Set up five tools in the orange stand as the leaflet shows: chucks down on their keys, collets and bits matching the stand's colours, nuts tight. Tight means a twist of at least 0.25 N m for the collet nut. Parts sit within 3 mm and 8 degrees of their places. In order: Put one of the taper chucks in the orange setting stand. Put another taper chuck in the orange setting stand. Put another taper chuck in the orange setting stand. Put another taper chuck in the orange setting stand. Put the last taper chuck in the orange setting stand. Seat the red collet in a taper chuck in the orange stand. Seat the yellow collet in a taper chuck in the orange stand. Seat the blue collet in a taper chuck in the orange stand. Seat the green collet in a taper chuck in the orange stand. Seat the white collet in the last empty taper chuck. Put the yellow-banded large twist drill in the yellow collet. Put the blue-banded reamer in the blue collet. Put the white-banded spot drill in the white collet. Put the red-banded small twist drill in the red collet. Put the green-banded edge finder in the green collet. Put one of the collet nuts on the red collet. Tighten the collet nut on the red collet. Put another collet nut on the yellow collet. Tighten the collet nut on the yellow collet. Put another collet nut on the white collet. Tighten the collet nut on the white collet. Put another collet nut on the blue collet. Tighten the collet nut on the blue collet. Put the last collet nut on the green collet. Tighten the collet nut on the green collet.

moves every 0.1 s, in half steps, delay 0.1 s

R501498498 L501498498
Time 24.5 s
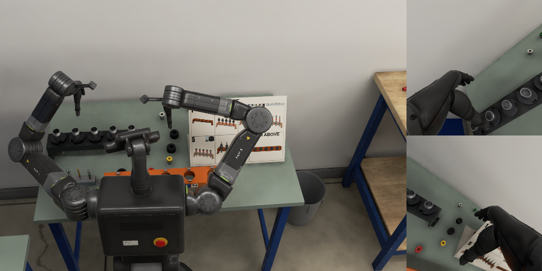C549 R478821553500600500496500600096t515488623i521606624m504606625r487607622l472604602e556787515 L386824570500600500504500400096t515512623i521394624m504394625r487393622l472396602e344832516

R516496493
R539494490500496500500
R567490484500494500500
R591486478500492500500
R605484473500492500500
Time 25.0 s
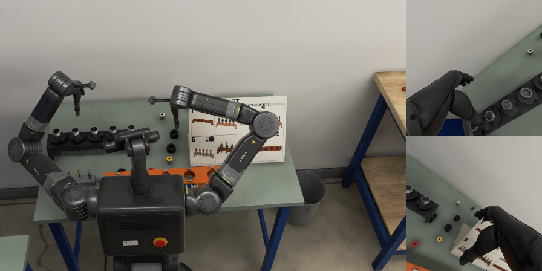C549 R487820551500600500493500600096t515488623i521606624m504606625r487607622l472604602e562790512 L386824570500600500504500400096t515512623i521394624m504394625r487393622l472396602e344832515

R610484473500490500500e582550434
R610486473500490500500e576552429
R607486474500490500500
R607484474500490500500
R607484474499492497500 L501498498
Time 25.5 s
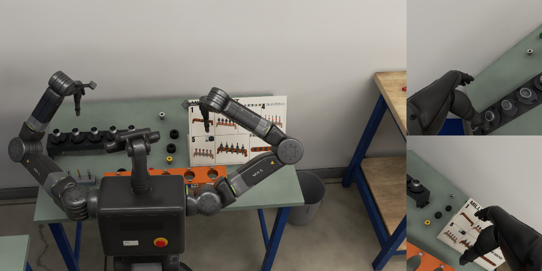C549 R514817545499600500484500599096t515488623i521606624m504606625r487607622l472604602e583803496 L386823570500600500504500400096t515512623i521394624m504394625r487393622l472396602e344832516

R607484474499492497500
R605484473500490500500
R607484474500490500500
R608484472500490500500
R604484472499492497500
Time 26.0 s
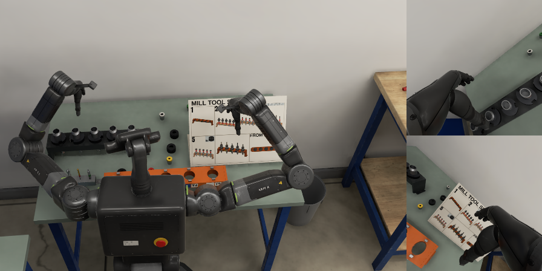C549 R542813539499600500476500597096t515488623i521606624m504606625r487607622l472604602e592818481 L387823570500600500504500400096t515512623i521394624m504394625r487393622l472396602e344832516

R598486475499492497500
R584488480501492498500
R562490484500494500500
R537492489
hold
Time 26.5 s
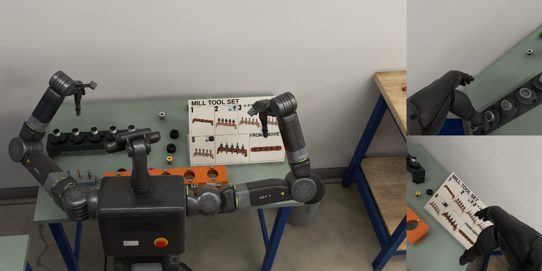C549 R564811534499600500470500595096t515488623i521606624m504606625r487607622l472604602e595825474 L387823570500600500504500400096t515512623i521394624m504394625r487393622l472396602e344832516

hold
R496498499501500498500
R499498497
hold
B499499500
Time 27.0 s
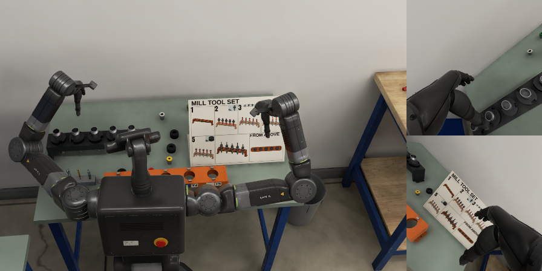C549 R565811533500600500470500595096t515488623i521606624m504606625r487607622l472604602e595826473 L387823570500600500504500400096t515512623i521394624m504394625r487393622l472396602e344832516

B493493502
B482484505
B470474509
B463467511
B459464511
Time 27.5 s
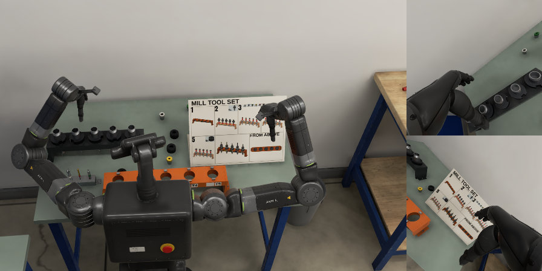C549 R571810527500600500468500595096t515488623i521606624m504606625r487607622l472604602e601826468 L392824560500600500506499400096t515512623i521394624m504394625r487393622l472396602e350832507

B462466510
B468471509
B477479507
B488490504
hold
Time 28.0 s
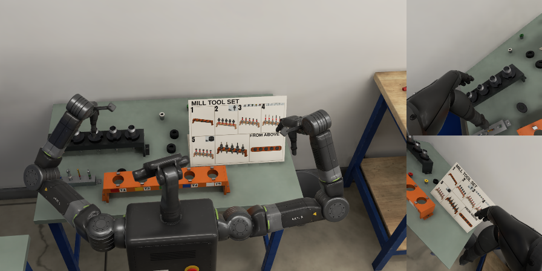C549 R586811513500600500465499594096t515488623i521606624m504606625r487607622l472604602e618825456 L406823540500600500510500400096t515512623i521394624m504394625r487393622l472396602e365833485

hold
R497498503
hold
hold
hold
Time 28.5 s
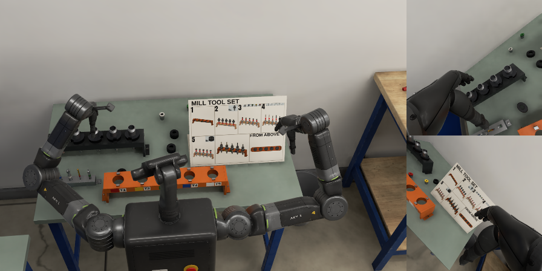C549 R585811514500600500465500594096t515488623i521606624m504606625r487607622l472604602e619826455 L405824541500600500510500400096t515512623i521394624m504394625r487393622l472396602e366832484

hold
hold
E496499
E476493
E448484
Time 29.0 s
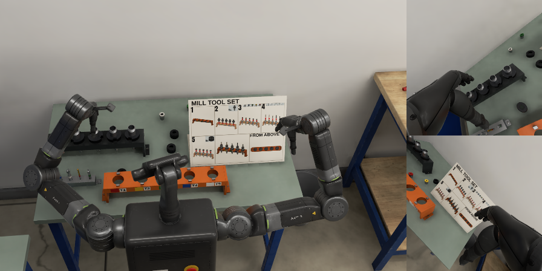C549 R585811514500600500465500594096t515488623i521606624m504606625r487607622l472604602e619826455 L405823541500600500510500400096t515512623i521394624m504394625r487393622l472396602e366832484

E423477
L499498497 E417475
E435480
hold
hold
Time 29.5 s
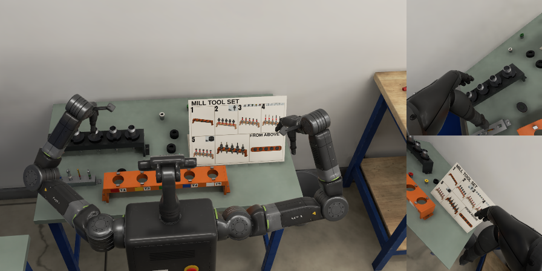C549 R585811514500600500465500594096t515488623i521606624m504606625r487607622l472604602e619826455 L406823541500600500510500400096t515512623i521394624m504394625r487393622l472396602e366832484

hold
hold
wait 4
Li501500500r500508501l500501501
Li502500500m501500500r500538496l502520507
Li502500500m502500500r502563471l505552498
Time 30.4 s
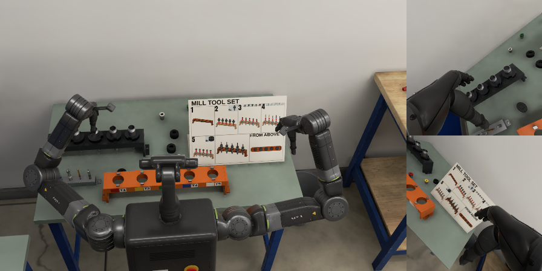C549 R585811514500600500465500594096t515488623i521606624m504606625r487607622l472604602e619826455 L406823541500600500510500400096t515512623i522395624m504394625r487399622l472397603e366832484

Lr502553450l507562471
Lr502526452l505541452
Lr501505473l502514462
Ll500500483
hold
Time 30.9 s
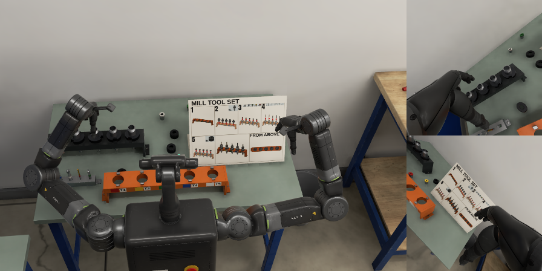C549 R585811514500600500465500594096t515488623i521606624m504606625r487607622l472604602e619826455 L406823541500600500510500400096t515512623i523394624m506394625r490460568l478462563e366832484

L488504502500502500500t500495501i501509501m500506500r500499499l501499498
L468512511500506500500t500489501i501514501m500511500r500499499e477500473
L443524520500510500500t500489501i500513500m500512500e459496449
L421534530500514500500t500492500i500504500m500511500l500500499e458502443
L411542533502516498500t500495500i500502500m500505500e465516451
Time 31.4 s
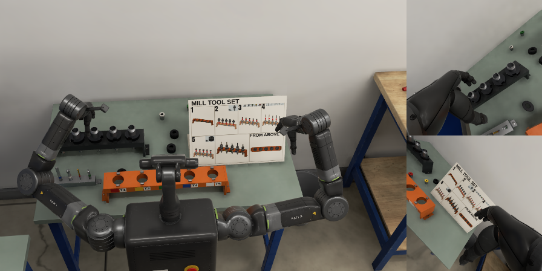C549 R585811514500600500465500594096t515488623i521606624m504606625r487607622l472604602e619826455 L398827544500600499504499400079t515501624i524409625m506405625r490460566l479461560e362832479

L407546537502518498500i500503500m500501500e475524461
L405546539502518500500t500490501i500507500m500503500r500500498l500500498
L405544537502518500500t500496500i500501500m500502500r500500499l501500500
L407548535500518500500t499500500i500498500m500501500r500500501l500500501
L409552535502518500500t500503500r500500501l500500501
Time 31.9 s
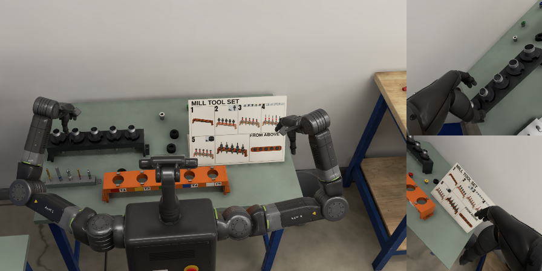C549 R585811514500600500465500594096t515488623i521606624m504606625r487607622l472604602e619825455 L374839554500600500488500401066t515493625i524413625m506411625r490460565l479461559e356837471

L421560534502518502500
L437570526502516502500t500501500
L460572517502512500500
L480568505502506500500
L494560498
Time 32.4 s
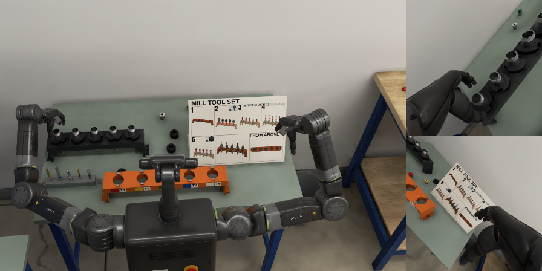C549 R585811514500600500465500594096t515488623i521606624m504606625r487607622l472604602e619825455 L358856561501600500475500403071t515496625i524410625m506410625r490460566l478461560e356842470

L500552496
L502538498
L502522498
L500508498
L498502498
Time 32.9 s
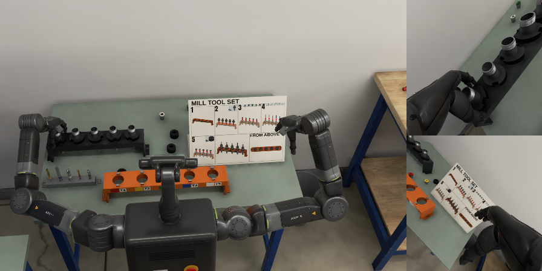C549 R585810514500600500465500594096t515488623i521606624m504606625r487607622l472604602e619825455 L358867561500600500475501403071t515496625i524410625m506410625r490460566l478461560e355847467

hold
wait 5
L502496496
hold
hold
hold
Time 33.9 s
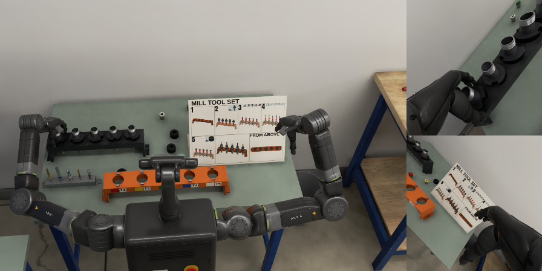C549 R585811514500600500465500594096t515488623i521606624m504606625r487607622l472604602e619825455 L358867561500600501475501403071t515496625i524410625m506410625r490460566l478461560e355847466

Lt500499500i500503500m500503500
Lt500496500i500505500m500505500
Li500506500
Lt500496500i500505500m500505500
Lt500497500i500505500m500505500
Lt500497500i500501500m501500500
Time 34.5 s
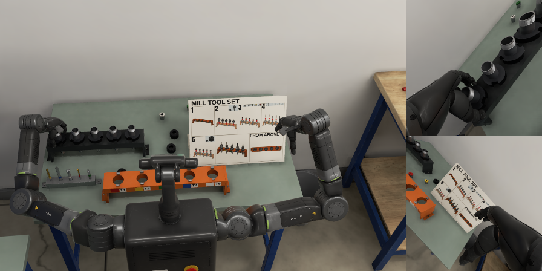C549 R585811514500600500465500594096t515488623i521606624m504606625r487607622l472604602e619825455 L358867561500600501475501403061t515492625i524416625m506415625r490460566l478461560e355847466

Lt500497500
Lt500496500i500503500m500503500
Lt501484498i499509499m500510498r500500498l500500498
Lt502473496i499516499m499516497r500500497l501500497
Lt502469494i499517498m500517496r500500497
Lt502468494i498519498m500518496r500500497l501499497
L498494498t502468493r500500497
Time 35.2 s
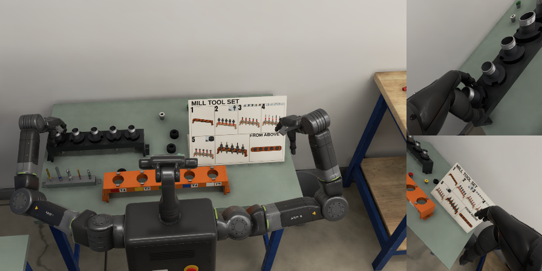C549 R585811514500600500465500594096t515488623i521606624m504606625r487607622l472604602e619825455 L358867561500600500475501403056t515488624i524418625m506417625r490460563l479461557e355847466

L500486498r500500497l501500498
L500474496r500500497l500500498
L500452496
L500426498r500499497l500500498
L502400498
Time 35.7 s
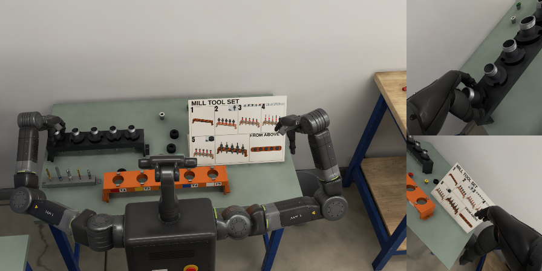C549 R585810514500600500465500594096t515488623i521606624m504606625r487607622l472604602e619825455 L358862561500600500475500403055t515489625i524419626m506418625r490460559l479460554e355846467

L506390498500502500500t503467493l500499498
L512388492500504500500
L525400481500506502500i499517497r499499499
L549422461500510502500
L576448442500514500500
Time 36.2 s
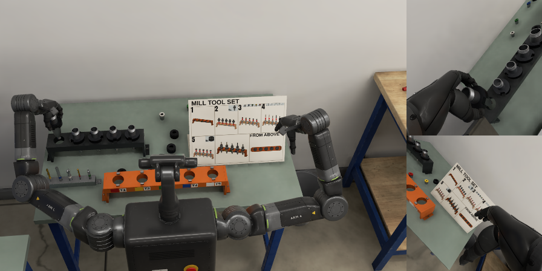C549 R585810514500600500465500594096t515488623i521606624m504606625r487607622l472604602e619825455 L361838559500600500472500404055t515489625i524419626m506418625r490459557l478459551e358836474

L590472431500516500500r500498499l500499499
L592484429500516500500
L592490429500516500500e483510469
L592490431500516498500e487504476
L592492429498516498500
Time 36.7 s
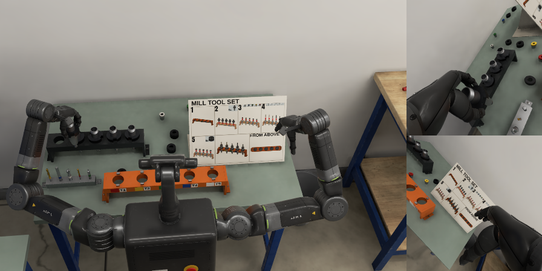C549 R585811514500600500465500594096t515488623i521606624m504606625r487607622l472604602e619826455 L383834542499600501459500409055t516489625i525419626m506418625r490457556l478458551e355838468

L594490429498516498500
L594490429498514498500
L594490429500516498500
L592492431500516498500
L592496431498516498500
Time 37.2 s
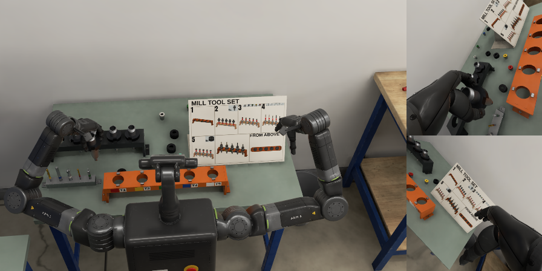C549 R585810514500600500465500594096t515488623i521606624m504606625r487607622l472604602e619826455 L407833524499600501447500415055t516489625i525419626m506418625r490457556l478458550e353839465

L590504433498514498500
L584516434498514498500
L559536454500512498500
L531554475500508500500
L510562490
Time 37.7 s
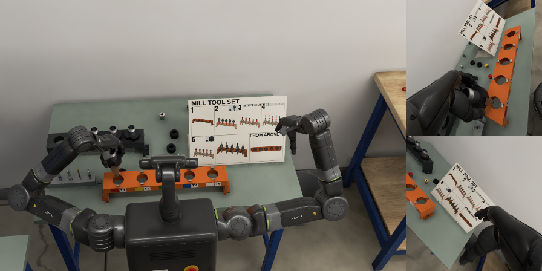C549 R585811514500600500465500594096t515488623i521606624m504606625r487607622l472604602e619826455 L426840510500600501437500422055t516489625i525419626m506418625r490457556l478458550e355840468

L502562496498502498500
L500562498
L498560498e485518458
L498548498e485514464
L500536498e489508474
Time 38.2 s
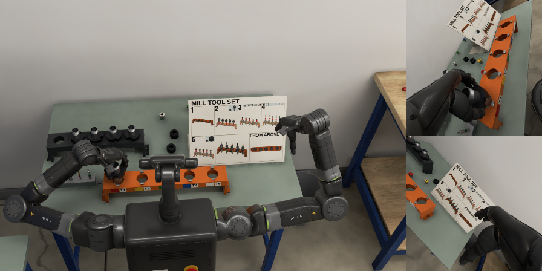C549 R585810514500600500465500594096t515488623i521606624m504606625r487607622l472604602e619825455 L427857510500600500436500423055t516489625i525419626m506418625r490457556l478458550e352847459

L500520498
L500506498
hold
hold
hold
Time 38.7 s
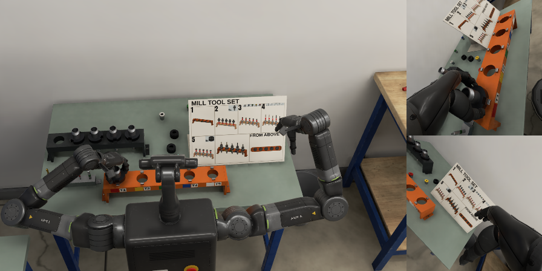C549 R585811514500600500465500594096t515488623i521606624m504606625r487607622l472604602e619826455 L427863510500600500436500423055t516489625i525419626m506418625r490457556l478458550e350848455

L502500500
L502508500502502500500
L502514498
L500512498
L500506498
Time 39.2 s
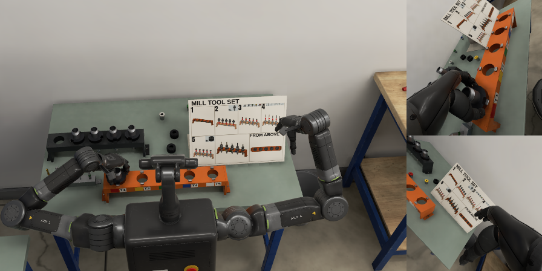C549 R585811514500600500465500594096t515488623i521606624m504606625r487607622l472604602e619826455 L427866510500600500436500423055t516489625i525419626m506419625r490457556l478458550e350849454

hold
hold
L500500498t500483498i499509499m500508499
Lt501500500i500501500m500501500
R500498498 Lt500501500i500499500m500499500
L500498498498500500500t500501500i500498500m500498500
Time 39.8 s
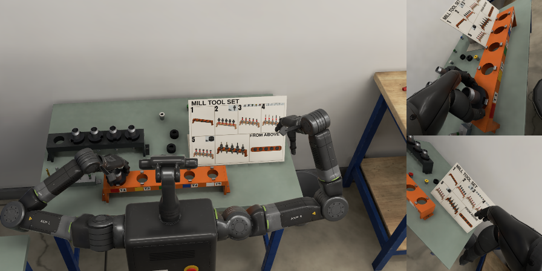C549 R585810513500600500465500594096t515488623i521606624m504606625r487607622l472604602e619826455 L427867510500600501436501423057t516490625i525419626m506418625r490457556l478458550e350849453

Lt500501500i500498500m500498500
Lt500502500i500497500m500497500
Lt500507500i500492500m500492500r500502503l500501503
Lt500505500i499494500m500494500r500501503
Lt499503500m500497500r500502506l501502506
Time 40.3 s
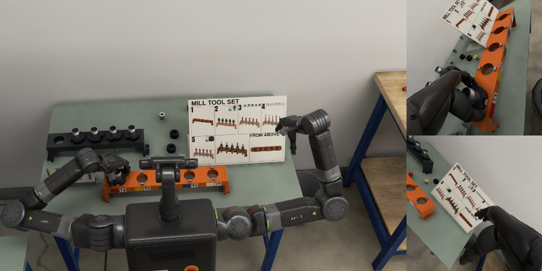C549 R585811513500600500465500594096t515488623i521606624m504606625r487607622l472604602e619826455 L428867510500600500436500423066t516494625i525414626m506413626r490457556l478458551e350849454

Lt499499500r500501504l501501503
hold
Lr500500502l500500502
Lr500500502
Lr500500502
L498484498r500500502l500500502
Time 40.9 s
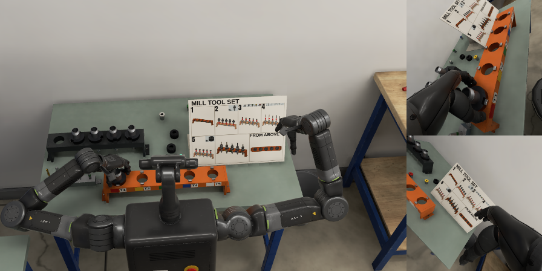C549 R585811513500600500465500594096t515488623i521606624m504606625r487607622l472604602e619826455 L428867510500600500436500423071t515497625i524411626m506410626r490459563l478460558e350849454

L498460498r500500502
L494436504500494500500l501500501
L488418514500486500500r500501501
L469422533500474500500
L444444558500460500500
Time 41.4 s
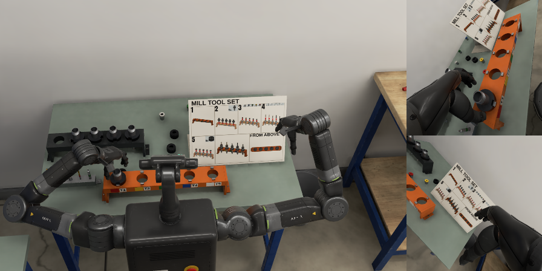C549 R585810513500600500465500594096t515488623i521606624m504606625r487607622l472604602e619826455 L426853512500600500441500419071t515497625i524411626m506410626r490460566l479460559e352846459

L426470578500452500500
L418488584500452500500
L416494586500452502500
L416498586500450502500
L418498586502450502500
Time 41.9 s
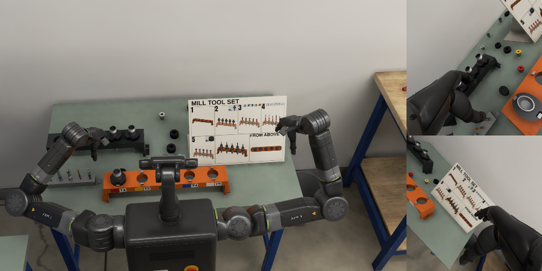C549 R585811513500600500465500594096t515488623i521606624m504606625r487607622l472604602e619826455 L407847531501600499478499402071t515497625i524411626m506410626r490460566l479460559e353843464

L418498586502450502500
L418500586502450502500
L418502586502450502500
L422514582502452502500
L430532576502452502500
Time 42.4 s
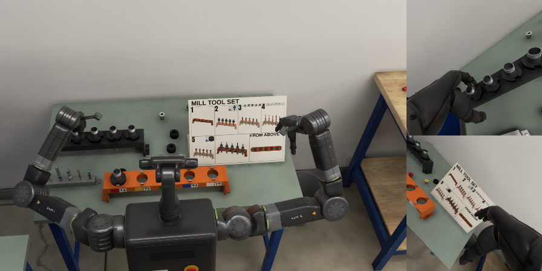C549 R585811514500600500465500594096t515488623i521606624m504606625r487607622l472604602e619826455 L386847553501600499521499402071t515496625i524411626m506410626r490460566l479460559e357842472

L448552555502462502500e512510516
L471566527502478502500
L490566506
L498558498502498500500
L500544496
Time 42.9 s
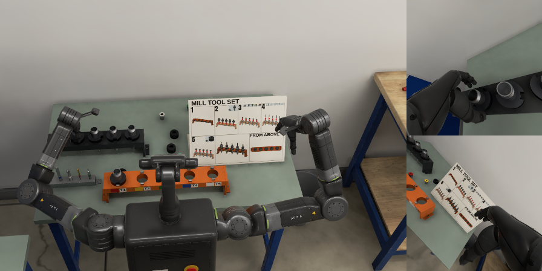C549 R585811514500600500465500594096t515488623i521606624m504606625r487607622l472604602e619826455 L377861563500600500542500409071t515496625i524410626m506410626r490460566l479460559e359846475

L498526498
L500512498
hold
L500500498
hold
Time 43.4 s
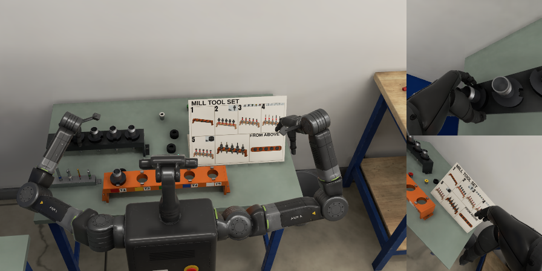C549 R585811514500600500465500594096t515488623i521606624m504606625r487607622l472604602e619826455 L377867563500600500543500410071t515496625i524410626m506410626r490460566l479460559e359849473

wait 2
Lt500497500i500504500m500505500
hold
Lt500497500i500504500m500505500
Lt500497500i500504500m500505500
Lt500497500i500504500m500505500
Lt500497500i500499500m500500499
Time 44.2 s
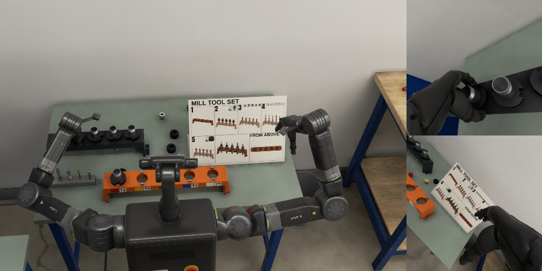C549 R585811514500600500465500594096t515488623i521606624m504606625r487607622l472604602e619826455 L377867563500600500543500410062t515493625i524415626m506416626r490460566l479460559e359849473

Lt500497500i500499500m500499500
Lt500497500
Lt500496500
hold
Lt500500499
Lt501489499i499506500m500507499r500500499l500500499
Lt501477496i499512499m500512497r500500497l500500497
Lt502468493i499516498m500516496
Lr500500497
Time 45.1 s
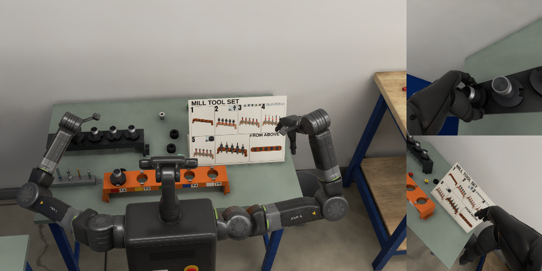C549 R585811514500600500465500594096t515488623i521606624m504606625r487607622l472604602e619826455 L377867563500600500543500410056t515487624i524416626m506416625r490460565l479460558e359849473

Lt503467493i499517498m500517497r500500497l501499498
L500492498l501499498
L500482498r500500497l500499498
L500464498
L500438498r500499497l500500498
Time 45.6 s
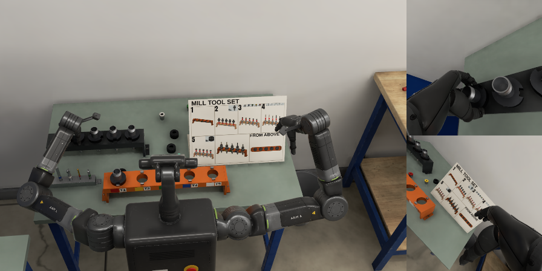C549 R585811514500600500465500594096t515488623i521606624m504606625r487607622l472604602e619826455 L377866563500600499543499410055t515487625i524417625m507417626r490460560l479459554e359849473

L500412498
L500392498r500499498l500499498
L506384494500496500500
L520390485500492500500e519446531
L543412469500486502500m499517496r499499499l500500499e515454520
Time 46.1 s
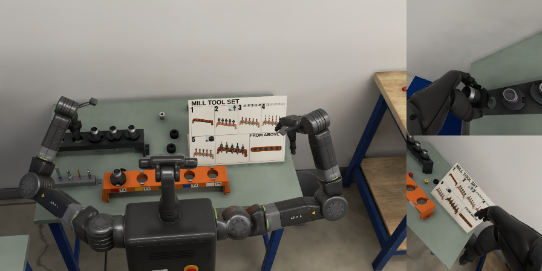C549 R585810514500600500465500594096t515488623i521606624m504606625r487607622l472604602e619826455 L378844562501600500544500410055t515487625i525417625m507417626r490459557l478458552e362840479

L567440450500480502500e510456512
L588464438500476500500e504454502
L596480431500474500500r500498499e504446500
L596486431500476500500e506434498
L596492431498476500500e514414498
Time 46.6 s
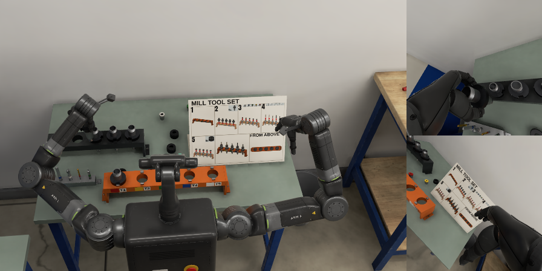C549 R585810514500600500465500594096t515488623i521606624m504606625r487607622l472604602e619825455 L397834549499600501560501420055t515487625i524417625m506417626r490457556l478458551e364828481

Re500502500 L596492433498476498500e522396495
L596490431500474498500e534392497
L596490431500474498500e546394499
L596490431498474500500e562398506
L594490431498474500500e572404506
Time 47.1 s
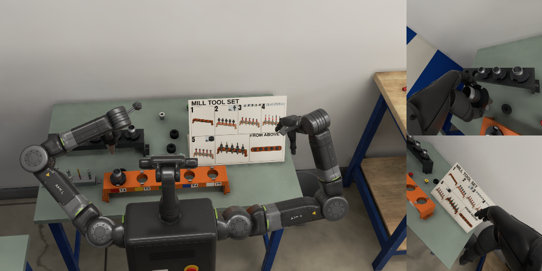C549 R585811514500600500465500594096t515488623i521606624m504606625r487607622l472604602e619826455 L422834532500600501576501435055t515487625i524417625m506417626r490457556l478458551e370804481

L594490431498476500500e582406502
L594496433500476498500e590404493
L592506433500476498500e600406485
L576524442498478498500e595424483
L549544461498482498500e570458496
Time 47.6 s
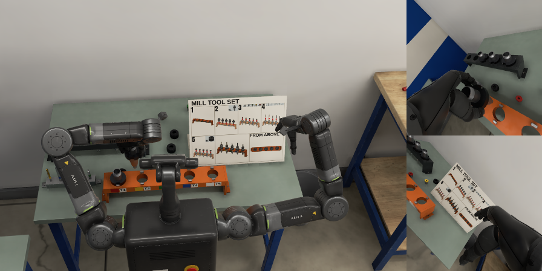C549 R585811514500600500465500594096t515488623i521606624m504606625r487607622l472604602e619825455 L446836515499600501588501452055t516487625i524417625m506417626r490457556l478458551e392780480

L523558483498488498500e542494515
L504564494e521514525
L498564498e513522528
L498562498e513524528
L500556498e515522526
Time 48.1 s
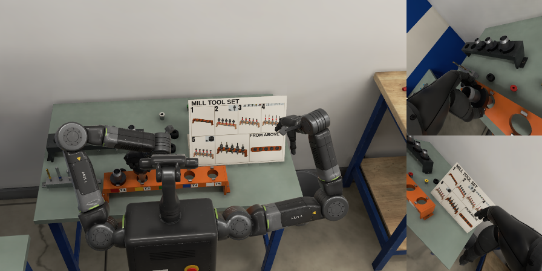C549 R585811514500600500465500594096t515488623i521606624m504606625r487607622l472604602e619825455 L451852512500600500591500459055t516487625i524417625m506417626r490457556l478458551e402778484

L500544498e513520522
L498528498e512512514
L498512498502500500500e508506508
L498502496t501467492i498517498e506502502
Le502500500
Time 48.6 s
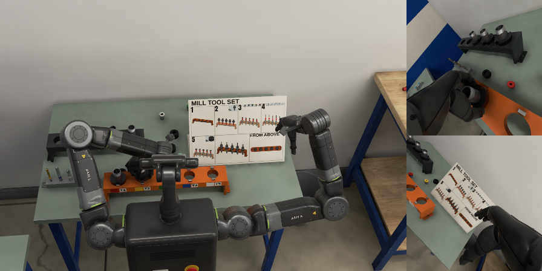C549 R585811514500600500465500594096t515488623i521606624m504606625r487607622l472604602e619825455 L451862512500600500591500459055t516487625i524417625m506417626r490457556l478458551e404782489

L498492498
hold
hold
hold
hold
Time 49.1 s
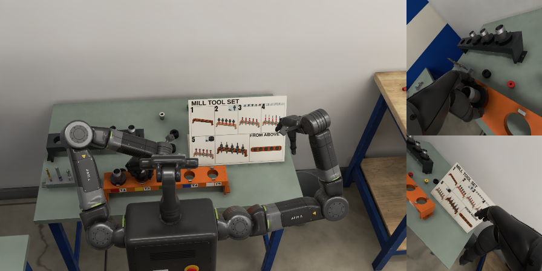C549 R585811514500600500465500594096t515488623i521606624m504606625r487607622l472604602e619825455 L451863512500600500591500459055t515487625i524417625m506417626r490457556l478458551e404782489

L496492498
hold
hold
hold
L500500498
L500508498500502500500
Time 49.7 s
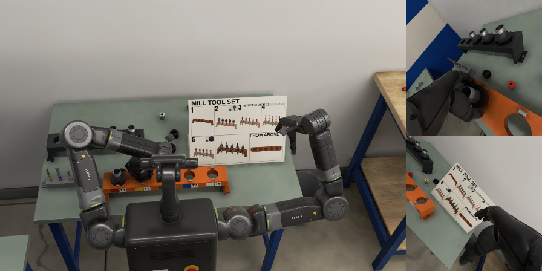C549 R585811514500600500465500594096t515488623i521606624m504606625r487607622l472604602e619825455 L451863512500600500591500459055t515487625i524417625m506417626r490457556l478458551e404782489

L500514498
L498512496
L498504496
hold
L500494498
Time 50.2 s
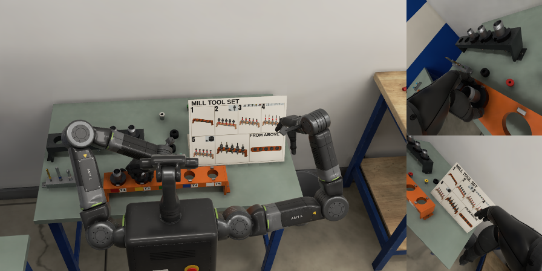C549 R585811514500600500465500594096t515488623i521606624m504606625r487607622l472604602e619825455 L451867512500600500591500458055t515487625i524417625m506417626r490457556l478458551e405784491

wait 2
L498500498t501483498i499508500m501509499
Lt501500500i500500501m500501500
L498498498t500501500i500499500m500499500
Lt500501500i500499500m500499500
Lt500501500i500498500m500498500
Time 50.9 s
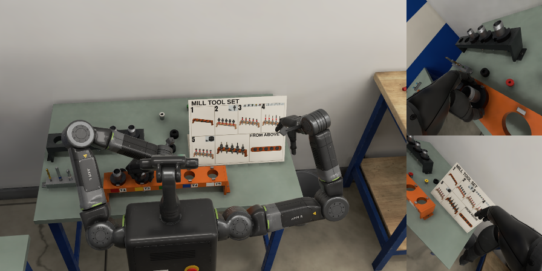C549 R585811514500600500465500594096t515488623i521606624m504606625r487607622l472604602e619825455 L451867512500600500591500458059t514489625i524415626m506415626r490457556l478458551e405784491

Lt500502500i500497500m500497500
Lt500510499i500492499m500492499r500502504l500501503
Lt501508500i500495500m500494500r500501503
Lt501505500i500498500m500498500r500502507l501502506
Li500502500r500500504l501501503
Lt500499500r500500504l500500503
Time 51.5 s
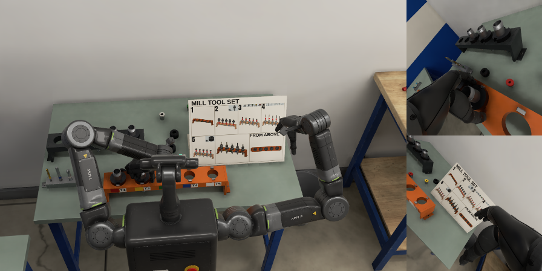C549 R585811514500600500465500594096t515488623i521606624m504606625r487607622l472604602e619825455 L451867512500600500591500458074t515498624i524409626m506409626r490459561l478460556e405784491

Lr500500502l500500502
Lr500500502
Lt500499500
L498484498r500501501l501500501
L498460498r500501501
L496430500500506500500
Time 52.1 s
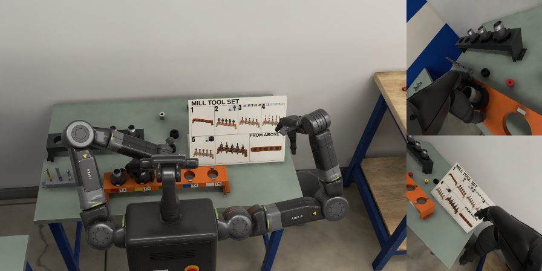C549 R585811514500600500465500594096t515488623i521606624m504606625r487607622l472604602e619825455 L451865512500600500591500458072t515496624i524411625m506409626r490459565l479460559e405784491

L494408504500518500500r500501501l500501501e469464453
L480402515500534500500
L459410535500550500500r500500501
L436428556500558500500
L422450572500562500500
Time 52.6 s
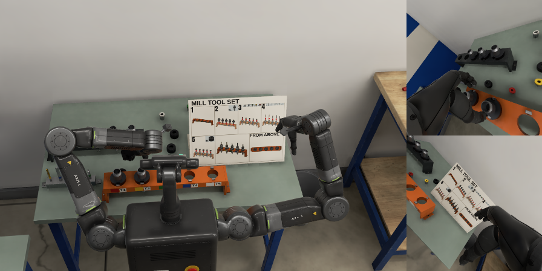C549 R585811513500600500465500594096t515488623i521606624m504606625r487607622l472604602e619825455 L446843517500600500576500435071t515496624i524411625m506410626r490460566l478461560e393779480

L418472580500562500500e397556459
L416486584502562500500e407564461
L414494584502562500500e419568464
L412498582502562500500e431570468
L412502582502562500500e447566476
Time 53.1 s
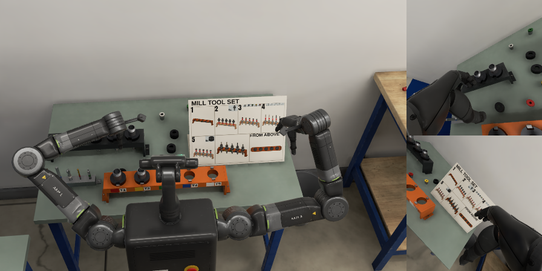C549 R585811514500600500465500594096t515488623i521606624m504606625r487607622l472604602e619826455 L424838538500600499531499405071t515496624i524410625m506410626r490460566l478461560e368793469

L414506584502562500500e460558485
L416518582502562500500e474552497
L416530582502562500500
L426552570502562498500
L444574554502560498500
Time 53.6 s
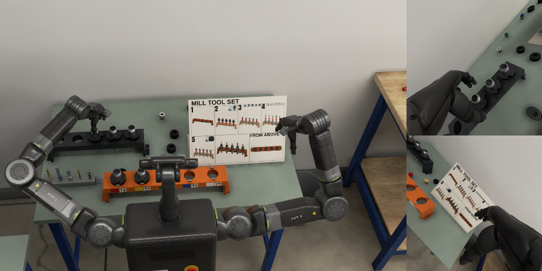C549 R585811514500600500465500594096t515488623i521606624m504606625r487607622l472604602e619826455 L403842558500600500478499403071t515496624i524410625m506410626r490460566l478461560e359807467

L465586533502548500500
L484582516502528500500
L496570502500512500500e494528500
L500558498e496514498
L502542498
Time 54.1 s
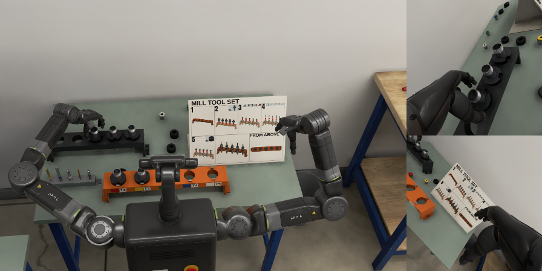C549 R585810514500600500465500594096t515488623i521606624m504606625r487607622l472604602e619826455 L396862565500600500451500413071t515496624i524410625m506410626r490460566l478461560e358819471

L500524498
L500512498
hold
hold
hold
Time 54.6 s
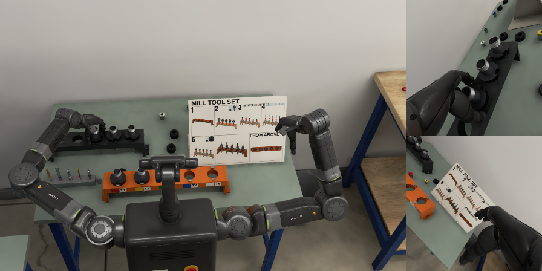C549 R585811514500600500465500594096t515488623i521606624m504606625r487607622l472604602e619826455 L397867565500600500451500413071t515496624i524410625m506410626r490460566l478461560e358821471

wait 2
Lt500495500i500505500m500505500
hold
Lt500495500i500505500m500505500
Lt500495500i500505500m501505500
Li500505500m501505500
Lt500496500i499500500m500500499
Lt500494500i499503500m500503499r500500499
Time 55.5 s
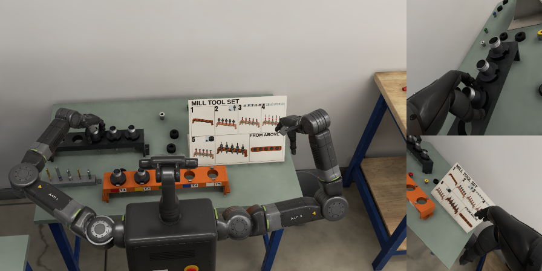C549 R585811514500600500465500594096t515488623i521606624m504606625r487607622l472604602e619826455 L397867565500600500451500413058t515490624i524417625m507416626r490460566l478461560e358821471

Lt501482498i499509499m500509498r500500497l501499498
Lt502471495i499515498m500515497
Lt502469494i499517498m499517497r500500497l501499497
Lt502468493i498518498m499518496r500500497
Lr500500497l500500498
L498492498r500500497l500500498
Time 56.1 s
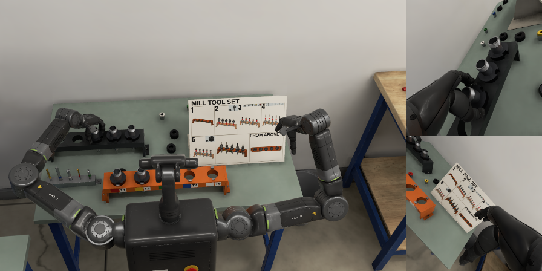C549 R585811514500600500465500594096t515488623i521606624m504606625r487607622l472604602e619826455 L397867565500600500450500413055t515488624i524419625m506417625r490460562l479460556e358821471

L498482498r500500497l500500498
L498464498
L500438498r500499497l500499498
L502414496
L502392496502500500500
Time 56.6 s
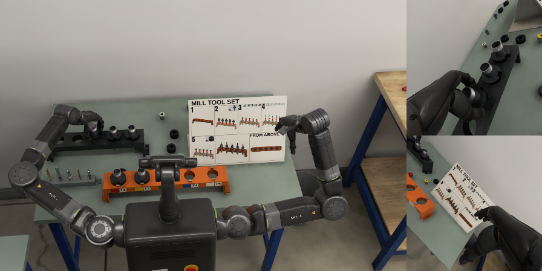C549 R585810514500600500465500594096t515488623i521606624m504606625r487607622l472604602e619826455 L396860565500600499451499413055t515488625i524419626m506418625r490459558l479460553e358819471

L502382498502504500500t502467492r500499499l500499498e518458509
L504380496502512500500e524454515
L516384490500520500500e529454521
L531388479500528500500r499499499e529460521
L551398465500534500500e528462515
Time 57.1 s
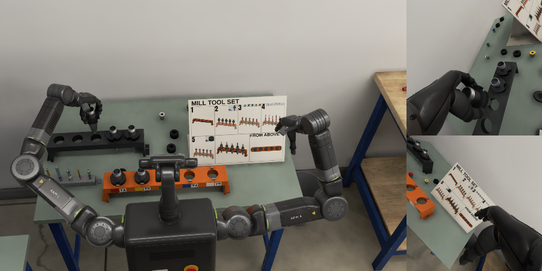C549 R585810514500600500465500594096t515488623i521606624m504606625r487607622l472604602e619826455 L398833564500600500442500418055t516488625i524419626m506418625r490458557l478458551e362810474

L569418450500536500500e520472507
L584440442500534500500e514478502
L592460437500534500500e510484502
L596478435498534500500e510488504
L596486435500534500500e510490506
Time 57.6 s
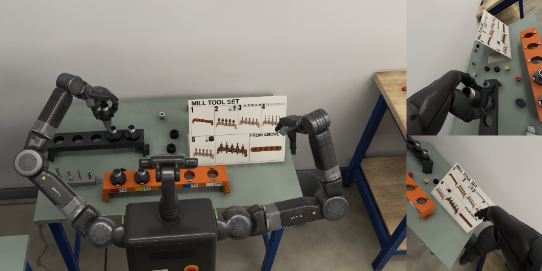C549 R585811514500600500465500594096t515488623i521606624m504606625r487607622l472604602e619826455 L418818551500600500420500440055t516488625i524419626m505418625r490458556l478458551e366803475

L596490435500534500500e512492508
L598492433500534498500t501467492r500499500e514494512
L598494433498536498500e519494519
L596492435498536498500e525488521
L594496435500534500500e529488525
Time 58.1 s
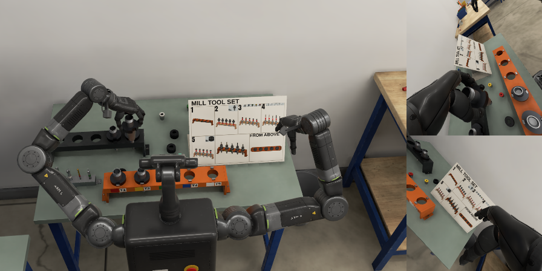C549 R585811514500600500465500594096t515488623i521606624m504606625r487607622l472604602e619826455 L443818534500600500406500467055t515488625i524419626m505418625r490457556l478458551e370801478

L594500435500534500500e531488525
L592514437500534498500e535494531
L590530439500534498500e535504535
L576552446500534500500e531516537
L559574458500534500500e521530535
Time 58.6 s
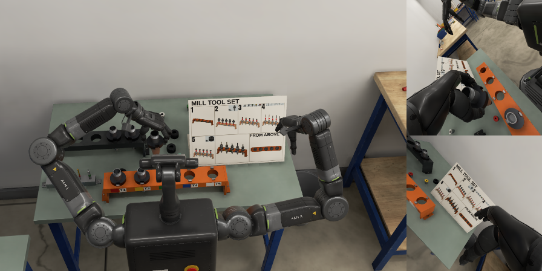C549 R585811514500600500465500594096t515488623i521606624m504606625r487607622l472604602e619826455 L467823519500600500400500497055t515488625i524419626m505418625r490457556l478458551e378800485

L537584473500530498500e515540532
L516582486498524498500e503544524
L504572494500514498500e498536516
L498568496500506500500e496534510
L498562496e490534506
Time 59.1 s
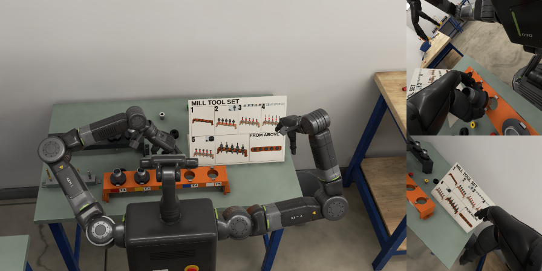C549 R585811514500600500465500594096t515488623i521606624m504606625r487607622l472604602e619826456 L474845514500600500402500518055t515488625i524419626m505418625r490457556l478458551e381809493

L498562496e490530504
L498558498e492528504
L498544500e496522504
L498528498t500468492i499517497e498512502
L498512496e498504500
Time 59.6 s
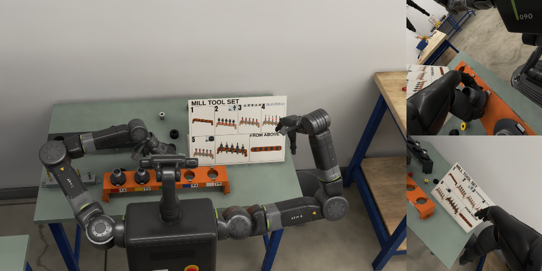C549 R585811514500600500465500594096t515488623i521606624m504606625r487607622l472604602e619826455 L474861514500600499402500518055t515488625i524419626m505418625r490457556l478458551e379817494

L498500496e500500500
hold
hold
L498500496t503467493i498515498
L500508494
L498514494
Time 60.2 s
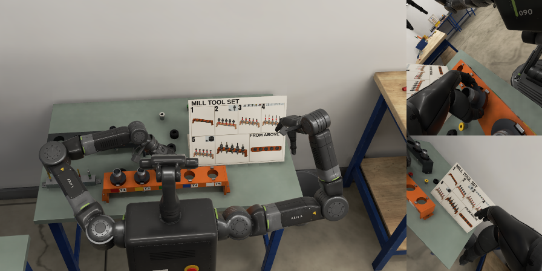C549 R585811514500600500465500594096t515488623i521606624m504606625r487607622l472604602e619826455 L474863514500600500402500518054t513488624i524420625m506418625r490457556l478458551e379818494

L498512498
hold
L500498498
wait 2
L500500496t501483498i499508499m500508499
Lt500499500i500499500m500500501
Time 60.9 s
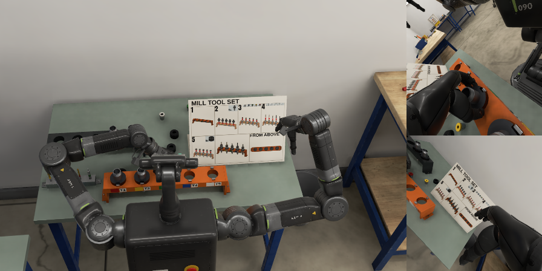C549 R585811514500600500465500594096t515488623i521606624m504606625r487607622l472604602e619826455 L474867514500600500402500518055t514488624i524420625m505418625r490457556l478458551e378820494

Lt500501500m500499500
L498500498t500501500i500498500m500498500
Lt500501500i500497500m500497499
Lt500501500i500497500m500497500
Lt501507500i500492500m500492500r500502503l500501503
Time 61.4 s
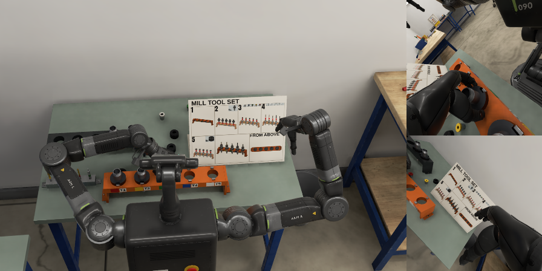C549 R585811514500600500465500594096t515488623i521606624m504606625r487607622l472604602e619826455 L474867514500600500402500518061t514492624i524417625m505415625r490457556l478458551e379820494

Lm501494500r500501503
Lt501504500m501497500r500502507l501502506
Lt500500499i499499500
Lt500499500r500500504l500500503
Lt500499500r500500502l500500502
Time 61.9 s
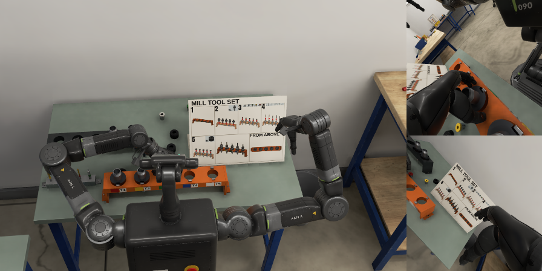C549 R585811514500600500465500594096t515488623i521606624m504606625r487607622l472604602e619826455 L474867514500600500402500518072t515497624i524410625m506410626r490459563l479461557e379820494

Lr500500502
hold
L498484498l501500501
L498462498r500501501
L498436498500496500500e500466492
L496416500500488500500e500450486
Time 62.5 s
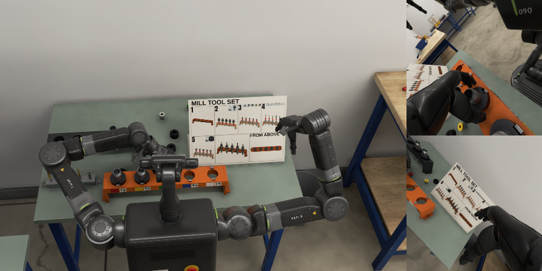C549 R585811514500600500465500594096t515488623i521606624m504606625r487607622l472604602e619826455 L474862514500600500402500518072t515497624i523410625m506410626r490460566l479461559e379819494

L486408512500478500500e491450478
L467408527500468500500e483456469
L445422546500462500500e473466463
L428442560500458500500
L422466568500458500500
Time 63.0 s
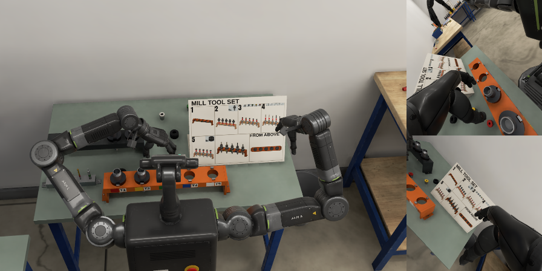C549 R585810514500600500465500594096t515488623i521606624m504606625r487607622l472604602e619825455 L466841521500600500400500493072t515497624i523410625m506410626r490460566l479461559e375808488

L418480574500458500500
L418490574502460500500e473500471
L414496574502460500500
L414498574502458500500
L416500574500458500500
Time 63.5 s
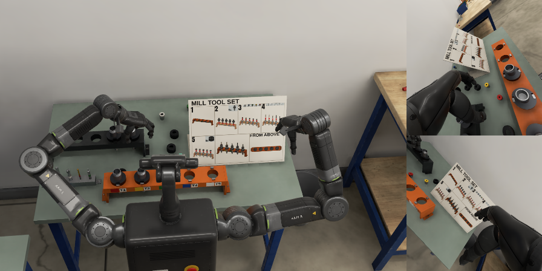C549 R585811514500600500465500594096t515488623i521606624m504606625r487607622l472604602e619825455 L446838540501600500409501458072t515497624i523410625m506410626r490460566l479461559e368808480

L416502574500458502500
L416508574500460502500e496498494
L418518572502460502500
L422532568502458500500
L434554556502460500500
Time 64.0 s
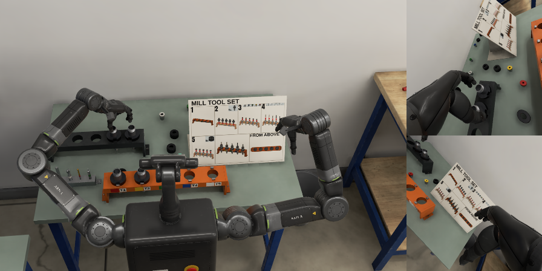C549 R585811514500600500465500594096t515488623i521606624m504606625r487607622l472604602e619825455 L425841559500600500431500428072t515497624i523410625m506410626r490460566l479461559e366809479

L453574539502462500500
L473580521502470500500e490520494
L490574508502484500500e492516498
L498562500
L500552496
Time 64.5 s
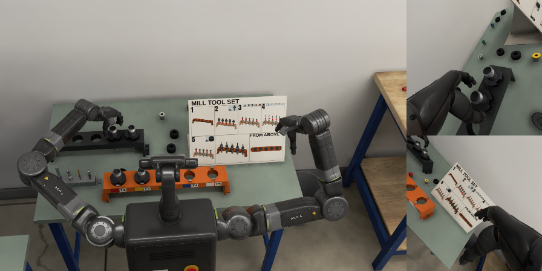C549 R585811514500600500465500594096t515488623i521606624m504606625r487607622l472604602e619826455 L416859567501600500451500413072t515497624i523410625m506410626r490460566l479461559e364814478

L500538496500500500500
L498522498
L500510498
L500504498
hold
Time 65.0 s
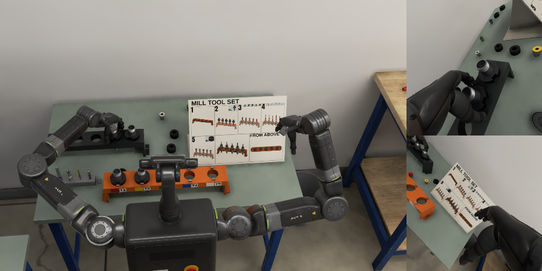C549 R585811514500600500465500594096t515488623i521606624m504606625r487607622l472604602e619826455 L416867566500600500451500413072t515497624i523410625m506410626r490460566l479461559e364817479

hold
L498498498
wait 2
Lt500495500i500505500m500505500
hold
Lt500495500i500505500m500505500
Lt500495500i500505500m500505500
Lt500495500i500505500m500505500
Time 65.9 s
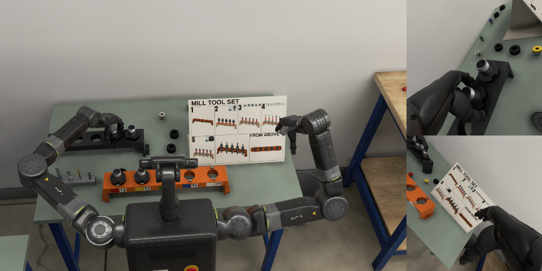C549 R585811514500600500465500594096t515488623i521606624m504606625r487607622l472604602e619826455 L416867567500600500451500413062t515492624i523415625m506415626r490460566l479461559e364817479

Li500505500m500505500
Lt500489500m500505499r500500499
Lt501477497i499510499m500510497r500500497l500500497
Lt502467494i499515498m500515496
Lr500500497
Lt503467493i499518498m500517496r500500497l501499498
Ll501499498
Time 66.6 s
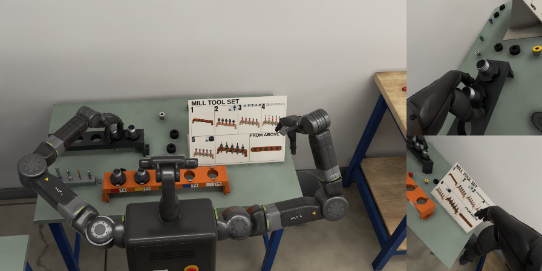C549 R585811514500600500465500594096t515488623i521606624m504606625r487607622l472604602e619826455 L416867566500600500451500413055t515488624i524418625m506418625r490460563l479461556e364817479

L500492498r500500497l501499498
L500482498r500500497l500500498
L500462498
L500438498r500499497l500500498
L500412498e510466496
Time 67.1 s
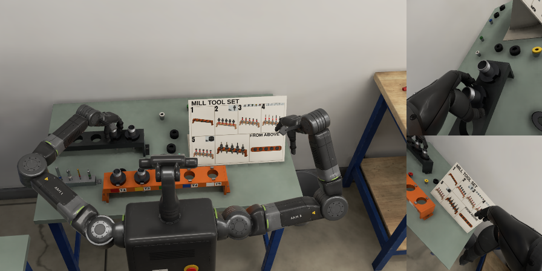C549 R585811514500600500465500594096t515488623i521606624m504606625r487607622l472604602e619826455 L416864567500600499451500413055t515488625i524419626m506418625r490460559l479460553e364817479

L500392496e514456498
L504382496i498517497r500499499l500499499
L510384492500502500500
L529398481500504500500
L557414462500504500500r499498499e520458499
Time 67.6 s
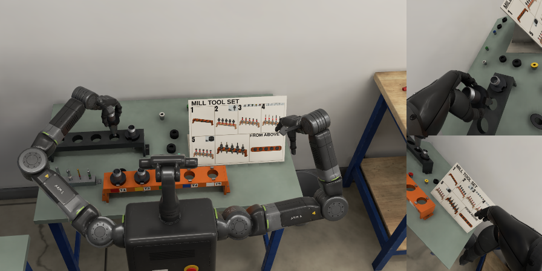C549 R585811514500600500465500594096t515488623i521606624m504606625r487607622l472604602e619826455 L417839566500600500450500413055t515489625i524419626m506418625r490459557l478459551e367808479

L582438446500504500500e518458495
L594458439500506500500e520462499
L596476437500506500500e520468501
L598484437500506500500e522472505
L598490437500504500500e526472507
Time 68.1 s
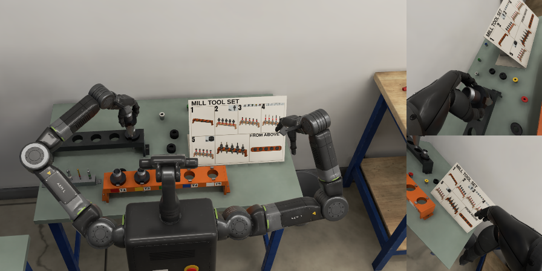C549 R585811514500600500465500594096t515488623i521606624m504606625r487607622l472604602e619826455 L439828552500600500446500416055t515489625i524419626m506418625r490457556l478458551e371798478

L598492437500504500500e532468509
L596494437500506500500e536468511
L598490437500506498500e540466511
L598492435500506498500e550464513
L598492435500506500500e556462514
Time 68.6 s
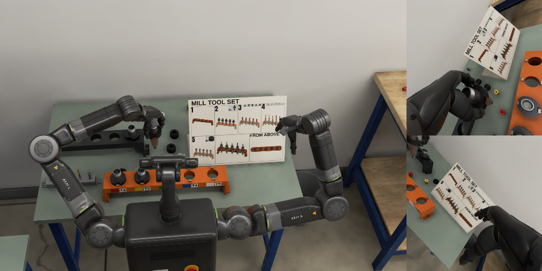C549 R585811514500600500465500594096t515488623i521606624m504606625r487607622l472604602e619825455 L465828537500600500442500418055t515489625i524419626m506418625r490457556l478458551e380790480

L596496437500506500500e564464516
L598500437e566464514
L594516439500504498500e570468514
L588530442500506498500e570474514
L565548454e558488518
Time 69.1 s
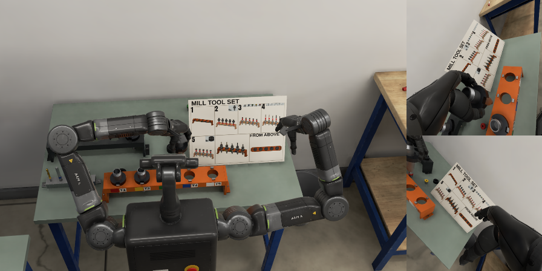C549 R585811514500600500465500594096t515488623i521606624m504606625r487607622l472604602e619825455 L490831522500600500439500421055t515489625i524419626m506418625r490457556l478458551e395781484

L539560471500504500500e539502519
L514566486e523510519
L502566496e515514518
L498564498e511516518
L498562498e511518520
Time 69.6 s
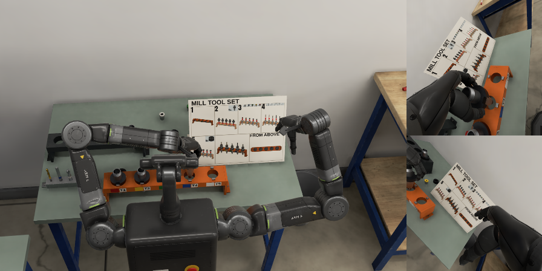C549 R585811514500600500465500594096t515488623i521606624m504606625r487607622l472604602e619825456 L498849517500600500437500423055t516489625i524419626m506418625r490457556l478458551e405782489

L498556496e513520520
L498544496e512516516
L496528498e510510510
L496512498e504506506
L498500498e504502502
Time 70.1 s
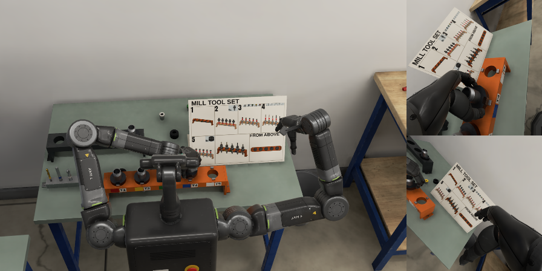C549 R585811514500600500465500594096t515488623i521606624m504606625r487607622l472604602e619825455 L498862517500600500437500423055t516489625i524419626m506419625r490457556l478458551e407786493

Le504500500
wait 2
L498492496
L498494496
L498500496
L498508496500502500500
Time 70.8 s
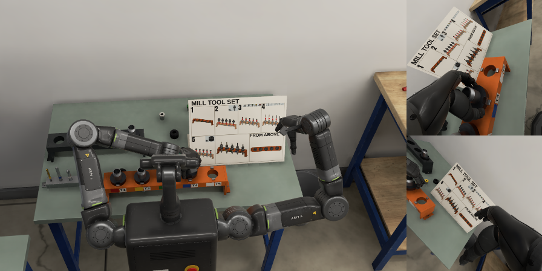C549 R585811514500600500465500594096t515488623i521606624m504606625r487607622l472604602e619825456 L498863517500600500437500423055t516489625i524419626m506419625r490457556l478458551e407787494

L498514496
L498512498
L498504496
hold
L498494496
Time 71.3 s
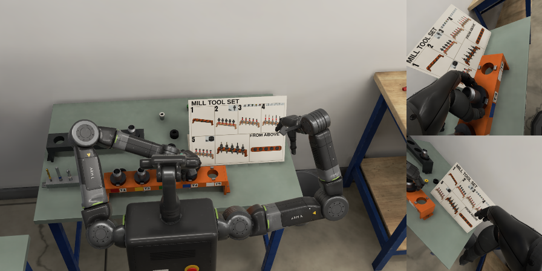C549 R585811514500600500465500594096t515488623i521606624m504606625r487607622l472604602e619825456 L498867517500600500436500423055t515489625i524419625m506418625r490457556l478458551e408789495

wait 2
L498500496t501483498i499509499m500508499
Lt500501500i500501500m500501500
Li500499500m500499500
Lt500501500i500499500m500499500
Lt500501500i500498500m500498500
Lt500502500i500497500m500498500
Lt501508500i500492500m500492500r500501504l500501502
Lt500506500i500494500l501502505
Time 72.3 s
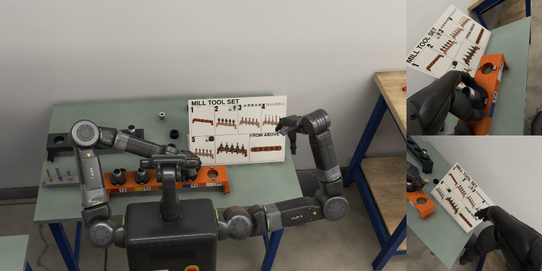C549 R585811514500600500465500594096t515488623i521606624m504606625r487607622l472604602e619826455 L498867516500600500436500423062t515492625i524415626m506415626r490457556l478458551e408789496

Li500497500m500496500r500502507l500501504
Lt500500499m500501500
Lt500499500r500499503l500500502
Lt500499500r500500502
Lr500500502
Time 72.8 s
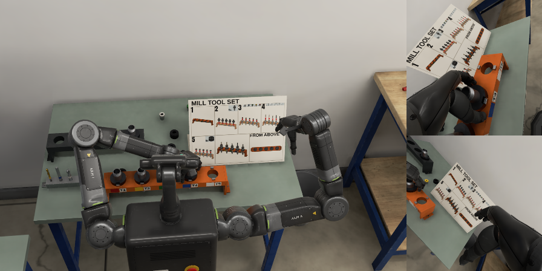C549 R585811514500600500465500594096t515488623i521606624m504606625r487607622l472604602e619825456 L498867516500600500436500423072t515496625i524410626m506410626r490459564l478460557e408789496

L498496498l500500502
L498482498e500488492
L498460498r500501501e496478484
L494436502500502498500l501500501e485474476
L488418510500506498500
L467422525500512500500l501501501
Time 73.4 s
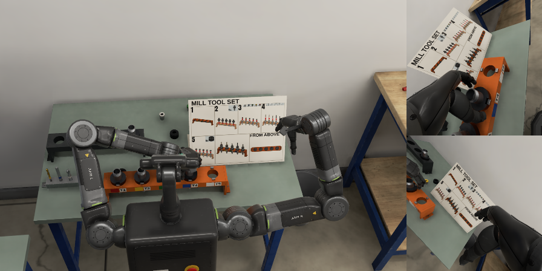C549 R585811514500600500465500594096t515488623i521606624m504606625r487607622l472604602e619825455 L498860516500600500436500423071t515496625i524410626m506410626r490460566l478460559e406786493

L441442546500518500500
L418468564500522500500
L410484573500524500500
L410494575500524500500e436558498
L412496574500524500500
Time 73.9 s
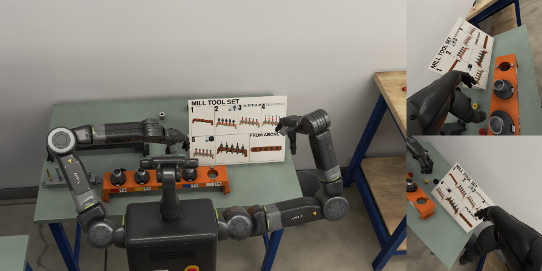C549 R585811514500600500465500594096t515488623i521606624m504606625r487607622l472604602e619825455 L483848529500600500425500434071t515496625i524410626m506410626r490460566l479461560e389793489

L410496571502524500500
L410498571502524500500
L410498573502522500500
L410496571500522502500e490538508
L410498571500524502500e500532512
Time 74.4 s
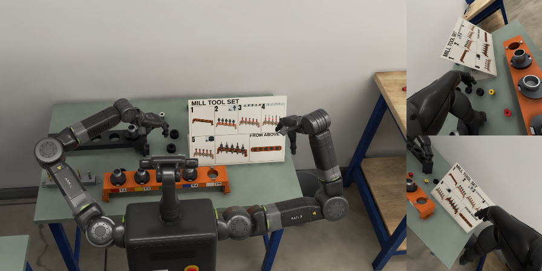C549 R585811514500600500465500594096t515488623i521606624m504606625r487607622l472604602e619826455 L460847548501600500413501451071t515496625i524410626m506410626r490460566l479461560e377808489

L410500571502524500500e509530520
L416516568502524500500e513532520
L426534560502522500500
L447552542500516502500
L473562519500510502500
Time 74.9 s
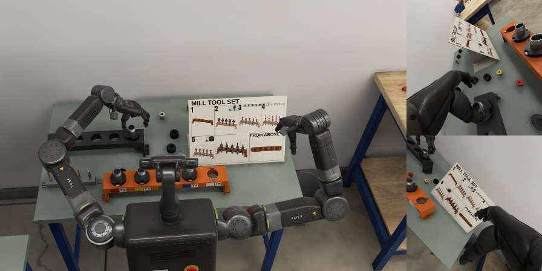C549 R585811514500600500465500594096t515488623i521606624m504606625r487607622l472604602e619826455 L439851566501600500405501469071t515496625i524410626m506410626r490460566l479461560e379816494

L492562504
L498552498
L498540496
L498522498
L498510498e498502498
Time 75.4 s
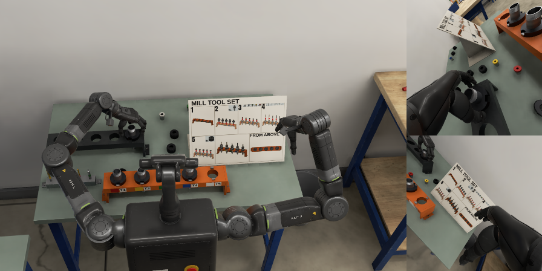C549 R585811514500600500465500594096t515488623i521606624m504606625r487607622l472604602e619826455 L435865568500600500404500474071t515496625i524410626m506410626r490460566l479461560e379824496

L500502498e500494498
hold
hold
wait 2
Lt500496500i499504500m500505500
hold
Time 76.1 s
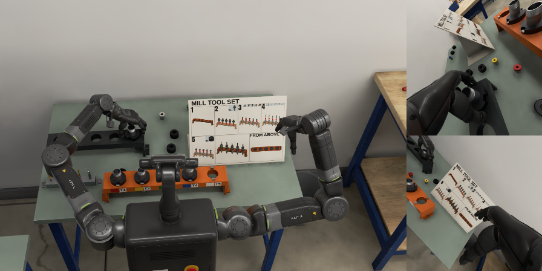C549 R585811514500600500465500594096t515488623i521606624m504606625r487607622l472604602e619826455 L435867568500600500404500474071t515496625i524410626m506410626r490460566l479461560e379824495

L498498498t500496500i500504500m500505500
Lt500496500i500504500m500505500
Lt500496500i500504500m500505500
Lt500496500i500504500m500505500
Lt500501500i500505500m500500499
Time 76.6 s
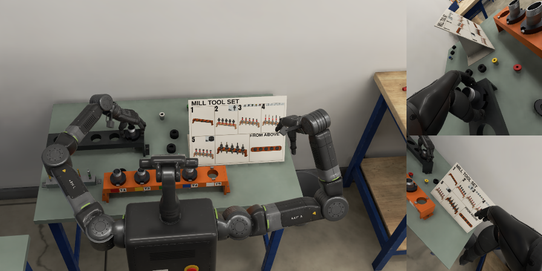C549 R585811514500600500465500594096t515488623i521606624m504606625r487607622l472604602e619826455 L435867568500600500404500474060t515491625i524416626m506417626r490460566l479461560e379824495

Li500505500
Lt500495500i500502500m500504499
Lt501481498i499507499m500510498r500499498l500499498
Lt501470495i499513498m500515497r500500497l501500497
Lt502467494i499516498m500516497l501500497
Lt502467493i499517497m500518496r500500497l501500497
Lr500500497
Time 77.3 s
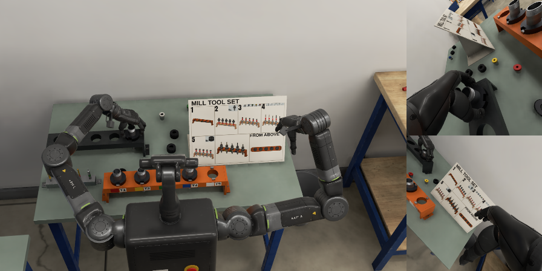C549 R585811514500600500465500594096t515488623i521606624m504606625r487607622l472604602e619826455 L435867568500600500404500474055t516489624i524420625m506419625r490460563l479461557e379824495

L498492498r500500497l500500498
L498482498r500500497l500500498
L498462498
L500436498r500499497l500499498
L500410496
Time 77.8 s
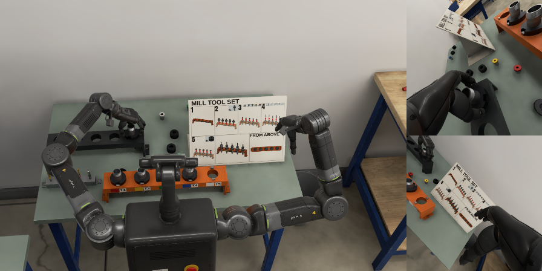C549 R585811514500600500465500594096t515488623i521606624m504606625r487607622l472604602e619826455 L435864569500600499404500474055t516489625i524420625m507419625r490460559l479460554e379823496

L500388496e520452501
L504382494500498500500r500499499l500499499e526442501
L514380490500496500500e530440501
L535396477500494500500e520448497
L561416462500490500500r500499499l500499499e514456490
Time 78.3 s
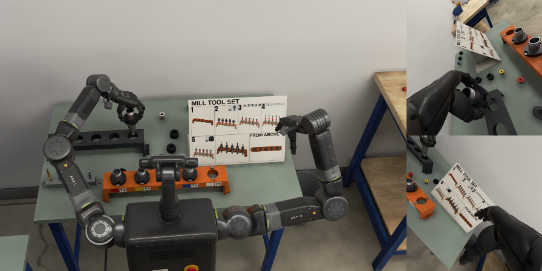C549 R585811514500600500465500594096t515488623i521606624m504606625r487607622l472604602e619826455 L437838568500600500404500472055t516489625i525420625m507419625r490459557l478459552e384812496

L584442446500490500500e508462488
L596462439500490500500e510464490
L600478437500490500500m499518495r499499499e510470490
L600484439500488498500e516474496
L600490439500488498500e524470499
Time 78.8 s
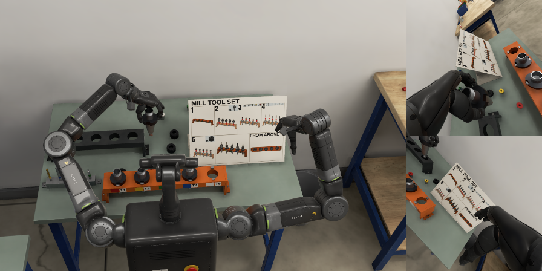C549 R585811514500600500465500594096t515488623i521606624m504606625r487607622l472604602e619826455 L460828554499600500407499463055t516489625i524420625m506419625r490458556l478458551e386802493

L602492437500490498500e532464499
L602492437502490500500e542462501
L600492437500490500500e548462501
L600492437500488498500e558456500
L600492439500488498500e564454496
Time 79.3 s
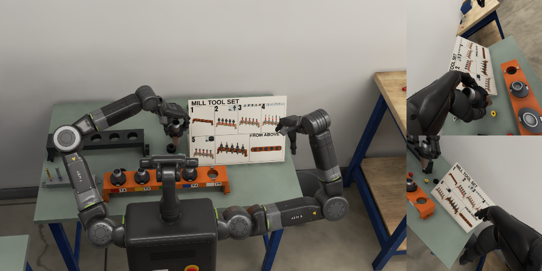C549 R585811514500600500465500594096t515488623i521606624m504606625r487607622l472604602e619826455 L487828539500600500411499455054t516489625i524420625m506419625r490457556l478458551e395793493

L600496437500488500500e572454494
L600498437500490500500e578456492
L598510441502490500500e580462492
L594528443502490498500e584468490
L573546452500490498500e572480492
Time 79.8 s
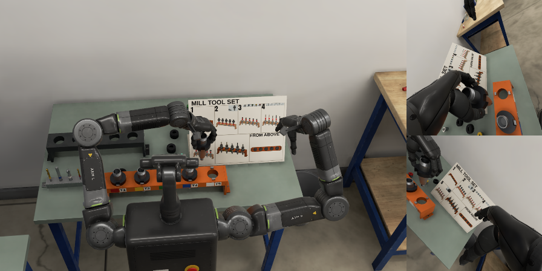C549 R585811514500600500465500594096t515488623i521606624m504606625r487607622l472604602e619825455 L513831524499600500416499446054t516489625i524420625m506419625r490457556l478458551e413782492

L543560469500492498500e550492497
L516566486500494500500e532502505
L502564496e522508509
L498564498e518512511
L498564498e518512511
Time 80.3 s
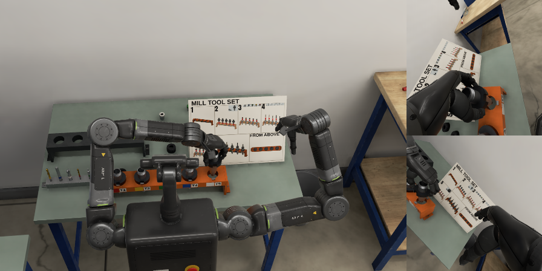C549 R585811514500600500465500594096t515488623i521606624m504606625r487607622l472604602e619825456 L522848519500600500419499442054t516489625i524420625m506419625r490457556l478458551e425781492

L498558496e518518515
L498546496e507526520
L496530498e503524518
L496512500e502516512
L498500498e504506504
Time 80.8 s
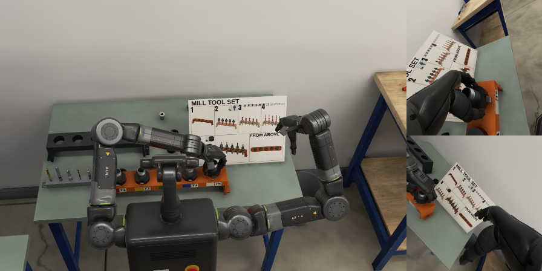C549 R585811514500600500465500594096t515488623i521606624m504606625r487607622l472604602e619825455 L522862519500600500419500442054t516489625i524420625m506419625r490457556l478458551e427786496

hold
hold
hold
hold
L496500496
L498508496e500520514
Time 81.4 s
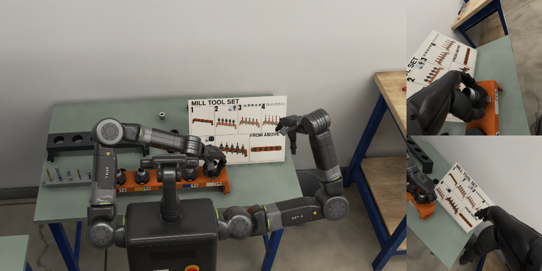C549 R585811514500600500465500594096t515488623i521606624m504606625r487607622l472604602e619825456 L522863519500600500419500442054t516489625i524420625m506419625r490457556l478458551e428787497

L498512496500502500500
L498510498
L498504498e502512508
hold
L498494496
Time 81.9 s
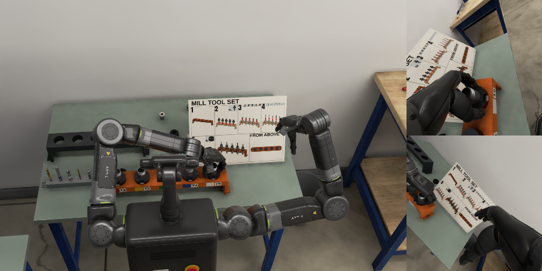C549 R585811514500600500465500594096t515488623i521606624m504606625r487607622l472604602e619825455 L522867519500600500418500443054t516489625i524420625m506419625r490457556l478458551e427791499

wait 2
L498498496t500483498i499508499m500509498
Lt499500500i500501500m500501500
Lt500501500i500499500m500499500
L498498498500500500500t500501500i500498500m500499500
Lt500501500i500498500m500498500
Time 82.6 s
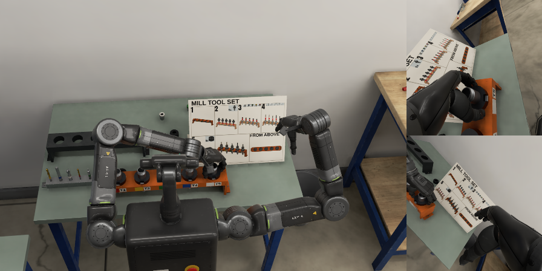C549 R585811514500600500465500594096t515488623i521606624m504606625r487607622l472604602e619825455 L522867519500600500418500443059t515492625i524418625m506417626r490457556l478458551e427791500

Lt500502500i500497500m500498500
Lt500507500i500492500m500492500r500500503l501502502
Lt500506500r500501503l500501502
Lt500503500m501496500r500502507l500501504
Li499499500r500500504l500501503
Lt500499500r500501503l501502504
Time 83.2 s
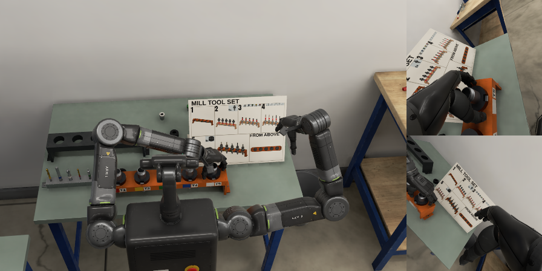C549 R585811514500600500465500594096t515488623i521606624m504606625r487607622l472604602e619825455 L522867519500600500418500443073t515498625i524410625m506410626r490459561l478459554e427791500

Lr500500502l501501503
Ll501501504
Lr500500502l500500502
L498484498r500500502l500500502
L498462496
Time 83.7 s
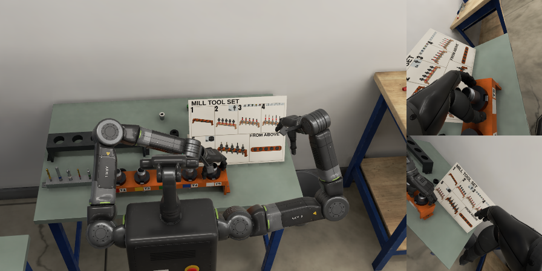C549 R585811514500600500465500594096t515488623i521606624m504606625r487607622l472604602e619825455 L522867519500600500418500443072t515497625i523410625m507410626r490459564l478461559e427791500

L496436498
L492418500r500501501
L478408503e473476481
L456408509e453476479
L430422516e432488482
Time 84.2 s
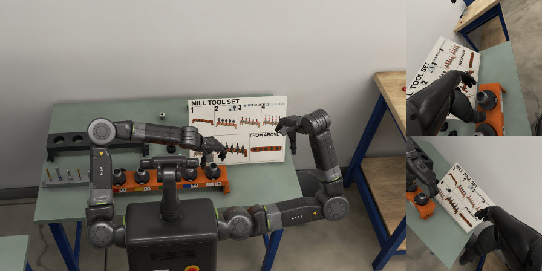C549 R585811514500600500465500594096t515488623i521606624m504606625r487607622l472604602e619825455 L519849519500600500418500442072t515497625i523410625m507410626r490460566l478461560e422787497

L409442523e416502486
L395466525e408514485
L393482527e408522483
L391490527e410528481
L391494529e413530477
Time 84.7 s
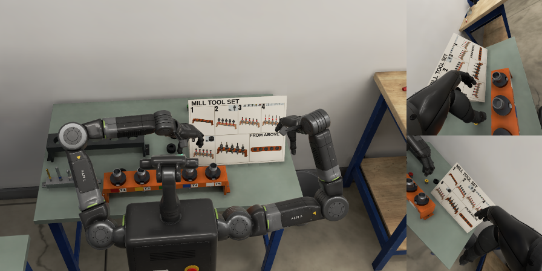C549 R585811514500600500465500594096t515488623i521606624m504606625r487607622l472604602e619825456 L495838526500600500418500443072t515497625i523410625m507410626r490460566l478461560e401788492

L389496527e415534474
L389500527e421538472
L391502527e429538470
L395506527e435534466
L413514522
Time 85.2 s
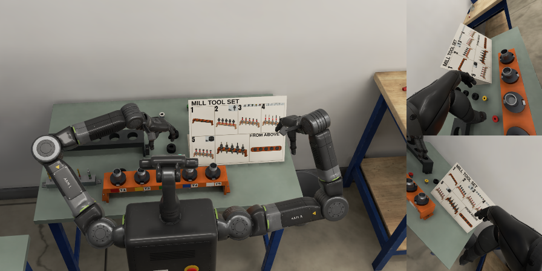C549 R585811514500600500465500594096t515488623i521606624m504606625r487607622l472604602e619825455 L467838533500600500418500443072t515497625i523410625m507410626r490460566l478461560e379797485

L444524512
L470524505
hold
L498502498
hold
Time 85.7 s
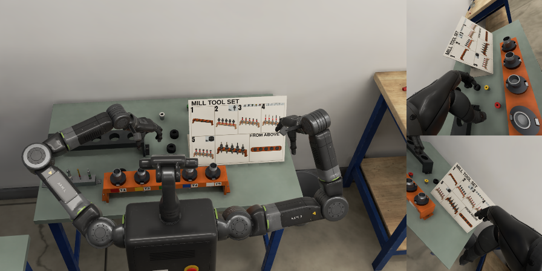C549 R585811514500600500465500594096t515488623i521606624m504606625r487607622l472604602e619826455 L457843536500600500418500443072t515497625i523410625m507410626r490460566l478461560e371803481

hold
hold
R498490496 L498490498e498508504
R498478494e500484498 L498478496e498512508
R498464494502500500500e500470496 L498464496502500500500e500508508
R498456494e500462498 L498454494e502500508
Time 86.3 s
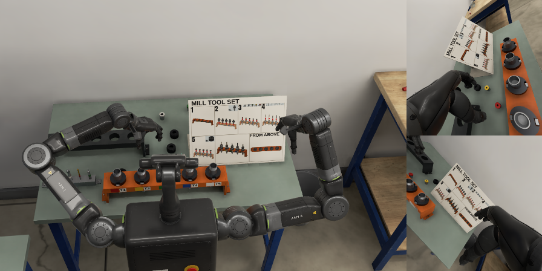C549 R585809513500600500465500594096t515488623i521606624m504606625r487607622l472604602e619824455 L457841535500600500418500443072t515497625i523410625m507410626r490460566l478461560e371804482

R498450494e498456502 L498450496e506492506
R498454496e498460504 L498454498e506486504
R498462498e500466500 L498466498e506484500
R498464500e500466498 L498466500e506482500
R498462500e500462496 L498462500e506480498
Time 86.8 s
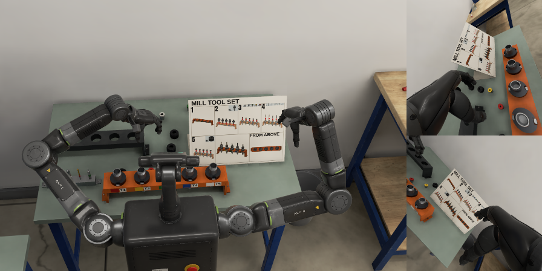C549 R585798512500600501465499594096t515488623i521606624m504606625r487607622l472604602e618814455 L457830535500600501418500443072t515497625i523410625m507410626r490460566l478461560e372802483

R496460498e500462494 L498460498e506478498
R496462498e500462496 L498462498e506478498
R498460498e500464498 L498462498e506478498
R498460500e500462496 L498462500e506476498
R498460500e500460494 L498462500e506474498
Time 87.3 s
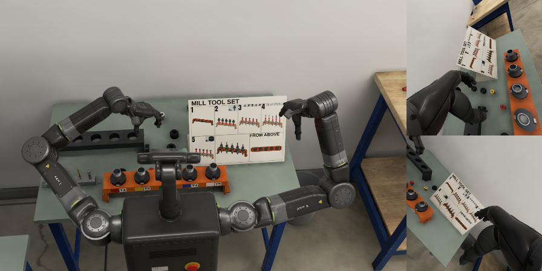C549 R585788513500600501465499594096t515488623i521606624m504606625r487607622l472604602e618804455 L457820535500600501418500443072t515497625i523410625m507410626r490460566l478461560e374796482

R498460500e500460496 L498462500e506474498
R498458500e500462498 L498460498e508474498
R496456500e498458500 L498458500e508472500
R496460500e500462500 L498460500e506472502
R498460500e500462500 L498462500e506474500
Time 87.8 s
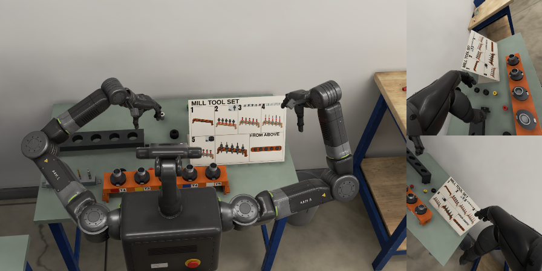C549 R585778513500600501465499594096t515488623i521606624m504606625r487607622l472604602e618794454 L457810535500600501418500443072t515497625i523410625m507410626r490460566l478461560e376789482

R498454500e498458502 L498456500e508472500
R498458500e498460502 L498460500e508476502
R496464498e498468504 L498464498e506480504
R496468500e500470504 L498468498e506482504
R498466500e500466502 L498466500e508482504
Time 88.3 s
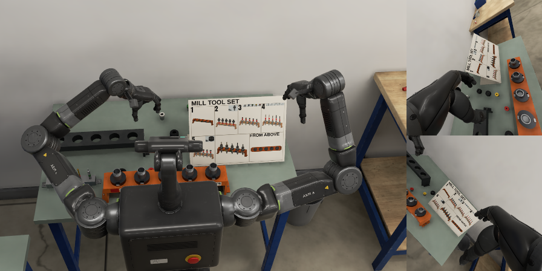C549 R585769513500600501465499594096t515488623i521606624m504606625r487607622l472604602e617784455 L457801535500600501418500443072t515497625i523410625m507410626r490460566l478461560e377783482

R498468500e502464494 L498468500e508484504
R498476498498500500500e500476498 L496478500e508494504
Re498492506 L496490498498500500500e510508504
hold
hold
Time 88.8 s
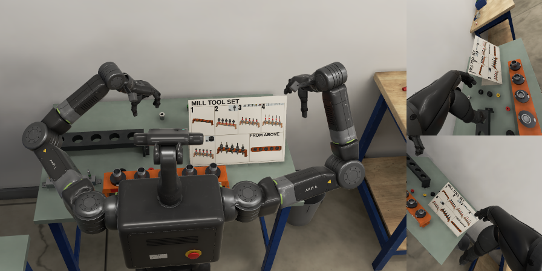C549 R585763513500600500465500594096t515488623i521606624m504606625r487607622l472604602e617778455 L457795536500600500418500443072t515497625i523410625m507410626r490460566l478461560e379781483

R498496498
hold
hold
R498522498 L498522498t500496500i500505500m500505500
R498552496 L498550498t500490500i500511500m500511500
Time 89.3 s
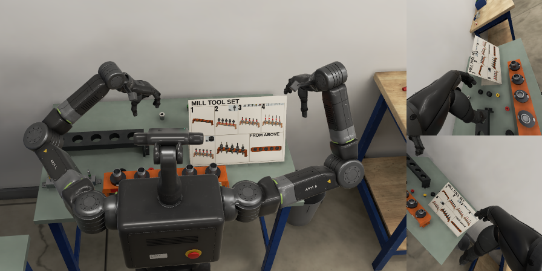C549 R585763514500600500465500594096t515488623i521606624m504606625r487607622l472604602e617778456 L457795536500600500418500443072t515497625i523410625m507410626r490460566l478461560e379782484

R498584496 L498580496t500489500i500512500m500512500
R498602494502500500500 L498596496t500490500i500512500m500512500
R498614494 L498608496t500490500i500505500m500506500
R498616494e503482394 L498612498t500492500i500505500m500506500
R498614496 L498612498t500498499m500503499
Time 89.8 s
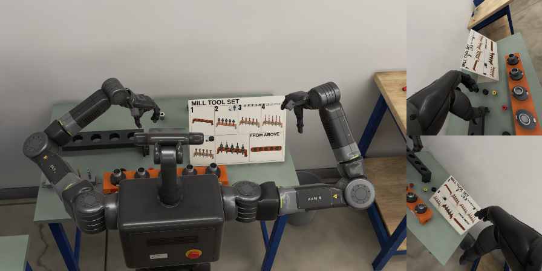C549 R586784513500600500465500594096t515488623i521606624m504606625r487607622l472604602e621779432 L457816535500600500418500443043t515483625i523425625m507426626r490460566l478461560e377793481

R498608498 L496614500t500489498i500509499m500509498r500499498l501500498e491550480
R500588498 L498612500t500499500i500501500m500501500r500499500l501500500e493546480
R498562496 L498612500502500500500t500490498i500504499m500504499r500500499l501500499
R498530498 L498612500t500503501i500497501m500496501r500500501l500500501
R498510498 L498612498
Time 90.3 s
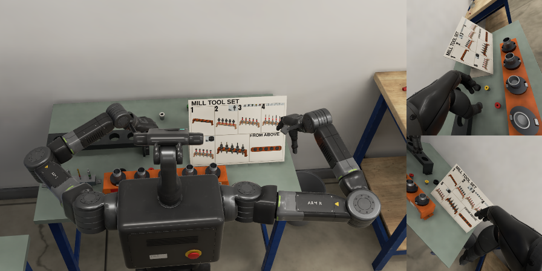C549 R586809512500600500465500594096t515488623i521606624m504606625r487607622l472604602e620775418 L457845535500600500418500443029t515475624i523431625m507431625r490460565l479461559e375806476

L498608500
L498604498i500499500
L498582500
L498556500
L498532500
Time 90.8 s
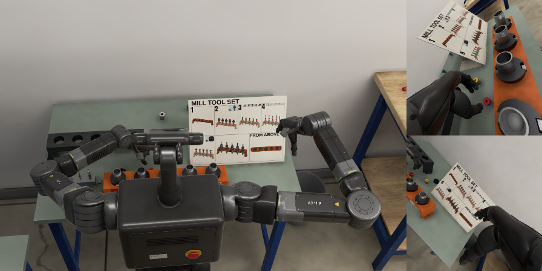C549 R586811512500600501465499594096t515488623i521606624m504606625r487607622l472604602e620775418 L457871535500600500418500443034t515477625i524429626m507429625r490460566l479461560e378818472

L498518498
hold
L498500500
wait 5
R496496500 L498500502
hold
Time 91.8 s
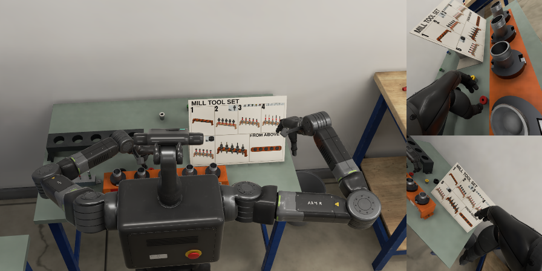C549 R586811512500600501465499594096t515488623i521606624m504606625r487607622l472604602e620775418 L457876535500600500418500443034t515477625i524429626m507429625r490460566l479461560e378820471

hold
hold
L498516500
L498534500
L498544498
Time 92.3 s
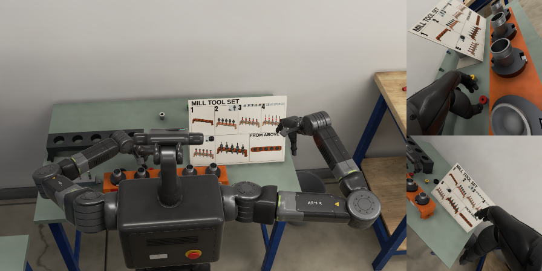C549 R586810512500600501465499594096t515488623i521606624m504606625r487607622l472604602e620775418 L457879536500600500418500443034t515477625i524429626m507429625r490460566l479461560e379821471

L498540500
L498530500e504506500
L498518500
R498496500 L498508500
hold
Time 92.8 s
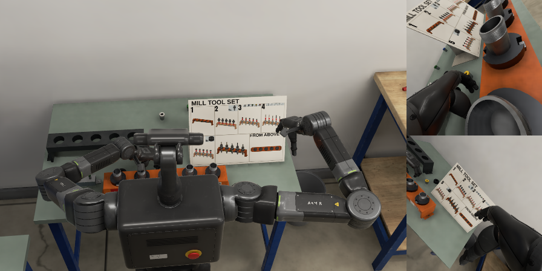C549 R586810512500600501465499594096t515488623i521606624m504606625r487607622l472604602e620775418 L457886536500600500418500443034t515477625i524429626m507429625r490460566l479461560e380824471

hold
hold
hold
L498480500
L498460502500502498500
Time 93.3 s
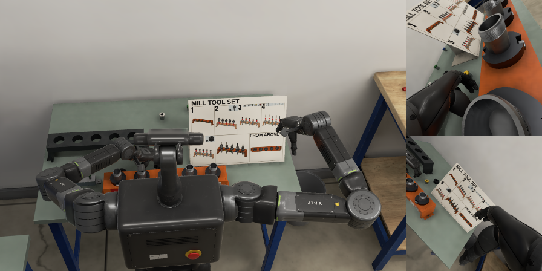C549 R586810512500600501465499594096t515488623i521606624m504606625r487607622l472604602e620775418 L457887535500600500418500443034t515477625i524429626m507429625r490460566l479461560e381824471

L498440516500512498500
L495436532500526500500
L492442554500536500500
L492456564500540500500
L494468556500534500500
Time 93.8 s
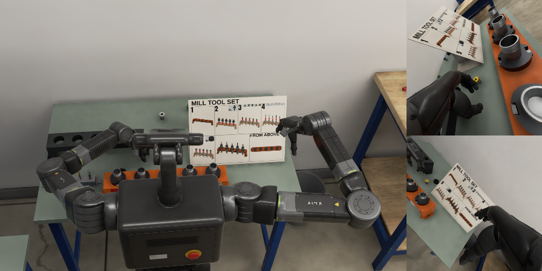C549 R585810512500600501465499594096t515488623i521606624m504606625r487607622l472604602e620775418 L456873543500600500409500459034t515477625i524429626m507429625r490460566l479461560e382818476

L497478540500526500500
L497490522
L496502506
hold
L498502498
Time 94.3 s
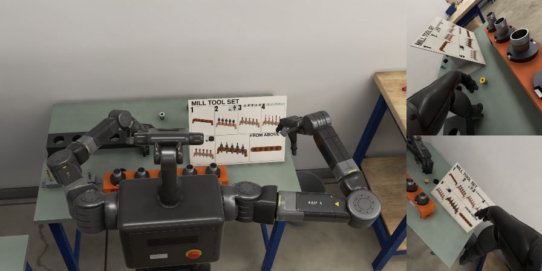C549 R586810513500600500465499594096t515488623i521606624m504606625r487607622l472604602e620775418 L456870551500600500404500473034t515477625i524429626m507429625r490460566l479461560e389816483

hold
hold
L498500500
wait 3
L498494498
L498490498
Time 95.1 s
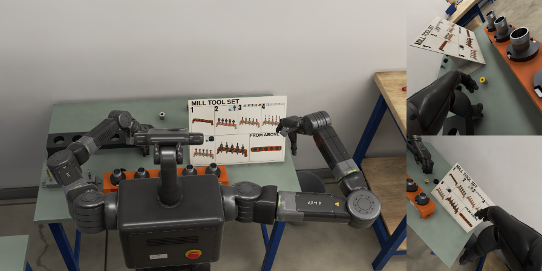C549 R586810513500600500465499594096t515488623i521606624m504606625r487607622l472604602e620775418 L456871551500600500404500473034t515477625i524429626m507429625r490460566l479461560e390816483

L498494500
L498502500
L498506498
hold
hold
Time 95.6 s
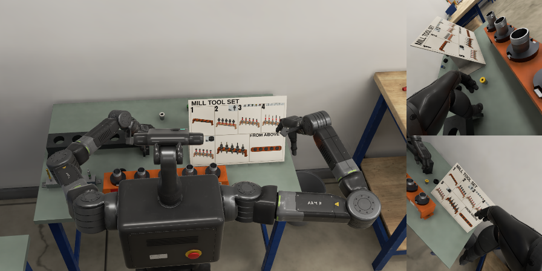C549 R586810513500600500465499594096t515488623i521606624m504606625r487607622l472604602e620775418 L456870551500600500404500473034t515477625i524429626m507429625r490460566l479461560e389816483

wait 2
L500494500
L500490500
L498494500
L498502498
L498504498
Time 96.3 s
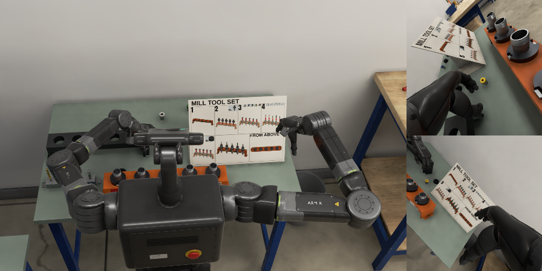C549 R586810513500600500465499594096t515488623i521606624m504606625r487607622l472604602e620775418 L456870551500600500404500473034t515477625i524429626m507429625r490460566l479461560e389816483

L498502500
L498500500
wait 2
Lt500501500i500498500m500501500
Lt500509501i499490502m499509494
Lt499521501i496478501m498524477
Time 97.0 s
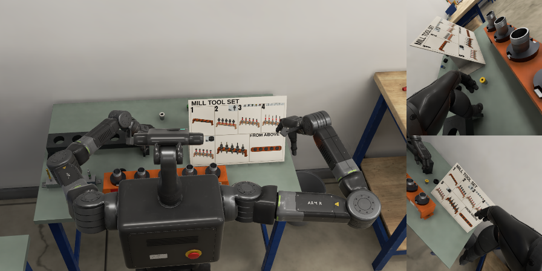C549 R586810513500600500465499594096t515488623i521606624m504606625r487607622l472604602e620775418 L456871551500600500404500473034t515477625i524428626m507429625r490460566l479461560e390816483

Lt500528499i494475499m499524462
Lt500524498i493478497m500515462
Lt500516498i495486497m501505476
Lt500508498m501503490
Lm501501494
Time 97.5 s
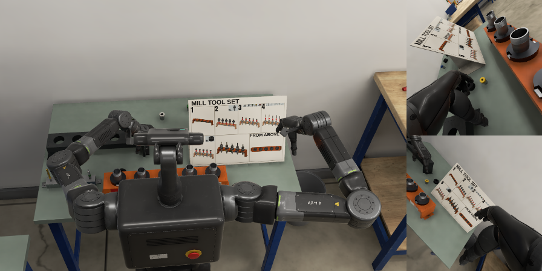C549 R586810513500600500465499594096t515488623i521606624m504606625r487607622l472604602e620775418 L456871551500600500404500473068t515509624i516396624m505455581r490460566l479461560e390816483

hold
Lt500494502i500502501
L498482498t500487501i500507501m500500499
L498458496t500484501i500512501
L487436482i500513500
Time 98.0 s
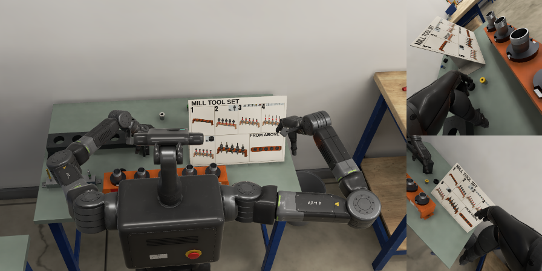C549 R586810513500600500465499594096t515488623i521606624m504606625r487607622l472604602e620775418 L456870551500600500404500473064t515506625i515399625m506457575r490460566l479461560e389816483

L471428459t500490500i500511500e447466478
L458432437t500488500i500512500e429466462
L450444421t500487500i500512500e425474450
L446456414t500489500i500512500e426480440
L444460414t500491500i500510500e430480434
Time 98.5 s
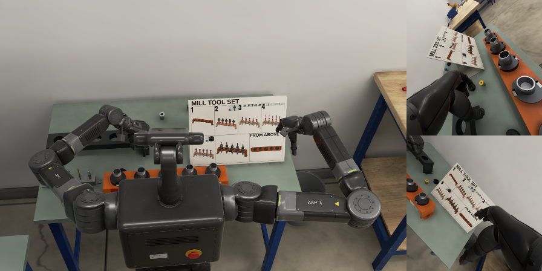C549 R585810513500600500465499594096t515488623i521606624m504606625r487607622l472604602e620775418 L449854539500600501404500473033t515486624i515419625m506457575r490460566l479461560e375808475

L446462416t500497499i500506499m500500499e436476432
L450464419t500502500i500501500m499500500
L458470433t500498500i499501500m499500500
L467478451t501492499i501508499m500500499r500500499l500500499
L483488473t500499500i500501500m501500500r500501500l501500500
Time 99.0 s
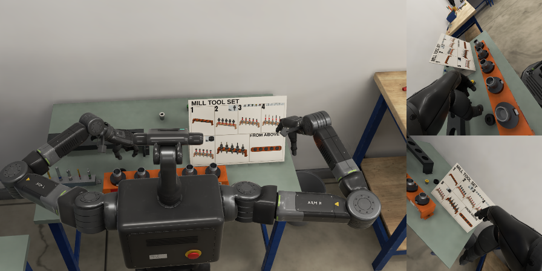C549 R585810512500600501465499594096t515488623i521606624m504606625r487607622l472604602e620775418 L436845519500600501404500473023t515480624i515428625m506457574r490460566l479461560e360803458

Lt500497500i500503500r500501500
L498500500t499502501i499497501m500500501r500500501
hold
Lt500501500
hold
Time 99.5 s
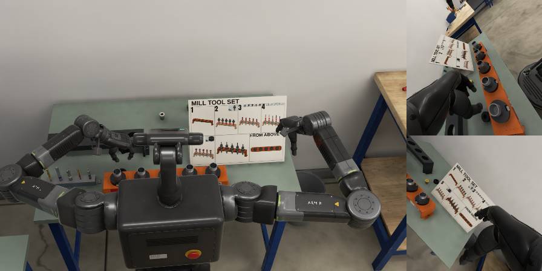C549 R586810512500600501465499594096t515488623i521606624m504606625r487607622l472604602e620775418 L434843515500600501404500473018t515477625i515430626m506457574r490460566l479461560e358802455

hold
B497495500
B490486500
B483474500
B476464500
B470456499
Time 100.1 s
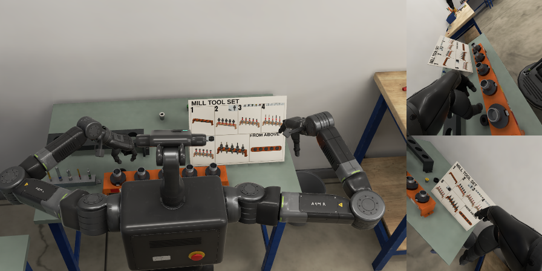C549 R590810510501600500465500594096t515488623i521606624m504606625r487607622l472604602e627775415 L439844513501600500404501473019t515477624i515430626m506457574r490460566l479461560e364802452

B467452499
B466450500
L496500502 B468452500
B471457500
B476464500
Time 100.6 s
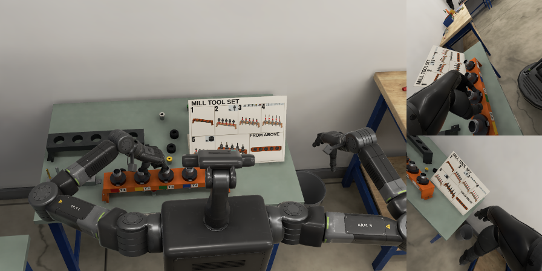C549 R620810494500600501465499594096t515488623i521606624m504606625r487607622l472604602e654775399 L468843497500600501404500473019t515477624i515430626m506457574r490460566l479461560e391802437

B482473500
B489485500
hold
hold
hold
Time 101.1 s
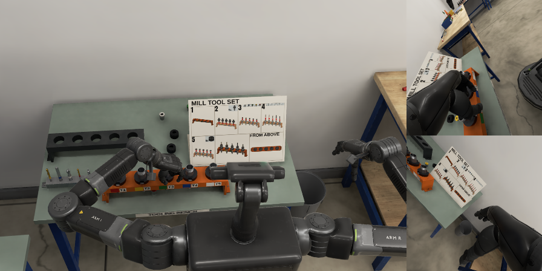C549 R633810486499600501465499594096t515488623i521606624m504606625r487607622l472604602e667775393 L482843489500600501404500473019t515477624i515430626m506457574r490460566l479461560e404802429

hold
hold
R506500496500500500500
hold
hold
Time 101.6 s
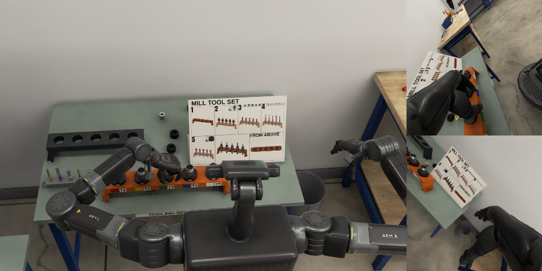C549 R632810487500600501465499594096t515488623i521606624m504606625r487607622l472604602e667775392 L481843490500600500404500473019t515477624i515430626m506457574r490460566l479461560e404802430

hold
hold
L504500500500500498500
L514502498500498492500
L526506497500496486500
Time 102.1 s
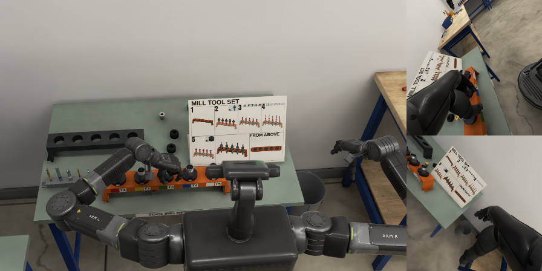C549 R632810487500600500465500594096t515488623i521606624m504606625r487607622l472604602e667775392 L481843490500600500404501473019t515477624i515430626m506457574r490460566l479461560e404802430

L536508495499494478500
L546506493499492472500
L554506493499490466500
L562504492497486458500
L564500492495482454500e509550478
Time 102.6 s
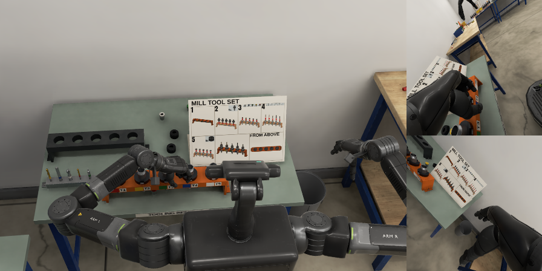C549 R632810487500600500465500594096t515488623i521606624m504606625r487607622l472604602e667775392 L492845489520598500407519468019t515477624i515430626m506457574r490460566l479461560e405807428

L564494492493476450500
L558488496491472446500
L548484499490466442500
L536482503488460440500
L522484507484456440500
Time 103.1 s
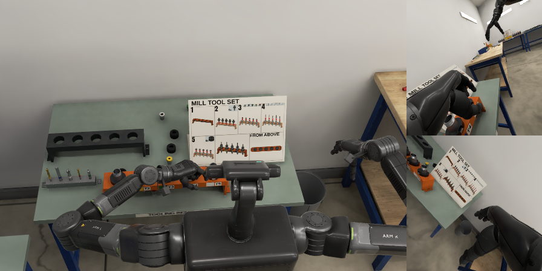C549 R632810487500600500465500594096t515488623i521606624m504606625r487607622l472604602e667775392 L509842488561579504434553448019t515477624i515430626m506457574r490460566l479461560e407819422

L504486512482450441500
L484492516480446443500
L464500517477442445500
L446514515475438449500
L432526510473436453500
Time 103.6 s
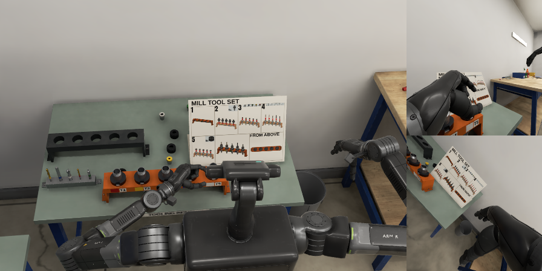C549 R632810487500600500465500594096t515488623i521606624m504606625r487607622l472604602e667775392 L510838491586543528495561421019t515477624i515430626m506457574r490460566l479461560e411833406

L418538502471434459500
L408550493469434463500
L402558481469436469500e516516426
L403562469471438473500e518514426
L405564459473440479500
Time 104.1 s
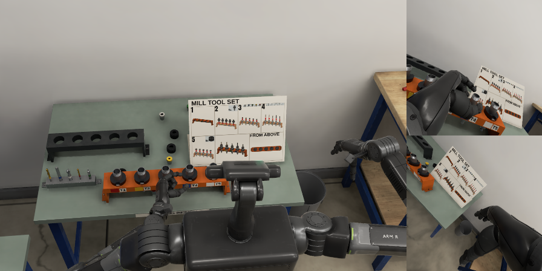C549 R632810486500600501465499594096t515488623i521606624m504606625r487607622l472604602e667775392 L489848492571527566558532425019t515477624i515430626m506457574r490460566l479461560e414838388

L411562452472444483500
L419556448474450487500
L429550448476456491500
L441544450480462493500
L451534455484470496500
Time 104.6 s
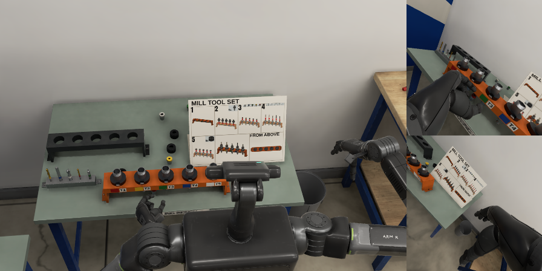C549 R632810486500600501465499594096t515488623i521606624m504606625r487607622l472604602e667775392 L466863479539536585589507456019t515477624i515430626m506457574r490460566l479461560e417838372

L463526463488476498500
L473516475490484500500
L486510488494492500500
L494504498
hold
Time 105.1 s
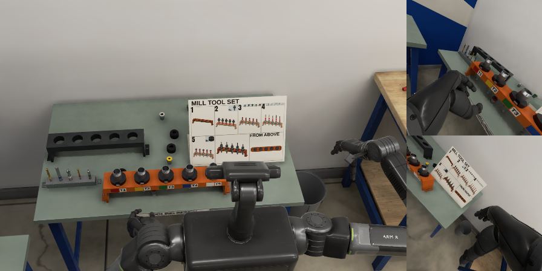C549 R632810486500600501465499594096t515488623i521606624m504606625r487607622l472604602e667775393 L457869471524545586596501473019t515477624i515430626m506457574r490460566l479461560e418837366

hold
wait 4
L500500504
hold
hold
hold
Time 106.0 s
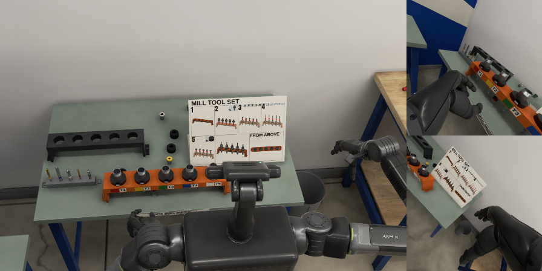C549 R632810486500600501465500594096t515488623i521606624m504606625r487607622l472604602e667775393 L457870471524545586596501473019t515477624i515430626m506457574r490460566l479461560e419837367

L506510512500488500500
L515520524500476500500
L525526533500470500500
L527526537500468500500
L527526537500468500500
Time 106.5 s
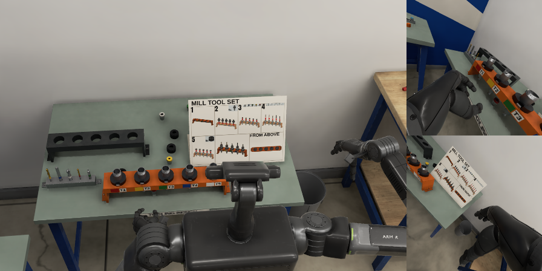C549 R632810486500600501465499594096t515488623i521606624m504606625r487607622l472604602e667775393 L460874476510544589599502488019t515477624i515430626m506457574r490460566l479461560e430848369

L527526535500468498500
L527526535500468498500
L525526535500468500500
L523524533500470500500
L519520529498476500500
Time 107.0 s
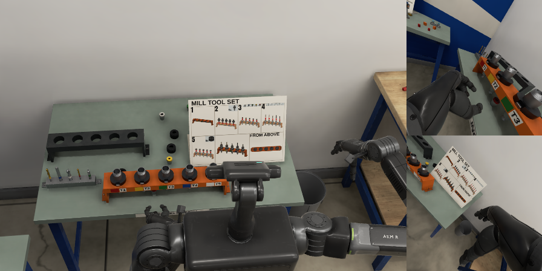C549 R632810486500600501465500594096t515488623i521606624m504606625r487607622l472604602e667775393 L466880484484544588599501517019t515477624i515430626m506457574r490460566l479461560e454862380

L510512516498486500500
L502504506
hold
L498500502500500498500
L498500502
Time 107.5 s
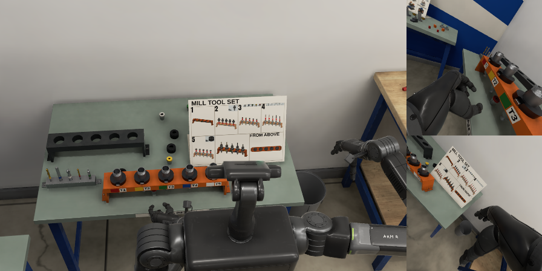C549 R632810486500600501465499594096t515488623i521606624m504606625r487607622l472604602e667775392 L468882487477545586597502525019t515477624i515430626m506457574r490460566l479461560e463864386

hold
hold
L494508518
L489516536e497500530
L487520546e489498548
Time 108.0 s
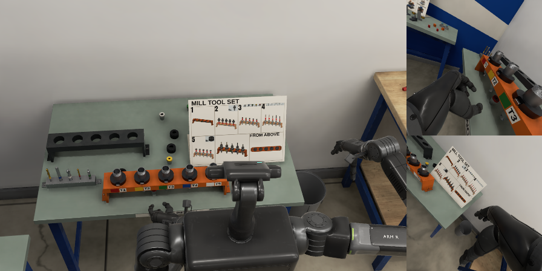C549 R632810486500600501465499594096t515488623i521606624m504606625r487607622l472604602e667775392 L467883489477545586597501525019t515477624i515430626m506457574r490460566l479461560e464865387

L487522548e481496551
L487520546e487498548
L489514544
L489508538
L489504536
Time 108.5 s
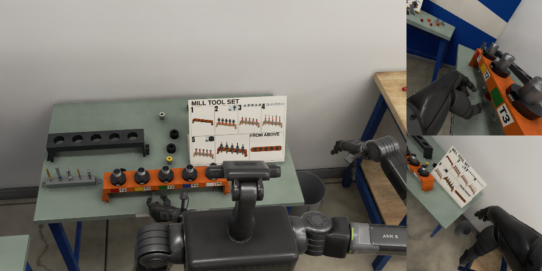C549 R632810487500600500465500594096t515488623i521606624m504606625r487607622l472604602e667775392 L464888501477544586597501525019t515477624i515430626m506457574r490460566l479461560e461864399

L491502534
L491500532500500500500
L491500526
L491500522
L494500518
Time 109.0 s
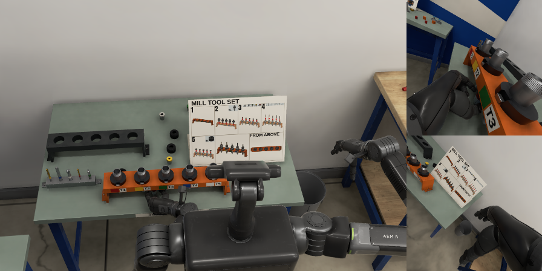C549 R632810487500600501465500594096t515488623i521606624m504606625r487607622l472604602e667775392 L463888508477544587597501525019t515477624i515430626m506457574r490460566l479461560e462864405

L496498516
L496500510
hold
L498500502
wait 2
Lt500495500i500506500
hold
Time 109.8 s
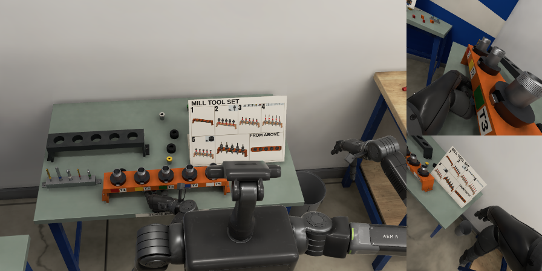C549 R632810487500600501465500594096t515488623i521606624m504606625r487607622l472604602e667775392 L462888511477544587597501525019t515477624i515430626m506457574r490460566l479461560e463863407

Lt500495500i500507500
Lt500496500i501507499
Lt500501500i500503499
Lt501496499i501506498m500500499r500500499l500500499
Lt501490497i501509497m500500497r500500497l500500498
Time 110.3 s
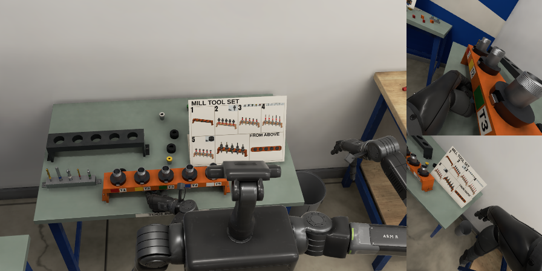C549 R632810487500600501465500594096t515488623i521606624m504606625r487607622l472604602e667775392 L462888511477544587597501525012t515473625i515436626m506457574r490460566l479461560e463863407

Lt501487497i501511497l500500497
Lm500500497r500500497
Li502511497m500500497r500500497l501500497
Lm500500497r500500497
Lm500500497r500500497l501499498
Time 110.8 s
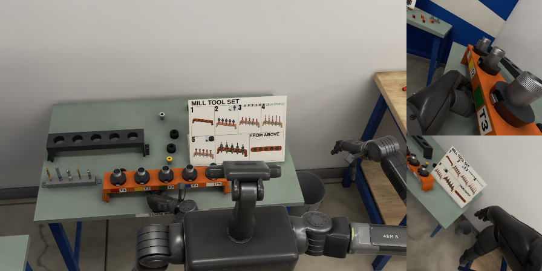C549 R632810487500600501465500594096t515488623i521606624m504606625r487607622l472604602e667775392 L462888511477544587597501525010t515472624i515437625m506457570r490460562l479461556e463863407

L498498500m500500497r500500497l500500498
L500496496
L500496490m500500497r500499497l500500498
L502498482
L505500476
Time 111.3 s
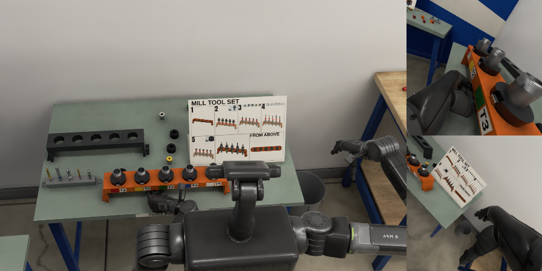C549 R632810487500600500465500594096t515488623i521606624m504606625r487607622l472604602e667775392 L462888510477545587597501525010t515472624i516437625m507456566r490460558l479461553e463863406

L505500472m500499498r500499499l500499499e492500482
L505498470
L507498464
L509498460t502489497m500499499r499499499l500499499
L509498462
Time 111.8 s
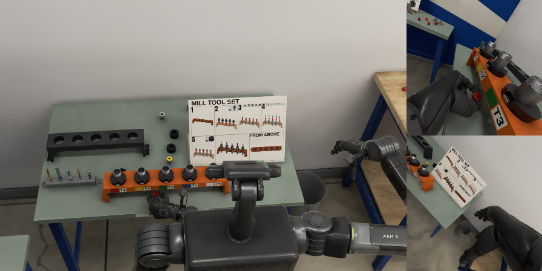C549 R632810487500600501465500594096t515488623i521606624m504606625r487607622l472604602e667775392 L464888502477545586597501525011t515472624i516437625m507455563r490459557l478459552e461864401

L507498472
L502500486
hold
L498500502
hold
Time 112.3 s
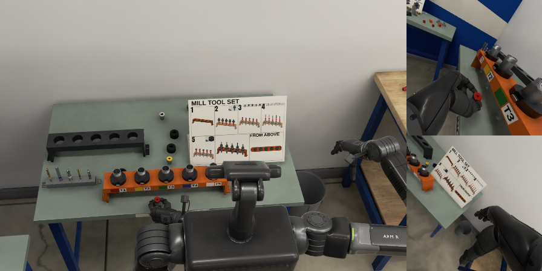C549 R632810486500600501465500594096t515488623i521606624m504606625r487607622l472604602e667775392 L466887496477544587597501525011t515472624i516437625m507455563r490458556l478458551e461864396

L496496500
L488476498
L476454495
L466434495e468494495
L460424493e462492497
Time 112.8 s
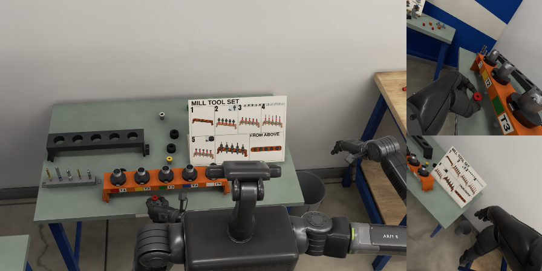C549 R632810486500600501465500594096t515488623i521606624m504606625r487607622l472604602e667775392 L463881495477545586597501525011t515472624i516437625m507455563r490458556l478458551e459864395

L454418495
L448418495
L442420498
L436420498
L432420500e452482511
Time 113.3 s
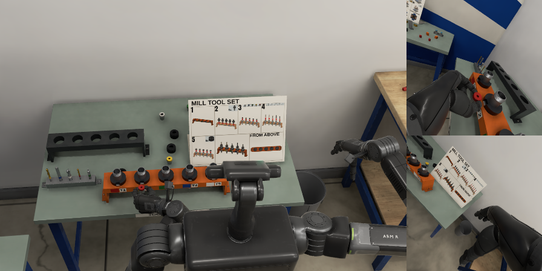C549 R632810486500600501465499594096t515488623i521606624m504606625r487607622l472604602e667775392 L450861494477545586597501525011t515472624i516437625m507455563r490458556l478458551e450861394

L432424504e450480515
L431436520e457480525
L433452538e465480533
L440476558
L450494567
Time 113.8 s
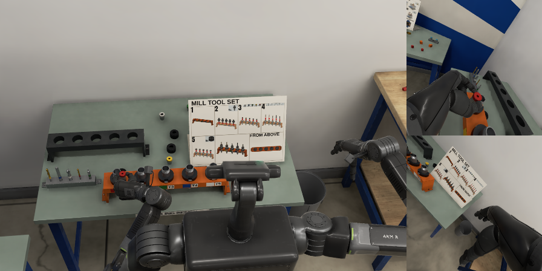C549 R632810486500600501465499594096t515488623i521606624m504606625r487607622l472604602e667775392 L434845498477545587597501525011t515471624i516437625m507455563r490458556l478458551e438857398

L464510555
L477520537
L490530518
L496532506
L498532500
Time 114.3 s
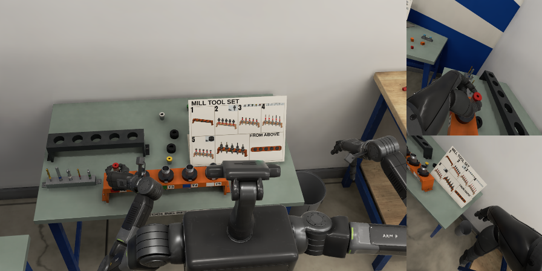C549 R632810487500600500465500594096t515488623i521606624m504606625r487607622l472604602e667775392 L427849509477545586597501525011t515471624i516437625m507455563r490458556l478458551e437855405

L498526500
L498520500
L498516500
hold
hold
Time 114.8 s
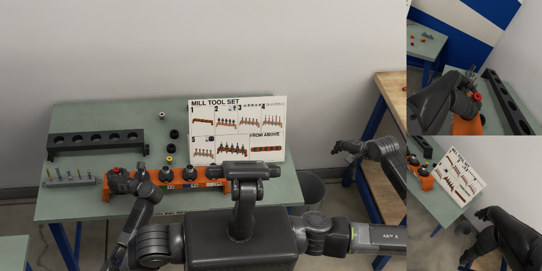C549 R632810487500600500465500594096t515488623i521606624m504606625r487607622l472604602e667775392 L427855508477544587597501525011t515471624i516437625m507455563r490458556l478458551e438856403

hold
L498502502t502492498i501508498r500499500
Lt500497499i500503499
Lt500501500i500499500r500501500
Li500499500r500501500
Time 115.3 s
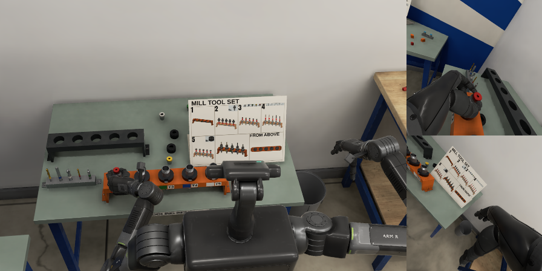C549 R632810487500600501465500594096t515488623i521606624m504606625r487607622l472604602e667775392 L427855508477544587597501525012t516472624i515436626m507455563r490457556l478458551e438856403

L498502500t499502500i500498500
L498500498t500502500i500498500
L502494484t500506500i500494500m500500502r500500501l500501501
L505488470t500507500i500494500m500501505r500501504
L507486460500504500500t500504500i500495500m500501506l501502505e483496468
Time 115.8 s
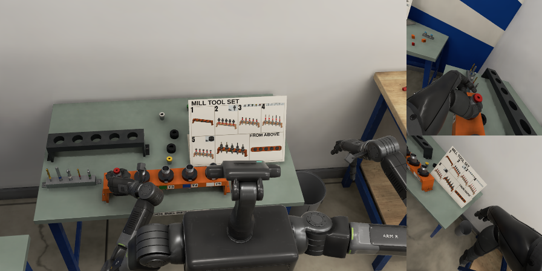C549 R632810487500600500465500594096t515488623i521606624m504606625r487607622l472604602e667775392 L428854506477544587597501525019t515477624i515431626m507455564r490459557l478459551e438856402

L505488458500508500500t500501500m500500506r500501507l501501504e473490457
L499492458500518500500m500500506l501502504
L493496460500530500500m500501505r500500504l500500504
L493498460500536500500r500500502l500500504
L493498460500536500500r500500502
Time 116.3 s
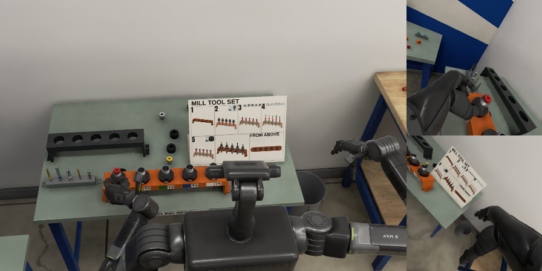C549 R632810487500600501465499594096t515488623i521606624m504606625r487607622l472604602e667775392 L429852496491544589600501510022t515479624i515428626m507456573r490460564l478461558e430852388

L493496460500536500500
L493496460500536500500
L495496464500534500500
L497498470500530500500
L498498482500520500500
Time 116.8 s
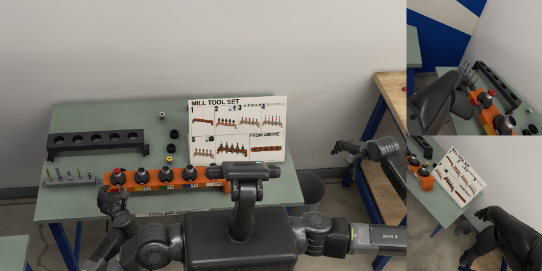C549 R632810486500600501465499594096t515488623i521606624m504606625r487607622l472604602e667775392 L429851485518544588598502479022t515479624i515428626m507457574r490460566l478461560e413832369

hold
hold
hold
L500500504
L502498506500502500500
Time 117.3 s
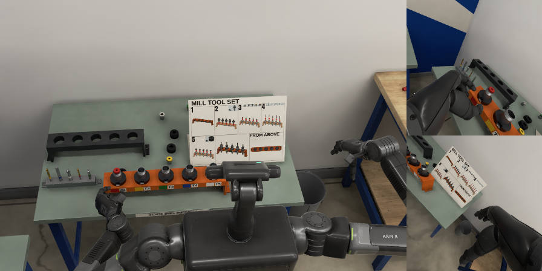C549 R632810487500600500465500594096t515488623i521606624m504606625r487607622l472604602e667775393 L429851483523544587596502473022t515479624i515428626m507457574r490460566l478461560e410825365

L506496514504504500500
L511490522508508502500
L519486533510514504500
L525480539512518504500
L533476547516522506500
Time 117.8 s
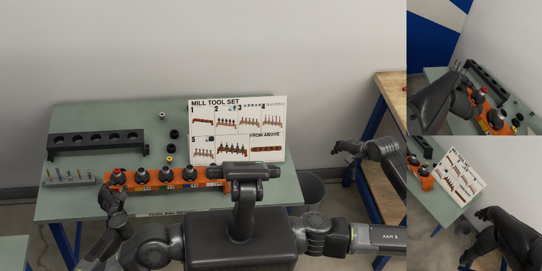C549 R632810486500600501465499594096t515488623i521606624m504606625r487607622l472604602e667775392 L433849488529540587594505466022t515479624i515428626m507457574r490460566l478461560e410827367

L541472551518526508500
L551466555522530511500
L557464556522534513500
L565462556524538515500
L572460556524542517500
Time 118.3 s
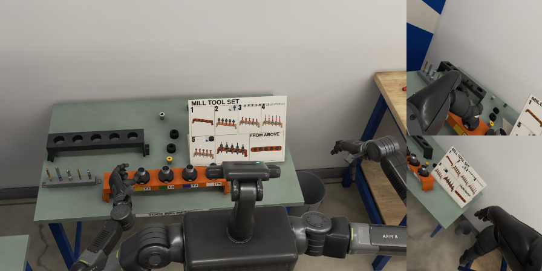C549 R632810486500600501465500594096t515488623i521606624m504606625r487607622l472604602e667775392 L446840501548529583581521446022t515479624i515428626m507457574r490460566l478461560e411832377

L579462552523544521500e498510564
L585462548523548527500
L589468542521550529500
L589474536519550533500
L589480530517550536500
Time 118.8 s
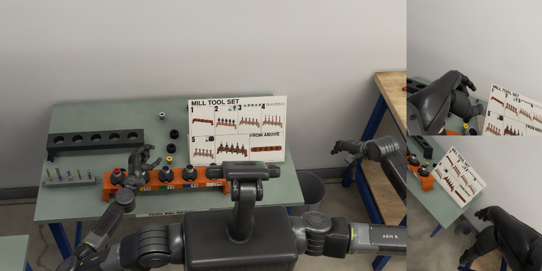C549 R632810486500600501465500594096t515488623i521606624m504606625r487607622l472604602e667775392 L468831513572527564547548426022t515479624i515428626m507457574r490460566l478461560e411835393

L581488524515550540500
L574498518513550544500e502480578
L562506516511548548500e504478574
L548514513509546550500e502468574
L534518513505544552500e500460572
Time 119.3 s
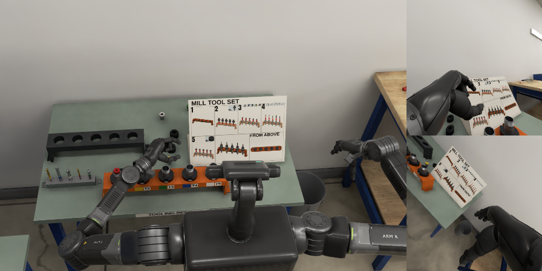C549 R632810487500600501465500594096t515488623i521606624m504606625r487607622l472604602e667775392 L487831517579551534492564424022t515479624i515428626m507457574r490460566l478461560e411831413

L518522510503538554500
L502524512500534556500
L486522514499530554500
L472516515497524552500
L462512515497520552500e501446546
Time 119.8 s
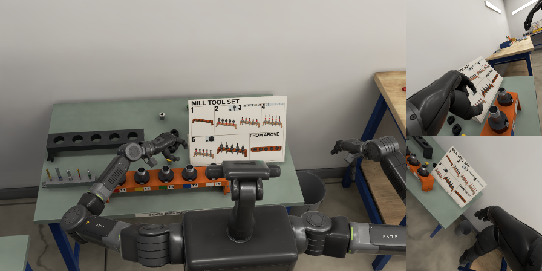C549 R632810487500600500465500594096t515488623i521606624m504606625r487607622l472604602e667775392 L488838520554583513441548435022t515479624i515428626m507457574r490460566l478461560e412821430

L456506513495516548500e499444540
L450502513495512544500e501448536
L448498513493508540500e501454528
L448492511493506538500
L454490509495504532500
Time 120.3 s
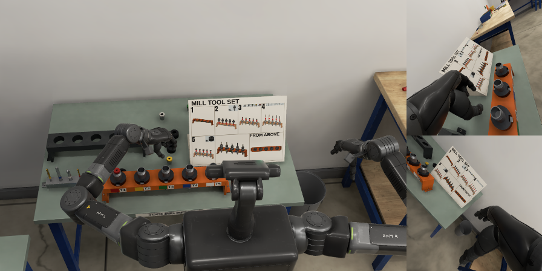C549 R632810487500600500465500594096t515488623i521606624m504606625r487607622l472604602e667775392 L475840523519598503421517441022t515479624i515428626m507457574r490460566l478461560e412808439

L460490507497502526500
L466492505497500520500
L476492501498500512500
L488494500498500506500
L494496500
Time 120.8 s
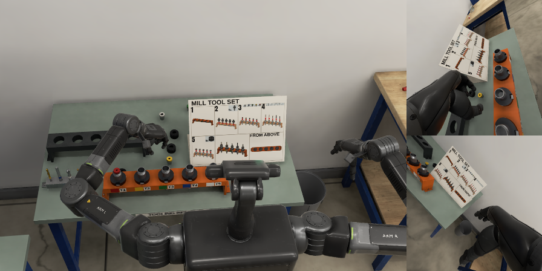C549 R632810487500600500465500594096t515488623i521606624m504606625r487607622l472604602e667775392 L466838524501600500418501442022t515479624i515428626m507457574r490460566l478461560e413802443

L498498500500500502500
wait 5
L498498498
hold
hold
L498500498
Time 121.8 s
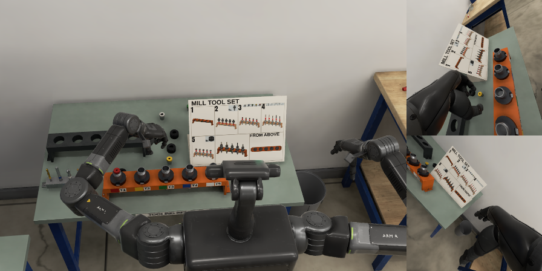C549 R632810487500600500465500594096t515488623i521606624m504606625r487607622l472604602e667775392 L466838524500600500418500442022t515479624i515428626m507457574r490460566l478461560e413801443

Lt500501500i500498500m499500501
Lt499508502i501489502m499499513
Lt499520501i502479501m498483537
Lt500525500i504475499m498459547
Lt501524497i507479497m499445535
Li506487497m502454514
Lt500508498m502475502
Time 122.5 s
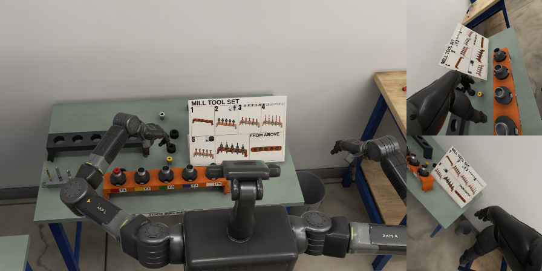C549 R632810487500600500465500594096t515488623i521606624m504606625r487607622l472604602e667775392 L466838524500600500419500442080t515505625i520400626m504420623r490460566l478461560e413801443

Lm502489500
hold
hold
L500502502t500499500i500501501m500500499
L506518516500494500500t500494502i500511502m500506500
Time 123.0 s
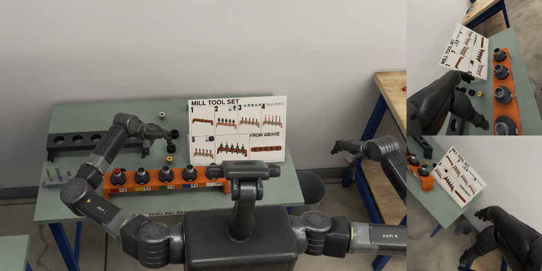C549 R632810487500600500465500594096t515488623i521606624m504606625r487607622l472604602e667775392 L466838524500600500419500442096t515513623i523394624m507394626r490460566l478461560e413801443

L511538534500488500500t500489501i500516501m500512500
L521560555500482498500t500485501m500513500e535518533
L524576571500476500500t500488500i500510499m500512500
L528584577500474500500t500490500i500511500m500512500
L528586577502474500500t500488500i500513500m500512500
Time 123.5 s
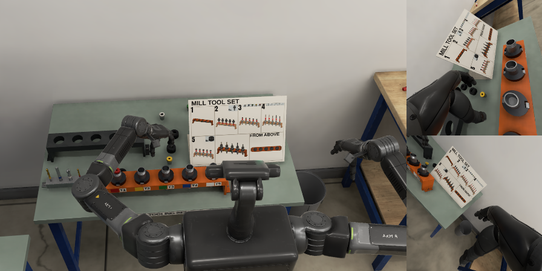C549 R632810487500600500465500594096t515488623i521606624m504606625r487607622l472604602e667775392 L470852536500600499428500431070t515496624i523413625m506410625r490460566l478461560e420805449

L524588571502474500500t500487500i500513500m500512500
L520586563502476500500t500489500i500505500m500512500
L513574540502482500500t500491500i500505500m500505500
L506558518502488500500t500498500m500505500
L500536506t500497500m500503500
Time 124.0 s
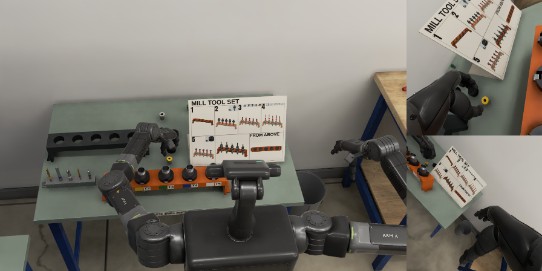C549 R632810487500600500465500594096t515488623i521606624m504606625r487607622l472604602e667775392 L476873551501600499442500419039t515480625i523427625m506425625r490460566l478461560e437813459

L498518500m500502500
L498504500t500493499i500503500m500504499r500500498l501500498
L498502498t500498500i500501500m500501500r500499500l501500500
Lr500500501
Lt500502500i500499500r500500501l500500501
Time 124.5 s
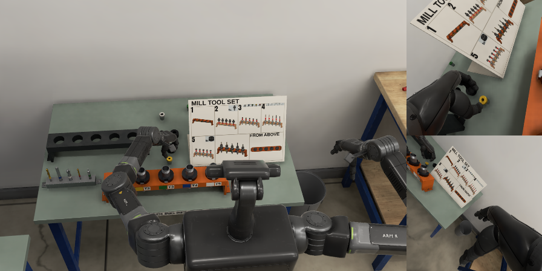C549 R632810487500600500465500594096t515488623i521606624m504606625r487607622l472604602e667775392 L476877551500600500443500418031t515476624i523430625m506430625r490460565l479461559e440816459

Lm500499500
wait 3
L498516498
L498532498
L498544498
L498540500
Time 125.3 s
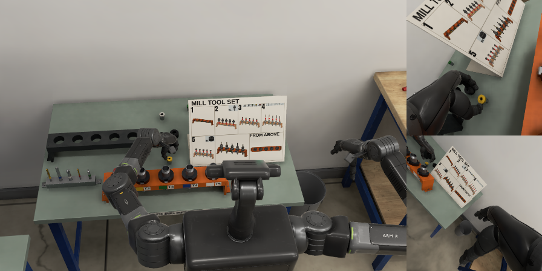C549 R632810487500600500465500594096t515488623i521606624m504606625r487607622l472604602e667775392 L476880551500600500443500418034t515478624i523429625m506429625r490460566l479461560e441817459

L498530500
L500518500
L498508498
L498502498
hold
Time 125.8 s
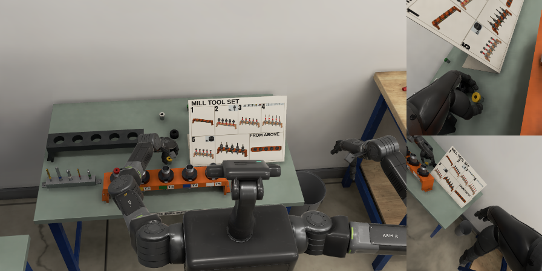C549 R632810487500600500465500594096t515488623i521606624m504606625r487607622l472604602e667775392 L476887551501600500443500418034t515478624i523429625m506429625r490460566l479461560e444820459

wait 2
Lt500495500i500504500m500505500
hold
Li500504500m500505500
Lt500496500i500504500m500505500
Li500504500m500505500
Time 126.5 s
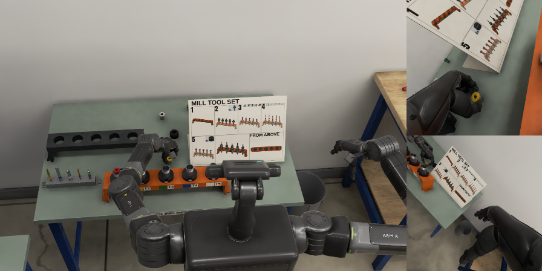C549 R632810487500600500465500594096t515488623i521606624m504606625r487607622l472604602e667775392 L476887551500600500443500418025t515473624i523433625m506433625r490460566l479461560e444820459

Lt500496500i500504500m500505500
Lt500501500i500505500m500500499
Li500505500m500499500
Lt500497499i500500499m500502499
Lt501491498i500500499m500505499r500500499l500500499
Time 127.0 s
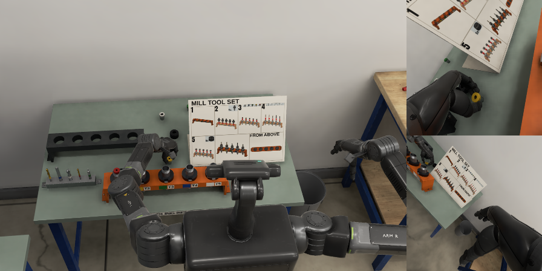C549 R632810487500600500465500594096t515488623i521606624m504606625r487607622l472604602e667775392 L476887551500600500443500418021t515473625i524439626m506436625r490460566l479461560e444820459

Lr500500497l500500497
Lt501491499i500502500l501500497
L498490498t500492498i499503499m499505498r500500497
L498474498r500500497l501499498e484484502
L498450500m500506498l501500498
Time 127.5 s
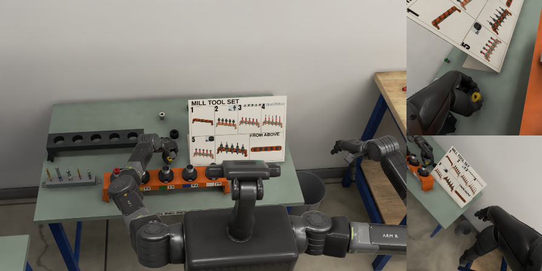C549 R632810487500600500465500594096t515488623i521606624m504606625r487607622l472604602e667775392 L476887551500600500443500418018t516470624i524438625m506436626r490460563l479461557e444820459

L498426500t500492498r500500497l500500498
L496410494t500491498i500504499r500500497l500500498
L490404486t500490497l500500498
L479406471t500489497m499507497r500499498l500499498
L465416449r500499498l500499498
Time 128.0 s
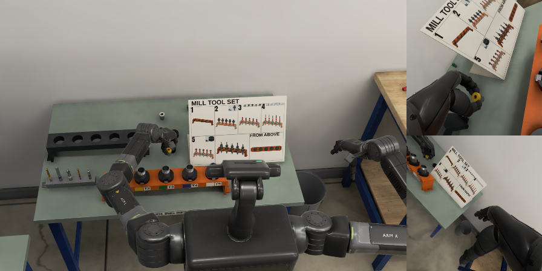C549 R632810487500600500465500594096t515488623i521606624m504606625r487607622l472604602e667775392 L475869550500600500443500418018t516470624i524438625m507437626r490460559l479460553e435812458

L454428431i499504499e415468448
L448440421
L446446419r499499499l500499499
L446446417
L446450417
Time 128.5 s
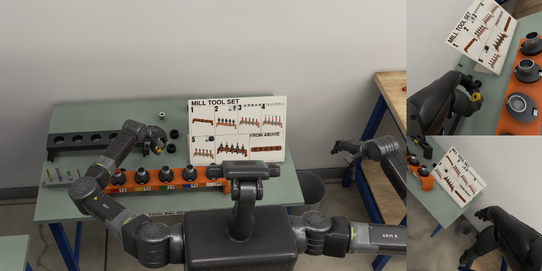C549 R632810487500600500465500594096t515488623i521606624m504606625r487607622l472604602e667775392 L465851534500600501443501418017t516470624i523439625m506437625r490459557l478459551e415805445

L444454414t499490497r500498499
L448474423
L458502437
L473528459498500500500
L488538482
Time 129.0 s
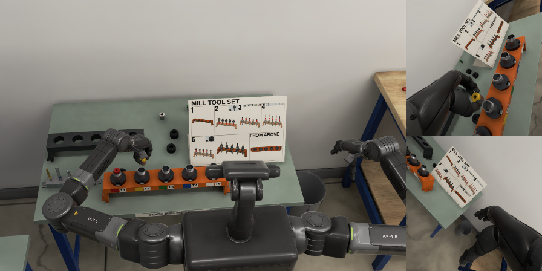C549 R632810487500600500465500594096t515488623i521606624m504606625r487607622l472604602e667775392 L452843514500600500443501418017t515470624i523439625m506437625r490457556l478458551e402800426

L496542496
L500540502e502506500
L500530502
L498518500
L498508500
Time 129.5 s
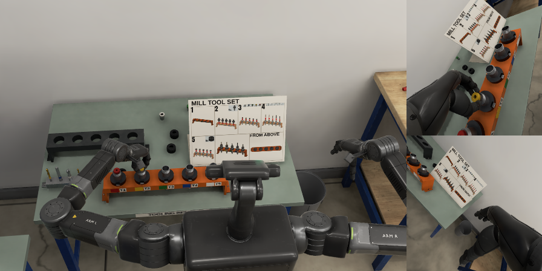C549 R632810487500600500465500594096t515488623i521606624m504606625r487607622l472604602e667775392 L451853512500600500443500418017t515470624i523439625m506437625r490457556l478458551e401801424

hold
hold
hold
Lt500495499i500502500m500503499
Lt500499500i500499500m500500501
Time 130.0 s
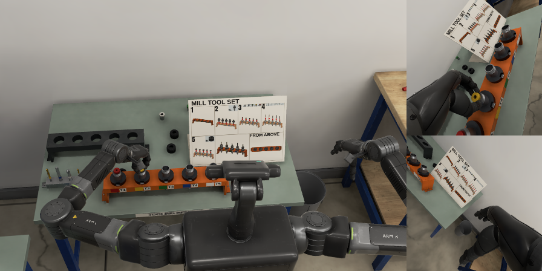C549 R632810487500600500465500594096t515488623i521606624m504606625r487607622l472604602e667775392 L451854512500600500443500418017t515470624i523439625m506437625r490457556l478458551e401802424

Lt500501500m500499500
Lt500501500i500498500m500498500
Lt500502500i500497500m500497500
Lt500502500i500497500m500496501
Lt500505500i500493500m500491501r500502504l500501503
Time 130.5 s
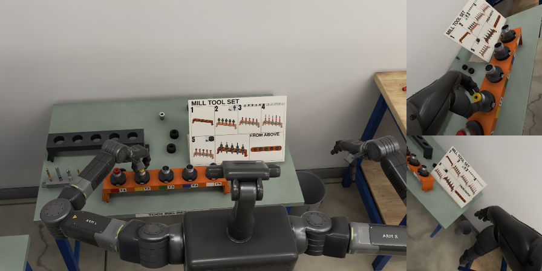C549 R632810487500600500465500594096t515488623i521606624m504606625r487607622l472604602e667775392 L451854512500600500443500418021t515473624i524437625m506437624r490457556l478458551e401802423

Lm501490501r500501504
Li500495500m501490501r500502507l501502506
Lm500498500r500500504l500501504
L500484500500498500500m500501500r500500503l500500503
L500462502500496500500m500503500r500500502l500500502
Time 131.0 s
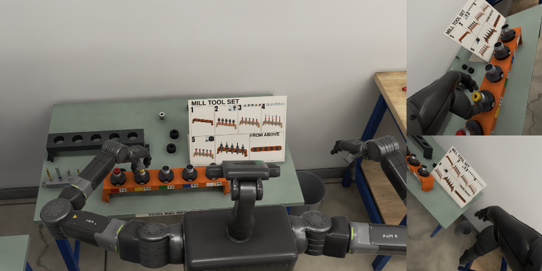C549 R632810487500600500465500594096t515488623i521606624m504606625r487607622l472604602e667775392 L451854512500600500443500418035t515477624i524429625m506426625r490459562l478461556e401802423

L504434512500486500500r500500502
L513412526500474500500m500501500
L521402541500464500500r500500502l501500501
L525398551500458500500r500501501
L525402553500458500500r500501501
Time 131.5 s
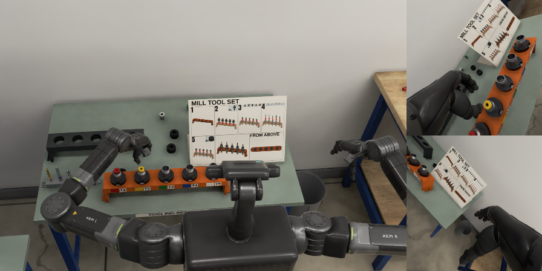C549 R632810487500600501465500594096t515488623i521606624m504606625r487607622l472604602e667775392 L453837516500600500458500409034t515478624i524429625m506429625r490459565l478461558e403798428

L525402553500458500500l500500501e536462567
L521414545500464500500
L515436532500474500500
L510462518500484500500
hold
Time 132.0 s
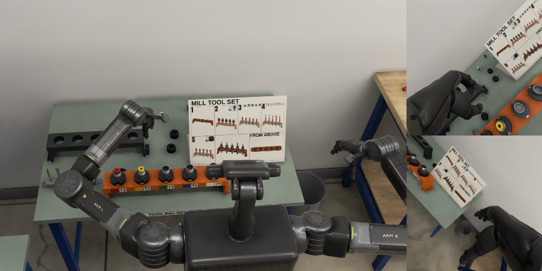C549 R632810487500600500465500594096t515488623i521606624m504606625r487607622l472604602e667775392 L459815528501600500489500401034t515478624i524429625m506429625r490460566l479461560e411790443

hold
hold
hold
L498498500
hold
B502501498
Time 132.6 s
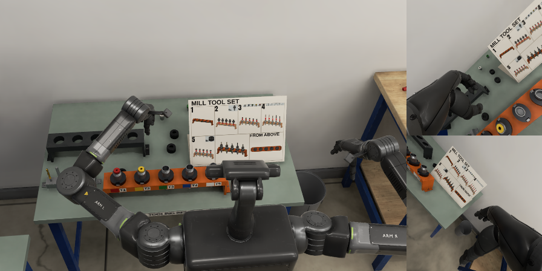C549 R632810487500600500465500594096t515488623i521606624m504606625r487607622l472604602e667775392 L459813529501600500492500400034t515478624i524429625m506429625r490460566l479461560e412789445

B509504491
B518509480
L494504508500500500500 B527513470
B536517461
B544521453
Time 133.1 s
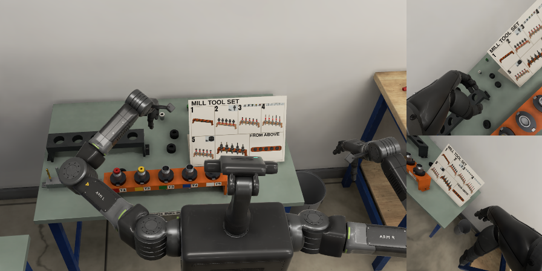C549 R633810487500600501470499595096t515488623i521606624m504606625r487607622l472604602e663775392 L463812539500600500487500401034t515478624i524429625m506429625r490460566l479461560e411789458

B551523446
B555525441
B558526437
B560527435
B561526435
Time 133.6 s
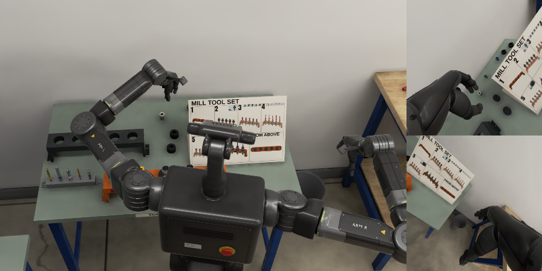C549 R636810492500600500491500600096t515488623i521606624m504606625r487607622l472604602e645775392 L480813578500600500466500406034t515478624i524429625m506429625r490460566l479461560e413789509

B559525438
B555525440
B550523445
B545520452
B537517460
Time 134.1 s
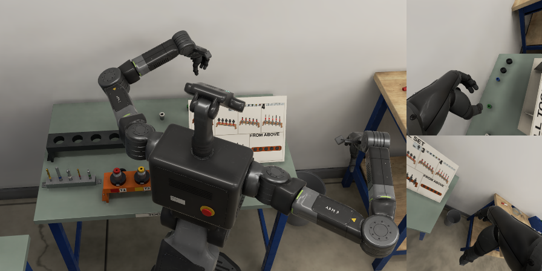C549 R641810496500600500515500599096t515488623i521606624m504606625r487607622l472604602e626775396 L510814617500600500445500417034t515478624i524429625m506429625r490460566l479461560e428789565

B529514468
B520510478
B510505489
hold
hold
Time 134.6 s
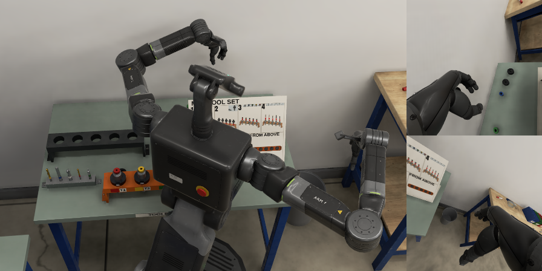C549 R643810498500600500525500597096t515488623i521606624m504606625r487607622l472604602e617775399 L526814632500600499436500423034t515478624i524429625m506429625r490460566l479461560e438789588

hold
hold
hold
hold
hold
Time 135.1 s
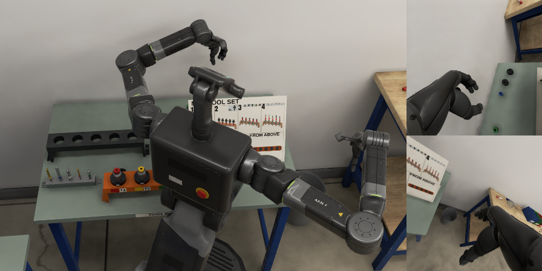C549 R643810497500600500525500597096t515488623i521606624m504606625r487607622l472604602e618775399 L526813630500600500437500423034t515478624i524429625m506429625r490460566l479461560e439789588

hold
hold
L505520504500506500500
L513546508500512500500
L520574513500518500500
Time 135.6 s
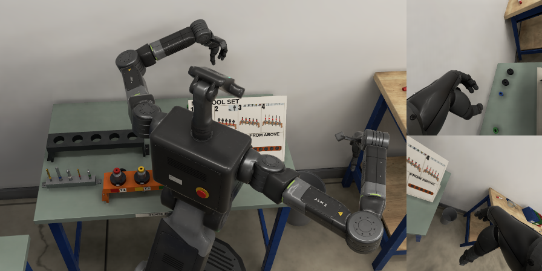C549 R643810497500600500525500597096t515488623i521606624m504606625r487607622l472604602e618775399 L526814631500600500435500424034t515478624i524429625m506429625r490460566l479461560e439789588

L525588517500522500500
L529600519500526500500
L531602518502526499500
L530602516502526499500
L530602516500526500500e534538497
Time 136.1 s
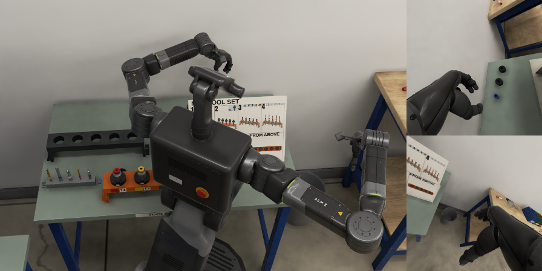C549 R643810497500600500525500597096t515488623i521606624m504606625r487607622l472604602e618775399 L533837635500600500422500438034t515478624i524429625m506429625r490460566l479461560e443800588

L528600517500526500500e541536497
L529602519502526499500e546540494
L528600517501524497500e552542492
L523594513501522497500
L513574508502516499500
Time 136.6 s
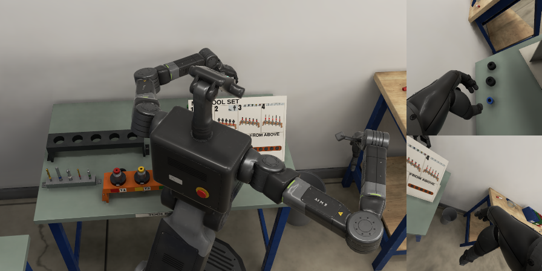C549 R643810497500600500525500597096t515488623i521606624m504606625r487607622l472604602e618775399 L541863639500600500410500457034t515478624i524429625m506429625r490460566l479461560e455810587

L505552504502510499500
L500530500
L497514499500502500500
L496504501
L498502501
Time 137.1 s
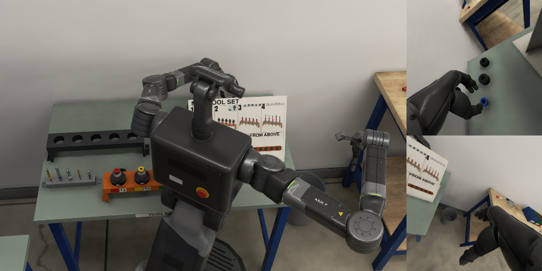C549 R643810497500600500525500597096t515488623i521606624m504606625r487607622l472604602e618775399 L543876640500600500406500465034t515478624i524429625m506429625r490460566l479461560e461815585

hold
hold
hold
L494516499
L490532499
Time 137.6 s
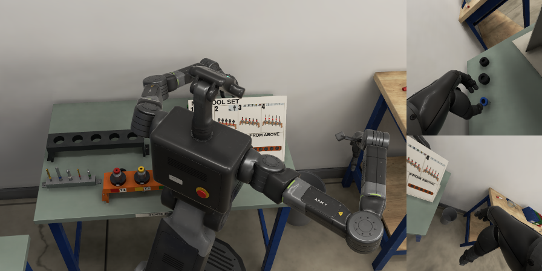C549 R643810497500600500525500597096t515488623i521606624m504606625r487607622l472604602e618775399 L543877640500600500406500465034t515478624i524429625m506429625r490460566l479461560e462816585

L492544498
L496540501
L497530499
L497518499
L497508499
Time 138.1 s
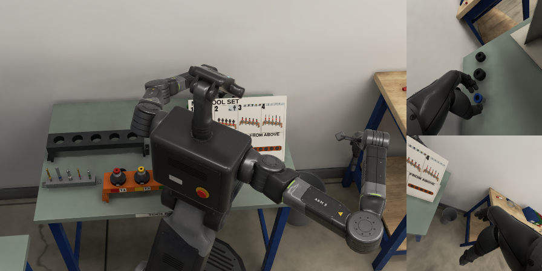C549 R643810497500600500525500597096t515488623i521606624m504606625r487607622l472604602e618775399 L542886640500600500406500465034t515478624i524429625m506429625r490460566l479461560e464820583

L497504499
L498500501
hold
hold
hold
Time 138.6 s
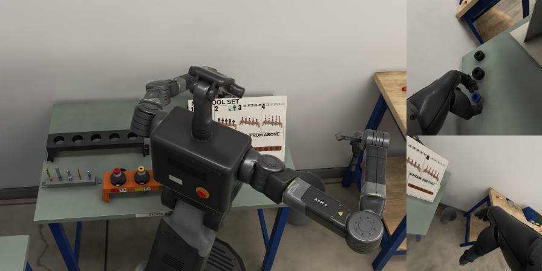C549 R643810497500600500525500597096t515488623i521606624m504606625r487607622l472604602e618775399 L542887640500600500406500465034t515478624i524429625m506429625r490460566l479461560e464820582

hold
hold
L496498501
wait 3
Lt500497500i500502500m500502500
Lt500495500i500504500m500505500
Lt500495500
Lt500496500i500504500m500505500
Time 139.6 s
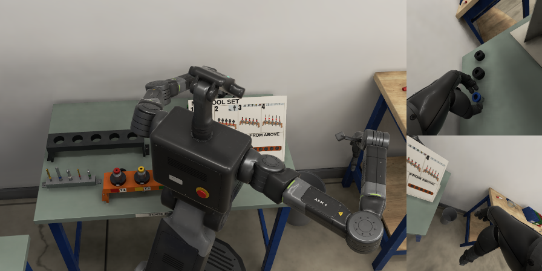C549 R643810497500600500525500597096t515488623i521606624m504606625r487607622l472604602e618775399 L542887640500600500406500465030t515475624i524431625m506431625r490460566l479461560e464820582

Lt500496500i500504500m500505500
Lt500496500m500505500
Lt500501500i500504500m500505500
Lt500501500m500499500
Li500504500
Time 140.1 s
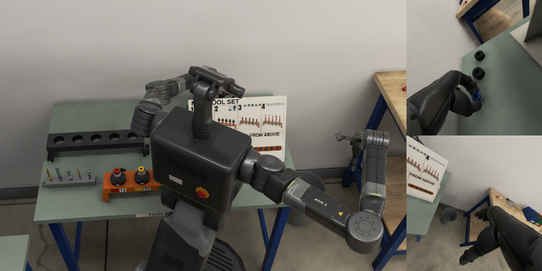C549 R643810497500600500525500597096t515488623i521606624m504606625r487607622l472604602e618775399 L542887640500600500406500465020t515472625i524436625m506437626r490460566l479461560e464820582

Li500504500
Lt500494499i500501500m500504499
Lt501491498i499501499m500506499r500500497l500500498
L497496499t501493498m500505499
L498484501t501493498i499502499r500500497l501500497
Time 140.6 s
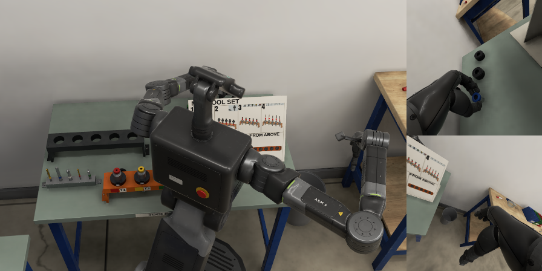C549 R643810497500600500525500597096t515488623i521606624m504606625r487607622l472604602e618775399 L542887640500600500406500465019t515472625i524438625m506438625r490460565l479461559e464820582

L498468501t500493498i500504499m500504498r500500497
L498444501t500492498l501499498
L497430499500498500500r500500497l500500498
L497420499500494500500r500500497l500500498e472460516
L497414499500486500500t500491498i499504499m500505498l500500498
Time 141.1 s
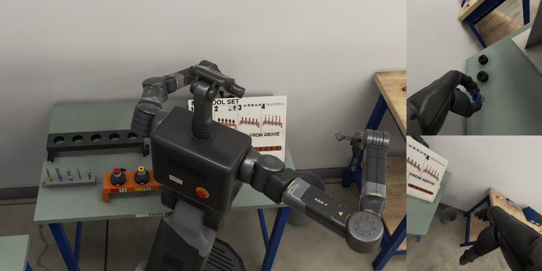C549 R643810497500600500525500597096t515488623i521606624m504606625r487607622l472604602e618775399 L542877640500600500406500465018t516471624i524438625m506438625r490460561l479460556e461817584

L498406501500468500500t500490498r500499497l500499498
L497402499500452500500t500489498i499505499m500506498l500499498
L497400499499446498500t500489497i499505498l500499498
L497408499499448498500r499499499
L500428500500458500500l500499499
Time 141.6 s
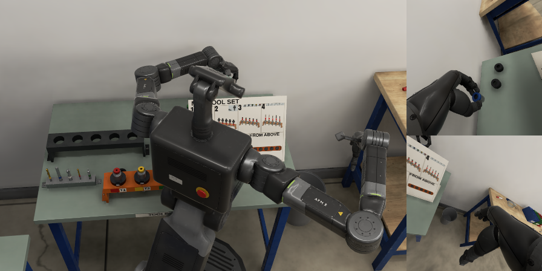C549 R643810497500600500525500597096t515488623i521606624m504606625r487607622l472604602e618775399 L542854640500600500421500439018t516471624i524438625m507438625r490459557l478459552e454806588

L500450500500470500500
L500472500r500498499
hold
hold
hold
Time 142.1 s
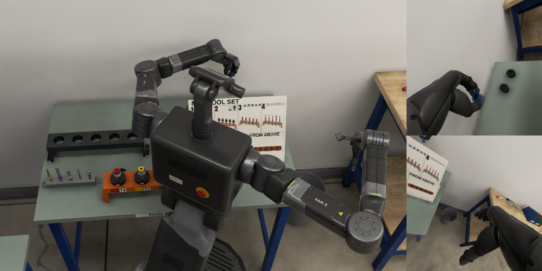C549 R643810497500600500525500597096t515488623i521606624m504606625r487607622l472604602e618775399 L542843640500600501436501423018t516470624i524438625m507438625r490457556l478458551e454801589

B498503500
B493510500
B486521500
B479531500
B473540499
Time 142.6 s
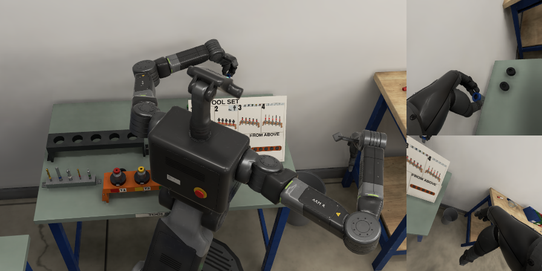C549 R640811497500600500525500597096t515488623i521606624m504606625r487607622l472604602e612775399 L538843640499600500436500423018t516470624i524438625m507438625r490457556l478458551e449801589

B469547499
Lt499490497 B466550500
L503500501500498500500 B465551500
B467550499
B470546499
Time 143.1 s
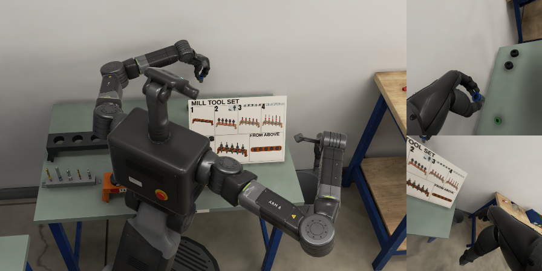C549 R607810494500600500525500597096t515488623i521606624m504606625r487607622l472604602e582775396 L506843637500600500436500423018t515471624i524438625m507438625r490457556l478458551e418802586

B473539500
B478532500
L504498499 B485523500
B493511500
hold
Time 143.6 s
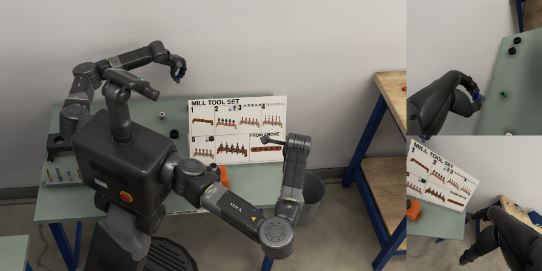C549 R582809492501600500525499597096t515488623i521606624m504606625r487607622l472604602e558775394 L481843635501600500436501423018t515471624i524438625m507438625r490457556l478458551e395801585

hold
hold
hold
Li499504499m499507497
hold
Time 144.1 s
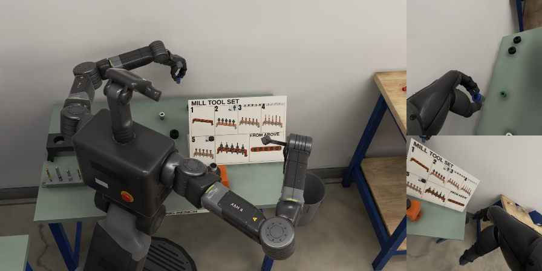C549 R584811492500600500525500597096t515488623i521606624m504606625r487607622l472604602e557775394 L483843635500600500436500423018t515471624i524438625m507438625r490457556l478458551e394801584

hold
hold
L500498500
E500510
E502535
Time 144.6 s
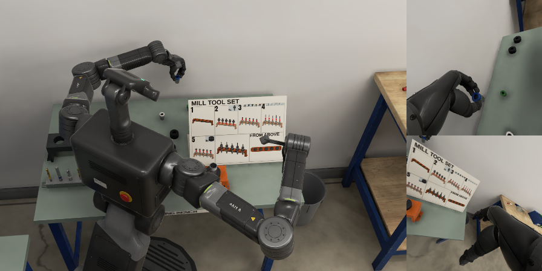C549 R583810492500600500525500597096t515488623i521606624m504606625r487607622l472604602e557775394 L482843636500600500436500423018t515471624i524438625m506438625r490457556l478458551e394801584

E503568
E505593
E505601
E505588
E503558
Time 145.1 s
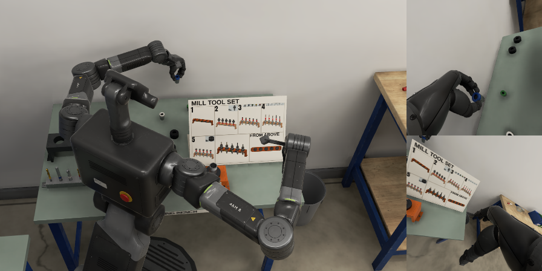C549 R583810492500600500525500597096t515488623i521606624m504606625r487607622l472604602e557775394 L482843636500600500436500423018t515471624i524438625m506438625r490457556l478458551e394801584

hold
hold
hold
hold
hold
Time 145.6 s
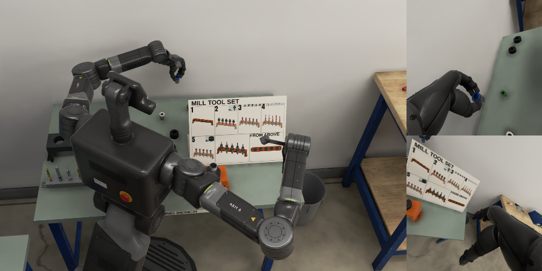C549 R583810492500600500525500597096t515488623i521606624m504606625r487607622l472604602e557775394 L482843636500600500437500423018t515471624i524438625m506438625r490457556l478458551e394801584

hold
L498472497500508500500
L497444492500516500500
L501414478500526500500
L503406456500532500500
L508414429500534500500
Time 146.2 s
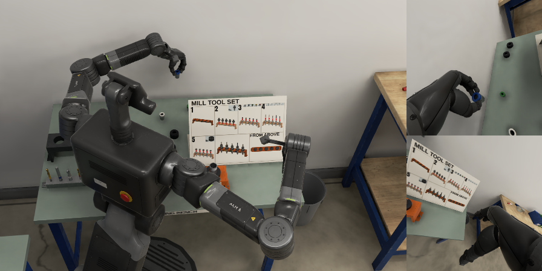C549 R583810492500600500525500597096t515488623i521606624m504606625r487607622l472604602e557775394 L482831632500600500427500432018t515471624i524438625m506438625r490457556l478458551e393798585

L510432409500536500500
L512456394500536500500e484484501
L512474387498536501500
L513490381498536501500
L515496380497536499500
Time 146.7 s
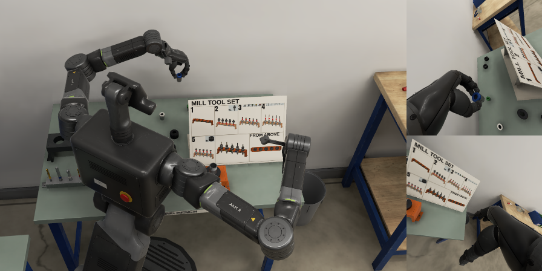C549 R583810492500600500525500597096t515488623i521606624m504606625r487607622l472604602e557775394 L486818608500600501409500458018t515471624i524438625m506438625r490457556l478458551e389793586

L513498381497536499500
L514500383497536499500
L516500382498536501500
L515500380498536501500e525498503
L513498381498536501500e534498502
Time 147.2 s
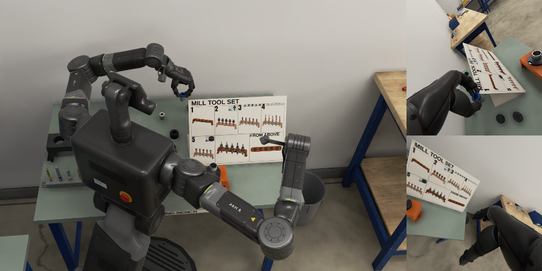C549 R583810492500600500525500597096t515488623i521606624m504606625r487607622l472604602e557775394 L490818577500600501401500488018t515471624i524438625m506438625r490457556l478458551e392795586

L513498384499536498500e540500501
L513500384499536498500
L513500384500536500500
L515502384498536501500
L515510384498536501500
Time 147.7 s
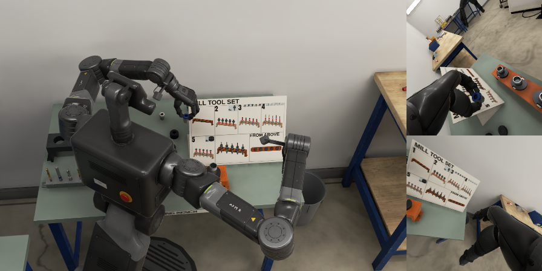C549 R583810492500600500525500597096t515488623i521606624m504606625r487607622l472604602e557775394 L494818547500600501402500520018t515471624i524438625m506438625r490457556l478458551e402795586

L513526388498534501500
L511542397499534498500
L509564412499536498500
L507584432499536498500
L504592457498532501500
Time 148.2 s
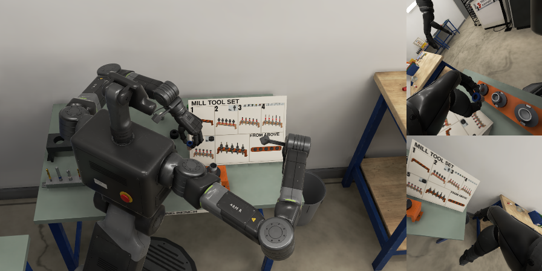C549 R583810491500600500525500597096t515488623i521606624m504606625r487607622l472604602e557775394 L498829521500600501413500549018t515471624i524438625m506438625r490457556l478458551e419801583

L501590478498528501500
L497574492499518498500
L497558499499508498500
L498546501
L498538501
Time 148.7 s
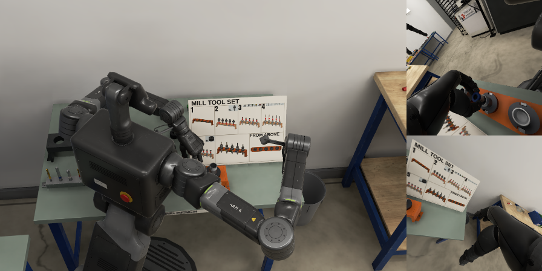C549 R583810492500600500525500597096t515488623i521606624m504606625r487607622l472604602e557775394 L498849516500600500423500563018t515471624i524438625m506438625r490457556l478458551e419813579

R498498501 L498524501
L498512501
L498504501
hold
hold
Lt500495499i500502500m500503499
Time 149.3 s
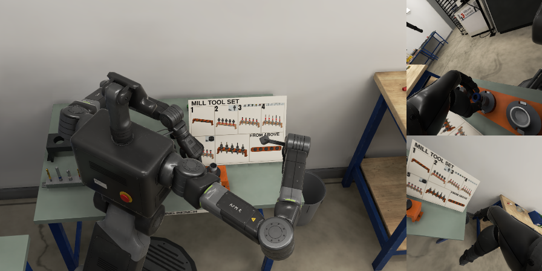C549 R583810492500600500525500597096t515488623i521606624m504606625r487607622l472604602e557775394 L498854516500600500423500563018t515471624i524439625m506439625r490457556l478458551e418817578

Lt500499500i500499500m500501500
Lt500501500m500499500
Lt500501500i500498500m500498500
Lt500502500i500498500m500498500
Lt500503500i500497500m500497500
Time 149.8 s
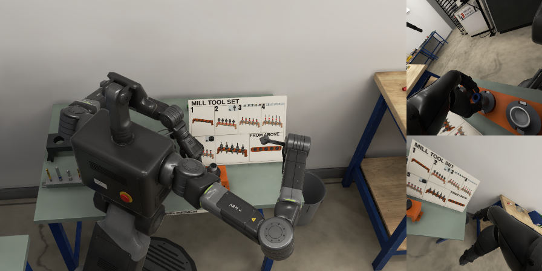C549 R583810492500600500525500597096t515488623i521606624m504606625r487607622l472604602e557775394 L498854516500600500423500563021t515473624i524437625m506437625r490457556l478458551e418817577

Lt500506500i500494500m500493500r500502504l501502502
Li500494500r500501503l500501502
Lt500502500i500495500m500495500r500502507l501502505
Lr500500504l500500504
L498484501r500500504l500501502
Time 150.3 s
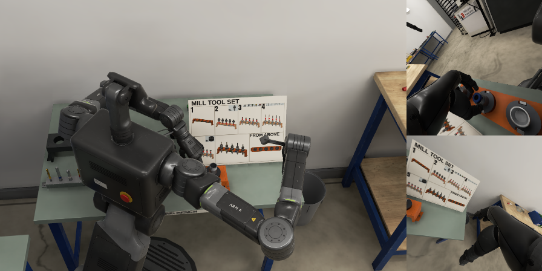C549 R583810492500600500525500597096t515488623i521606624m504606625r487607622l472604602e557775394 L498854516500600500423500563034t515479624i524430625m506430625r490458560l478460554e418817577

L498462501r500500502l500500502
L499432506500494500500r500500502
L499408510500488500500e515446517
L498396523500482500500r500500502l501500502e510434520
L498396539500480500500r500501501
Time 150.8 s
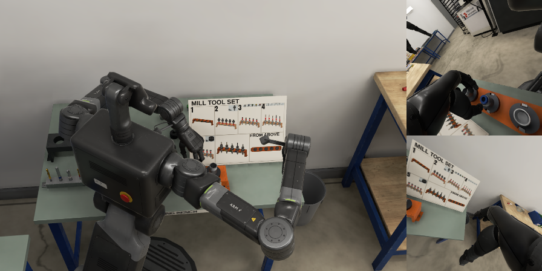C549 R583810492500600500525500597096t515488623i521606624m504606625r487607622l472604602e557775394 L498842517500600500420500560034t515478624i524429625m506429625r490459564l478460558e420810580

L497408563500480500500r500501501
L497424582500482500500
L497444598500482500500
L498464610500482500500
L498482614500480500500
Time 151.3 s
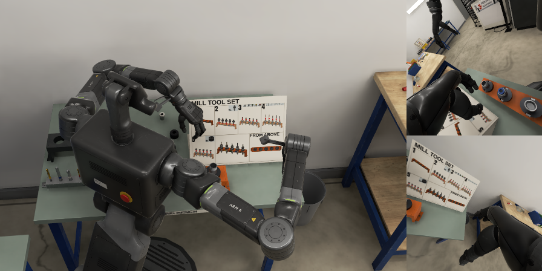C549 R583810492500600500525500597096t515488623i521606624m504606625r487607622l472604602e557775394 L498821533500600500411500546034t515478624i524429625m506429625r490460566l479460559e414797584

L497492617500480500500
L496498615500480500500
L497500617501482502500
L498500614501482502500
L498498614500480500500
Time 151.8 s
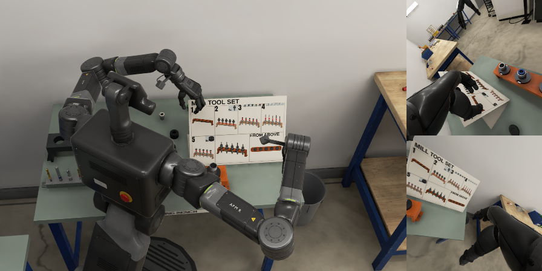C549 R583810492500600500525500597096t515488623i521606624m504606625r487607622l472604602e557775394 L498818563500600500405500530034t515478624i524429625m506429625r490460566l479460559e403796586

L496498615502480499500e489490502
L497498617502480499500e494488501
L496498615502480499500e501488502
L496500615502482499500e510492501
L496504615502482499500e517490501
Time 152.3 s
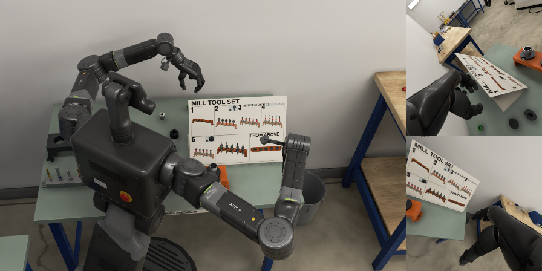C549 R583810492500600500525500597096t515488623i521606624m504606625r487607622l472604602e557775394 L497818592500600499401500513034t515478624i524429625m506429625r490460566l479460559e401794586

L497508613502480499500
L499520609502480499500
L499538604500480500500
L498560591501482502500
L498580572503482501500
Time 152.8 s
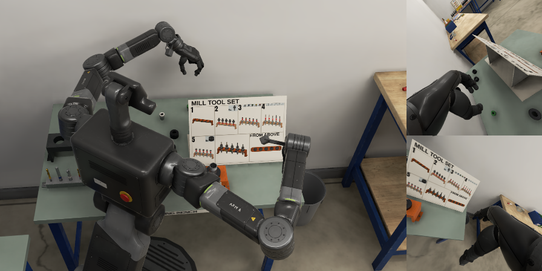C549 R583810492500600500525500597096t515488623i521606624m504606625r487607622l472604602e557775394 L497823621500600499400500496034t515478624i524429625m506429625r490460566l479460559e408793586

L497598552502480499500
L498608532502480499500
L498612515502480499500e499548491
L499614503502480499500
L497614499502480499500
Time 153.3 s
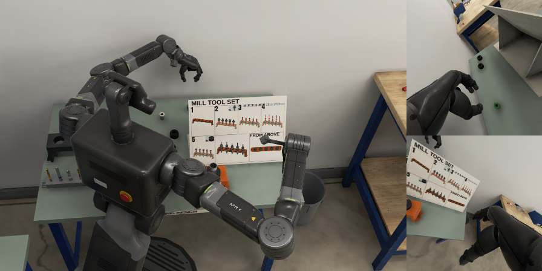C549 R583810492500600500525500597096t515488623i521606624m504606625r487607622l472604602e557775394 L497847633500600499402500479034t515478624i524429625m506429625r490460566l479460559e412802584

L499608498502482499500
L499594498502486499500
L497572499500490500500
L497544499
L497522499
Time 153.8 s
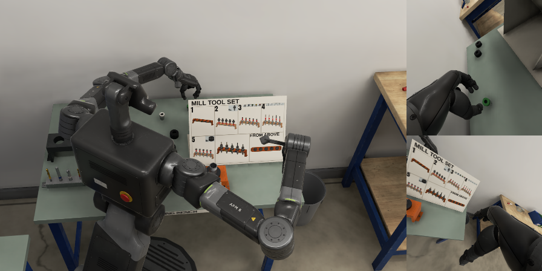C549 R583810492500600500525500597096t515488623i521606624m504606625r487607622l472604602e557775394 L497873633500600500406500466034t515478624i524429625m506429625r490460566l479460559e413814580

L497510499
L498504501
hold
hold
hold
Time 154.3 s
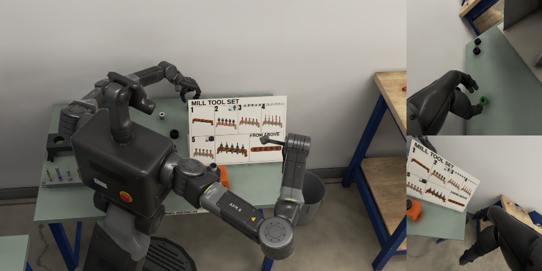C549 R583810492500600500525500597096t515488623i521606624m504606625r487607622l472604602e557775394 L497877633500600500406500465034t515478624i524429625m506429625r490460566l479460559e415816579

hold
L494514499
L494532499
L494544499
L497542499
L498530501
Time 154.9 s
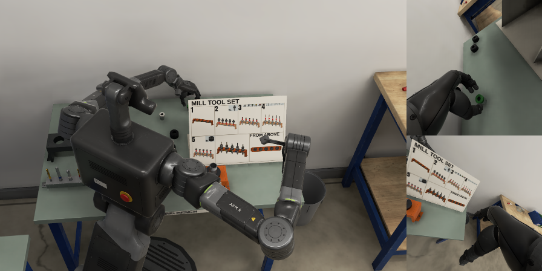C549 R583810492500600500525500597096t515488623i521606624m504606625r487607622l472604602e557775394 L496883633500600499406500465034t515478624i524429625m506429625r490460566l479460559e416818577

L498518501
hold
L497502499
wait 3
Lt500495500i500504500m500504500
hold
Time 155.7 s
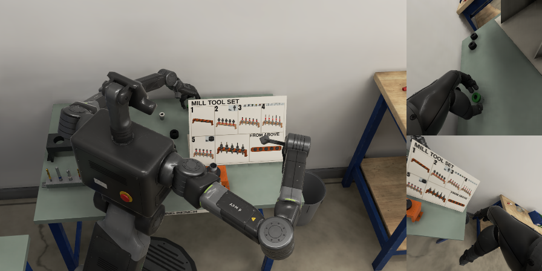C549 R583810492500600500525500597096t515488623i521606624m504606625r487607622l472604602e557775394 L496887633500600500406500465034t515478624i524429625m506429625r490460566l479460559e418820576

Lt500495500m500504500
Lt500495500i500504500m500504500
Lt500496500m500504500
Lt500496500i500504500m500504500
Lt500501500i500504500m500502500
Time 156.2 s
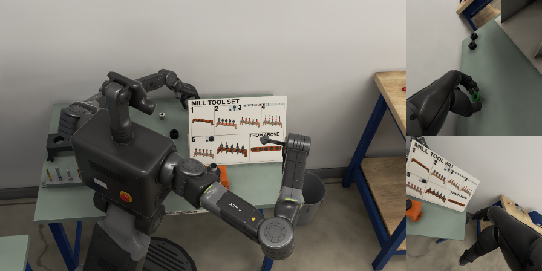C549 R583810492500600500525500597096t515488623i521606624m504606625r487607622l472604602e557775394 L496887633500600500406500465021t515471625i524435625m506435625r490460566l479460559e418820576

Lt500501500m500499500
Li500504501
Li500502500
Lt500494498i499501499m500503499
Lt500493498r500500497l500500498
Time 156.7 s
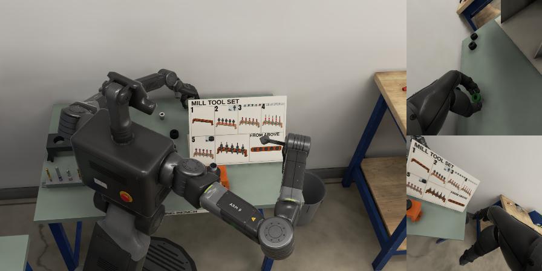C549 R583810492500600500525500597096t515488623i521606624m504606625r487607622l472604602e557775394 L496887633500600500406500465021t515473625i524439626m506435625r490460566l479460559e418820576

L497488499
L497470499i500503499m500503499r500500497l500500497e484484512
L498442501t501494499i500504499m500504499r500500497
L498416501t501493499l501499498
L498396501500504500500r500500497l501499498
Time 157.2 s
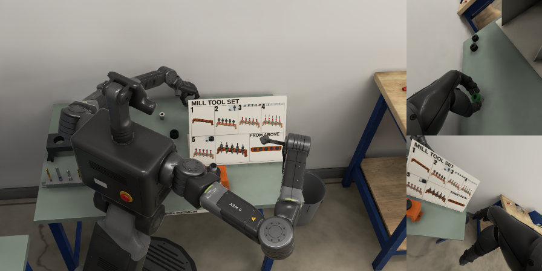C549 R583810492500600500525500597096t515488623i521606624m504606625r487607622l472604602e557775394 L496882633500600500406500465018t515470624i524438625m506436625r490460562l479460556e415817578

L497388499500512500500t500491498i499504499m500505498r500500497l500499498
L497382499500520500500t500490497l500500498
L497380499500524500500t501489497i499505499m500506498r500499497l500500498
L498380497500526500500l500499498e505442516
L498380489500528500500l500499498e506440513
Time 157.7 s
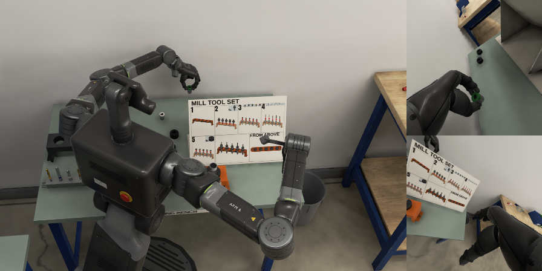C549 R583810492500600500525500597096t515488623i521606624m504606625r487607622l472604602e557775394 L496854634500600500403500476017t515470624i524439625m506436625r490460558l479459553e411806583

L494384475498528501500i499505498r500499499e499446510
L489390460497526499500e486456508
L484404437499526498500e473470510
L480422416500528500500r499499499e459480506
L478448401498526501500
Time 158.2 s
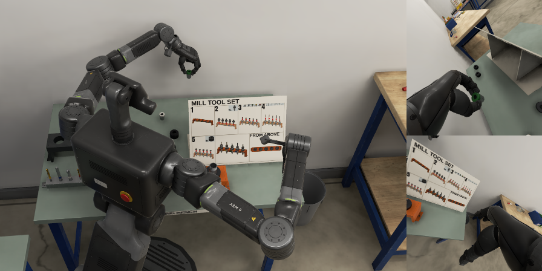C549 R583810492500600500525500597096t515488623i521606624m504606625r487607622l472604602e557775394 L495826625500600500400500500017t515470624i523439625m506436625r490458556l478458551e408794586

L476466390498526501500
L477482383498526501500
L477494383498528501500
L476500383497528499500e467514497
L476500383497526499500e472512496
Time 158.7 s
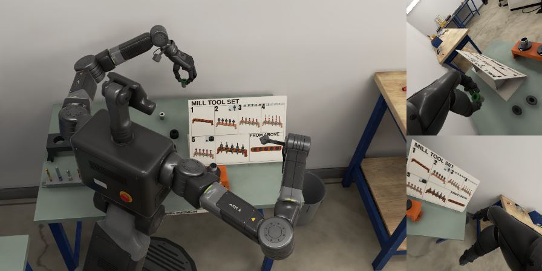C549 R583810492500600500525500597096t515488623i521606624m504606625r487607622l472604602e557775394 L490818598500600501403499524017t515470624i523439625m506436625r490458556l478458551e397795586

L475500381497526499500e479510497
L475502381497528499500e489508497
L477502383498528501500t500490497m500506497r500499500e494506499
L477500383498526501500
L477500383497526499500
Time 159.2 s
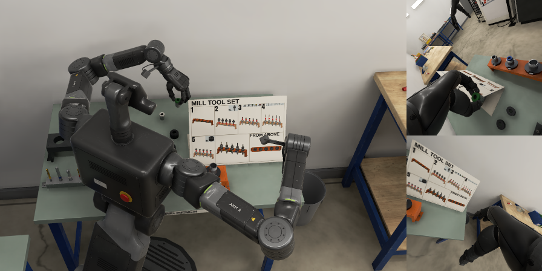C549 R583810492500600500525500597096t515488623i521606624m504606625r487607622l472604602e557775394 L484818568500600501411499546017t515470624i523439625m506436625r490457556l478458551e392797585

L478500384497526499500
L478502384498528501500
L476506385498528501500
L477518387498528501500
L478534393497526499500e537518496
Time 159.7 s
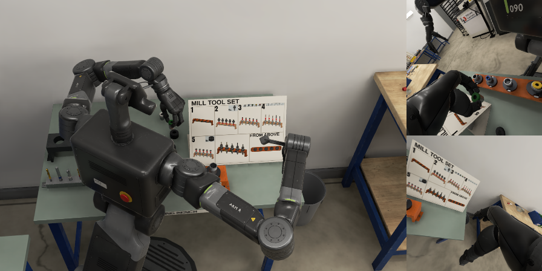C549 R583810492500600500525500597096t515488623i521606624m504606625r487607622l472604602e557775394 L479819538500600501425499566017t515470624i523439625m506437625r490457556l478458551e397799585

L481556406499526498500
L483576423499526498500i500504499
L487590445498526501500
L492592468498524501500
L494580487500518500500
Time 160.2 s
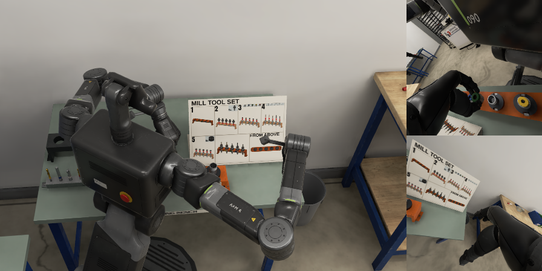C549 R583810491500600500525500597096t515488623i521606624m504606625r487607622l472604602e557775394 L475835516500600500442500582017t515470624i524439625m506437625r490457556l478458551e404809583

L496564498
L498550501
L499542503499500498500
L499532503
L499518503
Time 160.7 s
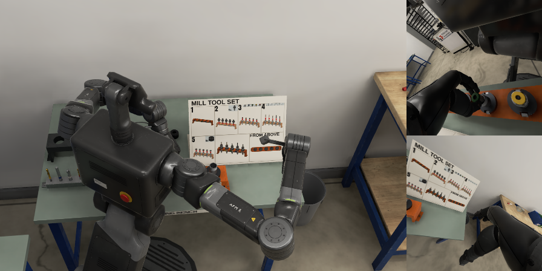C549 R583810492500600500525500597096t515488623i521606624m504606625r487607622l472604602e557775394 L474851514500600500449500586017t515470624i524439625m506437625r490457556l478458551e402818579

L500506500
L500502500
hold
hold
Lt500491498i499502500m500504499
Lt500497500i500501500m500501500
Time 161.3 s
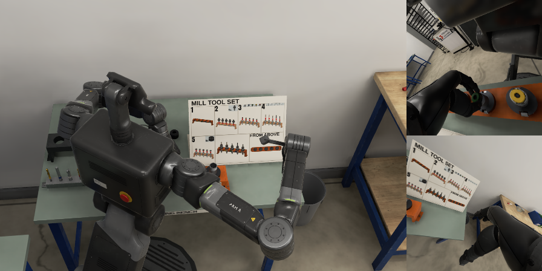C549 R583810492500600500525500597096t515488623i521606624m504606625r487607622l472604602e557775394 L474854514500600500449500586017t515471624i524439625m506437624r490457556l478458551e401820578

Lt500501500i500499500m500499500
Lt500501500m500499500
Lt500502500i500498500m500498500
Lt500502500i500497500m500497500
Lt500505500i500492500m500494500r500501501l500501501
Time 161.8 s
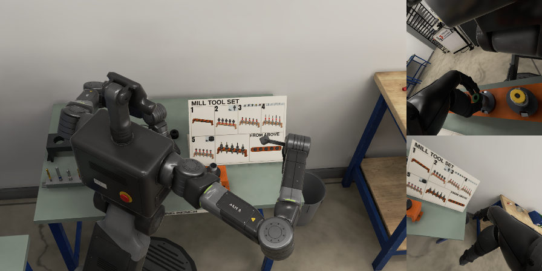C549 R583810491500600500525500597096t515488623i521606624m504606625r487607622l472604602e557775394 L474854514500600500449500586021t516473625i524438625m506436625r490457556l478458551e401820578

Lt499506499r500500503l500501504
Li500494500r500501504l500501503
Lt500501500m500498501r500501503l501501505
L497494502r500503504l501501504
L498472504r500502504l501501504
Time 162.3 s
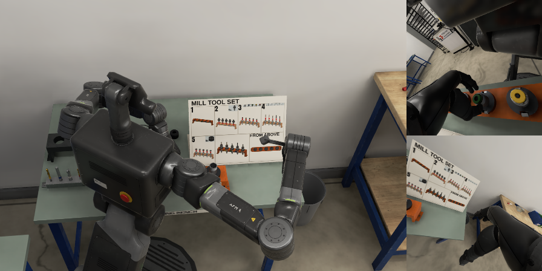C549 R583810491500600500525500597096t515488623i521606624m504606625r487607622l472604602e557775394 L475854514500600500449500586035t515479624i524429625m507430625r490458560l478460555e401820578

L498452513500498500500t500499500
L496452547500492500500r500500502
L490468586500484500500r500500502l500500501
L487494612500482500500r500500502
L486512617500482500500
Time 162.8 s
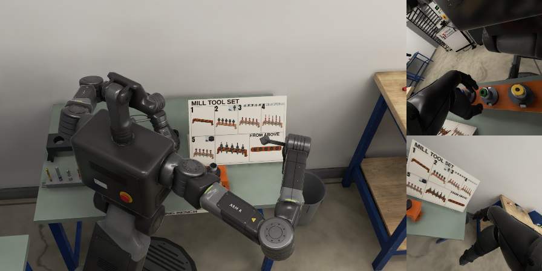C549 R583810491500600500525500597096t515488623i521606624m504606625r487607622l472604602e557775394 L474846523500600500444500583034t515478624i524429625m507429626r490460565l479461559e396814581

L487522616500482500500
L489526615500482500500
L490526617500482500500
L489526615501482502500
L486526614501482502500
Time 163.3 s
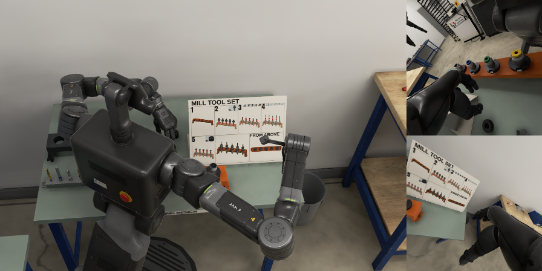C549 R583810492500600500525500597096t515488623i521606624m504606625r487607622l472604602e557775394 L471851552500600500432501573034t515478624i524429625m507429626r490460566l478461560e380812579

L487526616502482499500e482492497
L487526616502482499500e490494499
L487524619502480499500e498496501
L486524614500482500500e507498503
L487524616500482500500
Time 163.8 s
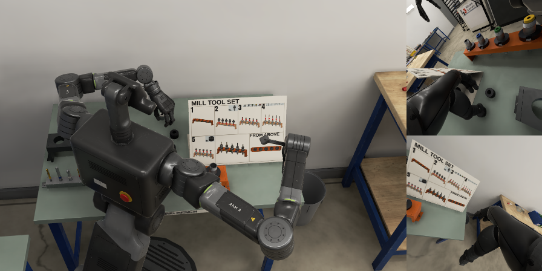C549 R583810492500600500525500597096t515488623i521606624m504606625r487607622l472604602e557775394 L468857581500600500421500561034t515478624i524429625m507429626r490460566l478461560e377811578

L489528615501482502500
L488532613503482501500
L490542605502482499500
L490552591502482499500
L494556558501486502500
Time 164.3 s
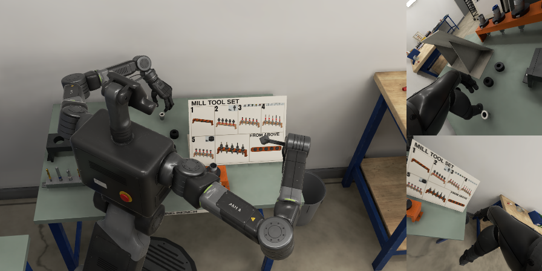C549 R583810492500600500525500597096t515488623i521606624m504606625r487607622l472604602e557775394 L465865610500600499412501547034t515478624i524429625m507429626r490460566l478461560e384812580

L495550526
L497534507503498501500
L498518501502498499500
hold
L499502498
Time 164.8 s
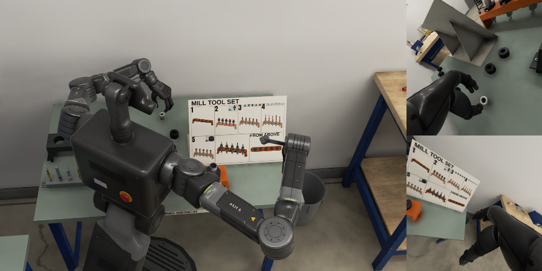C549 R583810492500600500525500597096t515488623i521606624m504606625r487607622l472604602e557775394 L464876618500600500409500541034t515478624i524429625m507429626r490460566l478461560e389816579

hold
hold
hold
L498516501
L497534502
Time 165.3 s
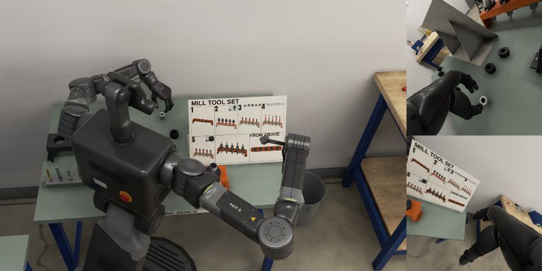C549 R583810492500600500525500597096t515488623i521606624m504606625r487607622l472604602e557775394 L464877618500600500409500541034t515478624i524429625m507429626r490460566l478461560e389816579

L497544502
L498540501
L500530500
L498518501
L498508501
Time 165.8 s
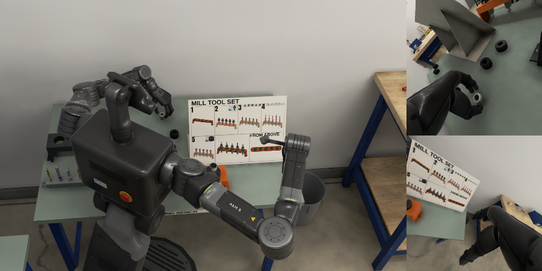C549 R583810492500600500525500597096t515488623i521606624m504606625r487607622l472604602e557775394 L464886618500600500409500541034t515478624i524429625m507429626r490460566l478461560e392820578

hold
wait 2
Lt500495500i500504500m500506500
hold
Li500504500m500506499
Lt500496500i500504500m500506499
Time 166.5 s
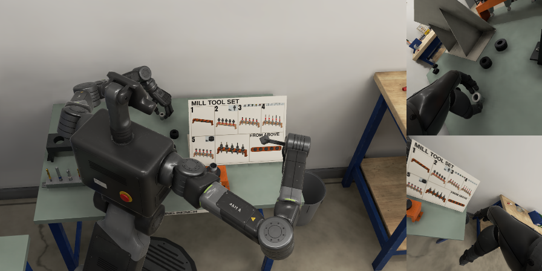C549 R583810492500600500525500597096t515488623i521606624m504606625r487607622l472604602e557775394 L464887619500600500409500541027t515474624i524432625m507433626r490460566l478461560e393820577

Lt500496500i500504500m500505500
Lt500496500i500504500m500504500
Lt500501500i500504500m500499500
Li500504500
Lt500498499i499500500m500502499
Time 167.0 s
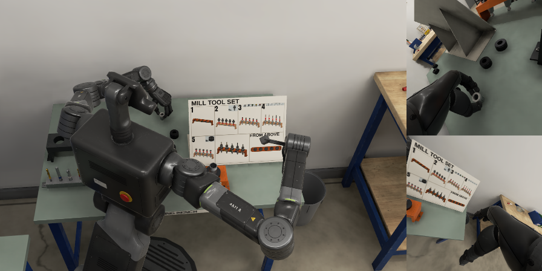C549 R583810492500600500525500597096t515488623i521606624m504606625r487607622l472604602e557775394 L464887618500600500409500541020t515472625i524437625m507437626r490460566l478461560e393820577

Lt500492498i499501499m500504499l501500499
Lt501488498i499502499m499506499r500500497l501500497
Lt500490498
L499490498i500504499r500500497
L497472499m500505498r500500497l501500498e488482507
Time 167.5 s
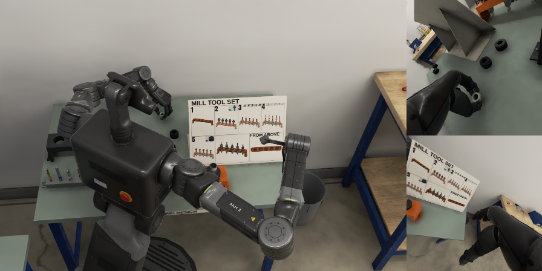C549 R583810492500600500525500597096t515488623i521606624m504606625r487607622l472604602e557775394 L464887619500600500409500541018t516471624i524437625m506438626r490460564l479461557e393820577

L498444501l501500498
L498418501r500500497l500500498
L500404500500502500500i499503499r500500497l500500498
L498394501
L498388501500504500500r500499498l500499498
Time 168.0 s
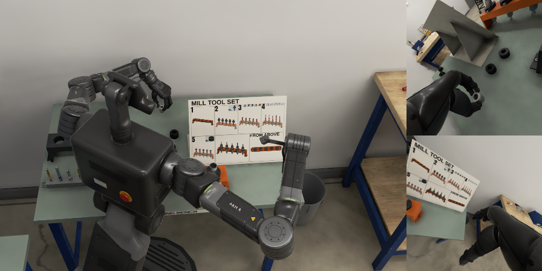C549 R583810492500600500525500597096t515488623i521606624m504606625r487607622l472604602e557775394 L464872619500600500409500542018t516471624i524438625m506438626r490460560l479461554e388814580

L497386499500504500500e489450516
L501384497497506499500m500506497e495448515
L501384494498506501500r500499499l500499499
L508386483
L516392469500504500500m500505498l500499499
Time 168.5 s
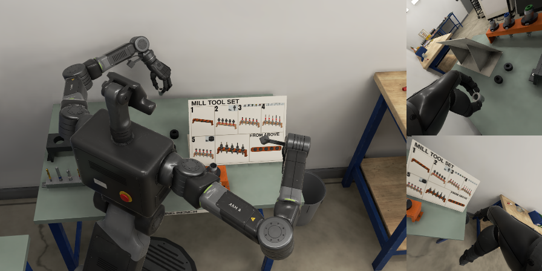C549 R583810492500600500525500597096t515488623i521606624m504606625r487607622l472604602e557775394 L464843618500600500411500545018t516471624i524438625m506438625r490459558l478460552e386802583

L526404451499506498500r499499499
L536420433500506500500
L545440418500506500500e512480504
L552460409e517486504
L553480403497504499500e521494503
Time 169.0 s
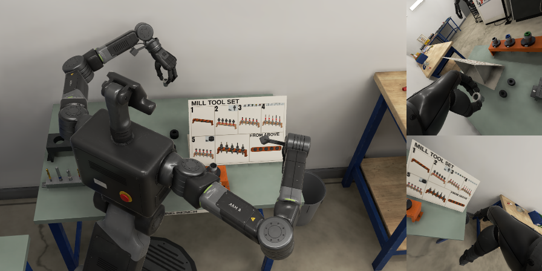C549 R583810492500600500525500597096t515488623i521606624m504606625r487607622l472604602e557775394 L472821604500600501413499549018t516471624i524438625m506438625r490458556l478458551e388794585

L555490402497506499500e528500504
L555496400500506500500e535500504
L555498402500504500500
L554498401499504498500
L554500401499506498500
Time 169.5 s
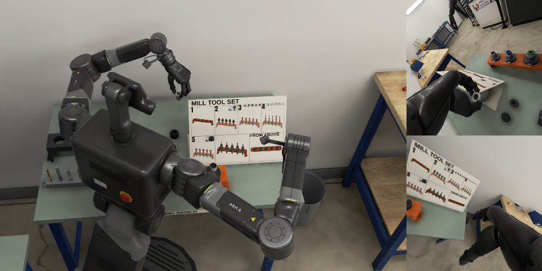C549 R583810492500600500525500597096t515488623i521606624m504606625r487607622l472604602e557775394 L487818579499600501415499553018t516471624i524438625m506438625r490458556l478458551e395793586

L554500401499506498500t499492498r500499500
L555498400500506500500
L555498402500504500500e571490493
L555498402499504498500e574488490
L554502401499506498500
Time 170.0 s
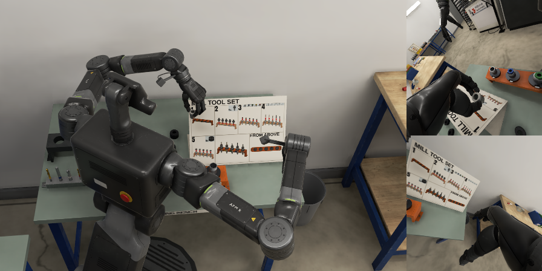C549 R583810492500600500525500597096t515488623i521606624m504606625r487607622l472604602e557775394 L501818554499600501418499557018t515471624i524438625m506438625r490458557l478458551e411793585

L554506401
L551520404499504498500
L550536410499506498500
L543560421500506500500
L532580438500504500500t499491497m500506497
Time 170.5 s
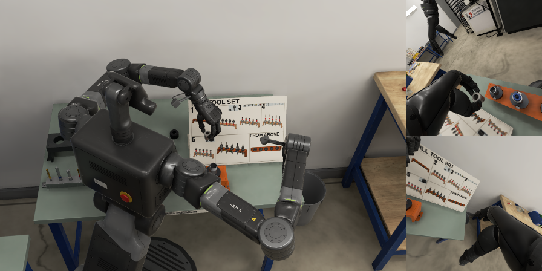C549 R583810492500600500525500597096t515488623i521606624m504606625r487607622l472604602e557775394 L516823529500600500420500560018t515471624i524438625m506438625r490458557l478458551e431794580

L522590456499504498500t499489497i499504499r500499499
L511588476499504498500m500507497e511544484
L504576491
L499560498
L497548499t499491498m500506498
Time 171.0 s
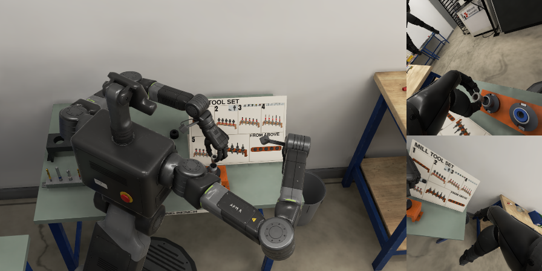C549 R583810492500600500525500597096t515488623i521606624m504606625r487607622l472604602e557775394 L522844519499600500422499563018t515471624i524438625m506438625r490457556l478458551e437804575

L498540501t499493498i500502499m500505498
L499532503
L498518501
L497506502i499502500
hold
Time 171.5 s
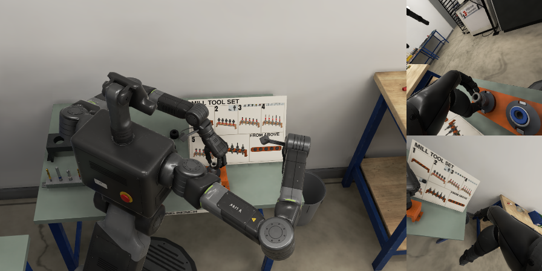C549 R583810492500600500525500597096t515488623i521606624m504606625r487607622l472604602e557775394 L522854518500600500422500563018t515471624i524438625m506438625r490457556l478458551e436810573

L498502501500502500500
Lt500490498i499504499m500506498
Lt500489498
Lt500491498i500503499m500505498
Lt500497499i500501499m500502499
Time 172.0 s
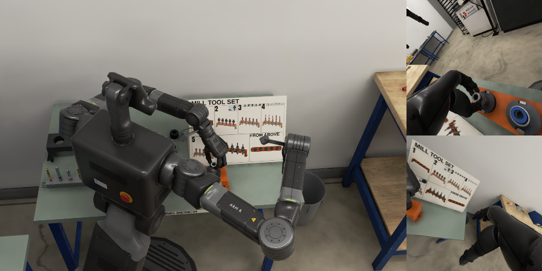C549 R583810492500600500525500597096t515488623i521606624m504606625r487607622l472604602e557775394 L522854518500600500423500564018t514471624i523438625m506438625r490457556l478458551e436810573

Lt500501500i500499500m500499500
Lt500502500i500498500
Li500497500m500498500
Lt500502500i500497500m500497500
Lt500506499i500493500m500493500r500501501l500501501
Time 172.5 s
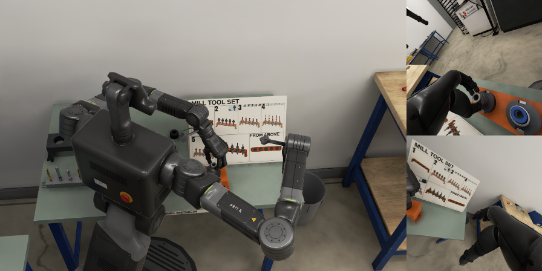C549 R583810492500600500525500597096t515488623i521606624m504606625r487607622l472604602e557775394 L522854518500600500423500564022t514473624i524436625m506437625r490457556l478458551e436810573

Lt501507500r500500503l500501504
Lt501504500m500495500r500501504l500501503
Lt501500500r500503505l501501505
L497494502t500498500r500502506l501501504
L497472502500498500500l501501504
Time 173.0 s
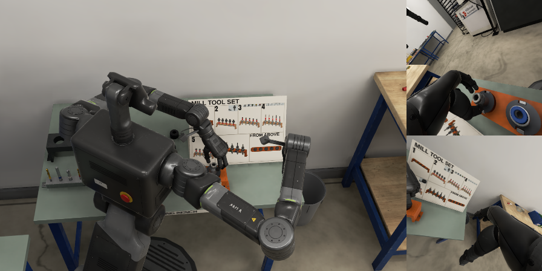C549 R583810492500600500525500597096t515488623i521606624m504606625r487607622l472604602e557775394 L522854518500600500423500564035t515479624i524430625m506429625r490459560l478460555e436810573

L490450506500496500500i500499500
L464444522500488500500r500500502
L434450541500482500500l500500501
L411468558500478500500
L403484563500478500500
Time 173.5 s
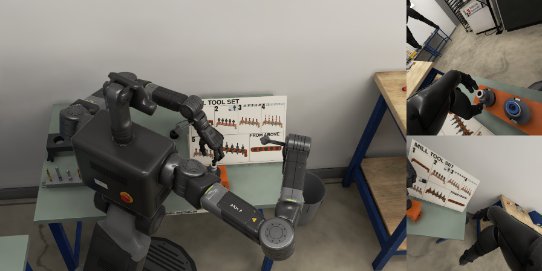C549 R583810491500600500525500597096t515488623i521606624m504606625r487607622l472604602e557775394 L515844523500600500418500558034t515478624i524429625m506429625r490460566l479461559e430806578

L401498564500478500500e386490529
L402500561498478501500
L403502563498478501500
L401502564501478502500
L401502564501478502500
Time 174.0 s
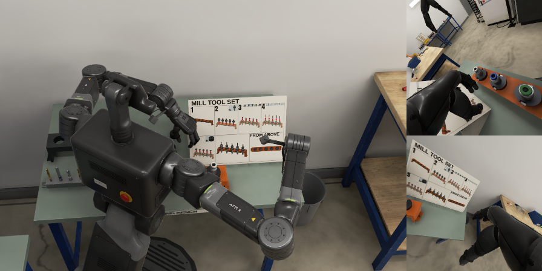C549 R583810492500600500525500597096t515488623i521606624m504606625r487607622l472604602e557775394 L490843538501600500409501540034t515478624i524429625m506429625r490460566l478461560e399804584

L400502562501478502500
L406502561498478501500
L411500558498480501500
L428500547500484500500
L450500533500488500500
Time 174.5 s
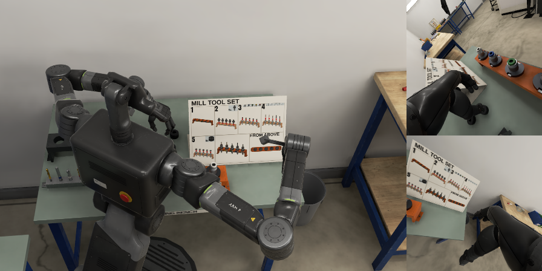C549 R582810492500600500525500597096t515488623i521606624m504606625r487607622l472604602e557775394 L466843554500600500402500522034t515478624i524429625m506429625r490460566l478461560e367800578

L474500519
L491500508
hold
hold
hold
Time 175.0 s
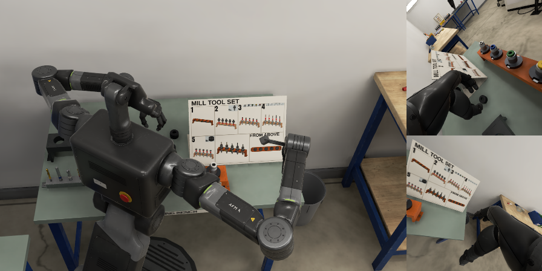C549 R583810491500600500525500597096t515488623i521606624m504606625r487607622l472604602e557775394 L459843558500600500401500517034t515478624i524429625m506429625r490460566l478461560e358798574

hold
hold
L499500503
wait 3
B497500502
B490498508
B479495516
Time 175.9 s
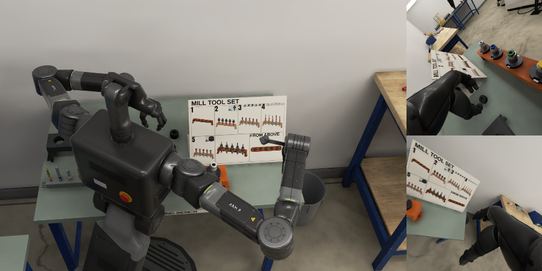C549 R582810492500600500525500597096t515488623i521606624m504606625r487607622l472604602e557775394 L459843558500600500401500517034t515478624i524429625m506429625r490460566l478461560e358798573

B467492524
B458489531
B452488536
L501498497 B447487539
B445486541
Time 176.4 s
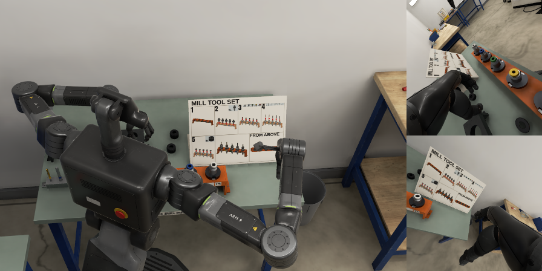C549 R575810486500600500515499599096t515488623i521606624m504606625r487607622l472604602e559775386 L446843540500600500400500507034t515478624i524429625m506429625r490460566l478461560e344798546

B446486541
B449487539
B454488535
B461490530
B470492523
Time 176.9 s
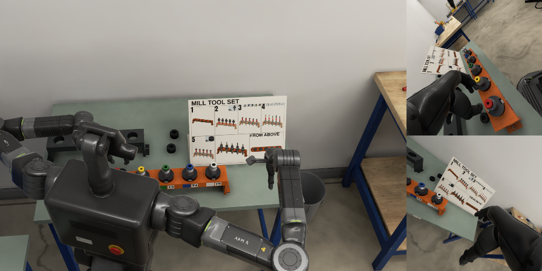C549 R565810476500600501500499600096t515488623i521606624m504606625r487607622l472604602e565775376 L429843510500600500400500492034t515478624i524429625m506429625r490460566l478461560e328798501

B480495515
hold
hold
hold
hold
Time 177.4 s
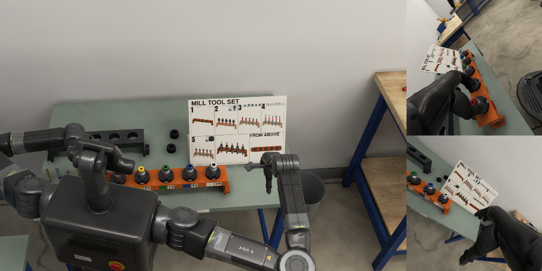C549 R563810473500600500496500600096t515488623i521606624m504606625r487607622l472604602e567775373 L426843500500600500401500487034t515478624i524429625m506429625r490460566l478461560e325798486

hold
hold
hold
hold
hold
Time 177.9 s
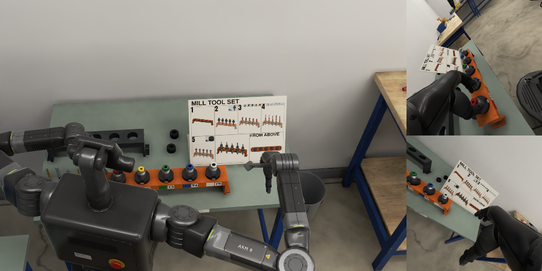C549 R563810473500600501496499600096t515488623i521606624m504606625r487607622l472604602e567775372 L425843500500600500401500487034t515478624i524429625m506429625r490460566l478461560e325798486

Lm500500501
Lt500503501i500496502m500503499
Lt500513502i498485503m499516489
Lt500524501i496478501m499524472
Lt500526499i493474498m500523457
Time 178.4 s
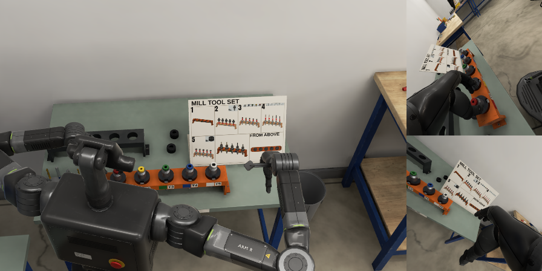C549 R563810473500600500496500600096t515488623i521606624m504606625r487607622l472604602e567775372 L425843500500600500401500487038t515482625i524422627m506434622r490460566l478461560e325798486

Lt500522497i494480496m501510465
Lt500513497i495489497m501503483
Lm500501494
Lm500501496
L496500501t500494501i500502500m500500496
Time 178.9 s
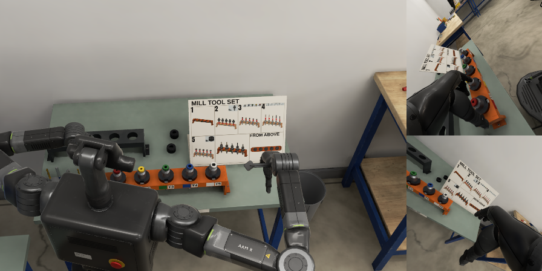C549 R563810473500600500496500600096t515488623i521606624m504606625r487607622l472604602e567775372 L425843500500600500401500487071t515511623i515395624m506457578r490460566l478461560e325798486

L477504508500494500500t500488502i500507502
L454510514500486500500t500485500i500512501
L425516522500476500500t500487495i500515496
L406520527500470500500t500489490i500512494
L395522532500468500500t501489484i500510487
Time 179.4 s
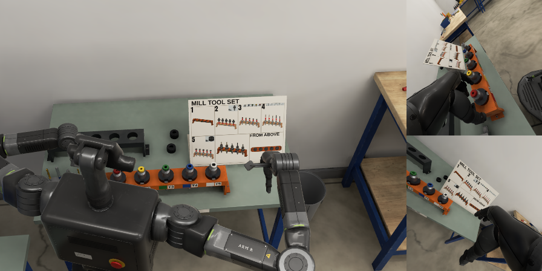C549 R563810473500600500496500600096t515488623i521606624m504606625r487607622l472604602e567775372 L417845503500600500402500478048t515496623i515409625m506457575r490460566l478461560e318796479

L393524532500468500500t501491487i501511486
L395524532500466500500t501489491i501511489
L393526532500466500500t501489497i502510495
L393526534500466500500t501489499i501509499
L393524534498466501500t500496500i500501500
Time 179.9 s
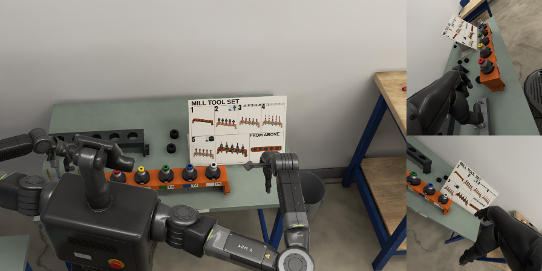C549 R563810473500600501496499600096t515488623i521606624m504606625r487607622l472604602e567775372 L390851510501600500413501451023t517479607i516427608m506457575r490460566l478461560e306786457

L395524532499466502500t500501499i500501499m500500498r500500499l500500499
L395526532501466502500t500504500i501504500m500500499r500500501l501500500
L399536533500466500500t500499500m500500501
L405548531500468500500m500500501r500500501
L433560522500474500500t501496500i500503500
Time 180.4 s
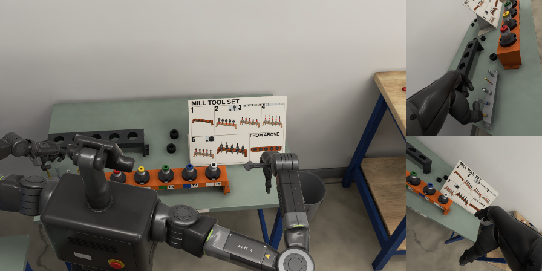C549 R563810473500600501496499600096t515488623i521606624m504606625r487607622l472604602e567775372 L363859518501600500432500427016t517476606i518433608m506457574r490460566l479461560e304779445

L462566512501480502500t501496500
L487562506i500501500
L497552503501496502500t500499499i500502499r500500499
L499534502t499500500i499500500
L501518502i500501500
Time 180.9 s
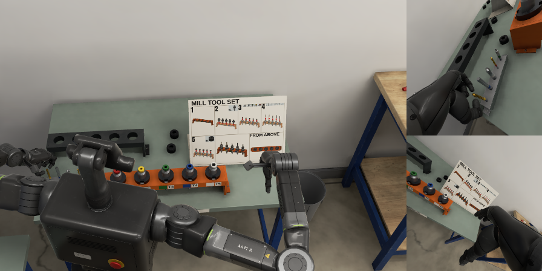C549 R563810473500600500496500600096t515488623i521606624m504606625r487607622l472604602e567775373 L353874521500600500443500418010t518471606i518436607m506457574r490460566l479461560e304782449

Lt500497499i500503499m500500498r500500499l500500499
Lt500499500i500500501m500499500r500500501l499500500
L501500502i500499500m500500501
Lr500500501l500500501
Ll501500500
hold
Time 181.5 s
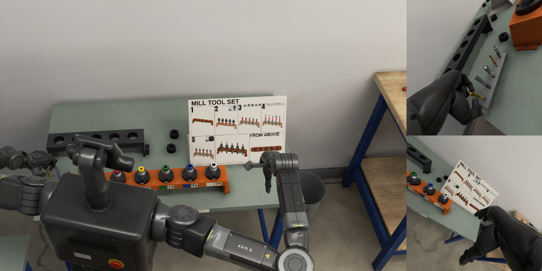C549 R563810473500600501496500600096t515488623i521606624m504606625r487607622l472604602e567775372 L353876521500600500443500418009t517470606i518436607m506457575r490460567l479461560e304783450

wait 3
L502500501
hold
L502500501
hold
hold
Lt500495500i500505500
hold
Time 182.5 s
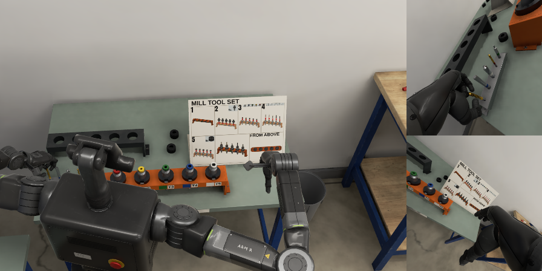C549 R563810473500600501496500600096t515488623i521606624m504606625r487607622l472604602e567775372 L354876521500600500443500418009t517470606i518436607m506457575r490460567l479461560e304783450

hold
Li501505500
hold
Lt500499500i500505500
Lt500498500i500505500
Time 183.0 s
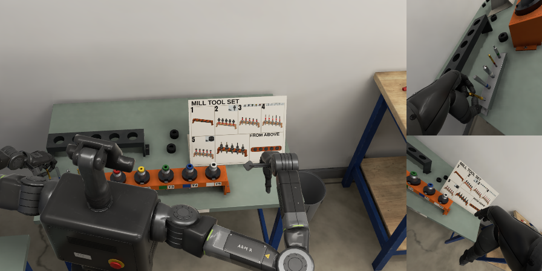C549 R563810473500600501496500600096t515488623i521606624m504606625r487607622l472604602e567775372 L354876521500600500443500418000t517465606i519443608m506457574r490460567l479461560e304783450

Lt501501500i500501500
Lt501499499i501502499m500500499r500500499l500500499
Lt501497498i501503498m500500497r500500497l500500497
L501496502
L501484502t500496498i500504498m500500497r500500497l501500497
L501464502m500500497r500500497l501499498
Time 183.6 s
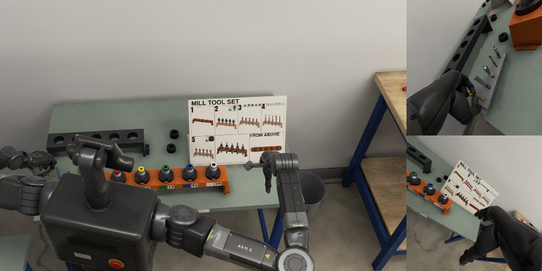C549 R563810473500600500496500600096t515488623i521606624m504606625r487607622l472604602e567775372 L354876521500600500443500418000t518465606i519445608m506457572r490460564l479461557e304783450

L501440502m500500497r500500497l501499498
L501416502500504500500m500500497r500500497l500500498e495478464
L503396503500512500500m500500497r500500497l500500498e496480460
L511384501499518498500
L520382499498520499500m500500497r500499498l500499499
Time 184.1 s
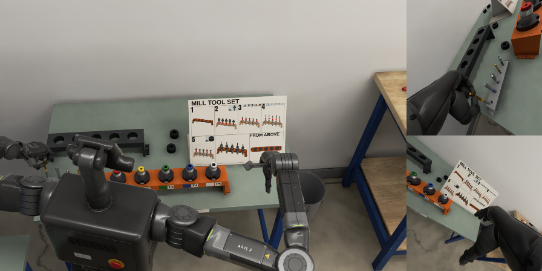C549 R563810473500600500496500600096t515488623i521606624m504606625r487607622l472604602e567775373 L354860521500600500441500419000t517464606i519446608m506457568r490460560l479460554e303778442

L537390499498520501500
L560400499500520500500
L580418497500518500500i501504498m500499499r499499499l500499499
L598438495498518501500
L610458492498520501500
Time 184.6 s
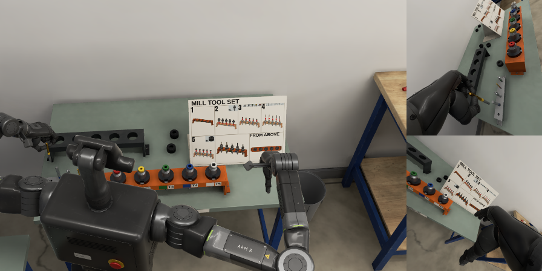C549 R563810473500600500496500600096t515488623i521606624m504606625r487607622l472604602e567775373 L365833520500600501428500431000t517464606i519446608m506456564r490459558l479459553e303777442

L616476492499520498500
L618488492499518498500
L620492491499518498500e540540603
L620494491500518500500e554536610
L620494493500520500500e562532610
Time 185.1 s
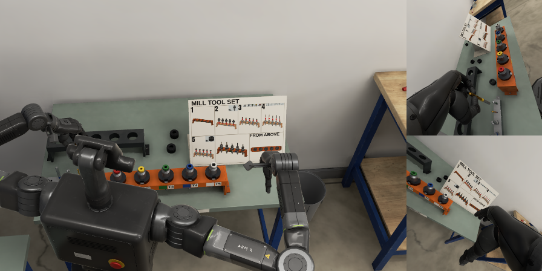C549 R563810473500600500496500600096t515488623i521606624m504606625r487607622l472604602e567775373 L395827518500600500417500444000t517464606i519446608m506456564r490458557l478459552e309787464

L622496491500520500500
L620494491499518498500
L619494489499518498500
L618496492502518499500
L615502490502520499500
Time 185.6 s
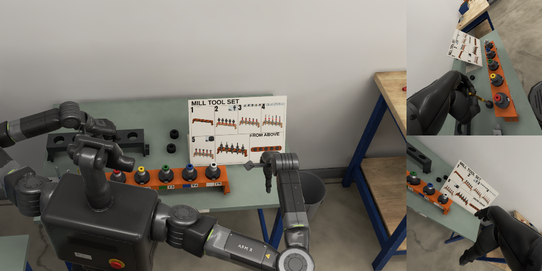C549 R563810473500600500496500600096t515488623i521606624m504606625r487607622l472604602e567775373 L425825515500600499409500458000t517464606i519446608m506456564r490458557l478459552e329795491

L611514489499518498500
L589528491499516498500
L555540496500512500500
L522538498
L502526499501502498500
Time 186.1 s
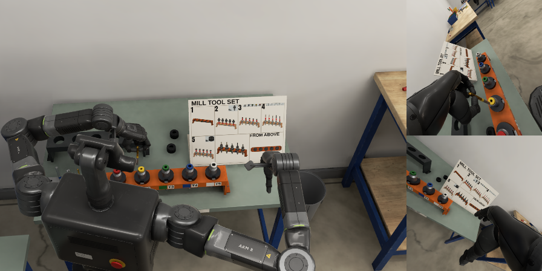C549 R563810473500600500496500600096t515488623i521606624m504606625r487607622l472604602e567775373 L450830513499600499404499473000t517464606i519446608m506456564r490458557l478459552e351800505

L496510501
hold
L498500501
hold
hold
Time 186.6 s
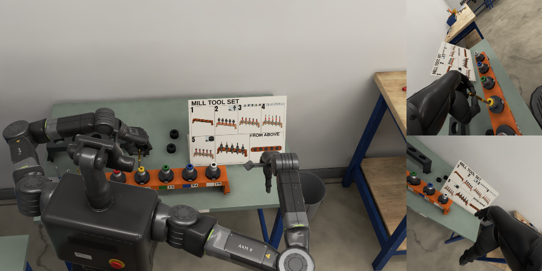C549 R563810473500600500496500600096t515488623i521606624m504606625r487607622l472604602e567775373 L451834513500600500404500473000t517464606i519446608m506456564r490458557l478459552e351803504

hold
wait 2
L498498499
L496498499
Le498492501
hold
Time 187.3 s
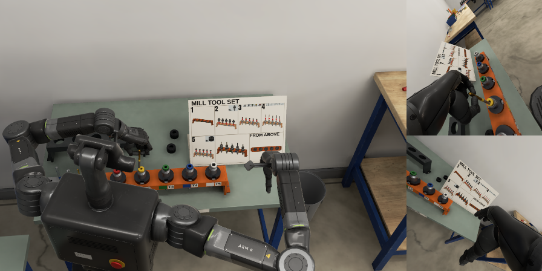C549 R563810473500600500496500600096t515488623i521606624m504606625r487607622l472604602e567775373 L451834513500600500404500473000t517464606i519446608m506456564r490458557l478459552e350803504

hold
L498502501501500496500
L498504501502500491500
L498506501503500489500
L496504501504500491500t501497500i501505497r500499500
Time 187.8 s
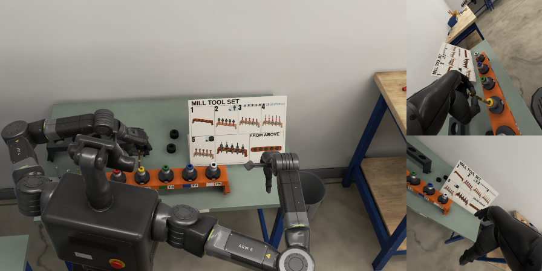C549 R563810473500600500496500600096t515488623i521606624m504606625r487607622l472604602e567775373 L451835513503600501404503473000t517464606i519446608m506456564r490458557l478459552e349803503

hold
L498500501
L498500501499500498500
hold
hold
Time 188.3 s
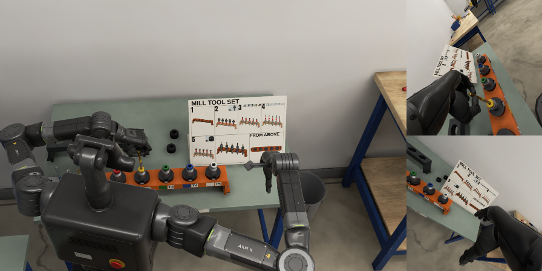C549 R563810473500600500496500600096t515488623i521606624m504606625r487607622l472604602e567775373 L451836513507600502404508474000t518465607i519446608m506456564r490458557l478458552e347804502

L499500502505500503500
L501500502509500504500
L500500500509500502500
L498498501
hold
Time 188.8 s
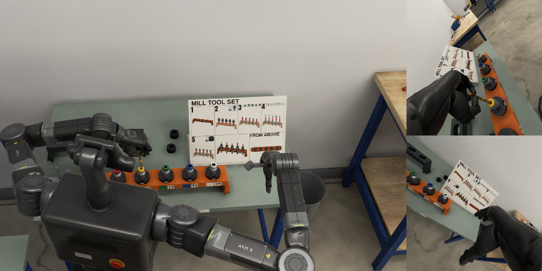C549 R563810473500600500496500600096t515488623i521606624m504606625r487607622l472604602e567775373 L451836513506600506404507474000t518465607i519446608m506456564r490458557l478458552e348804502

hold
hold
L501500502495500503500
L501500504491500504500
L501500504493500504500
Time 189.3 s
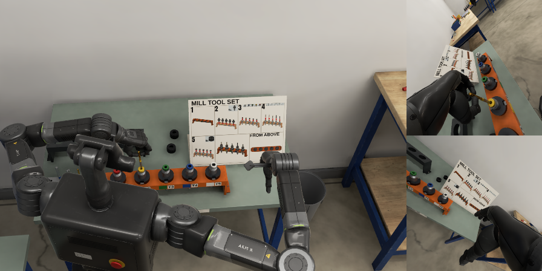C549 R563810473500600500496500600096t515488623i521606624m504606625r487607622l472604602e567775373 L451836513505600506404507474000t518465607i519446608m506456564r490458557l478459552e348804502

hold
hold
hold
L496500499
L496502499
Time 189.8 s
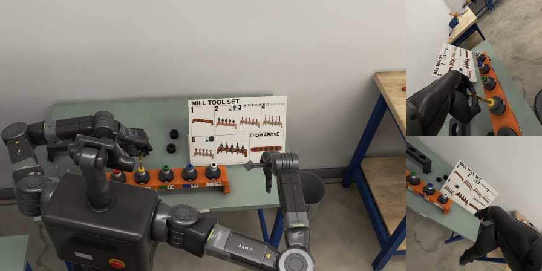C549 R563810473500600500496500600096t515488623i521606624m504606625r487607622l472604602e567775373 L451836514504600503404504474000t518465607i519446608m506456564r490458557l478459552e349804503

L498504499
L498508499
L498510499
L498510501
hold
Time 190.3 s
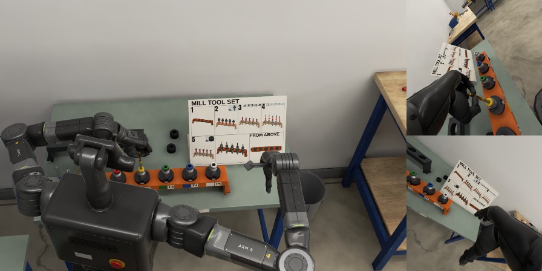C549 R563810473500600500496500600096t515488623i521606624m504606625r487607622l472604602e567775373 L451838513504600503404504473000t518465607i519446608m506456564r490458557l478459552e349804503

hold
hold
L498506501
L498516501
L498524501
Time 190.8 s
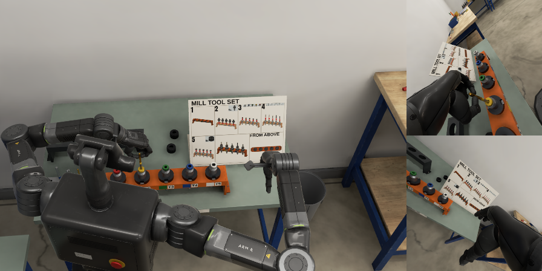C549 R563810473500600500496500600096t515488623i521606624m504606625r487607622l472604602e567775373 L451839513504600503404504474000t518465607i519446608m506456564r490458557l478459552e349805502

L498528501
L498524501
L496518501
L498510501
Lt500496498i500504498
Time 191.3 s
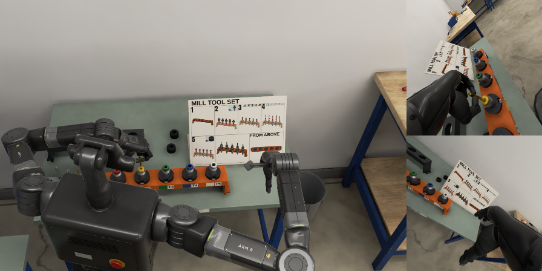C549 R563810473500600500496500600096t515488623i521606624m504606625r487607622l472604602e567775373 L451845513504600503404504474000t518465607i520446607m506456564r490458557l478459552e348808501

L498502501
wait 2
Lt500498499i500502499
Lt500500501i500501500
Lt500501500i500499500
Lt500502500i500498500
Lt500502500i500497500
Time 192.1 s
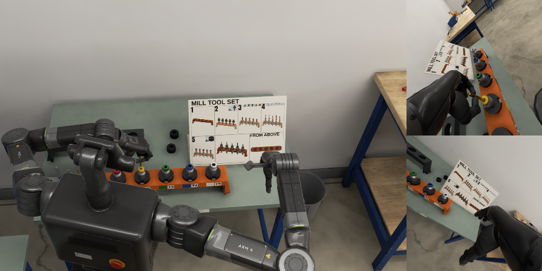C549 R563810473500600500496500600096t515488623i521606624m504606625r487607622l472604602e567775373 L451846513504600503404504474000t517466607i519445608m506456564r490458557l478458552e348808501

Lt500503500i499497500
Lt500507500i499490500m500501504r500501502l500501502
Lt500505500i499491500m500500506r500502504l500500503
Lm500501507r500503504l500502505
L498498501m500500506r500501505l500500503
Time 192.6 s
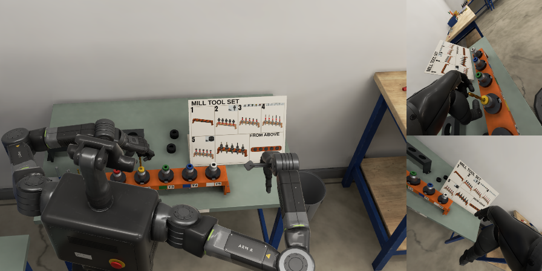C549 R563810473500600500496500600096t515488623i521606624m504606625r487607622l472604602e567775373 L451846513504600503404504473012t517473606i518435608m506456569r490459560l478459554e348808501

L498484501r500500504
L498460501r500499503l500500502
L486442502500502500500m500500501r500500502
L464434503498508501500
L434452507498512501500r500500501l501500501
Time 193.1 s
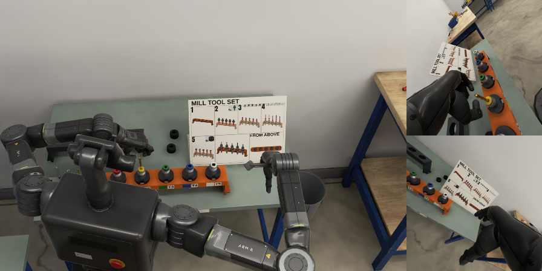C549 R563810473500600500496500600096t515488623i521606624m504606625r487607622l472604602e567775373 L449837514503600503403504475013t517473607i518434608m506457574r490460565l478460558e348805502

L406486510501516502500
L390518513499518502500l501501501e409484439
L385530512499518502500
L386534514498518501500
L390536513498518501500
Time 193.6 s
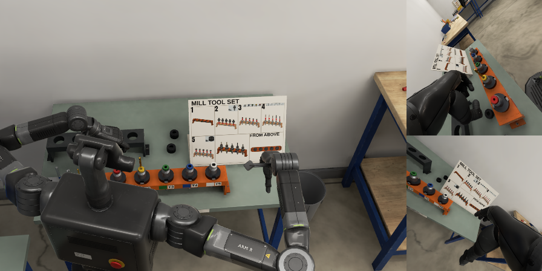C549 R563810473500600501495500600096t515488623i521606624m504606625r487607622l472604602e567775373 L425837516502600502401503489013t517473607i518434608m506457574r490460566l479461559e329799490

L388536515499518502500
L390536515501518502500
L390536513501518502500
L390536513499520502500
L390536513499520502500
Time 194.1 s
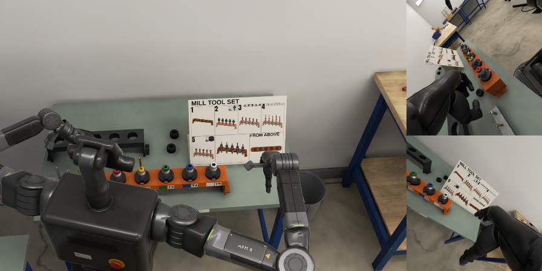C549 R563810473500600500496500600096t515488623i521606624m504606625r487607622l472604602e567775372 L396847519502600501400502504013t517473607i518434608m506457574r490460566l479461559e315796473

L390536515499518502500
L392542514499518502500
L398550512499518502500
L416562510501516502500
L446572508501514502500
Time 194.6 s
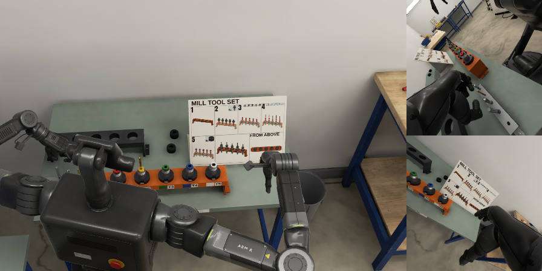C549 R563810473500600501496499600096t515488623i521606624m504606625r487607622l472604602e567775372 L369858522501600500402501520013t517473607i518434608m506457574r490460566l479461559e310794465

L476570504e510518516
L492560502
L499540502501502502500
L502526499
L501512502
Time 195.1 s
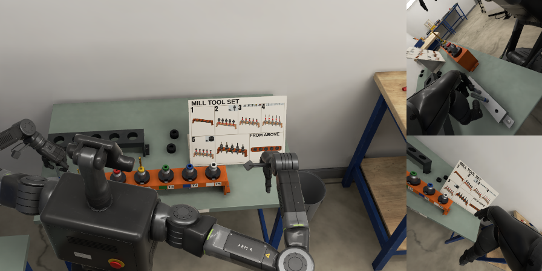C549 R563810473500600500496500600096t515488623i521606624m504606625r487607622l472604602e567775372 L364873522500600500403500525013t517473607i518434608m506457574r490460566l479461559e312798467

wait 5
L500500500
hold
L502500499
L502500501
L502500501
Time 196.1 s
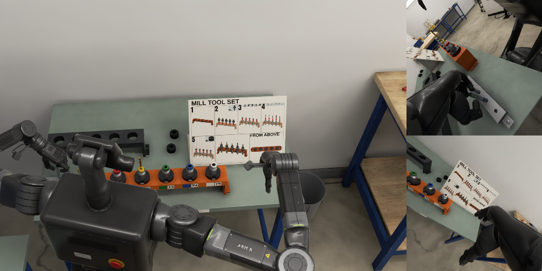C549 R563810473500600500496500600096t515488623i521606624m504606625r487607622l472604602e567775372 L364874522500600500403500525013t517473607i518434608m506457574r490460566l479461559e312798467

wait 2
Lt500495500i500505500
hold
Li500505500
Lt500498500i500505500
Lt500498500i500505500
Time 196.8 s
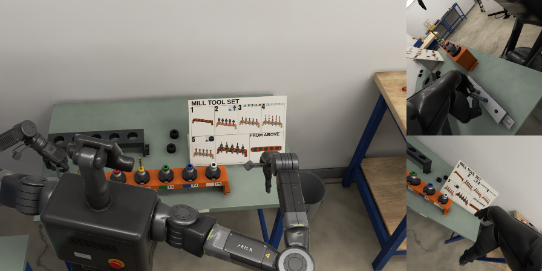C549 R563810473500600500496500600096t515488623i521606624m504606625r487607622l472604602e567775372 L365874522500600500403500525006t517468607i518439608m506457574r490460566l479461559e312798468

Lt500498500i500505500
Lt500497500i501505500
Lt500500499i500502499
Lt501498497i501503497m500500497r500500497l500500498
hold
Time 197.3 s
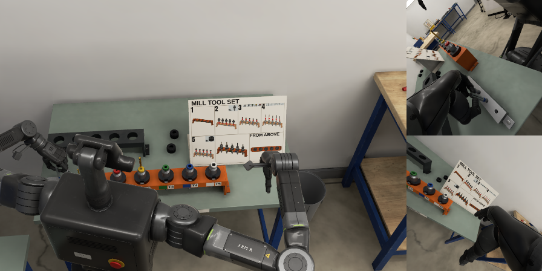C549 R563810473500600500496500600096t515488623i521606624m504606625r487607622l472604602e567775372 L365874522500600500403500525002t517467607i518443608m506457574r490460566l479461559e312798468

L501494502t501495498i501504498m500500497r500500497l501500497
L501480502m500500497r500500497
L500458500t500497499m500500497r500500497l501499498
L500436500m500500497r500500497l500500498
L501412502500498500500
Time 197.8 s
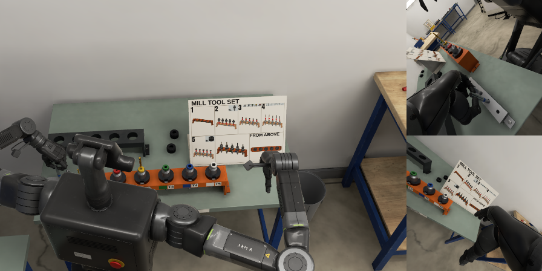C549 R563810473500600500496500600096t515488623i521606624m504606625r487607622l472604602e567775372 L365868522500600500403500526001t518466606i519443608m507456568r490460561l479460555e312797467

L501396502m500500497r500499497l500500498
L501384502500496500500
L500380500
L504380501m500499499r500499499l500499499
L511380501498498501500
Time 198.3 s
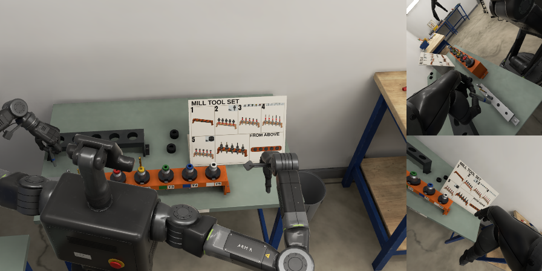C549 R563810473500600500496500600096t515488623i521606624m504606625r487607622l472604602e567775372 L365841522500600500403500523001t518466606i519443608m507456565r490459558l479460553e309790463

L525384500498496501500
L546392500
L568406499500496500500e519496542
L591426499e529500556
L605450497500496500500e538502565
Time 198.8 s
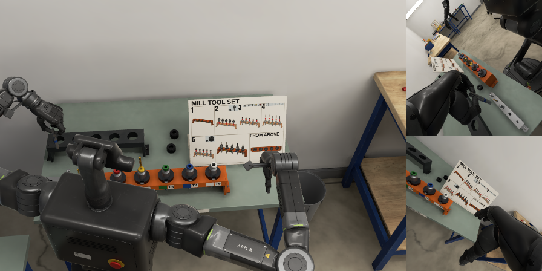C549 R562810473500600500496500600096t515488623i521606624m504606625r487607622l472604602e567775372 L375814522499600500402499520002t518466606i519444608m507456565r490459558l478459553e311788469

L615470497e545506569
L617486496499496498500e548506566
L617494496499496498500
L619498496
L619498496499498498500
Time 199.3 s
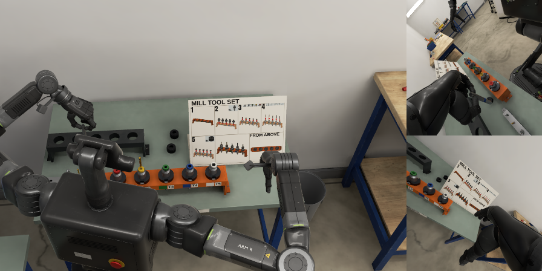C549 R563810473500600500496500600096t515488623i521606624m504606625r487607622l472604602e567775372 L405808521499600500402499518002t518466606i519443608m507456565r490459558l478459553e323789486

L619498496499496498500
L619500496e575496559
L619500496502496499500
L619498496502496499500
L618498494
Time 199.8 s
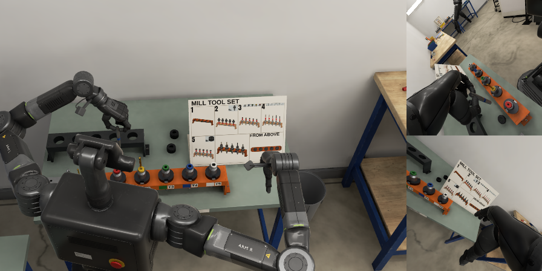C549 R563810473500600500496500600096t515488623i521606624m504606625r487607622l472604602e567775372 L436809519499600500401499515002t518466606i519443608m507456565r490459558l478459553e343789502

L616498494499496498500
L615498497
L615498497501496498500e604484526
L617502496e602486519
L617506496502496499500e604484512
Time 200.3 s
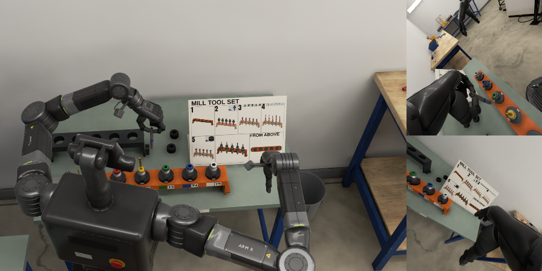C549 R563810473500600500496500600096t515488623i521606624m504606625r487607622l472604602e567775373 L467809518499600499401499512002t518466606i519444608m507456565r490459558l478459553e369787512

L612518495
L607534497501496498500
L592556496501496498500
L570578498
L541584499
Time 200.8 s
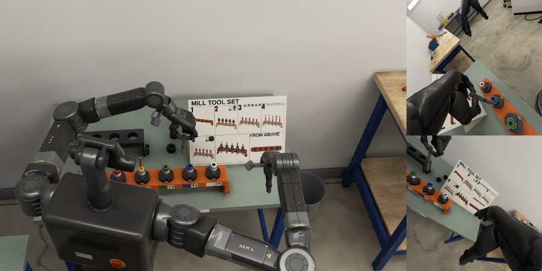C549 R563810473500600500496500600096t515488623i521606624m504606625r487607622l472604602e567775373 L494818517499600499400499509002t518466606i519443608m507456565r490459558l478459553e394787513

L517572502501498498500
L502548501
L498524501
L498510501
hold
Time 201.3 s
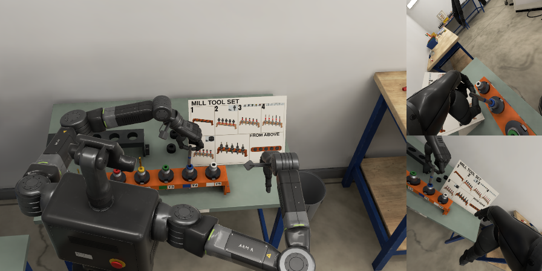C549 R563810473500600500495500600096t515488623i521606624m504606625r487607622l472604602e567775373 L499831517500600500400500508002t518466606i519443608m507456565r490459558l478459553e398796512

hold
hold
L496498499
hold
hold
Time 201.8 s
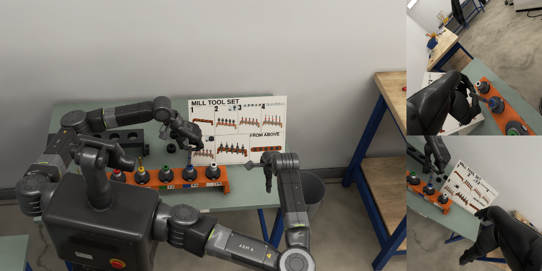C549 R563810473500600500496500600096t515488623i521606624m504606625r487607622l472604602e567775373 L499832517500600500400500508002t518466606i519443608m507456565r490459558l478459553e398796512

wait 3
L496496499
hold
hold
L498496499
hold
hold
L498502501499500496500
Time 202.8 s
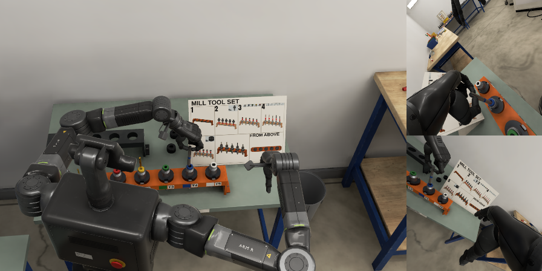C549 R563810473500600500496500600096t515488623i521606624m504606625r487607622l472604602e567775373 L498831517500600500400500508002t518466606i519443608m507456565r490459558l478459553e398796512

L498506501498500494500e492504500
L496506501t500497499i501505497r499499499
hold
hold
hold
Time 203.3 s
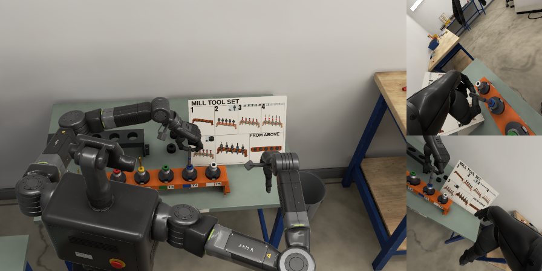C549 R563810473500600500496500600096t515488623i521606624m504606625r487607622l472604602e567775373 L498833517503600499400503508002t518466606i519444608m507456565r490458557l478459552e397797512

L499500498
L499502498
L499506498
L498508501
L498508501
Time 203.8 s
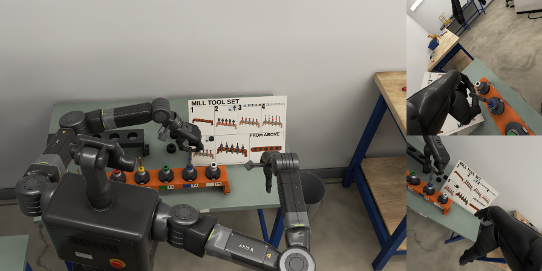C549 R563810473500600500496500600096t515488623i521606624m504606625r487607622l472604602e567775373 L499833517503600499400503508002t518466606i519444608m507456565r489458557l478459552e397797512

L498508499
L498504499
hold
hold
L498506501
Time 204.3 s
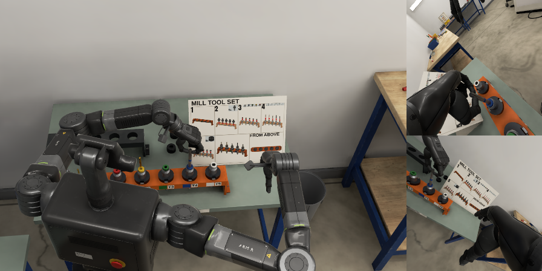C549 R563810473500600500496500600096t515488623i521606624m504606625r487607622l472604602e567775373 L499835517503600499400503508002t518466606i519444608m507456565r489458557l478459552e397798512

L498514499
L498524499
L498526499
L496524501
L498516501
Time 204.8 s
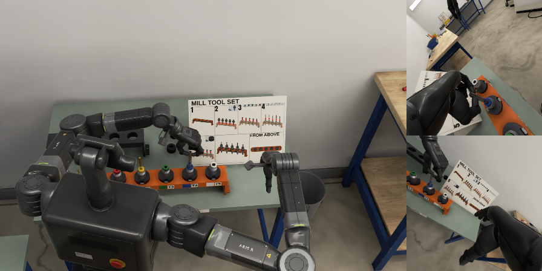C549 R563810473500600500496500600096t515488623i521606624m504606625r487607622l472604602e567775373 L499840517502600499400503508002t518466606i519444608m507456565r489458557l478459552e397801511

hold
L498500499
hold
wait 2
Lt500499500i500502499
Lt499500500i500501500
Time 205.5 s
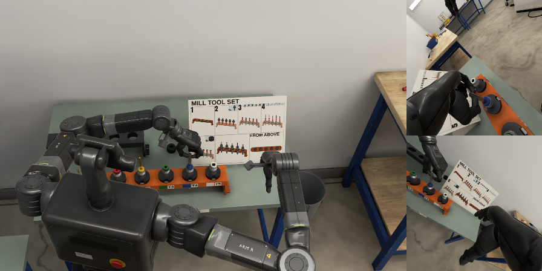C549 R563810473500600500496500600096t515488623i521606624m504606625r487607622l472604602e567775373 L499842517503600499400503508002t517466607i519443608m507456565r489458557l478459552e397802511

Lt500501500i500499500
Lt500502500i500498500
Lt501503501i500498500
Lt500504501i500497500
Lt500507500i499492500m500501504r500501502l500500502
Lt500504499m500500506r500501504
Lm500500506l501501505
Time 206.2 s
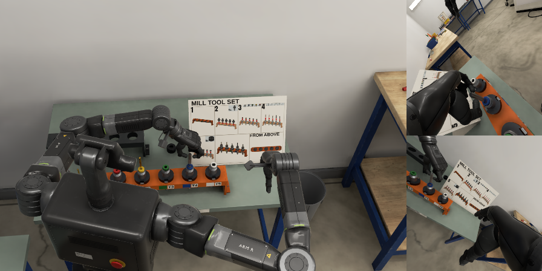C549 R563810473500600500496500600096t515488623i521606624m504606625r487607622l472604602e567775373 L499842517503600499400503508012t517473607i518437608m507456567r490459558l478459553e397802511

Lm500500505r501502504
L498484501m500501504r501502503l501501504
L498460501r500501503
L485436500499496498500
L461426500500488500500l500500501
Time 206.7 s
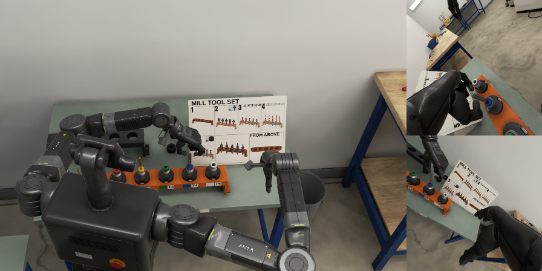C549 R563810473500600500496500600096t515488623i521606624m504606625r487607622l472604602e567775373 L499837517503600499400503508014t518474606i518434608m507457574r490461564l479461559e397801511

L430440502498482501500r500499501e437464512
L400466506498478501500r500499501
L384492506498478501500r500499501
L377506506499476502500r500500501
L379510505499476502500
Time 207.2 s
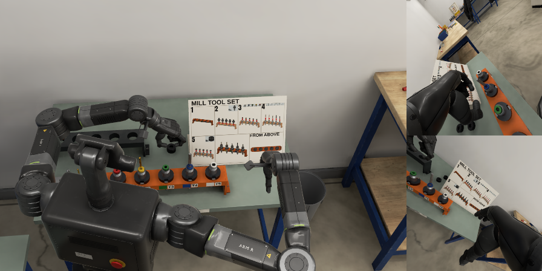C549 R563810473500600500496500600096t515488623i521606624m504606625r487607622l472604602e567775373 L477828518503600499400503491014t518474606i518434608m507457574r490460566l479461560e378795513

L379512505499476502500
L380510507499478502500e387498464
L380510507501478502500e389494455
L380510507501476502500e391494446
L379512505498476501500e396494436
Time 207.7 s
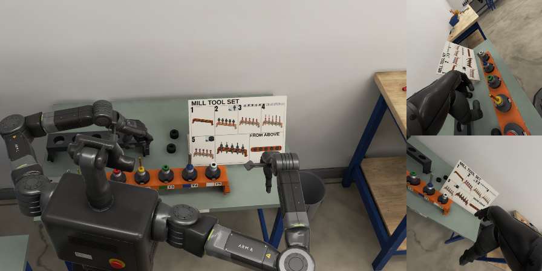C549 R563810473500600500496500600096t515488623i521606624m504606625r487607622l472604602e567775372 L446831520502600500405502470014t518474606i518434608m507457574r490460566l479461560e348796504

L379512505498476501500
L380512507499476502500
L380512507499476502500
L380510507499476502500
L380512507501476502500
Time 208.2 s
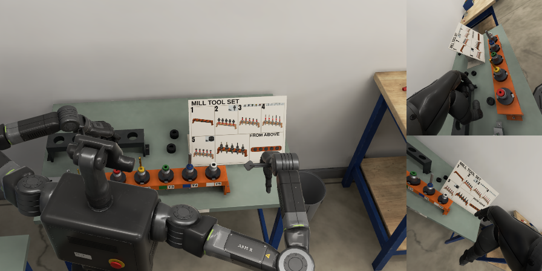C549 R563810473500600500496500600096t515488623i521606624m504606625r487607622l472604602e567775372 L416834521502600499413501450014t518474606i518434608m507457574r490460566l479461560e323793485

L380516507501478502500
L384526508500476500500
L389540509498476501500
L400558506499476502500
L415578506501476502500
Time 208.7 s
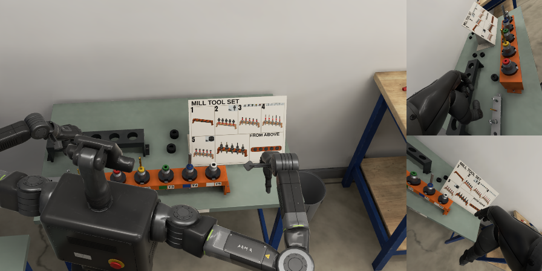C549 R563810473500600501496499600096t515488623i521606624m504606625r487607622l472604602e567775372 L386841522501600500426501433014t518474606i518434608m507457574r490460566l479461560e308787461

L435596505500476500500
L456608505500476500500
L476606504501480502500
L490598503501484502500
L498582501500488500500
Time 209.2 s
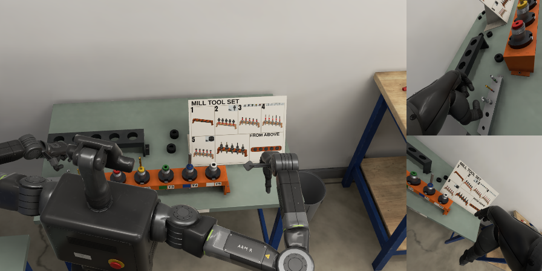C549 R563810473500600501496500600096t515488623i521606624m504606625r487607622l472604602e567775373 L374866523500600500440500420014t518474606i518434608m507457574r490460566l479461560e306786455

L500566500500494500500
L501546502
L501526502
L501512502
hold
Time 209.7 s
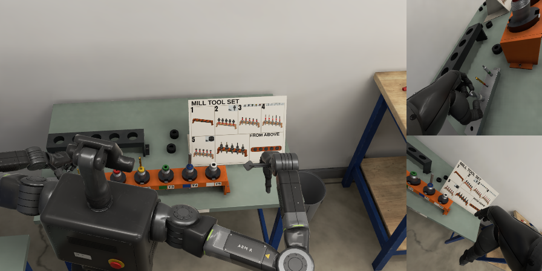C549 R563810473500600500496500600096t515488623i521606624m504606625r487607622l472604602e567775372 L374879523500600500443500418013t518474606i518434608m507457574r490460566l479461560e308792459

hold
L499500502
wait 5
L503500503
hold
hold
hold
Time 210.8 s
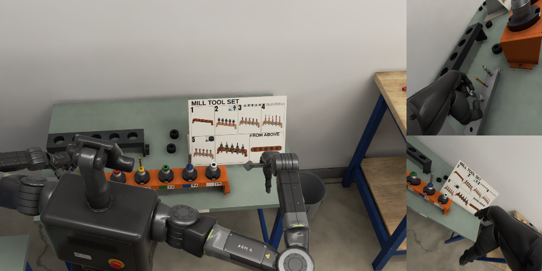C549 R563810473500600500496500600096t515488623i521606624m504606625r487607622l472604602e567775372 L374880523500600500443500418014t518474606i518434608m507457574r490460566l479461560e308792460

Lt500495500i500506500
hold
Li500506500
Lt500498500i501506500
Lt500498500i501506500
Lt500498500i501506500
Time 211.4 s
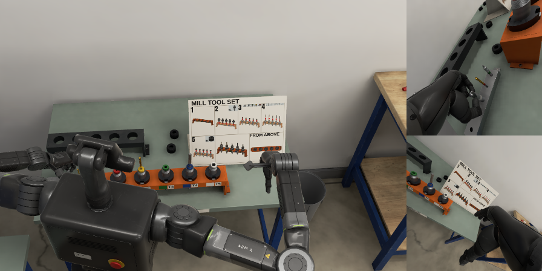C549 R563810473500600500496500600096t515488623i521606624m504606625r487607622l472604602e567775372 L374880523500600500443500418005t518469606i518441608m507457574r490460566l479461560e308792460

Lt500500499i500502498
Lt500498498i500503497m500500498r500500498l500500498
L500496500t500497498m500500497r500500497
L501484502t500496498i501504498m500500497l501500497
L501464502i501505498m500500497r500500497
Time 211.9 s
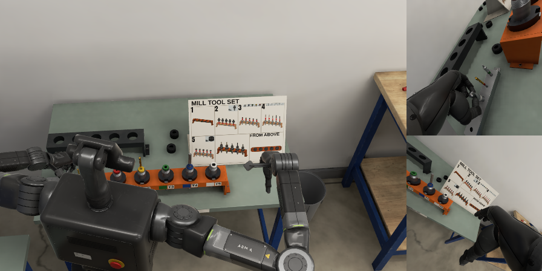C549 R563810473500600500496500600096t515488623i521606624m504606625r487607622l472604602e567775372 L374879523500600500443500418003t518468606i518443608m507457572r490460564l478461558e308792460

L501446502m500500497r500500497l501499498
L501424502500504500500t500498499m500500497l500500498
L501398502500510500500m500500497r500500497l500500498
L501380502498516501500
L501370502498518501500m500499497r500499498l500499498
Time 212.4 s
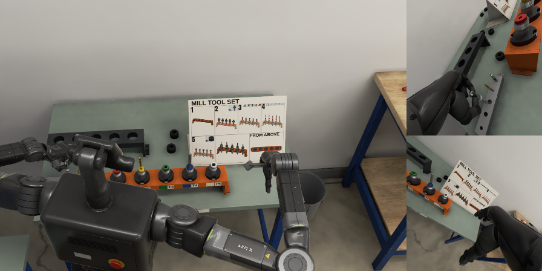C549 R563810473500600500496500600096t515488623i521606624m504606625r487607622l472604602e567775372 L374864523500600500441500419002t518467606i518443609m507457568r490460560l479460555e306786455

L502370501500518500500
L504368501500518500500
L513372501498520501500r500499499l500499499
L530374503498520499500
L554386502498518499500
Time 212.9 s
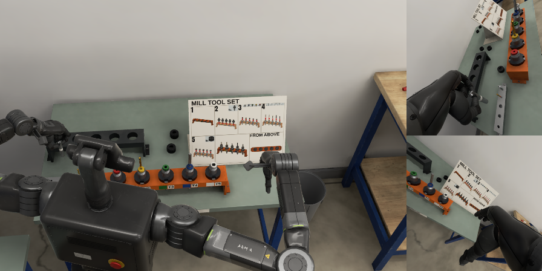C549 R563810473500600501496500600096t515488623i521606624m504606625r487607622l472604602e567775372 L375831523500600500429500430003t518467606i518443609m507456565r490459558l478459553e304781450

Re498500501 L582404503498518501500e527516586
L604430502500518500500
L618454502500518500500
L628476497498518501500
L630488499500518500500
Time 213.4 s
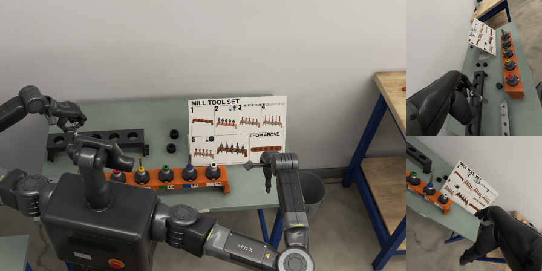C549 R563810473500600500496500600096t515488623i521606624m504606625r487607622l472604602e567775373 L396810522500600500418500442003t518467606i518443609m507456565r490459558l478459552e312784471

L630496499500518500500
L631500496499518498500
L629500497499518498500e597498584
L629498497502518499500
L628498497502518499500
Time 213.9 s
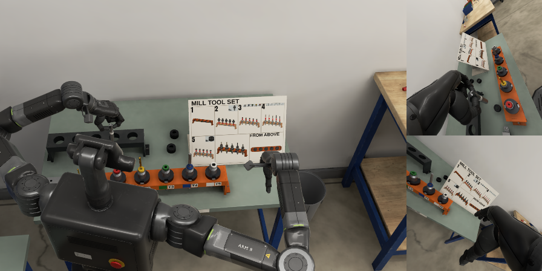C549 R563810473500600500496500600096t515488623i521606624m504606625r487607622l472604602e567775373 L430808522500600499410499456003t518467606i518443609m507456565r490459558l478459552e335786498

L629498495501518498500
L625500496499518498500
L626498498499518498500
L626498498501518498500e621488526
L628498497501518498500e624486517
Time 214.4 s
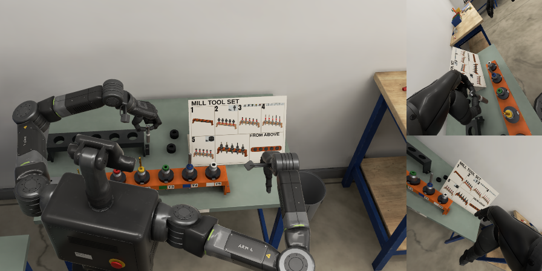C549 R563810473500600500496500600096t515488623i521606624m504606625r487607622l472604602e567775373 L463808521499600499404499472003t518467606i518443609m507456565r490459558l478459552e366785512

L628498497501518498500e624488507
L628498497501518498500
L626504498501518498500
L623516496501518498500
L617536496501518498500e610488471
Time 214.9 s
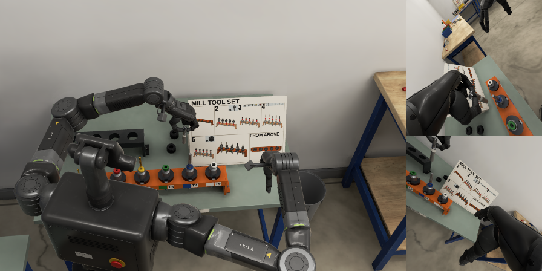C549 R563810473500600500496500600096t515488623i521606624m504606625r487607622l472604602e567774372 L496809520499600499401499487003t518467606i518443609m507456565r490459558l478459552e398782513

L605562497501518498500e601478467
L579582502501518498500e581496468
L550594503501516498500e561532473
L526592505501512498500e536552480
L509572504501508498500e522544488
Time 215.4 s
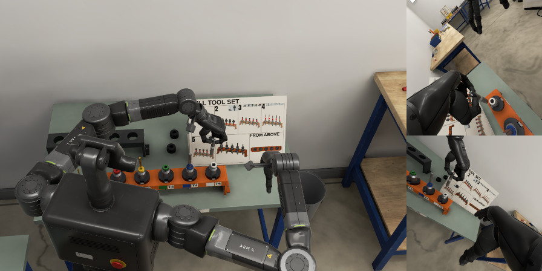C549 R563810473500600500496500600096t515488623i521606624m504606625r487607622l472604602e567775373 L521826519499600499400499504003t518467606i518443609m507456565r490459558l478459552e421783505

L499546502501504498500e505530495
L496524501e501516498
L496508499
L498502499
hold
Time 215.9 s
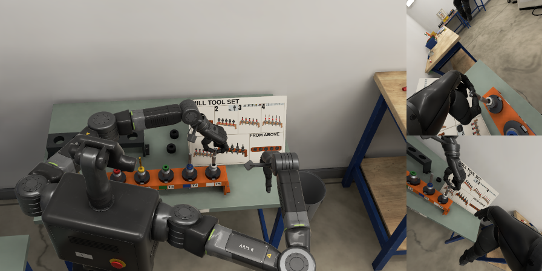C549 R563810473500600500496500600096t515488623i521606624m504606625r487607622l472604602e567775373 L522837520500600500400500508003t518467606i518443609m507456565r490459558l478459552e423790504

hold
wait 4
L495496497
hold
hold
L496496499
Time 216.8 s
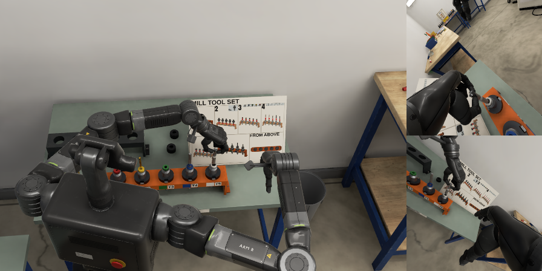C549 R563810473500600500496500600096t515488623i521606624m504606625r487607622l472604602e567775373 L522837519500600500400500508003t518467606i518443609m507456565r490459558l478459552e423790504

hold
hold
L499502502495502497500
L497506505491502496500
L497506503491500498500
hold
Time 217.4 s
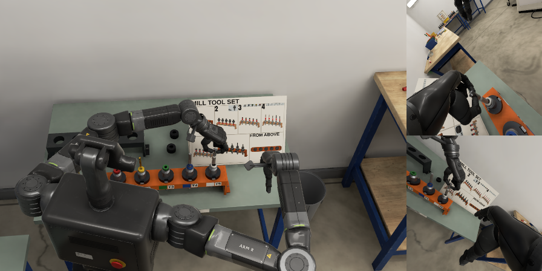C549 R563810473500600500496500600096t515488623i521606624m504606625r487607622l472604602e567775373 L522838520501600497400501508003t518467606i518443609m507456565r490459558l478459552e423791504

hold
hold
hold
L499498498
L499500498
L499504498
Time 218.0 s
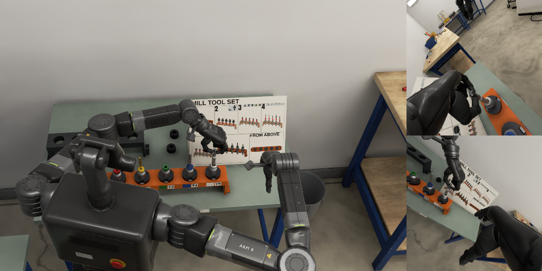C549 R563810473500600500496500600096t515488623i521606624m504606625r487607622l472604602e567775373 L522839520501600495400502508003t518467606i518443609m507456565r490459558l478459552e423792504

L498506499
L498508499
L498508499
hold
hold
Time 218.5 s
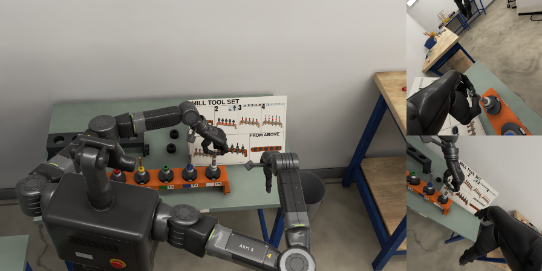C549 R563810473500600500496500600096t515488623i521606624m504606625r487607622l472604602e567775373 L522841520501600495400502508003t518467606i518443609m507456565r490459558l478459552e423793503

hold
L496506499
L496514499
L496524499
L498526499
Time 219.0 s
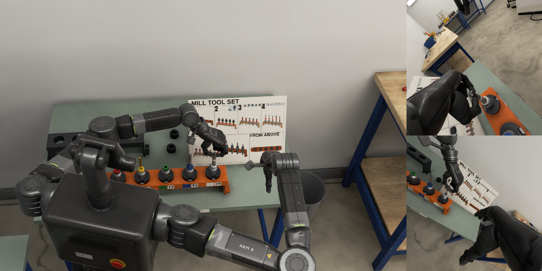C549 R563810473500600500496500600096t515488623i521606624m504606625r487607622l472604602e567775373 L522843520501600495400502508003t518467606i518443609m507456565r490459558l478459552e423794503

L498524499
L498516499t500499499i501506496r499499499
hold
L498500499
hold
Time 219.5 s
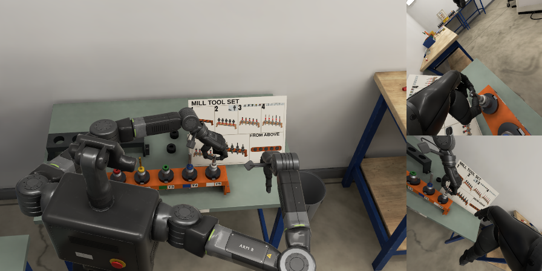C549 R563810473500600500496500600096t515488623i521606624m504606625r487607622l472604602e567775373 L522848519501600495400502508003t518467606i518443608m507456565r490458557l478459552e424797503

hold
Lt500499500i501503499
Lt500500501i500501500
Lt500501500i500499500
Lt500502499i500498499
Lt500503500i500498499
Lt500503500i500497499
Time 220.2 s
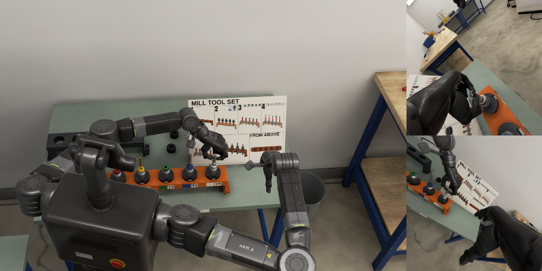C549 R563810473500600500496500600096t515488623i521606624m504606625r487607622l472604602e567775373 L522848519501600495400502508005t518468607i518441609m507456565r490458557l478459552e424797503

Lt500505501i499493500m500501504r500502502l500500502
Lt499503500i499494500m500500506r500501504l501503503
Lt499500500m500500506l501502504
Li500499500m499500505r500500502l500501502
L498484501m499500504r500500502l500500502
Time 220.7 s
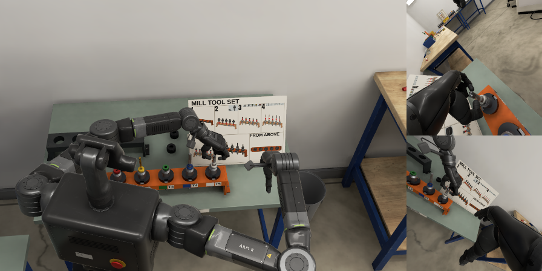C549 R563810473500600500496500600096t515488623i521606624m504606625r487607622l472604602e567775373 L522848519501600495400502508013t517473607i517434608m507456570r490459560l479461555e424797503

L498460501r500500502
L487434499l501500502e489462511
L469416500502504499500r500500502e473454522
L442420501r500500502l500500502e444456531
L412442503500506500500r500500502e413462538
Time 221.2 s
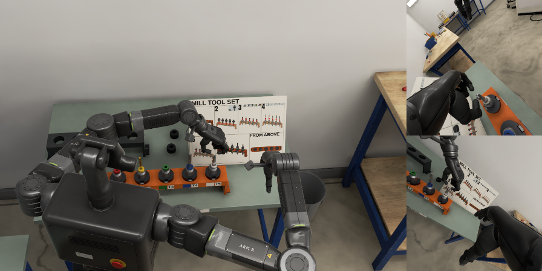C549 R563810473500600500496500600096t515488623i521606624m504606625r487607622l472604602e567775373 L520837520501600496400502509012t517471607i518434608m506456574r490459563l479461558e420791505

L389466504500508500500r500500502l500500501e394480536
L379482505500508500500e388494530
L377492504498508501500e385502520
L379498503498508501500e387502511
L379500503500508500500e391506504
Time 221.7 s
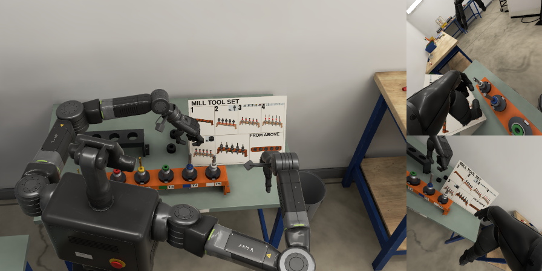C549 R563810473500600500495500600096t515488623i521606624m504606625r487607622l472604602e567775373 L494828520502600497401502515011t517471607i518434608m506456574r490459566l478461559e393786513

L379500503501506502500
L377500505501506502500
L379498505498508501500
L377500504498508501500
L377502505501508502500e403504468
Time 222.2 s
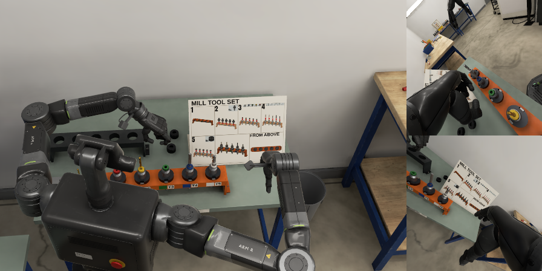C549 R563810473500600500496500600096t515488623i521606624m504606625r487607622l472604602e567776373 L464828521502600498402502520011t517471607i518434608m506456574r490459566l478461559e365788511

L379502505501508502500e403496461
L379500505498508501500
L379500505498508501500
L379500505501506502500
L377500505501506502500
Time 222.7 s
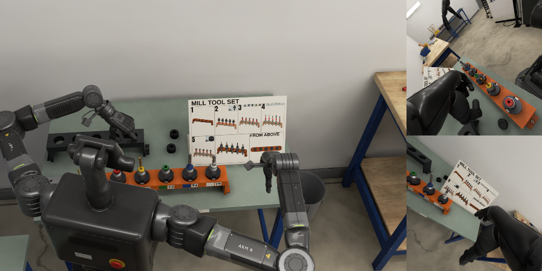C549 R563810473500600500496500600096t515488623i521606624m504606625r487607622l472604602e567775373 L433828522501600498404502527011t517471607i518434608m506456574r490459566l478461559e341789501

L377502504501508502500
L379510505500508500500e434494439
L384522506500508500500
L390540506501506502500
L404564505499508502500
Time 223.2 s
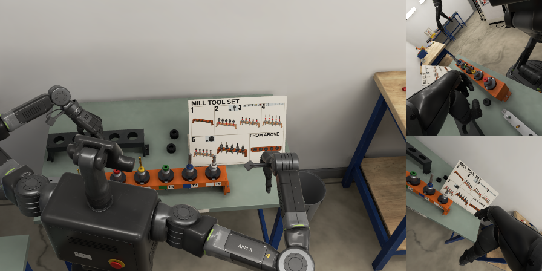C549 R563810473500600501496499600096t515488623i521606624m504606625r487607622l472604602e567775372 L403830523501600499405501532011t517471607i518434608m506456574r490459566l478461559e323789485

L424584503499508502500
L445600504501508502500
L466610503502506501500
L484616502502506499500e507526504
L496610501500506500500
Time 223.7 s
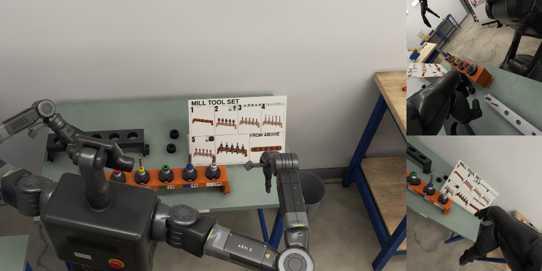C549 R563810473500600500496500600096t515488623i521606624m504606625r487607622l472604602e567775372 L385852524500600499408500538011t517471607i518434608m506456574r490459566l478461559e317794478

L498598501
L500580500502504501500
L500562500
L501542502500500500500
L498526501
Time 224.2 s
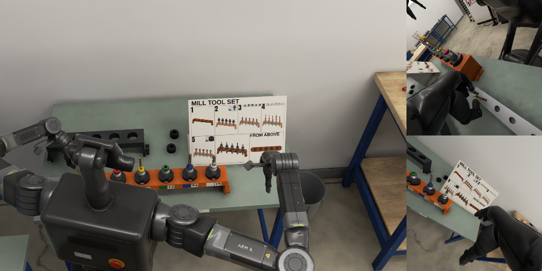C549 R563810473500600500496500600096t515488623i521606624m504606625r487607622l472604602e567775372 L384875524500600500409500542011t517471607i518434608m506456574r490459566l478461559e321801480

L500512500
hold
hold
hold
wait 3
L501500502
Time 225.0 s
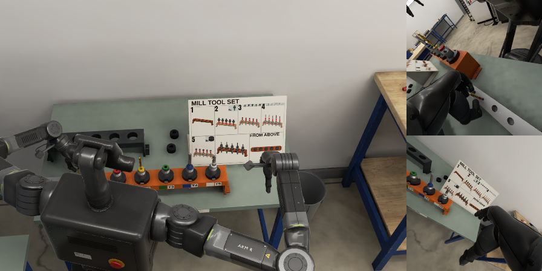C549 R563810473500600500496500600096t515488623i521606624m504606625r487607622l472604602e567775372 L384879524500600500409500541011t517471607i518434608m506456574r490459566l478461559e322803481

hold
L501500504
L501500502
hold
hold
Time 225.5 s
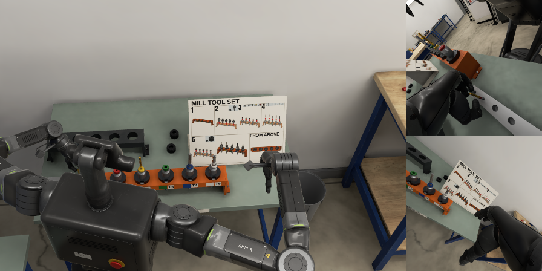C549 R563810473500600500496500600096t515488623i521606624m504606625r487607622l472604602e567775372 L385879524500600500409500542011t517471607i518434608m506456574r490459566l478461559e322803481

Lt500495500i500505500
hold
Li500505500
Li501506500
Li501506500
Lt501499500i501506500
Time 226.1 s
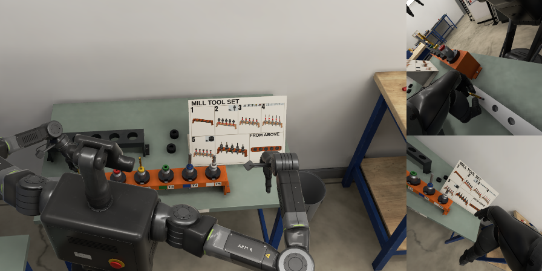C549 R563810473500600500496500600096t515488623i521606624m504606625r487607622l472604602e567775372 L385879524500600500409500541004t517466607i518439608m506456574r490459566l478461559e322803481

Lt500498499i500506499
Lt500497499i500506499
Lt500497500
Lt500500499i500501499
Lt501498498i501503497m500500498r500500498l501500498
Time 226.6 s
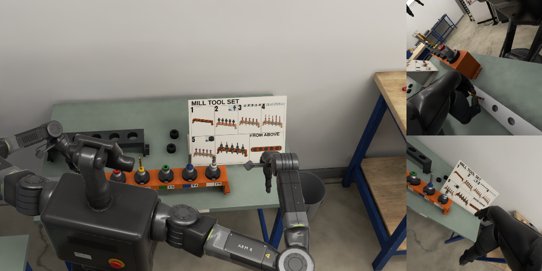C549 R563810473500600500496500600096t515488623i521606624m504606625r487607622l472604602e567775372 L385879524500600500409500541000t517465607i519447609m506456574r490459566l478461559e322803481

Lm500500497r500500497
Lt501496498i501504498l501500497
Lt500497499m500500497r500500497
L500494500m500500497r500500497l501500498
L500484500m500500497l500500498
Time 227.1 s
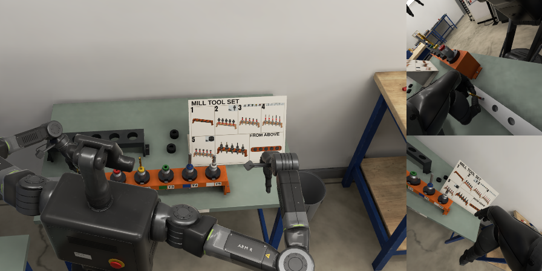C549 R563810473500600500496500600096t515488623i521606624m504606625r487607622l472604602e567775372 L385879524500600500409500541000t518464606i519447607m506456571r490459563l479461556e322803481

L499466502m500500497r500500497l500500498
L501448502
L502428499500494500500m500500497r500499498l500499498
L502408499500482500500e476458481
L510394497500474500500
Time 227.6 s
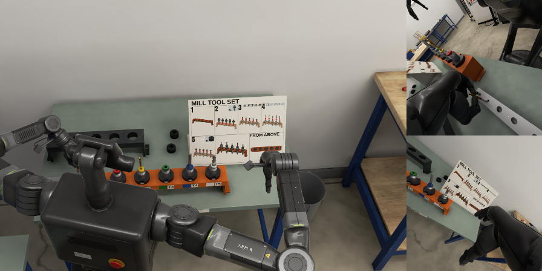C549 R563810473500600500496500600096t515488623i521606624m504606625r487607622l472604602e567775372 L385869524500600500408500540000t518464606i519447608m506456566r490459559l479460554e320800480

L521390492500470500500t500496499m500499499r500499499l500499499
L536396486500468500500
L550402485499468498500
L567416480498468499500
L584434474498468501500
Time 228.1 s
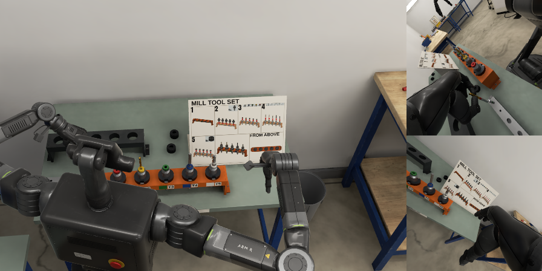C549 R563810473500600500496500600096t515488623i521606624m504606625r487607622l472604602e567775372 L392843522500600501401500515000t517464606i519447608m506455564r490458558l478459552e315791474

L596452471500468500500
L601464469499468498500e530492542
L603478469499468498500e539490552
L601494467499468498500
L580512473499474498500
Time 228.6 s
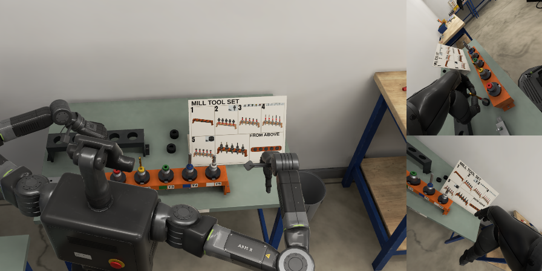C549 R563810473500600500496500600096t515488623i521606624m504606625r487607622l472604602e567775373 L416831515500600500401500488000t517464606i519447608m506455564r490458558l478459552e321788483

L546528486499482498500
L517532495500490500500
L502524499
L498510501
hold
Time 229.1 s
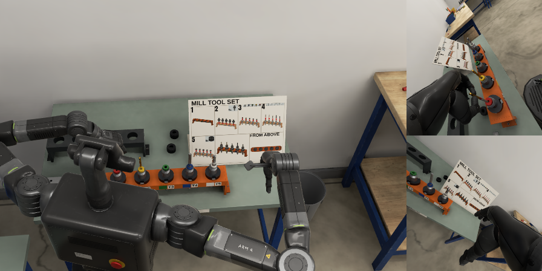C549 R563810473500600500496500600096t515488623i521606624m504606625r487607622l472604602e567775373 L427837511499600500403500474000t517464606i519447608m506455564r490458558l478459552e327791490

L498500501
hold
Lt501496498
hold
hold
L499504502498498494500
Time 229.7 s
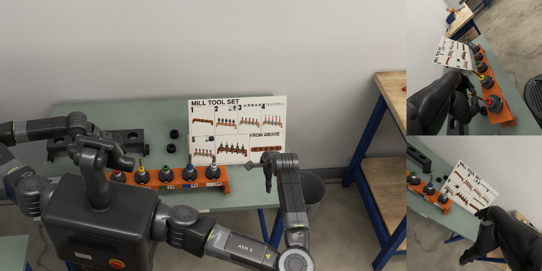C549 R563810473500600500496500600096t515488623i521606624m504606625r487607622l472604602e567775373 L427837511500600500403500474000t518464606i519447608m506455564r490458558l478459552e327791490

L499510504497498490500
L497508505
hold
hold
hold
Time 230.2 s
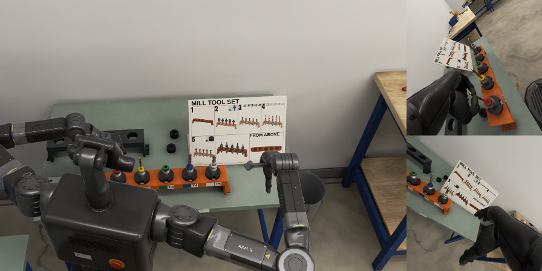C549 R563810473500600500496500600096t515488623i521606624m504606625r487607622l472604602e567775373 L427838511504600499404504473000t518464606i519447608m506455564r490458558l478459552e326792489

L501502502
L503504503
L502508501
L501508502
L498510501
L498510501
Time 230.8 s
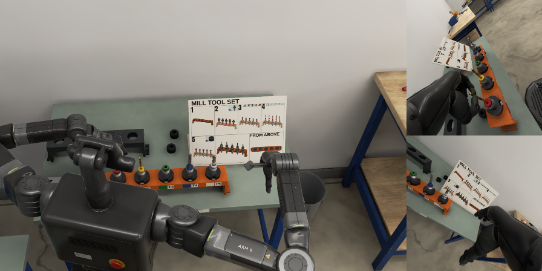C549 R563810473500600500496500600096t515488623i521606624m504606625r487607622l472604602e567775373 L428840511504600499404504473000t518464606i519447608m506455564r490458558l478459552e326793489

hold
hold
hold
L499508502
L499516502
L498524501
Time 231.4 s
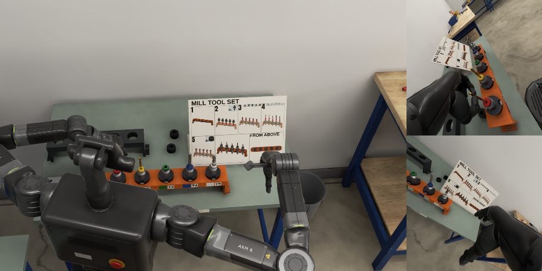C549 R563810473500600500496500600096t515488623i521606624m504606625r487607622l472604602e567775373 L428842511504600499404504473000t518464606i519447608m506455564r490458558l478459552e326793489

L498528501
L498524501
L499518502
hold
hold
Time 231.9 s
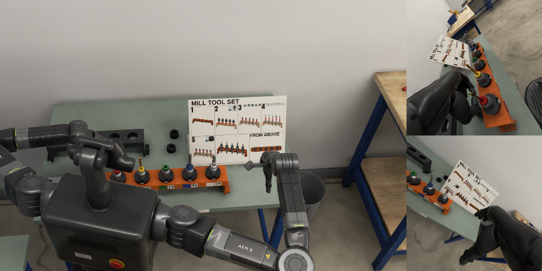C549 R563810473500600500496500600096t515488623i521606624m504606625r487607622l472604602e567775373 L428848511504600499404503473000t518464606i519447608m506455564r490458558l478459552e327796489

L498500501t502497499
hold
hold
hold
Lt500497499i500503499
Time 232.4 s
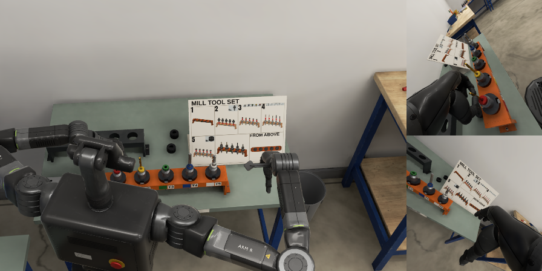C549 R563810473500600500496500600096t515488623i521606624m504606625r487607622l472604602e567775373 L428848511504600499404504473000t519464606i519447608m506455564r490458558l478459552e327796489

Lt500499500i500501500
Lt500501500i500499500
Lt500502500i500499500
Lt500502500i500498499
Lt500503501i500497500
Lt500506500i499493500m500500502r500500501l500501501
Lt500507501i499490500m500501505r500500503l501502503
Lt499503500m500500506r500501504l501502503
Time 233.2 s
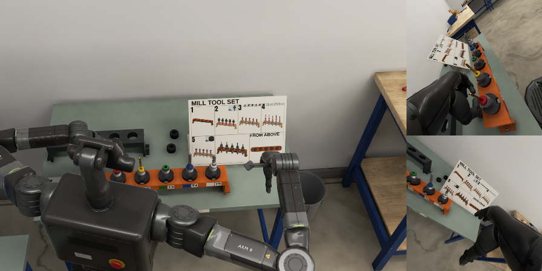C549 R563810473500600500496500600096t515488623i521606624m504606625r487607622l472604602e567775373 L428848511504600499404503473007t519470606i519441608m506455565r490458558l478459553e327796489

Li499496500m500500506l501501505
L500494500m500500505r500500502l500500504
L500474500r500500502
L495454503499502498500r500500502l500500502
L476444511500506500500m500500501r500500502
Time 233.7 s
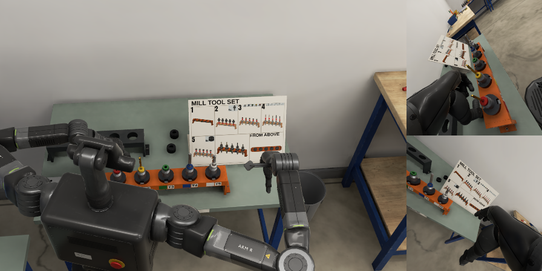C549 R563810473500600500496500600096t515488623i521606624m504606625r487607622l472604602e567775373 L428845511504600499404504473011t518471606i518435608m506456573r490459563l478461558e327796489

L453450519501510502500r500500502
L429482529501514502500
L413518538501518502500r500501501
L405546542501520502500r500501501
L411560538501520502500e477500467
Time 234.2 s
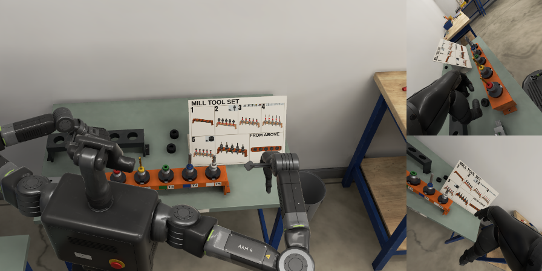C549 R563810473500600501496500600096t515488623i521606624m504606625r487607622l472604602e567775373 L413841518503600500401503484011t518471606i518435608m506456574r490459565l479461559e320791482

L424574533501520502500
L437584529501520502500
L452598521501520504500
L467604515501518504500
L484596508501514504500
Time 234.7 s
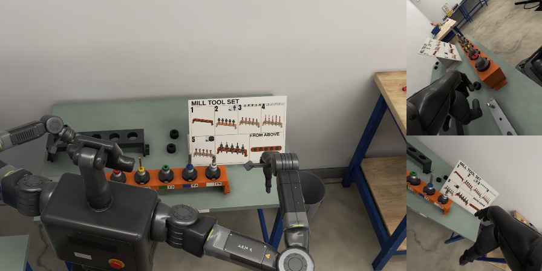C549 R563810473500600500496500600096t515488623i521606624m504606625r487607622l472604602e567775372 L396862524501600499400501502011t518471606i518435608m506456574r490460566l479461559e317795477

L493584504501510502500
L498566501
L500550500502502499500
L500530500
L498516501
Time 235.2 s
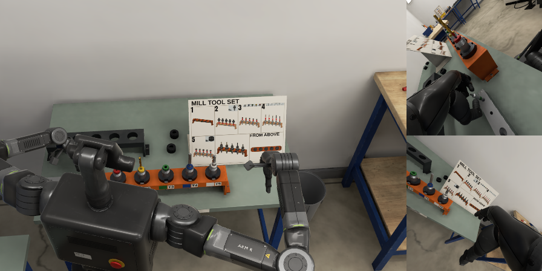C549 R563810473500600500496500600096t515488623i521606624m504606625r487607622l472604602e567775372 L394880525500600500400500508011t518471606i518435608m506456574r490460566l479461559e321803480

L501506502
hold
L500500500
hold
L498500501
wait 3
Lt500495500i501505500
hold
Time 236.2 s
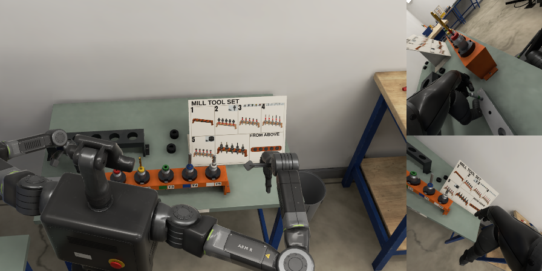C549 R563810473500600500496500600096t515488623i521606624m504606625r487607622l472604602e567775373 L394882525500600500400500508011t518471606i518435608m506456574r490460566l479461559e321804480

Li501505500
Lt500498500i500505500
Li500505500
Lt500498500i500505500
Lt500497500i501505500
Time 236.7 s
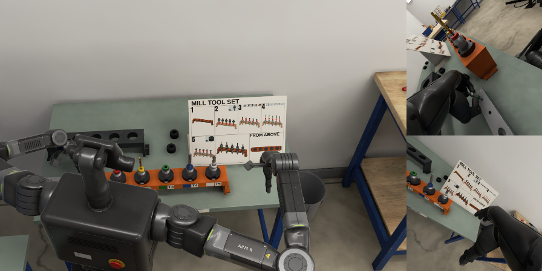C549 R563810473500600500496500600096t515488623i521606624m504606625r487607622l472604602e567775373 L394882525500600500400500508002t518466607i518442608m506456574r490460566l479461559e321804480

Lt500500499i500501499
Lt501498498i501503497m500500498r500500498l500500498
Lm500500497r500500497l501500497
L500494500t501496498i501504498m500500497
L500482500t500496499m500500497r500500497l501499497
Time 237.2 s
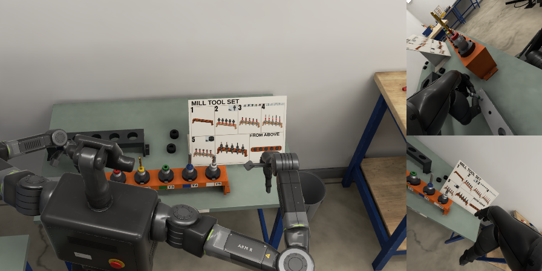C549 R563810473500600500496500600096t515488623i521606624m504606625r487607622l472604602e567775373 L394882525500600500400500508000t518466606i519445607m506456572r490460563l479461557e321804480

L501462502m500500497r500500497
L499440502m500500497l500500498e489470497
L499418502500502500500m500500497r500500497l500500498
L500400500498506501500
L500388500498508501500m500500497r499499498
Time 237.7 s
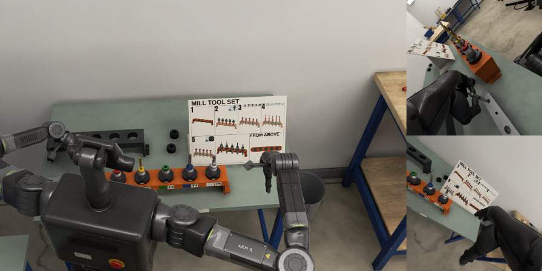C549 R563810473500600500496500600096t515488623i521606624m504606625r487607622l472604602e567775373 L394868525500600500400500509000t518465606i519445608m506456567r491460559l479460554e319799479

L500386500500508500500m500499498l500499499
L502386499500508500500
L510386499498510501500
L523388500498510501500r500498499e512470522
L541396498498510501500
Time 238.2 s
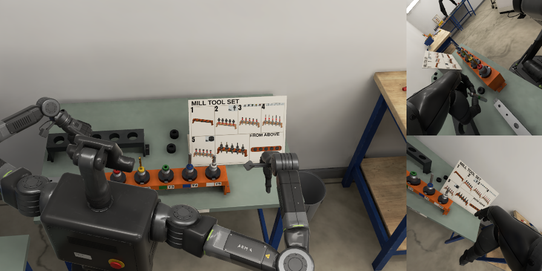C549 R563810473500600500496500600096t515488623i521606624m504606625r487607622l472604602e567775373 L396839525500600500401500517000t518465606i519445608m506455565r490459558l478459553e317791478

L562410494500508500500
L582428491500508500500
L598446487500508500500
L606466486498508501500e566488563
Re499498498 L610482487500510500500e575490563
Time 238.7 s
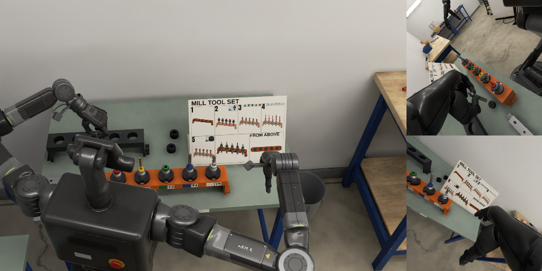C549 R563810473500600500496500600096t515488623i521606624m504606625r487607622l472604602e567775373 L415819522500600500403500524000t518465606i519445608m506455565r490458557l478459552e327786490

L612494487499510498500e580492560
L612500487499508498500
L610498487500508500500
L612500485500508500500
L612506485501508498500e597496539
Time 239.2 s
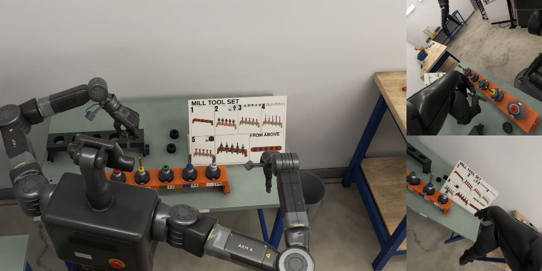C549 R563810473500600500496500600096t515488623i521606624m504606625r487607622l472604602e567775372 L444818519499600499405499532000t518465606i519445608m506455565r490458557l478459552e348785505

L608516486501508498500e593500529
L604530487501508498500e597508524
L590550487499508498500
L570574490500508500500
L544576495502508499500
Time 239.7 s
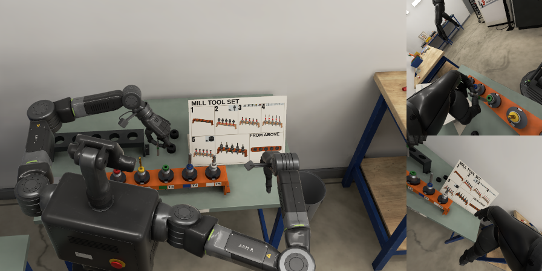C549 R563810473500600500496500600096t515488623i521606624m504606625r487607622l472604602e567775373 L471827516499600499408500539000t518465606i519445608m506455565r490458557l478459552e373786513

L518564497
L502542499501502498500
L498524499
hold
L498502499
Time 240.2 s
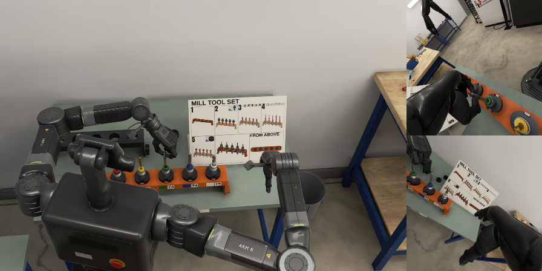C549 R563810473500600500495500600096t515488623i521606624m504606625r487607622l472604602e567775373 L475839515500600500409500542000t518465606i519445608m506455565r490458557l478459552e379794513

hold
L498500501
hold
hold
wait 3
L497496497
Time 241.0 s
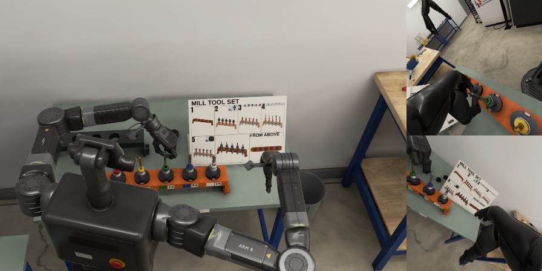C549 R563810473500600500496500600096t515488623i521606624m504606625r487607622l472604602e567775373 L475840515500600500409500542000t518465606i519445608m506455565r490458557l478459552e379795513

hold
hold
hold
L496504501497500497500
L496506501497500495500
L496506501
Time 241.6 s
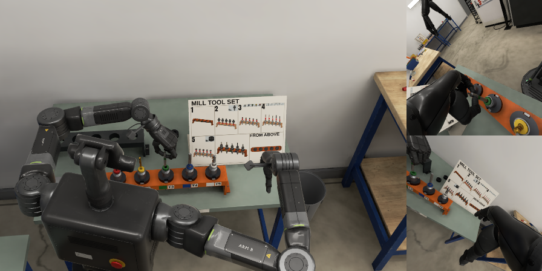C549 R563810473500600500496500600096t515488623i521606624m504606625r487607622l472604602e567775373 L475840515500600500409501542000t518465606i519445608m506455565r490458557l478459552e378795513

L498500501499500498500
hold
hold
L498500499
hold
L498504499
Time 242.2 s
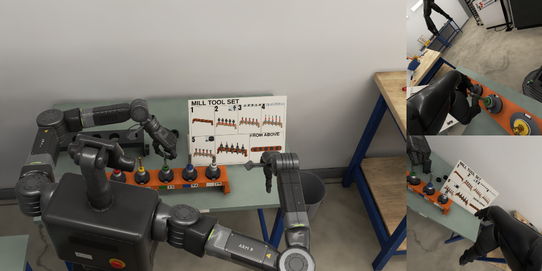C549 R563810473500600500496500600096t515488623i521606624m504606625r487607622l472604602e567775373 L475841515502600499409503542000t518465606i519445608m506455565r490458557l478459552e378796513

L498506499
L498508499
L498508499e500498500
L498506501
hold
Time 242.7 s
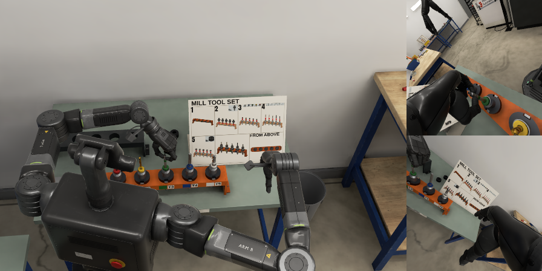C549 R563810473500600500496500600096t515488623i521606624m504606625r487607622l472604602e567775373 L475843515502600499409503542000t518465606i519445608m506455565r490458557l478459552e378797512

hold
hold
L498492499
L498488499
Lt501496498
hold
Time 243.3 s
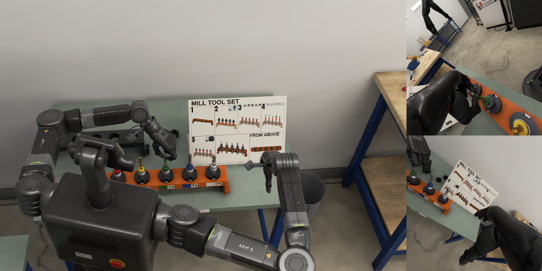C549 R563810473500600500496500600096t515488623i521606624m504606625r487607622l472604602e567775373 L475842515502600499409503542000t518465606i519445608m506455565r490458557l478459552e377796513

hold
L498492501
L500488500
hold
L498494499
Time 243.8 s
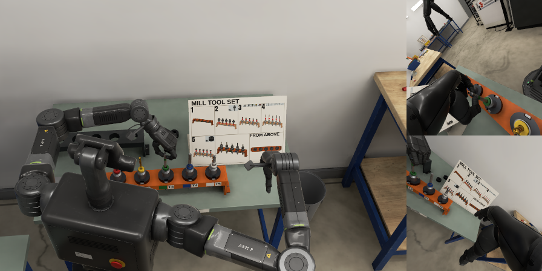C549 R563810473500600500496500600096t515488623i521606624m504606625r487607622l472604602e567775373 L475840515502600499409503542000t518465606i519445608m506455565r490458557l478459552e378796513

hold
hold
hold
L498502501
L498506501
L498508499
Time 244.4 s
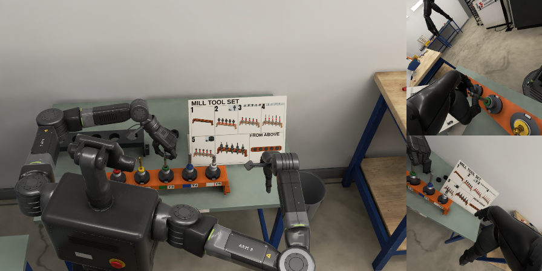C549 R563810473500600500496500600096t515488623i521606624m504606625r487607622l472604602e567775373 L475841515502600499409503542000t518465606i519445608m506455565r490458557l478459552e378796513

L498506499
L498508501
L498508501
hold
hold
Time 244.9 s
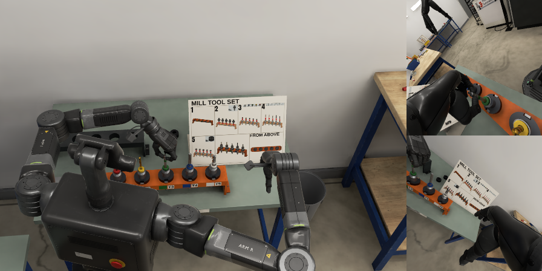C549 R563810473500600500496500600096t515488623i521606624m504606625r487607622l472604602e567775373 L475843515502600498409503542000t518465606i519445608m506455565r490458557l478459552e378797512

hold
L498508499
L498516499
L498524501
L498526501
L498524501
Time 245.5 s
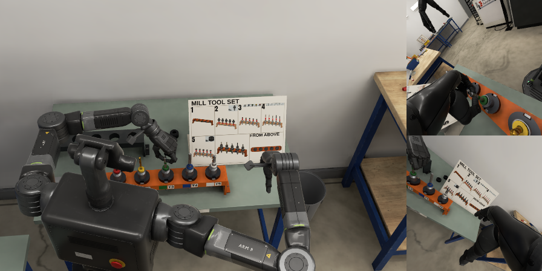C549 R563810473500600500496500600096t515488623i521606624m504606625r487607622l472604602e567775373 L475847515502600499409503542000t518465606i519445608m506455565r490458557l478459552e378799512

L498518499
hold
hold
L498498501
hold
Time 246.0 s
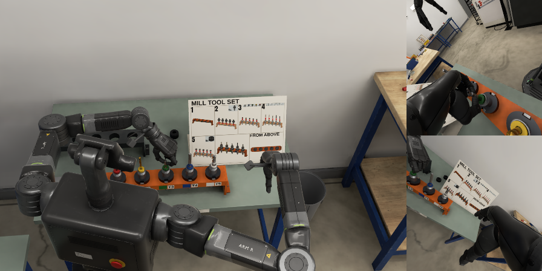C549 R563810473500600500496500600096t515488623i521606624m504606625r487607622l472604602e567775373 L475850515502600498409503542000t518465606i519445608m506455565r490458557l478459552e378801512

hold
Lt501498499i500503499
Lt500499500i500501500
Lt500501500i500499500
Lt500501500
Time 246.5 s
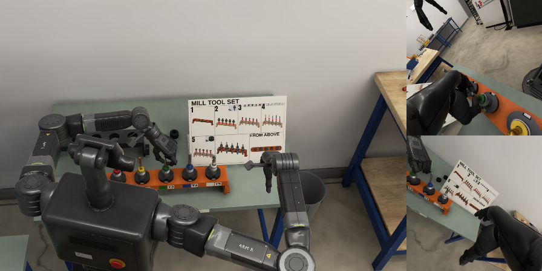C549 R563810473500600500496500600096t515488623i521606624m504606625r487607622l472604602e567775373 L475850515502600499409503542001t518466606i519444608m506455565r490458557l478459552e378801512

Lt500502500i500498499
Lt500503501i500497500
Lt500505501i500493500m500500501r500501501l500500501
Lt499503500i499494500m500501505r500500503l500500503
Lt499500500m500501507r500500504l500501503
Li499499500m500501507r500501504l500500503
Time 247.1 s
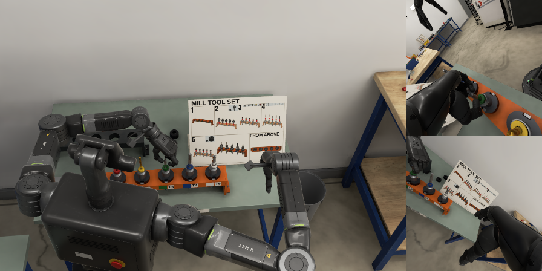C549 R563810473500600500496500600096t515488623i521606624m504606625r487607622l472604602e567775373 L475850515502600499409503542010t518471607i518437608m506456568r490458559l478459554e378801512

L498496499t500499500r500500503l500500502
L498482499m500500503r500500502
L498466501r500500502l500500502e499478504
L498448501e500466506
L498442499r500500502
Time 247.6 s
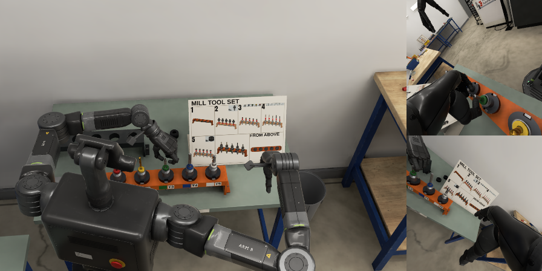C549 R563810473500600500496500600096t515488623i521606624m504606625r487607622l472604602e567775373 L475846515502600499409503541008t518470607i518436608m506457574r490458564l478460558e378799512

L498448499r500501501
L498462501r500501501l501501501
L498478501r500501501
hold
hold
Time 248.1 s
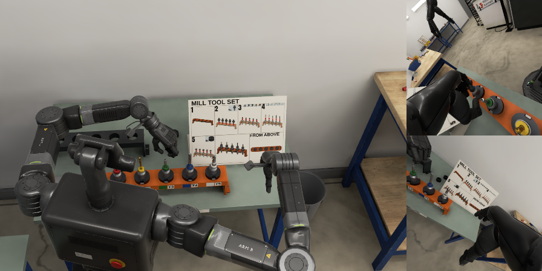C549 R563810473500600500496500600096t515488623i521606624m504606625r487607622l472604602e567775373 L475836515502600499409503542008t518470607i518436608m506456574r490460566l478460559e378793513

hold
Lt500501501i500499502m500500501
Lt500507508i499491511m499500509
Lt501521517i500477517m498486535
Lt500534516i502468514m499463547
Lt498532508i504472505m501442538
Lt498521500i506485500m502457517
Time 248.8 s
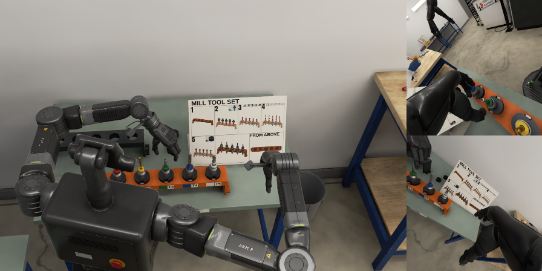C549 R563810473500600500496500600096t515488623i521606624m504606625r487607622l472604602e567775373 L475836515502600499409503542062t518497625i518406626m504434618r490460566l479461559e378793513

Lt498510497i505492498m501474501
Lm500488499
Lt499502499i501497499
hold
hold
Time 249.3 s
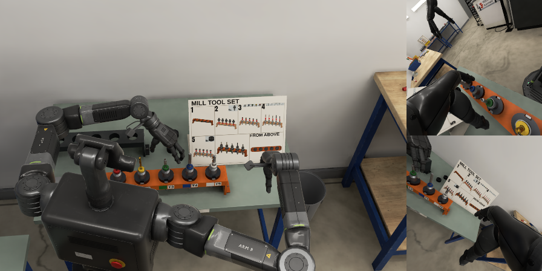C549 R563810473500600500496500600096t515488623i521606624m504606625r487607622l472604602e567775373 L475836515502600499409503542096t515512623i524395625m506394625r490460566l479461559e378793513

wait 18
L485478504500498500500t500494502i500502501m500502500
L468458511500496500500t500487502i500507501m500507500
L436456525500494500500t500484501i500512501m500512500
L409470532500492500500t500488500i500512500m500512500e425484489
L393484541500490500500t500491500i500511500m500512500e412490482
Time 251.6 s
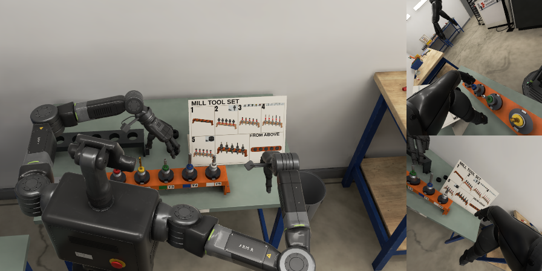C549 R563810473500600500496500600096t515488623i521606624m504606625r487607622l472604602e567775373 L469830517502600499408502539084t515500625i524402626m506401625r490460566l479461559e372791513

L387494542501490502500t500494500i500511500m500512500e415496477
L391508541501490502500t500493500i500511500m500512500e423504473
L395522540499492502500i500504500m500505500e425512468
L402544536499492502500t500496500i500504500m500505500e434516468
L414566533501490502500t500501500i500501500m500501500
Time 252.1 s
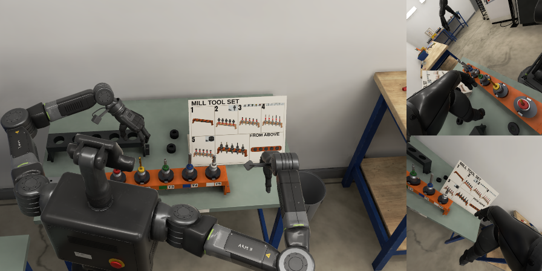C549 R563810473500600500496500600096t515488623i521606624m504606625r487607622l472604602e567775372 L442830528502600499405502531055t515489625i524419626m506418625r490460566l479461559e350791506

L432586526501490502500t500496500i500504500m500503500r500500499l500500499
L451600519501490502500t500499500i500501500m500501500r500500501l500500501
L470610512500490500500t500497500i500502500m500502500r499500500l501500500
L485614506500490500500t500499500i500499500m501500500r500500501l500500501e496542486
L494612502502492501500e506540492
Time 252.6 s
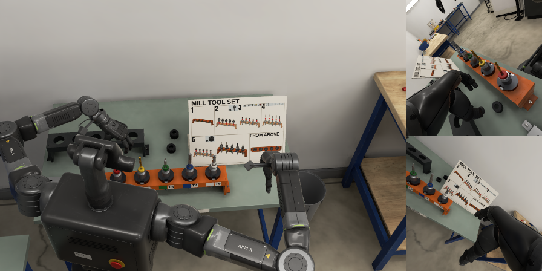C549 R563810473500600500496500600096t515488623i521606624m504606625r487607622l472604602e567775372 L426853534501600499403501523050t515486625i524422626m506421625r490460566l479461559e340800499

L498608501502492501500e511540493
L499588498
L500560500500496500500
L498534501
L498518501
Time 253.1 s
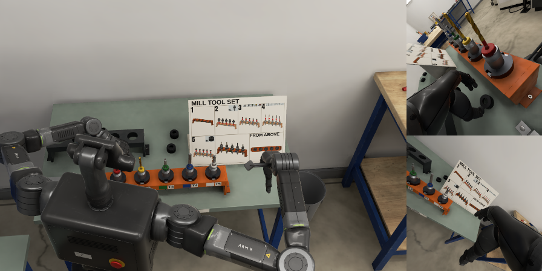C549 R563810473500600500496500600096t515488623i521606624m504606625r487607622l472604602e567775372 L426877534500600499402500517050t515485625i524421626m507421625r490460566l478461560e343809497

hold
L498502501
hold
hold
hold
L498516501
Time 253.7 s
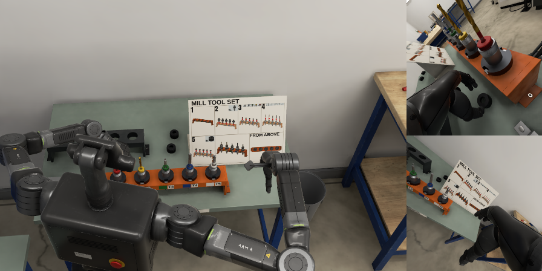C549 R563810473500600500496500600096t515488623i521606624m504606625r487607622l472604602e567775372 L426880534500600500401500517050t515485625i524421626m507421625r490460566l478461560e343811497

L498534501
L498544499
L498540501
L498530501
L500518500
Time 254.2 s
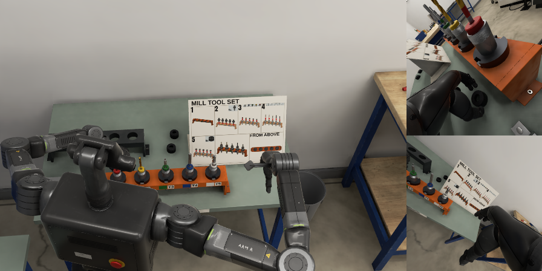C549 R563810473500600500496500600096t515488623i521606624m504606625r487607622l472604602e567775372 L426888534500600499401500517050t515485625i524421626m507421625r490460566l478461560e345815497

L498508501
hold
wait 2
Lt500495500i500505500m500505500
hold
Lt500495500i500506500m500505500
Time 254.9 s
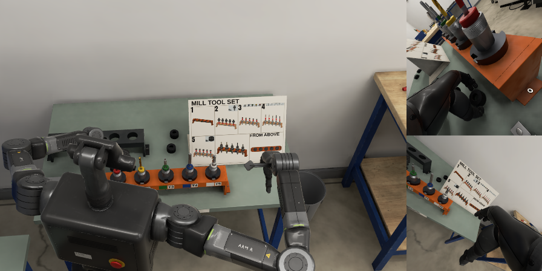C549 R563810473500600500496500600096t515488623i521606624m504606625r487607622l472604602e567775372 L426890534500600500401500517045t515483625i524423626m507423625r490460566l478461560e346816496

Lt500496500i500506500m500505500
Lt500496500i500506500m500505500
Lt500501500i500506500m500505500
Lt500495499i500503499m499502499r500500499l501500499
Lt501488498i499504499m499503499r500500497l501500498
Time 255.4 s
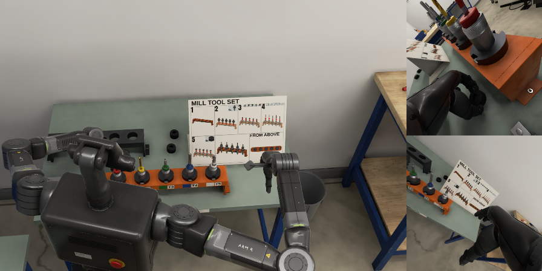C549 R563810473500600500496500600096t515488623i521606624m504606625r487607622l472604602e567775372 L426890534500600500401500517037t515482625i524430626m507429626r490460566l478461560e346816496

Lt501482496i499505498m499504498l501500497
Li499506498m500505498r500500497
L498490501i499509498m500507498r500500497l501500498
L498474501t501486497r500500497l500500498
L498448501m500508498r500500497l500500498e485470506
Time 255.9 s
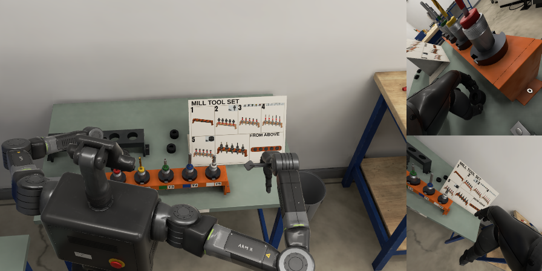C549 R563810473500600500496500600096t515488623i521606624m504606625r487607622l472604602e567775372 L426889534500600499401500517035t515478624i524429625m506429625r490460562l479460556e346816496

L498424501e481460507
L500406500500496500500r500500497l500499498e476454504
L498398501500488500500e473452501
L498394501500480500500e470450497
L498390499500474500500m500507498r500499498l500499498e470446496
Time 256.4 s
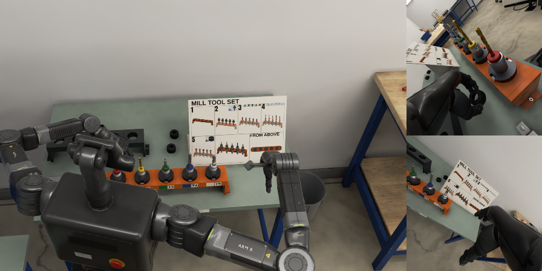C549 R563810473500600500496500600096t515488623i521606624m504606625r487607622l472604602e567775372 L426868534500600500401500511034t515479624i524429625m506429625r490460558l479460553e341806497

L499388498500470500500
L499386498499468498500
L499388496498468499500r499499499
L498390494498470501500
L500392484500470500500
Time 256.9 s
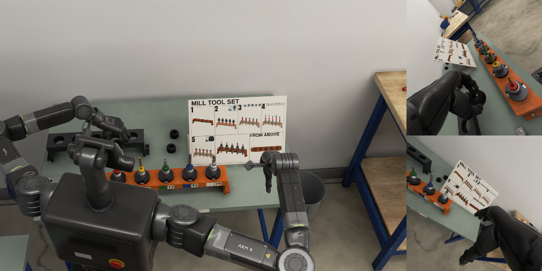C549 R563810473500600500496500600096t515488623i521606624m504606625r487607622l472604602e567775373 L426840533500600500401500485034t515479624i524429625m506429625r490459556l478459551e334793496

L501394471500468500500r500498499e488448493
L501412450500468500500
L502442423500468500500
L503486410498470501500
L504530414498470501500
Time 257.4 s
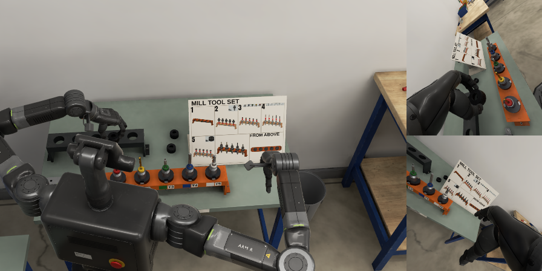C549 R563810473500600500496500600096t515488623i521606624m504606625r487607622l472604602e567775373 L426819521500600501409500458034t515479624i524429625m506429625r490457556l478459551e329783493

L503558439498472499500
L500564469498478499500
L499556490498488501500
L499548498
L500532500
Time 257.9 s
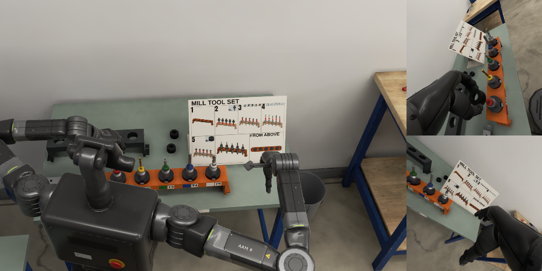C549 R563810473500600500496500600096t515488623i521606624m504606625r487607622l472604602e567775372 L427833510500600500418499443034t515479624i524429625m506429625r490457556l478459551e328787491

L498518501
L498508501
hold
L499500502501498498500
hold
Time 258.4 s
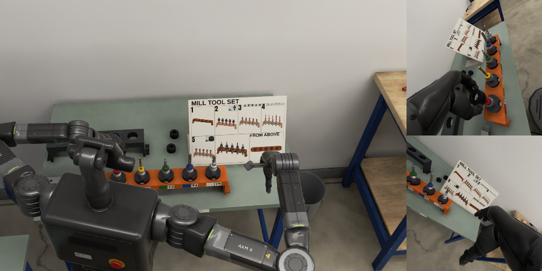C549 R563810473500600500496500600096t515488623i521606624m504606625r487607622l472604602e567775372 L427837510500600500418499443034t515479624i524429625m506429625r490457556l478459551e328789491

L498500501500500500500
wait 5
L499498502
hold
hold
hold
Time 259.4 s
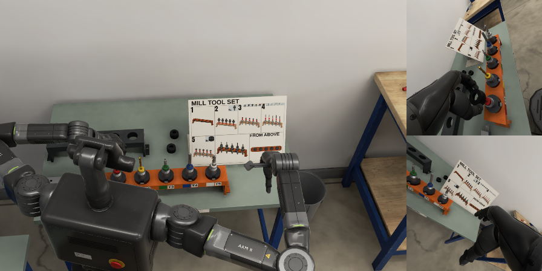C549 R563810473500600500496500600096t515488623i521606624m504606625r487607622l472604602e567775372 L427837510500600500418500442034t515479624i524429625m506429625r490457556l478459551e328789491

L499508502e500498500
L497518505e498502499
L497534505e499512498
L496546501t500485497e501520498
L498546501
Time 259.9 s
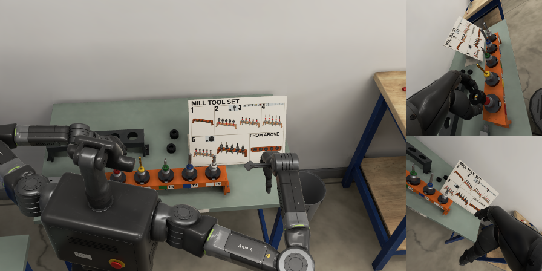C549 R563810473500600500496500600096t515488623i521606624m504606625r487607622l472604602e567775372 L427842510500600500418500442034t515479624i524429625m506429625r490457556l478459551e328790491

L498542501
L499532502
L498526501
L498520501
L498520501
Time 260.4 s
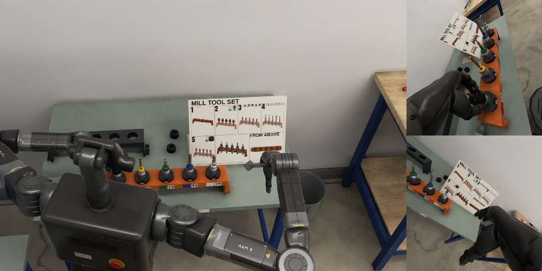C549 R563810473500600500496500600096t515488623i521606624m504606625r487607622l472604602e567775372 L427851510500600500418500442034t515479624i524429625m506429625r490457556l478459551e328795491

hold
L498504501
hold
hold
hold
L499502502500530500500t501486497m501506498e496476501
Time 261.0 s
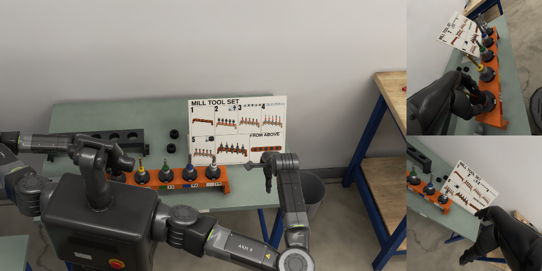C549 R563810473500600500496500600096t515488623i521606624m504606625r487607622l472604602e567775372 L427853510500600500418500442034t514479624i524430625m506430625r490457556l478459551e328796490

L499502502498560501500
L499502502498576501500t501487498m501505499
L499502502500578500500
L497502503500578500500
L497502503500582500500i498507499m500504499
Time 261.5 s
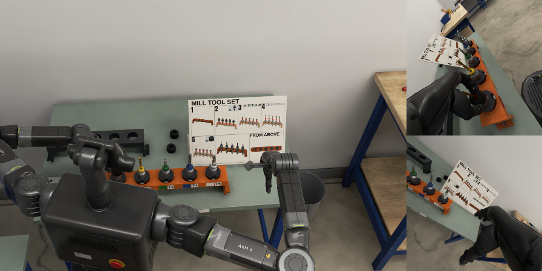C549 R563810473500600500496500600096t515488623i521606624m504606625r487607622l472604602e567775372 L427853510499600500401499485035t515479624i524430625m507430625r490457556l478459551e329791492

L499502502499592498500
L499502502498600499500
L498502501498608501500
L498502501500612500500
L498502501500614500500
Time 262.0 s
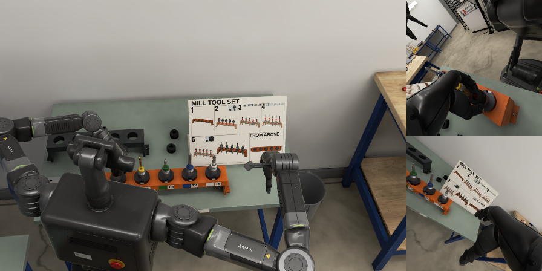C549 R563810473500600500496500600096t515488623i521606624m504606625r487607622l472604602e567775372 L427853510500600500421500562034t516478625i523429626m507429625r490457556l478459551e340794500

L498500501498614501500
L499500502499614502500e599496540
L499500502501614502500
L499500502502616501500e588480527
L498500501500614500500t499489498i499509498e585452523
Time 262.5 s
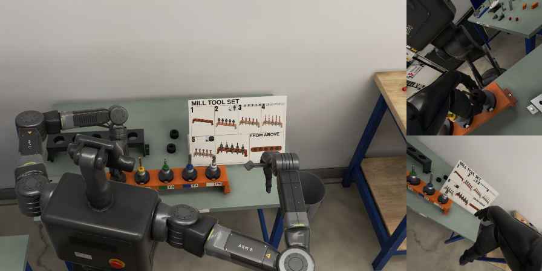C549 R563810473500600500496500600096t515488623i521606624m504606625r487607622l472604602e567775372 L427853510500600500508500600034t516478625i523428626m507429625r490457556l478459551e362795510

L499500502501614502500e579426518
L499500502501614502500e573428512
L499500502500616500500e564432506
L499500502500606500500e548446500
L499500502500570500500
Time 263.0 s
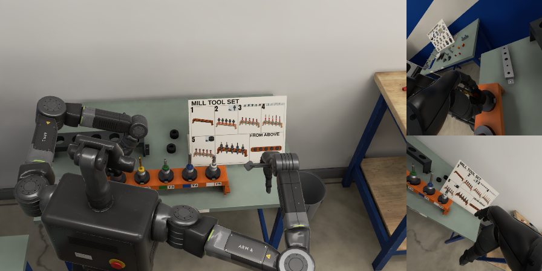C549 R563810473500600500496500600096t515488623i521606624m504606625r487607622l472604602e567775373 L427853510500600500588500548034t515478624i523429626m507429625r490457556l478459551e380780514

L499500502500530500500
hold
hold
hold
L499502502502498499500t500494499i500504499m500503499
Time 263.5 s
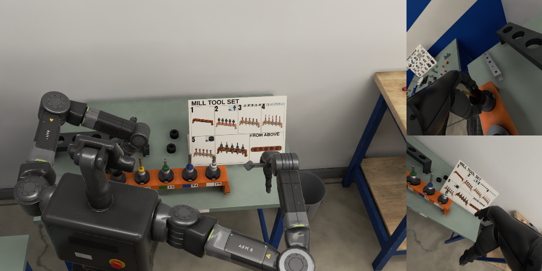C549 R563810473500600500496500600096t515488623i521606624m504606625r487607622l472604602e567775373 L427853510500600500598500518035t515478624i523429626m507429625r490457556l478459551e383776514

L501502502502490499500t501500500i500501500m500501500
L501502502500456500500t500501500i500499500m500499500
L499502502500418500500t500502500i500498500m500499500e482514503
L499502502500396500500t501502500i499498500m500498500
L498500501500392500500t500503500i499498500m500498500
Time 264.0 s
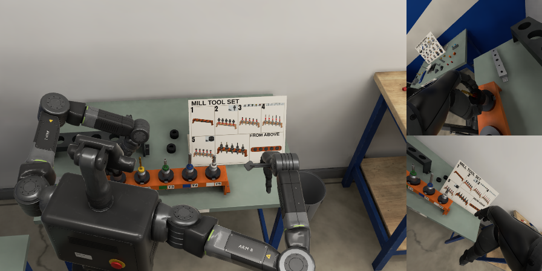C549 R563810473500600500496500600096t515488623i521606624m504606625r487607622l472604602e567775373 L427854510500600500589500546038t514480625i524427626m507427625r490457556l478459551e381778514

L498498501499392498500i499498500m500498500e443514494
L498498501499394498500t500502500
L498498501499394498500i500498500m500500499r500501501l500500501e426504486
L498500499500394500500m500501500
L498498499500394500500i501500500r500502504l500501502e417500476
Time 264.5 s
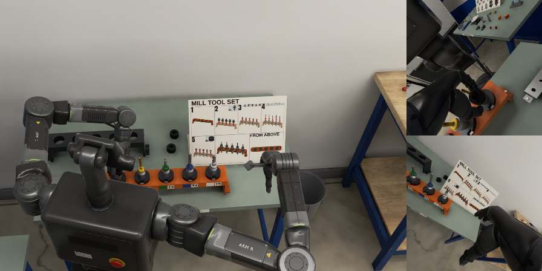C549 R563810473500600500496500600096t515488623i521606624m504606625r487607622l472604602e567774372 L427854511500600500514500599044t514483625i523423626m507424625r490457556l478459551e367782512

L498498499499394498500l501503503
L496498499501394498500t501499500r500503504l501501503e412492463
L496498499501392498500r500501506
L498498499501392498500l500500502e424478454
L498498499499396498500i500501500
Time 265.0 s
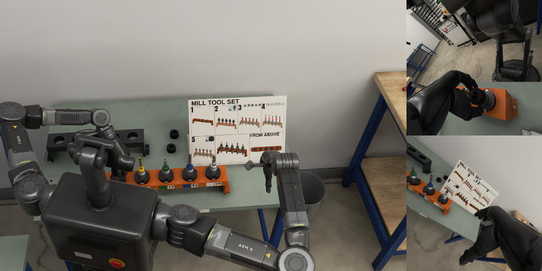C549 R563810473500600500496500600096t515488623i521606624m504606625r487607622l472604602e567775372 L427854511499600500428499569044t515483625i524423626m507425626r490461562l479460555e345781504

L499498498499414498500r500500502l500500502
L499498498502434499500r500500501e476462479
L500498500502444499500l500500502
L498498501500446500500e496468491
L499498498498446499500e489498490
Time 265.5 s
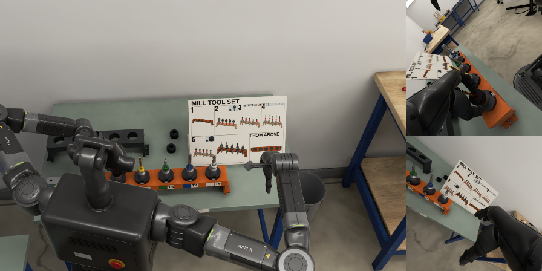C549 R563810473500600500496500600096t515488623i521606624m504606625r487607622l472604602e567775372 L427854510499600500400499505043t515482625i523424626m507425626r490460566l478460558e336772497

L499500496499446498500l501500501e478534487
L498500499500444500500e472558487
Re499496498 L497498503500450500500e479560489
L497498505502468499500
hold
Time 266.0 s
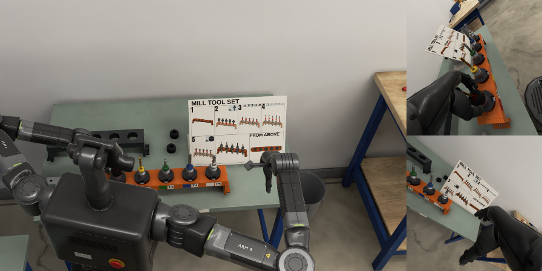C549 R563810473500600500496500600096t515488623i521606624m504606625r487607622l472604602e567774372 L427854510500600499408499460043t515482625i523424626m507425626r490460566l479461559e331780494

L501498502
hold
Lt500499500i500503500m499502500
Lt500495500i500507500m499506500
hold
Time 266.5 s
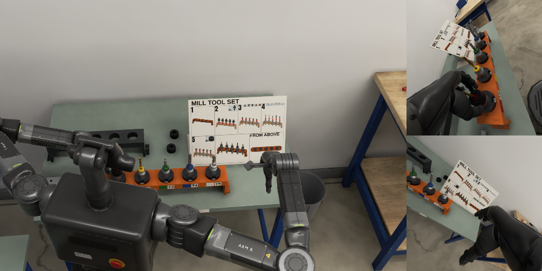C549 R563810473500600500496500600096t515488623i521606624m504606625r487607622l472604602e567775372 L427854510500600500411500455042t515482625i523425626m507425626r490460566l479461559e331782494

Lt499500500i500507500m500506500
Lt500498499i500503499m500501499
Lt500493499i500505499m500503499r500499499l500500499
Lt501487498i499505498m500504498r500500497l500500497
Lt501486497i499506498m500505498
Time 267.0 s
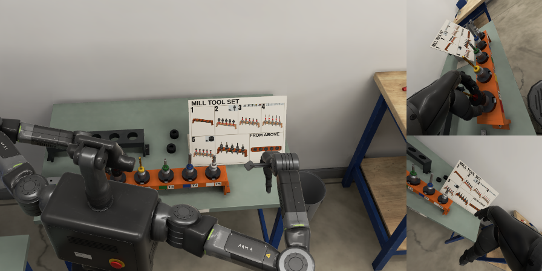C549 R563810473500600500496500600096t515488623i521606624m504606625r487607622l472604602e567775372 L427854510500600500411500455036t515481624i524430626m506430625r490460566l479461559e331782494

Li499507498m500506498r500500497
Re500502500 L498500501498518501500t501487498r500500497l501499498e503482503
L498500501498540501500l501499498
L498500501500556500500r500500497l501499498
L499500502500560500500t500488498l500500498
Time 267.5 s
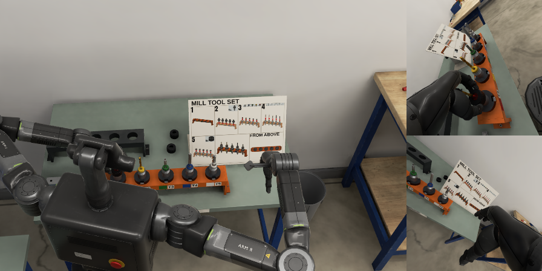C549 R563810473500600500496500600096t515488623i521606624m504606625r487607622l472604602e567775372 L427854510499600499406499467034t516479624i524430625m506430625r490460561l479460555e331779494

L499500502500560500500r500499497l500500498e511508510
L499498502499562498500e508542506
L499498502499564498500l500499498e508562508
L499500502499578498500e521560517
L499500502500594500500t498488498r499499499
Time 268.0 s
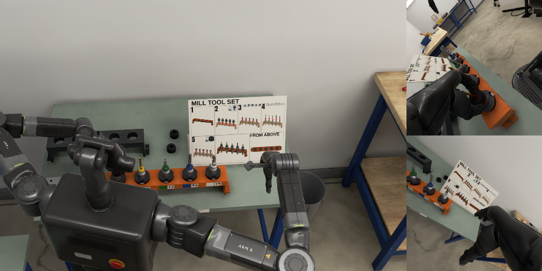C549 R563810473500600501496499600096t515488623i521606624m504606625r487607622l472604602e567775372 L427854510499600500402499519034t517479624i524430625m506430625r490459558l479459552e334782496

L499498502500606500500
L499498502500610500500
L499500502500610500500r500499499e586506543
L499498502500608500500
L499498502501610502500
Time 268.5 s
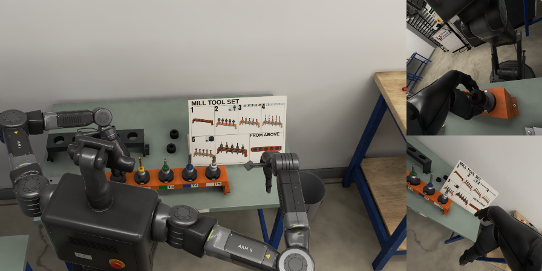C549 R563810473500600500496500600096t515488623i521606624m504606625r487607622l472604602e567775373 L427854510500600500453500588034t516479625i524430625m506430625r490458557l478459551e349790506

L499498502501610502500e593488529
L499498504501610502500e589478524
L499498504501610502500
L501498502501610502500e567478511
L501498502502608499500e564458508
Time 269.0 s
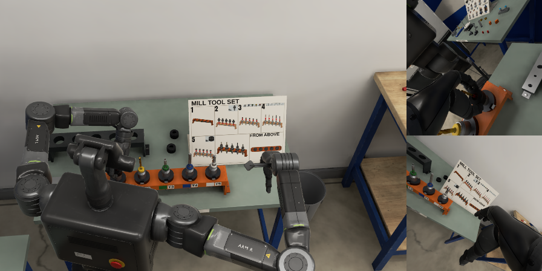C549 R563810473500600500496500600096t515488623i521606624m504606625r487607622l472604602e567775372 L427854510500600500545500589034t516479625i524430626m506429625r490458556l478459551e371787513

L501498502502608499500e555448504
Re499498498 L501498502502608501500e550446501
L501498502502580501500
L501498502502538501500
hold
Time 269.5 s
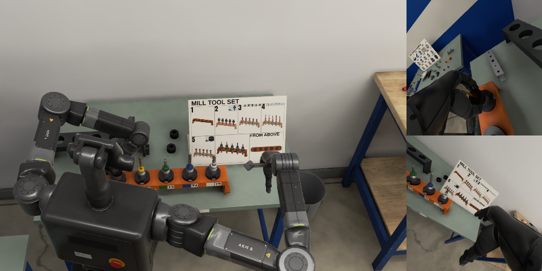C549 R563810473500600500496500600096t515488623i521606624m504606625r487607622l472604602e567774372 L427854510500600500597500522034t516478625i524429626m506429625r490458556l478459551e383777514

hold
hold
L501498502502498499500t499493499i499506499m500505499
L501500502502490499500t500498500i500501500m500501500
L501500502502456499500t500501500i500499500m500499500e494506500
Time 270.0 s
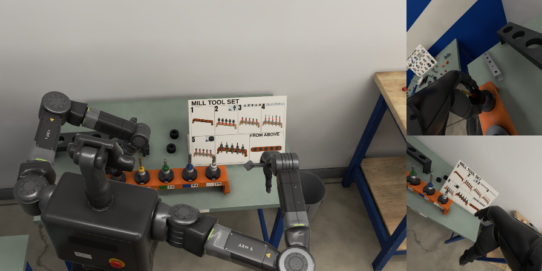C549 R563810473500600500496500600096t515488623i521606624m504606625r487607622l472604602e567774372 L427854510500600500598500519035t515478625i524429626m506428626r490458556l478459551e383777514

L501500502502418499500t500502500i500499500m500499500
L499500502500396500500t501502500i500498500m500499500e467516500
L498498501499392498500t500503500i499498500m500499500
L498498501500392500500t500503500i499498500m500498500
L496498501500394500500e433510491
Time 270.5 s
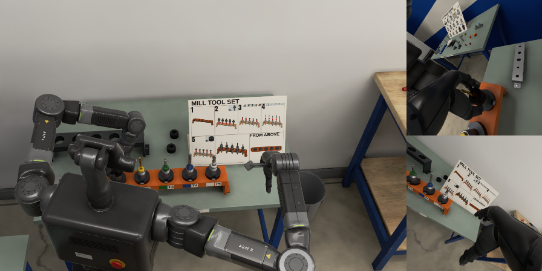C549 R563810473500600500496500600096t515488623i521606624m504606625r487607622l472604602e567776373 L427854510500600500558500582041t515481625i524425626m506425626r490458556l478459551e377780513

L496500501500394500500
L496500501500394500500i500499500r500501502l500501502e421500482
L498502499499392498500r500502506l500502505
L498498499501394498500l500501504e411494470
L498498499502394499500t500499500
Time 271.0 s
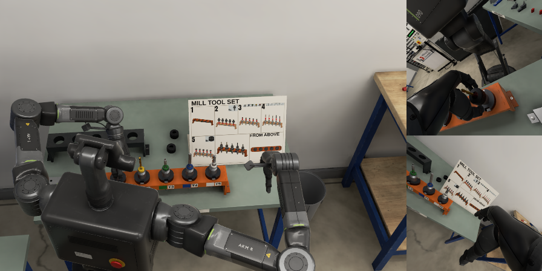C549 R563810473500600500496500600096t515488623i521606624m504606625r487607622l472604602e567775372 L427854510499600500467500594044t515483625i524424626m506424626r490460560l478460554e358782510

L496498499502394499500i500501500r500500502l500500502
L496498499501392498500r500500502e422480454
L498498499501398498500r500500502
L498498499499416498500r500500502l501500502
L499498498499434498500r500500502e478462481
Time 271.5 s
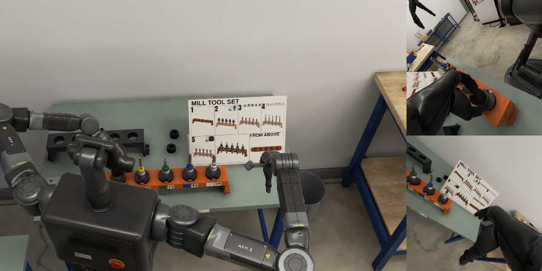C549 R563810473500600500496500600096t515488623i521606624m504606625r487607622l472604602e567775373 L427854511499600500405499532043t515482625i524424626m506424626r490460564l478460557e339777500

L498500501500444500500r500500502
L498500501500446500500l500500501e496462491
L499500498500448500500l500501501e489492490
L499498496500448500500e480526489
L499498498500448500500e474554488
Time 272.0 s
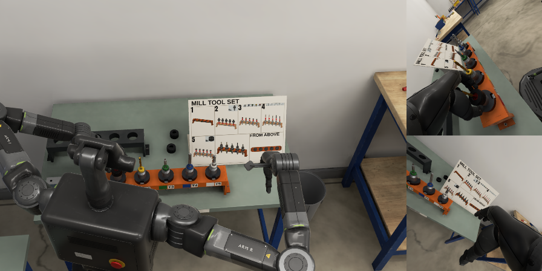C549 R563810473500600500496500600096t515488623i521606624m504606625r487607622l472604602e567775372 L427854510499600500401499483043t515482625i524425626m506424626r490460566l479461559e335770496

L499500502500448500500m500500499e475564490
L497498505501464498500
hold
hold
hold
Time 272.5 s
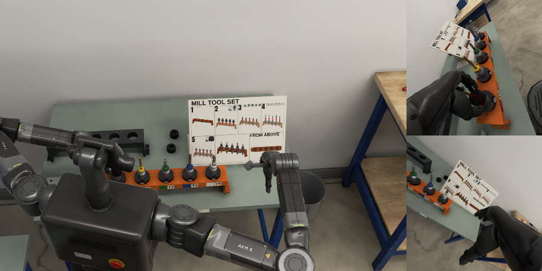C549 R563810473500600500496500600096t515488623i521606624m504606625r487607622l472604602e567775372 L427854510500600500411500455043t515482625i524425626m506424625r490460566l479461560e331780494

Lt500497499i500504499m500502500
Lt500494499i500507499m500505500
Lt500495500
Lt500501500i500499500m500505500
Lt500499500i500501500m500501500
Lt500494499i499503499m500502499r500500499l500500499
Lt500491499i499505500m500502499r500500497l501500497
Lt500493499i500503500
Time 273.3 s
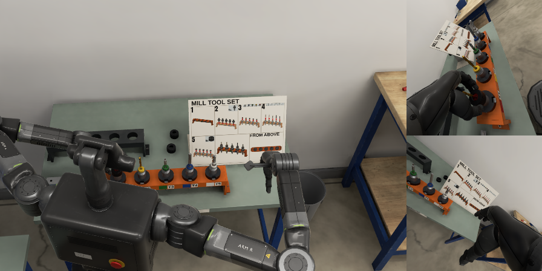C549 R563810473500600500496500600096t515488623i521606624m504606625r487607622l472604602e567775372 L427854510500600500410500455037t515480624i524429625m506428625r490460566l478461559e331780494

L498500501500502500500t500492499r500500497l501499497
Re500502500 L498500501500520500500i500504499m500503499r500500497l501499497e507480504
L498500501499542502500t500491499i499505499m500504499
L499500502500554500500m500505499r500500497l500500498
L499500504500558500500t500491498i499505499m500506499r500500497l500500498e510492508
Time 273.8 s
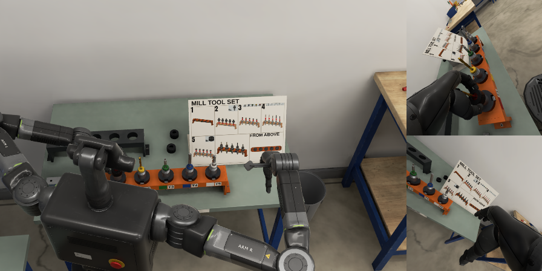C549 R563810473500600501496500600096t515488623i521606624m504606625r487607622l472604602e567775372 L427854510499600500404499473035t516478624i524429625m506428625r490460561l479460554e332776495

L499500504500560500500t499489498i499506499l500500498e502528506
L499500504500562500500r500499498l500499498e502552506
L499500504499566498500e506560509
L499500504499580498500r500499499
L499500504500596500500t497489498r499499499l500499499
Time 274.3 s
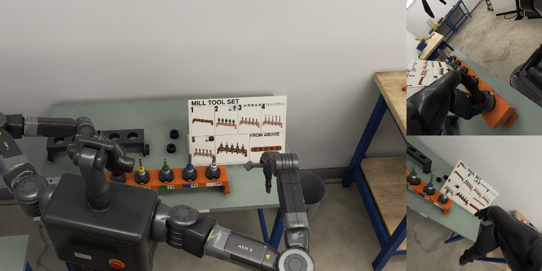C549 R563810473500600500496500600096t515488623i521606624m504606625r487607622l472604602e567775373 L427854510500600500404499527034t517479624i524430626m506429625r490459558l479459552e334783496

L501500504498604501500
L501500504498608501500
L501500504500608500500t496489498r500499499e588508543
L501500502500610500500
L501500502500608500500e592496534
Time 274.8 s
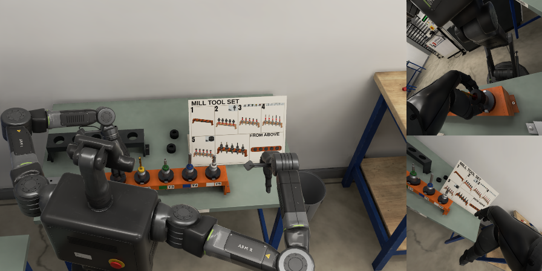C549 R563810473500600501496500600096t515488623i521606624m504606625r487607622l472604602e567775373 L427854510500600500463500593034t517478624i524429626m506429625r490458556l478458551e350789506

L501500502500610500500e593484529
L501498502501610502500
L501498502501610502500e579484516
L502500501501608502500
L502498501502608499500e566466507
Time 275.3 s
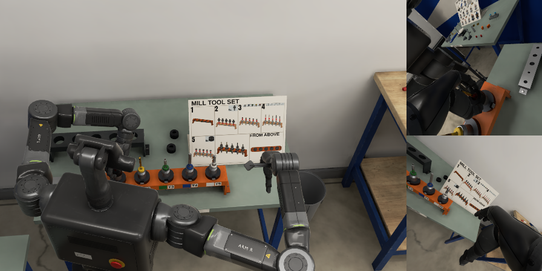C549 R563810473500600500496500600096t515488623i521606624m504606625r487607622l472604602e567775373 L427854510500600500555500584034t516478624i524429626m506428626r490458556l478458551e371786513

L500498500502610499500e557452504
L500498500500608500500t496490498m500507498r500499499e546454500
L500498500501576502500
Le518484499
hold
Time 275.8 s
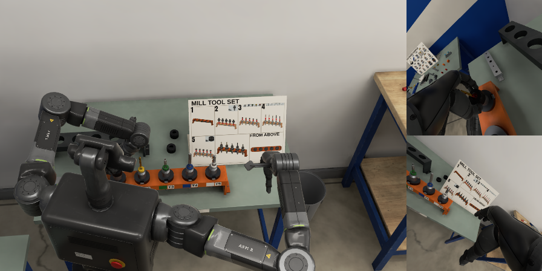C549 R563810473500600500496500600096t515488623i521606624m504606625r487607622l472604602e567775373 L427854510500600500598500519034t515478624i524429626m506428626r490457556l478458551e382778514

hold
hold
L499500498t499494499i500504499m500504499
L499500498500490500500t500499500i500501500m500501500
L499500498500456500500t500501500i500499500m500499500
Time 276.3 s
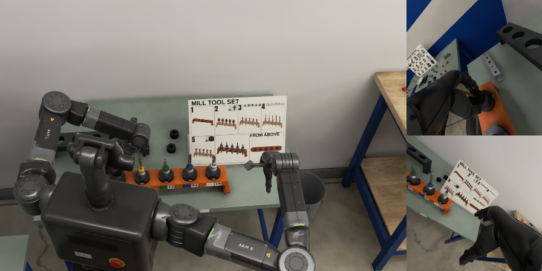C549 R563810473500600500496500600096t515488623i521606624m504606625r487607622l472604602e567774372 L427854510500600500598500519035t514478624i524429626m506427626r490457556l478458551e383776514

L500500500502418499500t500502500i499498500m500499500
L498500501501398498500t500502500i499498500m500498500e467520500
L498500501499392498500t500503500i499499500m500498500
L498498501500392500500t500503500i500498500m500497500e447514495
L498498501500392500500i500498500m500499500
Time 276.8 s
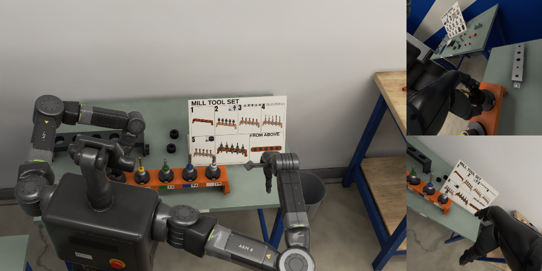C549 R563810473500600500496500600096t515488623i521606624m504606625r487607622l472604602e567776373 L427854510500600500558500581041t514481625i523425626m506424626r490457556l478458551e377781513

L496500501499394498500e426502486
L496500499499392498500r500502504l500501504
L496498499500392500500t501500500r500501503l500501503
L498498499500394500500r500502507l501502506e409498468
L498500499499394498500i500501499m500501499r500501504l500500503
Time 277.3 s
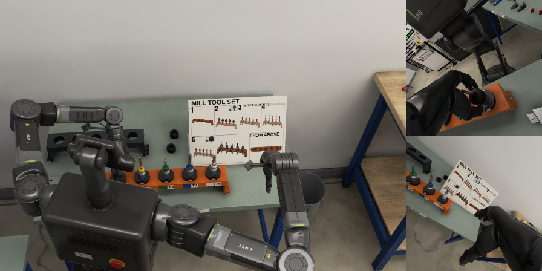C549 R563810473500600500496500600096t515488623i521606624m504606625r487607622l472604602e567775373 L427854510499600500468500595044t514482625i523424626m506423626r490459559l478460554e358782510

L498500499501394498500l500500503e415486458
L496498501502394499500r500500502l500500502
L498498501502396499500r500500502e435466459
L498500499501414498500r500500502
L499498498501434498500r500500502l501500501e476460479
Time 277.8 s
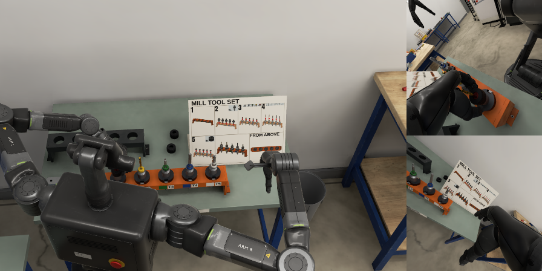C549 R563810473500600500496500600096t515488623i521606624m504606625r487607622l472604602e567775372 L427854511499600500405499531043t515482625i523425625m506425625r490460564l478460558e339778500

L499500498500444500500r500500502
L498498499500446500500e493470489
L499498498500446500500l500501501e482502488
L498500499499446498500e476534486
L498500501499446498500e474556486
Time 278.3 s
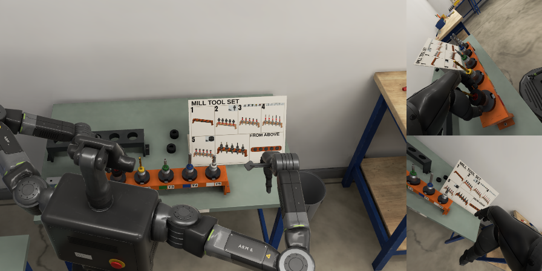C549 R563810473500600500496500600096t515488623i521606624m504606625r487607622l472604602e567775373 L427854510499600499402499482043t515482625i523425625m506425625r490460566l479461559e335772496

Re500498500 L499498502502450499500e479560489
L499498504502468499500
hold
L499498502500498500500
hold
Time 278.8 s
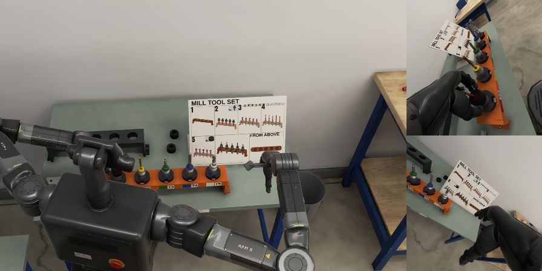C549 R563810473500600500496500600096t515488623i521606624m504606625r487607622l472604602e567775373 L427854510500600500411500455043t515482625i523425625m506425625r490460566l479461560e331782494

L498500501t500499500
Lt500495500i500504500m500505500
hold
Lt500499500m500505500
Li500504500m500505500
Lt500501500m500499500
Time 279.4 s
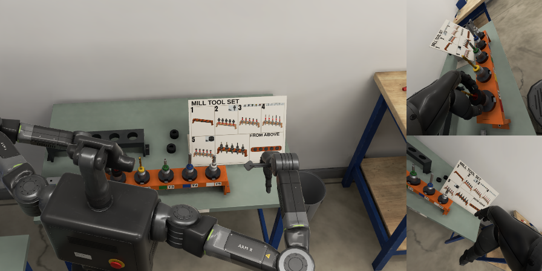C549 R563810473500600500496500600096t515488623i521606624m504606625r487607622l472604602e567775372 L427854510500600500411500455037t515480625i523428625m506429625r490460566l479461560e331782494

Lt500497499i500499500m500501499
Lt501491499i500500499m500502499r500500499l500499499
Lt501487498i500502500m500505499r500500497l501500497
L498498501500514500500t501491499m500504500e503486503
L500500500500538500500m500504499r500500497l501500497
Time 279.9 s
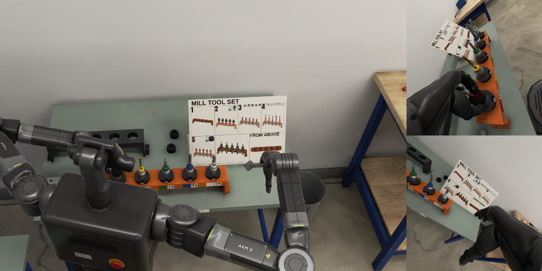C549 R563810473500600500496500600096t515488623i521606624m504606625r487607622l472604602e567775372 L427854510500600500411500455036t515479624i524428625m506429625r490460565l479461559e331782494

L500500500498554501500i499504499r500500497l501500497
L500500500498558501500r500500497
Re500502500 L499498502500560500500t500492499r500500497l500500498e511506510
L499498502502564499500m500504499r500500497l500500498e506540507
L498498501499564498500t499490498l500499498e506562507
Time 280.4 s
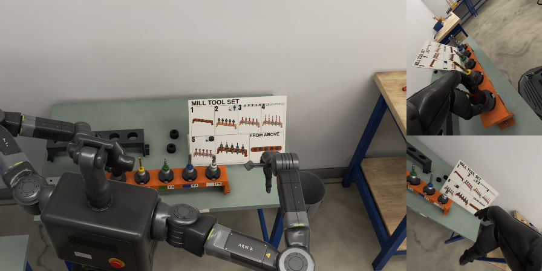C549 R563810473500600500496500600096t515488623i521606624m504606625r487607622l472604602e567775372 L427854510499600500400499496035t516479625i523429625m506430625r491460560l479461554e333777496

L498498501499576498500t498489498i500505499m500505499r500499498l500499498e523562517
L498500501500592500500
L500500500500606500500m500506498r499499499l500499499
L500498500500610500500r499499499
L499498502500608500500e588508545
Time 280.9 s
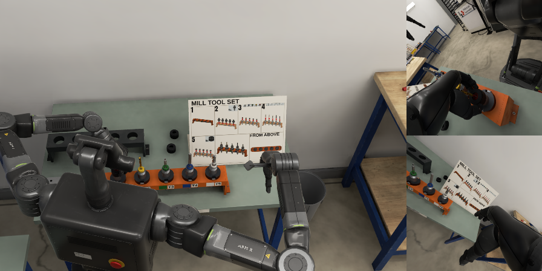C549 R563810473500600500496500600096t515488623i521606624m504606625r487607622l472604602e567775372 L427854510499600500423499563035t515478624i524428625m506430625r490459558l479460552e341789501

L498498501500608500500
L499498502500608500500r500499499l500499499e592494536
L499498502501608502500e591482530
L499498502502608501500
L499498502502610501500e577482517
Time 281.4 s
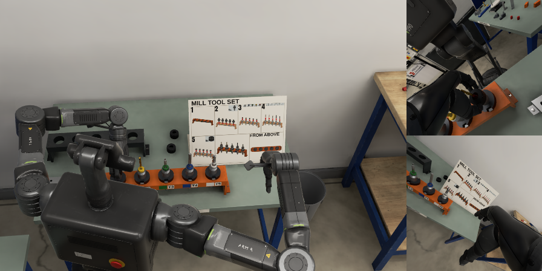C549 R563810473500600500496500600096t515488623i521606624m504606625r487607622l472604602e567775373 L427854510500600499506501600035t515478625i524428625m506430625r490458556l478458551e363789511

L497498503502610501500
L499498502502608501500e562458508
L499498502502608499500e557450506
L499498502502608499500e552436501
L499498502502584501500
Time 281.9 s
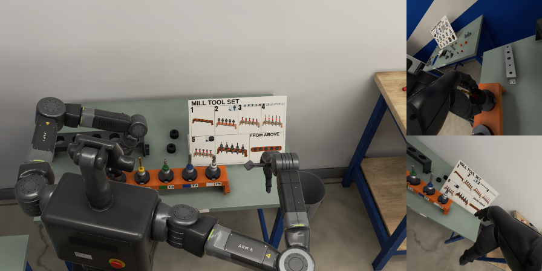C549 R563810473500600500496500600096t515488623i521606624m504606625r487607622l472604602e567775373 L427854510500600499585500553034t515478624i524428625m506429625r490458556l478458551e379782514

L499498504502542501500
hold
hold
hold
Lt500494499i499505499m500505499r500499500
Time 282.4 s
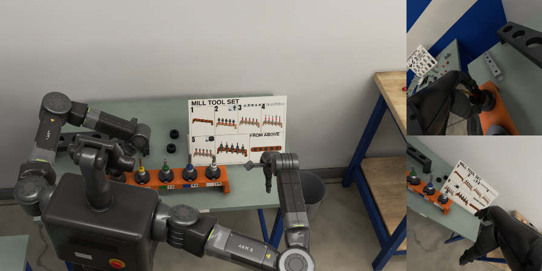C549 R563810473500600500496500600096t515488623i521606624m504606625r487607622l472604602e567775373 L427854510499600499598501518034t514478624i524428625m506429625r490458556l478458551e383777514

L499500502502490499500t500498500i500501500m500501500r500499500
L499500502502454499500t500501500i500499500m500499500r500501500e494502500
L499500502502418499500t500501500i500499500m500499500r500501500
L497500505502398499500t501502500i500498500m500498500
L497500503502392499500t501503500i500498500m500498500e452518498
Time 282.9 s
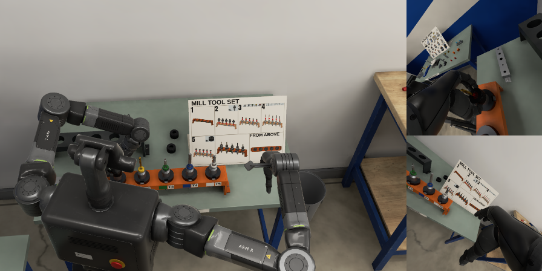C549 R563810473500600500496500600096t515488623i521606624m504606625r487607622l472604602e567776373 L428854510499600500584501554038t514479625i524426625m506426626r490458556l478458551e382778514

Re499496496 L497500503502392499500i500497500m500498499
L496500501500392500500i500498500
L498498501499394498500i500501500r500500503l500502504e429506488
L498500499499394498500t500501500i500501500r500501504l500501503
L496498499502394499500r500501508l501502506
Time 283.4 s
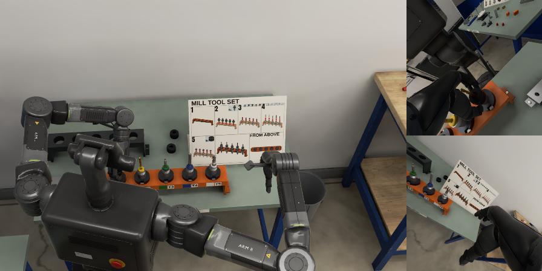C549 R563810473500600500496500600096t515488623i521606624m504606625r487607622l472604602e567775373 L428855510499600500505500600043t515482625i524424625m506424625r490459558l478459553e367781512

L496498499502394499500l501501503e409496468
L498498499501394498500l500500502
L498498499501394498500r500500502l500500502e415484460
L498500499501394498500
L498500499501398498500r500500501l501501502e440468460
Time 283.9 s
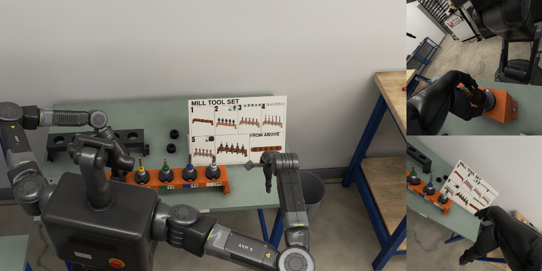C549 R563810473500600500496500600096t515488623i521606624m504606625r487607622l472604602e567775372 L427854510499600500422499562043t515482625i524424625m506424625r490460565l478460557e345780504

L498498499499414498500
L498498499499434498500l500500501
L500498500502444499500
L498500501500448500500e500462494
L499498498500448500500e494488493
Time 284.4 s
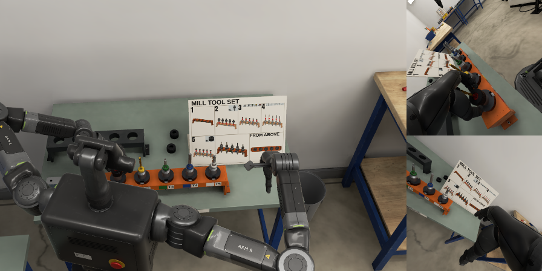C549 R563810473500600500496500600096t515488623i521606624m504606625r487607622l472604602e567776373 L427855510500600500400500501043t515482625i524424625m506424625r490460566l479461559e336772497

L499500498500448500500e479528489
L498500501500448500500e472556487
L497498503500450500500e474564488
L497496503501464498500
L499500502
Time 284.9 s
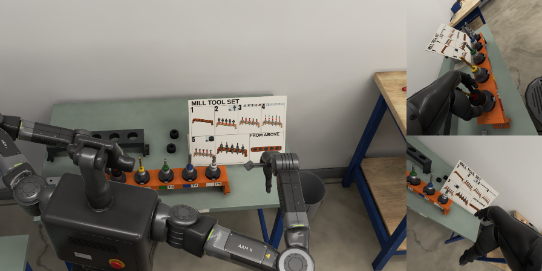C549 R563810473500600501496499600096t515488623i521606624m504606625r487607622l472604602e567775372 L427854510500600499409499458043t515482625i524424625m506424625r490460566l478461559e332778495

L501500502500496500500
hold
hold
Lt501495500i500505500m500504500
hold
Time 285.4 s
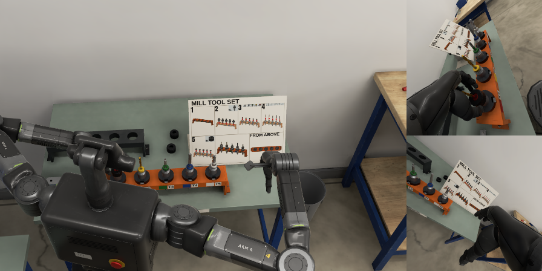C549 R563810473500600500496500600096t515488623i521606624m504606625r487607622l472604602e567775372 L427854510500600500411500455044t514483625i524424625m506424625r490460566l478461559e331780494

Lt500499500i500505500m500504500
Li500505500m500504500
Li500506500m500504501
Li499500500m500504500
Lt501494499i499502499m500500499
Lt501489499i499503499m500501499r500500498l500500498
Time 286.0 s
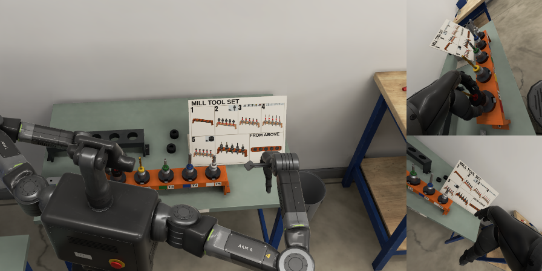C549 R563810473500600500496500600096t515488623i521606624m504606625r487607622l472604602e567775372 L427854510500600500411500455037t515483625i524430626m506431626r490460566l478461559e331780494

Lt501486497i499506498m500503498r500500497l501500497
Lt501487498m500504499
L498498501500508500500i499507499m500506499r500500497l501499497
L498498501500530500500r500500497e507472502
L498500501500548500500t500488498l500500498
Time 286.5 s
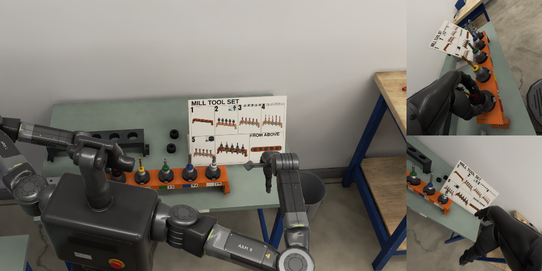C549 R563810473500600500496500600096t515488623i521606624m504606625r487607622l472604602e567775372 L427854510500600500409500459035t515480624i524430625m506430625r490460562l479460555e331780494

L499500502500554500500i500508498m500506498r500500497l500500498
L499500502500556500500e510498508
L499500502500562500500r500499497l500499498
L497498503500564500500
L499498502500568500500
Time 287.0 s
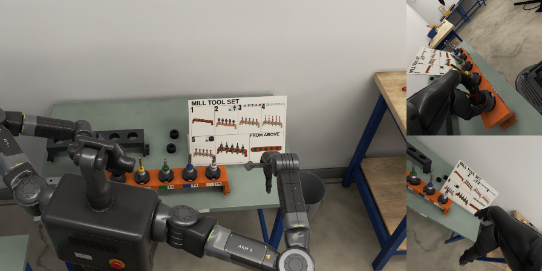C549 R563810473500600500496500600096t515488623i521606624m504606625r487607622l472604602e567775373 L427854510499600500400499507035t516480625i525431625m506430625r490459558l479460552e334776496

L499500502500584500500r499499498l500499499
L499498502498600499500e558530539
L499498502498608499500
L499498502500608500500
L499498502500608500500e592508542
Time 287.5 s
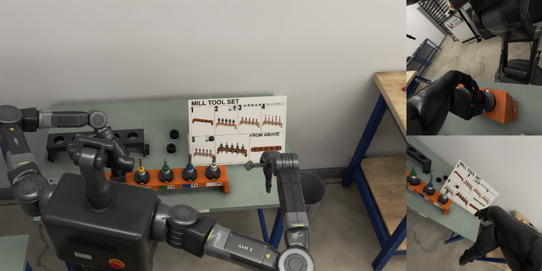C549 R563810473500600501496500600096t515488623i521606624m504606625r487607622l472604602e567775372 L427855510500600500436500577035t516480625i525431625m506430625r490458556l478458551e344783503

L499498502500610500500
L499498502501610502500t498488498r500499500e591496530
L499498502501608502500
L499498502501610502500e586490519
L499498502502610501500
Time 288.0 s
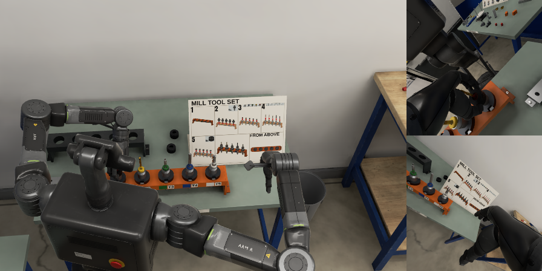C549 R563810473500600500496500600096t515488623i521606624m504606625r487607622l472604602e567775372 L427855510500600500525500597035t516480625i525430625m506430625r490458556l478458551e366784512

L501498502502610501500e564484508
L501498502502610501500
L501498502501610502500e546476502
L501498502500598500500e533468500
L501498502502562499500
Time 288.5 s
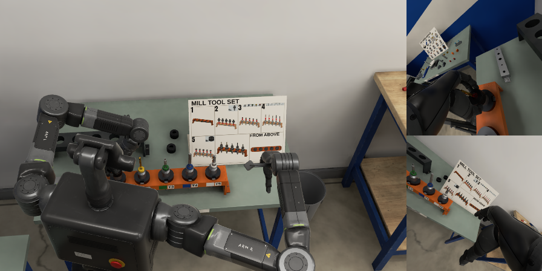C549 R563810473500600500496500600096t515488623i521606624m504606625r487607622l472604602e567775372 L427855510500600499593500536035t515479625i525430625m506429625r490457556l478458551e380781514

L501498502502526499500
hold
hold
L501498502502498499500t499493498i499506499m500505498
L501498502502488499500t500498500i500502500m500502500
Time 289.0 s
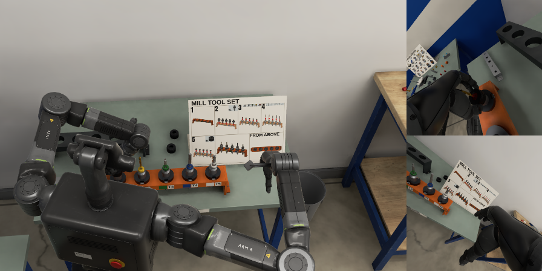C549 R563810473500600500496500600096t515488623i521606624m504606625r487607622l472604602e567775372 L427855510500600499598500518035t515479624i525430625m506429625r490457556l478458551e383777514

L501498502502452499500t500501500i500499500m500499500
L501500502502414499500t501502500i500499500m500499500e482518501
L500500500502392499500t501502500i500498500m500499500
L498500501500386500500t500503500i500498500m500499500e456514497
L498498501500388500500t500503500i499498499m500498499
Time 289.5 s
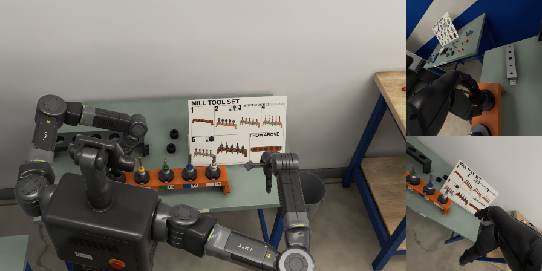C549 R563810473500600500496500600096t515488623i521606624m504606625r487607622l472604602e567775373 L427855510500600500570500571040t515481624i525426626m506426626r490457556l478458551e379781514

L497498503500388500500t500502500
L496500501499388498500m500499500e415512483
L496498501499388498500i500499500r500501502l500501501
L496498499500388500500e407498471
L498498499500386500500t500499500r500502506l501502505
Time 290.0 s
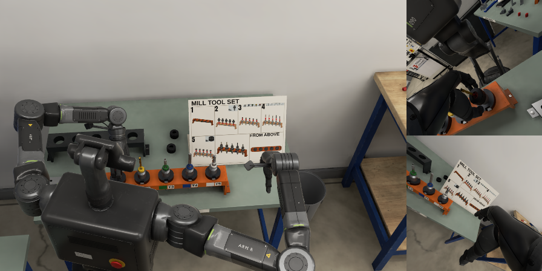C549 R563810473500600500496500600096t515488623i521606624m504606625r487607622l472604602e567775372 L427855510499600500478500598044t515483624i525424625m506424626r490458557l478459552e361783510

L498498499502386499500i499500500r500500504l500500504e411486459
L496500499501388498500r500501503l500501503
Re500502500 L498498499501396498500r500500502l500500502e429474457
L498498499501406498500r500500502
L498498499502418499500r500500502l501500502e473450476
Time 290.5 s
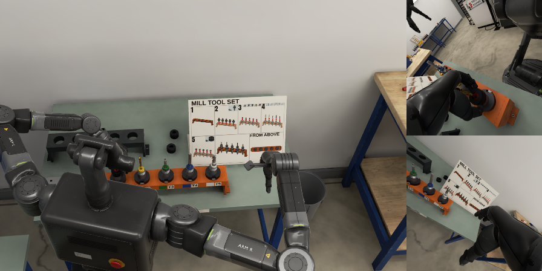C549 R563810473500600500496500600096t515488623i521606624m504606625r487607622l472604602e567775372 L427855511499600500407499538044t515482624i524424625m506424626r490459563l478460557e339780500

L498498499500432500500r500500502
L500498500499442498500r500500502l500500502
L499500498499448498500r500500502e496484493
L499500498500446500500l500500501e479522489
L498500499500440500500e469564485
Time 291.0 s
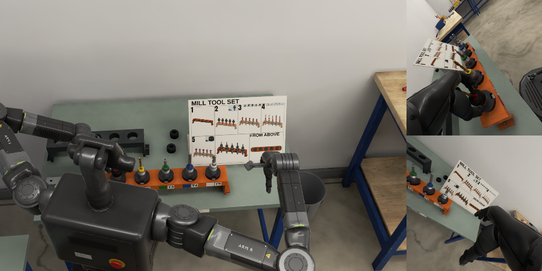C549 R563810473500600500496500600096t515488623i521606624m504606625r487607622l472604602e567775372 L427855510500600500401499483044t515482624i524424625m506424626r490459566l478460559e335770496

Re500498500 L499498502500432500500e474584486
L497498505502426499500e487588491
L499500504502410499500e510590506
L499498504502402499500
L501496502501432498500
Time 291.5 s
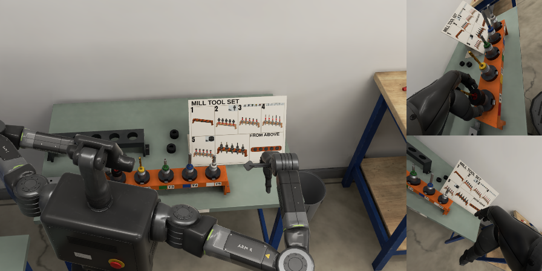C549 R563810473500600500496500600096t515488623i521606624m504606625r487607622l472604602e567775372 L427855510500600499433499426044t515482624i524424625m506424626r490459566l478461559e332789494

L501496502502472499500
hold
hold
hold
hold
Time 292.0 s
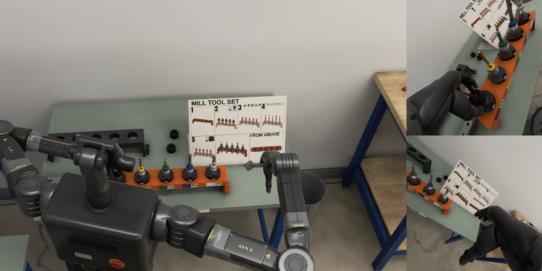C549 R563810473500600500496500600096t515488623i521606624m504606625r487607622l472604602e567775373 L427854510500600500450500413044t515482624i524424625m506424626r490459566l478461559e336794497

Lt500495500i500504501m500506500
hold
Lt500495500i500505500m500506500
Lt500501500i500507500m500501500
Li500507500
Lt500497500i500501500m500503499
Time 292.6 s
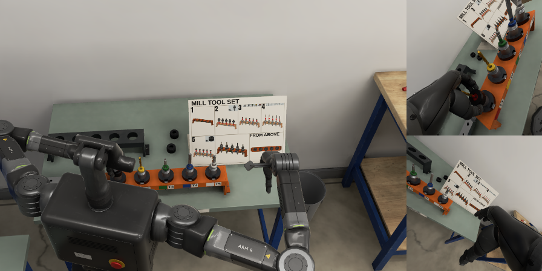C549 R563810473500600500496500600096t515488623i521606624m504606625r487607622l472604602e567775373 L427854510500600500450500413037t515480625i524429626m506428626r490459566l478461559e336794497

Lt501491499i499501499m500505499r500500499l501500499
Lt501488498i499502498m500505498r500500497l501500497
L498500501498520501500i499503499
L498502501498558501500i500505499m500506498r500500497
L498500501500582500500r500500497l501500498
L496500501499588498500t499489498i500505499l501499498e474452480
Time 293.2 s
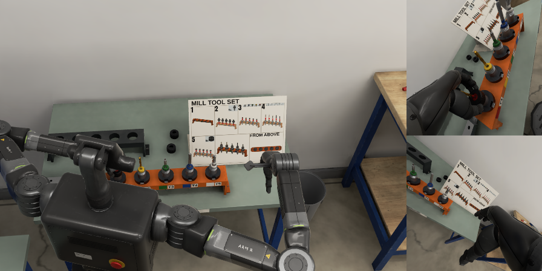C549 R563810473500600500496500600096t515488623i521606624m504606625r487607622l472604602e567775373 L427855510499600499436499423034t516479624i523430625m506429625r490459563l479461557e333793495

L497500503499582498500t499488498i499506499m500507498r500500497l500500498
L497500503499574498500t499487498m500508498l500500498
L499500502499570498500r500499497l500500498
L499500504500568500500l500499498
L499500504500572500500t498487497r500499498l500499498e519512516
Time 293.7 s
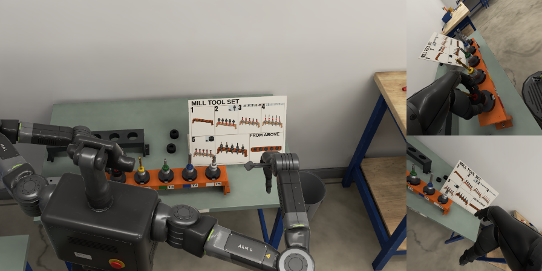C549 R563810473500600501496500600096t515488623i521606624m504606625r487607622l472604602e567775372 L427855510499600500402499482034t516479625i524430625m506430625r490459559l479460553e330783494

L499500504500574500500e519536516
L499500504498580499500r500499498l500499499
L499500504498592499500
L499498504500600500500
L501498504500600500500e576512544
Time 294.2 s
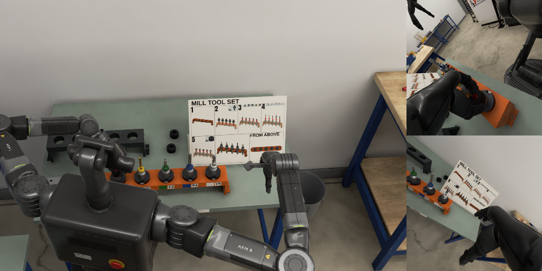C549 R563810473500600501496500600096t515488623i521606624m504606625r487607622l472604602e567775373 L427855510500600500412500548034t517479624i524430626m506430626r490458556l478459551e337789499

L501500504500600500500
L501498504498602501500t496488498r499499500
L501498502498584501500e577500532
L502498501500548500500
hold
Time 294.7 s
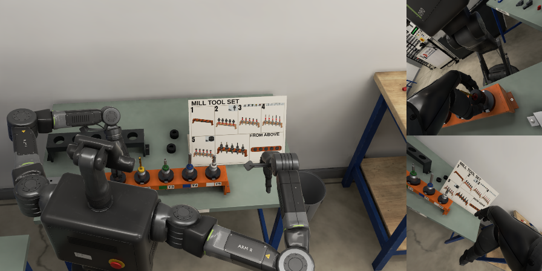C549 R563810473500600500496500600096t515488623i521606624m504606625r487607622l472604602e567775373 L427855510500600500477500597034t517479625i524430626m506430626r490457556l478458551e356791508

hold
L501500502501536502500t495488497
L502502501501570502500t496480495i499510498m500511497
L502502501501588502500t498470490i498515496m499516494e567494518
L502502501500590500500t498468489i498516495m499517494
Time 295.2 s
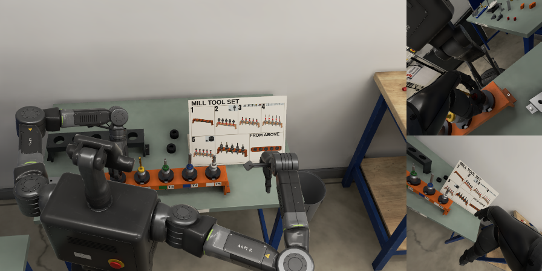C549 R563810473500600500496500600096t515488623i521606624m504606625r487607622l472604602e567775372 L427855510500600500507500600034t517478625i524430626m506430626r490457556l478458551e363791511

L502502501500592500500i498517495e563488512
L502502501500586500500t494469489e561468511
L500502500501556502500t491470490i498519495
L501502502501526502500
Lt487470489
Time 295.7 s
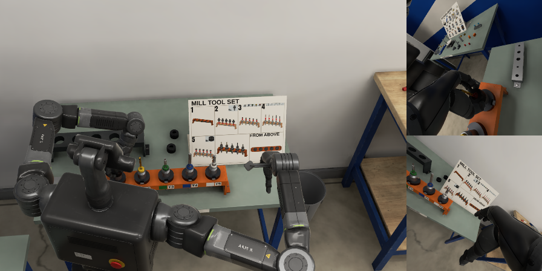C549 R563810473500600500496500600096t515488623i521606624m504606625r487607622l472604602e567775373 L427855510500600500568500573031t524476624i524429626m504431625r490457556l478458551e376786513

Lt485470489
hold
Lt495486497i499510498m501508498
Lt501500500i500500501m500501500
Lt500501500i500499500m500499500
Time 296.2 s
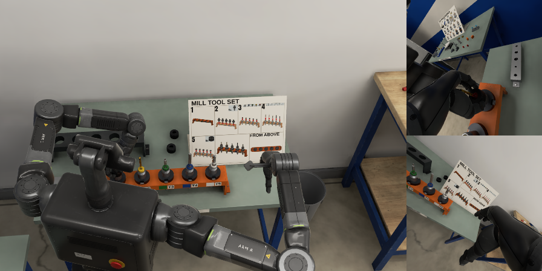C549 R563810473500600500496500600096t515488623i521606624m504606625r487607622l472604602e567775373 L427855510500600500570500572032t524476624i523428626m504431626r490457556l478458551e376786513

Lt499502500i500499500m500499500
Lt498502500i500499499m500498500
Lt499503500i500498500m500498500
Lt496508500i500493499m501492499r500501502l501502502
Lt494507500i500493499m502491499r501503504l501503503
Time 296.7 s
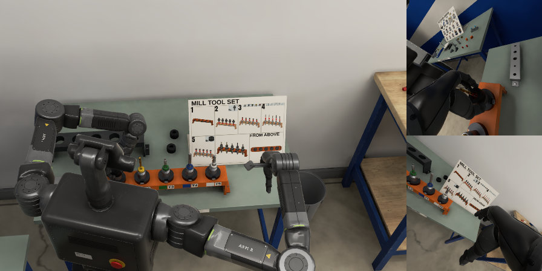C549 R563810473500600500496500600096t515488623i521606624m504606625r487607622l472604602e567775373 L427855510500600500571500571039t524480624i524424626m504427626r490457556l478458551e377786513

Lt493505500i500497499m502494499r500502506l500502505
Li500501500m501499500r500501503
L498498499t497500500r500500502l501500503
Lr500500502l501500502
L498484501
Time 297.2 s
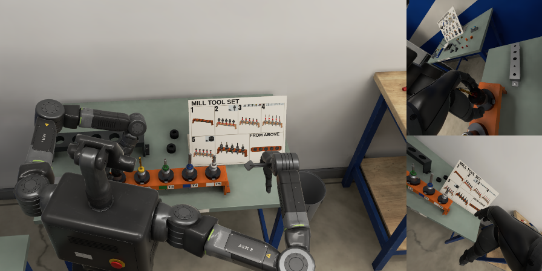C549 R563810473500600500496500600096t515488623i521606624m504606625r487607622l472604602e567775373 L427855510500600500571500571051t516486624i524420625m506420625r490460562l479461557e377786513

L498462501t499500500r500500502l500500502
L498438501r500500502e496450499
L498422499r500500502e499426496
L501416502500492500500r500500502e497434495
L503424503500476500500e492454494
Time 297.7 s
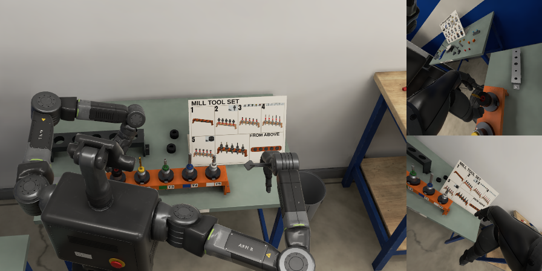C549 R563810473500600500496500600096t515488623i521606624m504606625r487607622l472604602e567775373 L427842510500600500571500571050t515486624i524421625m506420625r490460565l479461559e376777513

L514436513500458500500
L529454523500444500500
L542470532500434500500
L547482535500432500500e517500502
L549488537499432498500e517498502
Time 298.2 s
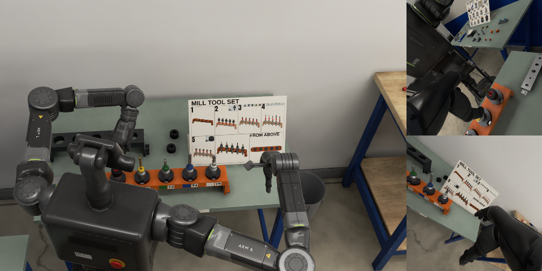C549 R563810473500600500496500600096t515488623i521606624m504606625r487607622l472604602e567775373 L434829515499600500534500594050t515486624i524421625m506420625r490460566l479461559e376770512

L551492538499432498500e511510501
L549496537500432500500
L549500537502432499500
L549500537502432499500
L551498538501432498500e509500502
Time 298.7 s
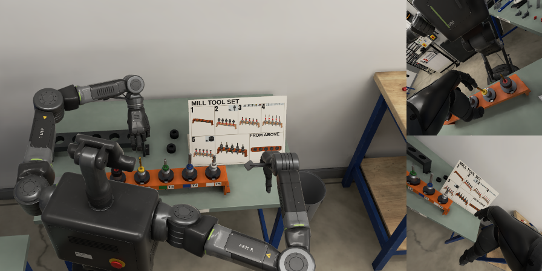C549 R563810473500600500496500600096t515488623i521606624m504606625r487607622l472604602e567775373 L448828525499600500474500597050t515486624i524421625m506420625r490460566l479461559e379772513

L551498538501432498500e504494499
L549498537502432499500
L549500537502432499500
L549500537501432498500
L549500537501432498500e506484498
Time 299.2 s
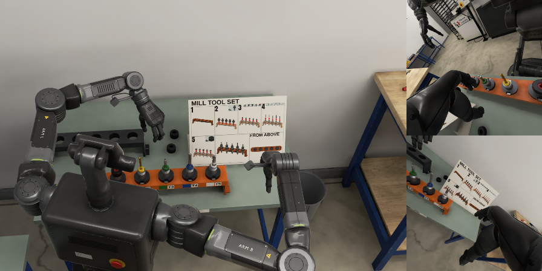C549 R563810473500600500496500600096t515488623i521606624m504606625r487607622l472604602e567775373 L461828535499600499423500564050t515486624i524421625m506420625r490460566l479461559e381772513

L549500537502434499500
L551498536502432499500
L551498536502432499500
L548498533502436499500e529464492
L541500529504446499500
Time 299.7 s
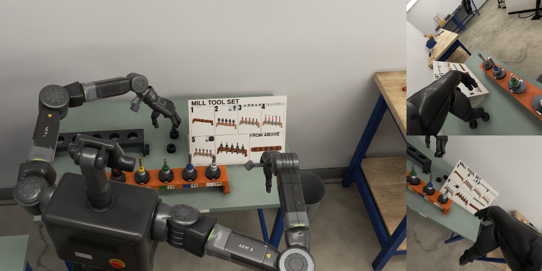C549 R563810473500600500496500600096t515488623i521606624m504606625r487607622l472604602e567775373 L475828545499600498401500510050t515486624i524421625m506420625r490460566l479461559e384768512

L528500520504462499500
L511500510502482499500
hold
hold
hold
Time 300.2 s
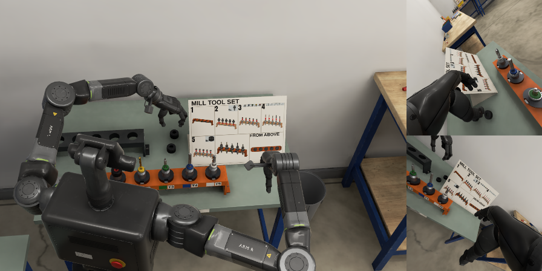C549 R563810473500600500496500600096t515488623i521606624m504606625r487607622l472604602e567775373 L480828548500600499401500488050t515486624i524421625m506420625r490460566l479461559e389763511

hold
hold
L499498496
hold
L497498497
hold
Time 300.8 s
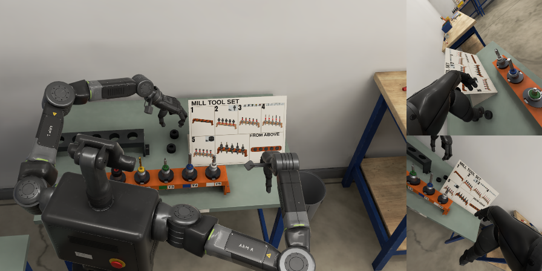C549 R563810473500600500496500600096t515488623i521606624m504606625r487607622l472604602e567775373 L480828548500600500401500488050t515486624i524421625m506420625r490460566l479461559e389763511

hold
hold
B504501500
B515505500
B529509500
B539512500
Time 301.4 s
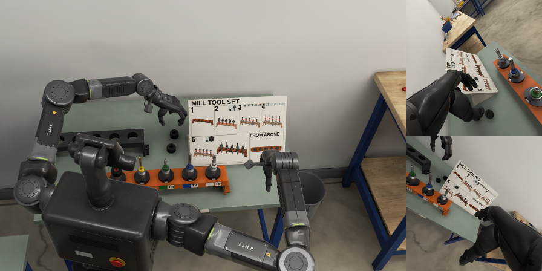C549 R563810475500600501496499600096t515488623i521606624m504606625r487607622l472604602e567775375 L479827550500600501401500488050t515486624i524421625m506420625r490460566l479461559e389762514

B541513501
B535511501
B522507500
hold
hold
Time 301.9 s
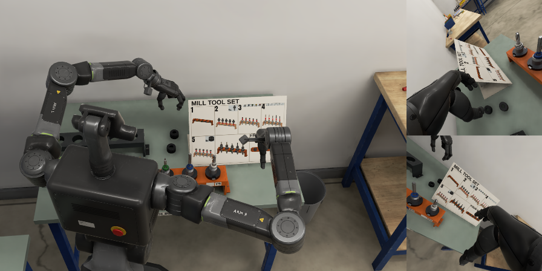C549 R561811498500600499495501600096t515488623i521606624m504606625r487607622l472604602e565775395 L477830573500600499401500488050t515486624i524421625m506420625r490460566l479461559e387762533

hold
hold
hold
hold
hold
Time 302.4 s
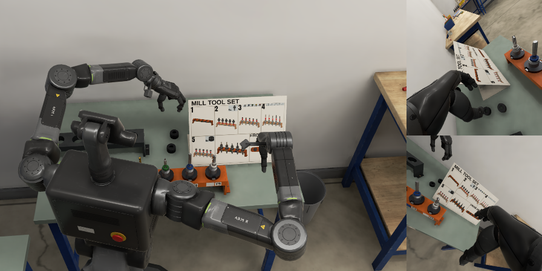C549 R561810495500600500495500600096t515488623i521606624m504606625r487607622l472604602e565775394 L478828570500600500401500488050t515486624i524421625m506420625r490460566l479461559e387762533

hold
hold
hold
hold
L496520501500504500500
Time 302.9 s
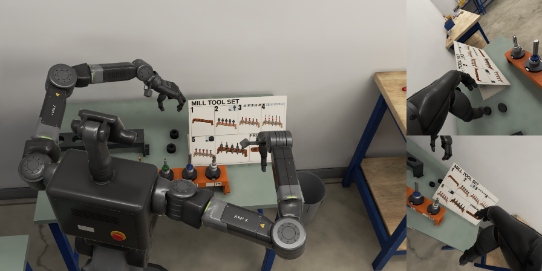C549 R561810495500600500496500600096t515488623i521606624m504606625r487607622l472604602e565775394 L478828570500600500401500488050t515486624i524421625m506420625r490460566l479461559e387762533

L494544502500508500500
L494570502500512500500
L494586502500514500500e513564511
L496598499499516498500e515572509
L498600499499518498500e518578504
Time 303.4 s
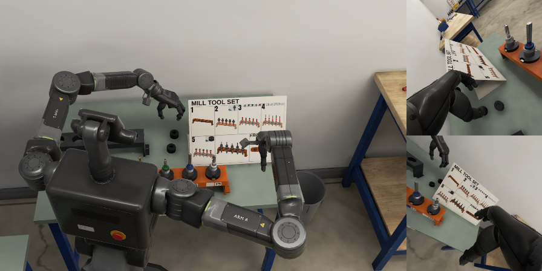C549 R561810495500600500495500600096t515488623i521606624m504606625r487607622l472604602e565775395 L477844570499600499400499497050t515486624i524421625m506420625r490460566l479461559e388772535

L498602499502518499500e518582499
L499600498502518499500e528578495
L498596499500518500500
L498590499500516500500
L498570499502510499500
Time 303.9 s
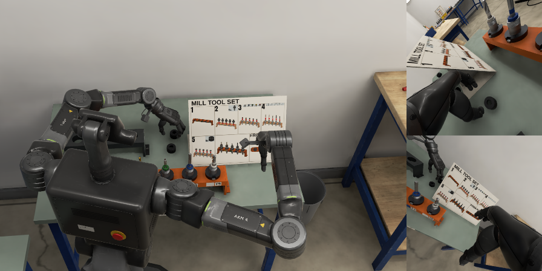C549 R561810495500600500495500600096t515488623i521606624m504606625r487607622l472604602e565775395 L477870570500600499401500513050t515486624i524421625m506420625r490460566l479461559e394793534

L498548499502506499500
L498526499
L498514499
L498506501
hold
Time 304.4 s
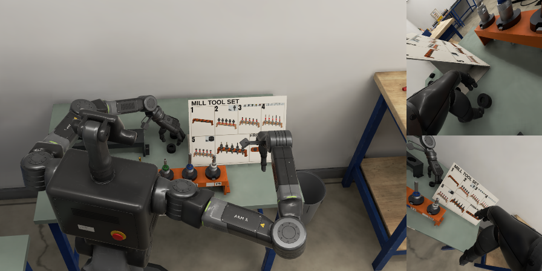C549 R561810495500600500495500600096t515488623i521606624m504606625r487607622l472604602e565775395 L477880570500600500401500517050t515486624i524421625m506420625r490460566l479461559e398803532

hold
hold
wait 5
L496514501
L496532501
L498542501
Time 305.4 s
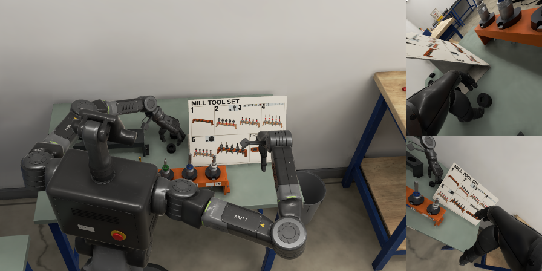C549 R561810495500600500495500600096t515488623i521606624m504606625r487607622l472604602e565775395 L477881570500600500401500517050t515486624i524421625m506420625r490460566l479461559e398804531

L500540500
L498530499
L498518499
L498508501
hold
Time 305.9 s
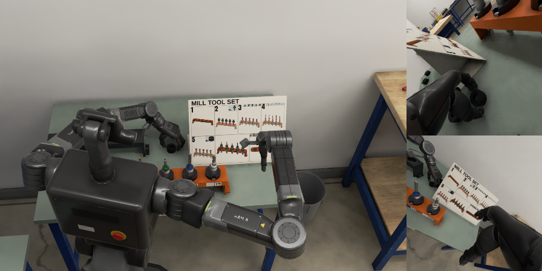C549 R561810495500600500495500600096t515488623i521606624m504606625r487607622l472604602e565775395 L477890570500600500401500517050t515486624i524421625m506420625r490460566l479461559e403810528

hold
L498498499
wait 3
Lt500495500i500505500m501505500
hold
Li500505500m500505500
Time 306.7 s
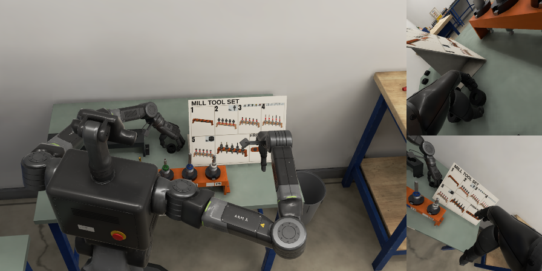C549 R561810495500600500495500600096t515488623i521606624m504606625r487607622l472604602e565775395 L477890570500600500401500517045t515483624i524423625m506423625r490460566l479461559e403811528

Lt500496500i500505500m500505500
Li500505500m500505500
Lt500497500i500505500m500505500
Li500501500m500501500
Lt501491499i500502499m500502499r500500498l500499499
Lt501486497i499505499m500505498r500500497l501500497
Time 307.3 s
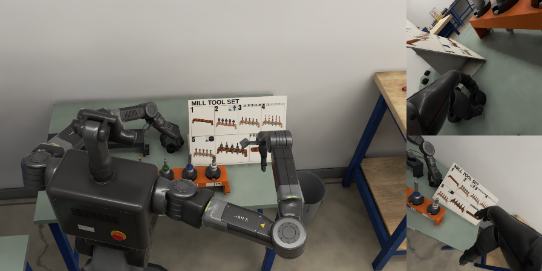C549 R561810495500600500495500600096t515488623i521606624m504606625r487607622l472604602e565775395 L477890570500600500401500517037t515481624i524429626m506429626r490460566l479461559e403811528

Lt501486497l501499497
L498488499t501486497i499508499m499508498r500500497
L499472498r500500497l501500498e490476511
L498446501t500486497l500500498e480456520
L498422501i499508498r500500497l500500498e471442524
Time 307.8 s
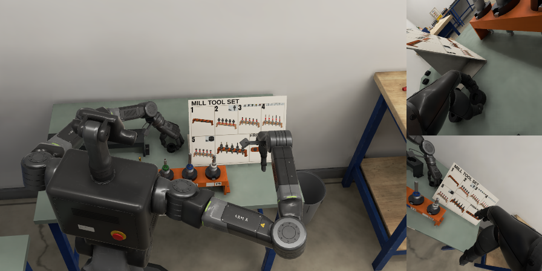C549 R561810495500600500495500600096t515488623i521606624m504606625r487607622l472604602e565775395 L477888570500600500401500517034t516478624i524429626m506429625r490460562l479460556e402809529

L494404493499502498500e459434525
L489398482500504500500r500499497l500499498e454426522
L483398465498506501500e444422517
L473408443498508501500e435422513
L464418427498510501500r500499498l500499498e432426508
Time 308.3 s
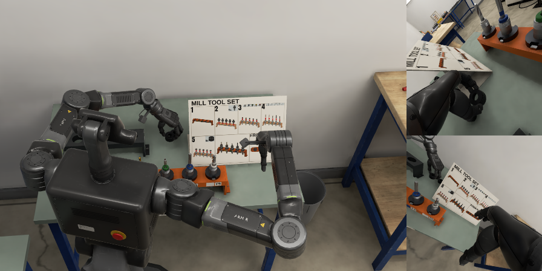C549 R561810495500600500495500600096t515488623i521606624m504606625r487607622l472604602e565775395 L475866567500600500402500519034t515478624i524430625m506429625r490459558l479459553e391792535

L462426417500512500500e432424501
L461430413499512498500e439432495
L458432412498510501500r499499499e444432490
L458432412498510501500e445436486
L459432414498510501500e450440482
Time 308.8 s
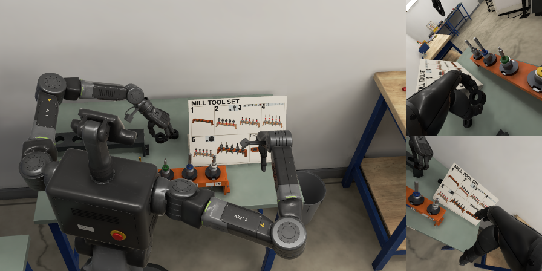C549 R561810495500600500495500600096t515488623i521606624m504606625r487607622l472604602e565775395 L466847547500600501404500528034t515478624i524430625m506429625r490458556l478458551e374773535

L459432416498512501500e453444479
L459434416498512501500e457446476
L459436414498510501500e456450474
L458440412498510501500e456452472
L463464421498510501500
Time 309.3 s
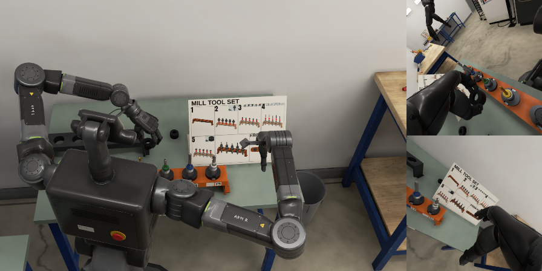C549 R561810495500600500495500600096t515488623i521606624m504606625r487607622l472604602e565775395 L456830525500600500407500536034t515478624i524430625m506429625r490458556l478458551e361758529

L473500443498508501500
L484528469
L493538489500502500500
L498532499
L498520501
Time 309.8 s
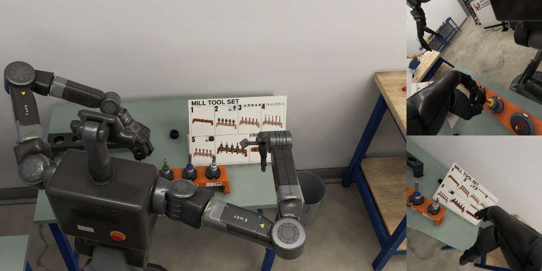C549 R561810495500600500495500600096t515488623i521606624m504606625r487607622l472604602e565775394 L450831512500600500409500541034t515478624i524430625m506429625r490458556l478458551e357756527

L498508501
hold
hold
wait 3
L498500501
hold
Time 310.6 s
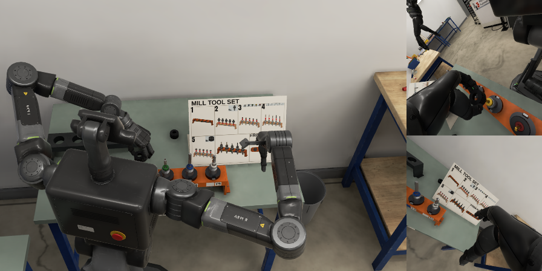C549 R561810495500600500495500600096t515488623i521606624m504606625r487607622l472604602e565775394 L451834512500600500409500542034t515478624i524430625m506429625r490458556l478458551e357757527

L498506501e506498500
L498514501e511504503
L498530501e512510507
L498542501e515518510
L498550501e513518511
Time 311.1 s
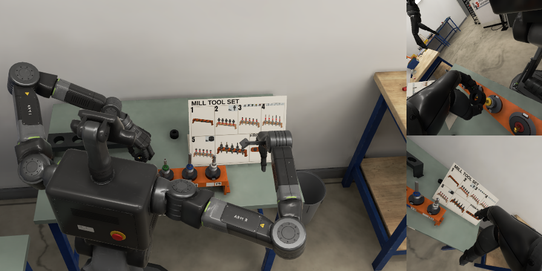C549 R561810495500600501495499600096t515488623i521606624m504606625r487607622l472604602e565775395 L451837512500600500409500542034t515478624i524430625m506429625r490458556l478458551e359758528

L498548501e515520510
L498540501e515518509
L496532501e514516507
L498524501e510510506
L498520501e505510505
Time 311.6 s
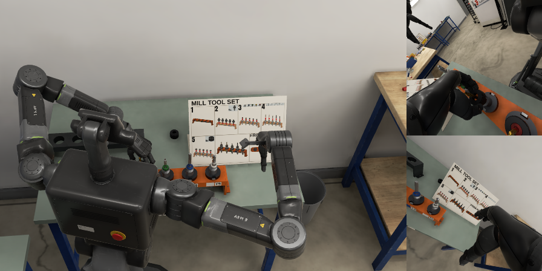C549 R561810495500600500495500600096t515488623i521606624m504606625r487607622l472604602e565775394 L451848512500600500409500542034t515478624i524430625m506429625r490458556l478458551e362763530

L498518501e507510504
L498516501e509510504
Le509504502
L498504501
L498500501
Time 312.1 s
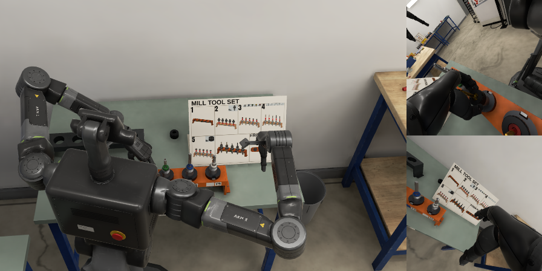C549 R561810495500600500495500600096t515488623i521606624m504606625r487607622l472604602e565775394 L451853512500600500409500542034t515479624i524430625m506429625r490458556l478458551e363765531

hold
hold
L498500501500534500500t499487498i499506499m501507498r500499500e496546507
L498500501500570500500
L499500502498592501500t499488498m501506498e531576517
L499500502498600501500
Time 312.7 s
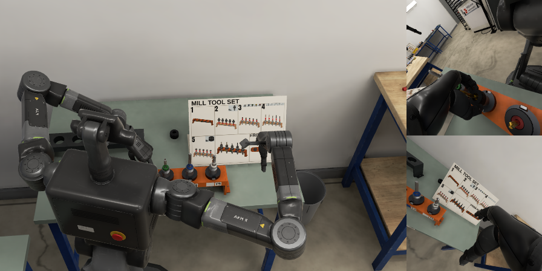C549 R561810495500600500496500600096t515488623i521606624m504606625r487607622l472604602e565775394 L451853512500600501420500561034t515479624i524430625m506429625r490457556l478458551e363773533

L498500501500602500500e574536514
L498500501500602500500
L498500501500602500500e597510506
L500500500500604500500
L500500500500604500500e596502495
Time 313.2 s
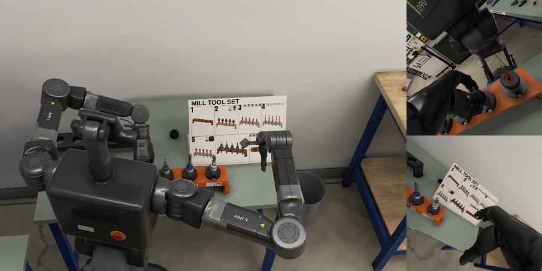C549 R561810495500600500495500600096t515488623i521606624m504606625r487607622l472604602e565775395 L450853512500600500496500600034t515479624i524430625m507429625r490457556l478458551e380782536

L500500500501602502500
L500500500501604502500e581490487
Re500500500 L500500500501602502500
L500500500500604500500e568482484
Re500506500 L499500498500604500500e550502487
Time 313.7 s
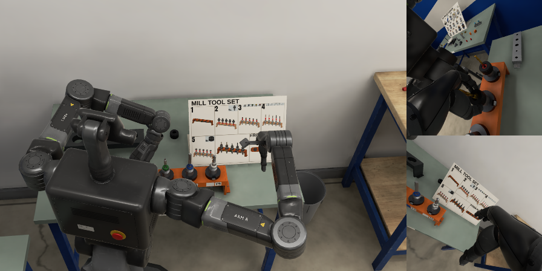C549 R561810495500600500495500600096t515488623i521606624m504606625r487607622l472604602e565774394 L450853512500600500576500565035t515479624i524429626m507429625r490457556l478458551e400780534

L498498499502604499500e527534493
L500500500500602500500e514550496
Re499498498 L500500500501574502500
L499498498502536501500e511518495
hold
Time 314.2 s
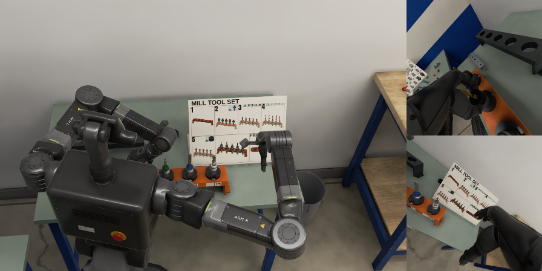C549 R561810495500600500495500600096t515488623i521606624m504606625r487607622l472604602e565776395 L450853512500600499599500488035t515479624i524430625m507429625r490457556l478458551e407786532

hold
hold
L500500500499498498500t499492499i499504499m500504499
L500502500499490498500t500498500i500501500m500501500
L500502500500454500500t500501500i500499500m500499500e498500501
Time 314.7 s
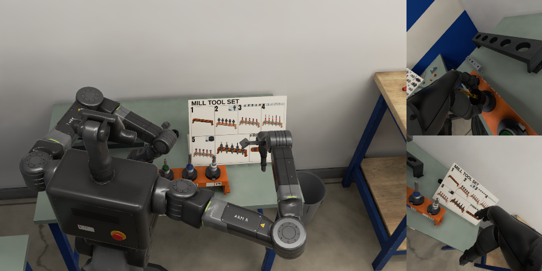C549 R561810495500600500495500600096t515488623i521606624m504606625r487607622l472604602e565775395 L451853512500600500599500485035t515479625i524429626m507428625r490457556l478458551e407787532

L500502500500416500500t500502500i500499500m500499500e488506503
L500500500500392500500t500502500i500498500m500499500
L498498501500388500500t500503500i500499500m500498500e453522510
L496498501500388500500i500498500m500497500
L496498501499388498500m500498500e431514512
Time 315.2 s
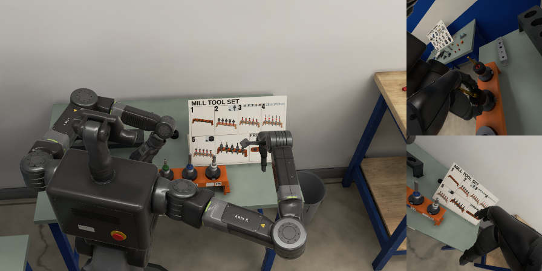C549 R561810495500600500496500600096t515488623i521606624m504606625r487607622l472604602e565775395 L451853512499600500581500559041t515482625i524426626m507425626r490457556l478458551e401790533

L496500501499388498500i499498500
L496498501499388498500r500500503l500501501e413508506
L498498501500388500500r500501504l500502505
L498498499500390500500i500500499m499500500r500502507l500501504e404504496
L498500499499390498500i501501500r500501504l501501506e400500491
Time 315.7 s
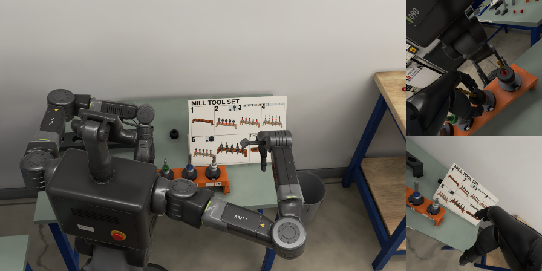C549 R561810495500600500495500600096t515488623i521606624m504606625r487607622l472604602e565775395 L451854512499600500495500600044t515483625i523424626m507424626r490458559l478460554e381793535

L496498499499390498500r500500503
L496498501501392498500r500500502l501501504e413478484
L498500499501398498500r500500502l500500502
L498498499501408498500
L498498499499418498500r500501501
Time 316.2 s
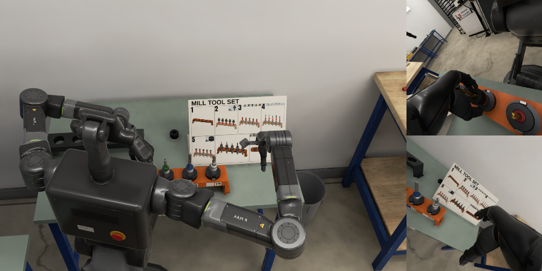C549 R561810495500600500495500600096t515488623i521606624m504606625r487607622l472604602e565775395 L451854512499600500416499555044t515483625i524425626m506424626r490459564l479461559e358790532

L497498497499424498500r500501501e468502488
L499500496500424500500e473554484
L499500498500420500500e480598478
L499498502502424499500e494606477
L497498505501452498500r500500501
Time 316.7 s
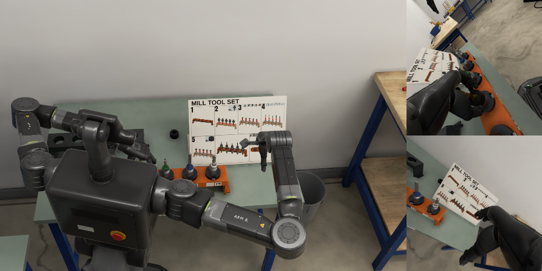C549 R561810495500600500495500600096t515488623i521606624m504606625r487607622l472604602e565775394 L451854512500600499401500489044t515483625i524425626m506424626r490459565l478461559e350797528

L499498502
hold
L498500501501500502500
hold
hold
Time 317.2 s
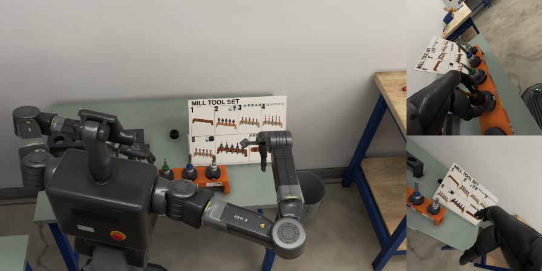C549 R561810495500600500495500600096t515488623i521606624m504606625r487607622l472604602e565775395 L451854512500600500403500474044t515483625i524425626m506424626r490459566l478461559e350805526

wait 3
L499500502
hold
hold
Lt500498500i500503500m500502500
Lt500494500i500506500m500506500
Li500506500
Lt500499500i500507500m500506500
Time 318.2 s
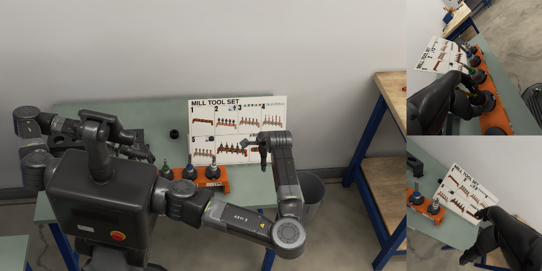C549 R561810495500600500495500600096t515488623i521606624m504606625r487607622l472604602e565775395 L451854512500600500403500475039t515481625i524427626m506426626r490459566l478461559e350805526

Lt500499499i499503499m500501499
Lt500494499i499504499m500502499r500500499
Lt501488498i499505498m500504498r500500497l501500498
Lt501486498i499507499m500505499
Lr500500497l501500497
L498500501500524500500r500500497
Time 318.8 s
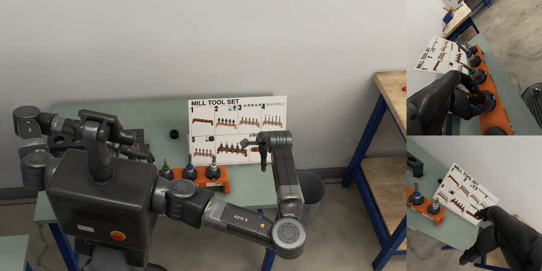C549 R561810495500600500495500600096t515488623i521606624m504606625r487607622l472604602e565775395 L451854512500600500403500475035t515479624i524429626m506429625r490460564l479461558e350805526

L498500501500558500500i499508498m500505498l501500498e494456510
L498500501498580501500r500500497l500500498
L499498502498584499500
L499498502499584498500r500500497l500500498
L498498501499586498500
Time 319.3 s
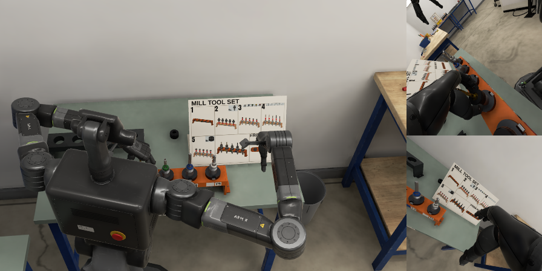C549 R561810495500600500495500600096t515488623i521606624m504606625r487607622l472604602e565775395 L451854512499600500402499522034t515479625i524430626m506430625r490460560l479460555e351797528

L498498501500594500500r500499497l500499498e559502520
L498498501500602500500
L498498501500608500500
L498498501500612500500t499489498r500499499l500499499e598504518
L498498501500612500500
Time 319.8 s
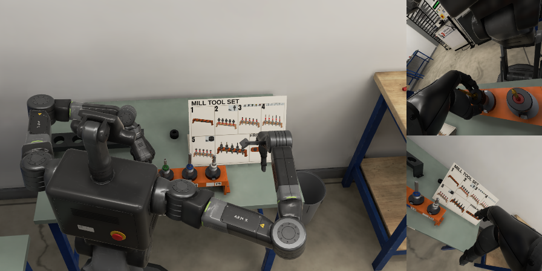C549 R561810495500600500495500600096t515488623i521606624m504606625r487607622l472604602e565775395 L451854512500600500451500587034t516479625i524429626m506430625r490459557l478460552e365798533

L499498502500614500500e603492508
L499498502500614500500r499498499l500499499
L499498502500614500500e598484497
L501498502502612501500e592468495
L500498500502612501500e585442492
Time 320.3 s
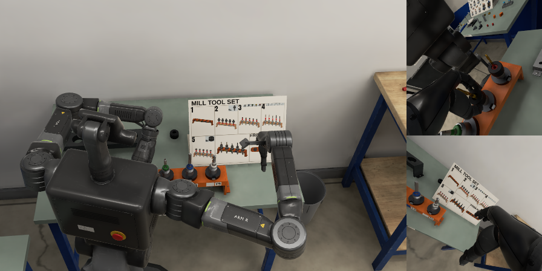C549 R561810495500600500495500600096t515488623i521606624m504606625r487607622l472604602e565775395 L451854512500600499547501588035t515479625i524429626m506429625r490457556l478458551e390796534

L500498500502612499500e580432489
Re499500498 L499498502500612500500
L499498502502612499500e537490490
L499498502502602499500e521516492
L499498502502562499500
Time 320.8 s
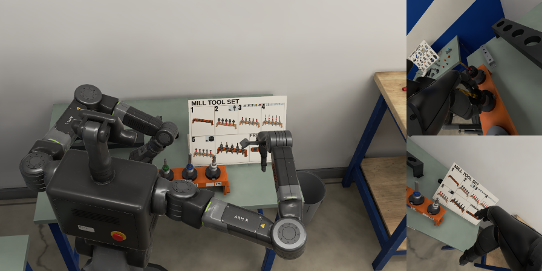C549 R561810495500600501495500600096t515488623i521606624m504606625r487607622l472604602e565775395 L451854512500600499599500510034t515478625i524429626m506429625r490457556l478458551e406785532

hold
hold
hold
L500498500500498500500t501493499i499505499m500504499
L500500500500490500500t500498500i500501500m500501500
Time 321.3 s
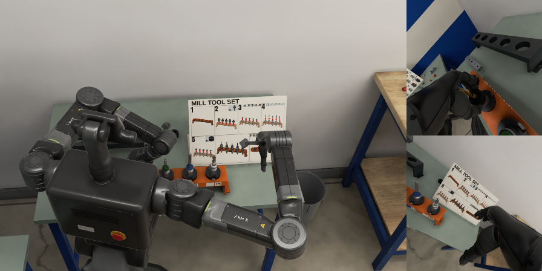C549 R561810495500600500495500600096t515488623i521606624m504606625r487607622l472604602e565775395 L451854512499600500599501483034t514478625i524429626m506429625r490457556l478458551e407787532

L499500502500454500500t500501500i500499500m500499500e500496500
L499500502501414498500t500502500i500499500m500499500
L499498502501392498500t501502500i500498500m500498500
L498500501499388498500t501503500i500498500m500498500
L498500501498388501500t500503500i500497500m500498500e445522510
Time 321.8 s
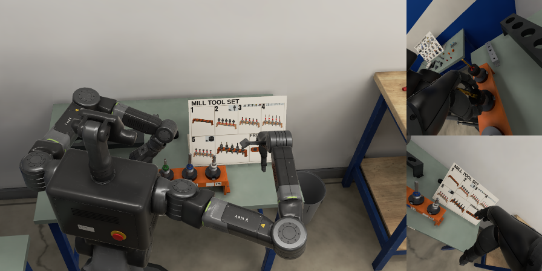C549 R561810495500600500495500600096t515488623i521606624m504606625r487607622l472604602e565775395 L451854512500600501591500542040t514481625i524426626m506426626r490457556l478458551e403789533

L498500499498388501500
L498498499500388500500t500501500r500502504l501502503e424512510
L496498499500388500500t501500500l500501503
L496498501499388498500t501499500r500502507l500501503e405506502
L496498501499390498500r500500504l501503504
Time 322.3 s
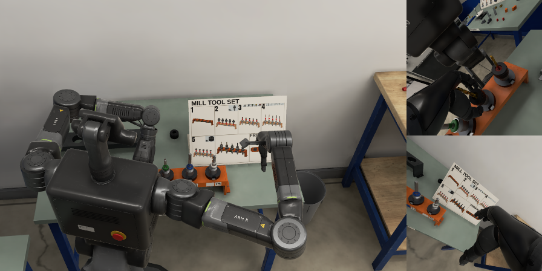C549 R561810495500600500495500600096t515488623i521606624m504606625r487607622l472604602e565775395 L451854512499600500515500599044t514483625i524424626m506424626r490459559l478459553e386794535

L498498499499388498500i499501500r500500504l501502504
L498500499501390498500e403492486
L498498499501392498500r500500502l501500502
L498498499501398498500r500500502
L498498499499408498500l500500502e445468486
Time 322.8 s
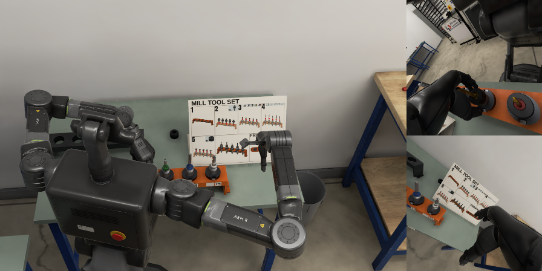C549 R561810495500600500495500600096t515488623i521606624m504606625r487607622l472604602e565775395 L451854513499600500427499568043t515482625i523425626m506424626r490459564l479461558e361792532

L498498499499418498500r500501501
L497498497500424500500e470500489
L499500496500424500500e471560483
L499500498500418500500e479602476
L499498502501424498500e493604475
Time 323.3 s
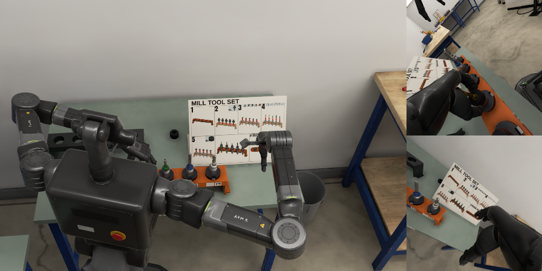C549 R561810495500600500495500600096t515488623i521606624m504606625r487607622l472604602e565775395 L451854512499600500400499503043t515482625i523425626m506424626r490460566l478461560e351792529

L499496504501452498500
L499498502
hold
hold
L498500501500500500500t500498500i500503500m500502500
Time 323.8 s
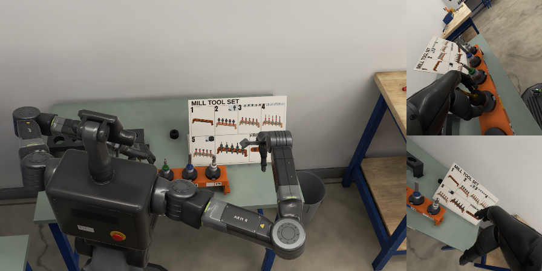C549 R561810495500600500495500600096t515488623i521606624m504606625r487607622l472604602e565775395 L451854512500600500403500475043t515482625i523425626m506424626r490460566l478461560e350806526

Lt500494500i500507500m500506500
hold
Lt501500500i500507500m500506500
Lt501497499i500504499m500501499
Lt501492498i500505498m500503498r500500499l501499499
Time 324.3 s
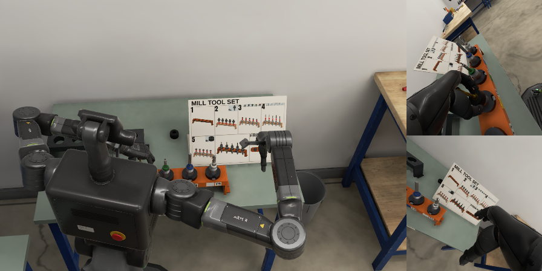C549 R561810495500600500495500600096t515488623i521606624m504606625r487607622l472604602e565775395 L451854512500600500403500475037t515481625i524430626m506429626r490460566l478461560e350806526

Lt501487497i499506498m500504498r500500497l501500497
Lt501486498m500505499l501499497
Li499507499m500505499r500500497
L498498501500524500500r500500497l501500498
L498500501501558502500l500500498e499456511
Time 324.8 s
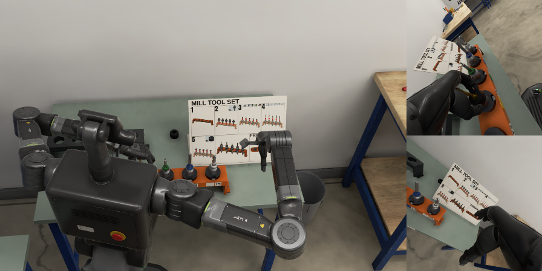C549 R561810495500600500495500600096t515488623i521606624m504606625r487607622l472604602e565775395 L451854512500600500403500476035t515479624i524430626m506429625r490460562l479460556e350806526

L497500503500578500500r500500497l500500498
L499498504499584498500
L499498504498586499500t499488497r500499497l500499498
L499498502500590500500
L499498502500600500500
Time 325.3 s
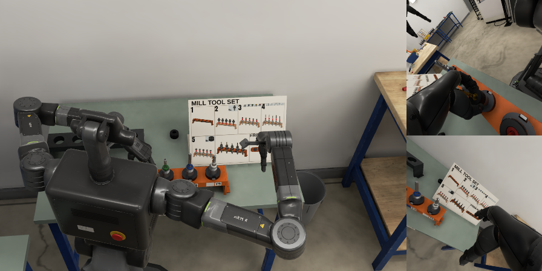C549 R561810495500600500495500600096t515488623i521606624m504606625r487607622l472604602e565775395 L451854512500600500410500543034t517478624i524430626m506429625r490459559l478460553e352797529

L499498502500608500500t497489498r500499498l500499498
L501498502498612501500
L501498502498612501500
L501498502500614500500r500499499e607496513
L501498502500614500500e606480509
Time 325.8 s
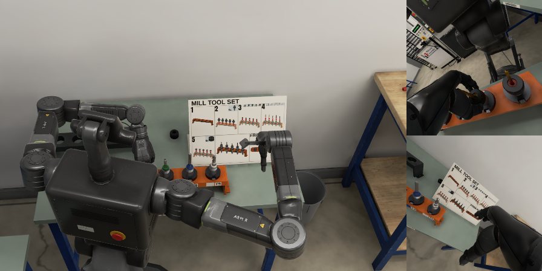C549 R561810495500600500495500600096t515488623i521606624m504606625r487607622l472604602e565775395 L450854512500600500482500598034t516478624i524430626m506429625r490458556l478459551e371800533

L501498502500614500500e602474504
L501498502501612502500
L502498501502614501500e594462494
L502498499502614499500e587442492
L500498500502614499500e574432489
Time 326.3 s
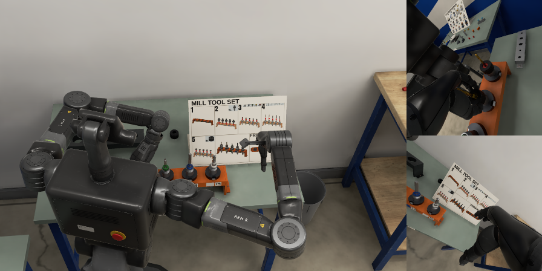C549 R561810495500600500495500600096t515488623i521606624m504606625r487607622l472604602e565775395 L451854512500600500573500569034t516478624i524429626m506428626r490458556l478459551e395794534

L500498500501614502500t496490498i499508498m500507498r499499500
L500498500501614502500e539492490
L499498498500594500500e519512495
Re499502498 L499496498502554499500
Le504506499
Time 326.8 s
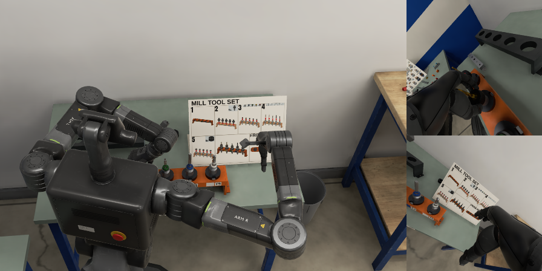C549 R561810495500600500495500600096t515488623i521606624m504606625r487607622l472604602e565776395 L451854512500600499599500487034t514478624i524430626m506428626r489457556l478459551e407787532

hold
hold
L499498498500498500500t500491498i499505499m500505498
L499500498500490500500t500497500i499502500m500502500
L499500498500454500500t500501500i500499500m500499500e496500501
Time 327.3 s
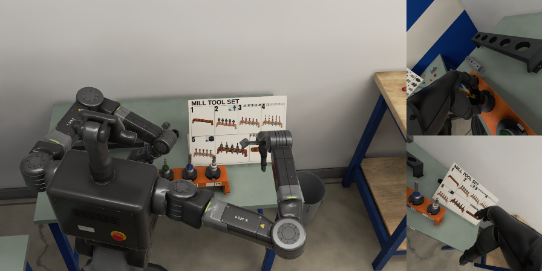C549 R561810495500600500495500600096t515488623i521606624m504606625r487607622l472604602e565776395 L451854513499600500599501485034t514478624i524430626m506428625r489457556l478459551e407788532

L499500498502414499500i500499500m500499500
L499500498502392499500t500502500i500499500m500499500e469518506
L498498499499388498500t500503500i500499500m500499500
L496498501499388498500t500504500i500498500m500497500e441518511
L496500501500388500500i499498500m500498500
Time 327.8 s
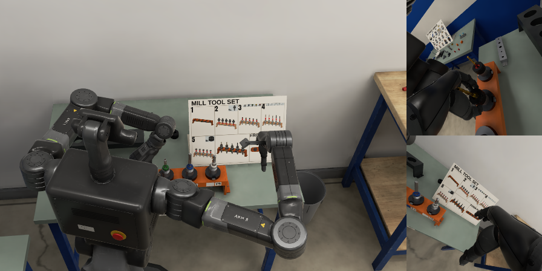C549 R561810495500600500495500600096t515488623i521606624m504606625r487607622l472604602e565774395 L451854512500600500581500559040t514481625i525427626m506425626r489457556l478459551e401791533

L498498501500390500500i499498499e426512509
L498498501499388498500i500498500r500501502l500501501
L498498501499390498500t501499500i500499500r500500504l501503503e405506502
L496500501499388498500r500501504l501502505
L496498501499390498500e400496491
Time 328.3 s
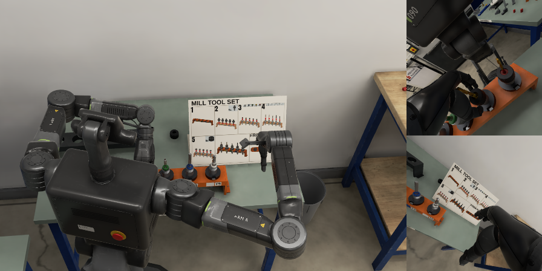C549 R561810495500600500495500600096t515488623i521606624m504606625r487607622l472604602e565775395 L451854512499600500495500600044t514483624i524424626m506424626r490458559l478461553e381794535

L496498499499390498500r501503504
L498498499500392500500r501502504l500500502
L498498499500396500500r500501505e428472484
L498498499501408498500r500500502l500500502
L498498499501420498500r500500502
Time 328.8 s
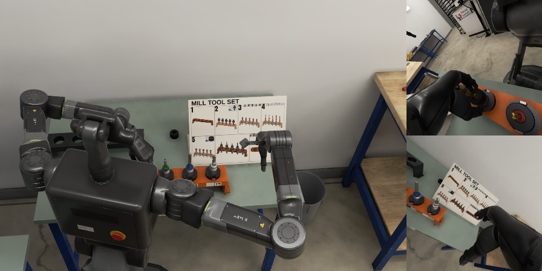C549 R561810495500600500495500600096t515488623i521606624m504606625r487607622l472604602e565775395 L451854513499600500416499554044t514482625i524424626m506424626r490460565l478461557e358791532

L497498497499426498500r500500501l501500502e470508487
L497498497500422500500e471556483
L498500499500416500500e479598476
L501498502501422498500e493604475
L499498504501452498500
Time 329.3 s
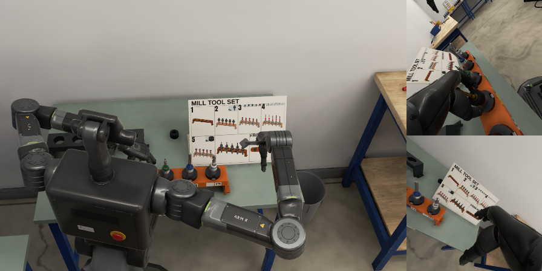C549 R561810495500600500495500600096t515488623i521606624m504606625r487607622l472604602e565775395 L451854512500600499401500488044t514482625i524424626m506424626r490460566l479461559e350798528

hold
hold
hold
Lt501498500i500503500m500502500
Lt501495500i500506500m500506500
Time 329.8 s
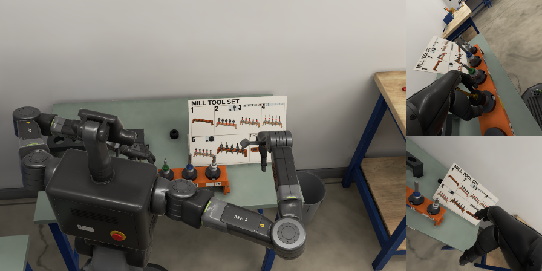C549 R561810495500600500495500600096t515488623i521606624m504606625r487607622l472604602e565775395 L451854512501600500403501474044t514482625i524424626m506424626r490460566l479461559e350806525

Lt500495500i500507500
Lt500500499i500507500m500506500
Lt500499499i499502499m500501499
Lt501494499i499504499m500503499r500500499
Lt501488498i499505498m500504498r500500497l500500498
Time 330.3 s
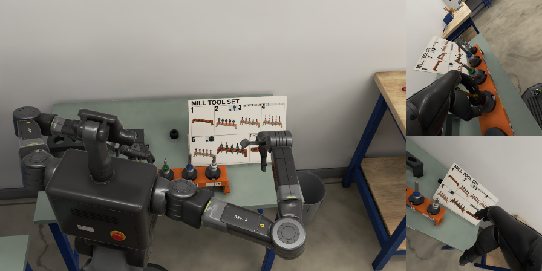C549 R561810495500600500495500600096t515488623i521606624m504606625r487607622l472604602e565775395 L451854512500600500403501475037t515481624i524430626m506429626r490460566l479461559e350806525

Lt501486498i499506499m500505498
Lr500500497l501500497
L498498501500524500500i499507498r500500497
L498498501501558502500r500500497l501499497e497456511
L498498501500580500500r500500497
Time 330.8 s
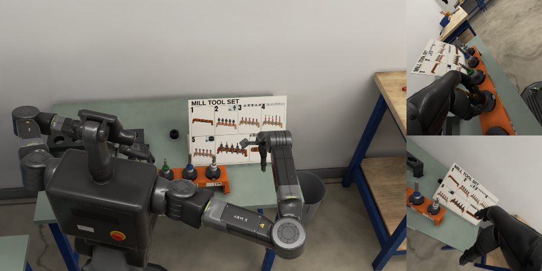C549 R561810495500600500495500600096t515488623i521606624m504606625r487607622l472604602e565775395 L451854512500600500401500485035t515479624i524429625m506430625r490460562l479461556e350805526

L498498501500586500500
L498498501498586499500t501489498i499508499r500500497l500500498
L499498502498590499500
L499498502500600500500
L498498501500606500500t500489498r499499498l500499499
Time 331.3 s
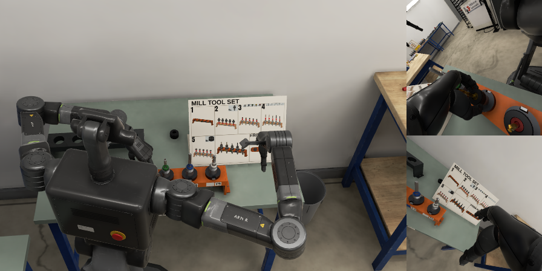C549 R561810495500600500495500600096t515488623i521606624m504606625r487607622l472604602e565775395 L451854512500600500419500558035t516479624i524429626m506430625r491460558l479460553e355797529

L498498501500612500500
L498498501500612500500
L498498501500614500500t499489498r500498499l500499499e607496513
L499498502500614500500e610478510
L499498502501614502500
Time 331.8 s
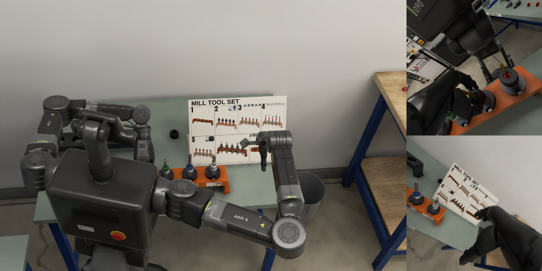C549 R561810495500600500495500600096t515488623i521606624m504606625r487607622l472604602e565775395 L451854512501600500502500600035t516479624i524429626m506430625r490459556l478459551e376800534

L499498502502614501500e597476497
L499498502502614499500e592460495
L499498502502612499500e585440492
L499498502502614501500e576434488
L499498502502614501500
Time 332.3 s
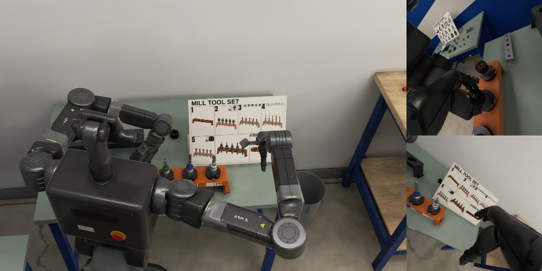C549 R561810495500600500495500600096t515488623i521606624m504606625r487607622l472604602e565775395 L451854512500600499585500553034t515478624i524429626m506429625r490458556l478458551e399791534

L499498502502614499500e535500491
L499498502502592499500
L501496502502552499500
L501496502
hold
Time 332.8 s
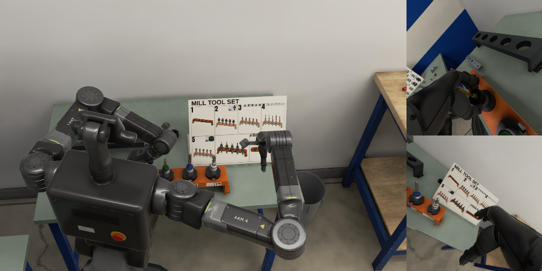C549 R561810495500600500495500600096t515488623i521606624m504606625r487607622l472604602e565776395 L451854512500600499599500484035t515478624i524429626m506429625r490458556l478458551e407787532

hold
L501498502502498499500t499492499i500507499m500505499
L501498502502490499500t500497500i500503500m500502500
L498498501502454499500t501500500i500499500m500499500
L498500501499414498500t501501500e483512505
L499500502499392498500t501502500i499498500m500498500
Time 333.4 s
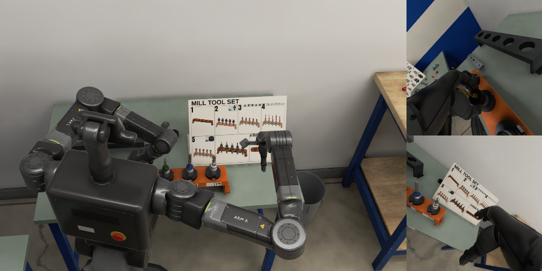C549 R561810495500600500495500600096t515488623i521606624m504606625r487607622l472604602e565776395 L451854512499600500600501496036t513479624i524428626m506428626r490458556l478458551e407788532

L499498504500386500500t501502500i499498500m500498500
L498500501500388500500i500497500m500498500e445522510
L498500499500388500500
L498500499500390500500i500498500r500501502l500501501e420514509
L496500499499390498500r500501504l501502503
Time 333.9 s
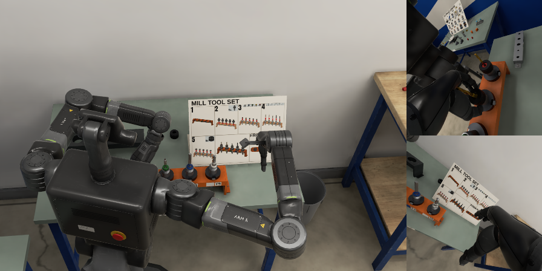C549 R561810495500600500495500600096t515488623i521606624m504606625r487607622l472604602e565775395 L451854512499600500560500580042t515482624i524424626m506425626r490458556l478458551e395792534

L496498501499388498500i500500499l501502505e405506502
L496498501499390498500r500501506l500501503
L498498501499390498500
L498498499499390498500r500501505l500500502e403490486
L498498499502392499500r500500502
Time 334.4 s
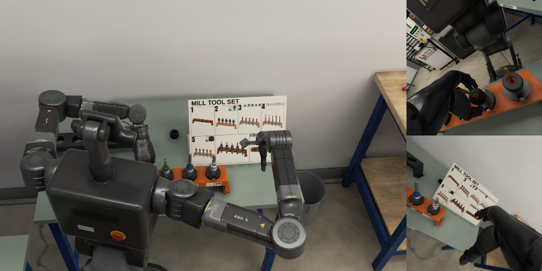C549 R561810495500600500495500600096t515488623i521606624m504606625r487607622l472604602e565775395 L451854513499600500466500594043t515482624i524424625m506424626r490460563l478460555e371794534

L498498499502398499500i500501500r500500502
L498500499501408498500l500500502
L498498499501418498500
L497498497499424498500e472500489
L499498496499424498500l501500501e471554483
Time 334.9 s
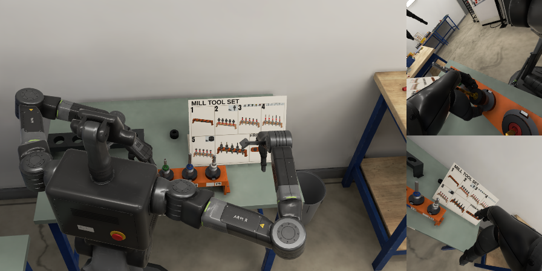C549 R561810495500600500495500600096t515488623i521606624m504606625r487607622l472604602e565775395 L451855513499600500407499535043t515482624i524424625m506424626r490460566l478461558e354788531

L499500498499418498500e479602475
L499498502499422498500e493606473
L497498505500452500500
L499498502502482499500
hold
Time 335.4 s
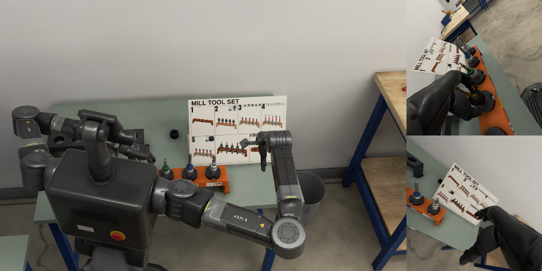C549 R561810495500600500495500600096t515488623i521606624m504606625r487607622l472604602e565775395 L451854512501600499403500476043t515482624i524425625m506424626r490460566l479461559e350805526

hold
Lt500499500i500501500m500502499
Lt500495500i500505500m500506499
hold
Lt501500500i500505500m500504500
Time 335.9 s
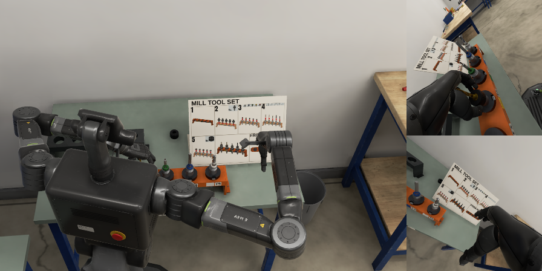C549 R561810495500600500496500600096t515488623i521606624m504606625r487607622l472604602e565775394 L451854512501600500403501475040t515481624i524426625m506426625r490460566l479461559e350806525

Lt500501500i500505500m500499500
Lt500495499i499501500m500501500
Lt501489498i499502499m500503499r500500498l500500498
Lt501490498i499501499r500500497
Lt501494499m500502499l500500497
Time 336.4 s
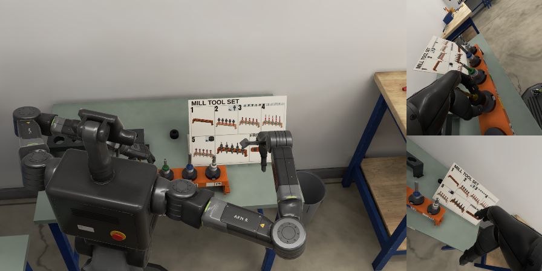C549 R561810495500600500495500600096t515488623i521606624m504606625r487607622l472604602e565775395 L451854512500600500403501475036t515480624i524429625m506429625r490460566l479461559e350806525

L498500501498524501500t500493499m500503499r500500497
L498500501499558502500t500492499i500503500r500500497l500500498e497458511
L499498502500580500500m500504499r500500497l501499498
L499498504499586498500t499492499i500504500r500500497l501499498
L499498504499586498500t499490498i500505499m500505499r500500497l500499498
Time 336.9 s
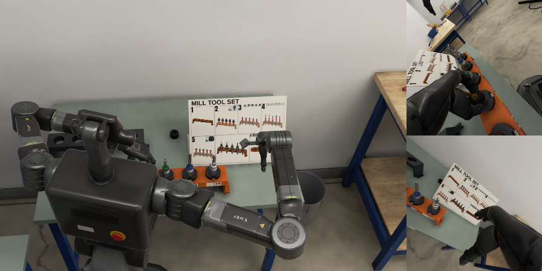C549 R561810495500600500495500600096t515488623i521606624m504606625r487607622l472604602e565775395 L450854512499600500400499507035t516479624i524429625m506428625r490460561l479460555e350799527

L499498504500590500500l500500498
L501498504500600500500t498490498i499505499m500506499r500499498l500500498
L501498502499608498500l500499498
L501498502498612499500
L501498502498612501500t497490498r499499499e604502518
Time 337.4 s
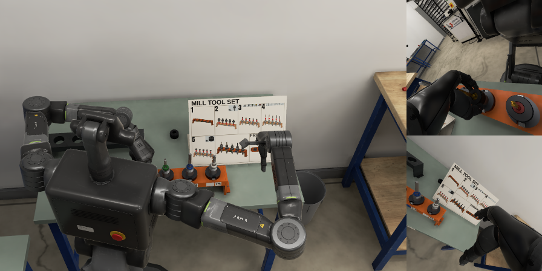C549 R561810495500600500495500600096t515488623i521606624m504606625r487607622l472604602e565775394 L450854512500600500438500579034t516478624i524429625m506429625r491459558l479459552e362799531

L502498501500614500500
L502498501500614500500e606480509
L500498500500616500500r500499499
L500498500502614501500e597476497
L502498499502614501500e594460494
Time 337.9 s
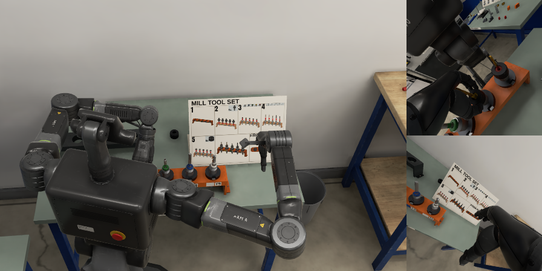C549 R561810495500600500495500600096t515488623i521606624m504606625r487607622l472604602e565775395 L450855512501600499531500595034t516478624i524429625m506428625r490458557l478458551e386797534

L502498499501614502500e587442492
L500496500501614502500e577434488
L500498500500614500500t496491498m500506498r500499499
L499498498500614500500e536504488
L499496498502594499500e515528494
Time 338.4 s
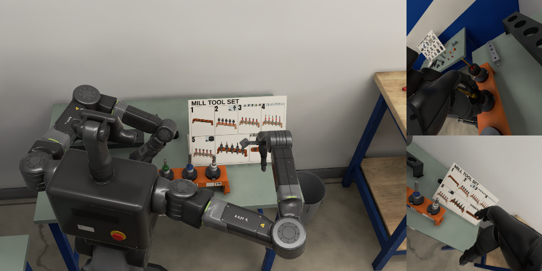C549 R561810495500600500495500600096t515488623i521606624m504606625r487607622l472604602e565775395 L451855512500600499597500526034t515478624i524429625m506428626r490458556l478458551e405785532

L499496498502554499500
hold
hold
hold
L498498499500498500500t498493499i500504499m500505498
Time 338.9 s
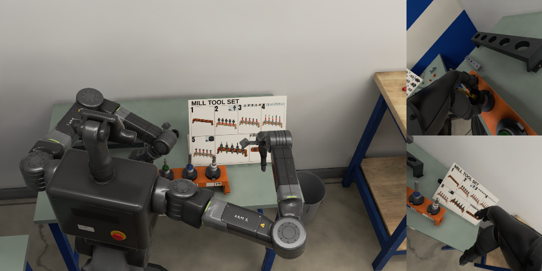C549 R561810495500600500495500600096t515488623i521606624m504606625r487607622l472604602e565775395 L451855512500600500599500483034t514478624i524429625m506428625r490457556l478458551e407789532

L498498499500490500500t499497500i500502500m500502500
L498498499500454500500t500501500i500499500m500499500e504486499
L498498499500414500500i500498500m500499500e497468503
L498498501500392500500t501502500i499498500m500498500
L498500501500386500500t501502500i499498500m500498500e456510512
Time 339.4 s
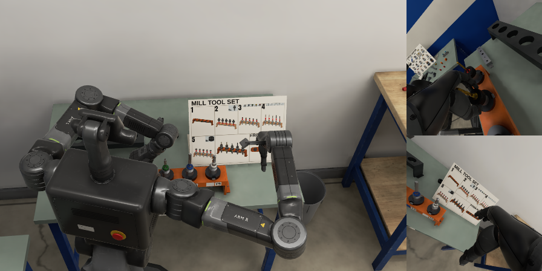C549 R561810495500600500495500600096t515488623i521606624m504606625r487607622l472604602e565774394 L451855512499600500597500524038t514480624i524427626m506426626r490457556l478458551e406786532

L498498501499386498500t501503500
L496500501499388498500t500501500i500498500
L496500501500386500500i500499500m500499500
L496498501500388500500r500502504l500500503
L498498501500388500500r500501503l500501503e403506503
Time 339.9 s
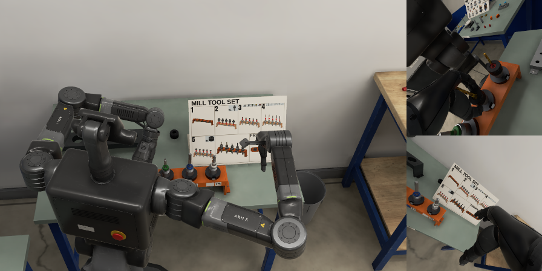C549 R561810495500600500495500600096t515488623i521606624m504606625r487607622l472604602e565775395 L451855512499600500532500595043t515482624i524424626m506424626r490457556l478458551e390790535

L498498499499386498500t500501500r500502507l501502506
L498498499499386498500r500501504l500501504e399492492
L496498499499390498500l500500503
L496500501501398498500r500500502l500500502
L498500501501404498500r500500502e438468485
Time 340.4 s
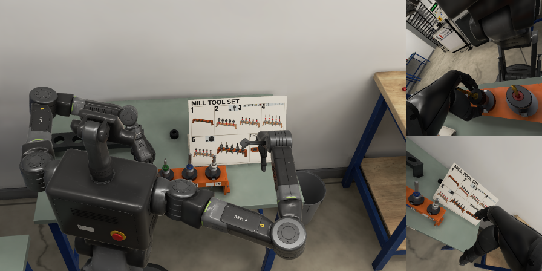C549 R561810495500600500495500600096t515488623i521606624m504606625r487607622l472604602e565775395 L451855512499600500439500579044t515482624i524424626m506424626r490460562l478460557e366790534

L498498499501412498500r500500502
L498498499500422500500r500500502l500500501
L497498497500430500500e475490492
L499498496499432498500e474542488
L499500498499424498500l501501501e466594482
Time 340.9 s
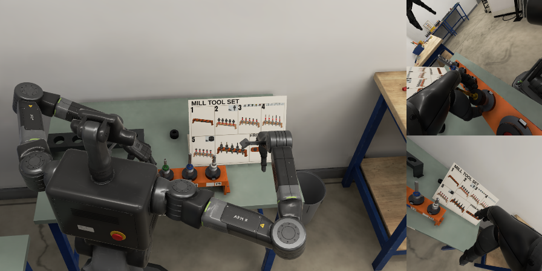C549 R561810495500600500496500600096t515488623i521606624m504606625r487607622l472604602e565775395 L451855512499600500402499520044t515482624i524424626m506424626r490460565l478460559e355782531

L499500502500416500500e484620477
L497498505500404500500e509618479
L499498504502394499500
L501496502502414499500
L501496502502456499500
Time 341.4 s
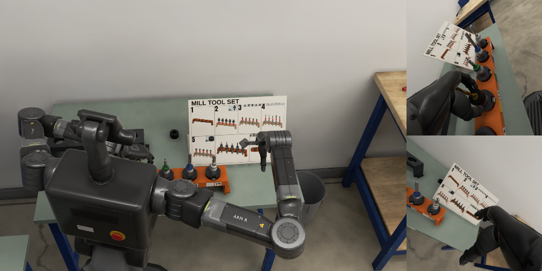C549 R561810495500600500495500600096t515488623i521606624m504606625r487607622l472604602e565775395 L451855512500600499417500444044t515482624i524424626m506424626r490460566l479461560e354808526

hold
hold
hold
L498500501500500500500
Lt500499500i500501500m500501500
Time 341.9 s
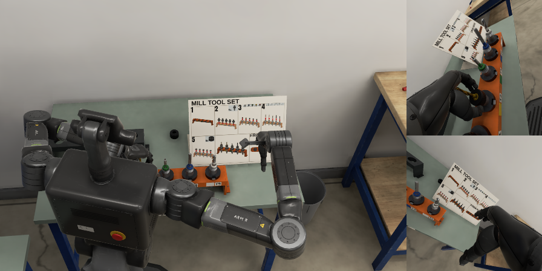C549 R561810495500600500495500600096t515488623i521606624m504606625r487607622l472604602e565775395 L451854512500600500424500435044t515482624i524424626m506424626r490460566l479461560e358811527

Lt500495500i500506500m500506500
hold
Lt500499500i500506500m500506500
Lt501499500i500502500m500501500
Lt501494499i500503499m500503499r500500499l500500499
Lt501489498i499505498m500505498r500500497l500500497
Lt501487498i499506499m500506498l501500497
Li499506499r500500497
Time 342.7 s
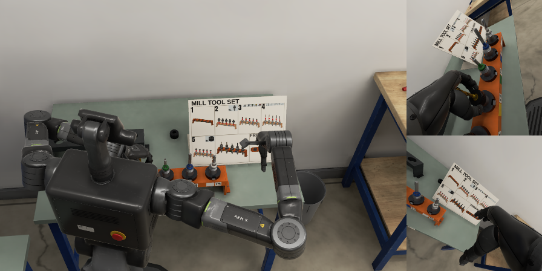C549 R561810495500600500495500600096t515488623i521606624m504606625r487607622l472604602e565775395 L451854512500600500424500435036t515480624i524429625m507429626r490460565l479461559e358811527

L498500501500526500500i499507499r500500497l501499497
L498500501500566500500e458456499
L496500501500590500500r500500497l500500498
L496500501500594500500t499488498m500506498r500500497l500500498e471426508
L497500503498590501500
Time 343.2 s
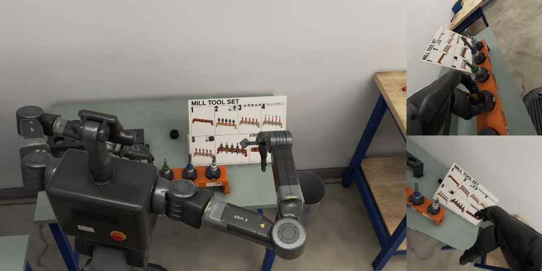C549 R561810495500600500495500600096t515488623i521606624m504606625r487607622l472604602e565775395 L451855512499600500405500468034t516479624i523430626m506429626r491460560l479460555e351804527

L499498502498584499500
L499498504499580498500t498489498r499499498l500499498
L499498504499584498500
L499498504499588498500
L499498504498594499500r500498499l500499499
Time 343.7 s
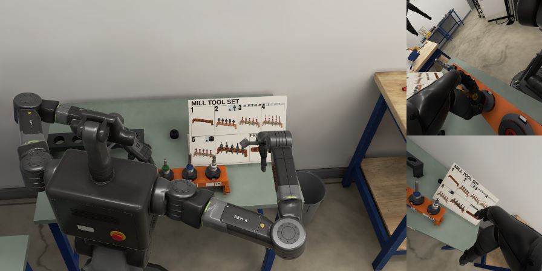C549 R561810495500600500495500600096t515488623i521606624m504606625r487607622l472604602e565775395 L451855512499600500409499541034t516479624i524430626m507429625r490459557l479459552e354793530

L499498504498600501500
L501498504500606500500
L501498502500608500500e597504516
L501498502500606500500t497489497
L501498502500606500500e599492507
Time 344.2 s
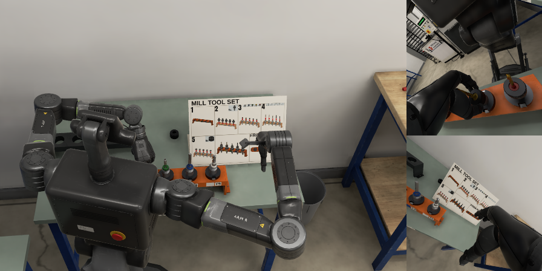C549 R561810495500600500495500600096t515488623i521606624m504606625r487607622l472604602e565775395 L450855512500600500473500596034t516478624i524430626m507429625r490458556l478458551e371797534

L501498502498592501500
L502498501498554501500t496490498
hold
hold
hold
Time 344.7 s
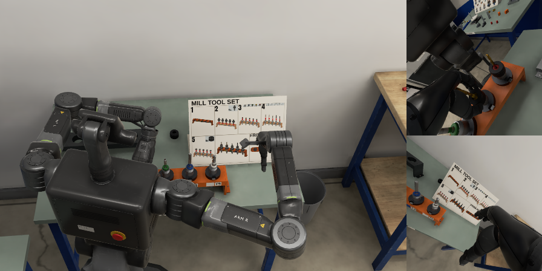C549 R561810495500600500495500600096t515488623i521606624m504606625r487607622l472604602e565775395 L450855512500600499532501595034t516478624i524429626m507429625r490458556l478458551e387796535

L500498500502536499500
L500500500502572499500t497482496i499511498m499510497l500500501e557488495
L502500499500590500500t499471491i499516495m499515494r500500501
L502502499501590502500t499470490m499516494e566462493
L502502499500590500500t499470490i498517495m500517494r500499500e562454492
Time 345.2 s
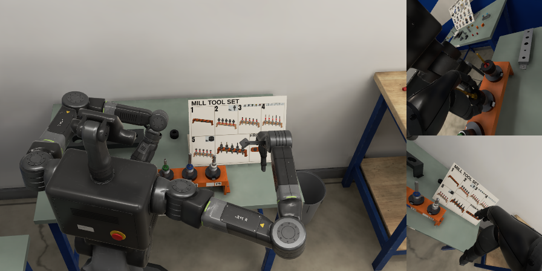C549 R561810495500600500495500600096t515488623i521606624m504606625r487607622l472604602e565775394 L450855512500600499566500575033t516477624i524430626m506429625r490457556l478458551e395795534

L500500500502584499500l500500499e560442491
Re500500500 L500500500500556500500t496471490
L500500500501526502500
Lt492471491i497518495
hold
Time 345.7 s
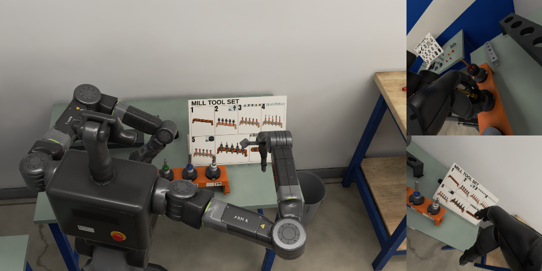C549 R561810495500600501495499600096t515488623i521606624m504606625r487607622l472604602e565775395 L451855512500600500595500530032t521476624i524430626m505430625r490457556l478458551e405784532

Lt490471490i498518495
Lt495485496i499509498m501508497
Lt500500499i501500500m500501500
Lt500501500i500499500m500499500
Lt499502500i500499500m500499500
Lt499502500i500499500m500498500
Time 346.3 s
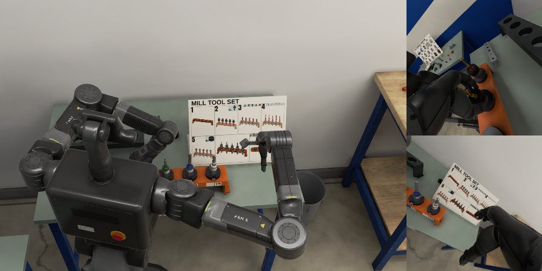C549 R561810495500600500495500600096t515488623i521606624m504606625r487607622l472604602e565775395 L451855512499600500596501529036t521478624i524427626m505428626r490457556l478458551e406784532

Lt499502500i500498500m500498500
Lt498507500i500493499m500493499r500502503l501501503
Lt496506500r500501504
Li499496500m501496500r500502506l501502506
Lt497502500
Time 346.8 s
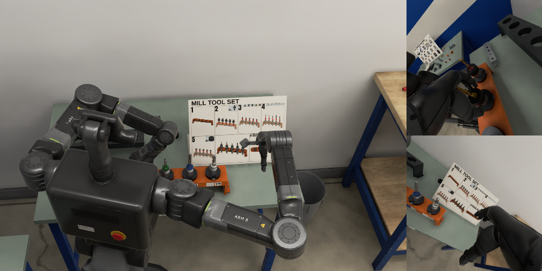C549 R561810495500600500496500600096t515488623i521606624m504606625r487607622l472604602e565775395 L451855512499600500596501529049t518485624i524420625m505421625r490458560l478460554e406784532

Lr500500503l500500503
Lt498500501i500501500r500500502l500500502
L498484501r500500502l500500502
L498462501t499500500
L498436501r500501501
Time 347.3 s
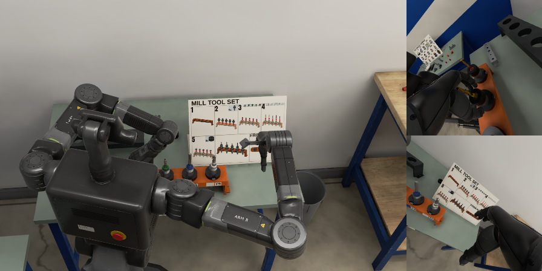C549 R561810495500600500495500600096t515488623i521606624m504606625r487607622l472604602e565775395 L451853512499600500596501529050t515486625i523421625m506421625r490459564l478461559e406784532

L496418499r500501501e495434497
Re499500498 L496410501500494500500e496418493
L495410503500484500500e490426492
L490424517500466500500
L479448539500448500500
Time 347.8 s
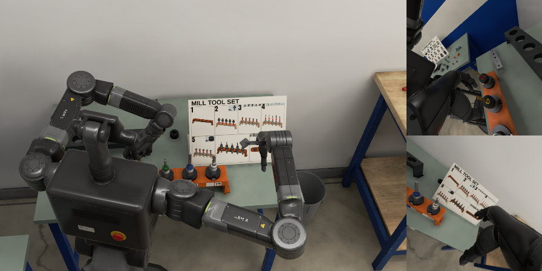C549 R561810495500600500495500600096t515488623i521606624m504606625r487607622l472604602e565775395 L450833513500600500593500536050t515486624i524421625m506421625r490460566l478461559e403769532

L470466558500434500500
L464482567500430500500e439496510
L464492569499430498500e438500508
L465496571500430500500e439506506
L464500569500430500500e441508503
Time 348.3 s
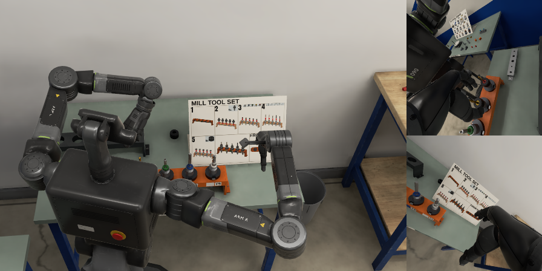C549 R561810495500600500495500600096t515488623i521606624m504606625r487607622l472604602e565775395 L443826528500600500558500581050t515486624i524421625m506421625r490460566l478461559e389766534

L464500567500430500500e445510502
L464500567500430500500e446508500
L462502568500430500500e446518500
L463500570502430499500e448514497
L464502569502430499500
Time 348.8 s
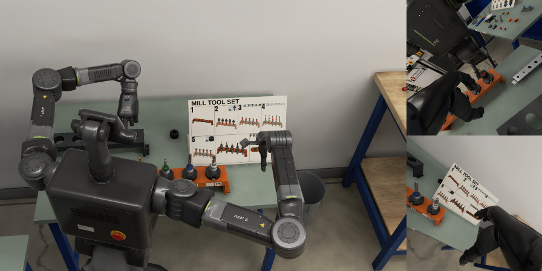C549 R561810495500600500495500600096t515488623i521606624m504606625r487607622l472604602e565775394 L434827546500600499499501600050t515486624i524421625m506421625r490460566l478461559e374769534

L464502567502430499500
L464500567500430500500
L464498567500430500500e458502490
L464500569502430499500e460500490
L464500567502432499500e460502488
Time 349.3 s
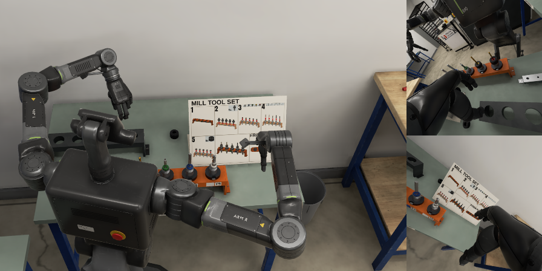C549 R561810495500600500495500600096t515488623i521606624m504606625r487607622l472604602e565775394 L425827563499600499441500580050t515486624i524421625m506421625r490460566l478461559e362772532

L464500567501430498500e460502488
L462500568502430499500e463496487
L463500570502430499500
L464500569502430499500
L464500567502432499500
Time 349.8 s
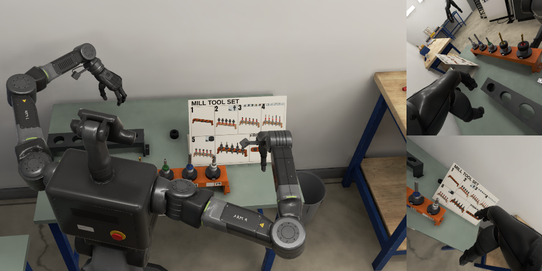C549 R561810495500600500495500600096t515488623i521606624m504606625r487607622l472604602e565775394 L417828581500600499405500530050t515486624i524421625m506421625r490460566l478461559e353772529

L464500567502430499500e479488491
L464500567500430500500
L464500567500430500500
L466500567502432499500
L469500562502436499500
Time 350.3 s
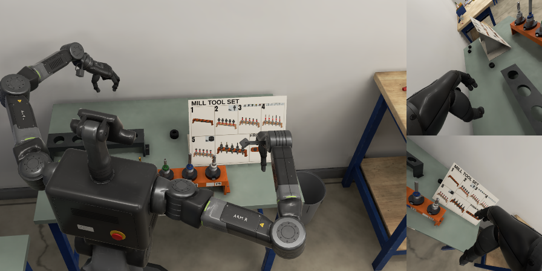C549 R561810495500600500495500600096t515488623i521606624m504606625r487607622l472604602e565775394 L408828599500600499405500469050t515486624i524421625m506421625r490460566l478461559e348770527

L473500553502446501500e505480497
L481500536502462501500
L490498517
L497498503500496500500
hold
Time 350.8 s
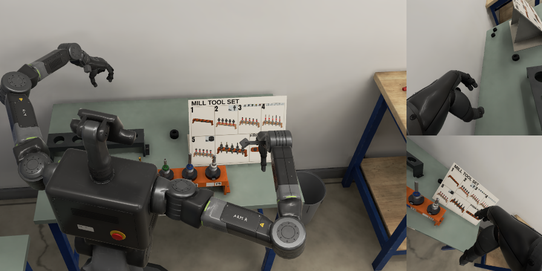C549 R561810495500600500495500600096t515488623i521606624m504606625r487607622l472604602e565775394 L403828608500600500421500439050t515486624i524421625m506421625r490460566l478461559e349767527

L499498498500500500500
hold
hold
L498500499
hold
hold
L497500497
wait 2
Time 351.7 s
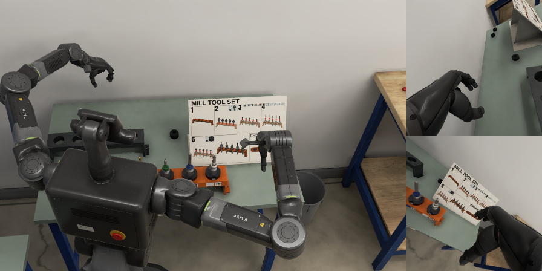C549 R561810495500600500495500600096t515488623i521606624m504606625r487607622l472604602e565775394 L403828608500600500421500439050t515486624i524421625m506421625r490460566l478461559e349767527

hold
B502499498
B507494492
B515488484
B523481476
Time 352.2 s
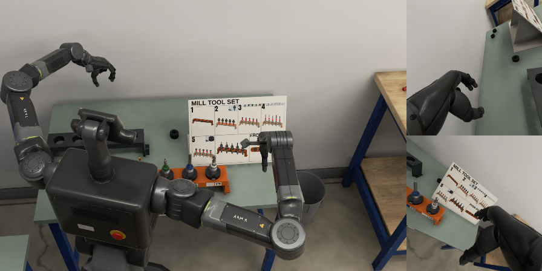C549 R563809494501600501497499600096t515488623i521606624m504606625r487607622l472604602e566775394 L406828609501600500420501440050t515486624i524421625m506421625r490460566l478461559e351767529

B530475468
B536469461
B541465455
B546461451
B548459448
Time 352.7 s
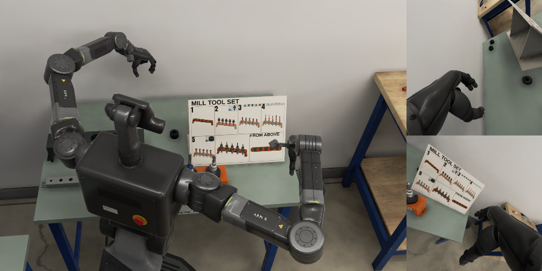C549 R590810491500600500511500599096t515488623i521606624m504606625r487607622l472604602e577775391 L452828627500600500412500453050t515486624i524421625m506421625r490460566l478461559e382767552

B550456445
B549456445
B549457446
L500496496 B548459447
B545462451
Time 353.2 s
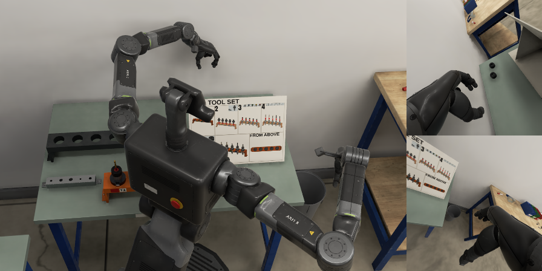C549 R629810478500600500532500595096t515488623i521606624m504606625r487607622l472604602e594775383 L522829640500600500404500472050t515486624i524421625m506421625r490460566l478461559e436767581

B541465455
B536469461
B530474467
B523481475
B516487483
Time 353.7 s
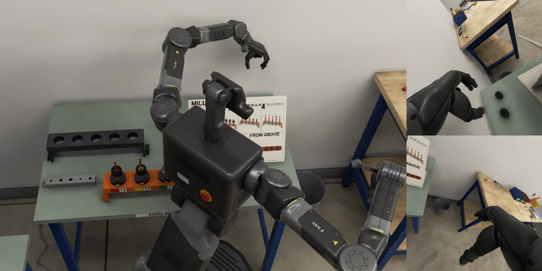C549 R654811463500600500546500589096t515488623i521606624m504606625r487607622l472604602e606775373 L573829639500600500401500487050t515486624i524421625m506421625r490460566l478461559e482767595

B508493491
hold
hold
hold
hold
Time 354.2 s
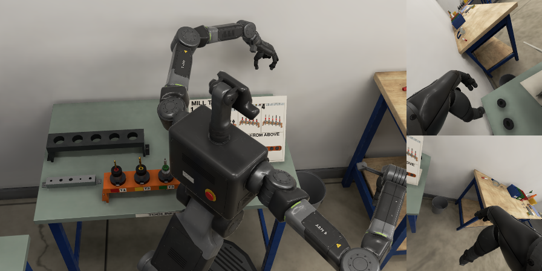C549 R656810460501600500548499588096t515488623i521606624m504606625r487607622l472604602e608775371 L579828638500600500401500489050t515486624i524421625m506421625r490460566l478461559e491767597

hold
hold
hold
hold
L497502500
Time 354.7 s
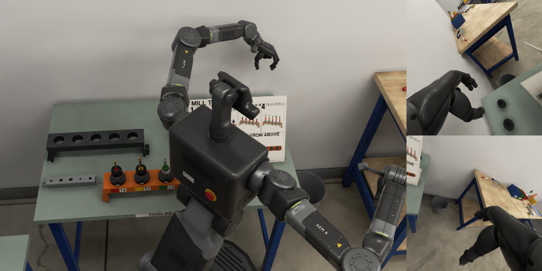C549 R657810460500600500548500588096t515488623i521606624m504606625r487607622l472604602e608775372 L581828638500600500401500489050t515486624i524421625m506421625r490460566l478461559e492767597

L500520500500496500500
L504542499500494500500
L507568498500490500500
L508586500500488500500
L507598498500486500500
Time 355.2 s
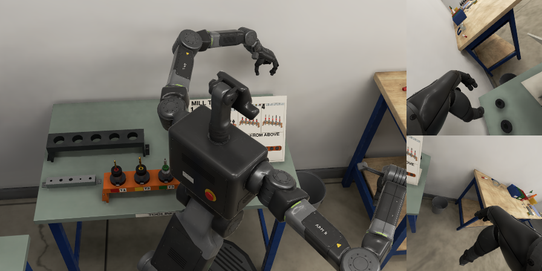C549 R657810460500600500548500588096t515488623i521606624m504606625r487607622l472604602e608775372 L582839638500600500401500484050t515486624i524421625m506421625r490460566l478461559e493771597

L507600498501484499500
L507600498501484499500
L506600500500486500500
L503598500500486500500
L501590499501486499500
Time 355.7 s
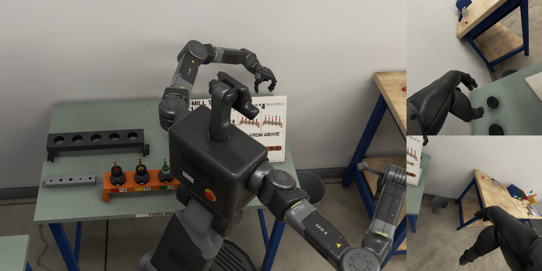C549 R657810460500600500548500588096t515488623i521606624m504606625r487607622l472604602e608775372 L584865638500600499404500471050t515486624i524421625m506421625r490460566l478461559e498783597

L500570500501490499500
L500550500500494500500e520524491
L499528501e511516494
L497514500e506506497
L497506500e501504499
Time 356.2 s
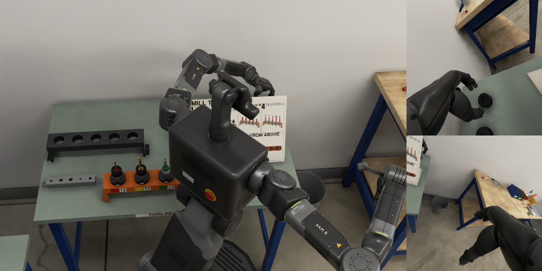C549 R657810460500600500548500588096t515488623i521606624m504606625r487607622l472604602e608775372 L584879638500600500406500465050t515486624i524421625m506421625r490460566l478461559e504792596

Le499502499
hold
hold
hold
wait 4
L499514501
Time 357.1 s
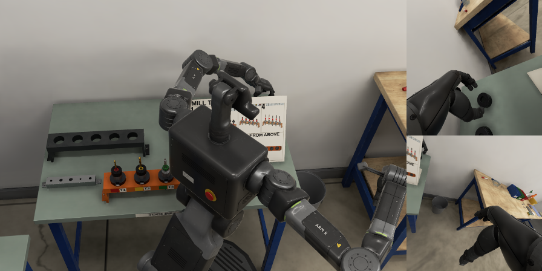C549 R657810460500600500548500588096t515488623i521606624m504606625r487607622l472604602e608775372 L584880638500600500406500465050t515486624i524421625m506421625r490460566l478461559e504793596

L499532501
L499544499
L500542500
L500530500
L497518500
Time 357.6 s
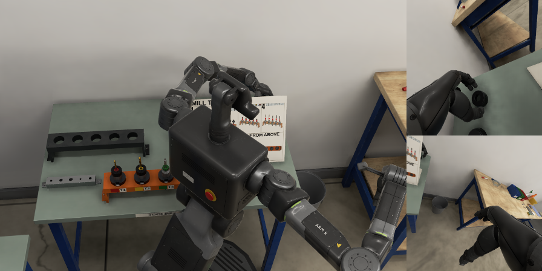C549 R657810460500600500548500588096t515488623i521606624m504606625r487607622l472604602e608775372 L584888638500600500406500465050t515486624i524421625m506421625r490460566l478461559e505800594

L497508500
hold
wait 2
Lt500495500i500505500m500505500
hold
Lt500495500i500505500m500505500
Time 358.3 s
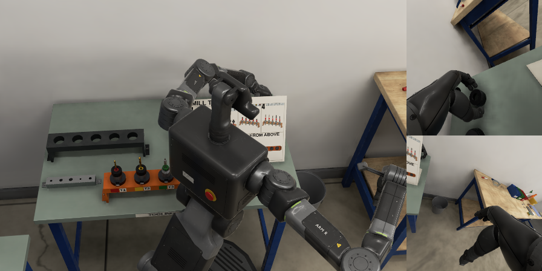C549 R657810460500600500548500588096t515488623i521606624m504606625r487607622l472604602e608775372 L584890638500600500406500465049t515485624i524422626m506422625r490460566l478461559e506803593

Lt500496500i500505500m500505500
Lt500496500i500505500m500505500
Li500505500m500505500
Lt500499500i500501500m500501500
Lt500493499i500503499m500503499r500500499l501500499
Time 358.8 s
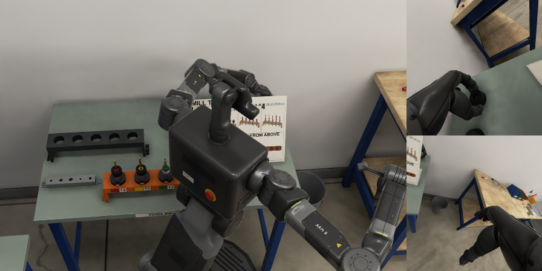C549 R657810460500600500548500588096t515488623i521606624m504606625r487607622l472604602e608775372 L584890638500600500406500465037t515481624i524429626m506429626r490460566l478461559e506802593

Lt501487498i499505499m500505498r500500497l501500497
Lt501485497i499506499m500506498
L499490501t501485497i499508499m500508498r500500497
L499476501t501485497i499508498r500500497l500500498
L499452501l500500498
L499432499r500500497l500499498e486436514
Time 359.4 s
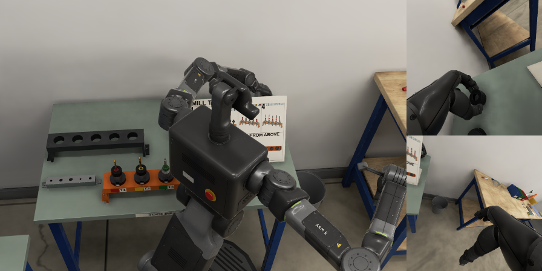C549 R657810460500600500548500588096t515488623i521606624m504606625r487607622l472604602e608775372 L584887638500600500406500465034t515479624i524430626m506429626r490460561l479461555e505801594

L497416500501502499500e482430516
L497408500500506500500r500499497l500499498e478434512
L497404500500512500500e475444509
L499398499500520500500e478456509
L499394501500524500500r499499499l500499498e476462505
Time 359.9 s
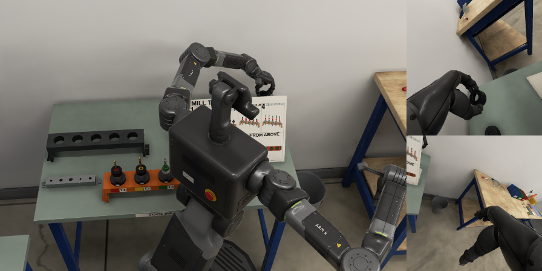C549 R657810460500600500548500588096t515488623i521606624m504606625r487607622l472604602e608775372 L584865638500600501404500471034t515479624i524430625m506429626r491459558l479459553e500785597

L497398500499524501500e483468503
L497412500497520500500e492470500
L499434499499516499500r500499499
L500458500500510500500
L499480501
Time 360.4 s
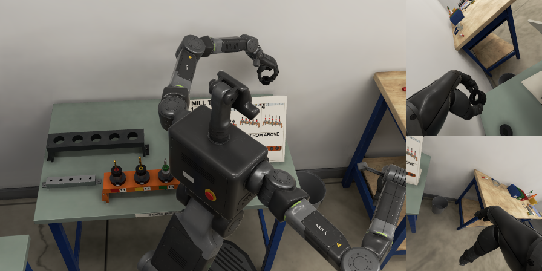C549 R657810460500600500548500588096t515488623i521606624m504606625r487607622l472604602e608775372 L584844637501600500401501488034t515479624i524430625m506429626r490458556l478458551e496777598

hold
L497498500
hold
B499500500
B495505500
B486512499
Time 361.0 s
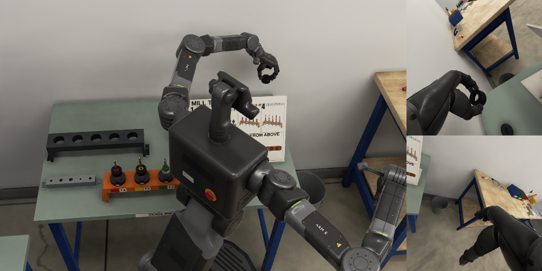C549 R657810460500600500548500588096t515488623i521606624m504606625r487607622l472604602e608775371 L584843638500600500401500489034t515479624i524430625m506429626r490458556l478458551e496776597

B475521499
B466528499
L484492499500500497500 B460534499
B456538498
B453540498
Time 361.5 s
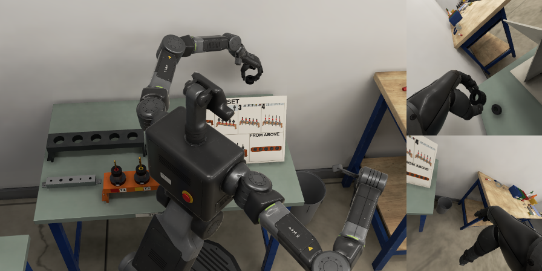C549 R634810457501600500548499588096t515488623i521606624m504606625r487607622l472604602e588774369 L562843635500600500401500489034t515479624i524430625m506429626r490458556l478458551e477776596

B454539498
B457536499
B463532499
B470526499
B478518499
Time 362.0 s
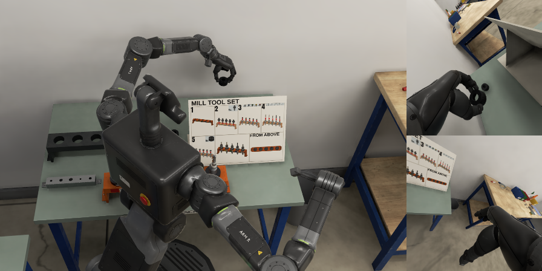C549 R603810453501600500549499587096t515488623i521606624m504606625r487607622l472604602e557775366 L532843632501600500401501490034t515479624i524430625m506429626r490458556l478458551e447777593

B488509499
hold
hold
hold
hold
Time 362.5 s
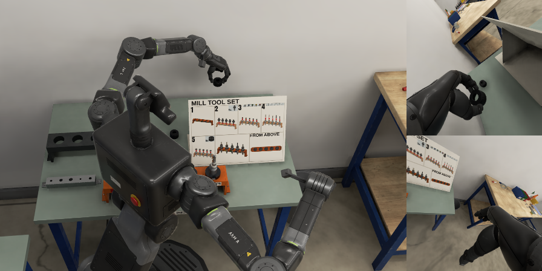C549 R599811452500600500549500587096t515488623i521606624m504606625r487607622l472604602e549775365 L529843631500600500400500490034t515479624i524430625m506429626r490458556l478458551e440777592

hold
hold
hold
hold
hold
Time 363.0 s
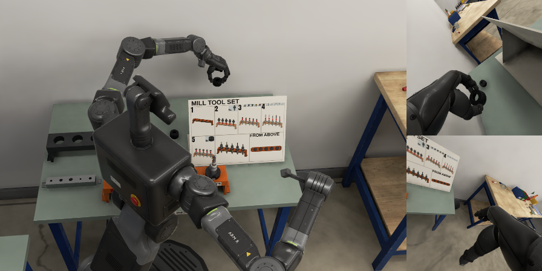C549 R598810452500600500549500587096t515488623i521606624m504606625r487607622l472604602e549775364 L528843631500600500400500490034t515479624i524430625m506429626r490458556l478458551e440776592

L500470500
L497440497
L497408492
L494396480e481442493
L495390459e476432491
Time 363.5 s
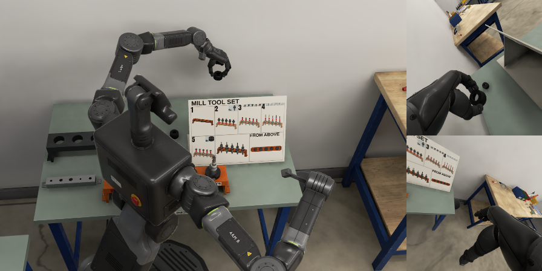C549 R599810452500600500549500587096t515488623i521606624m504606625r487607622l472604602e549775364 L528830630500600500400500490034t515479624i524430625m506429626r490458556l478458551e438772591

L494398439e466430487
L493420417e461436486
L492440401e461442486
L490464389e464448483
L491480384e471456484
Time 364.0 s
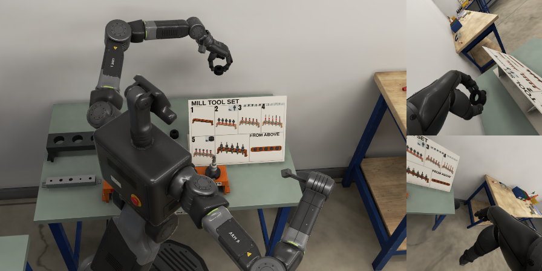C549 R599810452500600500549500587096t515488623i521606624m504606625r487607622l472604602e549774364 L527810610500600501400500490034t515479624i524430625m506429626r490458556l478458551e429755588

L489494380e477474489
L491496381
L491498381
L492498380e501474487
L492498380t500485497i500506499m500508497r500499500e510476487
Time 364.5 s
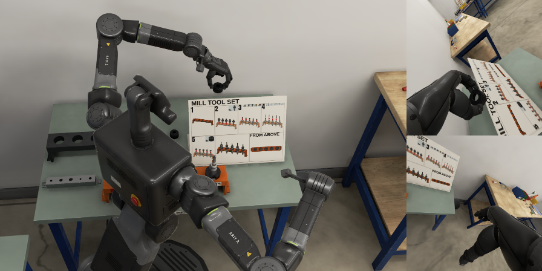C549 R598810452500600500549500587096t515488623i521606624m504606625r487607622l472604602e549775364 L525808580500600501400500490034t515479624i524430625m506429626r490458556l478458551e424746585

L491498381e519468482
L491498381e528458474
L491498381e534454469
L491504381e546456466
L491508381e554458463
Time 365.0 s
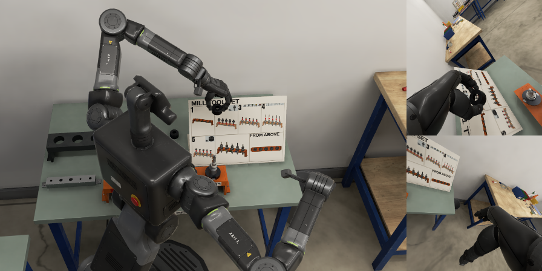C549 R598810452500600500549500587096t515488623i521606624m504606625r487607622l472604602e549775364 L523808549500600501400500490034t515479624i524430625m507429625r490457556l478458551e429737579

L493524388e565468463
L491542396e578482464
L492566413e590504475
L494584434e596530489
L496586460e584548502
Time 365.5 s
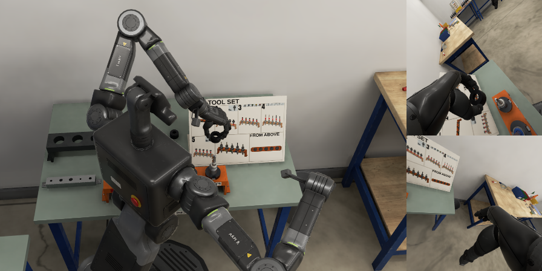C549 R598810452500600500549500587096t515488623i521606624m504606625r487607622l472604602e549775365 L522819522500600501400500490034t515479624i524430625m507429625r490457556l478458551e447731570

L498576484
L499560499
L499544501
L499526501
L499514501
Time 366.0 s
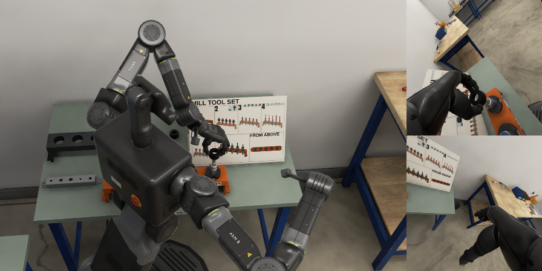C549 R598810452500600500549500587096t515488623i521606624m504606625r487607622l472604602e549775365 L522836518500600500400500490034t515479624i524430625m507429625r490457556l478458551e462743573

hold
L499502501
hold
hold
hold
L497506503t502485497i498507499
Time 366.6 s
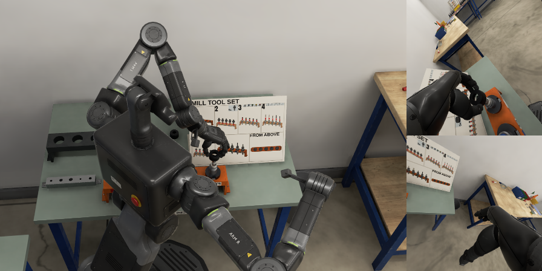C549 R598810452500600500549500587096t515488623i521606624m504606625r487607622l472604602e549775365 L522837518500600500400500490034t515479624i524430625m507429625r490457556l478458551e463745573

L497516503
L497532503e518526504
L497544503e523536505
L500546503
L499540501
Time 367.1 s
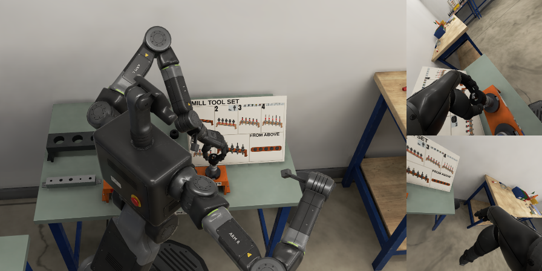C549 R598810452500600500549500587096t515488623i521606624m504606625r487607622l472604602e549774364 L521845519500600500400500490034t516479624i524430626m507430625r490457556l478458551e466750574

L499530501
L499524501e507534510
L499520501e502538516
L499516501e502536510
L497510503e502522504
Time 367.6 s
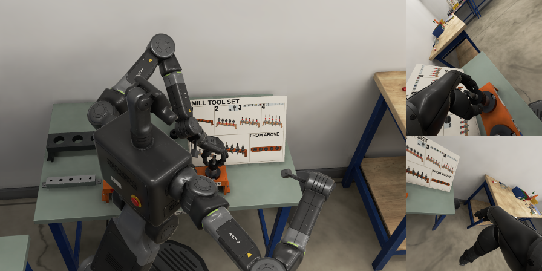C549 R598810452500600500549500587096t515488623i521606624m504606625r487607622l472604602e549775365 L522852519500600500400500490034t516479624i524430626m507430625r490457556l478458551e469760577

Le501508501
hold
Lt500484497
hold
L499502501499518501500t500486497i500506498m500507498
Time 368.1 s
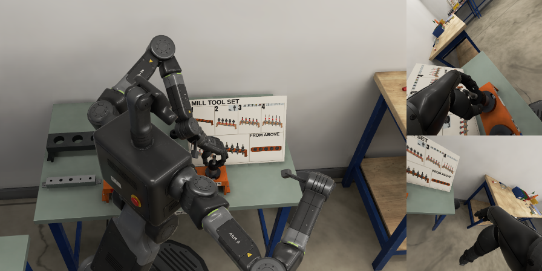C549 R598810452500600500549500587096t515488623i521606624m504606625r487607622l472604602e549774365 L522853519500600500400500490034t516479624i524430626m507430625r490457556l478458551e469763578

L499502501499548501500
L499502501500572500500m500506498e475460501
L499500501500584500500t500487497i499505499
L499500501500584500500
L499500501499584499500
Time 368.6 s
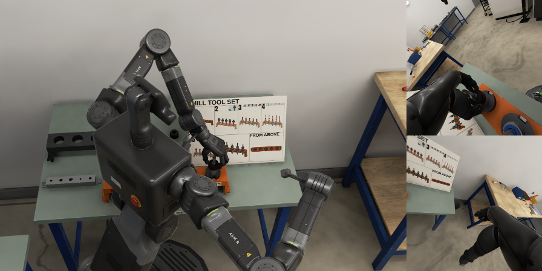C549 R598810452500600500549500587096t515488623i521606624m504606625r487607622l472604602e549775365 L521853519500600501408499539034t516479624i524430625m507429625r490457556l478458551e464755578

L497500503499566499500
L499500504500536500500
hold
hold
hold
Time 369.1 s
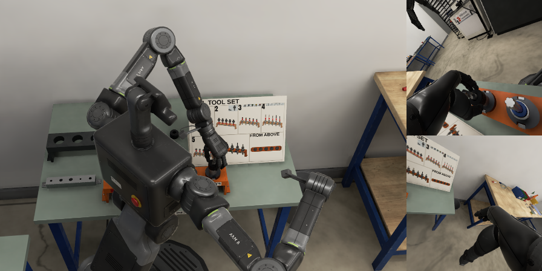C549 R599810452500600500549500587096t515488623i521606624m504606625r487607622l472604602e549775365 L521853519500600501429500570034t516479624i524430625m506430625r490457556l478458551e469744569

L500502503500498500500t499491498i499504499m500504499
L500504503500488500500t500497500i500501500m500502500
L500504503500456500500t500501500i500499500m500499500
L500504503500420500500t500501500m500499500e468580563
L497500503499400499500t501501500i500498500m500498500e479594557
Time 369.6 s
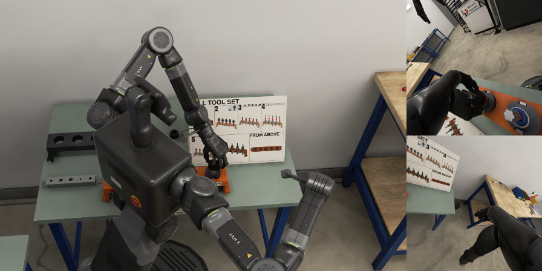C549 R599810452500600500549499587096t515488623i521606624m504606625r487607622l472604602e549775365 L522854519500600501416499555037t515481624i524429625m507428625r490457556l478458551e467748573

L497496503499396499500t501502500i500498500m500498500
L500496500500394500500i500498500m500498500e544568495
L501500499500392500500t500501500e563574477
L501498499501394499500
L497498500501396499500i500498500m500499500r500502503l500501504
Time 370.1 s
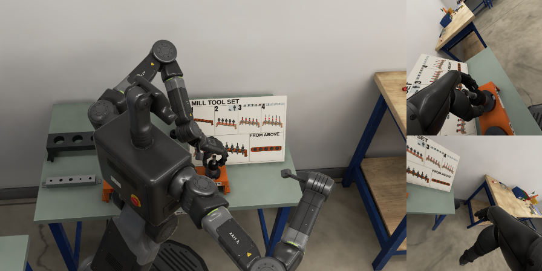C549 R599810452500600500549500587096t515488623i521606624m504606625r487607622l472604602e549774364 L522854519500600499406499466042t516483624i524426626m507426625r490457556l478458551e470769578

L497498500503396500500t499499500r500503504l500501503
L497500500501394501500m500499500r500502506l501502506e566554442
L500498500500394500500l500500503
L500498500500402500500l500500503e534578458
L499498499501436501500r500500502l500500502
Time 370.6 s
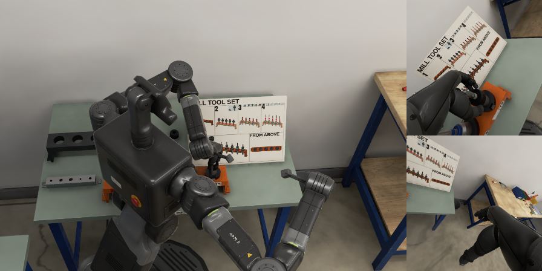C549 R599810452500600500549500587096t515488623i521606624m504606625r487607622l472604602e549775365 L522854519500600499470499405043t515482624i524424626m507425625r490460562l478460556e486784567

L497500500501474501500r500500502
L499498501r500500502
Lr500500502l501500501
hold
Lt500495500i500506500m500505500l500501501
Ll500501501
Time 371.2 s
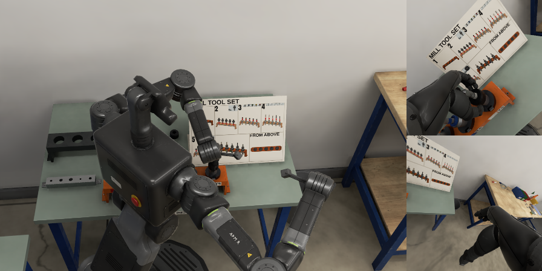C549 R598810452500600500549500587096t515488623i521606624m504606625r487607622l472604602e549775365 L521854519500600500489500401043t515482624i524424626m507425625r490460566l479460559e488791564

Li500506500m500505500
Lt500499500i499502500m500501500
Lt500494499i499503499m500502499r500500499l500500499
Lt501489498i499505498m500504498r500500497l501500497
L499500501500522500500t501488497m499505498e490512510
L499500501500562500500t501488498i499507499m499506499r500500497l501499497
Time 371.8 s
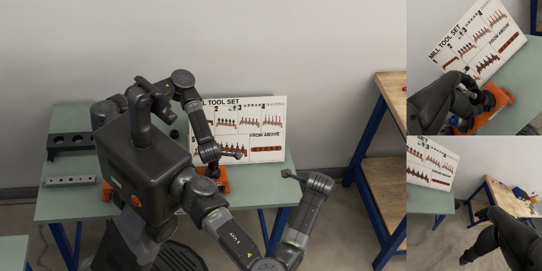C549 R599810452500600500549500587096t515488623i521606624m504606625r487607622l472604602e549775365 L521854519500600500487500401036t515479624i524428625m507428625r490460564l479461558e488791563

L499498501500592500500r500500497l501499497
L499498501500604500500
L499498501499606499500t500489498r500500497l500500498e438446560
L499498501499606499500
L499498501500606500500r500499497l500500498e421454555
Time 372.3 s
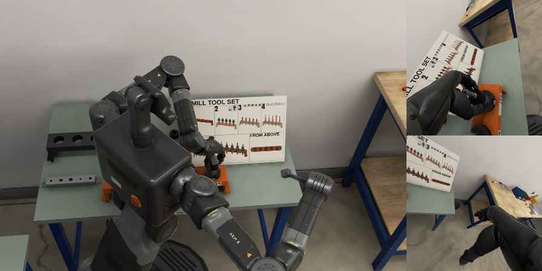C549 R598810452500600500549500587096t515488623i521606624m504606625r487607622l472604602e549775365 L521854519500600500419500441035t516479624i523429626m506429625r490460560l479460554e478784574

L499498501500606500500e421456546
Re499500499 L499498501497606500500e427444536
L499500501497606500500t499488498r499499498l500499499
L499498501497596500500e480418495
L499500501497576500500
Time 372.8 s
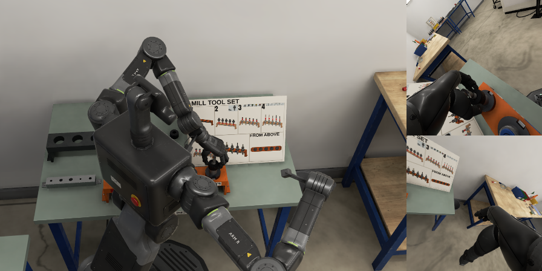C549 R598810452500600500549499587096t515488623i521606624m504606625r487607622l472604602e549775364 L521854519499600501405499530035t515479624i523429626m505429625r490459557l479460552e460770584

L499500501499562501500r500498499l500499499
L500500500500556500500
L500498503499538499500
L500498503499516499500
L500498503
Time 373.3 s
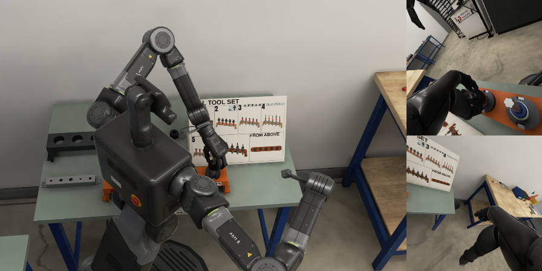C549 R599810452500600500549500587096t515488623i521606624m504606625r487607622l472604602e549774364 L521854519500600500429500570035t515479624i523429626m505429625r490457556l478458551e468747571

hold
hold
hold
L500498500500498500500t500490498i500505499m501504499
L500500500500494500500t500496499i500502499m500502499
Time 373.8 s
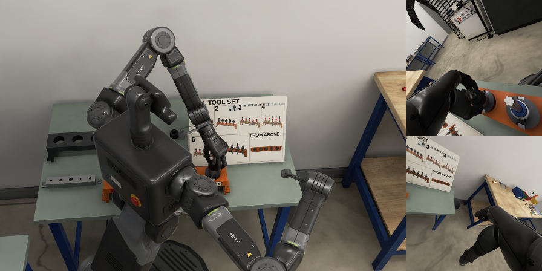C549 R598810452500600500549500587096t515488623i521606624m504606625r487607622l472604602e549774364 L521854519500600500429500570035t515479624i524429626m506429625r490457556l478458551e468746571

L499500499500476500500t500501500i500499500m500499500
L497500500500456500500i500498500
L497500503500444500500t501500500i500497500m500497500
L499498504500432500500t501501500i500497500m500497500
L500498503500414500500i500496500m500497500e499596516
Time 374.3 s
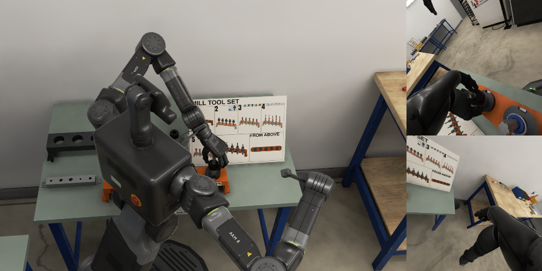C549 R598810452500600500549500587096t515488623i521606624m504606625r487607622l472604602e549774364 L521854519499600500410499544039t515481624i524427625m506427625r490457556l478458551e459764584

L500498500501400499500
L500498500501396499500r500501501l500500501e560562474
L500498500501396499500r500502504l500501504
L500500500501396499500l500501503e587548442
L497500500500396500500r500501506l501502505e586538435
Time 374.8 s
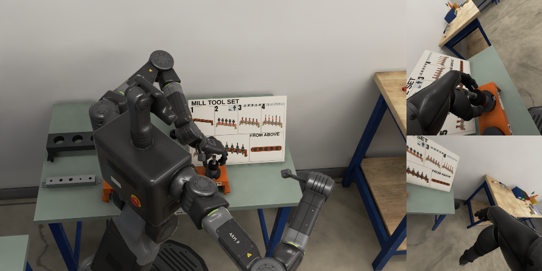C549 R599810452500600500549499587096t515488623i521606624m504606625r487607622l472604602e549775364 L522854519500600499409500460044t515482624i524424625m506424626r490458558l478459553e467784582

L497500500501394501500l500500503e583530430
L497500500501394501500r500500504l500500503e577506430
L499500499501396501500r500500502l500500502e563510436
L499498501501416501500r500500502
L497500500503452503500
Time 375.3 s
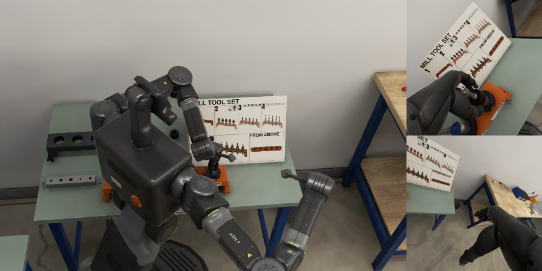C549 R599810452500600500549500587096t515488623i521606624m504606625r487607622l472604602e549775365 L522854519501600499476499403044t515483624i524424625m506424626r490459564l478460558e485790567

Lr500500501l501500501
Li500501500r500501501
hold
Ll500501501
hold
hold
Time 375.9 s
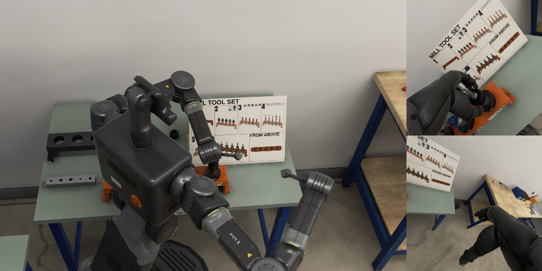C549 R598810452500600500549500587096t515488623i521606624m504606625r487607622l472604602e549775365 L521854519500600501489501401043t515483624i524425625m506424626r490460566l479461560e488793563

L500500503
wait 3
Lt500495500i500505500m500505500
hold
Lt500495500i500505500m500505500
Lt500500499i500505500m500501500
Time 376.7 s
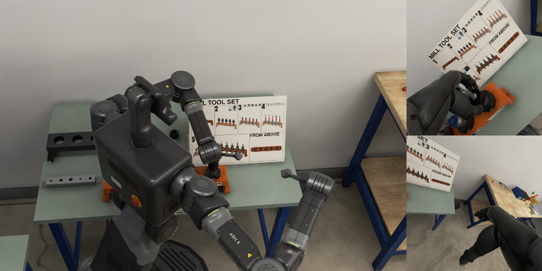C549 R598810452500600500549500587096t515488623i521606624m504606625r487607622l472604602e549775365 L522854519500600501489501401036t515480625i524429626m506428626r490460566l478461560e488793563

Lt500496499i500502499m500502499
Lt501491498i499503499m500504498r500499498l500499498
Lt501489498i499504499m500505498r500500497l501500497
Lr500500497l501499497
L499498501499518499500r500500497l501499497e493502507
L499498501497558500500m500505499r500500497
L499498501500590500500r500500497l500500498
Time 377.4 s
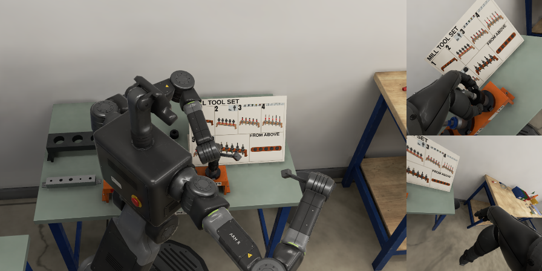C549 R599810452500600500549500587096t515488623i521606624m504606625r487607622l472604602e549775365 L522854519500600500480500402034t516478624i524430625m506428625r490460562l479460556e487793564

L497498503500604500500t500490499r500500497l500500498
L499498501500606500500t499489498i499505499l500500498
L499498501500606500500r500499497l500499498e431450559
L499498501499606499500l500499498
L497498503499606499500m500505498e417448553
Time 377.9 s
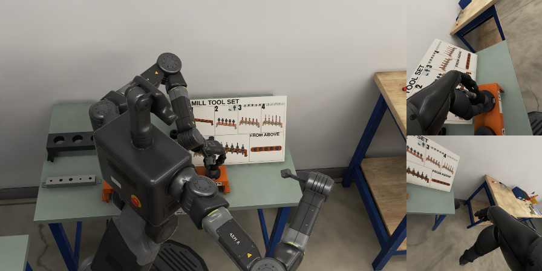C549 R598810452500600500549500587096t515488623i521606624m504606625r487607622l472604602e549775365 L522854519499600501410500456034t516478624i523430625m506429625r490459558l479459553e474782577

L499498504497606500500t498489498i500505499r499499499l500499499
L500498503499606501500
L500498503499596499500e476420496
L500498503499580499500r500498499
L500498503497564500500e528406455
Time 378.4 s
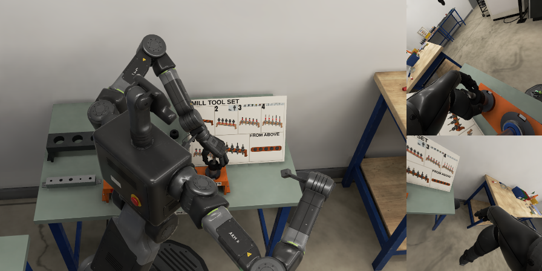C549 R598810452500600500549500587096t515488623i521606624m504606625r487607622l472604602e549774364 L521854519500600501409499542034t516478624i524430625m506429625r490458556l478458551e460767584

L501498501497556500500
L502498504499540499500
L503496506
hold
hold
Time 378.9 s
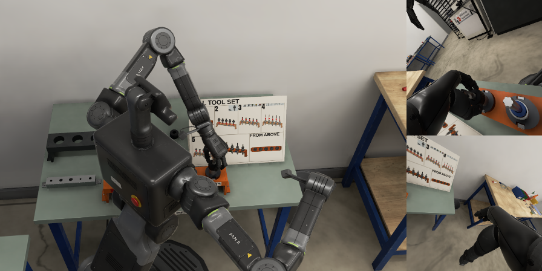C549 R599810452500600500549500587096t515488623i521606624m504606625r487607622l472604602e549775365 L521854519500600500429500570034t515479624i524430625m506429625r490457556l478458551e468746571

L502498504500500500500
hold
L501498501
L501498501500498500500t499493498i499503499m500504499
L501498501500496500500t500498500i500501500m500501500
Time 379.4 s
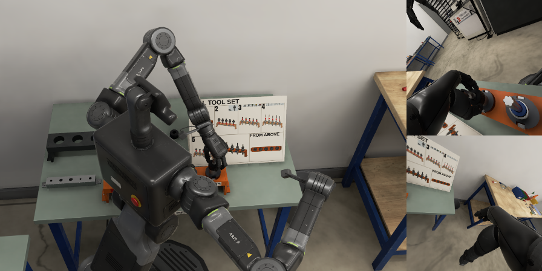C549 R598810452500600500549500587096t515488623i521606624m504606625r487607622l472604602e549775365 L521854519500600500429500570034t515478624i524430625m506429625r490457556l478458551e469746570

L501498501500490500500t500501500i500499500m500499500
L500500500500470500500t500501500i500498500m500498500
L499500501500452500500t500501500i500497500m500497500
L497498506500442500500t500501500i500497500m500497500
L499498504500430500500
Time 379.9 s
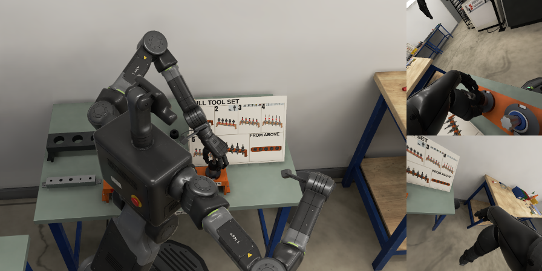C549 R598810452500600500549500587096t515488623i521606624m504606625r487607622l472604602e549775364 L521854519499600500414499552040t515481624i524427625m506426625r490457556l478458551e461761582

Re500500500 L500500500500412500500i500497500r500501501l500500501e506592511
L501498499501400499500i500498500r500501502
L501498499501396499500r500500504l501502505e566562468
L500498500501394499500r500501504l500501503e581550455
L499500501501394499500r500503504l501503504
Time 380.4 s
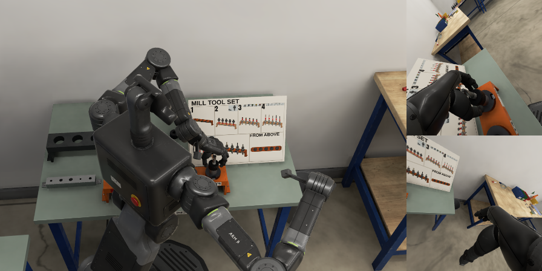C549 R599810452500600500549500587096t515488623i521606624m504606625r487607622l472604602e549775364 L522854519499600500404499474043t515482624i524424625m506425625r490457559l478459554e464782584

L497502500500396500500r500503504l501502503e584534437
L496500499501396501500r500501505e580528433
L499500499501396501500l500500502e576506429
L499500499501396501500e560514436
L500498500501420501500l500500501
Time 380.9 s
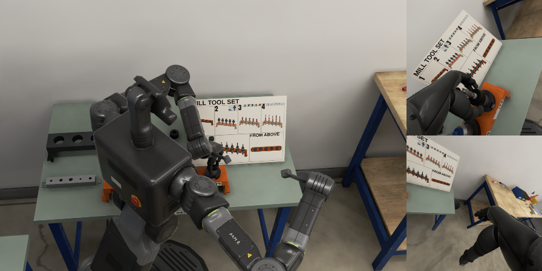C549 R599810452500600500549500587096t515488623i521606624m504606625r487607622l472604602e549775365 L522854519501600499463499407043t515483624i524424625m506425625r490460565l479461558e483791569

L497500500501462501500
L496500502501490501500
hold
hold
Lt500496500i499503500m501503500
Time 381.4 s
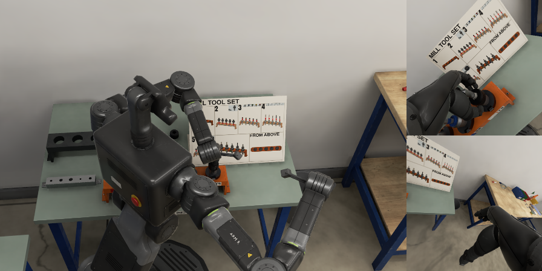C549 R598810452500600500549500587096t515488623i521606624m504606625r487607622l472604602e549775365 L521854519500600500489500401043t515483624i524424625m506425625r490460566l479461559e487794564

Lt500495500i499505500m501504500
Lt500495500i500505500m500504500
Lt500495500i500502500m500499500
Lt500497499m500501499
Lt500492498i499503499m500504499r500500498l500499499
Lt501489498i499506499m500506499r500500497l501499497
Lt501489498
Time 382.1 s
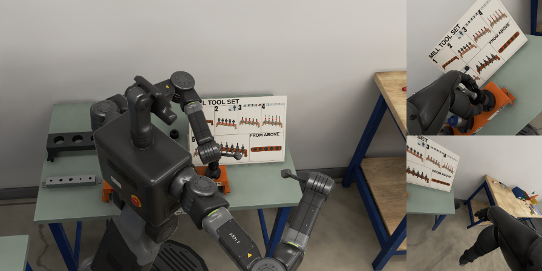C549 R598810452500600500549500587096t515488623i521606624m504606625r487607622l472604602e549775365 L521854519500600500489500401036t515478624i523427625m506428625r490460565l478461558e487794564

L500498503500510500500t501489498i500506499r500500497l501499497
L500498503500546500500r500500497e485492519
L500498503500582500500l500500498
L499498501499602499500r500500497l500500498
L499498501499606499500e445444555
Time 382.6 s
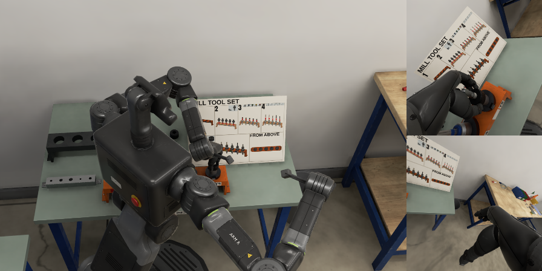C549 R598810452500600500549500587096t515488623i521606624m504606625r487607622l472604602e549775365 L521854519500600500452500412035t515478624i524428625m506428625r490460561l479460554e484791568

L501498501500606500500r500499497l500499498
L500498500500606500500e427450554
L500498500499606501500
L499498501497606500500t501488498r500499499l500499499e422448542
L499500501497604500500
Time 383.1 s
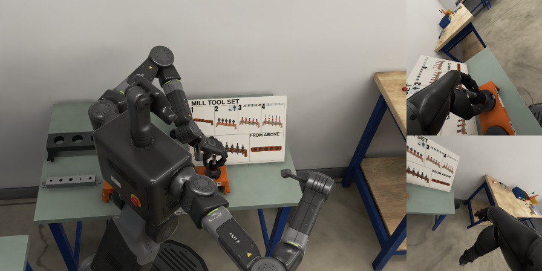C549 R598810452500600500549500587096t515488623i521606624m504606625r487607622l472604602e549774364 L521854519499600501401499486035t515478624i524428625m506429625r490459557l478459552e467778582

L499500499499602499500e469422504
L499498499497586500500r499499499
L499498499497570500500
L497500497497562500500e549396431
L500498500499546499500
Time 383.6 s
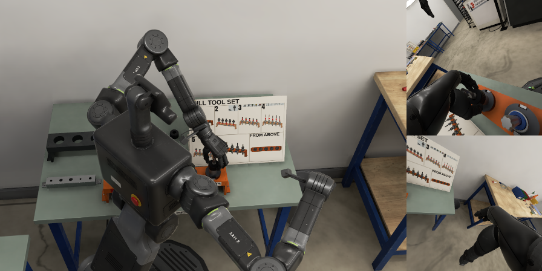C549 R599810452500600500549500587096t515488623i521606624m504606625r487607622l472604602e549775364 L521854519500600500419499558035t515478624i524428625m506429625r490458556l478458551e462758581

L500496500499522499500
hold
hold
hold
hold
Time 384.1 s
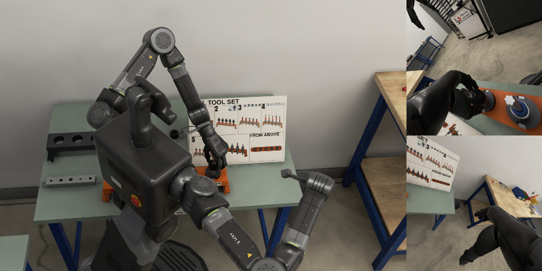C549 R598810452500600500549500587096t515488623i521606624m504606625r487607622l472604602e549775365 L522854519500600500429500570035t516478624i524428625m506429625r490458556l478458551e468746571

hold
hold
L499496499
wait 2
L499498499500498500500t500494499i499503499m500502499
L498498496500494500500t500499500i500499500m500500501
L497498494500476500500t500501500m500499500
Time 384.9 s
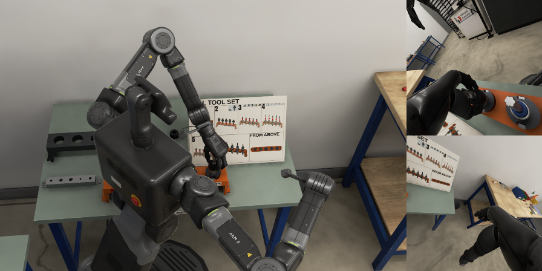C549 R599810452500600500549500587096t515488623i521606624m504606625r487607622l472604602e549775365 L522854519500600500428500569036t515479625i524429625m506429625r490458556l478458551e468747571

L497498497500454500500t501501500i500498500m500498500
L496500504500442500500i500497500m500497499
L499498507500428500500t501500500i500497500m500497500
L500498503500412500500t500501500e503592514
L501498501501400499500
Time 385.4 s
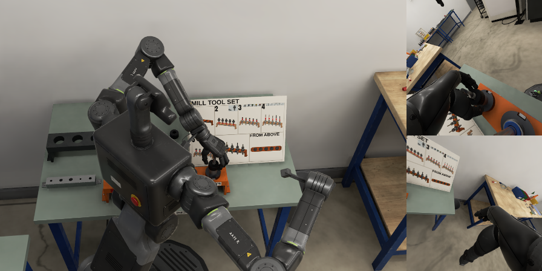C549 R598810452500600500549500587096t515488623i521606624m504606625r487607622l472604602e549775364 L521854519499600500404499530042t516482625i524425625m506425625r490458556l478458551e458770585

L501498499501396499500e564564470
L500500500501394499500r500501502l500501501e581552455
L499500501501394499500r500502506l501502505
L497500503500394500500l500501503e584538434
L496500502501394501500l501502504e583520430
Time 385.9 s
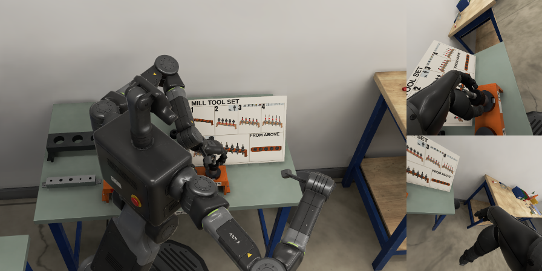C549 R599810452500600500549500587096t515488623i521606624m504606625r487607622l472604602e549775364 L522854519500600499418500442043t516482625i524425625m506425625r490459560l478460554e472787579

L497498500501394501500r500500502l501502503e580488427
L499500499501394501500r500500502
L499498501501416501500r500500502l500500502
L497500500501458501500r500500502
L497500503501488501500r500500502
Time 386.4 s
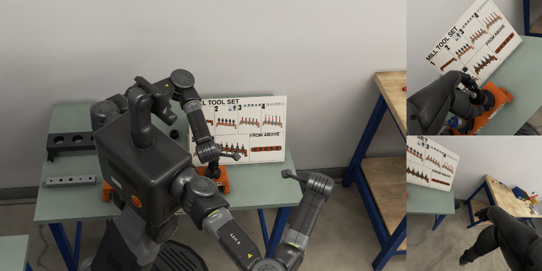C549 R599810452500600500549500587096t515488623i521606624m504606625r487607622l472604602e549775365 L522854518501600499487499401043t516482625i524425625m506425625r490460564l479462558e487792564

L497500503l500500501
hold
hold
hold
L500500503
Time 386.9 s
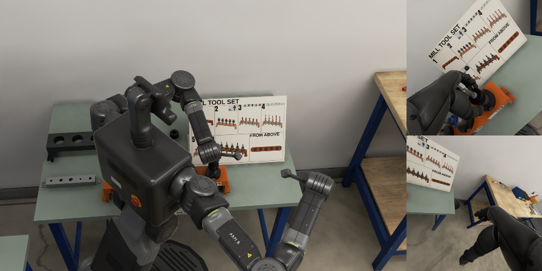C549 R598810452500600500549500587096t515488623i521606624m504606625r487607622l472604602e549775365 L521854518500600500489500401043t516482625i524425625m506425625r490460566l478461559e488793563

L500500506
hold
hold
hold
Lt499496500i500502500m500503500
Lt499494500i500504500m500505500
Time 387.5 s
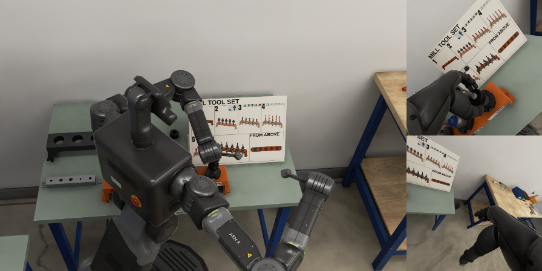C549 R598810452500600500549500587096t515488623i521606624m504606625r487607622l472604602e549775365 L522854519500600500489500401043t516482625i524425625m506425625r490460566l478461559e488792564

Li500504500m500505500
Lt500500499i500504500m500505500
Li500504500m500500499
Lt500496499i499500500m500502499
Lt501490499i499501500m500503499r500500499l501499499
Lt501488498i500502499m500504499r500500497l501499497
L499500501500506500500i500503499e497506503
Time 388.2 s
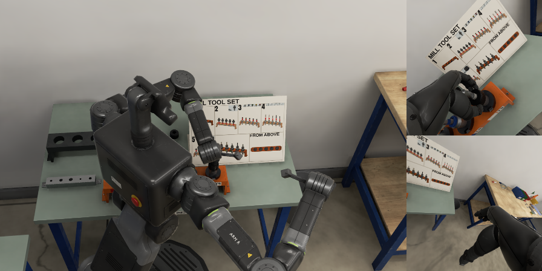C549 R598810452500600500549500587096t515488623i521606624m504606625r487607622l472604602e549775365 L522854519500600500489500401036t515479624i523429625m506428625r490460566l478461559e488792564

L499500501500540500500t500491499m500505499r500500497l501500497e484502520
L499498501500578500500r500500497
L497498503500600500500l500500498
L497500503500606500500i500504500r500500497l500500498e446446557
L499500501499606499500t499489498l500499498
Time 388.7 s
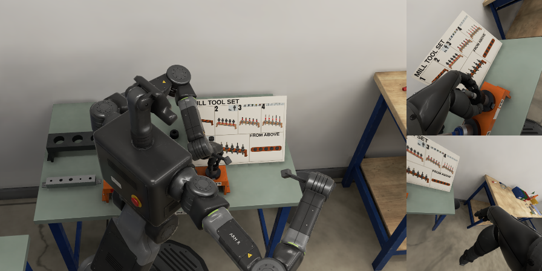C549 R598810452500600500549500587096t515488623i521606624m504606625r487607622l472604602e549775365 L522854519500600500446500416035t516478625i524429625m506428625r490460561l479461555e482789570

L500498503499606499500t499488497i499505499m500506498r500499497l500499498e425450556
L500500503499606499500t499487497l500499498
L500500503500606500500r500499498e425450542
L499498501499606501500r500499499l500499499e440436526
L499500501499604501500r500499499l500499499
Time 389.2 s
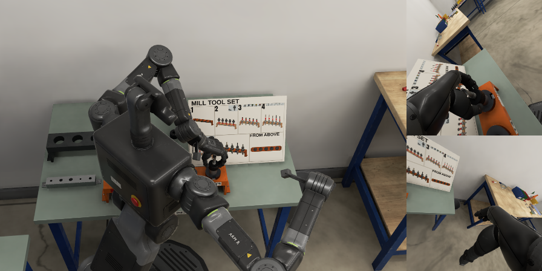C549 R598810452500600500549500587096t515488623i521606624m504606625r487607622l472604602e549775365 L522854519500600501400500493034t516478624i524429625m506429625r490459557l478459552e464776583

L500498503497588500500e492412485
L500498503496572499500
L499500501497562500500t499488498r500499499
L501498501499548499500
Lt499492499i500503500m500504499
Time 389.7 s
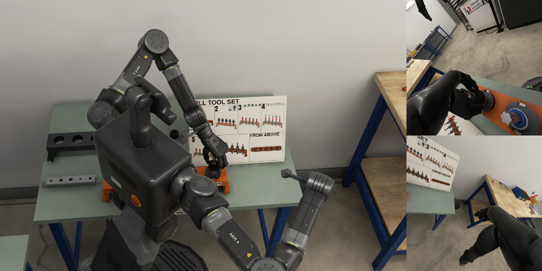C549 R598810452500600500549500587096t515488623i521606624m504606625r487607622l472604602e549775365 L521854519500600500422500562034t515478624i523429625m506428625r490458556l478458551e464753577

L502498504t499490498m500504499
L502498504499500501500t499488498m500504499
Lt499487498i500504499m500505499
L501498501
Lt499490498i499504499
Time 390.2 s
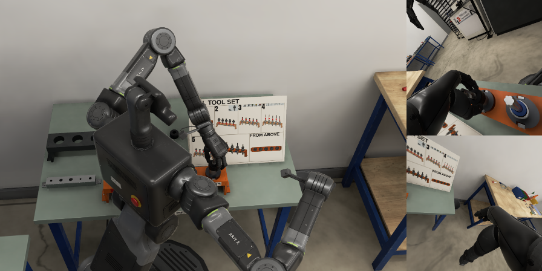C549 R598810452500600500549500587096t515488623i521606624m504606625r487607622l472604602e549775365 L521854519500600500429500571035t515478625i524429625m506428625r490458556l478458551e469745569

L501498501500498500500t500496499i499501500m500502499
L501500501500494500500t500501500i500499500m500499500e485522527
L500500500500476500500t500501500i500498500m500498500e455578573
L497500500500456500500t500501500i500497500m500497500e436622594
L500500506499442499500t500501500i500497500m500497500
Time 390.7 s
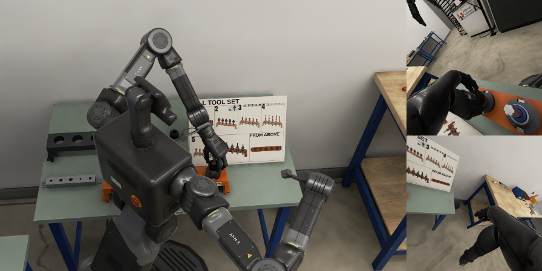C549 R599810452500600500549499587096t515488623i521606624m504606625r487607622l472604602e549775365 L521854518499600500422499563038t515481625i524428625m506427625r490458556l478458551e466752575

L500500506499430499500t500502500i500497500m500497500e470606540
L500498503501414499500r500500501
L501496499501400499500r500502503l500501501
L500498497501394499500r500502506l501502505e561570473
L499500499501396499500r500501504l500501504
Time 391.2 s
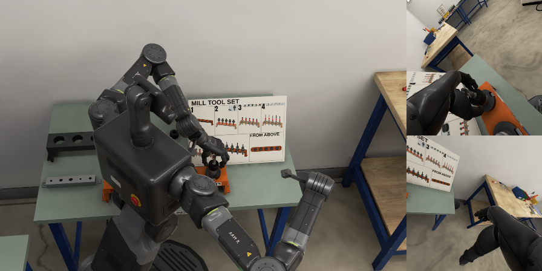C549 R599810452500600500549500587096t515488623i521606624m504606625r487607622l472604602e549774364 L522854519499600499400499495044t515483625i524424625m506424625r490459558l478459552e460779586

L499500501500396500500r500500503l500501503e585544445
L499498501501396501500r500500502l501502503e587530437
L497500500501394501500e583532430
L497500497501396501500r500500502l501501502e576510431
L499500499501396501500t500499500r500500502l500500501e562514437
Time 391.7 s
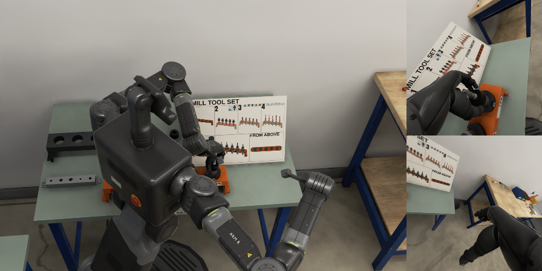C549 R599810452500600500549500587096t515488623i521606624m504606625r487607622l472604602e549775365 L522854519501600499444499417044t515483625i524424625m506424625r490460563l479462557e479790573

L500498500503414503500r500500502
L497500500501452501500r500500502l500499501
hold
Ll500499501
hold
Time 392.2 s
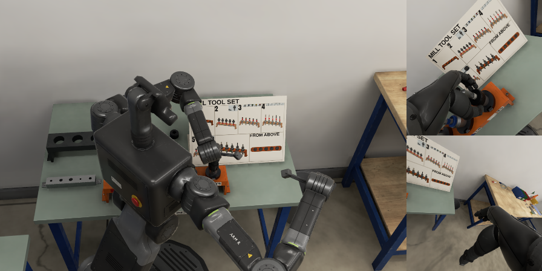C549 R598810452500600500549500587096t515488623i521606624m504606625r487607622l472604602e549775365 L522854519501600500489500401043t515482625i524424625m506424625r490460566l479461559e487794564

Lt500497500i500502500m500502500l500500501
Lt500494500i500505500m500505500
Lm500505500
Lt500499500i500505500m500505500
Lt500496499i500501500m500501499
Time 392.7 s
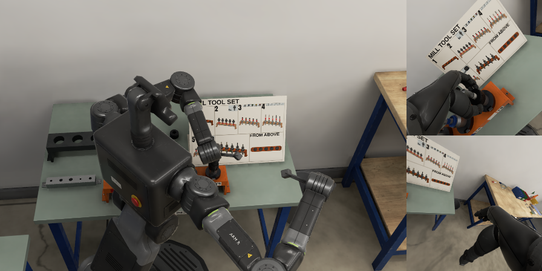C549 R598810452500600500549500587096t515488623i521606624m504606625r487607622l472604602e549775365 L522854519501600500489500401037t515480625i524428626m506428626r490460566l479461560e487794564

Lt500491498i499503499m500503499r500500499l500500499
Lt501486497i499504499m500504498r500500497l501500497
Lt501486497i499505499m500505499
L499498501500504500500i499506499r500500497l501499497
L499498501499538501500r500500497l501500497e488492516
L500500503499576501500
L499498504500600500500m500506498r500500497l500500498
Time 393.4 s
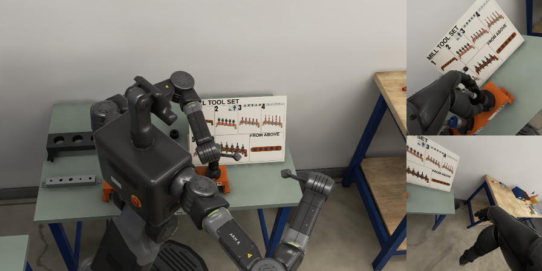C549 R599810452500600500549500587096t515488623i521606624m504606625r487607622l472604602e549775365 L522854519500600500480500402035t515478624i523428625m506428625r491460562l479460556e486793565

L499498501500604500500e451446552
L499498501500606500500m500505499r499500497l500500498
L500498503499606499500e424446560
L499498501499606499500t499487498r500499498l500499498
L499498501499608499500e422446545
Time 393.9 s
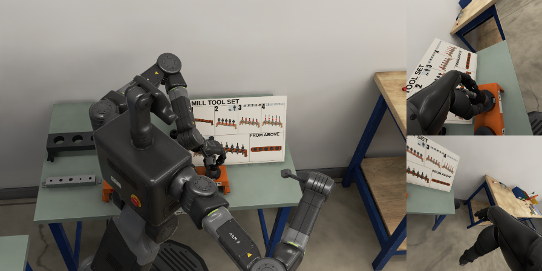C549 R598810452500600500549500587096t515488623i521606624m504606625r487607622l472604602e549775365 L522854519499600500411500455035t516478624i523428625m506429625r490460558l479461553e472781578

L499500501499606501500
L499500501499604501500t500487497r499499499l500499499
L499500501497590500500e491416486
L499498501497574500500
L500500500497564500500i500506499r500498499l500499500
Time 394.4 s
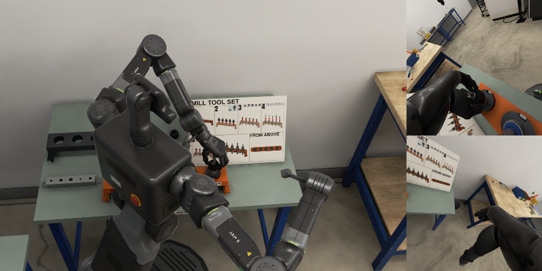C549 R598810452500600500549500587096t515488623i521606624m504606625r487607622l472604602e549774364 L521854519499600501409499542035t515478625i523428625m506428625r490458556l478459551e460765583

L501498501497548500500
L500496503499526499500
L500498503
L500498503500500500500
hold
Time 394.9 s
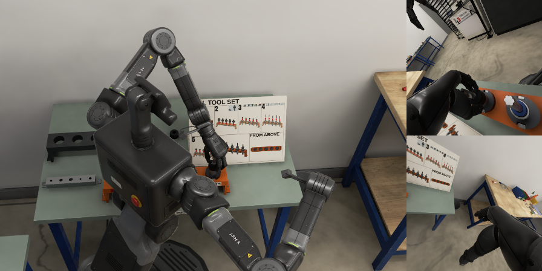C549 R599810452500600500549500587096t515488623i521606624m504606625r487607622l472604602e549775365 L521854519500600500429500571035t515479624i524429625m506429625r490457556l478458551e469746571

hold
L500500500500498500500t500490498i499505499m500504498
L500502500500492500500t500496500i500502500m500501500
L499502499500474500500t500501500i500499500m500499500
L497502500500452500500i500498500m500498501
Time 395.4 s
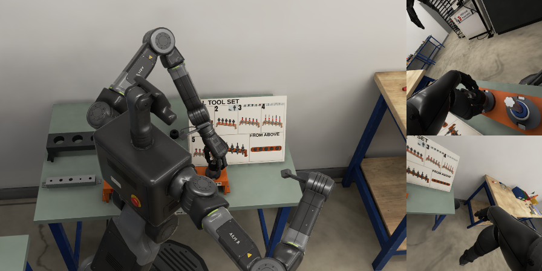C549 R598810452500600500549500587096t515488623i521606624m504606625r487607622l472604602e549775365 L522855519500600500427500569036t515479625i524429625m506429625r490457556l478458551e468748572

L497502503499436501500t501500500i500497500m500497500
L500498506500426500500t501501500i500497500m500497500
Re499500499 L501498501501420499500i500497500m500497500e502586513
L500498500500418497500t500502500
L499498499500434497500m500499500r500501502l500501501
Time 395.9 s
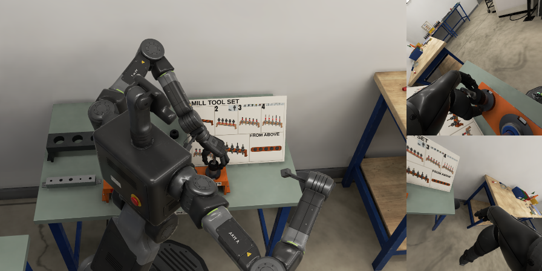C549 R598810452500600500549500587096t515488623i521606624m504606625r487607622l472604602e549775364 L521855519499600500402499521042t515482625i524425625m506425626r490457556l478458551e458776586

L499498501501464499500r500504504l501502505
Lr500501505l500501503
L499500501500498500500r500501503l501501506
Lr500500502l501501504
Lt500497500i500502500m500503500r500501506l501501505
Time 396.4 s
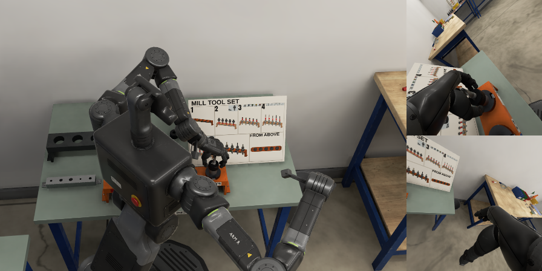C549 R598810452500600500549500587096t515488623i521606624m504606625r487607622l472604602e549775365 L522855519500600500400500490044t515483625i524424625m506424626r490459560l478460555e462782585

L499498501t500494500i500505500m500506500
Ll500500501
Lt500500499i500505500m500506500
Li500505500m500501500
Lt500494499i499502500m500503499
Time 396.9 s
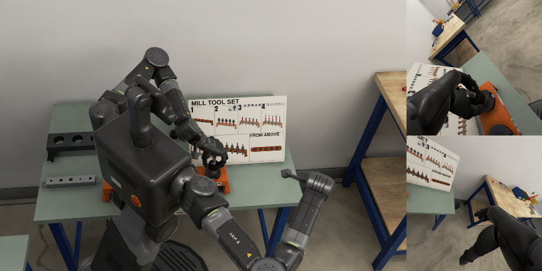C549 R598810452500600500549500587096t515488623i521606624m504606625r487607622l472604602e549775365 L522855519500600500400500490037t515480625i524429626m506429626r490460566l479461560e462782584

Lt501480496i499506498m500508497r500500498l500500498
Lt502469492i498512497m500513495r500500497
L499498501500504500500t503467490i498515496m499515494l501500497
L499500501500532500500i498515496m499516494r500500497e487474505
L499502501500564500500r500500497l501499498
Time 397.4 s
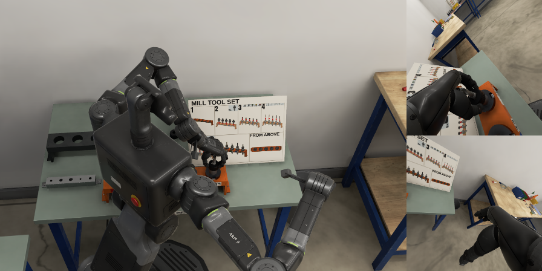C549 R598810452500600500549500587096t515488623i521606624m504606625r487607622l472604602e549775365 L521855519500600500400500491033t516478624i524430625m506430625r490460564l479461557e462782585

L499504501499584501500r500500497l501500498
L499504501499588501500t502468489r500500497l500500498e500416489
L499504501499578501500
L499504499499564499500t501469490r500499497l500500498e552384439
L499504499499554499500
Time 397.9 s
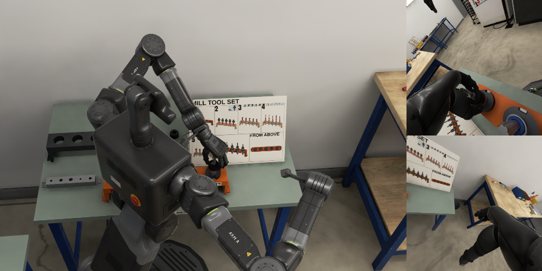C549 R598810452500600500549500587096t515488623i521606624m504606625r487607622l472604602e549774364 L521855519499600500415499553033t516478624i524430625m505430625r490460560l479460554e460764583

L500502503500540500500l500499498
L502502504501522501500
Lr499499499
L499502504
Lt501468489l500499499
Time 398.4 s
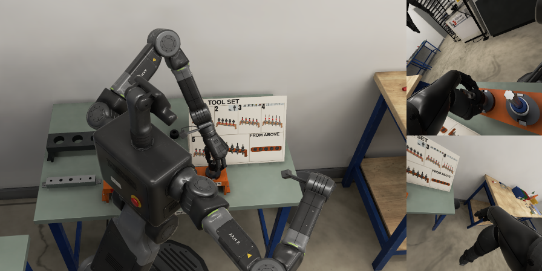C549 R599810452500600500549499587096t515488623i521606624m504606625r487607622l472604602e549775364 L522855519500600501434499575033t516479624i524431625m506431625r490459557l478459552e473742564

Lr500499499
L501502501499508499500e503506500
L501502501499518499500e503508503
L500502503500522500500e504508501
L501502501501522501500e508506497
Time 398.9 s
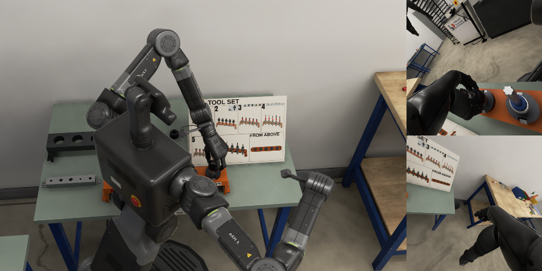C549 R598810452500600500549500587096t515488623i521606624m504606625r487607622l472604602e549775365 L521855519501600500438500579033t516478624i524431625m506430625r490458556l478458551e473743564

L501502501500522500500
L500502503500522500500e511506494
L500502503500524500500
L500502503500522500500e511506494
L500502503500522500500
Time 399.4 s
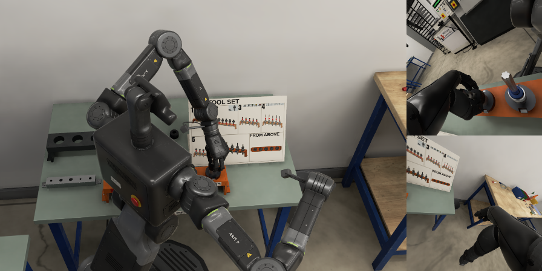C549 R598810452500600500549499587096t515488623i521606624m504606625r487607622l472604602e549775365 L521855519500600500455500589033t516478624i524431625m506430625r490458556l478458551e475743563

L500502503500520500500
Lt500468490r500499499
Le504508501
hold
hold
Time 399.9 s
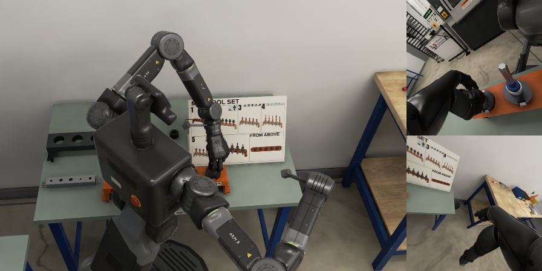C549 R598810452500600500549500587096t515488623i521606624m504606625r487607622l472604602e549775365 L521855519500600500467500594033t516478624i524431625m506430625r490457556l478458551e476744562

L501502501500544500500e516520498
L501502501500578500500e524540504
L500502503501564501500
hold
L501502501500506500500
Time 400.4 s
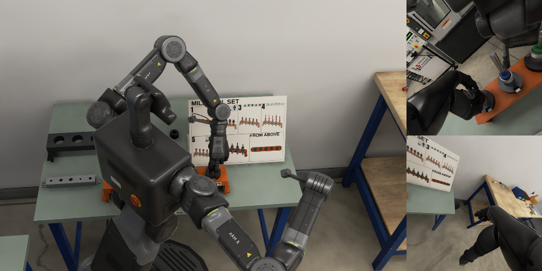C549 R598810452500600500549500587096t515488623i521606624m504606625r487607622l472604602e549775365 L521855519500600500502500600033t515478624i524431625m506430625r490457556l478458551e479749563

hold
hold
L500502500500542500500t499474492i499512497m500512496e512540511
L500502500500584500500t498478494i499510498m501510497e523574516
L500502500500604500500t498480495i499508498m501509497e529592513
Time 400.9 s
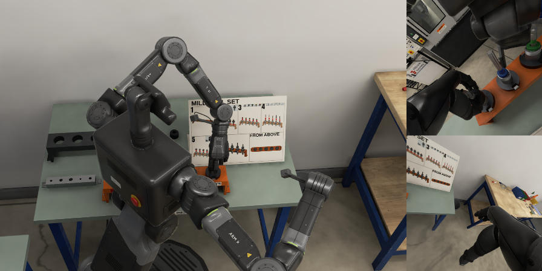C549 R598810452500600500549500587096t515488623i521606624m504606625r487607622l472604602e549775365 L521855519500600500514500599033t515478624i524431625m506430625r490457556l478458551e480751564

L500502500500606500500t498482496i499507498m500508497e535596500
L500502500500606500500t499484496i499506498e538596489
L500502500500606500500t499485497m500508498e535590481
Re500506500 L501502499500606500500i499506499m500507498e533590474
L501502499500608500500t500486497i499506499e526588472
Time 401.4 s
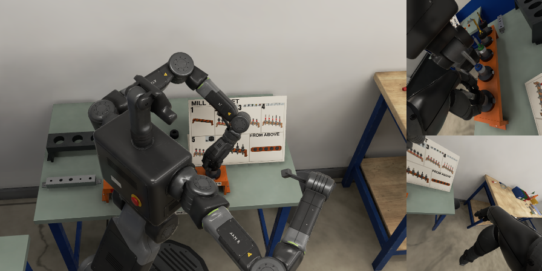C549 R599810452500600500549500587096t515488623i521606624m504606625r487607622l472604602e549775364 L521855519500600499587500549034t514479624i524430625m506429625r490457556l478458551e487774565

L499502499501606499500e522586471
L499502499501608499500t500487498i499506499e516580471
L499502499501608499500e515546473
L499500499501608499500
L499500499503608500500e514490483
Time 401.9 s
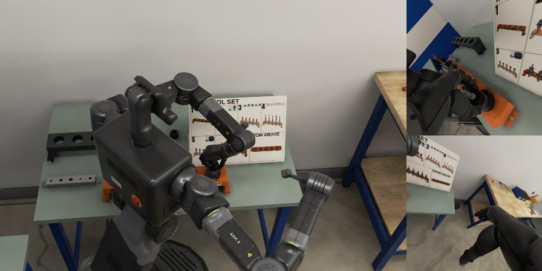C549 R599810452500600500549500587096t515488623i521606624m504606625r487607622l472604602e549774365 L522855519500600499591499459034t514479624i524430625m506429625r490457556l478458551e491792559

L499502499501600501500t501487498i499505499
L499500499500566500500e503498497
hold
hold
hold
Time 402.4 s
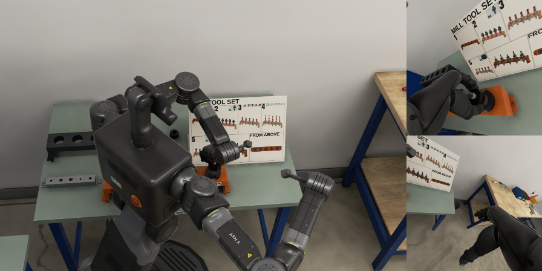C549 R598810452500600500549500587096t515488623i521606624m504606625r487607622l472604602e549775365 L522855519500600500546500411034t515479625i524430625m506429625r490457556l478458551e492790558

hold
L499502501500536500500t501480495i499510498m500511497r500500501e497504503
L499504501500570500500t502470490i498515496m499516495e489508514
L497504500500588500500t502468489i498516495m499516494e481518523
L499504501500590500500m499517494e475516529
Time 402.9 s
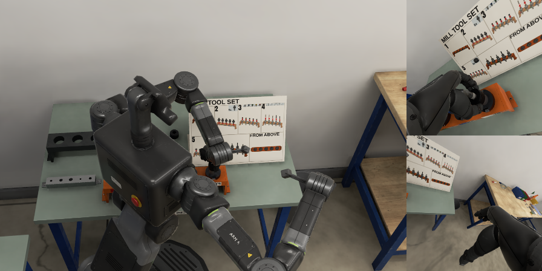C549 R598810452500600500549500587096t515488623i521606624m504606625r487607622l472604602e549775365 L522855519500600500517500402033t515478624i524430625m506429625r490457556l478458551e491790560

L499504501500590500500m500517494e478470532
L497504503500584500500r500500499e481442529
L496504502500556500500
hold
hold
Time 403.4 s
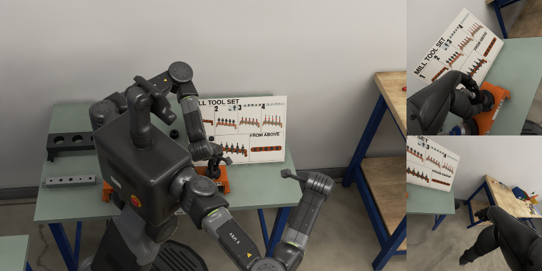C549 R598810452500600500549500587096t515488623i521606624m504606625r487607622l472604602e549774365 L522855519500600500456500410033t515478624i524431625m506429625r490457556l478458551e486784566

hold
hold
L497504503500544500500
L497504503500578500500
L497504503500564500500t504468490
L497504503500528500500
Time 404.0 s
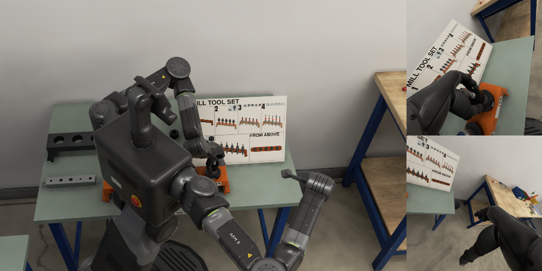C549 R598810452500600500549500587096t515488623i521606624m504606625r487607622l472604602e549775365 L522855519500600500434500425033t514478624i524431625m506430625r490457556l478458551e482780570

hold
hold
hold
L497504503499542501500
L497504503499578501500
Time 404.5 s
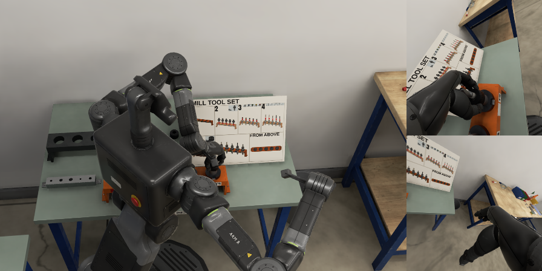C549 R598810452500600500549500587096t515488623i521606624m504606625r487607622l472604602e549775365 L522855519500600500425500434033t515478624i524431625m506430625r490457556l478458551e480778572

L497504503499566499500
hold
L497504503500506500500
hold
hold
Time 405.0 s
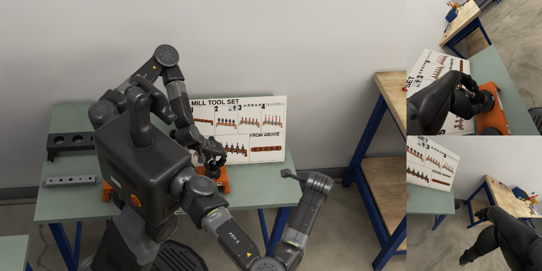C549 R598810452500600500549500587096t515488623i521606624m504606625r487607622l472604602e549775364 L522855519500600500406500467033t516478624i524431625m506430625r490457556l478458551e472773578

L499504504500538500500t502473492i498513497m500513496
L499504504500578500500t501477494i498511498m500511497e450462527
L497504503499598501500t501480495i498509498m500510497e439466533
L497504503499600501500t501482496i498508498m500509498e450476521
L497506503497596500500t501483496
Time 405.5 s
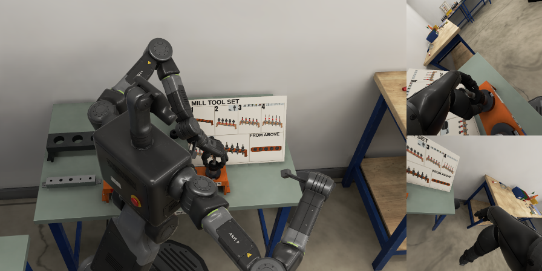C549 R598810452500600500549499587096t515488623i521606624m504606625r487607622l472604602e549774365 L522855519499600501400499509033t515478624i524430625m506430625r490457556l478458551e464768582

L497504503497590500500t501485497i499507499m500508498e523410458
L500502503499562499500m500508498
L502502504499528499500t500486498
Lm500506498
L499502504t499485497i499505498
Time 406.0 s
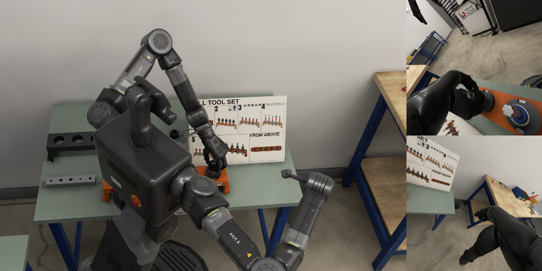C549 R599810452500600500549500587096t515488623i521606624m504606625r487607622l472604602e549775365 L522856518500600500424500565034t516480625i524431625m506430625r490457556l478458551e466753576

hold
L500500503t499491498i500504499m500504499
L500496503500498500500t500499500i500501500m500501500
L499494501500484500500t500501500i500500501m500499500
L499494501500456500500t500502500i500499500e459580555
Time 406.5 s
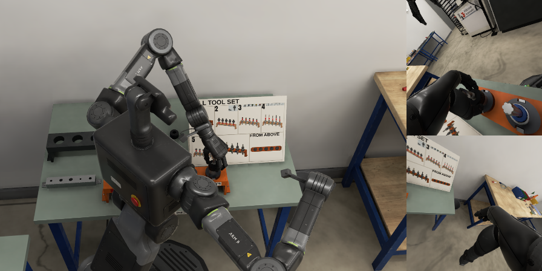C549 R598810452500600500549500587096t515488623i521606624m504606625r487607622l472604602e549775365 L522856519500600500424500565035t516480625i524430625m506429626r490457556l478458551e466752575

L497496503500432500500t500502500i500498500m500498500
L500496506501420499500t500503500i500497500m500498500
L499498504501418499500i500496500m500497500
L500498500501418499500i499497500e534560491
L501498499501432499500m500498500r500501502l500501501
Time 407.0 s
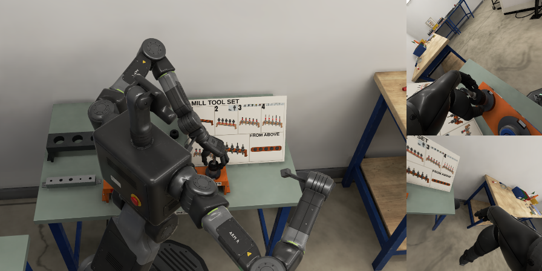C549 R598810452500600500549500587096t515488623i521606624m504606625r487607622l472604602e549774364 L521855519499600500401499515042t516483625i524426625m506426626r490457556l478458551e460774585

L500498500500462500500t499500500i500499500r500503503
L499498501500486500500t499499500r500502506l501502505
Lr500501504l501501504
Lr500500503
Lr500500502l500500502
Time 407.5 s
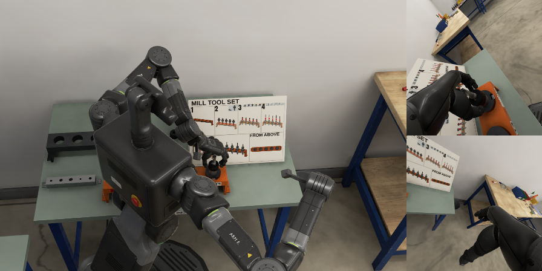C549 R599810452500600500549500587096t515488623i521606624m504606625r487607622l472604602e549775365 L522855519500600500401500483044t515483625i524424625m506424626r490460561l479460555e465780583

Lt500499500r500500502
Lt500495500i500505500m500506500r500500504l500501504
Lt500494500
Lt500494500i500505500m500506500
Lt500500499i500505500m500501499
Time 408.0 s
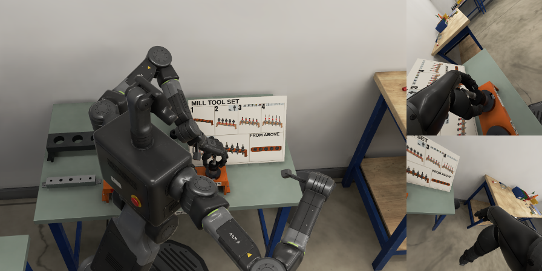C549 R599810452500600500549500587096t515488623i521606624m504606625r487607622l472604602e549775365 L522855519500600500401500483038t515480625i524428625m506428626r490460565l478461559e465780583

Lt500490498i499504499m500506498r500500499l501500499
Lt501478495i499510498m500512496r500500497l501499498
Lt502473493i498512497m500514496l501500497
Lt502477494i499510498m500512496r500500497l501500497
L499500501500514500500r500500497l501500497
L499502501500546500500r500500497
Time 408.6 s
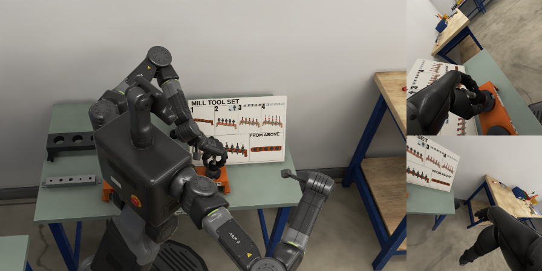C549 R598810452500600500549500587096t515488623i521606624m504606625r487607622l472604602e549775365 L522855519500600500401500484034t515478624i524430625m507429626r490460562l479461556e465780583

L499502501500574500500t501478494r500500497l500500498
L499504501500588500500t501475493i498511497m499513495r500500497l500500498e475434504
L499504501500586500500t500472491i498513496m499515494l500500498
L499504501499578501500t500469490i498514496m500516494r499499498l500499498
L497504500497570500500t499470490
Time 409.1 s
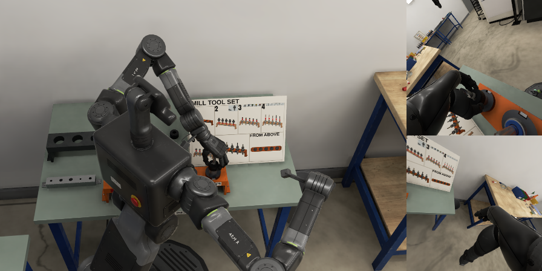C549 R598810452500600500549500587096t515488623i521606624m504606625r487607622l472604602e549775365 L521855519500600501412499547032t518477624i523430625m505430625r491460558l479461553e459767584

L500502503499550499500r500499499
L502502504499526499500t497470490r500499499l500499499
L500502503500508500500
hold
Lt493470490m500514495r500499499l500499499
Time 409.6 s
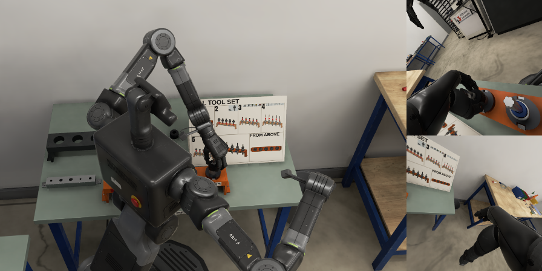C549 R598810452500600500549500587096t515488623i521606624m504606625r487607622l472604602e549775365 L521855519500600500428500570032t521477624i523430625m506431625r490459557l478459551e469747571

L500502503t497478494i499510498m500511497l500499500
L500500503500500500500t498492498i500504499m500504499l500500501
L499498501500494500500t500501500i500499500m500500499r500501501l500501501
L499498499500474500500t500501500m500499500e458572565
L499500501500452500500t499501500i500498500m500498500
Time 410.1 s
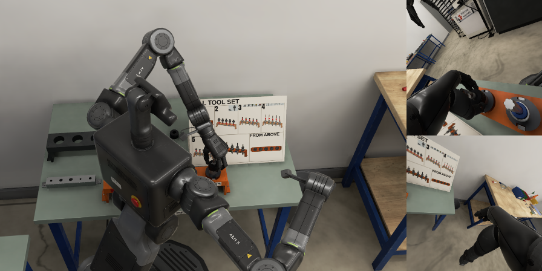C549 R599810452500600500549500587096t515488623i521606624m504606625r487607622l472604602e549775365 L522855519500600501426499567035t521479624i524429625m506429625r490459557l478459552e468749572

L497498506499440499500t500501500i500497500m500497500
L499498504500428500500t500503500i500496500m500496500
L501498501501410499500e509594511
L503498500501396499500
L501498499501390499500t498501500r500500502l501501502
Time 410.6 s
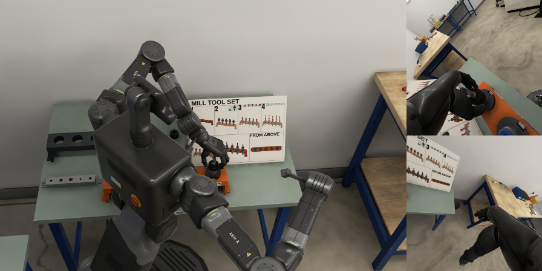C549 R598810452500600500549500587096t515488623i521606624m504606625r487607622l472604602e549775365 L522855519499600500400499509043t521482624i523425625m506425625r490459557l478459552e459776586

L497500500501390499500t496500500r500499504l501502503
L497500500500390500500t495500500r500501505l501501505e593540434
L499500501501390501500i500499500e591530427
L497500500503390503500r500500502l500501503e590500422
L496500499503416503500r500500502l500500502e569480436
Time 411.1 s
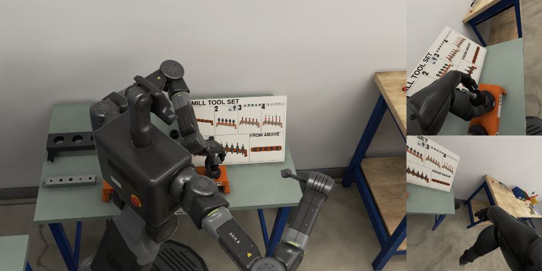C549 R599810452500600500549500587096t515488623i521606624m504606625r487607622l472604602e549775365 L522855519500600499437499422043t516483624i523425625m506425625r490460562l479461557e477789574

L497498500503456500500t499499500r500500502l500500502
hold
Lr500500502
hold
Lt500497500i500502500m500503500
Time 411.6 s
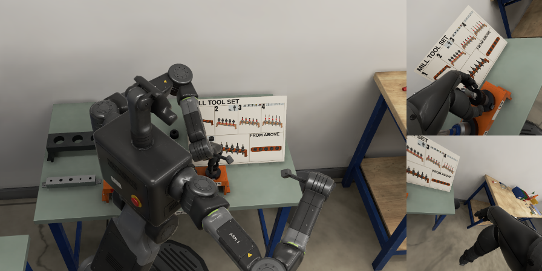C549 R598810452500600500549500587096t515488623i521606624m504606625r487607622l472604602e549775365 L521855519501600500462500408043t515482624i523424625m506425625r490460565l479461559e485787567

Lt500495500i500505500m500505500
hold
Lt500501500i500505500m500505500
Lt500495499i500502500m500503499
Lt501482496i499507498m500508497r500500498l500500498
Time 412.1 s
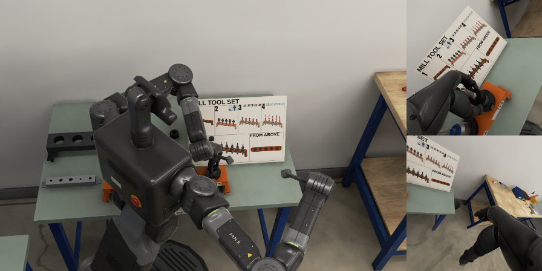C549 R598810452500600500549500587096t515488623i521606624m504606625r487607622l472604602e549775365 L522855519500600500462500408037t515481625i524428625m506429626r490460566l479461559e485787567

Lt503470491i499512497m500512495r500500497l501500497
Lt503468490i499514497m500514495
L500498503500506500500t503468490i498515497m500515495r500500497l501499497
L500500503500538500500i498515496r500500497
L500500503500574500500l500500498
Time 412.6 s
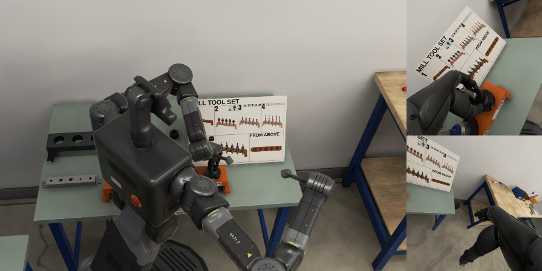C549 R598810452500600500549500587096t515488623i521606624m504606625r487607622l472604602e549775365 L521855519500600500458500409034t515478624i524430625m506430625r491460562l479460555e485787567

L501502501500596500500r499500497l500500498
L503502500500594500500
L503502497500564500500t498468489m500511496r500499497l500499498
Lt495468489r500499498l500499498
Lt492469489m501509496
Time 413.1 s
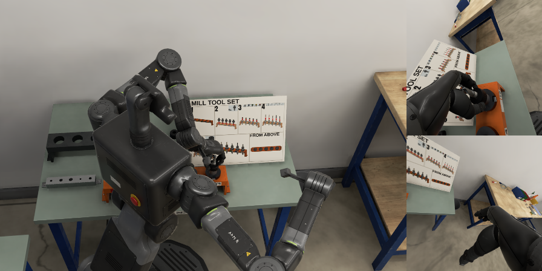C549 R598810452500600500549500587096t515488623i521606624m504606625r487607622l472604602e549775365 L521855520500600501412501452032t522478624i523429625m505433624r490459558l479460552e475777576

L503500494497504500500
Lt491469490r500499499l500499499
hold
L501500496499516499500t491469489r500499499
L501500496500538500500
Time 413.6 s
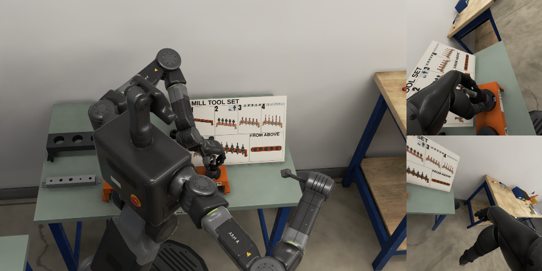C549 R598810452500600500549500587096t515488623i521606624m504606625r487607622l472604602e549775364 L521855519500600500412500453032t520477624i523428625m504432624r490458556l478458551e474777577

L501500499500544500500t491469489m502512496r499499499
hold
Li499512497m501514495
hold
hold
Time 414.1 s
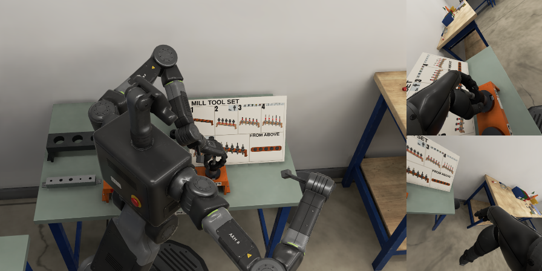C549 R598810452500600500549499587096t515488623i521606624m504606625r487607622l472604602e549775364 L522855518500600500404500472032t518477624i524431625m506430625r490457556l478458551e470775579

L499500507500526500500
L500500506500546500500t491470489
L499500507500538500500
hold
hold
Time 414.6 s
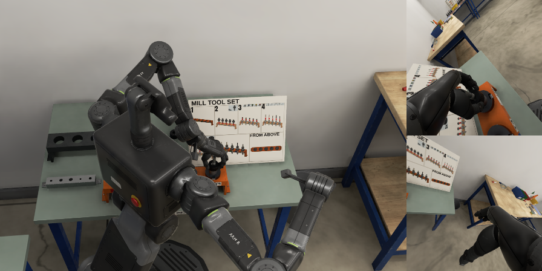C549 R598810452500600500549499587096t515488623i521606624m504606625r487607622l472604602e549775364 L522855518500600500400500493031t520476624i524432625m506429625r490457556l478458551e466772581

Lt489472490i499507498m499517494
hold
Lt497480494i499504499m499514496
Lt498493499i500501500m501505499
Lt500501500i500499500m501500500
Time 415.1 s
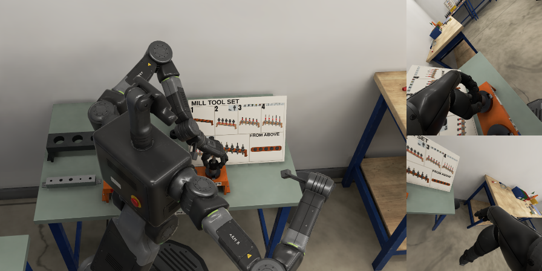C549 R598810452500600500549499587096t515488623i521606624m504606625r487607622l472604602e549775365 L521855517500600500400500494028t516475624i524436624m506428626r490457556l478458551e466772582

Lt499501500i500499500m501499500
Lt498501500i500498500m500498500
Lt498501500i499498500m500498500
Lt498504499i499495500m500495499r500501501l500501501
Lt497507499i499490500m499493499r501503503
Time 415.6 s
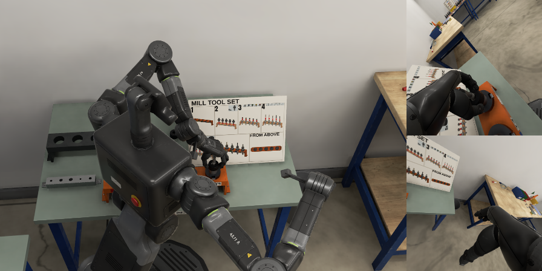C549 R598810452500600500549500587096t515488623i521606624m504606625r487607622l472604602e549775365 L521855518500600500400500494038t517480624i525430625m507425626r490457556l478458551e465772582

Lt498507500i499489501m499496500r500502506l500501504
Lt499504500i499493500m499499500l501503505
Li500499500r500500503l501501506
Lt500499500r500499504
L499494501l500499503
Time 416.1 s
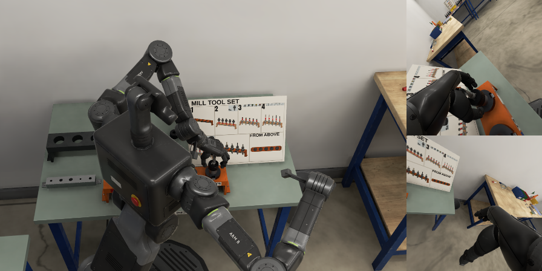C549 R599810452500600500549500587096t515488623i521606624m504606625r487607622l472604602e549775365 L522855519500600500400500494051t515486624i524420625m506420625r490460562l478461557e465772582

L499474501r500500502
L499450501r500500502
L499428501l501501501e486432492
L497416503r500500501
L499408513
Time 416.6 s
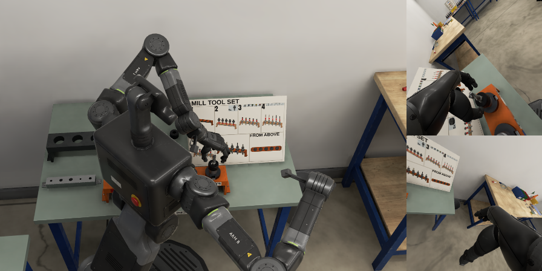C549 R599810452500600500549500587096t515488623i521606624m504606625r487607622l472604602e549775365 L522845519500600500400500494050t515486624i524421625m506420625r490459566l479461560e463764581

L499410530
L499428562499498501500
L498450592499496501500
L497470608500496500500
L499482606e424498516
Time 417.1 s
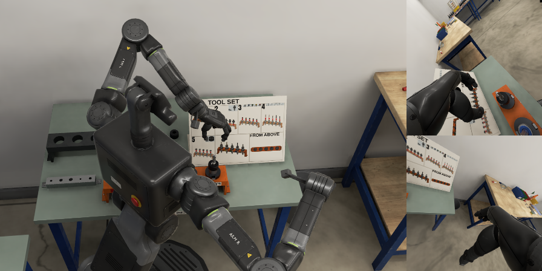C549 R598810452500600500549500587096t515488623i521606624m504606625r487607622l472604602e549775365 L521827533500600500400500492050t515486624i524421625m506420625r490459566l479461560e447750583

L500490585500498500500
L500492558500498500500
L499496530
hold
hold
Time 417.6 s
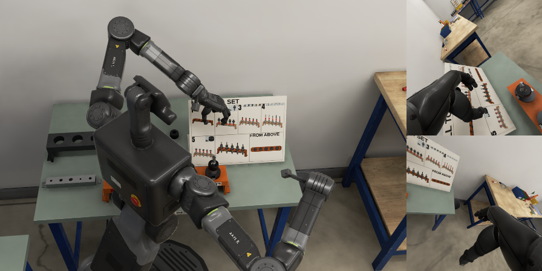C549 R599810452500600500549500587096t515488623i521606624m504606625r487607622l472604602e549775364 L522825549500600500400500491050t515486624i524421625m506420625r490459566l479461560e433750586

hold
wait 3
L497498503
hold
hold
hold
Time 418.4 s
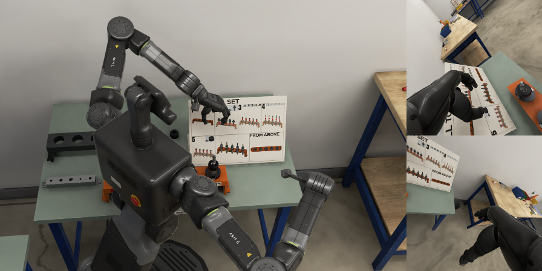C549 R598810452500600500549500587096t515488623i521606624m504606625r487607622l472604602e549775364 L521825549500600500400500491050t515486624i524421625m506420625r490459566l479461560e433750586

B503498500
B511491500
B521481499
B531472499
B539466499
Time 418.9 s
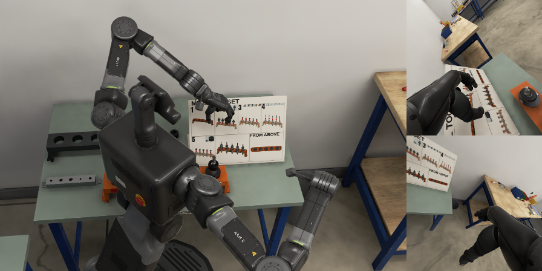C549 R605809453501600500549499587096t515488623i521606624m504606625r487607622l472604602e555775365 L528824549501600500400501491050t515486624i524421625m506420625r490459566l479461560e439750587

B543463499
B544462499
B540465499
B534471499
B525479499
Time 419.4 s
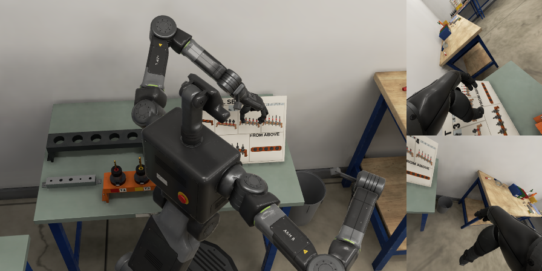C549 R638811454500600500550500587096t515488623i521606624m504606625r487607622l472604602e584775367 L561825552499600500400499491050t515486624i524421625m506420625r490459566l479461560e469750589

B514488499
hold
hold
hold
hold
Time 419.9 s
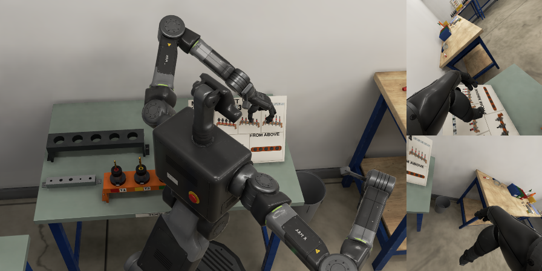C549 R642810455501600500550499587096t515488623i521606624m504606625r487607622l472604602e593775367 L566824552500600500400500491050t515486624i524421625m506420625r490459566l479461560e478750590

hold
hold
hold
hold
hold
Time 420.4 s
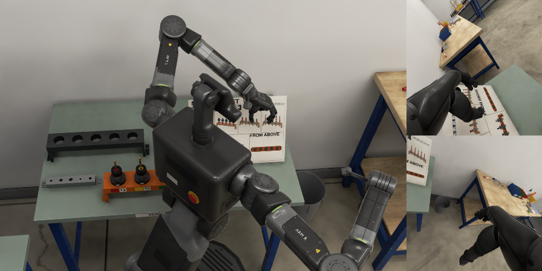C549 R644810455500600500550500587096t515488623i521606624m504606625r487607622l472604602e593775367 L567825552500600500400500491050t515486624i524421625m506420625r490459566l479461560e479750590

L497498500
L499500499497498500500
L500500497493496502500
L497502494489494503500
L495502490483490503500e500500500
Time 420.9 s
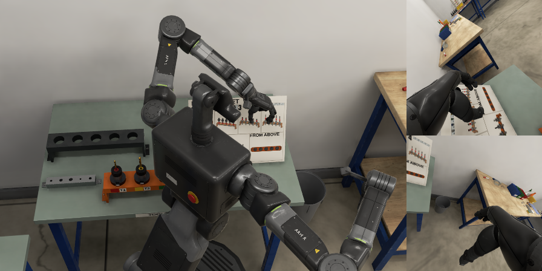C549 R643810455500600500550500587096t515488623i521606624m504606625r487607622l472604602e593775367 L567825551499600497401499490050t515486624i524421625m506420625r490459566l479461560e479750590

R499498501 L494502486476486505500
L495500482472484507500e500500500
L495500479466480507500e500502500
L498498476462476508500e499502501
L499494475455472510500e499506501
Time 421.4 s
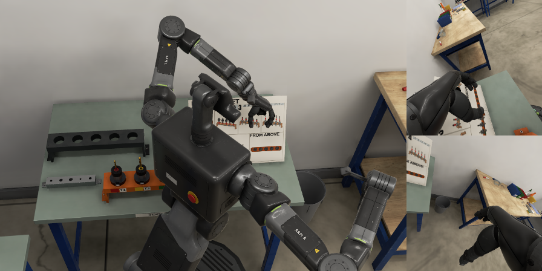C549 R643810455500600500550500587096t515488623i521606624m504606625r487607622l472604602e593775367 L566825545496596473403490477050t515486624i524421625m506420625r490459566l479461560e479751590

L502490472451470512500e497506503
L506484473448466512500e497506503
L510478474445462512500e497506503
L516472477441458513500e497506503
L522466482437454515500e496510504
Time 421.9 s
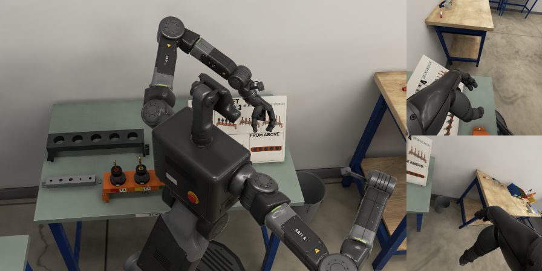C549 R643810455500600500550500587096t515488623i521606624m504606625r487607622l472604602e593775367 L568821536502575433415466459050t515486624i524421625m506420625r490459566l479461560e478752591

L528460490433450514500e494508503
L535456500430446514500e494508503
L544450514427442517500e497508503
L551448528424438517500e496510504
L555444546421434517500e494508503
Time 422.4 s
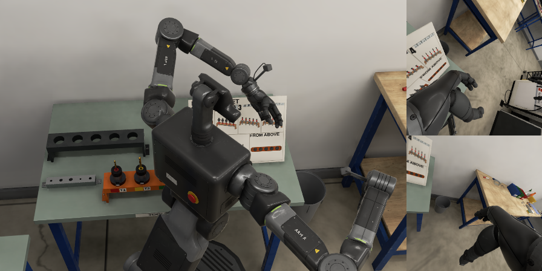C549 R643810455500600500550500587096t515488623i521606624m504606625r487607622l472604602e593775367 L579808535534526410444429458050t515486624i524421625m506420625r490459566l479461560e477754592

L559444566417430516500e494508503
L560444588414426516500e494508503
L559448610413422514500e494506503
L553452628408418513500e492506503
L541462644404418512500e493504502
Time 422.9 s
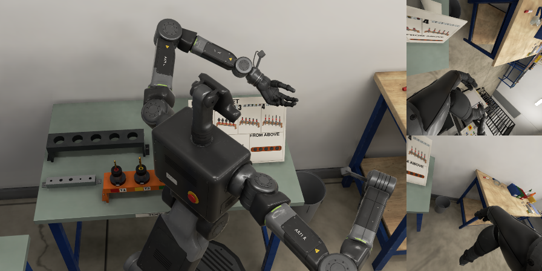C549 R643810455500600500550500587096t515488623i521606624m504606625r487607622l472604602e593775367 L596792558584477450472404497050t515486624i524421625m506420625r490459566l479461560e475756592

L527470656401416509500
L512480664400414505500
L496492663400414502500
L479506655400416499500
L467516644401418495500
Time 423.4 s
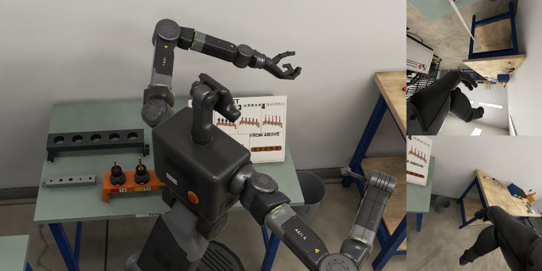C549 R644810455500600500550500587096t515488623i521606624m504606625r487607622l472604602e593775367 L600787601588479543457426552050t515486624i524421625m506420625r490459566l479461560e474756593

L455526628403420492500
L446532611405422491500
L441538593406424489500
L439540574410428488500
L441540554416432487500
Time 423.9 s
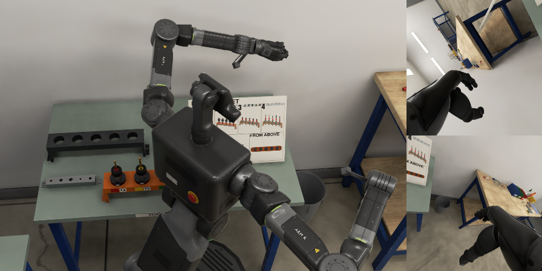C549 R644810455500600500550500587096t515488623i521606624m504606625r487607622l472604602e593775367 L586797632539535585415479548050t515486624i524421625m506420625r490459566l479461560e472756593

L445538539422436487500
L449534526426438489500e497500500
L455530516432442488500e499496499
L462522506436446490500e499496499
L466520498443452491500e497500500
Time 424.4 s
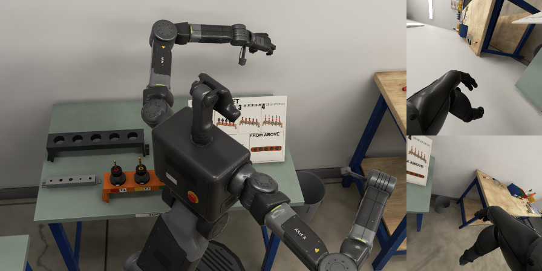C549 R643810455500600500550500587096t515488623i521606624m504606625r487607622l472604602e593775367 L572809639505583556400507499050t515486624i524421625m506420625r490459566l479461560e471758593

L472514495447458492500e497500500
L476512494453462492500e497500500
L480508492457466493500e497502500
L484506491464472494500e500500500
L487502491472478495500
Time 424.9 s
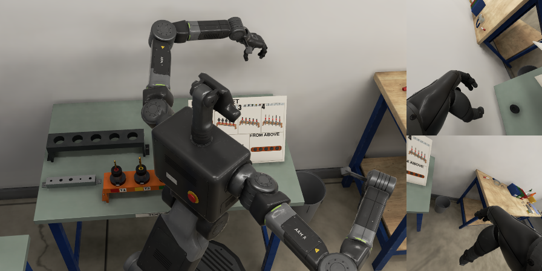C549 R643810455500600500550500587096t515488623i521606624m504606625r487607622l472604602e593774367 L565813635499599517408505461050t515486624i524421625m506420625r490459566l479461560e470758593

L491500492477482498500
L494500495483486498500
L496500496489492498500
L496498499494496500500
L497498500
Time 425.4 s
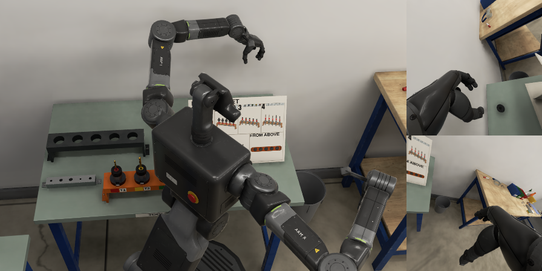C549 R644810455500600500550500587096t515488623i521606624m504606625r487607622l472604602e593775367 L564813633500600500414500450050t515486624i524421625m506420625r490459566l479461560e470758593

L499498501500500500500
hold
hold
L497522509
L496546516
L497570524e512528508
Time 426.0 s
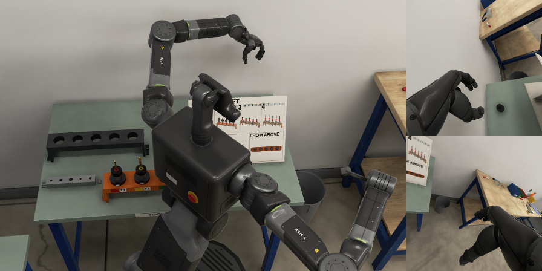C549 R643810455500600500550500587096t515488623i521606624m504606625r487607622l472604602e593775367 L564814633500600500414500450050t515486624i524421625m506420625r490459566l479461560e470759594

L500578527e514532508
L498586526e519538509
L498584520e514542508
L498580514e516538507
L497574509
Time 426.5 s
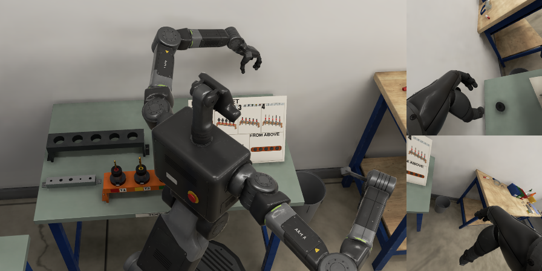C549 R644810455500600500550500587096t515488623i521606624m504606625r487607622l472604602e593775367 L564835639500600500414499449050t515486624i524421625m506420625r490459566l479461560e474768596

L499570504
L499570501
L499570501
L497570500
L499572499e521534501
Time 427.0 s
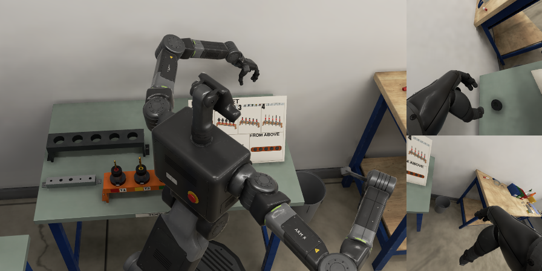C549 R644810455500600500550500587096t515488623i521606624m504606625r487607622l472604602e593775367 L564853640500600500414500449050t515486624i524421625m506420625r490459566l479461560e477777597

L499572501e520530496
L499570501
L497568500
L497558500
L499548501
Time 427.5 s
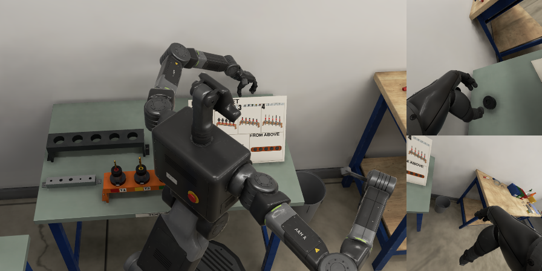C549 R644810455500600500550500587096t515488623i521606624m504606625r487607622l472604602e593774367 L564872640500600500414500449050t515486624i524421625m506420625r490459566l479461560e482787596

L500532500
L500516500
L499506501
hold
L499500499
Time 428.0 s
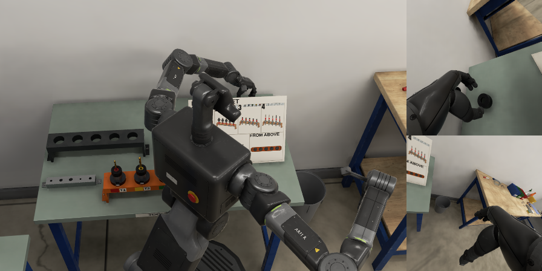C549 R644810455500600500550500587096t515488623i521606624m504606625r487607622l472604602e593774367 L564880640500600500414500449050t515486624i524421625m506420625r490459566l479461560e484793596

hold
hold
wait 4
L499498499
hold
hold
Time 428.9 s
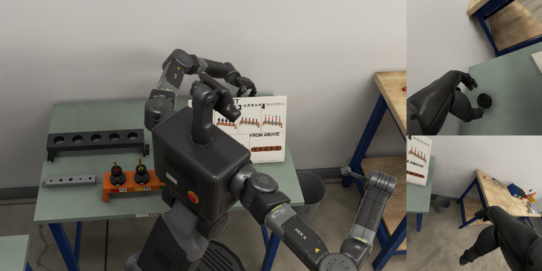C549 R644810455500600500550500587096t515488623i521606624m504606625r487607622l472604602e593774367 L564880640500600500414500449050t515486624i524421625m506420625r490459566l479461560e484793596

hold
L497516500
L496532499
L497544497
L497540500
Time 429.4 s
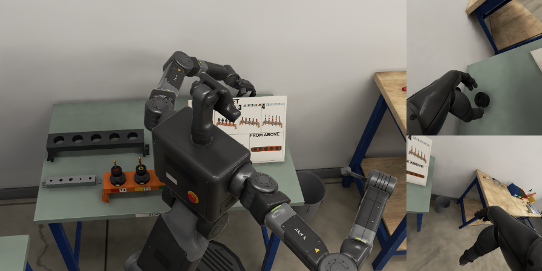C549 R644810455500600500550500587096t515488623i521606624m504606625r487607622l472604602e593774367 L563884640500600500414500449050t515486624i524421625m506420625r490459566l479461560e484795595

L497532500
L499518501
L500508500
hold
hold
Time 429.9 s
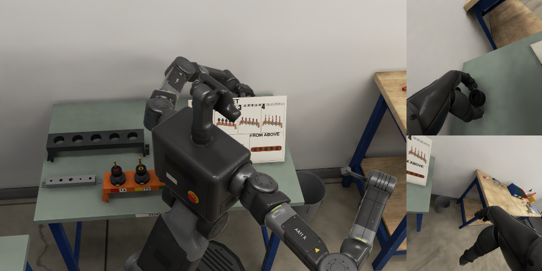C549 R644810455500600500550500587096t515488623i521606624m504606625r487607622l472604602e593774367 L563890640500600500414500449050t515486624i524421625m506420625r490459566l479461560e486801594

hold
Lt500495500i500505500m500505500
hold
Li500505500m500505500
Lt500496500i500504500m500505500
Li500504500m500505500
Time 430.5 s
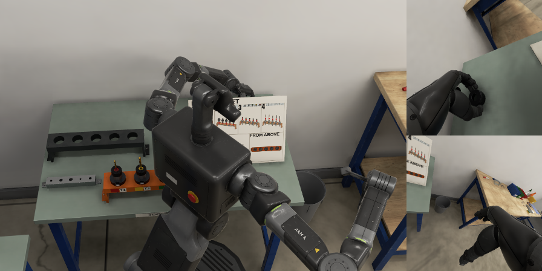C549 R644810455500600500550500587096t515488623i521606624m504606625r487607622l472604602e593774367 L563890640500600500414500449040t515481624i524426625m506426625r490459566l479461560e486801594

Lt500497500i500504500m500500501
Lt500502500i500504500m500499500
Lt500498500i499500500m500502499
Lt501492499i499502499m500505498r500500499l500499498
Lt501490499m500505499r500500497l501500497
L499492501t501493499i500502500
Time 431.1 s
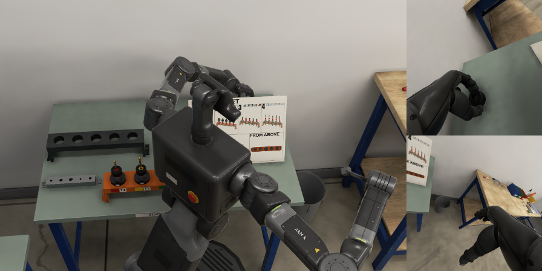C549 R644810455500600500550500587096t515488623i521606624m504606625r487607622l472604602e593774367 L563890640500600500414500449037t515481624i523429625m506428625r490460566l479461559e486801594

L499476501t501492499i500503500r500500497l501500497
L499462501t500491499i500504500m500505499r500500497e495464509
L499454499t500491498i500505499l500500498
L499440499t500489498i499506499m500507498r500500497l500500498
L497420500t500487498i499507499m500508498l500500498
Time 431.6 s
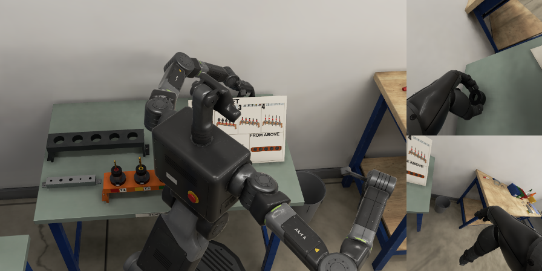C549 R644810455500600500550500587096t515488623i521606624m504606625r487607622l472604602e593775367 L564884640500600500414500449036t515479624i524429625m506428626r490460561l479461555e485795595

L499402501t501486497r500499497l500499498
L497394500m500508498l500499498e475434507
L499392499t501485497r500499498
L499392499t501486497i499507498r500499498l500499499
L499392499
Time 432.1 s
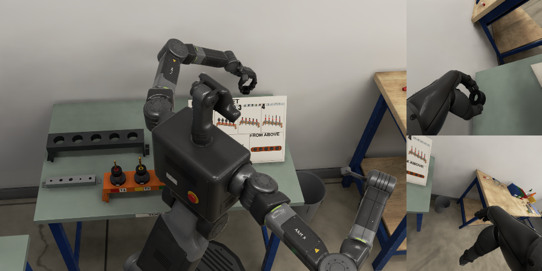C549 R644810455500600500550500587096t515488623i521606624m504606625r487607622l472604602e593775368 L563861640500600500414500449035t515479624i524430626m506428626r490459558l479460552e478780597

L499392499e479452497
L500392494r499499499l500499499e484446493
L500392489
L499396480
L502398472
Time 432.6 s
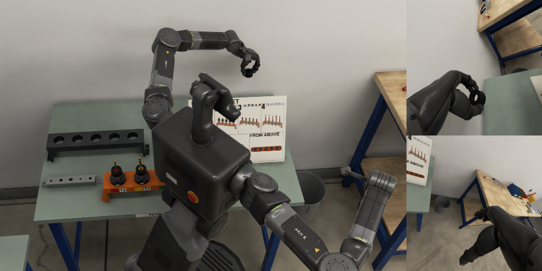C549 R644810455500600500550500587096t515488623i521606624m504606625r487607622l472604602e593774367 L563834639500600500414500449035t515479624i524430625m506428626r490458556l478458551e473767596

L502408469e488456489
L501428476e493466490
L501454484e497476492
hold
L499494499
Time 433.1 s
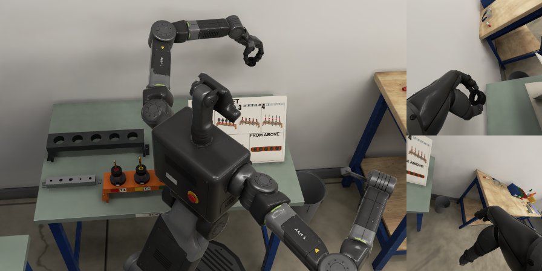C549 R643810455500600500550500587096t515488623i521606624m504606625r487607622l472604602e593775367 L564814632500600500414500449035t515479624i524430625m506428626r490458556l478458551e470758593

hold
hold
L499484501
L499468501
L499450499
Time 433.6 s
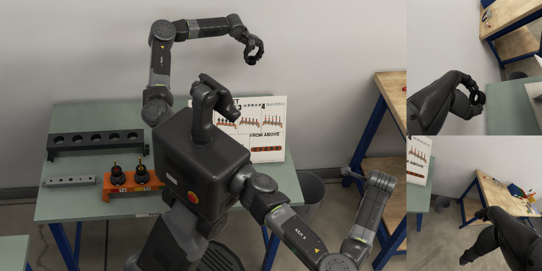C549 R644810455500600500550500587096t515488623i521606624m504606625r487607622l472604602e593775367 L564811632500600500414500449035t515479624i524430625m506428626r490458556l478458551e470757593

L499446499
L499452499
L499466501
L499480501
hold
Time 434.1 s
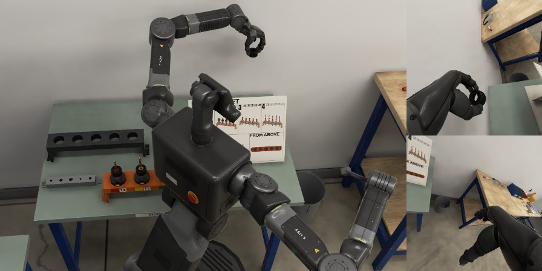C549 R643810455500600500550500587096t515488623i521606624m504606625r487607622l472604602e593775367 L564801632500600500414500449035t515479624i524430625m506428626r490458556l478458551e470754592

hold
hold
B498502503
B492506513
B484513527
B475519540
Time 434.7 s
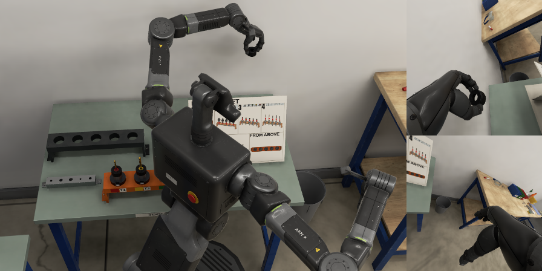C549 R643811457500600500548500588096t515488623i521606624m504606625r487607622l472604602e593775369 L561801633499600500414500448035t515479624i524430625m506428626r490458556l478458551e467754591

B468525551
B462529561
B457532568
B455533572
B455533572
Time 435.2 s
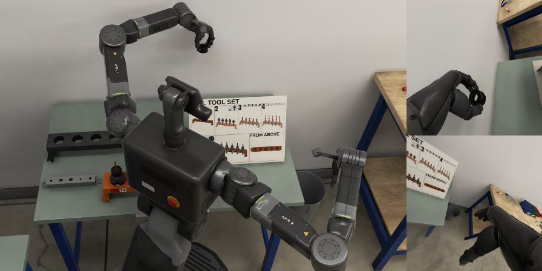C549 R620810480500600500529500596096t515488623i521606624m504606625r487607622l472604602e590775383 L503801636500600500427500432035t515479624i524430625m506428626r490458556l478458551e420754575

B455533571
B458531566
B463527559
B469523549
B477518537
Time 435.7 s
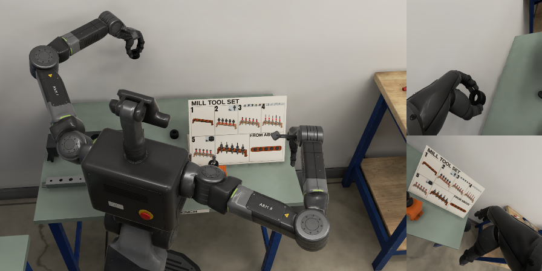C549 R585810502501600500504500600096t515488623i521606624m504606625r487607622l472604602e582775402 L433801623501600500447500415035t515479624i524430625m506428626r490458556l478458551e369754543

L509498501501500502500 B486511524
L508500506 B494505511
hold
hold
hold
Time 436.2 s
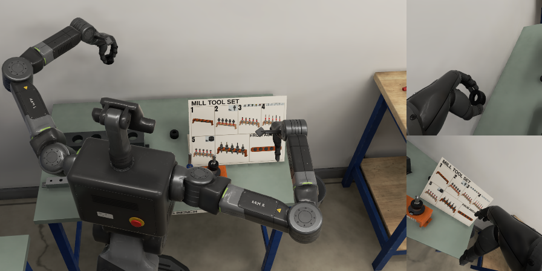C549 R575810507500600500496500600096t515488623i521606624m504606625r487607622l472604602e579775407 L413801615500600500454500411035t515479624i524430625m506428626r490458556l478458551e355754531

hold
hold
L512500476500508500500
L534506456500518500500
L557510435500528500500
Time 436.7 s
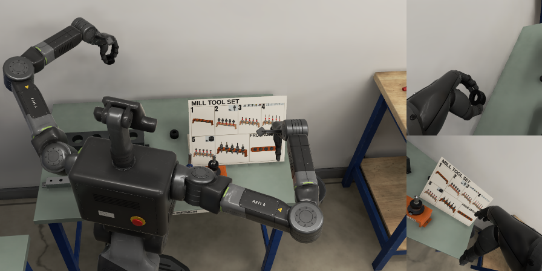C549 R575810507500600500496500600096t515488623i521606624m504606625r487607622l472604602e579775407 L414801614500600500452500412035t515479624i524430625m506428626r490458556l478458551e355754530

L568512420500534500500
L573514410500538500500e492498494
L573516408499540498500e497496497
L575516410498540499500
L573514410498538499500
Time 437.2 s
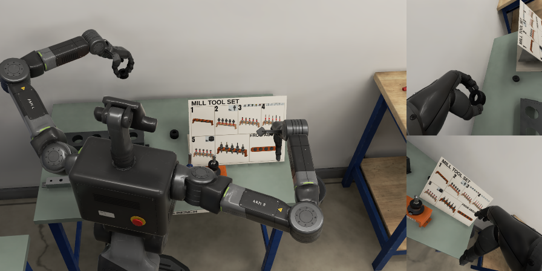C549 R575810507500600500496500600096t515488623i521606624m504606625r487607622l472604602e579775407 L431805594500600501429500430035t515479624i524430625m506428626r490458556l478458551e352754529

L573516410500538500500
L573516410500538500500e522498513
L575516410498540501500e529496517
L575514410498538499500e536496519
L575514410499538498500e541496520
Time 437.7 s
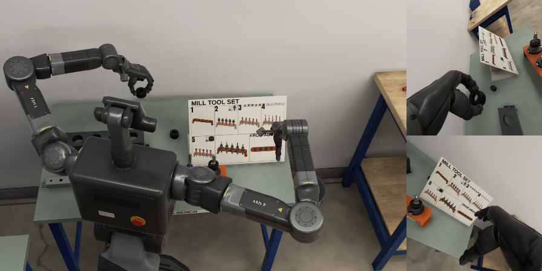C549 R575810507500600500496500600096t515488623i521606624m504606625r487607622l472604602e579775407 L451809571499600501409500458035t515479624i524430625m506428626r490458556l478458551e357754532

L573516410499538498500e547500523
L573514410499540498500t500486497i500506499m499508497r500499500e554502525
L572514411498540501500e559502526
L572514411498538501500e569502525
L573516410499538498500e575504524
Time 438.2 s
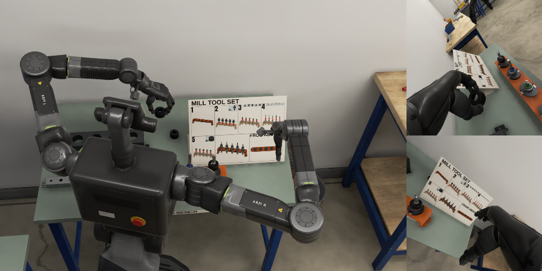C549 R575810507500600500496500600096t515488623i521606624m504606625r487607622l472604602e579775407 L470813548500600500400500491035t515479624i524430625m506429625r490457556l478458551e370753538

L575516410499538498500e580506522
L573516410499538498500e588512520
L570524413500538500500e590518518
L565534419499538498500e593530515
L548546440499532498500e573534512
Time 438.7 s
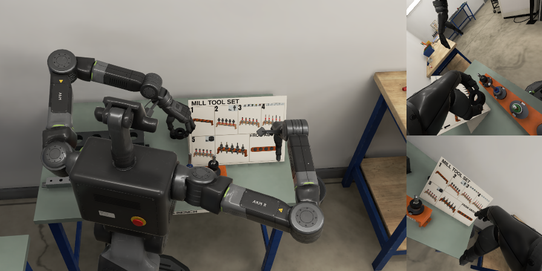C549 R575810507500600500496500600096t515488623i521606624m504606625r487607622l472604602e579775407 L490818525500600500403500525034t515479624i525431625m505428625r490457556l478458551e391755543

L528552464499524498500
L510550485
L501542496
L496526501
L496514501
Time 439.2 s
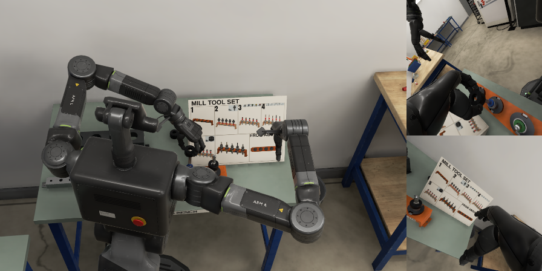C549 R575810507500600500496500600096t515488623i521606624m504606625r487607622l472604602e579775407 L498830516500600500409500541034t515479624i525430625m505428625r490457556l478458551e403764546

L498504501
hold
hold
L498498501
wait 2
L498506499
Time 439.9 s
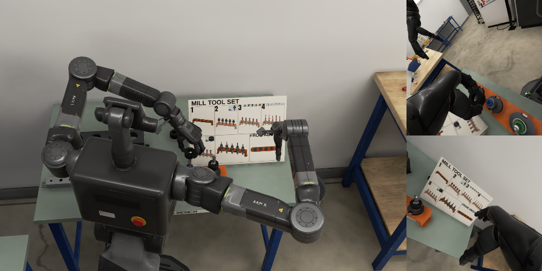C549 R575810507500600500496500600096t515488623i521606624m504606625r487607622l472604602e579775407 L498832516500600500409500541034t515479624i525430625m505428625r490457556l478458551e403765546

L499516498
L499532498
L498542501
L498550501e511522503
L498550501e513524503
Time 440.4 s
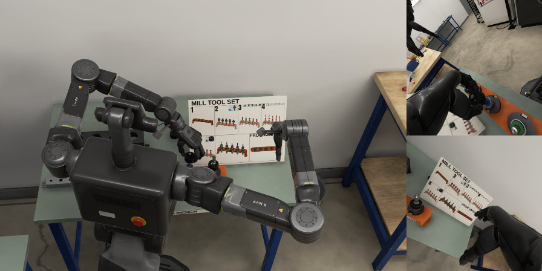C549 R575810507500600500496500600096t515488623i521606624m504606625r487607622l472604602e579775407 L498840516500600500409500541034t515479624i525430625m505428625r490457556l478458551e404768546

L498546501e513522503
Re500500500 L498536501e511520501
L498528501e510510499
Re500506500 L498522499
L498516501i498506498m501508497
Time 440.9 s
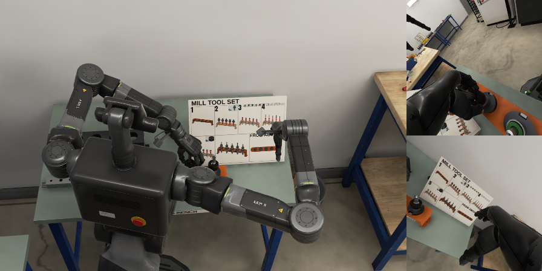C549 R575811507500600500496500600096t515488623i521606624m504606625r487607622l472604602e579775407 L498851516500600500409500541034t515479624i525430625m505428625r490457556l478458551e406773547

L498514501
L496512501
hold
hold
L498500501500530500500e491564504
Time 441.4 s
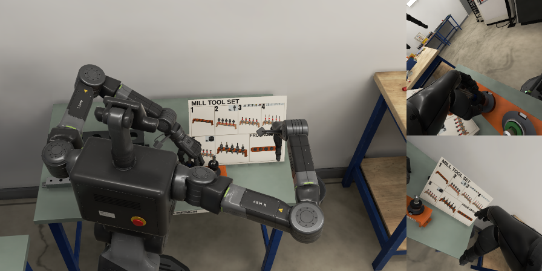C549 R575810507500600500496500600096t515488623i521606624m504606625r487607622l472604602e579775407 L498853516500600500409500541035t515479624i524431625m506429625r490457556l478458551e407774547

Re500500500 L498500501500558500500t500487498i499505500m501507499e495610503
L497500503498576501500i499504500
L497500503500588500500t499488498
L499500502500598500500
L499500502500600500500
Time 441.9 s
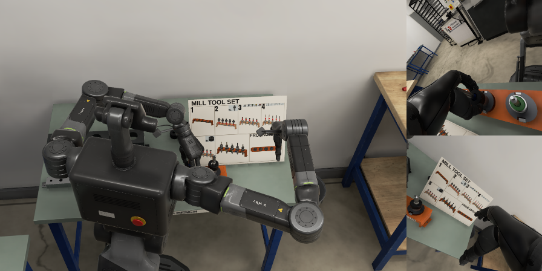C549 R575810507500600500496500600096t515488623i521606624m504606625r487607622l472604602e579775407 L497853516500600500446500584034t516478624i524430625m507428626r490457556l478458551e409792547

L499498502500600500500e589528470
L499498502500600500500
L499500502500600500500
L501498502500600500500
L501498502501600502500e587480454
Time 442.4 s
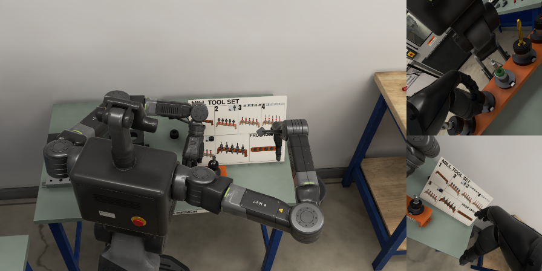C549 R575810507500600500496500600096t515488623i521606624m504606625r487607622l472604602e579775407 L497853517501600500529500596034t516478624i524430625m507428626r490457556l478458551e430798540

L501498502502602501500
L500498500502588501500
L500498500500550500500
L500498500500518500500
hold
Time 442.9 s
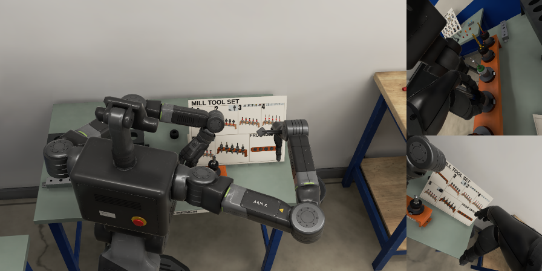C549 R575810507500600500496500600096t515488623i521606624m504606625r487607622l472604602e579775407 L497853517500600499581500559034t516478624i524430625m507428626r490457556l478458551e445794531

Lt497490498
Lt497491498i500504499m499506498
L499500498t499496499i500502499m500503499
L501500496500494500500t501500500i500499500m501500500
L503500495500460500500t500501500m500499500e486504508
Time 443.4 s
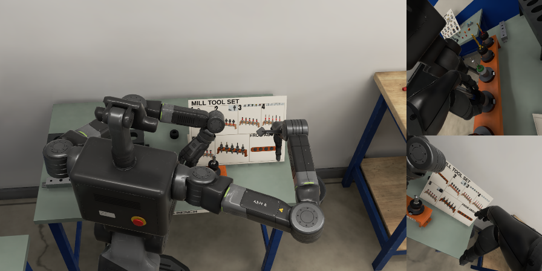C549 R575810507500600500496500600096t515488623i521606624m504606625r487607622l472604602e579775407 L498853517500600500581500558035t516479624i524430625m507428626r490457556l478458551e445794531

L501500498500420500500t500502500i499498500m500498500
L498500501500394500500t500502500i499499500m500498500e432516541
L496500501499386498500t500503500i500498500m500497500
L496498501499386498500t500503500i500498500
L496496501500384500500t500501500m500498500e399510539
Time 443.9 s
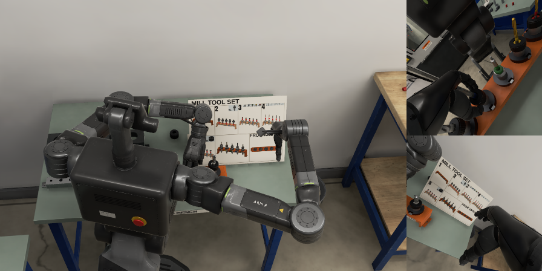C549 R575810507500600500496500600096t515488623i521606624m504606625r487607622l472604602e579775407 L498854517500600500519500598042t516482624i524426626m507424626r490457556l478458551e433797538

L498498501500384500500i500498500m499499500r500502504l500502504
L498498501499386498500t500499500i500499500r500501503l500501503e402488528
L498498499499396496500m499501499r500502507l501502506
L498496499499408498500r500500504l501500503e443450517
L498498499499416498500t499500500r500500504l500500503
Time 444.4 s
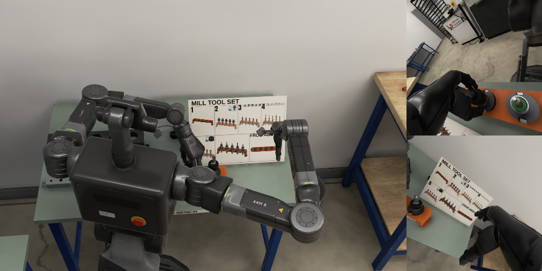C549 R575810507500600500496500600096t515488623i521606624m504606625r487607622l472604602e579775407 L498854517499600500430499571044t516482624i523424626m506424625r490459561l478460556e409797546

L496498499499422498500r500500502l500500502e473454507
L497498497499424498500r500500502e476502502
L497498497499426498500e480556495
L498500501500416500500r500500501l501500501e491582490
L499498504500406500500r500501501
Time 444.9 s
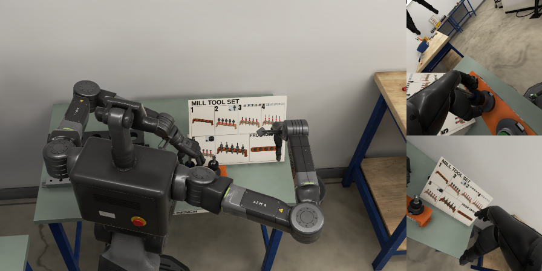C549 R575810507500600500496500600096t515488623i521606624m504606625r487607622l472604602e579775407 L498854516500600500401500511043t515482624i523424626m506424625r490459565l478460558e401793547

L501496502500396500500
L502496499502392499500r500501501l500501501
L500498500502386499500
L501498502502386499500e598542464
L498498501502412501500
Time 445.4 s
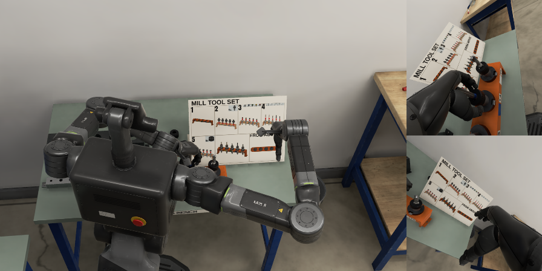C549 R575810507500600500496500600096t515488623i521606624m504606625r487607622l472604602e579775407 L498854516501600499431500427043t515482624i523424626m506424625r490460566l479461560e411809543

L498498501502456501500
hold
L496500501501498502500
hold
hold
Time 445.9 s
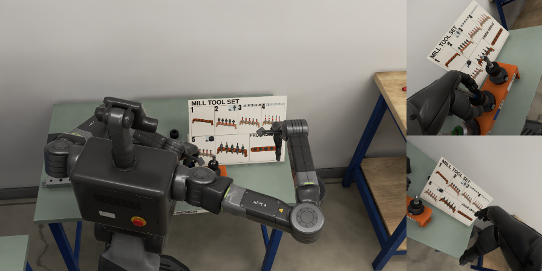C549 R575810507500600500496500600096t515488623i521606624m504606625r487607622l472604602e579775407 L498853516501600500456501410043t515482624i523424626m506424625r490460566l478461560e421813539

L498498501
hold
L497498503
hold
hold
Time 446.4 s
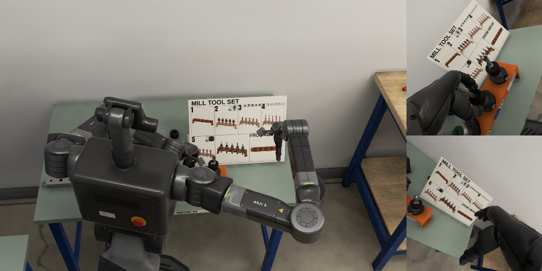C549 R575810507500600500496500600096t515488623i521606624m504606625r487607622l472604602e579775407 L498853517500600500456500410043t515482624i523424626m506424625r490460566l478461560e421813539

hold
Lt500497500i500504500m500503500
Lt500495500i500505500m500505500
Li500505500
Lt500501500i500506500m500504500
Lt500498500i500502500m500501500
Lt501493499i500503499m500502499r500500498l500499498
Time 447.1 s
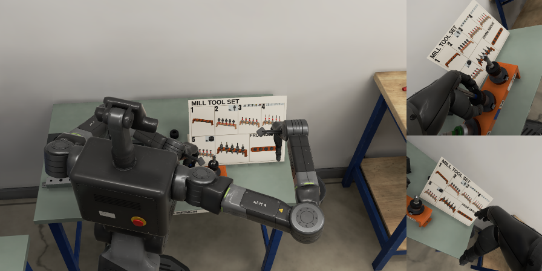C549 R575810507500600500496500600096t515488623i521606624m504606625r487607622l472604602e579775407 L498853517500600501456501410037t515481625i524429626m506428625r490460566l478461560e421813539

Lt501487498i499504499m500504499r500500497l501500497
Li499505499l501499497
L498498501500510500500t501488498i499507499m500506499r500500497l501499497
L499498502500546500500m500506498r500500497
L499500502498582501500l500500498e432466531
L496500501498602501500r500500497l500500498
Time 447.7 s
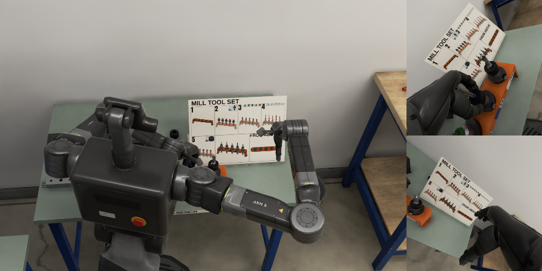C549 R575810507500600500496500600096t515488623i521606624m504606625r487607622l472604602e579775407 L498853517500600500445500416035t516479624i524430626m506429625r490460562l479460556e418811540

L496498501499606498500
L498500501499606498500t499488498m500505499r500499497l500499498e439454520
L498500501498604499500e461434518
L496498501498594499500
L497498503499582498500r500499499l500499498
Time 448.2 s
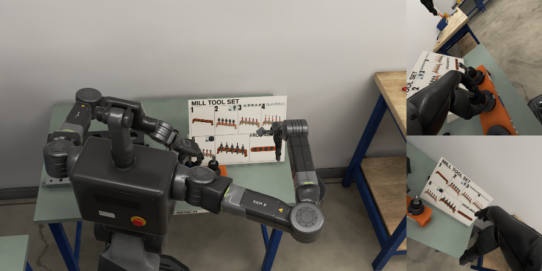C549 R575810507500600500496500600096t515488623i521606624m504606625r487607622l472604602e579775407 L498854516499600500400499491034t516478625i524430626m506429625r490459558l478459553e402799546

L499498502499576498500
L499498502499578498500
L499498502498580499500t499489497r500499499e528544490
L499498502498586501500
L499498502498596501500
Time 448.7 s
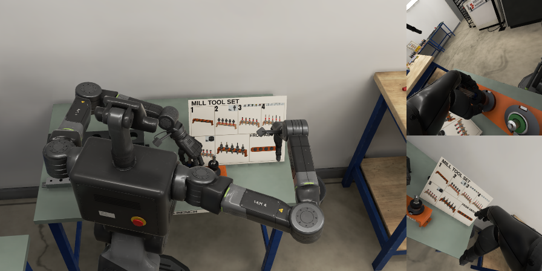C549 R575810507500600500496500600096t515488623i521606624m504606625r487607622l472604602e579775407 L498853517500600501418500558034t516478625i524429626m506429625r490458557l478458551e404797547

L501498502500604500500
L500498500500608500500
L500498500500606500500
L500498500501606502500e604484464
L498498501501606502500t497489498m500506498r499499499
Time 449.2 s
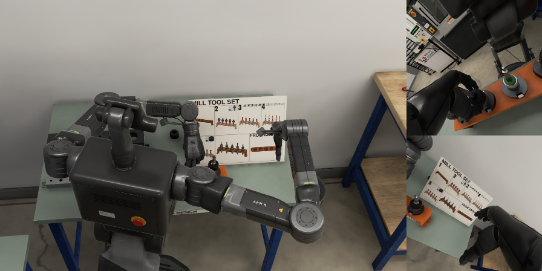C549 R575810507500600500496500600096t515488623i521606624m504606625r487607622l472604602e579775407 L498854517501600500493500600034t516478624i524429626m506429625r490458556l478458551e423802541

L498498501501608502500
L500496500501608502500e585474453
L500496500502606499500
L499496498500580500500
L499496498501542502500
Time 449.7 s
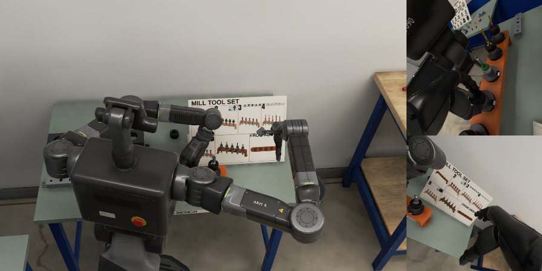C549 R575810507500600500496500600096t515488623i521606624m504606625r487607622l472604602e579775407 L498854517500600500575500566034t515478624i524429626m506428625r490457556l478458551e444797532

hold
hold
hold
L498498499t499492499i500505499m500505499
L498498499500490500500t500498500i500501500m500501500
L498498499500456500500t500501500i500499500m500499500e482506511
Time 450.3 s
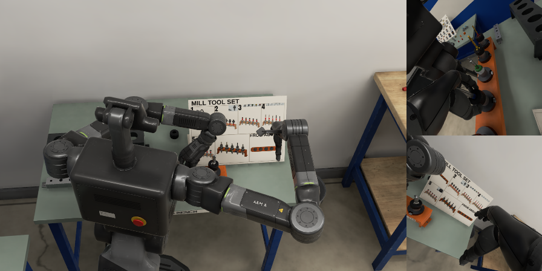C549 R575810507500600500496500600096t515488623i521606624m504606625r487607622l472604602e579775407 L498854517500600500586501551035t515478624i524429626m506428625r490457556l478458551e447796530

L498500501500420500500t500501500i499498500m500498500
L498500501500400500500t500502500i499498500m500498500e441518534
L496500501500394500500t500502500i500498500m500498500
L496498501499394498500t500503500i500498500m500498500
L496498501499394498500t500502500i500497500r500501501l500500501e409516539
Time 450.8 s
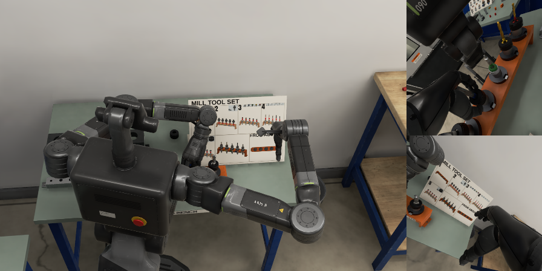C549 R575810507500600500496500600096t515488623i521606624m504606625r487607622l472604602e579775407 L498854517499600500538500593040t514481624i524426626m506426626r490457556l478458551e435799537

L498498501499394498500t500501500r500502504l500502504
L498498501500394500500r500501504l500501503
L498498499499394498500i500500499r500501507l501502505e411498524
L498498499499396498500l501500503
L498498499499404498500r500501505l500500503
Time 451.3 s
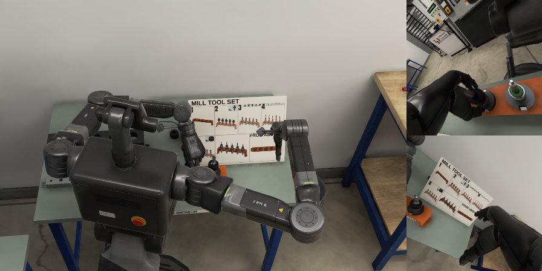C549 R575810507500600500496500600096t515488623i521606624m504606625r487607622l472604602e579775407 L498854517499600501448499585044t514483624i524424626m506424626r490459560l478460554e412802545

L498498499499412498500r500500502l500500502
L498498499499416498500r500500502e466486505
L498498499499418498500
L498498499500418500500l501500501
L498500499500412500500
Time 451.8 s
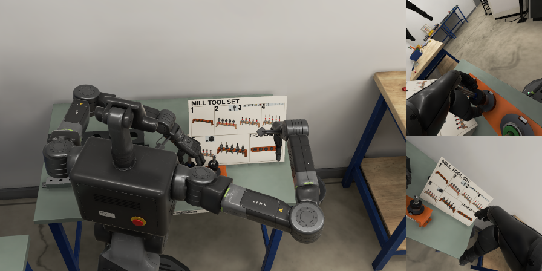C549 R575810507500600500496500600096t515488623i521606624m504606625r487607622l472604602e579775407 L498854517500600500403500524044t514483624i524424625m506424626r490460566l478460558e400798547

L500498500499404498500
L500498500501398498500l500501501
L500498500502394499500
L500498500500394500500
L499498502501396502500e594536465
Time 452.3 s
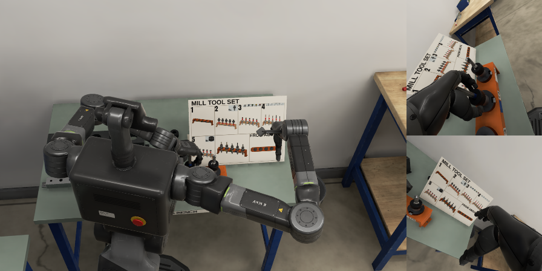C549 R575810507500600500496500600096t515488623i521606624m504606625r487607622l472604602e579775407 L498854517501600500417500444044t514483624i524424625m506424626r490460566l478461559e408808543

L497498503501426502500
L498498501502466501500
hold
hold
L496498501
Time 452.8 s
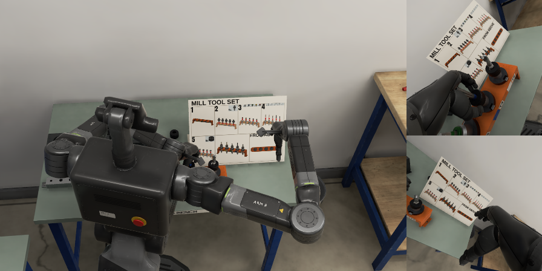C549 R575810507500600500496500600096t515488623i521606624m504606625r487607622l472604602e579775407 L498854517501600500456501410044t514483624i524424625m506424626r490460566l478461560e421813538

Lt501495500i500504500m500505500
hold
Lt500495500i500504500m500506500
Lt500501500i500504500m500501500
Li500504500
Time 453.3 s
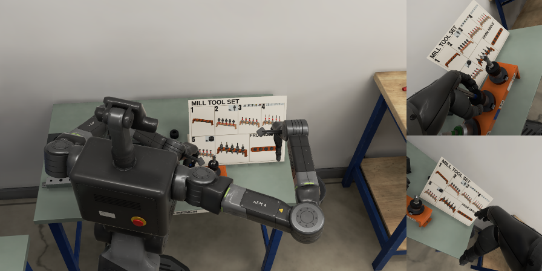C549 R575810507500600500496500600096t515488623i521606624m504606625r487607622l472604602e579775407 L498853517500600501456501410038t515481625i524429625m506428626r490460566l478461560e421813538

Lt500499499i500499500m500502499
Lt500493499i500501500m500504499r500500499
Lt501489498i499503499m500506498r500500497l501499498
Lt501487498i499505499m500507498
Lr500500497l501499497
L498500501500516500500r500500497
L499500502500554500500l500500498
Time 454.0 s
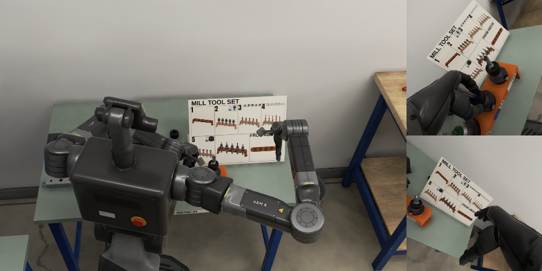C549 R575810507500600500496500600096t515488623i521606624m504606625r487607622l472604602e579775407 L498854517500600501455501411035t515479624i523429625m507429625r490459563l479460557e421813538

L498500501498588501500t500489498r500500497l500500498
L496500501498602501500e419456532
L498500501500606500500r500499497l500499498
L498500501499608498500
L498500501498604499500t499489498r500499497l500499498e463436518
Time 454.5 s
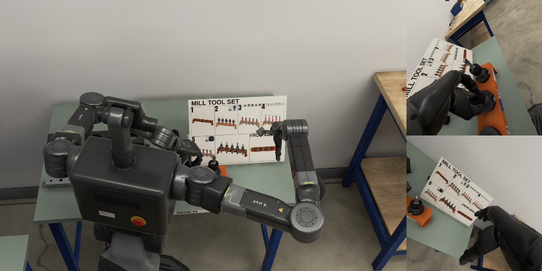C549 R575810507500600500496500600096t515488623i521606624m504606625r487607622l472604602e579775407 L498854517499600501405499469035t516479624i523429625m506429625r490459559l478459554e405805545

L496500501498592499500
L499498502498582499500r500499498l500499498
L499498502498578499500
L499498502499578498500e526520495
L499498502500580500500e534548489
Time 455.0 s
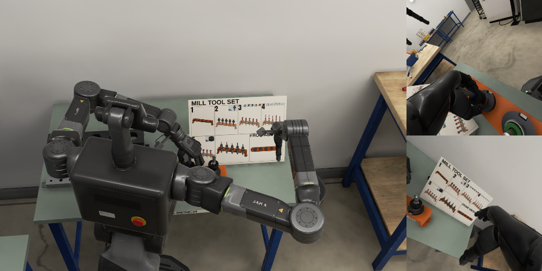C549 R575810507500600500496500600096t515488623i521606624m504606625r487607622l472604602e579775407 L498854517500600500410500544035t516479624i523429625m506429625r490458556l478458551e402794547

L499498502500588500500
L500498500498598501500
L500498500498606501500t497489498i500505499r500499500
L500498500498608501500
L500498500500608500500e603488468
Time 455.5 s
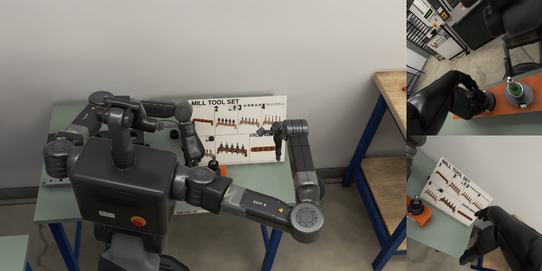C549 R575810507500600500496500600096t515488623i521606624m504606625r487607622l472604602e579775407 L498854517500600500471500596035t516478624i524429625m507429625r490457556l478458551e415802544

L500498500500608500500
L498498501501608502500
L500498500501606502500e589476454
L499498498501606502500
L499498498502602501500
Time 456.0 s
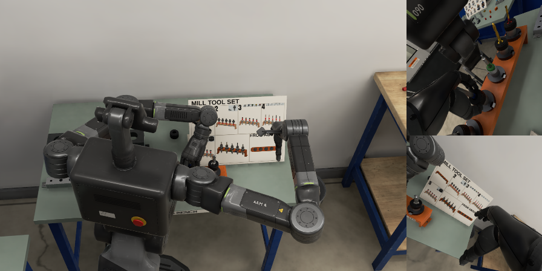C549 R575810507500600500496500600096t515488623i521606624m504606625r487607622l472604602e579775407 L498854517500600499559500580035t515478624i524429625m507428626r490457556l478458551e438799535

L498498499501570502500
hold
hold
L498498499500502500500
hold
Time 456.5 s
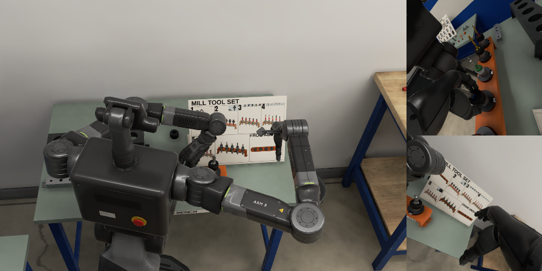C549 R575810507500600500496500600096t515488623i521606624m504606625r487607622l472604602e579775407 L498854517500600499586501551035t515478624i524429625m507429626r490457556l478458551e446796530

hold
L499498498502498499500t499494499i500502500m500504499
L499500498502490499500t500499500i500501500m500501500e502494499
L498500499500456500500t500501500i500499500m500499500
L498500501500420500500t500502500i500498500m500499500
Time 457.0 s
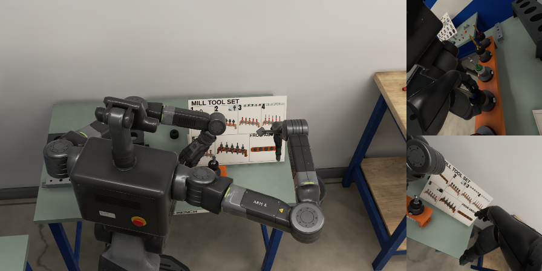C549 R575810507500600500496500600096t515488623i521606624m504606625r487607622l472604602e579775407 L498854517500600500583500555036t515479624i524428625m507428626r490457556l478458551e446796530

L497498503500398500500t500502500i500498500m500498500e439524535
L497498503499396498500t500503500i500498500m500497500
L496498501499394498500t500502500r500501501l500501501e418518540
L496500499498394499500i499499500r500502504l500500503
L498498499498394499500r500501503l501502505e405512533
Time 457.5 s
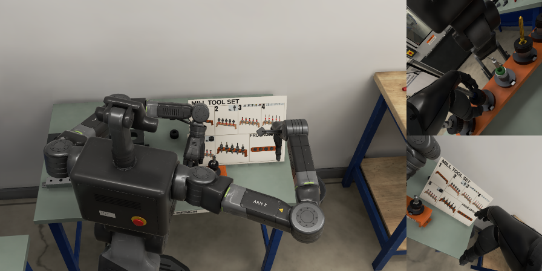C549 R575810507500600500496500600096t515488623i521606624m504606625r487607622l472604602e579775407 L498854517500600501510499599043t515482624i525425625m507424626r490458557l478459552e431801539

L498498501499396498500r500501507l501501503
L498498501500396500500r500501505l501502504
L496498501499396498500i500499500r500501505e420486519
L498498499499402498500l501501503
L498498499499410498500l500500502
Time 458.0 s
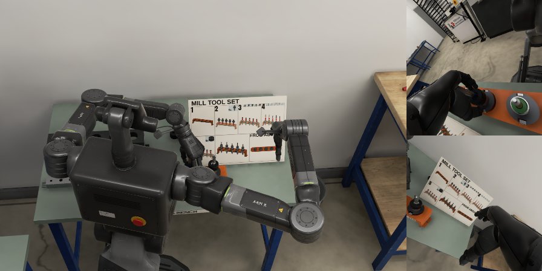C549 R575810507500600500496500600096t515488623i521606624m504606625r487607622l472604602e579775407 L498854517499600500427499569043t515482624i524424625m507424626r490460565l479461558e408801545

L498498499499416498500r500500501e468488504
L498498499500418500500
L498498499500418500500
L498498499500412500500
L500498500501404498500
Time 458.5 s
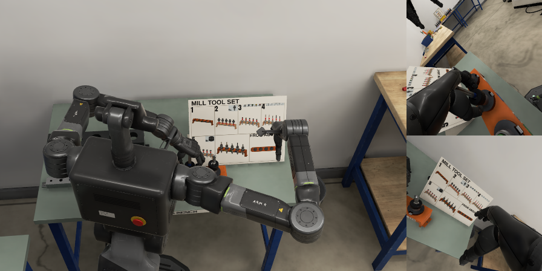C549 R575810507500600500496500600096t515488623i521606624m504606625r487607622l472604602e579775407 L498854517499600500400499501044t515482624i524424625m507424626r490460566l479461559e400799547

L501498502501400498500
L501498502502396499500
L498498501500394500500
L498498501501396502500
L498498501501426502500
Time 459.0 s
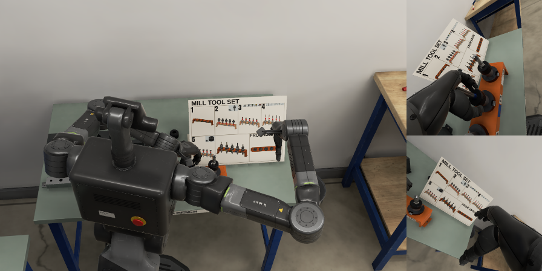C549 R575810507500600500496500600096t515488623i521606624m504606625r487607622l472604602e579775407 L498854517501600499436500423044t515482624i524424625m507424626r490460566l479461559e412811542

hold
L496500501502492501500
hold
hold
Lt500495500i500504500m500506499
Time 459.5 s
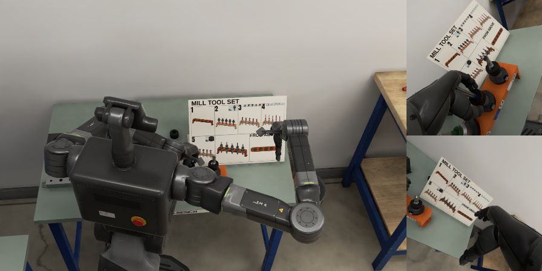C549 R575810507500600500496500600096t515488623i521606624m504606625r487607622l472604602e579775407 L498854517501600501456501410044t515482624i524424625m507424626r490460566l479461559e420815538

Li500505500
Lt500495500i500505500m500506500
Lt500501500i500505500m499500500
Lt500498500i500501500m499501500
Lt501493499i500502500m500503499r500500499
Lt501488498i499504499m500505498r500500497l501500497
Lt501491498i499503499
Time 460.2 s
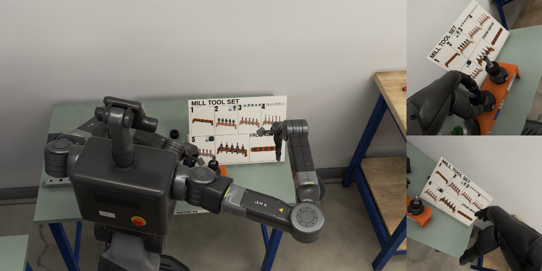C549 R575810507500600500496500600096t515488623i521606624m504606625r487607622l472604602e579775407 L498854517500600501456501410037t515480625i524429626m506428626r490460566l479461559e421815538

L499498502500516500500t500491499i499505499m500505499r500500497e490486511
L499498502498554501500r500500497l500500498
L497498503500588500500l500500498
L496498501500604500500t500489498m500505499r500500497l500499498e417458532
L496500501500606500500t500487497i500505499r500500497l501499498
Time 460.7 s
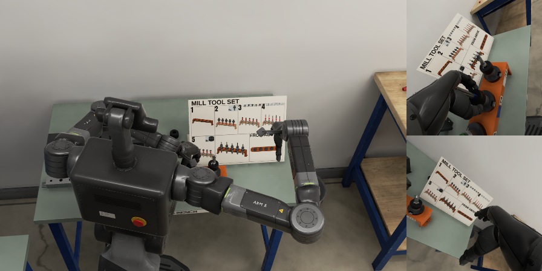C549 R575810507500600500496500600096t515488623i521606624m504606625r487607622l472604602e579775407 L498854517500600500429500429036t515480625i523429625m506429625r490460561l479461555e413811542

L498500501498606501500i500506499m500506498l500499498
L498500501498602499500r500499498l500499498e465434517
L499498502498592499500l500499498
L499498502498584499500r499499498
L499498502499580498500
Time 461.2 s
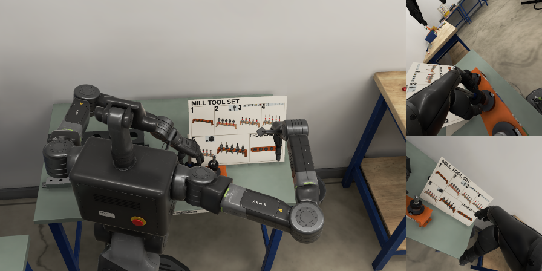C549 R575810507500600500496500600096t515488623i521606624m504606625r487607622l472604602e579775407 L498854517499600500401499510035t515479624i524429626m506429625r491459558l479459552e401796547

L499498502499580498500e519524495
L499498502498580499500t499488498r500498499l500499499e530552488
L499498502498588501500
L500498500500598500500
L500498500500606500500
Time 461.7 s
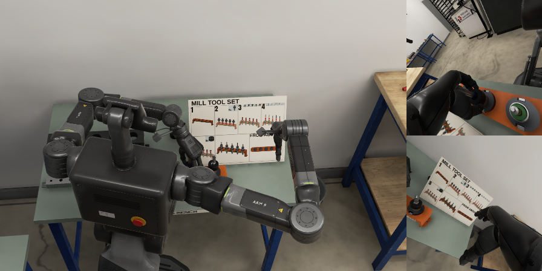C549 R575810507500600500496500600096t515488623i521606624m504606625r487607622l472604602e579775407 L498854517500600500431500573035t516478624i524429626m506429625r490458556l478458551e407801546

L500498500498608501500
L500498500498608501500t497488497e603488468
L500498500500608500500
L500498500500608500500
L499498498501608502500e593476453
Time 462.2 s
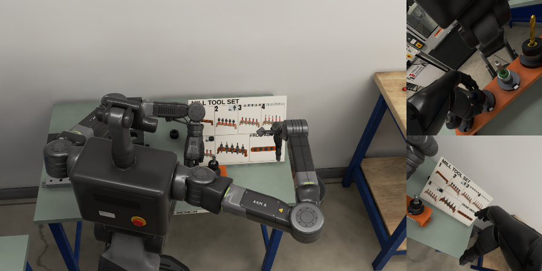C549 R575810507500600500496500600096t515488623i521606624m504606625r487607622l472604602e579775407 L498854517501600500516500599035t515478624i524429626m506428625r490457556l478458551e429801539

L499496498501608502500
L499496498502602501500
L498496499501570502500
hold
L498496499500508500500
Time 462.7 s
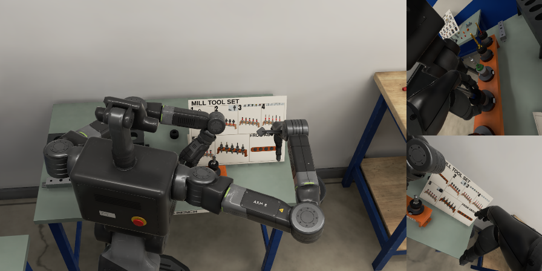C549 R575810507500600500496500600096t515488623i521606624m504606625r487607622l472604602e579775407 L498854517500600500584500553035t515478624i524429626m506428625r490457556l478458551e446796530

hold
hold
L499498498500498500500t500493499i499504499m500504499
L499498498500490500500t500499500i500501500m500501500
L498498499500456500500t500501500i500499500m500499500e485500512
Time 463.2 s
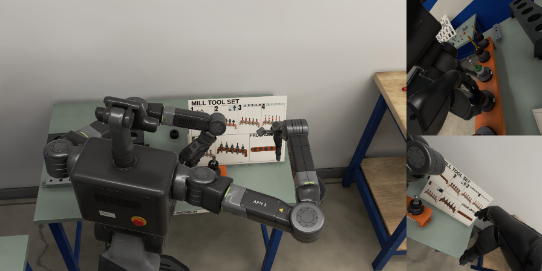C549 R575810507500600500496500600096t515488623i521606624m504606625r487607622l472604602e579775407 L498854517500600500586501551035t514479624i524429626m506428625r490457556l478458551e446796530

L498498499502420499500t500502500i500498500m500498500
L498500501500400500500t500502500i500498500m500498500
L497500503499394498500t500503500i500498500m500497500
L497500503499394498500t500502500i500497500r500500501l500501501e413522540
L496498501500396500500r500502504l500502504
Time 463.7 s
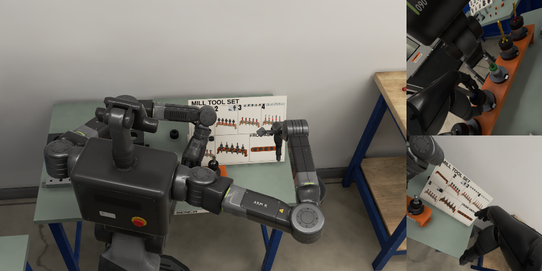C549 R575810507500600500496500600096t515488623i521606624m504606625r487607622l472604602e579775407 L498854517500600500537500593041t514482624i525426626m506425626r490457556l478458551e435800537

L498498499498394501500i499499500r500501503l501503504e409510532
L498498499499394498500t501500500r500502506l501502505
L496498501499394498500l500500503
L496498501499396498500r500500504l500500503
L498498499499404498500r500500502l500500503e436476515
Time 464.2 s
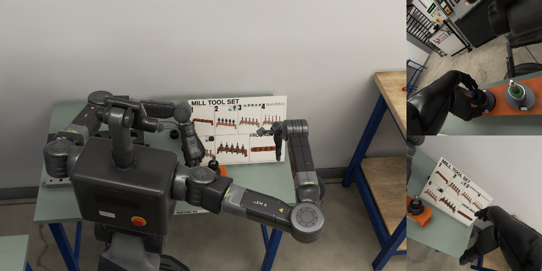C549 R575810507500600500496500600096t515488623i521606624m504606625r487607622l472604602e579775407 L498854517499600500448499585044t515482624i524424626m506424626r490460562l479461556e412802544

L498498499499412498500r500500502
L498500499499416498500r500500502e466490505
L498500499499418498500
L498500499500418500500r500500501
L498498501500412500500
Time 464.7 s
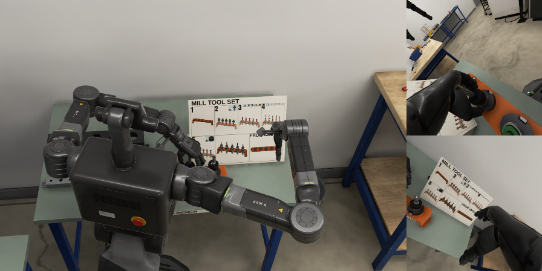C549 R575810507500600500496500600096t515488623i521606624m504606625r487607622l472604602e579775407 L498854517500600500403500524044t515482624i524424626m506424626r490459565l478461559e400799547

L500498500500402500500
L500498500502398499500
L500496500502396499500
L500498500502394499500
L499498502500396500500
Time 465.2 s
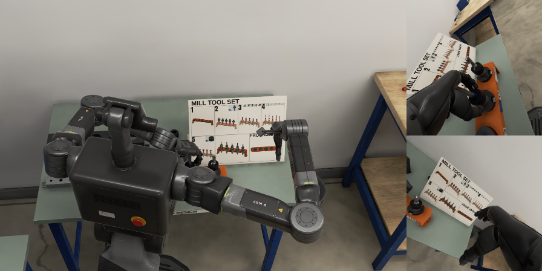C549 R575810507500600500496500600096t515488623i521606624m504606625r487607622l472604602e579775407 L498854517500600500417500444044t515482624i524424626m506424626r490460566l478461559e408809543

L498498501501428502500
L498498499501466502500e538506486
L496500501
hold
hold
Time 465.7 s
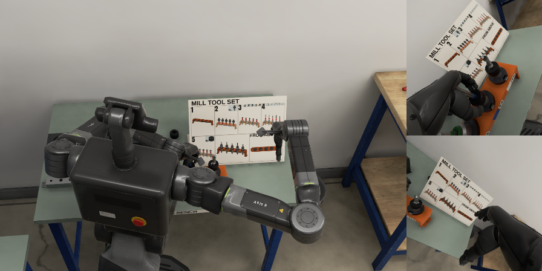C549 R575810507500600500496500600096t515488623i521606624m504606625r487607622l472604602e579775407 L498854517501600500456500410044t515482624i524424626m506424626r490460566l478461559e420815538

hold
hold
L500500500
hold
hold
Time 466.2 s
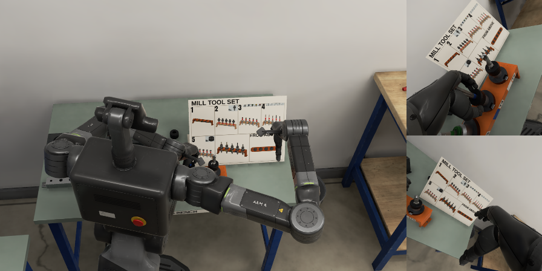C549 R575810507500600500496500600096t515488623i521606624m504606625r487607622l472604602e579775407 L498854517500600500456500410044t515482624i524424626m506424626r490460566l478461559e421814538

hold
Lt500496500i500506499m500505499
Lt500495500m500506499
Li500506500
Lt499500500i500499500m500499500
Lt500496500i500501500m500501500
Lt501491498i500503499m500503499r500500497l501500498
Lt501488498i499505499m500506499
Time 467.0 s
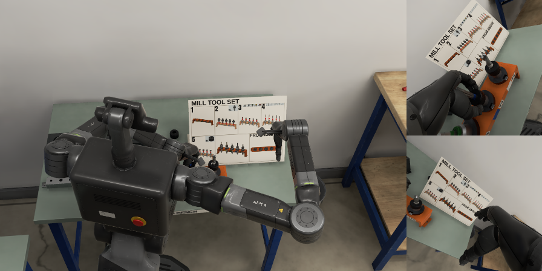C549 R575810507500600500496500600096t515488623i521606624m504606625r487607622l472604602e579775407 L498854517500600500456500410038t515481625i524428625m507427625r490460566l478461559e421815538

Li499505499r500500497l501500497
L499498502500516500500t500489498i499506499m500506499r500500497
L499498502500554500500r500500497l501500498
L499500502500588500500r500500497l500500498
L496500501500604500500r500500497l500500498e421458531
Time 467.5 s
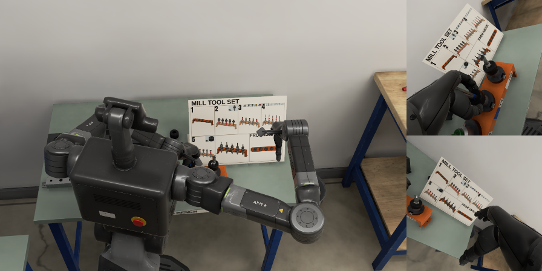C549 R575810507500600500496500600096t515488623i521606624m504606625r487607622l472604602e579775407 L498854517500600500443500418035t515479624i523430625m507429625r490460561l479461556e417813540

L496498501500606500500
L498498501499604498500t500488498r500499497l500499498
L498500501498600499500e463440518
L499500502498592499500
L499498502498584499500r499499499l500499499
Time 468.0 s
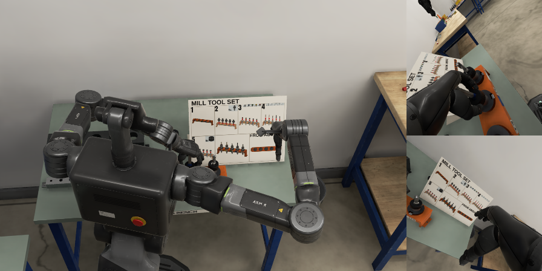C549 R575810507500600500496500600096t515488623i521606624m504606625r487607622l472604602e579775407 L498854516499600501400499493035t516479624i523429625m507429625r491459557l479460553e401801546

L499498502498580499500
L501498502499578498500
L501498502499580498500t499488498r500498499l500499499e532542489
L501498502498588501500
L501498502498600501500
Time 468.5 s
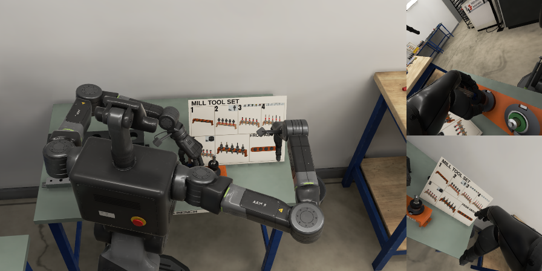C549 R575810507500600500496500600096t515488623i521606624m504606625r487607622l472604602e579775407 L498854517500600501420500560035t517479624i524429625m507429625r490458556l478459551e404798546

L500498500500604500500t497489498
L500498500500606500500
L500498500498608501500e603490468
L500498500498608501500
L498498501500608500500
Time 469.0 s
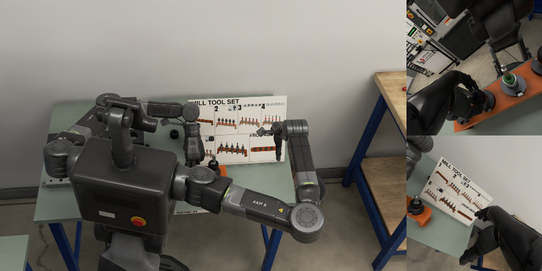C549 R575810507500600500496500600096t515488623i521606624m504606625r487607622l472604602e579775407 L498854517500600500496500600035t515478624i524429625m507429625r490457556l478458551e424802541

L498498501500608500500e592474455
L498498501501606502500
L498498501502604501500
L498498501501574502500
L498496501501534502500
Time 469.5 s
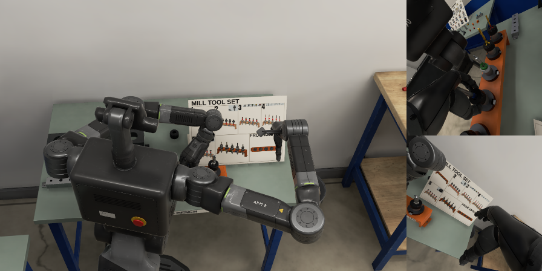C549 R575810507500600500496500600096t515488623i521606624m504606625r487607622l472604602e579775407 L498854517500600500578500563035t514478624i524428625m507429625r490457556l478458551e444797531

hold
L498498501t501492498
Lt501491498
Lt501494499i500504499m500503499
L498498501500498500500t500499500i500501500m500501500
L498500501500480500500t500501500i500499500m500499500
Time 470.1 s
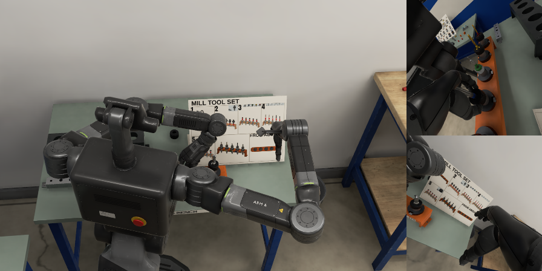C549 R575810507500600500496500600096t515488623i521606624m504606625r487607622l472604602e579775407 L498854517499600500586501551035t514478624i524428625m507429625r490457556l478458551e447796530

L498500501500440500500t500501500i500498500m500498500e475508517
L496500501500406500500t500502500i500498500m500498500
L497498503499390498500t500502500i500497500m500497500
L496498501499386498500t500503500e414522543
L496498501499386498500i500499500r500501502l500501501
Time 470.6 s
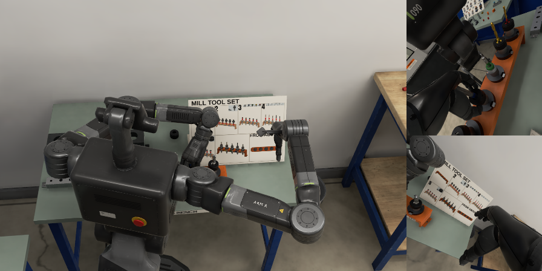C549 R575810507500600500496500600096t515488623i521606624m504606625r487607622l472604602e579775407 L498855517500600500546500589040t514481624i524425626m507426626r490457556l478458551e437800535

L498498499500386500500t501501500r500504504l501503503e400514537
L498498499498386499500r500501505l500501504
L499498498499386498500r500501503l500501503e403500526
L498498499499392498500r500499504l500499504
L498496499499400498500l501501504
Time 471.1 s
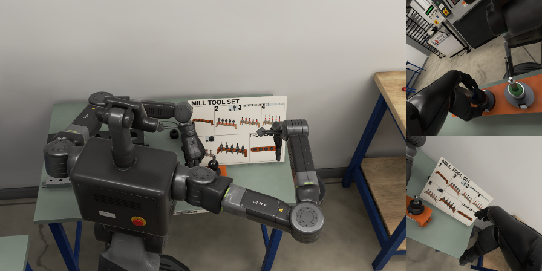C549 R575810507500600500496500600096t515488623i521606624m504606625r487607622l472604602e579775407 L498855517499600501450499587043t514482624i524424626m507424626r490459560l478460555e412803544

L498498499499406496500r500499503l501501504
L497498497499410496500r500500502e461514500
L497498497499410498500e474562486
L498498499500406500500r500501501e492576479
L500498500500400500500r500501501
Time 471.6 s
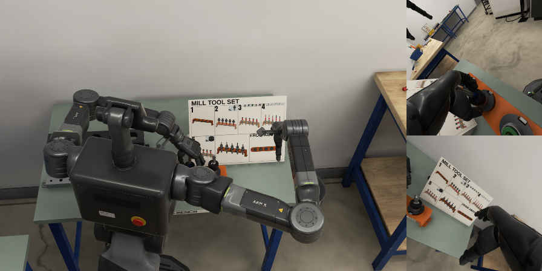C549 R575810507500600500496500600096t515488623i521606624m504606625r487607622l472604602e579775407 L498855517500600500402500522043t515482624i524424626m507424626r490459565l479461559e399805545

L500498500500394500500
L500498500502390499500
L500498500502386499500r500500501
L500498500502386499500e597538460
L498500501501386502500e605506468
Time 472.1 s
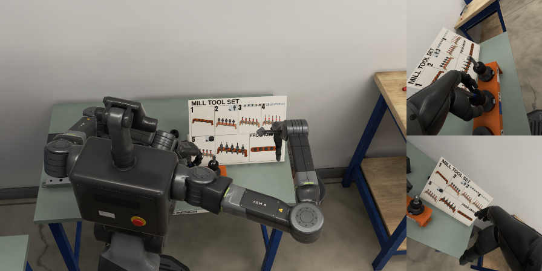C549 R575810507500600500496500600096t515488623i521606624m504606625r487607622l472604602e579775407 L498855517501600500424500435043t515482624i524424626m507424626r490460566l479461559e410819539

L496498501501396502500e603478475
L496498501503432503500e569474488
hold
L494500502501494502500
L496498501
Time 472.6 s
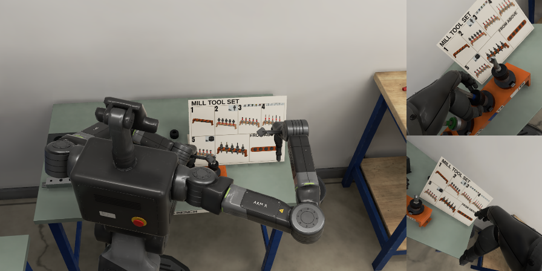C549 R575810507500600500496500600096t515488623i521606624m504606625r487607622l472604602e579775407 L498854517501600501483501401043t515482624i524424626m507424626r490460566l479461559e427818534

hold
Lt500495500i500505500m500506500
hold
Li500506500m500506500
Lt500501500i500506500m500501499
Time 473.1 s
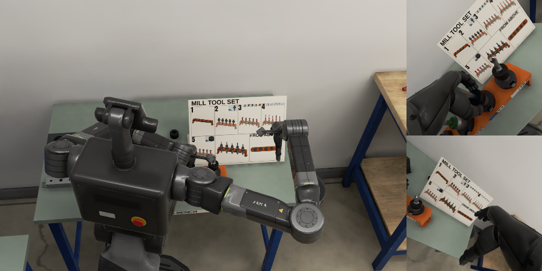C549 R575810507500600500496500600096t515488623i521606624m504606625r487607622l472604602e579775407 L498854517500600501483501401037t515480624i524428626m507428626r490460566l479461559e428818534

Lt501500500i500501500m500502499
Lt501495499i499502499m500504498r500500499
Lt501490499i499503499m500505499r500500497l500500497
Ll501500497
L498500501500524500500r500500497
L498500501500566500500r500500497l501499497
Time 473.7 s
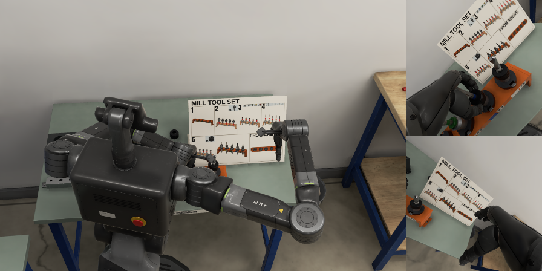C549 R575810507500600500496500600096t515488623i521606624m504606625r487607622l472604602e579775407 L498854517500600501482501402035t515479624i524430625m507429626r490460564l479461557e427818534

L498500501498598501500t500492498i500504499m500505498e421456546
L496500501498610501500r500500497l500500498
L496500501500612500500t499491498i499505499m500506498r500500497l500500498
L498498501499612498500t499489498l500500498e421452529
L498498501499608498500r500499497l500499498
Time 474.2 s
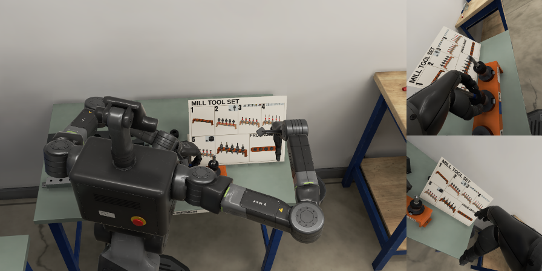C549 R575810507500600500496500600096t515488623i521606624m504606625r487607622l472604602e579775407 L498855517499600501414500450035t516479624i524430625m507429625r491460559l479460553e409809543

L496498501498598499500e464432520
L497498503498590499500l500499499
L499498504498584499500i500505499r499499499l500499499
L499498504499580498500
L499498504499578498500e522514496
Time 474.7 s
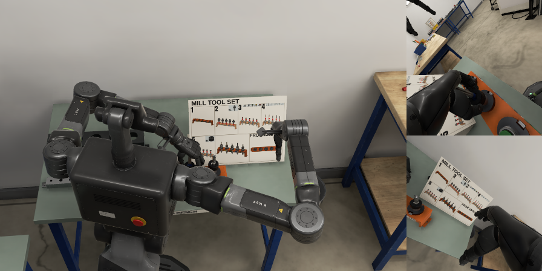C549 R575810507500600500496500600096t515488623i521606624m504606625r487607622l472604602e579775407 L498855516500600500404500529035t516479624i524430625m507429625r490458557l478459551e401794547

L501498502500584500500t498489498r500499499e532556487
L501498502498590501500
L501498502498598501500
L501498502500606500500
L501498502500586500500
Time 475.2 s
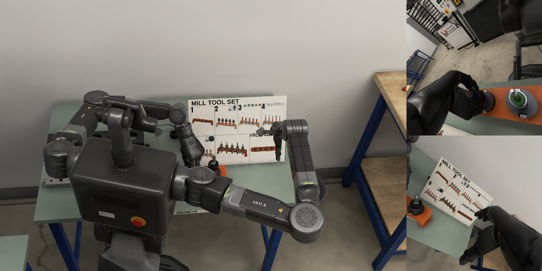C549 R575810507500600500496500600096t515488623i521606624m504606625r487607622l472604602e579775407 L498855517500600500452500588035t516479624i524430625m507429625r490458556l478459551e410802545

L501496502498544501500
Lt495489498
hold
L500498500
L500498500500508500500t495485496i499508498m500508498
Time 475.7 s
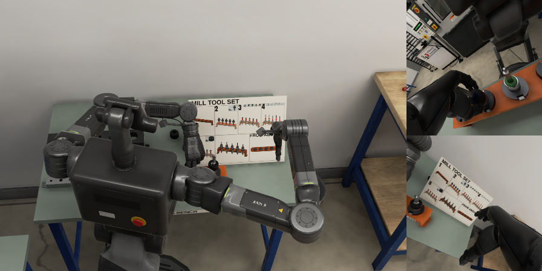C549 R575810507500600500496500600096t515488623i521606624m504606625r487607622l472604602e579775407 L498855517500600500479500598035t517479624i524429625m507429625r490457556l478459551e420803542

L500500500500540500500t496475493i498513497m499513496r500500501l500500501
L500500500500570500500t497470490i498516496m499515495
L500502500500588500500t497470490m499516495r500499500e583484468
L500502500501590502500t496470490i498516496l500500499
L500502500501592502500t493470490i498517495
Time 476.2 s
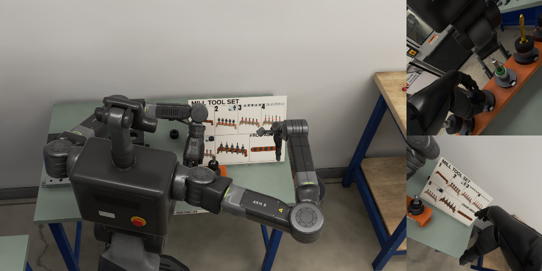C549 R575810507500600500496500600096t515488623i521606624m504606625r487607622l472604602e579775407 L498855517501600499526500597033t520477624i524429625m505430625r490457557l478459552e430802539

L500502500501586502500
L497500503502554501500
L493500504502522501500t493470490i499520495m501510496
hold
Lt504475491i498520494
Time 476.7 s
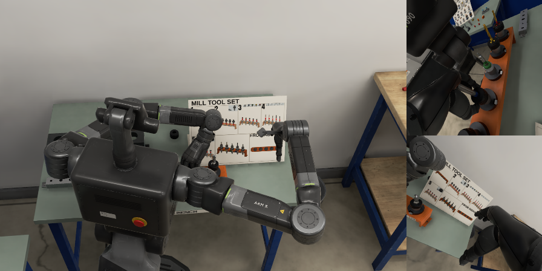C549 R575810507500600501496499600096t515488623i521606624m504606625r487607622l472604602e579775407 L499855516500600499566500575026t508473623i524429625m505436624r490457556l478459551e442799532

L492500508
L492500508502504501500t507475492
L492500508502518501500e514488492
L492500508502534501500e521486486
L492500508501532502500t507474492m501506498e521490486
hold
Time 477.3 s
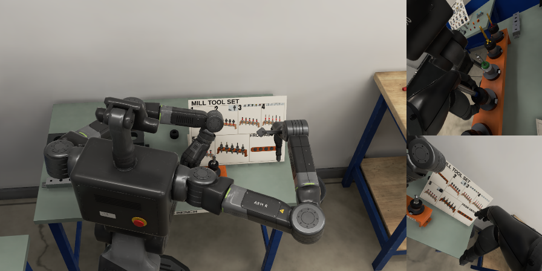C549 R575810507500600501496499600096t515488623i521606624m504606625r487607622l472604602e579775407 L499855515501600499574500567027t510474623i523428625m505436624r490457556l478459551e444798531

Lt509476492i498524493m500506499
L493502512t510477492
Lt511477492i498524493
Lt512476492m500503499
hold
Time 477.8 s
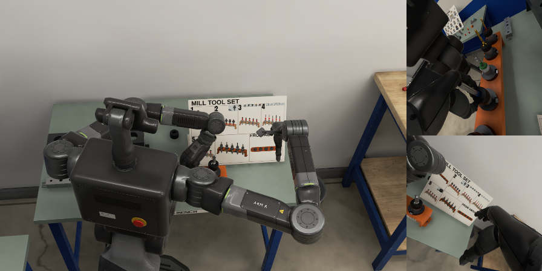C549 R575810507500600501496499600096t515488623i521606624m504606625r487607622l472604602e579775407 L499854515500600498579501562017t507469622i524431625m506442623r490457556l478459551e445797531

Lt507486497i498513497m500501500
L491502515502498501500t500499500i499502500m500499500
L491500515502478501500t499501500i499500500
L493500512502442501500t500502500i500499500m500498500
L492502510502410501500t502502500i500499500m500498500e447516533
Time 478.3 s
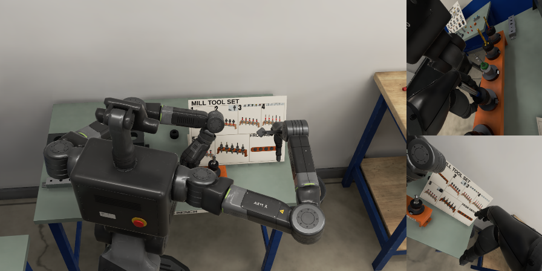C549 R575810507500600501496499600096t515488623i521606624m504606625r487607622l472604602e579775407 L499854516500600499572501569020t505470622i523429626m506440623r490457556l478459551e444798531

L492502508502396501500t502502500i500498500m500499500
L492500508501394502500t508509501i500493499m500490500r500501502l500501501
L493498506500394500500t510510502i500492500m501488500r500502506l501502505
L495498503500394500500t513508502i500496500m501489500r500501504l501501504e409512532
L498498501498394501500t508504501i500501500m500493500r500503504l501502504
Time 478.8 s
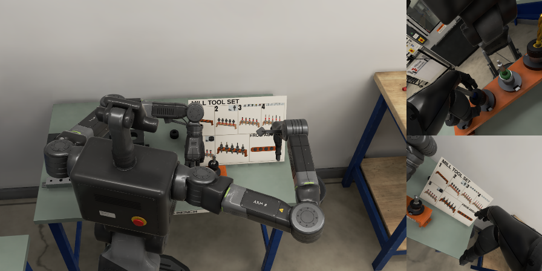C549 R575810507500600500496500600096t515488623i521606624m504606625r487607622l472604602e579775407 L498855517500600501492499600043t511482624i523422626m506425625r490458560l478460554e426803540

L498498499498412499500t502500500m500499500r500502504l500501504
L499498496498452499500m500502500r500501505
Ll500499503
hold
L498498501t500499500m500501500l501500501
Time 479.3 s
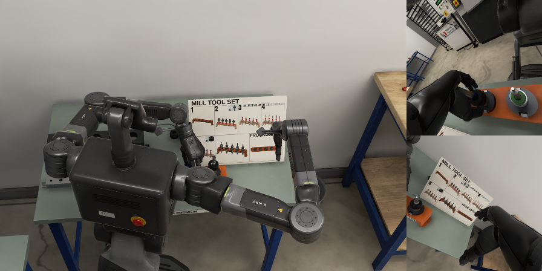C549 R575810507500600500496500600096t515488623i521606624m504606625r487607622l472604602e579775407 L498855517500600500446500584045t515483624i523424625m507423625r490460566l478461559e411804544

hold
hold
hold
L496498499
hold
hold
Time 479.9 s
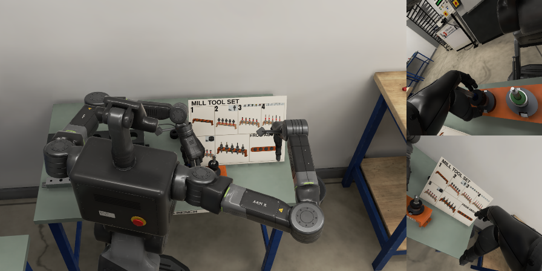C549 R575810507500600500496500600096t515488623i521606624m504606625r487607622l472604602e579775407 L498854517500600500446500584044t515483624i523424625m507424625r490460566l479461560e411804544

hold
Lt500495500i500505500m500504500
hold
Lt500501500i500505500m500504500
Li500505500m500504500
Li500505500m500504501
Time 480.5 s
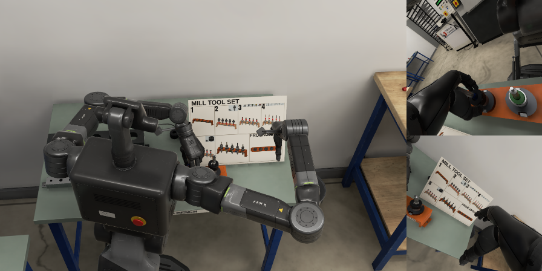C549 R575810507500600500496500600096t515488623i521606624m504606625r487607622l472604602e579775407 L498854517500600500446500584038t515482624i523429625m507428625r490460566l479461560e410804544

Li501500500m500504500
Lt500494499i500502499m500501499
Lt501481497i499508498m499506497r500500497l500499498
Lt502476495i498511497m499509496l501500497
Lt501479496r500500497
L498498501500510500500t501478495i499513497m500512497r500500497l501500498
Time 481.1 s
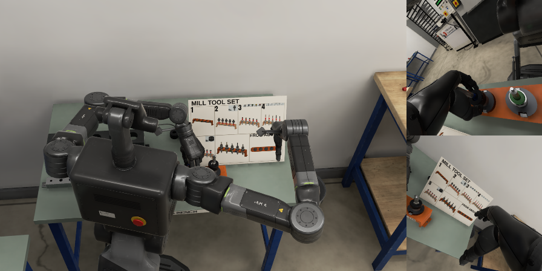C549 R575810507500600500496500600096t515488623i521606624m504606625r487607622l472604602e579775407 L498855517500600500446500584034t515480624i524431625m506430625r490460564l479461558e410804544

L498500501500536500500i499513497r500500497l500500498
L500502500500558500500t501476494i498514497m500513496r500500497l500500498e553496488
L498502501500566500500t500473492i498515496m500513495r500500497l500500498
L496504501500556500500t497469490i498516495m500513494l500499498
L496504501500532500500t493470491i498517495m500513495r500499497l500499498
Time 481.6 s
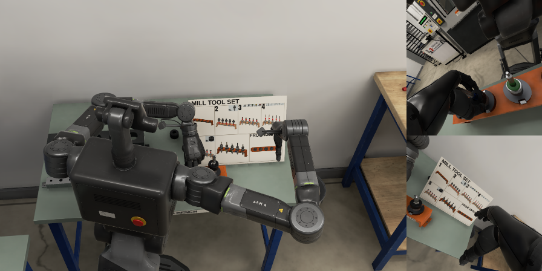C549 R575810507500600500496500600096t515488623i521606624m504606625r487607622l472604602e579775407 L498855517500600500476500597033t522479624i523431626m506432625r490460560l479461554e419803542

Lt489470491l500499498
L494502502t487470491i499518495m501511496
Lt486470491r499499499l500499499
Lt491476493i499515496m501509496
Lt495491499i499506499m500504499r500499500
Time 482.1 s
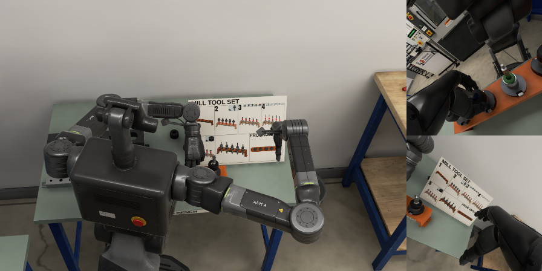C549 R575810507500600500496500600096t515488623i521606624m504606625r487607622l472604602e579775407 L498855517500600500488500599032t525479624i524431626m505433625r490459557l478459552e422803541

Lt501500500i499500500m499500500r501501500l500501501
Lt500501500i499499500m500499500
Lt500501500i499498500m500498500
Lt499502500i500498500m500498500
Lt498505500i500495500m500494500r500500501
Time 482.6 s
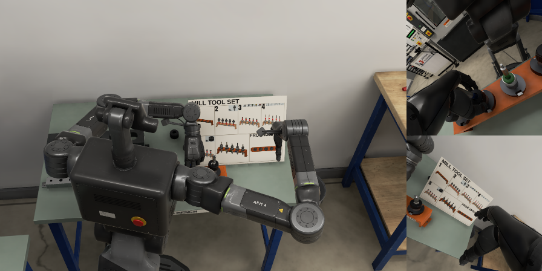C549 R575810507500600500496500600096t515488623i521606624m504606625r487607622l472604602e579775407 L498855517500600500489500599037t526481624i522428626m504430625r491460557l478460552e422803541

Lt494507500i501492499m501490500r500501503l501501504
Lt493504500i501494499m502491500r499499505
Lt493501500m501496500r499500504l500500502
Lr500501503l500500502
Lt497500500m500501500r500500502
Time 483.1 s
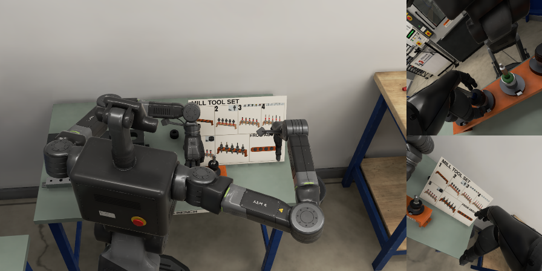C549 R575810507500600500496500600096t515488623i521606624m504606625r487607622l472604602e579775407 L498855517500600500490500599051t518486624i524420625m506420625r490460562l478461556e422803541

L498496501t498500500r500500502
L498476501r500500502l500500502
L498450501r500500502
L498426501l500500502e502460508
L498412499r500500501e504446509
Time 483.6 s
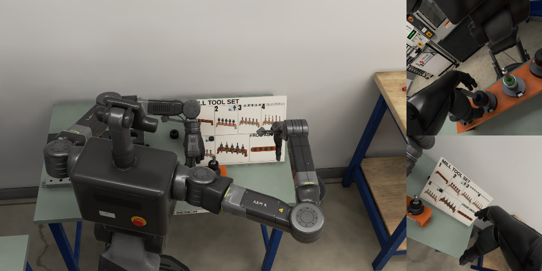C549 R575810507500600500496500600096t515488623i521606624m504606625r487607622l472604602e579775407 L498849517500600500489500599051t515486624i524420625m506421625r490460565l478461559e422801542

L498406499500496500500e501428510
L498402501500490500500e496426509
L497396503500474500500e486428510
L495390505500460500500e470434510
L492386519500452500500
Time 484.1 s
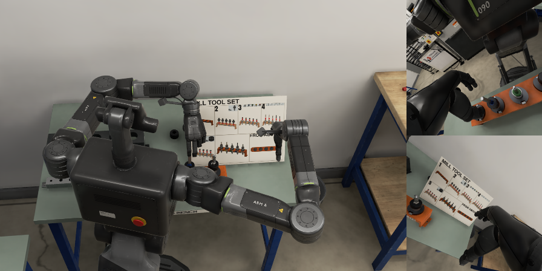C549 R575810507500600500496500600096t515488623i521606624m504606625r487607622l472604602e579775407 L498824517500600500477500597051t515486624i524420625m506421625r490460566l478461559e420785545

L490390532498450501500
L483402554498448501500
L480418574500448500500e447450502
L475440593499448498500e447458502
L472458605499450498500e449474501
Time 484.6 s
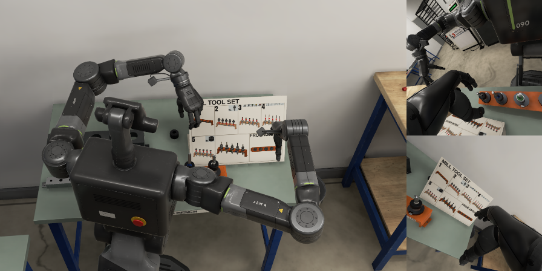C549 R575810507500600500496500600096t515488623i521606624m504606625r487607622l472604602e579775407 L495799530500600500437500578051t515486624i524420625m506421625r490460566l478461559e408770546

L470480612500450500500e457498503
L469492610501450502500e468500502
L470498612500450500500
L470498613502450499500
L470506612502450499500
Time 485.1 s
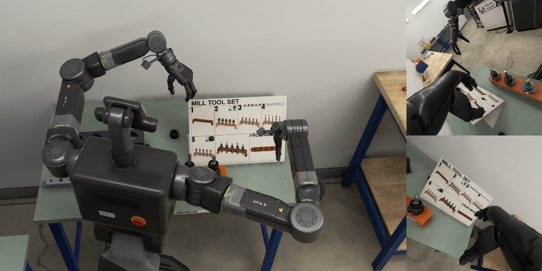C549 R575810507500600500496500600096t515488623i521606624m504606625r487607622l472604602e579775407 L487796558500600499410501543051t515486624i524420625m506421625r490460566l478461559e397768547

L469516610502448499500e479496499
L471534603502448499500
L473550594502450499500
L479576576500450500500
L483592560500448500500
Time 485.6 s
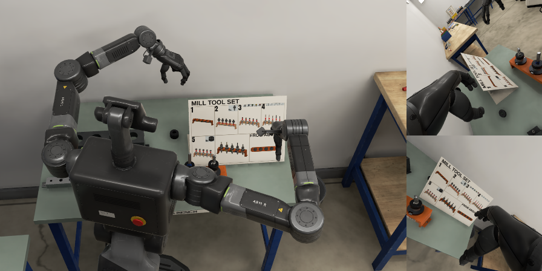C549 R575810507500600500496500600096t515488623i521606624m504606625r487607622l472604602e579775407 L481804584501600500400501499051t515486624i524420625m506421625r490460566l478461559e392769547

L489606536502450501500e478526502
L492610519502450499500e475524500
L495614505502450499500e484522500
L498614499502450499500e494520502
Re500504500 L499620496500450500500e509522502
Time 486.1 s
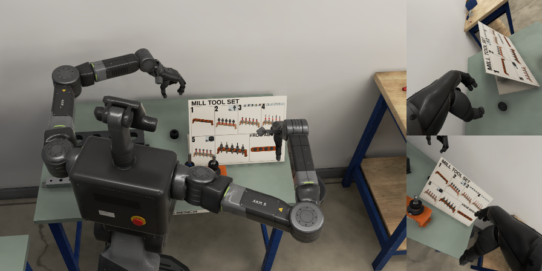C549 R575810507500600500496500600096t515488623i521606624m504606625r487607622l472604602e579775407 L479832592500600500410500455051t515486624i524420625m506421625r490460566l478461559e387776547

L501612498499448498500
L499612498500448500500
L497616497502450499500
L498612499502450499500
L498606499502452499500
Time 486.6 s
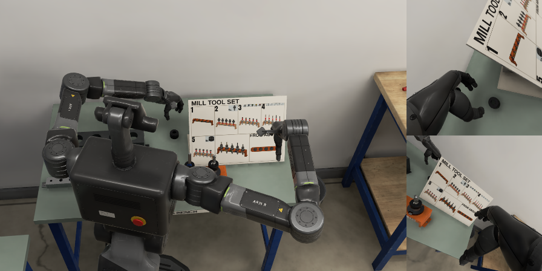C549 R575810507500600500496500600096t515488623i521606624m504606625r487607622l472604602e579775407 L479862591500600500438500421051t515486624i524420625m506421625r490460566l478461559e391785548

L500586500500464500500e535556493
L498562499500478500500e528538495
L498536501502488499500
L498520499
hold
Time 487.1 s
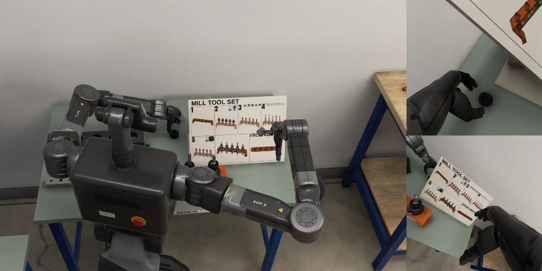C549 R575810507500600500496500600096t515488623i521606624m504606625r487607622l472604602e579775407 L479879592500600500458500409051t515486624i524420625m506421625r490460566l478461559e399798547

L498500499
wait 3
L498498501
L498500501
L500514500
L502530501
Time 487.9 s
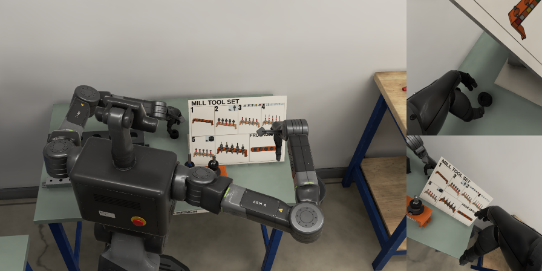C549 R575810507500600500496500600096t515488623i521606624m504606625r487607622l472604602e579775407 L479880592500600501458501409051t515486624i524420625m506421625r490460566l478461559e399799547

L502542501
L500542500
L498532499
L496518499500500500500
L498508499
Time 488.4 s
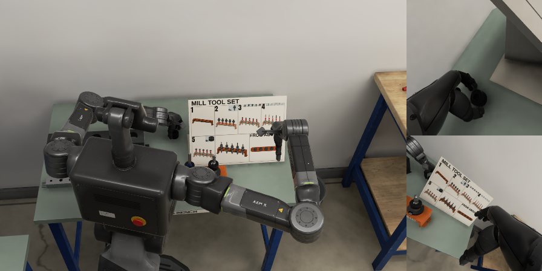C549 R575810507500600500496500600096t515488623i521606624m504606625r487607622l472604602e579775407 L479889592500600500458500409051t515486624i524420625m506421625r490460566l478461559e402805545

hold
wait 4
L500498500
hold
L499498498
hold
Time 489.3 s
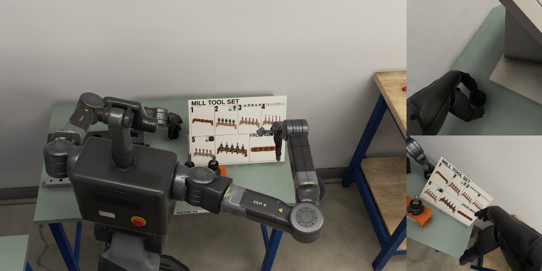C549 R575810507500600500496500600096t515488623i521606624m504606625r487607622l472604602e579775407 L479890592500600500458500409051t515486624i524420625m506421625r490460566l478461559e402806545

hold
Lt500498500i500502500m500502500
Lt500495500i500505500m500505500
Lt500495500
Lt500495500i500504500m500505500
Lt500496500i500504500m500504500
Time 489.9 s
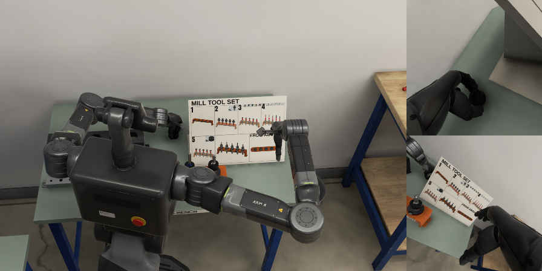C549 R575810507500600500496500600096t515488623i521606624m504606625r487607622l472604602e579775407 L479890592500600500458500409042t515482624i524425625m506426625r490460566l478461559e402806545

Lt500496500i500504500m500504500
Lt500496500i500504500m501500500
Lt500501500i500504500
Lt500496499i500501500m500502499
Lt500490498i499503499m500506498r500499498l501500498
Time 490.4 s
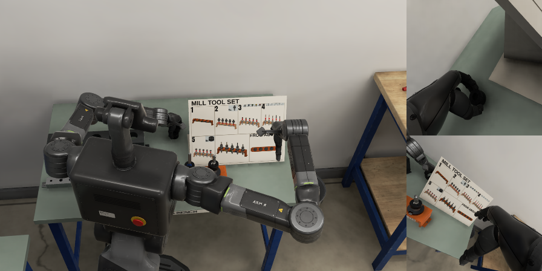C549 R575810507500600500496500600096t515488623i521606624m504606625r487607622l472604602e579775407 L479890592500600500458500409038t515480625i524429625m507427625r490460566l478461559e402806545

L498496501t500490498i499501499m500504499r500500497
L498480501t501490498i499503499m500504499l501499497e499482504
L498458501m500505499r500500497e494468508
L498430501i500505500r500500497l500500498e487454512
L498408499500502500500l500500498e478444512
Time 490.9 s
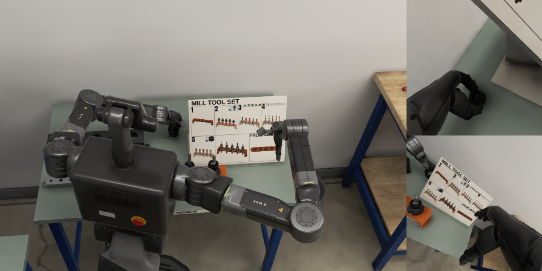C549 R575810507500600500496500600096t515488623i521606624m504606625r487607622l472604602e579775407 L479885592500600500458500409035t515478624i523428625m506428625r491460562l479460556e402803546

L498390499500512500500t500489498i500505499m500507498r500500497l500500498e474434513
L498382499500526500500t501487498i499506499l500499498e465430509
L498380499498536501500m499507498r500499497l500499498e464426505
L498380499498540501500l500499498e469426502
L499378496500542500500t501487497r499499498l500499498
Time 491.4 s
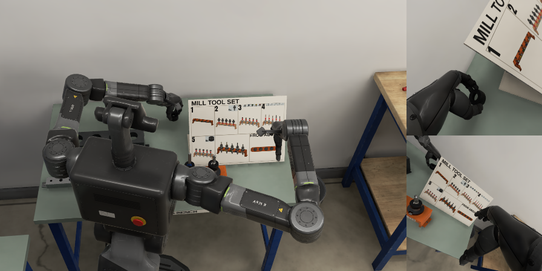C549 R575810507500600500496500600096t515488623i521606624m504606625r487607622l472604602e579775407 L479857592500600500442500418035t515478624i524429625m506428625r491460558l479459553e394787548

L497378490500544500500r499499499
L498382476499544498500
L495386458499544498500
L493402434498544501500r500498499e466462490
L491422413498542501500e466462488
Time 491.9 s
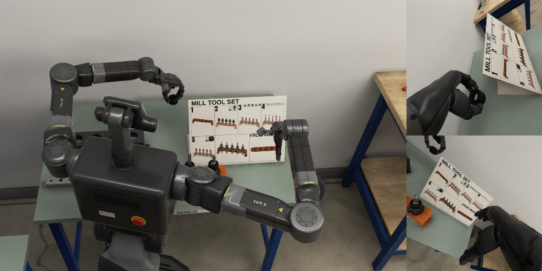C549 R575810507500600500496500600096t515488623i521606624m504606625r487607622l472604602e579775407 L479828585501600501416501446035t515478624i523429625m506428625r490459557l478458551e385773547

L491446397500542500500
L488468385500542500500
L489484381498544501500
L489494381498544501500e480500495
L489500379498544501500e484500496
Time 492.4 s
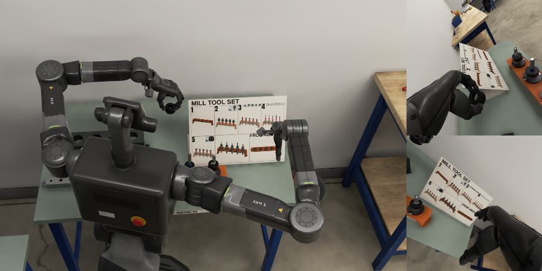C549 R575810507500600500496500600096t515488623i521606624m504606625r487607622l472604602e579775407 L477818558501600501402501481035t515478624i523429625m506428625r490457556l478458551e376768544

L489502381498542501500e491502498
L489508381498542501500e502510501
L489514381498542501500e509512504
L490532385498542501500e512518507
L491546397498542501500e523528510
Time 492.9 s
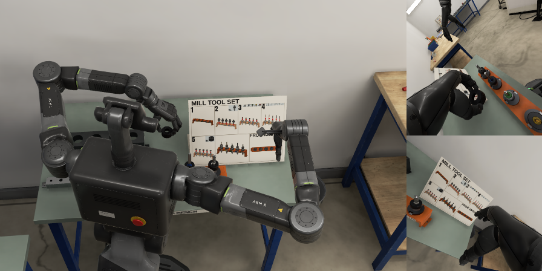C549 R575810507500600500496500600096t515488623i521606624m504606625r487607622l472604602e579775407 L475820528500600500402500518035t515478624i523429625m506428625r490457556l478458551e374769544

L493560425498536501500e521536511
L495564458500528500500
L496560485500516500500
L497546497
L498528501t500488497i499506498m501507498
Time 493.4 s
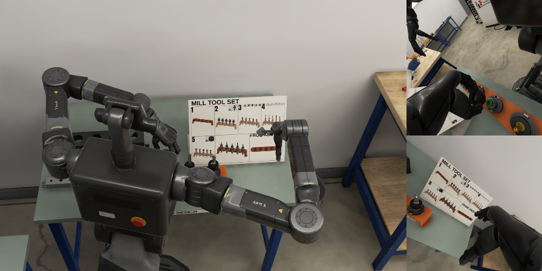C549 R575810507500600500496500600096t515488623i521606624m504606625r487607622l472604602e579776407 L474835514500600500409500542035t515478624i523429625m506428625r490457556l478458551e378777546

L499514502
L498506501
hold
hold
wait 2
L496506501
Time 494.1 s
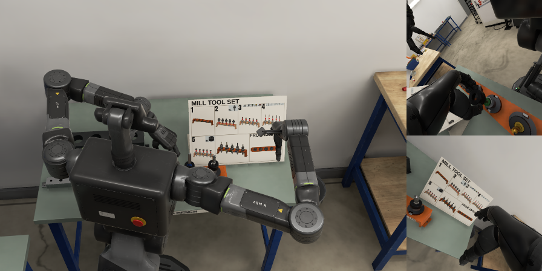C549 R575810507500600500496500600096t515488623i521606624m504606625r487607622l472604602e579776407 L474838514500600500409500542035t515478624i523429625m507428625r490457556l478458551e379780546

L494516502
L496532501
L496542501
L498542501
L498536501e506516500
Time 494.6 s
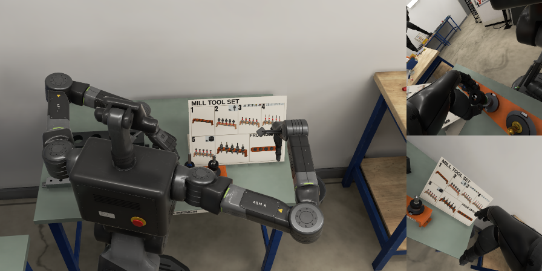C549 R575810507500600500496500600096t515488623i521606624m504606625r487607622l472604602e579776407 L474845514500600500409500542035t515478624i523429625m507428625r490457556l478458551e378784546

L498528501
L498522501
L498518501
L498516501
L498510501
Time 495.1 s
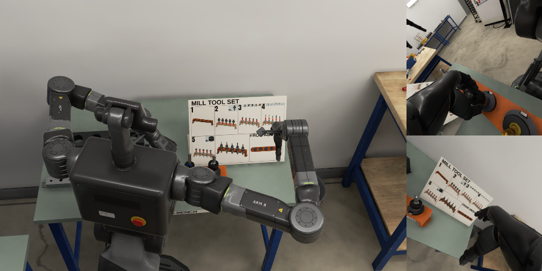C549 R575810507500600500496500600096t515488623i521606624m504606625r487607622l472604602e579775407 L474852514500600500409500542035t515478624i523429625m507428625r490457556l478458551e379788546

hold
Lt502487498m499507498
hold
hold
hold
hold
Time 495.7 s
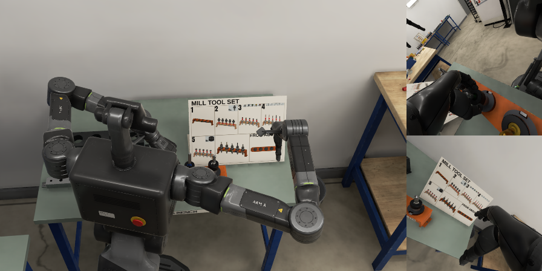C549 R575810507500600500496500600096t515488623i521606624m504606625r487607622l472604602e579775407 L474853514500600500409500542035t515478624i523429625m506428625r490457556l478458551e379789546

L499500502
hold
hold
L497500505500530500500
L497500505500560500500t501488498e521532501
L499500504498580501500t499490498m500506499
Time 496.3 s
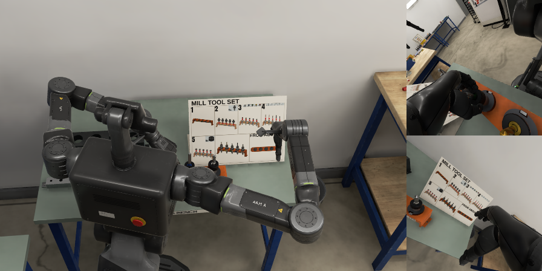C549 R575810507500600500496500600096t515488623i521606624m504606625r487607622l472604602e579775407 L474853514500600501412500548035t516478624i523428625m506428625r490457556l478458551e380789546

L499500502498592501500
L499500504500604500500t497490498
L499500504500610500500i500506499
L499500504500612500500
L501500504500610500500e604498493
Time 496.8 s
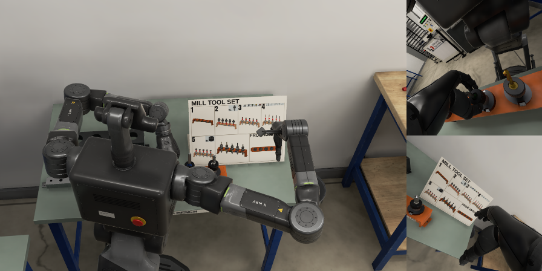C549 R575810507500600500496500600096t515488623i521606624m504606625r487607622l472604602e579775407 L474853515500600500474500597035t516478624i523428625m506428625r490457556l478458551e395797547

L501500504500608500500e607480490
L501500504501610502500e604472485
L501500504501610502500
L501500502501610502500
L501500502502610499500
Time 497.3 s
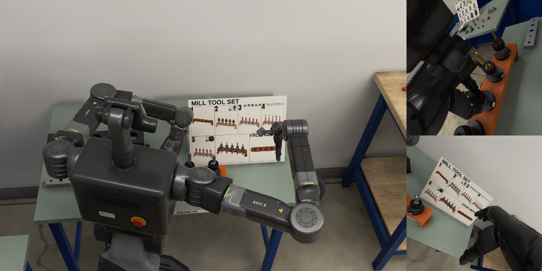C549 R575810507500600500496500600096t515488623i521606624m504606625r487607622l472604602e579775407 L474853515500600500564500577035t515477624i524428625m506427625r490457556l478458551e419794544

L502500501502610499500
L502500501502610499500
L502500499501610502500
L502500499501596502500
L500500500500560500500
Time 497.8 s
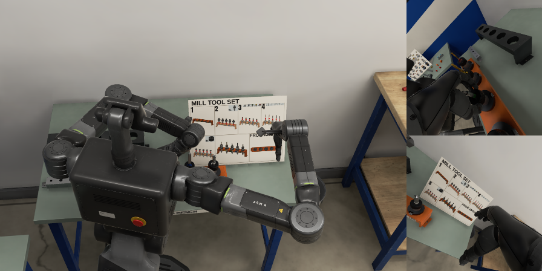C549 R575810507500600500496500600096t515488623i521606624m504606625r487607622l472604602e579775407 L475853515500600500600500492035t514477624i524428625m506427625r490457556l478458551e432791540

L500498500502524499500
Lt501492498i499505499
hold
L501500502t501492499
L498500501500498500500t500496500i500502500m500503499
L496502499499496498500t500500501i501500500m500499500
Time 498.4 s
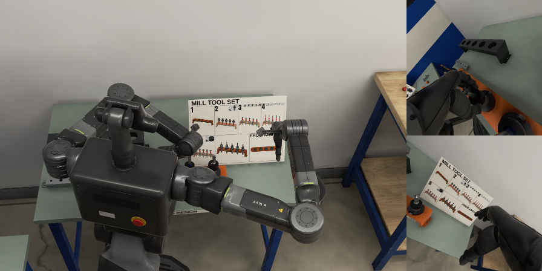C549 R575810507500600500496500600096t515488623i521606624m504606625r487607622l472604602e579775407 L475853515499600500594501466035t514477624i523428625m506427626r490457556l478458551e433789539

L496502499499466498500t500501500i500499500
L496502499500426500500t500501500i500498500m500498500
L498500501500398500500t500502499i500497500m500498500
L498500501500390500500i500498500m500498500
L498500501499390498500
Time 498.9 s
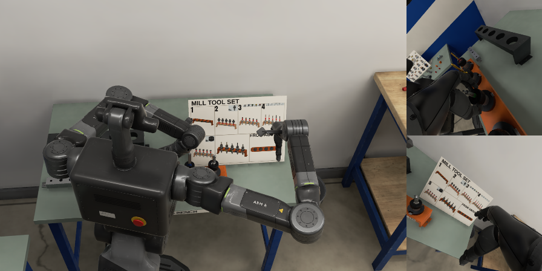C549 R575810507500600500496500600096t515488623i521606624m504606625r487607622l472604602e579775407 L475854515500600500600500510039t514479625i524426625m506425626r490457556l478458551e430793540

L496498501499390498500t500502500r500502504l500501501e441524518
L496498501500390500500r500501504l501503503
L496498501498388501500r500501503l501502505e424514518
L498500501498390499500t501501500r500502504l500500504
L498498501499390498500r500502504l500501503
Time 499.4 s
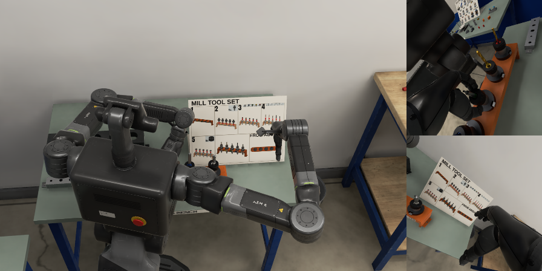C549 R575810507500600500496500600096t515488623i521606624m504606625r487607622l472604602e579775407 L474854515499600500548500588043t514482624i524425625m506423626r490458560l479461554e415800544

L498498501500390500500m500501499l500500502e401510508
L498498501502390499500r500500502l500500502
L498498501501390498500r500500502l501500502
L498500499501390498500e408488495
L496498499499396498500r500500502
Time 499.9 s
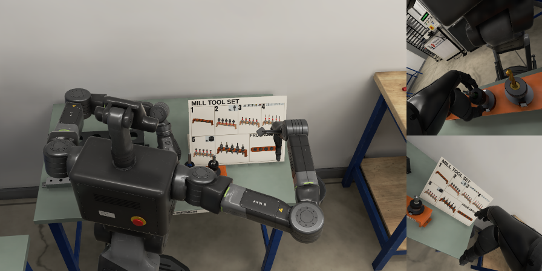C549 R575810507500600500496500600096t515488623i521606624m504606625r487607622l472604602e579775407 L475854515499600500454499589043t515482624i524425625m506425625r490460564l478461558e390802546

L498498499499404498500r500499501l500500501e442490493
L499498496501406498500e454534483
L499498496501404498500e468592467
L500496500501410498500e488618456
L499498502499440498500
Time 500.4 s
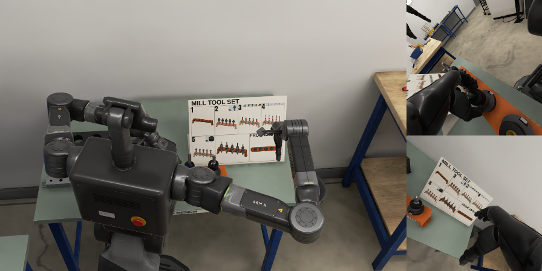C549 R575810507500600500496500600096t515488623i521606624m504606625r487607622l472604602e579775407 L475854515500600500402500521043t515483624i524425625m506425625r490460566l479461560e376807542

L499498502
hold
hold
hold
hold
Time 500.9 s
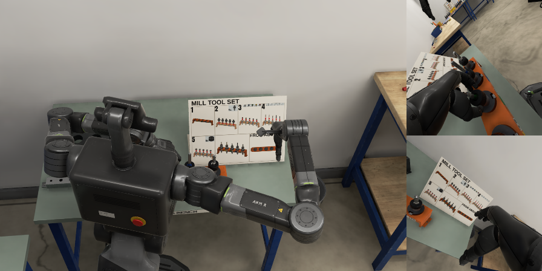C549 R575810507500600500496500600096t515488623i521606624m504606625r487607622l472604602e579775407 L475854515501600500400501495043t515483624i524425625m506425625r490460566l479461560e376817538

hold
L496500499
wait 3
Lt500495500i500504500m500504500
hold
Li500504500
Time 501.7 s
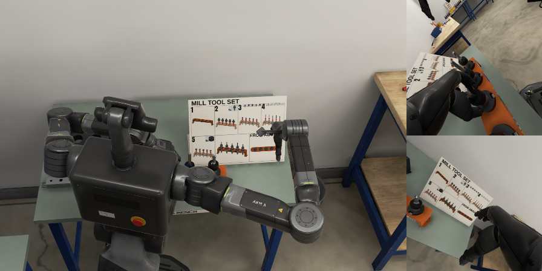C549 R575810507500600500496500600096t515488623i521606624m504606625r487607622l472604602e579775407 L474854515500600500400500495042t515482624i524425625m506425625r490460566l479461560e375817538

Lt500501500i500504500m500504500
Lt500499500i499500500m500499500
Lt500495499i499501500m500501500r500500499l500500499
Lt501489498i499503499m500502499r500500497l500500497
Lt501488498i500505499m500504499l501500497
L498498501500524500500m500504499r500500497
L500498500500564500500i500506499m500505499r500500497l501499497
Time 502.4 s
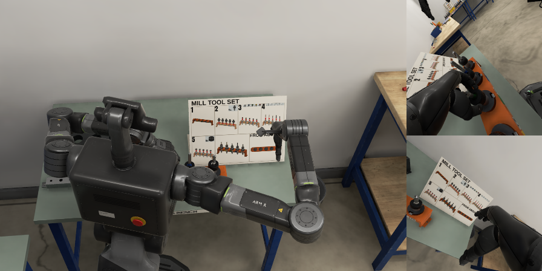C549 R575810507500600500496500600096t515488623i521606624m504606625r487607622l472604602e579775407 L474854515500600500400500495035t515478624i524428625m506428625r490460563l479461557e375817538

L500498500500590500500
L498498501500600500500r500500497l500500498
L498498501500602500500r500500497l500500498
L498498501500608500500
L498498501498610501500
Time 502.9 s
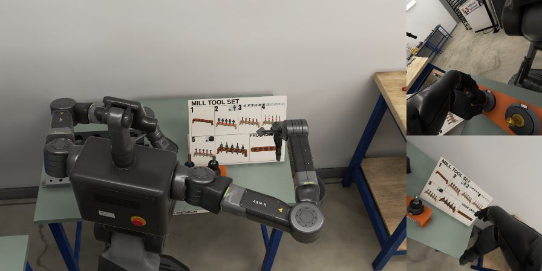C549 R575810507500600500496500600096t515488623i521606624m504606625r487607622l472604602e579775407 L474854515500600500422499562035t516478624i524428625m506429625r490460559l479460554e381809542

L498498501498612499500t500489498r499499498l500499498
L498498501499612498500e602478508
L498498501500612500500
L498498501502612499500t499490498r500498499l500499499e603470498
L498498501500612500500e595468491
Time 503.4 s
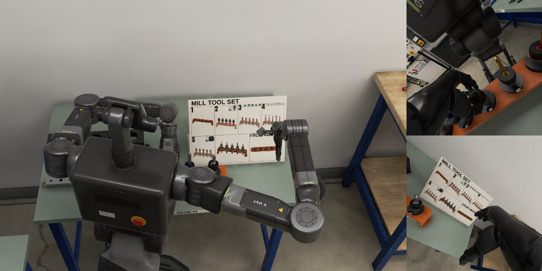C549 R575810507500600500496500600096t515488623i521606624m504606625r487607622l472604602e579775407 L474854515500600500508500600035t516478624i524428625m506429625r490459557l478459552e404806545

L498498501500612500500e592462488
L498498501502610499500
L498498501502612499500
L498498501502612499500e561472482
L498498501502610499500e554462484
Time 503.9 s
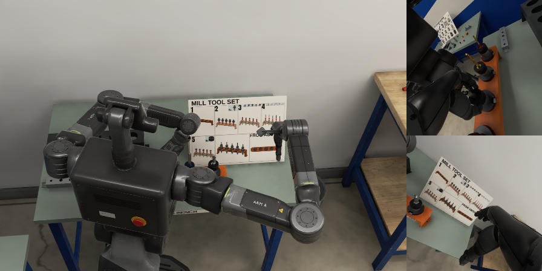C549 R575810507500600500496500600096t515488623i521606624m504606625r487607622l472604602e579775407 L474854515500600499587500548035t515478624i524428625m506429625r490457556l478458551e425799542

L498498501500612500500e539450490
L498498501501598502500
L498498501501558502500
hold
hold
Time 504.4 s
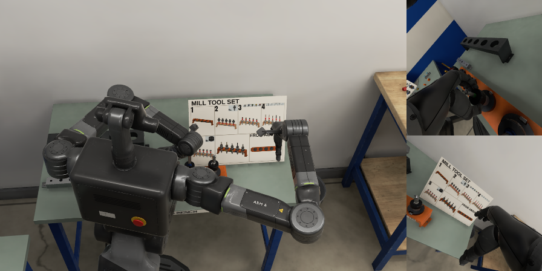C549 R575810507500600500496500600096t515488623i521606624m504606625r487607622l472604602e579775407 L474854515499600500595501467035t515478624i524428625m506429625r490457556l478458551e433790539

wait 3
L499496502
hold
hold
Lt501491499i499505499
L498498501499490498500t501496500i500502500m500502500
L500498500499454498500t500501500i500499500m500499500
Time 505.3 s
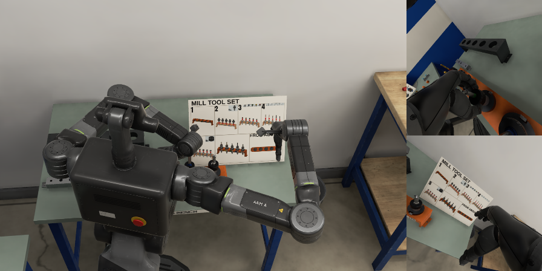C549 R575810507500600500496500600096t515488623i521606624m504606625r487607622l472604602e579775407 L474854515499600500594501467035t514478624i524428625m506429625r490457556l478458551e433790539

L500498500500416500500m500499500
L499500502500394500500t501502500i500498500m500498500e475524509
L499500502500390500500t501502500i500498500m500498500
L498498501500390500500t500502500
L498498499499390498500e439516518
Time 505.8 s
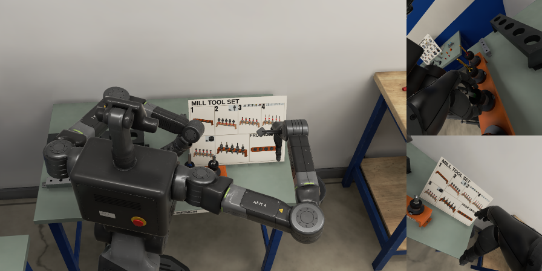C549 R575810507500600500496500600096t515488623i521606624m504606625r487607622l472604602e579775407 L475854515500600500594500535040t515480624i524426625m506426625r490457556l478458551e428795541

L496500501499390498500t500501500r500502503l500501501e429506521
L496498501500390500500r500503503l501503503
L496500501500390500500r500501506l501502505e413510517
L498498501499390498500m500499500r500500505
L498498499499390498500i499499500r500501503
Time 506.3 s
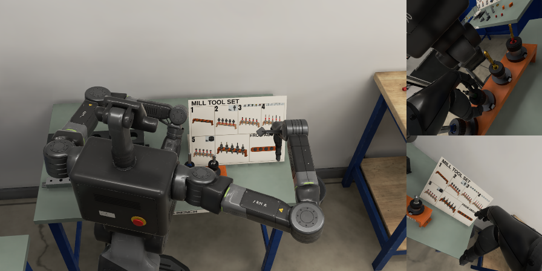C549 R575810507500600500496500600096t515488623i521606624m504606625r487607622l472604602e579775407 L475854515499600500524500597042t515482624i524425625m506425625r490460560l479461554e409799546

L498498499499390498500r500500502l500500502e401502501
L496500499499390498500r500500502
L496500499501392498500r500500502l500500502
L498498499501400498500r500500502e432476495
L499498498499406498500l500500502e448488493
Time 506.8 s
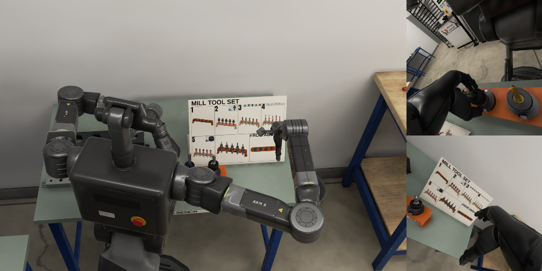C549 R575810507500600500496500600096t515488623i521606624m504606625r487607622l472604602e579775407 L474854515499600500433499575043t515482624i523424625m506424625r490460564l478461558e385798546

L499498496499410498500r500500501e460538484
L499498496499408498500e471596468
L498498501499414498500e487604466
L497496503501446498500
L499498502502480499500
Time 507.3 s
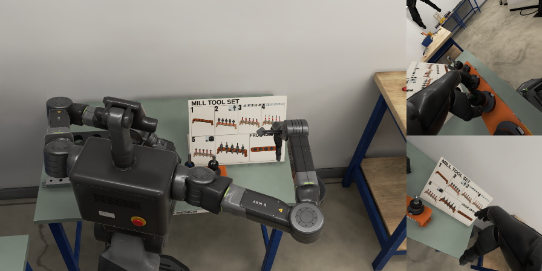C549 R575810507500600500496500600096t515488623i521606624m504606625r487607622l472604602e579775407 L474854514500600499400500504044t514482624i523424625m506424625r490460566l478461559e375810541

hold
hold
hold
hold
hold
L496500499
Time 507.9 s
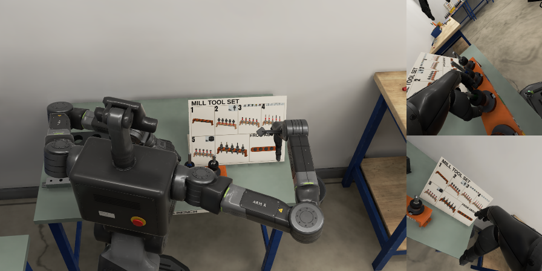C549 R575810507500600500496500600096t515488623i521606624m504606625r487607622l472604602e579775407 L475854515501600500400501495044t515482624i523424625m506424625r490460566l478461559e376813540

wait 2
L499500502
hold
Lt500499500i500501500m500501500
Lt500495500i500505500m500505500
hold
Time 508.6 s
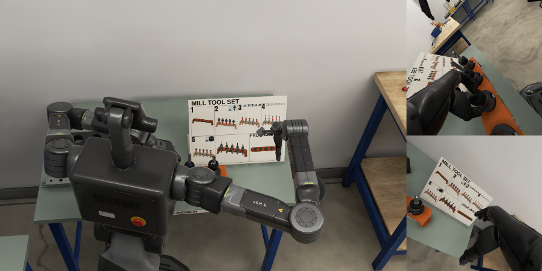C549 R575810507500600500496500600096t515488623i521606624m504606625r487607622l472604602e579775407 L474854515500600500400500495043t515482624i523424625m506424625r490460566l478461559e375813540

Lt500495500i500505500m500505500
Lt500501500i501500500m500505500
Lt501496499i500502499m500502499
Lt501491498i500504499m500503498r500500498l501500498
Lt501490498m500503498r500500497
Ll501499497
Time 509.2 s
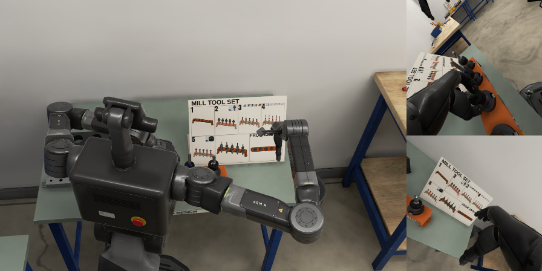C549 R575810507500600500496500600096t515488623i521606624m504606625r487607622l472604602e579775407 L474854515500600500400500495036t515479624i524429625m506429625r490460565l479461558e375813540

L498498501500526500500m500504499r500500497
L498498501500562500500r500500497l501500498e502456516
L498498501500586500500t500492499r500500497l500500498
L499498502500592500500t499491499i499504500m500505499r500500497l500500498
L499498502498592501500t499490498i499505499l500500498
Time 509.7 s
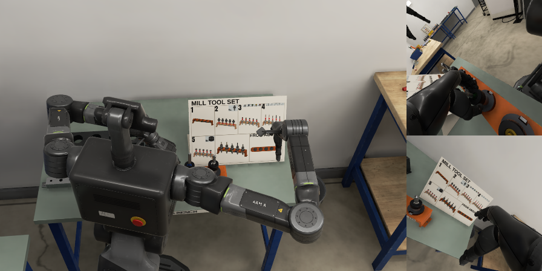C549 R575810507500600500496500600096t515488623i521606624m504606625r487607622l472604602e579775407 L474854515500600500408500538035t516479624i524429625m506429625r490460561l479460555e376806542

L498498501498598501500m500506498r500499497l500499498
L498498501500608500500t499490498i499506499l500499498
L500498500500612500500l500499498
L500498500500612500500r499499499
L498498501500612500500e603488500
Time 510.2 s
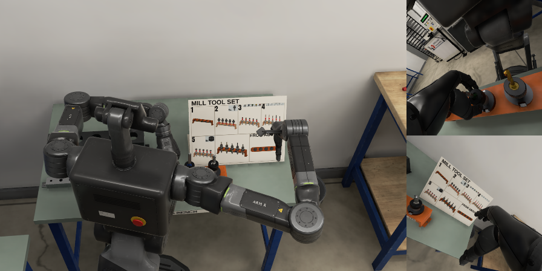C549 R575810507500600500496500600096t515488623i521606624m504606625r487607622l472604602e579775407 L474854515500600500472500596035t516478624i524429625m506429625r490459557l478459552e392805545

L498498501500614500500e607470497
L498498501501612502500t498490498r500499499l500499499
L498498501501612502500
L498498501501612502500
L498498501502612501500
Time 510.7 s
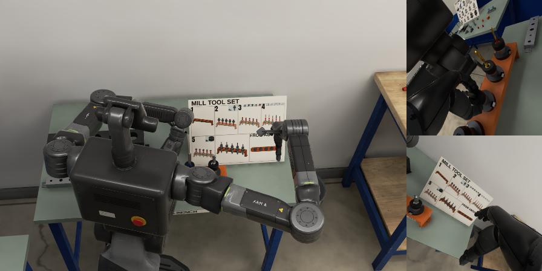C549 R575810507500600500496500600096t515488623i521606624m504606625r487607622l472604602e579775407 L474854515500600499565501576035t516478624i524429625m506429625r490458556l478458551e416800544

L498498501502612499500
L498498499502614499500e556470483
L498498499502614499500e546454488
L498496501502608501500t497490498m501505499r500499500
L498496501502574501500
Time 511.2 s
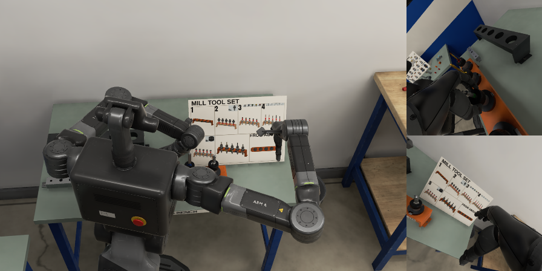C549 R575810507500600500496500600096t515488623i521606624m504606625r487607622l472604602e579775407 L474854515500600499599500489035t515478624i524429625m506429625r490458556l478458551e430794540

hold
hold
hold
L498498499t499494499i500502499m500503499
L498500499500490500500t500499500i500500499m500501500
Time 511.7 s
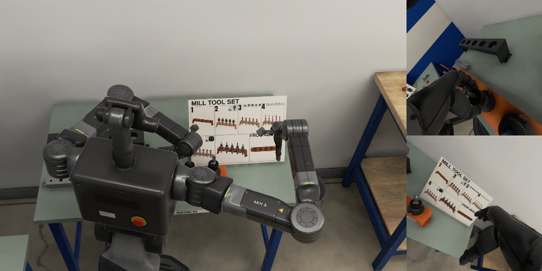C549 R575810507500600500496500600096t515488623i521606624m504606625r487607622l472604602e579775407 L474854515499600500594501467035t514479624i524429625m507429625r490457556l478458551e433791539

L498500499499454498500t500501500i500499500m500499500
L498498501499416498500t500502500i500498500m500498500e486520504
L498498501500394500500t501502500i500498501m500498500
L499500502500388500500t501503500i500498500m500497500
L498500501500390500500m500498500e452526515
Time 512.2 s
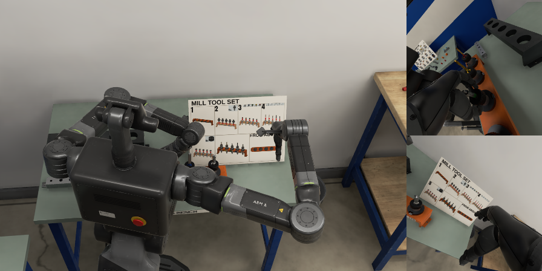C549 R575810507500600500496500600096t515488623i521606624m504606625r487607622l472604602e579775407 L474854514500600500597500525040t514481624i524426626m507426626r490457556l478458551e429794540

L496498501500390500500t500501500i500498500r500501502l500501501e441510520
L496498501500390500500l500500503e433500522
L496500501499390498500r500502506l500501503
L498498501499390498500r500501504l501502506
L498498501499390498500l501501504e404512511
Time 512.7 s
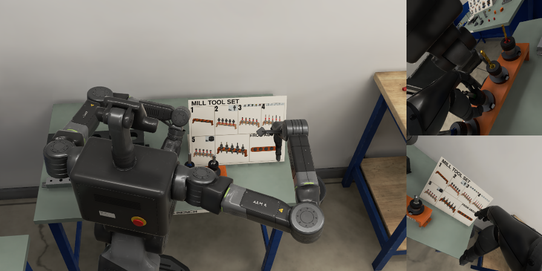C549 R575810507500600500496500600096t515488623i521606624m504606625r487607622l472604602e579775407 L474854515500600500533500594044t514483624i524424626m507424626r490459560l478459553e413798545

L498498501499390498500r500500502
L498498501499390498500t501500500r500500502l500500502
L496500499499390498500r500500502e408490497
L496500499501392498500r500500502
L498498499501398498500r500500502l500500501
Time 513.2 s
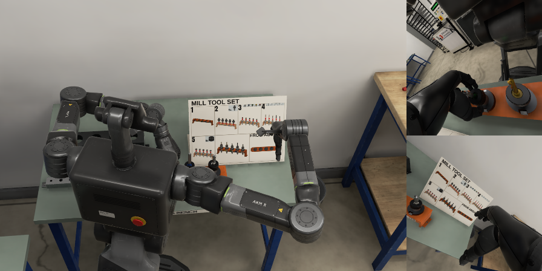C549 R575810507500600500496500600096t515488623i521606624m504606625r487607622l472604602e579775407 L474854515499600500441500580044t515483624i524424626m507424626r490459564l478460558e389800546

L499496496499408498500e448498491
L499498496499410498500r500501501e460546482
L499498498499408498500r500501501l501501501e470600466
L498498501499414498500e488604464
L497496503502446499500
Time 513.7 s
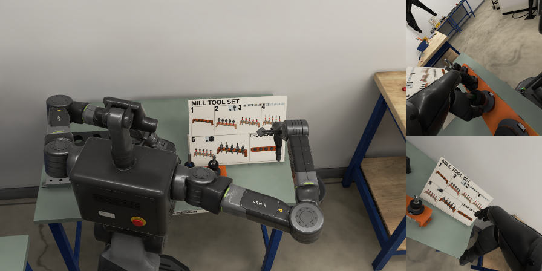C549 R575810507500600500496500600096t515488623i521606624m504606625r487607622l472604602e579775407 L474854514500600499401500511044t515483624i524424626m507424626r490460566l479461560e376806542

L499498502502480499500
hold
hold
Lt500499500i500502500m500502500
Lt500495500i500506500m500505500
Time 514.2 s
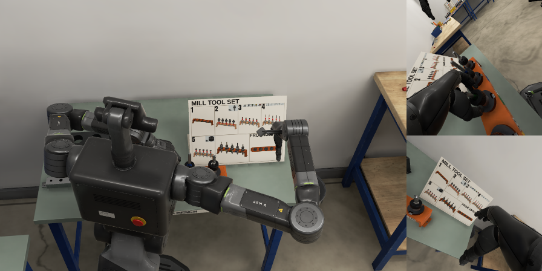C549 R575810507500600500496500600096t515488623i521606624m504606625r487607622l472604602e579775407 L474854515501600500400501495044t515483624i524424626m507424626r490460566l479461560e375814539

Lm500505500
Lt500495500i500506500m500506500
Lt500499500i499502500m500501500
Lt500495499i499504499m500503499r500500499l500500499
Lt500490498i499505498m500504498r500500497l500500497
Lt501487498i499506499m499505498l501500497
L498498501500502500500t501488498i499506499r500500497
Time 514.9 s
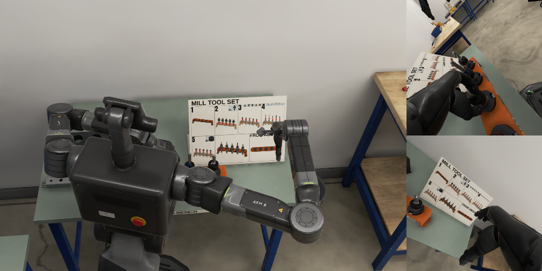C549 R575810507500600500496500600096t515488623i521606624m504606625r487607622l472604602e579775407 L474854515500600500400500495036t515480624i524430625m507429625r490460565l479461559e375814539

L498500501500526500500t501488498i499507499m500506499r500500497l501499497
L498500501500562500500m500506498e503454518
L496500501500584500500r500500497l500500498
L498500501500590500500r500500497l500500498
L498500501500594500500
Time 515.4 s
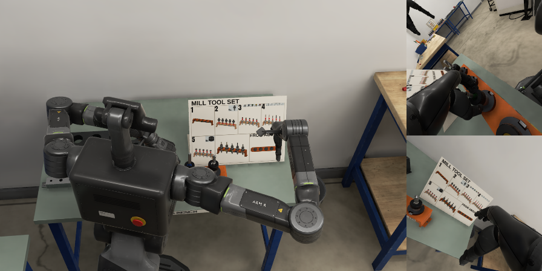C549 R575810507500600500496500600096t515488623i521606624m504606625r487607622l472604602e579775407 L474854515500600500405500530035t515479624i524429626m506430625r490460561l479460555e376807542

L499500502498602501500
L497498503498608501500t500488498m500505499r500499498l500499498
L498498501500610500500
L498500501500612500500
L498500501500612500500t499489498r499499499l500499499e603488500
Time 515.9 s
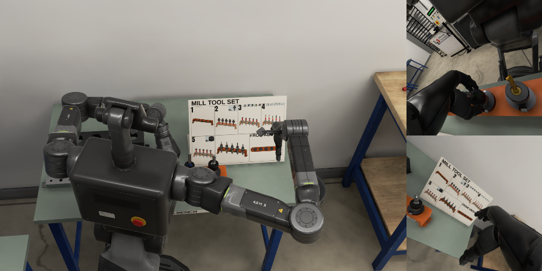C549 R575810507500600500496500600096t515488623i521606624m504606625r487607622l472604602e579775407 L474854515500600500463500593035t516479624i524429626m506430625r491460557l479460552e392805545

L498498501500612500500e605472497
L498498501500612500500
L498500501502612499500r500498500
L498498501502612499500
L498498501502612499500
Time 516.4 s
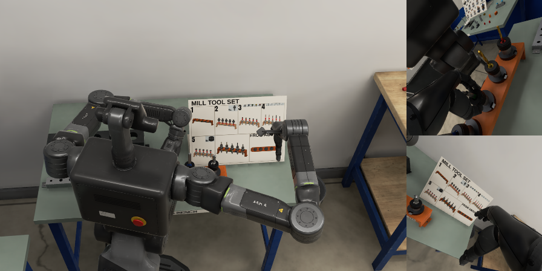C549 R575810507500600500496500600096t515488623i521606624m504606625r487607622l472604602e579775407 L474854515500600499557501582035t515479624i524429626m506430625r490459556l478459551e416801544

L498498501502614501500
L498498501502612499500e556464483
L500498500502612499500e546450488
L498498501502608499500
L498498501502572499500
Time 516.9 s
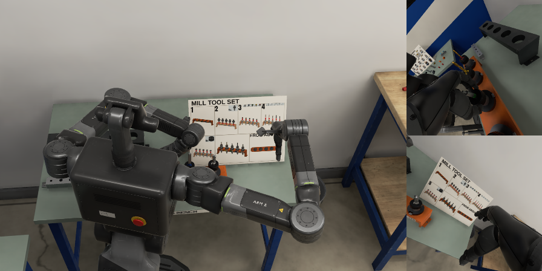C549 R575810507500600500496500600096t515488623i521606624m504606625r487607622l472604602e579775407 L474854515500600500600500498035t515479624i524429626m506429626r490457556l478459551e431794540

L498498501500532500500
hold
hold
hold
hold
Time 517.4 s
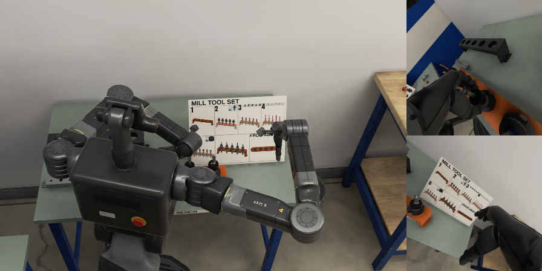C549 R575810507500600500496500600096t515488623i521606624m504606625r487607622l472604602e579775407 L474854515500600500594500466035t515479624i524429626m506430626r490457556l478459551e432791540

hold
L500498500
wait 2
L500498500500498500500t499494499i500504499m500503499
L500498500500490500500t500499500i500501500m500501500
L500498500500454500500t500501500i500499500m500499500
L498498501499416498500t500502500i500499500m500499500e486520504
L499500502500394500500t501502500i500498500m500498500
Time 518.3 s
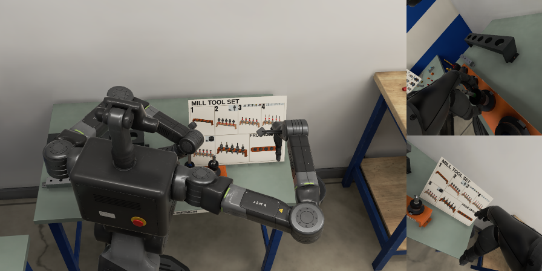C549 R575810507500600500496500600096t515488623i521606624m504606625r487607622l472604602e579775407 L474854514500600500599500487038t514480624i524427626m506427626r490457556l478459551e432792539

L499500502500390500500t501503500i499498500m500498500
L498500501500390500500i499497500m500498500e452526515
L496498501500388500500e442502522
L496498501500390500500m500499499r500501502l500500503e432488524
L496498501499390498500t500499500r500502506l500501503
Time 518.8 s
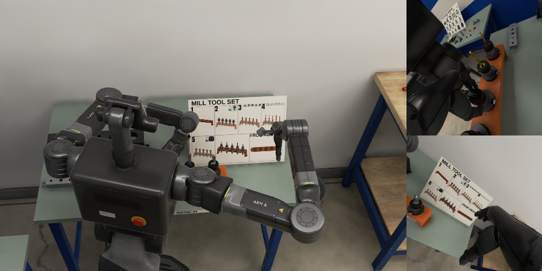C549 R575810507500600500496500600096t515488623i521606624m504606625r487607622l472604602e579775407 L475854515499600500567500575044t515483624i523424626m506424626r490457556l478459551e422797543

L498498501499390498500i500501499r500502506l501502506
L496500501499390498500r500501503l500501504
L496498501500390500500r500500502l500500503
L496500499500390500500r500500502l500500502
L498498499501390498500e404494497
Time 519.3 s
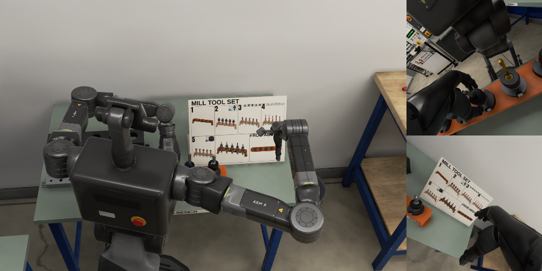C549 R575810507500600500496500600096t515488623i521606624m504606625r487607622l472604602e579775407 L474854515499600500475500597043t515482624i523425625m506424625r490459563l478460557e399800547

L498498499501392498500r500500502
L498498499501398498500r500500502l500500501
L498500499499408498500e450492492
L499498496499412498500e456544483
L499498496499408498500l501501501e471596468
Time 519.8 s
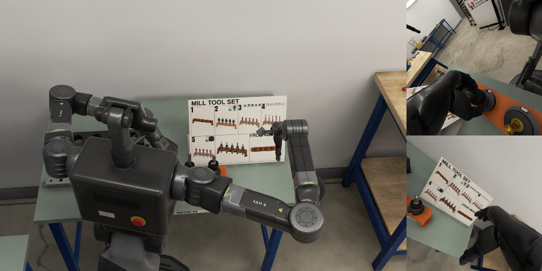C549 R575810507500600500496500600096t515488623i521606624m504606625r487607622l472604602e579775407 L474854515499600500409499542043t515482624i523425625m506424625r490459566l478460559e379797545

L498498501501414498500e486602464
L499496502501446498500
L499496502
hold
hold
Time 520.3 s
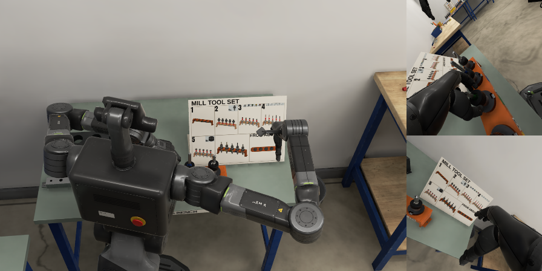C549 R575810507500600500496500600096t515488623i521606624m504606625r487607622l472604602e579775407 L475854515501600500400501495043t515482624i523425625m506424625r490459566l479461560e375813539

hold
hold
hold
L496502501
hold
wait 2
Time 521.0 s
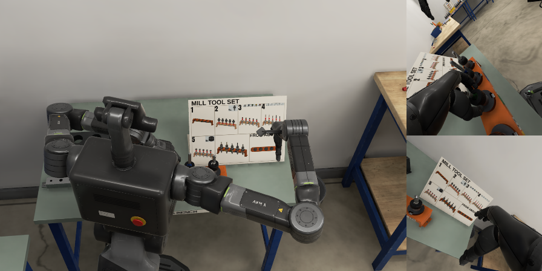C549 R575810507500600500496500600096t515488623i521606624m504606625r487607622l472604602e579775407 L474854515501600500400501495043t515482624i523425625m506424625r490459566l479461560e375813539

Lt500496500i501503500m500504500
Lt500495500i501504500m500505500
Lt500495500i500504500
L498498501t500501500i500504500
Lt500498500i499500500m500501500
Lt500493499i500502500m500503499r500500499l500500499
Lt500489498i499503500m500504499r500500497l500500497
Lt500491498l501500497
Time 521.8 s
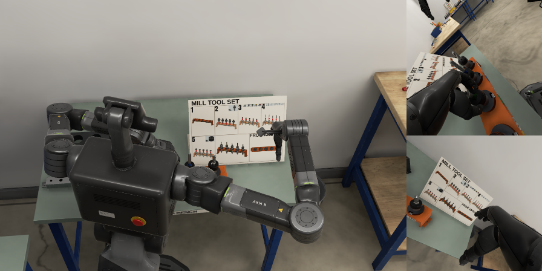C549 R575810507500600500496500600096t515488623i521606624m504606625r487607622l472604602e579775407 L474854515501600500400501495037t515480625i524428625m506428625r490460566l479461560e375813539

L498498501500510500500t500491498i499504499m500505499r500500497
L500500500500544500500r500500497l501499497
L498500501501574502500i500504499e508452521
L499498502500588500500r500500497l500500498
L499498502500592500500t500490498i500504499m500506498r500500497l500500498
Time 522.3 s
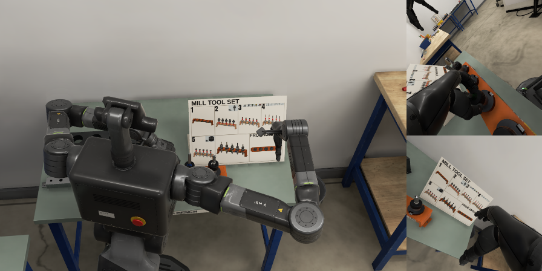C549 R575810507500600500496500600096t515488623i521606624m504606625r487607622l472604602e579775407 L474854514500600500402500522035t516478624i523429625m506428625r490460561l479460555e376809541

L499498502500596500500t499489498l500500498
L501498502498604501500t499488498i499505499r500499498l500499498
L501498502498610501500r499499498
L501498502498612501500l500499499
L500498500500614500500t498489498r499499499l500499499
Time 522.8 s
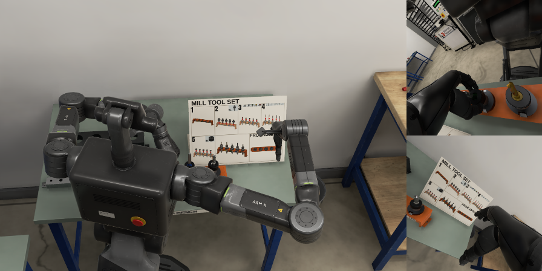C549 R575810507500600500496500600096t515488623i521606624m504606625r487607622l472604602e579775407 L474855515500600500454500589034t517478624i524429625m506429625r490459558l479460552e389805545

L500498500500614500500e605476499
L500498500500612500500
L500496500500612500500i500505499r500499499l500499499e600472488
L500498500501612502500
L499498498501612502500t497489497r500499499
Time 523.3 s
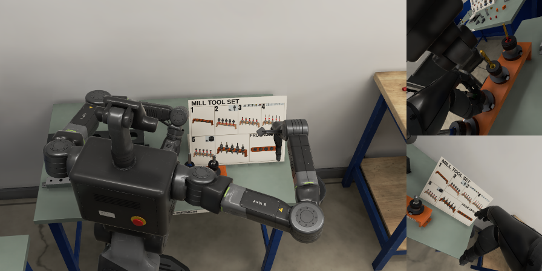C549 R575810507500600500496500600096t515488623i521606624m504606625r487607622l472604602e579775407 L474855515501600500548500587034t517478624i524429625m506428625r490458557l478459551e414801544

L499496498501612502500
L498496499500614500500
L498496499502614499500e546462488
L498496499502612499500e541452489
L498496499502594501500
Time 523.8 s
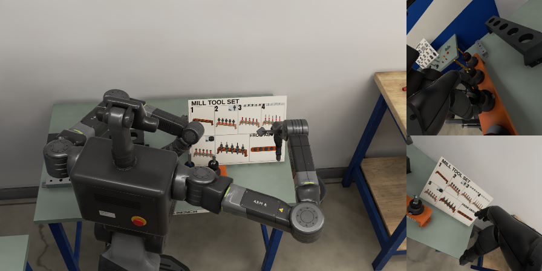C549 R575810507500600500496500600096t515488623i521606624m504606625r487607622l472604602e579775407 L474855515501600499600500508034t516478624i524429625m506428625r490457556l478458551e429796540

L498496499501554502500
hold
hold
hold
L498498499500498500500t498494499i500502500m500504499
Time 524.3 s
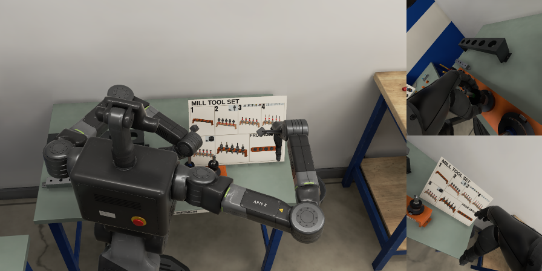C549 R575810507500600500496500600096t515488623i521606624m504606625r487607622l472604602e579775407 L474855515500600500594500467034t516478624i524429625m506428625r490457556l478458551e432791539

L498498499500490500500t500499500i500501500m500501500
L498498499500454500500t500501500i500499500m500499500
L498498501502414499500t500501500i500498500m500498500
L498498501500392500500t500502500i500498500m500498500e472524510
L498500501500388500500i500498500m500498500
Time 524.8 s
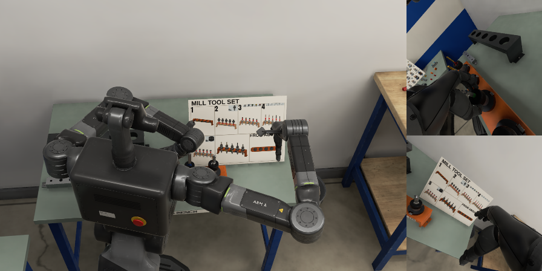C549 R575810507500600500496500600096t515488623i521606624m504606625r487607622l472604602e579775407 L474854515500600500600500497038t515480624i525427625m506427625r490457556l478458551e431794540

L497500503500386500500i500499500
L496500501499386498500r500501502l500501501e442500522
L496498501499388498500t500501500i499499500r500503503
L498496501500388500500r500502506l501502505
L498498501499386498500l500501504
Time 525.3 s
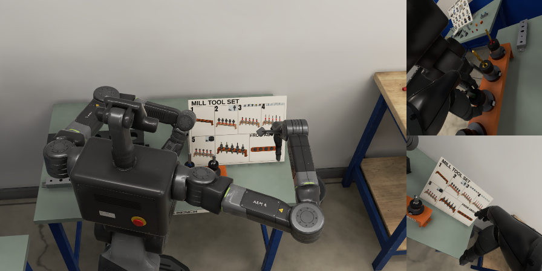C549 R575810507500600500496500600096t515488623i521606624m504606625r487607622l472604602e579775407 L474855515500600500557500582041t515481624i524425625m506425625r490459557l478459551e417797544

L498500501499386498500r500500503l500501502
L496500501499388498500r500500502l501502503e396508505
L498498501499388498500r500500502
L498498501500390500500r500500502l501501503
L498500499499392498500r500500502e420480494
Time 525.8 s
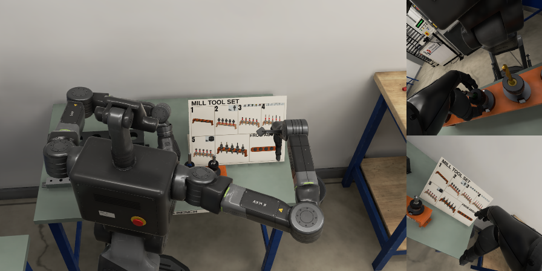C549 R575810507500600500496500600096t515488623i521606624m504606625r487607622l472604602e579775407 L474855515499600500461500592042t515482624i524425625m506425625r490460563l479462557e392800546

L498498499501400498500r500500502
L497498497501408498500r500500502l500499501e452502490
L497498497501412498500e461562477
L497500497500406500500l500499501e476610463
L498498501500398500500e500612463
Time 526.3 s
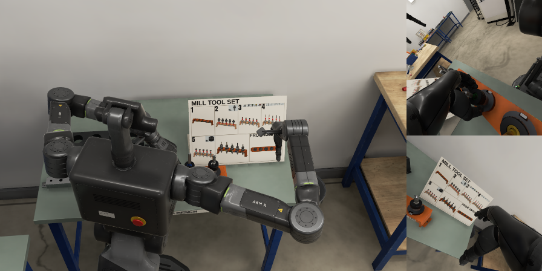C549 R575810507500600500496500600096t515488623i521606624m504606625r487607622l472604602e579775407 L474855514499600500405500530042t515482624i524425625m506425625r490460566l479461559e377802544

L499498502502392499500
L501496502503398497500
L502496501501434498500
L501498502502474499500
hold
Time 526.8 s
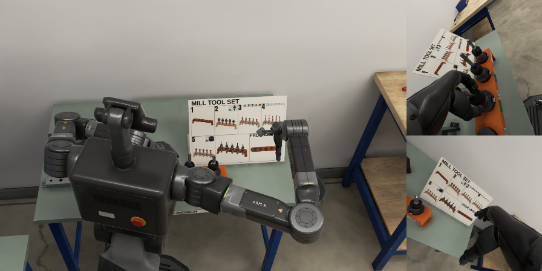C549 R575810507500600500496500600096t515488623i521606624m504606625r487607622l472604602e579775407 L474854514501600499413501451042t515482624i524425625m506425625r490460566l479461559e382822537

hold
Lm500501500
Lt500495500i500505500m500505500
hold
L498498501i500505500m500505500
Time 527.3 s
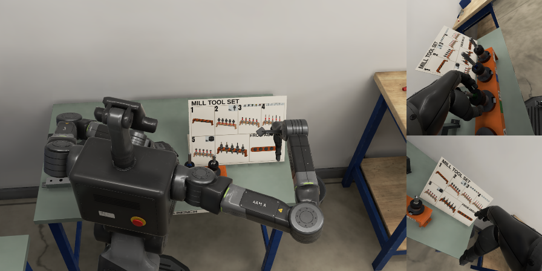C549 R575810507500600500496500600096t515488623i521606624m504606625r487607622l472604602e579775407 L474854515501600500414501450040t515481624i524426625m506426625r490460566l479461559e383823537

Lt500499500i500501500m500501500
Lt500494499i500502500m500503499r500500499l500500499
Lt501489498i499504499m500505498r500500497l501500497
Lt501488498i499505499
Lt501487498i499507499m500506498r500500497
L498500501500524500500r500500497l501500498
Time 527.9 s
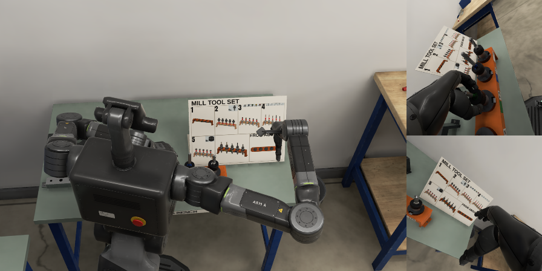C549 R575810507500600500496500600096t515488623i521606624m504606625r487607622l472604602e579775407 L474854515500600500414501450035t515479624i523428625m506429625r490460564l479461557e383823537

L498500501498564501500l500500498
L498500501498592501500r500500497l500500498
L498500501500600500500r500500497l500500498
L498500501499600498500e495424526
L498500501498596499500r500499497l500499498e517406533
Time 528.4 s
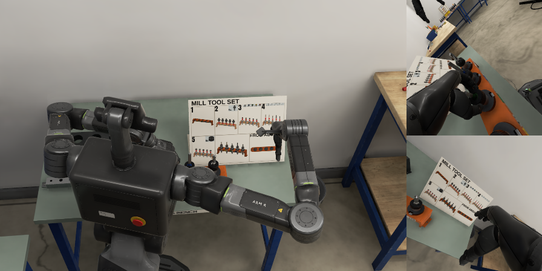C549 R575810507500600500496500600096t515488623i521606624m504606625r487607622l472604602e579775407 L474855514500600501401499511035t515478624i523428626m506429625r490460559l479460554e376813540

L498498501498592501500
L498500501500594500500
L498500501499598498500t499489497r500499499l500499499
L498498501499602498500
L498498501500604500500e589500507
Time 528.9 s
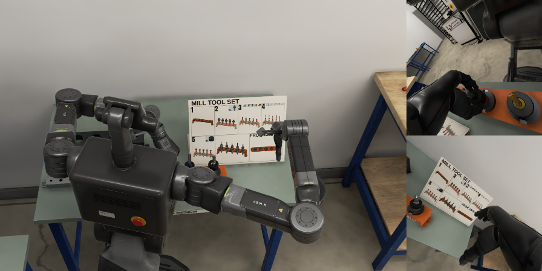C549 R575810507500600500496500600096t515488623i521606624m504606625r487607622l472604602e579775407 L474855515500600500442500581035t516478624i524428626m506429625r490459557l478459552e384801545

L498498501501604502500r499499499l500499499
L498498501501606502500
L498498501500606500500e599490492
L498498501500598500500
L498498501501562502500
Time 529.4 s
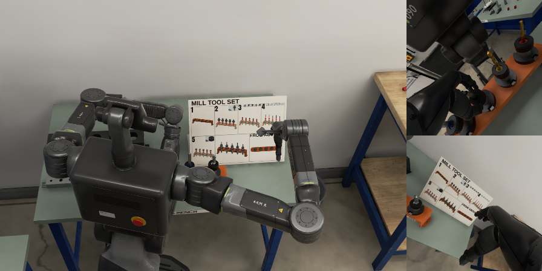C549 R575810507500600500496500600096t515488623i521606624m504606625r487607622l472604602e579775407 L474855514501600499528501596035t517478624i523428626m506429625r490458556l478458551e407801546

hold
L497498503t496489498r500499500
hold
hold
L498498501502522499500t498480495i499512497m501510497r500500501l501501501
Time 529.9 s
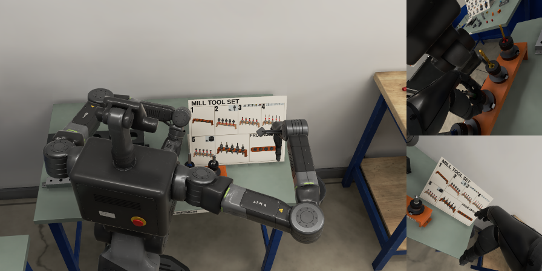C549 R575810507500600500496500600096t515488623i521606624m504606625r487607622l472604602e579775407 L474855514500600499545501589035t516478624i524428626m505429625r490457556l478458551e414800545

L498500501502556499500t499471491i499517495m500515495
L498502501500582500500t499470490e562482486
L500502500500590500500t498470490m500516494r500499499
L500502500500590500500
L500502500500590500500t495471491l500499499
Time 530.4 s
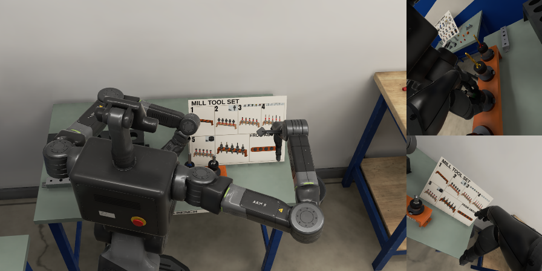C549 R575810507500600500496500600096t515488623i521606624m504606625r487607622l472604602e579775407 L474855515500600500585500552032t520476624i525429625m505430625r490457557l478459552e423797542

L498502501500570500500
L498502501500538500500t489472490i498517495
hold
Lt485473490i497515496m502517494
hold
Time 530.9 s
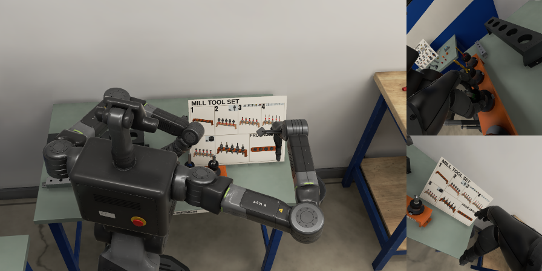C549 R575810507500600500496500600096t515488623i521606624m504606625r487607622l472604602e579775407 L474855515500600500599500517030t524475624i525431625m504429625r490457556l478458551e429795540

Lt489480494i498510497m501512496
Lt496494499i500503499m500504499
Lt500501500i500499500m500499500
Li500499500
Lt499502500i500499500m500498500
Lt499502500i500498500m500498500
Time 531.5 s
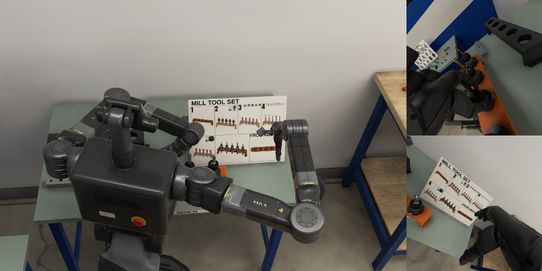C549 R575810507500600500496500600096t515488623i521606624m504606625r487607622l472604602e579775407 L474855515500600500599500516034t526476624i525428625m504427625r490457556l478458551e429795540

Lt497507500i500494500m500494500r500501502l500501501
Lt493510500i499491500m502493499r500502503l500501503
Lt492508500i499494500m502496499r500502507l500501504
L498498501t494503500i499498500m502499500r500500505l501502506
Lt496500500r500501503
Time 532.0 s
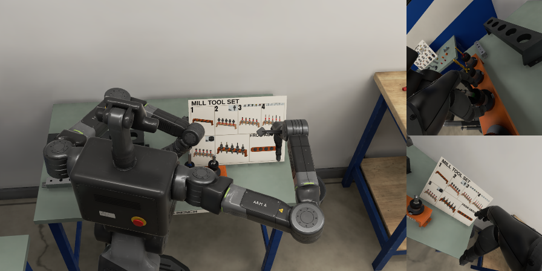C549 R575810507500600500496500600096t515488623i521606624m504606625r487607622l472604602e579775407 L474855515500600500599500516051t519486624i524420625m505420625r490459559l478459553e429795540

Lr500500502l500501502
L498492501r500500502l500500502e508490498
L498470501r500500502e504478501
L498446501r500500502e501466504
L498426501e503452503
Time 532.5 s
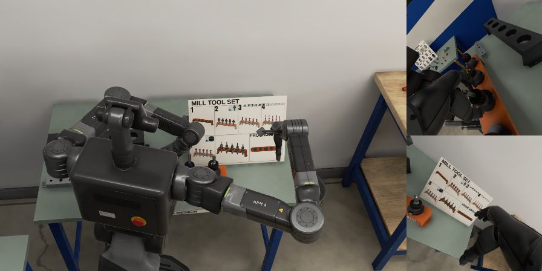C549 R575810507500600500496500600096t515488623i521606624m504606625r487607622l472604602e579775407 L474853515500600500599500516050t516486624i524420625m506421625r490459564l478461559e430793540

L494416502500496500500r500501501e497436505
L485418504500476500500e486434508
L473430509500454500500e461446517
L455446516500440500500e435466521
Re498494499 L440460522498432501500e414478525
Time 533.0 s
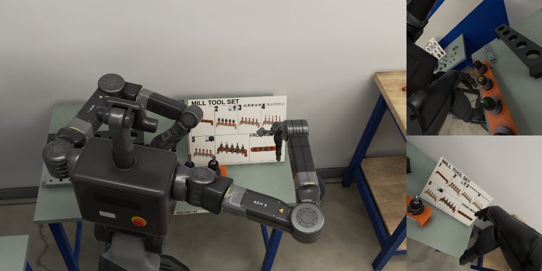C549 R575810507500600500496500600096t515488623i521606624m504606625r487607622l472604602e579775407 L472834515500600500595500531050t515486624i524420625m506421625r490460566l478460559e425779543

L432474524498430501500e398486523
Re501504502 L430482525498430501500
L430482525500432500500
L430486525500430500500
L428488525500430500500
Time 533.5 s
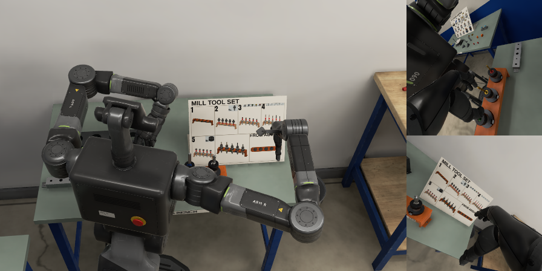C549 R575810507500600500496500600096t515488623i521606624m504606625r487607622l472604602e579775407 L456827521500600500560500580050t515486624i524420625m506421625r490460566l478460559e399775548

L428488525498430501500e379496482
L428488525498432501500e379494472
L428486525500432500500e378498462
L428486525500430500500e382502453
L428486525500430500500e383498442
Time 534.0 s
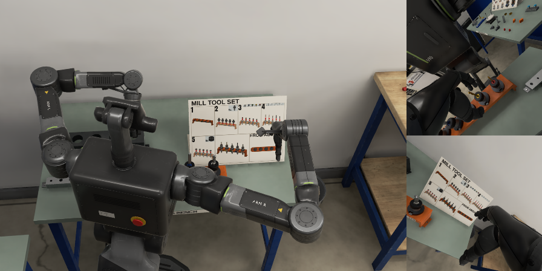C549 R575810507500600500496500600096t515488623i521606624m504606625r487607622l472604602e579775407 L438824528500600500503500600050t515486624i524420625m506421625r490460566l478460559e367775542

L428488525500432500500e396500436
L428488525500432500500e398504428
L428488525500430500500e407506421
L428488525500430500500e413506415
L428488525500432500500e423508413
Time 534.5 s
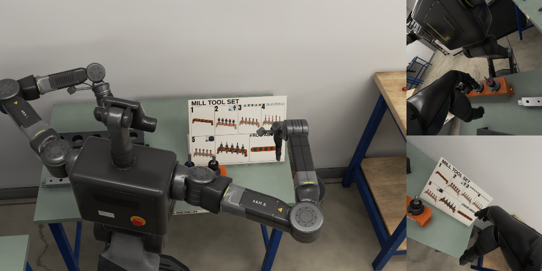C549 R575810507500600501496499600096t515488623i521606624m504606625r487607622l472604602e579774406 L420821534500600500444500583050t515486624i524420625m506421625r490460566l478460559e340775525

L431484527500432500500
L431486527500430500500
L429488527500430500500
L429488527500430500500
L429488527500430500500
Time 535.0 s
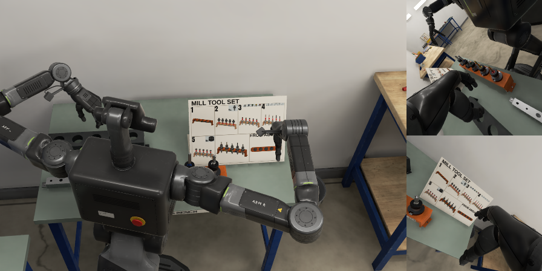C549 R575810507500600500496500600096t515488623i521606624m504606625r487607622l472604602e579775407 L402818540500600500406500535050t515486624i524420625m506421625r490460566l478460559e323779502

L431488527500430500500
L431486527501432502500
L431488527501432502500
L431488529500430500500
L431488527500432500500e494518446
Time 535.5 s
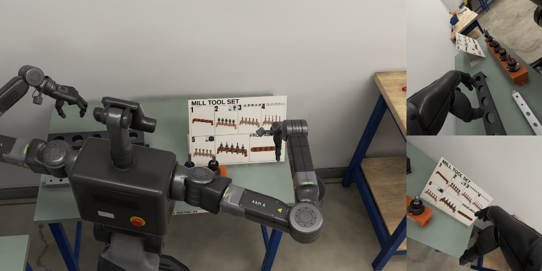C549 R575810507500600501496500600096t515488623i521606624m504606625r487607622l472604602e579775407 L383815547500600500404500473050t515486624i524420625m506421625r490460566l478460559e316783482

L431486527501432502500e494516452
L431488527501430502500e498516461
L433488528500432500500
L442490524500442500500
L455492518500454500500
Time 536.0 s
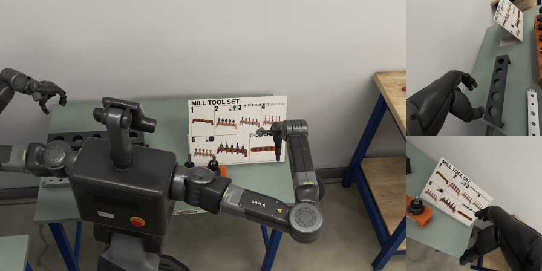C549 R575810507500600501496499600096t515488623i521606624m504606625r487607622l472604602e579775407 L366812553501600500436501423050t515486624i524420625m506421625r490460566l478460559e315787471

L476496511501474502500
L493498506
hold
hold
hold
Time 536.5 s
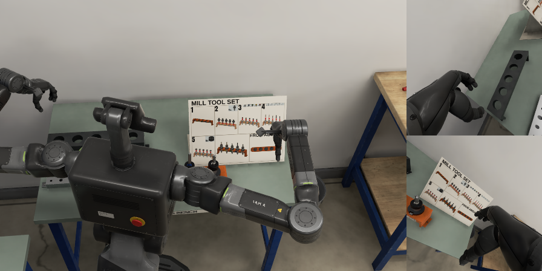C549 R575810507500600500496500600096t515488623i521606624m504606625r487607622l472604602e579775407 L360811555500600501454501411050t515486624i524420625m506421625r490460566l478460559e315787469

hold
hold
L503500503
L505500505
hold
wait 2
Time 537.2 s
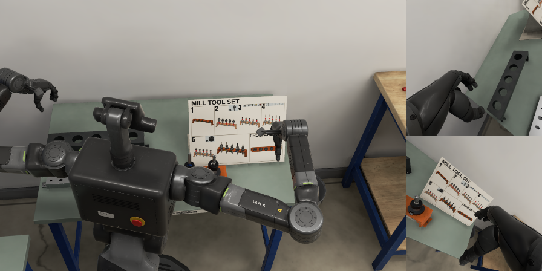C549 R575810507500600500496500600096t515488623i521606624m504606625r487607622l472604602e579775407 L360811555500600501454501411050t515486624i524420625m506421625r490460566l478460559e314787469

hold
hold
hold
hold
hold
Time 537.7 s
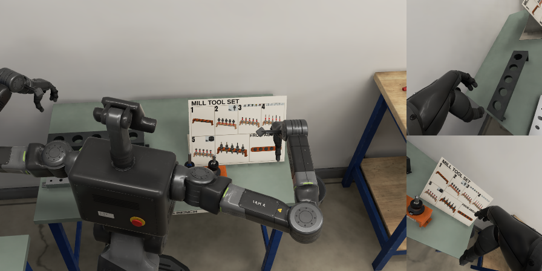C549 R575810507500600501496500600096t515488623i521606624m504606625r487607622l472604602e579775407 L360811555500600501454501411050t515486624i524420625m506421625r490460566l478460559e315787469

hold
hold
hold
hold
hold
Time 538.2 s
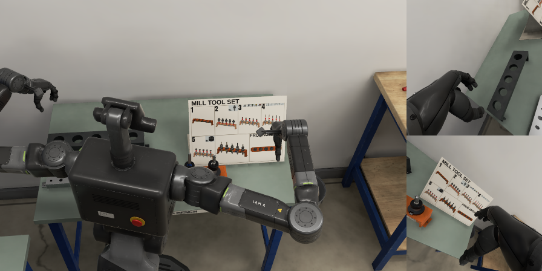C549 R575810507500600500496500600096t515488623i521606624m504606625r487607622l472604602e579775407 L360811555500600501454501411050t515486624i524420625m506421625r490460566l478460559e315787469

done
